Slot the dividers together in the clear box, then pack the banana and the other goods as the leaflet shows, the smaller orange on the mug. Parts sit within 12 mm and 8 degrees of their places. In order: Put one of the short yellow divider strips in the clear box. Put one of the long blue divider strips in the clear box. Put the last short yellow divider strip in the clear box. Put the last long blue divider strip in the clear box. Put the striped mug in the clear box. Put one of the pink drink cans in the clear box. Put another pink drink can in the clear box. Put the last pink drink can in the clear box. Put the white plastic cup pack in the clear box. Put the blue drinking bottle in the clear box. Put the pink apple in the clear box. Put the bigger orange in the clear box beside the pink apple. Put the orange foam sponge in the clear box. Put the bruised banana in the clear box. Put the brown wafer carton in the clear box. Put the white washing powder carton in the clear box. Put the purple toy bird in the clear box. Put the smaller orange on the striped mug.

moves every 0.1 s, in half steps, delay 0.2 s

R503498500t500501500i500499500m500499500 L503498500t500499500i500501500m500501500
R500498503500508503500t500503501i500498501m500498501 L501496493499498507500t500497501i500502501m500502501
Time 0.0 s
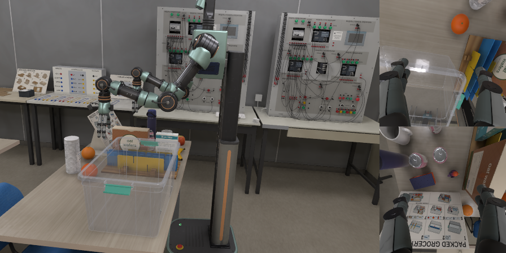C516 R417615736500600500503500400126t500425646i512574647m488574647e492583738 L400615607500600500497500600126t500575645i512426647m488426647e478574611

R498496509500522506500t500510503i500493502m500493502 L502492480497496516500t500490504i500508503m500508503
R495494517501540511500t500504500i500498500m500498500 L504482466495492530500t500496500i500502500m500502500
R494490522499554516500t500511503i500491502m500491502 L506468454491490546500t500488504i500509503m500509503
R493488523498560517500t500499498i500500499m500500499 L512448460491492556500t500502497i500500498m500500498
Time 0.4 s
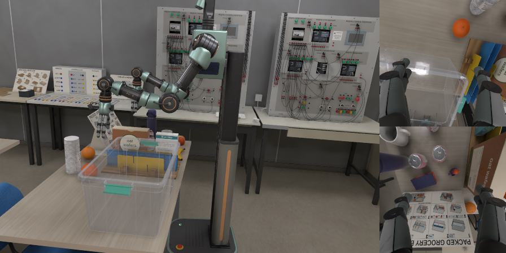C516 R415615738496600501488500401120t500432647i512569648m488569648e493583740 L400613603489599498494502600121t500569648i512431648m488431648e483577608

R491488522495562517500t500500499i500498499m500498499 L520430472492496560500t500500498i500501499m500501499
R489488522494564519500t500498497i500500498m500500498 L525414493495502560500i500499498m500499498
R490488523491564519500t500502499i500498499m500498499 L532406512498506557500t500498499i500503499m500503499
R491484522491562519500t500503499i500497499m500497499 L534412528500510548500t500496499
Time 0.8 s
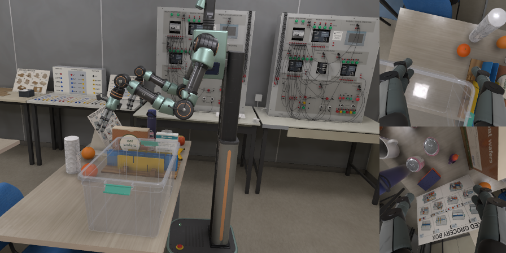C516 R413612742484599502447494416116t500433646i512566647m488566647e496584744 L402600597450586492490504599118t500567646i512433647m488433647e504582598

R490482520488564519500t500504500i500496500m500496500 L533424532502512540500t500496500i500504500m500504500
R491482519486562519500t500503500i500496500m500496500 L526446528504510525500t500497500i500504500m500504500
R491482519486560519500t500504500i500495500m500495500 L517466520502506515500t500498500i500504500m500504500
R491480516483560519500t500507500i500495500m500495500 L509480511t500498500i500504500m500504500
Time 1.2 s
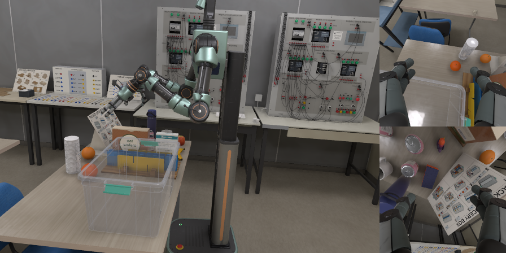C516 R410609747471596504415477452107t500437646i512562647m488562647e499585749 L408583604427569497497500600108t500563646i512438647m488438647e518581590

R492478515480560520500t500503500i500495500m500495500 L506492505500502503500t500497500i500504500m500504500
R494478513479558521500t500507500i500495500m500495500 Lt500497500
R494476513476558521500t500501500i500495500m500495500 Li500500499m500500499
R495474512473556521500t500508500i500495500m500495500 Lt500493501i500506501m500506501
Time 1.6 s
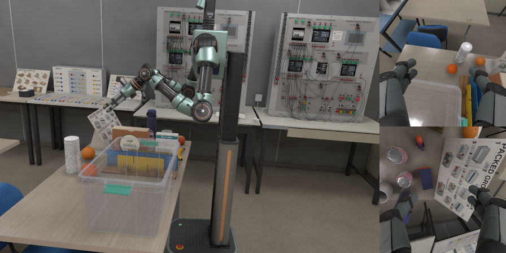C516 R408604750460592505408460495095t500444646i512556647m488556647e502585753 L409582605426567498498500600101t500560646i512442647m488442647e520581589

R496472510471556520500t500502500i500495500m500495500 Lt500499500i500501500m500501500
R496472507470556522500t500508500i500495500m500495500 L501498501t500494501i500506501m500506501
R498472506469554520500t500506500i500495500m500495500 Lt500502499i500498499m500498499
R496470504466554520500t500508500i500495500m500495500
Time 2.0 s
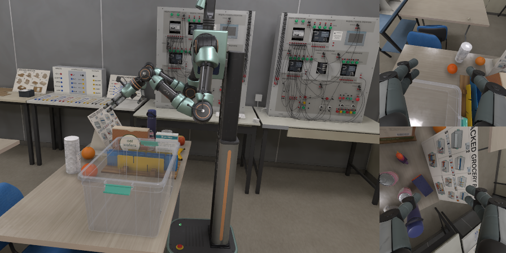C516 R406600752450587505419452533086t500448646i512551647m488551647e506584758 L409582605426567498498500600095t500556646i512445647m488445647e520581589

R497468503463552521500t500506500i500495500m500495500
R499468501460550521500t500506500i500495500m500495500 Li500499500m500499500
R500466500459548519500t500500499i500495500m500495500
R503466497456548520500t500505500i500495500m500495500
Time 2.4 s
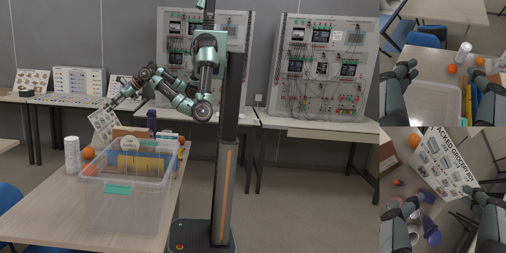C516 R405593752440580504445456571072t500456646i512545647m488545647e510583763 L409582605426567498498500600098t500558645i512443646m488443646e520581589

R502466494454546518500i500495500m500495500
R502466494454544518500i500495500m500495500
R502466491453542517500t500505500i500495500m500495500
R505470491458534514500t500505500i500495500m500495500
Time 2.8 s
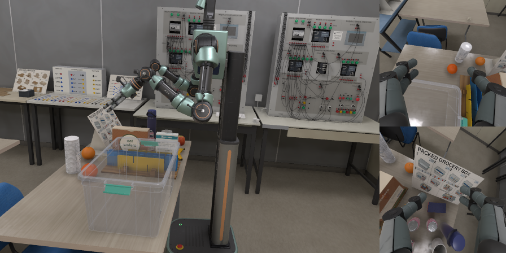C516 R405586751430572501482481596061t500461646i512539647m488539647e513582768 L409582605426567498498500600098t500558645i512443647m488443647e520581589

R504478493468524509500t500505500i500495500m500495500
R504486496482514505500t500504500i500495500m500495500
R501494499493506502500t500506499i500495500m500495500
Rt500513497i500490498m500490498
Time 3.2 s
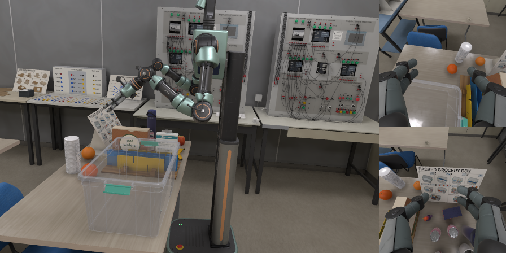C516 R405582750426567498497500600050t500466646i512534647m488534647e515581771 L409582605426567498498500600098t500558645i512443647m488443647e520581589

R503498500t500504499i500497499m500497499
Rt500497500i500501500m500501500
hold
Rt500495501
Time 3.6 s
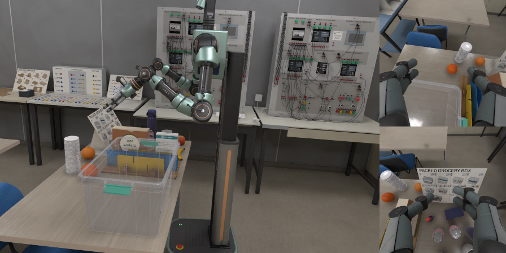C516 R405582749426567498498500600040t500472644i512529646m488529646e515581771 L409582605426567498498500600098t500558645i512443647m488443647e520581589

R504496501 L504496498
hold
hold
hold
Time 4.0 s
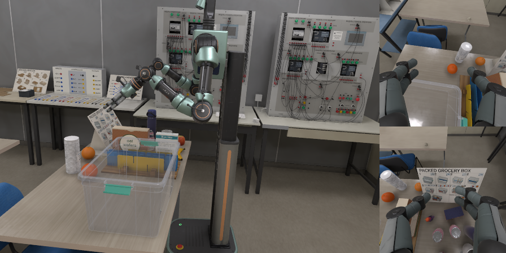C516 R405582750426567498498500600047t500467645i512532646m488532646e515581771 L409582605426567498498500600098t500558645i512443647m488443647e520581588

B500501501
B501507504
B503517510
B506530518
B508542525
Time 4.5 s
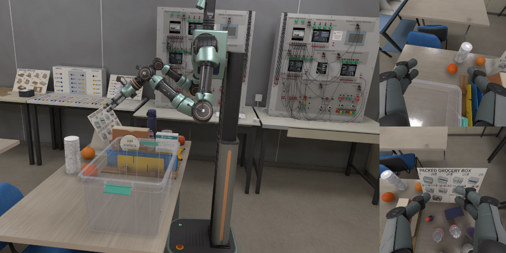C516 R405582748426567497497500600047t500467645i512532646m488532646e514581768 L410581603426567497497501600098t500558645i512443647m488443647e521581585

B509552531
B510561536
B511565538
B511568541
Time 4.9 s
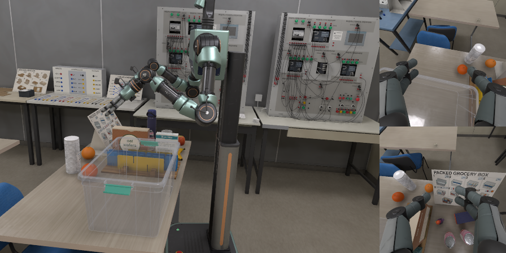C516 R397582719427567492489500599047t500467645i512532646m488532646e504581745 L413582575426567492489500599098t500558645i512443647m488443647e526580564

B511567540
B510565540
R504498504 B510562537
L503498503 B509555534
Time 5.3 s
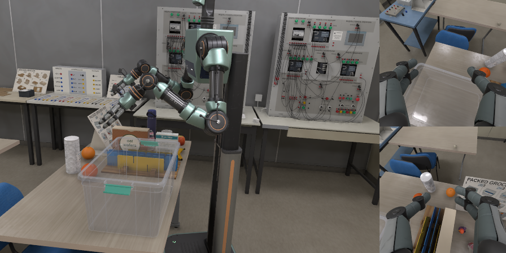C516 R390582669428567483477500597047t500467645i512532646m488532646e493581713 L424582528428567483477500597098t500558645i512443647m488443647e536581535

B509548529
B507538523
B505527516
B502513508
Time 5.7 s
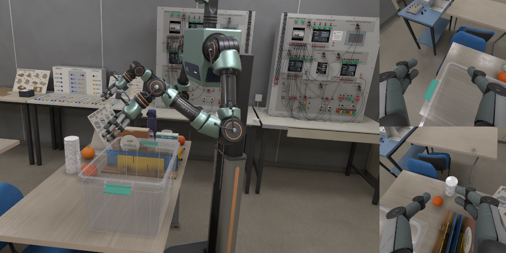C516 R390581638430567477469499595047t500467645i512532646m488532646e488581689 L435582500429567477469500595098t500558645i512443647m488443647e546581516

hold
hold
hold
hold
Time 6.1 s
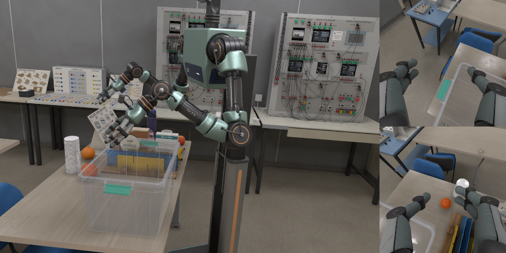C516 R390582630430567476467500594047t500467645i512532646m488532646e487580686 L438582493430567476467500594098t500558645i512443647m488443647e548581513

hold
hold
hold
hold
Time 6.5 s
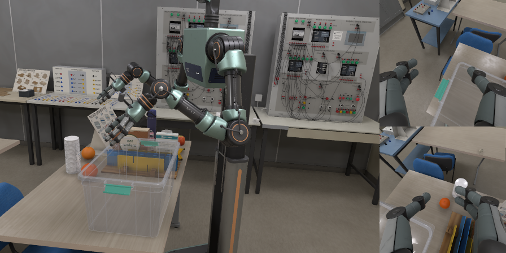C516 R389582631430567476467500594047t500467645i512532646m488532646e487581685 L437582494430567476467500594098t500558645i512443647m488443647e548581513

hold
hold
R504510504508492500500 Lt500494500i500505500m500505500
R507524504518484498500t500505500i500496500m500496500
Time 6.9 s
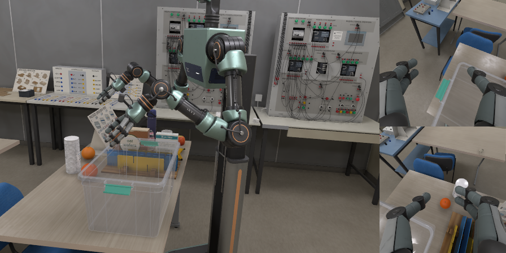C516 R390582631430567476467500594047t500467645i512532646m488532646e487581685 L437582494430567476467500594098t500558645i512443647m488443647e548581512

R513542509531474495500t500503500i500497500m500497500 Li500505500m500505500
R516554515538466494500t500506499i500495500m500495500 Lt500494500i500505500m500505500
R521564519542458492500t500515496i500488498m500488498 Lt500494500i500505500m500505500
R522564517543456490500t500501500i500499500m500499500 Lt500492500i500505500m500505500
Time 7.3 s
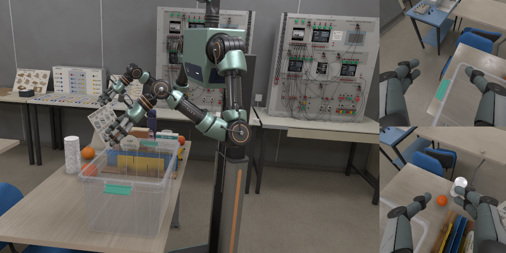C516 R391588632435573478454486588042t500470645i512529646m488529646e489581685 L437582494430567476467500594088t500552645i512448647m488448647e548581513

R527564518542452489500t500505499i500495499m500495499 Li500505500m500505500
R528562517539450489500t500496502i500502501m500502501 Li500505500m500505500
R529562518538448488500 Lt500495500i500505500m500505500
R532562518535448488500t500499501i500500501m500500501 Lt500497500i500505500m500505500
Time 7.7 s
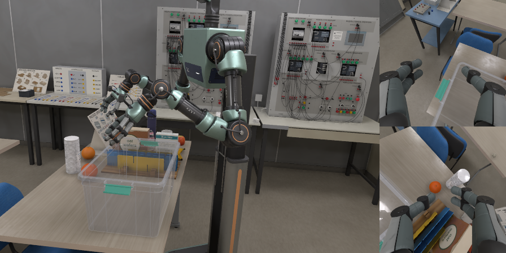C516 R396602636447583481428468561030t500477644i512524646m488524646e491581685 L437582494430567476467500594074t500545645i512453647m488453647e548581513

R535560518532448488500t500502500i500498500m500498500 Lt500496500i500505500m500505500
R538560518532446488500t500502500i500497500m500497500 Lt500496500i500505500m500505500
R539556519529444486500t500505499i500496499m500496499 Lt500495500i500505500m500505500
R541556517526442486500t500502500i500497500m500497500 Lt500495500i500505500m500505500
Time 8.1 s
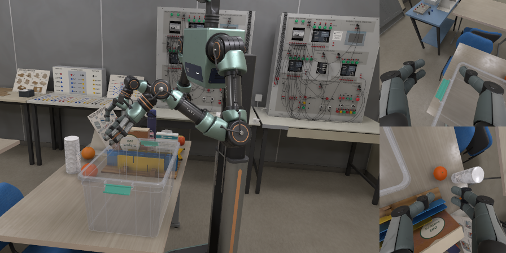C516 R403617640462591486408464517029t500477645i512523646m488523646e494582685 L437582494430567476467500594064t500540645i512460647m488460647e548581513

R542554519525442484500t500505499i500496499m500496499 Lt500495500i500505500m500505500
R545554519522442485500t500501501i500498501m500498501 Lt500495500i500505500m500505500
R546550520517440483500t500504499i500497499m500497499 Lt500495500i500505500m500505500
R548548518515440484500t500500501i500499501m500499501 Lt500495500i500505500m500505500
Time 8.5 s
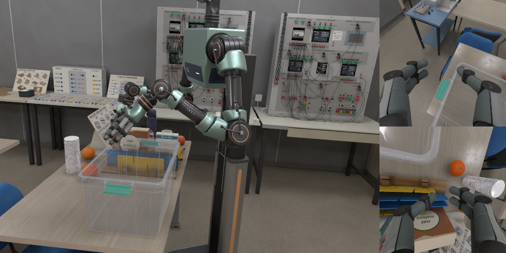C516 R411627643475596490406474478022t500480644i512519646m488519646e497582684 L437582494430567476467500594054t500535645i512464647m488464647e548581513

R549548520513438482500t500504499i500497499m500497499 Lt500495500i500505500m500505500
R549546517510440482500t500501501i500499501m500499501 Lt500495500i500505500m500505500
R551544518507440483500t500504499i500496499m500496499 Lt500495500i500505500m500505500
R553542518506440481500t500500501i500499501m500499501 Lt500495500i500505500m500505500
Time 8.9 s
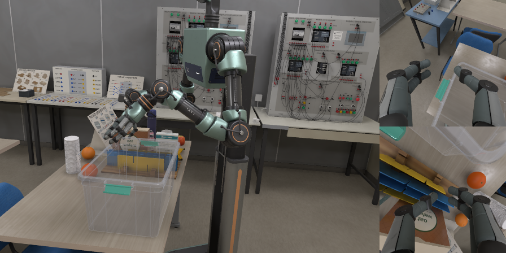C516 R422639648493600493425490434017t500483645i512517646m488517646e499582684 L437582494430567476467500594041t500529645i512470647m488470647e548581513

R556540518503440481500t500503499i500497499m500497499 Lt500495500i500505500m500505500
R555538517500438479500t500498501i500501501m500501501 Lt500496500i500505500m500505500
R553534518499442480500t500499500i500500501m500500501 Lt500496500i500505500m500505500
R548530516496448483500t500499501i500501501m500501501 Lt500496500i500505500m500505500
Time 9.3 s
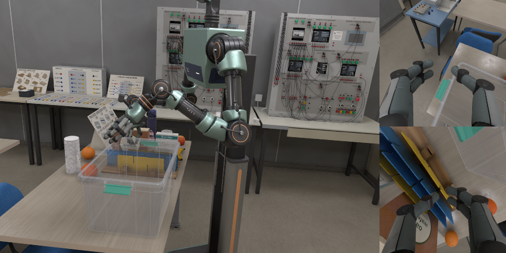C516 R432647651507600495455499411013t500485645i512515646m488515646e502582684 L437582494430567476467500594031t500524645i512475647m488475647e548581513

R539522510495462488500 Lt500496500i500505500m500505500
R526512507497474492500 Lt500496500i500505500m500505500
R514506505498486496500 Lt500497499i500502499m500502499
Lt500490496i500508497m500508497
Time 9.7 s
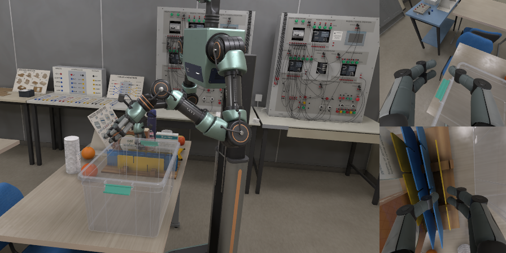C516 R441652653519598497486500401015t500484645i512516647m488516647e503582684 L437582494430567476467500594021t500519645i512481647m488481647e548581513

Lt500497499i500503499m500503499
Lt500492497i500507498m500507498
Lt500490496i500509497m500509497
Lt500502501i500498501m500498501
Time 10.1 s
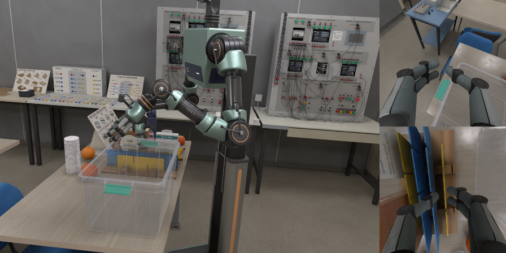C516 R442653654521598498490500401015t500484646i512516647m488516647e503582684 L437582494430567476467500594009t500513643i512487645m488487645e548581513

R500498500 Lt500508504i500495503m500495503
R500498497 Li500493503m500493503
hold
hold
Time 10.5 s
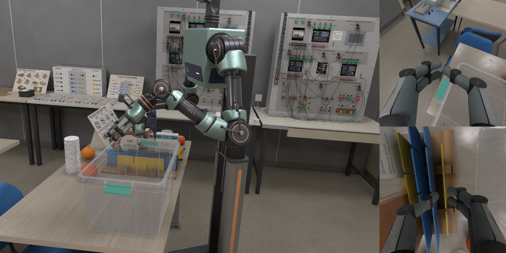C516 R442653654520598498490500401015t500484646i512516647m488516647e503582683 L437582494430567476467500594010t500513644i512487646m488487646e548581513

R501498501
hold
R501508501
R504528498500498500500
R504542498500496500500
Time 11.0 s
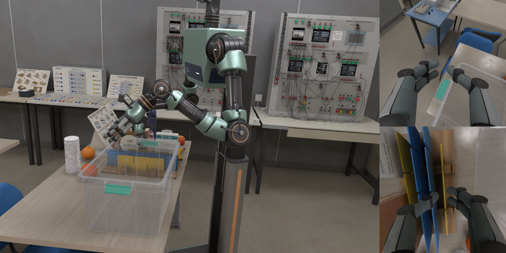C516 R442653654520598498490500401015t500484646i512516647m488516647e503583683 L437582494430567476467500594015t500517646i512485646m488485646e548581513

R504548498
R503546497500498500500
R503542500
R501538501
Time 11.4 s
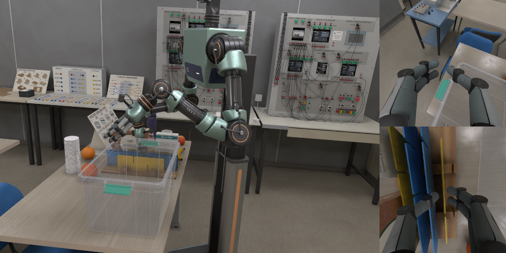C516 R442662653521598498492500400015t500484646i512516647m488516647e503584679 L437582494430567476467500594015t500517646i512485646m488485646e548581513

R501534501
R503524500
hold
R501500501
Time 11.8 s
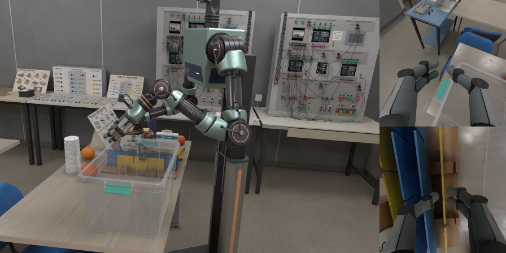C516 R442670653521598498492500400015t500484646i512516647m488516647e501585676 L437582494430567476467500594015t500517646i512485646m488485646e548581513

hold
Rt500505500i500494500m500494500
hold
Rt500505500i500494500m500494500
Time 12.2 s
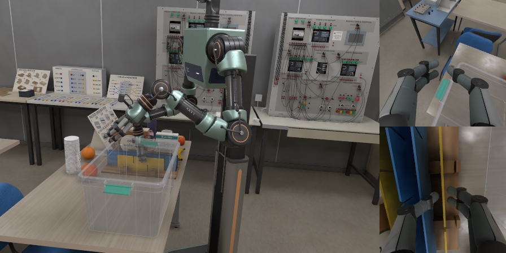C516 R442670653521598498492500400014t500484646i512515647m488515647e501585676 L437582494430567476467500594015t500517646i512485646m488485646e548581513

Rt500505500i500494499m500494499
Rt500505500i500494500m500494500
Rt500505500i500494500m500494500
Rt500506497i500495498m500495498
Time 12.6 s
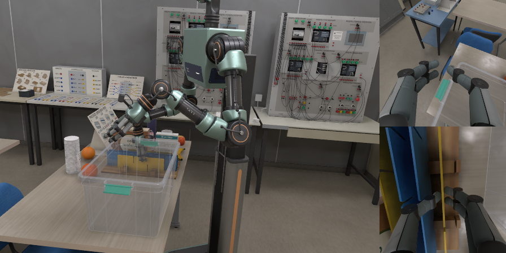C516 R442670653521598498492500400001t500490646i512508647m488508647e501585676 L437582494430567476467500594015t500517646i512485646m488485646e548581513

Rt500518489i500486492m500486492
Rt500529481i500478487m500478487
Rt500530479i500476486m500476486
Rt500530480i500476486
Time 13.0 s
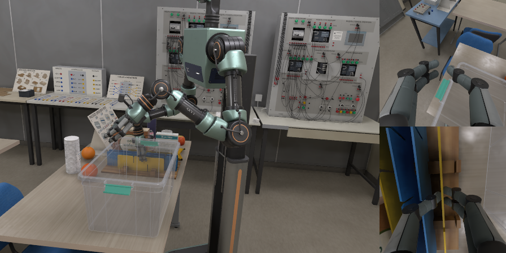C516 R442670653521598498492500400000t500492645i512507646m488507646e501585676 L437582494430567476467500594015t500517646i512485646m488485646e548581513

hold
Rm500476486
R501486501
R500466500
R500436500
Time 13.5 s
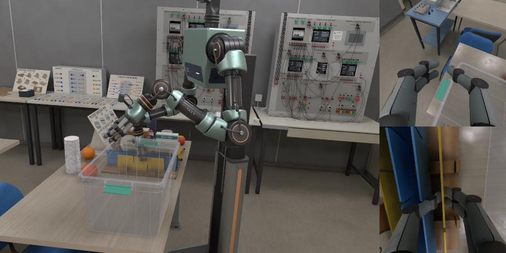C516 R442670653521598498492500400000t500493644i512507646m488506646e502585676 L437582494430567476467500594015t500517646i512485646m488485646e548581513

R503410500
R503390500
R501382501
R501382501
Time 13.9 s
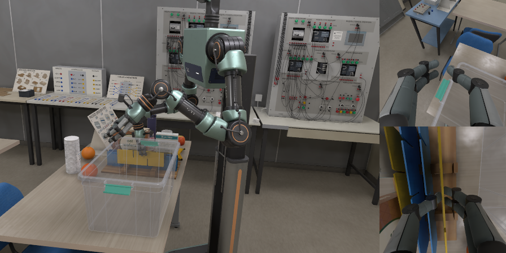C516 R442653653520598498492500400000t500493644i512507646m488506646e504583682 L437582494430567476467500594015t500517646i512485646m488485646e548581513

R501382501499500501500
R501382501499500507500
R501378501499500510500
R494382500499506513500
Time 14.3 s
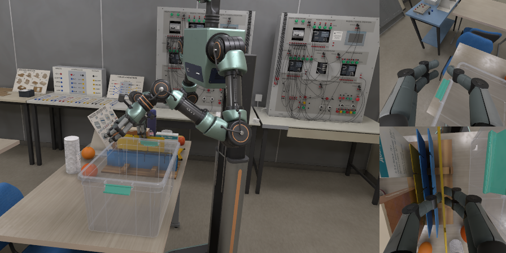C516 R442629653518598498492499400000t500493644i512507646m488506646e501578693 L437582494430567476467500594015t500517646i512485646m488485646e548581513

R476392500501518517500
R450412499500532518500
R429440498499546516500
R419466498496552510500
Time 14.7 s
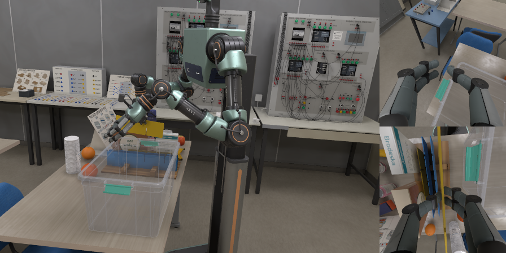C516 R437607653506600497481499402000t500493644i512507646m488506646e490569706 L438582494430567476467500594015t500517646i512485646m488485646e548581513

R416476498496554507500
R416478498495556506500
R422480497495556506500
R420484496493556507500
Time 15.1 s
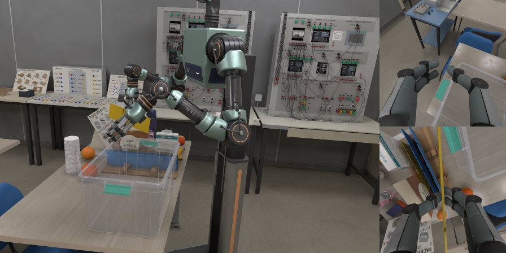C516 R419602652499600494446494416000t500493644i512507646m488506646e479569703 L437582494430567476467500594015t500517646i512485646m488485646e548581513

R422488495492554506500
R420492493493556505500
R423496493492554503500
R422500492492556503500
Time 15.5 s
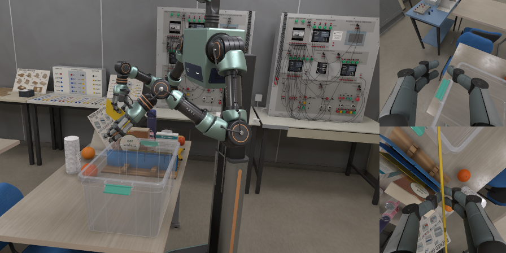C516 R405599651493599491421489440000t500493644i512507646m488506646e470571695 L437582494430567476467500594015t500517646i512485646m488485646e548581513

R422502492490556505500
R427504489492554503500
R427506486492556503500
R429506477492554500500
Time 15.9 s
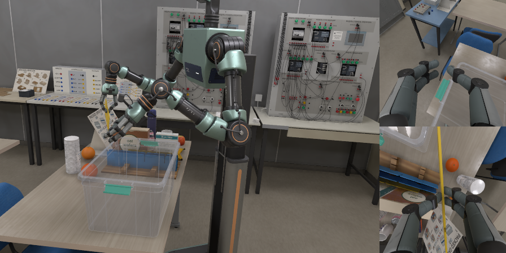C516 R386600649487599488403485481000t500493644i512507646m488506646e462571685 L437582494430567476467500594015t500517646i512485646m488485646e548581513

R430506470490554499500
R437504460491554498500
R439502451490554496500t500529482
R439500443491556495500
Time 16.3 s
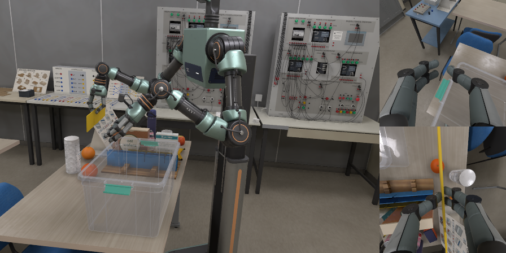C516 R373602645484598488402486515000t500493644i512507646m488506646e453570672 L437582494430567476467500594015t500517646i512485646m488485646e548581513

R440500441491556495500
R441502437493556496500
R444502437493554496500
R449500434493552496500
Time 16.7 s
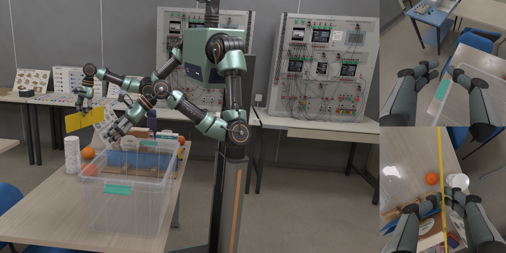C516 R360602633484598488415493553000t500493645i512507646m488506646e443564657 L437582494430567476467500594015t500517646i512485646m488485646e548581513

R454500435493550496500
R466500445494540498500
R478496459496528499500
R490494475497516500500
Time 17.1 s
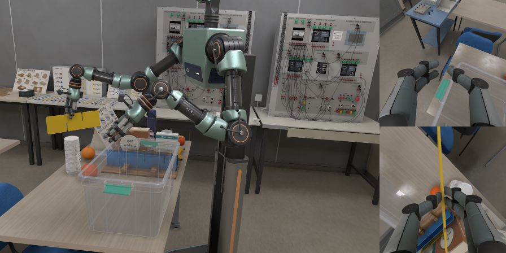C516 R349603619483598489440499580000t500493645i512507646m488506646e435553644 L437582494430567476467500594015t500517646i512485646m488485646e548581513

hold
hold
hold
hold
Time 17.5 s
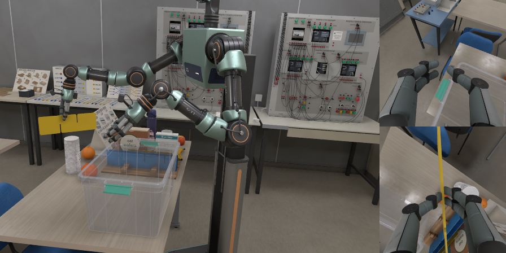C516 R346603615483598489448500585000t500493645i512507646m488506646e434550642 L437582494430567476467500594015t500517646i512485646m488485646e548581512

hold
hold
B500500495
B501500487
B502500477
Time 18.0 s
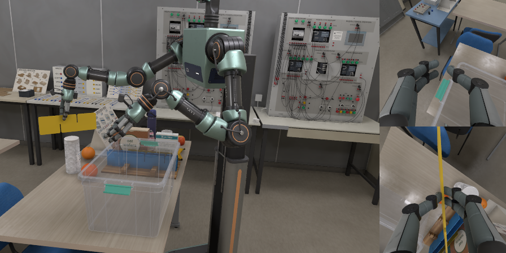C516 R346603615483598489448500585000t500493645i512507646m488506646e434551642 L437582494430567476468500595015t500517646i512485646m488485646e548581512

B503500467
B503500458
B503500449
B504500442
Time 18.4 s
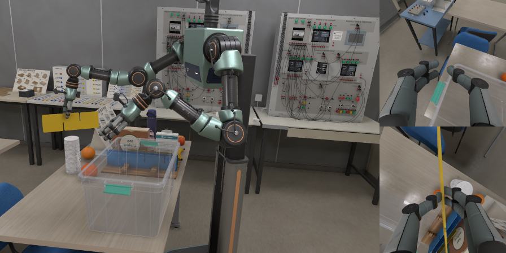C516 R347603632482598491456500590000t500493645i512507646m488506646e436550651 L427582503428567482476500597015t500517646i512485646m488485646e539581511

B505500434
B505500428
B505500423
B505500420
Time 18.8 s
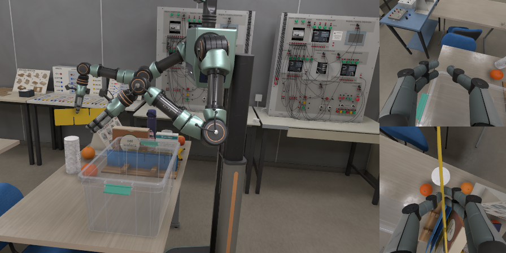C516 R352603660481598494470500595000t500493645i512507646m488506646e445551667 L411582521426567494491500600015t500517646i512485646m488485646e520581512

B506500417
B506500413
B506500412
B506500413
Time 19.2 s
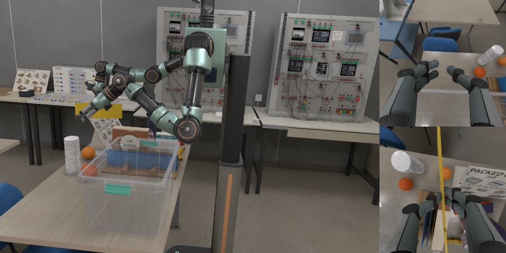C516 R370603705480598499496500600000t500493645i512507646m488506646e459551686 L390582556427567513517500598015t500517646i512485646m488485646e496581518

B506499417
B506499419
B505500423
B505500429
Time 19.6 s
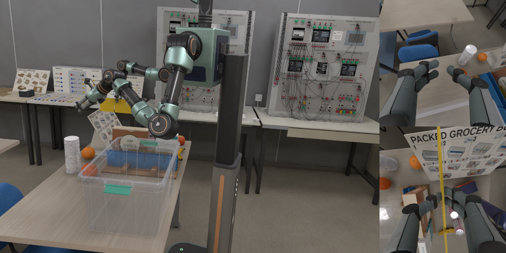C516 R393603738480598503517500598000t500493645i512507646m488506646e479551702 L381582587431567528538500592015t500517646i512485646m488485646e474581529

B504500435
B504500441
B503500450
B503500458
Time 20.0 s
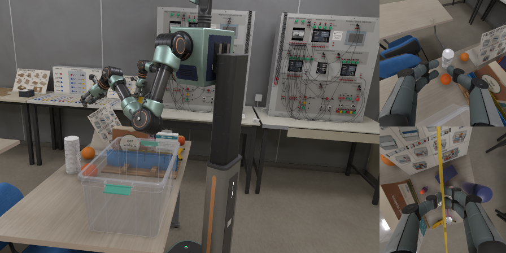C516 R421603763481598507537500593000t500493645i512507646m488506646e497551710 L379582618438567541556500583015t500517646i512485646m488485646e459581542

B502500467
B502500478
Rt500528482i500475485m500475485 B501500487
hold
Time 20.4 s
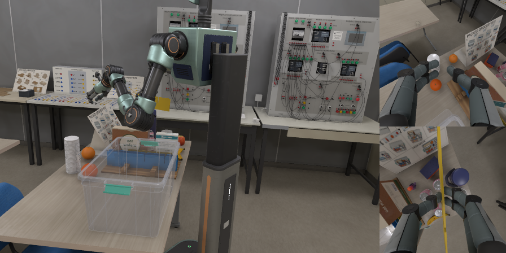C516 R439603776482598509547500588000t500493645i512507646m488506646e506551713 L380582636444567548565500576015t500517646i512485646m488485646e452581550

hold
hold
hold
hold
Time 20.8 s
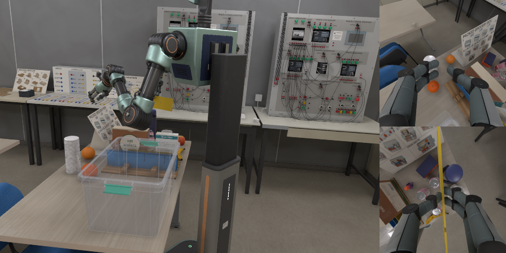C516 R440603776482598510548500588000t500492644i512506646m488506646e507551714 L380582637444567549566500575015t500517646i512485646m488485646e451581550

hold
L494510500492506503500
L486524501483514507500
L478542504472524510500
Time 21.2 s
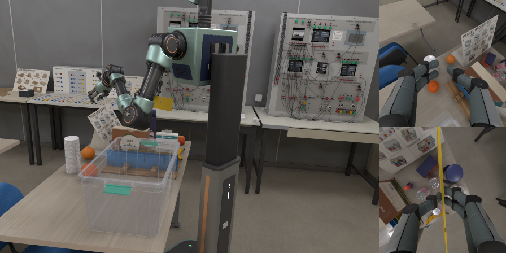C516 R440603776482598510548500588000t500492644i512506646m488506646e507551714 L380582637444568548567502574015t500517646i512485646m488485646e451581551

L471556506465532512500
L471568509460538512500
L474572511458542514500
L482572514460546512500
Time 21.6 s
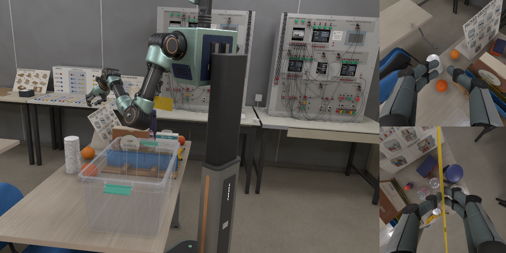C516 R440603776482598510548500588000t500492644i512506646m488506646e507551714 L374594639449574543580523556015t500517646i512485646m488485646e451582557

L488570516459548509500
L493566517462550509500
L498568520464552508500
L504568520465554506500
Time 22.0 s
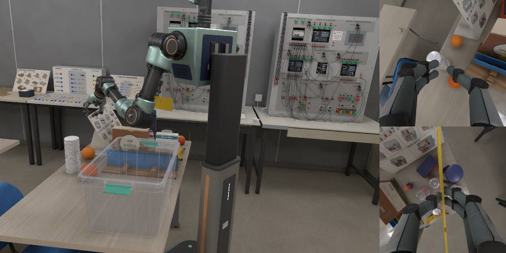C516 R440603776482598510548500588000t500492644i512506646m488506646e507551714 L371607642455581538589538524015t500517646i512485646m488485646e451584567

L508566524466554505500
L514562526470556503500
L519558527473556503500
L524556527476558503500
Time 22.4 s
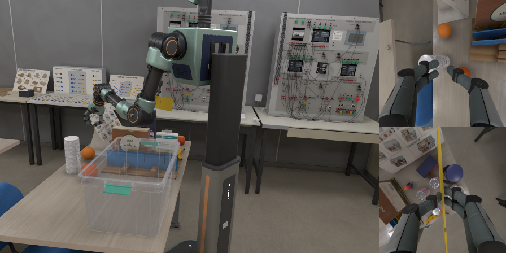C516 R440603776482598510548500588000t500492644i512506646m488506646e507551714 L372622646465588532588542479015t500517646i512485646m488485646e451584577

L527554527477560501500
L530552529480560501500
L534550531482560500500
L539546532483560501500
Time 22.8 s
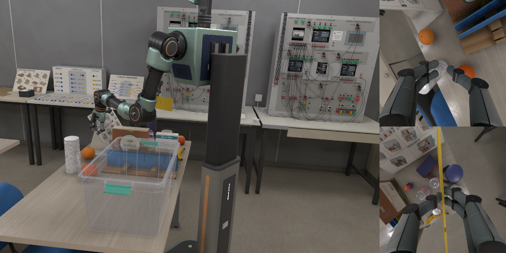C516 R440603776482598510548500588000t500492644i512506646m488506646e507551714 L378635653479594528567535434015t500517646i512485646m488485646e451583585

L540542533484562499500
L542540532487562499500
L543538530490560499500
L547534528491558498500
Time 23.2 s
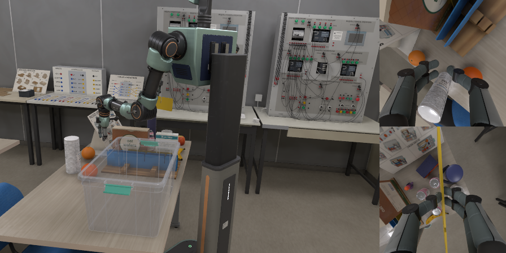C516 R440603776482598510548500588000t500492644i512506646m488506646e507551714 L386645660490597524532526409015t500517646i512485646m488485646e451581593

L543526524494552498500
L532518518496538499500
L522512511499526499500
L512504505
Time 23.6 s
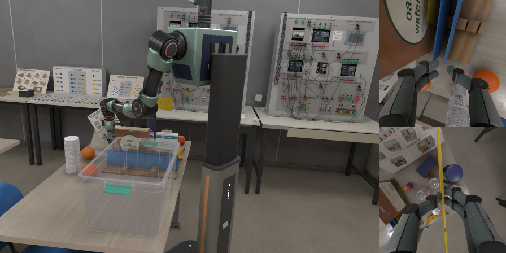C516 R440603776482598510548500588000t500492644i512506646m488506646e507551714 L394651665500598521497521402015t500517646i512485646m488485646e452580599

L506500500500504500500
hold
hold
L501518496
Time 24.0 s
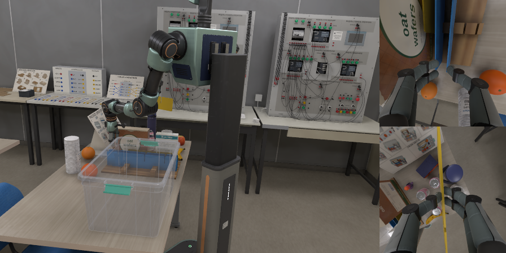C516 R440603776482598510548500588000t500492644i512506646m488506646e507551714 L396652666502598521492521403015t500517646i512485646m488485646e452579600

L500536494
L500546494
L500544497500498500500
L501542499
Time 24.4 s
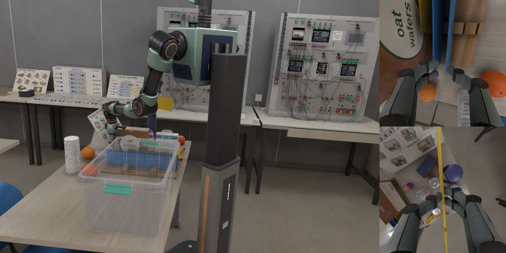C516 R441603776482598510548500588000t500492644i512506646m488506646e507551714 L395657666502598521492521402015t500517646i512485646m488485646e450579601

L503540497
L503534497
L503528497
L501516499
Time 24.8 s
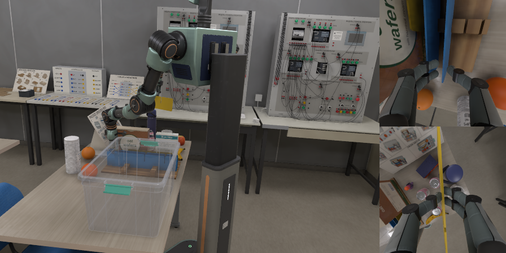C516 R440603776482598510548500588000t500492644i512506646m488506646e507551714 L395667666502598520493520402015t500517646i512485646m488485646e447577603

hold
hold
Lt500495500i500504500m500504500
Li500505500m500505500
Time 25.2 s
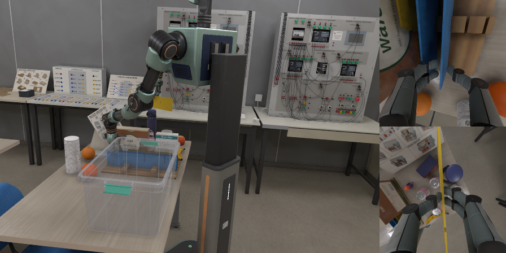C516 R440603776482598510548500588000t500492644i512506646m488506646e507551714 L395670666502598521493521402015t500517646i512485646m488485646e446576604

Lt500494500
Lt500494500i500505500m500505500
Lt500495500i500505500m500505500
Lt500495500i500505500m500505500
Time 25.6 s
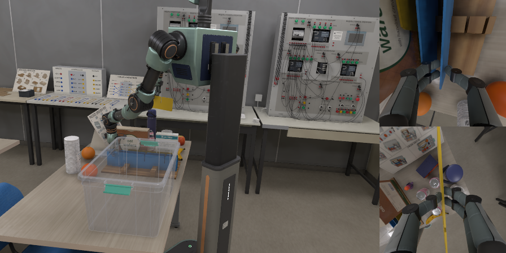C516 R440603776482598510548500588000t500492644i512506646m488506646e507551714 L395670666502598521493521402003t500510646i512490647m488490647e446576604

Lt500498500i500501500m500501500
Lt500487493i500509495m500509495
Lt500476485i500518490m500518490
Lt500468478i500525486m500525486
Lt500470480i500524487
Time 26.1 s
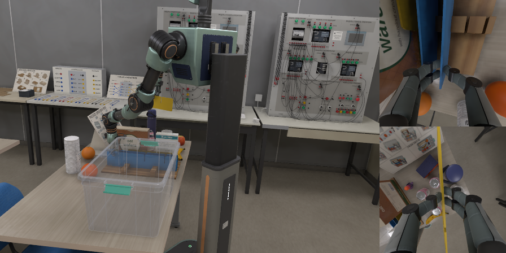C516 R440603776482598510548500588000t500492644i512506646m488506646e507551714 L396670666502598520493521402000t500508646i512492646m488492646e446576604

hold
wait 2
L501486499492500500500
Rt500527483m500474484 L501476501483500501500
L502468504476500503500
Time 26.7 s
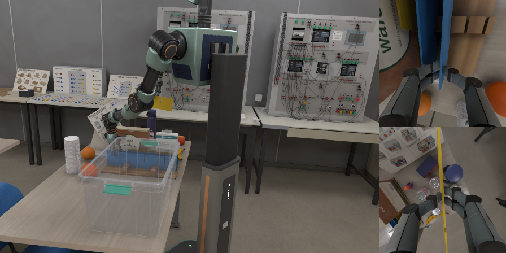C516 R440603776482598510548500588000t500492644i512506646m488506646e507551714 L396669666502598518493519402000t500506645i512492646m488492646e446575605

L501466501475500501500
L503454500480500501500
L503438497489500501500
L504416496494500500500
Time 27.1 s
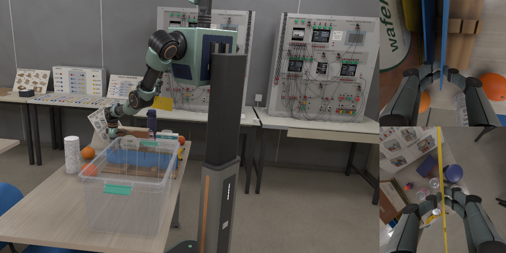C516 R440603777482598510548500588000t500492645i512506646m488506646e507551714 L395661666500600502493502400000t500506645i512492646m488492646e446572611

L501400496
L500390497500498500500
L496390499500494500500
L490388502501486501500
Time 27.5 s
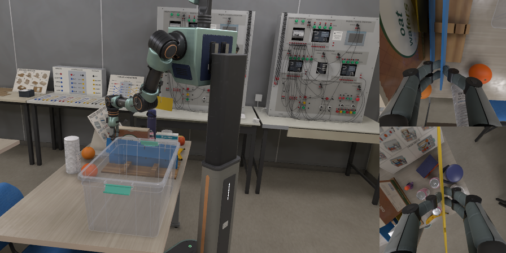C516 R441603776482598510548500588000t500492645i512506646m488506646e507551714 L395643666499600501493501400000t500506645i512492646m488492646e452576609

L483392504503478503500
L476400503506470502500
L475412501506466502500
L473422500507464504500
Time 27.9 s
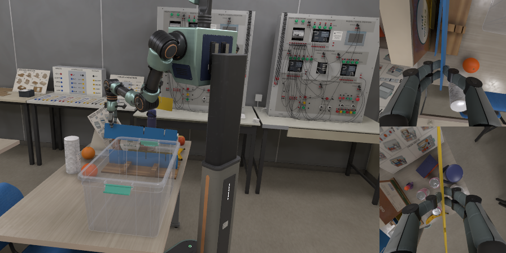C516 R440603777482598510548500588000t500492645i512506646m488506646e507551714 L391619667497600504511504401000t500506645i512492646m488492646e451575610

L476432500507464504500
L479442500507462501500
L479450500506462500500
L479462500503462497500
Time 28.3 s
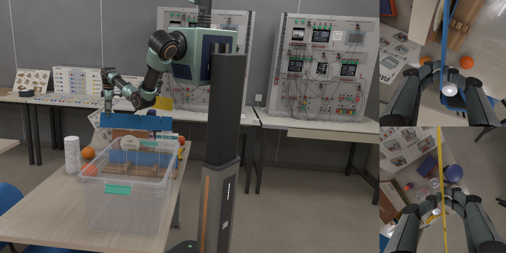C516 R440603776482598510548500588000t500492645i512506646m488506646e507551714 L387607668493600507533509406000t500506645i512492646m488492646e447572611

L477470501501462499500
L477480501501462496500
L476488500500464494500
L476496500498462493500
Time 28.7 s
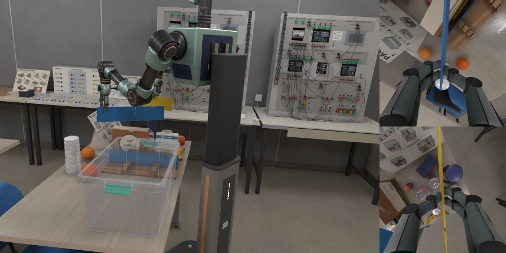C516 R440603776482598510548500588000t500492645i512506646m488506646e507551714 L381601668494600507560509420000t500506645i512492646m488492646e442569613

L477502498497462492500
L477504498497462492500
L479504497495466493500
L484504497497470495500
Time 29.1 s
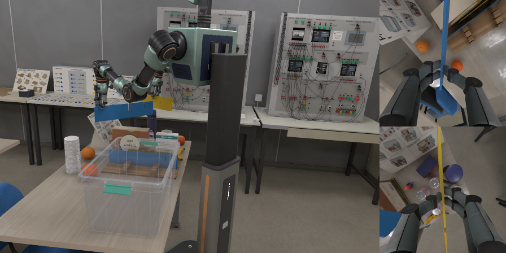C516 R440603776482598510548500588000t500492645i512506646m488506646e507551714 L377601668497600503577504437000t500506645i512492646m488492646e435564614

L488502495497476495500
L494498495499486499500
L498498496500494500500
hold
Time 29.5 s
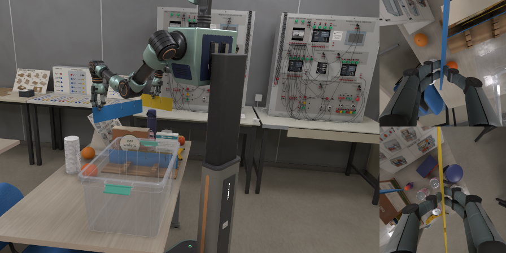C516 R440603776482598510548500588000t500492645i512506646m488506646e507551714 L374602668500600500587500451000t500506645i512492646m488492646e431561615

Lt500471481i500524486
hold
B495501502
B486503506
B475504511
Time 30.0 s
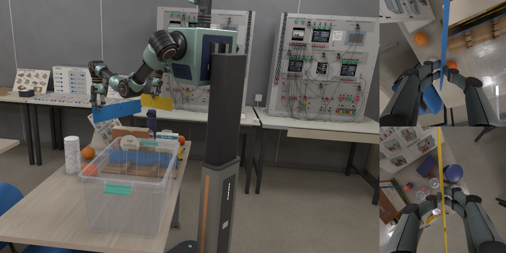C516 R440603776482598509548500588000t500492645i512506646m488506646e507551713 L374602668500600500588500452000t500506645i512492646m488492646e432561615

B465506515
B456508519
L508494491 B448510522
B441510525
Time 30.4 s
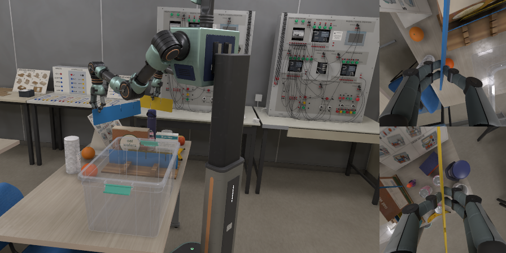C516 R441603765482598509545500589000t500492645i512506646m488506646e512552702 L378602655500600500589500455000t500506645i512492646m488492646e440561600

B435510528
B431511530
B429512531
B428512531
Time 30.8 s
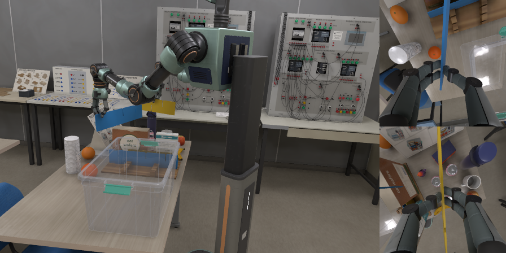C516 R447603735481598507537500593000t500492645i512506646m488506646e521551681 L394602620500600500593500462000t500506645i512492646m488492646e458561574

B430511531
B431511530
B436510528
B443510525
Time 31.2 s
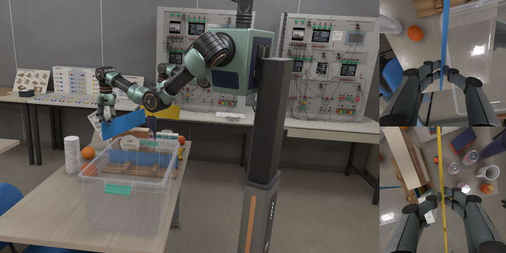C516 R454603708480598506530500595000t500492645i512506646m488506646e534551658 L410602589500600500595500470000t500506645i512492646m488492646e480561546

B449509522
B456508519
B467506515
B477504511
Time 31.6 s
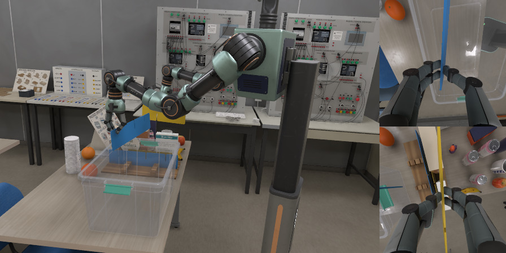C516 R464603683480598505523500597000t500492645i512506646m488506646e544550641 L429602561500600500597500477000t500506645i512492646m488492646e498561526

B486502506
B494504504
B494514510
B488529521
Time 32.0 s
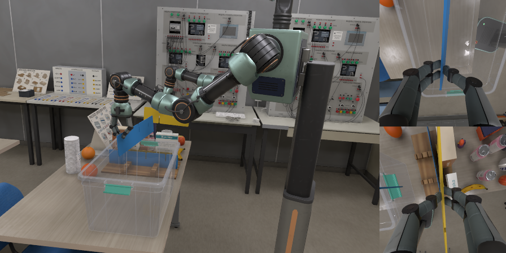C516 R467603676480598504521500598000t500492645i512506646m488506646e548550636 L434602553500600501598500479000t500506645i512492646m488492646e504561520

B481541531
B478547535
B478545534
B483535527
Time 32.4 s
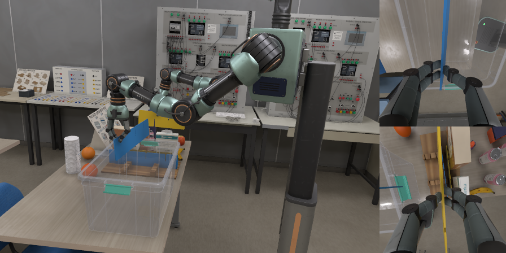C516 R457604657480598502514501599000t500492645i512506646m488506646e541552616 L432603532500600499599500485000t500506645i512492646m488492646e506561497

B491519515
hold
hold
hold
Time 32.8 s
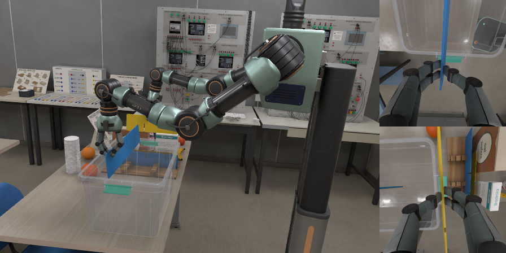C516 R451602630480598502508499600000t500492645i512506646m488506646e537550603 L435602504500600501600500492000t500506645i512492646m488492646e509561482

hold
hold
hold
hold
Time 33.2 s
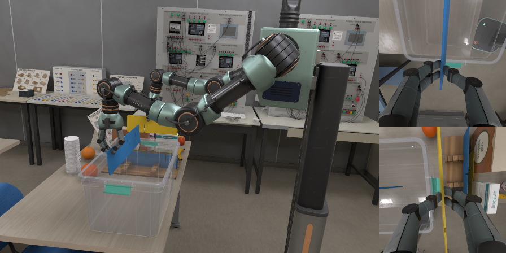C516 R451604635480598501508501600000t500492645i512506646m488506646e538551603 L434602509500600500600500491000t500506645i512492646m488492646e509561482

hold
hold
hold
L502498518502500504500
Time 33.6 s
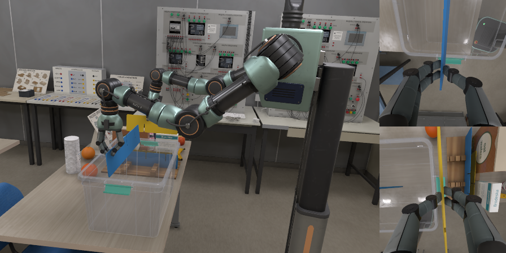C516 R451603632480598502508500600000t500492645i512506646m488506646e537551603 L434602506500600501600500492000t500506645i512492646m488492646e509561482

L505500534503500508500
L506502556505500512500
L507506570506500514500
L506518562505500512500
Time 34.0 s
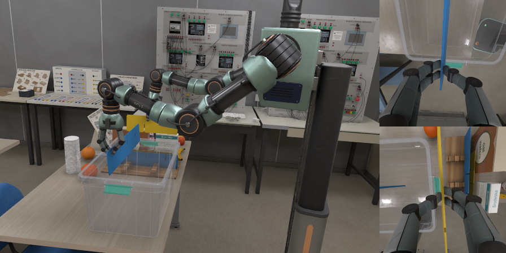C516 R451603633480598501508500600000t500492645i512506646m488506646e538551603 L434603514495600502600505491000t500506645i512492646m488492646e511561486

R501498499 L505534539
R498496482 L504546517
R495494461503500500500 L501550501501500501500
R491492435504498498500 L501552493
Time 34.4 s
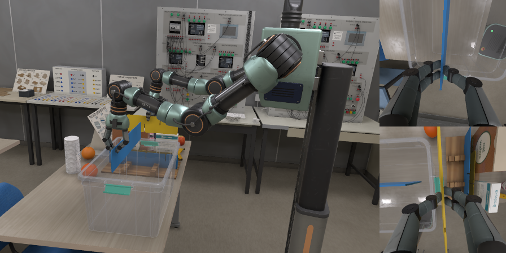C516 R451603632480598501508500600000t500492645i512506646m488506646e537551602 L435609524490599504599510492000t500506645i512492646m488492646e514562491

R488488417507498498500 L504552493
R487484406507500498500 L504544496
R489482404507502498500 L503534497
R493482408506502500500 L503518500
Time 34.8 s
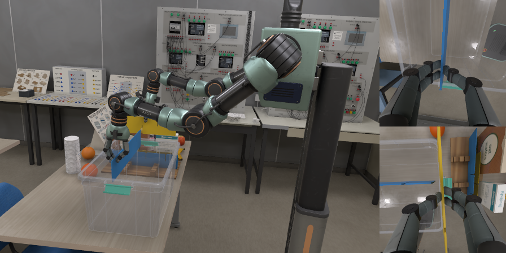C516 R448601618480598505508496600000t500492645i512506646m488506646e536554593 L435620523490599504599510492000t500506645i512492646m488492646e515563490

R495480418504502501500 L503506503
R499482441501504501500
R500486457
R502494480
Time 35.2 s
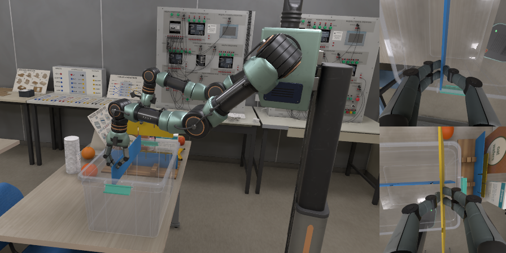C516 R446598601480598509510493599000t500492645i512506646m488505645e535555581 L435623523490599504599511492000t500506645i512493646m488492646e515563490

hold
hold
Lt500472481i500525485
hold
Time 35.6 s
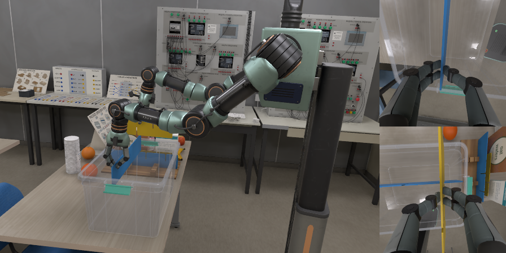C516 R446597599480598508510493599000t500492645i512506646m488505645e535555579 L435623523490599504599511492000t500506645i512493646m488492646e515563490

R504496498501500501500
hold
R504498498m500476486 L504496496
hold
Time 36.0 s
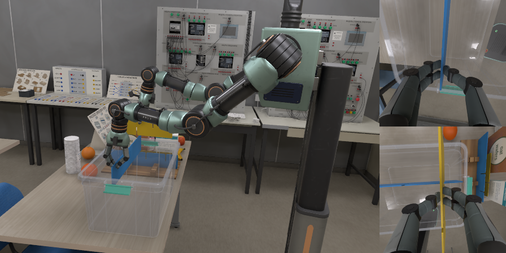C516 R446597599480598509510493599000t500492645i512506646m488505645e535556579 L435623523490599504599511492000t500506645i512493646m488492646e515563490

hold
hold
L503500497
L502500494501498501500
L502500494
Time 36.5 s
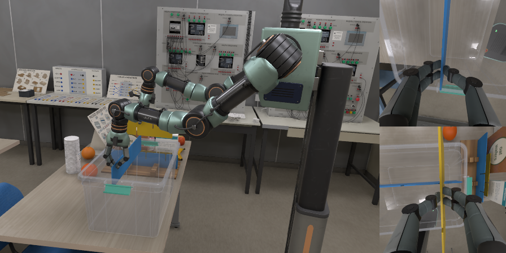C516 R446597599480598509510493599000t500492645i512506646m488506645e535556579 L435623522490599504599511492000t500506645i512493646m488492646e515564489

hold
hold
hold
R503500500 L503500500
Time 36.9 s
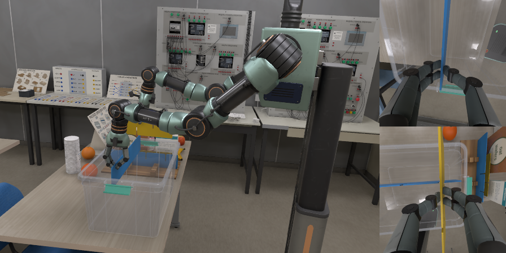C516 R446597599480598509510493599000t500492645i512506646m488506645e535556579 L435623522489599505599511493000t500506645i512493646m488492646e515564489

R503508500e495504503 L503508500e496506502
R504520498e495516503 L503520500e496518502
R504532498e496530502 L504532498e496532502
R503540500e496534502 L503540500e494536500
R503550500e497538503 L503550500e494538500
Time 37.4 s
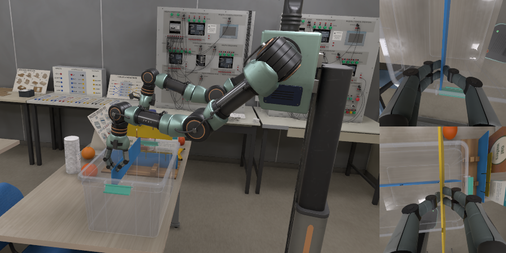C516 R446603599480598509510493599000t500492645i512506646m488506645e535560579 L435629522489599504599511493000t500506645i512493646m488492646e515568489

R503548500e497538503 L501548499e494538500
R503542500e496538502 L504542498e494538500
R503538500e496536502 L504538498e496538502
R504540498e496536502 L504540498e496538502
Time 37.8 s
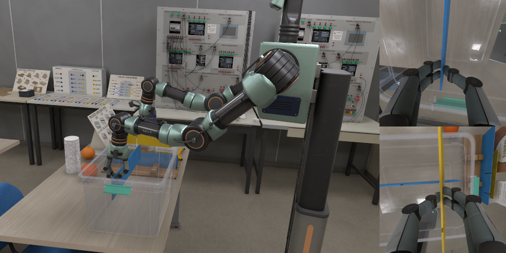C516 R446613599480598509510493599000t500492645i512506646m488506645e535569579 L435639522489599504599511493000t500506645i512493646m488492646e515577489

R504538498e496536502 L503538500e494538500
R503540500e495536503 L503540500e494538500
R501538499e495536503 L503538500e494536500
R503538500t500529482e495536503 L503538500e494538500
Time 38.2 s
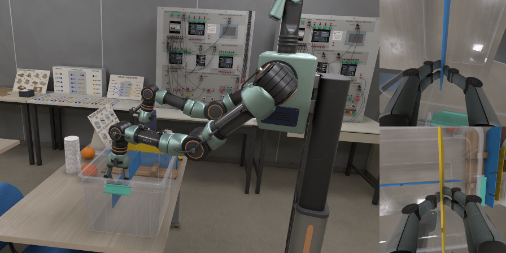C516 R446622599480598509510493599000t500492645i512506646m488506645e535577579 L435647522489599504599511493000t500506645i512493646m488492646e515585489

R504538498e496536502 L501538499e494538500
R503540500e496536502 L501540499e494538500
R503540500e496536502 L503540500e494538500
R503538500e495536503 L503538500e496538502
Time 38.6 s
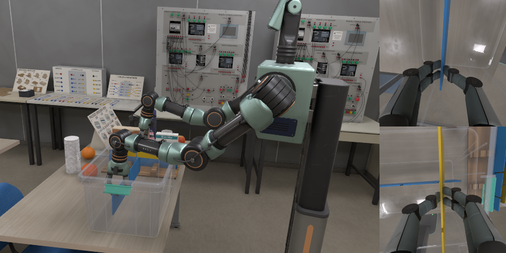C516 R446630599480598509510493599000t500492645i512506646m488506645e535586579 L435656522489599504599511493000t500506645i512493646m488492646e515594489

R503538500e496536502 L503538500e496538502
R504538498e496536502 L504538498e496538502
R504538498e496536502 L503538500e494538500
R504536498e496536502 L501536499e494538500
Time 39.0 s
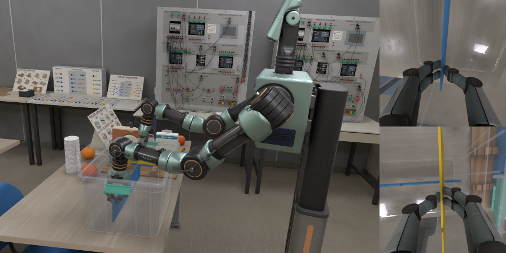C516 R446638599480598509510493599000t500492645i512506646m488506645e535594579 L435664522489599504599511493000t500506645i512493646m488492646e515603489

R503534500e495536503 L501532499e496538502
R501524499e493530502 L501522499e496536502
L503510500e496520502
hold
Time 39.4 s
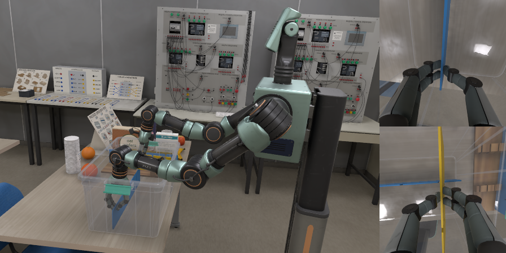C516 R446645599480598509510493599000t500492645i512506646m488506645e535603579 L435670522489599504599511493000t500506645i512493646m488492646e515611489

hold
hold
hold
R503508500490498499500
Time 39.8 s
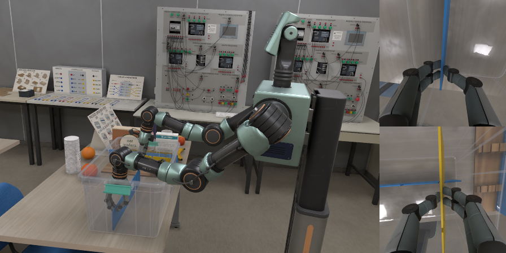C516 R446645599480598509510493599000t500492645i512506646m488506645e535604579 L435671522489599504599511493000t500506645i512493646m488492646e515612489

R504516501480494501500
R506518502482494502500
R506520500487496502500 L503498500
R504518498493498502500
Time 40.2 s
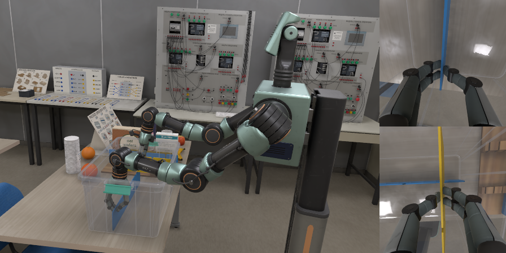C516 R446648599479598498507503600000t500492645i512506646m488506645e536604583 L435671522489599504599511493000t500506645i512493646m488492646e515612489

R504520498
R501528499t500529481i500476486m500477487
R501536499
R503536500
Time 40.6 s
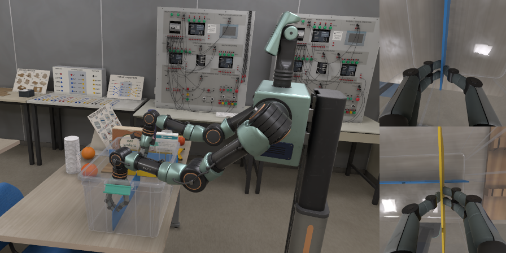C516 R446654599479598496506506600000t500492645i512506646m488506646e537605584 L435671522489599505599511493000t500506645i512493646m488492646e515612489

R503530500
R503516500
R504504498
hold
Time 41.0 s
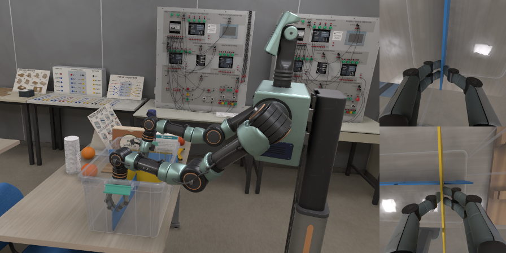C516 R446659599479598496506506600000t500492645i512506646m488506646e537605584 L435671522489599504599511493000t500506645i512493646m488492646e515612489

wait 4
R503496497
hold
hold
hold
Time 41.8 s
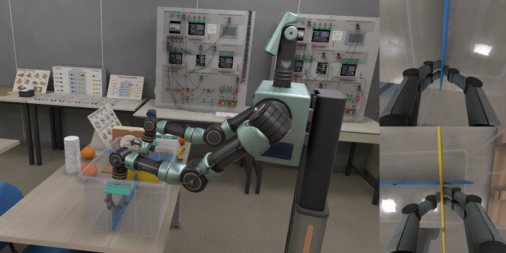C516 R447659598479598496506505600000t500492645i512506646m488506646e537606584 L435671522489599504599511493000t500506645i512493646m488492646e515612489

R503498500501502499500
R503500500504502498500
R501504499504502498500
R503508497
R503508500
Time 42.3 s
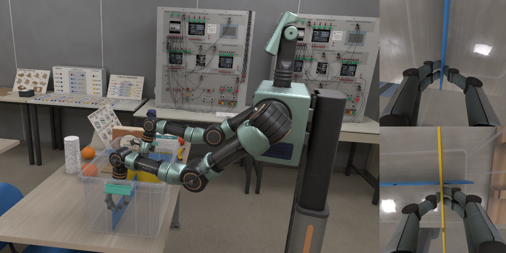C516 R447660598480598498507503600000t500492645i512506646m488506646e537605583 L435671522489599504599511493000t500506645i512493646m488492646e515612489

R503510500
R503510500
R503510500
R503508500
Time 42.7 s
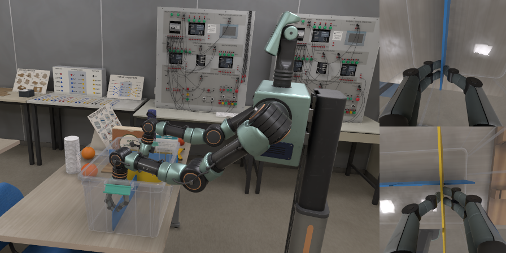C516 R447662598480598498508503600000t500492645i512506646m488506646e537605583 L435671522489599504599511493000t500506645i512493646m488492646e515612489

R504510498
R504510498
R503510500
R503508500
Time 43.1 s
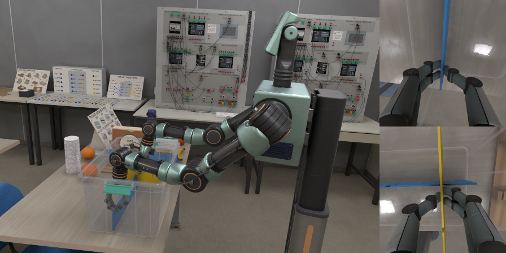C516 R447665598480598498508503600000t500492645i512506646m488506646e537605583 L435671522489599504599511493000t500506645i512493646m488492646e515612489

R503508500
R504510498
R503510500
R501508499
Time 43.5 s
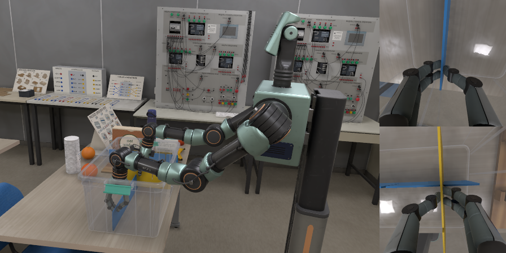C516 R447667598480598498508503600000t500492645i512506646m488506646e537605583 L435671522489599504599511493000t500506645i512493646m488492646e515612489

R503508500
R503508500
R503510500
R503510500
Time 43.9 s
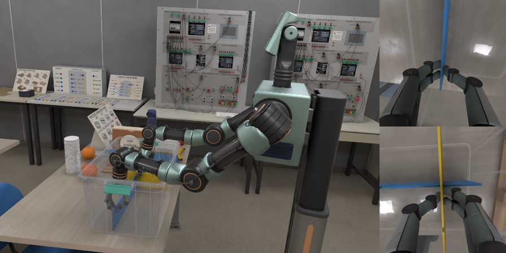C516 R447670598480598498508503600000t500492645i512506646m488506646e537605584 L435671522489599504599511493000t500506645i512493646m488492646e515612489

R504510498
R503508500
R503508497
R504510498
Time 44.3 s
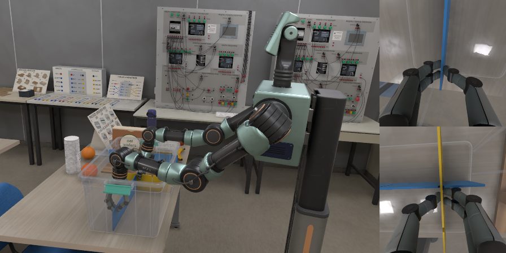C516 R447672598480598498508503600000t500492645i512506646m488506646e536605584 L435671522489599504599511493000t500506645i512493646m488492646e515612489

R504512498
R503498500500500500500
hold
hold
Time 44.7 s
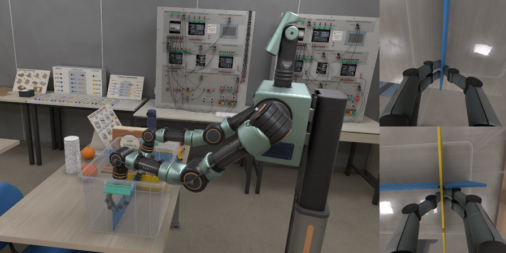C516 R446672598479598499508503600000t500492645i512506646m488506646e536604584 L435671522489599505599511493000t500506645i512493646m488492646e515612489

hold
R505498497
hold
Rt500522488i500483492m500483492 Lt500480488i500519490m500517491
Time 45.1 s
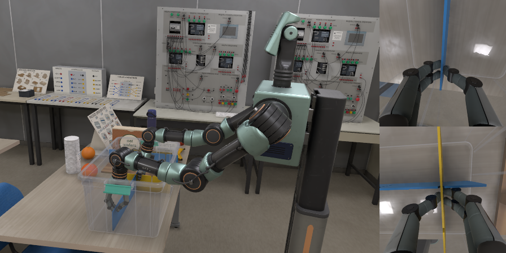C516 R446672598479598498508503600000t500492645i512506646m488506646e536605584 L435671522489599504599511493000t500506645i512493646m488492646e515612489

Rt500507497i500495498m500495498 Lt500494497i500506498m500505498
Rt500499500i500501500m500501500 Lt500501500i500499500m500499500
Rt500498500i500502500m500502500 Lt500502500i500498500m500498500
R504500498t500497500i500503500m500503500 Lt500502500i500497500m500497500
Rt500496500i500505500m500505500 Lt500504500i500496500m500496500
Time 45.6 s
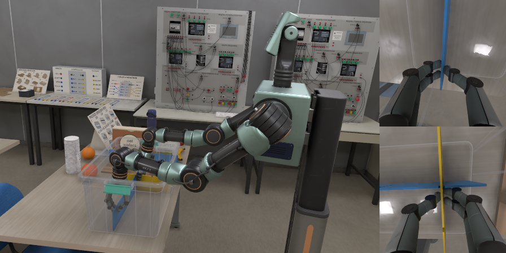C516 R446672598479598498508503600001t500490645i512508646m488508646e536605584 L435671522489599505599511493001t500509645i512491646m488491646e515612489

Rt500494500i500506500m500506500 Lt500507500i500494500m500494500
Rt500496500 Lt500505500i500496500m500496500
hold
Lt500501500
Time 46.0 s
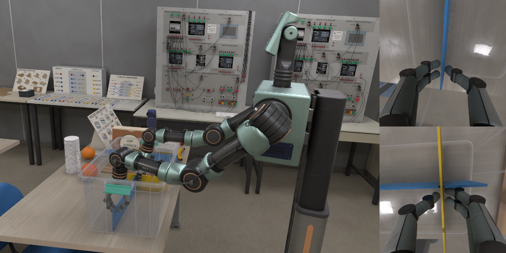C516 R447672598479598498508503600012t500484645i512513646m488513646e537605584 L435671522489599505599511493012t500515645i512486646m488486646e515612489

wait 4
R503496500 L503498500
R504496501 L501498501
hold
hold
hold
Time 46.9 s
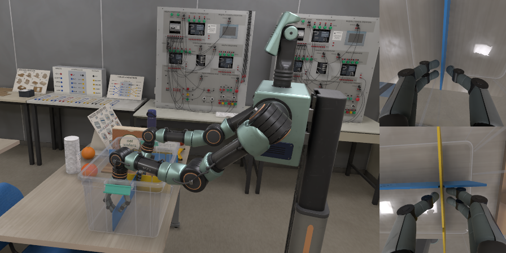C516 R447672598479598498508503600013t500484645i512514646m488514646e537605584 L435671522489599505599511493013t500516645i512485646m488485646e515612489

R503496500 L503496500
R503490500e495484503 L503490500e496488502
R503478500e495472503 L503480500e496476502
R503466500e495460503 L503466500e494462500
R504456498e495452503 L503456500e494454500
R504444498e496448502 L501444499e496450502
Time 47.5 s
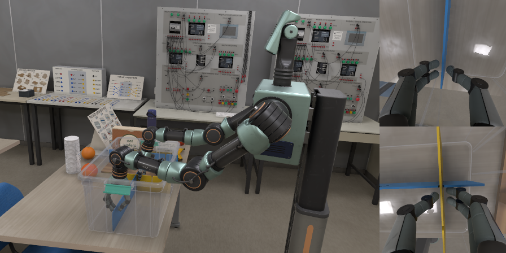C516 R447670599480598498508503600013t500484645i512514646m488514646e537601584 L434668522489599505599511493013t500516645i512485646m488485646e515608489

R504438498e496448502 L501438499e496448502
R503446500e496448502 L504446498e496450502
R501448499e493446502 L504450498e496450502
R504454498e495448503 L504454498e494452500
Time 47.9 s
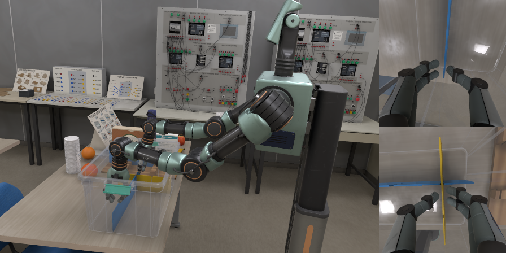C516 R447657599479598498508503600013t500484645i512514646m488514646e537592584 L434656522489599505599511493013t500516645i512485646m488485646e515599489

R504452498e496448502 L501452499e494450500
R504454498e495448503 L501454499e494448500
R503452500e495446503 L503454500e494450500
R503450500e495446503 L503450500e496450502
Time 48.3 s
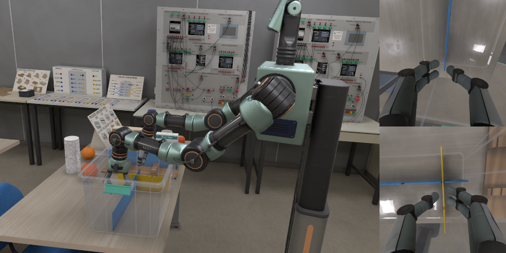C516 R447648598480598498508503600013t500484645i512514646m488514646e537583584 L434647522489599505599511493013t500516645i512485646m488485646e515589489

R503452500e495448503 L503452500e496450502
R504454498e495448503 L503454500e494450500
R504454498e495448503 L503456500e494450500
R504450498e495446503 L503450500e494448500
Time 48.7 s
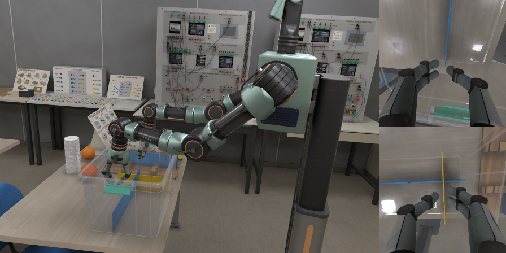C516 R447639599480598498508503600013t500484645i512514646m488514646e537573584 L435638522489599505599511493013t500516645i512485646m488485646e515580489

R504454498e495446503 L504454498e494450500
R504462498e492444503 L504462498e494450500
R503476500e492458503 L503476497e494462500
R503488500
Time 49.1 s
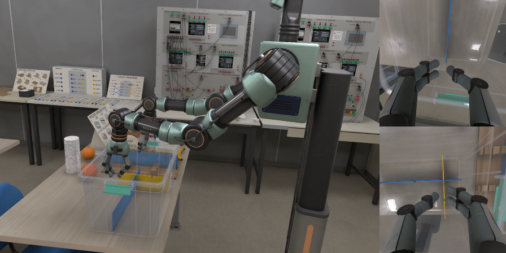C516 R447630598480598498508503600013t500484645i512514646m488514646e537564584 L435629522489599505599511493013t500516645i512485646m488485646e515570489

hold
hold
hold
L503496500
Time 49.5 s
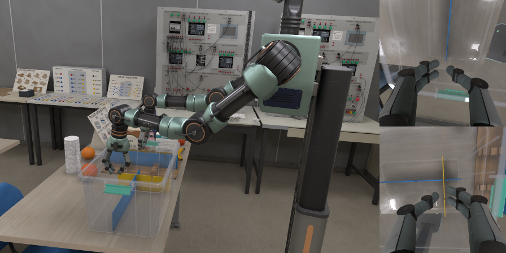C516 R447629599479598498508503600013t500484645i512514646m488514646e537562584 L435628522489599505599511493013t500516645i512485646m488485646e515569489

R504492498 L503494497500498500500
R506474502 L498484487500492503500
R508454509500504503500 L490470475503482505500
R514446523500508506500 L488454457508470509500
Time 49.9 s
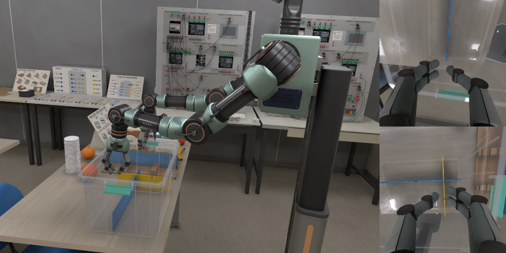C516 R447629598480598498508503600013t500484645i512514646m488514646e537562584 L434627522489599505599511494013t500516645i512485646m488485646e515569489

R522448541502512510500 L488440441512460513500
R537462567505520515500 L493432430514452518500
R548474588505526521500 L497432419517446520500
R562482596507526525500 L504444418520444520500
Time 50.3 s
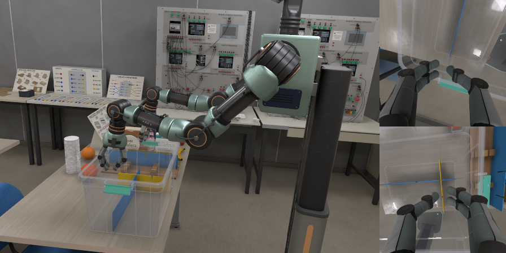C516 R450618607473596502516503599013t500484645i512514646m488514646e544569586 L431616511478597507596520522013t500516645i512485646m488485646e518574482

R572476591510524528500 L507458417523444523500
R581466575512520529500 L511476419523444523500
R587452559512516529500 L515484420524446524500
R590440534513510528500 L532478434530450524500
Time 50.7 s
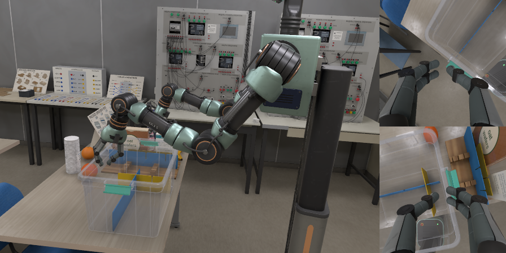C516 R461614624458590512531501595013t500484645i512514646m488514646e563581594 L431607496462592509578527556013t500516645i512485646m488485646e526582467

R593432516513506528500 L548462449537454525500
R590426492513500528500 L563444462541458526500
R585426474510494525500 L572434473543462524500
R571432459508490521500 L569436486539470519500
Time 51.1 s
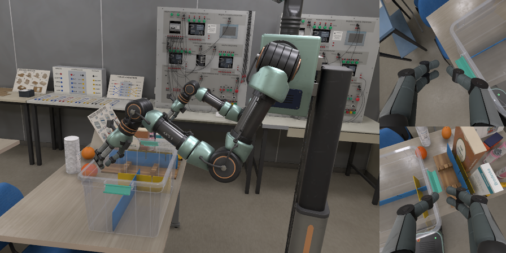C516 R479602630442579523537500593013t500484645i512515646m488515646e588587601 L438601484443581513550521584013t500516645i512485646m488485646e541587448

R557444457505490515500 L558444495532480515500
R539462465502492510500 L540458501522488509500
R523476477500494506500 L526474504514494505500
R509490490 L512488505
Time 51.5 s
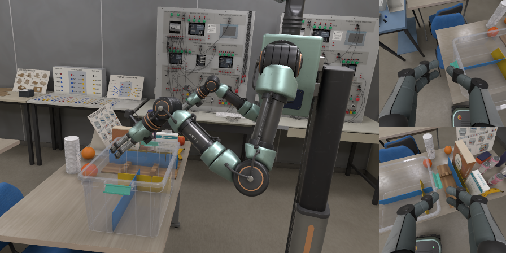C516 R494588622430568522531500595013t500484645i512515646m488515646e604586605 L451588481430568520530503595013t500516645i512485646m488485646e552586434

hold
hold
hold
B501499499
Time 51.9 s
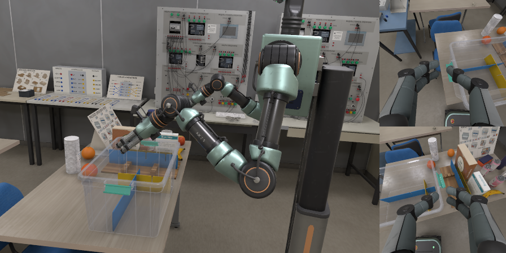C516 R495587620429567521529500596013t500484645i512515646m488515646e606586606 L452586482429567521529500596013t500516645i512485646m488485646e553586433

L503498497 B505491492
B513478480
R500500508500500500500 B520464468
B526454459
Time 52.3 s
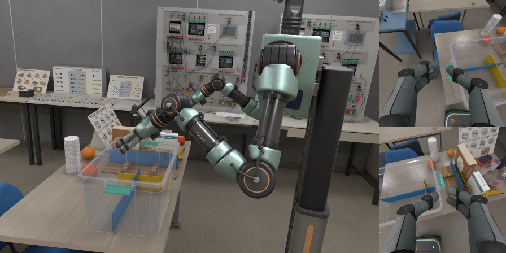C516 R497586625430567524532500595013t500484645i512514646m488515646e607586610 L451587487430567524531500595013t500516645i512485646m488485646e550586438

B527451456
R502502507 B527452457
B521462466
B515475477
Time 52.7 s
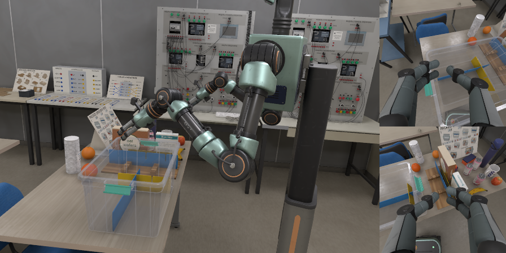C516 R506588662433568531543500590013t500484645i512515646m488515646e614585630 L444587531433567531543501591013t500516645i512485646m488485646e537586467

B507489489
B506497494
B513497490
B525492482
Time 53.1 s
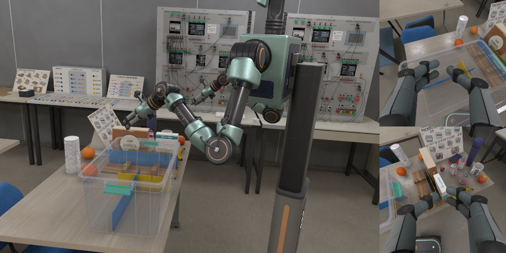C516 R511587672434567534546501589013t500484645i512515646m488515646e617586636 L444586544434567534546501589013t500516645i512485646m488485646e533585475

B535487475
B545482469
B552478463
B558476459
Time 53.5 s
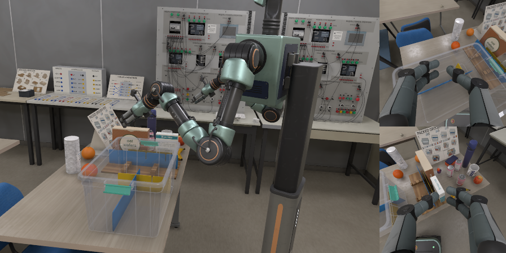C516 R511586682437567538552500586013t500484645i512515646m488515646e613586645 L437586558436567538551500586013t500516645i512485646m488485646e519586491

B561475456
B565474453
B565473452
B567472451
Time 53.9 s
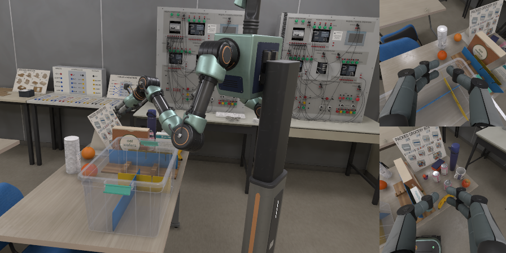C516 R511586717442567546563500578013t500484645i512515646m488515646e608586662 L421587604442567546562500578013t500516645i512485646m488485646e496586521

B564474454
B560476456
B556477459
B550480464
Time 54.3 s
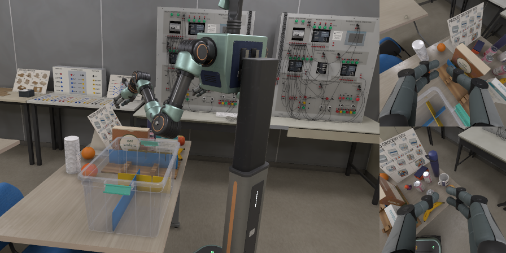C516 R516587750449568553573500569013t500484645i512515646m488515646e606586682 L412587650449567553572500569013t500516645i512485646m488485646e475586557

B542484470
B533487476
B524490482
B514494489
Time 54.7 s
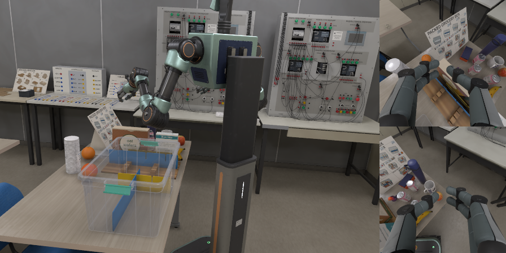C516 R523587769454568557578500562013t500484645i512515646m488515646e606586695 L410587678453567557578501563013t500516645i512485646m488485646e464586582

hold
hold
hold
hold
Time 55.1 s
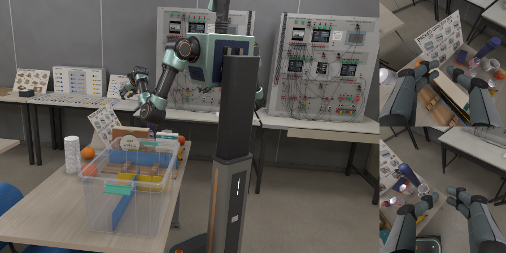C516 R525586775455567559580500560013t500484645i512515646m488515646e607586698 L410586687455567559580501561013t500516645i512485646m488485646e463586588

hold
hold
hold
hold
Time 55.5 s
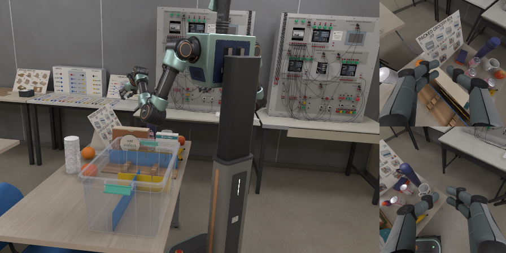C516 R525586774455567559580500560013t500484645i512515646m488515646e606586698 L410587687455567559580500561013t500516645i512485646m488485646e463586588

hold
hold
L496510496497498497500t500503500i500497500m500497500
L490524496494496492500t500505500i500495500m500495500
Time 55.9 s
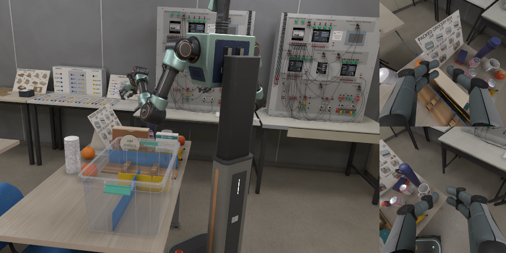C516 R525586774455567559580500560013t500484645i512515646m488515646e606586698 L410586686455567559580500561013t500516645i512485646m488485646e463586588

L487532497491496489500t500509500i500491500m500491500
L487534494491496489500t500504500i500496500m500496500
L488534492492494491500t500508500i500492500m500492500
L490532491492494491500t500504500i500496500m500496500
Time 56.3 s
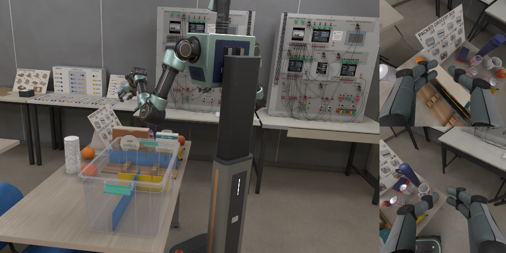C516 R525586775455567559580500560013t500484645i512515646m488515646e606586698 L408592686458572555578499562025t500522645i512480646m488480646e461586589

L490530491492494488500t500507500i500492500m500492500
L490532491492494488500t500503500i500496500m500496500
L490532491491494489500t500506500i500493500m500493500
L491530492491494489500t500504500i500496500m500496500
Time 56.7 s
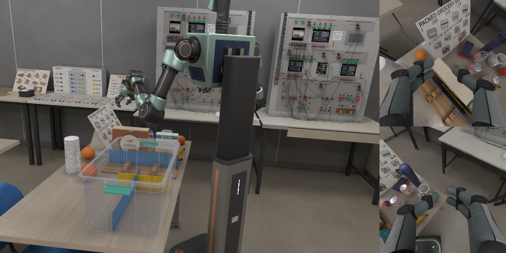C516 R525586774455567559580500560013t500484645i512515646m488515646e606586698 L405600684462579548575496566040t500529646i512472646m488472646e460585591

L492528491491494489500t500507500i500494500m500494500
L494530489491494489500t500504500
L492530488491494489500t500506500i500494500m500494500
L492528488494494489500i500496500
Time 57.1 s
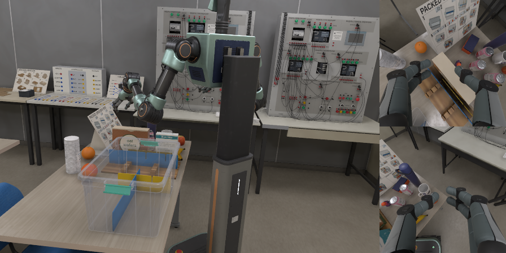C516 R525586774455567559580500560013t500484645i512515646m488515646e606586698 L403607682466585541572495570051t500535646i512467646m488467646e459585593

L494526486494494489500t500506500i500494500m500494500
L495528488491494489500t500504500i500496500
L495528488491494489500t500506500i500494500m500494500
L497526489492494488500t500503500i500496500m500496500
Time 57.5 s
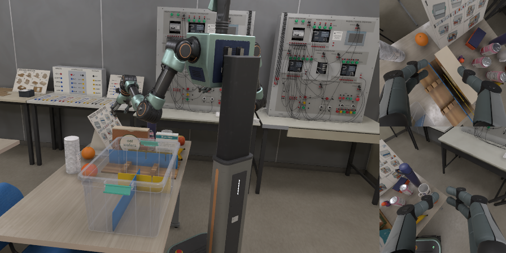C516 R525586774455567559580500560013t500484645i512515646m488515646e606586698 L402612680471589536569493573061t500540646i512462646m488462646e457585595

L496524486492494488500t500505500i500494500m500494500
L496524486491494489500i500496500m500496500
L496524486492494491500t500506500i500494500m500494500
L498524487494494489500t500504500i500496500m500497500
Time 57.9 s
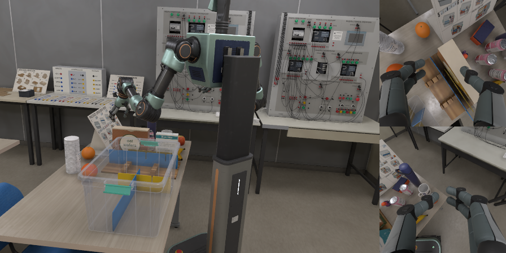C516 R525586774455567559580500560013t500484645i512515646m488515646e606586698 L401618678477593529565492576071t500544646i512457647m488456646e455584596

L499522486492494488500t500506500i500494500m500494500
L499522486491494489500t500503500i500497500m500497500
L499522486491494489500t500506500i500494500m500494500
L501520484494494489500t500503500i500497500m500497500
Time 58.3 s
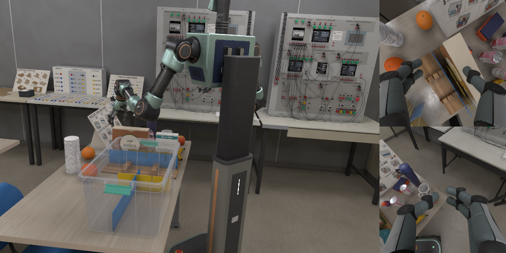C516 R525586774455567559580500560013t500484645i512515646m488515646e606586698 L400624675485596522560492579083t500551646i512450647m488450646e454584598

L501520484494494489500t500506500i500494500m500494500
L501520484492494488500t500502500i500498500m500498500
L502518486492494488500t500505500i500495500m500495500
L502518486492494491500
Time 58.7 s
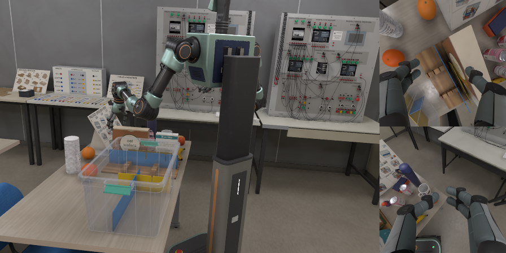C516 R525586774455567559580500560013t500484645i512515646m488515646e606586698 L400629672492598516556491582093t500556646i512446647m488445646e452583600

L502520486494494492500
L502524489494496492500
L504536490495496493500
L502550491497496495500
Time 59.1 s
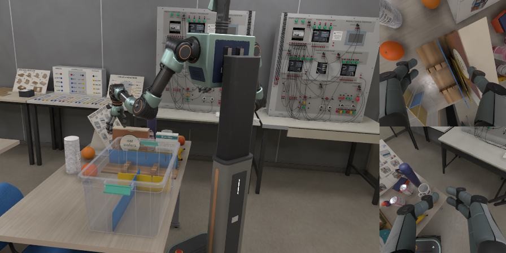C516 R525586774455567559580500560013t500484645i512515646m488515646e606586698 L400633670497599512552491585099t500559646i512443647m488443646e451583601

L502570494
L500578497499500499500
L503570500
L500546500
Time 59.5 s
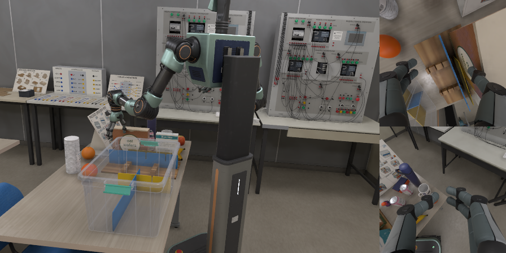C516 R525586774455567559580500560013t500484645i512515646m488515646e606586698 L401647668501600509551491586100t500559646i512442647m488442646e454584604

L503522500
L503508497
hold
hold
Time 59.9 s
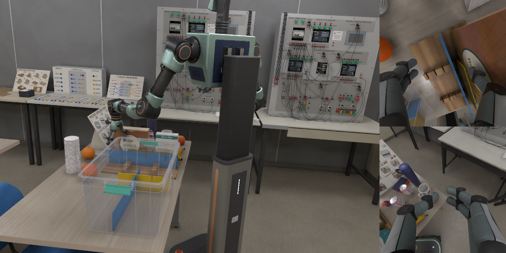C516 R525586774455567559580500560013t500484645i512515646m488515646e606586698 L401654669501600509551491586100t500559646i512442647m488442646e455584606

L501518499
L501540499
L503550500
L501546501
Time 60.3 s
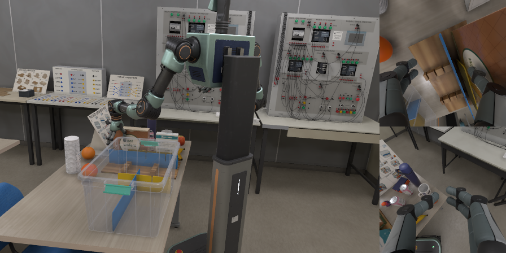C516 R525586774455567559580500560013t500484645i512515646m488515646e606586698 L401657668501600509551492586100t500559646i512442647m488442646e455585607

L501538501
L501534499
L501532499501498501500
L504530498
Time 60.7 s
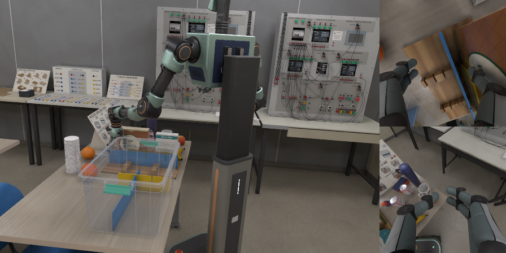C516 R525586774455567559580500560013t500484645i512515646m488515646e606586698 L401666669501600509551491586100t500559646i512442647m488442646e455584611

L510516498
L515504498
L521498497
L521498497
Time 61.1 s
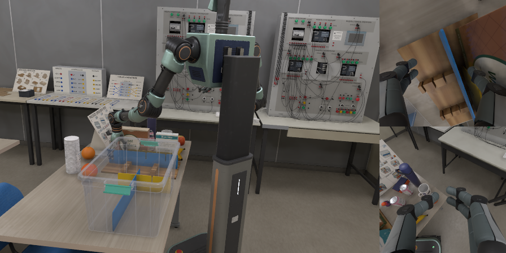C516 R525586774455567559580500560013t500484645i512515646m488515646e606586698 L402671669501600510550491586100t500559646i512442647m488442646e456585612

L522498496
L525498496
L528498496
L530500497
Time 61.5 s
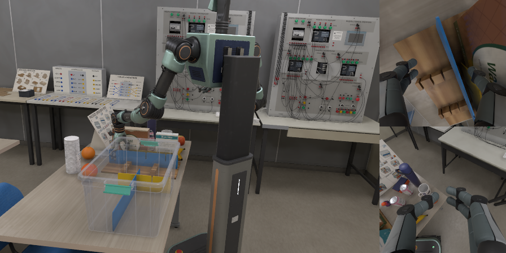C516 R525586774455567559580500560013t500484645i512515646m488515646e606586698 L407671668501600510550491586100t500559646i512442647m488442646e460586609

L531498498
L530498497
L531498495
L530498497
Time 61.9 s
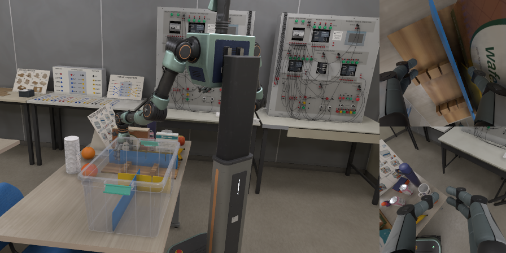C516 R525586774455567559580500560013t500484645i512515646m488515646e606586698 L413671668501600510550491586100t500559646i512442647m488442646e464588607

L530498497
L530500497
L531500495
L530498497
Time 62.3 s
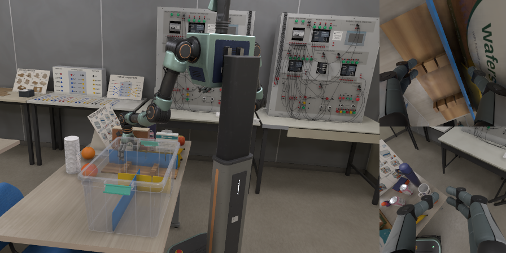C516 R525586774455567559580500560013t500484645i512515646m488515646e606586698 L419671667501600510550491586100t500559646i512442647m488442646e469589605

L530498497
L531498495
L529498494
L530500497
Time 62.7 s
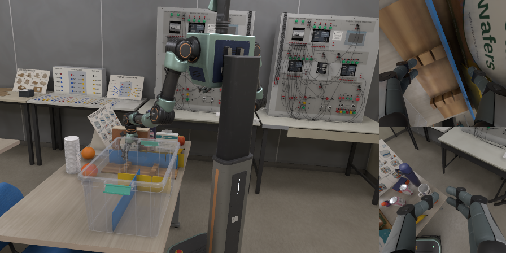C516 R525586774455567559580500560013t500484645i512515646m488515646e606586698 L425671667501600510550491586100t500559646i512442647m488442646e474591603

L530500497
L528498496
L515492498
L503484500
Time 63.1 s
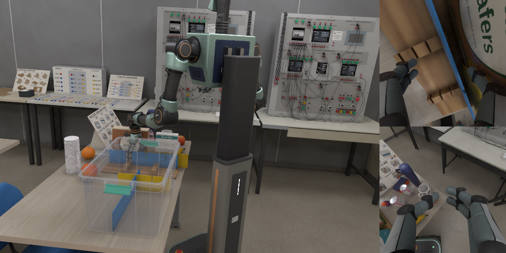C516 R525586774455567559580500560013t500484645i512515646m488515646e606586698 L430671666501600510550491586100t500559646i512442647m488442646e478591601

L499464499
L500448497
L501444499
L501454499
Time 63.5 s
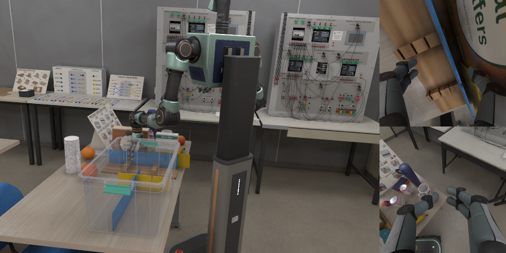C516 R525586774455567559580500560013t500484645i512515646m488515646e606586698 L431666666501600510550491586100t500559646i512442647m488442646e479591599

L500472497
hold
hold
hold
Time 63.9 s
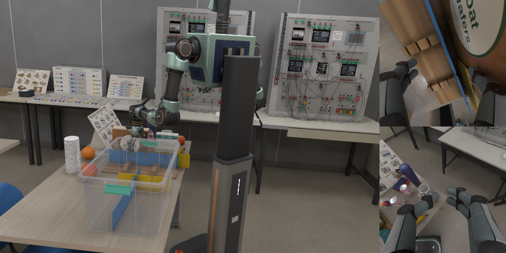C516 R525586774455567559580500560013t500484645i512515646m488515646e606586698 L431659666500600510550491586100t500559646i512442647m488442646e479591598

hold
hold
L500500500
hold
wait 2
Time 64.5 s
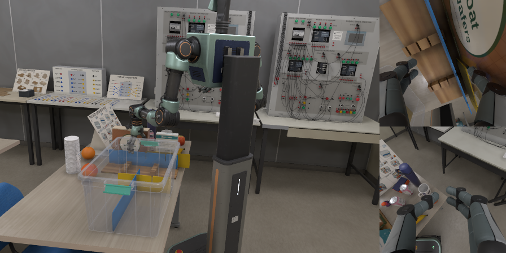C516 R525586774455567559580500560013t500484645i512515646m488515646e606586698 L431659666501600510550491586100t500559646i512442647m488442646e478591598

L501476499
L501452499
L501424499501500501500
L501404499503500503500
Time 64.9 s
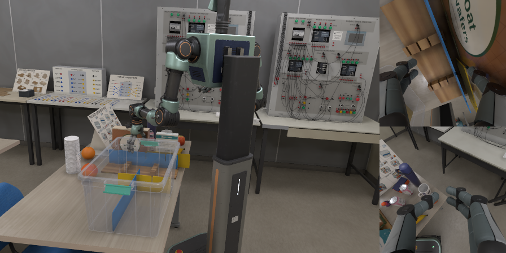C516 R525586774455567559580500560013t500484645i512515646m488515646e606586698 L431654667500600510550491586100t500559646i512442647m488442646e478591597

L500390497504500504500
L499388499507500507500
L500394500509500508500
L500404497510500509500
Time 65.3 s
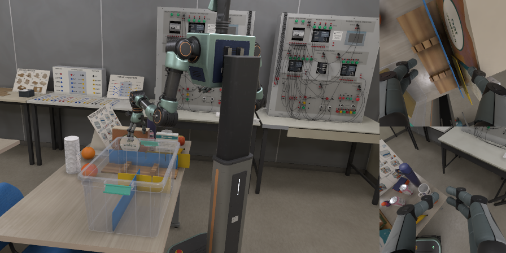C516 R525586774455567559580500560013t500484645i512515646m488515646e606586698 L430631667496599514550489586100t500559646i512442647m488442646e475590594

L503424497509500508500
L504452496506502505500
L505474497
hold
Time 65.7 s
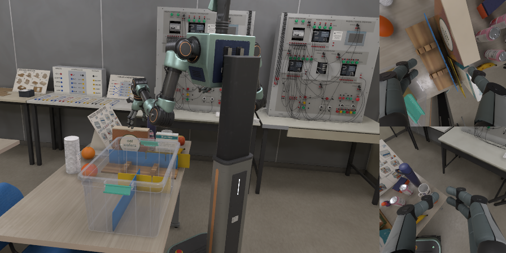C516 R525586774455567559580500560013t500484645i512515646m488515646e606586698 L431618667491598520551487585100t500559646i512442647m488442646e472589590

hold
hold
hold
B495502507
B485505518
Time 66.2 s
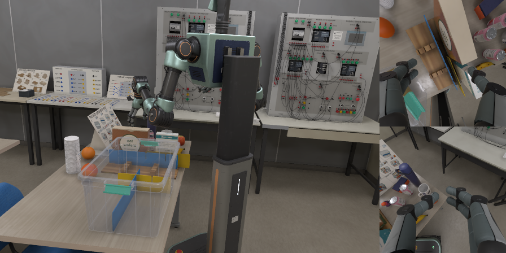C516 R525586774455567559580500560013t500484645i512515646m488515646e606586698 L431617667492598520552487585100t500559646i512442647m488442646e472589590

B472509532
B461511545
L503496484 B452514557
B445515565
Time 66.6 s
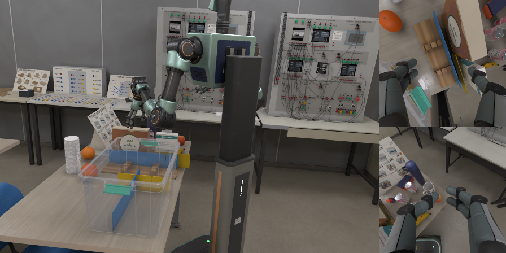C516 R516587764451568555574500567013t500484645i512515646m488515646e605586693 L432617648490598518544488589100t500559646i512442647m488442646e479589574

B437517574
B433518579
B433518580
B433517580
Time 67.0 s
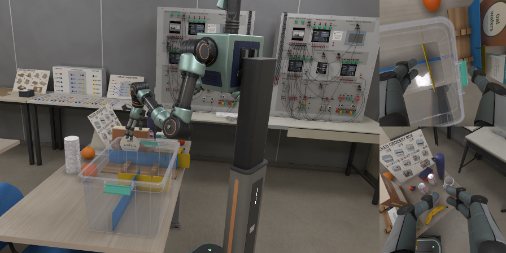C516 R498586725439567542557500582013t500484645i512515646m488515646e600586680 L442617594486598516523487596100t500559646i512442647m488442646e501589539

B436516576
B441516570
B446515565
B456513553
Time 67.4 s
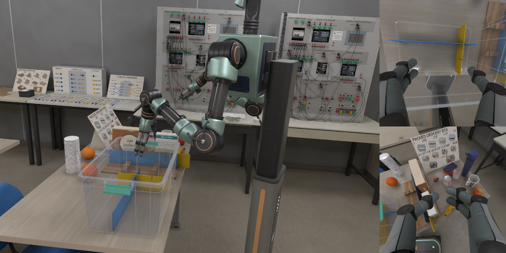C516 R490586688432567529539500592013t500484645i512515646m488515646e598586665 L463617547483598513502487599100t500559646i512442647m488442646e533589506

B465510542
B475508530
B487504516
hold
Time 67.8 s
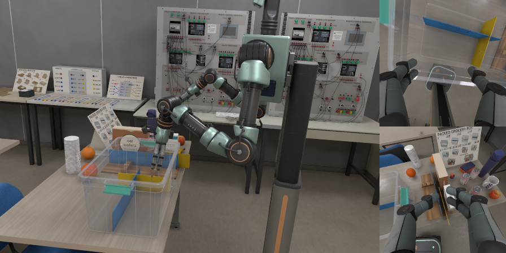C516 R489586669429567521529500596013t500484645i512515646m488515646e599586656 L477617527481598511492487599100t500559646i512442647m488442646e554589490

hold
hold
hold
hold
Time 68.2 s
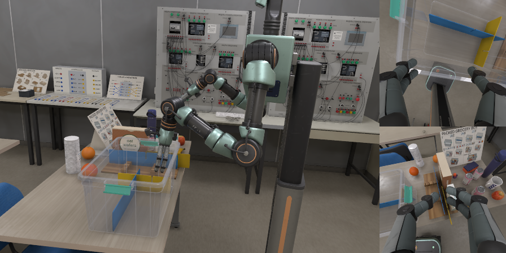C516 R488587669429568520528500596013t500484645i512515646m488515646e599586656 L477617527482598511491488599100t500559646i512442647m488442646e556589489

hold
hold
hold
hold
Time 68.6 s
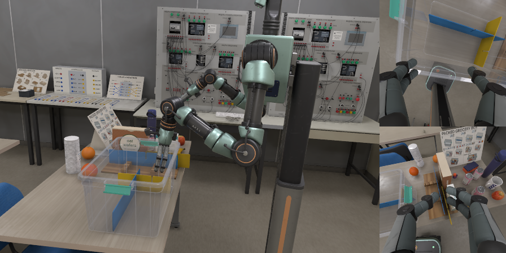C516 R489586669429567520528500596013t500484645i512515646m488515646e599586656 L478617526481598511491487599100t500559646i512442647m488442646e556589489

R499512507500500494500i500501500m500501500 L489492501499502507500
R501528514501500487500 L476482500499506516500
R500550524500500479500 L462468501500512524500
R499568528501500472500 L451456501500516533500
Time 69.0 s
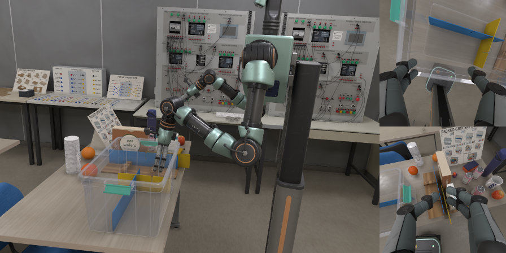C516 R488589670432570520528499596014t500484645i512515646m488515646e598586656 L475615526477597511493487599100t500559646i512442647m488442646e556589489

R500584533499500465500 L438444504498518541500
R503592530498498458500 L434434505497520546500
R510598522494494452500 L435426507496522547500
R516600512491490450500 L444426506494520546500
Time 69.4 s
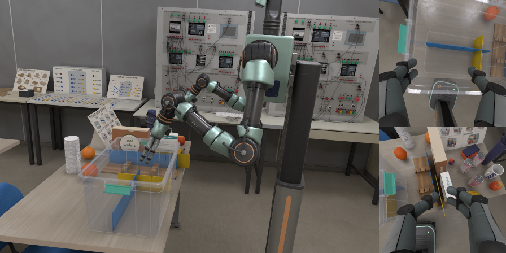C516 R488607677451585520526493596014t500484645i512515646m488515646e590587654 L462604527453587514509489599100t500559646i512442647m488442646e553588486

R523598502487486448500 L455432505495518541500
R526598491481484449500 L465438506496516534500
R525596484483486458500 L479456505497510524500
R519598485488490468500 L487470502497506516500
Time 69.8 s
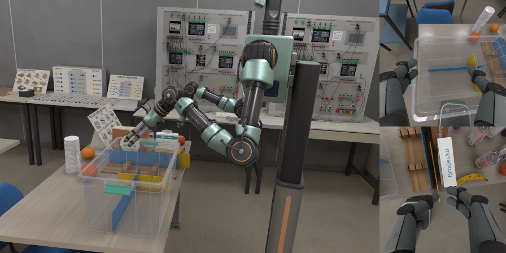C516 R493628677483598508514495599014t500484645i512515646m488515646e578586652 L451590529433572519524497597100t500559646i512442647m488442646e551586482

R514596491492492479500 L496484502
R510588495495496490500
R505568497 L503498500501500501500
R504546498500500500500
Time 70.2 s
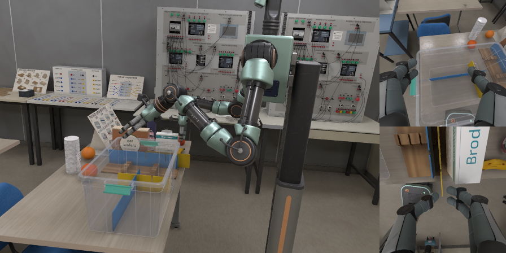C516 R496650675500600500508500600014t500484645i512515646m488515646e571585648 L449586529429567520527500596100t500559646i512442647m488442646e550585481

R500518500
hold
R500498500
hold
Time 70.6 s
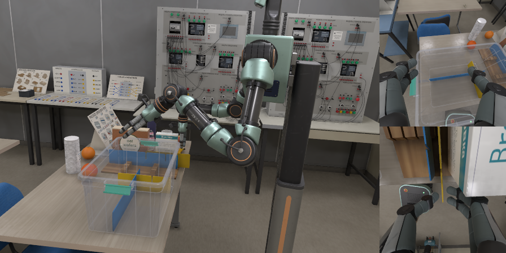C516 R496654675500600500508500600014t500484645i512515646m488515646e570585648 L449586529428567520527500596100t500559646i512442647m488442646e550585481

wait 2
R504516498 L503498500
R504536498
R504548498
R501544499499500501500
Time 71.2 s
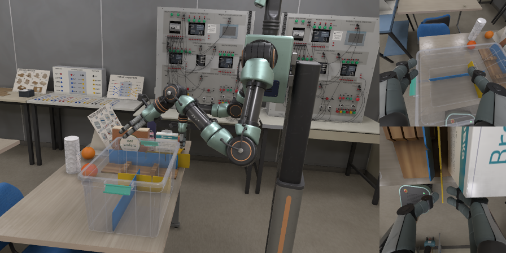C516 R496657675500600500508500600014t500484645i512515646m488515646e570585647 L449586529429567520527500596100t500559646i512442647m488442646e550585481

R503544500
R503540500
R503532500
R501528499
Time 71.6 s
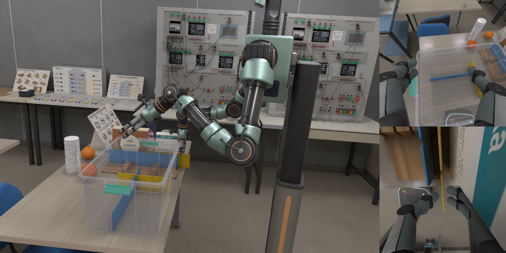C516 R496666675500600499508501600014t500484645i512515646m488515646e567584647 L449586529429567520527500596100t500559646i512442647m488442646e550585481

R501516499
R501504499
hold
R503498500t500504500i500496500m500496500
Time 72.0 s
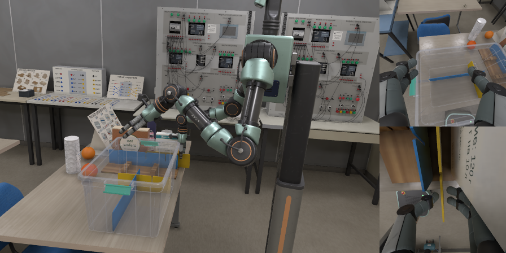C516 R496671674500600500508500600014t500484645i512515646m488515646e565584647 L449586529429567520527500596100t500559646i512442647m488442646e550585481

hold
Rt500505500i500496500m500496500
Rt500505500i500495500m500495500
Rt500505500m500495500
Rt500505500i500495500m500495500
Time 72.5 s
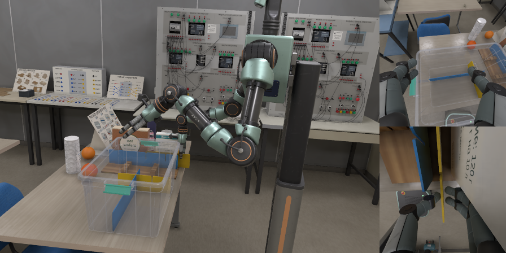C516 R496671674500600500508500600005t500489645i512511646m488511646e565584647 L449586529429567520527500596100t500559646i512442647m488442646e550585481

Rt500499500i500495500m500495500
Rt500506497i500496498m500495498
Rt500518490i500487493m500486493
Rt500530481i500480488m500479488
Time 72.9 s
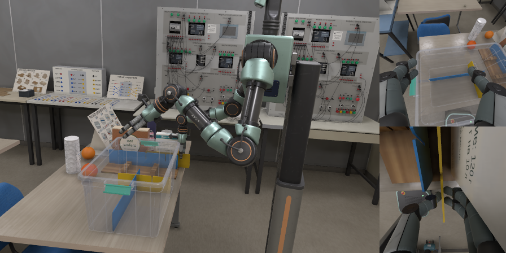C516 R496671675500600500508500600000t500490646i512508647m488507647e565584647 L449586529429567520527500596100t500559646i512442647m488442646e550585481

Rt500531479i500477487m500477487
Rt500530480
Rm500477487
R501498499
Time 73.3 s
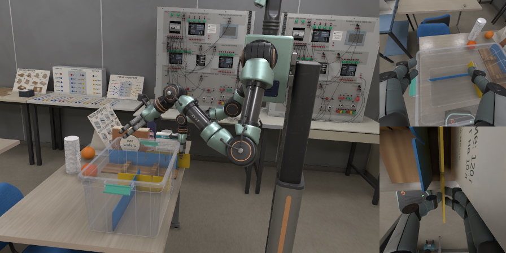C516 R496671675500600500508500600000t500493644i512507646m488507646e565584647 L449586529429567520527500596100t500559646i512442647m488442646e550585481

hold
R500498500
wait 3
R503480500
R504458498
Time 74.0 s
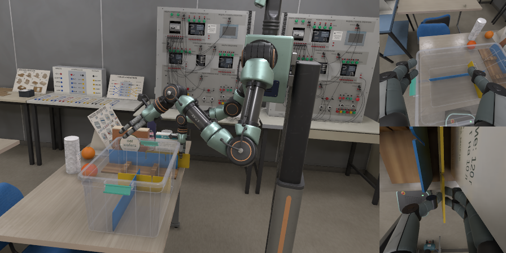C516 R496671675500600500508500600000t500493644i512507646m488507646e565584647 L449586529429567520527500596100t500559646i512442647m488442646e550585481

R504430498
R503412500
R501398501
R503396500
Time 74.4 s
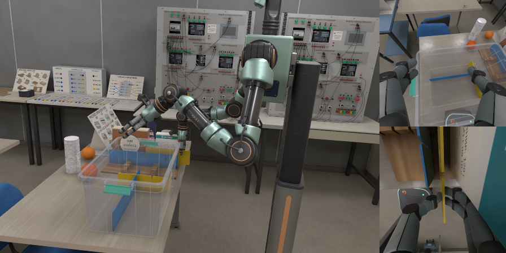C516 R496661674499600500508500600000t500493644i512507646m488507646e570585647 L449586529429567520527500596100t500559646i512442647m488442646e550585481

R501394499
R501394499500502500500
R503392497502506504500
R504396490502508510500
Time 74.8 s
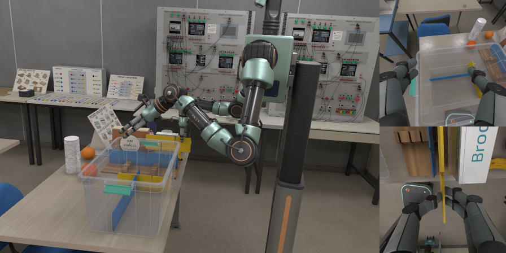C516 R496637674499600500508500600000t500493644i512507646m488507646e572585650 L449586529429567520527500596100t500559646i512442647m488442646e550585481

R503396484507514517500
R504398477510518522500
R507410474508520524500
R508430475507518522500
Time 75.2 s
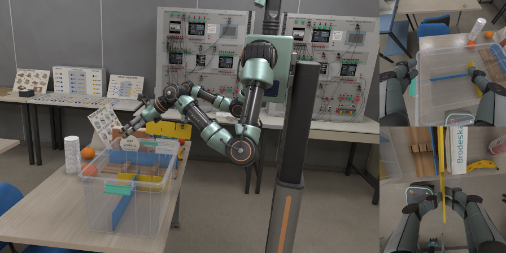C516 R496615672488599505518497598000t500493644i512507646m488507646e576586651 L449586529429567520527500596100t500559646i512442647m488442646e550585481

R507450483504514520500
R508468488502510513500
R504484496
R503494497
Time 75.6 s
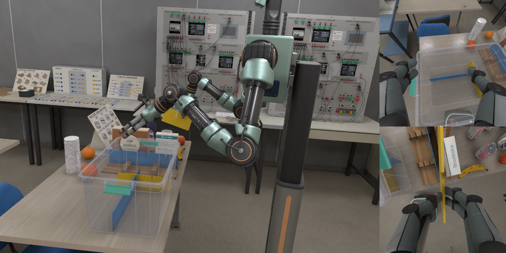C516 R497604668476596511528496596000t500493644i512507646m488507646e580587650 L449586529429567520527500596100t500559646i512442647m488442646e550585481

hold
hold
hold
B500506502
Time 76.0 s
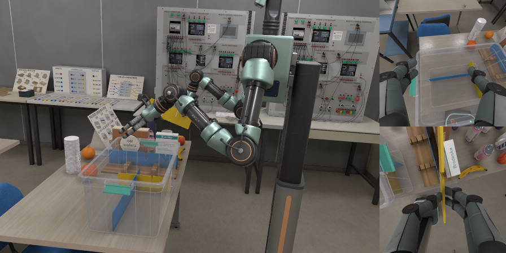C516 R497604667476596511529497596000t500493644i512507646m488507646e580587649 L449586529429567520527500596100t500559646i512442647m488442646e550585481

Rt500529481i500477487m500476486 B499516505
B497528509
R499496489501500501500 B496539513
B495549517
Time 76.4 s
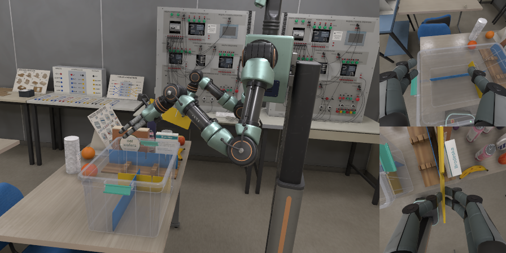C516 R495604663475596510528497596000t500493644i512507646m488507646e577587644 L449586524428567519526501597100t500559646i512442647m488442646e550585475

B495557520
B494563522
B493568523
B493569524
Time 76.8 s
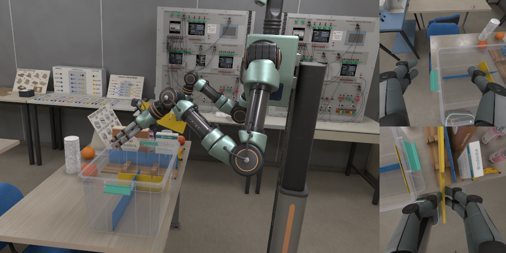C516 R486604633474596509522497597000t500493644i512507646m488507646e569587620 L447586492427567515521500598100t500559646i512442647m488442646e551585450

B493569524
B493568524
B494564522
B494558520
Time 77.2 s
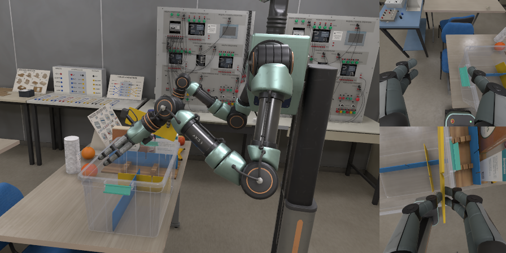C516 R478604602474596508517497599000t500493644i512507646m488507646e561587590 L447586458427567511515500599100t500559646i512442647m488442646e555585420

B495551518
B496542515
B498530510
B498519506
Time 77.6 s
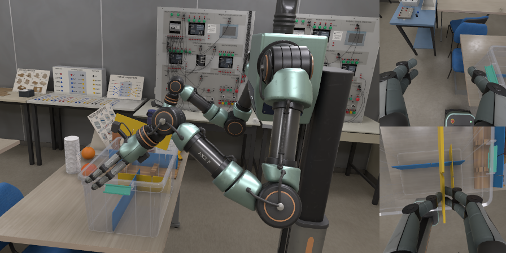C516 R472604571474596507511496599000t500493644i512507646m488507646e556587567 L450587426426567507509500600100t500559646i512442647m488442646e558585396

hold
hold
hold
R503498503
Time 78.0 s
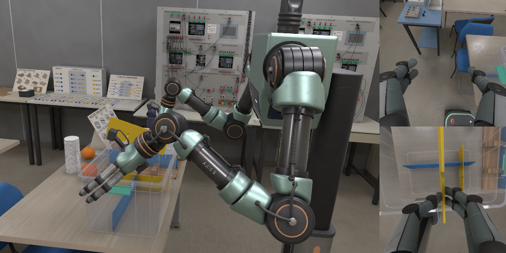C516 R471604563473596506510496599000t500493644i512507646m488507646e555587563 L451586418426567506508500600100t500559646i512442647m488442646e559586392

hold
hold
hold
hold
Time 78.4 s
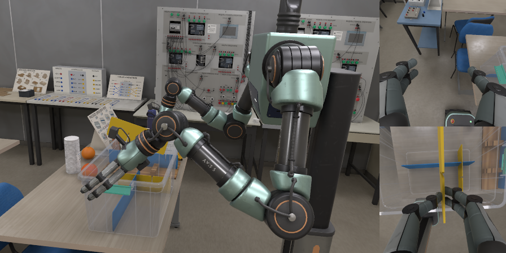C516 R471604564473596506510497599000t500493644i512507646m488507646e555587562 L451586419426567506508500600100t500559646i512442647m488442646e559585391

hold
Rt500528482
hold
R499510501500500497500
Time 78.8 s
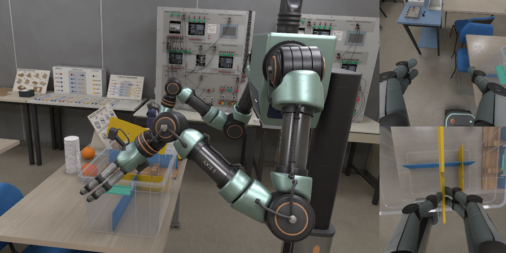C516 R471604564473596506510497599000t500493644i512507646m488507646e555587562 L451586419426567506508500600100t500559646i512442647m488442646e559585391

R496528504501502490500
R495554506503500481500
R496580507504500474500
R498592506504498474500
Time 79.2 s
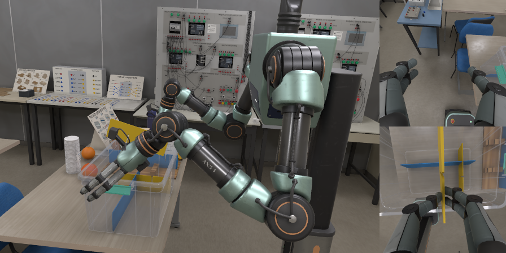C516 R470610565480598507510495599000t500493644i512507646m488507646e553587560 L451586419426567506508500600100t500559646i512442647m488442646e559585391

R502590504503498479500
R501578501502498486500
R503570500501500490500
R503564500500500494500
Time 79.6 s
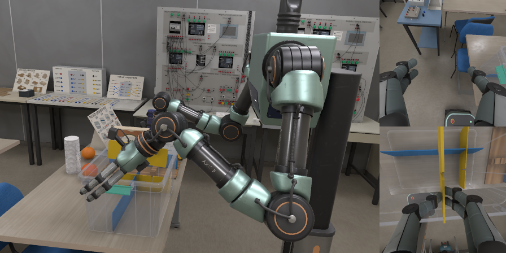C516 R470628566496600508507492599000t500493644i512507646m488507646e550587555 L450586419426567506508500600100t500559646i512442647m488442646e559585391

R503562503500500497500
R501560501501500499500
R503548500
R501530499
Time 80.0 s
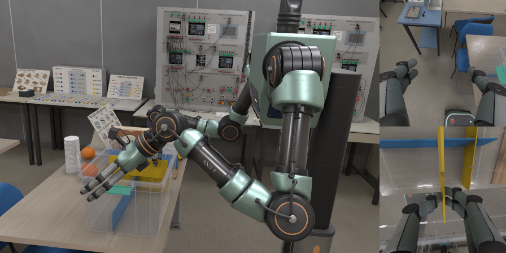C516 R470640566500600508507492599000t500493644i512507646m488507646e549587553 L451586419426567506508500600100t500559646i512442647m488442646e559585391

R503512500
hold
hold
R503510500
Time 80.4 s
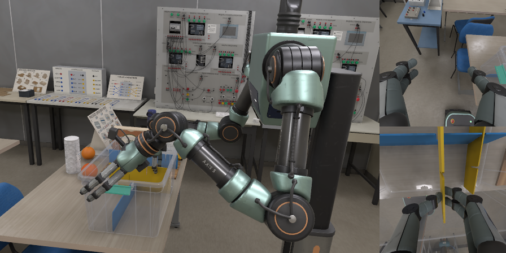C516 R470646566499600509507491599000t500493644i512507646m488507646e549588552 L451586419426567506508500600100t500559646i512442647m488442646e559585391

R501522499
R501526499
R503524500
R503530500
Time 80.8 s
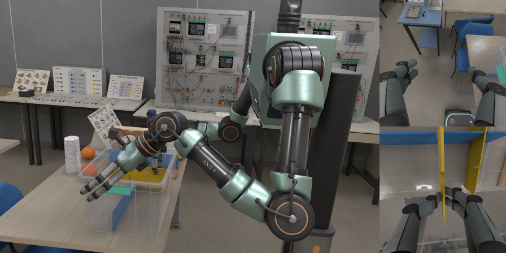C516 R470649565500600509507491599000t500493644i512507646m488507646e549588552 L451586419426567506508500600100t500559646i512442647m488442646e559585391

R503536500
R501538501
R501534501499498501500
R501520499
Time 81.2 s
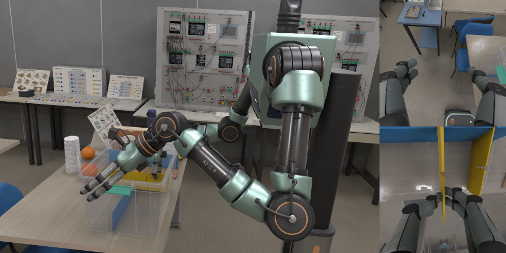C516 R470657566500600509507491599000t500493644i512507646m488507646e549587551 L451586419426567506508500600100t500559646i512442647m488442646e559585391

hold
R503498500
hold
R501498501
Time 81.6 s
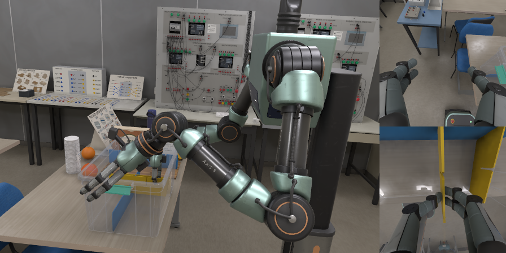C516 R470660565499600508506492599000t500493644i512507646m488507646e548587551 L451586419426567506508500600100t500559646i512442647m488442646e559585391

hold
R501500501
R501504501
R501506501
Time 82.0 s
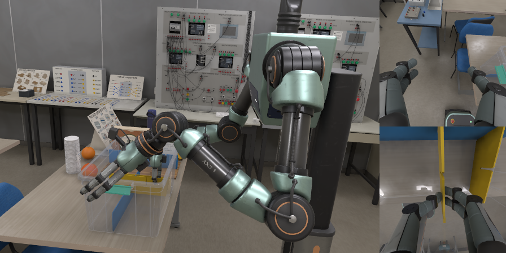C516 R470660566499600508506492599000t500493644i512507646m488507646e548587552 L451586419426567506508500600100t500559646i512442647m488442646e559585391

R500508500
R500510500
R501510499
R503510500
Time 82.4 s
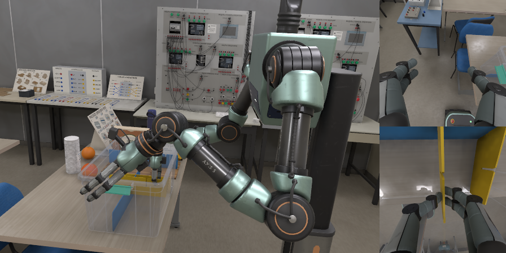C516 R469662566499600508506492599000t500493644i512507646m488507646e548587551 L451586419426567506508500600100t500559646i512442647m488442646e559585391

R503510500
R501510501
R501510499
R503510500
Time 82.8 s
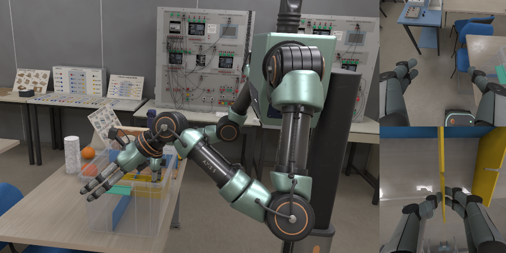C516 R470665566499600508506492599000t500493644i512507646m488507646e547587551 L451586419426567506508500600100t500559646i512442647m488442646e559585391

R503510500
R503510500
R501510499
R501510499
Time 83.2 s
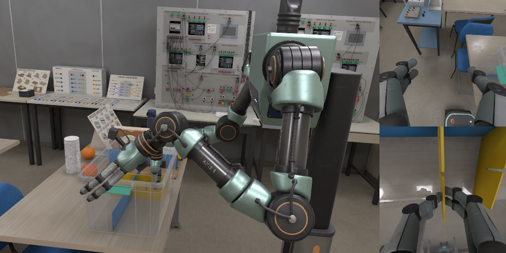C516 R470667565499600508506492599000t500493644i512507646m488507646e546587551 L451586419426567506508500600100t500559646i512442647m488442646e559585391

R503510500
R503510500
R503508500
R501510499
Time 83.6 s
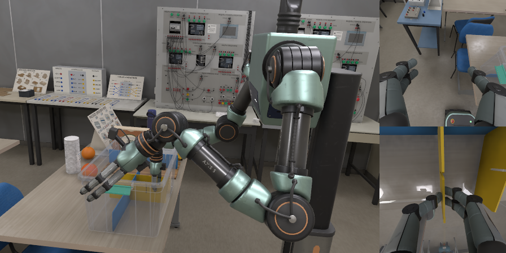C516 R470670565499600508506492599000t500493644i512507646m488507646e546587551 L451586419426567506508500600100t500559646i512442647m488442646e559585391

R500510500
R500510500
R503510500
R503510500
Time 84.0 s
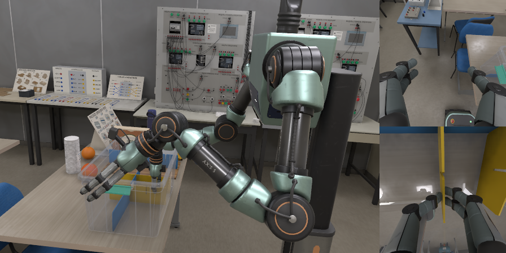C516 R470672565499600508507492599000t500493644i512507646m488507646e544586551 L451586419426567506508500600100t500559646i512442647m488442646e559585391

R503510500
R501510501
R501498501
Rt500527483i500476486m500476485
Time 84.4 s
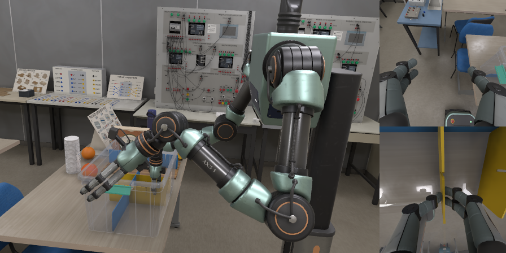C516 R469673565499600508507492599000t500493644i512507646m488507646e543586551 L451586419426567506508500600100t500559646i512442647m488442646e559585391

R501500501
hold
hold
hold
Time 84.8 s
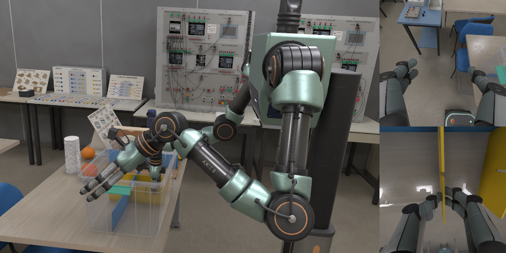C516 R469673565499600508506492599000t500493644i512507646m488506646e544586551 L450586419426567506508500600100t500559646i512442647m488442646e559585391

Rt500526484i500477487m500477486
Rt500513494i500489495m500488495
Rt500499500i500500501m500500501
Rt500498500i500501500m500501500
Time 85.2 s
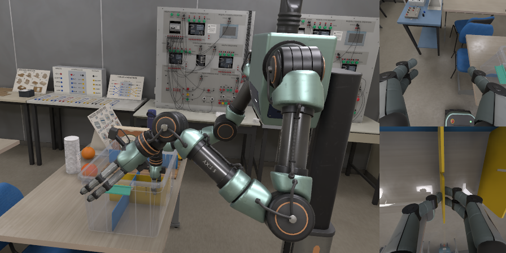C516 R469673565499600508507492599000t500493644i512507646m488507646e544586551 L451586419426567506508500600100t500559646i512442647m488442646e559585391

Rt500497500i500503500m500503500
Rt500497499i500504499m500504499
Rt500494500i500507500m500507500
Rt500494500m500507500
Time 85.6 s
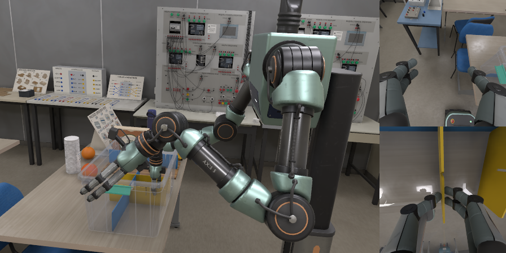C516 R470673565499600508506492599003t500489645i512510646m488509646e544586551 L451586419426567506508500600100t500559646i512442647m488442646e559585391

Rt500495501
hold
hold
R501488501
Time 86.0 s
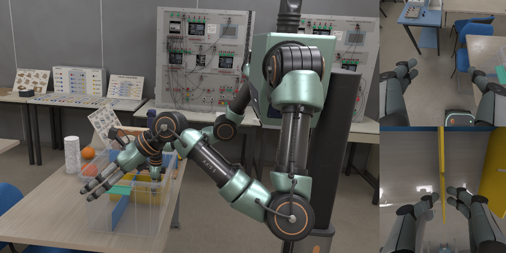C516 R469673565499600508506492599015t500483645i512516646m488516646e544586551 L451586419426567506508500600100t500559646i512442647m488442646e559585391

R501472501
R500458503501502501500
R500456503502502504500
R498454506500502506500
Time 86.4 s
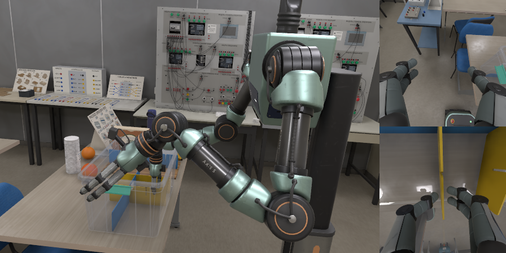C516 R469667566498600509507491599016t500483645i512516646m488516646e546587551 L451586419426567506508500600100t500559646i512442647m488442646e559585391

R495454509500502506500
R485442516502502513500
R479430524502504518500
R475418528504506525500
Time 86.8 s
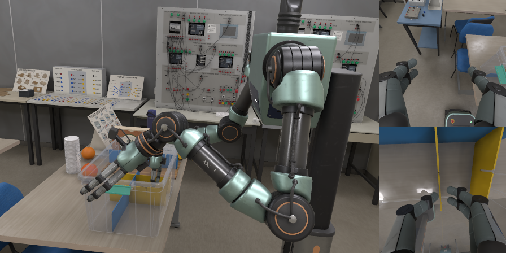C516 R467658567493599510509491599016t500483645i512516646m488516646e550588552 L451586419426567506508500600100t500559646i512442647m488442646e559585391

R472406529503508532500
R475398526503506535500
R477394520503504535500
R484394509503500535500
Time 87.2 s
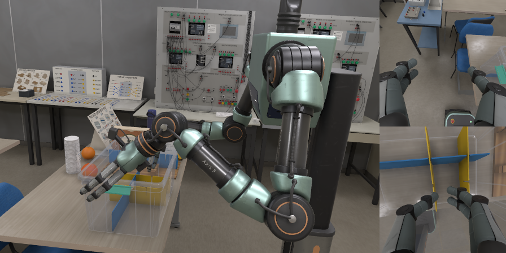C516 R460637573470595513516491598016t500483645i512516646m488516646e556588558 L451586419426567506508500600100t500559646i512442647m488442646e559585391

R490392502501498535500
R497392492500496533500
R502392483500496533500
R507394477499494531500
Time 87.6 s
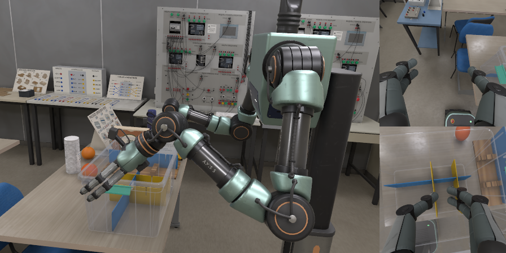C516 R458618574451586514516494598016t500483645i512516646m488516646e564588565 L451586419426567506508500600100t500559646i512442647m488442646e559585391

R512398471499492528500
R516404466499490526500
R519416466498492523500
R518436471497492519500
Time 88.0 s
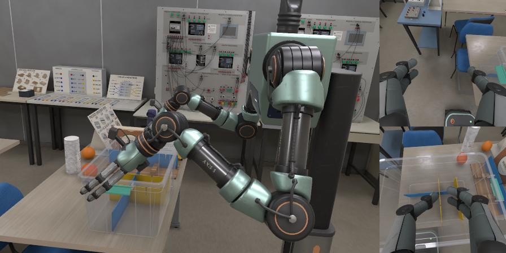C516 R459597568434574510512497599016t500483645i512516646m488516646e570587569 L451586419426567506508500600100t500559646i512442647m488442646e559585391

R513456479498494511500
R509476490499496507500
R504490496
hold
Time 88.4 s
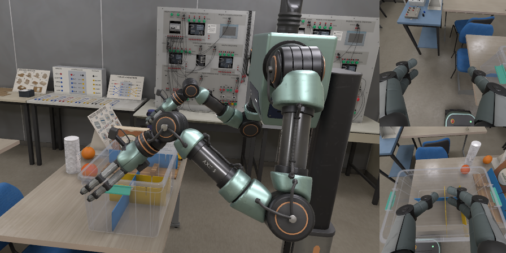C516 R462587563426567507508499600016t500483645i512516646m488516646e573586572 L451586419426567506508500600100t500559646i512442647m488442646e559585391

hold
hold
B500497497
B501488491
R503498503 B502476481
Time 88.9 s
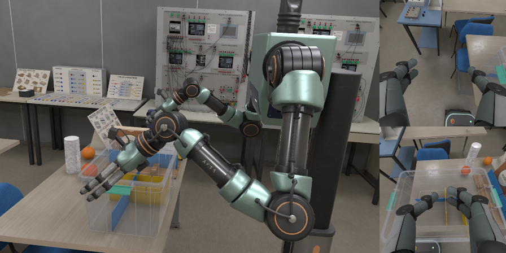C516 R462587563426567507508499600016t500483645i512516646m488516646e574586572 L450586419426567506508500600100t500559646i512442647m488442646e559585392

B502464472
B502452462
B502443455
B503437450
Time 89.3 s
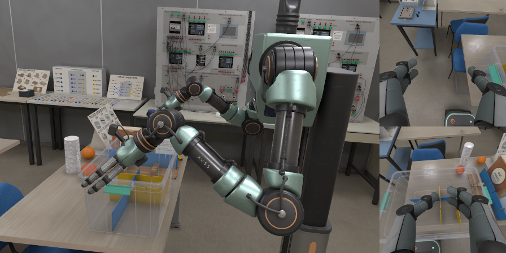C516 R467586580427567511514499599016t500483645i512516646m488516646e581586587 L447587436427567511514499599100t500559646i512442647m488442646e553586408

B503432446
B502430445
B502432446
B502435447
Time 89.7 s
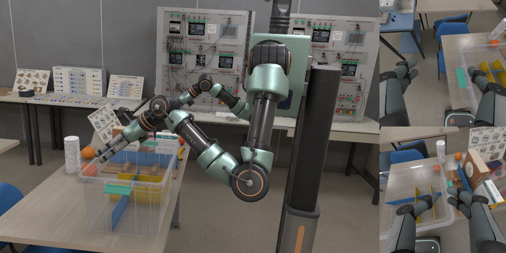C516 R485587624429567521528499596016t500483645i512516646m488516646e599586613 L444586485429567521528500596100t500559646i512442647m488442646e544585440

B502439451
B502446457
B502456465
B502466472
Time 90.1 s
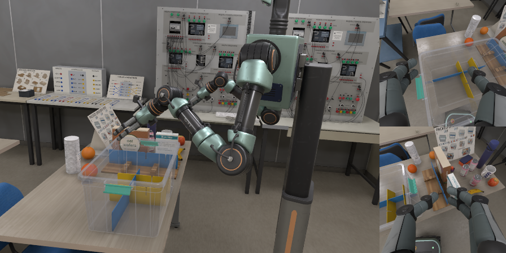C516 R512587668433567532543500590016t500483645i512516646m488516646e619586635 L449586537433567531543501590100t500559646i512442647m488442646e541585472

B501478482
B501489491
B504494494
B510490489
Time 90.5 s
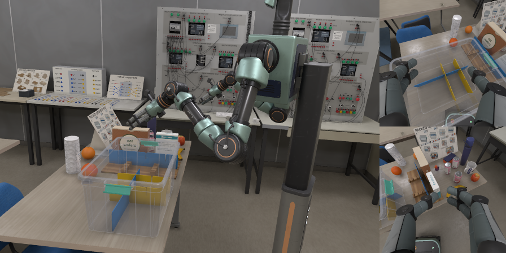C516 R523587682435567536548500588016t500483645i512516646m488516646e628586643 L453586555435567535548500588100t500559646i512442647m488442646e540585484

B519480479
B526471470
B533463462
B538455455
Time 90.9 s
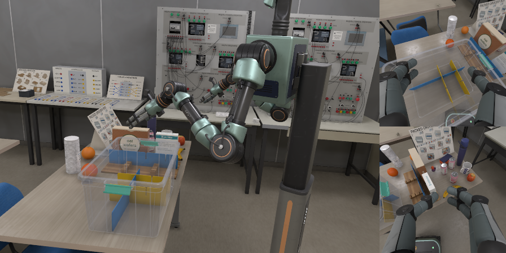C516 R526585689437567540552499585016t500483645i512516646m488516646e630586651 L451586565436567539552499586100t500559646i512442647m488442646e535585498

B542450450
B543449448
B545447445
B544448446
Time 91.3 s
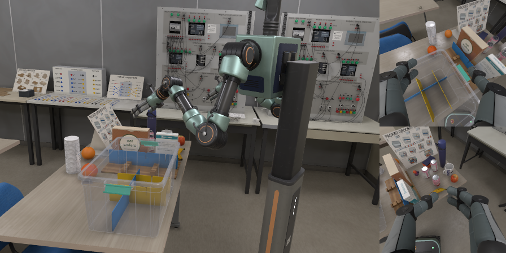C516 R542587729443567548564499577016t500483645i512516646m488516646e638586671 L450586618443567547564500577100t500559646i512442647m488442646e523585533

B542451449
B540454452
B534461459
B528467466
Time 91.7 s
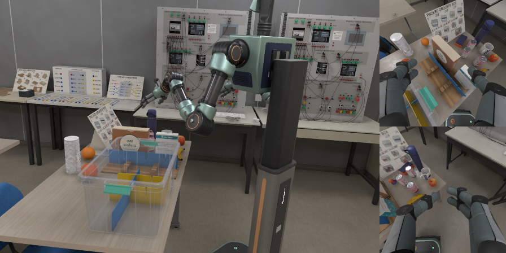C516 R564587763451567556575500566016t500483645i512516646m488516646e651586691 L456586666450567555575500567100t500559646i512442647m488442646e515585571

B521475475
B514485484
hold
hold
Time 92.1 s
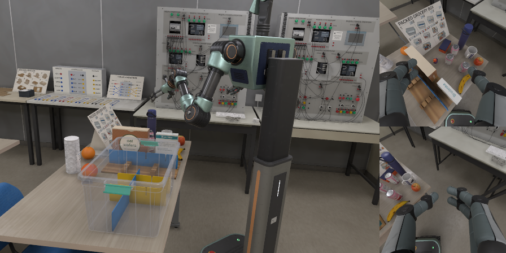C516 R578587780455567559580500560016t500483645i512516646m488516646e659586701 L463586692455567559579501561100t500559646i512442647m488442646e514585591

hold
hold
hold
hold
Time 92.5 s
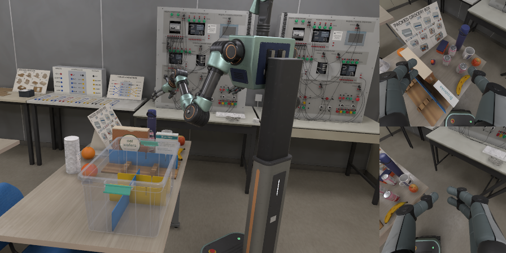C516 R577586778456567560580499560016t500483645i512516646m488516646e658586701 L462586691455567559580500560100t500559646i512442647m488442646e514585592

hold
hold
hold
hold
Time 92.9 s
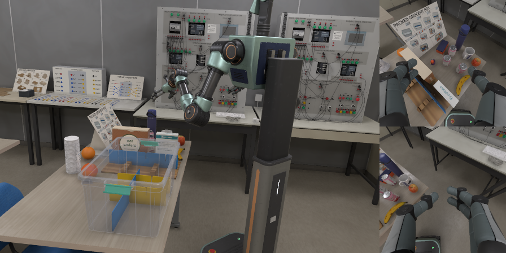C516 R578587779456567559580500560016t500483645i512516646m488516646e658586701 L462586692455567559580500560100t500559646i512442647m488442646e514585592

hold
L494512498498496496500t500493500i500505500m500506500
L486526498495492490500i500509500
L480538496494488486500i500505500
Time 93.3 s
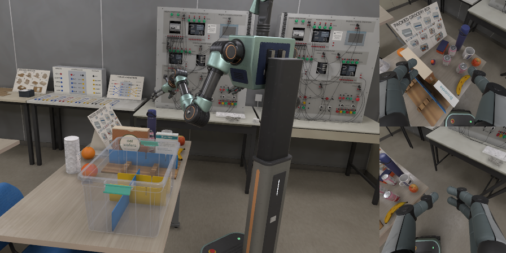C516 R578586779456567560580499560016t500483645i512516646m488516646e658586701 L462586691455567559580500561099t500559646i512442647m488442646e514585592

L480540493494488486500t500494500i500505500m500506500
L481542491492486485500t500493500i500505500m500506500
L482540490492486485500t500493500m500506500
L482542490492486485500t500494500i500505500m500506500
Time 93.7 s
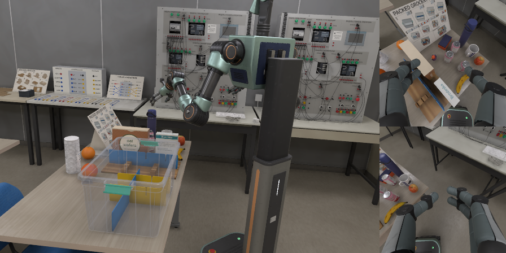C516 R577587779456567560580499560016t500483645i512516646m488516646e658586701 L457596690458575551573495568082t500550646i512450647m488451646e513585595

L481542488492486485500t500493500i500505500m500505500
L482540490492486485500i500505500m500505500
L484538488494486486500t500494500i500505500m500505500
L488540487494486486500i500505500m500505500
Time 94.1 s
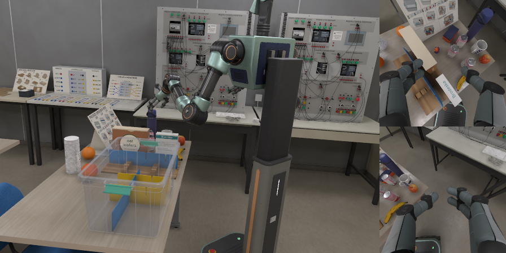C516 R578587779456567560580500560016t500483645i512516646m488516646e658586701 L454604689461581544566492574070t500543646i512455647m488456646e511585598

L488538487494486486500t500496500i500505500m500505500
L488538487492486485500t500496500i500505500m500505500
L488538487492486485500t500495500i500505500m500505500
L491536486491486486500t500495500i500505500m500505500
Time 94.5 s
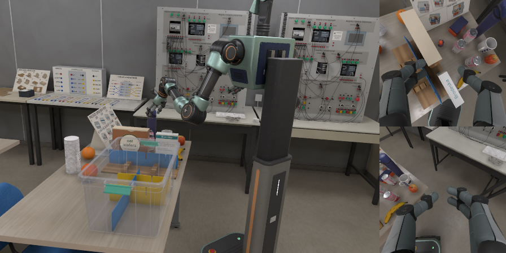C516 R578587779456567560580499560016t500483645i512516646m488516646e658586701 L451612686466587536558489581060t500538646i512461647m488461646e509585600

L492534485492486488500t500495500i500505500m500505500
L493534483492484488500t500495500i500505500m500505500
L493534483492484485500t500494500i500505500m500505500
L495534485492486485500i500505500m500505500
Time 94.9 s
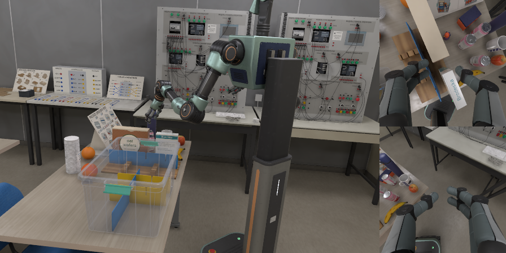C516 R578587779456567560580499560016t500483645i512516646m488516646e658586701 L449621683472592527547489588047t500531646i512467647m488468646e508585603

L496532483492486488500t500494500i500505500m500505500
L499532483492486488500i500505500m500505500
L499530483492484488500t500495500i500505500m500505500
L501530484491484486500i500505500m500505500
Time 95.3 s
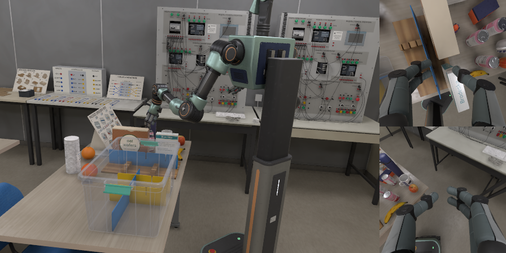C516 R577587779456567560580499560016t500483645i512516646m488516646e658586701 L448628680478596520537490592037t500526646i512472647m488472646e507584605

L502530483491484486500t500495500i500505500m500505500
L502528483492486488500i500505500m500505500
L500528482492486488500t500495500i500505500m500505500
L503528481492486488500i500505500m500505500
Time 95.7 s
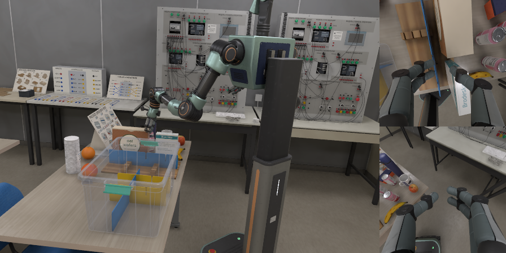C516 R578587779456567560580499560016t500483645i512516646m488516646e658586701 L448635677486598512526492596026t500521646i512477647m488478646e506584608

L505526483492486488500t500499500i500502500m500501500
L505526486492488491500t500494498i500504499m500503499
L503530487494490492500t500499500i500503500m500502500
L505538488494492492500t500495498i500504499m500503499
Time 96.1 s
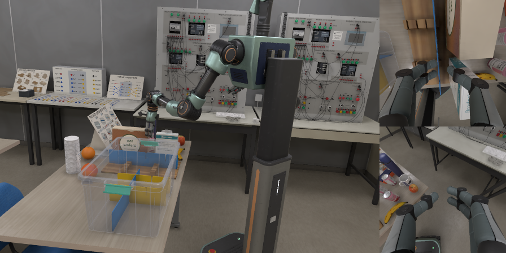C516 R578587779456567560580499560016t500483645i512516646m488516646e658586701 L448641673494600505516496599018t500517646i512482647m488482646e504583611

L505546488494492492500t500502501i500501501m500501501
L504546493497494495500
L502542494499496499500t500503501
L503522497
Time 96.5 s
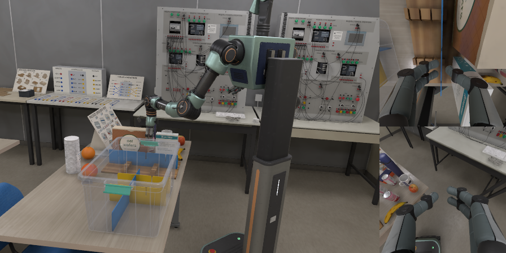C516 R578587779456567560580499560016t500483645i512516646m488516646e658586701 L449649671500600500510500600013t500514645i512485647m488484646e504583614

hold
L501498499
hold
L501502499
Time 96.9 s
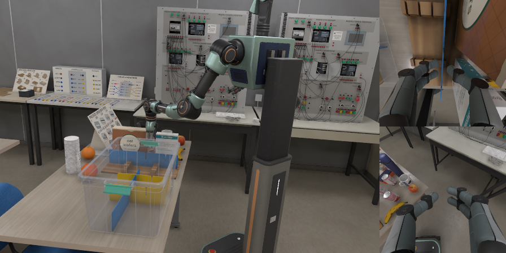C516 R578587779456567560580499560016t500483645i512516646m488516646e658586701 L449654671500600500508500600015t500517646i512484647m488484647e505583614

L500518500
L500536500
L500546500
L500546500500498500500
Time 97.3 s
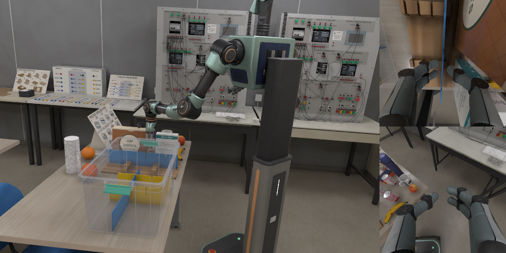C516 R578587779456567560580499560016t500483645i512516646m488516646e658586701 L449658671500600500508500600015t500517646i512484647m488484647e505583616

L499542499
L500540497
L503534497
L503528500
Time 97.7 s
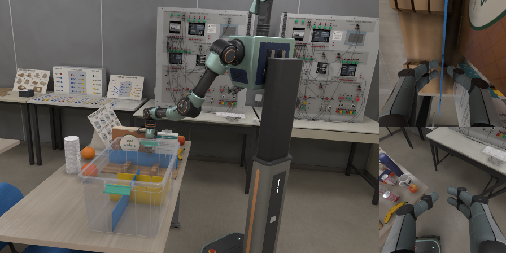C516 R578587779456567560580499560016t500483645i512516646m488516646e658586701 L449667671500600500508500600015t500517646i512484647m488484647e504583620

L500516500
L501506499
hold
Lt500495500i500506500m500505500
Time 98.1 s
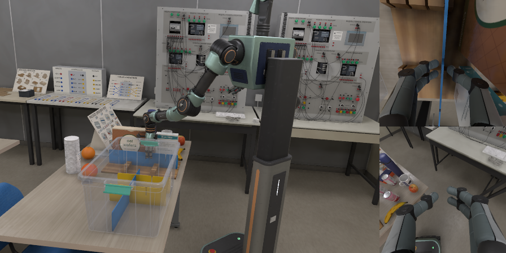C516 R578587779456567560580499560016t500483645i512516646m488516646e658586701 L449672671500600500508500600015t500517646i512484647m488484647e504582622

Lm500506500
Lt500495500i500507499
Lt500495500i500507499m500506500
Lt500495500i500506500m500506500
Lt500495500i500505500m500506500
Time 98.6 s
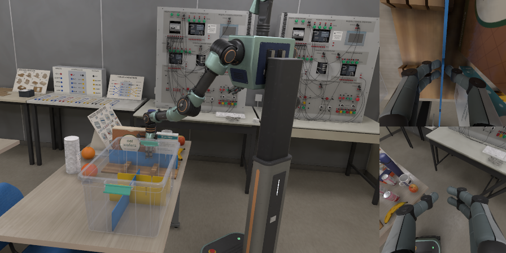C516 R578587779456567560580499560016t500483645i512516646m488516646e658586701 L449671671500600500508500600004t500511646i512491647m488490647e504582622

Lt500494497i500505498m500505498
Lt500482489i500514492m500513492
Lt500471481i500523486m500522487
Lt500470479i500524485m500523486
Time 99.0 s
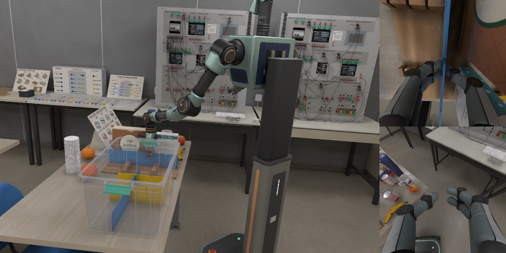C516 R578587779456567560580499560016t500483645i512516646m488516646e658586701 L449671671500600500508500600000t500509646i512493647m488493647e504582622

Li500525486m500524487
Lt500471481
hold
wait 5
R498512496496496499500t500498500i500502500m500501500 L503474500
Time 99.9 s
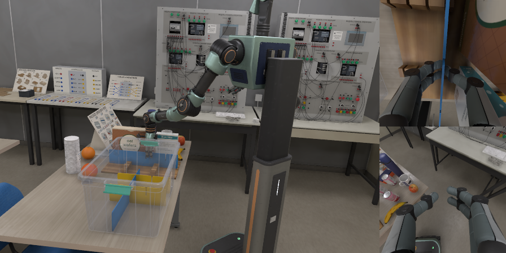C516 R578587779456567560580499560016t500483645i512516646m488516646e658586701 L449671671500600500508500600000t500508644i512494646m488494646e504582622

R493526493489492498500t500497500i500503500m500502500 L503450500
R488546489479488497500 L501420499
R482562484471484496500m500502500 L500402500
R477580474463476497500 L501388499
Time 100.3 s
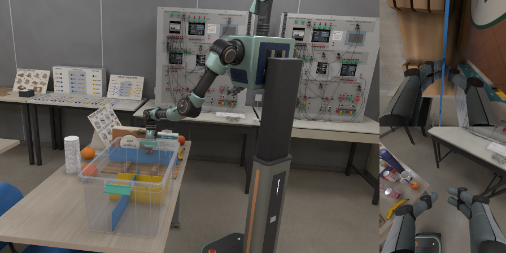C516 R576592778454572552577503564020t500481645i512518646m488518646e657586702 L449663671500600500508500600000t500508644i512494646m488494646e505583618

R472584465457472500500t500499500i500501500m500502500 L501386499
R471582458452470503500 L503384500501502499500
R469574451450468509500t500498500i500502500 L504382504503504497500
R470560447448466513500 L514386515507508495500
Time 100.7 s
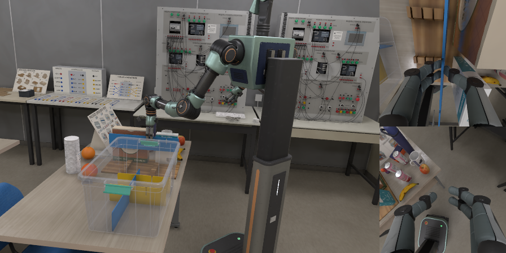C516 R570609771448583520565522573022t500480645i512519646m488520646e653586705 L449640672499600501508499600000t500508644i512494646m488494646e502582612

R470546447451468518500t500498500i500502500m500501500 L523392528512512492500
R471530448452470524500 L535400542519516490500
R473516452453474528500m500502500 L541410550525520490500i500525485
R473498458454476534500t500499500i500501500 L551416551526526491500
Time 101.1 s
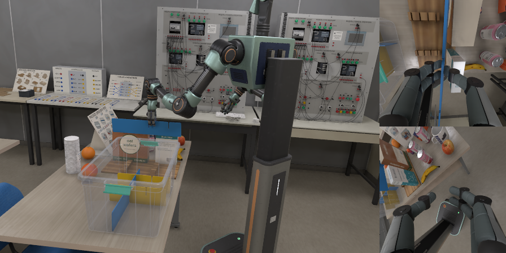C516 R563620759439576479543555572026t500478645i512521646m488520646e648586709 L453618677504600509516491598000t500508644i512493647m488494646e498580610

R475488462455480538500t500499500i500501500 L556424545525530490500
R478476470457484542500i500501500 L561436543526530489500
R482468481460490545500t500499500i500501500m500501500 L562450542525530487500
R484458494463494550500 L562464545525530487500
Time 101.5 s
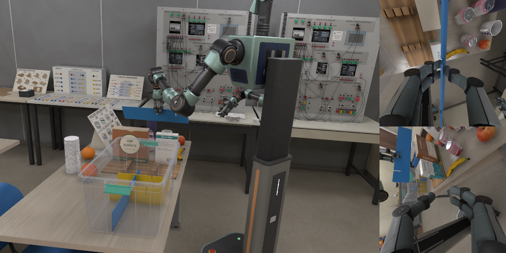C516 R557618751428547449515583554028t500477645i512522646m488522646e643585713 L464603687513596525533472590000t500508644i512493647m488494646e496579612

R487454502466498550500 L559476545523528486500
R492454512472504547500 L558488546523528483500t500472482i500526484m500523487
R497458516476506543500 L558496549523528483500
R501468514481506531500 L560504550523528483500
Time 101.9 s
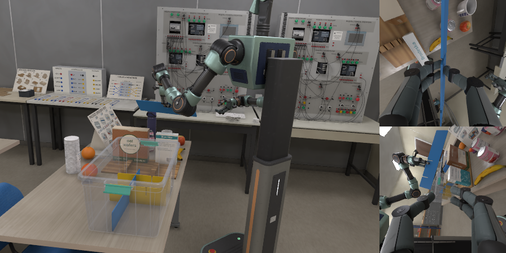C516 R554607752419502442480593531029t500476645i512523647m488523646e638583717 L478597699531587537548452574000t500508644i512494646m488494646e499580617

R502476510487506521500 L562510550524528482500
R503488505494504510500 L564510552526526483500
L564506549527524484500
L567500549530522484500
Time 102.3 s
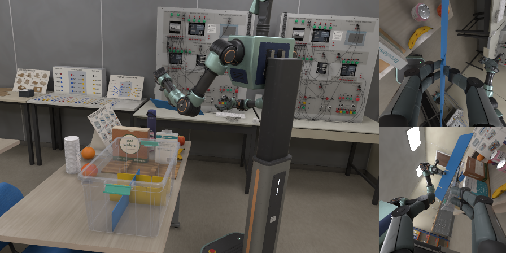C516 R554603754418487445469592524029t500476645i512523647m488523646e636583719 L490599708547577543553437557000t500508644i512494646m488494646e506583624

L567498549532520483500
L567496549533518484500
L565496547533518484500
L563496543533516487500
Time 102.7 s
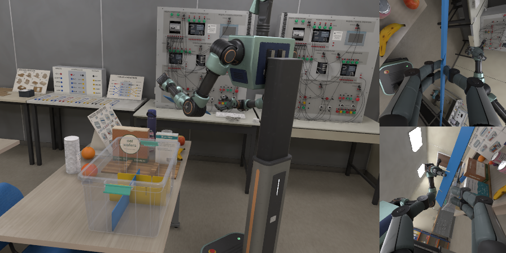C516 R554603754418487445469592524029t500476645i512523647m488523646e636583719 L505598720563559550551419530000t500508644i512494646m488494646e513585629

L559496542533514487500
L558498541536512487500
L556498539536512487500
L555500538535512488500
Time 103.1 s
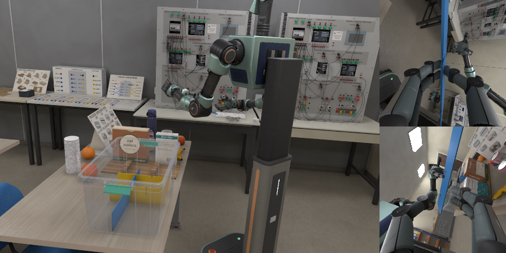C516 R554603754418487445469592524029t500476645i512523647m488523646e636583719 L516598729573542555545411508000t500508644i512494646m488494646e521586634

L550498537535512488500
L540498527526508491500
L527498518519502493500
L515498508511500497500
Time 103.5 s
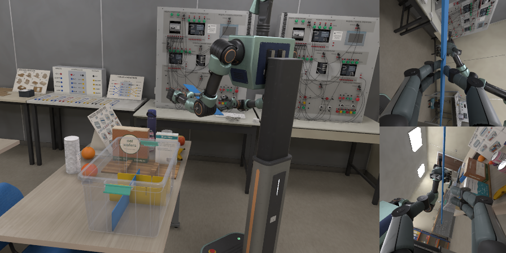C516 R554603754418487445469592524029t500476645i512523647m488523646e636583719 L526597737580523556538409483000t500508644i512494646m488494646e526585639

hold
hold
Li500527483
hold
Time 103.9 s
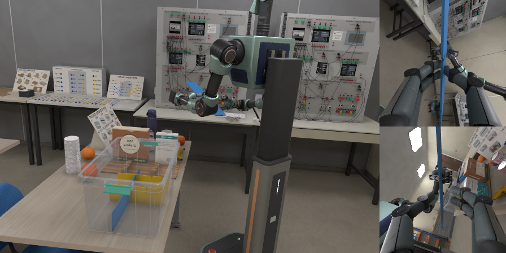C516 R554603754418487445469592524029t500476645i512523647m488523646e636583719 L528597738580519557536409479000t500508644i512494646m488494646e527585639

hold
R500498497 L500498494
R500498494
hold
L500498497
hold
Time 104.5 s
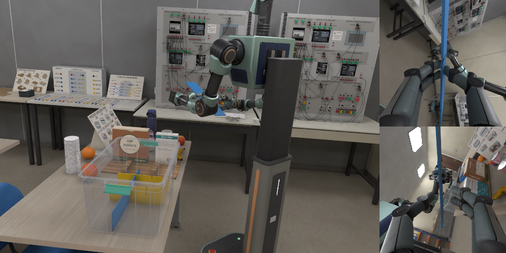C516 R554603754418487445469592524029t500476645i512523647m488523646e636583719 L528597738580519557536409479000t500508644i512494646m488494646e527585639

hold
R489492488501500499500t500505500i500495500m500496500
R476488479501500496500
R467484471501502496500i500495500m500496500
R467484471501502496500i500498500m500499500
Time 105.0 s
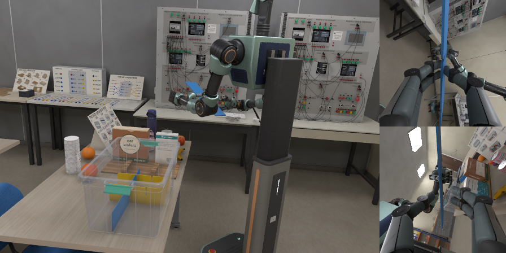C516 R553602753418488445470592525026t500478645i512521647m488521646e635584717 L528597738580519557536409479000t500508644i512494646m488494646e527585639

R467486471501500496500t500509497i500493498m500494498
R469490475t500502500i500498500m500499500
R472494478t500507498i500494499m500495499
R475494480t500496501i500502501m500501501
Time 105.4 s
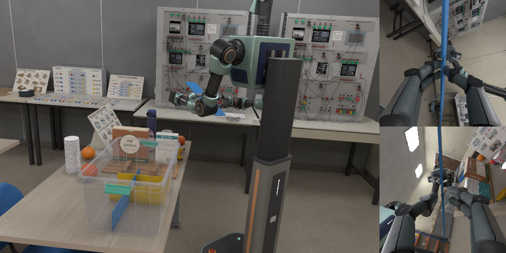C516 R545600747417491445473593525013t500485644i512515646m488516645e634586713 L528597737580519557536409479000t500508644i512494646m488494646e527585639

R484496485t500497501
hold
hold
Rt500503500i500496500m500497500
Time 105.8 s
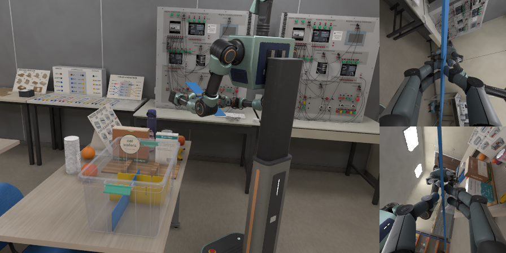C516 R541599744417491445473593525016t500483645i512515646m488517646e632586711 L528597738580519557536409479000t500508644i512494646m488494646e527585639

Rt500504500i500495500m500496500
Rt500504500
Rt500504500i500495500m500496500
Rt500504500i500495500m500496500
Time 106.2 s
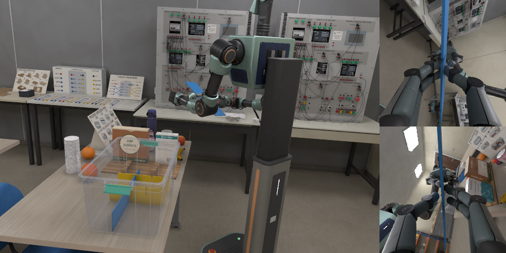C516 R542599744417491445473593525009t500486645i512512647m488514646e632586711 L528597738580519557536409479000t500508644i512494646m488494646e527585639

Rt500504500i500495500m500496500
Rt500504500i500495500m500496500
Rt500504500i500500499m500496500
Rt500499500i500500499m500496500
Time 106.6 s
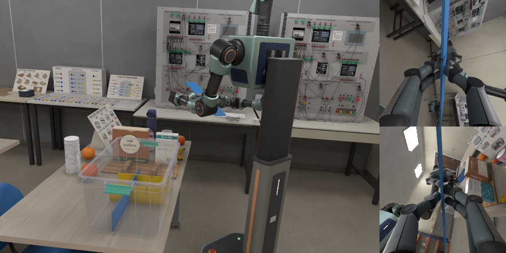C516 R542599744417491445473593525001t500490646i512508647m488509646e632586711 L528597738580519557536409479000t500508644i512494646m488494646e527585639

Rm500498500 Lt500473483i500528482
Rt500512494i500488496m500492496
Rt500525486i500480491m500484491
Rt500532480i500474486m500476486
Rt500530481
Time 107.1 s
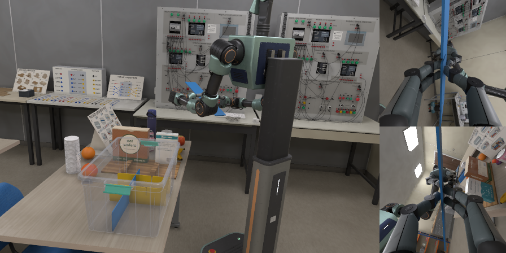C516 R542599744417491445473593525000t500492645i512507646m488507646e632586711 L528597738580519557536409479000t500508644i512494646m488494646e527585639

Rt500529481
hold
Ri500474486
Lt500479488i500521488m500517491
Lt500492497i500508497m500506498
Lt500501500i500499500m500499500
Lt500502500i500498500m500498500
Lt500503499i500497499m500497499
Lt500503499i500496499m500496499
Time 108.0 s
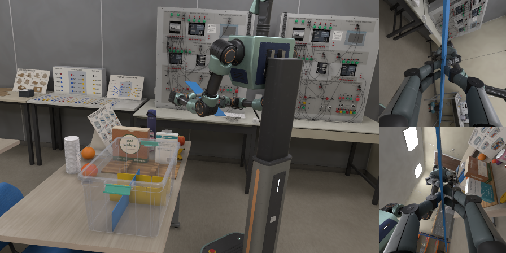C516 R542599744417491445473593525000t500493644i512507646m488507646e632586711 L528597738580519557536409479001t500510645i512492647m488492647e527585639

Lt500509500i500490500m500490500
Lt500509501
Lt500506501i500494501
Lt500501500
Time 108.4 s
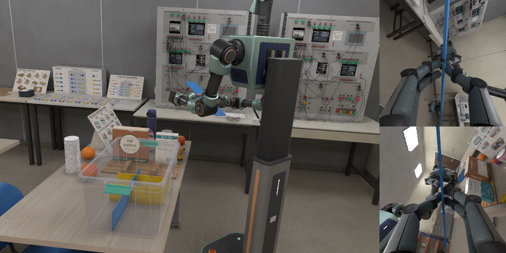C516 R542599744417491445473593525000t500493644i512507646m488507646e632586711 L528597738580519557536409479012t500516645i512486646m488487646e527585639

L498498496i500499500
L485494487t500499500
L469490475
L455488466
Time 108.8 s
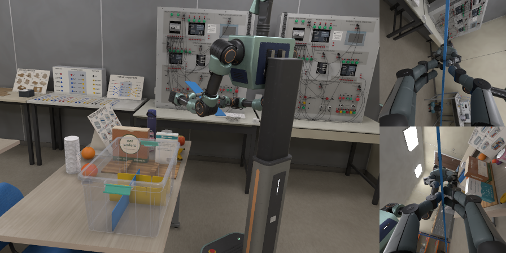C516 R542599744417491445473593525000t500493644i512507646m488507646e632586711 L527597737580519557536409479020t500519645i512482647m488482647e526585639

L450488460499500501500
Ri500474485 L448500459494496510500
R500498497503500500500 L450518460488490519500
R504504496513498498500 L447534461481484531500
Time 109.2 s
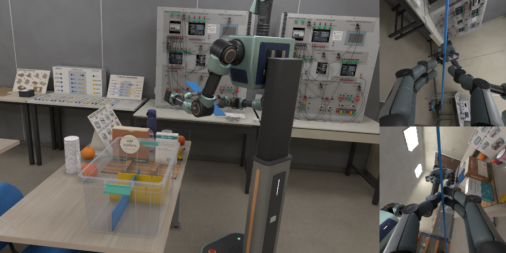C516 R542599744417491445473593525000t500493644i512507646m488507646e632586711 L518595731580520557537409480020t500519645i512482646m488482647e519586633

R505508494522496496500 L441544458475478540500
R508512494531494495500 L434542454473474546500
R510514495535492494500 L429536450473470548500
R511516497538490494500 L423522448477468549500
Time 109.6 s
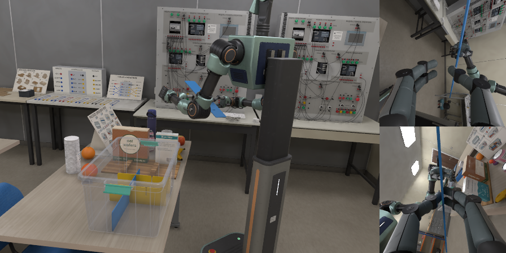C516 R542601744418498443474590534000t500493644i512507646m488507646e632586711 L506604723564546561559419499020t500519645i512482646m488482647e517587623

R511516499536490492500 L422510446480468549500
R513516503536490492500 L419496444485468550500
R514516505536492492500 L419482444487468550500
R516516509538490494500 L422468444493468550500
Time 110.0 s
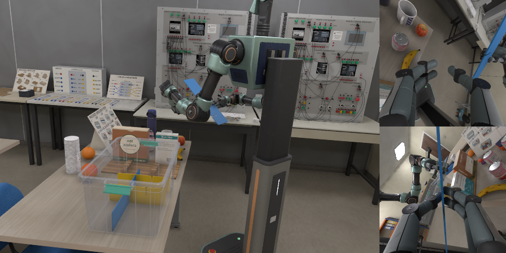C516 R544605743422518439475580555000t500493644i512507646m488507646e633586713 L489609712529572562580446526020t500519645i512482647m488482647e516588611

R518516510538490494500t500528482i500473484m500478488 L427452443497468551500
R518514513536490492500 L437442447500470548500
R519514514535490491500 L448434451503472545500
R521512519535488491500 L459436458505478539500
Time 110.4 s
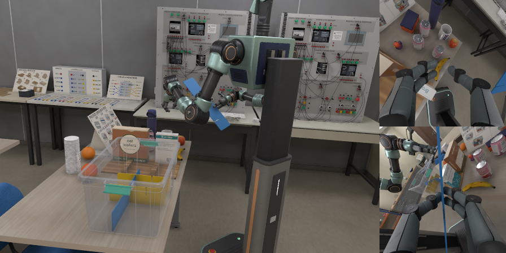C516 R547609746428537442474564572000t500493644i512506646m488507646e634585714 L472601701488578561586477547020t500519645i512482647m488482647e514587600

R522512520536488492500 L471442466505484534500
R524510521536488489500 L482458478504488522500
R526508525536488489500 L489472485502492513500
R526506528536488489500 L497486492502496507500
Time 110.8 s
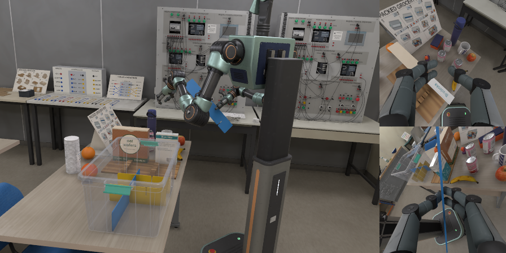C516 R552613750435556448471546584000t500493644i512506646m488507646e634585715 L463589693460569560581497558020t500519645i512482647m488482647e514586593

R527504530533488490500
R527502532535488488500
R529498534535488488500
R530496535536488487500
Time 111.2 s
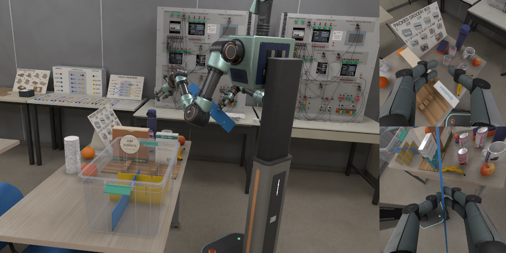C516 R558615757446574460466524591000t500493644i512506646m488507646e635584716 L462587692455567559580500560020t500519645i512482647m488482647e514586593

R532494536535490485500
R533492538535490485500
R535488539533488484500
R538484539533488484500
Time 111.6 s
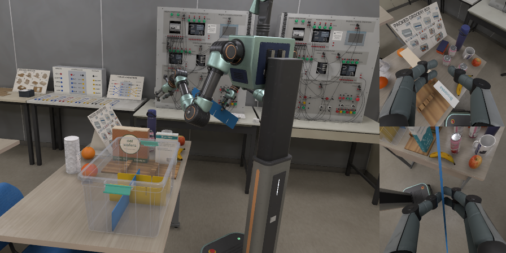C516 R563615765455585475461507592000t500493644i512506646m488507646e636583717 L462587692455567559580500560020t500519645i512482647m488482647e514586593

R536480540533490484500
R538478539532490483500
R541474542533492481500
R542468543534492480500
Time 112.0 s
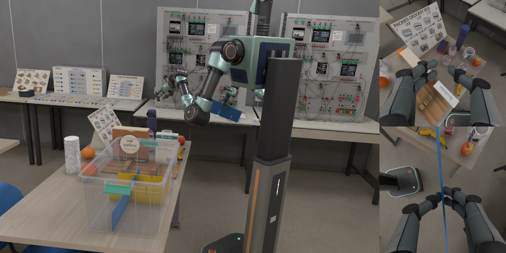C516 R571612774466594493454490588000t500493644i512506646m488507646e637583719 L462587692455567559580500560020t500519645i512482647m488482647e514586593

R544466541533492478500
R542462537530492478500
R537464533527494481500i500473483
R528472522519496488500
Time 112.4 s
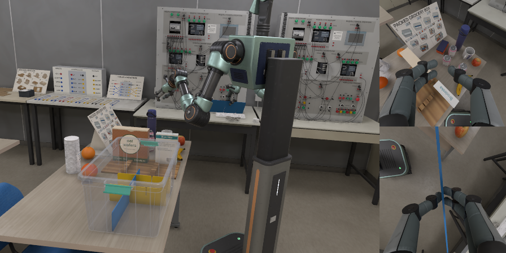C516 R580606783480597513446478581000t500493644i512506646m488507646e638582720 L462587692455567559580500560020t500519645i512482647m488482647e514586593

R521480516514498491500
hold
R503494500
hold
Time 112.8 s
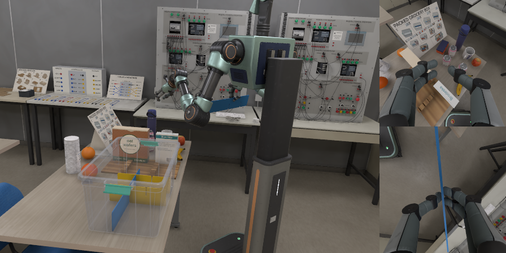C516 R585601788488596525442473577000t500493644i512506646m488507646e639582721 L462587692455567559580500560020t500519645i512482647m488482647e514586593

R501498499
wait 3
R504500498
hold
hold
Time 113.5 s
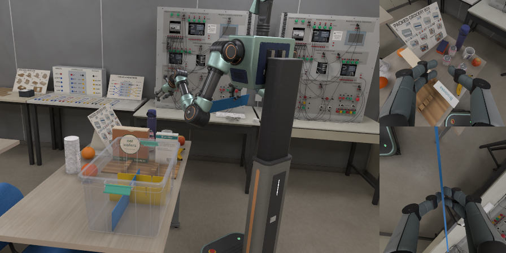C516 R585601788488596525442473577000t500493644i512506646m488507646e639582721 L462587692455567559580500560020t500519645i512482647m488482647e514586593

hold
B498502502
B493508508
B484516518
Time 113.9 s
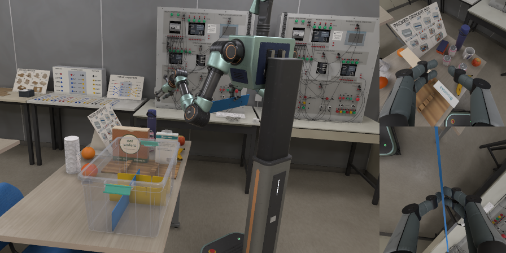C516 R585601788488596525442473577000t500493644i512506646m488507646e639582721 L462587692455567559580500560020t500519645i512482647m488482647e514586592

B475525527
B467532536
L498496482 B461539542
Ri500472482 B456544548
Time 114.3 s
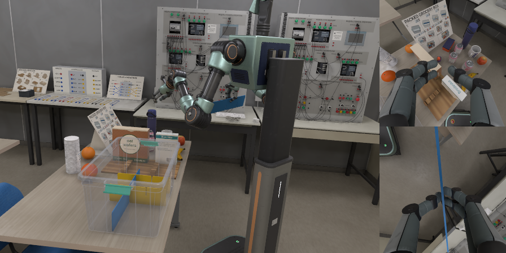C516 R573601775486596524437473573000t500493644i512506646m488507646e631582710 L457587670451567555575501566020t500519645i512482647m488482647e515585573

B453546552
B449548556
B450547554
R504498501500500500500 B451547553
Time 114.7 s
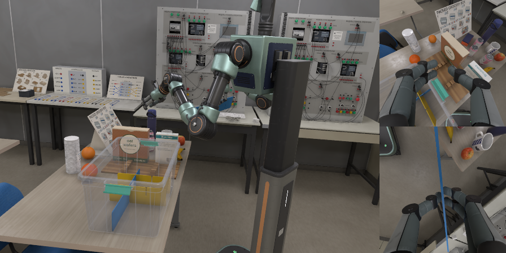C516 R549601742483596522427473563000t500493644i512506646m488507646e617582688 L450587622443567548565500576020t500519645i512482647m488482647e522585536

B456543549
B459540546
B466534538
B474527530
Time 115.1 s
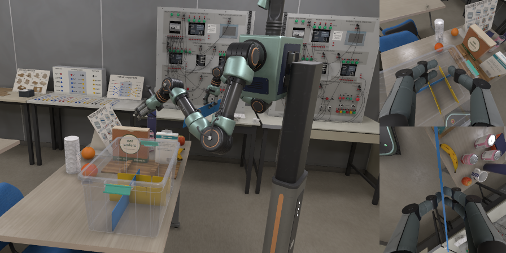C516 R532600707480596520419473551000t500493644i512506646m488507646e605582664 L450586573437567540553500585020t500519645i512482647m488482647e534585500

B482518520
B490510511
B497506506
B500511509
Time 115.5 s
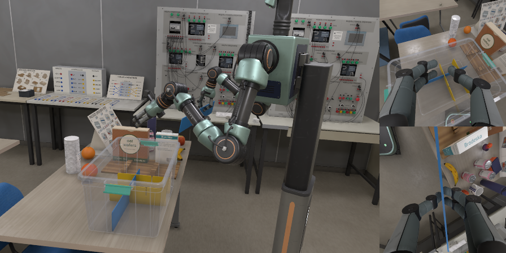C516 R525600691479596518415473546000t500493644i512506646m488507646e602581653 L453586552435567536548500588020t500519645i512482647m488482647e541586485

B499523518
B497536527
B495547535
Rt500527483m500479489 B493556542
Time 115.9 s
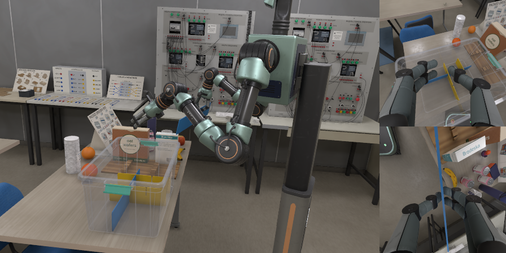C516 R513602680478596516413473541000t500493644i512506646m488507646e593582645 L449586537432567531542501591020t500519645i512482646m488482647e541585474

B492562548
B492568552
B492568553
B492567553
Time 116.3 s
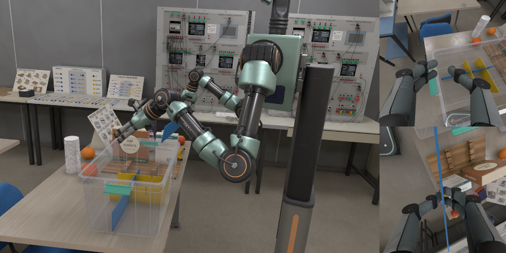C516 R491601644476596514409473530000t500493644i512506646m488507646e573582619 L444586495429567523531500595020t500519645i512482647m488482647e544585443

B492567553
B493561547
B493555543
B494546536
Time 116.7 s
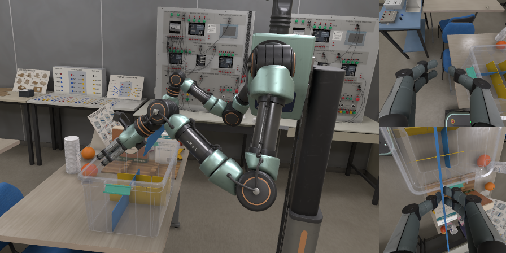C516 R469601601475596511405473516000t500493644i512506646m488507646e555582589 L445587447427567513517500599020t500519645i512482647m488482647e551585410

B496537529
B498525520
B499512510
hold
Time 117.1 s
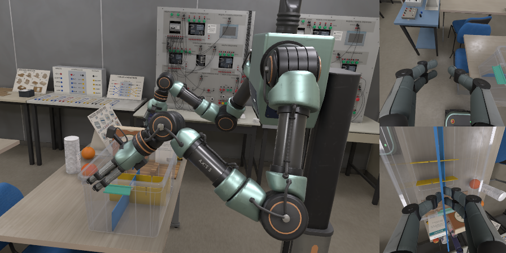C516 R460600574474596509404473508000t500493644i512506646m488507646e546581570 L450587418426567507509500600020t500519645i512482646m488482647e558586392

hold
hold
hold
hold
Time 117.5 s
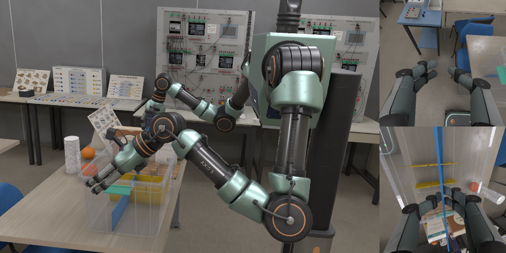C516 R459601575474596508404473508000t500493644i512506646m488507646e546581569 L449586419426567506508500600020t500519645i512482647m488482647e558586391

hold
hold
hold
hold
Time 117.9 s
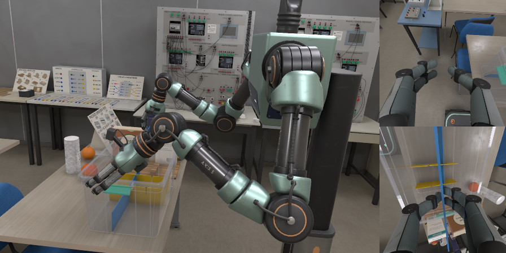C516 R460601574474596508404473508000t500493644i512506646m488507646e546582569 L450587417426567506508500600020t500519645i512482647m488482647e558586391

R499516504499502499500
R493534505497502495500
R490558505497502492500
R486574506495504490500
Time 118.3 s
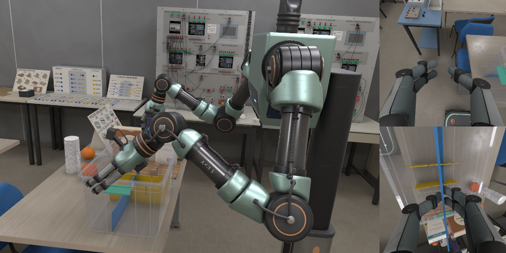C516 R459604575475597507404475509000t500493644i512506646m488507646e545582568 L450586418426567506508500600020t500519645i512482647m488482647e558586391

R491588508494504489500i500471481
R495594506495504488500
R502598504495504488500
R507596498495504488500
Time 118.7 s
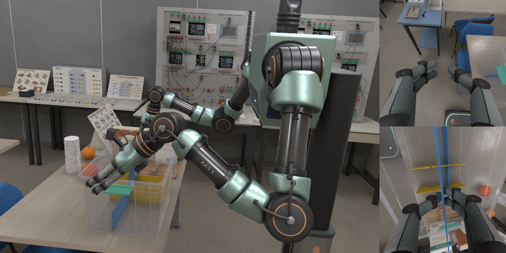C516 R456624576485599504402485513000t500493644i512506646m488507646e543582565 L449586418426567506508500600020t500519645i512482647m488482647e558586391

R511586497495502488500
R515576495497502489500
R514554496498502493500
R511536497498500496500
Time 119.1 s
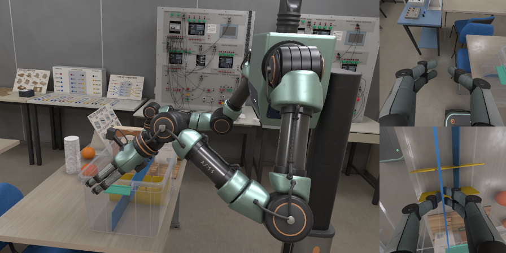C516 R459642575494600501401494515000t500493644i512506646m488507646e541582562 L450586418426567506508500600020t500519645i512482647m488482647e558586391

R507516498
R504504498500500500500
R503498500
hold
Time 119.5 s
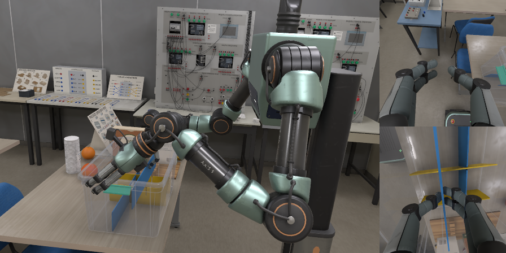C516 R460646575495600500401495515000t500493644i512506646m488507646e541582561 L450586418426567506508500600020t500519645i512482647m488482647e558586391

hold
hold
hold
R501496499
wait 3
R503508500
R503518500500498500500
R503522500
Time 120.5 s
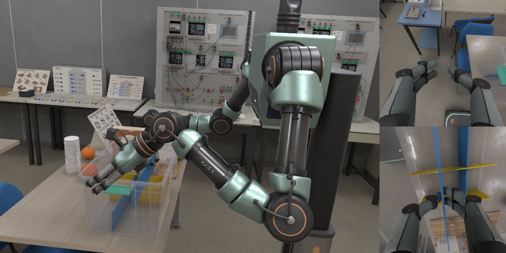C516 R459646575495600501401495515000t500493644i512506646m488507646e541582561 L450586418426567506508500600020t500519645i512482647m488482647e558586391

R503520500
R503520500
R501522499
R501526499
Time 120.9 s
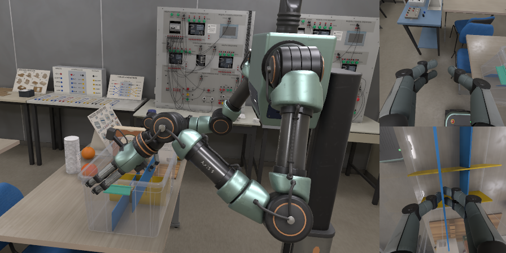C516 R460650575495600501401495514000t500493644i512506646m488507646e540582560 L450586418426567506508500600020t500519645i512482647m488482647e558586391

R503532500
R503532500
R503526500
R501514501
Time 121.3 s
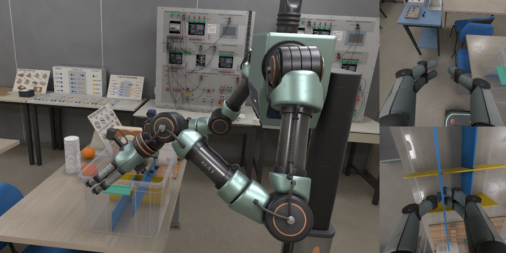C516 R460657575495600501401495514000t500493644i512506646m488507646e539582559 L450586418426567506508500600020t500519645i512482647m488482647e558586391

hold
hold
hold
R503500500
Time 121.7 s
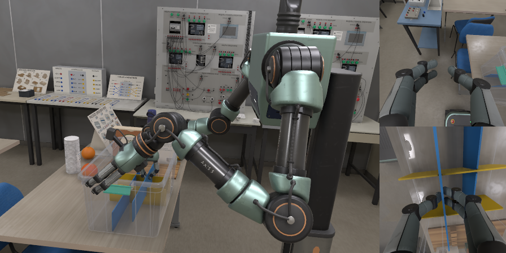C516 R460659575495600501401495514000t500493644i512506646m488507646e538582559 L450586418426567506508500600020t500519645i512482646m488482647e558586391

R504502498
R504506498
R503508500
R503510500
R501510499
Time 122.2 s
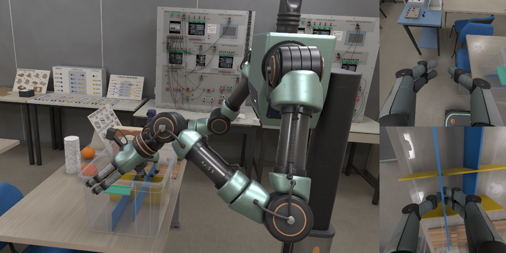C516 R460661575495600501401495514000t500493644i512506646m488507646e538582559 L450586418426567506508500600020t500519645i512482647m488482647e558586391

R503510500
R503510500
R503510500
R501510499
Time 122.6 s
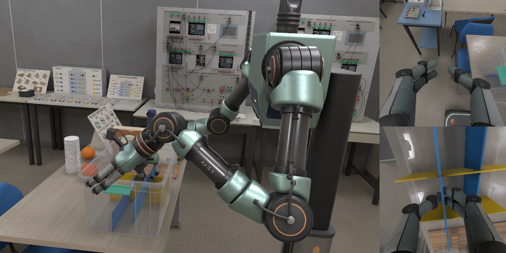C516 R460664575495600501401495514000t500493644i512506646m488507646e537581559 L450586418426567506508500600020t500519645i512482647m488482647e558586391

R501508499
R501508499
R503510500
R503510500
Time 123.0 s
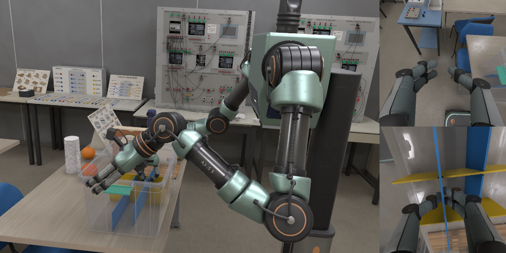C516 R460666575495600501401495514000t500493644i512506646m488507646e536581558 L450586418426567506508500600020t500519645i512482646m488482647e558586391

R503510500
R503510500
R503510500
R503510500
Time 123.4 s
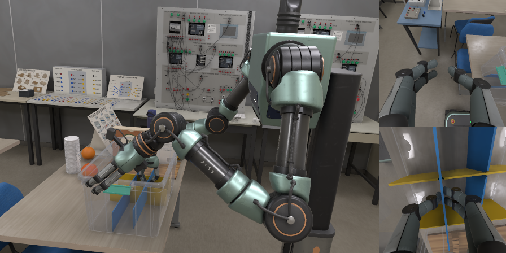C516 R460668575495600501401495514000t500493644i512506646m488507646e535580558 L450586418426567506508500600020t500519645i512482647m488482647e558586391

R500508500
R501510499
R500508500i500471480
R503510500
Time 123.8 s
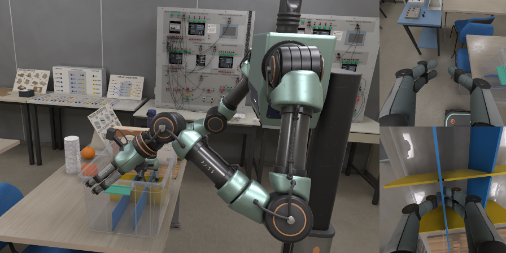C516 R460671575495600501401495514000t500493644i512506646m488507646e534580558 L450586418426567506508500600020t500519645i512482647m488482647e558586391

R504510501
R503510500
R501510501
R503510500
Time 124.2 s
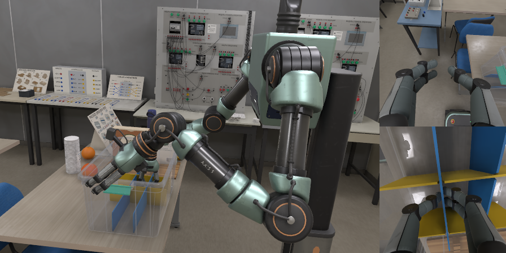C516 R460673575495600501401495514000t500493644i512506646m488507646e532579558 L450586418426567506508500600020t500519645i512482647m488482647e558586391

R503498500
hold
hold
hold
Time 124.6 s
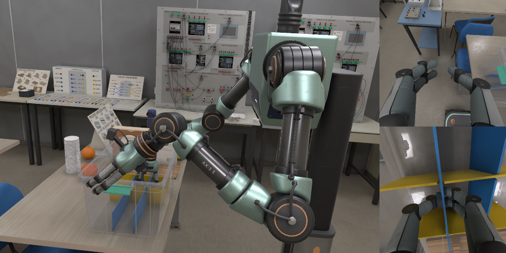C516 R460673575495600501401495514000t500493644i512506645m488507646e531578557 L450587418426567506508500600020t500519645i512482647m488482647e558586391

hold
hold
hold
hold
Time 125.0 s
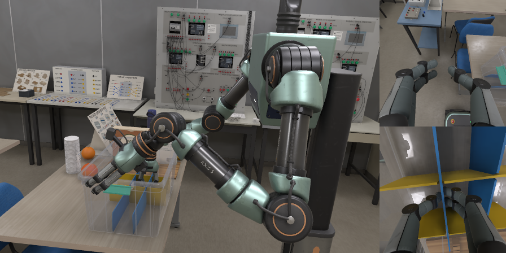C516 R460673575495600501401495514000t500493644i512506646m488507646e532579557 L450586418426567506508500600020t500519645i512482647m488482647e558586391

R504498501t500519489i500478487m500485493
Rt500506497i500493497m500495498
Rt500499500i500501500m500501500
Rt500498500i500502500m500502500
Rt500497500i500503500m500503500
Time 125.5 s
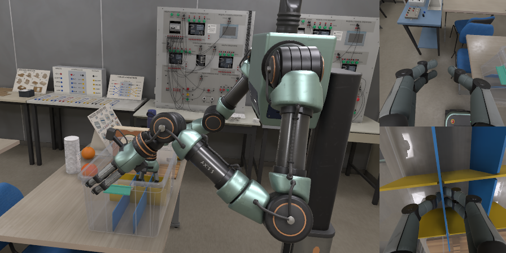C516 R460673575495600501401495514000t500491645i512506646m488508646e532579558 L450586418426567506508500600020t500519645i512482647m488482647e558586391

Rt500496500i500505500m500504500
Rt500493500i500509500m500507500
Ri500507500
hold
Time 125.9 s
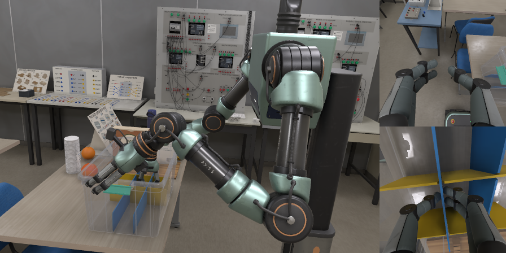C516 R460673575495600501401495514006t500488645i512510646m488511646e532579558 L450586418426567506508500600020t500519645i512482647m488482647e558586391

Rt500498501i500502501
R501494499
R503480500
R501466501500502500500
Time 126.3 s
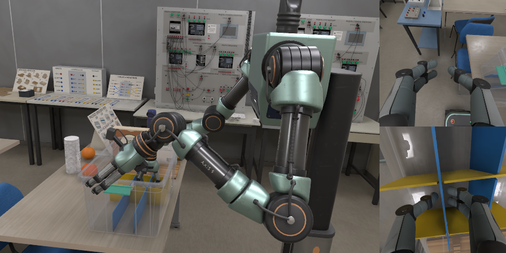C516 R460673575495600501401495514017t500482645i512516646m488516646e532579558 L450586418426567506508500600020t500519645i512482647m488482647e558586391

R500458503500504503500
R499454501500508503500
R497452503500512506500
R492446506500518508500
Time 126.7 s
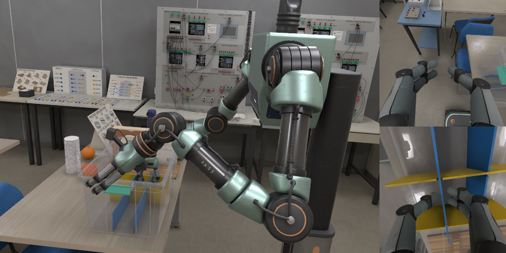C516 R460665575494600501402494517017t500482646i512517647m488517646e537581558 L450586418426567506508500600020t500519645i512482647m488482647e558586391

R489440512501528514500
R483432517501540520500
R483426517499548526500
R484424512496552529500
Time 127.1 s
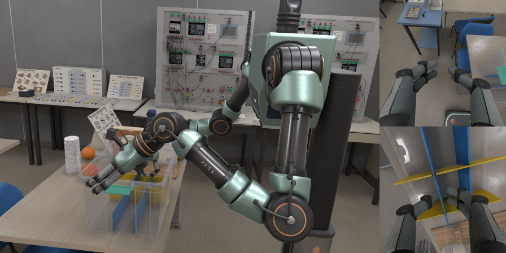C516 R457653577485599504408484536017t500482646i512517647m488517646e543583561 L450586418426567506508500600020t500519645i512482647m488482647e558586391

R488420508493554532500
R490414502491552532500
R496410496488550532500
R499408489484550534500
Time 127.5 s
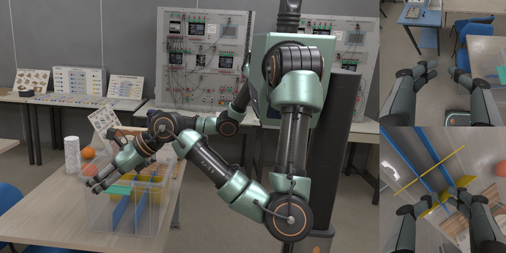C516 R453637579467594509432469567017t500482646i512517647m488517646e552585564 L450586418426567506508500600020t500519645i512482647m488482647e558586391

R506404481478548534500
R510400477475546534500
R517402472474542533500
R522402466471540533500
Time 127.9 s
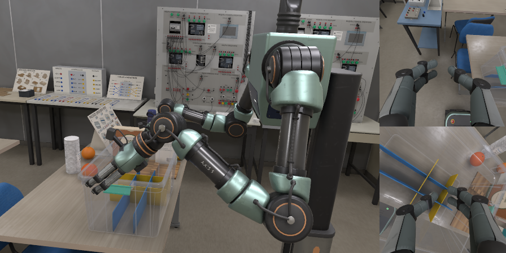C516 R453620577451586511462468587017t500482646i512517647m488517646e561586568 L450586418426567506508500600020t500519645i512482647m488482647e558586391

R529402459468536533500
R532406458468532530500
R530420463470524524500
R526436467474518520500
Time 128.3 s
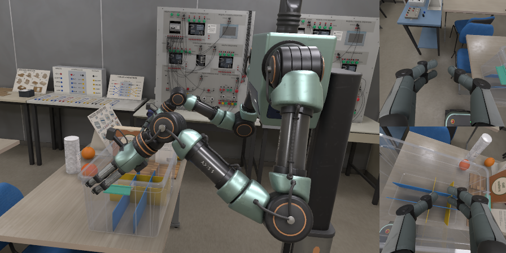C516 R457599569435575510494482598017t500482646i512517647m488517646e570586571 L450586418426567506508500600020t500519645i512482647m488482647e558586391

R520454475480512514500
R515472484488508508500
R508486491
R505494497499500501500
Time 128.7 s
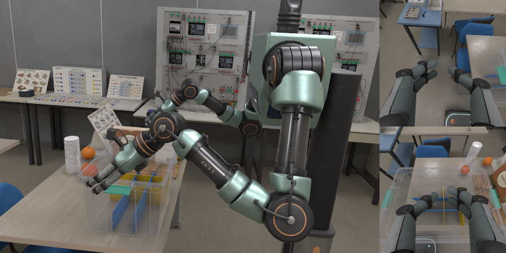C516 R462587563426567506508499600017t500482646i512517647m488517646e574585573 L450586418426567506508500600020t500519645i512482647m488482647e558586391

R503498500
hold
B500499499
B500492492
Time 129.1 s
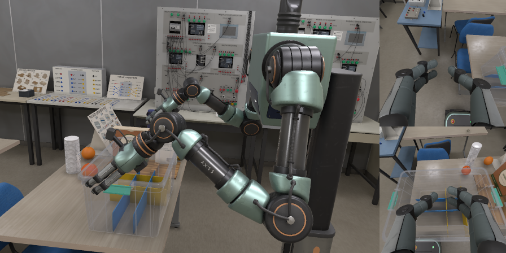C516 R462587562426567506508500600017t500482646i512517647m488517646e574585573 L450586418426567506508500600020t500519645i512482647m488482647e558586391

B499479480
B498464466
R504502517 B497452455
B496442446
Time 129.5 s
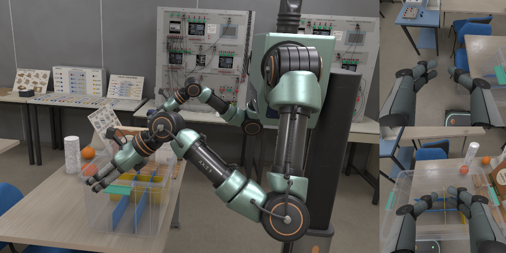C516 R467586573427567510513499599017t500482646i512517647m488517646e580585581 L447587430426567510513499599020t500519645i512482647m488482647e555586400

B495437440
B494435437
B494437439
B495442444
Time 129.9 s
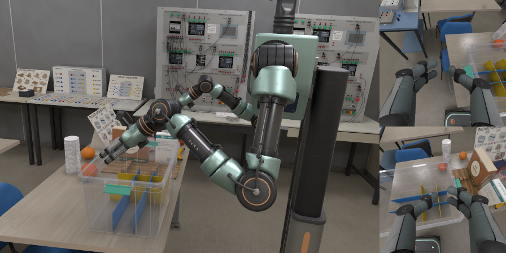C516 R489587620429567521529500596017t500482646i512517647m488517646e602585606 L446586482429567521529500596020t500519645i512482647m488482647e547586431

B496450452
B497460461
B499475475
B500490489
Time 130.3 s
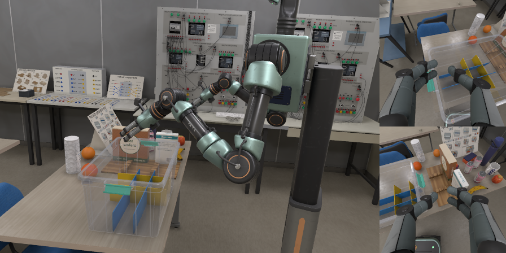C516 R513587650432567530541500591017t500482646i512517647m488517646e623585623 L452586518432567530541501591020t500519645i512482647m488482647e544586457

B504498495
B510499493
B517496487
B524493480
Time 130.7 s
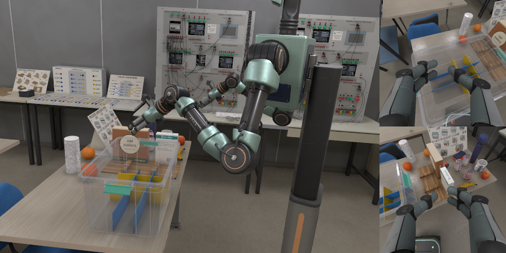C516 R518586656434567533545500589017t500482646i512517647m488517646e625585624 L452586527433567533545500589020t500519645i512482647m488482647e542585461

B531491474
B538489469
B544487464
B549486459
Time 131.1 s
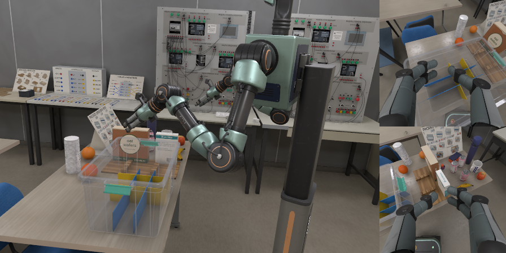C516 R518587669436567537550500587017t500482646i512517647m488517646e623585632 L444586544435567537550500587020t500519645i512482647m488482647e528586475

B554485455
B559483452
B562481449
B565480445
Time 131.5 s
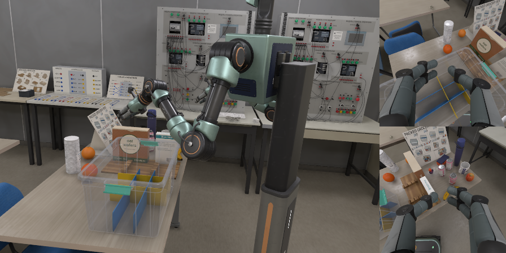C516 R518586692441567545560500580017t500482646i512517647m488517646e618585644 L431586577441567545560500580020t500519645i512482647m488482647e505586501

B567479443
B569479442
B571478441
B573478438
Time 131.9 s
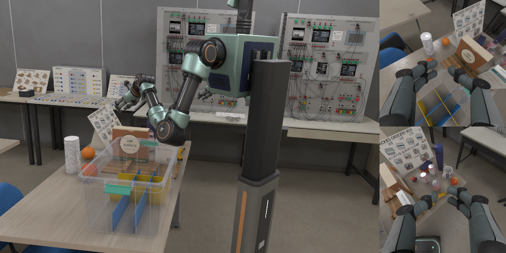C516 R525587728449567554573500568017t500482646i512517647m488517646e616585660 L419587630449567554573500568020t500519645i512482647m488482647e481586537

B573477439
B570478441
B569479442
B566480444
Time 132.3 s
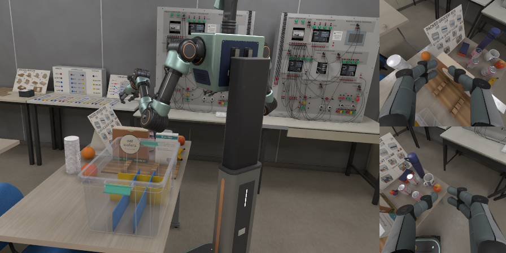C516 R538587761460567562584500555017t500482646i512517647m488517646e615585678 L416587682460567562584500554020t500519645i512482647m488482647e461586579

B564481446
B559482450
B554484454
B550485458
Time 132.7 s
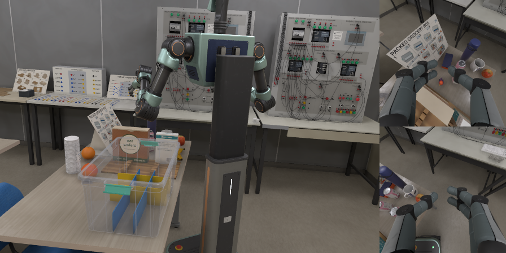C516 R555587787470567568591500541017t500482646i512517647m488517646e618585693 L422587728470567568591500541020t500519645i512482647m488482647e450586620

B546487462
B539489468
B532491474
B525493479
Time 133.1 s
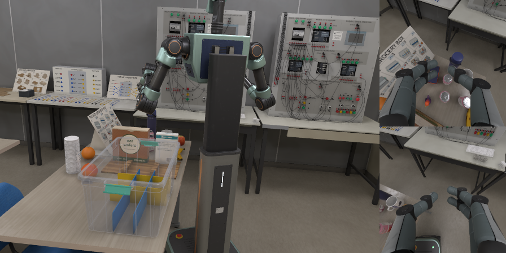C516 R568587803476567570595500532017t500482646i512517647m488517646e622585704 L430587758476567570595500531020t500519645i512482647m488482647e446586649

B519495484
B511497490
hold
hold
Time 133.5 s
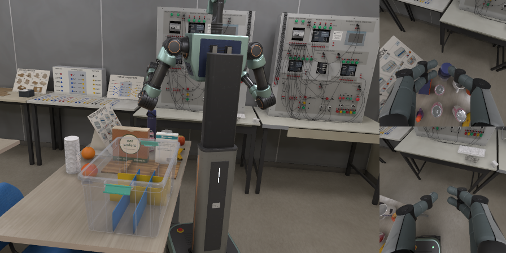C516 R576587811480567571596500526017t500482646i512517647m488517646e624585709 L435586774480567572597500526020t500519645i512482647m488482647e446585662

hold
hold
hold
hold
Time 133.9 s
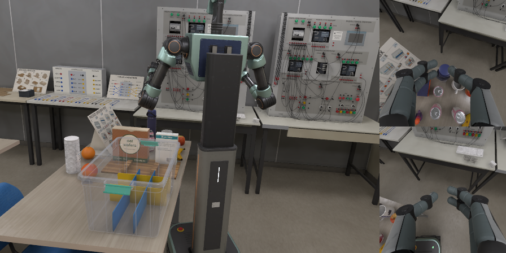C516 R576586810481567572597500526017t500482646i512517647m488517646e623585709 L436586774481567572597500526020t500519645i512482647m488482647e446586663

hold
hold
hold
hold
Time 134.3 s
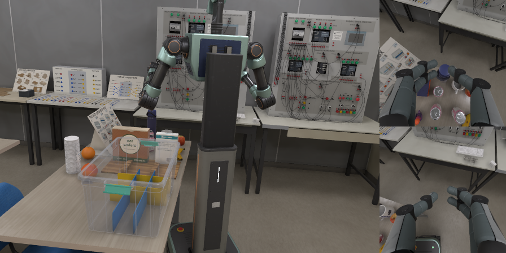C516 R576587811481567572597500526017t500482646i512517647m488517646e623585709 L435587775481567572597500526020t500519645i512482647m488482647e446586663

L500500497499502501500t500502500i500499500m500499500
L500504500495510509500t500506500i500495500m500495500
L499510504491520519500t500505500i500496500m500496500
L499518504485530529500t500506500i500494500m500494500
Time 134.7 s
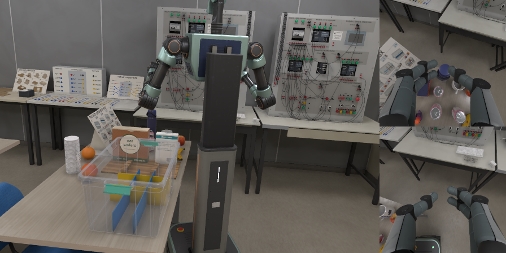C516 R576587811481567572597500526017t500482646i512517647m488517646e623585709 L435587775481567571597503523023t500520645i512481647m488481647e446586663

L499524504481540537500
L500524506481544539500t500505500i500494500m500494500
L500524506481546539500m500496500
L502524507480548538500t500505500i500495500m500495500
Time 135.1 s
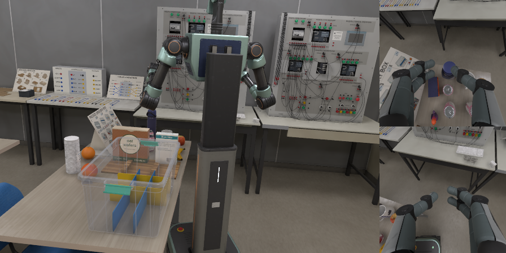C516 R576587811481567572597500526017t500482646i512517647m488517646e623585709 L435591776482571568597524500033t500526645i512476647m488476647e448587666

L502524507480550538500i500496500m500496500
L505522507482550535500t500505500i500495500m500495500
L506522505482550535500
L506522505484550534500t500505500i500495500m500495500
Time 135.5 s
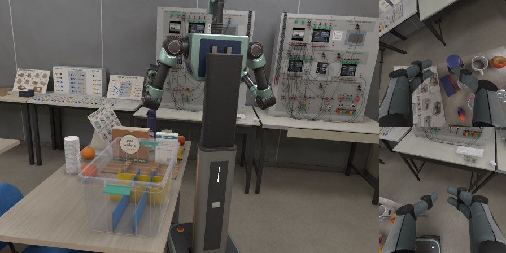C516 R576587811481567572597500526017t500482646i512517647m488517646e623585709 L435596778485576564581546464044t500531645i512470647m488470647e451588670

L507522507484552534500
L509520505485552532500t500505500i500495500m500495500
L510522504483554531500m500496500
L512520505485554529500t500504500i500495500m500495500
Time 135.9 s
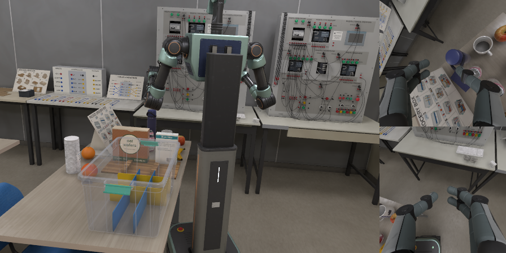C516 R576587811481567572597500526017t500482646i512517647m488517646e623585709 L437602780489581558545556431054t500536645i512465647m488465647e454588674

L512520508486556531500t500504500
L513520506488556529500t500504500i500495500m500496500
L513518503487556526500t500504500m500496500
L514518505489558525500t500504500i500496500m500496500
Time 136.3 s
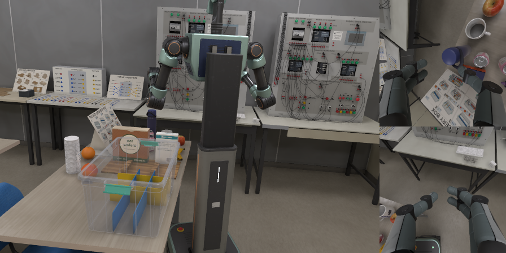C516 R576587811481567572597500526017t500482646i512517647m488517646e623585709 L439606781493584554508554416062t500540645i512461647m488461647e456589678

L516518506490560526500t500504500i500497500m500496500
L517518505492558525500t500504500i500496500m500496500
L519514506493558523500t500504500i500496500m500496500
L519514506493560523500t500504500i500495500m500495500
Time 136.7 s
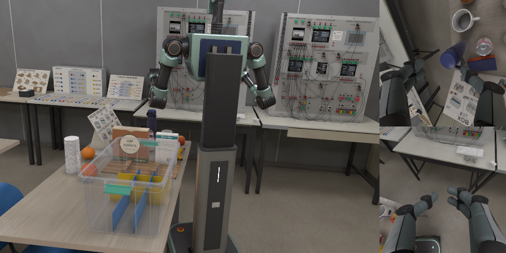C516 R576587811481567572597500526017t500482646i512517647m488517646e623585709 L443611782499588548459544420072t500545645i512456647m488456647e459589682

L519516503494560522500
L520516504494562522500t500504500i500495500m500496500
L520514504494560519500t500504500m500497500
L523512504497560519500t500505500i500495500m500496500
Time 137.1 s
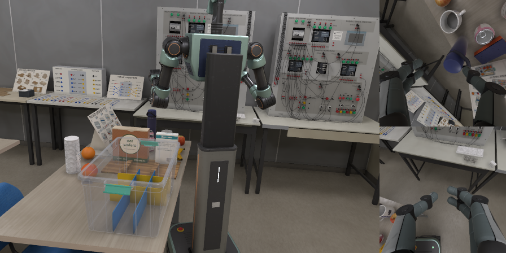C516 R576587811481567572597500526017t500482646i512517647m488517646e623585709 L447615784505590543424531443080t500549645i512452647m488452647e461589686

L523512504498560517500t500503500i500497500
L523512504498562517500t500504500i500496500m500495500
L523510504499562516500m500497500
L526510504501562514500t500505500i500496500m500495500
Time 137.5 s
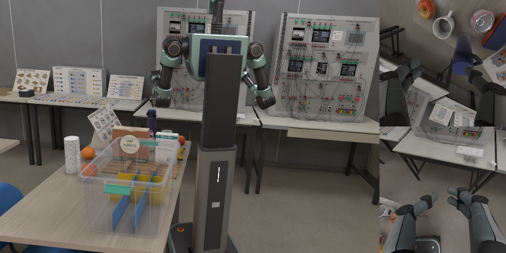C516 R576587811481567572597500526017t500482646i512517647m488517646e623585709 L451617785510592538405520476088t500553645i512448647m488448647e464588690

L526510504501564514500t500503500m500497500
L526510504502564513500t500505500i500495500m500495500
L524508503505562512500t500503500i500497500m500497500
L526508501506562511500t500503500i500497500m500497500
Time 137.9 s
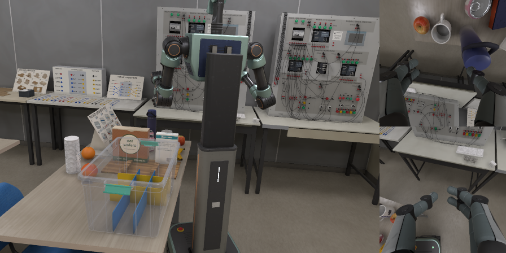C516 R576587811481567572597500526017t500482646i512517647m488517646e623585709 L457620786517593532404509525098t500558645i512443647m488443647e466587694

L527512503506562511500
L526532501506556508500
L521554500505548507500
L514582499503534505500
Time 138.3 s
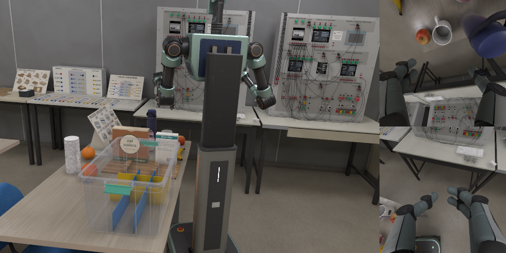C516 R576587811481567572597500526017t500482646i512517647m488517646e623585709 L462622787522593528419502559103t500561645i512441647m488441647e469587696

L507600501503518503500
L503606497501508501500
L500598497
L500574497
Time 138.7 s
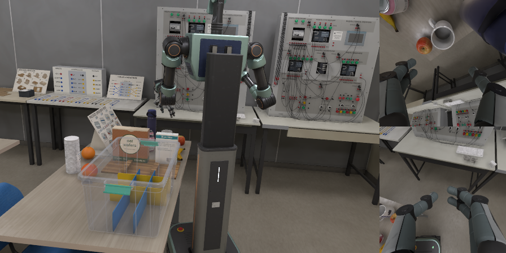C516 R576587811481567572597500526017t500482646i512517647m488517646e623585709 L465640787525594524434498575103t500561645i512441647m488441647e470587696

L500548497
L499522499
L499506499
hold
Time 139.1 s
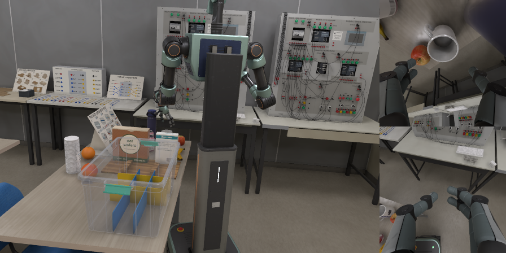C516 R576587811481567572597500526017t500482646i512517647m488517646e623585709 L465654787525594524434498575103t500561645i512441647m488441647e470587697

hold
L500516497500496500500
L498536496501492499500
L498548496501492499500
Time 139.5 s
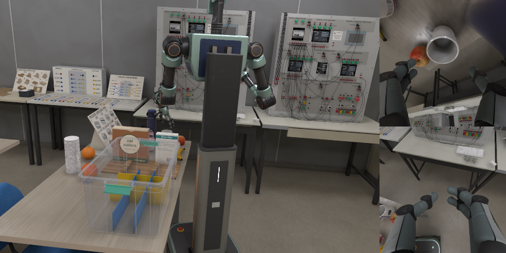C516 R576587811481567572597500526017t500482646i512517647m488517646e623585709 L465656787525594525434498575103t500561645i512441647m488441647e470587697

L496546496500494500500
L497542497500496500500
L500540497t500494500i500503500m500503500
L500534497501498501500t500493500i500504500m500504500
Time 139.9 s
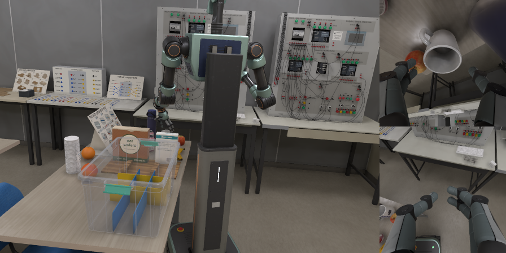C516 R576587811481567572597500526017t500482646i512517647m488517646e623585709 L464666787524594526430498572103t500561645i512441647m488441647e469586699

L500528497t500494500
L500516497i500504500m500504500
Lt500502500i500501500m500501500
L500498500t500496501i500505501m500505501
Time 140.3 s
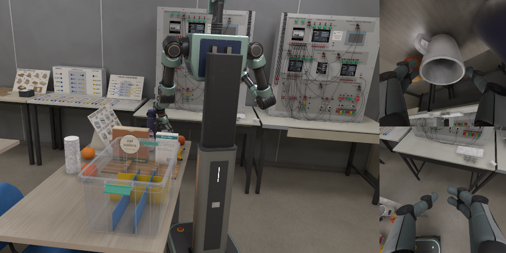C516 R576587811481567572597500526017t500482646i512517647m488517646e623585709 L464672787524594526430498571092t500554645i512445647m488445647e469585701

Lt500498500i500504500m500504500
Lt500497500
L500498497t500498499i500503499m500503499
Lt500498500i500504500m500503500
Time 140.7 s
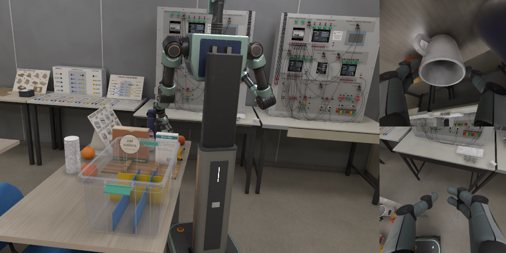C516 R576587811481567572597500526017t500482646i512517647m488517646e623585709 L464672787524594526430498571084t500552645i512450647m488450647e469585701

Lt500498500i500504500m500504500
Lt500497500i500505500m500505500
Lt500497500
Lt500497500i500499500m500499500
Li500502500m500502500
Lt500491500i500508500m500508500
Lt500484499i500514499m500514499
Lt500482499i500515499m500515499
Lt500481499i500516499m500516499
Lt500481498i500516499
Lm500516499
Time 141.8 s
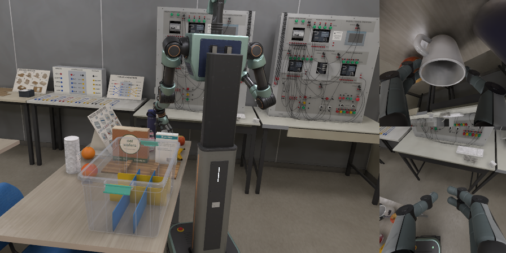C516 R576587811481567572597500526017t500482646i512517647m488517646e623585709 L464672787523594526430498571076t500547646i512454647m488454647e469585701

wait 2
L499476499
L499450499499500499500
L497420500
L500400497
L500386497
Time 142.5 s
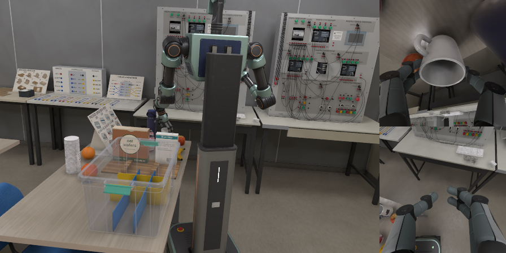C516 R576587811481567572597500526017t500482646i512517647m488517646e623585709 L464664787524594526429498571076t500547646i512454647m488454647e469586698

L501382499
L500384500
L500384500
L499384499
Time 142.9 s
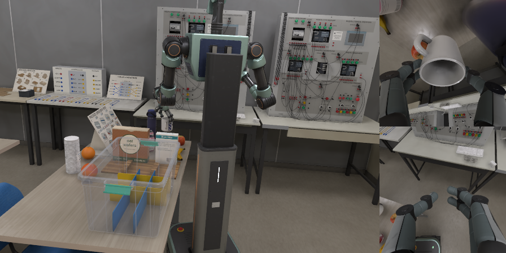C516 R576587811481567572597500526017t500482646i512517647m488517646e623585709 L464638787524594526429498571076t500547646i512455647m488454647e470587695

L497382497
L488386495500490500500
L477390493500478500500
L461412487499464501500
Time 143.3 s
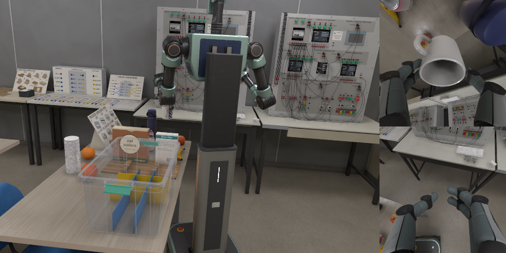C516 R576587811481567572597500526017t500482646i512517647m488517646e623585709 L462615787522594527426498567076t500547646i512455647m488454647e469586698

L447432482499454504500
L444456479502448504500
L444466479503446503500
L445470478504446501500
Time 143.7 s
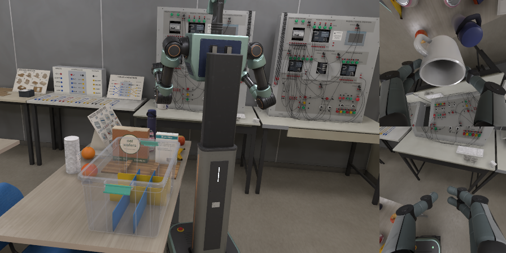C516 R576587811481567572597500526017t500482646i512517647m488517646e623585709 L453603784512594532410496544076t500547646i512455647m488454647e463586697

L448468478507446501500
L452470476508446500500
L455472476508448500500
L455480476507448498500
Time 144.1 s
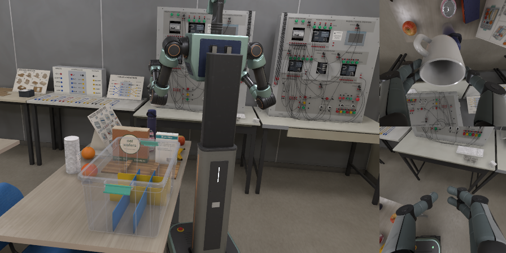C516 R576587811481567572597500526017t500482646i512517647m488517646e623585709 L442598780498592538400495507076t500547646i512455647m488454647e456586692

L455486476505446497500
L453492477503446497500
L453500477500446497500
L452508479497446495500
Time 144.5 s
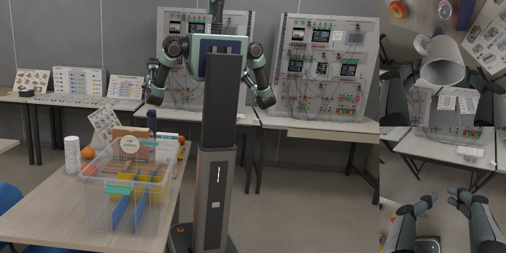C516 R576587811481567572597500526017t500482646i512517647m488517646e623585709 L432595776485591539405497469076t500547646i512455647m488454647e451585687

L452514479495448493500
L452518479495446493500
L452520479496446496500
L452520476496446496500
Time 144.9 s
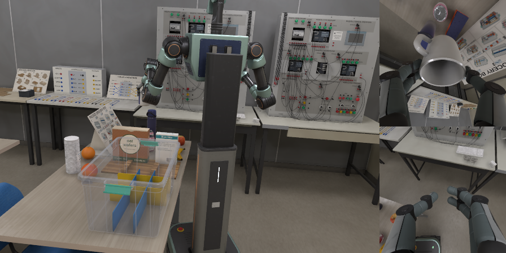C516 R576587811481567572597500526017t500482646i512517647m488517646e623585709 L422598772476593528423499436076t500547646i512455647m488454647e446584687

L452518473496446499500
L454516473497448500500
L460514475499454501500
L468510479499464501500
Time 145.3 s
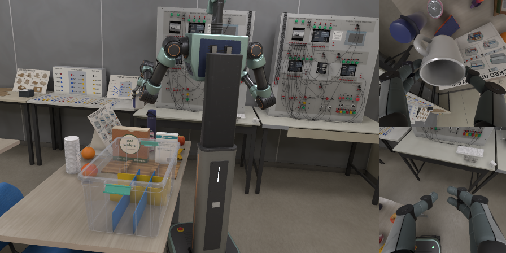C516 R576587811481567572597500526017t500482646i512517647m488517646e623585709 L410604766468594513456498410076t500547646i512455647m488454647e443582687

L479504484499476501500
L490498491501486501500
hold
L503496497500500500500
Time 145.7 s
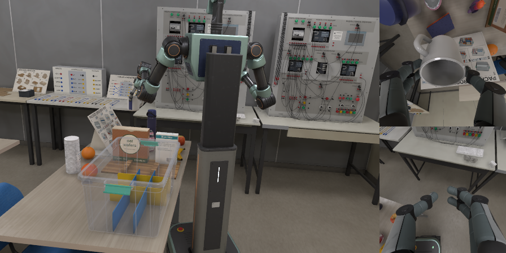C516 R576587811481567572597500526017t500482646i512517647m488517646e623585709 L406605764466594508471498404076t500547646i512455647m488454647e441581687

hold
hold
hold
hold
hold
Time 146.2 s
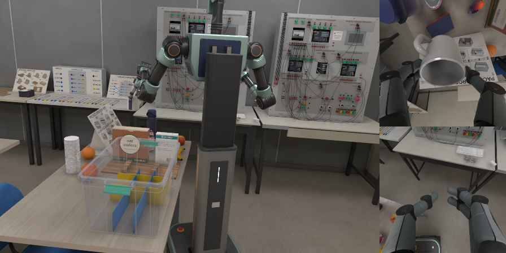C516 R576587811481567572597500526017t500482646i512517647m488517646e623585709 L406605764466594508471498404076t500547646i512455647m488454647e441581687

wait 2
L503496497 B499500502
B497499509
B494498518
B491497528
L502494494 B488497538
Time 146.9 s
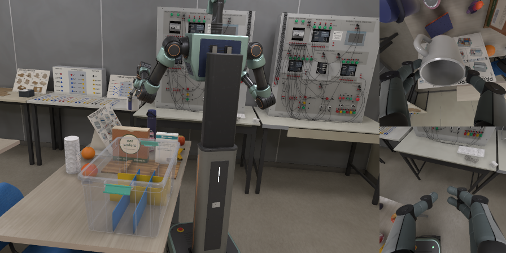C516 R573587811479567571596500528017t500482646i512517647m488517646e623585710 L405605760466594507473497404076t500547646i512455647m488454647e441581684

B485496548
B482495556
B480494562
B478493568
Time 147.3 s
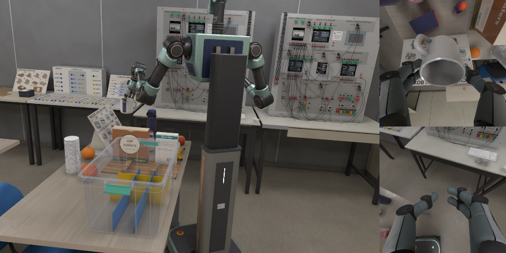C516 R557587809470567568591500541017t500482646i512517647m488517646e620585715 L397605736465594503486498401076t500547646i512455647m488454647e443581665

B476492576
B476491579
B474491584
B473491585
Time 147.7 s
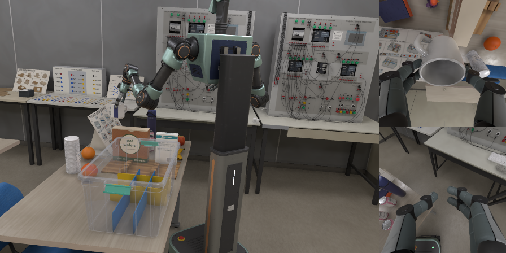C516 R530587800455567559579500561017t500482646i512517647m488517646e614585723 L392605692466594495509498400076t500547646i512455647m488454647e451581637

B473491587
B473490587
B474491583
B474491582
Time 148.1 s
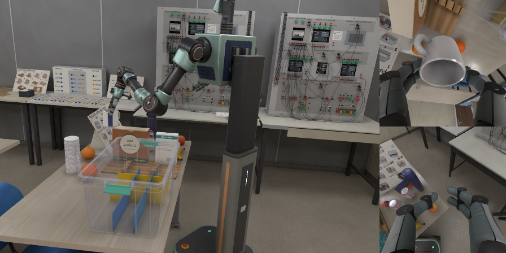C516 R504587784442567546562500578017t500482646i512517647m488517646e605585730 L397605645468594486534498406076t500547646i512455647m488454647e467581608

B476492577
B477492572
B480493565
B481494560
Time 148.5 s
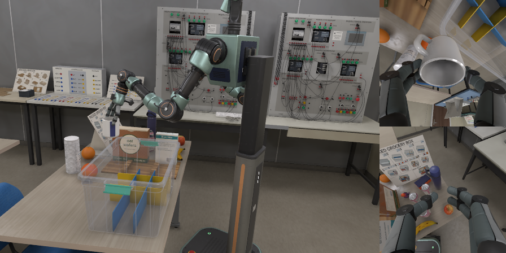C516 R488587768434567534546500589017t500482646i512517647m488517646e595585734 L409605611471594481551498414076t500547646i512455647m488454647e488581585

B484495552
B486496543
B490497533
B492498524
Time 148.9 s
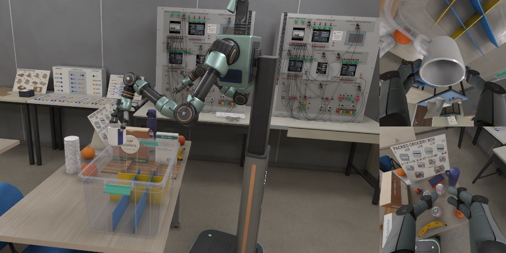C516 R477587752429567523531500595017t500482646i512517647m488517646e588585736 L424605584475594476564498423076t500547646i512455647m488454647e506581572

B496499513
hold
hold
hold
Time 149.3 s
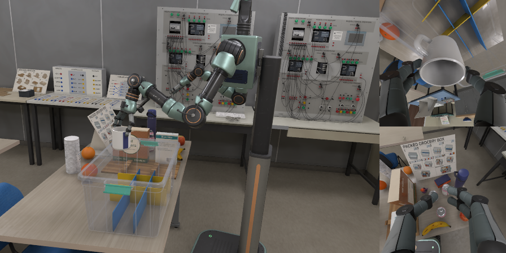C516 R475587749429567520527500596017t500482646i512517647m488517646e586585737 L428605579476594475567498426076t500547646i512455647m488454647e511581569

hold
hold
hold
hold
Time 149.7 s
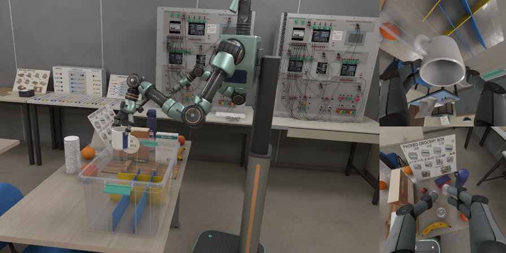C516 R474587749429567520527500596017t500482646i512517647m488517646e587585737 L428605579476594475567498426076t500547646i512455647m488454647e511581569

hold
hold
L499518501
L496542502
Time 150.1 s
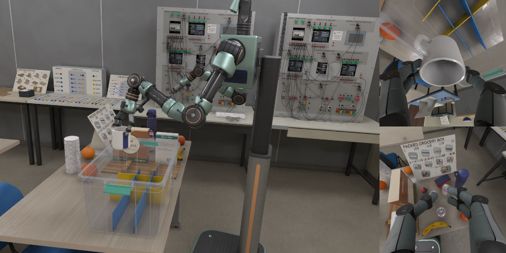C516 R474587749429567520527500596017t500482646i512517647m488517646e587585737 L428605579476594475567498426076t500547646i512455647m488454647e511581569

L495572503500502500500
L493588505
L498604506500504500500
L503604508
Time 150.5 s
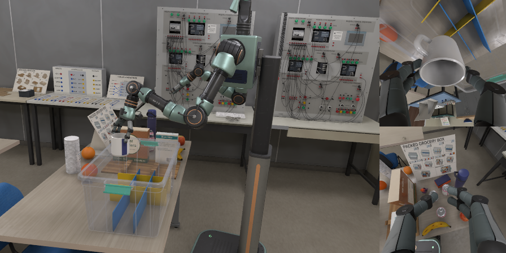C516 R475587749429567520527500596017t500482646i512517647m488517646e587585737 L426621580476594475566497425076t500547646i512455647m488454647e514583572

L510596506500504500500
L512582505500504500500
L510562504
L506542502501502501500
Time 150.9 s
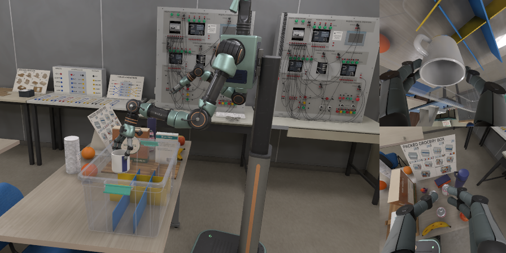C516 R474587749429567520527500596017t500482646i512517647m488517646e587585737 L427639581476594476564497424076t500547646i512455647m488454647e518586576

L501518501
hold
hold
L503494500
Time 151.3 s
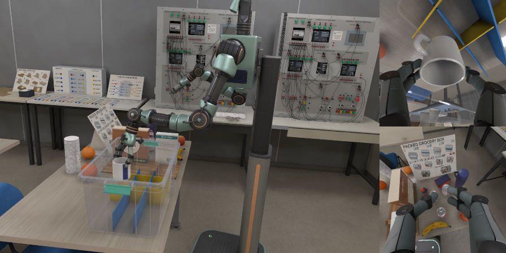C516 R474587749429567520527500596017t500482646i512517647m488517646e587585737 L427645581475594477564497423076t500547646i512455647m488454647e519586577

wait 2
L503506497500496500500
L503514497500492500500
L501520499
L503520500
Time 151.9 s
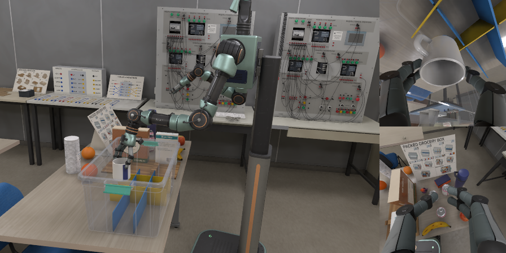C516 R475587749429567520527500596017t500482646i512517647m488517646e587585737 L427648581476594476566497425076t500547646i512455647m488454647e519586578

L503526500
L503532500
L503538500
L503544500
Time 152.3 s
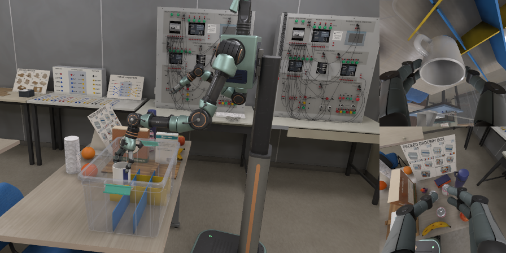C516 R474587749429567520527500596017t500482646i512517647m488517646e587585737 L427653581477594476566497425076t500547646i512455647m488454647e518586579

L503546500
L501546501
L501540501
L503534500
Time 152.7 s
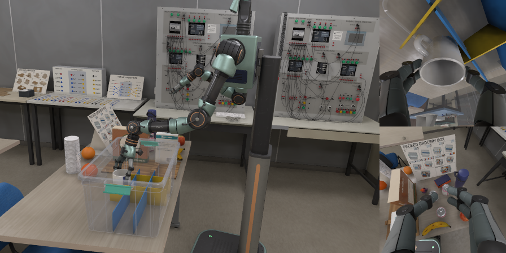C516 R474587749429567520527500596017t500482646i512517647m488517646e587585737 L427663581477594476566497425076t500547646i512455647m488454647e516586582

L503524500
L504522501
L503512500
L503502500
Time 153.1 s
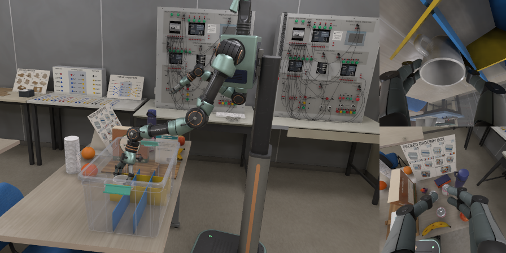C516 R474587749429567520527500596017t500482646i512517647m488517646e587585737 L428671581477594476566497425076t500547646i512455647m488454647e514585584

hold
hold
L503498500t500486499i500512499m500512499
Lt500495500i500504500m500504500
Lt500501500i500499500m500499500
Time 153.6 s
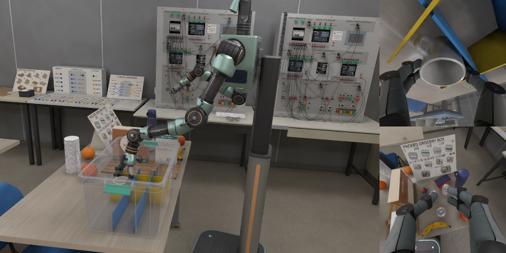C516 R475587749429567520527500596017t500482646i512517647m488517646e587585737 L427671581476594476566497425076t500547646i512455647m488454647e514585584

Lt500502500i500498500m500498500
Lt500503500i500496500m500496500
Lt500503500i500496500m500496500
Lt500503500
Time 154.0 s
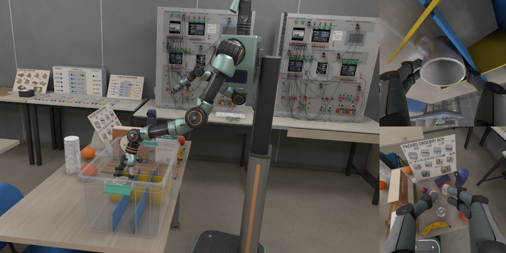C516 R475587749429567520527500596017t500482646i512517647m488517646e587585737 L427671581476594476566498425082t500551646i512452647m488451647e514585584

hold
Lt500501500
hold
L503494500
L503478500i500499500
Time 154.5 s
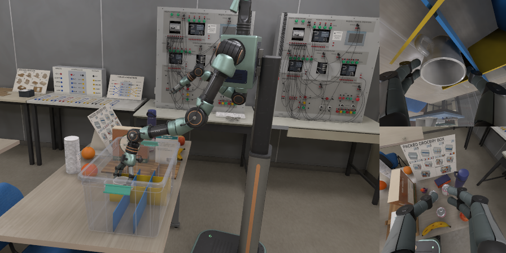C516 R475587749429567520527500596017t500482646i512517647m488517646e587585737 L427671581476594476566497425086t500553646i512450647m488449647e514585584

L501454499
L501426499
L501406499
L499392499501496501500
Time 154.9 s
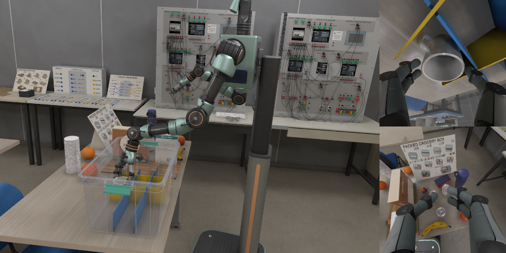C516 R474587749429567520527500596017t500482646i512517647m488517646e586585737 L427663581476594476566498425086t500553646i512449647m488449647e517586581

L497388500504492504500
L495384503507484507500
L492386506511476512500
L488386508517468517500
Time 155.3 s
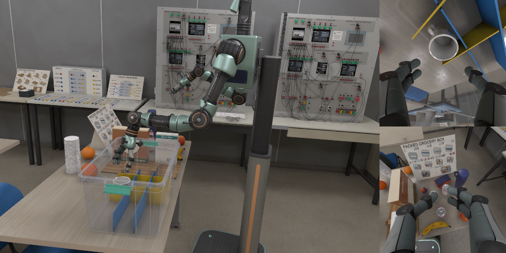C516 R475587749429567520527500596017t500482646i512517647m488517646e586585737 L427643581475594477569501428087t500553646i512449647m488449647e519586576

L489390512520460520500
L495396514524456524500
L500404518528452525500
L504426520530452524500
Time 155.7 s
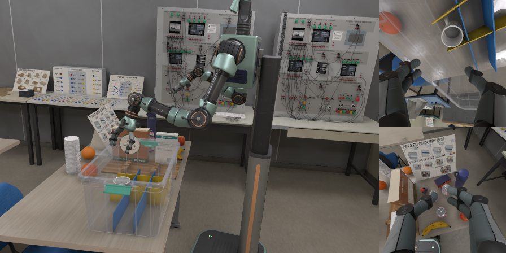C516 R475587749429567520527500596017t500482646i512517647m488517646e586585737 L424620584468593481583518448087t500553646i512449647m488449647e517584571

L504442522533452524500
L504464522534452522500
L506478524535452521500
L506488524538454520500
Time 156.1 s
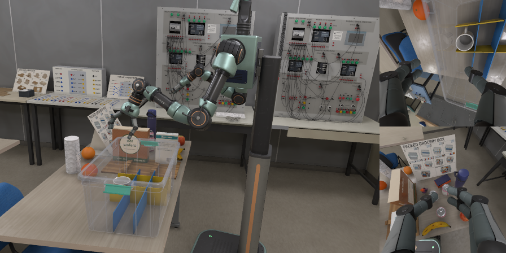C516 R475587749429567520527500596017t500482646i512517647m488517646e586585737 L424606588457590488590541484087t500553646i512449647m488449647e518584567

L507492525538456520500
L507492525542456519500
L509490526542456516500
L511484526545458513500
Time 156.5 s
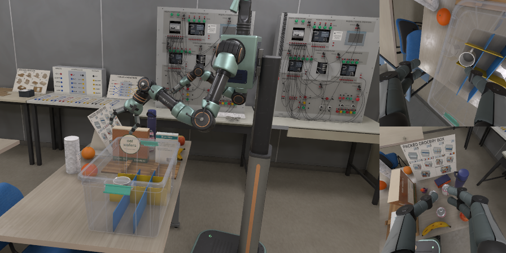C516 R475587749429567520527500596017t500482646i512517647m488517646e586585737 L425604593447585496582552525087t500553646i512449647m488449647e524585566

L513480528547458513500
L514474526549460511500
L519470527549462508500
L520462529550462507500
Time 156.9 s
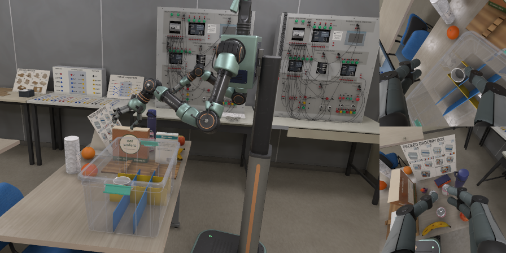C516 R475587749429567520527500596017t500482646i512517647m488517646e586585737 L427600599439579505563545563087t500553646i512449647m488449647e529585564

L522458530550464507500
L520456529548466506500
L523458526544470504500
L518464519536478502500
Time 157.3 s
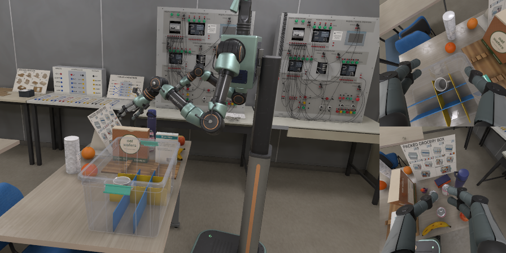C516 R475587749429567520527500596017t500482646i512517647m488517646e586585737 L430593605432572515541520589087t500553646i512449647m488449647e532585562

L515476513523486502500
L507488507511494499500
hold
hold
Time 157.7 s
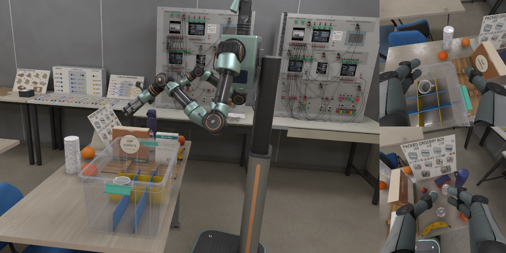C516 R475587749429567520527500596017t500482646i512517647m488517646e586585737 L433587609429567520528500596087t500553646i512449647m488449647e534585561

hold
R499512507501500496500t500496500i500504500m500504501
R495526514504500490500
R493540520505498486500t500492500i500508500m500508500
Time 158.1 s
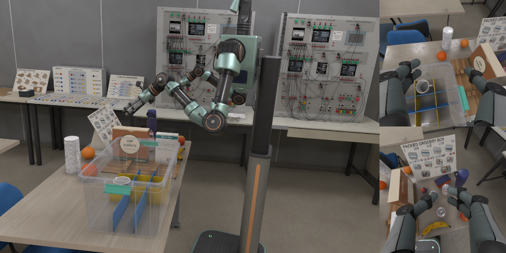C516 R474587749429567520527500596017t500482646i512517647m488517646e586585737 L433587609429568521528500596087t500553646i512449647m488449647e534585561

R491546522506496484500t500497500i500503500m500503500
R493550523505496483500t500493500i500507500m500507500
R493550520505496483500t500497500i500503500m500503500
R494548516503496481500t500493500i500507500m500507500
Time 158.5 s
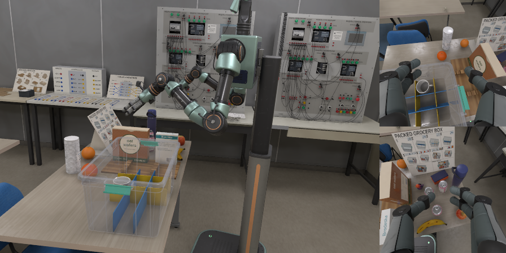C516 R472597754437574522525493597030t500475646i512523647m488523647e582586735 L433587609429568521528500596087t500553646i512449647m488449647e534585561

R495548514503496481500t500498500i500503500m500503500
R495548512503494481500t500494500i500507500m500507500
R498548509503492481500t500498500i500503500m500503500
R498546506503492481500t500494500i500507500m500507500
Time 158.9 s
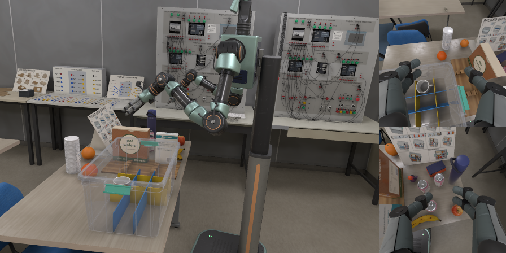C516 R471607757445581522521488597041t500470646i512528647m488528647e576587732 L433587609429568521528500596087t500553646i512449647m488449647e534585561

R499548504500492482500t500497500i500503500m500503500
R499546501500490482500t500493500i500506500m500507500
R500546497500490482500t500497500i500503500m500503500
R500544494500490482500t500493500i500507500m500507500
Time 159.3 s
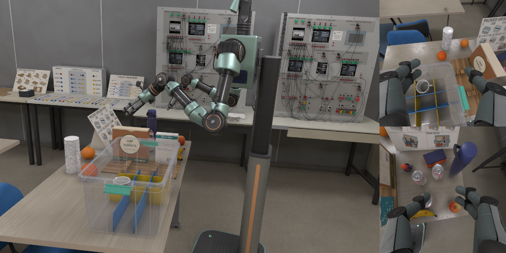C516 R471618758457588519512485598052t500465646i512534647m488534647e571588729 L433587609429568521528500596087t500553646i512449647m488449647e534585560

R501544493498488482500t500497500i500503500m500503500
R501544490498488482500t500494500i500507500m500506500
R502542489498488482500i500504500
R502540486496486483500t500494500i500506500m500506500
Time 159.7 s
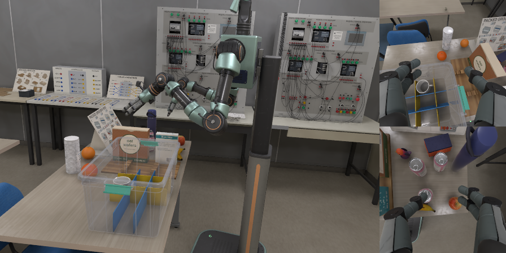C516 R470627757466593516503485599062t500460646i512539647m488539647e565588727 L433587609429568521528500596087t500553646i512449647m488449647e534585560

R503542484496484483500
R506540481496484483500t500494500i500506500m500506500
R506538478496484483500
R504534477496484483500t500495500i500505500m500505500
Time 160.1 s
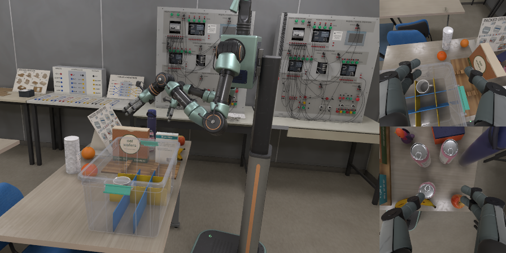C516 R471636754476597510491487599073t500454646i512545647m488544647e560587724 L433587609429568521528500596087t500553646i512449647m488449647e534585560

R504534474495484482500i500504500m500504500
R507534474493482483500
R507532471495482485500
R508524475495486488500
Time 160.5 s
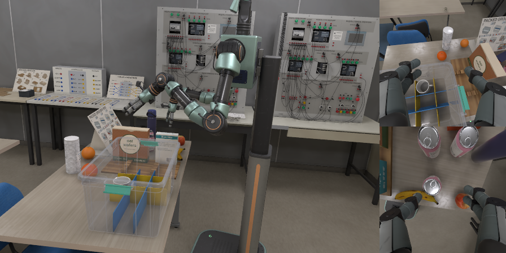C516 R472645748489599504477493597084t500449646i512550647m488550647e554586721 L433587609429568521528500596087t500553646i512449647m488449647e534585560

R506516481495488490500
R505508488
hold
R503498500500500500500
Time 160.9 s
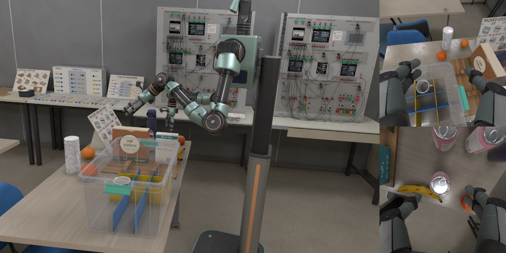C516 R473649744496600501468498595085t500449646i512551647m488551647e551586719 L433587609429568521528500596087t500553646i512449647m488449647e534585560

hold
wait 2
R501500501
hold
R501500501
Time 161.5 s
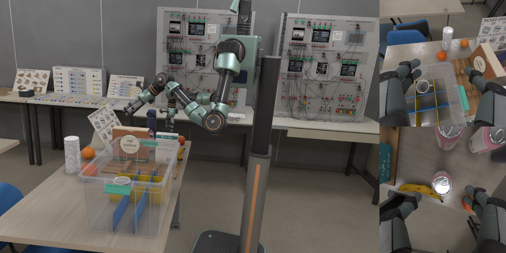C516 R473649744496600501468498595085t500449646i512551647m488551647e551586719 L433587609429568521528500596087t500553646i512449647m488449647e534585560

hold
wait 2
R503516500
R501536499500502500500
R503548497
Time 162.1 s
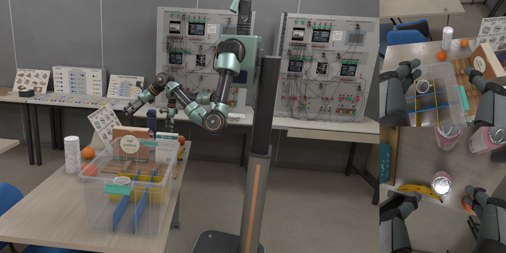C516 R473650744496600501468498595085t500449646i512551647m488551647e551586719 L433587609429568521528500596087t500553646i512449647m488449647e534585560

R501546499
R501542499500500500500
R501538499t500506500i500497500m500497500
R504536498m500496500
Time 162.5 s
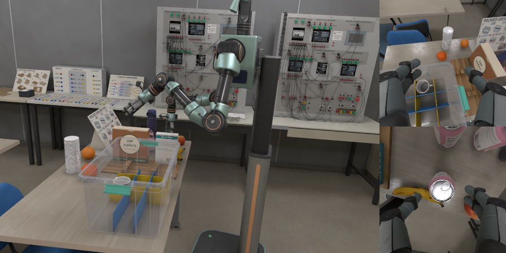C516 R473660744497600500469499595085t500449646i512551647m488551647e549585719 L433587609429568521528500596087t500553646i512449647m488449647e534585560

R503530500500500500500i500496500
R501516499i500496500m500496500
Rm500496500
Ri500497500
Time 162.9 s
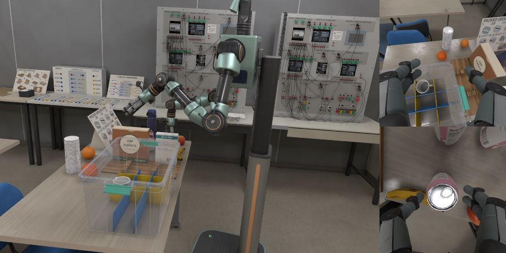C516 R473667744497600500469499595076t500454646i512547647m488547647e547584719 L433587609429568521528500596087t500553646i512449647m488449647e534585560

hold
Rt500513499i500489499m500489499
Rt500503500i500496500m500496500
Rt500504500i500495500m500495500
Rt500503500i500498500m500498500
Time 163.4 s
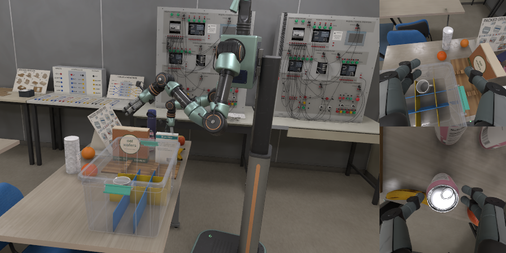C516 R473667744497600500469499595064t500459646i512540647m488540647e547584719 L433587609429568521528500596087t500553646i512449647m488449647e534585560

Rt500518497i500487498m500487498
Rt500530491i500477495m500477495
Rt500536488i500472493m500472493
hold
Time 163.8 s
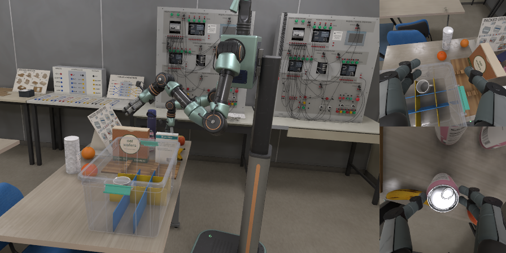C516 R473667743497600500469499595058t500462645i512538647m488537646e547584719 L433587609429568521528500596087t500553646i512449647m488449647e534585560

Rt500535488i500471493m500471493
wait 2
R500480500
R499460501
R494444500500500503500
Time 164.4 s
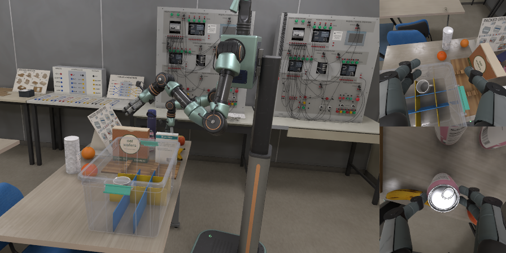C516 R473666743497600500469499595057t500463645i512538646m488537646e547584719 L433587609429568521528500596087t500553646i512449647m488449647e534585560

R493436496502498504500 L504496498
R484424491502496507500
R474410487503494508500
R469400483503494511500
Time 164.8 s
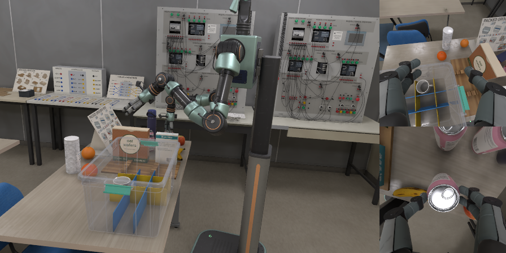C516 R470651743493600501467497594057t500463645i512538646m488537646e550585718 L433586609429568521528500596087t500553646i512449647m488449647e534585560

R468392482503492511500
R475390480505492512500
R479384479504494514500
R490384478504496514500
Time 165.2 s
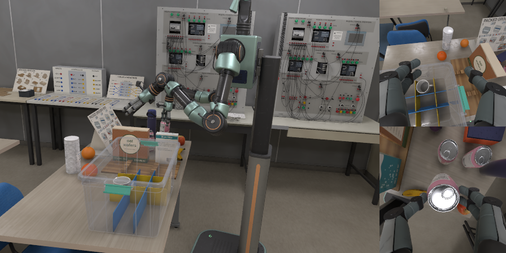C516 R464633740486599504463491593057t500463645i512538646m488537646e548585715 L433586609429568521528500596087t500553646i512449647m488449647e534585560

R496384480505496515500
R504392480504496514500
R510400482502496513500
R512422487502498510500
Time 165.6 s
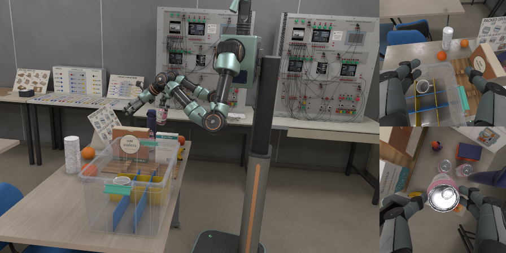C516 R462610735475597506462485591057t500463645i512538646m488537646e547585711 L433586609429568521528500596087t500553646i512449647m488449647e534585560

R511448491502500507500
R508474497
hold
hold
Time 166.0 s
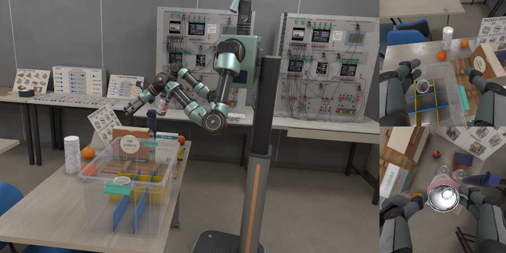C516 R464598733471595507462482591057t500463645i512538647m488537646e546585710 L433586609429568521528500596087t500553646i512449647m488449647e534585560

hold
B500500503
B499501510
B497503521
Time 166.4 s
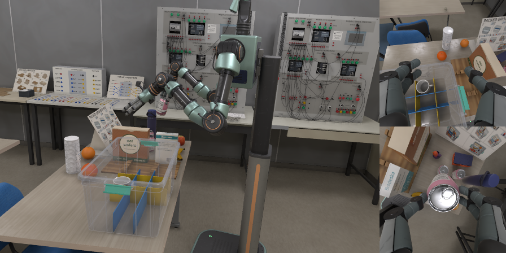C516 R463598733471595506462482591057t500463645i512538647m488537646e545585710 L433586609429568520527500596087t500553646i512449647m488449647e534585560

B495504532
L504498496501500501500 B493505544
B491506554
B490507562
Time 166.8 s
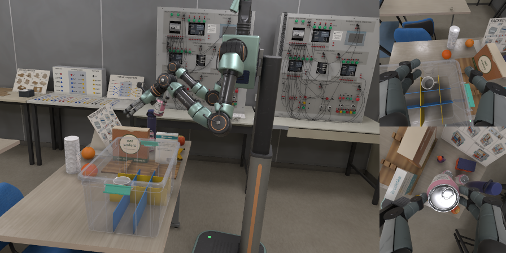C516 R457599722470595504454482587057t500463645i512538647m488537646e541585705 L438586595428568514519500598087t500553646i512449647m488449647e543585555

B489508569
L503498500 B488509577
B487509581
B487509583
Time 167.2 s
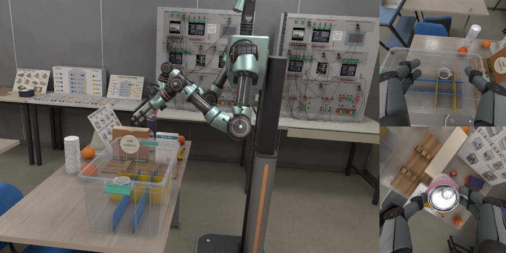C516 R448599692470595498438482577057t500463645i512538647m488537646e534585692 L453586565426567501500499600087t500553646i512449647m488449647e564585545

B487509582
B487509583
B487509581
B488508576
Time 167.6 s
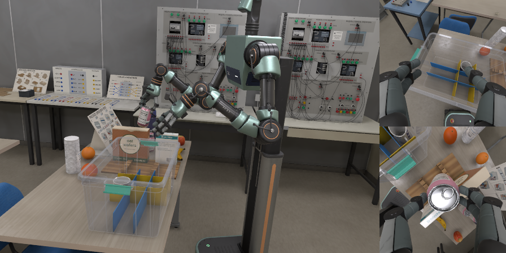C516 R445598650472595491420482558057t500463645i512538647m488537646e528585675 L483587529428567481474499597087t500553646i512449647m488449647e592585539

B489508570
B490507564
R500496503499500501500 B492506554
B493505545
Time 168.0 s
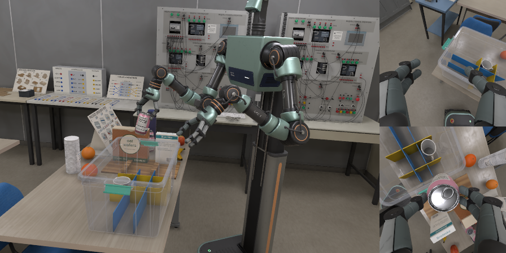C516 R450598620474595485411482541057t500463645i512538647m488537646e526585660 L511587508433567468456499590087t500553646i512449647m488449647e616585540

B495504534
R502498504 B496503522
B498501511
hold
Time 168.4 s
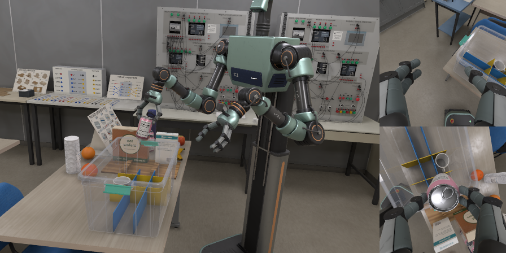C516 R454598607475595483407482533057t500463645i512537647m488537646e526585652 L525587501436567462448499585087t500553646i512449647m488449647e628585542

hold
hold
hold
hold
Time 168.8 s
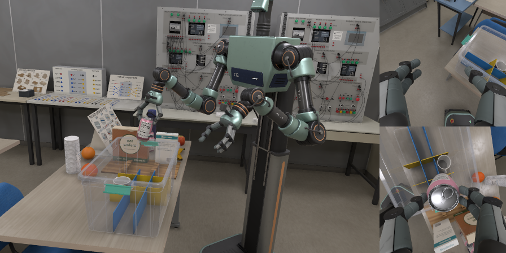C516 R453599607475595482407482533057t500463645i512537647m488537646e526585652 L525587501437567462448499585087t500553646i512449647m488449647e629585542

hold
R499516499503500497500
R493542496505500494500
R490570494508500488500
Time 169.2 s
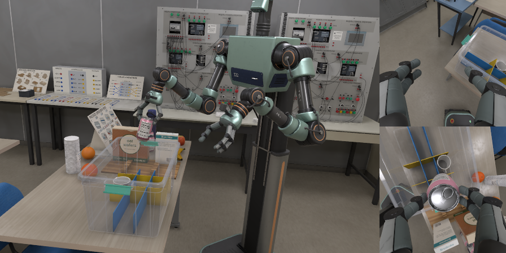C516 R453600607476596483407482533057t500463645i512538646m488537646e526585652 L525586501437567462448499585087t500553646i512449647m488449647e629585542

R490590494509500487500
R496602499510500485500
R503610503512500484500
R510606506510500485500
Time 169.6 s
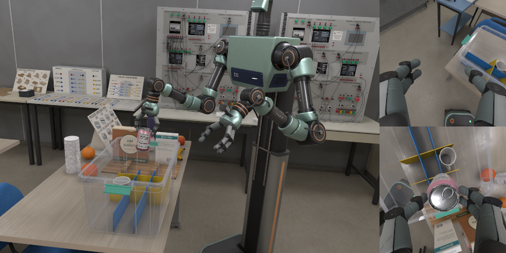C516 R451618605485598490406489532057t500463645i512538646m488537646e525584651 L525587501437567462448499585087t500553646i512449647m488449647e629585542

R513602509509500487500
R512588508507500493500
R507572507504500496500
R504564504
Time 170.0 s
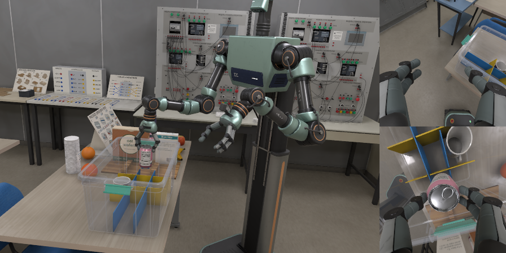C516 R453640606495600497405496531057t500463645i512538646m488537646e524584651 L525586501437567462448499585087t500553646i512449647m488449647e629585542

R503560503
R501560501
R501558501
R501546501
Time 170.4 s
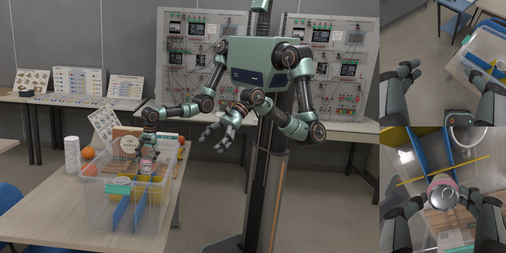C516 R454654607496600498405497531057t500463645i512538646m488537646e523583651 L525586501437567462448499585087t500553646i512449647m488449647e629585542

R503534503
R501524501
R501520501
R501512501
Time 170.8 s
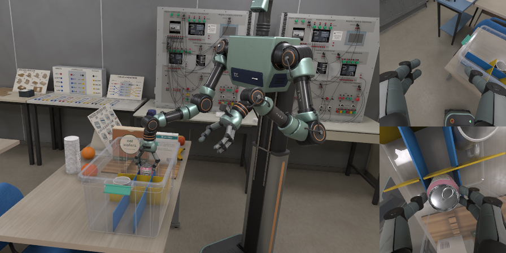C516 R454663607496600498405497531057t500463645i512538646m488537646e521582650 L525586501437567462448499585087t500553646i512449647m488449647e629585542

hold
hold
hold
hold
hold
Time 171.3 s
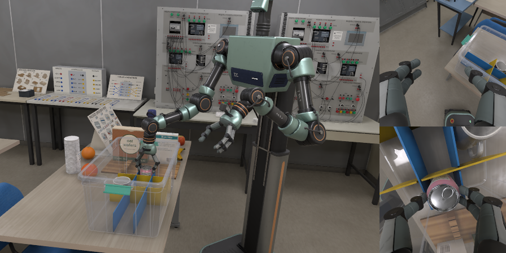C516 R454665607496600498405497531057t500463645i512538646m488537646e520582650 L525586501437567462448499585087t500553646i512449647m488449647e629585542

R503498503t500518496i500485497m500485497
Rt500499500i500499500m500499500
Rt500499500i500501500m500501500
R501494501t500498500i500503500m500503500
Rt500497500i500504500m500504500
Rt500493500i500507500m500507500
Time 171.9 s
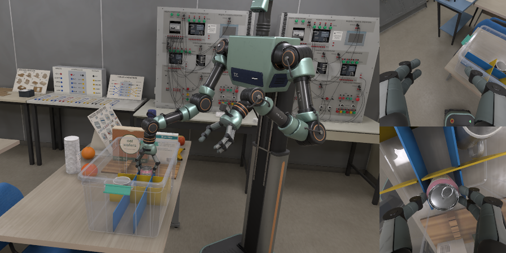C516 R454665607496600498405497531060t500461645i512538647m488538646e520582650 L525586501437567462448499585087t500553646i512449647m488449647e629585542

Ri500505500
hold
hold
hold
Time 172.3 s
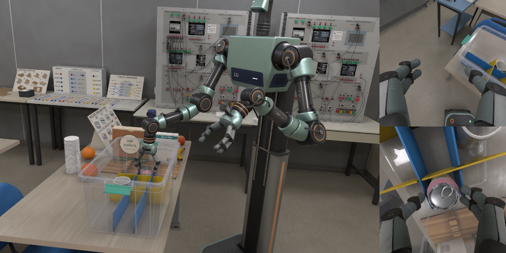C516 R454665607496600498405497531073t500454645i512544647m488544646e520582650 L525587501437567462448499585087t500553646i512449647m488449647e629585542

R501486501
R501466501
R501438501
R501412501
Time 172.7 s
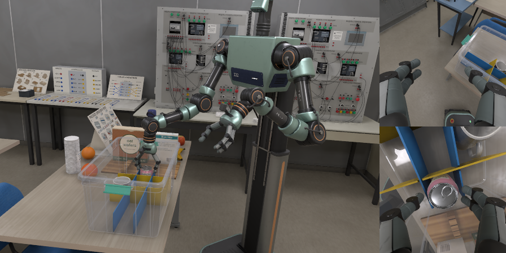C516 R454660607496600498405497531073t500454645i512544647m488545646e521582650 L525586501437567462448499585087t500553646i512449647m488449647e629585542

R500394500
R501388501501500499500
R498384506503498500500
R495388512501496501500
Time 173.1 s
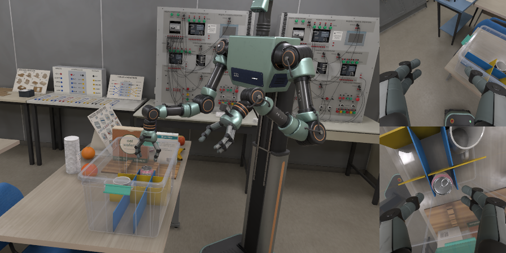C516 R454639607495600498405496531073t500454645i512545647m488545646e524584651 L525586501437567462448499585087t500553646i512449647m488449647e629585542

R487390526502492507500
R477398547504486514500
R469412568508480521500
R462426582510476525500
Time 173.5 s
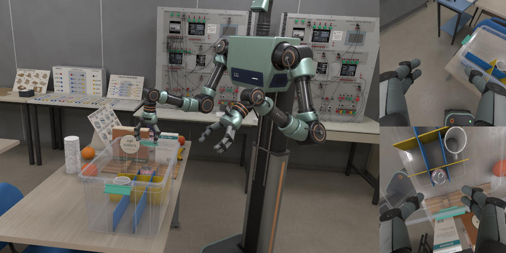C516 R451620611490599498404491526073t500454645i512545647m488545646e522584653 L525587501437567462448499585087t500553646i512449647m488449647e629585542

R467438583513474525500
R475444574513474525500
R482452556511478521500
R491464540509484514500
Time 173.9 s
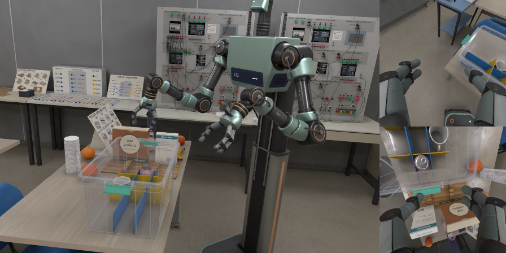C516 R443605629470595503405470505073t500454645i512545647m488545646e520585664 L525586501437567462448499585087t500553646i512449647m488449647e629585542

R496478523506490508500
hold
hold
hold
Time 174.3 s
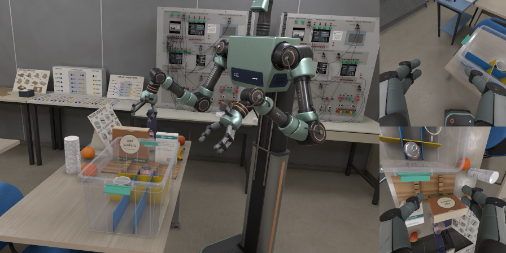C516 R442601633465594504406465497073t500454645i512545647m488545646e520585669 L525586501437567462448499585087t500553646i512449647m488449647e629585542

hold
B500499499
B500493491
B500481477
B500467459
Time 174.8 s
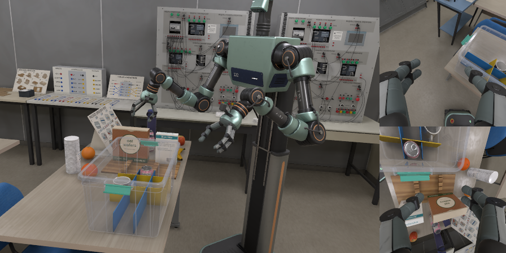C516 R442601636465594505406465499073t500454645i512545647m488545646e519585671 L522587503436567463449499586087t500553646i512449647m488449647e628585543

B500455444
B499446434
B498443430
B498441427
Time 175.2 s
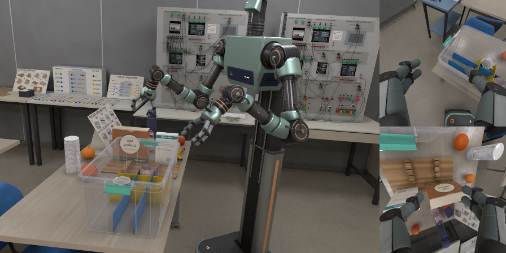C516 R434602678467594511407466514073t500454645i512545647m488545646e517585696 L492587534431567474464499593087t500553646i512449647m488449647e606586555

B498446432
B499454441
B499463452
B500476468
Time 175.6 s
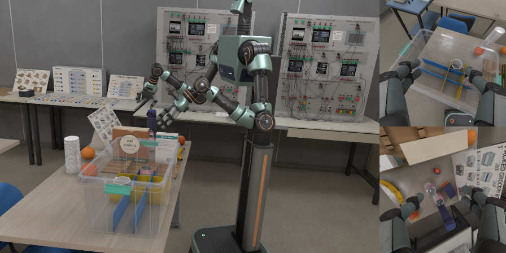C516 R436602723469594515411466530073t500454645i512545647m488545646e521585730 L469586571428567485480500598087t500553646i512449647m488449647e581585573

B500490486
hold
hold
hold
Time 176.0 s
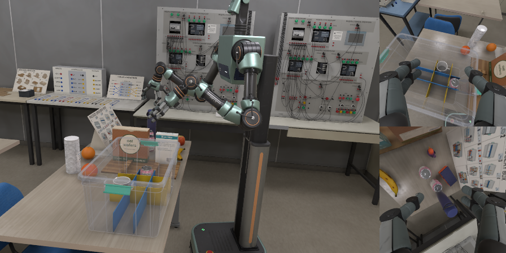C516 R438601737470594517413466535073t500454645i512545647m488545646e524585739 L462586583427567489485500599087t500553646i512449647m488449647e575585579

hold
hold
hold
hold
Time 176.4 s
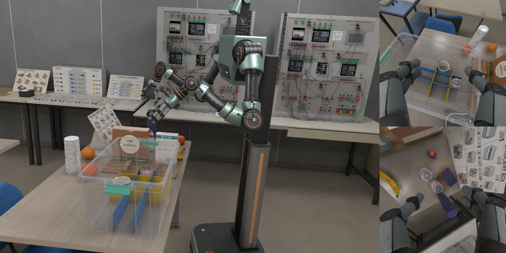C516 R438601736470594517413466535073t500454645i512545647m488545646e524585739 L462586583427567490485499599087t500553646i512449647m488449647e575585579

hold
hold
R499516499500500497500t500497500i500503500m500503500
R492538503500500494500t500496500i500504500m500504500
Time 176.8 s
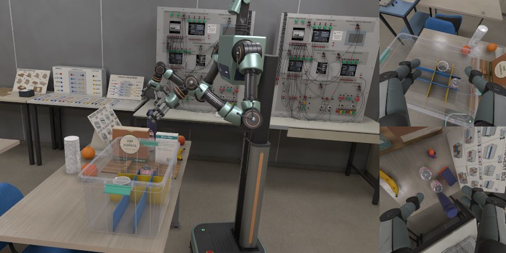C516 R438601736470594517413466535073t500454645i512545647m488545646e524585739 L462586582427567490485499599087t500553646i512449647m488449647e575585580

R486566506499502489500i500504500
R483582507499502486500t500497500i500504500m500503500
R488596505498502485500m500503500
R495600503498500485500t500498500i500503500
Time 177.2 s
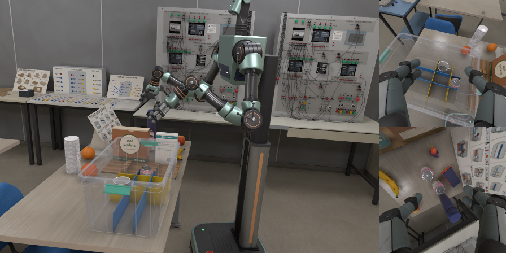C516 R435614737477596517411472536081t500450645i512548647m488548646e522585738 L462586583427567489485499599087t500553646i512449647m488449647e575585580

R504602504498500485500m500502500
R511604502499500486500i500501500
R516594503499502486500
R519582503498502487500
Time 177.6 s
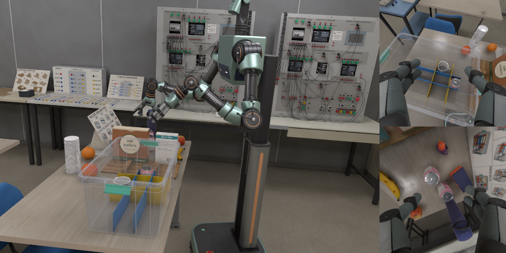C516 R436638737490598516408485536085t500449645i512551647m488551647e521584737 L462586583427567490485499599087t500553646i512449647m488449647e575585580

R517560502500500492500
R516542501500500494500
R510518501
hold
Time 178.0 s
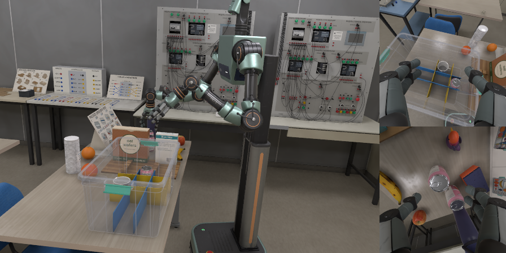C516 R438649738496599516408490537085t500448645i512551647m488551647e520584735 L462586583427567490485499599087t500553646i512449647m488449647e575585580

hold
hold
R500518503
R500538503
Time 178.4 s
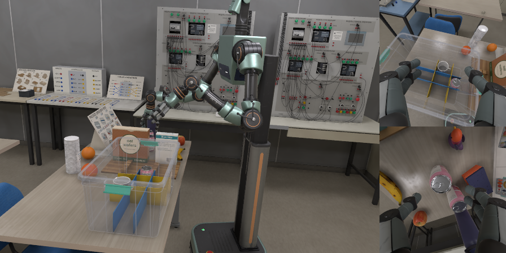C516 R439650738496599516408491537085t500448645i512551647m488551647e520584736 L462586583427567490485499599087t500553646i512449647m488449647e575585580

R501546501
R501546501500498500500
R501542501
R501540501t500505500i500496500m500496500
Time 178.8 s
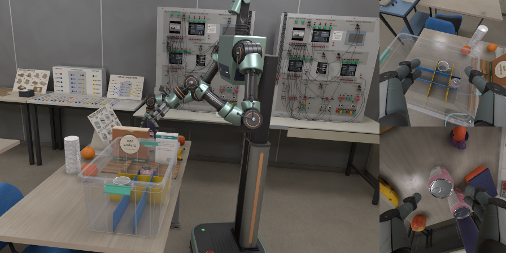C516 R439660738497599516407491537085t500448645i512551647m488551647e518583735 L462586583427567490485499599087t500553646i512449647m488449647e575585580

R503534500t500506500i500495500m500495500
R504530501t500505500i500495500m500495500
R501516501i500496500m500496500
R501504501
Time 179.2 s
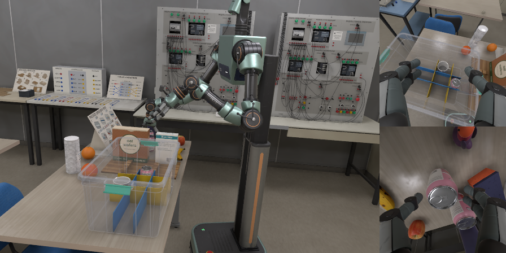C516 R439667738497599516407491536076t500453645i512547647m488547647e516582734 L462586583427567490485499599087t500553646i512449647m488449647e575585580

Rt500501500
R503498500t500503500i500495500m500495500
Rt500501500i500497500m500497500
Rt500505500i500495500m500495500
Rt500505500i500495500m500495500
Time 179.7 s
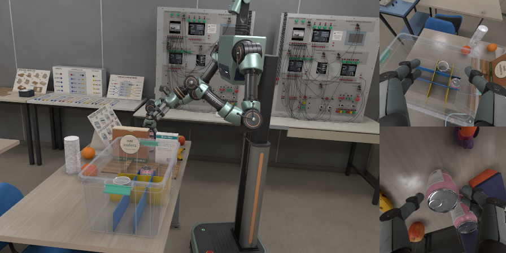C516 R439668738497599516407491536071t500455645i512543647m488543646e515581733 L462586583427567490485499599087t500553646i512449647m488449647e575585580

Ri500495500m500495500
Rt500505500i500495500m500495500
Rt500500501i500495500m500495500
Rt500502500i500498500m500498500
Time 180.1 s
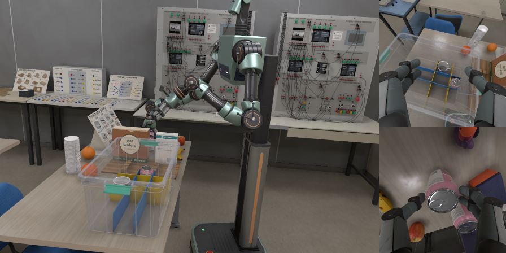C516 R439668738497599516407491536061t500459645i512538647m488538647e515581733 L462586582427567490485499599087t500553646i512449647m488449647e575585580

Rt500517497i500488498m500488498
Rt500531492i500479496m500479496
Rt500537488i500473493m500473493
Rt500535489
Rt500536488i500471492m500471492
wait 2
R500478500
R500458500
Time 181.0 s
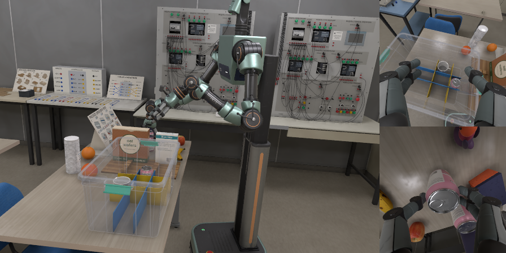C516 R439668738497599516407491536057t500462645i512536646m488536646e515581733 L462586583427567490485499599087t500553646i512449647m488449647e575585580

R497444500
R497436497500498503500
R490422494500492506500
R484408491502488510500
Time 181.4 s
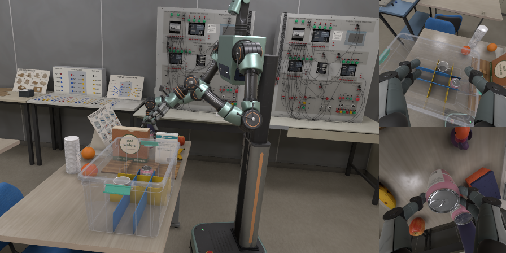C516 R438657738495599516407490535057t500462645i512536646m488536646e518583735 L462586583427567490485499599087t500553646i512449647m488449647e575585580

R481394488502486513500
R486388485501484514500
R493386483501482514500
R502384486502482515500
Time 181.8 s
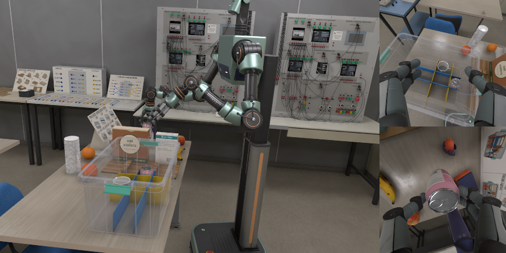C516 R434635735484598516405481525057t500462645i512536646m488536646e522585735 L462587583427567489485499599087t500553646i512449647m488449647e575585580

R513386488504484514500
R521384489504484514500
R528392490504484514500
R529406491502486513500
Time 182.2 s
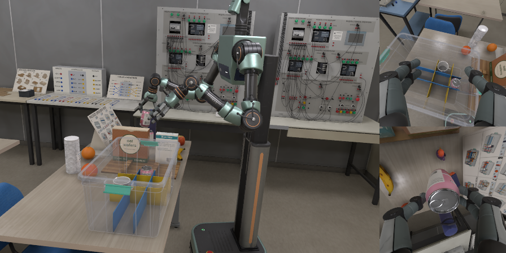C516 R436615733474595515405472514057t500462645i512536646m488536646e525586736 L462586583427567490485499599087t500553646i512449647m488449647e575585580

R525430493502490510500
R518454498502494507500
R511476499
hold
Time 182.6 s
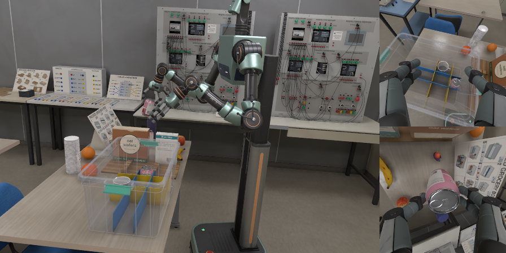C516 R440600731465593514407464506057t500462645i512536646m488536646e527587736 L462586583427567490485499599087t500553646i512449647m488449647e575585580

hold
hold
hold
B501502507
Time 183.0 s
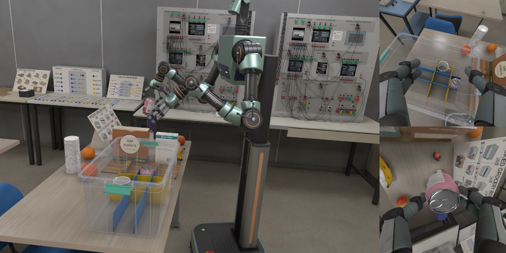C516 R440600732465593515407464506057t500462645i512536646m488536646e527587736 L462586583427567490485499599087t500553646i512449647m488449647e575585580

B503506519
B505510533
B507514545
B509517556
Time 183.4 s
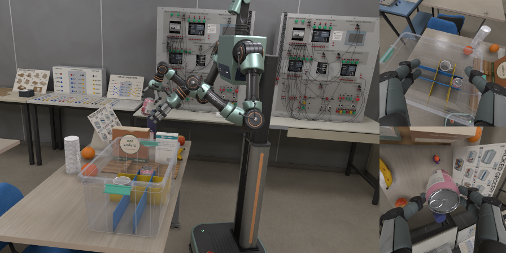C516 R437600723465593512407464502057t500462645i512536646m488536646e524587731 L466586576427567486480500598087t500553646i512449647m488449647e578585577

B510521567
B511523575
B511524578
B511524580
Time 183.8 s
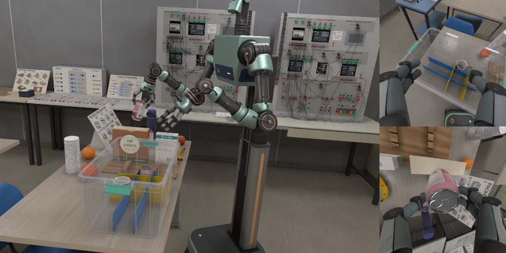C516 R428600687463593506408464485057t500462645i512536646m488536646e512587711 L483587547431567473463500593087t500553646i512449647m488449647e593585570

B511525580
B511524576
B510521569
B509518562
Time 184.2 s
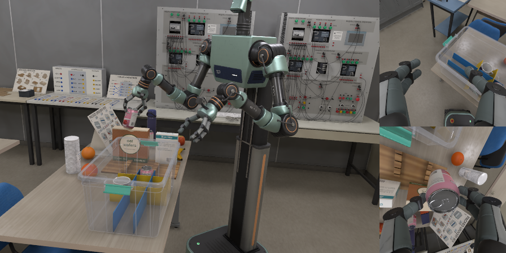C516 R427600637463593497414464462057t500462645i512536646m488536646e503587684 L515587515440567457441499581087t500553646i512449647m488449647e614585564

B507515550
B506512537
B504508525
R500496506 B502503511
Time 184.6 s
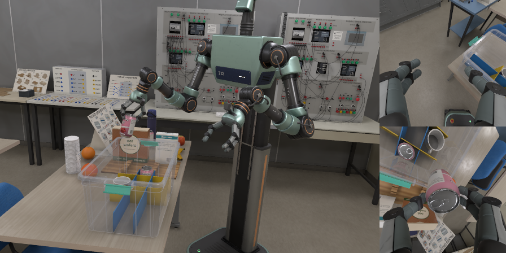C516 R431599612463593493420464452057t500462645i512536646m488536646e500587665 L534587502445567450432499573087t500553646i512449647m488449647e628585564

hold
hold
hold
hold
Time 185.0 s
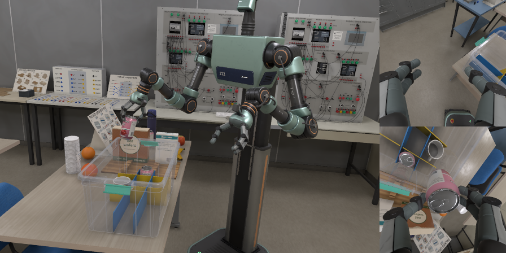C516 R432599609463593492421464451057t500462645i512536646m488536646e500587663 L537586501447567449430499572087t500553646i512449647m488449647e630585564

hold
hold
hold
hold
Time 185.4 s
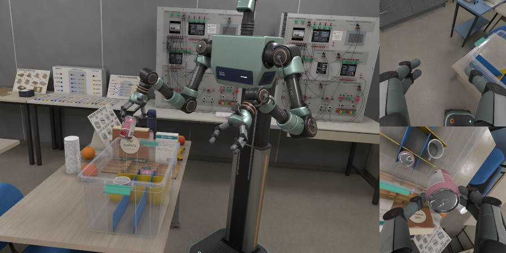C516 R432599608463593492421464451057t500462645i512536646m488536646e499587663 L537587500447567449430499572087t500553646i512449647m488449647e629585564

hold
R497516500503500497500
R493540496505500494500
R488570495508500488500
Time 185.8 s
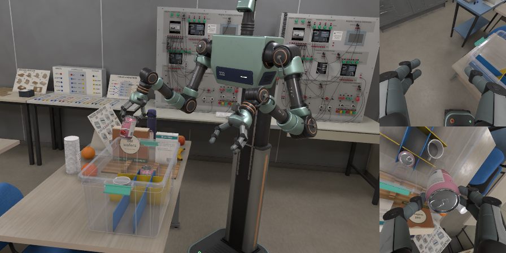C516 R431601609464593492420465450057t500462645i512536646m488536646e499587663 L536586501447567449430499572087t500553646i512449647m488449647e629585564

R488592495510500485500
R490608499512500484500
R497610503512500484500
R505608510510500482500
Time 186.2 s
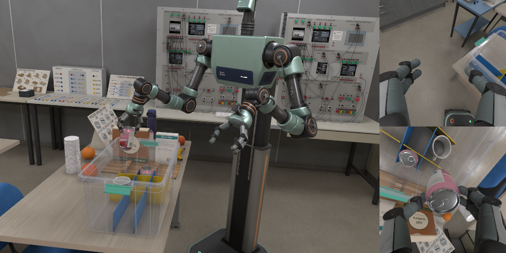C516 R429619607473596499418477448057t500462645i512536646m488536646e499586661 L536587500447567449430499572087t500553646i512449647m488449647e629585564

R509598511508500485500
R508586512506502490500
R506572508
R504564504501500499500
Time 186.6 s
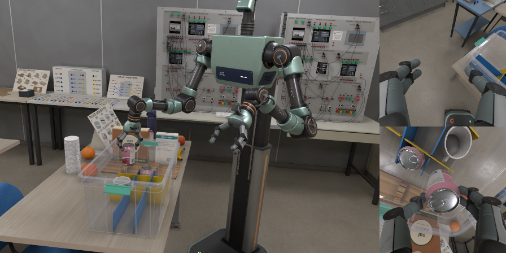C516 R430641609484599506415490448057t500462645i512536646m488536646e498586660 L536586501447567449430499572087t500553646i512449647m488449647e629585564

R503560503
R501558501
R501558501500500500500
R503546500
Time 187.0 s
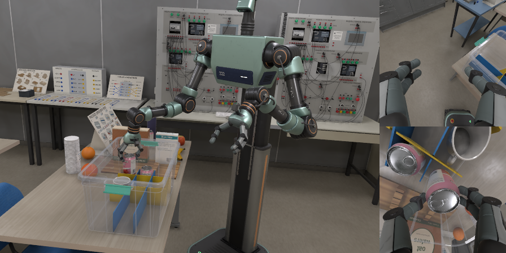C516 R430656610485599507415491448057t500462645i512536646m488536646e498585658 L536586501447567449430499572087t500553646i512449647m488449647e629585564

R503536500
R501526501
R503520503
R503508503
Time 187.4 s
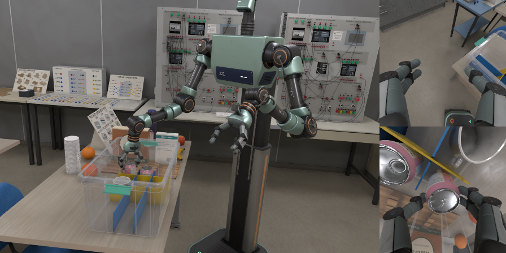C516 R430664609485599507415491448057t500462645i512536646m488536646e497584656 L536586500447567449430499572087t500553646i512449647m488449647e629585564

R501500501
hold
hold
R501498501t500527493i500478495m500478495
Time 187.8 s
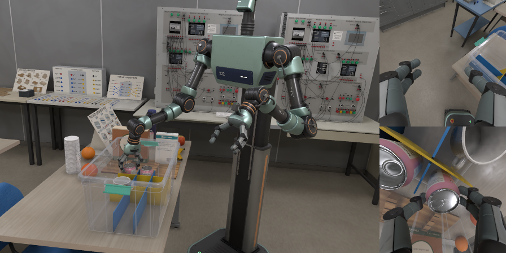C516 R430666610485599507415491448057t500462645i512536646m488536646e496584656 L536586501447567449430499572087t500553646i512449647m488449647e629585564

Rt500510499i500492499m500492499
Rt500499500i500501500m500501500
Rt500498500i500502500m500502500
Rt500497500i500503500m500503500
Rt500497500i500504500m500504500
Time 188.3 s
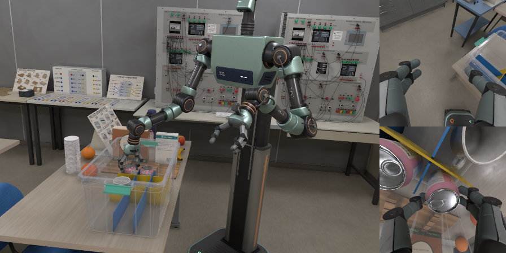C516 R430666609485599507415491448061t500459645i512538647m488537647e496584656 L536586501447567449430499572087t500553646i512449647m488449647e629585564

Rt500494500i500507500m500507500
hold
Rt500497500
hold
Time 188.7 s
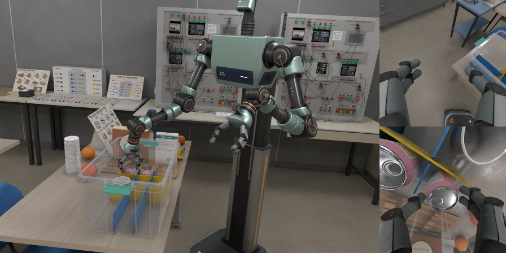C516 R430666609485599507415491448070t500455645i512542647m488542647e496584655 L537586501447567449430499572087t500553646i512449647m488449647e629585564

R503494503
R503476503
R500452503
R499422501
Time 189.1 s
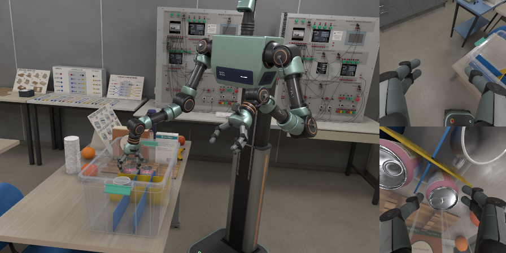C516 R430663610485599507415491448074t500453645i512545647m488544646e497585656 L536586500447567449430499572087t500553646i512449647m488449647e629585564

R500400503
R499386504497502500500
R493382507496506502500
R490386515493512505500
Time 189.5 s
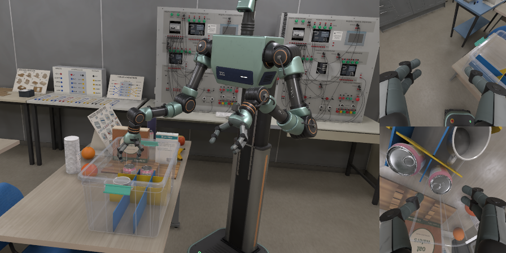C516 R430645610485599506415490448074t500453645i512545647m488545646e498586660 L537586501447567449430499572087t500553646i512449647m488449647e629585564

R483388519489518506500
R479388527485522508500
R478388531482526511500
R488394532481524512500
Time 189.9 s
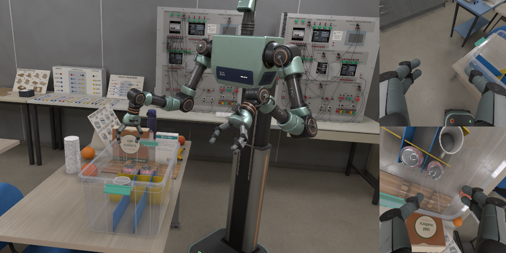C516 R426619614479598499410481461074t500453645i512545647m488545646e494585666 L536587500447567449430499572087t500553646i512449647m488449647e629585564

R497406527484518509500
R505430521486512506500
R506450514490508505500
R505476507
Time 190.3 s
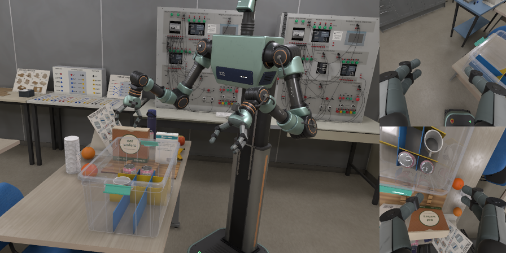C516 R425603618473596492408472474074t500453645i512545647m488545646e487582677 L536586501447567449430499572087t500553646i512449647m488449647e629585564

R501490501500502500500
hold
hold
hold
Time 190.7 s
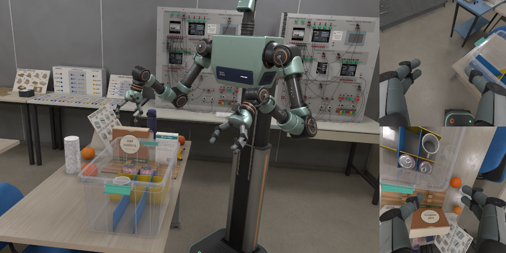C516 R425600619472596491407471477074t500453645i512545647m488545646e486582678 L536586500447567449430499572087t500553646i512449647m488449647e629585564

B499496493
B496490482
B493482468
B491476455
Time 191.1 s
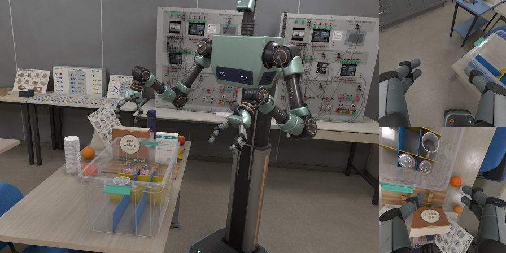C516 R424600625471596492407470480074t500453645i512545647m488545646e486582682 L531587503445567451433499574087t500553646i512449647m488449647e627585564

B488469443
B485464433
B484461428
B483459423
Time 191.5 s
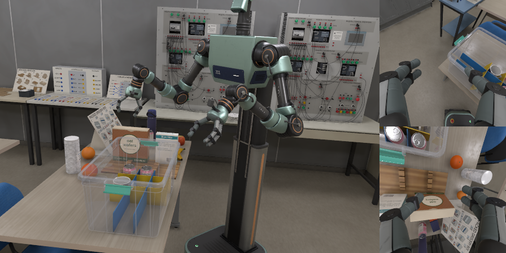C516 R418600665471596497405471496074t500453645i512545647m488545646e489582708 L503586528438567460446499584087t500553646i512449647m488449647e609585570

B482457419
B482458420
B483460424
B485463430
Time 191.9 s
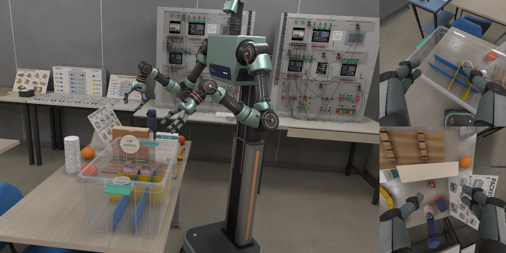C516 R421600719471596503406471517074t500453645i512545647m488545646e499582744 L473586566430567475466500594087t500553646i512449647m488449647e586585583

B486466437
B489471447
B491477458
B494485471
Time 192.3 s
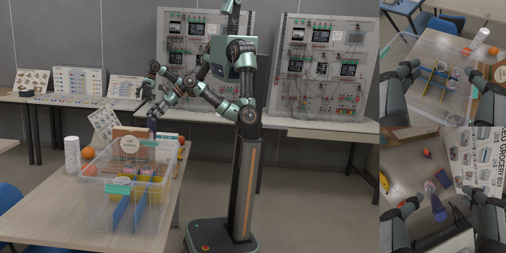C516 R431600759472596508410471533074t500453645i512545647m488545646e514582771 L456586599427567487483500598087t500553646i512449647m488449647e570585597

B497493485
hold
hold
hold
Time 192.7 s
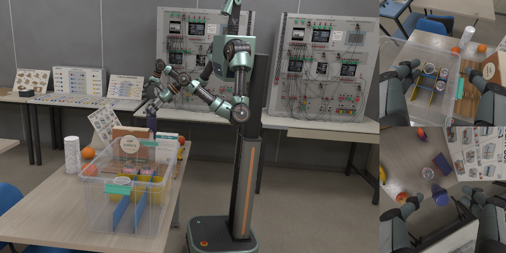C516 R435600768472596509412471537074t500453645i512545647m488545646e519582778 L453586607427567490487500599087t500553646i512449647m488449647e565585601

hold
hold
hold
hold
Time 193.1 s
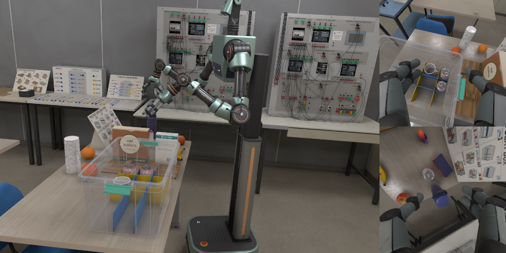C516 R434600767472596510412471536074t500453645i512545647m488545646e519582778 L453586606427567491487499599087t500553646i512449647m488449647e565585601

hold
hold
R497516500500500497500t500498500i500503500m500503500
R490538505498502493500t500496500i500504500m500504500
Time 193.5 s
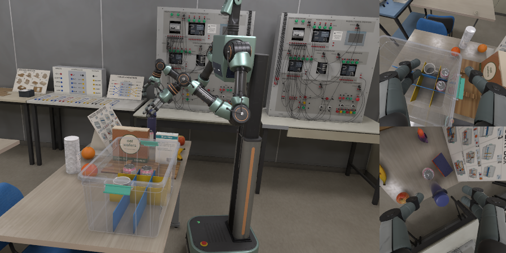C516 R434600767472596510412471536074t500453645i512545647m488545646e519582778 L453586606427567490487499599087t500553646i512449647m488449647e565585601

R483564507498502490500m500504500
R482582505498504487500t500497500i500503500m500504500
R487596502496502486500t500498500
R493602499498502485500t500498500i500502500
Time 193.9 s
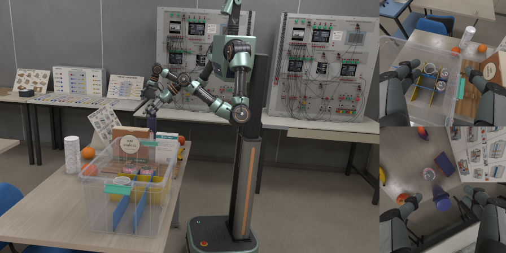C516 R431613768479597509410477538081t500450645i512549647m488548647e517582775 L453586606427567490487499599087t500553646i512449647m488449647e565585601

R500604497498500485500
R508604494498500485500m500501500
R515596495498498485500i500501500
R518584492498498487500
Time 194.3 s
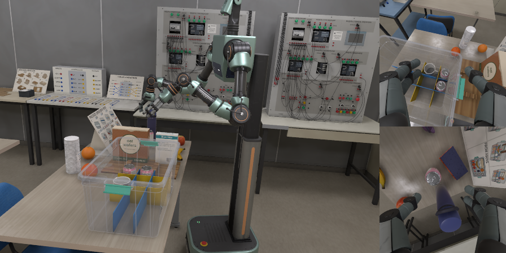C516 R431637767492599507408490539085t500448645i512550647m488550647e515583769 L453586606427567491487499599087t500553646i512449647m488449647e565585601

R515562492500498492500
R514540494500498494500
R508518497
hold
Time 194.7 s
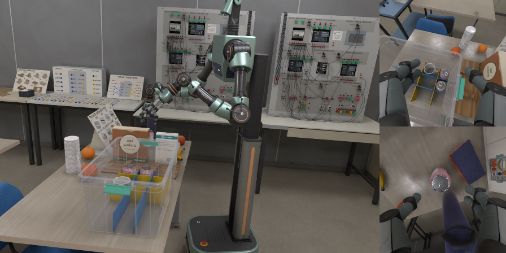C516 R434648766499600506407496538085t500448645i512551647m488550647e514583766 L453586606427567491487499599087t500553646i512449647m488449647e565585601

hold
hold
hold
R503518500
R504538501
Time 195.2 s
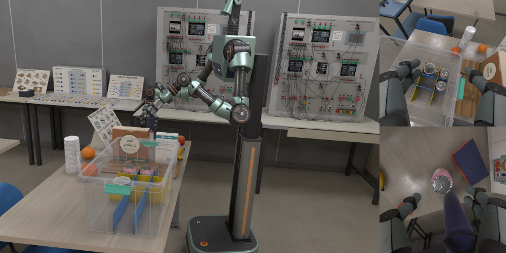C516 R434649765499600506407497538085t500448645i512551647m488550647e514583765 L453586606427567491487499599087t500553646i512449647m488449647e565585601

R504548501
R501546501
R500542500
R501540501t500505500i500496500m500496500
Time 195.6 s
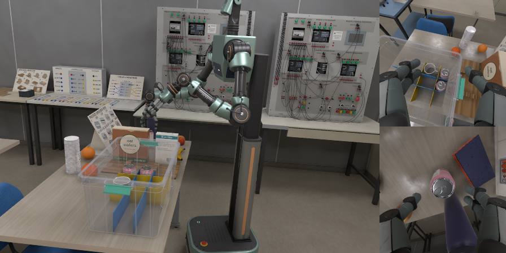C516 R434659766499600506407497538085t500448645i512551647m488551647e513583764 L453586606427567491487499599087t500553646i512449647m488449647e565585601

R501534501t500506500i500495500m500495500
R503530500m500495500
R501516499i500496500m500496500
hold
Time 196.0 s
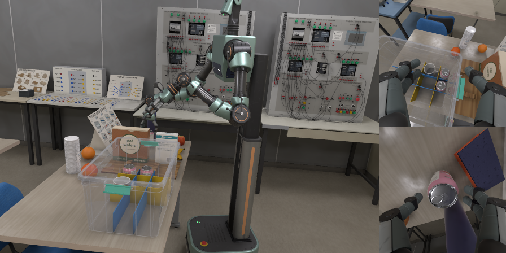C516 R434666766499600506407497538076t500453645i512546647m488546647e511582762 L453586606427567491487499599087t500553646i512449647m488449647e565585601

Rt500501500
Rt500502500i500497500m500496500
Rt500514499i500488499m500487499
Rt500505500i500495500m500495500
Rt500505500i500495500m500495500
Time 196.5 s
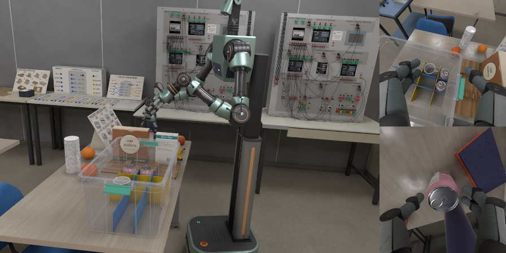C516 R434667765499600506407497538071t500455645i512544647m488543647e510582762 L453586606427567491487499599087t500553646i512449647m488449647e565585601

Rt500506500i500495500m500495500
Rt500521496i500484498m500484498
Rt500533490i500475494m500475494
Rt500536488i500473493m500473493
R501498501t500536488i500471493m500471493
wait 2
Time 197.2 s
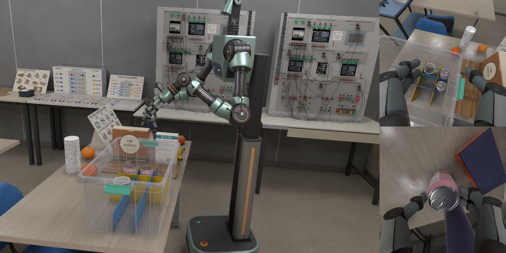C516 R434667765499600506407496538056t500463645i512537646m488536646e510582762 L453586606427567491487499599087t500553646i512449647m488449647e565585601

R501476501
R500450503
R495414503
R496392504500500503500
R492380506500498508500
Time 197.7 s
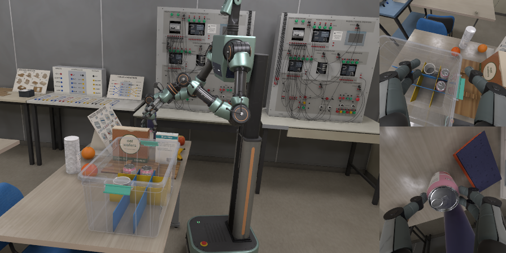C516 R433655766498600506407496538056t500463645i512537647m488536647e513583764 L453586606427567491487499599087t500553646i512449647m488449647e565585601

R489378506502498513500
R488378508502498515500
R489380506502498515500
R499380504502494515500
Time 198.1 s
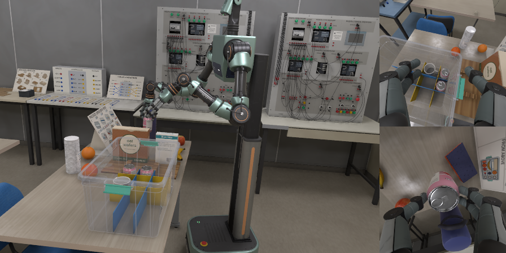C516 R431631767489599507408487536056t500463645i512537647m488536647e516583769 L453586606427567491487499599087t500553646i512449647m488449647e565585601

R508380500504492517500
R520386496504492517500
R524396494504494517500
R524420494503494511500
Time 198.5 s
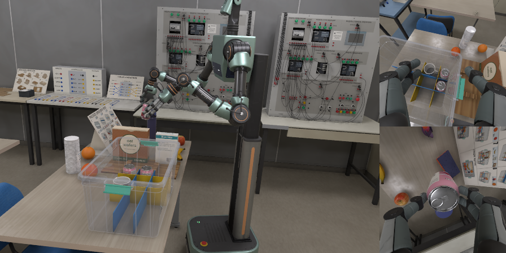C516 R431610767478597508408477532056t500463645i512537647m488536647e517582776 L453586606427567491487499599087t500553646i512449647m488449647e565585601

R520446496503496508500
R510474498
R504490498
hold
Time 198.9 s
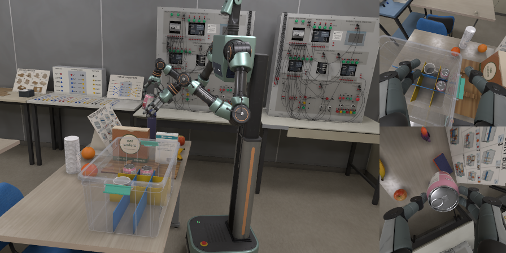C516 R435599767472595510409470528056t500463645i512537647m488536647e519582779 L453586606427567490487499599087t500553646i512449647m488449647e565585601

hold
hold
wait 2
R504494498
hold
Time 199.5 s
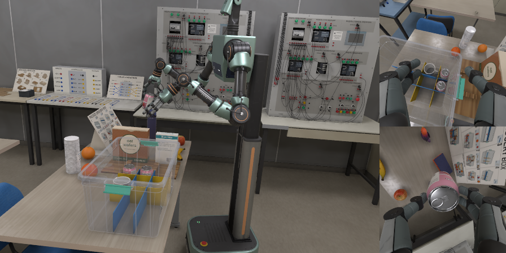C516 R435598766472595510409470529056t500463645i512537647m488536647e518582779 L453586606427567490487499599087t500553646i512449647m488449647e565585601

hold
hold
B500501502
R504496501 B498505510
B496510521
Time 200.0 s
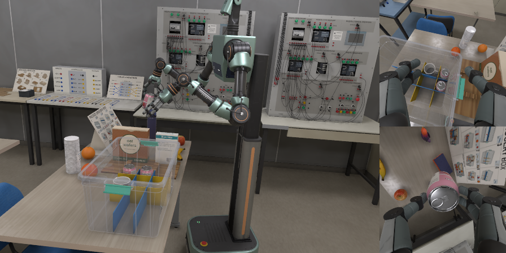C516 R435598766472595510409470528056t500463645i512537647m488536647e518582778 L453586606427567490487500599087t500553646i512449647m488449647e565585601

B493516534
B491522544
B488527555
B487530563
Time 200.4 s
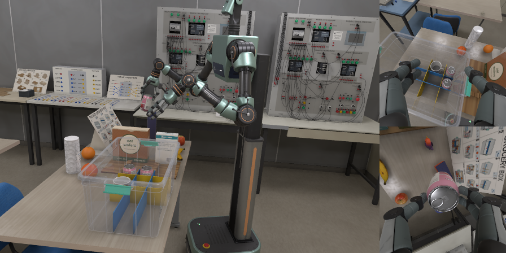C516 R432599749471596507407470521056t500463645i512537647m488536647e515582768 L464586591428567484478500598087t500553646i512449647m488449647e577585595

B485533570
B483537578
B482539582
B481539584
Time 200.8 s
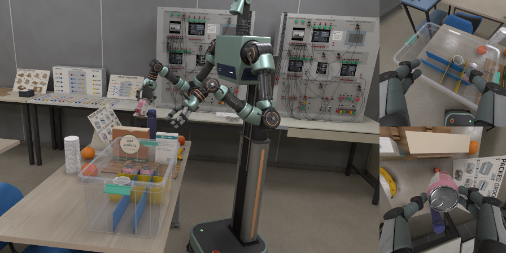C516 R433599708470596501404470502056t500463645i512537647m488536647e510582743 L495586559432567470460500591087t500553646i512449647m488449647e605585586

B482539582
B482539582
B483538580
B483535574
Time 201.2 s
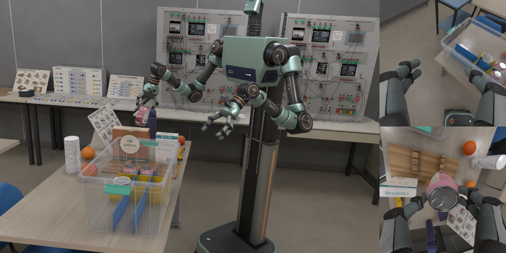C516 R447598654471595494407470477056t500463645i512537647m488536647e511582712 L546587527442567454437499578087t500553646i512449647m488449647e640585582

B485533569
B487528561
B489525553
B491520543
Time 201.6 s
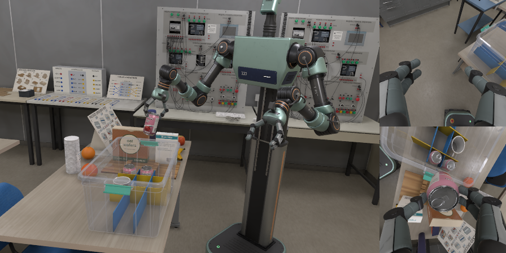C516 R463598623472595489413470461056t500463645i512537647m488536647e517582687 L582587514451567445425499566087t500553646i512449647m488449647e669585585

B494515531
B496509519
B499504507
hold
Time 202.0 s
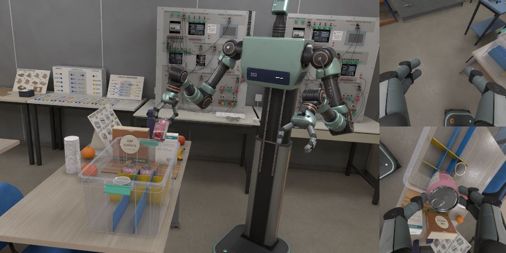C516 R475598606473595486417470453056t500463645i512537647m488536647e522582676 L605587509457567440418499558087t500553646i512449647m488449647e683585589

hold
hold
hold
hold
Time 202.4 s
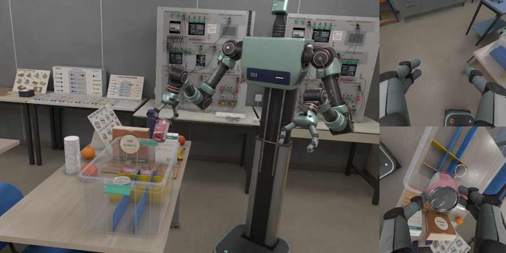C516 R473599606474596486417470453056t500463645i512537647m488536647e522582675 L603586510457567440418500558087t500553646i512449647m488449647e683585589

R501516499503500497500
R493542496505500494500
R488572492506500490500
R490590494509500487500
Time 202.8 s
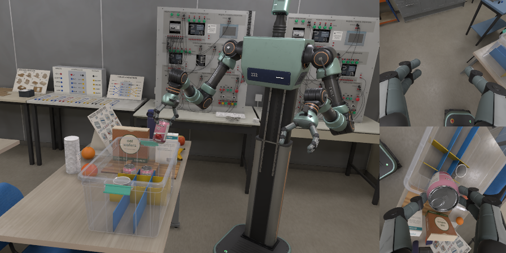C516 R473604605477597488416474452056t500463645i512537647m488536647e522582674 L604586510457567440418499558087t500553646i512449647m488449647e683585589

R498606496512500484500
R506610500513498485500
R513608503512498487500
R517600505511496488500
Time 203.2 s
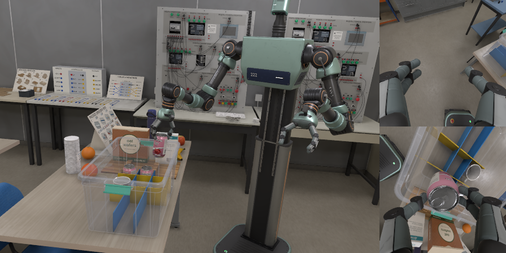C516 R472627604488599497414488450056t500463645i512537647m488536647e526583670 L603586510457567440418499558087t500553646i512449647m488449647e683585589

R514584505507496493500
R510572504504498496500
R506562502501500499500
R503562503
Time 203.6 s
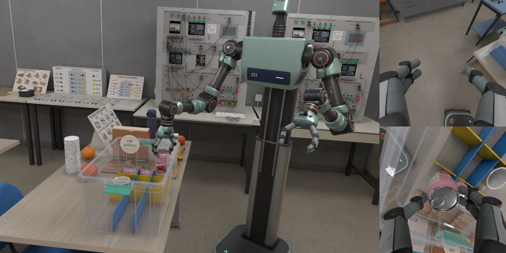C516 R475645605493600502415495448056t500463645i512537647m488536647e529584666 L604586510457567440418499558087t500553646i512449647m488449647e683585589

R503560503
R503560503500500500500
R501546501
R501534501
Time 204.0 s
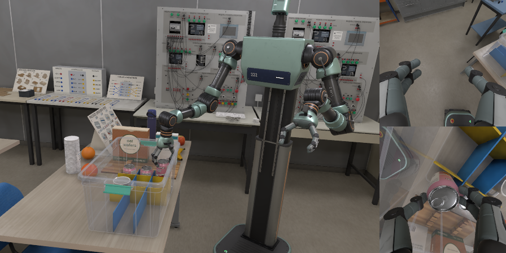C516 R475657605494600502415496448056t500463645i512537647m488536647e530584663 L604586510457567440418499558087t500553646i512449647m488449647e683585589

R501526501
R503522503
R503512503
hold
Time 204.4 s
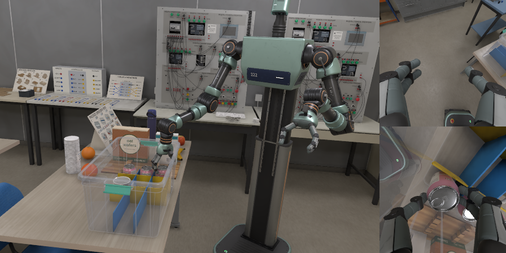C516 R475664605494600502415496448056t500463645i512537647m488536647e530584661 L603586510457567440418499558087t500553646i512449647m488449647e683585589

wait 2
R503496500t500519496i500485497m500485497
Rt500499500i500499500m500499500
Rt500499500i500501500m500501500
Rt500497500i500503500m500503500
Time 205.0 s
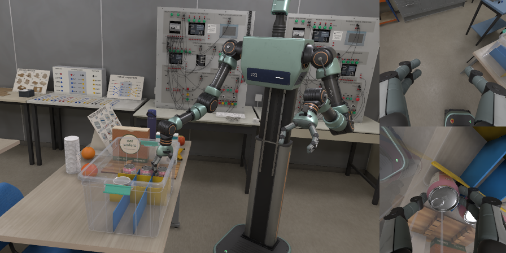C516 R475665605494600502415496448058t500462645i512537647m488537647e530583661 L603586510457567440418499558087t500553646i512449647m488449647e683585589

Rt500497500i500504500m500504500
Rt500495500i500506500m500506500
Rt500494500i500504500m500504500
Rt500495500
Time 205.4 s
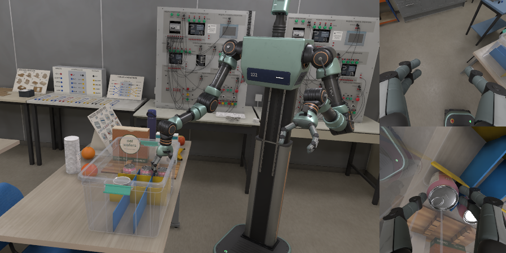C516 R474665605494600502415496448064t500459645i512541647m488540647e530583661 L603586510457567440418500558087t500553646i512449647m488449647e683585589

Rt500496500
Rt500496500
R504488504
R503474503
R501460501500504500500
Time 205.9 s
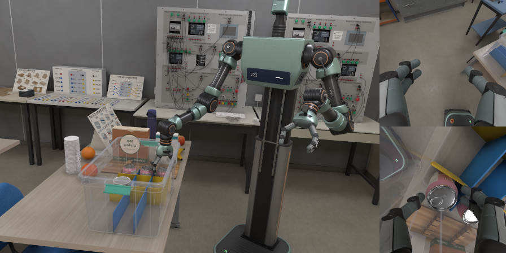C516 R474664605494600502415496448070t500455646i512543647m488542647e530583661 L603586510457567440418499558087t500553646i512449647m488449647e683585589

R499454501t500499499
R494452500499506501500
R490452499497510503500t500501500
R481446497496516502500t500502500
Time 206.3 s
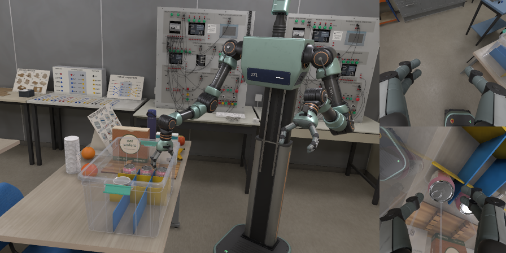C516 R474656605494600501414495450072t500453645i512543647m488542647e529584663 L604586510457567440418499558087t500553646i512449647m488449647e683585589

R467434495493522502500
R454420491490532502500t500502500
R447412490486540501500
R446408492486544501500
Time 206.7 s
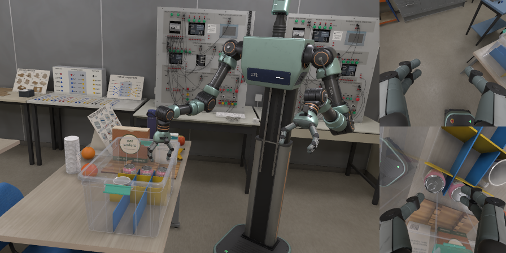C516 R468643603492600498407491465070t500455645i512543647m488542647e525582665 L604586510457567440418499558087t500553646i512449647m488449647e683585589

R446402492485544502500
R450400493483544501500
R453398496483544498500
R457398500483544498500
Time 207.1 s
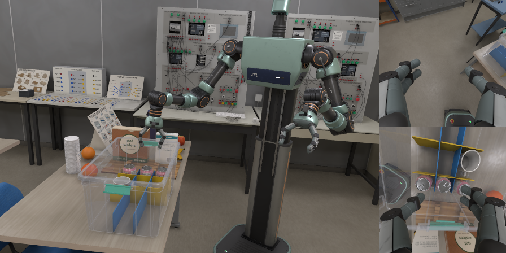C516 R456623601489599490401488496070t500456645i512543647m488542647e515576666 L604586510457567440418499558087t500553646i512449647m488449647e683585589

R462396501483542498500
R466394505484542497500
R471392506484542497500
R476398508484540497500
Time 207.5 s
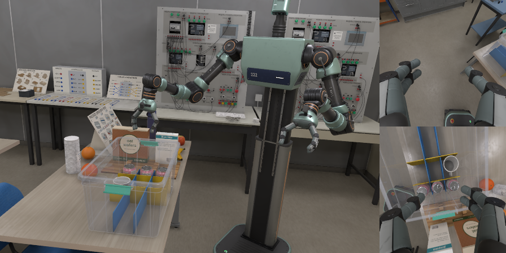C516 R447600601486597481405492531070t500456645i512543647m488542647e506569668 L604586510457567440418499558087t500553646i512449647m488449647e683585589

R482408511486536495500
R488428511490526496500
R491448508491518498500
R498470506496512499500
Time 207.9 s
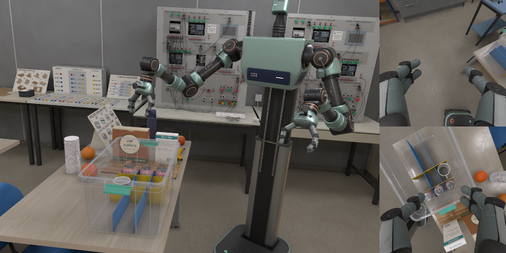C516 R443582602483596476415498552070t500456645i512543647m488542647e499563671 L604586510457567440418499558087t500553646i512449647m488449647e683585589

R500486503
hold
hold
hold
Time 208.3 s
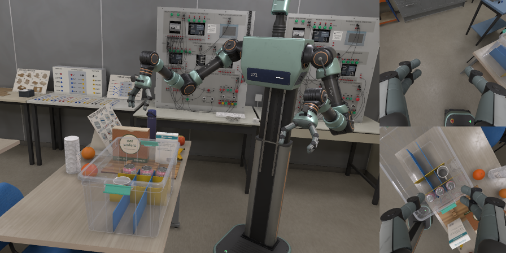C516 R443580603483595475417500556070t500456645i512543647m488542647e498561671 L604586510457567440418499558087t500553646i512449647m488449647e683585589

B502499499
B508496495
R501498501 B517491489
B527487483
B536482477
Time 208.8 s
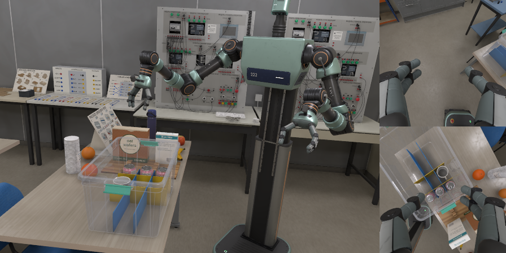C516 R440579604482595475418499557070t500456645i512543647m488542647e495561671 L600586509456567440419499559087t500553646i512449647m488449647e679585586

B544478472
B551474467
B555472464
B559469461
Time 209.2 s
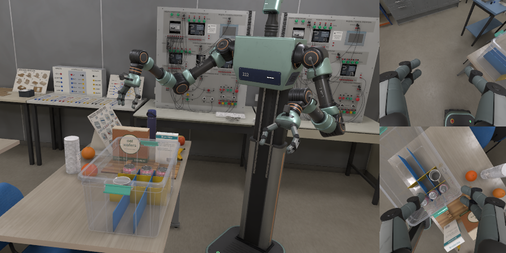C516 R418580608480595477422499563070t500456645i512543647m488542647e480561672 L570587501452567444424499565087t500553646i512449647m488449647e656585573

B562467459
B563467459
B563467459
B562467460
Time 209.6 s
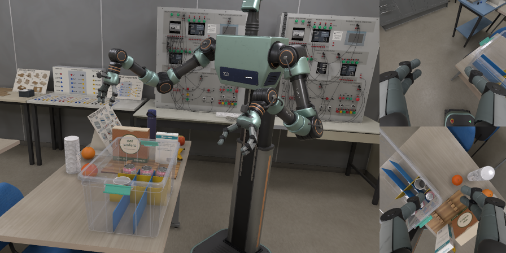C516 R388580620478595479430499571070t500456645i512543647m488542647e457561676 L527587496445567450432499573087t500553646i512449647m488449647e621585557

B559469461
B554472464
B549474468
B543477472
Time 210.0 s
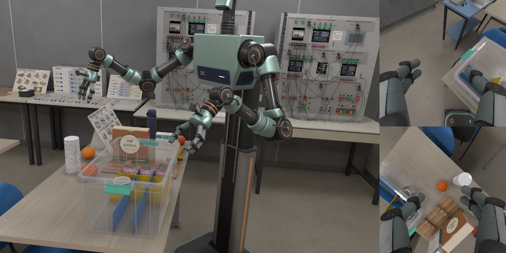C516 R363581632476595482437500578070t500456645i512543647m488542647e435561682 L489587495441567455439500580087t500553646i512449647m488449647e586585546

B535482477
B527487482
B518492489
hold
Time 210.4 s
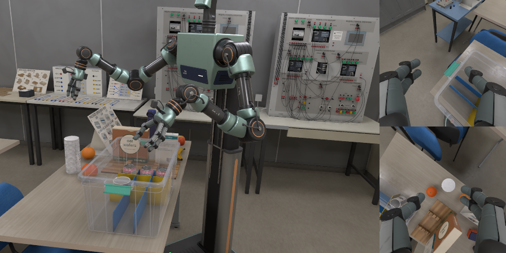C516 R344581644475595483444500583070t500456645i512543647m488542647e422561687 L458586498438567460446500584087t500553646i512449647m488449647e563585541

hold
hold
hold
hold
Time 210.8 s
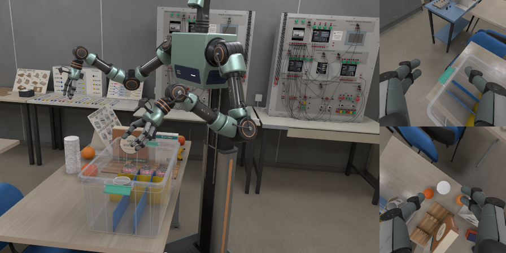C516 R342580645475595484445500583070t500456645i512543647m488542647e420561688 L456586498437567461447500585087t500553646i512449647m488449647e560585540

hold
hold
hold
hold
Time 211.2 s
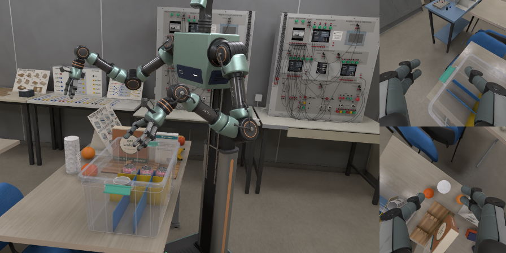C516 R342580645475595484445500583070t500456645i512543647m488542647e420561687 L456586498437567461447500585087t500553646i512449647m488449647e560585540

hold
hold
R499518499t500494500i500506500m500506500
R493540496499500499500t500496500i500504500m500504500
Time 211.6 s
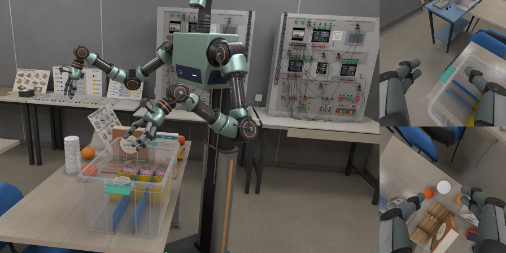C516 R343580645474595484445499583070t500456645i512543647m488542647e420561687 L456586498437567461447499585087t500553646i512449647m488449647e560585540

R490560496t500492500i500508500m500508500
R491566498497500500500t500497500i500503500m500504500
R496572499t500494500i500507500m500507500
R497572500499502501500t500497500i500503500m500503500
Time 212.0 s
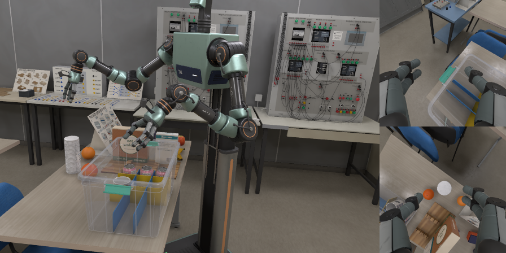C516 R341591644475595483445501583083t500449645i512549647m488549647e422564686 L455586497437567461447499585087t500553646i512449647m488449647e560585540

R500574503t500494500i500506500m500506500
R502572504t500497500i500502500m500502500
R504576504t500495500i500505500m500506500
R506574502i500504500
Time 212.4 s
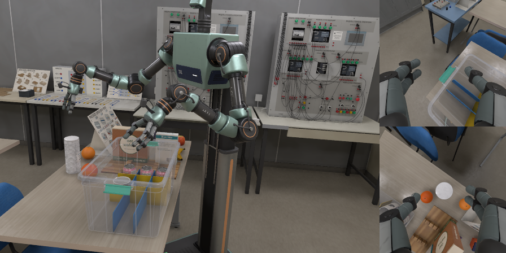C516 R340604644475595482445501584091t500445645i512554647m488554647e426568685 L456586498437567461447499585087t500553646i512449647m488449647e560585540

R509574505501500501500t500497500
R512570508
R512558508
R510538506
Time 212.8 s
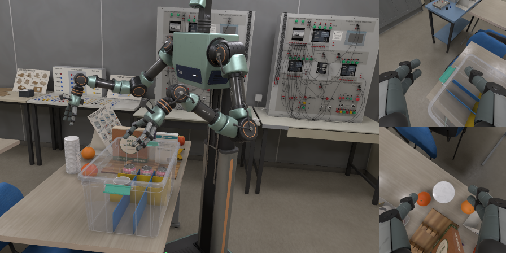C516 R341620645475595483445501584099t500441645i512558647m488558647e430572684 L456586498437567461447499585087t500553646i512449647m488449647e560585540

R507520504
hold
hold
hold
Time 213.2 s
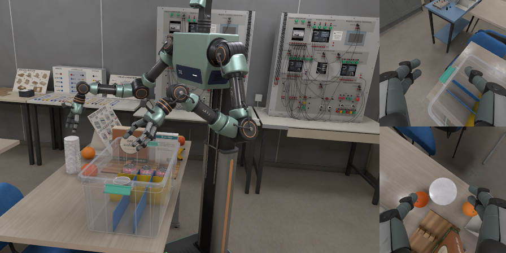C516 R342628646475595483445500584100t500441645i512558647m488558647e432573684 L456586498437567461447499585087t500553646i512449647m488449647e560585540

hold
R501516499
R501536499503500500500
R503548500
R501548501
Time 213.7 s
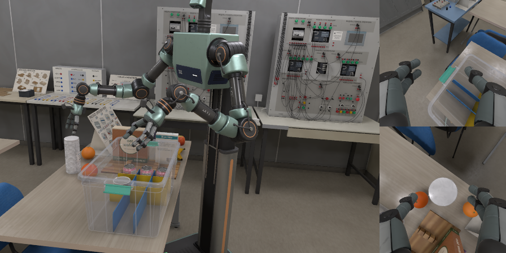C516 R342632646475595484445500584100t500441645i512558647m488558647e432574683 L456586498437567461447499585087t500553646i512449647m488449647e560585540

R501544501
R501540501t500506500i500497500m500497500
R501534501i500496500m500496500
R503528500
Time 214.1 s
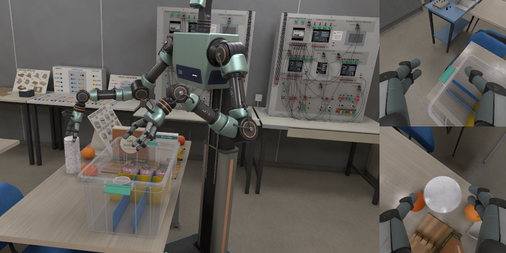C516 R342642646475596484445499584096t500443645i512557647m488557647e432574679 L456586498437567461447499585087t500553646i512449647m488449647e560585540

R503516500i500496500m500496500
Ri500497500m500496500
Rt500498500i500499500m500499500
Rt500504500i500496500m500496500
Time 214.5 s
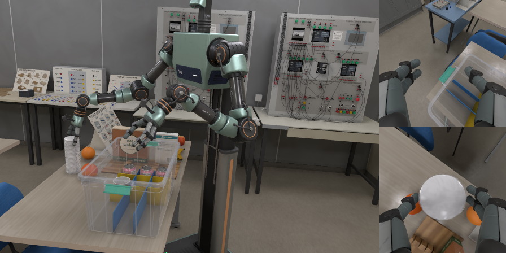C516 R342645646475595484445499584089t500446646i512553647m488552647e432574678 L456586498437567461447499585087t500553646i512449647m488449647e560585540

Rt500503500i500496500m500496500
Rt500504500i500496500
Rt500503500i500495500m500496500
Ri500495500m500496500
Rt500502500m500496500
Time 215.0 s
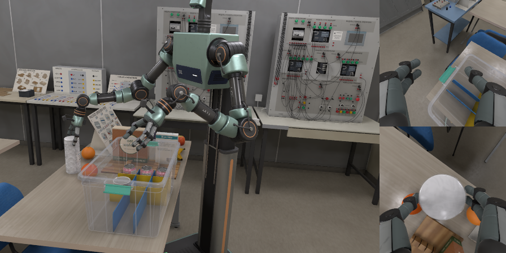C516 R342645646475595484445499584080t500450645i512548647m488548647e432574678 L456586498437567461447499585087t500553646i512449647m488449647e560585540

Rt500503500i500495500m500495500
Rt500499500i500500499m500495500
hold
Rt500504500i500498500m500498500
Rt500511500i500493500m500495500
Rt500516499i500489500m500492499
Rm500490499
Rt500515499i500488499m500488499
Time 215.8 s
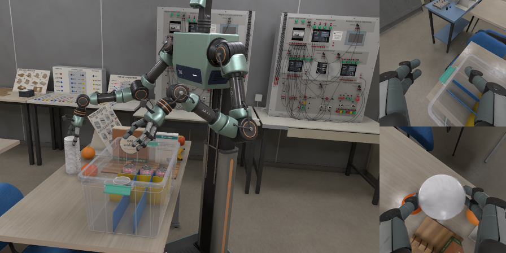C516 R342645646475595484445499584074t500453645i512544646m488544647e432574678 L456586498437567461447499585087t500553646i512449647m488449647e560585540

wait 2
R503480500497500500500
R503460500497502500500
R503448503
R503444505499504501500
R500430508496508502500
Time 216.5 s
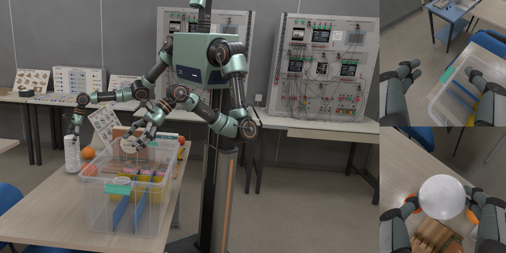C516 R342641646475595483446500584074t500453645i512544646m488544647e432574681 L456586498437567461447499585087t500553646i512449647m488449647e560585540

R500418508494512500500
R505406512494514500500
R512396513494518500500
R521390513494518500500
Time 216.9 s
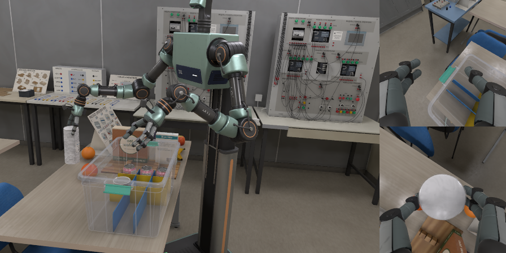C516 R342626647473595482451502587074t500453645i512544646m488544647e432573688 L456586498437567461447499585087t500553646i512449647m488449647e560585540

R530392511496516499500
R543400509497514497500
R551400505500514497500
R563404505503512497500
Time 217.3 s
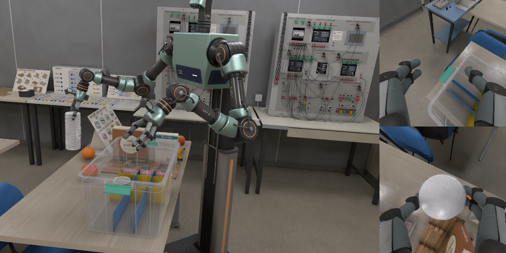C516 R346605650470594483462505592074t500453645i512544646m488544647e432568698 L456586498437567461447499585087t500553646i512449647m488449647e560585540

R570412506503510497500
R574424507505510497500
R571436507507508498500
R554454505507506498500
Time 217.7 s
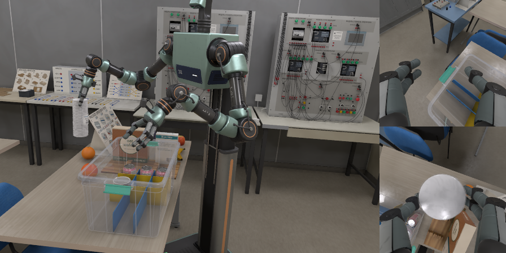C516 R361585651470595488471503596074t500453645i512544646m488544647e431562708 L456586498437567461447499585087t500553646i512449647m488449647e560585540

R539470505
R520486502
R509494502
hold
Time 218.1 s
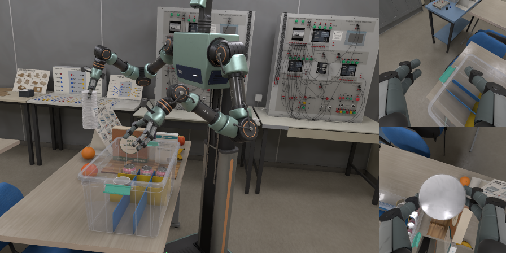C516 R369578652470595492474500596074t500453645i512544646m488544647e431558712 L456586498437567461447499585087t500553646i512449647m488449647e560585540

hold
hold
B498504501
B493511503
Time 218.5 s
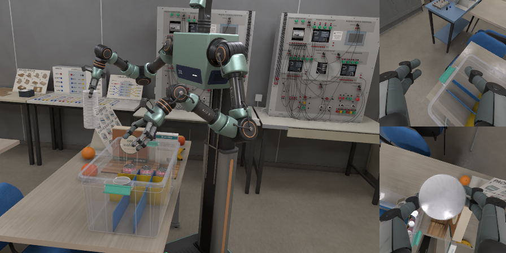C516 R369578652471595491474501596074t500453645i512544646m488544647e431558713 L456586498437567461447499585087t500553646i512449647m488449647e560585540

B488520506
B483527508
B478534510
B473541512
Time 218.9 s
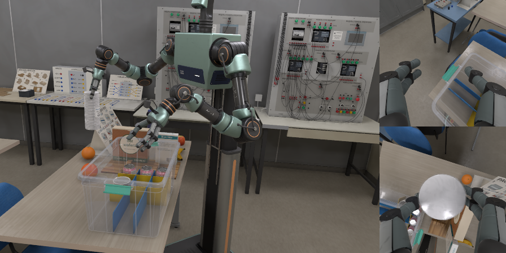C516 R375579647471595491472501596074t500453645i512544646m488544647e437558708 L464586494438567460445500584087t500553646i512449647m488449647e569585536

B469548514
B467553516
B465556517
B463558517
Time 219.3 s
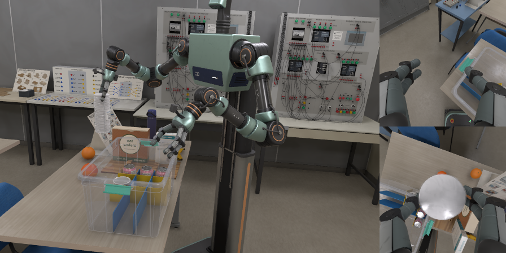C516 R399578629471595490468501595074t500453645i512544646m488544647e455558695 L494586480440567457442500581087t500553646i512449647m488449647e593585529

B460561518
B459563519
B460562519
B461561518
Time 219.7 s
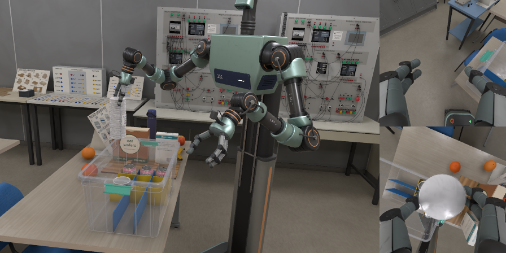C516 R426578610472595488463501593074t500453645i512544646m488544647e478558679 L529586466442567454438499578087t500553646i512449647m488449647e624585520

B463558517
B465555517
B468550515
B471546514
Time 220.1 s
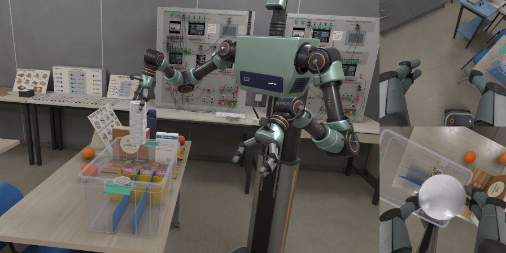C516 R450578595472595487459500591074t500453645i512544646m488544647e501558664 L559586455444567452434499575087t500553646i512449647m488449647e655585513

B476539511
B480532510
B485524507
B489516505
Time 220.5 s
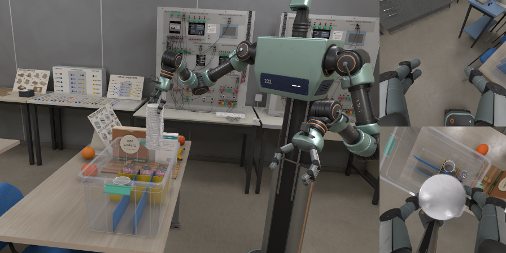C516 R469578583473595486456500590074t500453645i512544646m488544647e518558654 L583586448445567450432499573087t500553646i512449647m488449647e677585509

B495508502
hold
hold
hold
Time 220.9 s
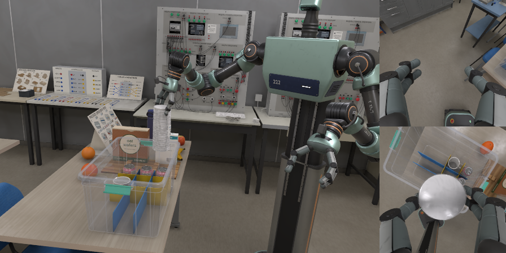C516 R474578581473595486455500589074t500453645i512544646m488544647e523558652 L589586446446567449431499573087t500553646i512449647m488449647e682585508

hold
hold
R505516497
R498544493497500500500
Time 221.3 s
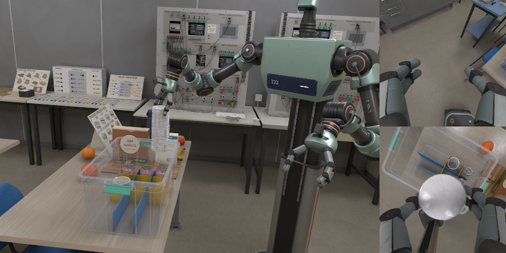C516 R473578581473595486455501589074t500453645i512544646m488544647e522558652 L589586447446567449431499572087t500553646i512449647m488449647e682585508

R494574492
R493596493497502500500
R498608496
R506612500
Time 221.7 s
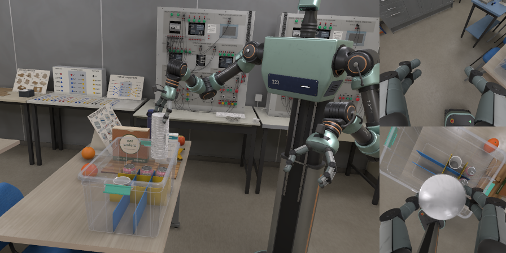C516 R472592579473595485456502590074t500453645i512544646m488544647e528565651 L589586446446567449431499573087t500553646i512449647m488449647e682585508

R514608505501498501500
R516600509503498503500
R512584508
R507572504501500501500
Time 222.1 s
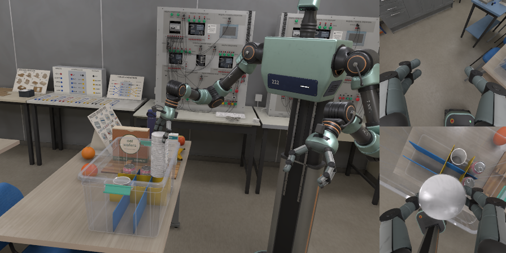C516 R473615580473595485455501589074t500453645i512544646m488544647e539574649 L589586446446567449431499573087t500553646i512449647m488449647e682585508

R504566501
R504564501
R503562503
R503558503
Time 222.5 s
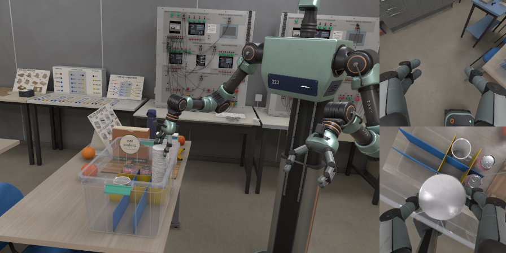C516 R474632580473595486455500589074t500453645i512544646m488544647e545580646 L589586446446567449431499573087t500553646i512449647m488449647e682585508

R501546501
R503534500
R503526500
R501522501
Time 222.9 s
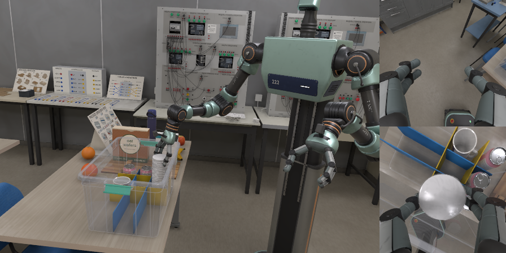C516 R474641580473595486455500589074t500453645i512544646m488544647e549582643 L589586446446567449431499573087t500553646i512449647m488449647e682585508

R501514501
hold
hold
hold
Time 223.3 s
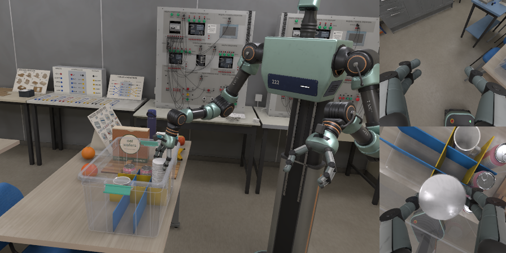C516 R474644580473595486455500589074t500453645i512544646m488544647e550583641 L589586446446567449431499573087t500553646i512449647m488449647e682585508

Rt500507500i500494500m500494500
Rt500501500i500500501m500500501
Rt500498500i500502500m500502500
Rt500497500i500503500m500503500
Rt500496500i500503500m500503500
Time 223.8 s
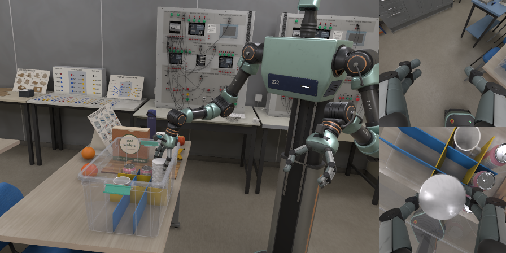C516 R474644580473595486455500589077t500452645i512546647m488545647e550583641 L589586446446567449431499573087t500553646i512449647m488449647e682585508

Rt500494500i500506500m500507500
Rt500496500
Rt500498500
hold
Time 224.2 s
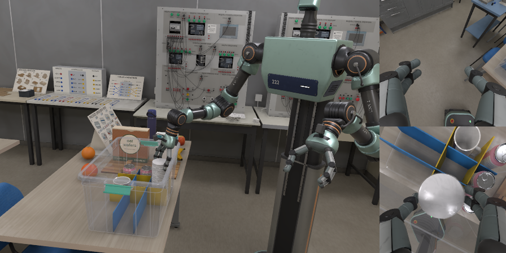C516 R474644580473595486455500589089t500446645i512552647m488552647e550583641 L589586446446567449431499573087t500553646i512449647m488449647e682585508

hold
R501490501
R500474503
R497460503500502500500
R495454506500504500500
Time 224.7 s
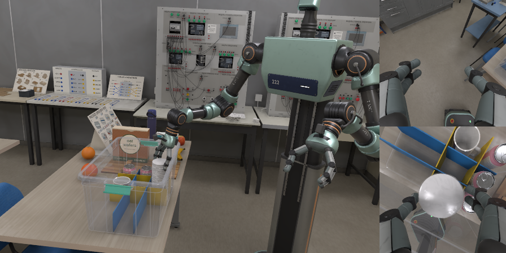C516 R474642580473595486455500589089t500446645i512552647m488552647e549582642 L589586446446567449431499573087t500553646i512449647m488449647e682585508

R489452506500506500500 L501498501
R485450508501510499500
R472442513501516499500
R456434522501526501500
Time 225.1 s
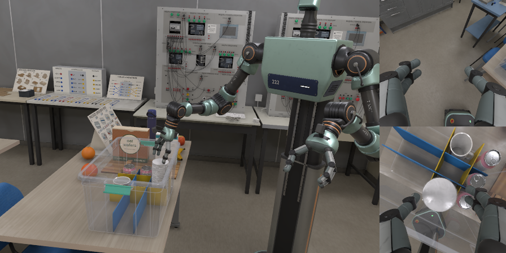C516 R472632581472595487459500591089t500446645i512552647m488552647e545580644 L589586446446567449431499573087t500553646i512449647m488449647e682585508

R441424530501534501500
R434418538501540501500
R434416541500544503500
R440416543500544503500
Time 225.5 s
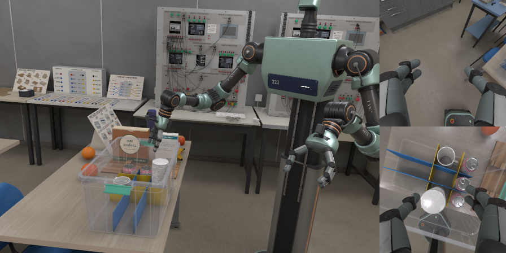C516 R459616588469595496484499599089t500446645i512552647m488552647e535573645 L589586446446567449431499573087t500553646i512449647m488449647e682585508

R445412544497544503500
R449410548496546504500
R452408551498546506500
R460408550498546506500
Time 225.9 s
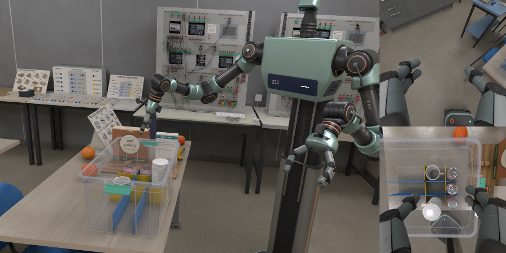C516 R447598598467594505517501599089t500446645i512552647m488552647e525564647 L589586446446567449431499573087t500553646i512449647m488449647e682585508

R465406552496546504500
R468404554495548506500
R475410552495544506500
R480418549495540506500
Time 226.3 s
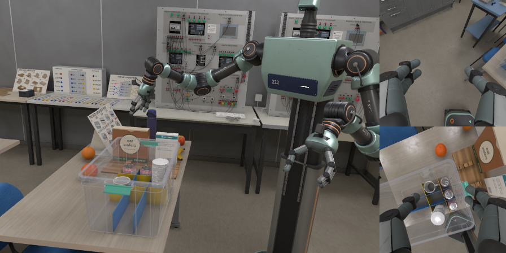C516 R439579608467593512548505588089t500446645i512552647m488552647e517554648 L589586446446567449431500573087t500553646i512449647m488449647e682585508

R490434539496532504500
R496456529497522503500
R499474516499512501500
hold
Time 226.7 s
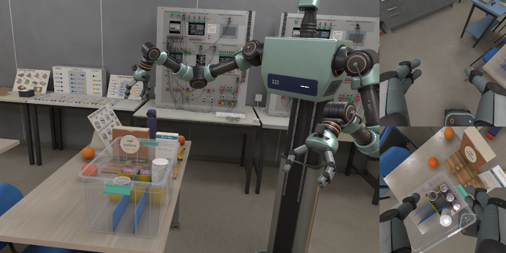C516 R436568616467593516564509576089t500446645i512552647m488552647e514547650 L589586447446567449431500573087t500553646i512449647m488449647e682585508

hold
hold
hold
B500499499
B502494494
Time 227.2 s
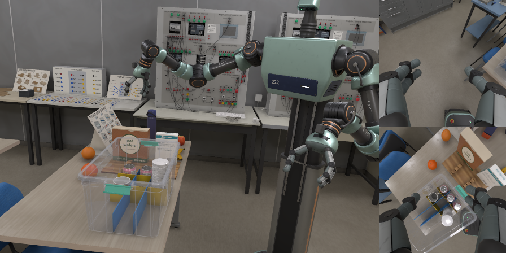C516 R436567616467593517565509575089t500446645i512552647m488552647e513546650 L589586446446567449431500573087t500553646i512449647m488449647e682585508

B504485484
R499500504 B506474472
B508463460
B510452450
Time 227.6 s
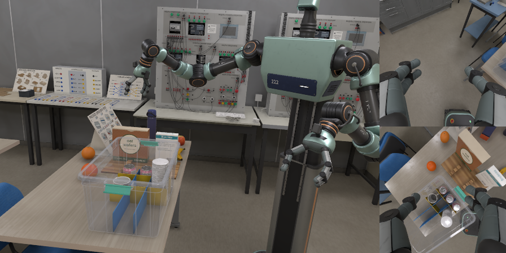C516 R435566623467593518567509574089t500446645i512552647m488552647e511546657 L583587449444567451433499575087t500553646i512449647m488449647e674585509

B511444442
B512439436
B513434429
B513432428
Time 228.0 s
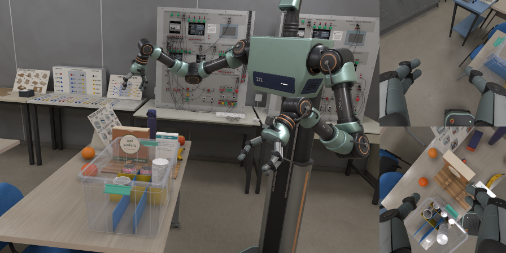C516 R424567665471593522577509563089t500446645i512552647m488552647e506546690 L545587471438567460445499584087t500553646i512449647m488449647e643585518

B513430425
B512433428
B512437432
B511441437
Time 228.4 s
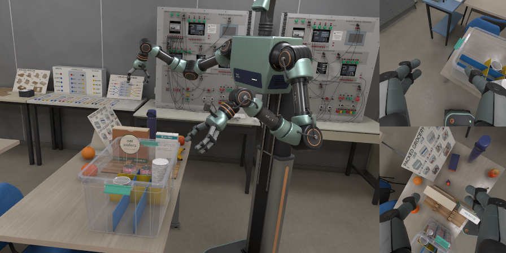C516 R423567732477593528590509543089t500446645i512552647m488552647e507546732 L494586515430567475466500594087t500553646i512449647m488449647e606585534

B511446443
B509456453
B507467463
B505476473
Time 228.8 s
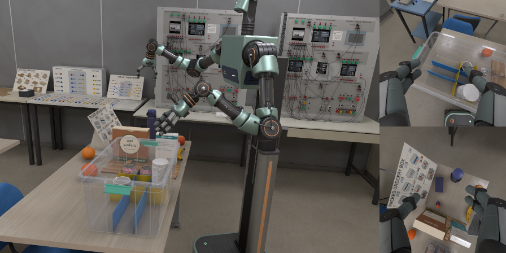C516 R430568775481593531595509530089t500446645i512552647m488552647e514546764 L469586550427567485480500598087t500553646i512449647m488449647e579585553

B503488487
hold
hold
hold
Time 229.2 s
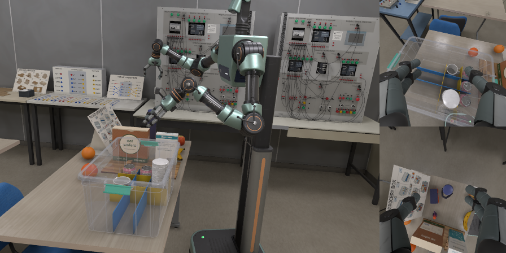C516 R435568792483593532597509523089t500446645i512552647m488552647e518546773 L459586565427567490487500599087t500553646i512449647m488449647e572585559

hold
hold
hold
hold
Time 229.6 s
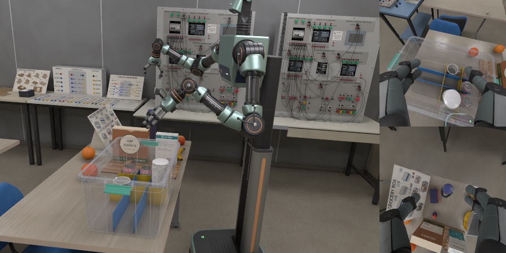C516 R435567790483593533597509523089t500446645i512552647m488552647e517546773 L460587563427567491487499599087t500553646i512449647m488449647e572585560

hold
hold
R500514497499500499500t500502500i500499500m500499499
R496538502
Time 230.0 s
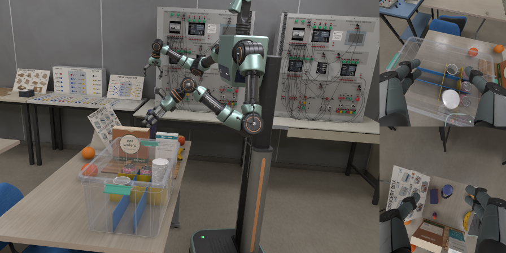C516 R435567791483593533597509523089t500446645i512552647m488552647e517546773 L460586564427567490487500599087t500553646i512449647m488449647e572585560

R492566503496500496500
R490582505494500495500
R495596503494502495500
R497600500496502496500
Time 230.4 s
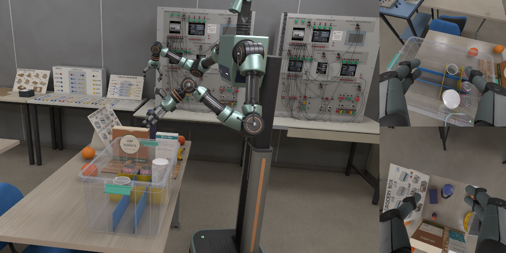C516 R433579792486594530597507523086t500448645i512551647m488551646e517550770 L460586564427567490487500599087t500553646i512449647m488449647e572585560

R504600498497500495500
R508600497495498493500
R512592495497500495500
R514584494497500495500
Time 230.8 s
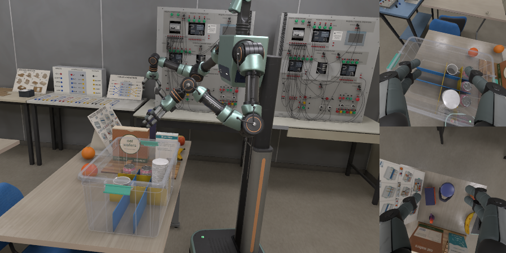C516 R433600792490596527597504522086t500448645i512551647m488551646e517557765 L460586564427567490487499599087t500553646i512449647m488449647e572585560

R512560495
R511538497500500497500
R507518498
hold
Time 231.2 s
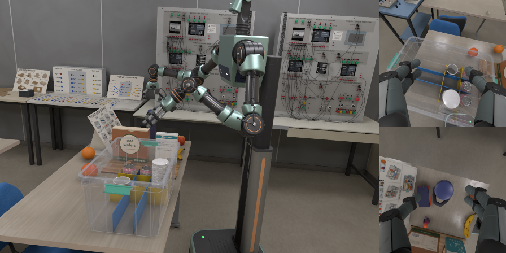C516 R435614791493597525597501522086t500448645i512551647m488551646e518561762 L460586564427567490487500599087t500553646i512449647m488449647e572585560

hold
hold
hold
R501516499500496500500
R503536500500494500500
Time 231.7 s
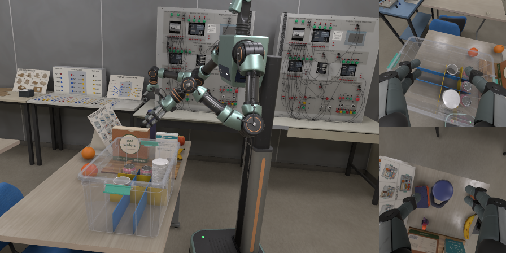C516 R435615791494597525597501522086t500448645i512551647m488551646e517562761 L460586564427567490487500599087t500553646i512449647m488449647e572585560

R503548500500494500500
R501546501499496501500
R501544499
R501538499500498500500t500503500i500496500m500495500
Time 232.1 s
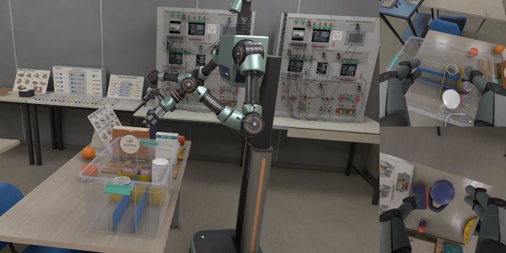C516 R435625792493597524597501526086t500448645i512551647m488551646e517564759 L460586564427567490487499599087t500553646i512449647m488449647e572585560

R503534497t500504500i500495500m500494500
R503528500i500495500
R503518500t500503500i500495500m500496500
Rt500502500
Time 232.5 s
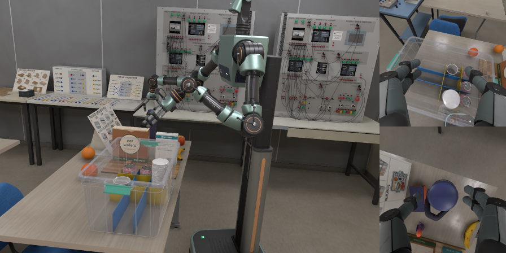C516 R435632791493597524596500527079t500451645i512547647m488547646e516565756 L460586564427567490487499599087t500553646i512449647m488449647e572585560

Rt500502500
Rt500503500i500495500m500495500
Rt500504500i500495500m500494500
Ri500495500
Rt500505500i500495500m500495500
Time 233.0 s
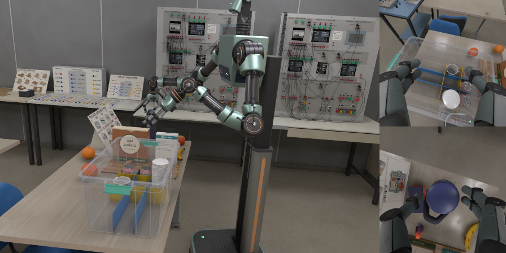C516 R435633791493597524596500527070t500455645i512542647m488542646e516565756 L460586564427567490487499599087t500553646i512449647m488449647e572585560

Rt500505500i500495500m500495500
Rt500505500i500495500m500495500
Rt500505500i500495500m500495500
Rt500505500i500495500m500500501
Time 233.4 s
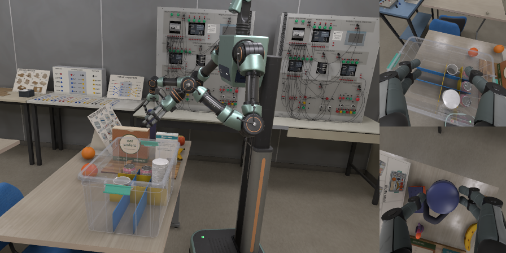C516 R435633791493597524596500527059t500460645i512536647m488537646e516565756 L460586564427567490487500599087t500553646i512449647m488449647e572585560

Rt500499500i500495500
Rt500506499i500496499m500495499
Rt500519496i500486497m500483497
Rt500533490i500477494m500475494
Rt500536488i500474492m500473493
Rt500536488i500472492m500472493
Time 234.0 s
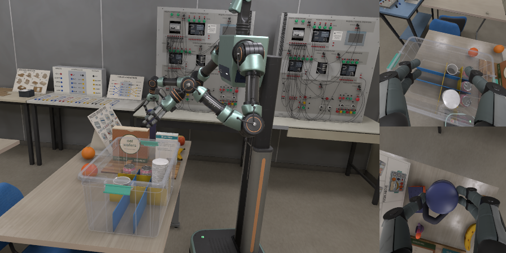C516 R435633792493597524596500527053t500463645i512533646m488535646e516565756 L460586564427567490487500599087t500553646i512449647m488449647e572585560

Rm500471492
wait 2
R503476497
R501456493500498503500
R499442489500492503500
R496440480497484500500
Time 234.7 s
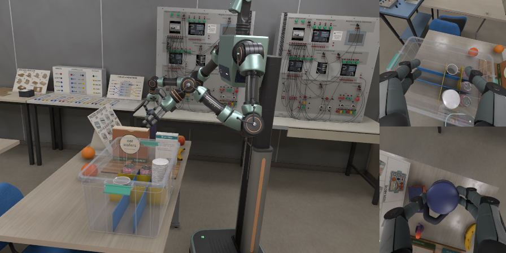C516 R435629791492597525596501527053t500464645i512533646m488535646e517565757 L459586564427567490487500599087t500553646i512449647m488449647e572585560

R488436471496474502500
R481440461493466502500
R480446456494460500500
R483450456496460502500
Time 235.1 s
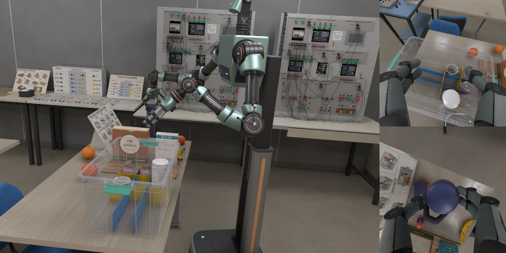C516 R433619787488597521592503540053t500464645i512533646m488535646e518563760 L460586564427567490487500599087t500553646i512449647m488449647e572585560

R487452454496458502500
R490454454496460502500
R492454455496460504500
R493456456497460503500
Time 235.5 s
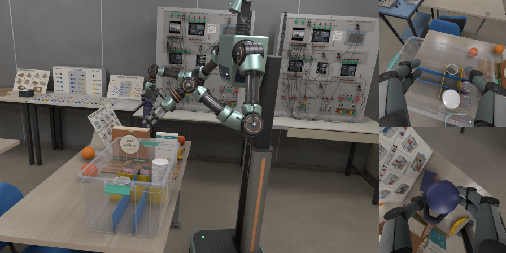C516 R429609777482597514576505565053t500464645i512533646m488535646e518562761 L459586564427567490487500599087t500553646i512449647m488449647e572585560

R497456455497460503500
R499456453497458503500
R503458454500458503500
R503458454500458503500
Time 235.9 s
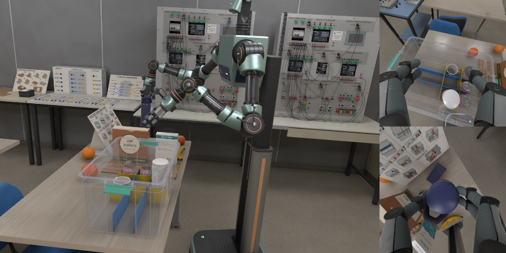C516 R427601768477597506555507583053t500464645i512533646m488535646e519561763 L460586564427567490487500599087t500553646i512449647m488449647e572585560

R506458454500460503500
R507458456500460506500
R510462458502460504500
R513462458502460504500
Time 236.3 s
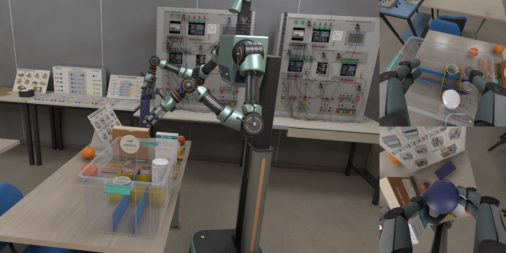C516 R427593759474597500528508596053t500464645i512533646m488535646e519560763 L460586564427567490487500599087t500553646i512449647m488449647e572585560

R514462457502460504500
R516464458502460504500
R517464459502460504500
R519466461503460505500
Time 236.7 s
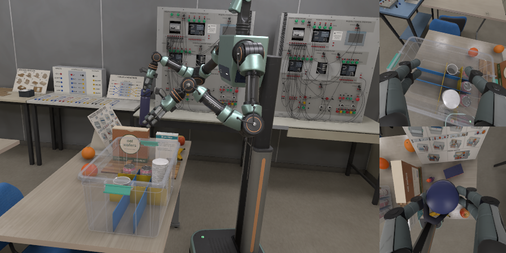C516 R430585749472596493495506600053t500464645i512533646m488535646e519559765 L460586564427567490487500599087t500553646i512449647m488449647e572585560

R522466460504460504500
R525468460504460504500
R523468462504460504500
R525470463504460504500
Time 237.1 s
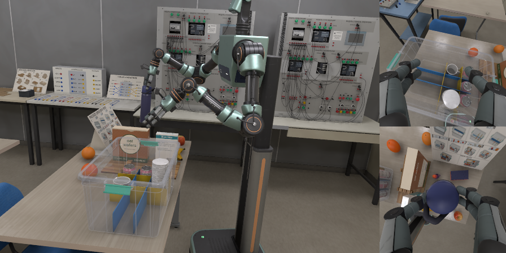C516 R433579741472595487467503594053t500464645i512533646m488535646e519558765 L460586564427567490487500599087t500553646i512449647m488449647e572585560

R528470463506460505500
R529472464506460505500
R532472464506460505500
R532474467504460504500
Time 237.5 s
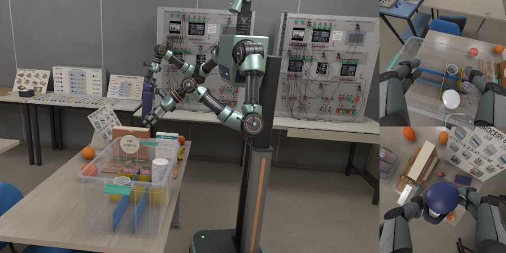C516 R438574734472595484445498583053t500464645i512533646m488535646e519558766 L459586564427567490487500599087t500553646i512449647m488449647e572585560

R535474467506460505500
R534476468506460505500
R535478470506460505500
R534478474506462505500
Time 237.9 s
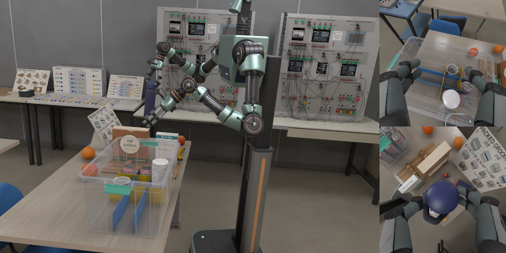C516 R444569727474595480424492564053t500464645i512533646m488535646e520557767 L460586564427567490487499599087t500553646i512449647m488449647e572585560

R529482480504470504500
R522488485503480503500
R514494491501490501500
hold
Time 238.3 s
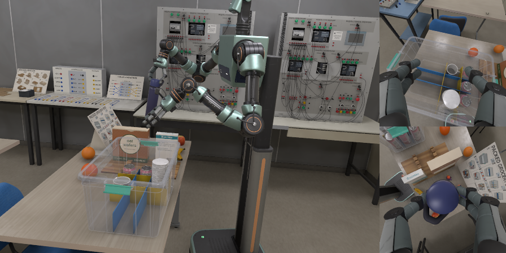C516 R450566722476595478411487543053t500464645i512533646m488535646e520556768 L460586564427567490487499599087t500553646i512449647m488449647e572585560

hold
R503496500
R503496500
hold
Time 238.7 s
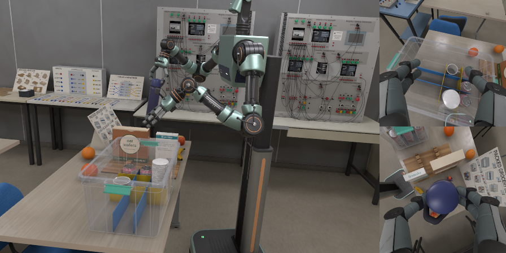C516 R451565722476595478410487541053t500464645i512533646m488535646e520556768 L460586564427567490487499599087t500553646i512449647m488449647e572585560

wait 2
B500501505
B500503515
B501505528
B501507539
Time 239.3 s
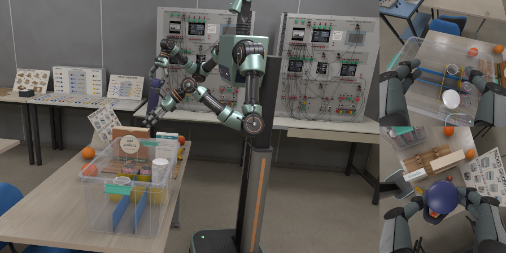C516 R449565720477595477409487540053t500464645i512533646m488535646e518556767 L461586562427567489485500599087t500553646i512449647m488449647e573585559

B501509548
B500511558
B501513567
B501514573
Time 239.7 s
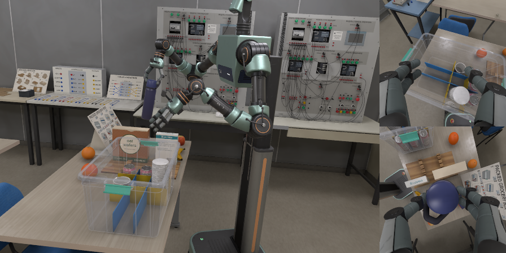C516 R443566702479595475405487529053t500464645i512533646m488535646e504556754 L472586547428567481474500597087t500553646i512449647m488449647e586585556

B501514577
B500514580
B500516585
B501516583
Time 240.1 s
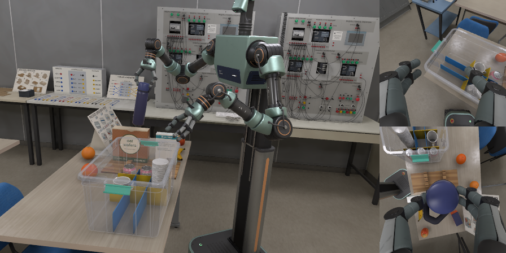C516 R437565666485595471401487509053t500464645i512533646m488535646e485556730 L497586521434567467455499589087t500553646i512449647m488449647e608585554

B501515582
B501514579
B500514573
B501513568
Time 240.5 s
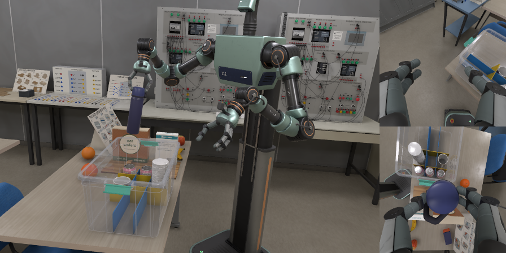C516 R439565621493595468402487483053t500464645i512533646m488535646e470556699 L536587497445567451433499574087t500553646i512449647m488449647e631585557

B501511560
B501509551
B500507539
B500505530
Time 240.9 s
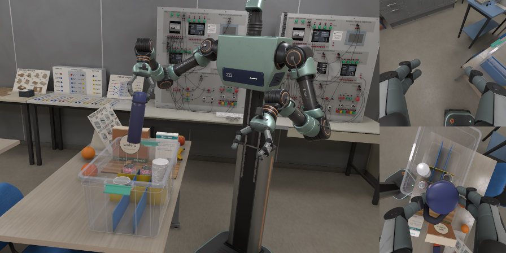C516 R448565593499595468407487466053t500464645i512533646m488535646e465556675 L565587487454567442421499561087t500553646i512449647m488449647e648585563

B500503518
hold
hold
hold
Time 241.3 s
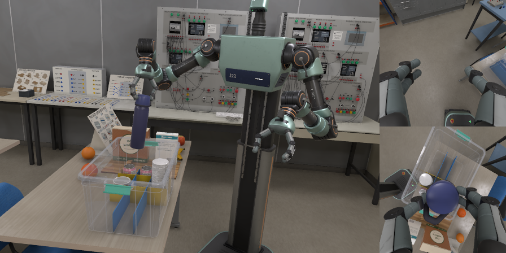C516 R452565584501595468409487460053t500464645i512533646m488535646e464556666 L575586485458567439417499556087t500553646i512449647m488449647e653585566

hold
hold
hold
hold
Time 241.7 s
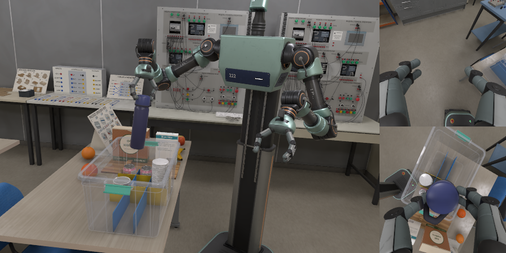C516 R451565584501595467409487460053t500464645i512533646m488535646e464556667 L575586485458567439417500556087t500553646i512449647m488449647e653585566

hold
hold
R496518499501500499500
R493542493501500496500
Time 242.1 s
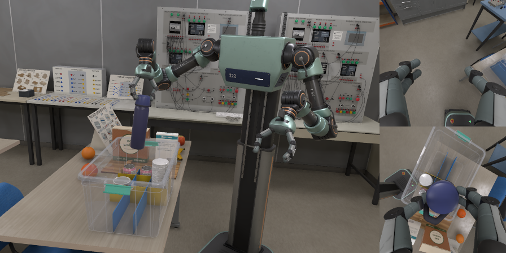C516 R452565584501595467409487460053t500464645i512533646m488535646e464556667 L575586485458567439417499556087t500553646i512449647m488449647e653585566

R488572489504500493500
R488590489507500493500
R493606493508500491500
R500608497509498492500
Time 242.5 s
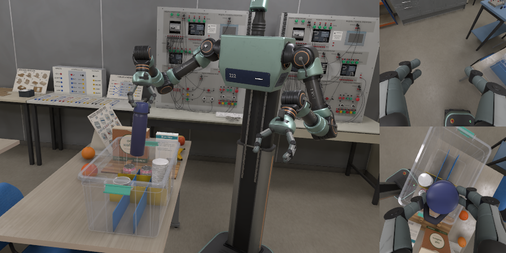C516 R449579582505595470409492460053t500464645i512533646m488535646e469563664 L575586485458567439417500556087t500553646i512449647m488449647e653585566

R506596502509498492500
R510584506508498494500
R506560505
R504542504
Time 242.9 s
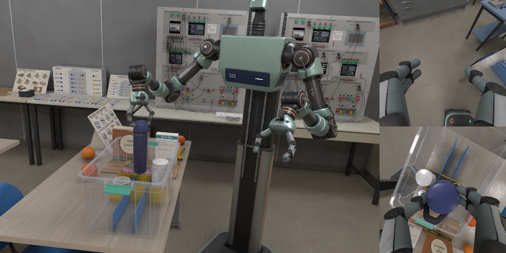C516 R449600582511597477409501459053t500464645i512533646m488535646e477572661 L575586485458567439417499556087t500553646i512449647m488449647e653585566

R503520503
R501504501
hold
R501496501
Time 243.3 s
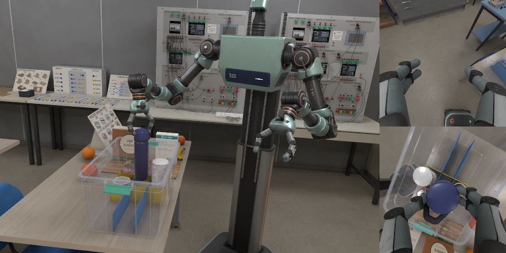C516 R450606582511597477409501459053t500464645i512533646m488535646e480575661 L575586485458567439417499556087t500553646i512449647m488449647e653585566

hold
hold
R503506503
R504516501
R504522501
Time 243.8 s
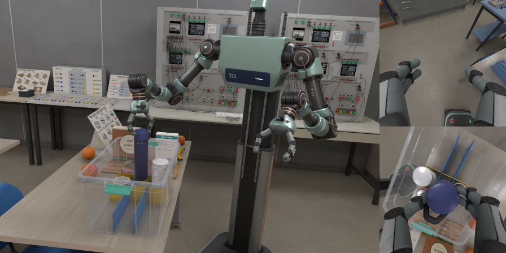C516 R450606582511597477409501459053t500464645i512533646m488535646e480575662 L575586485458567439417499556087t500553646i512449647m488449647e653585566

R503522500
R501526501
R503532503
R503540503
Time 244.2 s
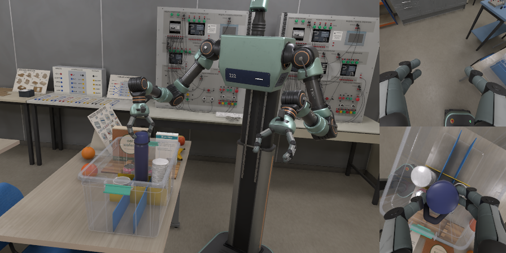C516 R450611582511597477409501459053t500464645i512533646m488535646e483576661 L575586485458567439417499556087t500553646i512449647m488449647e653585566

R503546503
R501548501
R501548501i500471491m500472493
R501542501
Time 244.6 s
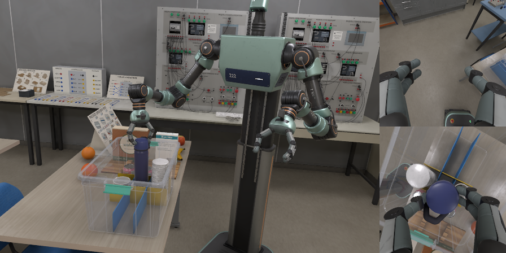C516 R450620582511597477409501459053t500464645i512533646m488535646e486579661 L575586485458567439417499556087t500553646i512449647m488449647e653585566

R501534501501500501500
R503528503
R503522503
R502512504
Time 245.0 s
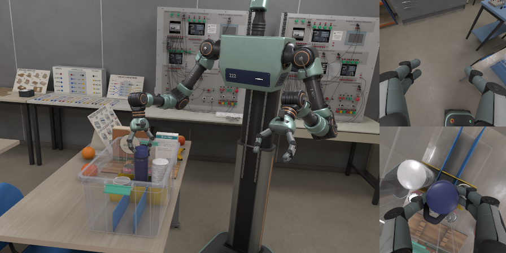C516 R450629582511597478409501459053t500464645i512533646m488535646e489581660 L575586485458567439417499556087t500553646i512449647m488449647e653585566

hold
hold
hold
R501498501t500518496i500485497m500485498
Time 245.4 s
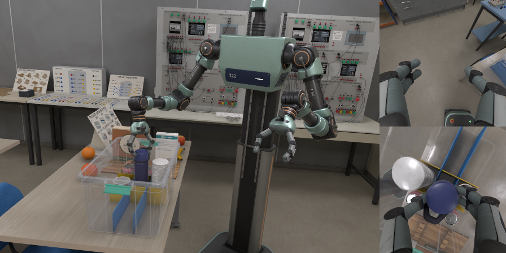C516 R450632582511597478409501459053t500464645i512533646m488535647e490581660 L575586485458567439417499556087t500553646i512449647m488449647e653585566

Rt500500499i500499500m500499500
Rt500499500i500501500m500501500
Rt500498500i500503500m500503500
Rt500498500i500504500m500504500
R501498501t500493500i500510500m500508500
Rt500491500i500510500m500508500
Rt500494501m500506500
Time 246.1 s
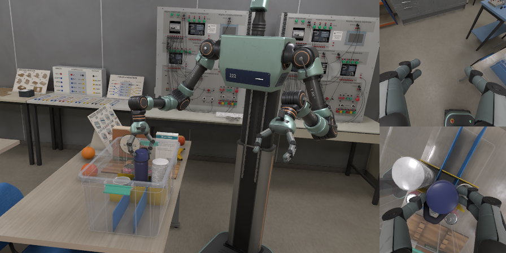C516 R450632582511597478409501459062t500459645i512538647m488540647e490581660 L575586485458567439417499556087t500553646i512449647m488449647e653585566

Rt500498501
Ri500501500m500501500
R501490501t500501500
R503474503
R502462507
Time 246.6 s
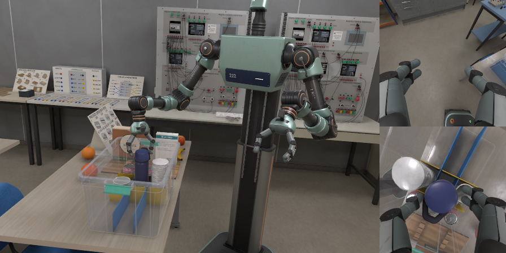C516 R450632582511597478409501459074t500453646i512545647m488545647e490581660 L575586485458567439417499556087t500553646i512449647m488449647e653585566

R504460514503498500500
R504460522506494500500
R509462532507492501500
R513468552510488501500
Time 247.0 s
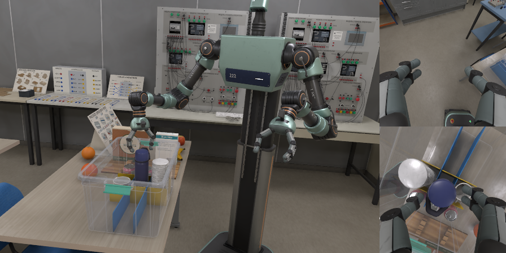C516 R451624584511597480410502457074t500454646i512545647m488545647e487579662 L575586485458567439417499556087t500553646i512449647m488449647e653585566

R520480571516482501500
R524486588520476502500
R530490596523472502500
R531490592523474499500
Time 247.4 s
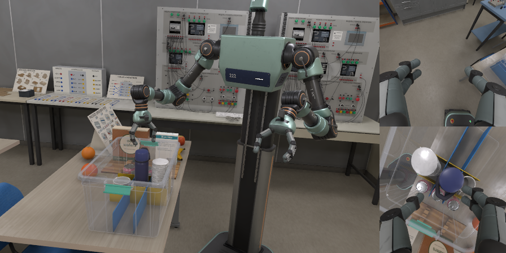C516 R453620595512599489414505449074t500454646i512545647m488545647e484575673 L575586485458567439417499556087t500553646i512449647m488449647e653585566

R530490580521474497500
R523490561518480498500
R518492543513486498500
R510494525507492498500
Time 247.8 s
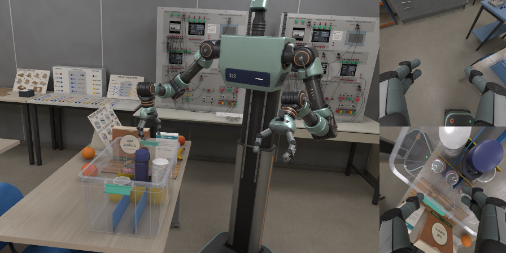C516 R459618613512599506425513435074t500454646i512545647m488545647e482569683 L575586485458567439417499556087t500553646i512449647m488449647e653585566

R506496511
hold
hold
R501498501
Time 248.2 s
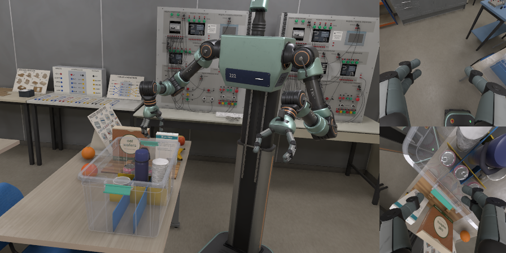C516 R461617618513599511429517432074t500454646i512545647m488545647e481567685 L575586485458567439417499556087t500553646i512449647m488449647e653585565

B498498498
B493494491
B484487480
R500498508500500500500 B475480469
B467474460
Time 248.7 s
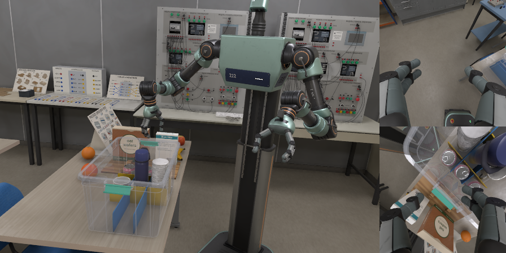C516 R460617621513599511427517433074t500454646i512545647m488545647e482567692 L572587486457567440418499558087t500553646i512449647m488449647e651585568

B460468450
B453464442
B449461437
B445459433
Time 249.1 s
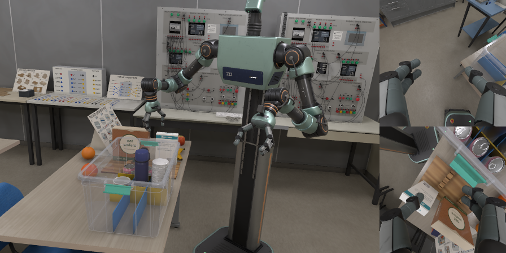C516 R459617656514599510420517443074t500454646i512545647m488545647e490567726 L553586509450567446426499567087t500553646i512449647m488449647e641585580

B443457430
B443457429
B444458430
B446460433
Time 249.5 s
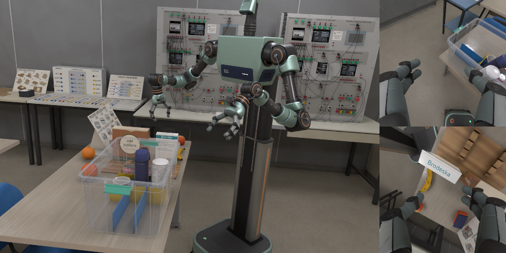C516 R465617709516599506410517459074t500454646i512545647m488545647e509567772 L529586546440567456440500580087t500553646i512449647m488449647e629585599

B450463438
B455466444
B461470451
B468475460
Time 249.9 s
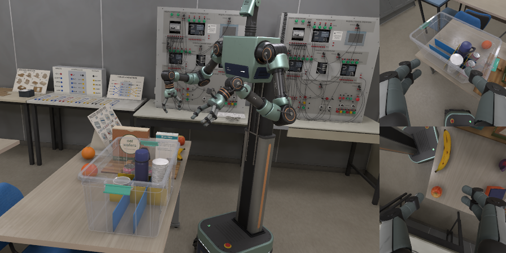C516 R483617763517599503404517478074t500454646i512545647m488545647e535567809 L513586590433567469458500591087t500553646i512449647m488449647e621585618

B477481471
B485487481
hold
hold
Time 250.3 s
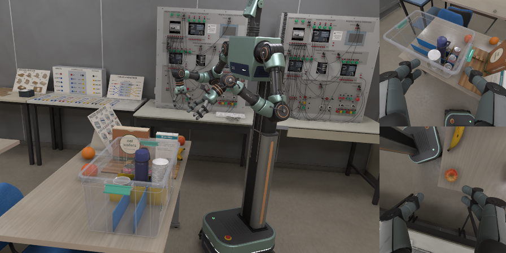C516 R495617786517599501402517487074t500454646i512545647m488545647e551568827 L509586611430567475466500594087t500553646i512449647m488449647e619585629

hold
hold
hold
hold
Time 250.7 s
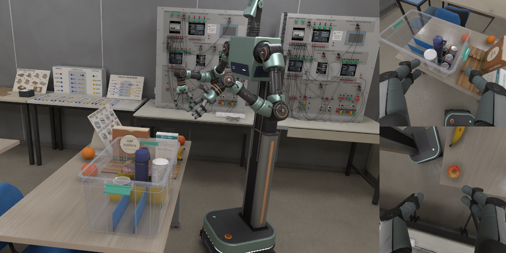C516 R494617784517599502402517488074t500454646i512545647m488545647e551568827 L508587610430567476467499594087t500553646i512449647m488449647e619585629

hold
hold
hold
hold
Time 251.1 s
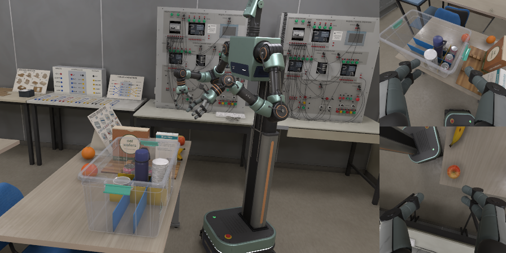C516 R495617785517599501402517488074t500454646i512545647m488545647e551567827 L508586611430567476467500594087t500553646i512449647m488449647e619585629

R492514503500502500500t500495500i500505500m500505500
R482534508497504500500t500496500m500504500
R470560513497508500500t500494500i500507500m500506500
R464582513497508500500i500503500
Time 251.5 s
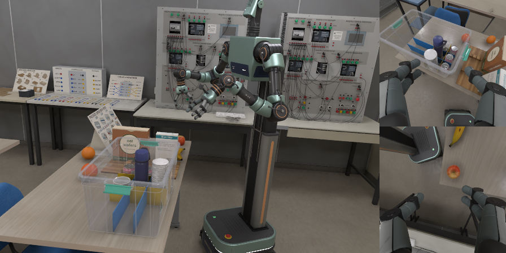C516 R492620786517598501402517489080t500451646i512548647m488548647e551569825 L508586610430567476467499594087t500553646i512449647m488449647e619585629

R468598512498506496500t500495500i500505500m500505500
R478606507500504494500t500497500i500503500
R493606499501500493500t500496500i500504500m500504500
R507608493501496493500
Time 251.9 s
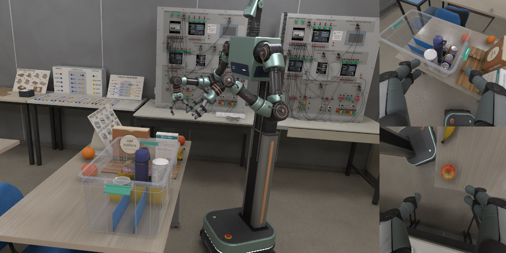C516 R486636788520598498402520493088t500447646i512552647m488552647e549577814 L508586611430567476467500594087t500553646i512449647m488449647e619585629

R518598486500492492500
R523586483501492490500
R522560485501492493500
R516538488501494496500
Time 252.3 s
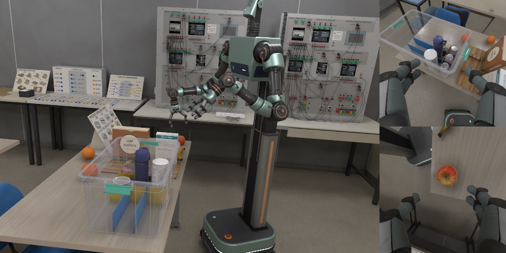C516 R488660786528596499405528489094t500444646i512555647m488555647e548583801 L508586611430567476467499594087t500553646i512449647m488449647e619585629

R510518495
hold
hold
hold
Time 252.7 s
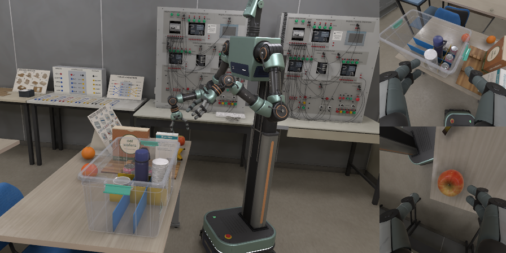C516 R490666784530595500406530487094t500444646i512555647m488555647e547585797 L508586611430567476467499594087t500553646i512449647m488449647e619585629

hold
hold
R500498500
hold
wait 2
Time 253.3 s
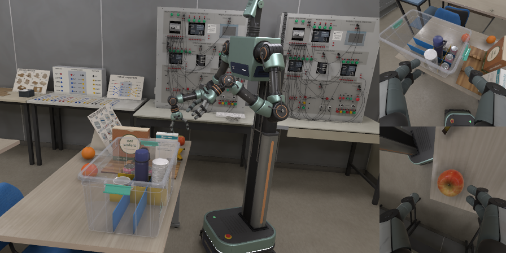C516 R490665784530595500405530487094t500444646i512555647m488555647e547585797 L508586611430567476467499594087t500553646i512449647m488449647e619585629

R503518497
R502538494
R504548493
R501546493
R501544496500500500500
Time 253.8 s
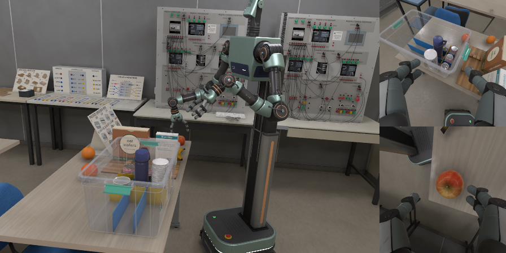C516 R490671783530595500405530487094t500444646i512555647m488555647e545585793 L508586611430567476467499594087t500553646i512449647m488449647e619585629

R501538499t500506500i500496500m500497500
R501534501t500507500i500495500m500496500
R501528501t500506500
R503518500t500502500i500496500m500496500
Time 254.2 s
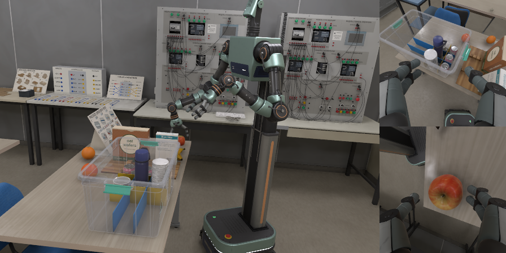C516 R490680783531595500406530487088t500448646i512553647m488553647e541585789 L508586611430567476467499594087t500553646i512449647m488449647e619585629

Rm500496500
Rt500501500
Ri500497500
Ri500497500m500497500
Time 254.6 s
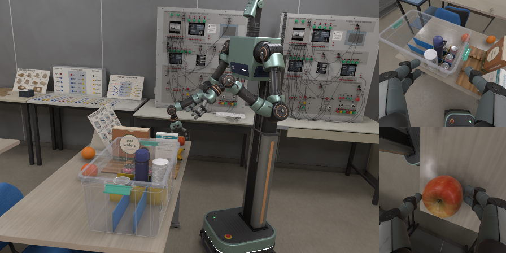C516 R490683783530595500406530487081t500450646i512548647m488549647e540584788 L508586611430567476467499594087t500553646i512449647m488449647e619585629

Rt500503500i500495500m500496500
Rt500504500i500495500m500496500
Ri500495500m500495500
Rt500503500i500499500m500495500
Rt500502500i500501500m500495500
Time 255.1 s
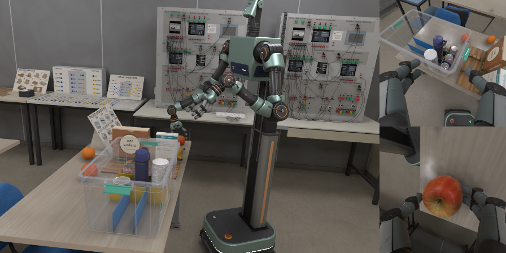C516 R490683783530595500406530487074t500454646i512545647m488545647e540584788 L508586611430567476467499594087t500553646i512449647m488449647e619585629

Rt500503500i500501500m500495500
Rt500504500m500500499
Rt500500499
Rt500506500i500495500m500495500
Rt500511499i500490499m500489499
Rt500516498i500487499m500486499
hold
Rt500517498i500487499m500485499
Ri500487499
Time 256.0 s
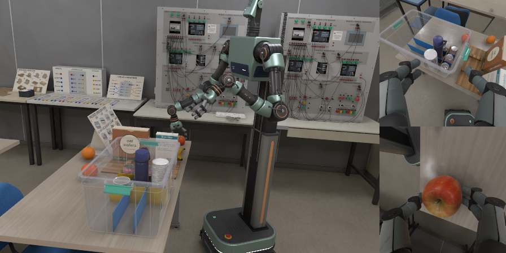C516 R490683783530595500405530487066t500458645i512542646m488541647e540584788 L508586611430567476467499594087t500553646i512449647m488449647e619585629

hold
R501494501m500485498
R501478501
R499460504499500501500
R495446506497502503500
R492438512500504503500
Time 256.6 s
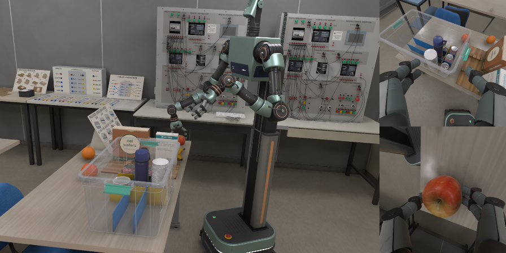C516 R490680783530595500405530487066t500458645i512542647m488541647e542585790 L508586611430567476467499594087t500553646i512449647m488449647e619585629

R483424519500506506500
R475412528500508508500
R474398533501506511500
R479388530499504513500
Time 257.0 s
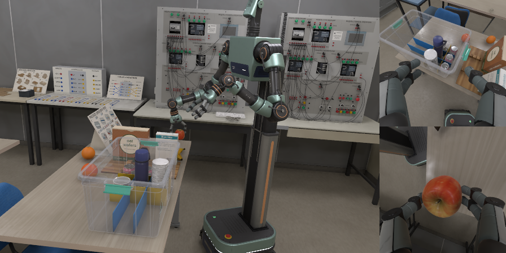C516 R486665787525597498404525491066t500458645i512542647m488541647e546584799 L508586611430567476467499594087t500553646i512449647m488449647e619585629

R491382519499500510500
R503378511500498508500
R521384500502492504500
R534386492503488503500
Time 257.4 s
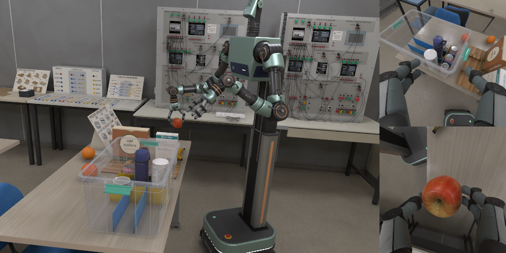C516 R483641791518598499402517491066t500458645i512542647m488541647e549577815 L508586611430567476467499594087t500553646i512449647m488449647e619585629

R545398489504486501500
R549410487504486498500
R545434489503488497500
R531458493503492497500
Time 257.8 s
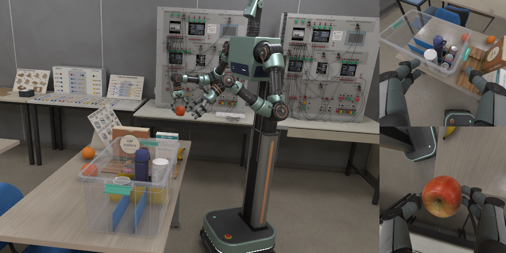C516 R490622790516599503403516484066t500458645i512542647m488541647e551567828 L508586611430567476467499594087t500553646i512449647m488449647e619585629

R517480496501496499500
R507492498
hold
hold
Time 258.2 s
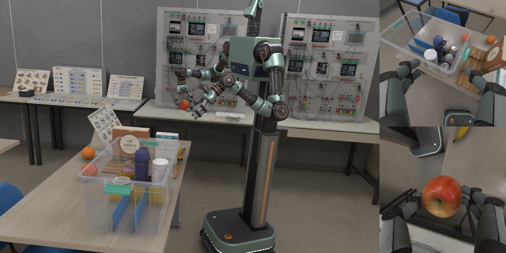C516 R495615788516599505404517479066t500458645i512542647m488541647e551564831 L508586611430567476467499594087t500553646i512449647m488449647e619585629

hold
B503503503
B508507510
B515513518
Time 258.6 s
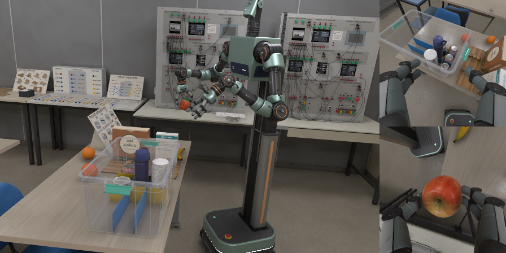C516 R495615788517598505404517479066t500458645i512542647m488541647e550564830 L508586610430567475466500594087t500553646i512449647m488449647e619585629

B521519525
B527525531
B532530537
B537535545
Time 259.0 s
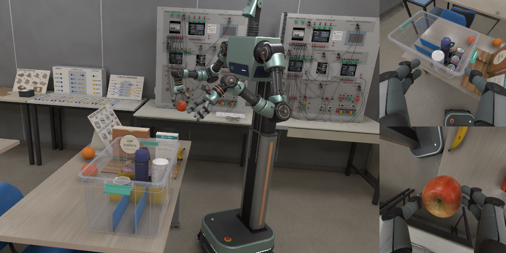C516 R486615771516599506405517473066t500458645i512542647m488541647e539564817 L511586595432567471460500592087t500553646i512449647m488449647e620585620

B541539550
B545542555
B548546559
B550549562
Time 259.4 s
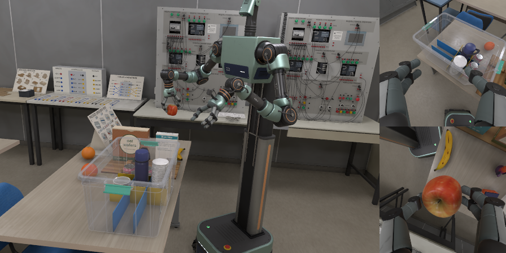C516 R469615728515598508411517458066t500458645i512542647m488541647e516564786 L521586558437567460446500584087t500553646i512449647m488449647e624585603

B551550563
B553551564
B553552565
B553552566
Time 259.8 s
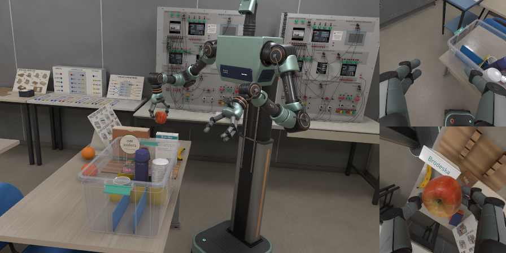C516 R459615681514598511419517444066t500458645i512542647m488541647e494564742 L537587522445567451433499575087t500553646i512449647m488449647e633585581

B552551565
B552551564
B549548560
B547546558
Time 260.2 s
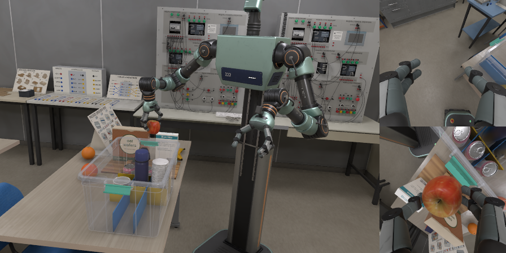C516 R456615627512598513431518430066t500458645i512542647m488541647e480563694 L563586485455567442421499561087t500553646i512449647m488449647e647585561

B544541553
B540537548
B535533543
B530529537
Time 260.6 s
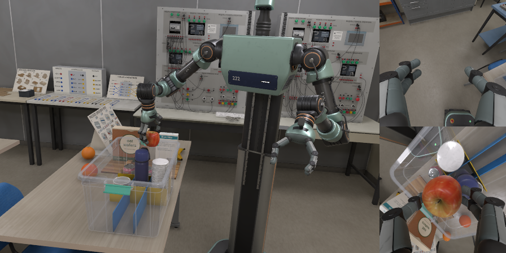C516 R464615577509598515443518419066t500458645i512542647m488541647e475563651 L593587455465567435412499547087t500553646i512449647m488449647e661585546

B524522529
B519517523
B513512516
B507506508
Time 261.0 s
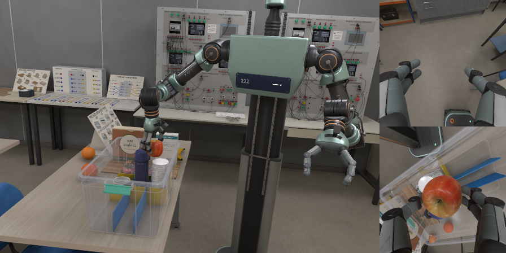C516 R470615555508598516450518415066t500458645i512542647m488541647e475563627 L609587444470567432408499539087t500553646i512449647m488449647e670585539

hold
hold
hold
hold
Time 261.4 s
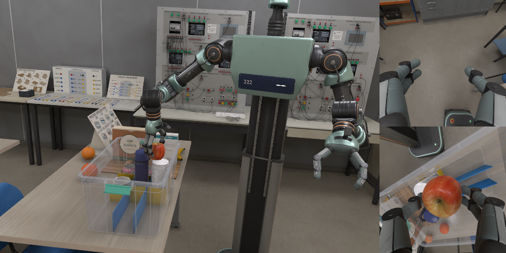C516 R471615553508598516451517415066t500458645i512542647m488541647e476563623 L610586443471567432408499539087t500553646i512449647m488449647e671585538

hold
hold
hold
hold
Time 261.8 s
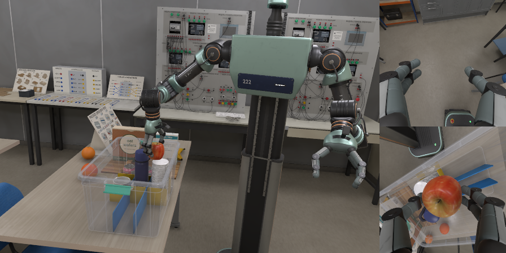C516 R470615553508598516451517415066t500458645i512542647m488541647e476564623 L610586443471567432408500539087t500553646i512449647m488449647e671585537

hold
R490514499499502499500
R478534491499504499500
R466560484500504497500
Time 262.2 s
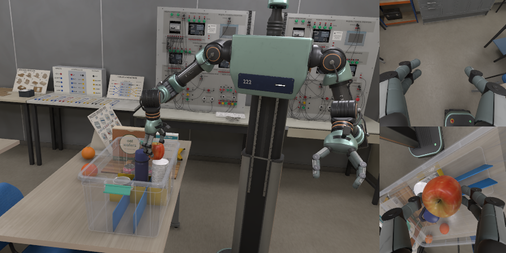C516 R469617553508598515450517415066t500458645i512542647m488541647e476564622 L610586443471567432408500539087t500553646i512449647m488449647e671585537

R462580482500504497500
R467596489501504496500
R477604496505500494500
R493610502508496491500
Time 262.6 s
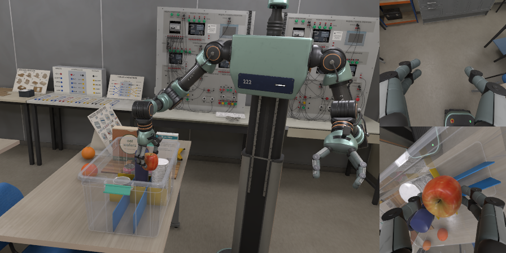C516 R462635550512598516448520417066t500458645i512542647m488541647e483573615 L610586443471567432408499539087t500553646i512449647m488449647e671585537

R512610505509492492500
R529606510511488491500
R540600509511484488500
R540588509509486490500
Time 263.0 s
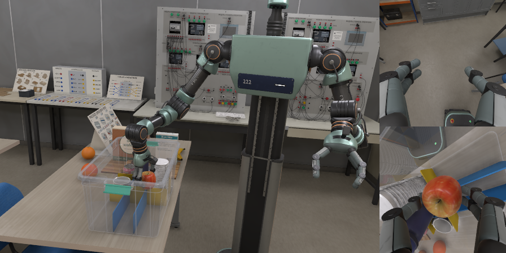C516 R463655551518596523454529416066t500458645i512542647m488541647e493582604 L610586443471567432408500539087t500553646i512449647m488449647e671585537

R532572507507488493500
R520564504
R510560504
R503546503
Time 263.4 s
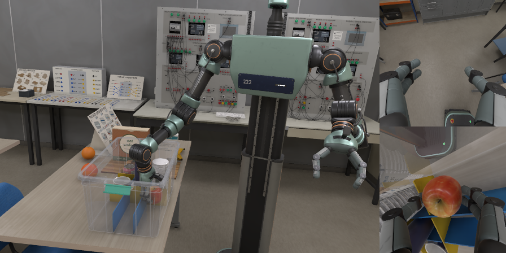C516 R470672552522593530463536414066t500458645i512542647m488541647e499585594 L610586443471567432408499539087t500553646i512449647m488449647e671585537

R500534500
R500528500
R500522500
R500512503
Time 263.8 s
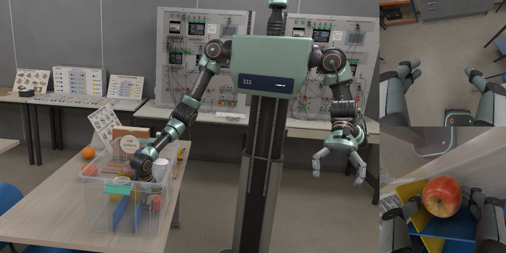C516 R470681552522593530463536414066t500458645i512542647m488541647e500584588 L610586443471567432408499539087t500553646i512449647m488449647e671585537

hold
hold
hold
R500498500
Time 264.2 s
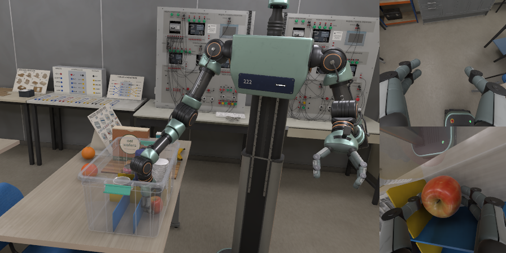C516 R470682552521593529463536414066t500457646i512541646m488540646e500584586 L611586443471567432408499539087t500553646i512449647m488449647e671585538

hold
hold
hold
R500500503t500515498i500490499m500489499
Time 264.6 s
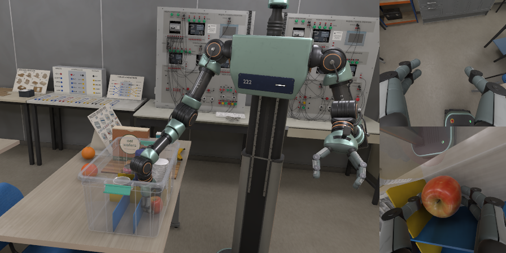C516 R470682552521593530463536414066t500457646i512541647m488540646e500584587 L610586443471567432408499539087t500553646i512449647m488449647e671585537

Rt500506500i500496500m500495500
Rt500499500i500501500m500501500
Rt500498500i500502500m500502500
Rt500498500i500503500m500503500
Rt500497500i500504500m500504500
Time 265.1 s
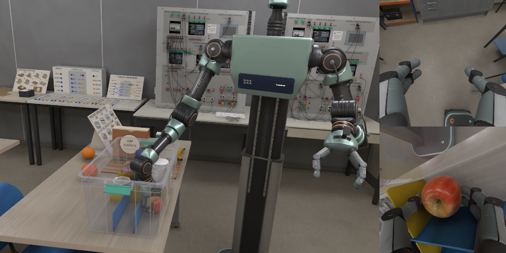C516 R470682552521593529463536414070t500455646i512542646m488541647e500584587 L610586443471567432408499539087t500553646i512449647m488449647e671585537

Rt500494500i500507500m500508500
Rt500494500
Rt500497500i500504500
Ri500501500m500502500
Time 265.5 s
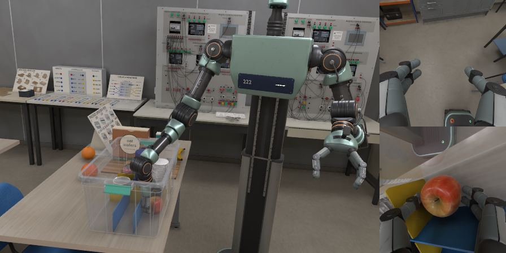C516 R470682552522593530463536414081t500450646i512548647m488548647e500584586 L610586443471567432408499539087t500553646i512449647m488449647e671585537

R501496501
R501482501
R501460501
R501430499499502501500
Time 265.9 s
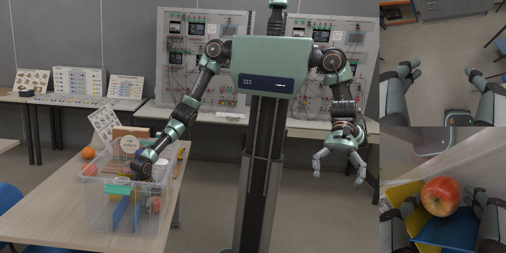C516 R470681552522593530463536414083t500449646i512550647m488549647e500584588 L610586443471567432408499539087t500553646i512449647m488449647e671585537

R498406493499506504500
R495394479495512509500
R488394462491522516500
R483398444484532524500
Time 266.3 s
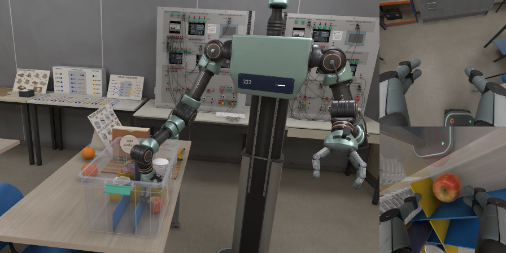C516 R470664550519594527459533415083t500449646i512550647m488549647e499585598 L610586443471567432408499539087t500553646i512449647m488449647e671585537

R482408433482540527500
R484408427478546528500
R492408428475548526500
R499404435470548522500
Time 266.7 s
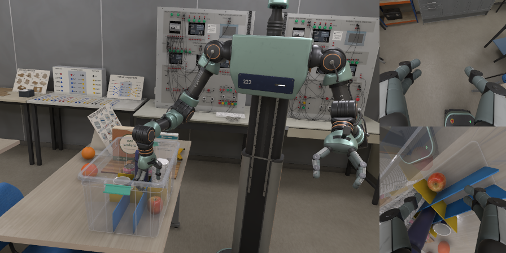C516 R465642534504600509430509429083t500449646i512550647m488549647e496583602 L610586443471567432408499539087t500553646i512449647m488449647e671585537

R506402442466548518500
R512406447462548512500
R515412447459548507500
R517416445456550504500
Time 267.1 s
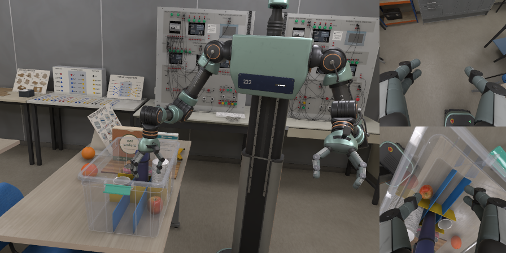C516 R466625523493599488412488453083t500449646i512550647m488549647e494582604 L610586443471567432408499539087t500553646i512449647m488449647e671585537

R521424446456550504500
R524430449455550500500
R524434452453548498500
R524432457453544493500
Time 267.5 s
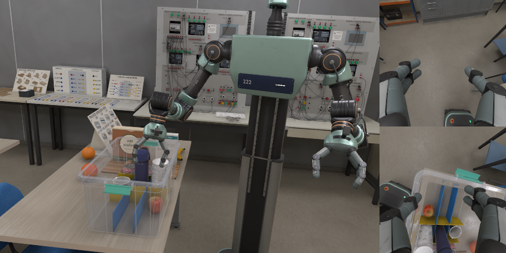C516 R470609511482591463403477492083t500449646i512550647m488549647e496583606 L610586443471567432408499539087t500553646i512449647m488449647e671585537

R525428463451540489500
R524430470454534486500
R523438477458528487500
R518452486468522488500
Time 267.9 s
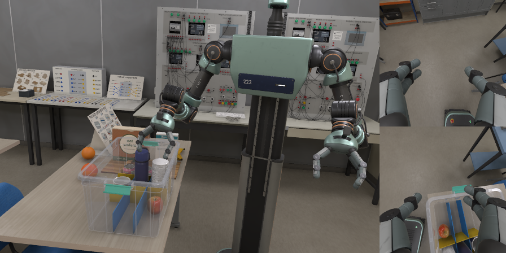C516 R474595502474577441404488527083t500449646i512550647m488549647e501585607 L610586443471567432408499539087t500553646i512449647m488449647e671585537

R512466492478514491500
R505480497488506495500
hold
R500498503
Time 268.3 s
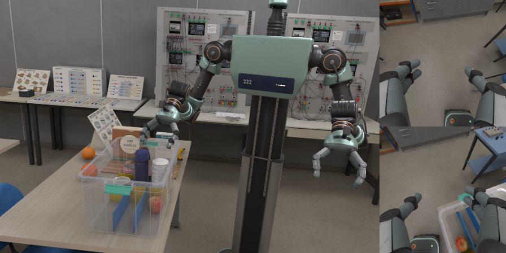C516 R477587499471568432408500539083t500449646i512550647m488549647e503586608 L610586443471567432408499539087t500553646i512449647m488449647e671585537

hold
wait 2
B500500499
B501498495
B503496489
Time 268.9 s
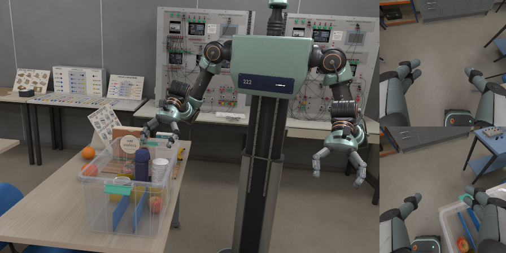C516 R477587499472567432408500538083t500449646i512550647m488549647e503586608 L610586443471567432408499539087t500553646i512449647m488449647e671585537

B505493482
B506491475
B507488469
B509485462
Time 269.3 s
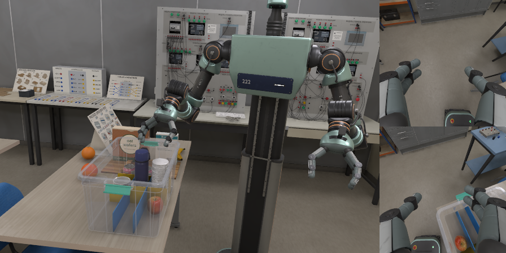C516 R470587504468567433410500543083t500449646i512550647m488549647e501586612 L601587442468567433410499543087t500553646i512449647m488449647e665585533

B510483456
B511481450
B513479444
B514477438
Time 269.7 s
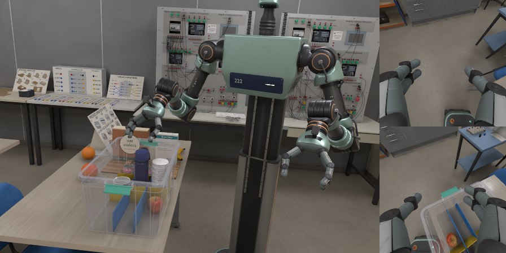C516 R455587517462568437414500552083t500449646i512550647m488549647e496586622 L579586441461567437415499552087t500553646i512449647m488449647e650585524

B514475434
B515473429
B517471425
B517470422
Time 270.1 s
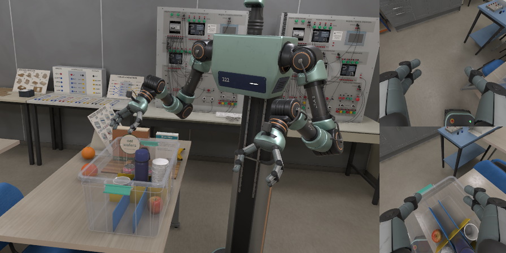C516 R433587541451568445425500566083t500449646i512550647m488549647e492586639 L541587445450567445425499566087t500553646i512449647m488449647e625585514

B518468419
B518468416
B519467413
B519466412
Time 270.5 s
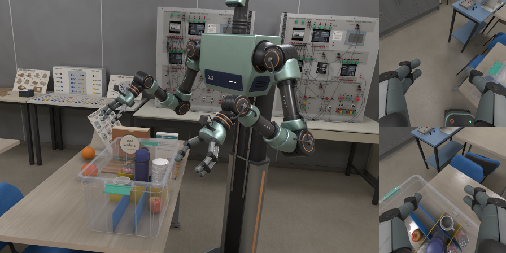C516 R409587583439568459444500583083t500449646i512550647m488549647e491586660 L489587462438567459445499583087t500553646i512449647m488449647e591585508

B519465410
B519465409
B519466411
B519465410
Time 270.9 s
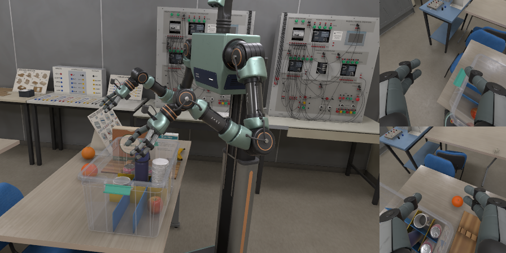C516 R398587623431568474464500593083t500449646i512550647m488549647e496586683 L448587488431567474465499594087t500553646i512449647m488449647e554585510

B519466412
B519466412
B518467414
B518467416
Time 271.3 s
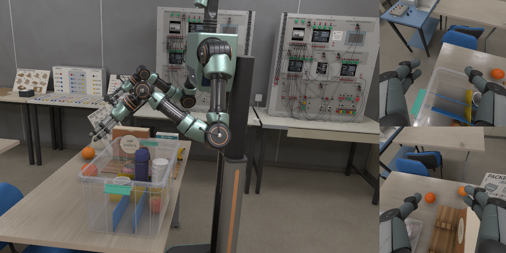C516 R396587671427568492489500599083t500449646i512550647m488549647e506586703 L411586527426567492489499599087t500553646i512449647m488449647e519585521

B517469420
B516472425
B516473427
B516474431
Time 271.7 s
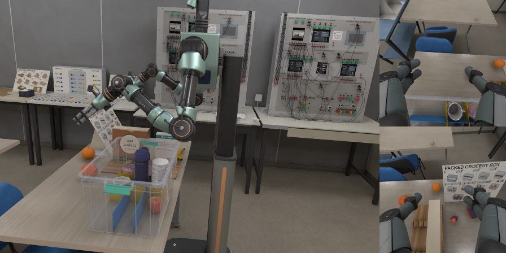C516 R407587719427568511515500599083t500449646i512550647m488549647e519586720 L384587576427567511515500599087t500553646i512449647m488449647e491585539

B514476438
B512478443
B512480447
B511483454
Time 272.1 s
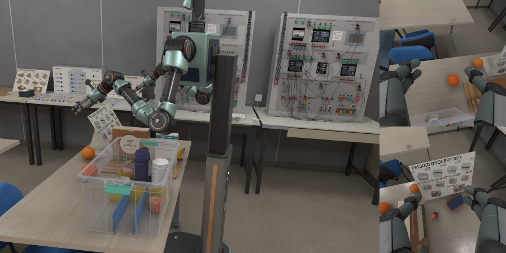C516 R420587747430568523531500595083t500449646i512550647m488549647e532586730 L374587609430567524532499595087t500553646i512449647m488449647e471585558

B509485460
B508487466
B506490473
B505492479
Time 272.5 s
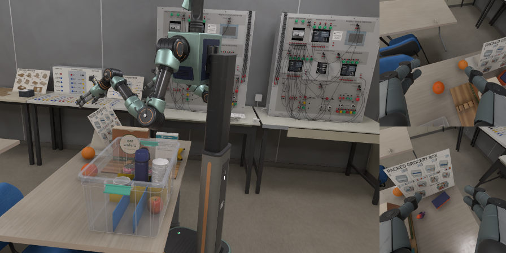C516 R433587767433568532543500590083t500449646i512550647m488549647e542586735 L370586636433567532543500590087t500553646i512449647m488449647e461585572

B503495486
hold
hold
hold
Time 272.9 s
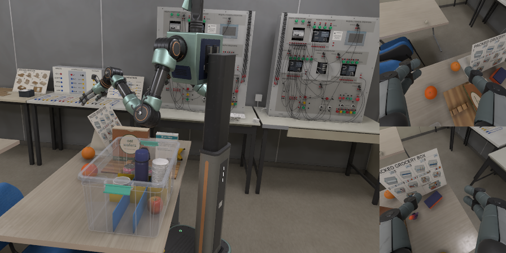C516 R440587775435568535548500588083t500449646i512550647m488549647e546586737 L370586648435567536548500588087t500553646i512449647m488449647e457585578

hold
hold
L501498501
hold
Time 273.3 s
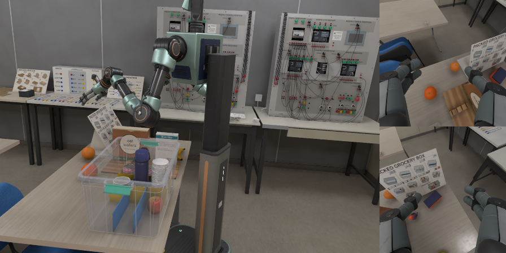C516 R440587774435567536548500588083t500449646i512550647m488549647e545586737 L369586647435567536548499588087t500553646i512449647m488449647e457585578

hold
hold
L494514492497498497500t500501500i500498500m500498500
L485532487494494495500t500503500i500496500m500496500
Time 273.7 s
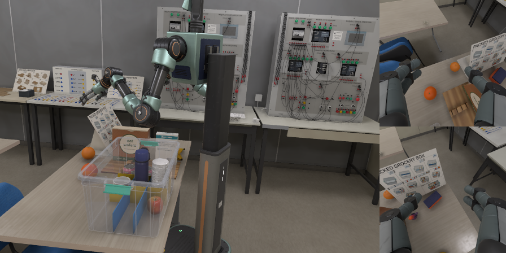C516 R440587774435568535548500588083t500449646i512550647m488549647e545586737 L369586648435567536548499588087t500553646i512449647m488449647e457585578

L473554482490492491500
L467572476487490488500t500504500i500497500m500496500
L467588471482490484500i500498500
L470596468482488481500t500503500i500497500m500497500
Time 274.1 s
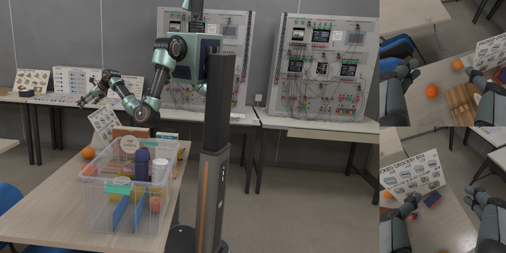C516 R440587774435567536548500588083t500449646i512550647m488549647e545586737 L365595645437572530545502589092t500555646i512446647m488446647e456586581

L478600467480490480500
L485600468480490480500t500503500i500497500m500497500
L495602469480492480500
L501602472480494480500t500503500i500497500m500497500
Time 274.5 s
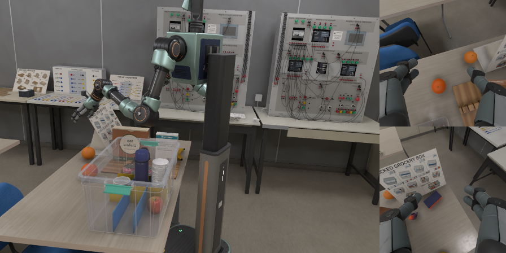C516 R440587774435568535548500588083t500449646i512550647m488549647e545586737 L359618637448584513538509592099t500558646i512443647m488443647e455587587

L510602474480496477500
L517602475480496474500t500502500i500497500m500498500
L526598477480498474500
L534596480480500474500
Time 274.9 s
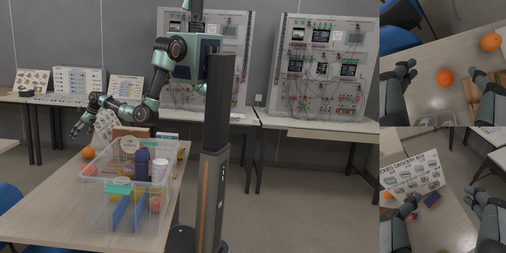C516 R440587774435568536548500588083t500449646i512550647m488549647e545586737 L361640632462593499537516592104t500561646i512440647m488440647e453588594

L540588482482502476500
L540574485483504477500
L533554490488504484500
L524534494491502489500
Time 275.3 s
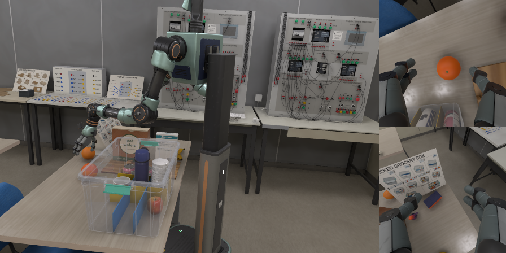C516 R440587774435568535548500588083t500449646i512550647m488549647e545586737 L368658628479597487541521589106t500562646i512439647m488440647e451588601

L512514495
hold
hold
hold
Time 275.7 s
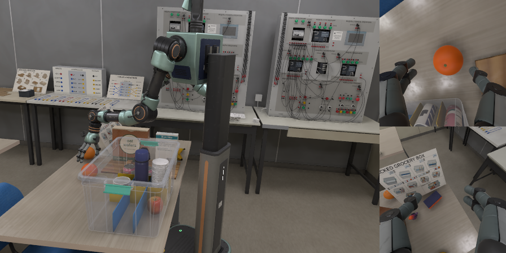C516 R440587774435568535548500588083t500449646i512550647m488549647e545586737 L371663627484597483543522587106t500562646i512439647m488440647e451588603

L500518500501500499500
L500538500
L501548501
L500546500
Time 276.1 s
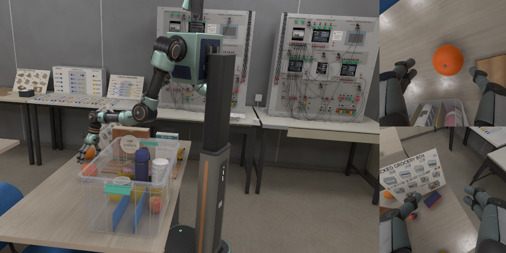C516 R440587774435567536548500588083t500449646i512550647m488549647e545586737 L371667627484597484543522587106t500562646i512439647m488440647e450588604

L500544500501502501500
L500538500t500494500i500503500m500503500
L501534499i500504500m500504500
L501528499
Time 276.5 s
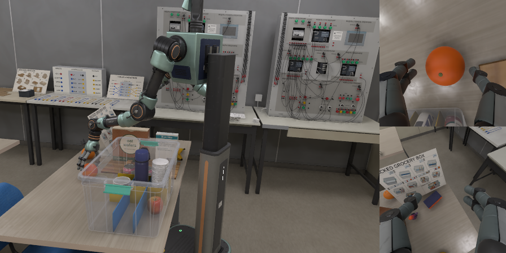C516 R440587774435568535548500588083t500449646i512550647m488549647e545586737 L371677627484597484544521587102t500559646i512440647m488441647e447587607

L503518500i500504500m500504500
Li500504500
Lt500499500
Lm500502500
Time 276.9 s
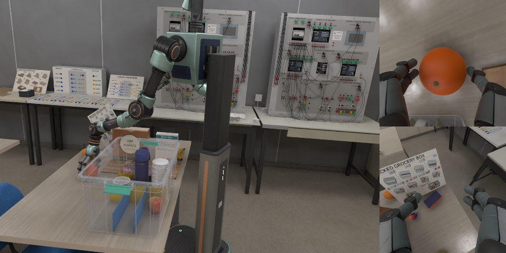C516 R440587774435568535548500588083t500449646i512550647m488549647e545586737 L371681627484597484544521587095t500556646i512444647m488445647e445586609

L501498499i500502500m500502500
Lt500497500i500504500m500504500
Lt500496500i500504500m500504500
Li500504500m500504500
Lt500497500i500504500m500504500
Li500504500m500504500
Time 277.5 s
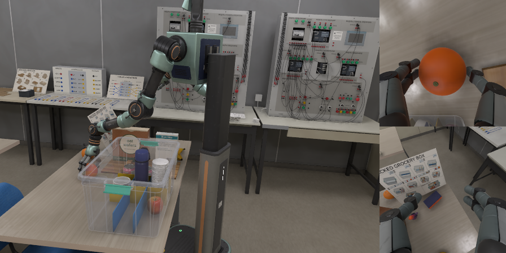C516 R440587774435568535548500588083t500449646i512550647m488549647e545586737 L371681627484597485544521587087t500553646i512449647m488448647e445586609

Lt500502500i500504500m500505500
Li500505500
Lm500505500
Li500505500m500505500
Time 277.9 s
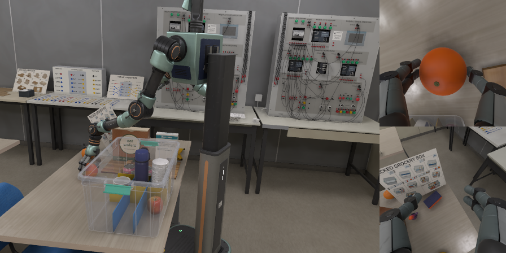C516 R440587774435567535548500588083t500449646i512550647m488549647e545586737 L371681627484597484544521587087t500555646i512452647m488451647e445586609

Li500505500m500505500
Lm500505500
Li500505500m500505500
Lm500505500
Li500505500
Lt500495500i500501500m500501500
Lt500488500i500506500m500506500
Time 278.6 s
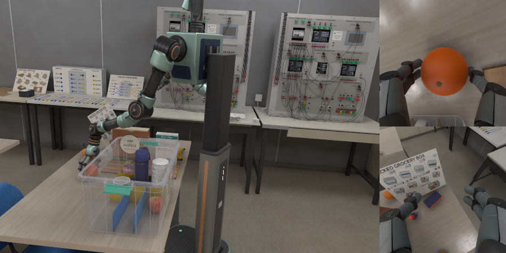C516 R440587774435568536548500588083t500449646i512550647m488549647e545586737 L371681627484597484544522587086t500556646i512454646m488452646e445586609

Lt500482500i500511500m500511500
Lt500480499i500514499m500515499
Lt500481499i500515499
Lm500515500
Lt500482499
Lm500515500
Lt500482499i500515499
L501494499
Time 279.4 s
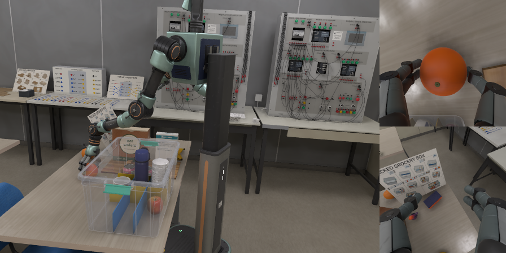C516 R440587774435567535548500588083t500449646i512550647m488549647e545586737 L371681627484597484544521587081t500551645i512453646m488452646e445586609

L500478500
L500460500499498501500m500515499
L497446500t500481499i500515499m500515499
L496438504499500501500
L489426509500504503500
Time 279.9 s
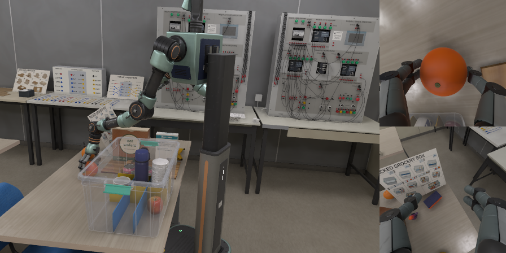C516 R440587774435568535548500588083t500449646i512550647m488549647e545586737 L371675627483597484543522588081t500551645i512454646m488453646e448587607

L484412515500504506500
L484400515500504506500
L484390518502506507500
L490384518502508507500
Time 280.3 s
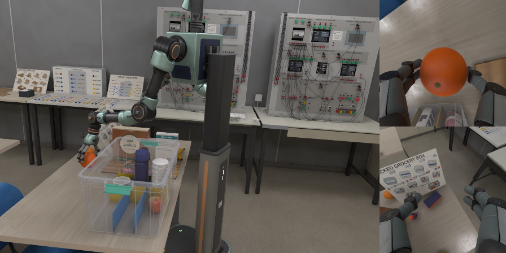C516 R440587774435568536548500588083t500449646i512550647m488549647e545586737 L368658630480597484545523586081t500551645i512454646m488453646e450588605

L499386516502506507500
L508388512500506506500
L513386509502506507500
L519394506502506507500
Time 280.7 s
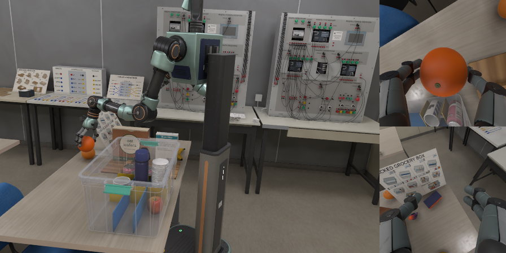C516 R440587774435568536548500588083t500449646i512550647m488549647e545586737 L367635634474596487548524584081t500551645i512454646m488453646e451588603

L521402503500506506500
L520430499500506503500
L516450501500504503500
L510474498
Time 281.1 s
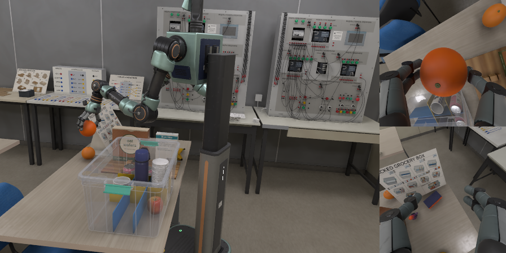C516 R440587774435568536548500588083t500449646i512550647m488549647e545586737 L370618634470595489550526583081t500551645i512454646m488453646e452589602

hold
hold
hold
hold
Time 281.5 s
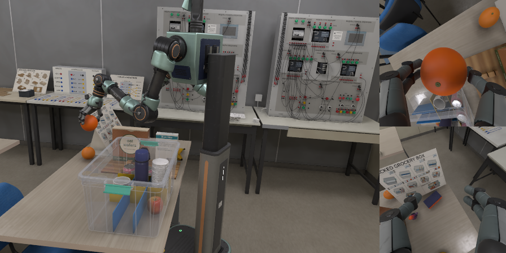C516 R440587774435568535548500588083t500449646i512550647m488549647e545586737 L371613634469594489551526582081t500551645i512454646m488453646e452589602

B500499505
B499498513
B498497524
B497496533
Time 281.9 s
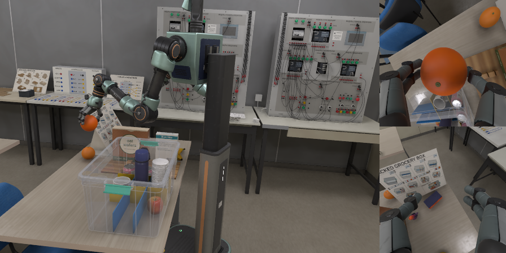C516 R437587773435568534546500589083t500449646i512550647m488549647e544586738 L372613631469595488549526583080t500551645i512454646m488453646e453589602

B496494543
B496493551
B495492559
B495491567
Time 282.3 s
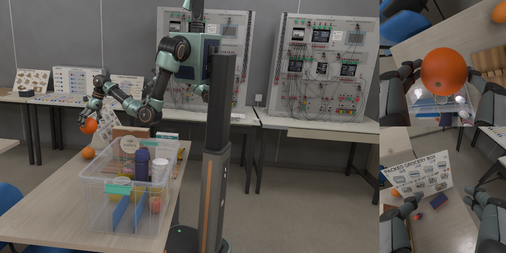C516 R426587764431568527536500593083t500449646i512550647m488549647e536586741 L377613617471595485540526588080t500551645i512454646m488453646e461589596

B494490573
B494489578
B494488581
B494488584
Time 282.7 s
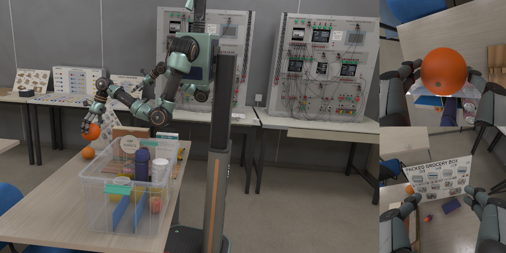C516 R409587746427568512517500599083t500449646i512550647m488549647e521586745 L390613591475595480521526594080t500551645i512454646m488453646e477589587

B493488587
B493488586
B493488585
Lm500515499 B494488584
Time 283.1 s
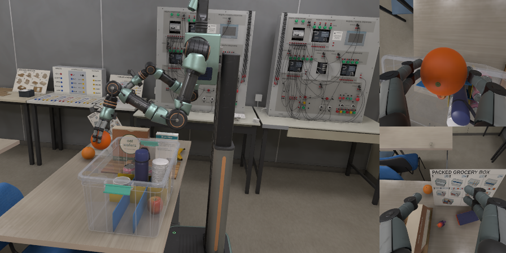C516 R391587716427568492489500599083t500449646i512550647m488549647e502586746 L415613562481595474495526596080t500551645i512454646m488453646e497589582

B494489579
B495490575
B495491569
B495492563
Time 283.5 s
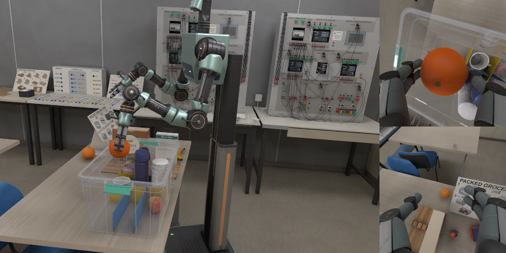C516 R384587692430568478470500595083t500449646i512550647m488549647e484586742 L438613546487595470476526594080t500551645i512454646m488453646e517589582

B495492555
L503496503 B496494546
B497495537
B498496528
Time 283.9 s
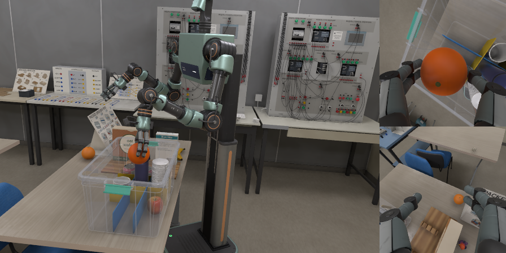C516 R382587670435568466454500589083t500449646i512550647m488549647e473586738 L461613535492595468460526588080t500551645i512455646m488453646e531589585

B499497519
hold
hold
hold
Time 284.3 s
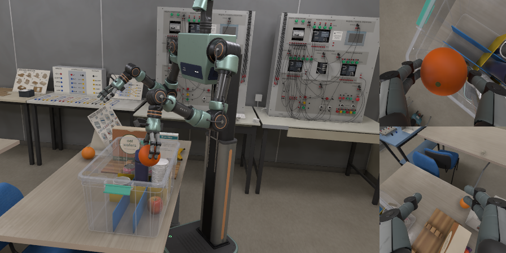C516 R382587664436568463450500586083t500449646i512550647m488549647e469586735 L467613533493594468456526586080t500551645i512455646m488453646e535589586

hold
L500514497501500499500
L494536492501498496500
L491566486502498494500
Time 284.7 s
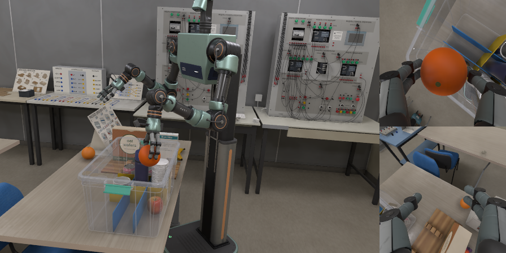C516 R382587664436568463450500586083t500449646i512550647m488549647e469586736 L466614533494595468456526586080t500551645i512455646m488453646e535589586

L491584484502498494500
L496596486504498493500
L499602489504498493500
L505604497504498493500
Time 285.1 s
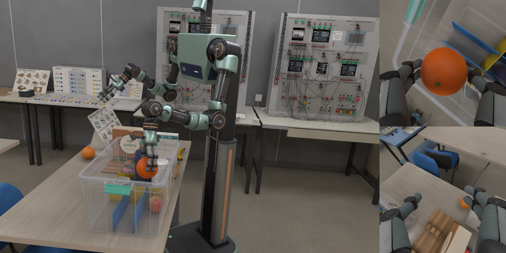C516 R382587664436568463450500586083t500449646i512550647m488549647e469586735 L464631530499596470456526586080t500551645i512455646m488453646e533588587

L510600501504500493500
L515602508504500493500
L518598510504502493500
L516586512
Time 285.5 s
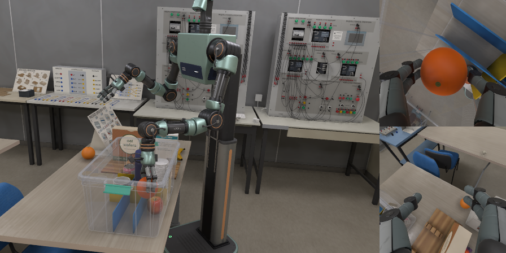C516 R382587664436568463450500586083t500449646i512550647m488549647e469586736 L466656530506596474457526587080t500551645i512455646m488453646e530588587

L513572509503502497500
L507558507501500499500
L503552503
L501540501
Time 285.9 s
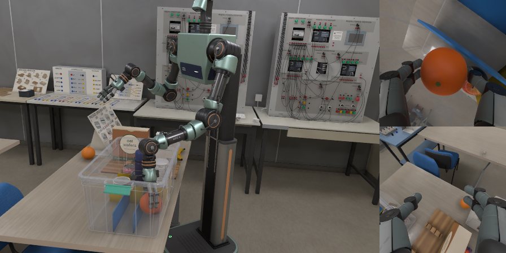C516 R382587664436568463450500586083t500449646i512550647m488549647e469586736 L468670531508597476459526587080t500551645i512455646m488453646e526587587

L501530501
L501522501
L503518503
L503510503
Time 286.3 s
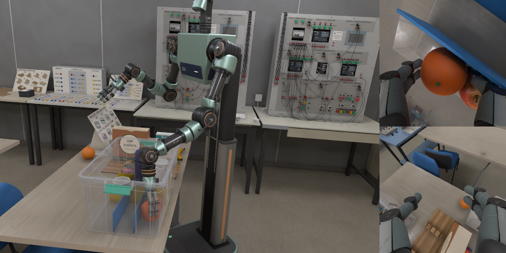C516 R382587664436568463450500586083t500449646i512550647m488549647e469586736 L468678531508597475459526587080t500551645i512455646m488453646e523586585

hold
Li500515499
hold
hold
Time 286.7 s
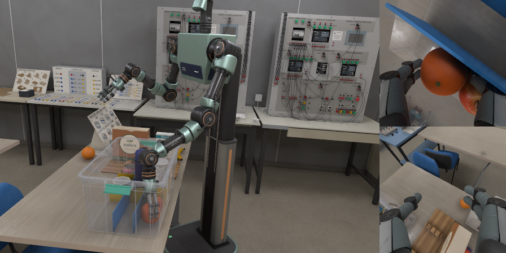C516 R382587664436568463450500586083t500449646i512550647m488549647e469586736 L468680531508597475458526587080t500551645i512455646m488453646e522585585

Lt500487500i500508500m500509500
L501498501t500498501i500497501m500498501
Lt500506500i500489500m500491500
Lt500507500i500489500m500490500
Lt500507499i500491499m500491499
Lt500503500i500496500m500496500
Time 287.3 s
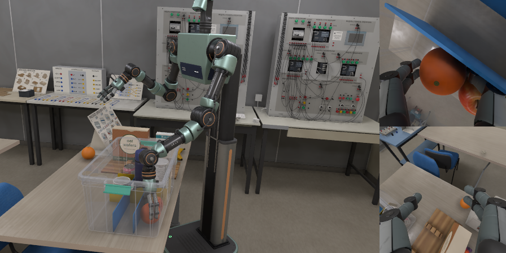C516 R382587664436567463450500586083t500449646i512550647m488549647e469586736 L468680532508597475458526587095t500557646i512445647m488445647e522585585

Li500499500
hold
Lm500501500
L503496500
L501478499
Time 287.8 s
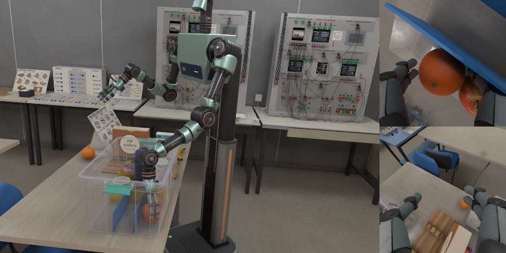C516 R382587664436568463450500586083t500449646i512550647m488549647e469586736 L468680531508597475458526587099t500558646i512442647m488442647e522585585

L500454500
L500426500499500501500
L500404497498498506500
L495394490495496512500
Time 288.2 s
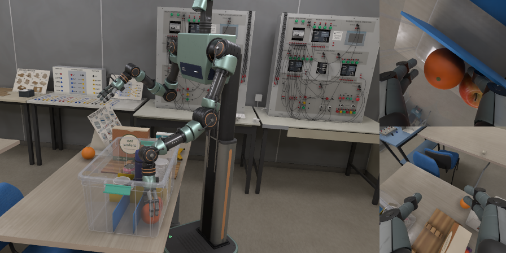C516 R382587664436568463450500586083t500449646i512550647m488549647e469586736 L468669531507596475458526587099t500559646i512442647m488443647e526587587

L489390482493496517500
L483392474492494525500
L476392470489492533500
L476396476488494535500
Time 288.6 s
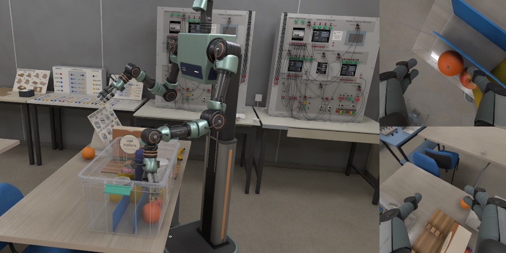C516 R382587665436568463450500586083t500449646i512550647m488549647e469586736 L465647527494595470451524584099t500559646i512442647m488443647e535589587

L478392486488496538500
L479390497489498536500
L481392507491500535500
L484392518494504534500
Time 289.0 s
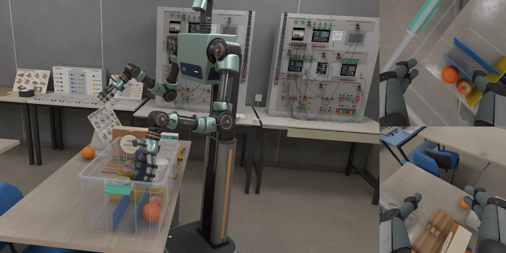C516 R382587664436567463450500586083t500449646i512550647m488549647e469586735 L460627524474589462444518581099t500558646i512442647m488443647e544589584

L486392528494506534500
L489396536495508533500
L493400542495510530500
L494408546497510527500
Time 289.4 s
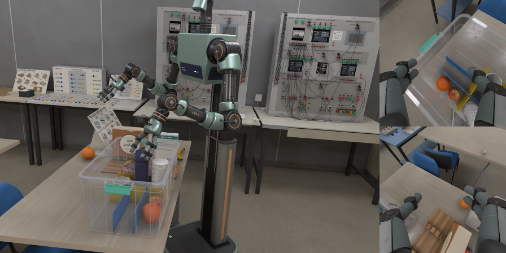C516 R382587664436568463450500586083t500449646i512550647m488549647e469586735 L456605529452578460444508582099t500558646i512442647m488443647e552587581

L498424544498510523500
L501442535499508516500
L501464523499506510500
L499482513
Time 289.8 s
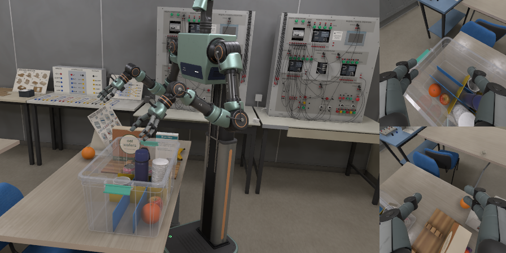C516 R382587664436567463450500586083t500449646i512550647m488549647e469586735 L455588538437568462449501586099t500558646i512442647m488443647e558586579

L502494504
hold
hold
hold
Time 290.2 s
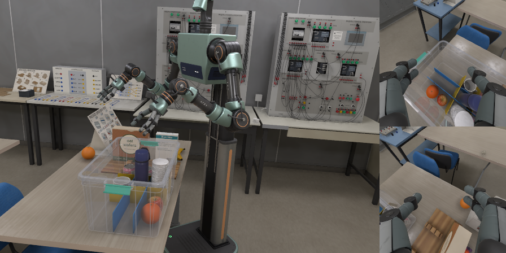C516 R382587664436568463450500586083t500449646i512550647m488549647e469586735 L454587539436567463450500587099t500558646i512442647m488443647e559586579

hold
hold
hold
L503498500
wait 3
R502476504503498500500
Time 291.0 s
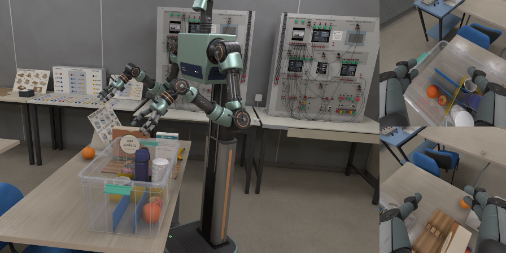C516 R382587664436568463450500586083t500449646i512550647m488549647e469586735 L454587539436567463450500587099t500558646i512442647m488443647e559585578

R502460507509494502500
R499468516524484506500
R497494524540472509500i500501500m500501500
R497518530549464508500
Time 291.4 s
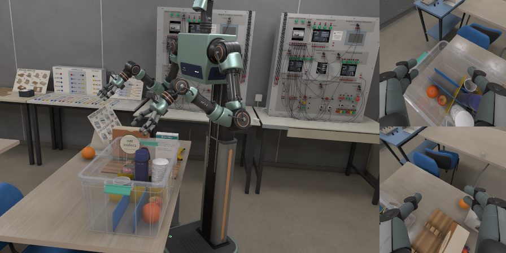C516 R382582666437569465445492583083t500449646i512550647m488549647e464584736 L455587539436567463450500587099t500558646i512442647m488443647e559585578

R498534533553460507500
R499544537554458505500
R502544537551458505500t500499500
R502544537550458504500
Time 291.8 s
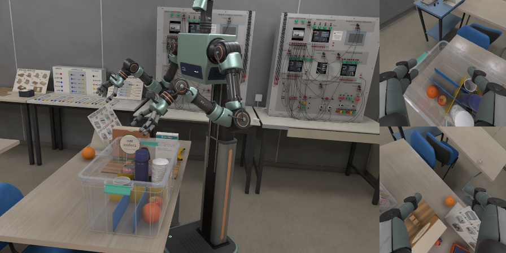C516 R381588672441577475427463557084t500449646i512550647m488550647e462583738 L454587539436567463450500587099t500558646i512442647m488443647e559585578

R502542537548458500500
R504542538549454499500
R505538539548454497500t500499500i500501500m500501500
R507538541547454496500
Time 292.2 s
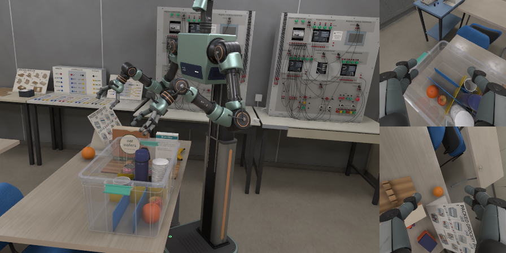C516 R381597679446583484417450522084t500449646i512550647m488550647e463582740 L455587539436567463450500587099t500558646i512442647m488443647e559585578

R507538541545452495500
R508538542545450495500
R509534541544452493500t500499500i500501500m500501500
R511534542543452490500
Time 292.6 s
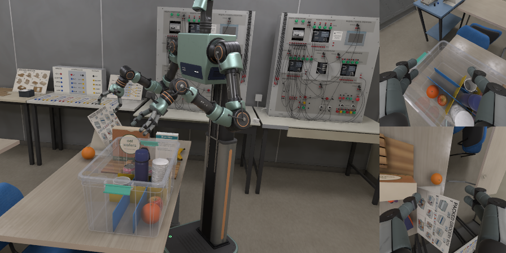C516 R382606688453588496416454471086t500448646i512551647m488551647e464581743 L454587539436567463450500587099t500558646i512442647m488443647e559585578

R510534543543450488500
R510532543540450485500
R512530543539450484500i500501500m500501500
R514530545537450482500
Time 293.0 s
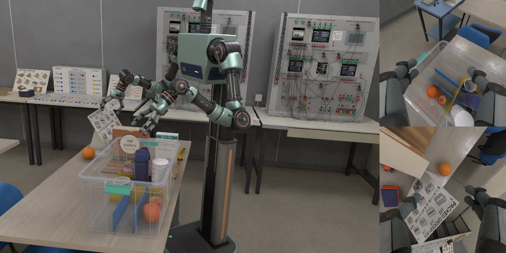C516 R384613697459591508431475432087t500447646i512551647m488551647e465581745 L454587539436567463450500587099t500558646i512442647m488443647e559585578

R514528545539448481500
R514526545537448479500
R517526544534448477500t500499500i500501500m500501500
R517526544533450475500
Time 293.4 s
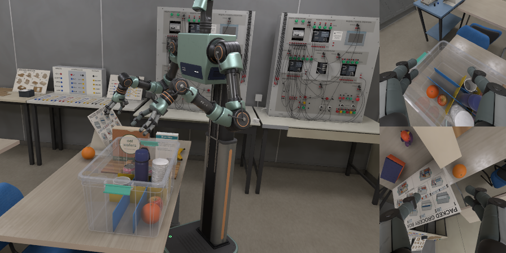C516 R387619706466592518455501411087t500447646i512552647m488552647e465580747 L454587539436567463450500587099t500558646i512442647m488443647e559585578

R518524546531450474500
R517522547532448473500
R517520547531448471500t500499500i500501500m500501500
R520520547528448469500
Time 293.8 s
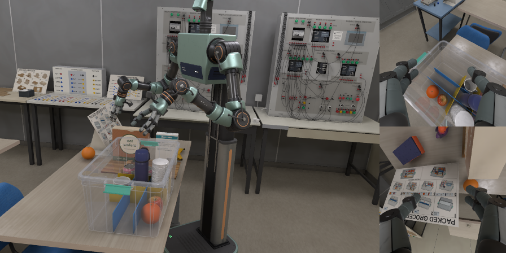C516 R390625715474593528492527404089t500446646i512552647m488552647e466579749 L454587539436567463450500587099t500558646i512442647m488443647e559585578

R520518547526450467500
R520518547525450466500
R520516547525450466500t500499500i500501500m500501500
R521514546523450465500
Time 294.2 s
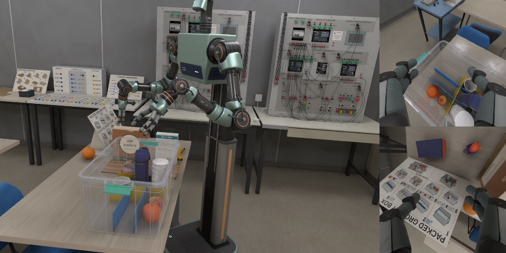C516 R394629725483591539534542416090t500446646i512553647m488553647e467578751 L454587539436567463450500587099t500558646i512442647m488443647e559585578

R523514547522450460500
R523512547520452459500
R523510547519454458500i500501500m500501500
R524510548517454456500
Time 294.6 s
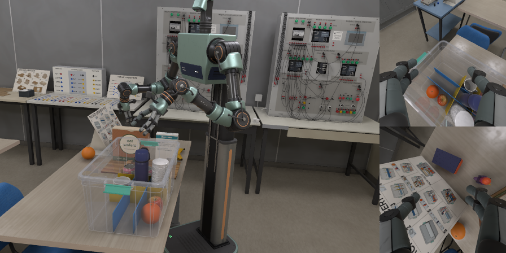C516 R398632735491587548571539442091t500445646i512554647m488553647e467577753 L454587539436567463450500587099t500558646i512442647m488443647e559585578

R524508545517454456500
R524506545516454455500
R524508545513456453500
R524524545513458453500
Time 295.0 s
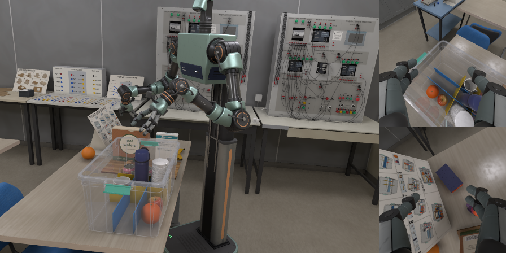C516 R402634745500582558595519474092t500445646i512554647m488554647e468576755 L454587539436567463450500587099t500558646i512442647m488443647e559585578

R524546543511460454500
R519578530506470466500
R509598516503484481500
R506610505
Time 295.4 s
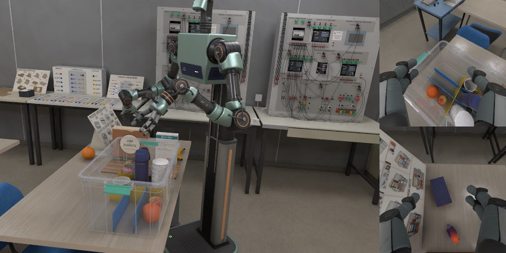C516 R407644754509575566599485504092t500445646i512554647m488554647e470578752 L454587539436567463450500587099t500558646i512442647m488443647e559585578

R503602500501498499500
R501580499
R501554499
R501526499
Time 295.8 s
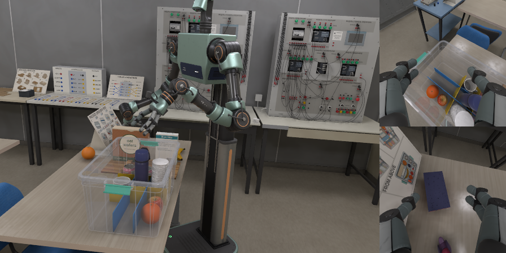C516 R408663755510574567598481506092t500445646i512554647m488554647e469585739 L454587539436567463450500587099t500558646i512442647m488443647e559585578

hold
R501498501
R501498501
R501502501
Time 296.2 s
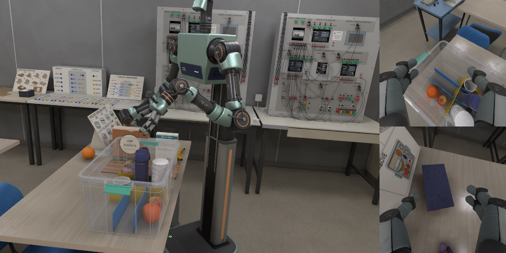C516 R408668755510574567598481507092t500445646i512554647m488554647e468585737 L454587539436567463450500587099t500558646i512442647m488443647e559585578

R501518499
R501536499
R503546497497498500500
R503546497
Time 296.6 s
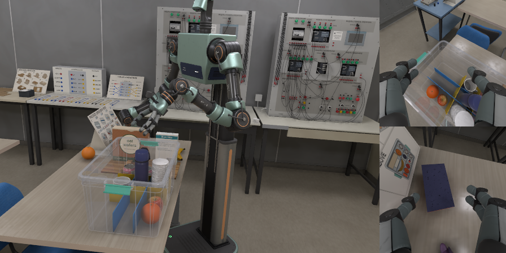C516 R408670755510574567598481507092t500445646i512554647m488554647e467586734 L455587539436567463450500587099t500558646i512442647m488443647e559585578

R501542499
R501540499t500504500i500496500m500497500
R501534501t500505500m500496500
R503530500i500496500m500496500
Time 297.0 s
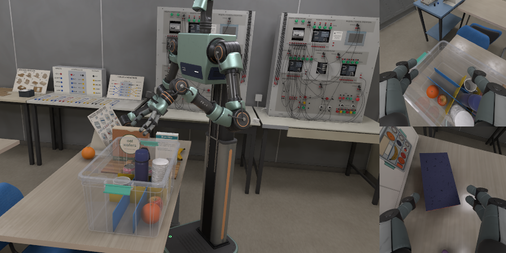C516 R408680755509575566598481508092t500445646i512554647m488554647e462586728 L454587539436567463450500587099t500558646i512442647m488443647e559585578

R501518499i500496500m500496500
Rm500497500
Rt500501500
Ri500498500m500498500
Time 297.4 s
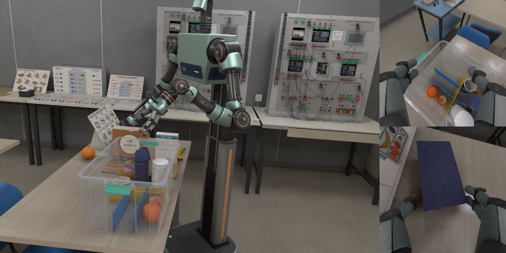C516 R408685754509575566598481508082t500450646i512549647m488549647e459586724 L454587539436567463450500587099t500558646i512442647m488443647e559585578

R503498503t500505500i500495500m500495500
Rt500506500i500493500m500493500
Rt500511500i500488500m500488500
Ri500488500m500488500
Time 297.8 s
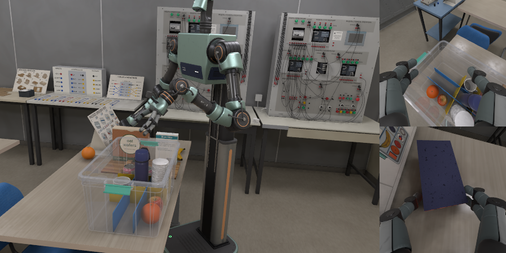C516 R408685755509575566598482508074t500453646i512545647m488545647e459586724 L455587539436567463450500587099t500558646i512442647m488443647e559585578

Rt500508500i500490500m500489500
Ri500495500m500495500
Ri500495500m500496500
Rt500505500
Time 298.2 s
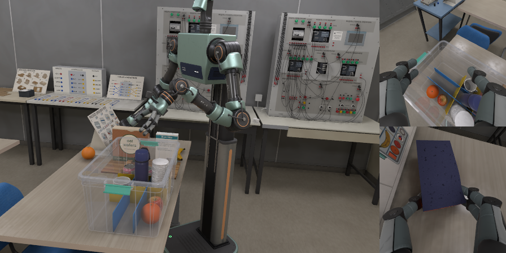C516 R408685755509575566598482508058t500460646i512535647m488535647e459586724 L454587539436567463450500587099t500558646i512442647m488443647e559585578

hold
Rt500506499
Rt500502499i500498499
Rt500505499i500495499m500495499
Rt500508499i500493499m500493499
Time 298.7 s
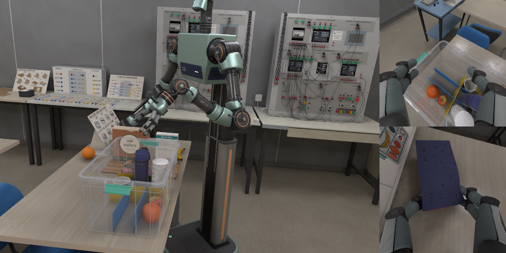C516 R408685755509575566598482508054t500463646i512534647m488534647e459586724 L454587539436567463450500587099t500558646i512442647m488443647e559585578

Rt500510498i500492498m500492498
Rt500510498i500492499m500493499
Ri500493499m500493499
Rt500505500i500495500m500495500
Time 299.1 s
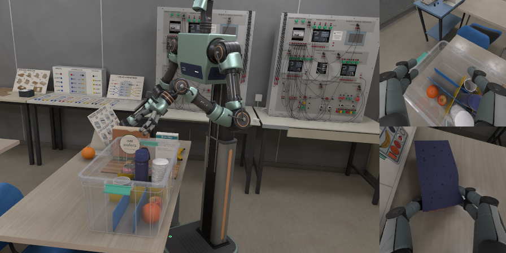C516 R408685755509575566598482508045t500467645i512530646m488529646e459586724 L454587539436567463450500587099t500558646i512442647m488443647e559585578

Rt500503500m500497500
R500494500t500502500i500498500m500498500
R499480499501502501500t500502500m500499500
R497464497500504503500t500502500
R491452495499504504500t500502500i500498500
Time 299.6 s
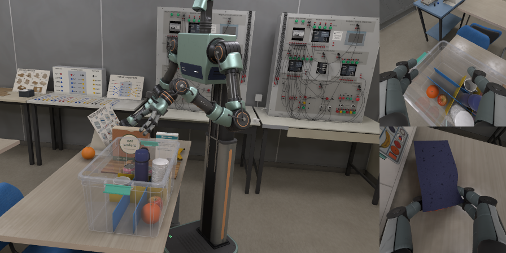C516 R408685754509575566598482508044t500468645i512529647m488528646e460586725 L454587539436567463450500587099t500558646i512442647m488443647e559585578

R484446491496506507500t500502500m500499500
R468442479491510513500
R453438469486516519500i500498500
R441436458480520522500
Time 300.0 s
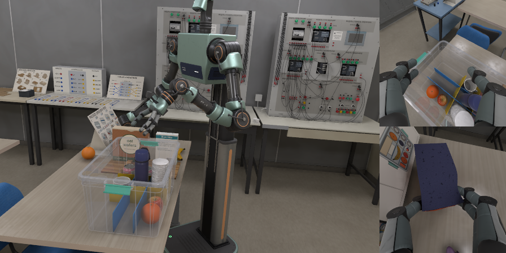C516 R403673752507577563599488503046t500466646i512529647m488529647e464586732 L455587539436567463450500587099t500558646i512442647m488443647e559585578

R435432450479520524500
R434426444476518524500t500502500
R441424443474518523500
R448420441473516521500
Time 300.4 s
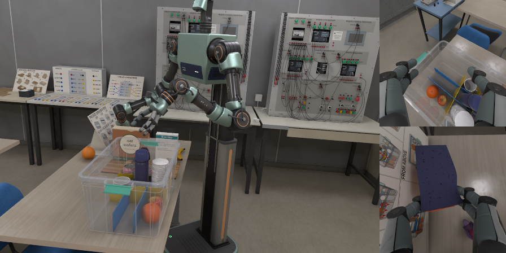C516 R392662743503585552600502492046t500466646i512530647m488529647e460583737 L454587539436567463450500587099t500558646i512442647m488443647e559585578

R454420440476514518500t500502499
R461416439474512517500
R469416438475510516500
R476410436475508513500
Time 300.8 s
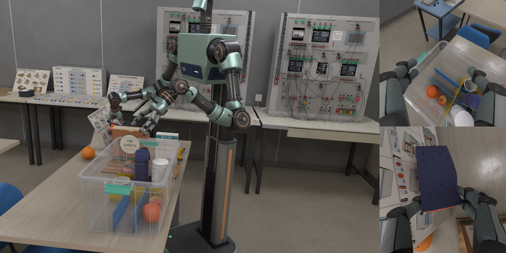C516 R381646730494593536597514480046t500466646i512529647m488529647e456579741 L454587539436567463450500587099t500558646i512442647m488443647e559585578

R484410437475506510500
R491408438475502510500
R499406438476500508500
R512406438478500507500
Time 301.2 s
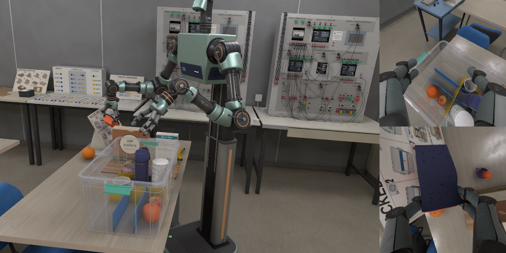C516 R376628717487597520594518472046t500466645i512529647m488529647e452575746 L454587539436567463450500587099t500558646i512442647m488443647e559585578

R520408438478498504500
R532418437477496501500
R540424431475494501500
R544442421470492500500
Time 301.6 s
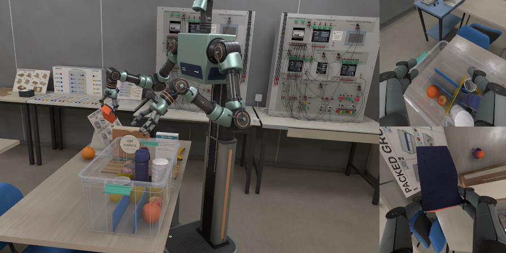C516 R379608702482598502594517470046t500466645i512529647m488529647e449571750 L454587539436567463450500587099t500558646i512442647m488443647e560585578

R544458411466492499500
R540480404460494499500
R534496399456496498500
R531506396453498498500
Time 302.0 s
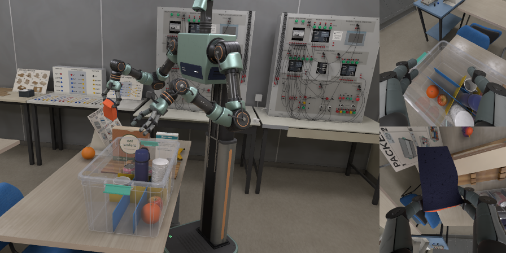C516 R387599686482597483595512471046t500466645i512529647m488529647e449571750 L454587539436567463450500587099t500558646i512442647m488443647e559585578

R531506399452500497500
R531500399450502496500
R531494402450506496500
R528486415453508496500
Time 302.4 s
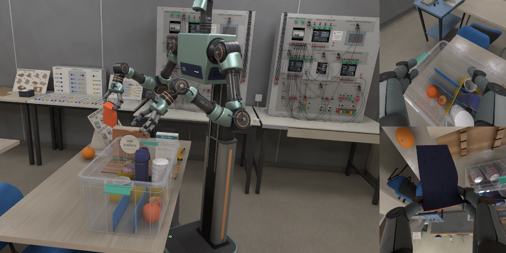C516 R394600661485584448595499470046t500466645i512529647m488529647e457579743 L454587539436567463450500587099t500558646i512442647m488443647e559585578

R524482428457508497500
R517482451469506496500
R511488470479506497500
R505492486489504498500
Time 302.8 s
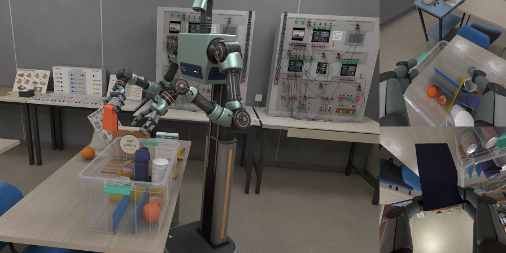C516 R398597647483568428594488467046t500466645i512529647m488529647e465584737 L455587539436567463450500587099t500558646i512442647m488443647e559585578

hold
R501498501499500501500
hold
hold
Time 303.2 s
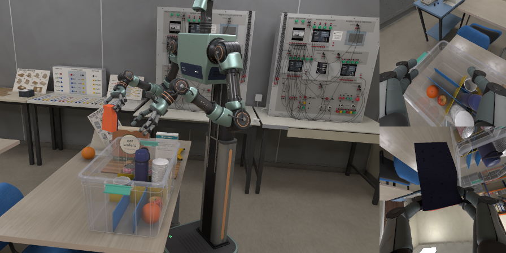C516 R399596643483563424593484466046t500466645i512529647m488529647e466585737 L454587539436567463450500587099t500558646i512442647m488443647e559585578

hold
hold
R503500500
hold
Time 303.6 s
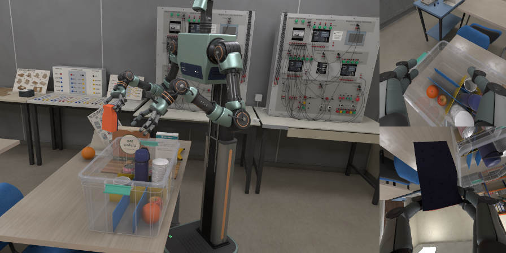C516 R399596644482563424593485466046t500466645i512529647m488529647e466585737 L454587539436567463450500587099t500558646i512442647m488443647e559585578

hold
R504498501
hold
hold
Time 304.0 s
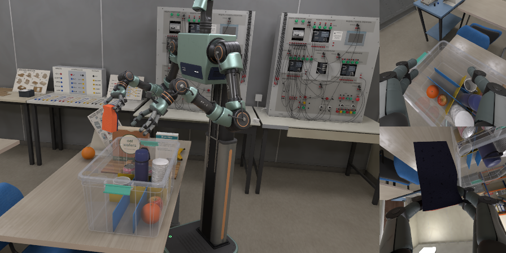C516 R399596643482563424593485466046t500466645i512529647m488529647e467585737 L454587539436567463450500587099t500558646i512442647m488443647e559585578

R501498501
B501502502
B502510507
B504520515
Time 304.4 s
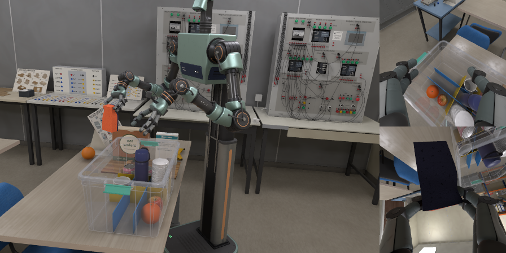C516 R399596643482563424593485466046t500466645i512529647m488529647e466585736 L455587539436567463450500587099t500558646i512442647m488443647e560585578

B506532523
B508542531
B509551537
B510559543
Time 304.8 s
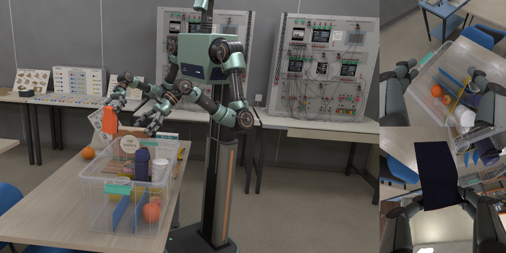C516 R404596625487562423595484472046t500466645i512529647m488529647e467585721 L466586524439567458445501583099t500558646i512442647m488443647e569585569

B511564546
B511568549
B511570551
B511568551
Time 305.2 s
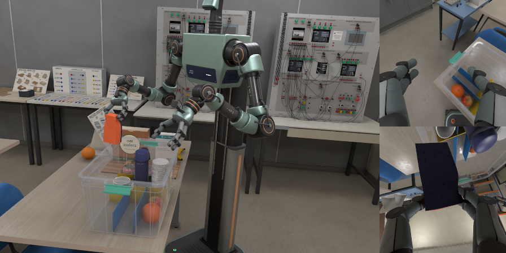C516 R418596589496563422597485482046t500466645i512529647m488529647e470585688 L491587496443567452436501577099t500558646i512442647m488443647e591585550

B512568550
B511564547
B510559544
B509552539
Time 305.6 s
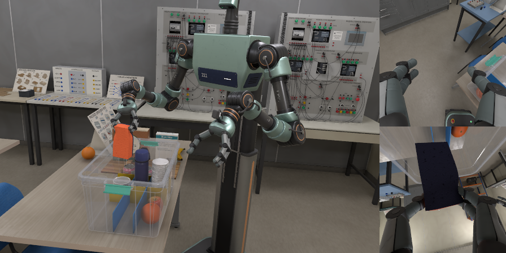C516 R445596543508563423599485498046t500466645i512529647m488529647e478585653 L531587462452567444424500565099t500558646i512442647m488443647e618585534

B508543532
B506534524
B504522516
B502512509
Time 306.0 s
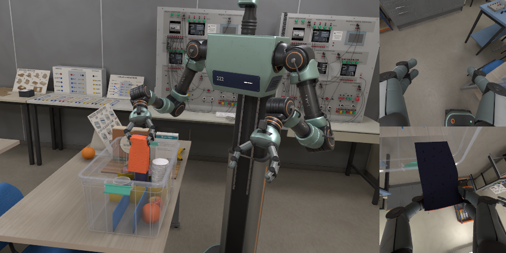C516 R464596517515563424599485507046t500466645i512529647m488529647e486585631 L558587445457567440419500558099t500558646i512442647m488443647e636585526

hold
hold
hold
hold
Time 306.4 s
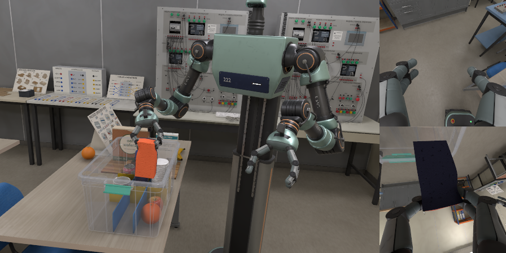C516 R467596514517563424598485509046t500466645i512529647m488529647e487585628 L562587444458567439418500557099t500558646i512442647m488443647e639586525

hold
hold
hold
hold
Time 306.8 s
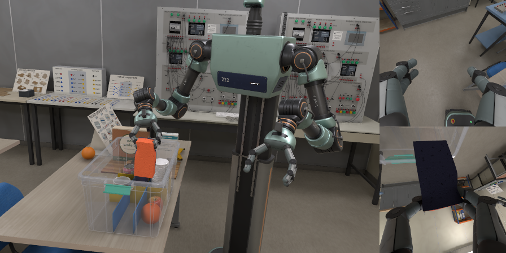C516 R467596514517563424598485509046t500466645i512529647m488529647e488585627 L562587444458567439418500557099t500558646i512442647m488443647e639585524

hold
R497518503499500499500
R494542500500498497500
R494572500500498494500
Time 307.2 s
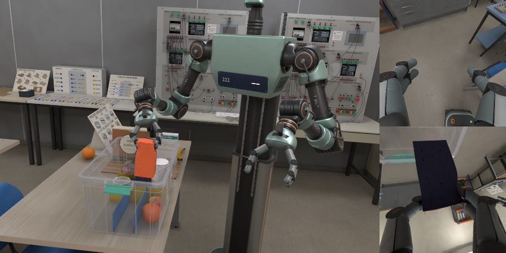C516 R466597514517562424598485509046t500466645i512529647m488529647e488585628 L561587444458567439418500557099t500558646i512442647m488443647e639585524

R492590500
R495602506498500496500
R498602511500502497500
R501594514500502497500
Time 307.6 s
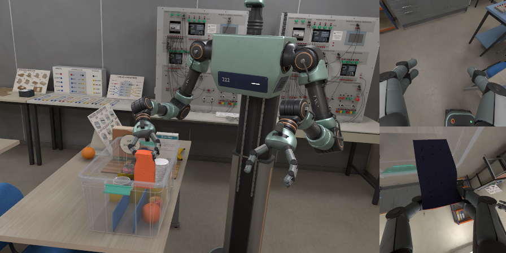C516 R465614514520561424598481510046t500466645i512529647m488529647e493587627 L562587444458567439418500557099t500558646i512442647m488443647e639585524

R500576508
R500566506
R499562504
R500562503
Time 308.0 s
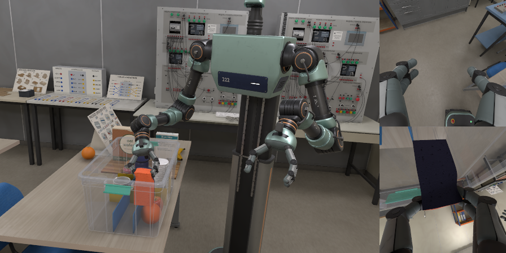C516 R465632516520561423598480510046t500466645i512529647m488529647e497588626 L562587444458567439418500557099t500558646i512442647m488443647e639585524

R500560503500502500500
R501558501
R500560503
R503560503
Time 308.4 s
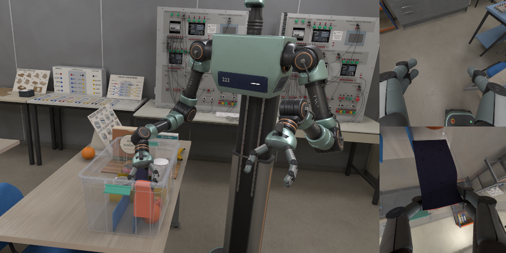C516 R464643516520561423597480509046t500466645i512529647m488529647e499589622 L562587444458567439418500557099t500558646i512442647m488443647e639585524

R501558501
R501544501
R500534503
R500526503
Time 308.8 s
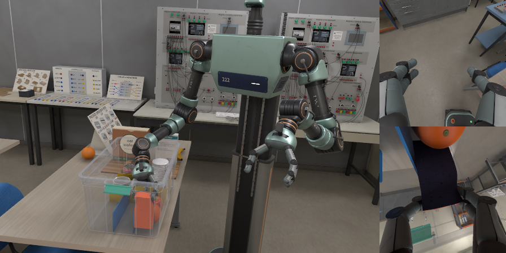C516 R465656516520561423598480509046t500466645i512529647m488529647e500590617 L562587444458567439418500557099t500558646i512442647m488443647e639585524

R500522503
R501512501
hold
hold
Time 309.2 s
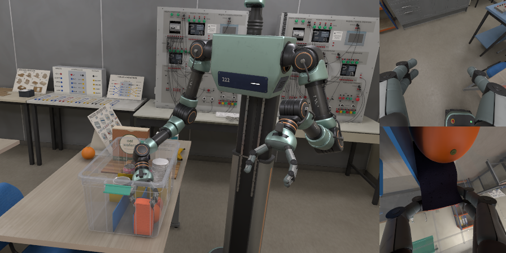C516 R465661516520561423598480509046t500466645i512529647m488529647e499590615 L562587444458567439418500557099t500558646i512442647m488443647e639585524

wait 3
R499498501
hold
hold
R500498503
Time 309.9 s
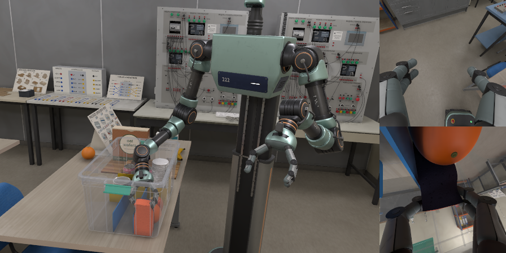C516 R464662516520561423598480509046t500466645i512529647m488529647e499590615 L562587444458567439418500557099t500558646i512442647m488443647e639585524

hold
Rm500499500
Rt500498500i500504500m500504500
Rt500491500i500512500m500512500
Rt500486500i500517500m500518500
Rt500487500i500515500
Rt500492500
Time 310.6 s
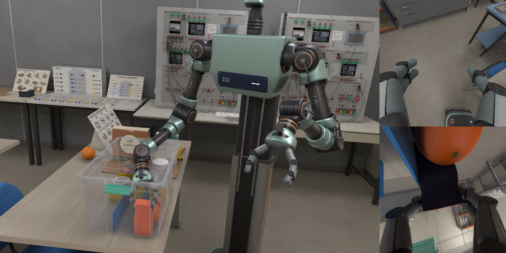C516 R464662516520561423598480509062t500459646i512538647m488538647e499590615 L562587444458567439418500557099t500558646i512442647m488443647e639585524

Ri500504499
hold
R501496501m500501500
R500482503
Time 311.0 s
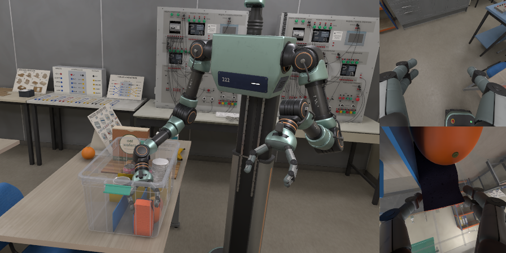C516 R464662516520561423598480509079t500451646i512547647m488547647e499590615 L562587444458567439418500557099t500558646i512442647m488443647e639585524

R500464503501500499500
R499454504501502496500
R498450506502502494500
R492446509505506488500
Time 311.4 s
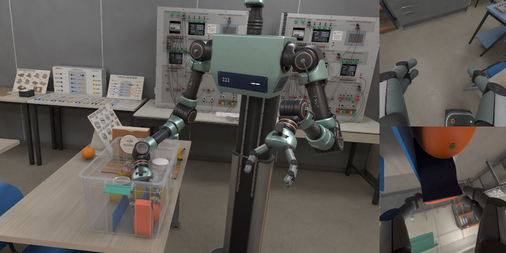C516 R464655516520561424597478508079t500451646i512547646m488547647e499590618 L562587444458567439418500557099t500558646i512442647m488443647e639585524

R485442514507510483500
R477438523514518469500
R469434532522524460500
R468432539527530454500
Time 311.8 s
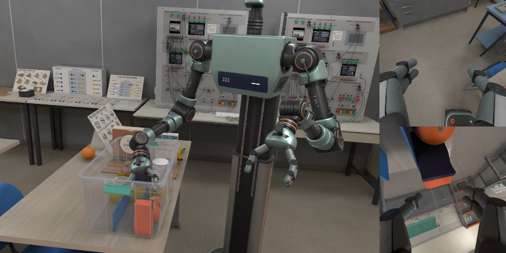C516 R461645519522563426594466499079t500451646i512547646m488547647e495588624 L562587444458567439418500557099t500558646i512442647m488443647e639585524

R471432541530534454500
R478436542534536455500
R483438544536536460500
R487438545537538461500
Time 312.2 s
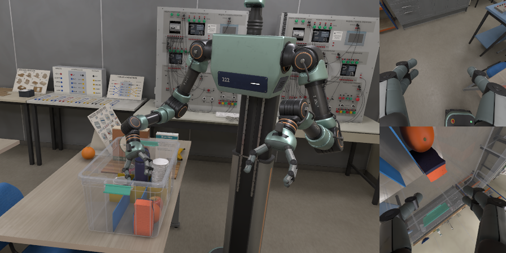C516 R455630528527572436573441465079t500451646i512547646m488547647e485583630 L561587444458567439418500557099t500558646i512442647m488443647e639585524

R491442546539540465500
R493448547539542471500
R493454547540544474500
R493466550540546476500
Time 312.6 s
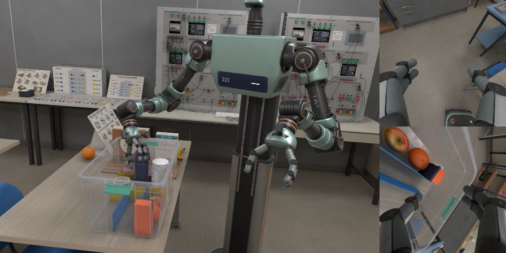C516 R453619538528581449544442432079t500451646i512547646m488547647e476576637 L561587444458567439418500557099t500558646i512442647m488443647e639585524

R490478550540548479500
R487492547539550484500
R486500546539552484500
R484506545537552485500
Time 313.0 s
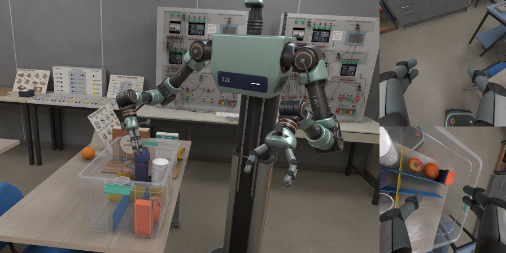C516 R450616548525590464508461408079t500451646i512547646m488547647e470570641 L561587444458567439418500557099t500558646i512442647m488443647e639585524

R481510545536552489500
R482512548536554492500
R482512548534554495500
R482508548534556498500
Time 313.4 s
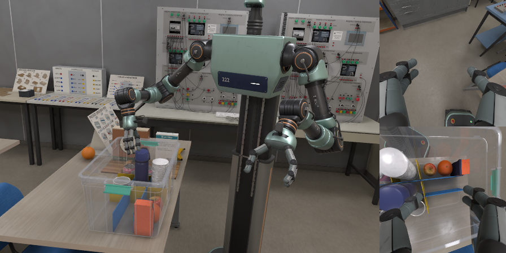C516 R446618556522595477476483405079t500451646i512547646m488547647e468568641 L561587444458567439418500557099t500558646i512442647m488443647e639585524

R482506548533556500500
R480504546531556501500
R480504549531558504500
R481502545530554505500
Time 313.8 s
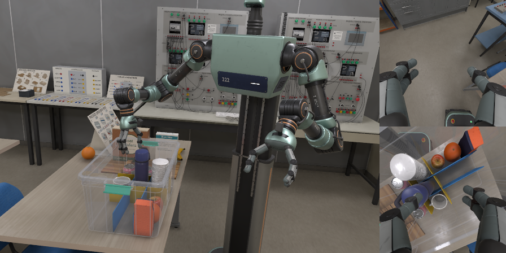C516 R442620566516598492440504420079t500451646i512547646m488547647e467567642 L561587444458567439418500557099t500558646i512442647m488443647e639585524

R484500542526550507500
R489498530520540507500
R493496523514528505500
R498496511
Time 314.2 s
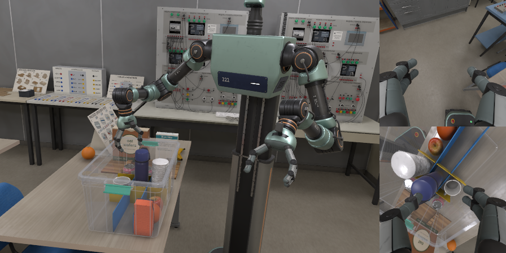C516 R438620575512599506416513448079t500451646i512547646m488547647e466566643 L561587444458567439418500557099t500558646i512442647m488443647e639585524

R500498506501504501500
hold
hold
hold
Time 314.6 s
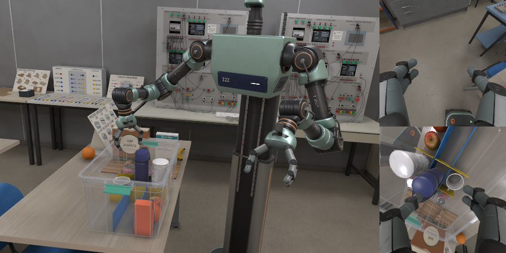C516 R437620576511599508412513454079t500451646i512547646m488547647e466565643 L561587444458567439418500557099t500558646i512442647m488443647e639585524

hold
R503498500
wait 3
B500499498
B499498492
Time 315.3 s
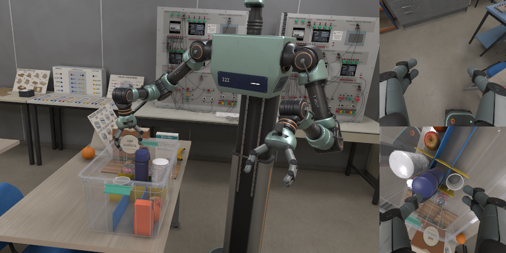C516 R437620576511599508413513453079t500451646i512547646m488547647e466566643 L561587444458567439418500557099t500558646i512442647m488443647e639585524

B497496482
B496493472
R502498504 B495490462
B493487453
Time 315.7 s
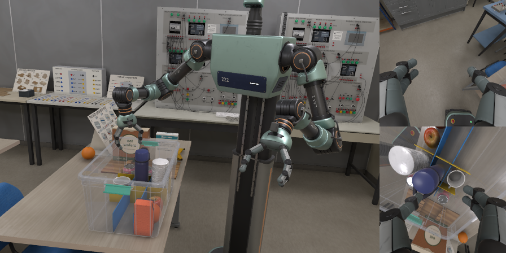C516 R436620586511599507410513459079t500451646i512547646m488547647e468566649 L552587446455567441421500561099t500558646i512442647m488443647e636585523

B492486446
B491484439
B490483432
B488481425
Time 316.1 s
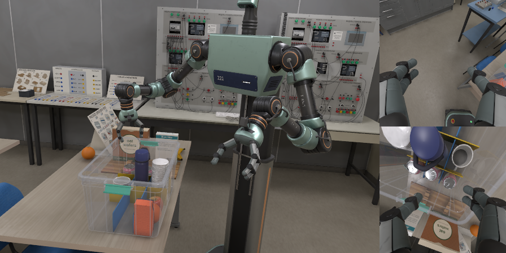C516 R434620610512599505405514471079t500451646i512547646m488547647e475566670 L530587457447567448430500571099t500558646i512442647m488443647e622585521

B488480421
B487479416
B487478414
B486478414
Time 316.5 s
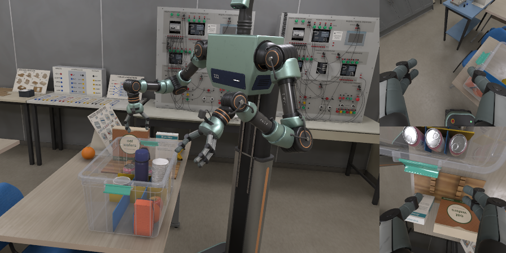C516 R439620655513599502401514496079t500451646i512547646m488547647e491566700 L494587482436567463450500587099t500558646i512442647m488443647e601585521

B486478412
B487479415
B488479417
B488480422
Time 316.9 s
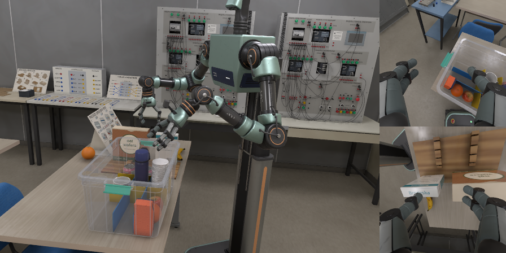C516 R452620692514599499402514517079t500451646i512547646m488547647e516566727 L468587512429567478470501595099t500558646i512442647m488443647e579585527

B488481424
B490483431
B491484435
B492486444
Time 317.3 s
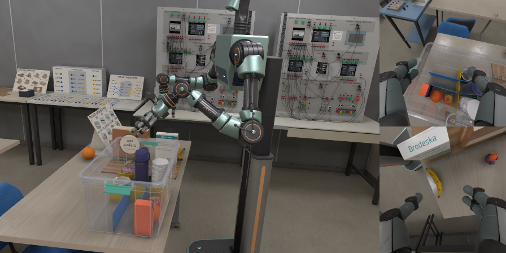C516 R476620728513599496409514540079t500451646i512547646m488547647e543566745 L448587549426567495494501600099t500558646i512442647m488443647e562586536

B493488453
B494490462
B496492471
B497495480
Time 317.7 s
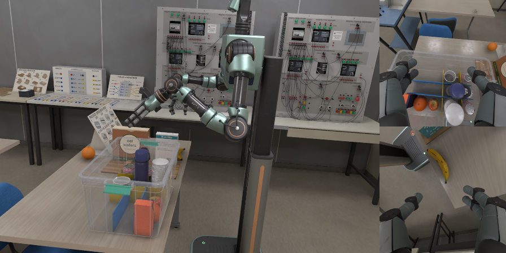C516 R491620743512599494415514551079t500451646i512547646m488547647e563566753 L442586569426567504506501600099t500558646i512442647m488443647e551586544

B499498490
hold
hold
hold
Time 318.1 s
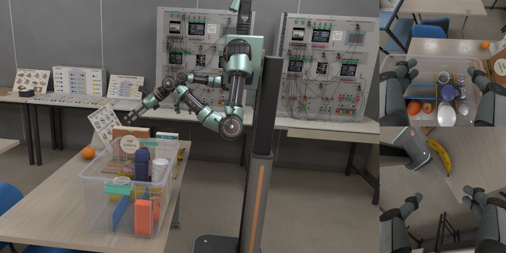C516 R496620748512599494417513554079t500451646i512547646m488547647e568566755 L440587575426567507509500600099t500558646i512442647m488443647e549586546

hold
hold
R498516506499502501500t500502500i500498500m500499500
R489536509499504504500t500505500i500495500m500496500
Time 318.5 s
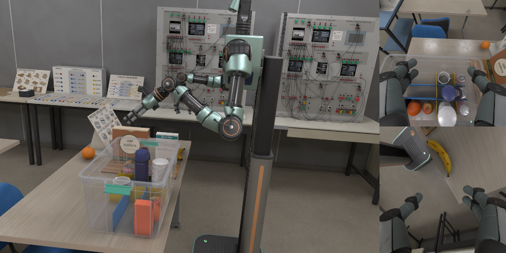C516 R495620747512599494417513554079t500451646i512547646m488547647e568566755 L440587575426567507509500600099t500558646i512442647m488443647e549585546

R484556512499504504500i500495500
R482568511500506506500t500508500i500495500m500492500
R486576509t500508500i500495500m500495500
R491580508t500504500i500495500m500495500
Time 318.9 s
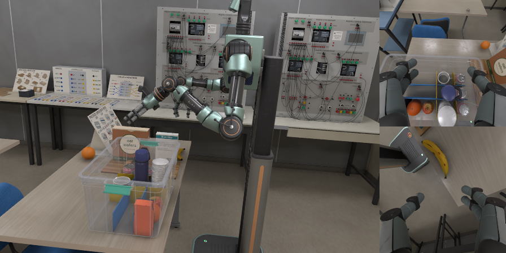C516 R492631750509599493418512556070t500456646i512543646m488543647e566571750 L440587575426567507509500600099t500558646i512442647m488443647e549585546

R497580503t500504500i500495500m500495500
R501580499t500505500i500495500m500495500
R507580493i500495500m500495500
R509580487503498500500t500504500i500495500m500495500
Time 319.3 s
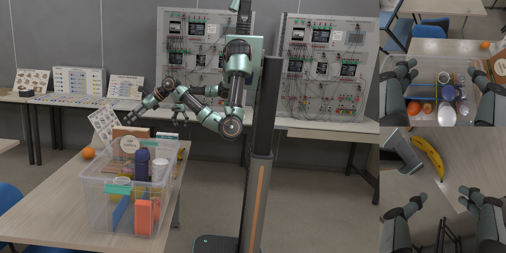C516 R491650751509599492419512557056t500463646i512537646m488537647e563578741 L440587575426567507509500600099t500558646i512442647m488443647e549585546

R512578481503494497500t500503499i500497500m500497499
R513572479503492497500t500501500i500498500m500498500
R512556481501494499500m500499500
R512538484501496499500
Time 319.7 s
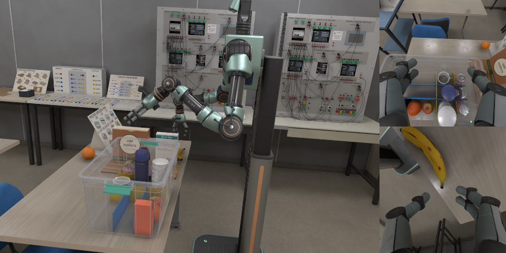C516 R493664748511599494417513554049t500467645i512533646m488533646e560583732 L440587575426567507509500600099t500558646i512442647m488443647e549585546

R507516493
hold
hold
hold
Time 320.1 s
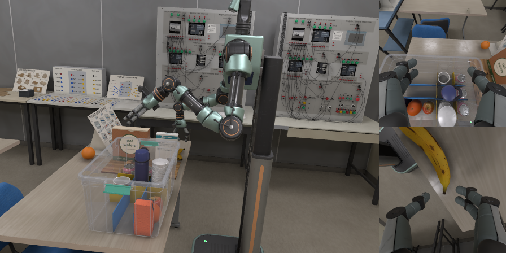C516 R494670746512599494416513553049t500466646i512533646m488533647e559584729 L440587575426567507509500600099t500558646i512442647m488443647e549585546

hold
hold
hold
R501498501
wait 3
R498498490500496500500
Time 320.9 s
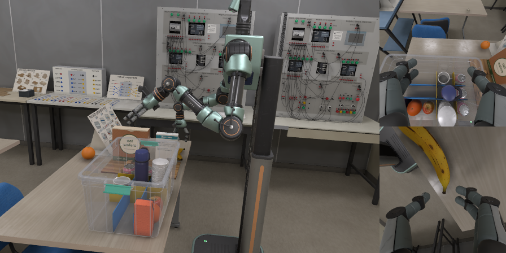C516 R494670746512599494416513553049t500466646i512533646m488533647e559584729 L440587575426567507509500600099t500558646i512442647m488443647e549585546

R498498482500490500500
R496498478500490500500
R498498482500492500500
hold
R500498497500498500500
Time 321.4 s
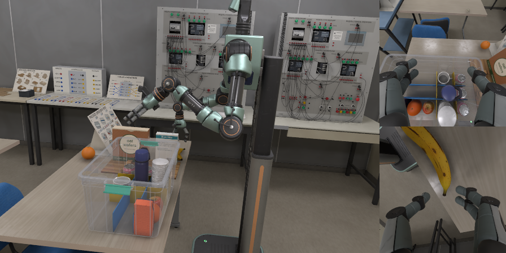C516 R493670742512599495413513548049t500466646i512533646m488533647e559585727 L440587575426567507509500600099t500558646i512442647m488443647e549585546

hold
hold
R503518500
R503538500
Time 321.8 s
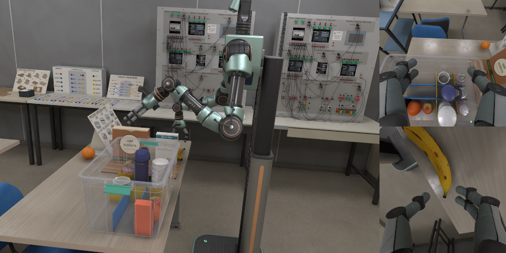C516 R493670742512599495413513547049t500466646i512533646m488533647e559586727 L440587575426567507509500600099t500558646i512442647m488443647e549585546

R504548498
R503546500
R501544501
R501540499t500504500i500496500m500496500
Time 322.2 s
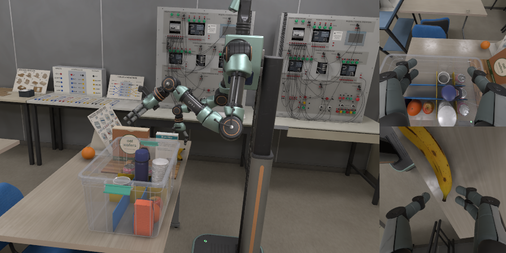C516 R493677742513599495413514547049t500466646i512533646m488533647e554586724 L440587575426567507509500600099t500558646i512442647m488443647e549585546

R501534499t500505500i500495500m500495500
R503530500t500505500m500495500
R501516501t500505500i500495500m500495500
Rt500504499i500498499m500497499
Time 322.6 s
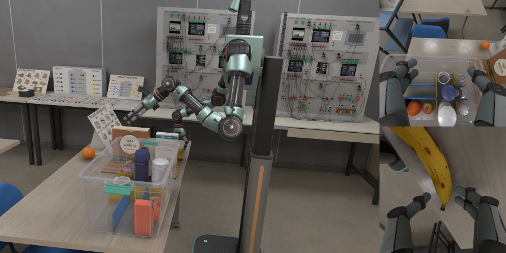C516 R493686742513599495413514547041t500470646i512529647m488529647e549586722 L440587575426567507509500600099t500558646i512442647m488443647e549585546

Rt500511497i500492498m500492498
Rt500505500i500496500m500495500
hold
Rt500502501i500497501m500497501
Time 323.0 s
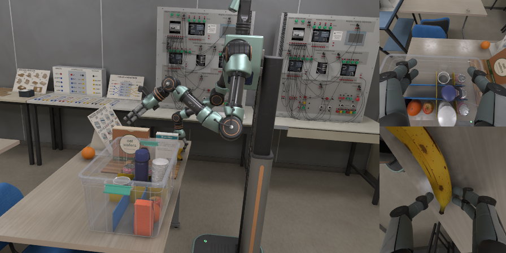C516 R493687742512599495413513547030t500477644i512525645m488523646e549586722 L440587575426567507509500600099t500558646i512442647m488443647e549585546

Rt500504500i500496500m500496500
Rt500505500i500495500m500495500
Rt500505500i500495500m500495500
Rt500501500i500494500m500494500
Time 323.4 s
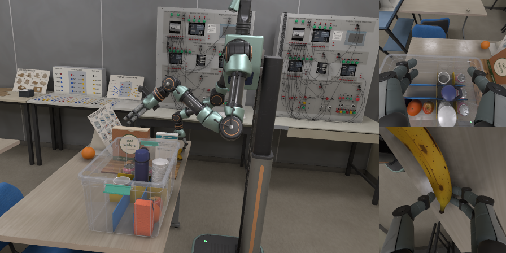C516 R493687742512599495413513547028t500477646i512524647m488521647e549586722 L440587575426567507509500600099t500558646i512442647m488443647e549585546

Rm500494499
Ri500496499m500493499
Rt500502499i500499499m500493499
Rm500493499
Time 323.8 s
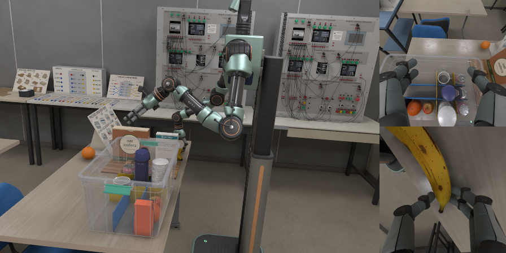C516 R493687742512599495413513547027t500476647i512523647m488519647e549586722 L440587575426567507509500600099t500558646i512442647m488443647e549585546

Rm500493499
Rt500513496i500491498m500491497
Rt500523491i500484495m500483493
Rt500531486i500477492m500477489
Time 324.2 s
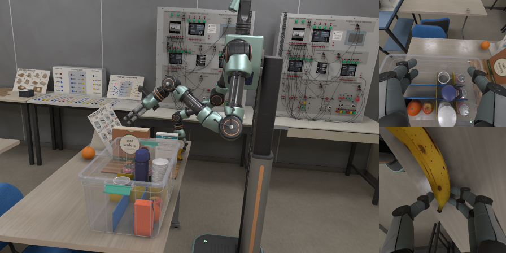C516 R493687742512599495413513547026t500476646i512522647m488516648e549586722 L440587575426567507509500600099t500558646i512442647m488443647e549585546

hold
hold
Ri500479492m500478490
hold
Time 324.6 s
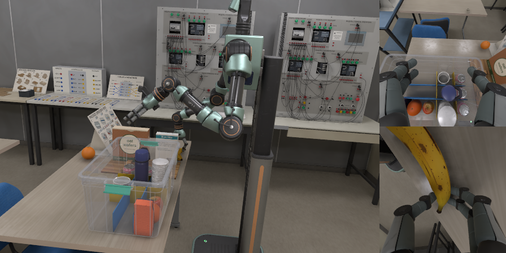C516 R493687742512599495413513547020t500480645i512520646m488515647e549586722 L440587575426567507509500600099t500558646i512442647m488443647e549585546

hold
hold
hold
R500480497500498500500
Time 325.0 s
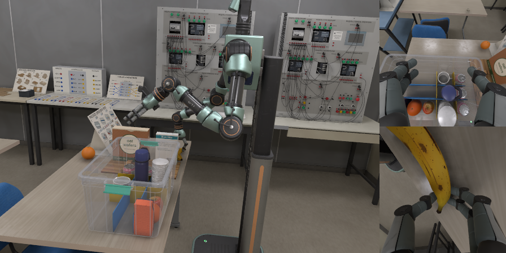C516 R493687742512599495413513547019t500481645i512520646m488515647e549586722 L440587575426567507509500600099t500558646i512442647m488443647e549585546

R496460496499496501500
R488446495499492504500
R484442494498488506500
R472436489495480509500
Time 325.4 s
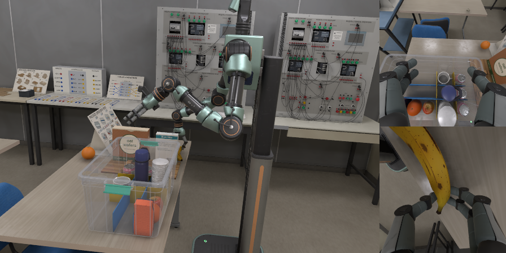C516 R492681741512599495411512545018t500482644i512519646m488514646e553586723 L440587575426567507509500600099t500558646i512442647m488443647e549585546

R461432484491474510500
R453432477491468513500
R452434476490464515500
R457436476491464516500
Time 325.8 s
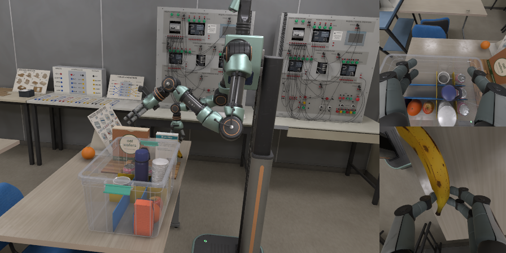C516 R484668738505600492404507528017t500482644i512519646m488513646e555586725 L440587575426567507509500600099t500558646i512442647m488443647e549585546

R460434475491464516500
R467438474492464515500
R467434474494462516500
R473436473494464516500
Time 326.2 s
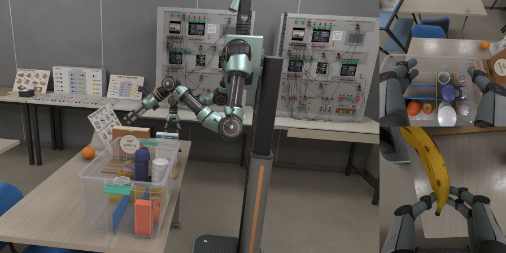C516 R475655733497599487400497502016t500482644i512518646m488512645e555585726 L440587575426567507509500600099t500558646i512442647m488443647e549585546

R474434472495464517500
R480438471497464516500
R483436471497462516500
R486436471498462514500
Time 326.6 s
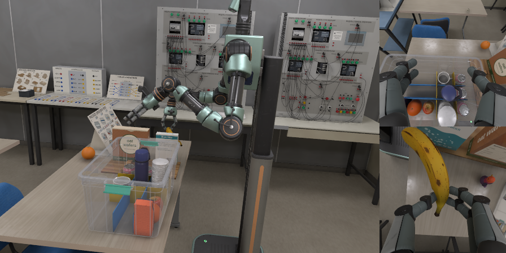C516 R470642727489598483404485476016t500482644i512518646m488512645e555585727 L440587575426567507509500600099t500558646i512442647m488443647e549585546

R487438472498464514500i500481492
R490438469498464514500
R494440471498462514500
R497440470499462516500
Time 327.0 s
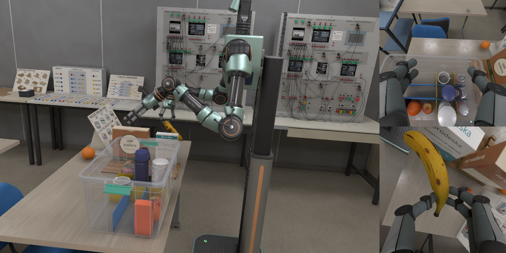C516 R466630721484596479416475452015t500482644i512517646m488511645e555584728 L440587575426567507509500600099t500558646i512442647m488443647e549585546

R501440472499464516500
R503440470502464515500
R504442471502464515500
R507444471502464515500
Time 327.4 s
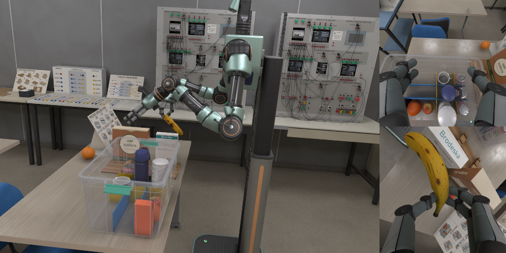C516 R466616714479594475437467430015t500482644i512517646m488511645e555584730 L440587575426567507509500600099t500558646i512442647m488443647e549585546

R510444471502462515500t500525488
R512446471504462514500
R515446471504462514500i500481492
R517450472504464514500
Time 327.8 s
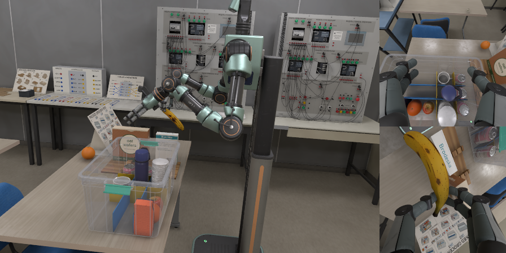C516 R467605709476593471462463415014t500483644i512517646m488511645e554583731 L440587575426567507509500600099t500558646i512442647m488443647e549585546

R518452473505464515500
R521452473505464515500
R523456475506466514500
R520464480506472511500
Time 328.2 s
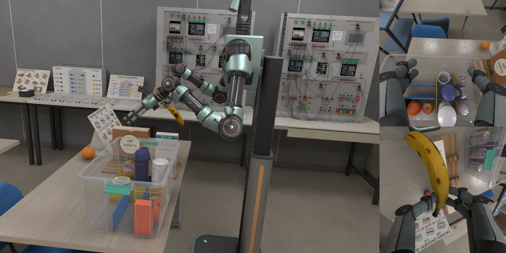C516 R470597704474591468486464408014t500483644i512517646m488510645e554583732 L440587575426567507509500600099t500558646i512442647m488443647e549585546

R515474486503480508500
R508486494500488503500
R504494498
hold
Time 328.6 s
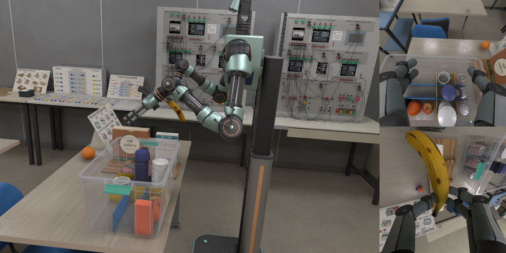C516 R473592700473590467503466406013t500483644i512517646m488510645e554582733 L440587575426567507509500600099t500558646i512442647m488443647e549585546

hold
hold
hold
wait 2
R501478501502500504500
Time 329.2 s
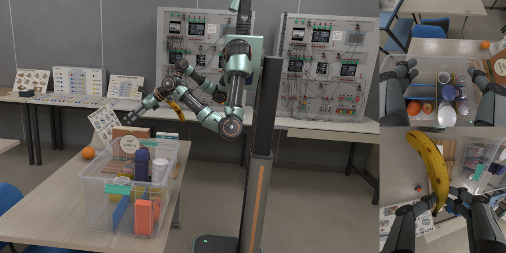C516 R473592701473590466503466406013t500483644i512517646m488510645e554582733 L440587575426567507509500600099t500558646i512442647m488443647e549585546

R500458503502500510500m500482493
R501436501501500514500
R504428501499500516500
R507434498501500514500i500481492m500482492
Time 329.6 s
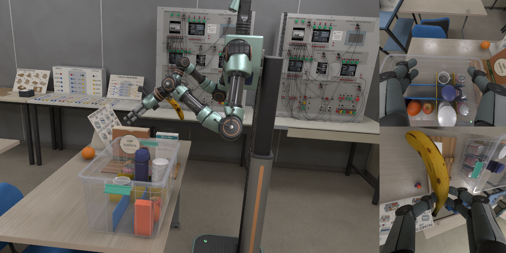C516 R473582701467588467505467406013t500483644i512517646m488510645e553579738 L440587575426567507509500600099t500558646i512442647m488443647e549585546

R508454497499500510500t500525488
R505474497
hold
hold
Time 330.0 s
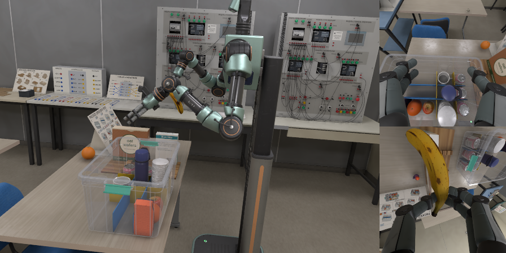C516 R473575701461586467507467406012t500484644i512517646m488510645e553573746 L441587575426567507509500600099t500558646i512442647m488443647e549585546

hold
hold
R503498500501500501500
hold
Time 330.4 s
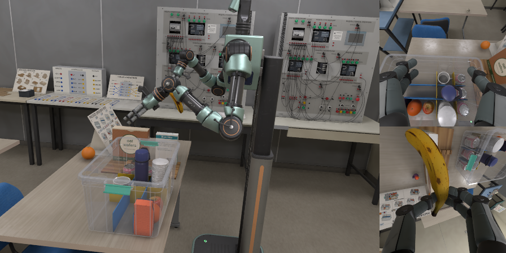C516 R473574701461586467507467406012t500484644i512517646m488510645e553573746 L440587575426567507509500600099t500558646i512442647m488443647e549585546

R504498498
hold
hold
hold
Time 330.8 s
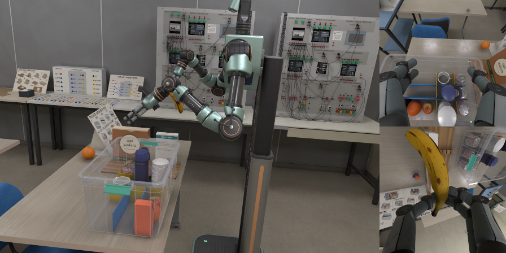C516 R473575700461586468507468406012t500484644i512517646m488509645e553574745 L440587575426567507509500600099t500558646i512442647m488443647e549585546

B501501502
B502502508
B505504518
R501498499 B508507528
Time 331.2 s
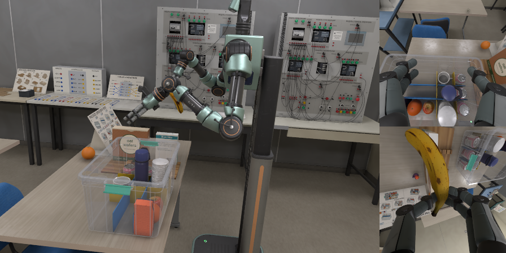C516 R472575699461586467508467406012t500484644i512517646m488509645e551574745 L441586573426567506508501600099t500558646i512442647m488443647e549585546

Ri500480492 B511510538
B513512547
B515514555
B517516562
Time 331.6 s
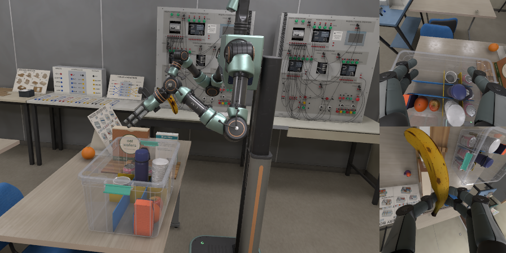C516 R460575683465586463519467407012t500484644i512516646m488509645e536574738 L444587554426567497496500600099t500558646i512442647m488443647e554586540

Rm500482492 B519518568
B520519574
B521521580
B522522584
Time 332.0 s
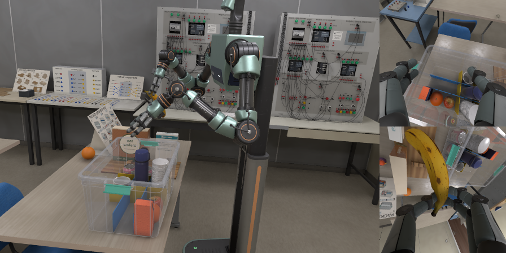C516 R445575652473586456537467413011t500484644i512516646m488509645e510574723 L455586522428567482477501597099t500558646i512442647m488443647e564585531

B522523584
B523523586
B523523587
B523522585
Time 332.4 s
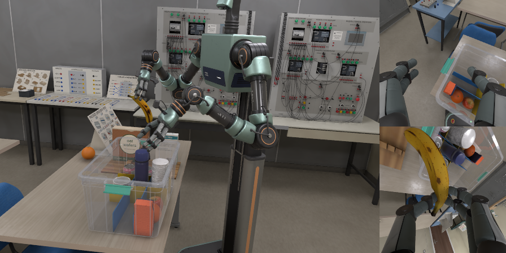C516 R436575615483586452555468423011t500484644i512516646m488509645e481574695 L472587491433567468457500590099t500558646i512442647m488443647e581585522

B521521581
B521521579
B520520574
B519518570
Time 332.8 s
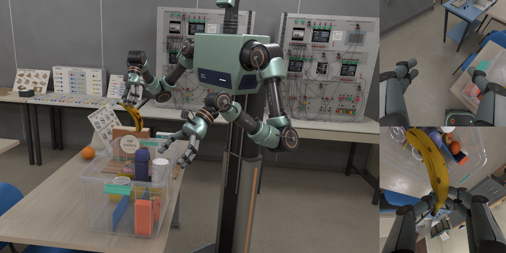C516 R435575575495586449571468438011t500484644i512516646m488509645e460573663 L499587462443567453437500578099t500558646i512442647m488443647e597585518

B516516562
B514513553
B512511544
B510509537
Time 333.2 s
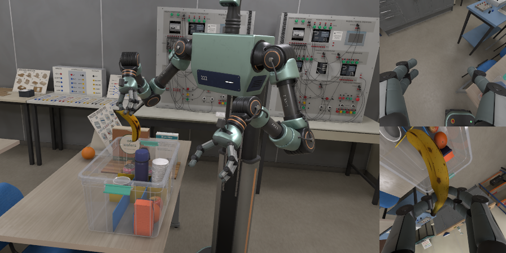C516 R441575543504586450581468452011t500484644i512516646m488509645e450574635 L525587444452567444424500565099t500558646i512442647m488443647e611585517

B507507527
B505504517
hold
hold
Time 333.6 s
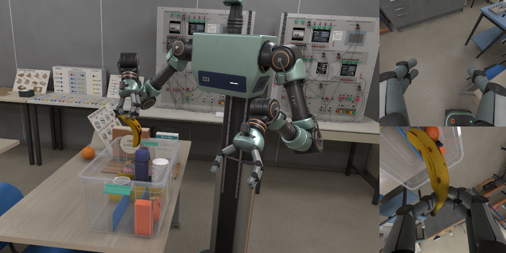C516 R446575529508586450585468459011t500484644i512516646m488509645e446573621 L538587438457567439418500558099t500558646i512442647m488443647e617585518

hold
hold
hold
hold
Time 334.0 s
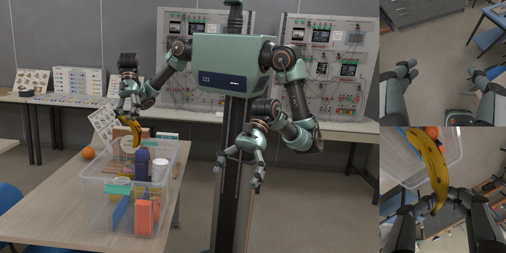C516 R445575530508586450585468459011t500484644i512516646m488509645e446573621 L538586438457567439419500558099t500558646i512442647m488443647e617585518

hold
R496518496500500497500m500482492
R487540491
R479568487500502494500
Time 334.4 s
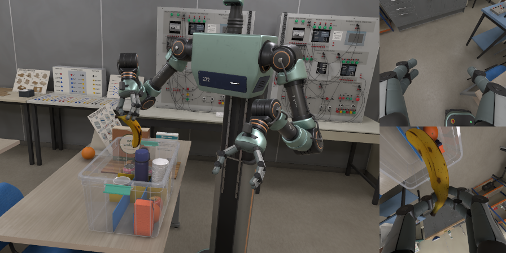C516 R445577529509586450585467459011t500484644i512516646m488509645e447574621 L538587438457567439418500558099t500558646i512442647m488443647e617585518

R477586487501502493500
R477600493504502493500
R482604500504502496500
R488608508504500498500
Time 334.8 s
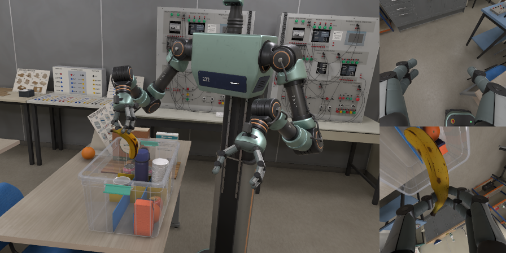C516 R440596526513586451583463457011t500484644i512516646m488509645e455579622 L538587438457567439419500558099t500558646i512442647m488443647e617585518

R494610513505500497500
R498608520507500498500
R503606524507500498500
R509604529507498501500
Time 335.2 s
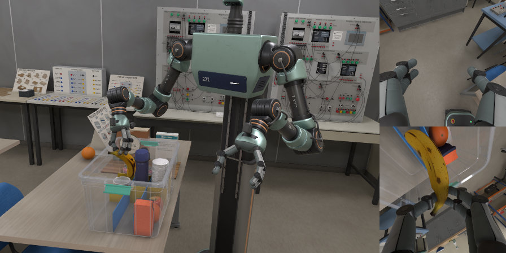C516 R438616528515587454582463456011t500484644i512516646m488509645e465584624 L538587438457567439419500558099t500558646i512442647m488443647e617585517

R513602533508498500500
R515588532507498501500
R514574526507498501500
R509562516
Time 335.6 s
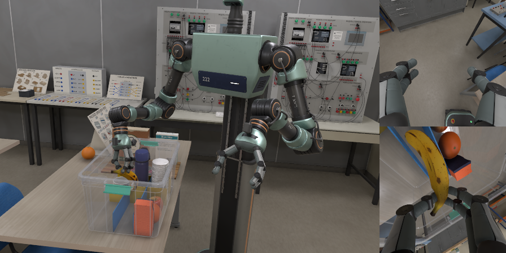C516 R440637534516590458582465456011t500484644i512516646m488509645e473586626 L538587438457567439419500558099t500558646i512442647m488443647e617585518

R506554508
R502548504
R501542501
R500536500
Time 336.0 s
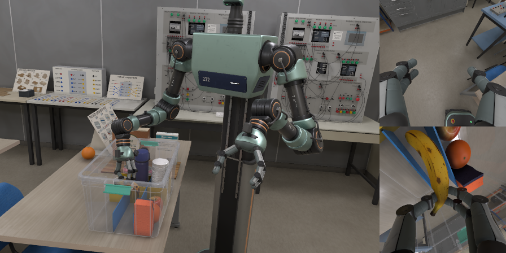C516 R441650536515590460583466455011t500484644i512516646m488509645e477588625 L538587438457567439419500558099t500558646i512442647m488443647e617585518

R503530497
R505526491
R508526485
R509526481
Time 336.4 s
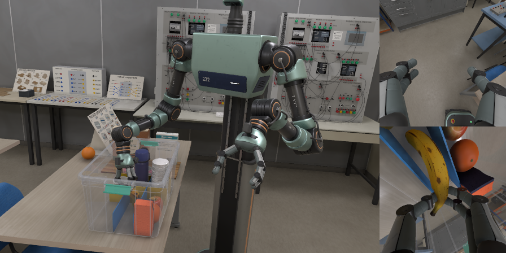C516 R442657535515590460583466455011t500484644i512516646m488509645e479589622 L538587438457567439419500558099t500558646i512442647m488443647e617585518

R510528482
R510526482
R509524484
R509524484
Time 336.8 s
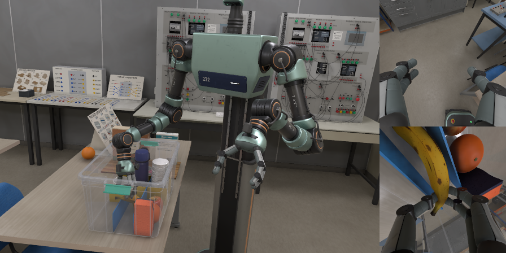C516 R444663531515590460583466455011t500485644i512516646m488509646e481590616 L538587438457567439418500558099t500558646i512442647m488443647e617585518

R508524485t500524488i500480491m500481491
R508522485
R508518488
R505510491
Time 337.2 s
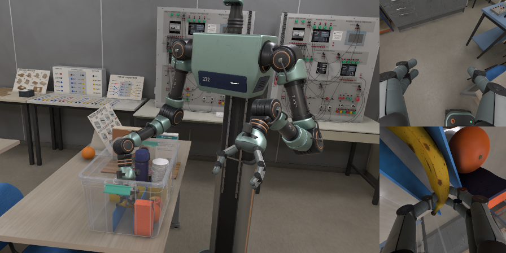C516 R445669527515591460583466455011t500485644i512516646m488509646e483591611 L538587438457567439419500558099t500558646i512442647m488443647e617585518

hold
hold
hold
hold
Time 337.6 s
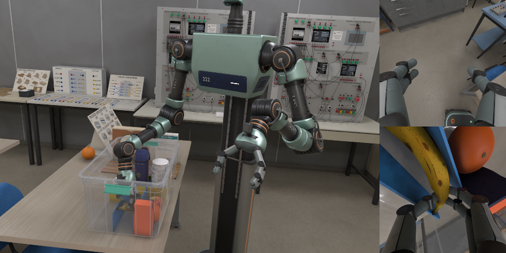C516 R446670526515591460583467455010t500485644i512516646m488509646e483591609 L538587438457567439419500558099t500558646i512442647m488443647e617585518

hold
R500498503
R499498501
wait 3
Rt500521489i500482492m500483492
Rt500509496i500492497m500495497
Rt500495500i500503499m500509500
Rt500490501i500507500m500514500
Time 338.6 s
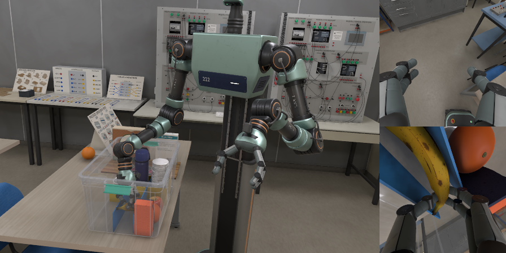C516 R445670526515591460583467455011t500485644i512516646m488510646e483591609 L538587438457567439419500558099t500558646i512442647m488443647e617585518

Rt500490501i500507500m500514500
Rt500491502i500506501m500509501
Ri500503500
Rt500499500i500501500m500500501
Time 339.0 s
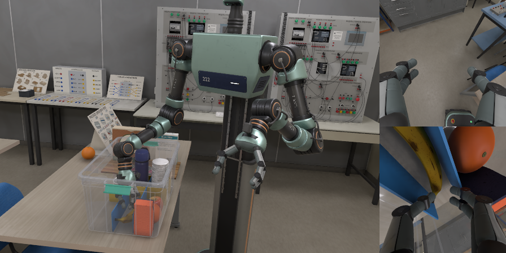C516 R445669526515590460583466455033t500474646i512524647m488524646e483591609 L538587438457567439419500558099t500558646i512442647m488443647e617585518

R500490503t500501500
R500476503m500499500
R501464501t500501500
R501458501t500501500
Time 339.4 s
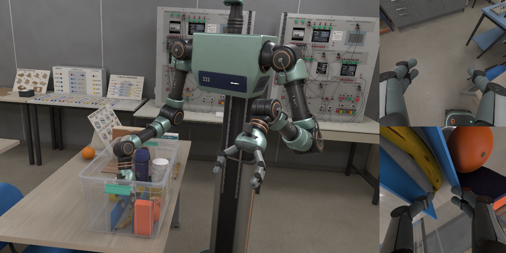C516 R445667526515591460583467455033t500474646i512524646m488524647e483591610 L538587438457567439419500558099t500558646i512442647m488443647e617585518

R499456499
R499454499
R497448497499500499500
R496436496
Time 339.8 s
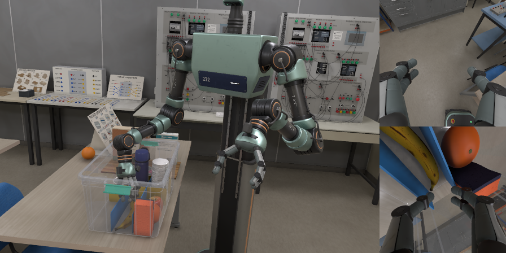C516 R445658526515590460583466455032t500475646i512524646m488524647e483591612 L538587438457567439419500558099t500558646i512442647m488443647e617585518

R494418495499502499500
R493406493
R496400496499500499500
R499394499
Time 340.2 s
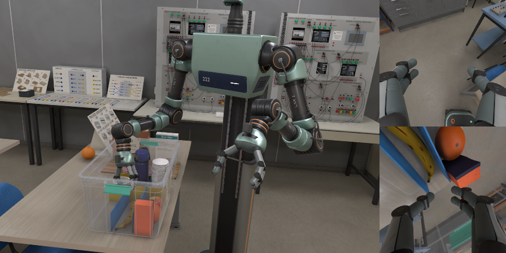C516 R444643525515590459582466455032t500475646i512524646m488524647e480590614 L538587438457567439419500558099t500558646i512442647m488443647e617585518

R504396504
R508404509
R511424512501498501500
R509444511
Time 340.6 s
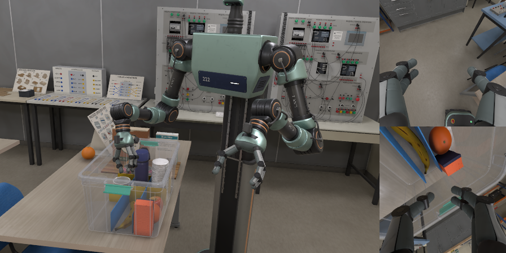C516 R444621525515590459582466455032t500475646i512524646m488524647e475589616 L538587438457567439419500558099t500558646i512442647m488443647e617585518

R506466508
R504486504501500499500
hold
hold
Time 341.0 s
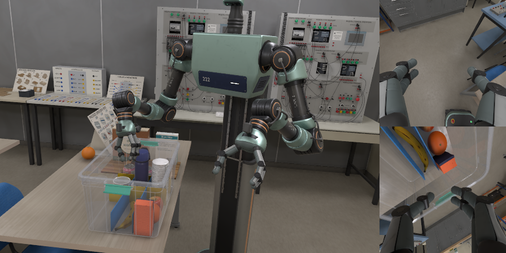C516 R446615526515590460583466455032t500475646i512524646m488524647e473588616 L538587438457567439419500558099t500558646i512442647m488443647e617585518

hold
R500498503 B499499497
B496496488
B492491474
B488487461
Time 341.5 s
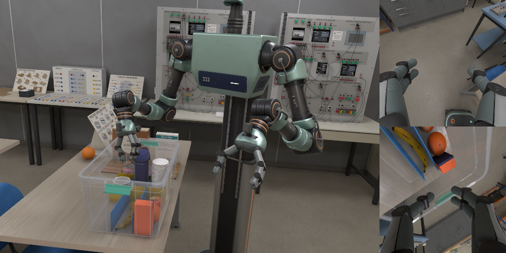C516 R445615528515590460582466454032t500475646i512524646m488524647e473588618 L536587439456567440419500559099t500558646i512442647m488443647e616585518

B484482448
B480479438
B477477429
B475476424
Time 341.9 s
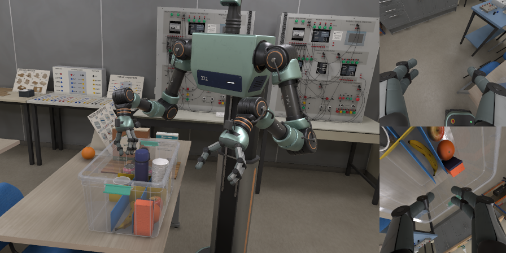C516 R437615548510591459576466445032t500475646i512524646m488524647e476588638 L518587449450567445426500568099t500558646i512442647m488443647e604585519

B475475421
B475475420
B476476424
B477477428
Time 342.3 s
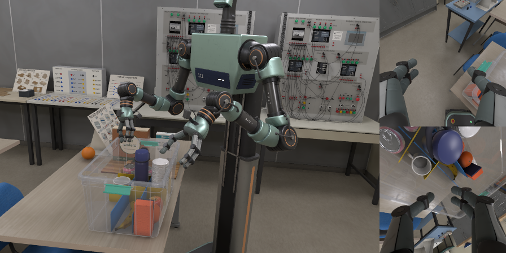C516 R430615594500590457561466428032t500475646i512524646m488524647e487588668 L484586479438567459445501584099t500558646i512442647m488443647e586585523

B480479435
B483483447
B487486457
B491491472
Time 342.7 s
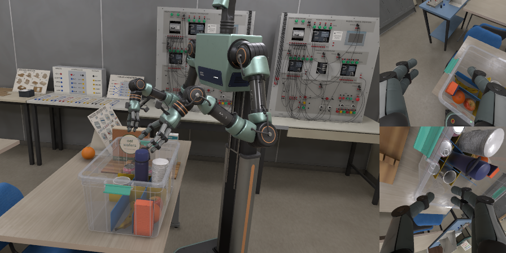C516 R431615627493590457548466419032t500475646i512524646m488524647e502588691 L464586503432567470460501592099t500558646i512442647m488443647e572586531

B496496486
hold
hold
hold
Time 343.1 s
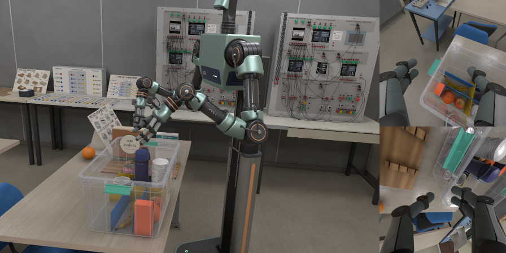C516 R434615640490590458542466416032t500475646i512524646m488524647e507588697 L458586514430567475467501594099t500558646i512442647m488443647e568586533

hold
hold
hold
hold
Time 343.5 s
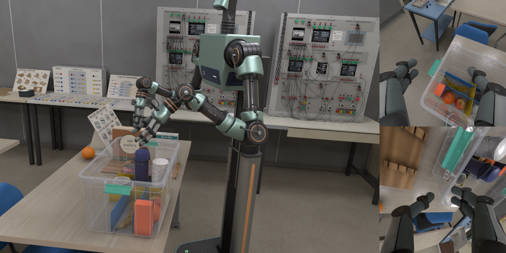C516 R433615639490590459542466416032t500475646i512524646m488524647e507588696 L458587513430567475467500594099t500558646i512442647m488443647e569585533

hold
R495506514506506500500t500499500i500501500m500502500
R489512533508512500500t500496500i500504500m500504500
R485518553513518501500t500492500i500508500m500509500
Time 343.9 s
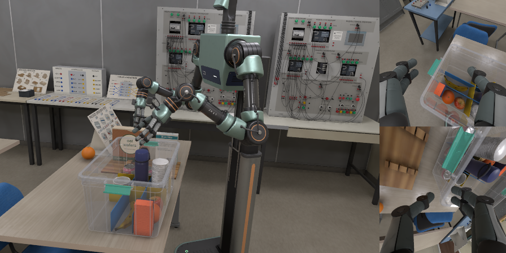C516 R433615640489591460541467415032t500475646i512524646m488524647e507588697 L458587513430567475467500594099t500558646i512442647m488443647e569585533

R481520566517520502500t500497500i500503500m500503500
R479520572518522500500t500492500i500508500m500508500
R476518572518524500500t500497500i500503500m500503500
R476514569519524503500t500492500i500508500m500508500
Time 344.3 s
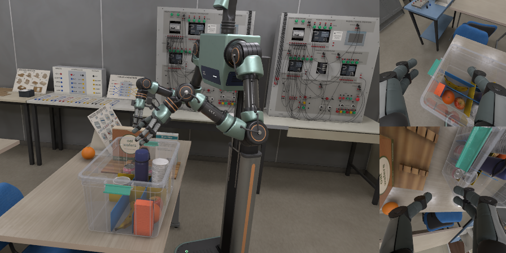C516 R430619650485594470530475408043t500469646i512530646m488530647e506585704 L458587514430567475467500594099t500558646i512442647m488443647e569585533

R476514572520522504500t500497500i500503500m500503500
R479510572519522506500t500493500i500507500m500507500
R480506573516522506500t500497500i500503500m500503500
R480504573516522506500t500493500i500507500m500507500
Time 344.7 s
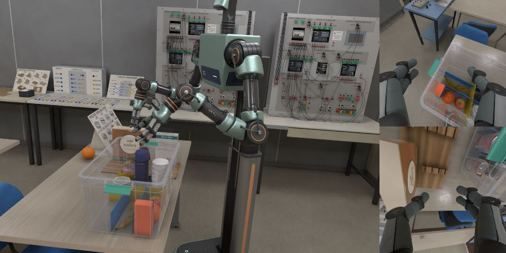C516 R424623665480597485515488402055t500463646i512535646m488536647e505582712 L458587513430567475467500594099t500558646i512442647m488443647e569585533

R479502575517522507500t500497500i500504500m500504500
R477498574519520509500t500496500i500504500m500504500
R480494571517518507500
R484494558513516506500i500502500
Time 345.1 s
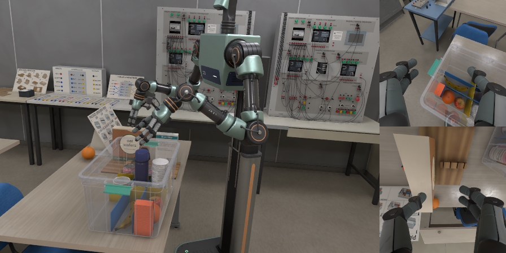C516 R419623683473596502498502400067t500457646i512541647m488542647e504577719 L458587514430567475467500594099t500558646i512442647m488443647e569585533

R490496539510512506500
R496496520
hold
hold
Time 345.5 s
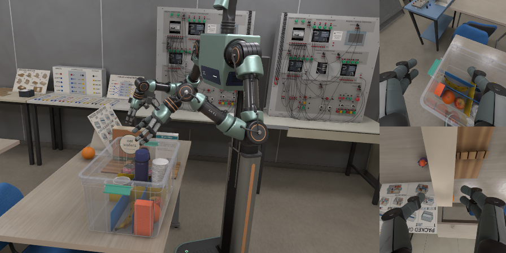C516 R416623692470595511490509401069t500456646i512543646m488542647e503574723 L458587514430567475467500594099t500558646i512442647m488443647e569585533

hold
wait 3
R504498498
hold
R503498500
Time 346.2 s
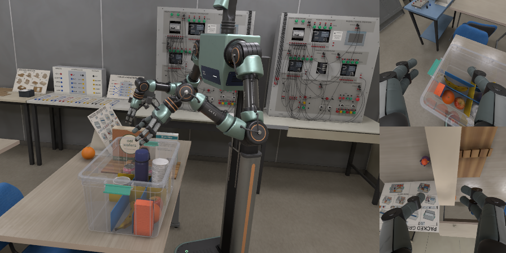C516 R416623692470595512490509401069t500456646i512543646m488542647e503574723 L458587514430567475467500594099t500558646i512442647m488443647e569585533

hold
R500500500
R503516500
R505536497
R505548497
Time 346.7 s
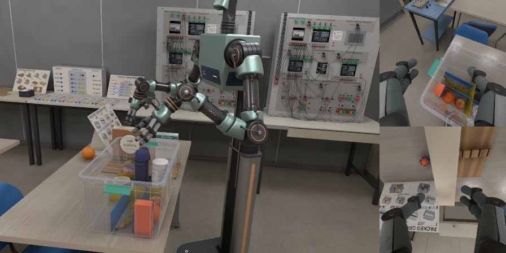C516 R416624692470595512490509401069t500456646i512543646m488542647e503575722 L458587514430567475467500594099t500558646i512442647m488443647e569585533

R505546497
R504544498
R503540500t500504500i500496500m500497500
R501534501t500506499i500495500m500495499
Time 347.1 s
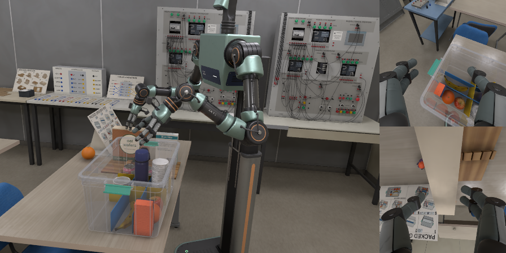C516 R416635691470595512490509401069t500456646i512543646m488542647e506579717 L458587514430567475467500594099t500558646i512442647m488443647e569585533

R503528500t500503500i500497500m500497500
R503516500t500508499i500494499m500494499
Rt500499500i500499500m500500501
Rm500501500
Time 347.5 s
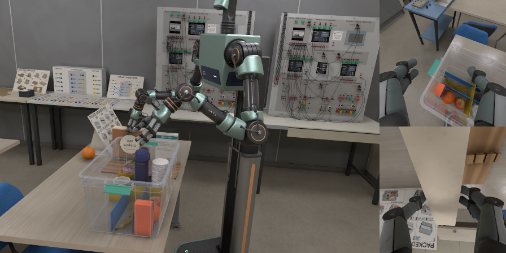C516 R416640691470595512490509401060t500461645i512539646m488538646e508581714 L458587514430567475467500594099t500558646i512442647m488443647e569585533

Rt500504500i500497500m500496500
Rt500505500i500495500
hold
Rt500499500i500495500m500499500
Rt500506499i500497500m500496500
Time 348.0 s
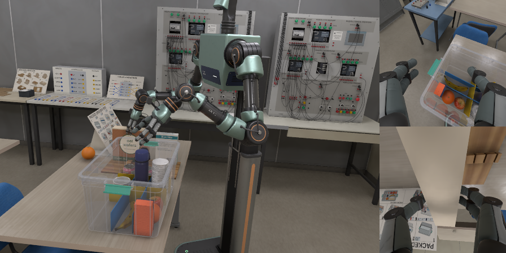C516 R416640691470595512490509401054t500464645i512535646m488535646e508581714 L458587514430567475467500594099t500558646i512442647m488443647e569585533

Rt500517496i500489498m500487498
Rt500528492i500481496m500480496
Rt500529491i500478495m500478495
Rt500529491i500477495m500477494
Ri500477494m500476494
hold
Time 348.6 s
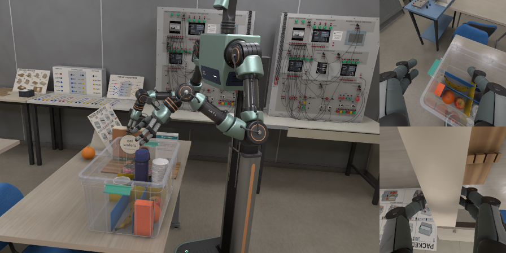C516 R416640691470595511490509401049t500467645i512534646m488534646e508581714 L458587514430567475467500594099t500558646i512442647m488443647e569585533

hold
R503482500
R501464499
R498446493500496503500
R497438489500492500500
R490430481499484499500
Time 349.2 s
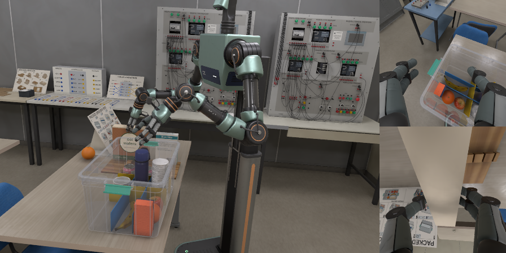C516 R416633690469595511491509401049t500467645i512534646m488534647e507580716 L458587514430567475467500594099t500558646i512442647m488443647e569585533

R484426473499476499500
R479422463499468501500
R481424461500464500500
R485428463500462500500
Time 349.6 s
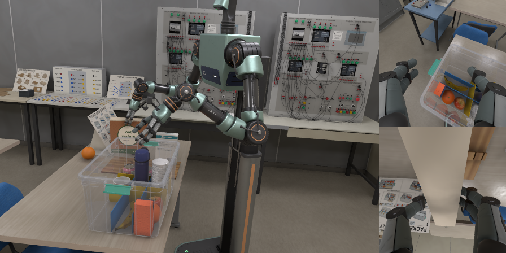C516 R413621685469595506507508401049t500467645i512534646m488534647e501577718 L458587514430567475467500594099t500558646i512442647m488443647e569585533

R487428464500462500500
R491428468500462503500
R494428468500462503500
R497430470501462501500
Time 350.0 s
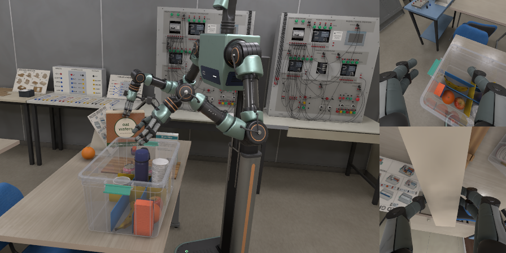C516 R409605677468595496536509407049t500467645i512534646m488534647e494574718 L458587514430567475467500594099t500558646i512442647m488443647e569585533

R498432472503462503500
R501432474504462504500
R506436476504464504500
R509436478504464504500
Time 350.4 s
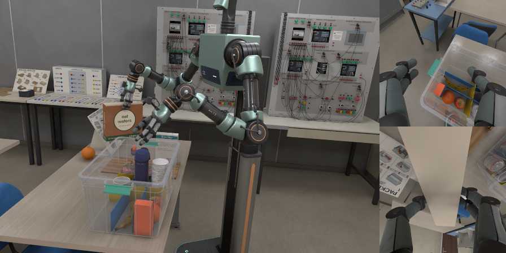C516 R408592671468594490559511420049t500467645i512534646m488534647e487572718 L458587514430567475467500594099t500558646i512442647m488443647e569585533

R510436480503462505500
R510440482503464505500
R512444484506466505500
R511456488506472505500
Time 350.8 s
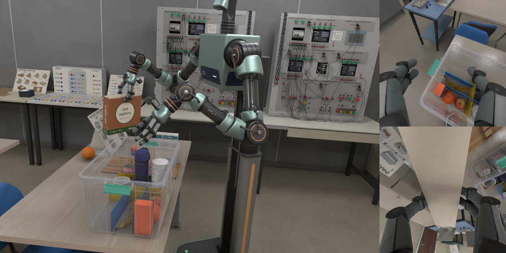C516 R410581667468594485576515436049t500467645i512534646m488534647e482568718 L458587514430567475467500594099t500558646i512442647m488443647e569585533

R511468491504480504500
R507482495501490501500
R504490498
hold
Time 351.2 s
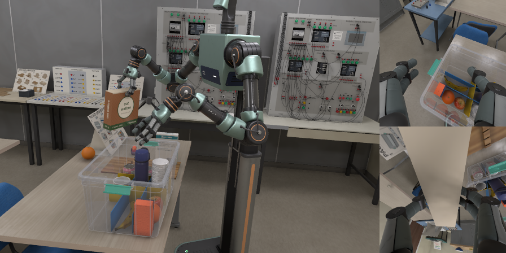C516 R411575665468593483584519449049t500467645i512534646m488534647e479566717 L458587514430567475467500594099t500558646i512442647m488443647e569585533

hold
B501503503
B503511511
B507524523
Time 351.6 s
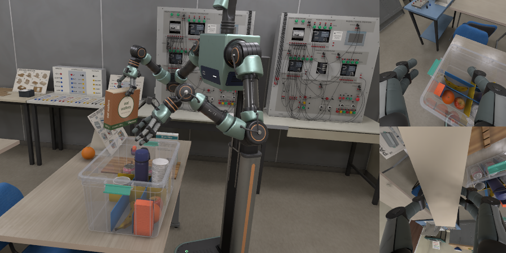C516 R411575664469593482584519449049t500467645i512534646m488534647e479566717 L459586513430567474466501594099t500558646i512442647m488443647e569585533

B510537535
B513549546
B515558555
B517564560
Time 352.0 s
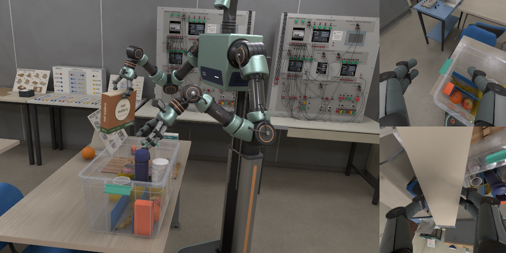C516 R409576639470593479588518457049t500467645i512534646m488534647e472567695 L469586492433567468458501591099t500558646i512442647m488443647e579585519

B516565561
B516565563
B515561559
B514554552
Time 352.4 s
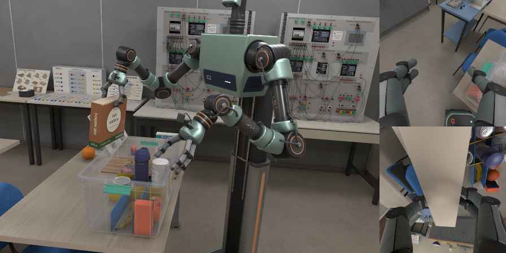C516 R412575584474593475594519473049t500467645i512534646m488534647e465566653 L498587450439567458443500582099t500558646i512442647m488443647e600585498

B512546545
B509535534
B506523522
B503510510
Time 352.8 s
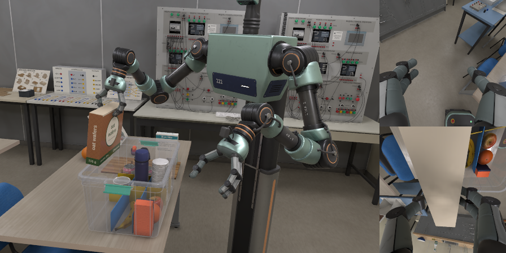C516 R422575544477593472597519485049t500467645i512534646m488534646e464566621 L525587423445567450433500574099t500558646i512442647m488443647e619585485

hold
hold
hold
hold
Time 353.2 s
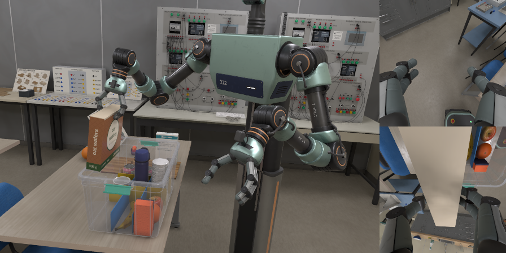C516 R422575542478593471597519487049t500467645i512534646m488534647e464566617 L527586422446567449431501573099t500558646i512442647m488443647e621586484

hold
hold
hold
hold
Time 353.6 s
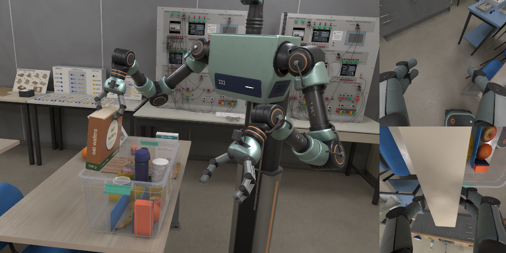C516 R423575540478593471597519487049t500467645i512534646m488534647e464566616 L528587421446567449431500573099t500558646i512442647m488443647e621585484

hold
hold
R503514497
R504536493
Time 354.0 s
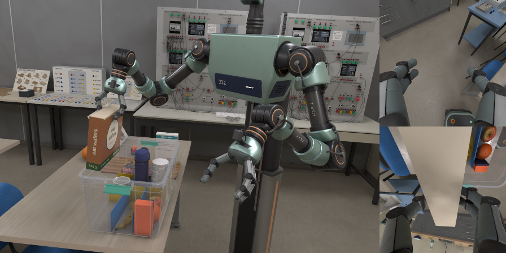C516 R423575541478593471597519487049t500467645i512534646m488534647e464566616 L527586421446567449431501573099t500558646i512442647m488443647e621585484

R505562491
R505578491500498500500
R507590495
R508586500
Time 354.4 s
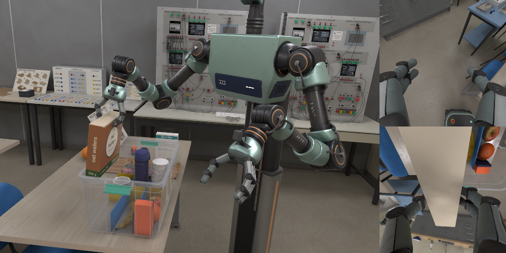C516 R423590539479593471598518488049t500467645i512534646m488534647e471573615 L527587421446567449431500573099t500558646i512442647m488443647e621585484

R510574501
R509564502
R506554502
R504552501
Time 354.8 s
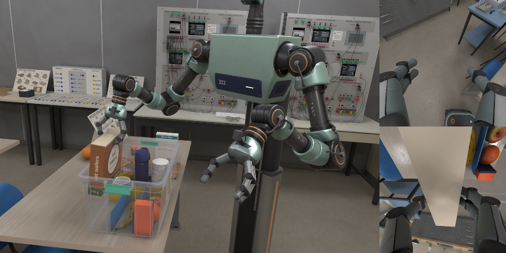C516 R424604539479593471598518488049t500467645i512534646m488534647e480579615 L527587421446567449431500573099t500558646i512442647m488443647e621585484

R503544500
R501534501
R503516503
hold
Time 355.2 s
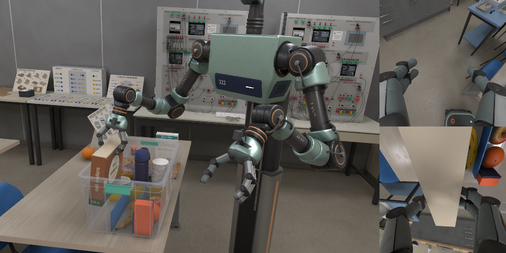C516 R424615539479593471598518488049t500467645i512534646m488534647e485581615 L527587421446567449431500573099t500558646i512442647m488443647e621585484

hold
hold
R503498500501500487500
R504504498500500479500
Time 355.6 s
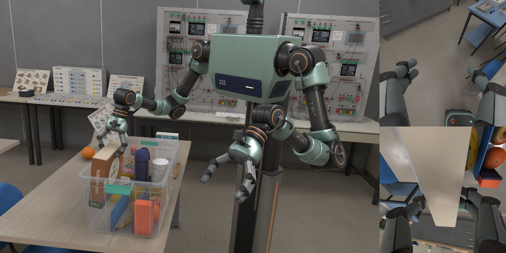C516 R424615539479593471598518488049t500467645i512534646m488534647e485582615 L527587421446567449431500573099t500558646i512442647m488443647e621585484

R504512498500500482500
R504520501500500492500
R504524501
R504526504
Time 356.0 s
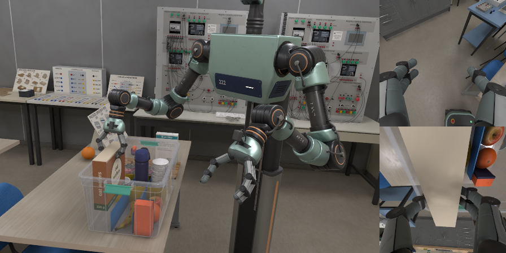C516 R424618538490595471599507488049t500467645i512534646m488534647e483581613 L527587421446567449431500573099t500558646i512442647m488443647e621585484

R504528504
R502532504500500500500
R503540505
R503542505
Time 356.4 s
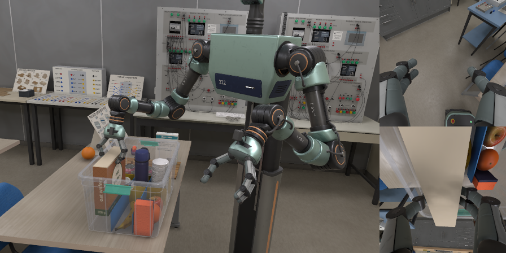C516 R425626539490595471599507488049t500467645i512534646m488534647e485582612 L528587421446567449431500573099t500558646i512442647m488443647e621585484

R503544508
R503540508
R509532508
R513520503
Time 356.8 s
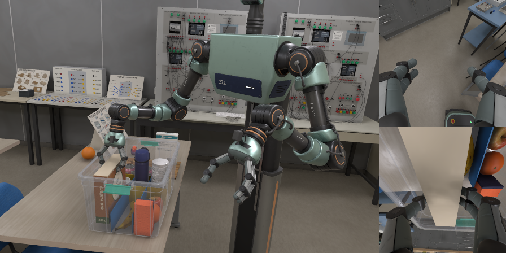C516 R425636540490595471599507488049t500467645i512534646m488534647e488584612 L527587421446567449431500573099t500558646i512442647m488443647e621585484

R514510502
R514504499
R514500499
R514498499
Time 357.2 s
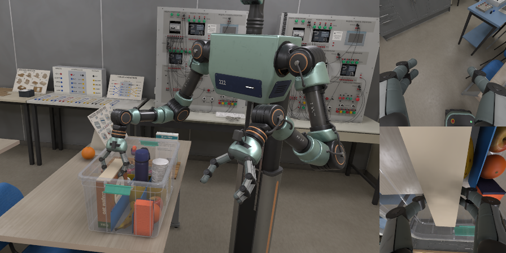C516 R427639540490595471599507488049t500467645i512534646m488534647e491585612 L527587421446567449431500573099t500558646i512442647m488443647e621585484

R510498501
hold
R503496503
hold
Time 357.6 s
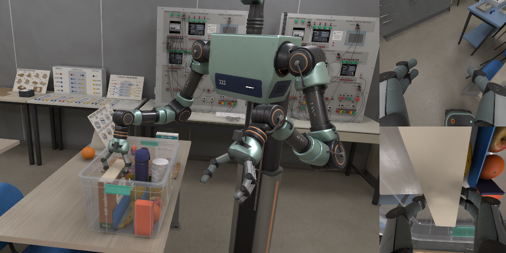C516 R429639540490595471599507488049t500467645i512534646m488534647e492585612 L527587421446567449431500573099t500558646i512442647m488443647e621585484

hold
R493494502500500503500
R485494502500500506500
R479496503500500508500
R480496504499500510500
R480496504499500510500
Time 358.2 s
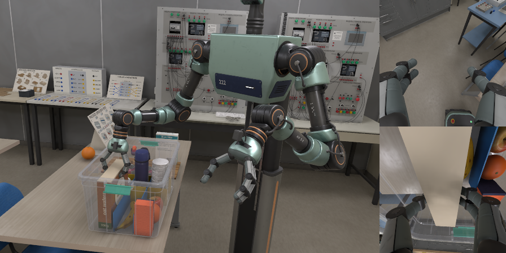C516 R426639540488595471599509488049t500467645i512534646m488534647e491585612 L527587421446567449431500573099t500558646i512442647m488443647e621585484

R480496504500500508500
R489502503500500506500
R496506502
R501504501500500503500
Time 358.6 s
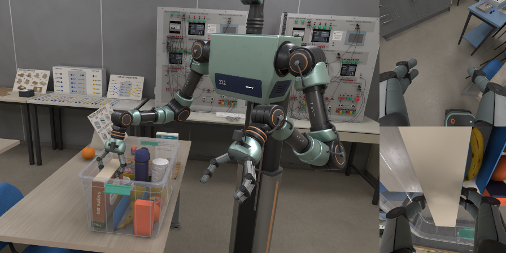C516 R422640541482594471598515488049t500467645i512534646m488534647e491585612 L527587421446567449431500573099t500558646i512442647m488443647e621585484

hold
hold
hold
R503498500t500514497i500488498m500488498
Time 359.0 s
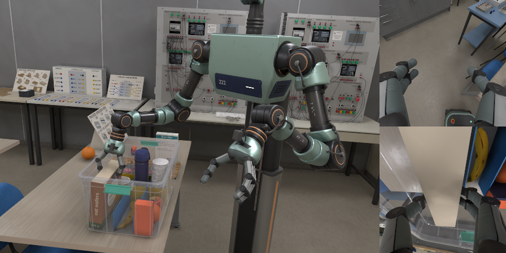C516 R421641541481594471598517488049t500467645i512534646m488534647e491585612 L527587421446567449431500573099t500558646i512442647m488443647e621585484

Rt500500501i500499500m500499500
Rt500499500i500501500m500501500
Rt500498500i500503500m500503500
Rt500498499i500504500m500504500
Rt500492500i500508500m500508500
Rt500483500i500515500m500515500
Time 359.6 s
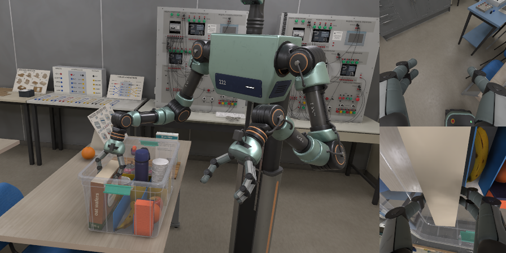C516 R421641540480594471598517488055t500464646i512536646m488536647e491585611 L527587421446567449431500573099t500558646i512442647m488443647e621585484

Rt500480500i500514500m500515500
Rt500483499m500510500
Rt500487499
R497498503500500500500t500488498
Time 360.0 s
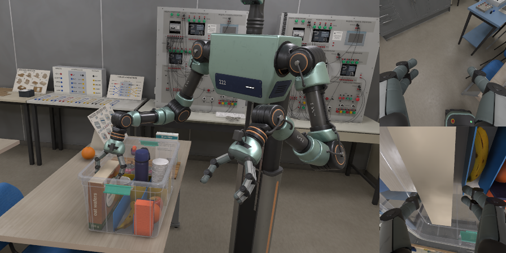C516 R422641540481594471598517488083t500450646i512550647m488550647e492585611 L528587421446567449431500573099t500558646i512442647m488443647e621585484

hold
R495488503
R495474503
R495460503t500490498
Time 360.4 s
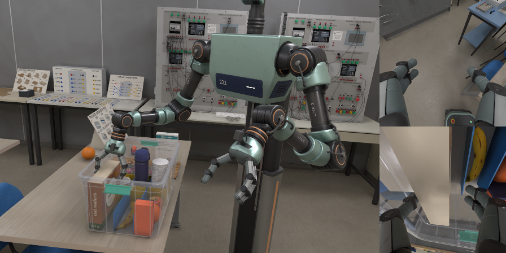C516 R422641540481594471598516488088t500447645i512552647m488552647e491585611 L528587421446567449431500573099t500558646i512442647m488443647e621585484

R495452503
R492450506500504500500t500490498
R489450509500512497500
R481454518500524492500
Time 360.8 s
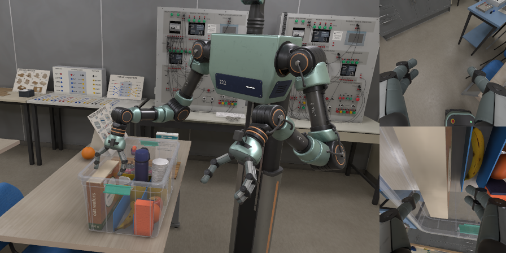C516 R422632541481594471598516487089t500446645i512552647m488552647e489584614 L528587421446567449431500573099t500558646i512442647m488443647e621585484

R469458532499540486500t500490499
R461464541499552483500
R463464545499558480500t500498500
R469462544500560482500t500507501
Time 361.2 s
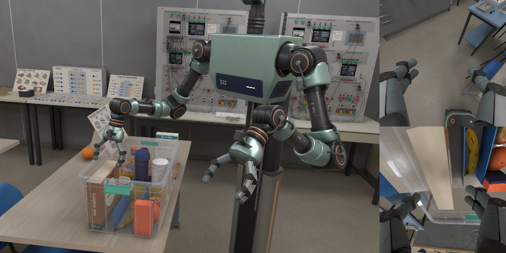C516 R417624546483595475593507463097t500438644i512552647m488552647e482579617 L528587421446567449431500573099t500558646i512442647m488443647e621585483

R473460546500560482500t500508501
R476464543501560484500t500506501
R473464543501560484500
R473464543501560484500
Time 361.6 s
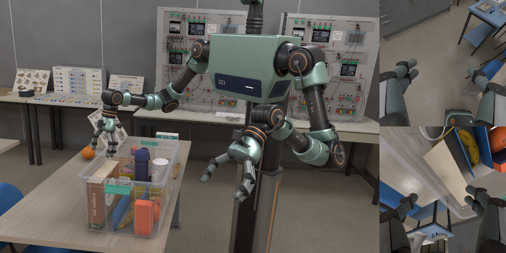C516 R411617555486597482569496428090t500445645i512552647m488552647e474572622 L527587421446567449431500573099t500558646i512442647m488443647e621585484

R471464544502562486500
R474464544502562486500
R477460544501560487500
R480458544502560489500
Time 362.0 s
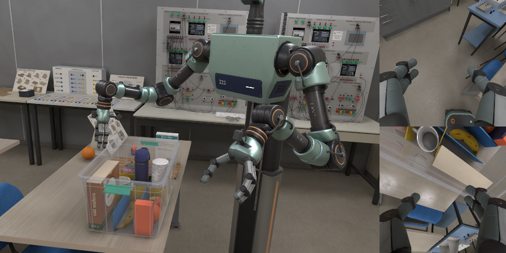C516 R405610563490599488532492406089t500446645i512552647m488552647e468566625 L527587421446567449431500573099t500558646i512442647m488443647e621585483

R481454542502560491500
R483452541502562491500
R483450544502562491500
R484450542504562493500
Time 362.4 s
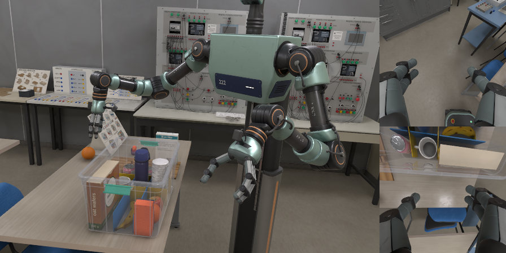C516 R401603571492599492494492401089t500446645i512552647m488552647e463558629 L527587421446567449431500573099t500558646i512442647m488443647e621585484

R486450543504562493500
R488448543504562493500
R488446543502560494500
R490448539502558494500
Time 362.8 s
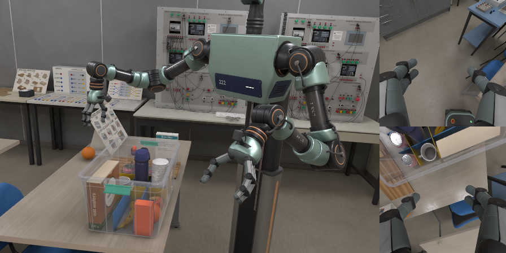C516 R397593580496600497451495413089t500446645i512552647m488552647e459550632 L527587421446567449431500573099t500558646i512442647m488443647e621585484

R492450536502554494500
R496458529503544497500
R500470521501530499500
R502482513501516499500
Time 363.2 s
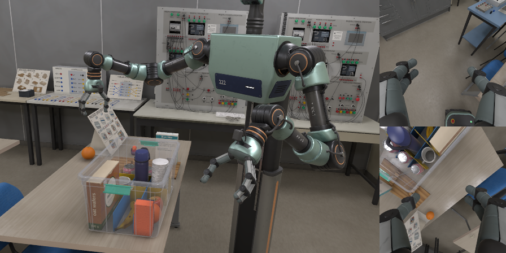C516 R394582588500600500419500442089t500446645i512552647m488552647e457543635 L527587421446567449431500573099t500558646i512442647m488443647e621585484

R503490505
R504496501500502500500
hold
hold
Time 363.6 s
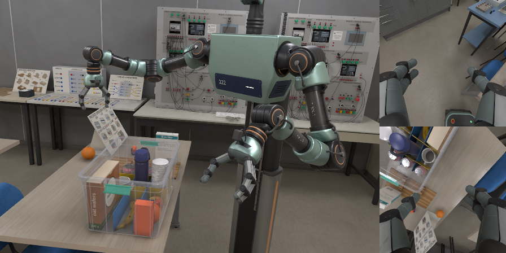C516 R394579590500600501415501448089t500446645i512552647m488552647e456541635 L527587421446567449431500573099t500558646i512442647m488443647e621585484

hold
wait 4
B499501497
B497502488
B493504474
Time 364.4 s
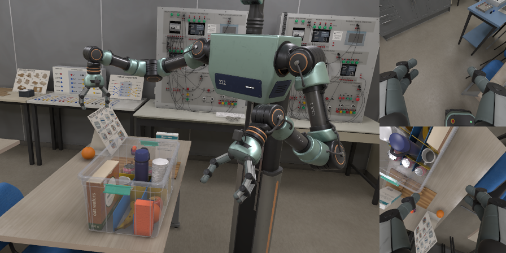C516 R394580590500600500414500448089t500446645i512552647m488552647e457541636 L527587421446567449431500573099t500558646i512442647m488443647e621585483

B489507460
B485509448
B482511438
B480512429
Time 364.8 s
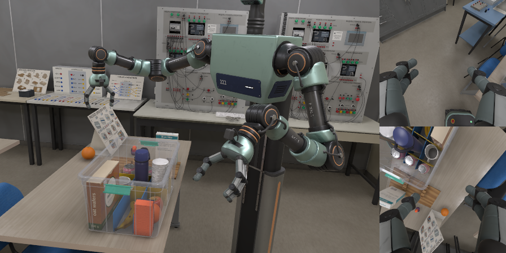C516 R402580609501600500410501457089t500446645i512552647m488552647e469541649 L517587428441567455439500580099t500558646i512442647m488443647e617585480

R506496500 B479513424
B479513422
B479514420
B480514423
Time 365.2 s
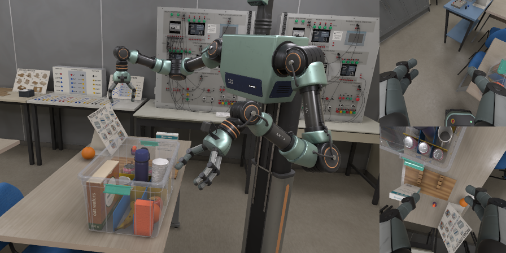C516 R426579646500600500403500477089t500446645i512552647m488552647e499541670 L500586444433567468457501591099t500558646i512442647m488443647e608585474

B481513429
B483511438
B486509448
B489506459
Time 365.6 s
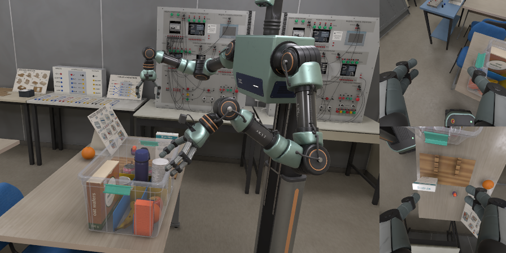C516 R453579673500600500400500496089t500446645i512552647m488552647e532541684 L488586461428567481475501597099t500558646i512442647m488443647e598585470

B492504472
B496502486
hold
hold
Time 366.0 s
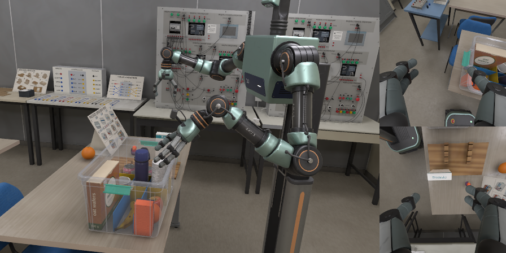C516 R470579686500600500400500506089t500446645i512552647m488552647e547541688 L482586471427567489485500599099t500558646i512442647m488443647e594586469

hold
hold
hold
hold
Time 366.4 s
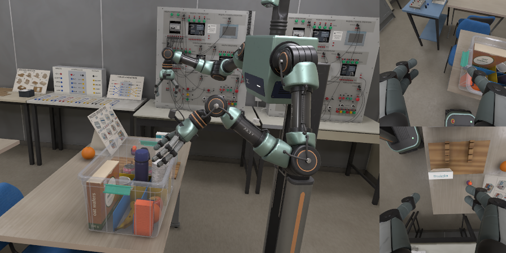C516 R469580686501600500400501507089t500446645i512552647m488552647e547541688 L481587471427567489486500599099t500558646i512442647m488443647e594585469

Rt500495500i500506500m500506500
Rt500479497i500522497m500522497
Rt500462488i500538489m500536490
Rt500462483i500541484m500538485
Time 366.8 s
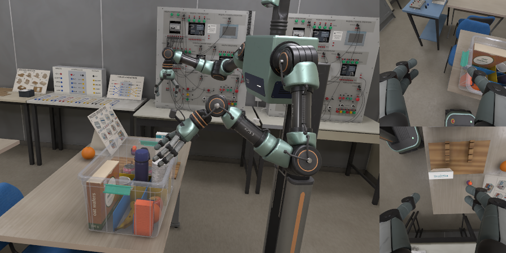C516 R470579686500600500400500507101t500440645i512559647m488559647e547541688 L482587471427567489486500599099t500558646i512442647m488443647e594585469

Rt500472484m500532484
Rt500485489i500517489m500519488
hold
Rt500493494
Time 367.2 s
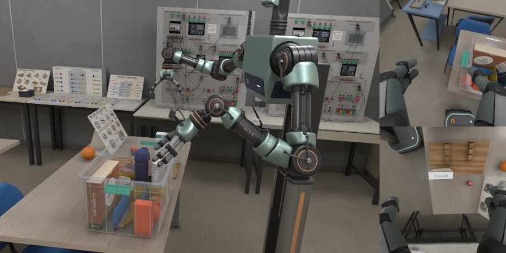C516 R470579686500600500400500507126t500406633i512597633m488597633e547541688 L482587471427567489486500599099t500558646i512442647m488443647e594585469

Rt500500499i500497502m500498501
R501512499t500510508i500488508m500489507
R499530499t500512510i500487509m500487509
R497556500499502501500t500512509i500488507m500487508
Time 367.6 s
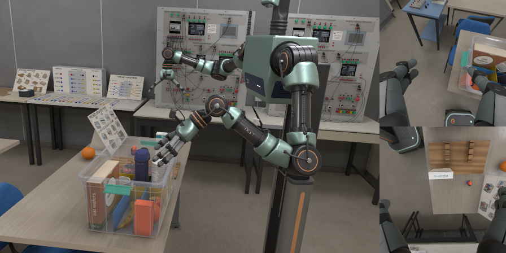C516 R470580686500600500400500507126t500399627i512599631m488600630e547541688 L482587471427567489486500599099t500558646i512442647m488443647e594585469

R496574502t500503502i500499500m500498501
R500588500499502501500t500501501i500497502m500496502
R503594500t500502501i500496502m500496502
R510598501t500512506i500488506m500488506
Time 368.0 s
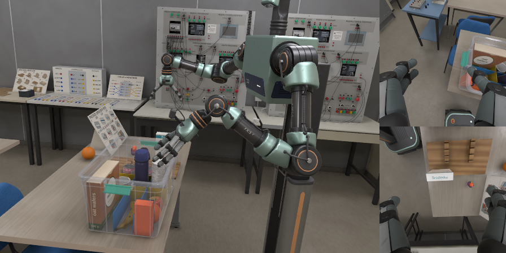C516 R469592686500600499400500507126t500410636i512588638m488589637e547548685 L482587471427567489486500599099t500558646i512442647m488443647e594585469

R514596502501500501500t500522510i500481508m500481508
R518588500t500521509i500483507m500483507
R520578499503500500500t500491496i500507497m500506497
R517560499t500487496i500512496m500512496
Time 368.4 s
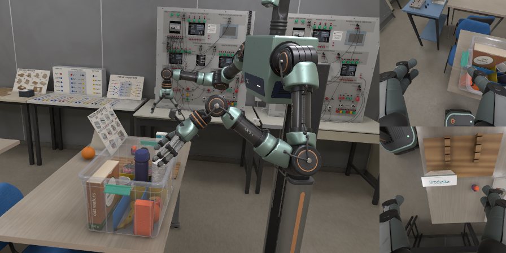C516 R470613687500600499400500508126t500424643i512575644m488575644e550556681 L482587471427567489486500599099t500558646i512442647m488443647e594585469

R513542498t500485494i500514494m500514494
R508520500
hold
hold
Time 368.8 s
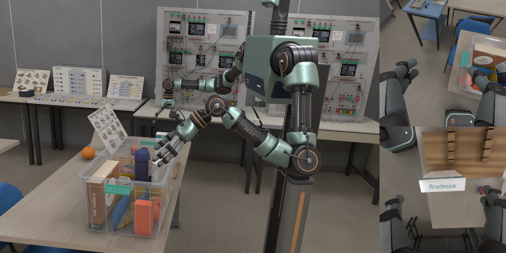C516 R473624687500600500400500508126t500414639i512584641m488584641e552560678 L482587471427567489486500599099t500558646i512442647m488443647e594585469

hold
hold
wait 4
R500516500501500501500
R500536500
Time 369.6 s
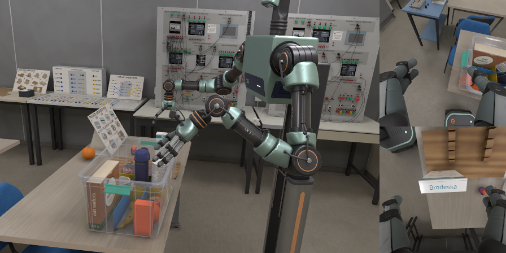C516 R473625687500600500400500508126t500413638i512585640m488585639e552560678 L482587471427567489486500599099t500558646i512442647m488443647e594585469

R501548499
R501546499
R501542499
R504538498t500506504i500496503m500497503
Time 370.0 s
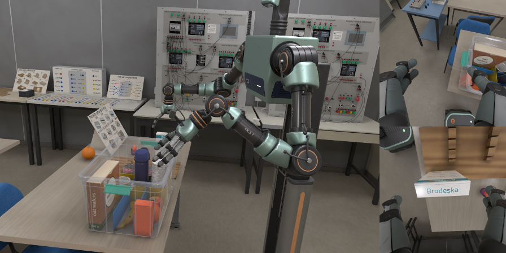C516 R472635687500600501400500508126t500413638i512585640m488586639e551564674 L482587471427567489486500599099t500558646i512442647m488443647e594585469

R503534500i500495503m500496503
R503528500t500506504i500495503m500495503
R501518499t500501501i500499501m500498501
Rt500506503i500495503m500494503
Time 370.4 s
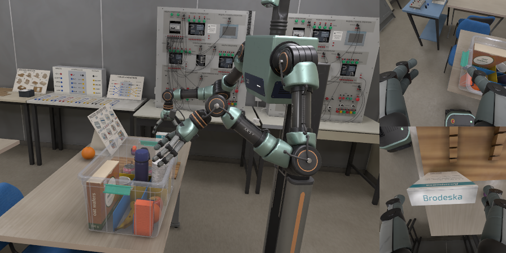C516 R473641687500600501400500508126t500418642i512582642m488582642e549567671 L482587471427567489486500599099t500558646i512442647m488443647e594585469

Rt500501501i500497502m500497502
Rt500507503i500495502m500495502
Rt500517505i500487504m500488504
Rt500531507i500477506m500478506
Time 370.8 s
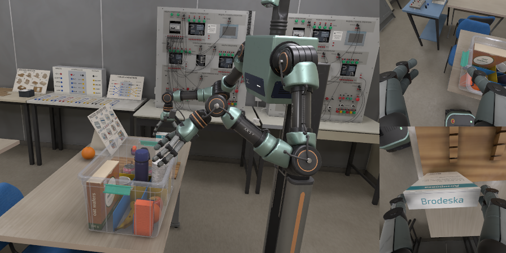C516 R473642687500600501400500508126t500422644i512577645m488577644e549567670 L482587471427567489486500599099t500558646i512442647m488443647e594585469

Rt500537507i500473507m500474507
Ri500473506m500474506
Rt500540506i500467508m500468508
Rt500540505
Rm500469507
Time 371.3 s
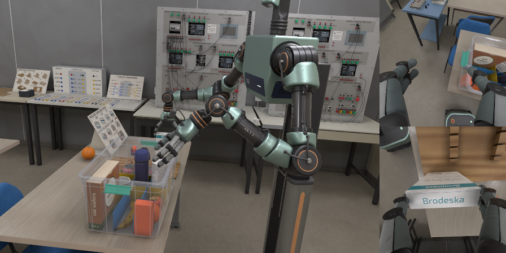C516 R473642687500600501400500508126t500428646i512573646m488573646e549567670 L482587471427567489486500599099t500558646i512442647m488443647e594585469

hold
R501498499
R501484499
R503466497500498500500
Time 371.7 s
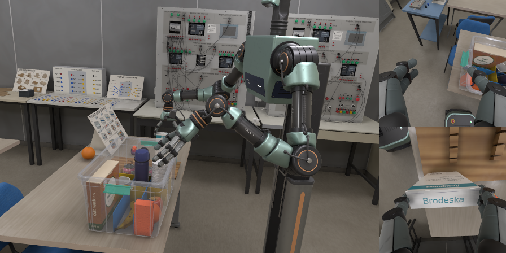C516 R473642687500600501400500508126t500428646i512573646m488573646e549567670 L482587471427567489486500599099t500558646i512442647m488443647e594585469

R498450496500496500500
R497438492500492503500
R491430486500486503500
R486422482499480504500
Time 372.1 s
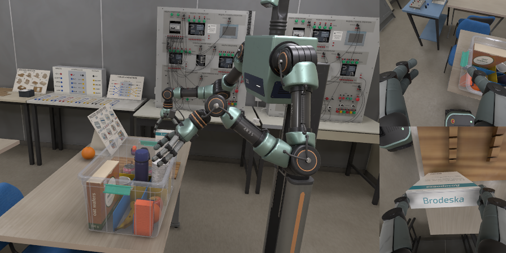C516 R472634686499600501400499505126t500428646i512573646m488573646e551565674 L482587472427567489486501599099t500558646i512442647m488443647e594585469

R479416476500474506500
R476414470500468506500
R477410466502464507500
R484412467502462507500
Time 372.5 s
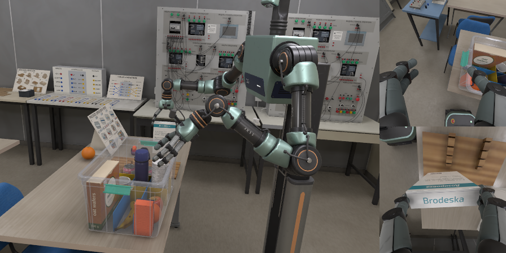C516 R467619682496600501401496488126t500428646i512573646m488573646e550560677 L482587471427567489486501599099t500558646i512442647m488443647e594585469

R491414468503462505500
R495420469504464504500
R498420469504464504500
R501424469504464504500
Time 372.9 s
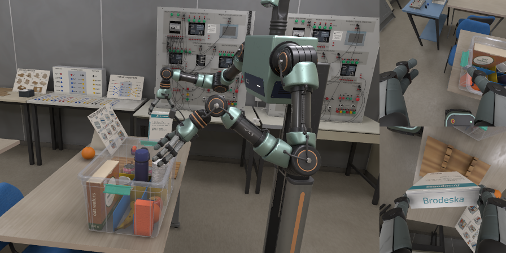C516 R464602675492600501408493461126t500429646i512573646m488573646e548556680 L482587471427567489486500599099t500558646i512442647m488443647e594585469

R505424470507464504500
R510426471507464504500
R514430472509466502500
R517436475509468502500
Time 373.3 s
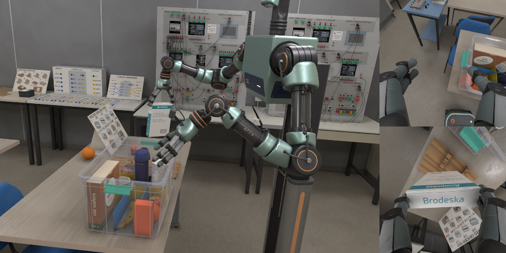C516 R465586669488599504423493437126t500428646i512573646m488573646e547551682 L482587471427567489486500599099t500558646i512442647m488443647e594585469

R516448479507474501500
R512462487504482501500
hold
hold
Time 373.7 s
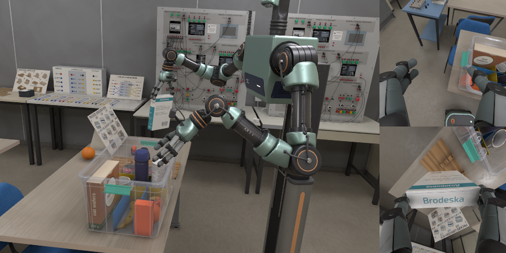C516 R467577666487599506435496424126t500428646i512573646m488573646e546548684 L482587471427567489486500599099t500558646i512442647m488443647e594585469

R504496498500500500500
R504494498
hold
B501502507
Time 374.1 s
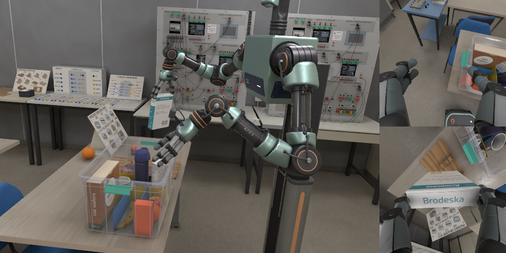C516 R467577666487599506435496424126t500428646i512573646m488573646e546548684 L482587471427567489486500599099t500558646i512442647m488443647e594585469

B503506519
B506511534
B508516547
B509520558
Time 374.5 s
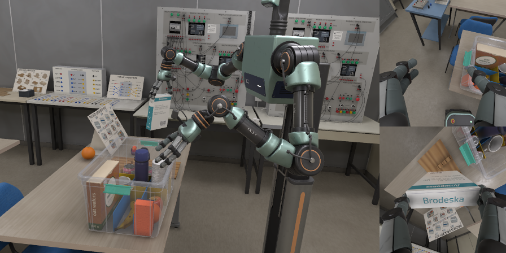C516 R459578655487599504440495420126t500428646i512573646m488573646e539548679 L487586462428567484479501598099t500558646i512442647m488443647e598585466

B510523567
R507492495501500501500 B511525574
B511526577
B511527581
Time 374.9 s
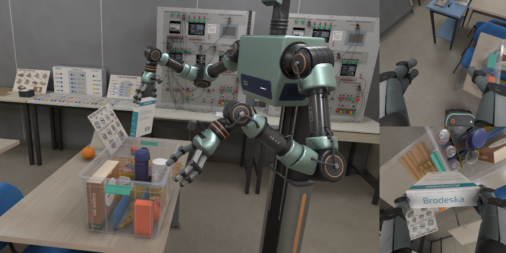C516 R441577614486599503457496410126t500428646i512573646m488573646e516548656 L506587430432567470460500592099t500558646i512442647m488443647e613585457

B510526576
B510525574
B510522566
R504494501 B509519557
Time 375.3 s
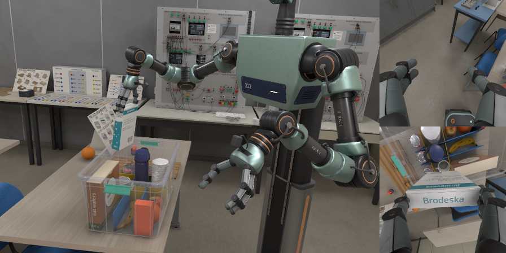C516 R432577568486599500477496403126t500429646i512573646m488573646e495548624 L534587402440567457442500581099t500558646i512442647m488443647e633585452

B507515545
B504510531
B502505517
hold
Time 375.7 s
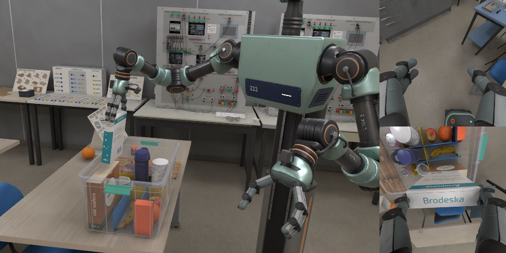C516 R431577541486599498488496401126t500429646i512573646m488573646e486548603 L552587389445567450433500574099t500558646i512442647m488443647e646585450

hold
hold
hold
hold
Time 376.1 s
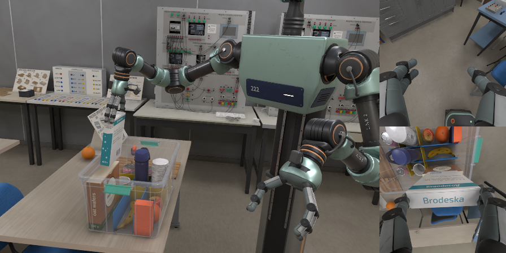C516 R430577542486599498489496401126t500428646i512573646m488573646e486548601 L552586390446567450432501574099t500558646i512442647m488443647e647585451

hold
hold
hold
hold
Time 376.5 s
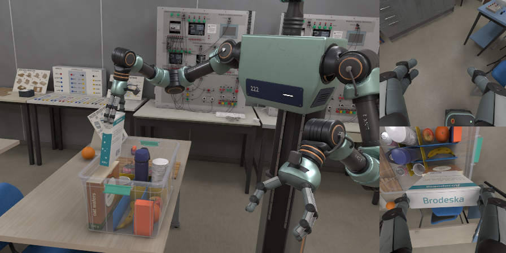C516 R431577541486599498489496401126t500428646i512573646m488573646e486548601 L552587389446567450432500574099t500558646i512442647m488443647e647585451

hold
R505482497499496501500
R507476493499494499500
R507512493500494494500
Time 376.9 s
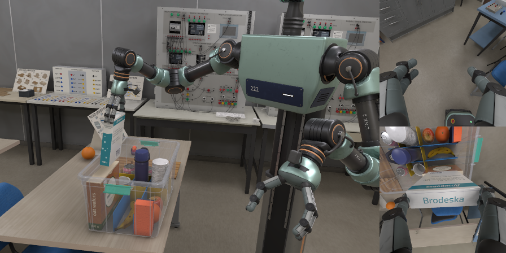C516 R431577542486599497490496401126t500428646i512573646m488573646e485548601 L552587390446567450432501574099t500558646i512442647m488443647e647585451

R504564496501498487500
R503592500503500484500
R501590501503500487500
R503574500501500493500
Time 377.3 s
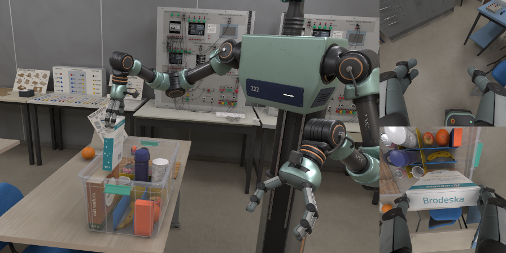C516 R431589540495600498492498400126t500428646i512573646m488573646e487555596 L552587390446567450432500574099t500558646i512442647m488443647e647585451

R504572501501500496500
R500588506
R492602506
R483614507
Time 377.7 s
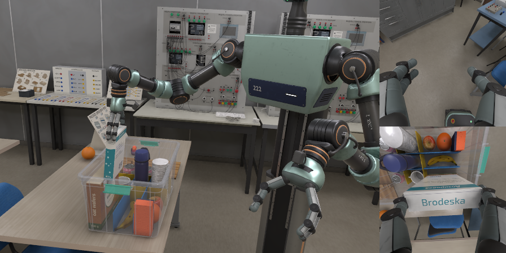C516 R434596539495600500492499400126t500428645i512573646m488573646e489560592 L556586389445567450432500574099t500558646i512442647m488443647e646585451

R478512504500500497500
R480452496 L480498501
R500442494
L523500499
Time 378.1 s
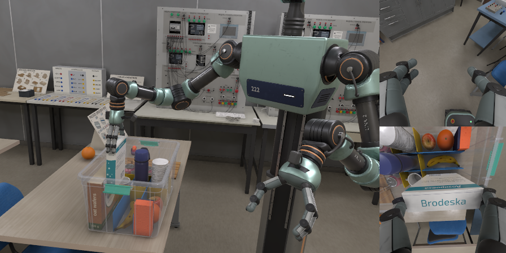C516 R428601540497600499492499400126t500428645i512574646m488573646e490562591 L550587390446567450432501574099t500558646i512442647m488443647e646586451

hold
hold
hold
R494500500499500501500
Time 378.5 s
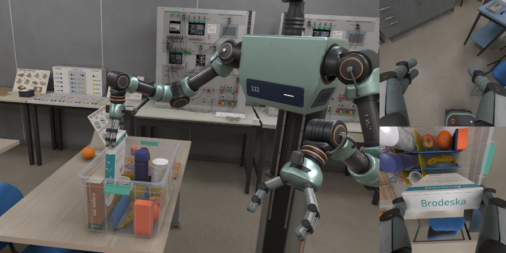C516 R432599539496600499493499400126t500428645i512574646m488574646e490562592 L554587389445567450432500574099t500558646i512442647m488443647e647585451

R497498500
hold
Ri500468507m500470507
hold
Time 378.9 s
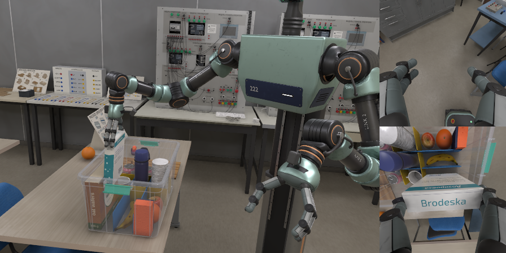C516 R430600539496600499492498400126t500428645i512574646m488573646e490562592 L552587390446567450432501574099t500558646i512442647m488443647e647585451

hold
hold
R503502503499500499500
R507510504497500497500
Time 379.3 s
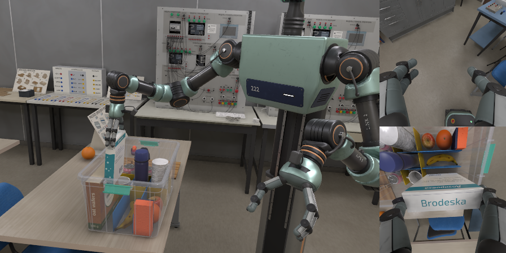C516 R431600540496600498492498400126t500428645i512574646m488574646e490562592 L553587390446567450432500574099t500558646i512442647m488443647e647585451

R509516505
R509522502
R506528500
R504534498
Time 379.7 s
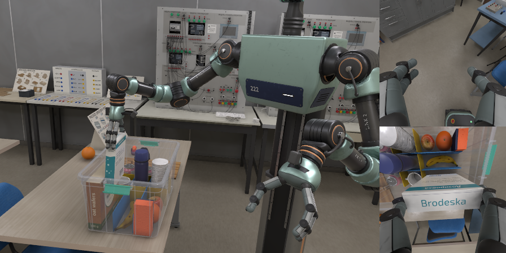C516 R432604540497600497492497400126t500428645i512574646m488574646e492562593 L552587390446567450432500574099t500558646i512442647m488443647e647585451

R501536499
R503538500
R501536501 L503498500
R503534500
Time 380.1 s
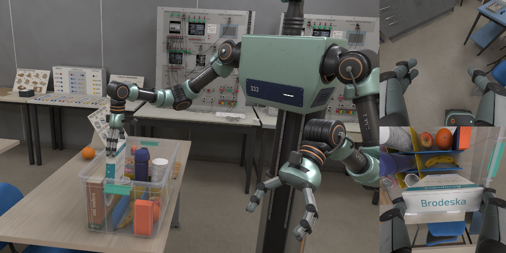C516 R431612540498600497492497400126t500428645i512574646m488574646e494566592 L552587389446567450432500574099t500558646i512442647m488443647e647585451

R503530500
R504524501
R504512501
hold
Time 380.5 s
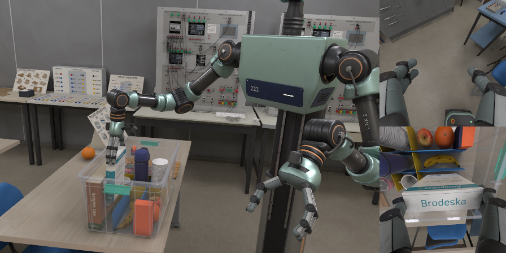C516 R431620540498600497492497400126t500428645i512574646m488574646e496568590 L552587390446567450432500574099t500558646i512442647m488443647e647585451

hold
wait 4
R504496501
hold
hold
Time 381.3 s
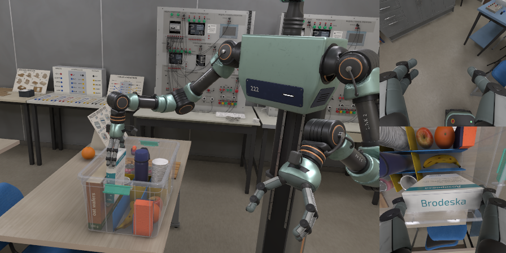C516 R432621540497600497492497400126t500428645i512574646m488574646e496569590 L552587389446567450432500574099t500558646i512442647m488443647e647585451

hold
R503502500499500499500
R503512497498500496500
R503522497
R501526499
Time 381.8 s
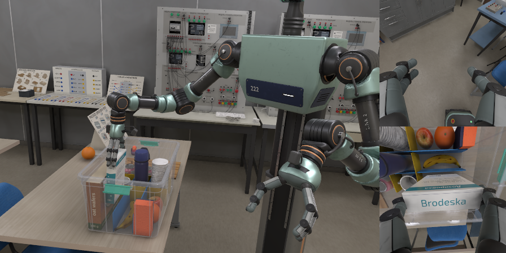C516 R432623540499600496492496400126t500428645i512574646m488574646e497569589 L552587390446567450432500574099t500558646i512442647m488443647e647585451

R501528501500500500500
R501530501
R503530500
R503530500
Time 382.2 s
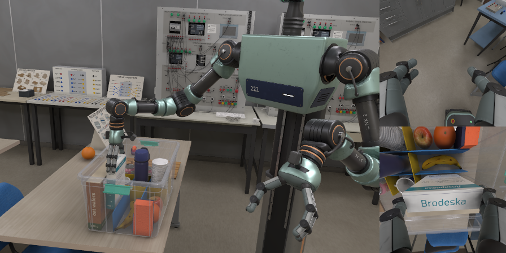C516 R431630540500600497492497400126t500428645i512574646m488574646e498571586 L552587389446567450432500574099t500558646i512442647m488443647e647585451

R503530500
R503530500
R503530500
R503528500
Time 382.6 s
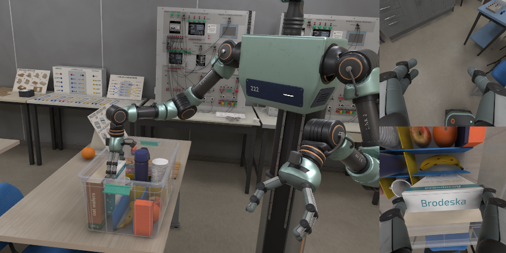C516 R431638540500600497492497400126t500428645i512574646m488574646e499573584 L552587389446567450432500574099t500558646i512442647m488443647e647585451

R503524500
R501516501
R501512501
R503510500
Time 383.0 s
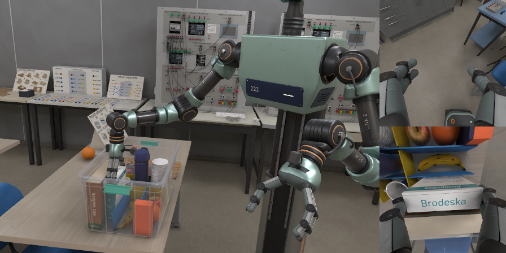C516 R431643540500600497492497400126t500428645i512574646m488574646e500575581 L552587389446567450432500574099t500558646i512442647m488443647e647585451

R503506500
hold
hold
hold
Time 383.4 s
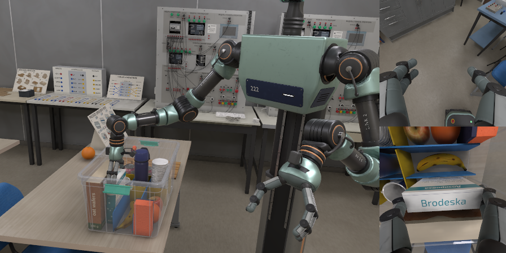C516 R431645539500600496492496400126t500428645i512574646m488574646e500575580 L552587389446567450432500574099t500558646i512442647m488443647e647585451

R504496501t500520505i500484505m500486505
Rt500499500i500500501m500500501
Rt500499500i500501500m500501500
Rt500498501i500501500m500501500
R501496501t500499500i500502499m500502499
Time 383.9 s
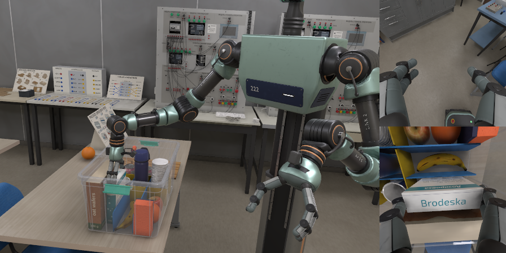C516 R431645539500600496492496400126t500424644i512577645m488577645e500575580 L552587389446567450432500574099t500558646i512442647m488443647e647585451

Rt500494497i500506496m500506497
R501498501499500499500t500492495i500509494m500509495
Rt500492495i500507495m500507496
Rt500496498i500502498m500503498
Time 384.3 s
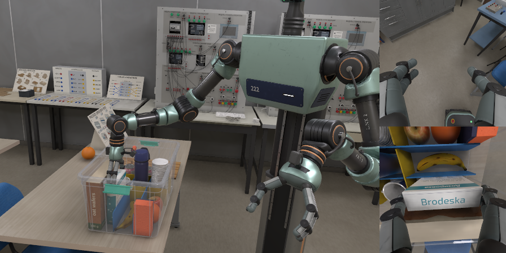C516 R431645540500600496492496400126t500419642i512582642m488581643e500575580 L553587389446567450432500574099t500558646i512442647m488443647e647585451

Rm500499500
Rt500501501i500498501
Ri500499501
R504488501
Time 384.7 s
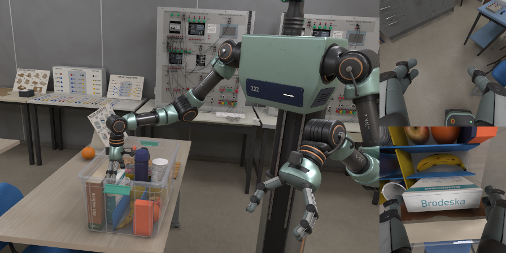C516 R431645539500600496492496400126t500414639i512584640m488584641e500575580 L552587389446567450432500574099t500558646i512442647m488443647e647585451

R504472501
R507458501500502500500
R510452498500506500500
R518448498500510500500
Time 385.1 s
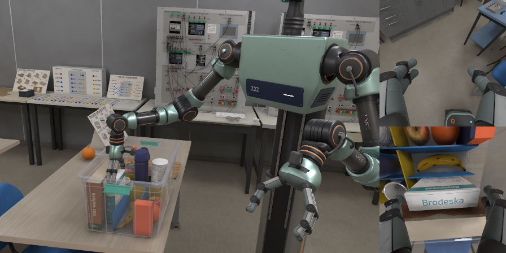C516 R432641540500600496492496400126t500415640i512583641m488583641e500574583 L552587389446567450432500574099t500558646i512442647m488443647e647585451

R529448494500516500500
R552448490499528499500
R578452484499540499500
R594458485498544496500
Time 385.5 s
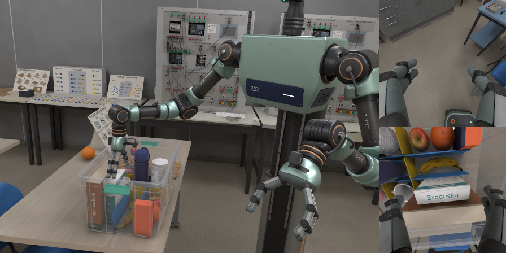C516 R436631538499600496483496402126t500415640i512583641m488583641e501573589 L552587389446567450432500574099t500558646i512442647m488443647e647585451

R598462486498542496500
R582470490498532496500
R558480495500522494500
R535488497500514494500
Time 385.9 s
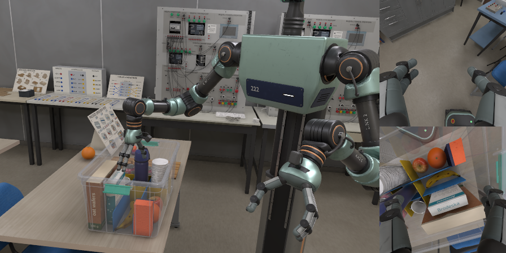C516 R456623535500600495454496412126t500415640i512583641m488583641e507572598 L553587389446567450432500574099t500558646i512442647m488443647e647585451

R514496499500506497500
hold
hold
hold
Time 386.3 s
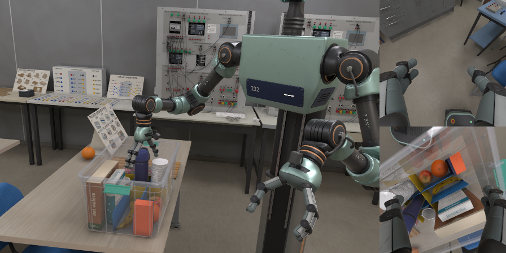C516 R460621535501600495448496415126t500415640i512583641m488583641e508572600 L552587389446567450432500574099t500558646i512442647m488443647e647585451

hold
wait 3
B500499499
R501498501 B501493495
B502484490
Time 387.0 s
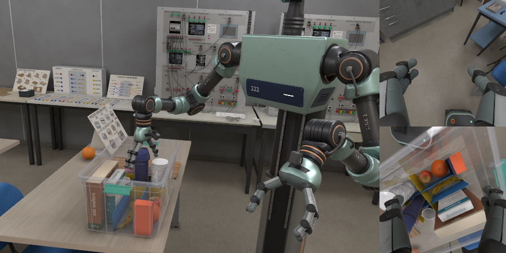C516 R460622535501600495448497415126t500415640i512583641m488583641e508572600 L552587389446567450432500574099t500558646i512442647m488443647e647585451

B503475484
B504467478
B506460473
B507451468
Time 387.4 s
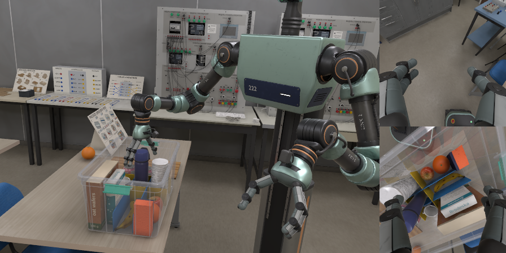C516 R455621543501600495445497416126t500415640i512583641m488583641e504572609 L543587395444567452435500576099t500558646i512442647m488443647e636586455

B507445464
B506440460
B507435456
B508432454
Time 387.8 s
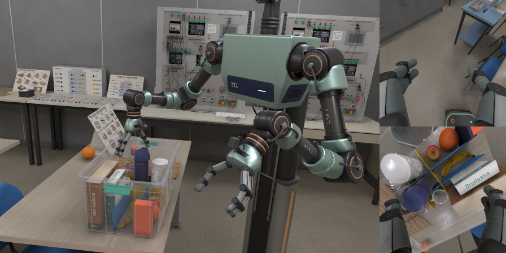C516 R441621571501600495438497422126t500415640i512583641m488583641e496572633 L514587415440567457442500582099t500558646i512442647m488443647e612585466

R500500506 B508430453
B508426451
B508425450
B508427451
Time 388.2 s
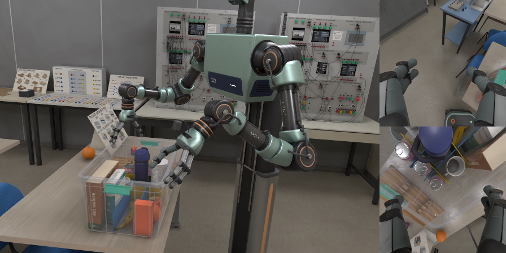C516 R427622611500600495428497431126t500415640i512583641m488583641e489572666 L479587447434567466454500589099t500558646i512442647m488443647e581585485

B508426450
B508428452
B507431454
B507436457
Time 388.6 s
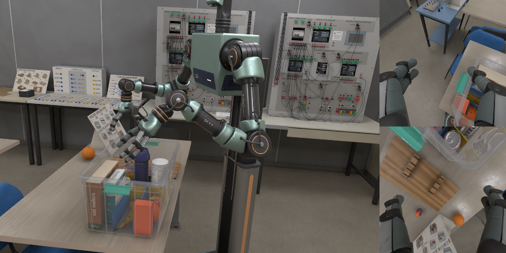C516 R416622661499600495418497443126t500415640i512583641m488583641e487572701 L442587490430567476468500595099t500558646i512442647m488443647e553585508

B507440460
B507447465
B505455470
B505462474
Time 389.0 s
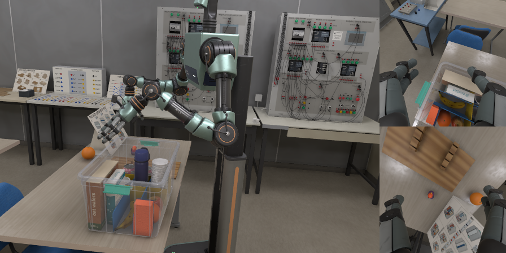C516 R414622698499600495412496453126t500415640i512583641m488583641e489572729 L420587526428567484479501598099t500558646i512442647m488443647e532585530

B504469479
B503478485
B502486491
hold
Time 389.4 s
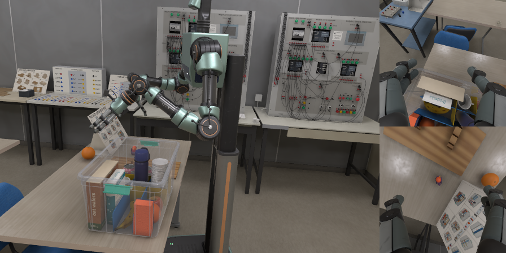C516 R415622718498600495409496459126t500415640i512583641m488583641e491572744 L410587546427567489485501599099t500558646i512442647m488443647e522585543

hold
hold
hold
hold
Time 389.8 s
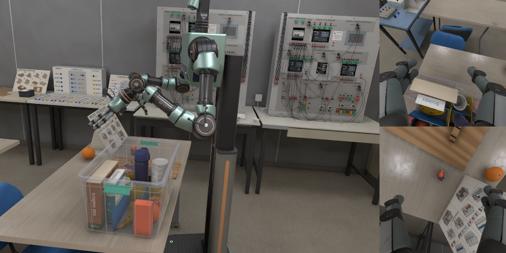C516 R415622720498600495409496459126t500415640i512583641m488583641e491572746 L409587548427567489486500599099t500558646i512442647m488443647e521585544

hold
R498510506t500506503i500495503m500495503
R495518503499502501500i500491505
R494522500t500505503i500495503
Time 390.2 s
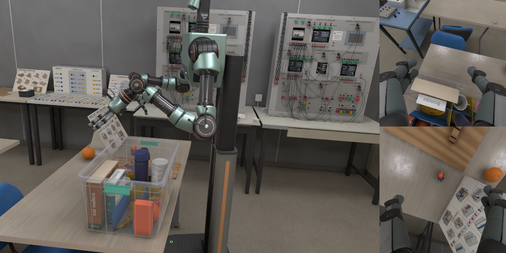C516 R415622720498600495409497459126t500415640i512583641m488583641e491572745 L409587547427567489486500599099t500558646i512442647m488443647e521585544

R496522502499502501500t500506504i500496503m500496503
R495524503499502501500t500508503i500496502m500496503
R495526503499502501500t500509502i500495502m500492502
R495526503500502503500i500494501
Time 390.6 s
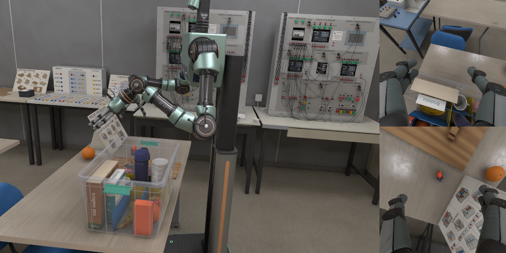C516 R413627720498600494408495461126t500424645i512576645m488577645e491574743 L409587547427567489486500599099t500558646i512442647m488443647e521585544

R496524504i500494501m500494501
R497524503499502501500t500502500i500495500m500495500
R497524503t500503500i500495500m500495500
R499526504t500503500i500496500m500495500
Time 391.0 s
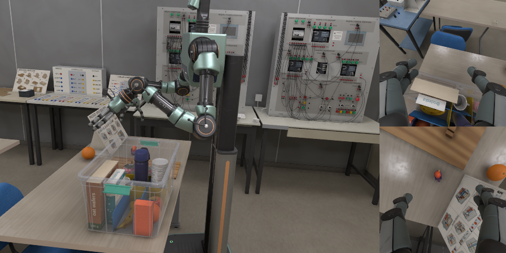C516 R411632721497600494408494461122t500430646i512570647m488570647e491576741 L409587547427567489486500599099t500558646i512442647m488443647e521585544

R500524503501502501500t500503500i500496500m500495500
R499524501t500503500i500496500m500495500
R500526503t500506500i500496500m500495500
R499526501t500503500i500496500m500496500
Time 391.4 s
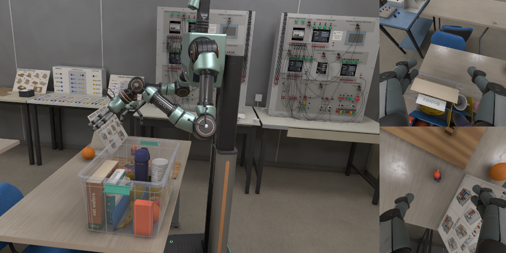C516 R411639722496600494407494463111t500435646i512563647m488562647e492578738 L409587547427567489486500599099t500558646i512442647m488443647e521585544

R501526501t500506500i500496500m500495500
R501526501t500502500i500496500m500495500
R503526500t500506500i500496500m500495500
R503526500i500496500m500495500
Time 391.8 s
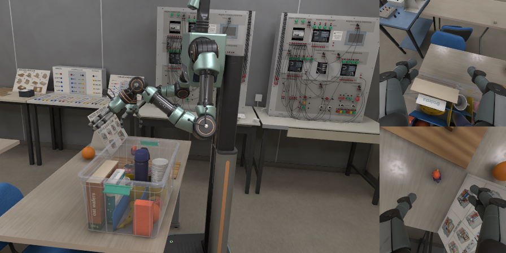C516 R410644722496600494407494463101t500440646i512559647m488558647e491580735 L409587547427567489486500599099t500558646i512442647m488443647e521585544

R503526500t500506500i500496500m500495500
R504526501t500507500i500496500m500495500
R506526500t500505500i500492500m500495500
R506526500t500506500i500496500m500495500
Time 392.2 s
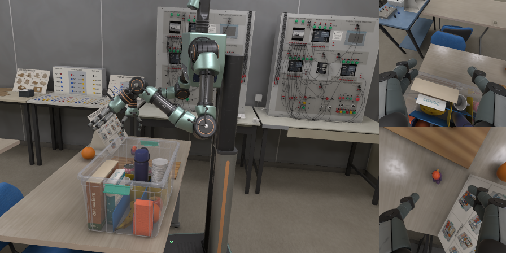C516 R411650722496600494407494463091t500445646i512555647m488552647e492581733 L409587547427567489486500599099t500558646i512442647m488443647e521585544

R506528500i500496500m500495500
R507528498t500506500i500496500m500495500
R508526497501500499500t500504500m500495500
R508526497t500501500i500496500m500495500
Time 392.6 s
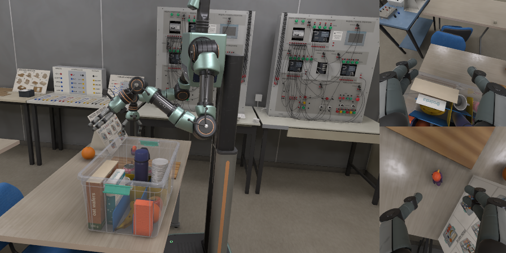C516 R411656722496600494407494463078t500452646i512549647m488546647e492583730 L409587547427567489486500599099t500558646i512442647m488443647e521585544

R508526497t500504500i500495500m500495500
R510526498501498501500t500506500m500495500
R510528498i500495500m500495500
R511528497501498499500i500495500
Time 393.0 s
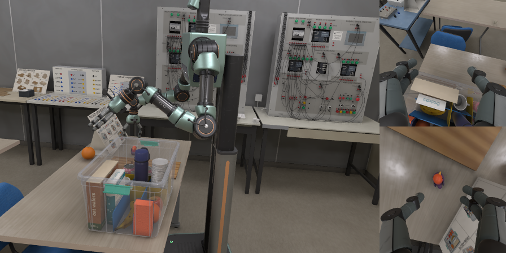C516 R413662722497600494407495462068t500457646i512544647m488540647e492584727 L409587547427567489486500599099t500558646i512442647m488443647e521585544

R511526494501498499500t500503500i500495500
R510524495501498499500t500501500i500499500
R511524497501498499500t500505499i500497500m500496500
R508514497t500501500m500499500
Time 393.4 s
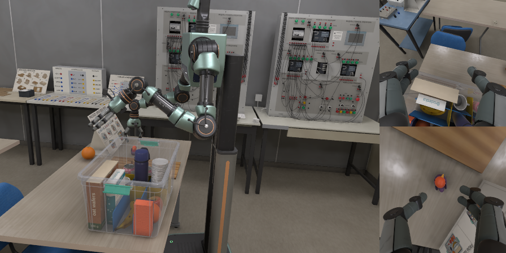C516 R415668721498600495408496461060t500461646i512539647m488537647e492585724 L409587547427567489486500599099t500558646i512442647m488443647e521585544

Rm500501500
Rm500502500
Rm500501500
R500500500
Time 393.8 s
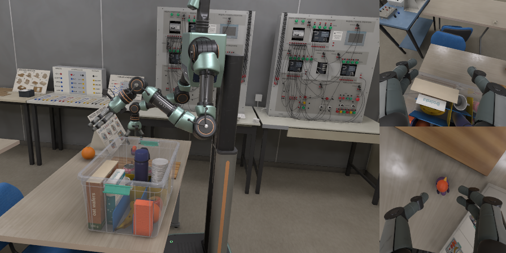C516 R416670720498600496408497461058t500462646i512537647m488537647e492586723 L409587547427567489486500599099t500558646i512442647m488443647e521585544

R500516500
R501534499
R501546499
R500544497499498501500
R501542499
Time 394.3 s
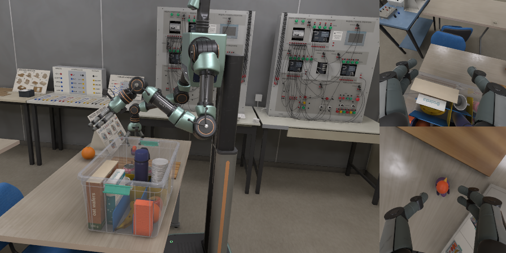C516 R415675720498600496408497461058t500462646i512537647m488537647e489586721 L409587547427567489486500599099t500558646i512442647m488443647e521585544

R503538500t500504500i500496500m500496500
R503534500t500505500i500495500m500495500
R503530500501500501500t500505500i500495500m500495500
R503518500i500498500m500498500
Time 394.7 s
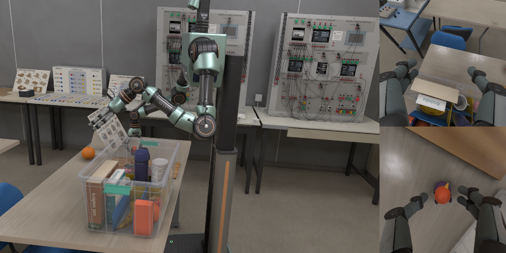C516 R415684720498600495409496460055t500464646i512536647m488535647e485587718 L409587547427567489486500599099t500558646i512442647m488443647e521585544

Rt500506498i500495499m500496499
Rt500501500i500498500m500499500
Rt500504500i500496500m500496500
Rt500504500i500495500m500496500
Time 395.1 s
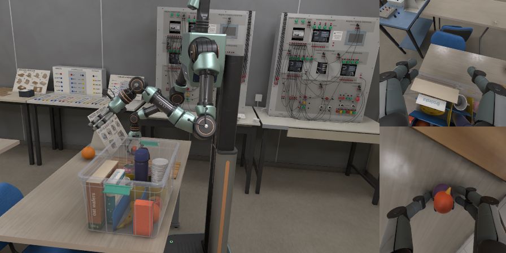C516 R415687720498600496409496460044t500470645i512531646m488531646e484587717 L409587547427567489486500599099t500558646i512442647m488443647e521585544

Rt500505500i500495500m500495500
Rt500505500i500495500m500495500
Rt500505500i500495500m500495500
Rt500501500i500499500m500499500
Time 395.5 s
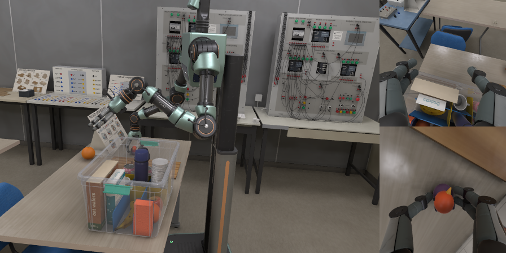C516 R415687720498600496409496460036t500473646i512526647m488526647e484587717 L409587547427567489486500599099t500558646i512442647m488443647e521585544

Rt500504499i500497499m500498499
Rt500508497i500495498m500495498
Rt500509497i500493498m500494498
hold
Rt500509498i500493499m500493499
Ri500493498
hold
R500494500
R500480500500502500500
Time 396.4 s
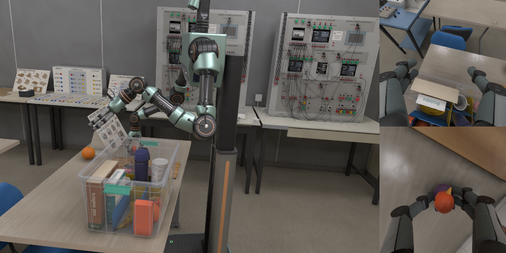C516 R415687720498600496409496460034t500474645i512526647m488526646e484587717 L409587547427567489486500599099t500558646i512442647m488443647e521585544

R500462500500504500500
R499448501500508500500
R495440506500512500500
R485426508499524501500
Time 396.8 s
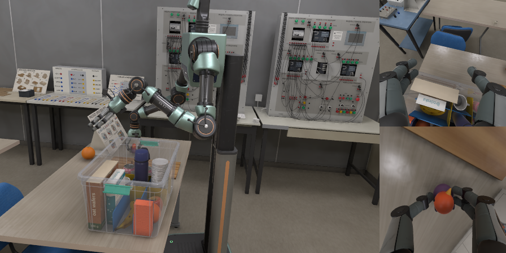C516 R415679720497600496407496463034t500474645i512525646m488526647e488587719 L409587547427567489486500599099t500558646i512442647m488443647e521585544

R478416510497534500500
R474404509497544500500
R476396506497552500500
R483388501497556500500
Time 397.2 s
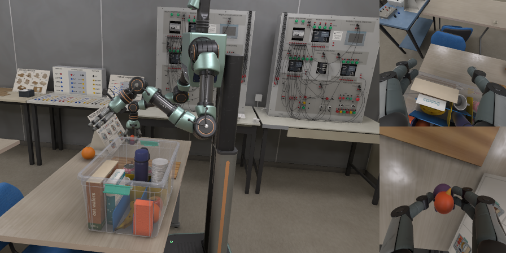C516 R410661722496600495401495489034t500474645i512525646m488526647e490584726 L409587547427567489486500599099t500558646i512442647m488443647e521585544

R490384496497556500500
R501384493499554499500
R509386490500552497500
R516396488500548497500
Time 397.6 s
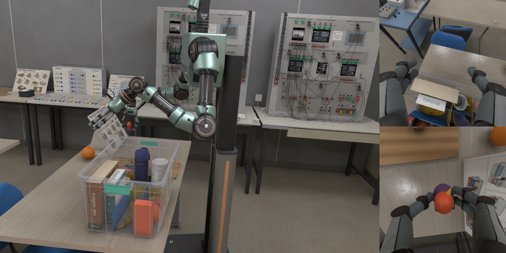C516 R408641721494600496403495523034t500474645i512525646m488526647e490580735 L409587547427567489486500599099t500558646i512442647m488443647e521585544

R522412487501542496500
R519434490501532496500
R515454492501522499500
R508478497
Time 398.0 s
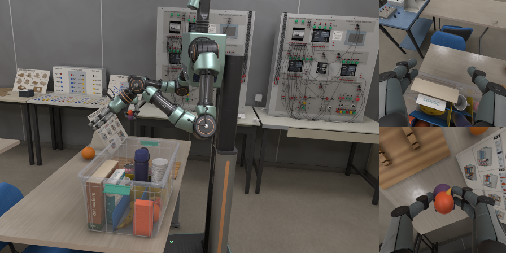C516 R411623719495600499414496551034t500474645i512525646m488526647e490575742 L409587547427567489486500599099t500558646i512442647m488443647e521585544

hold
R503498500
hold
hold
B498504502
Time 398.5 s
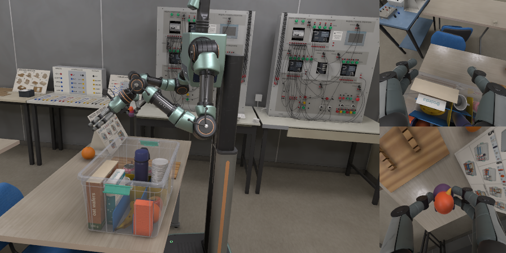C516 R412620719495600499416496554034t500474645i512525646m488526647e490574743 L409587547427567489486500599099t500558646i512442647m488443647e521585544

B495511506
B491520510
B487529514
B484536518
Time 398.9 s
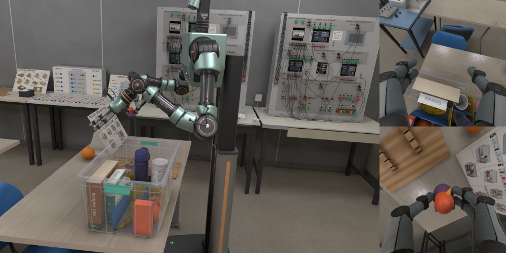C516 R413621714495600498415497553034t500474645i512525646m488526647e491574739 L412587543427567488484501599099t500558646i512442647m488443647e525585540

B480543522
B477548526
B474555529
B473558531
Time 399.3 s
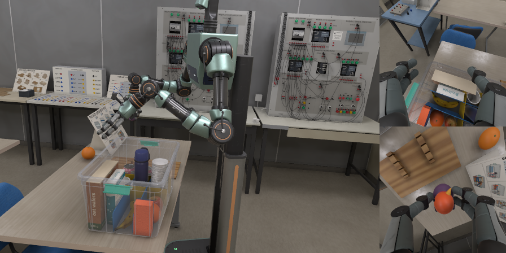C516 R419620691495600499412497547034t500474645i512525646m488526647e495574721 L428587520428567484479501598099t500558646i512442647m488443647e541585525

B470563533
B469565534
B468568535
B468567535
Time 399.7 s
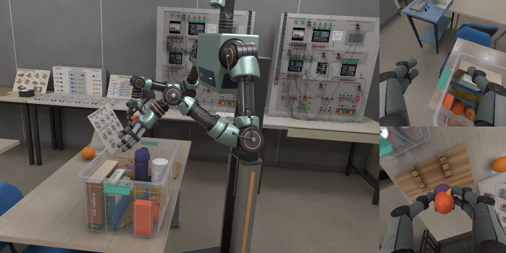C516 R430620658496600498408497539034t500474645i512525646m488526647e503574695 L455587488429567477470501595099t500558646i512442647m488443647e567585504

B467567536
B468565534
B470563533
B472559531
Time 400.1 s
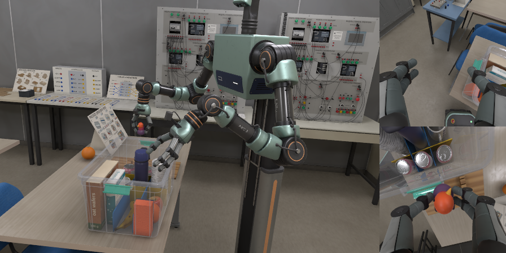C516 R449620619496600498404496529034t500474645i512525646m488526647e515574667 L492587453432567470459500591099t500558646i512442647m488443647e597585483

B475554529
B477549525
B481542522
B484535518
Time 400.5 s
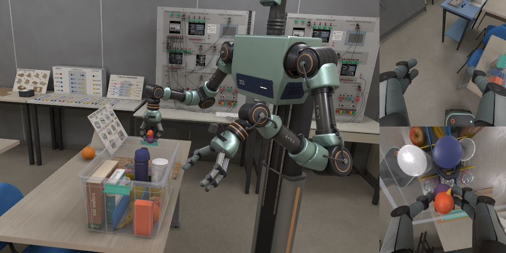C516 R464620592496600498402496521034t500474645i512525646m488526647e527574644 L521587430435567465452500588099t500558646i512442647m488443647e624585469

B487529515
B491520511
B495512506
hold
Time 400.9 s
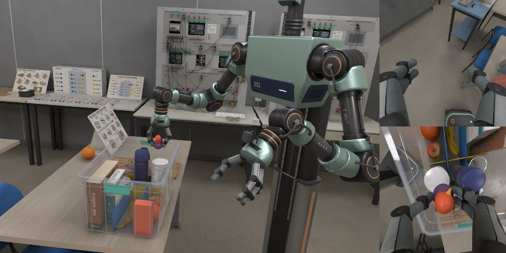C516 R472620580496600498402496517034t500474645i512525646m488526647e534574633 L535587421436567462449500586099t500558646i512442647m488443647e639585462

hold
hold
hold
hold
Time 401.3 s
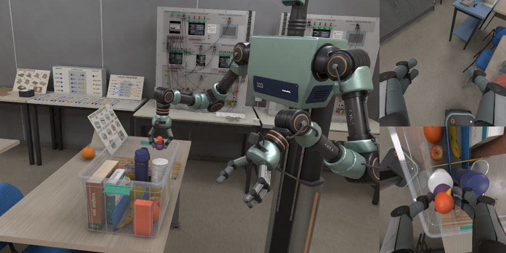C516 R472620580496600497402497517034t500474645i512525646m488526647e534574632 L535587421437567462449500586099t500558646i512442647m488443647e640585461

hold
hold
hold
hold
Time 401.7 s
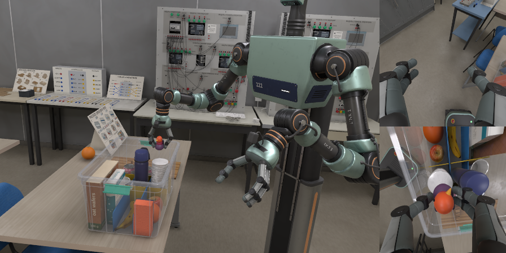C516 R472620580496600497402496517034t500474645i512525646m488526647e534574632 L536587420436567462449500586099t500558646i512442647m488443647e640585461

R501508499497496500500
R504516496496494502500
R507520495
R505522497
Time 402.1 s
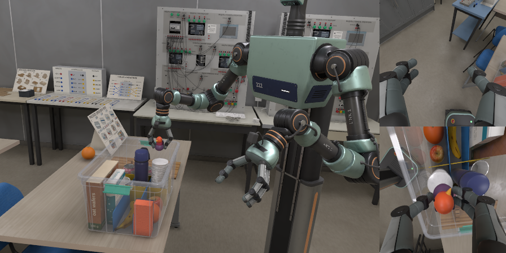C516 R472622579496600496401496515034t500474645i512525646m488526647e535575632 L535587420437567462449500586099t500558646i512442647m488443647e640585461

R503528500
R501532501
R501534501
R503532500
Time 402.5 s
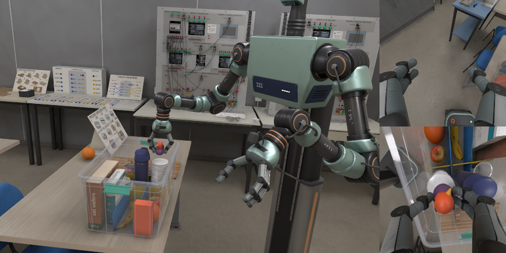C516 R472628579495600495401496515034t500474645i512525646m488526647e538577630 L535587420436567462449500586099t500558646i512442647m488443647e640585461

R503528500
R503524500
R501514501
R501504501i500494499m500493498
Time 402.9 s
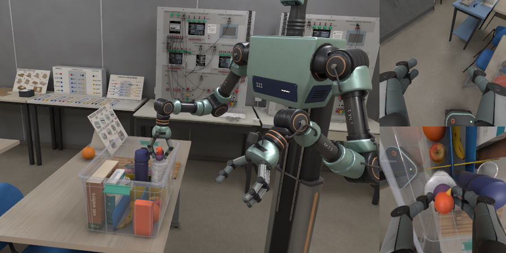C516 R473635579495600495401496515034t500474645i512525646m488526646e540579628 L535587420436567462449500586099t500558646i512442647m488443647e640585461

hold
hold
Rt500505499i500497500m500496500
Rt500499500i500499500m500500501
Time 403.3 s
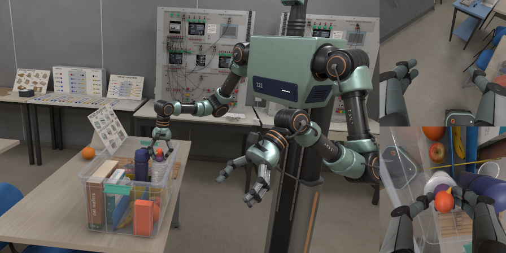C516 R473635579495600495401496515035t500474645i512526647m488526647e540580627 L535587420436567462449500586099t500558646i512442647m488443647e640585461

Rt500498500i500501500m500502500
Rt500497500i500503500m500503500
Rt500496500i500504500m500504500
Rt500494500i500506500m500505500
Rt500496500i500504500m500503500
hold
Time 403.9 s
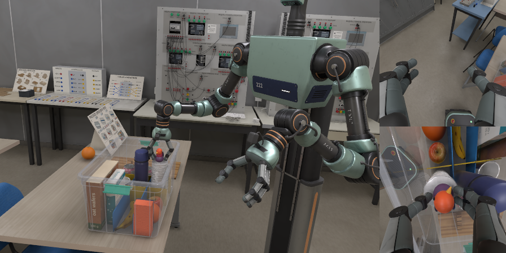C516 R473635579495600495401496515043t500470646i512530647m488530647e540580627 L535587420436567462449500586099t500558646i512442647m488443647e640585461

Rt500499500
hold
R501488501
R501472501
R500460500500498500500
R497454500
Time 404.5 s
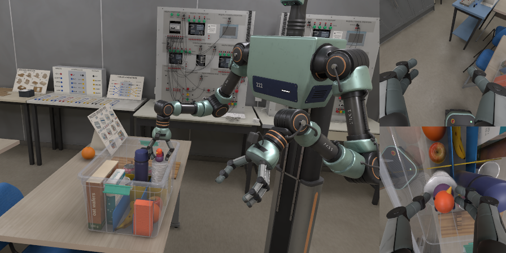C516 R473634579495600495401496515048t500467646i512532647m488532647e540579628 L535587420436567462449500586099t500558646i512442647m488443647e640585461

R494452500501496501500
R489450501502492504500
R477446498503484505500
R462432498505476507500
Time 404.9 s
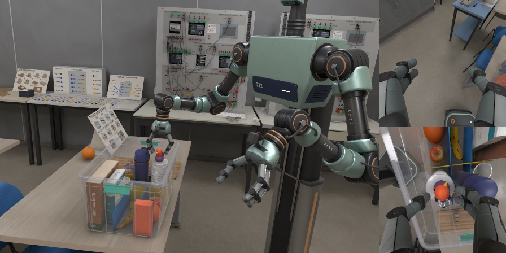C516 R471625579495600496401495512048t500467646i512532647m488532647e536576631 L535587420436567462449500586099t500558646i512442647m488443647e640585461

R446426497506466511500
R432424498509456516500
R422432500514446518500
R418442499517442517500
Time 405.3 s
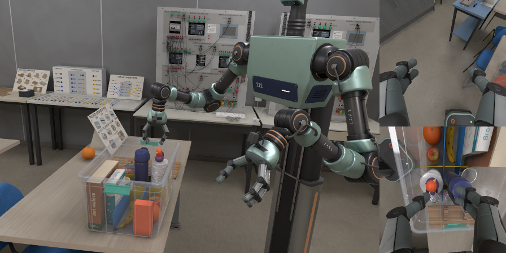C516 R462611578489599498401489493048t500467646i512532647m488532647e527573628 L535587420436567462449500586099t500558646i512442647m488443647e640585461

R419446500519442517500
R425442500521444516500
R431438503522446514500
R444440503519454512500
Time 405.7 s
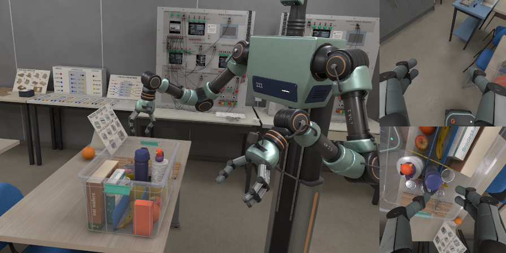C516 R445599578477597503414481453048t500467646i512532647m488532647e517571619 L535587420436567462449500586099t500558646i512442647m488443647e640585461

R458448502516464509500
R473462503510476506500
R487478502506486505500
R496488502
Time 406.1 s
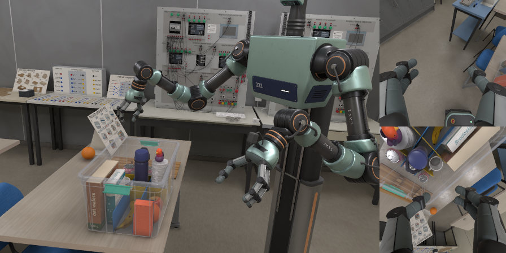C516 R433588579469595506434483426048t500467646i512532647m488532647e511568613 L535587420436567462449500586099t500558646i512442647m488443647e640585461

hold
R501498501500500500500
hold
hold
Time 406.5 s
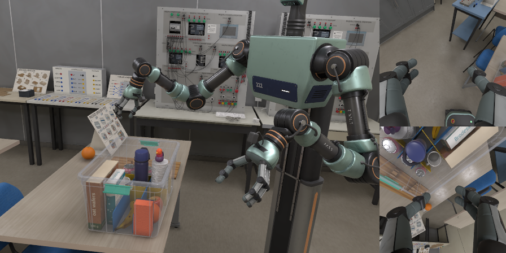C516 R432586579467594507437483424048t500467646i512532647m488532647e511568613 L535587420436567462449500586099t500558646i512442647m488443647e640585461

B501498500
B503493498
B507485496
B511476494
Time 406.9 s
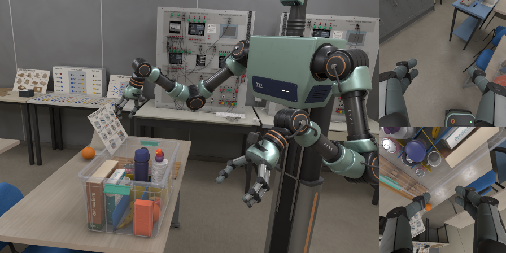C516 R431586579467594507437483424048t500467646i512532647m488532647e510568614 L535587421436567462449500586099t500558646i512442647m488443647e639585462

B515468492
B518461490
B521454488
B524448486
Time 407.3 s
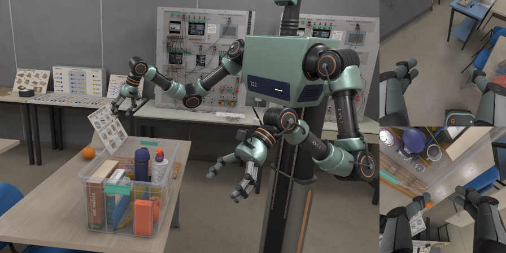C516 R423586589467594507435483425048t500467646i512532647m488532647e500568623 L524587428436567463450500587099t500558646i512442647m488443647e626586469

B526444485
B528440484
B529435483
B530434483
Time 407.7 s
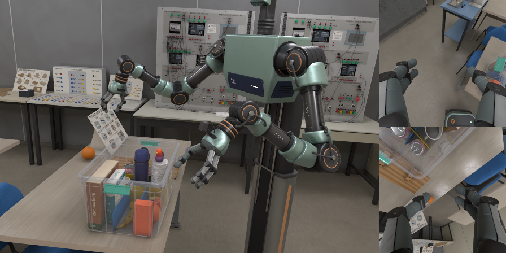C516 R402586613468594509432483429048t500467646i512532647m488532647e483568642 L495587448434567466454500589099t500558646i512442647m488443647e602585482

B531432482
B530434483
B530433482
B530435483
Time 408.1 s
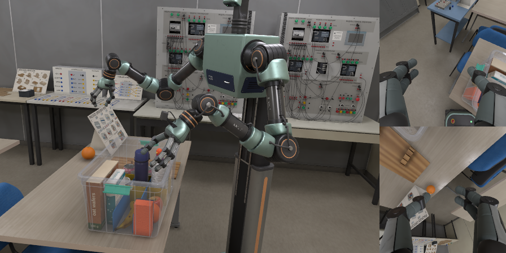C516 R383587638468594510429483432048t500467646i512532647m488532647e463567666 L469587469433567469458501591099t500558646i512442647m488443647e574585500

B528439484
R504498498 B526443485
B524447486
B522453488
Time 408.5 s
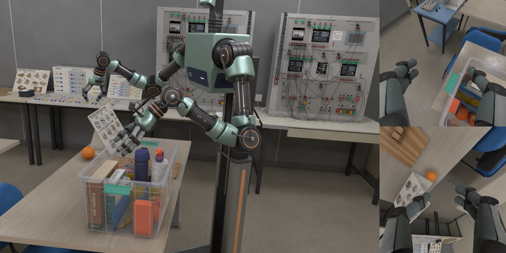C516 R364587665469594511426483435048t500467646i512532647m488532647e446567689 L441587492431567472463501593099t500558646i512442647m488443647e549585518

B518460490
B515467491
B512475493
B508483495
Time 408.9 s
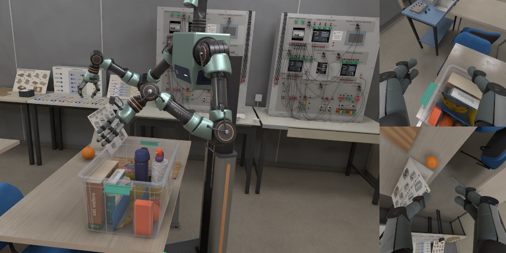C516 R351587685469594512424483438048t500467646i512532647m488532647e435568705 L423587510431567474466501594099t500558646i512442647m488443647e533585531

B504490498
hold
hold
hold
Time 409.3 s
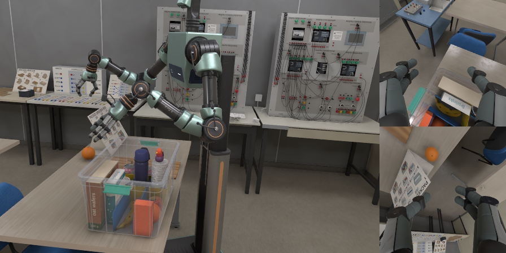C516 R347587692470594513423483439048t500467646i512532647m488532647e432568710 L417587516430567475467501594099t500558646i512442647m488443647e528585534

hold
hold
hold
hold
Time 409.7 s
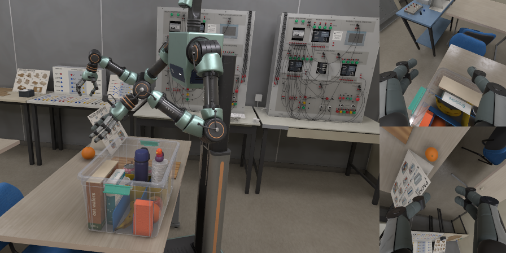C516 R348586691469594513423483438048t500467646i512532647m488532647e432568709 L418587515430567475467500594099t500558646i512442647m488443647e528585535

hold
hold
R504498498 L504500498
R503508500e498510496 L503508500e496510502
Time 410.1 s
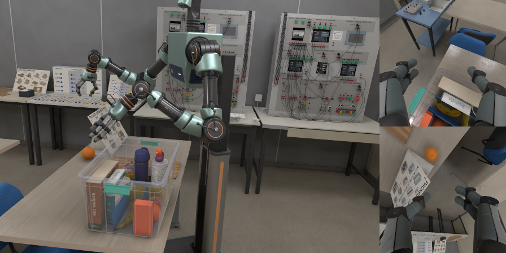C516 R348586692469594513423483438048t500467646i512532647m488532647e432568709 L417587516430567475467500594099t500558646i512442647m488443647e528585535

R501522501e498524496 L501522501e496526502
R501538501e500540497 L501538501e497540503
R501548501e501546499 L501550499e500546506
R503552500e503548497 L503554500e503546505
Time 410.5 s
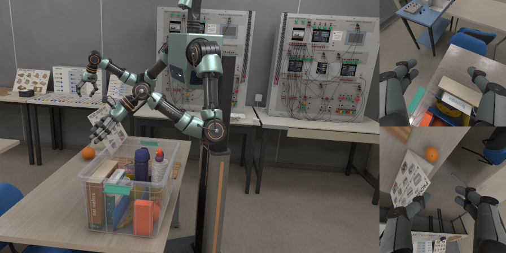C516 R348591692469594513423483438048t500467646i512532647m488532647e432572709 L417591516430567475467500594099t500558646i512442647m488443647e528590535

R503546500e500546497 L503546500e500544503
R503542500e500544497 L503542500e499544501
R503538500e497542497 L503540500e496544499
R503538500e497544497 L503540500e497544500
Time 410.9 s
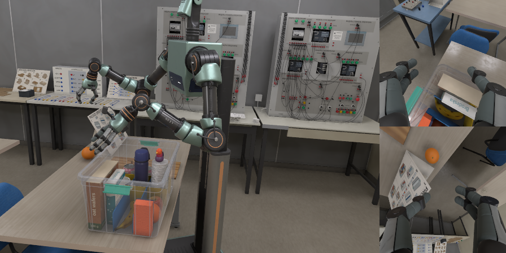C516 R348602692469594513423483438048t500467646i512532647m488532647e432581709 L417602516430567475467500594099t500558646i512442647m488443647e529599536

R503542500e500546497 L503544500e497546500
R503540500e497544497 L503540500e497544497
R503524500e494536498 L503526500e493538493
R503510500
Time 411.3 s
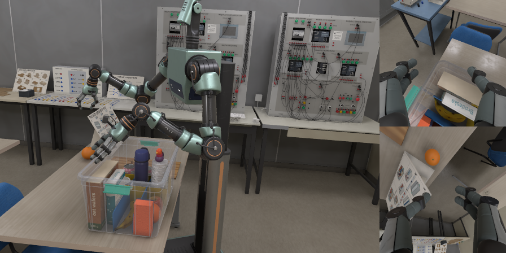C516 R348610692469594513423483438048t500467646i512532647m488532647e432590709 L417611516430567475467500594099t500558646i512442647m488443647e528608536

hold
hold
hold
hold
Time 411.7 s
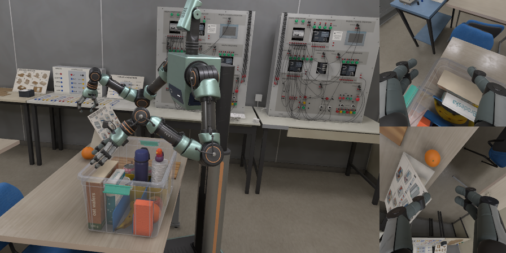C516 R348612691469594513423483438048t500467646i512532647m488532647e432593709 L417612516430567475467500594099t500558646i512442647m488443647e528611535

R497516500499500499500t500495500i500504500m500505500
R493534502t500496500m500504500
R490546502498502496500t500492500i500508500m500509500
R490548502t500497500i500503500m500503500
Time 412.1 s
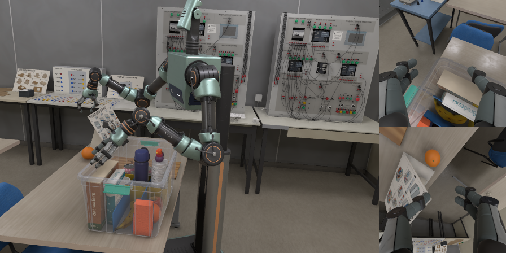C516 R347615692470595512423484439053t500464646i512534647m488534647e432594709 L417612516430567475467500594099t500558646i512442647m488443647e528611535

R493546502497500497500t500492500i500508500m500508500
R497548503500500497500t500497500i500504500m500504500
R497548503500500497500t500492500i500508500m500508500
R497550500500500497500t500497500i500504500m500504500
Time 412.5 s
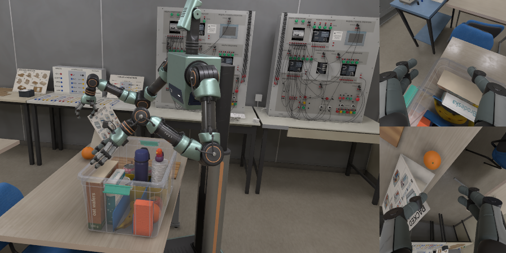C516 R345625692473596512422485439066t500458646i512541647m488541647e433596706 L417612516430567475467500594099t500558646i512442647m488443647e528611535

R499550501498502496500t500493500i500507500m500507500
R501552501t500496500i500504500m500504500
R503550503500500497500t500493500i500507500m500507500
R504552504500500497500t500496500i500504500m500504500
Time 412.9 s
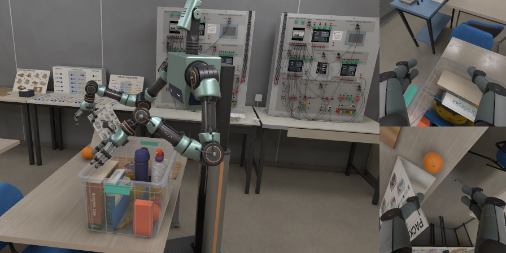C516 R344635692476596511421487440077t500453646i512547647m488546647e434597704 L417612516430567475467500594099t500558646i512442647m488443647e528611535

R506552502500500497500t500494500i500506500m500506500
R507554501500500497500t500497500i500503500m500503500
R508552500500498497500t500494500i500506500m500506500
R510552501501498496500t500497500i500503500m500503500
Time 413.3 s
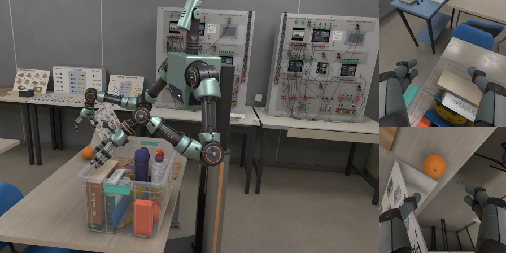C516 R345646693478597511421489440089t500446646i512552647m488552647e436599702 L417612516430567475467500594099t500558646i512442647m488443647e528611535

R513552501t500496500i500504500m500504500
R513552501500500497500i500502499
R513546501500500497500i500502499
R513536501500500497500m500501499
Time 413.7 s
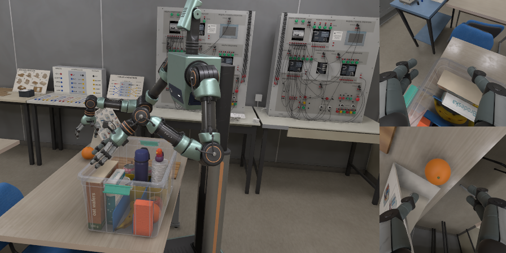C516 R347659693481597511421491439098t500442646i512557647m488557647e437601699 L417612516430567475467500594099t500558646i512442647m488443647e528611535

R508520500i500501500
hold
hold
hold
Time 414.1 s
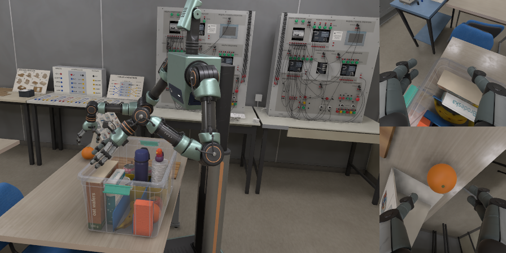C516 R348664693482598511421493439099t500441646i512558647m488558647e437602698 L417612516430567475467500594099t500558646i512442647m488443647e528611535

hold
R503516500501498499500
R503536497
R502548494
R504546496
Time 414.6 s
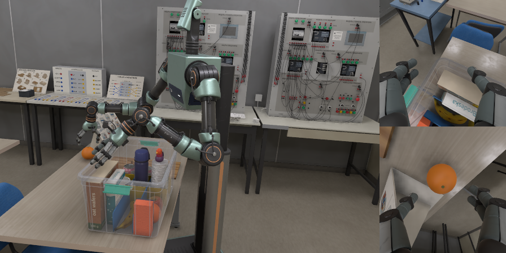C516 R348668693483598512421493439100t500441646i512558647m488558646e437602697 L417612516430567475467500594099t500558646i512442647m488443647e528611535

R503542497
R503538500t500504500i500496500m500495500
R501532501t500505500i500495500m500494500
R503528500i500495500m500494500
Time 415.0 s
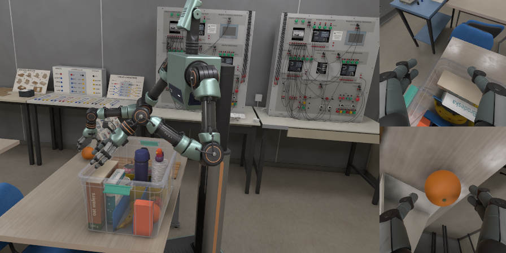C516 R348676692483598512421493439099t500441646i512558647m488558646e436602693 L417612516430567475467500594099t500558646i512442647m488443647e528611535

R501516499i500495500
Ri500497500
Rt500502500
Rt500499500i500498500m500497500
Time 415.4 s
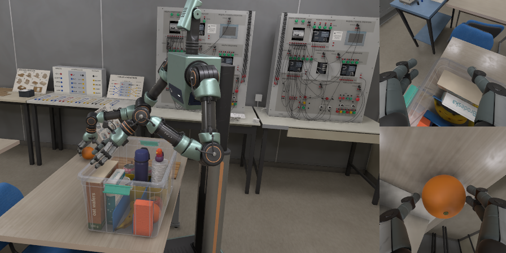C516 R348682692483598512421493439089t500446646i512552647m488552646e435602692 L417612516430567475467500594099t500558646i512442647m488443647e528611535

Rt500506500i500494500m500492500
Rt500504500i500495500m500494500
Ri500495500m500494500
Rt500503500i500495500m500494501
Ri500495500
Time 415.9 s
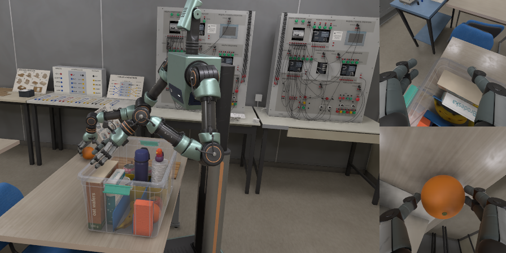C516 R348681692483598512421493439080t500450646i512547647m488547646e435602692 L417612516430567475467500594099t500558646i512442647m488443647e528611535

Rt500504500i500495500
Rt500505500i500495500m500495500
Rt500506500
Rt500501500
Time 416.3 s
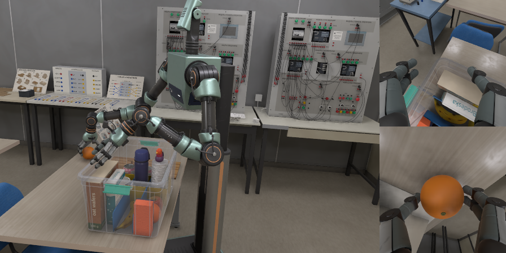C516 R348681692482598512421493439079t500450646i512546647m488546647e435602692 L417612516430567475467500594099t500558646i512442647m488443647e528611535

Rt500502500i500499500m500499500
Rt500509500i500494500m500494500
Rt500515499i500489499m500490499
Rt500519498i500486499m500486499
hold
Rt500517498i500486499m500486499
Rt500517499m500485499
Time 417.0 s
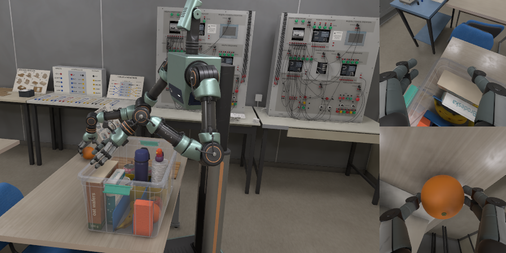C516 R348681692483598512421493439074t500454645i512545646m488545646e435602692 L417612516430567475467500594099t500558646i512442647m488443647e528611535

Ri500485499
hold
R503496500
R503480500
R501464499500498500500
R499448499499496501500t500517498
R500440494499494501500
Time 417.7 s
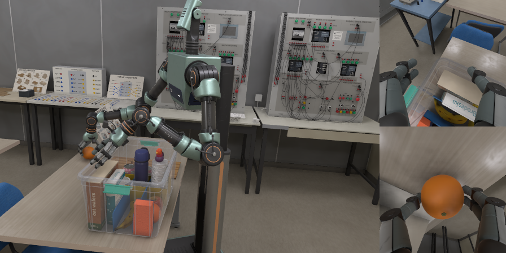C516 R348680692483598512421493439073t500454645i512544647m488545646e436602693 L417612516430567475467500594099t500558646i512442647m488443647e528611535

R498432490499488504500
R495422485498482506500
R495408479498474506500
R500400470496466507500
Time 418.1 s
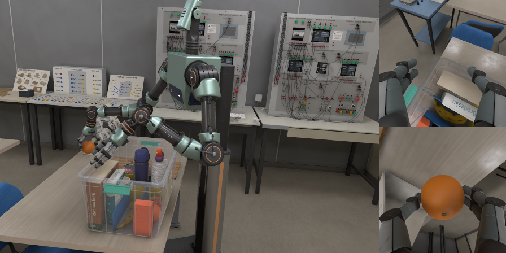C516 R348667690480598510426491433073t500454645i512544647m488544646e438603697 L417612516430567475467500594099t500558646i512442647m488443647e528611535

R509396465496460507500
R519398463498456506500
R528400463500456506500
R536402462502454507500
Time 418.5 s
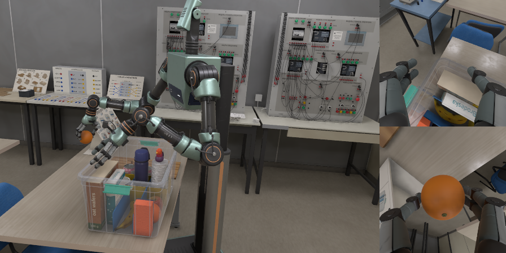C516 R348648684474596502445486418073t500454645i512543647m488544646e440602703 L417612516430567475467500594099t500558646i512442647m488443647e528611535

R546408460505452507500
R553410461505450507500
R559420464506452505500
R562424467507452507500
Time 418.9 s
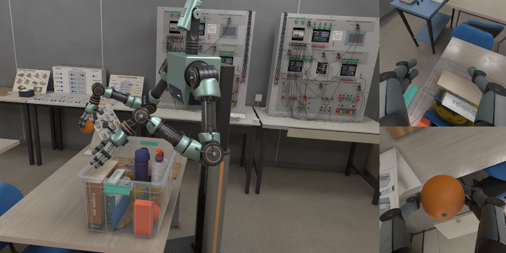C516 R355629676470595494476487404073t500454645i512543647m488544646e442601709 L417612516430567475467500594099t500558646i512442647m488443647e528611535

R561438471509458505500t500517498
R553450480507466504500
R540466485504474501500
R526478491503484500500
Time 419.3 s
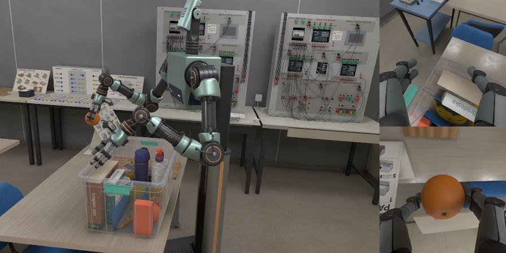C516 R367615670468594490507492401073t500454645i512543647m488544646e444599714 L417612516430567475467500594099t500558646i512442647m488443647e528611535

R514488496503492500500
hold
hold
hold
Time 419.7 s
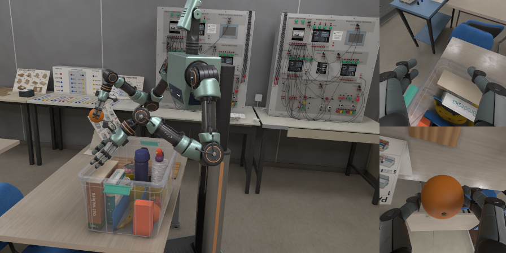C516 R372611668469594489518495402073t500454645i512543647m488544646e444599714 L417612516430567475467500594099t500558646i512442647m488443647e528611535

B498501503
B494504512
B487507525
B480511539
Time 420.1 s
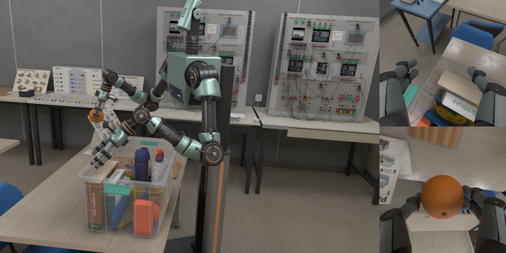C516 R372612666469594488519494402073t500454645i512543647m488544646e444599713 L419612514431567474466501594099t500558646i512442647m488443647e530611535

B474514552
B468517563
B464519570
B460521576
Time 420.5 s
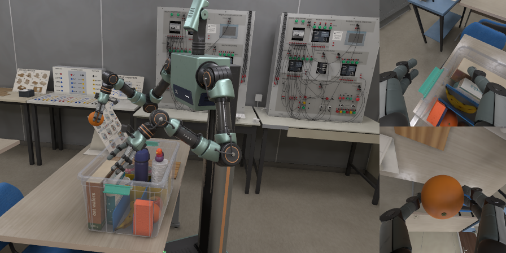C516 R381612640471594484535494407073t500454645i512543647m488544646e444599701 L453612498436567463451500587099t500558646i512442647m488443647e554610536

B460521578
B459520580
B460520578
R500498503 B462519574
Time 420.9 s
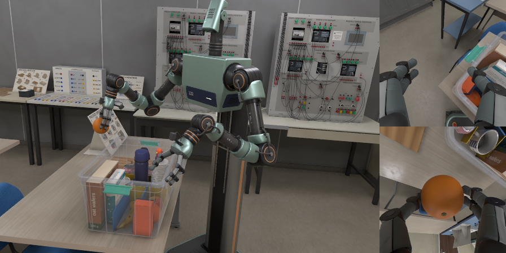C516 R400611608475594478555495417073t500454645i512543647m488544646e448599682 L502612485445567450433500574099t500558646i512442647m488443647e592611545

B467517565
B471515558
B477513546
B484509532
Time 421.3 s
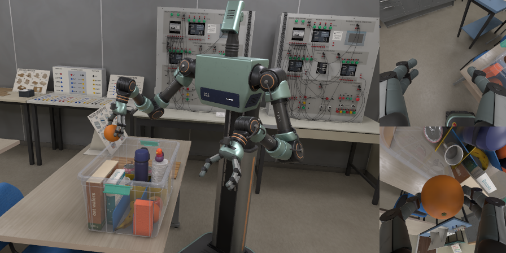C516 R419611587479594474568495427073t500454645i512543647m488544646e455599665 L539612484454567442421500562099t500558646i512442647m488443647e622611559

B491505519
hold
hold
hold
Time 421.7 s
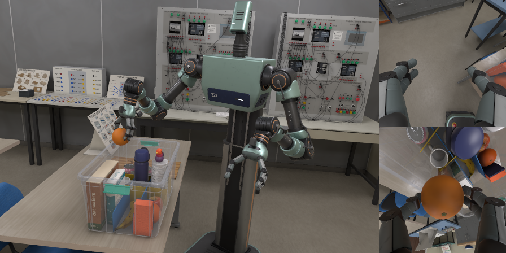C516 R427611580481594473573495431073t500454645i512543647m488544646e458599660 L554612484458567439418500557099t500558646i512442647m488443647e631611565

hold
hold
hold
hold
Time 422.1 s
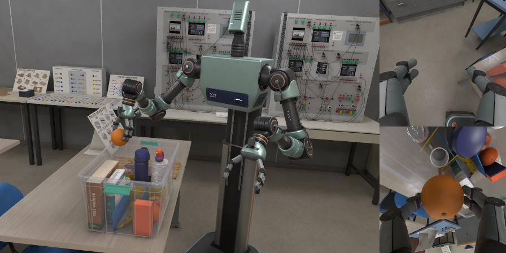C516 R426612580481594473572494431073t500454645i512543647m488544646e457599661 L553612484458567439418500557099t500558646i512442647m488443647e631611565

hold
hold
hold
R503512503505500494500
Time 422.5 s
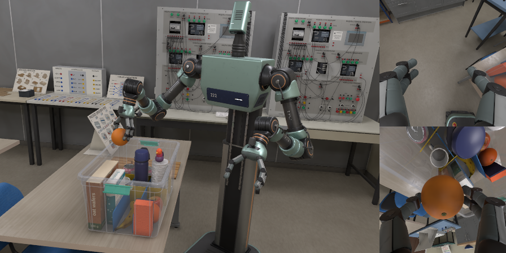C516 R426612580481594473572494431073t500454645i512543647m488544646e458599661 L553612484458567439418500557099t500558646i512442647m488443647e631611565

R504530504511500488500
R504548504512500487500
R502558504511502488500
R502564504507502493500
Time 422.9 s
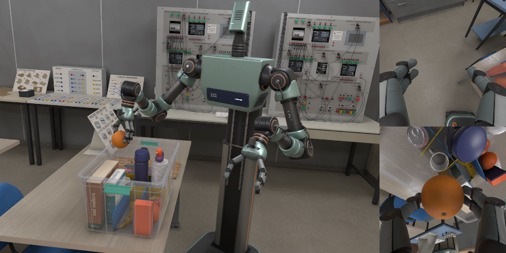C516 R427618581487597478572494431073t500454645i512543647m488544646e460601658 L553612484458567439418500557099t500558646i512442647m488443647e631611565

R502562504
R503562503
R503562503
R501562501
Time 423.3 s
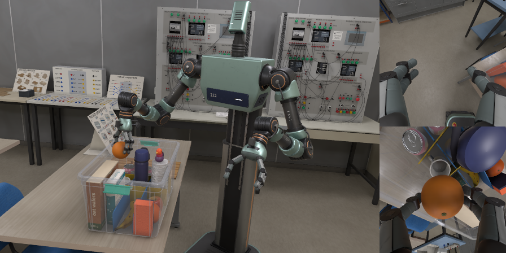C516 R427633581491598481571493430073t500454645i512543647m488544646e465605658 L553612484458567439418500557099t500558646i512442647m488443647e631611565

R501562501
R501562501
R503564503
R501560501
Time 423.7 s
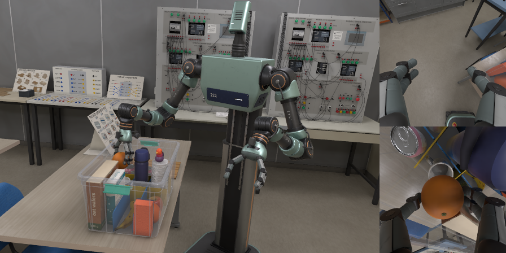C516 R427647581491598481571493430073t500454645i512543647m488544646e471608659 L553612484458567439418500557099t500558646i512442647m488443647e631611565

R501560501
R501548501
R501536501
R501526501
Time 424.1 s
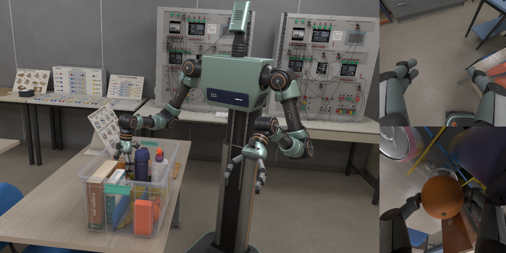C516 R427658581491598481571493430073t500454645i512543647m488544646e476610658 L553612484458567439418500557099t500558646i512442647m488443647e631611565

R503520503
R503512503
hold
Rm500485499
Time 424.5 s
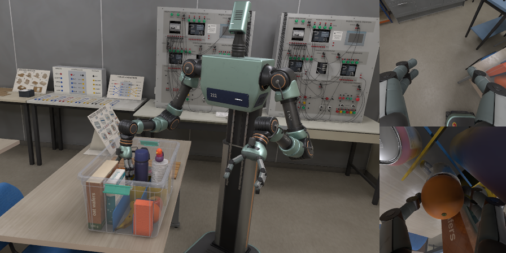C516 R427663581491598481571493430073t500454645i512543647m488544646e477611658 L553612484458567439418500557099t500558646i512442647m488443647e631611565

R500498503
R500500503m500486499
Rt500511500i500492500m500491500
Rt500499501i500503501m500502501
Rt500492500i500510500m500508500
Rt500491500i500510500m500509500
Rt500491499i500509499m500508499
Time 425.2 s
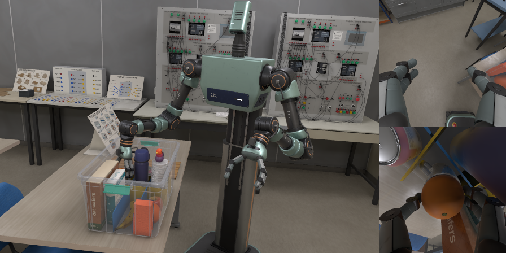C516 R427663581490598481571494430079t500452646i512548647m488548647e477611658 L553612484458567439418500557099t500558646i512442647m488443647e631611565

Rt500496500i500504500m500504500
Ri500501500m500501500
R501494501i500499500
R501482501m500499500
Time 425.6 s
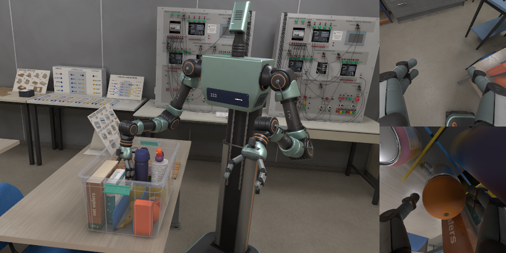C516 R427663581490598481571493430094t500444645i512555647m488555647e477611658 L553612484458567439418500557099t500558646i512442647m488443647e631611565

R500468500
R500458500
R500454500
R499456501497500500500
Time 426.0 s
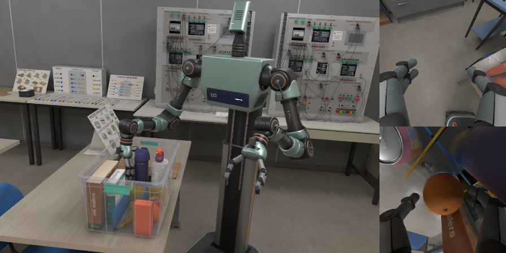C516 R427659581490598481571493430093t500444646i512554647m488554647e476610658 L553612484458567439418500557099t500558646i512442647m488443647e631611565

R497452500
R497442500497500503500
R496424499496500504500
R497410500493500507500
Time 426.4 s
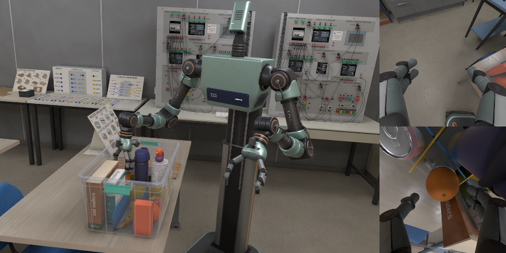C516 R426650581490597480571493430093t500444646i512554647m488554647e472608660 L553612484458567439418500557099t500558646i512442647m488443647e631611565

R497402500492502509500
R503404503492500509500
R507412504493500507500
R509430505495498506500
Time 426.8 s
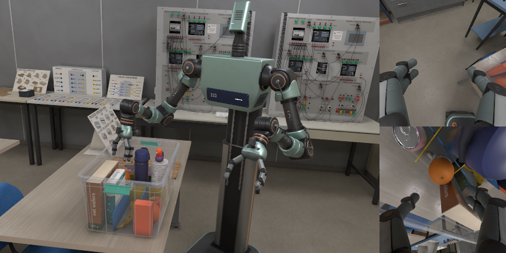C516 R425632581484596475571494430093t500444646i512554647m488554647e465604663 L553612484458567439418500557099t500558646i512442647m488443647e631611565

R509456505
R504478504
R501492501
hold
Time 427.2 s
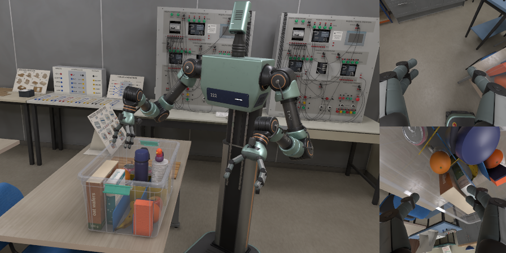C516 R427619581481594472572494431093t500444646i512554647m488554647e461601664 L553612484458567439418500557099t500558646i512442647m488443647e631611565

hold
R503498503499500501500
R503496503
R501490501e501492499 L501490501e499492499
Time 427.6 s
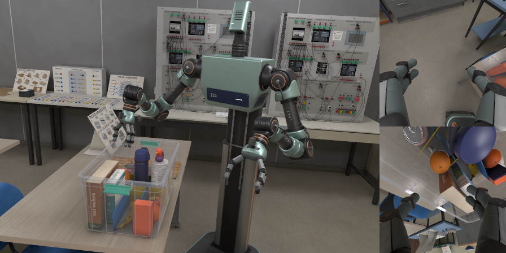C516 R426619581481594472572494431093t500444646i512554647m488554647e461601664 L553612484458567439418500557099t500558646i512442647m488443647e631611565

R501476501e501478496 L501476501e499478499
R501460501e501464496 L501458501e499464499
R501446501e497454495 L503446503e500456494
R500442503e494452495 L503444503e498454493
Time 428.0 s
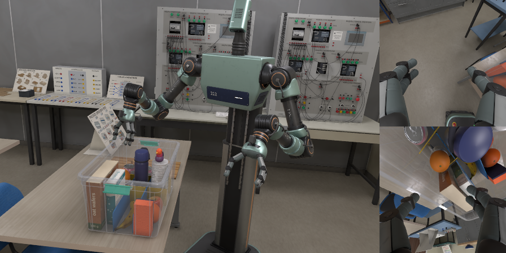C516 R427613581481594472572494431093t500444646i512554647m488554647e460597664 L553606484458567439418500557099t500558646i512442647m488443647e631607565

R503452503e498456496 L501452501e498458496
R503454503e500458497 L501454501e497458497
R501458501e503460497 L501458501e497458500
R501458501e503458497 L501458501e499458501
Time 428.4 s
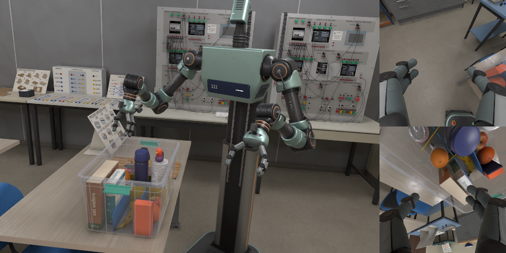C516 R427604581481594472572494431093t500444646i512554647m488554647e460587664 L553597484458567439418500557099t500558646i512442647m488443647e631598564

R501458501e503458497 L501458501e499458501
R503458503e503458497 L503458503e499456501
R501466501e506462500 L503468503e498460509
R503482503e506478500 L501482501e498476509
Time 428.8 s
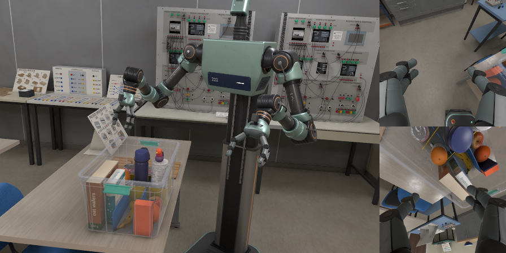C516 R426596581481594472572494431093t500444646i512554647m488554647e460578664 L553589484458567439418500557099t500558646i512442647m488443647e631589564

L501494501
hold
hold
hold
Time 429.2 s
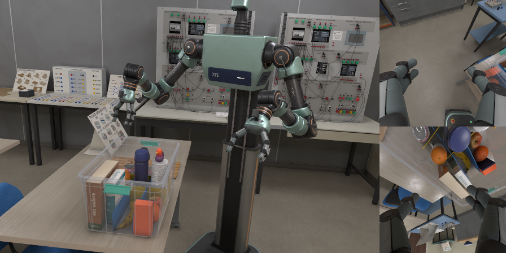C516 R427594581481594472572494431093t500444646i512554647m488554647e461576665 L553587484458567439418500557099t500558646i512442647m488443647e631586565

hold
hold
hold
hold
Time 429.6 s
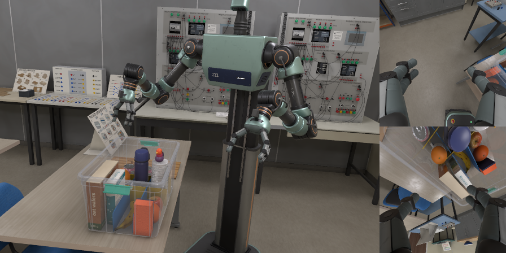C516 R427594581481594472572494431093t500444646i512554647m488554647e461575665 L553587484458567439418500557099t500558646i512442647m488443647e631586565

hold
hold
hold
hold
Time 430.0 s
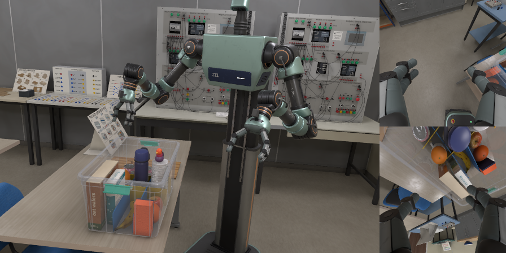C516 R427594581481594472572494431093t500444646i512554647m488554647e461575665 L553587484458567439418500557099t500558646i512442647m488443647e631586565

done
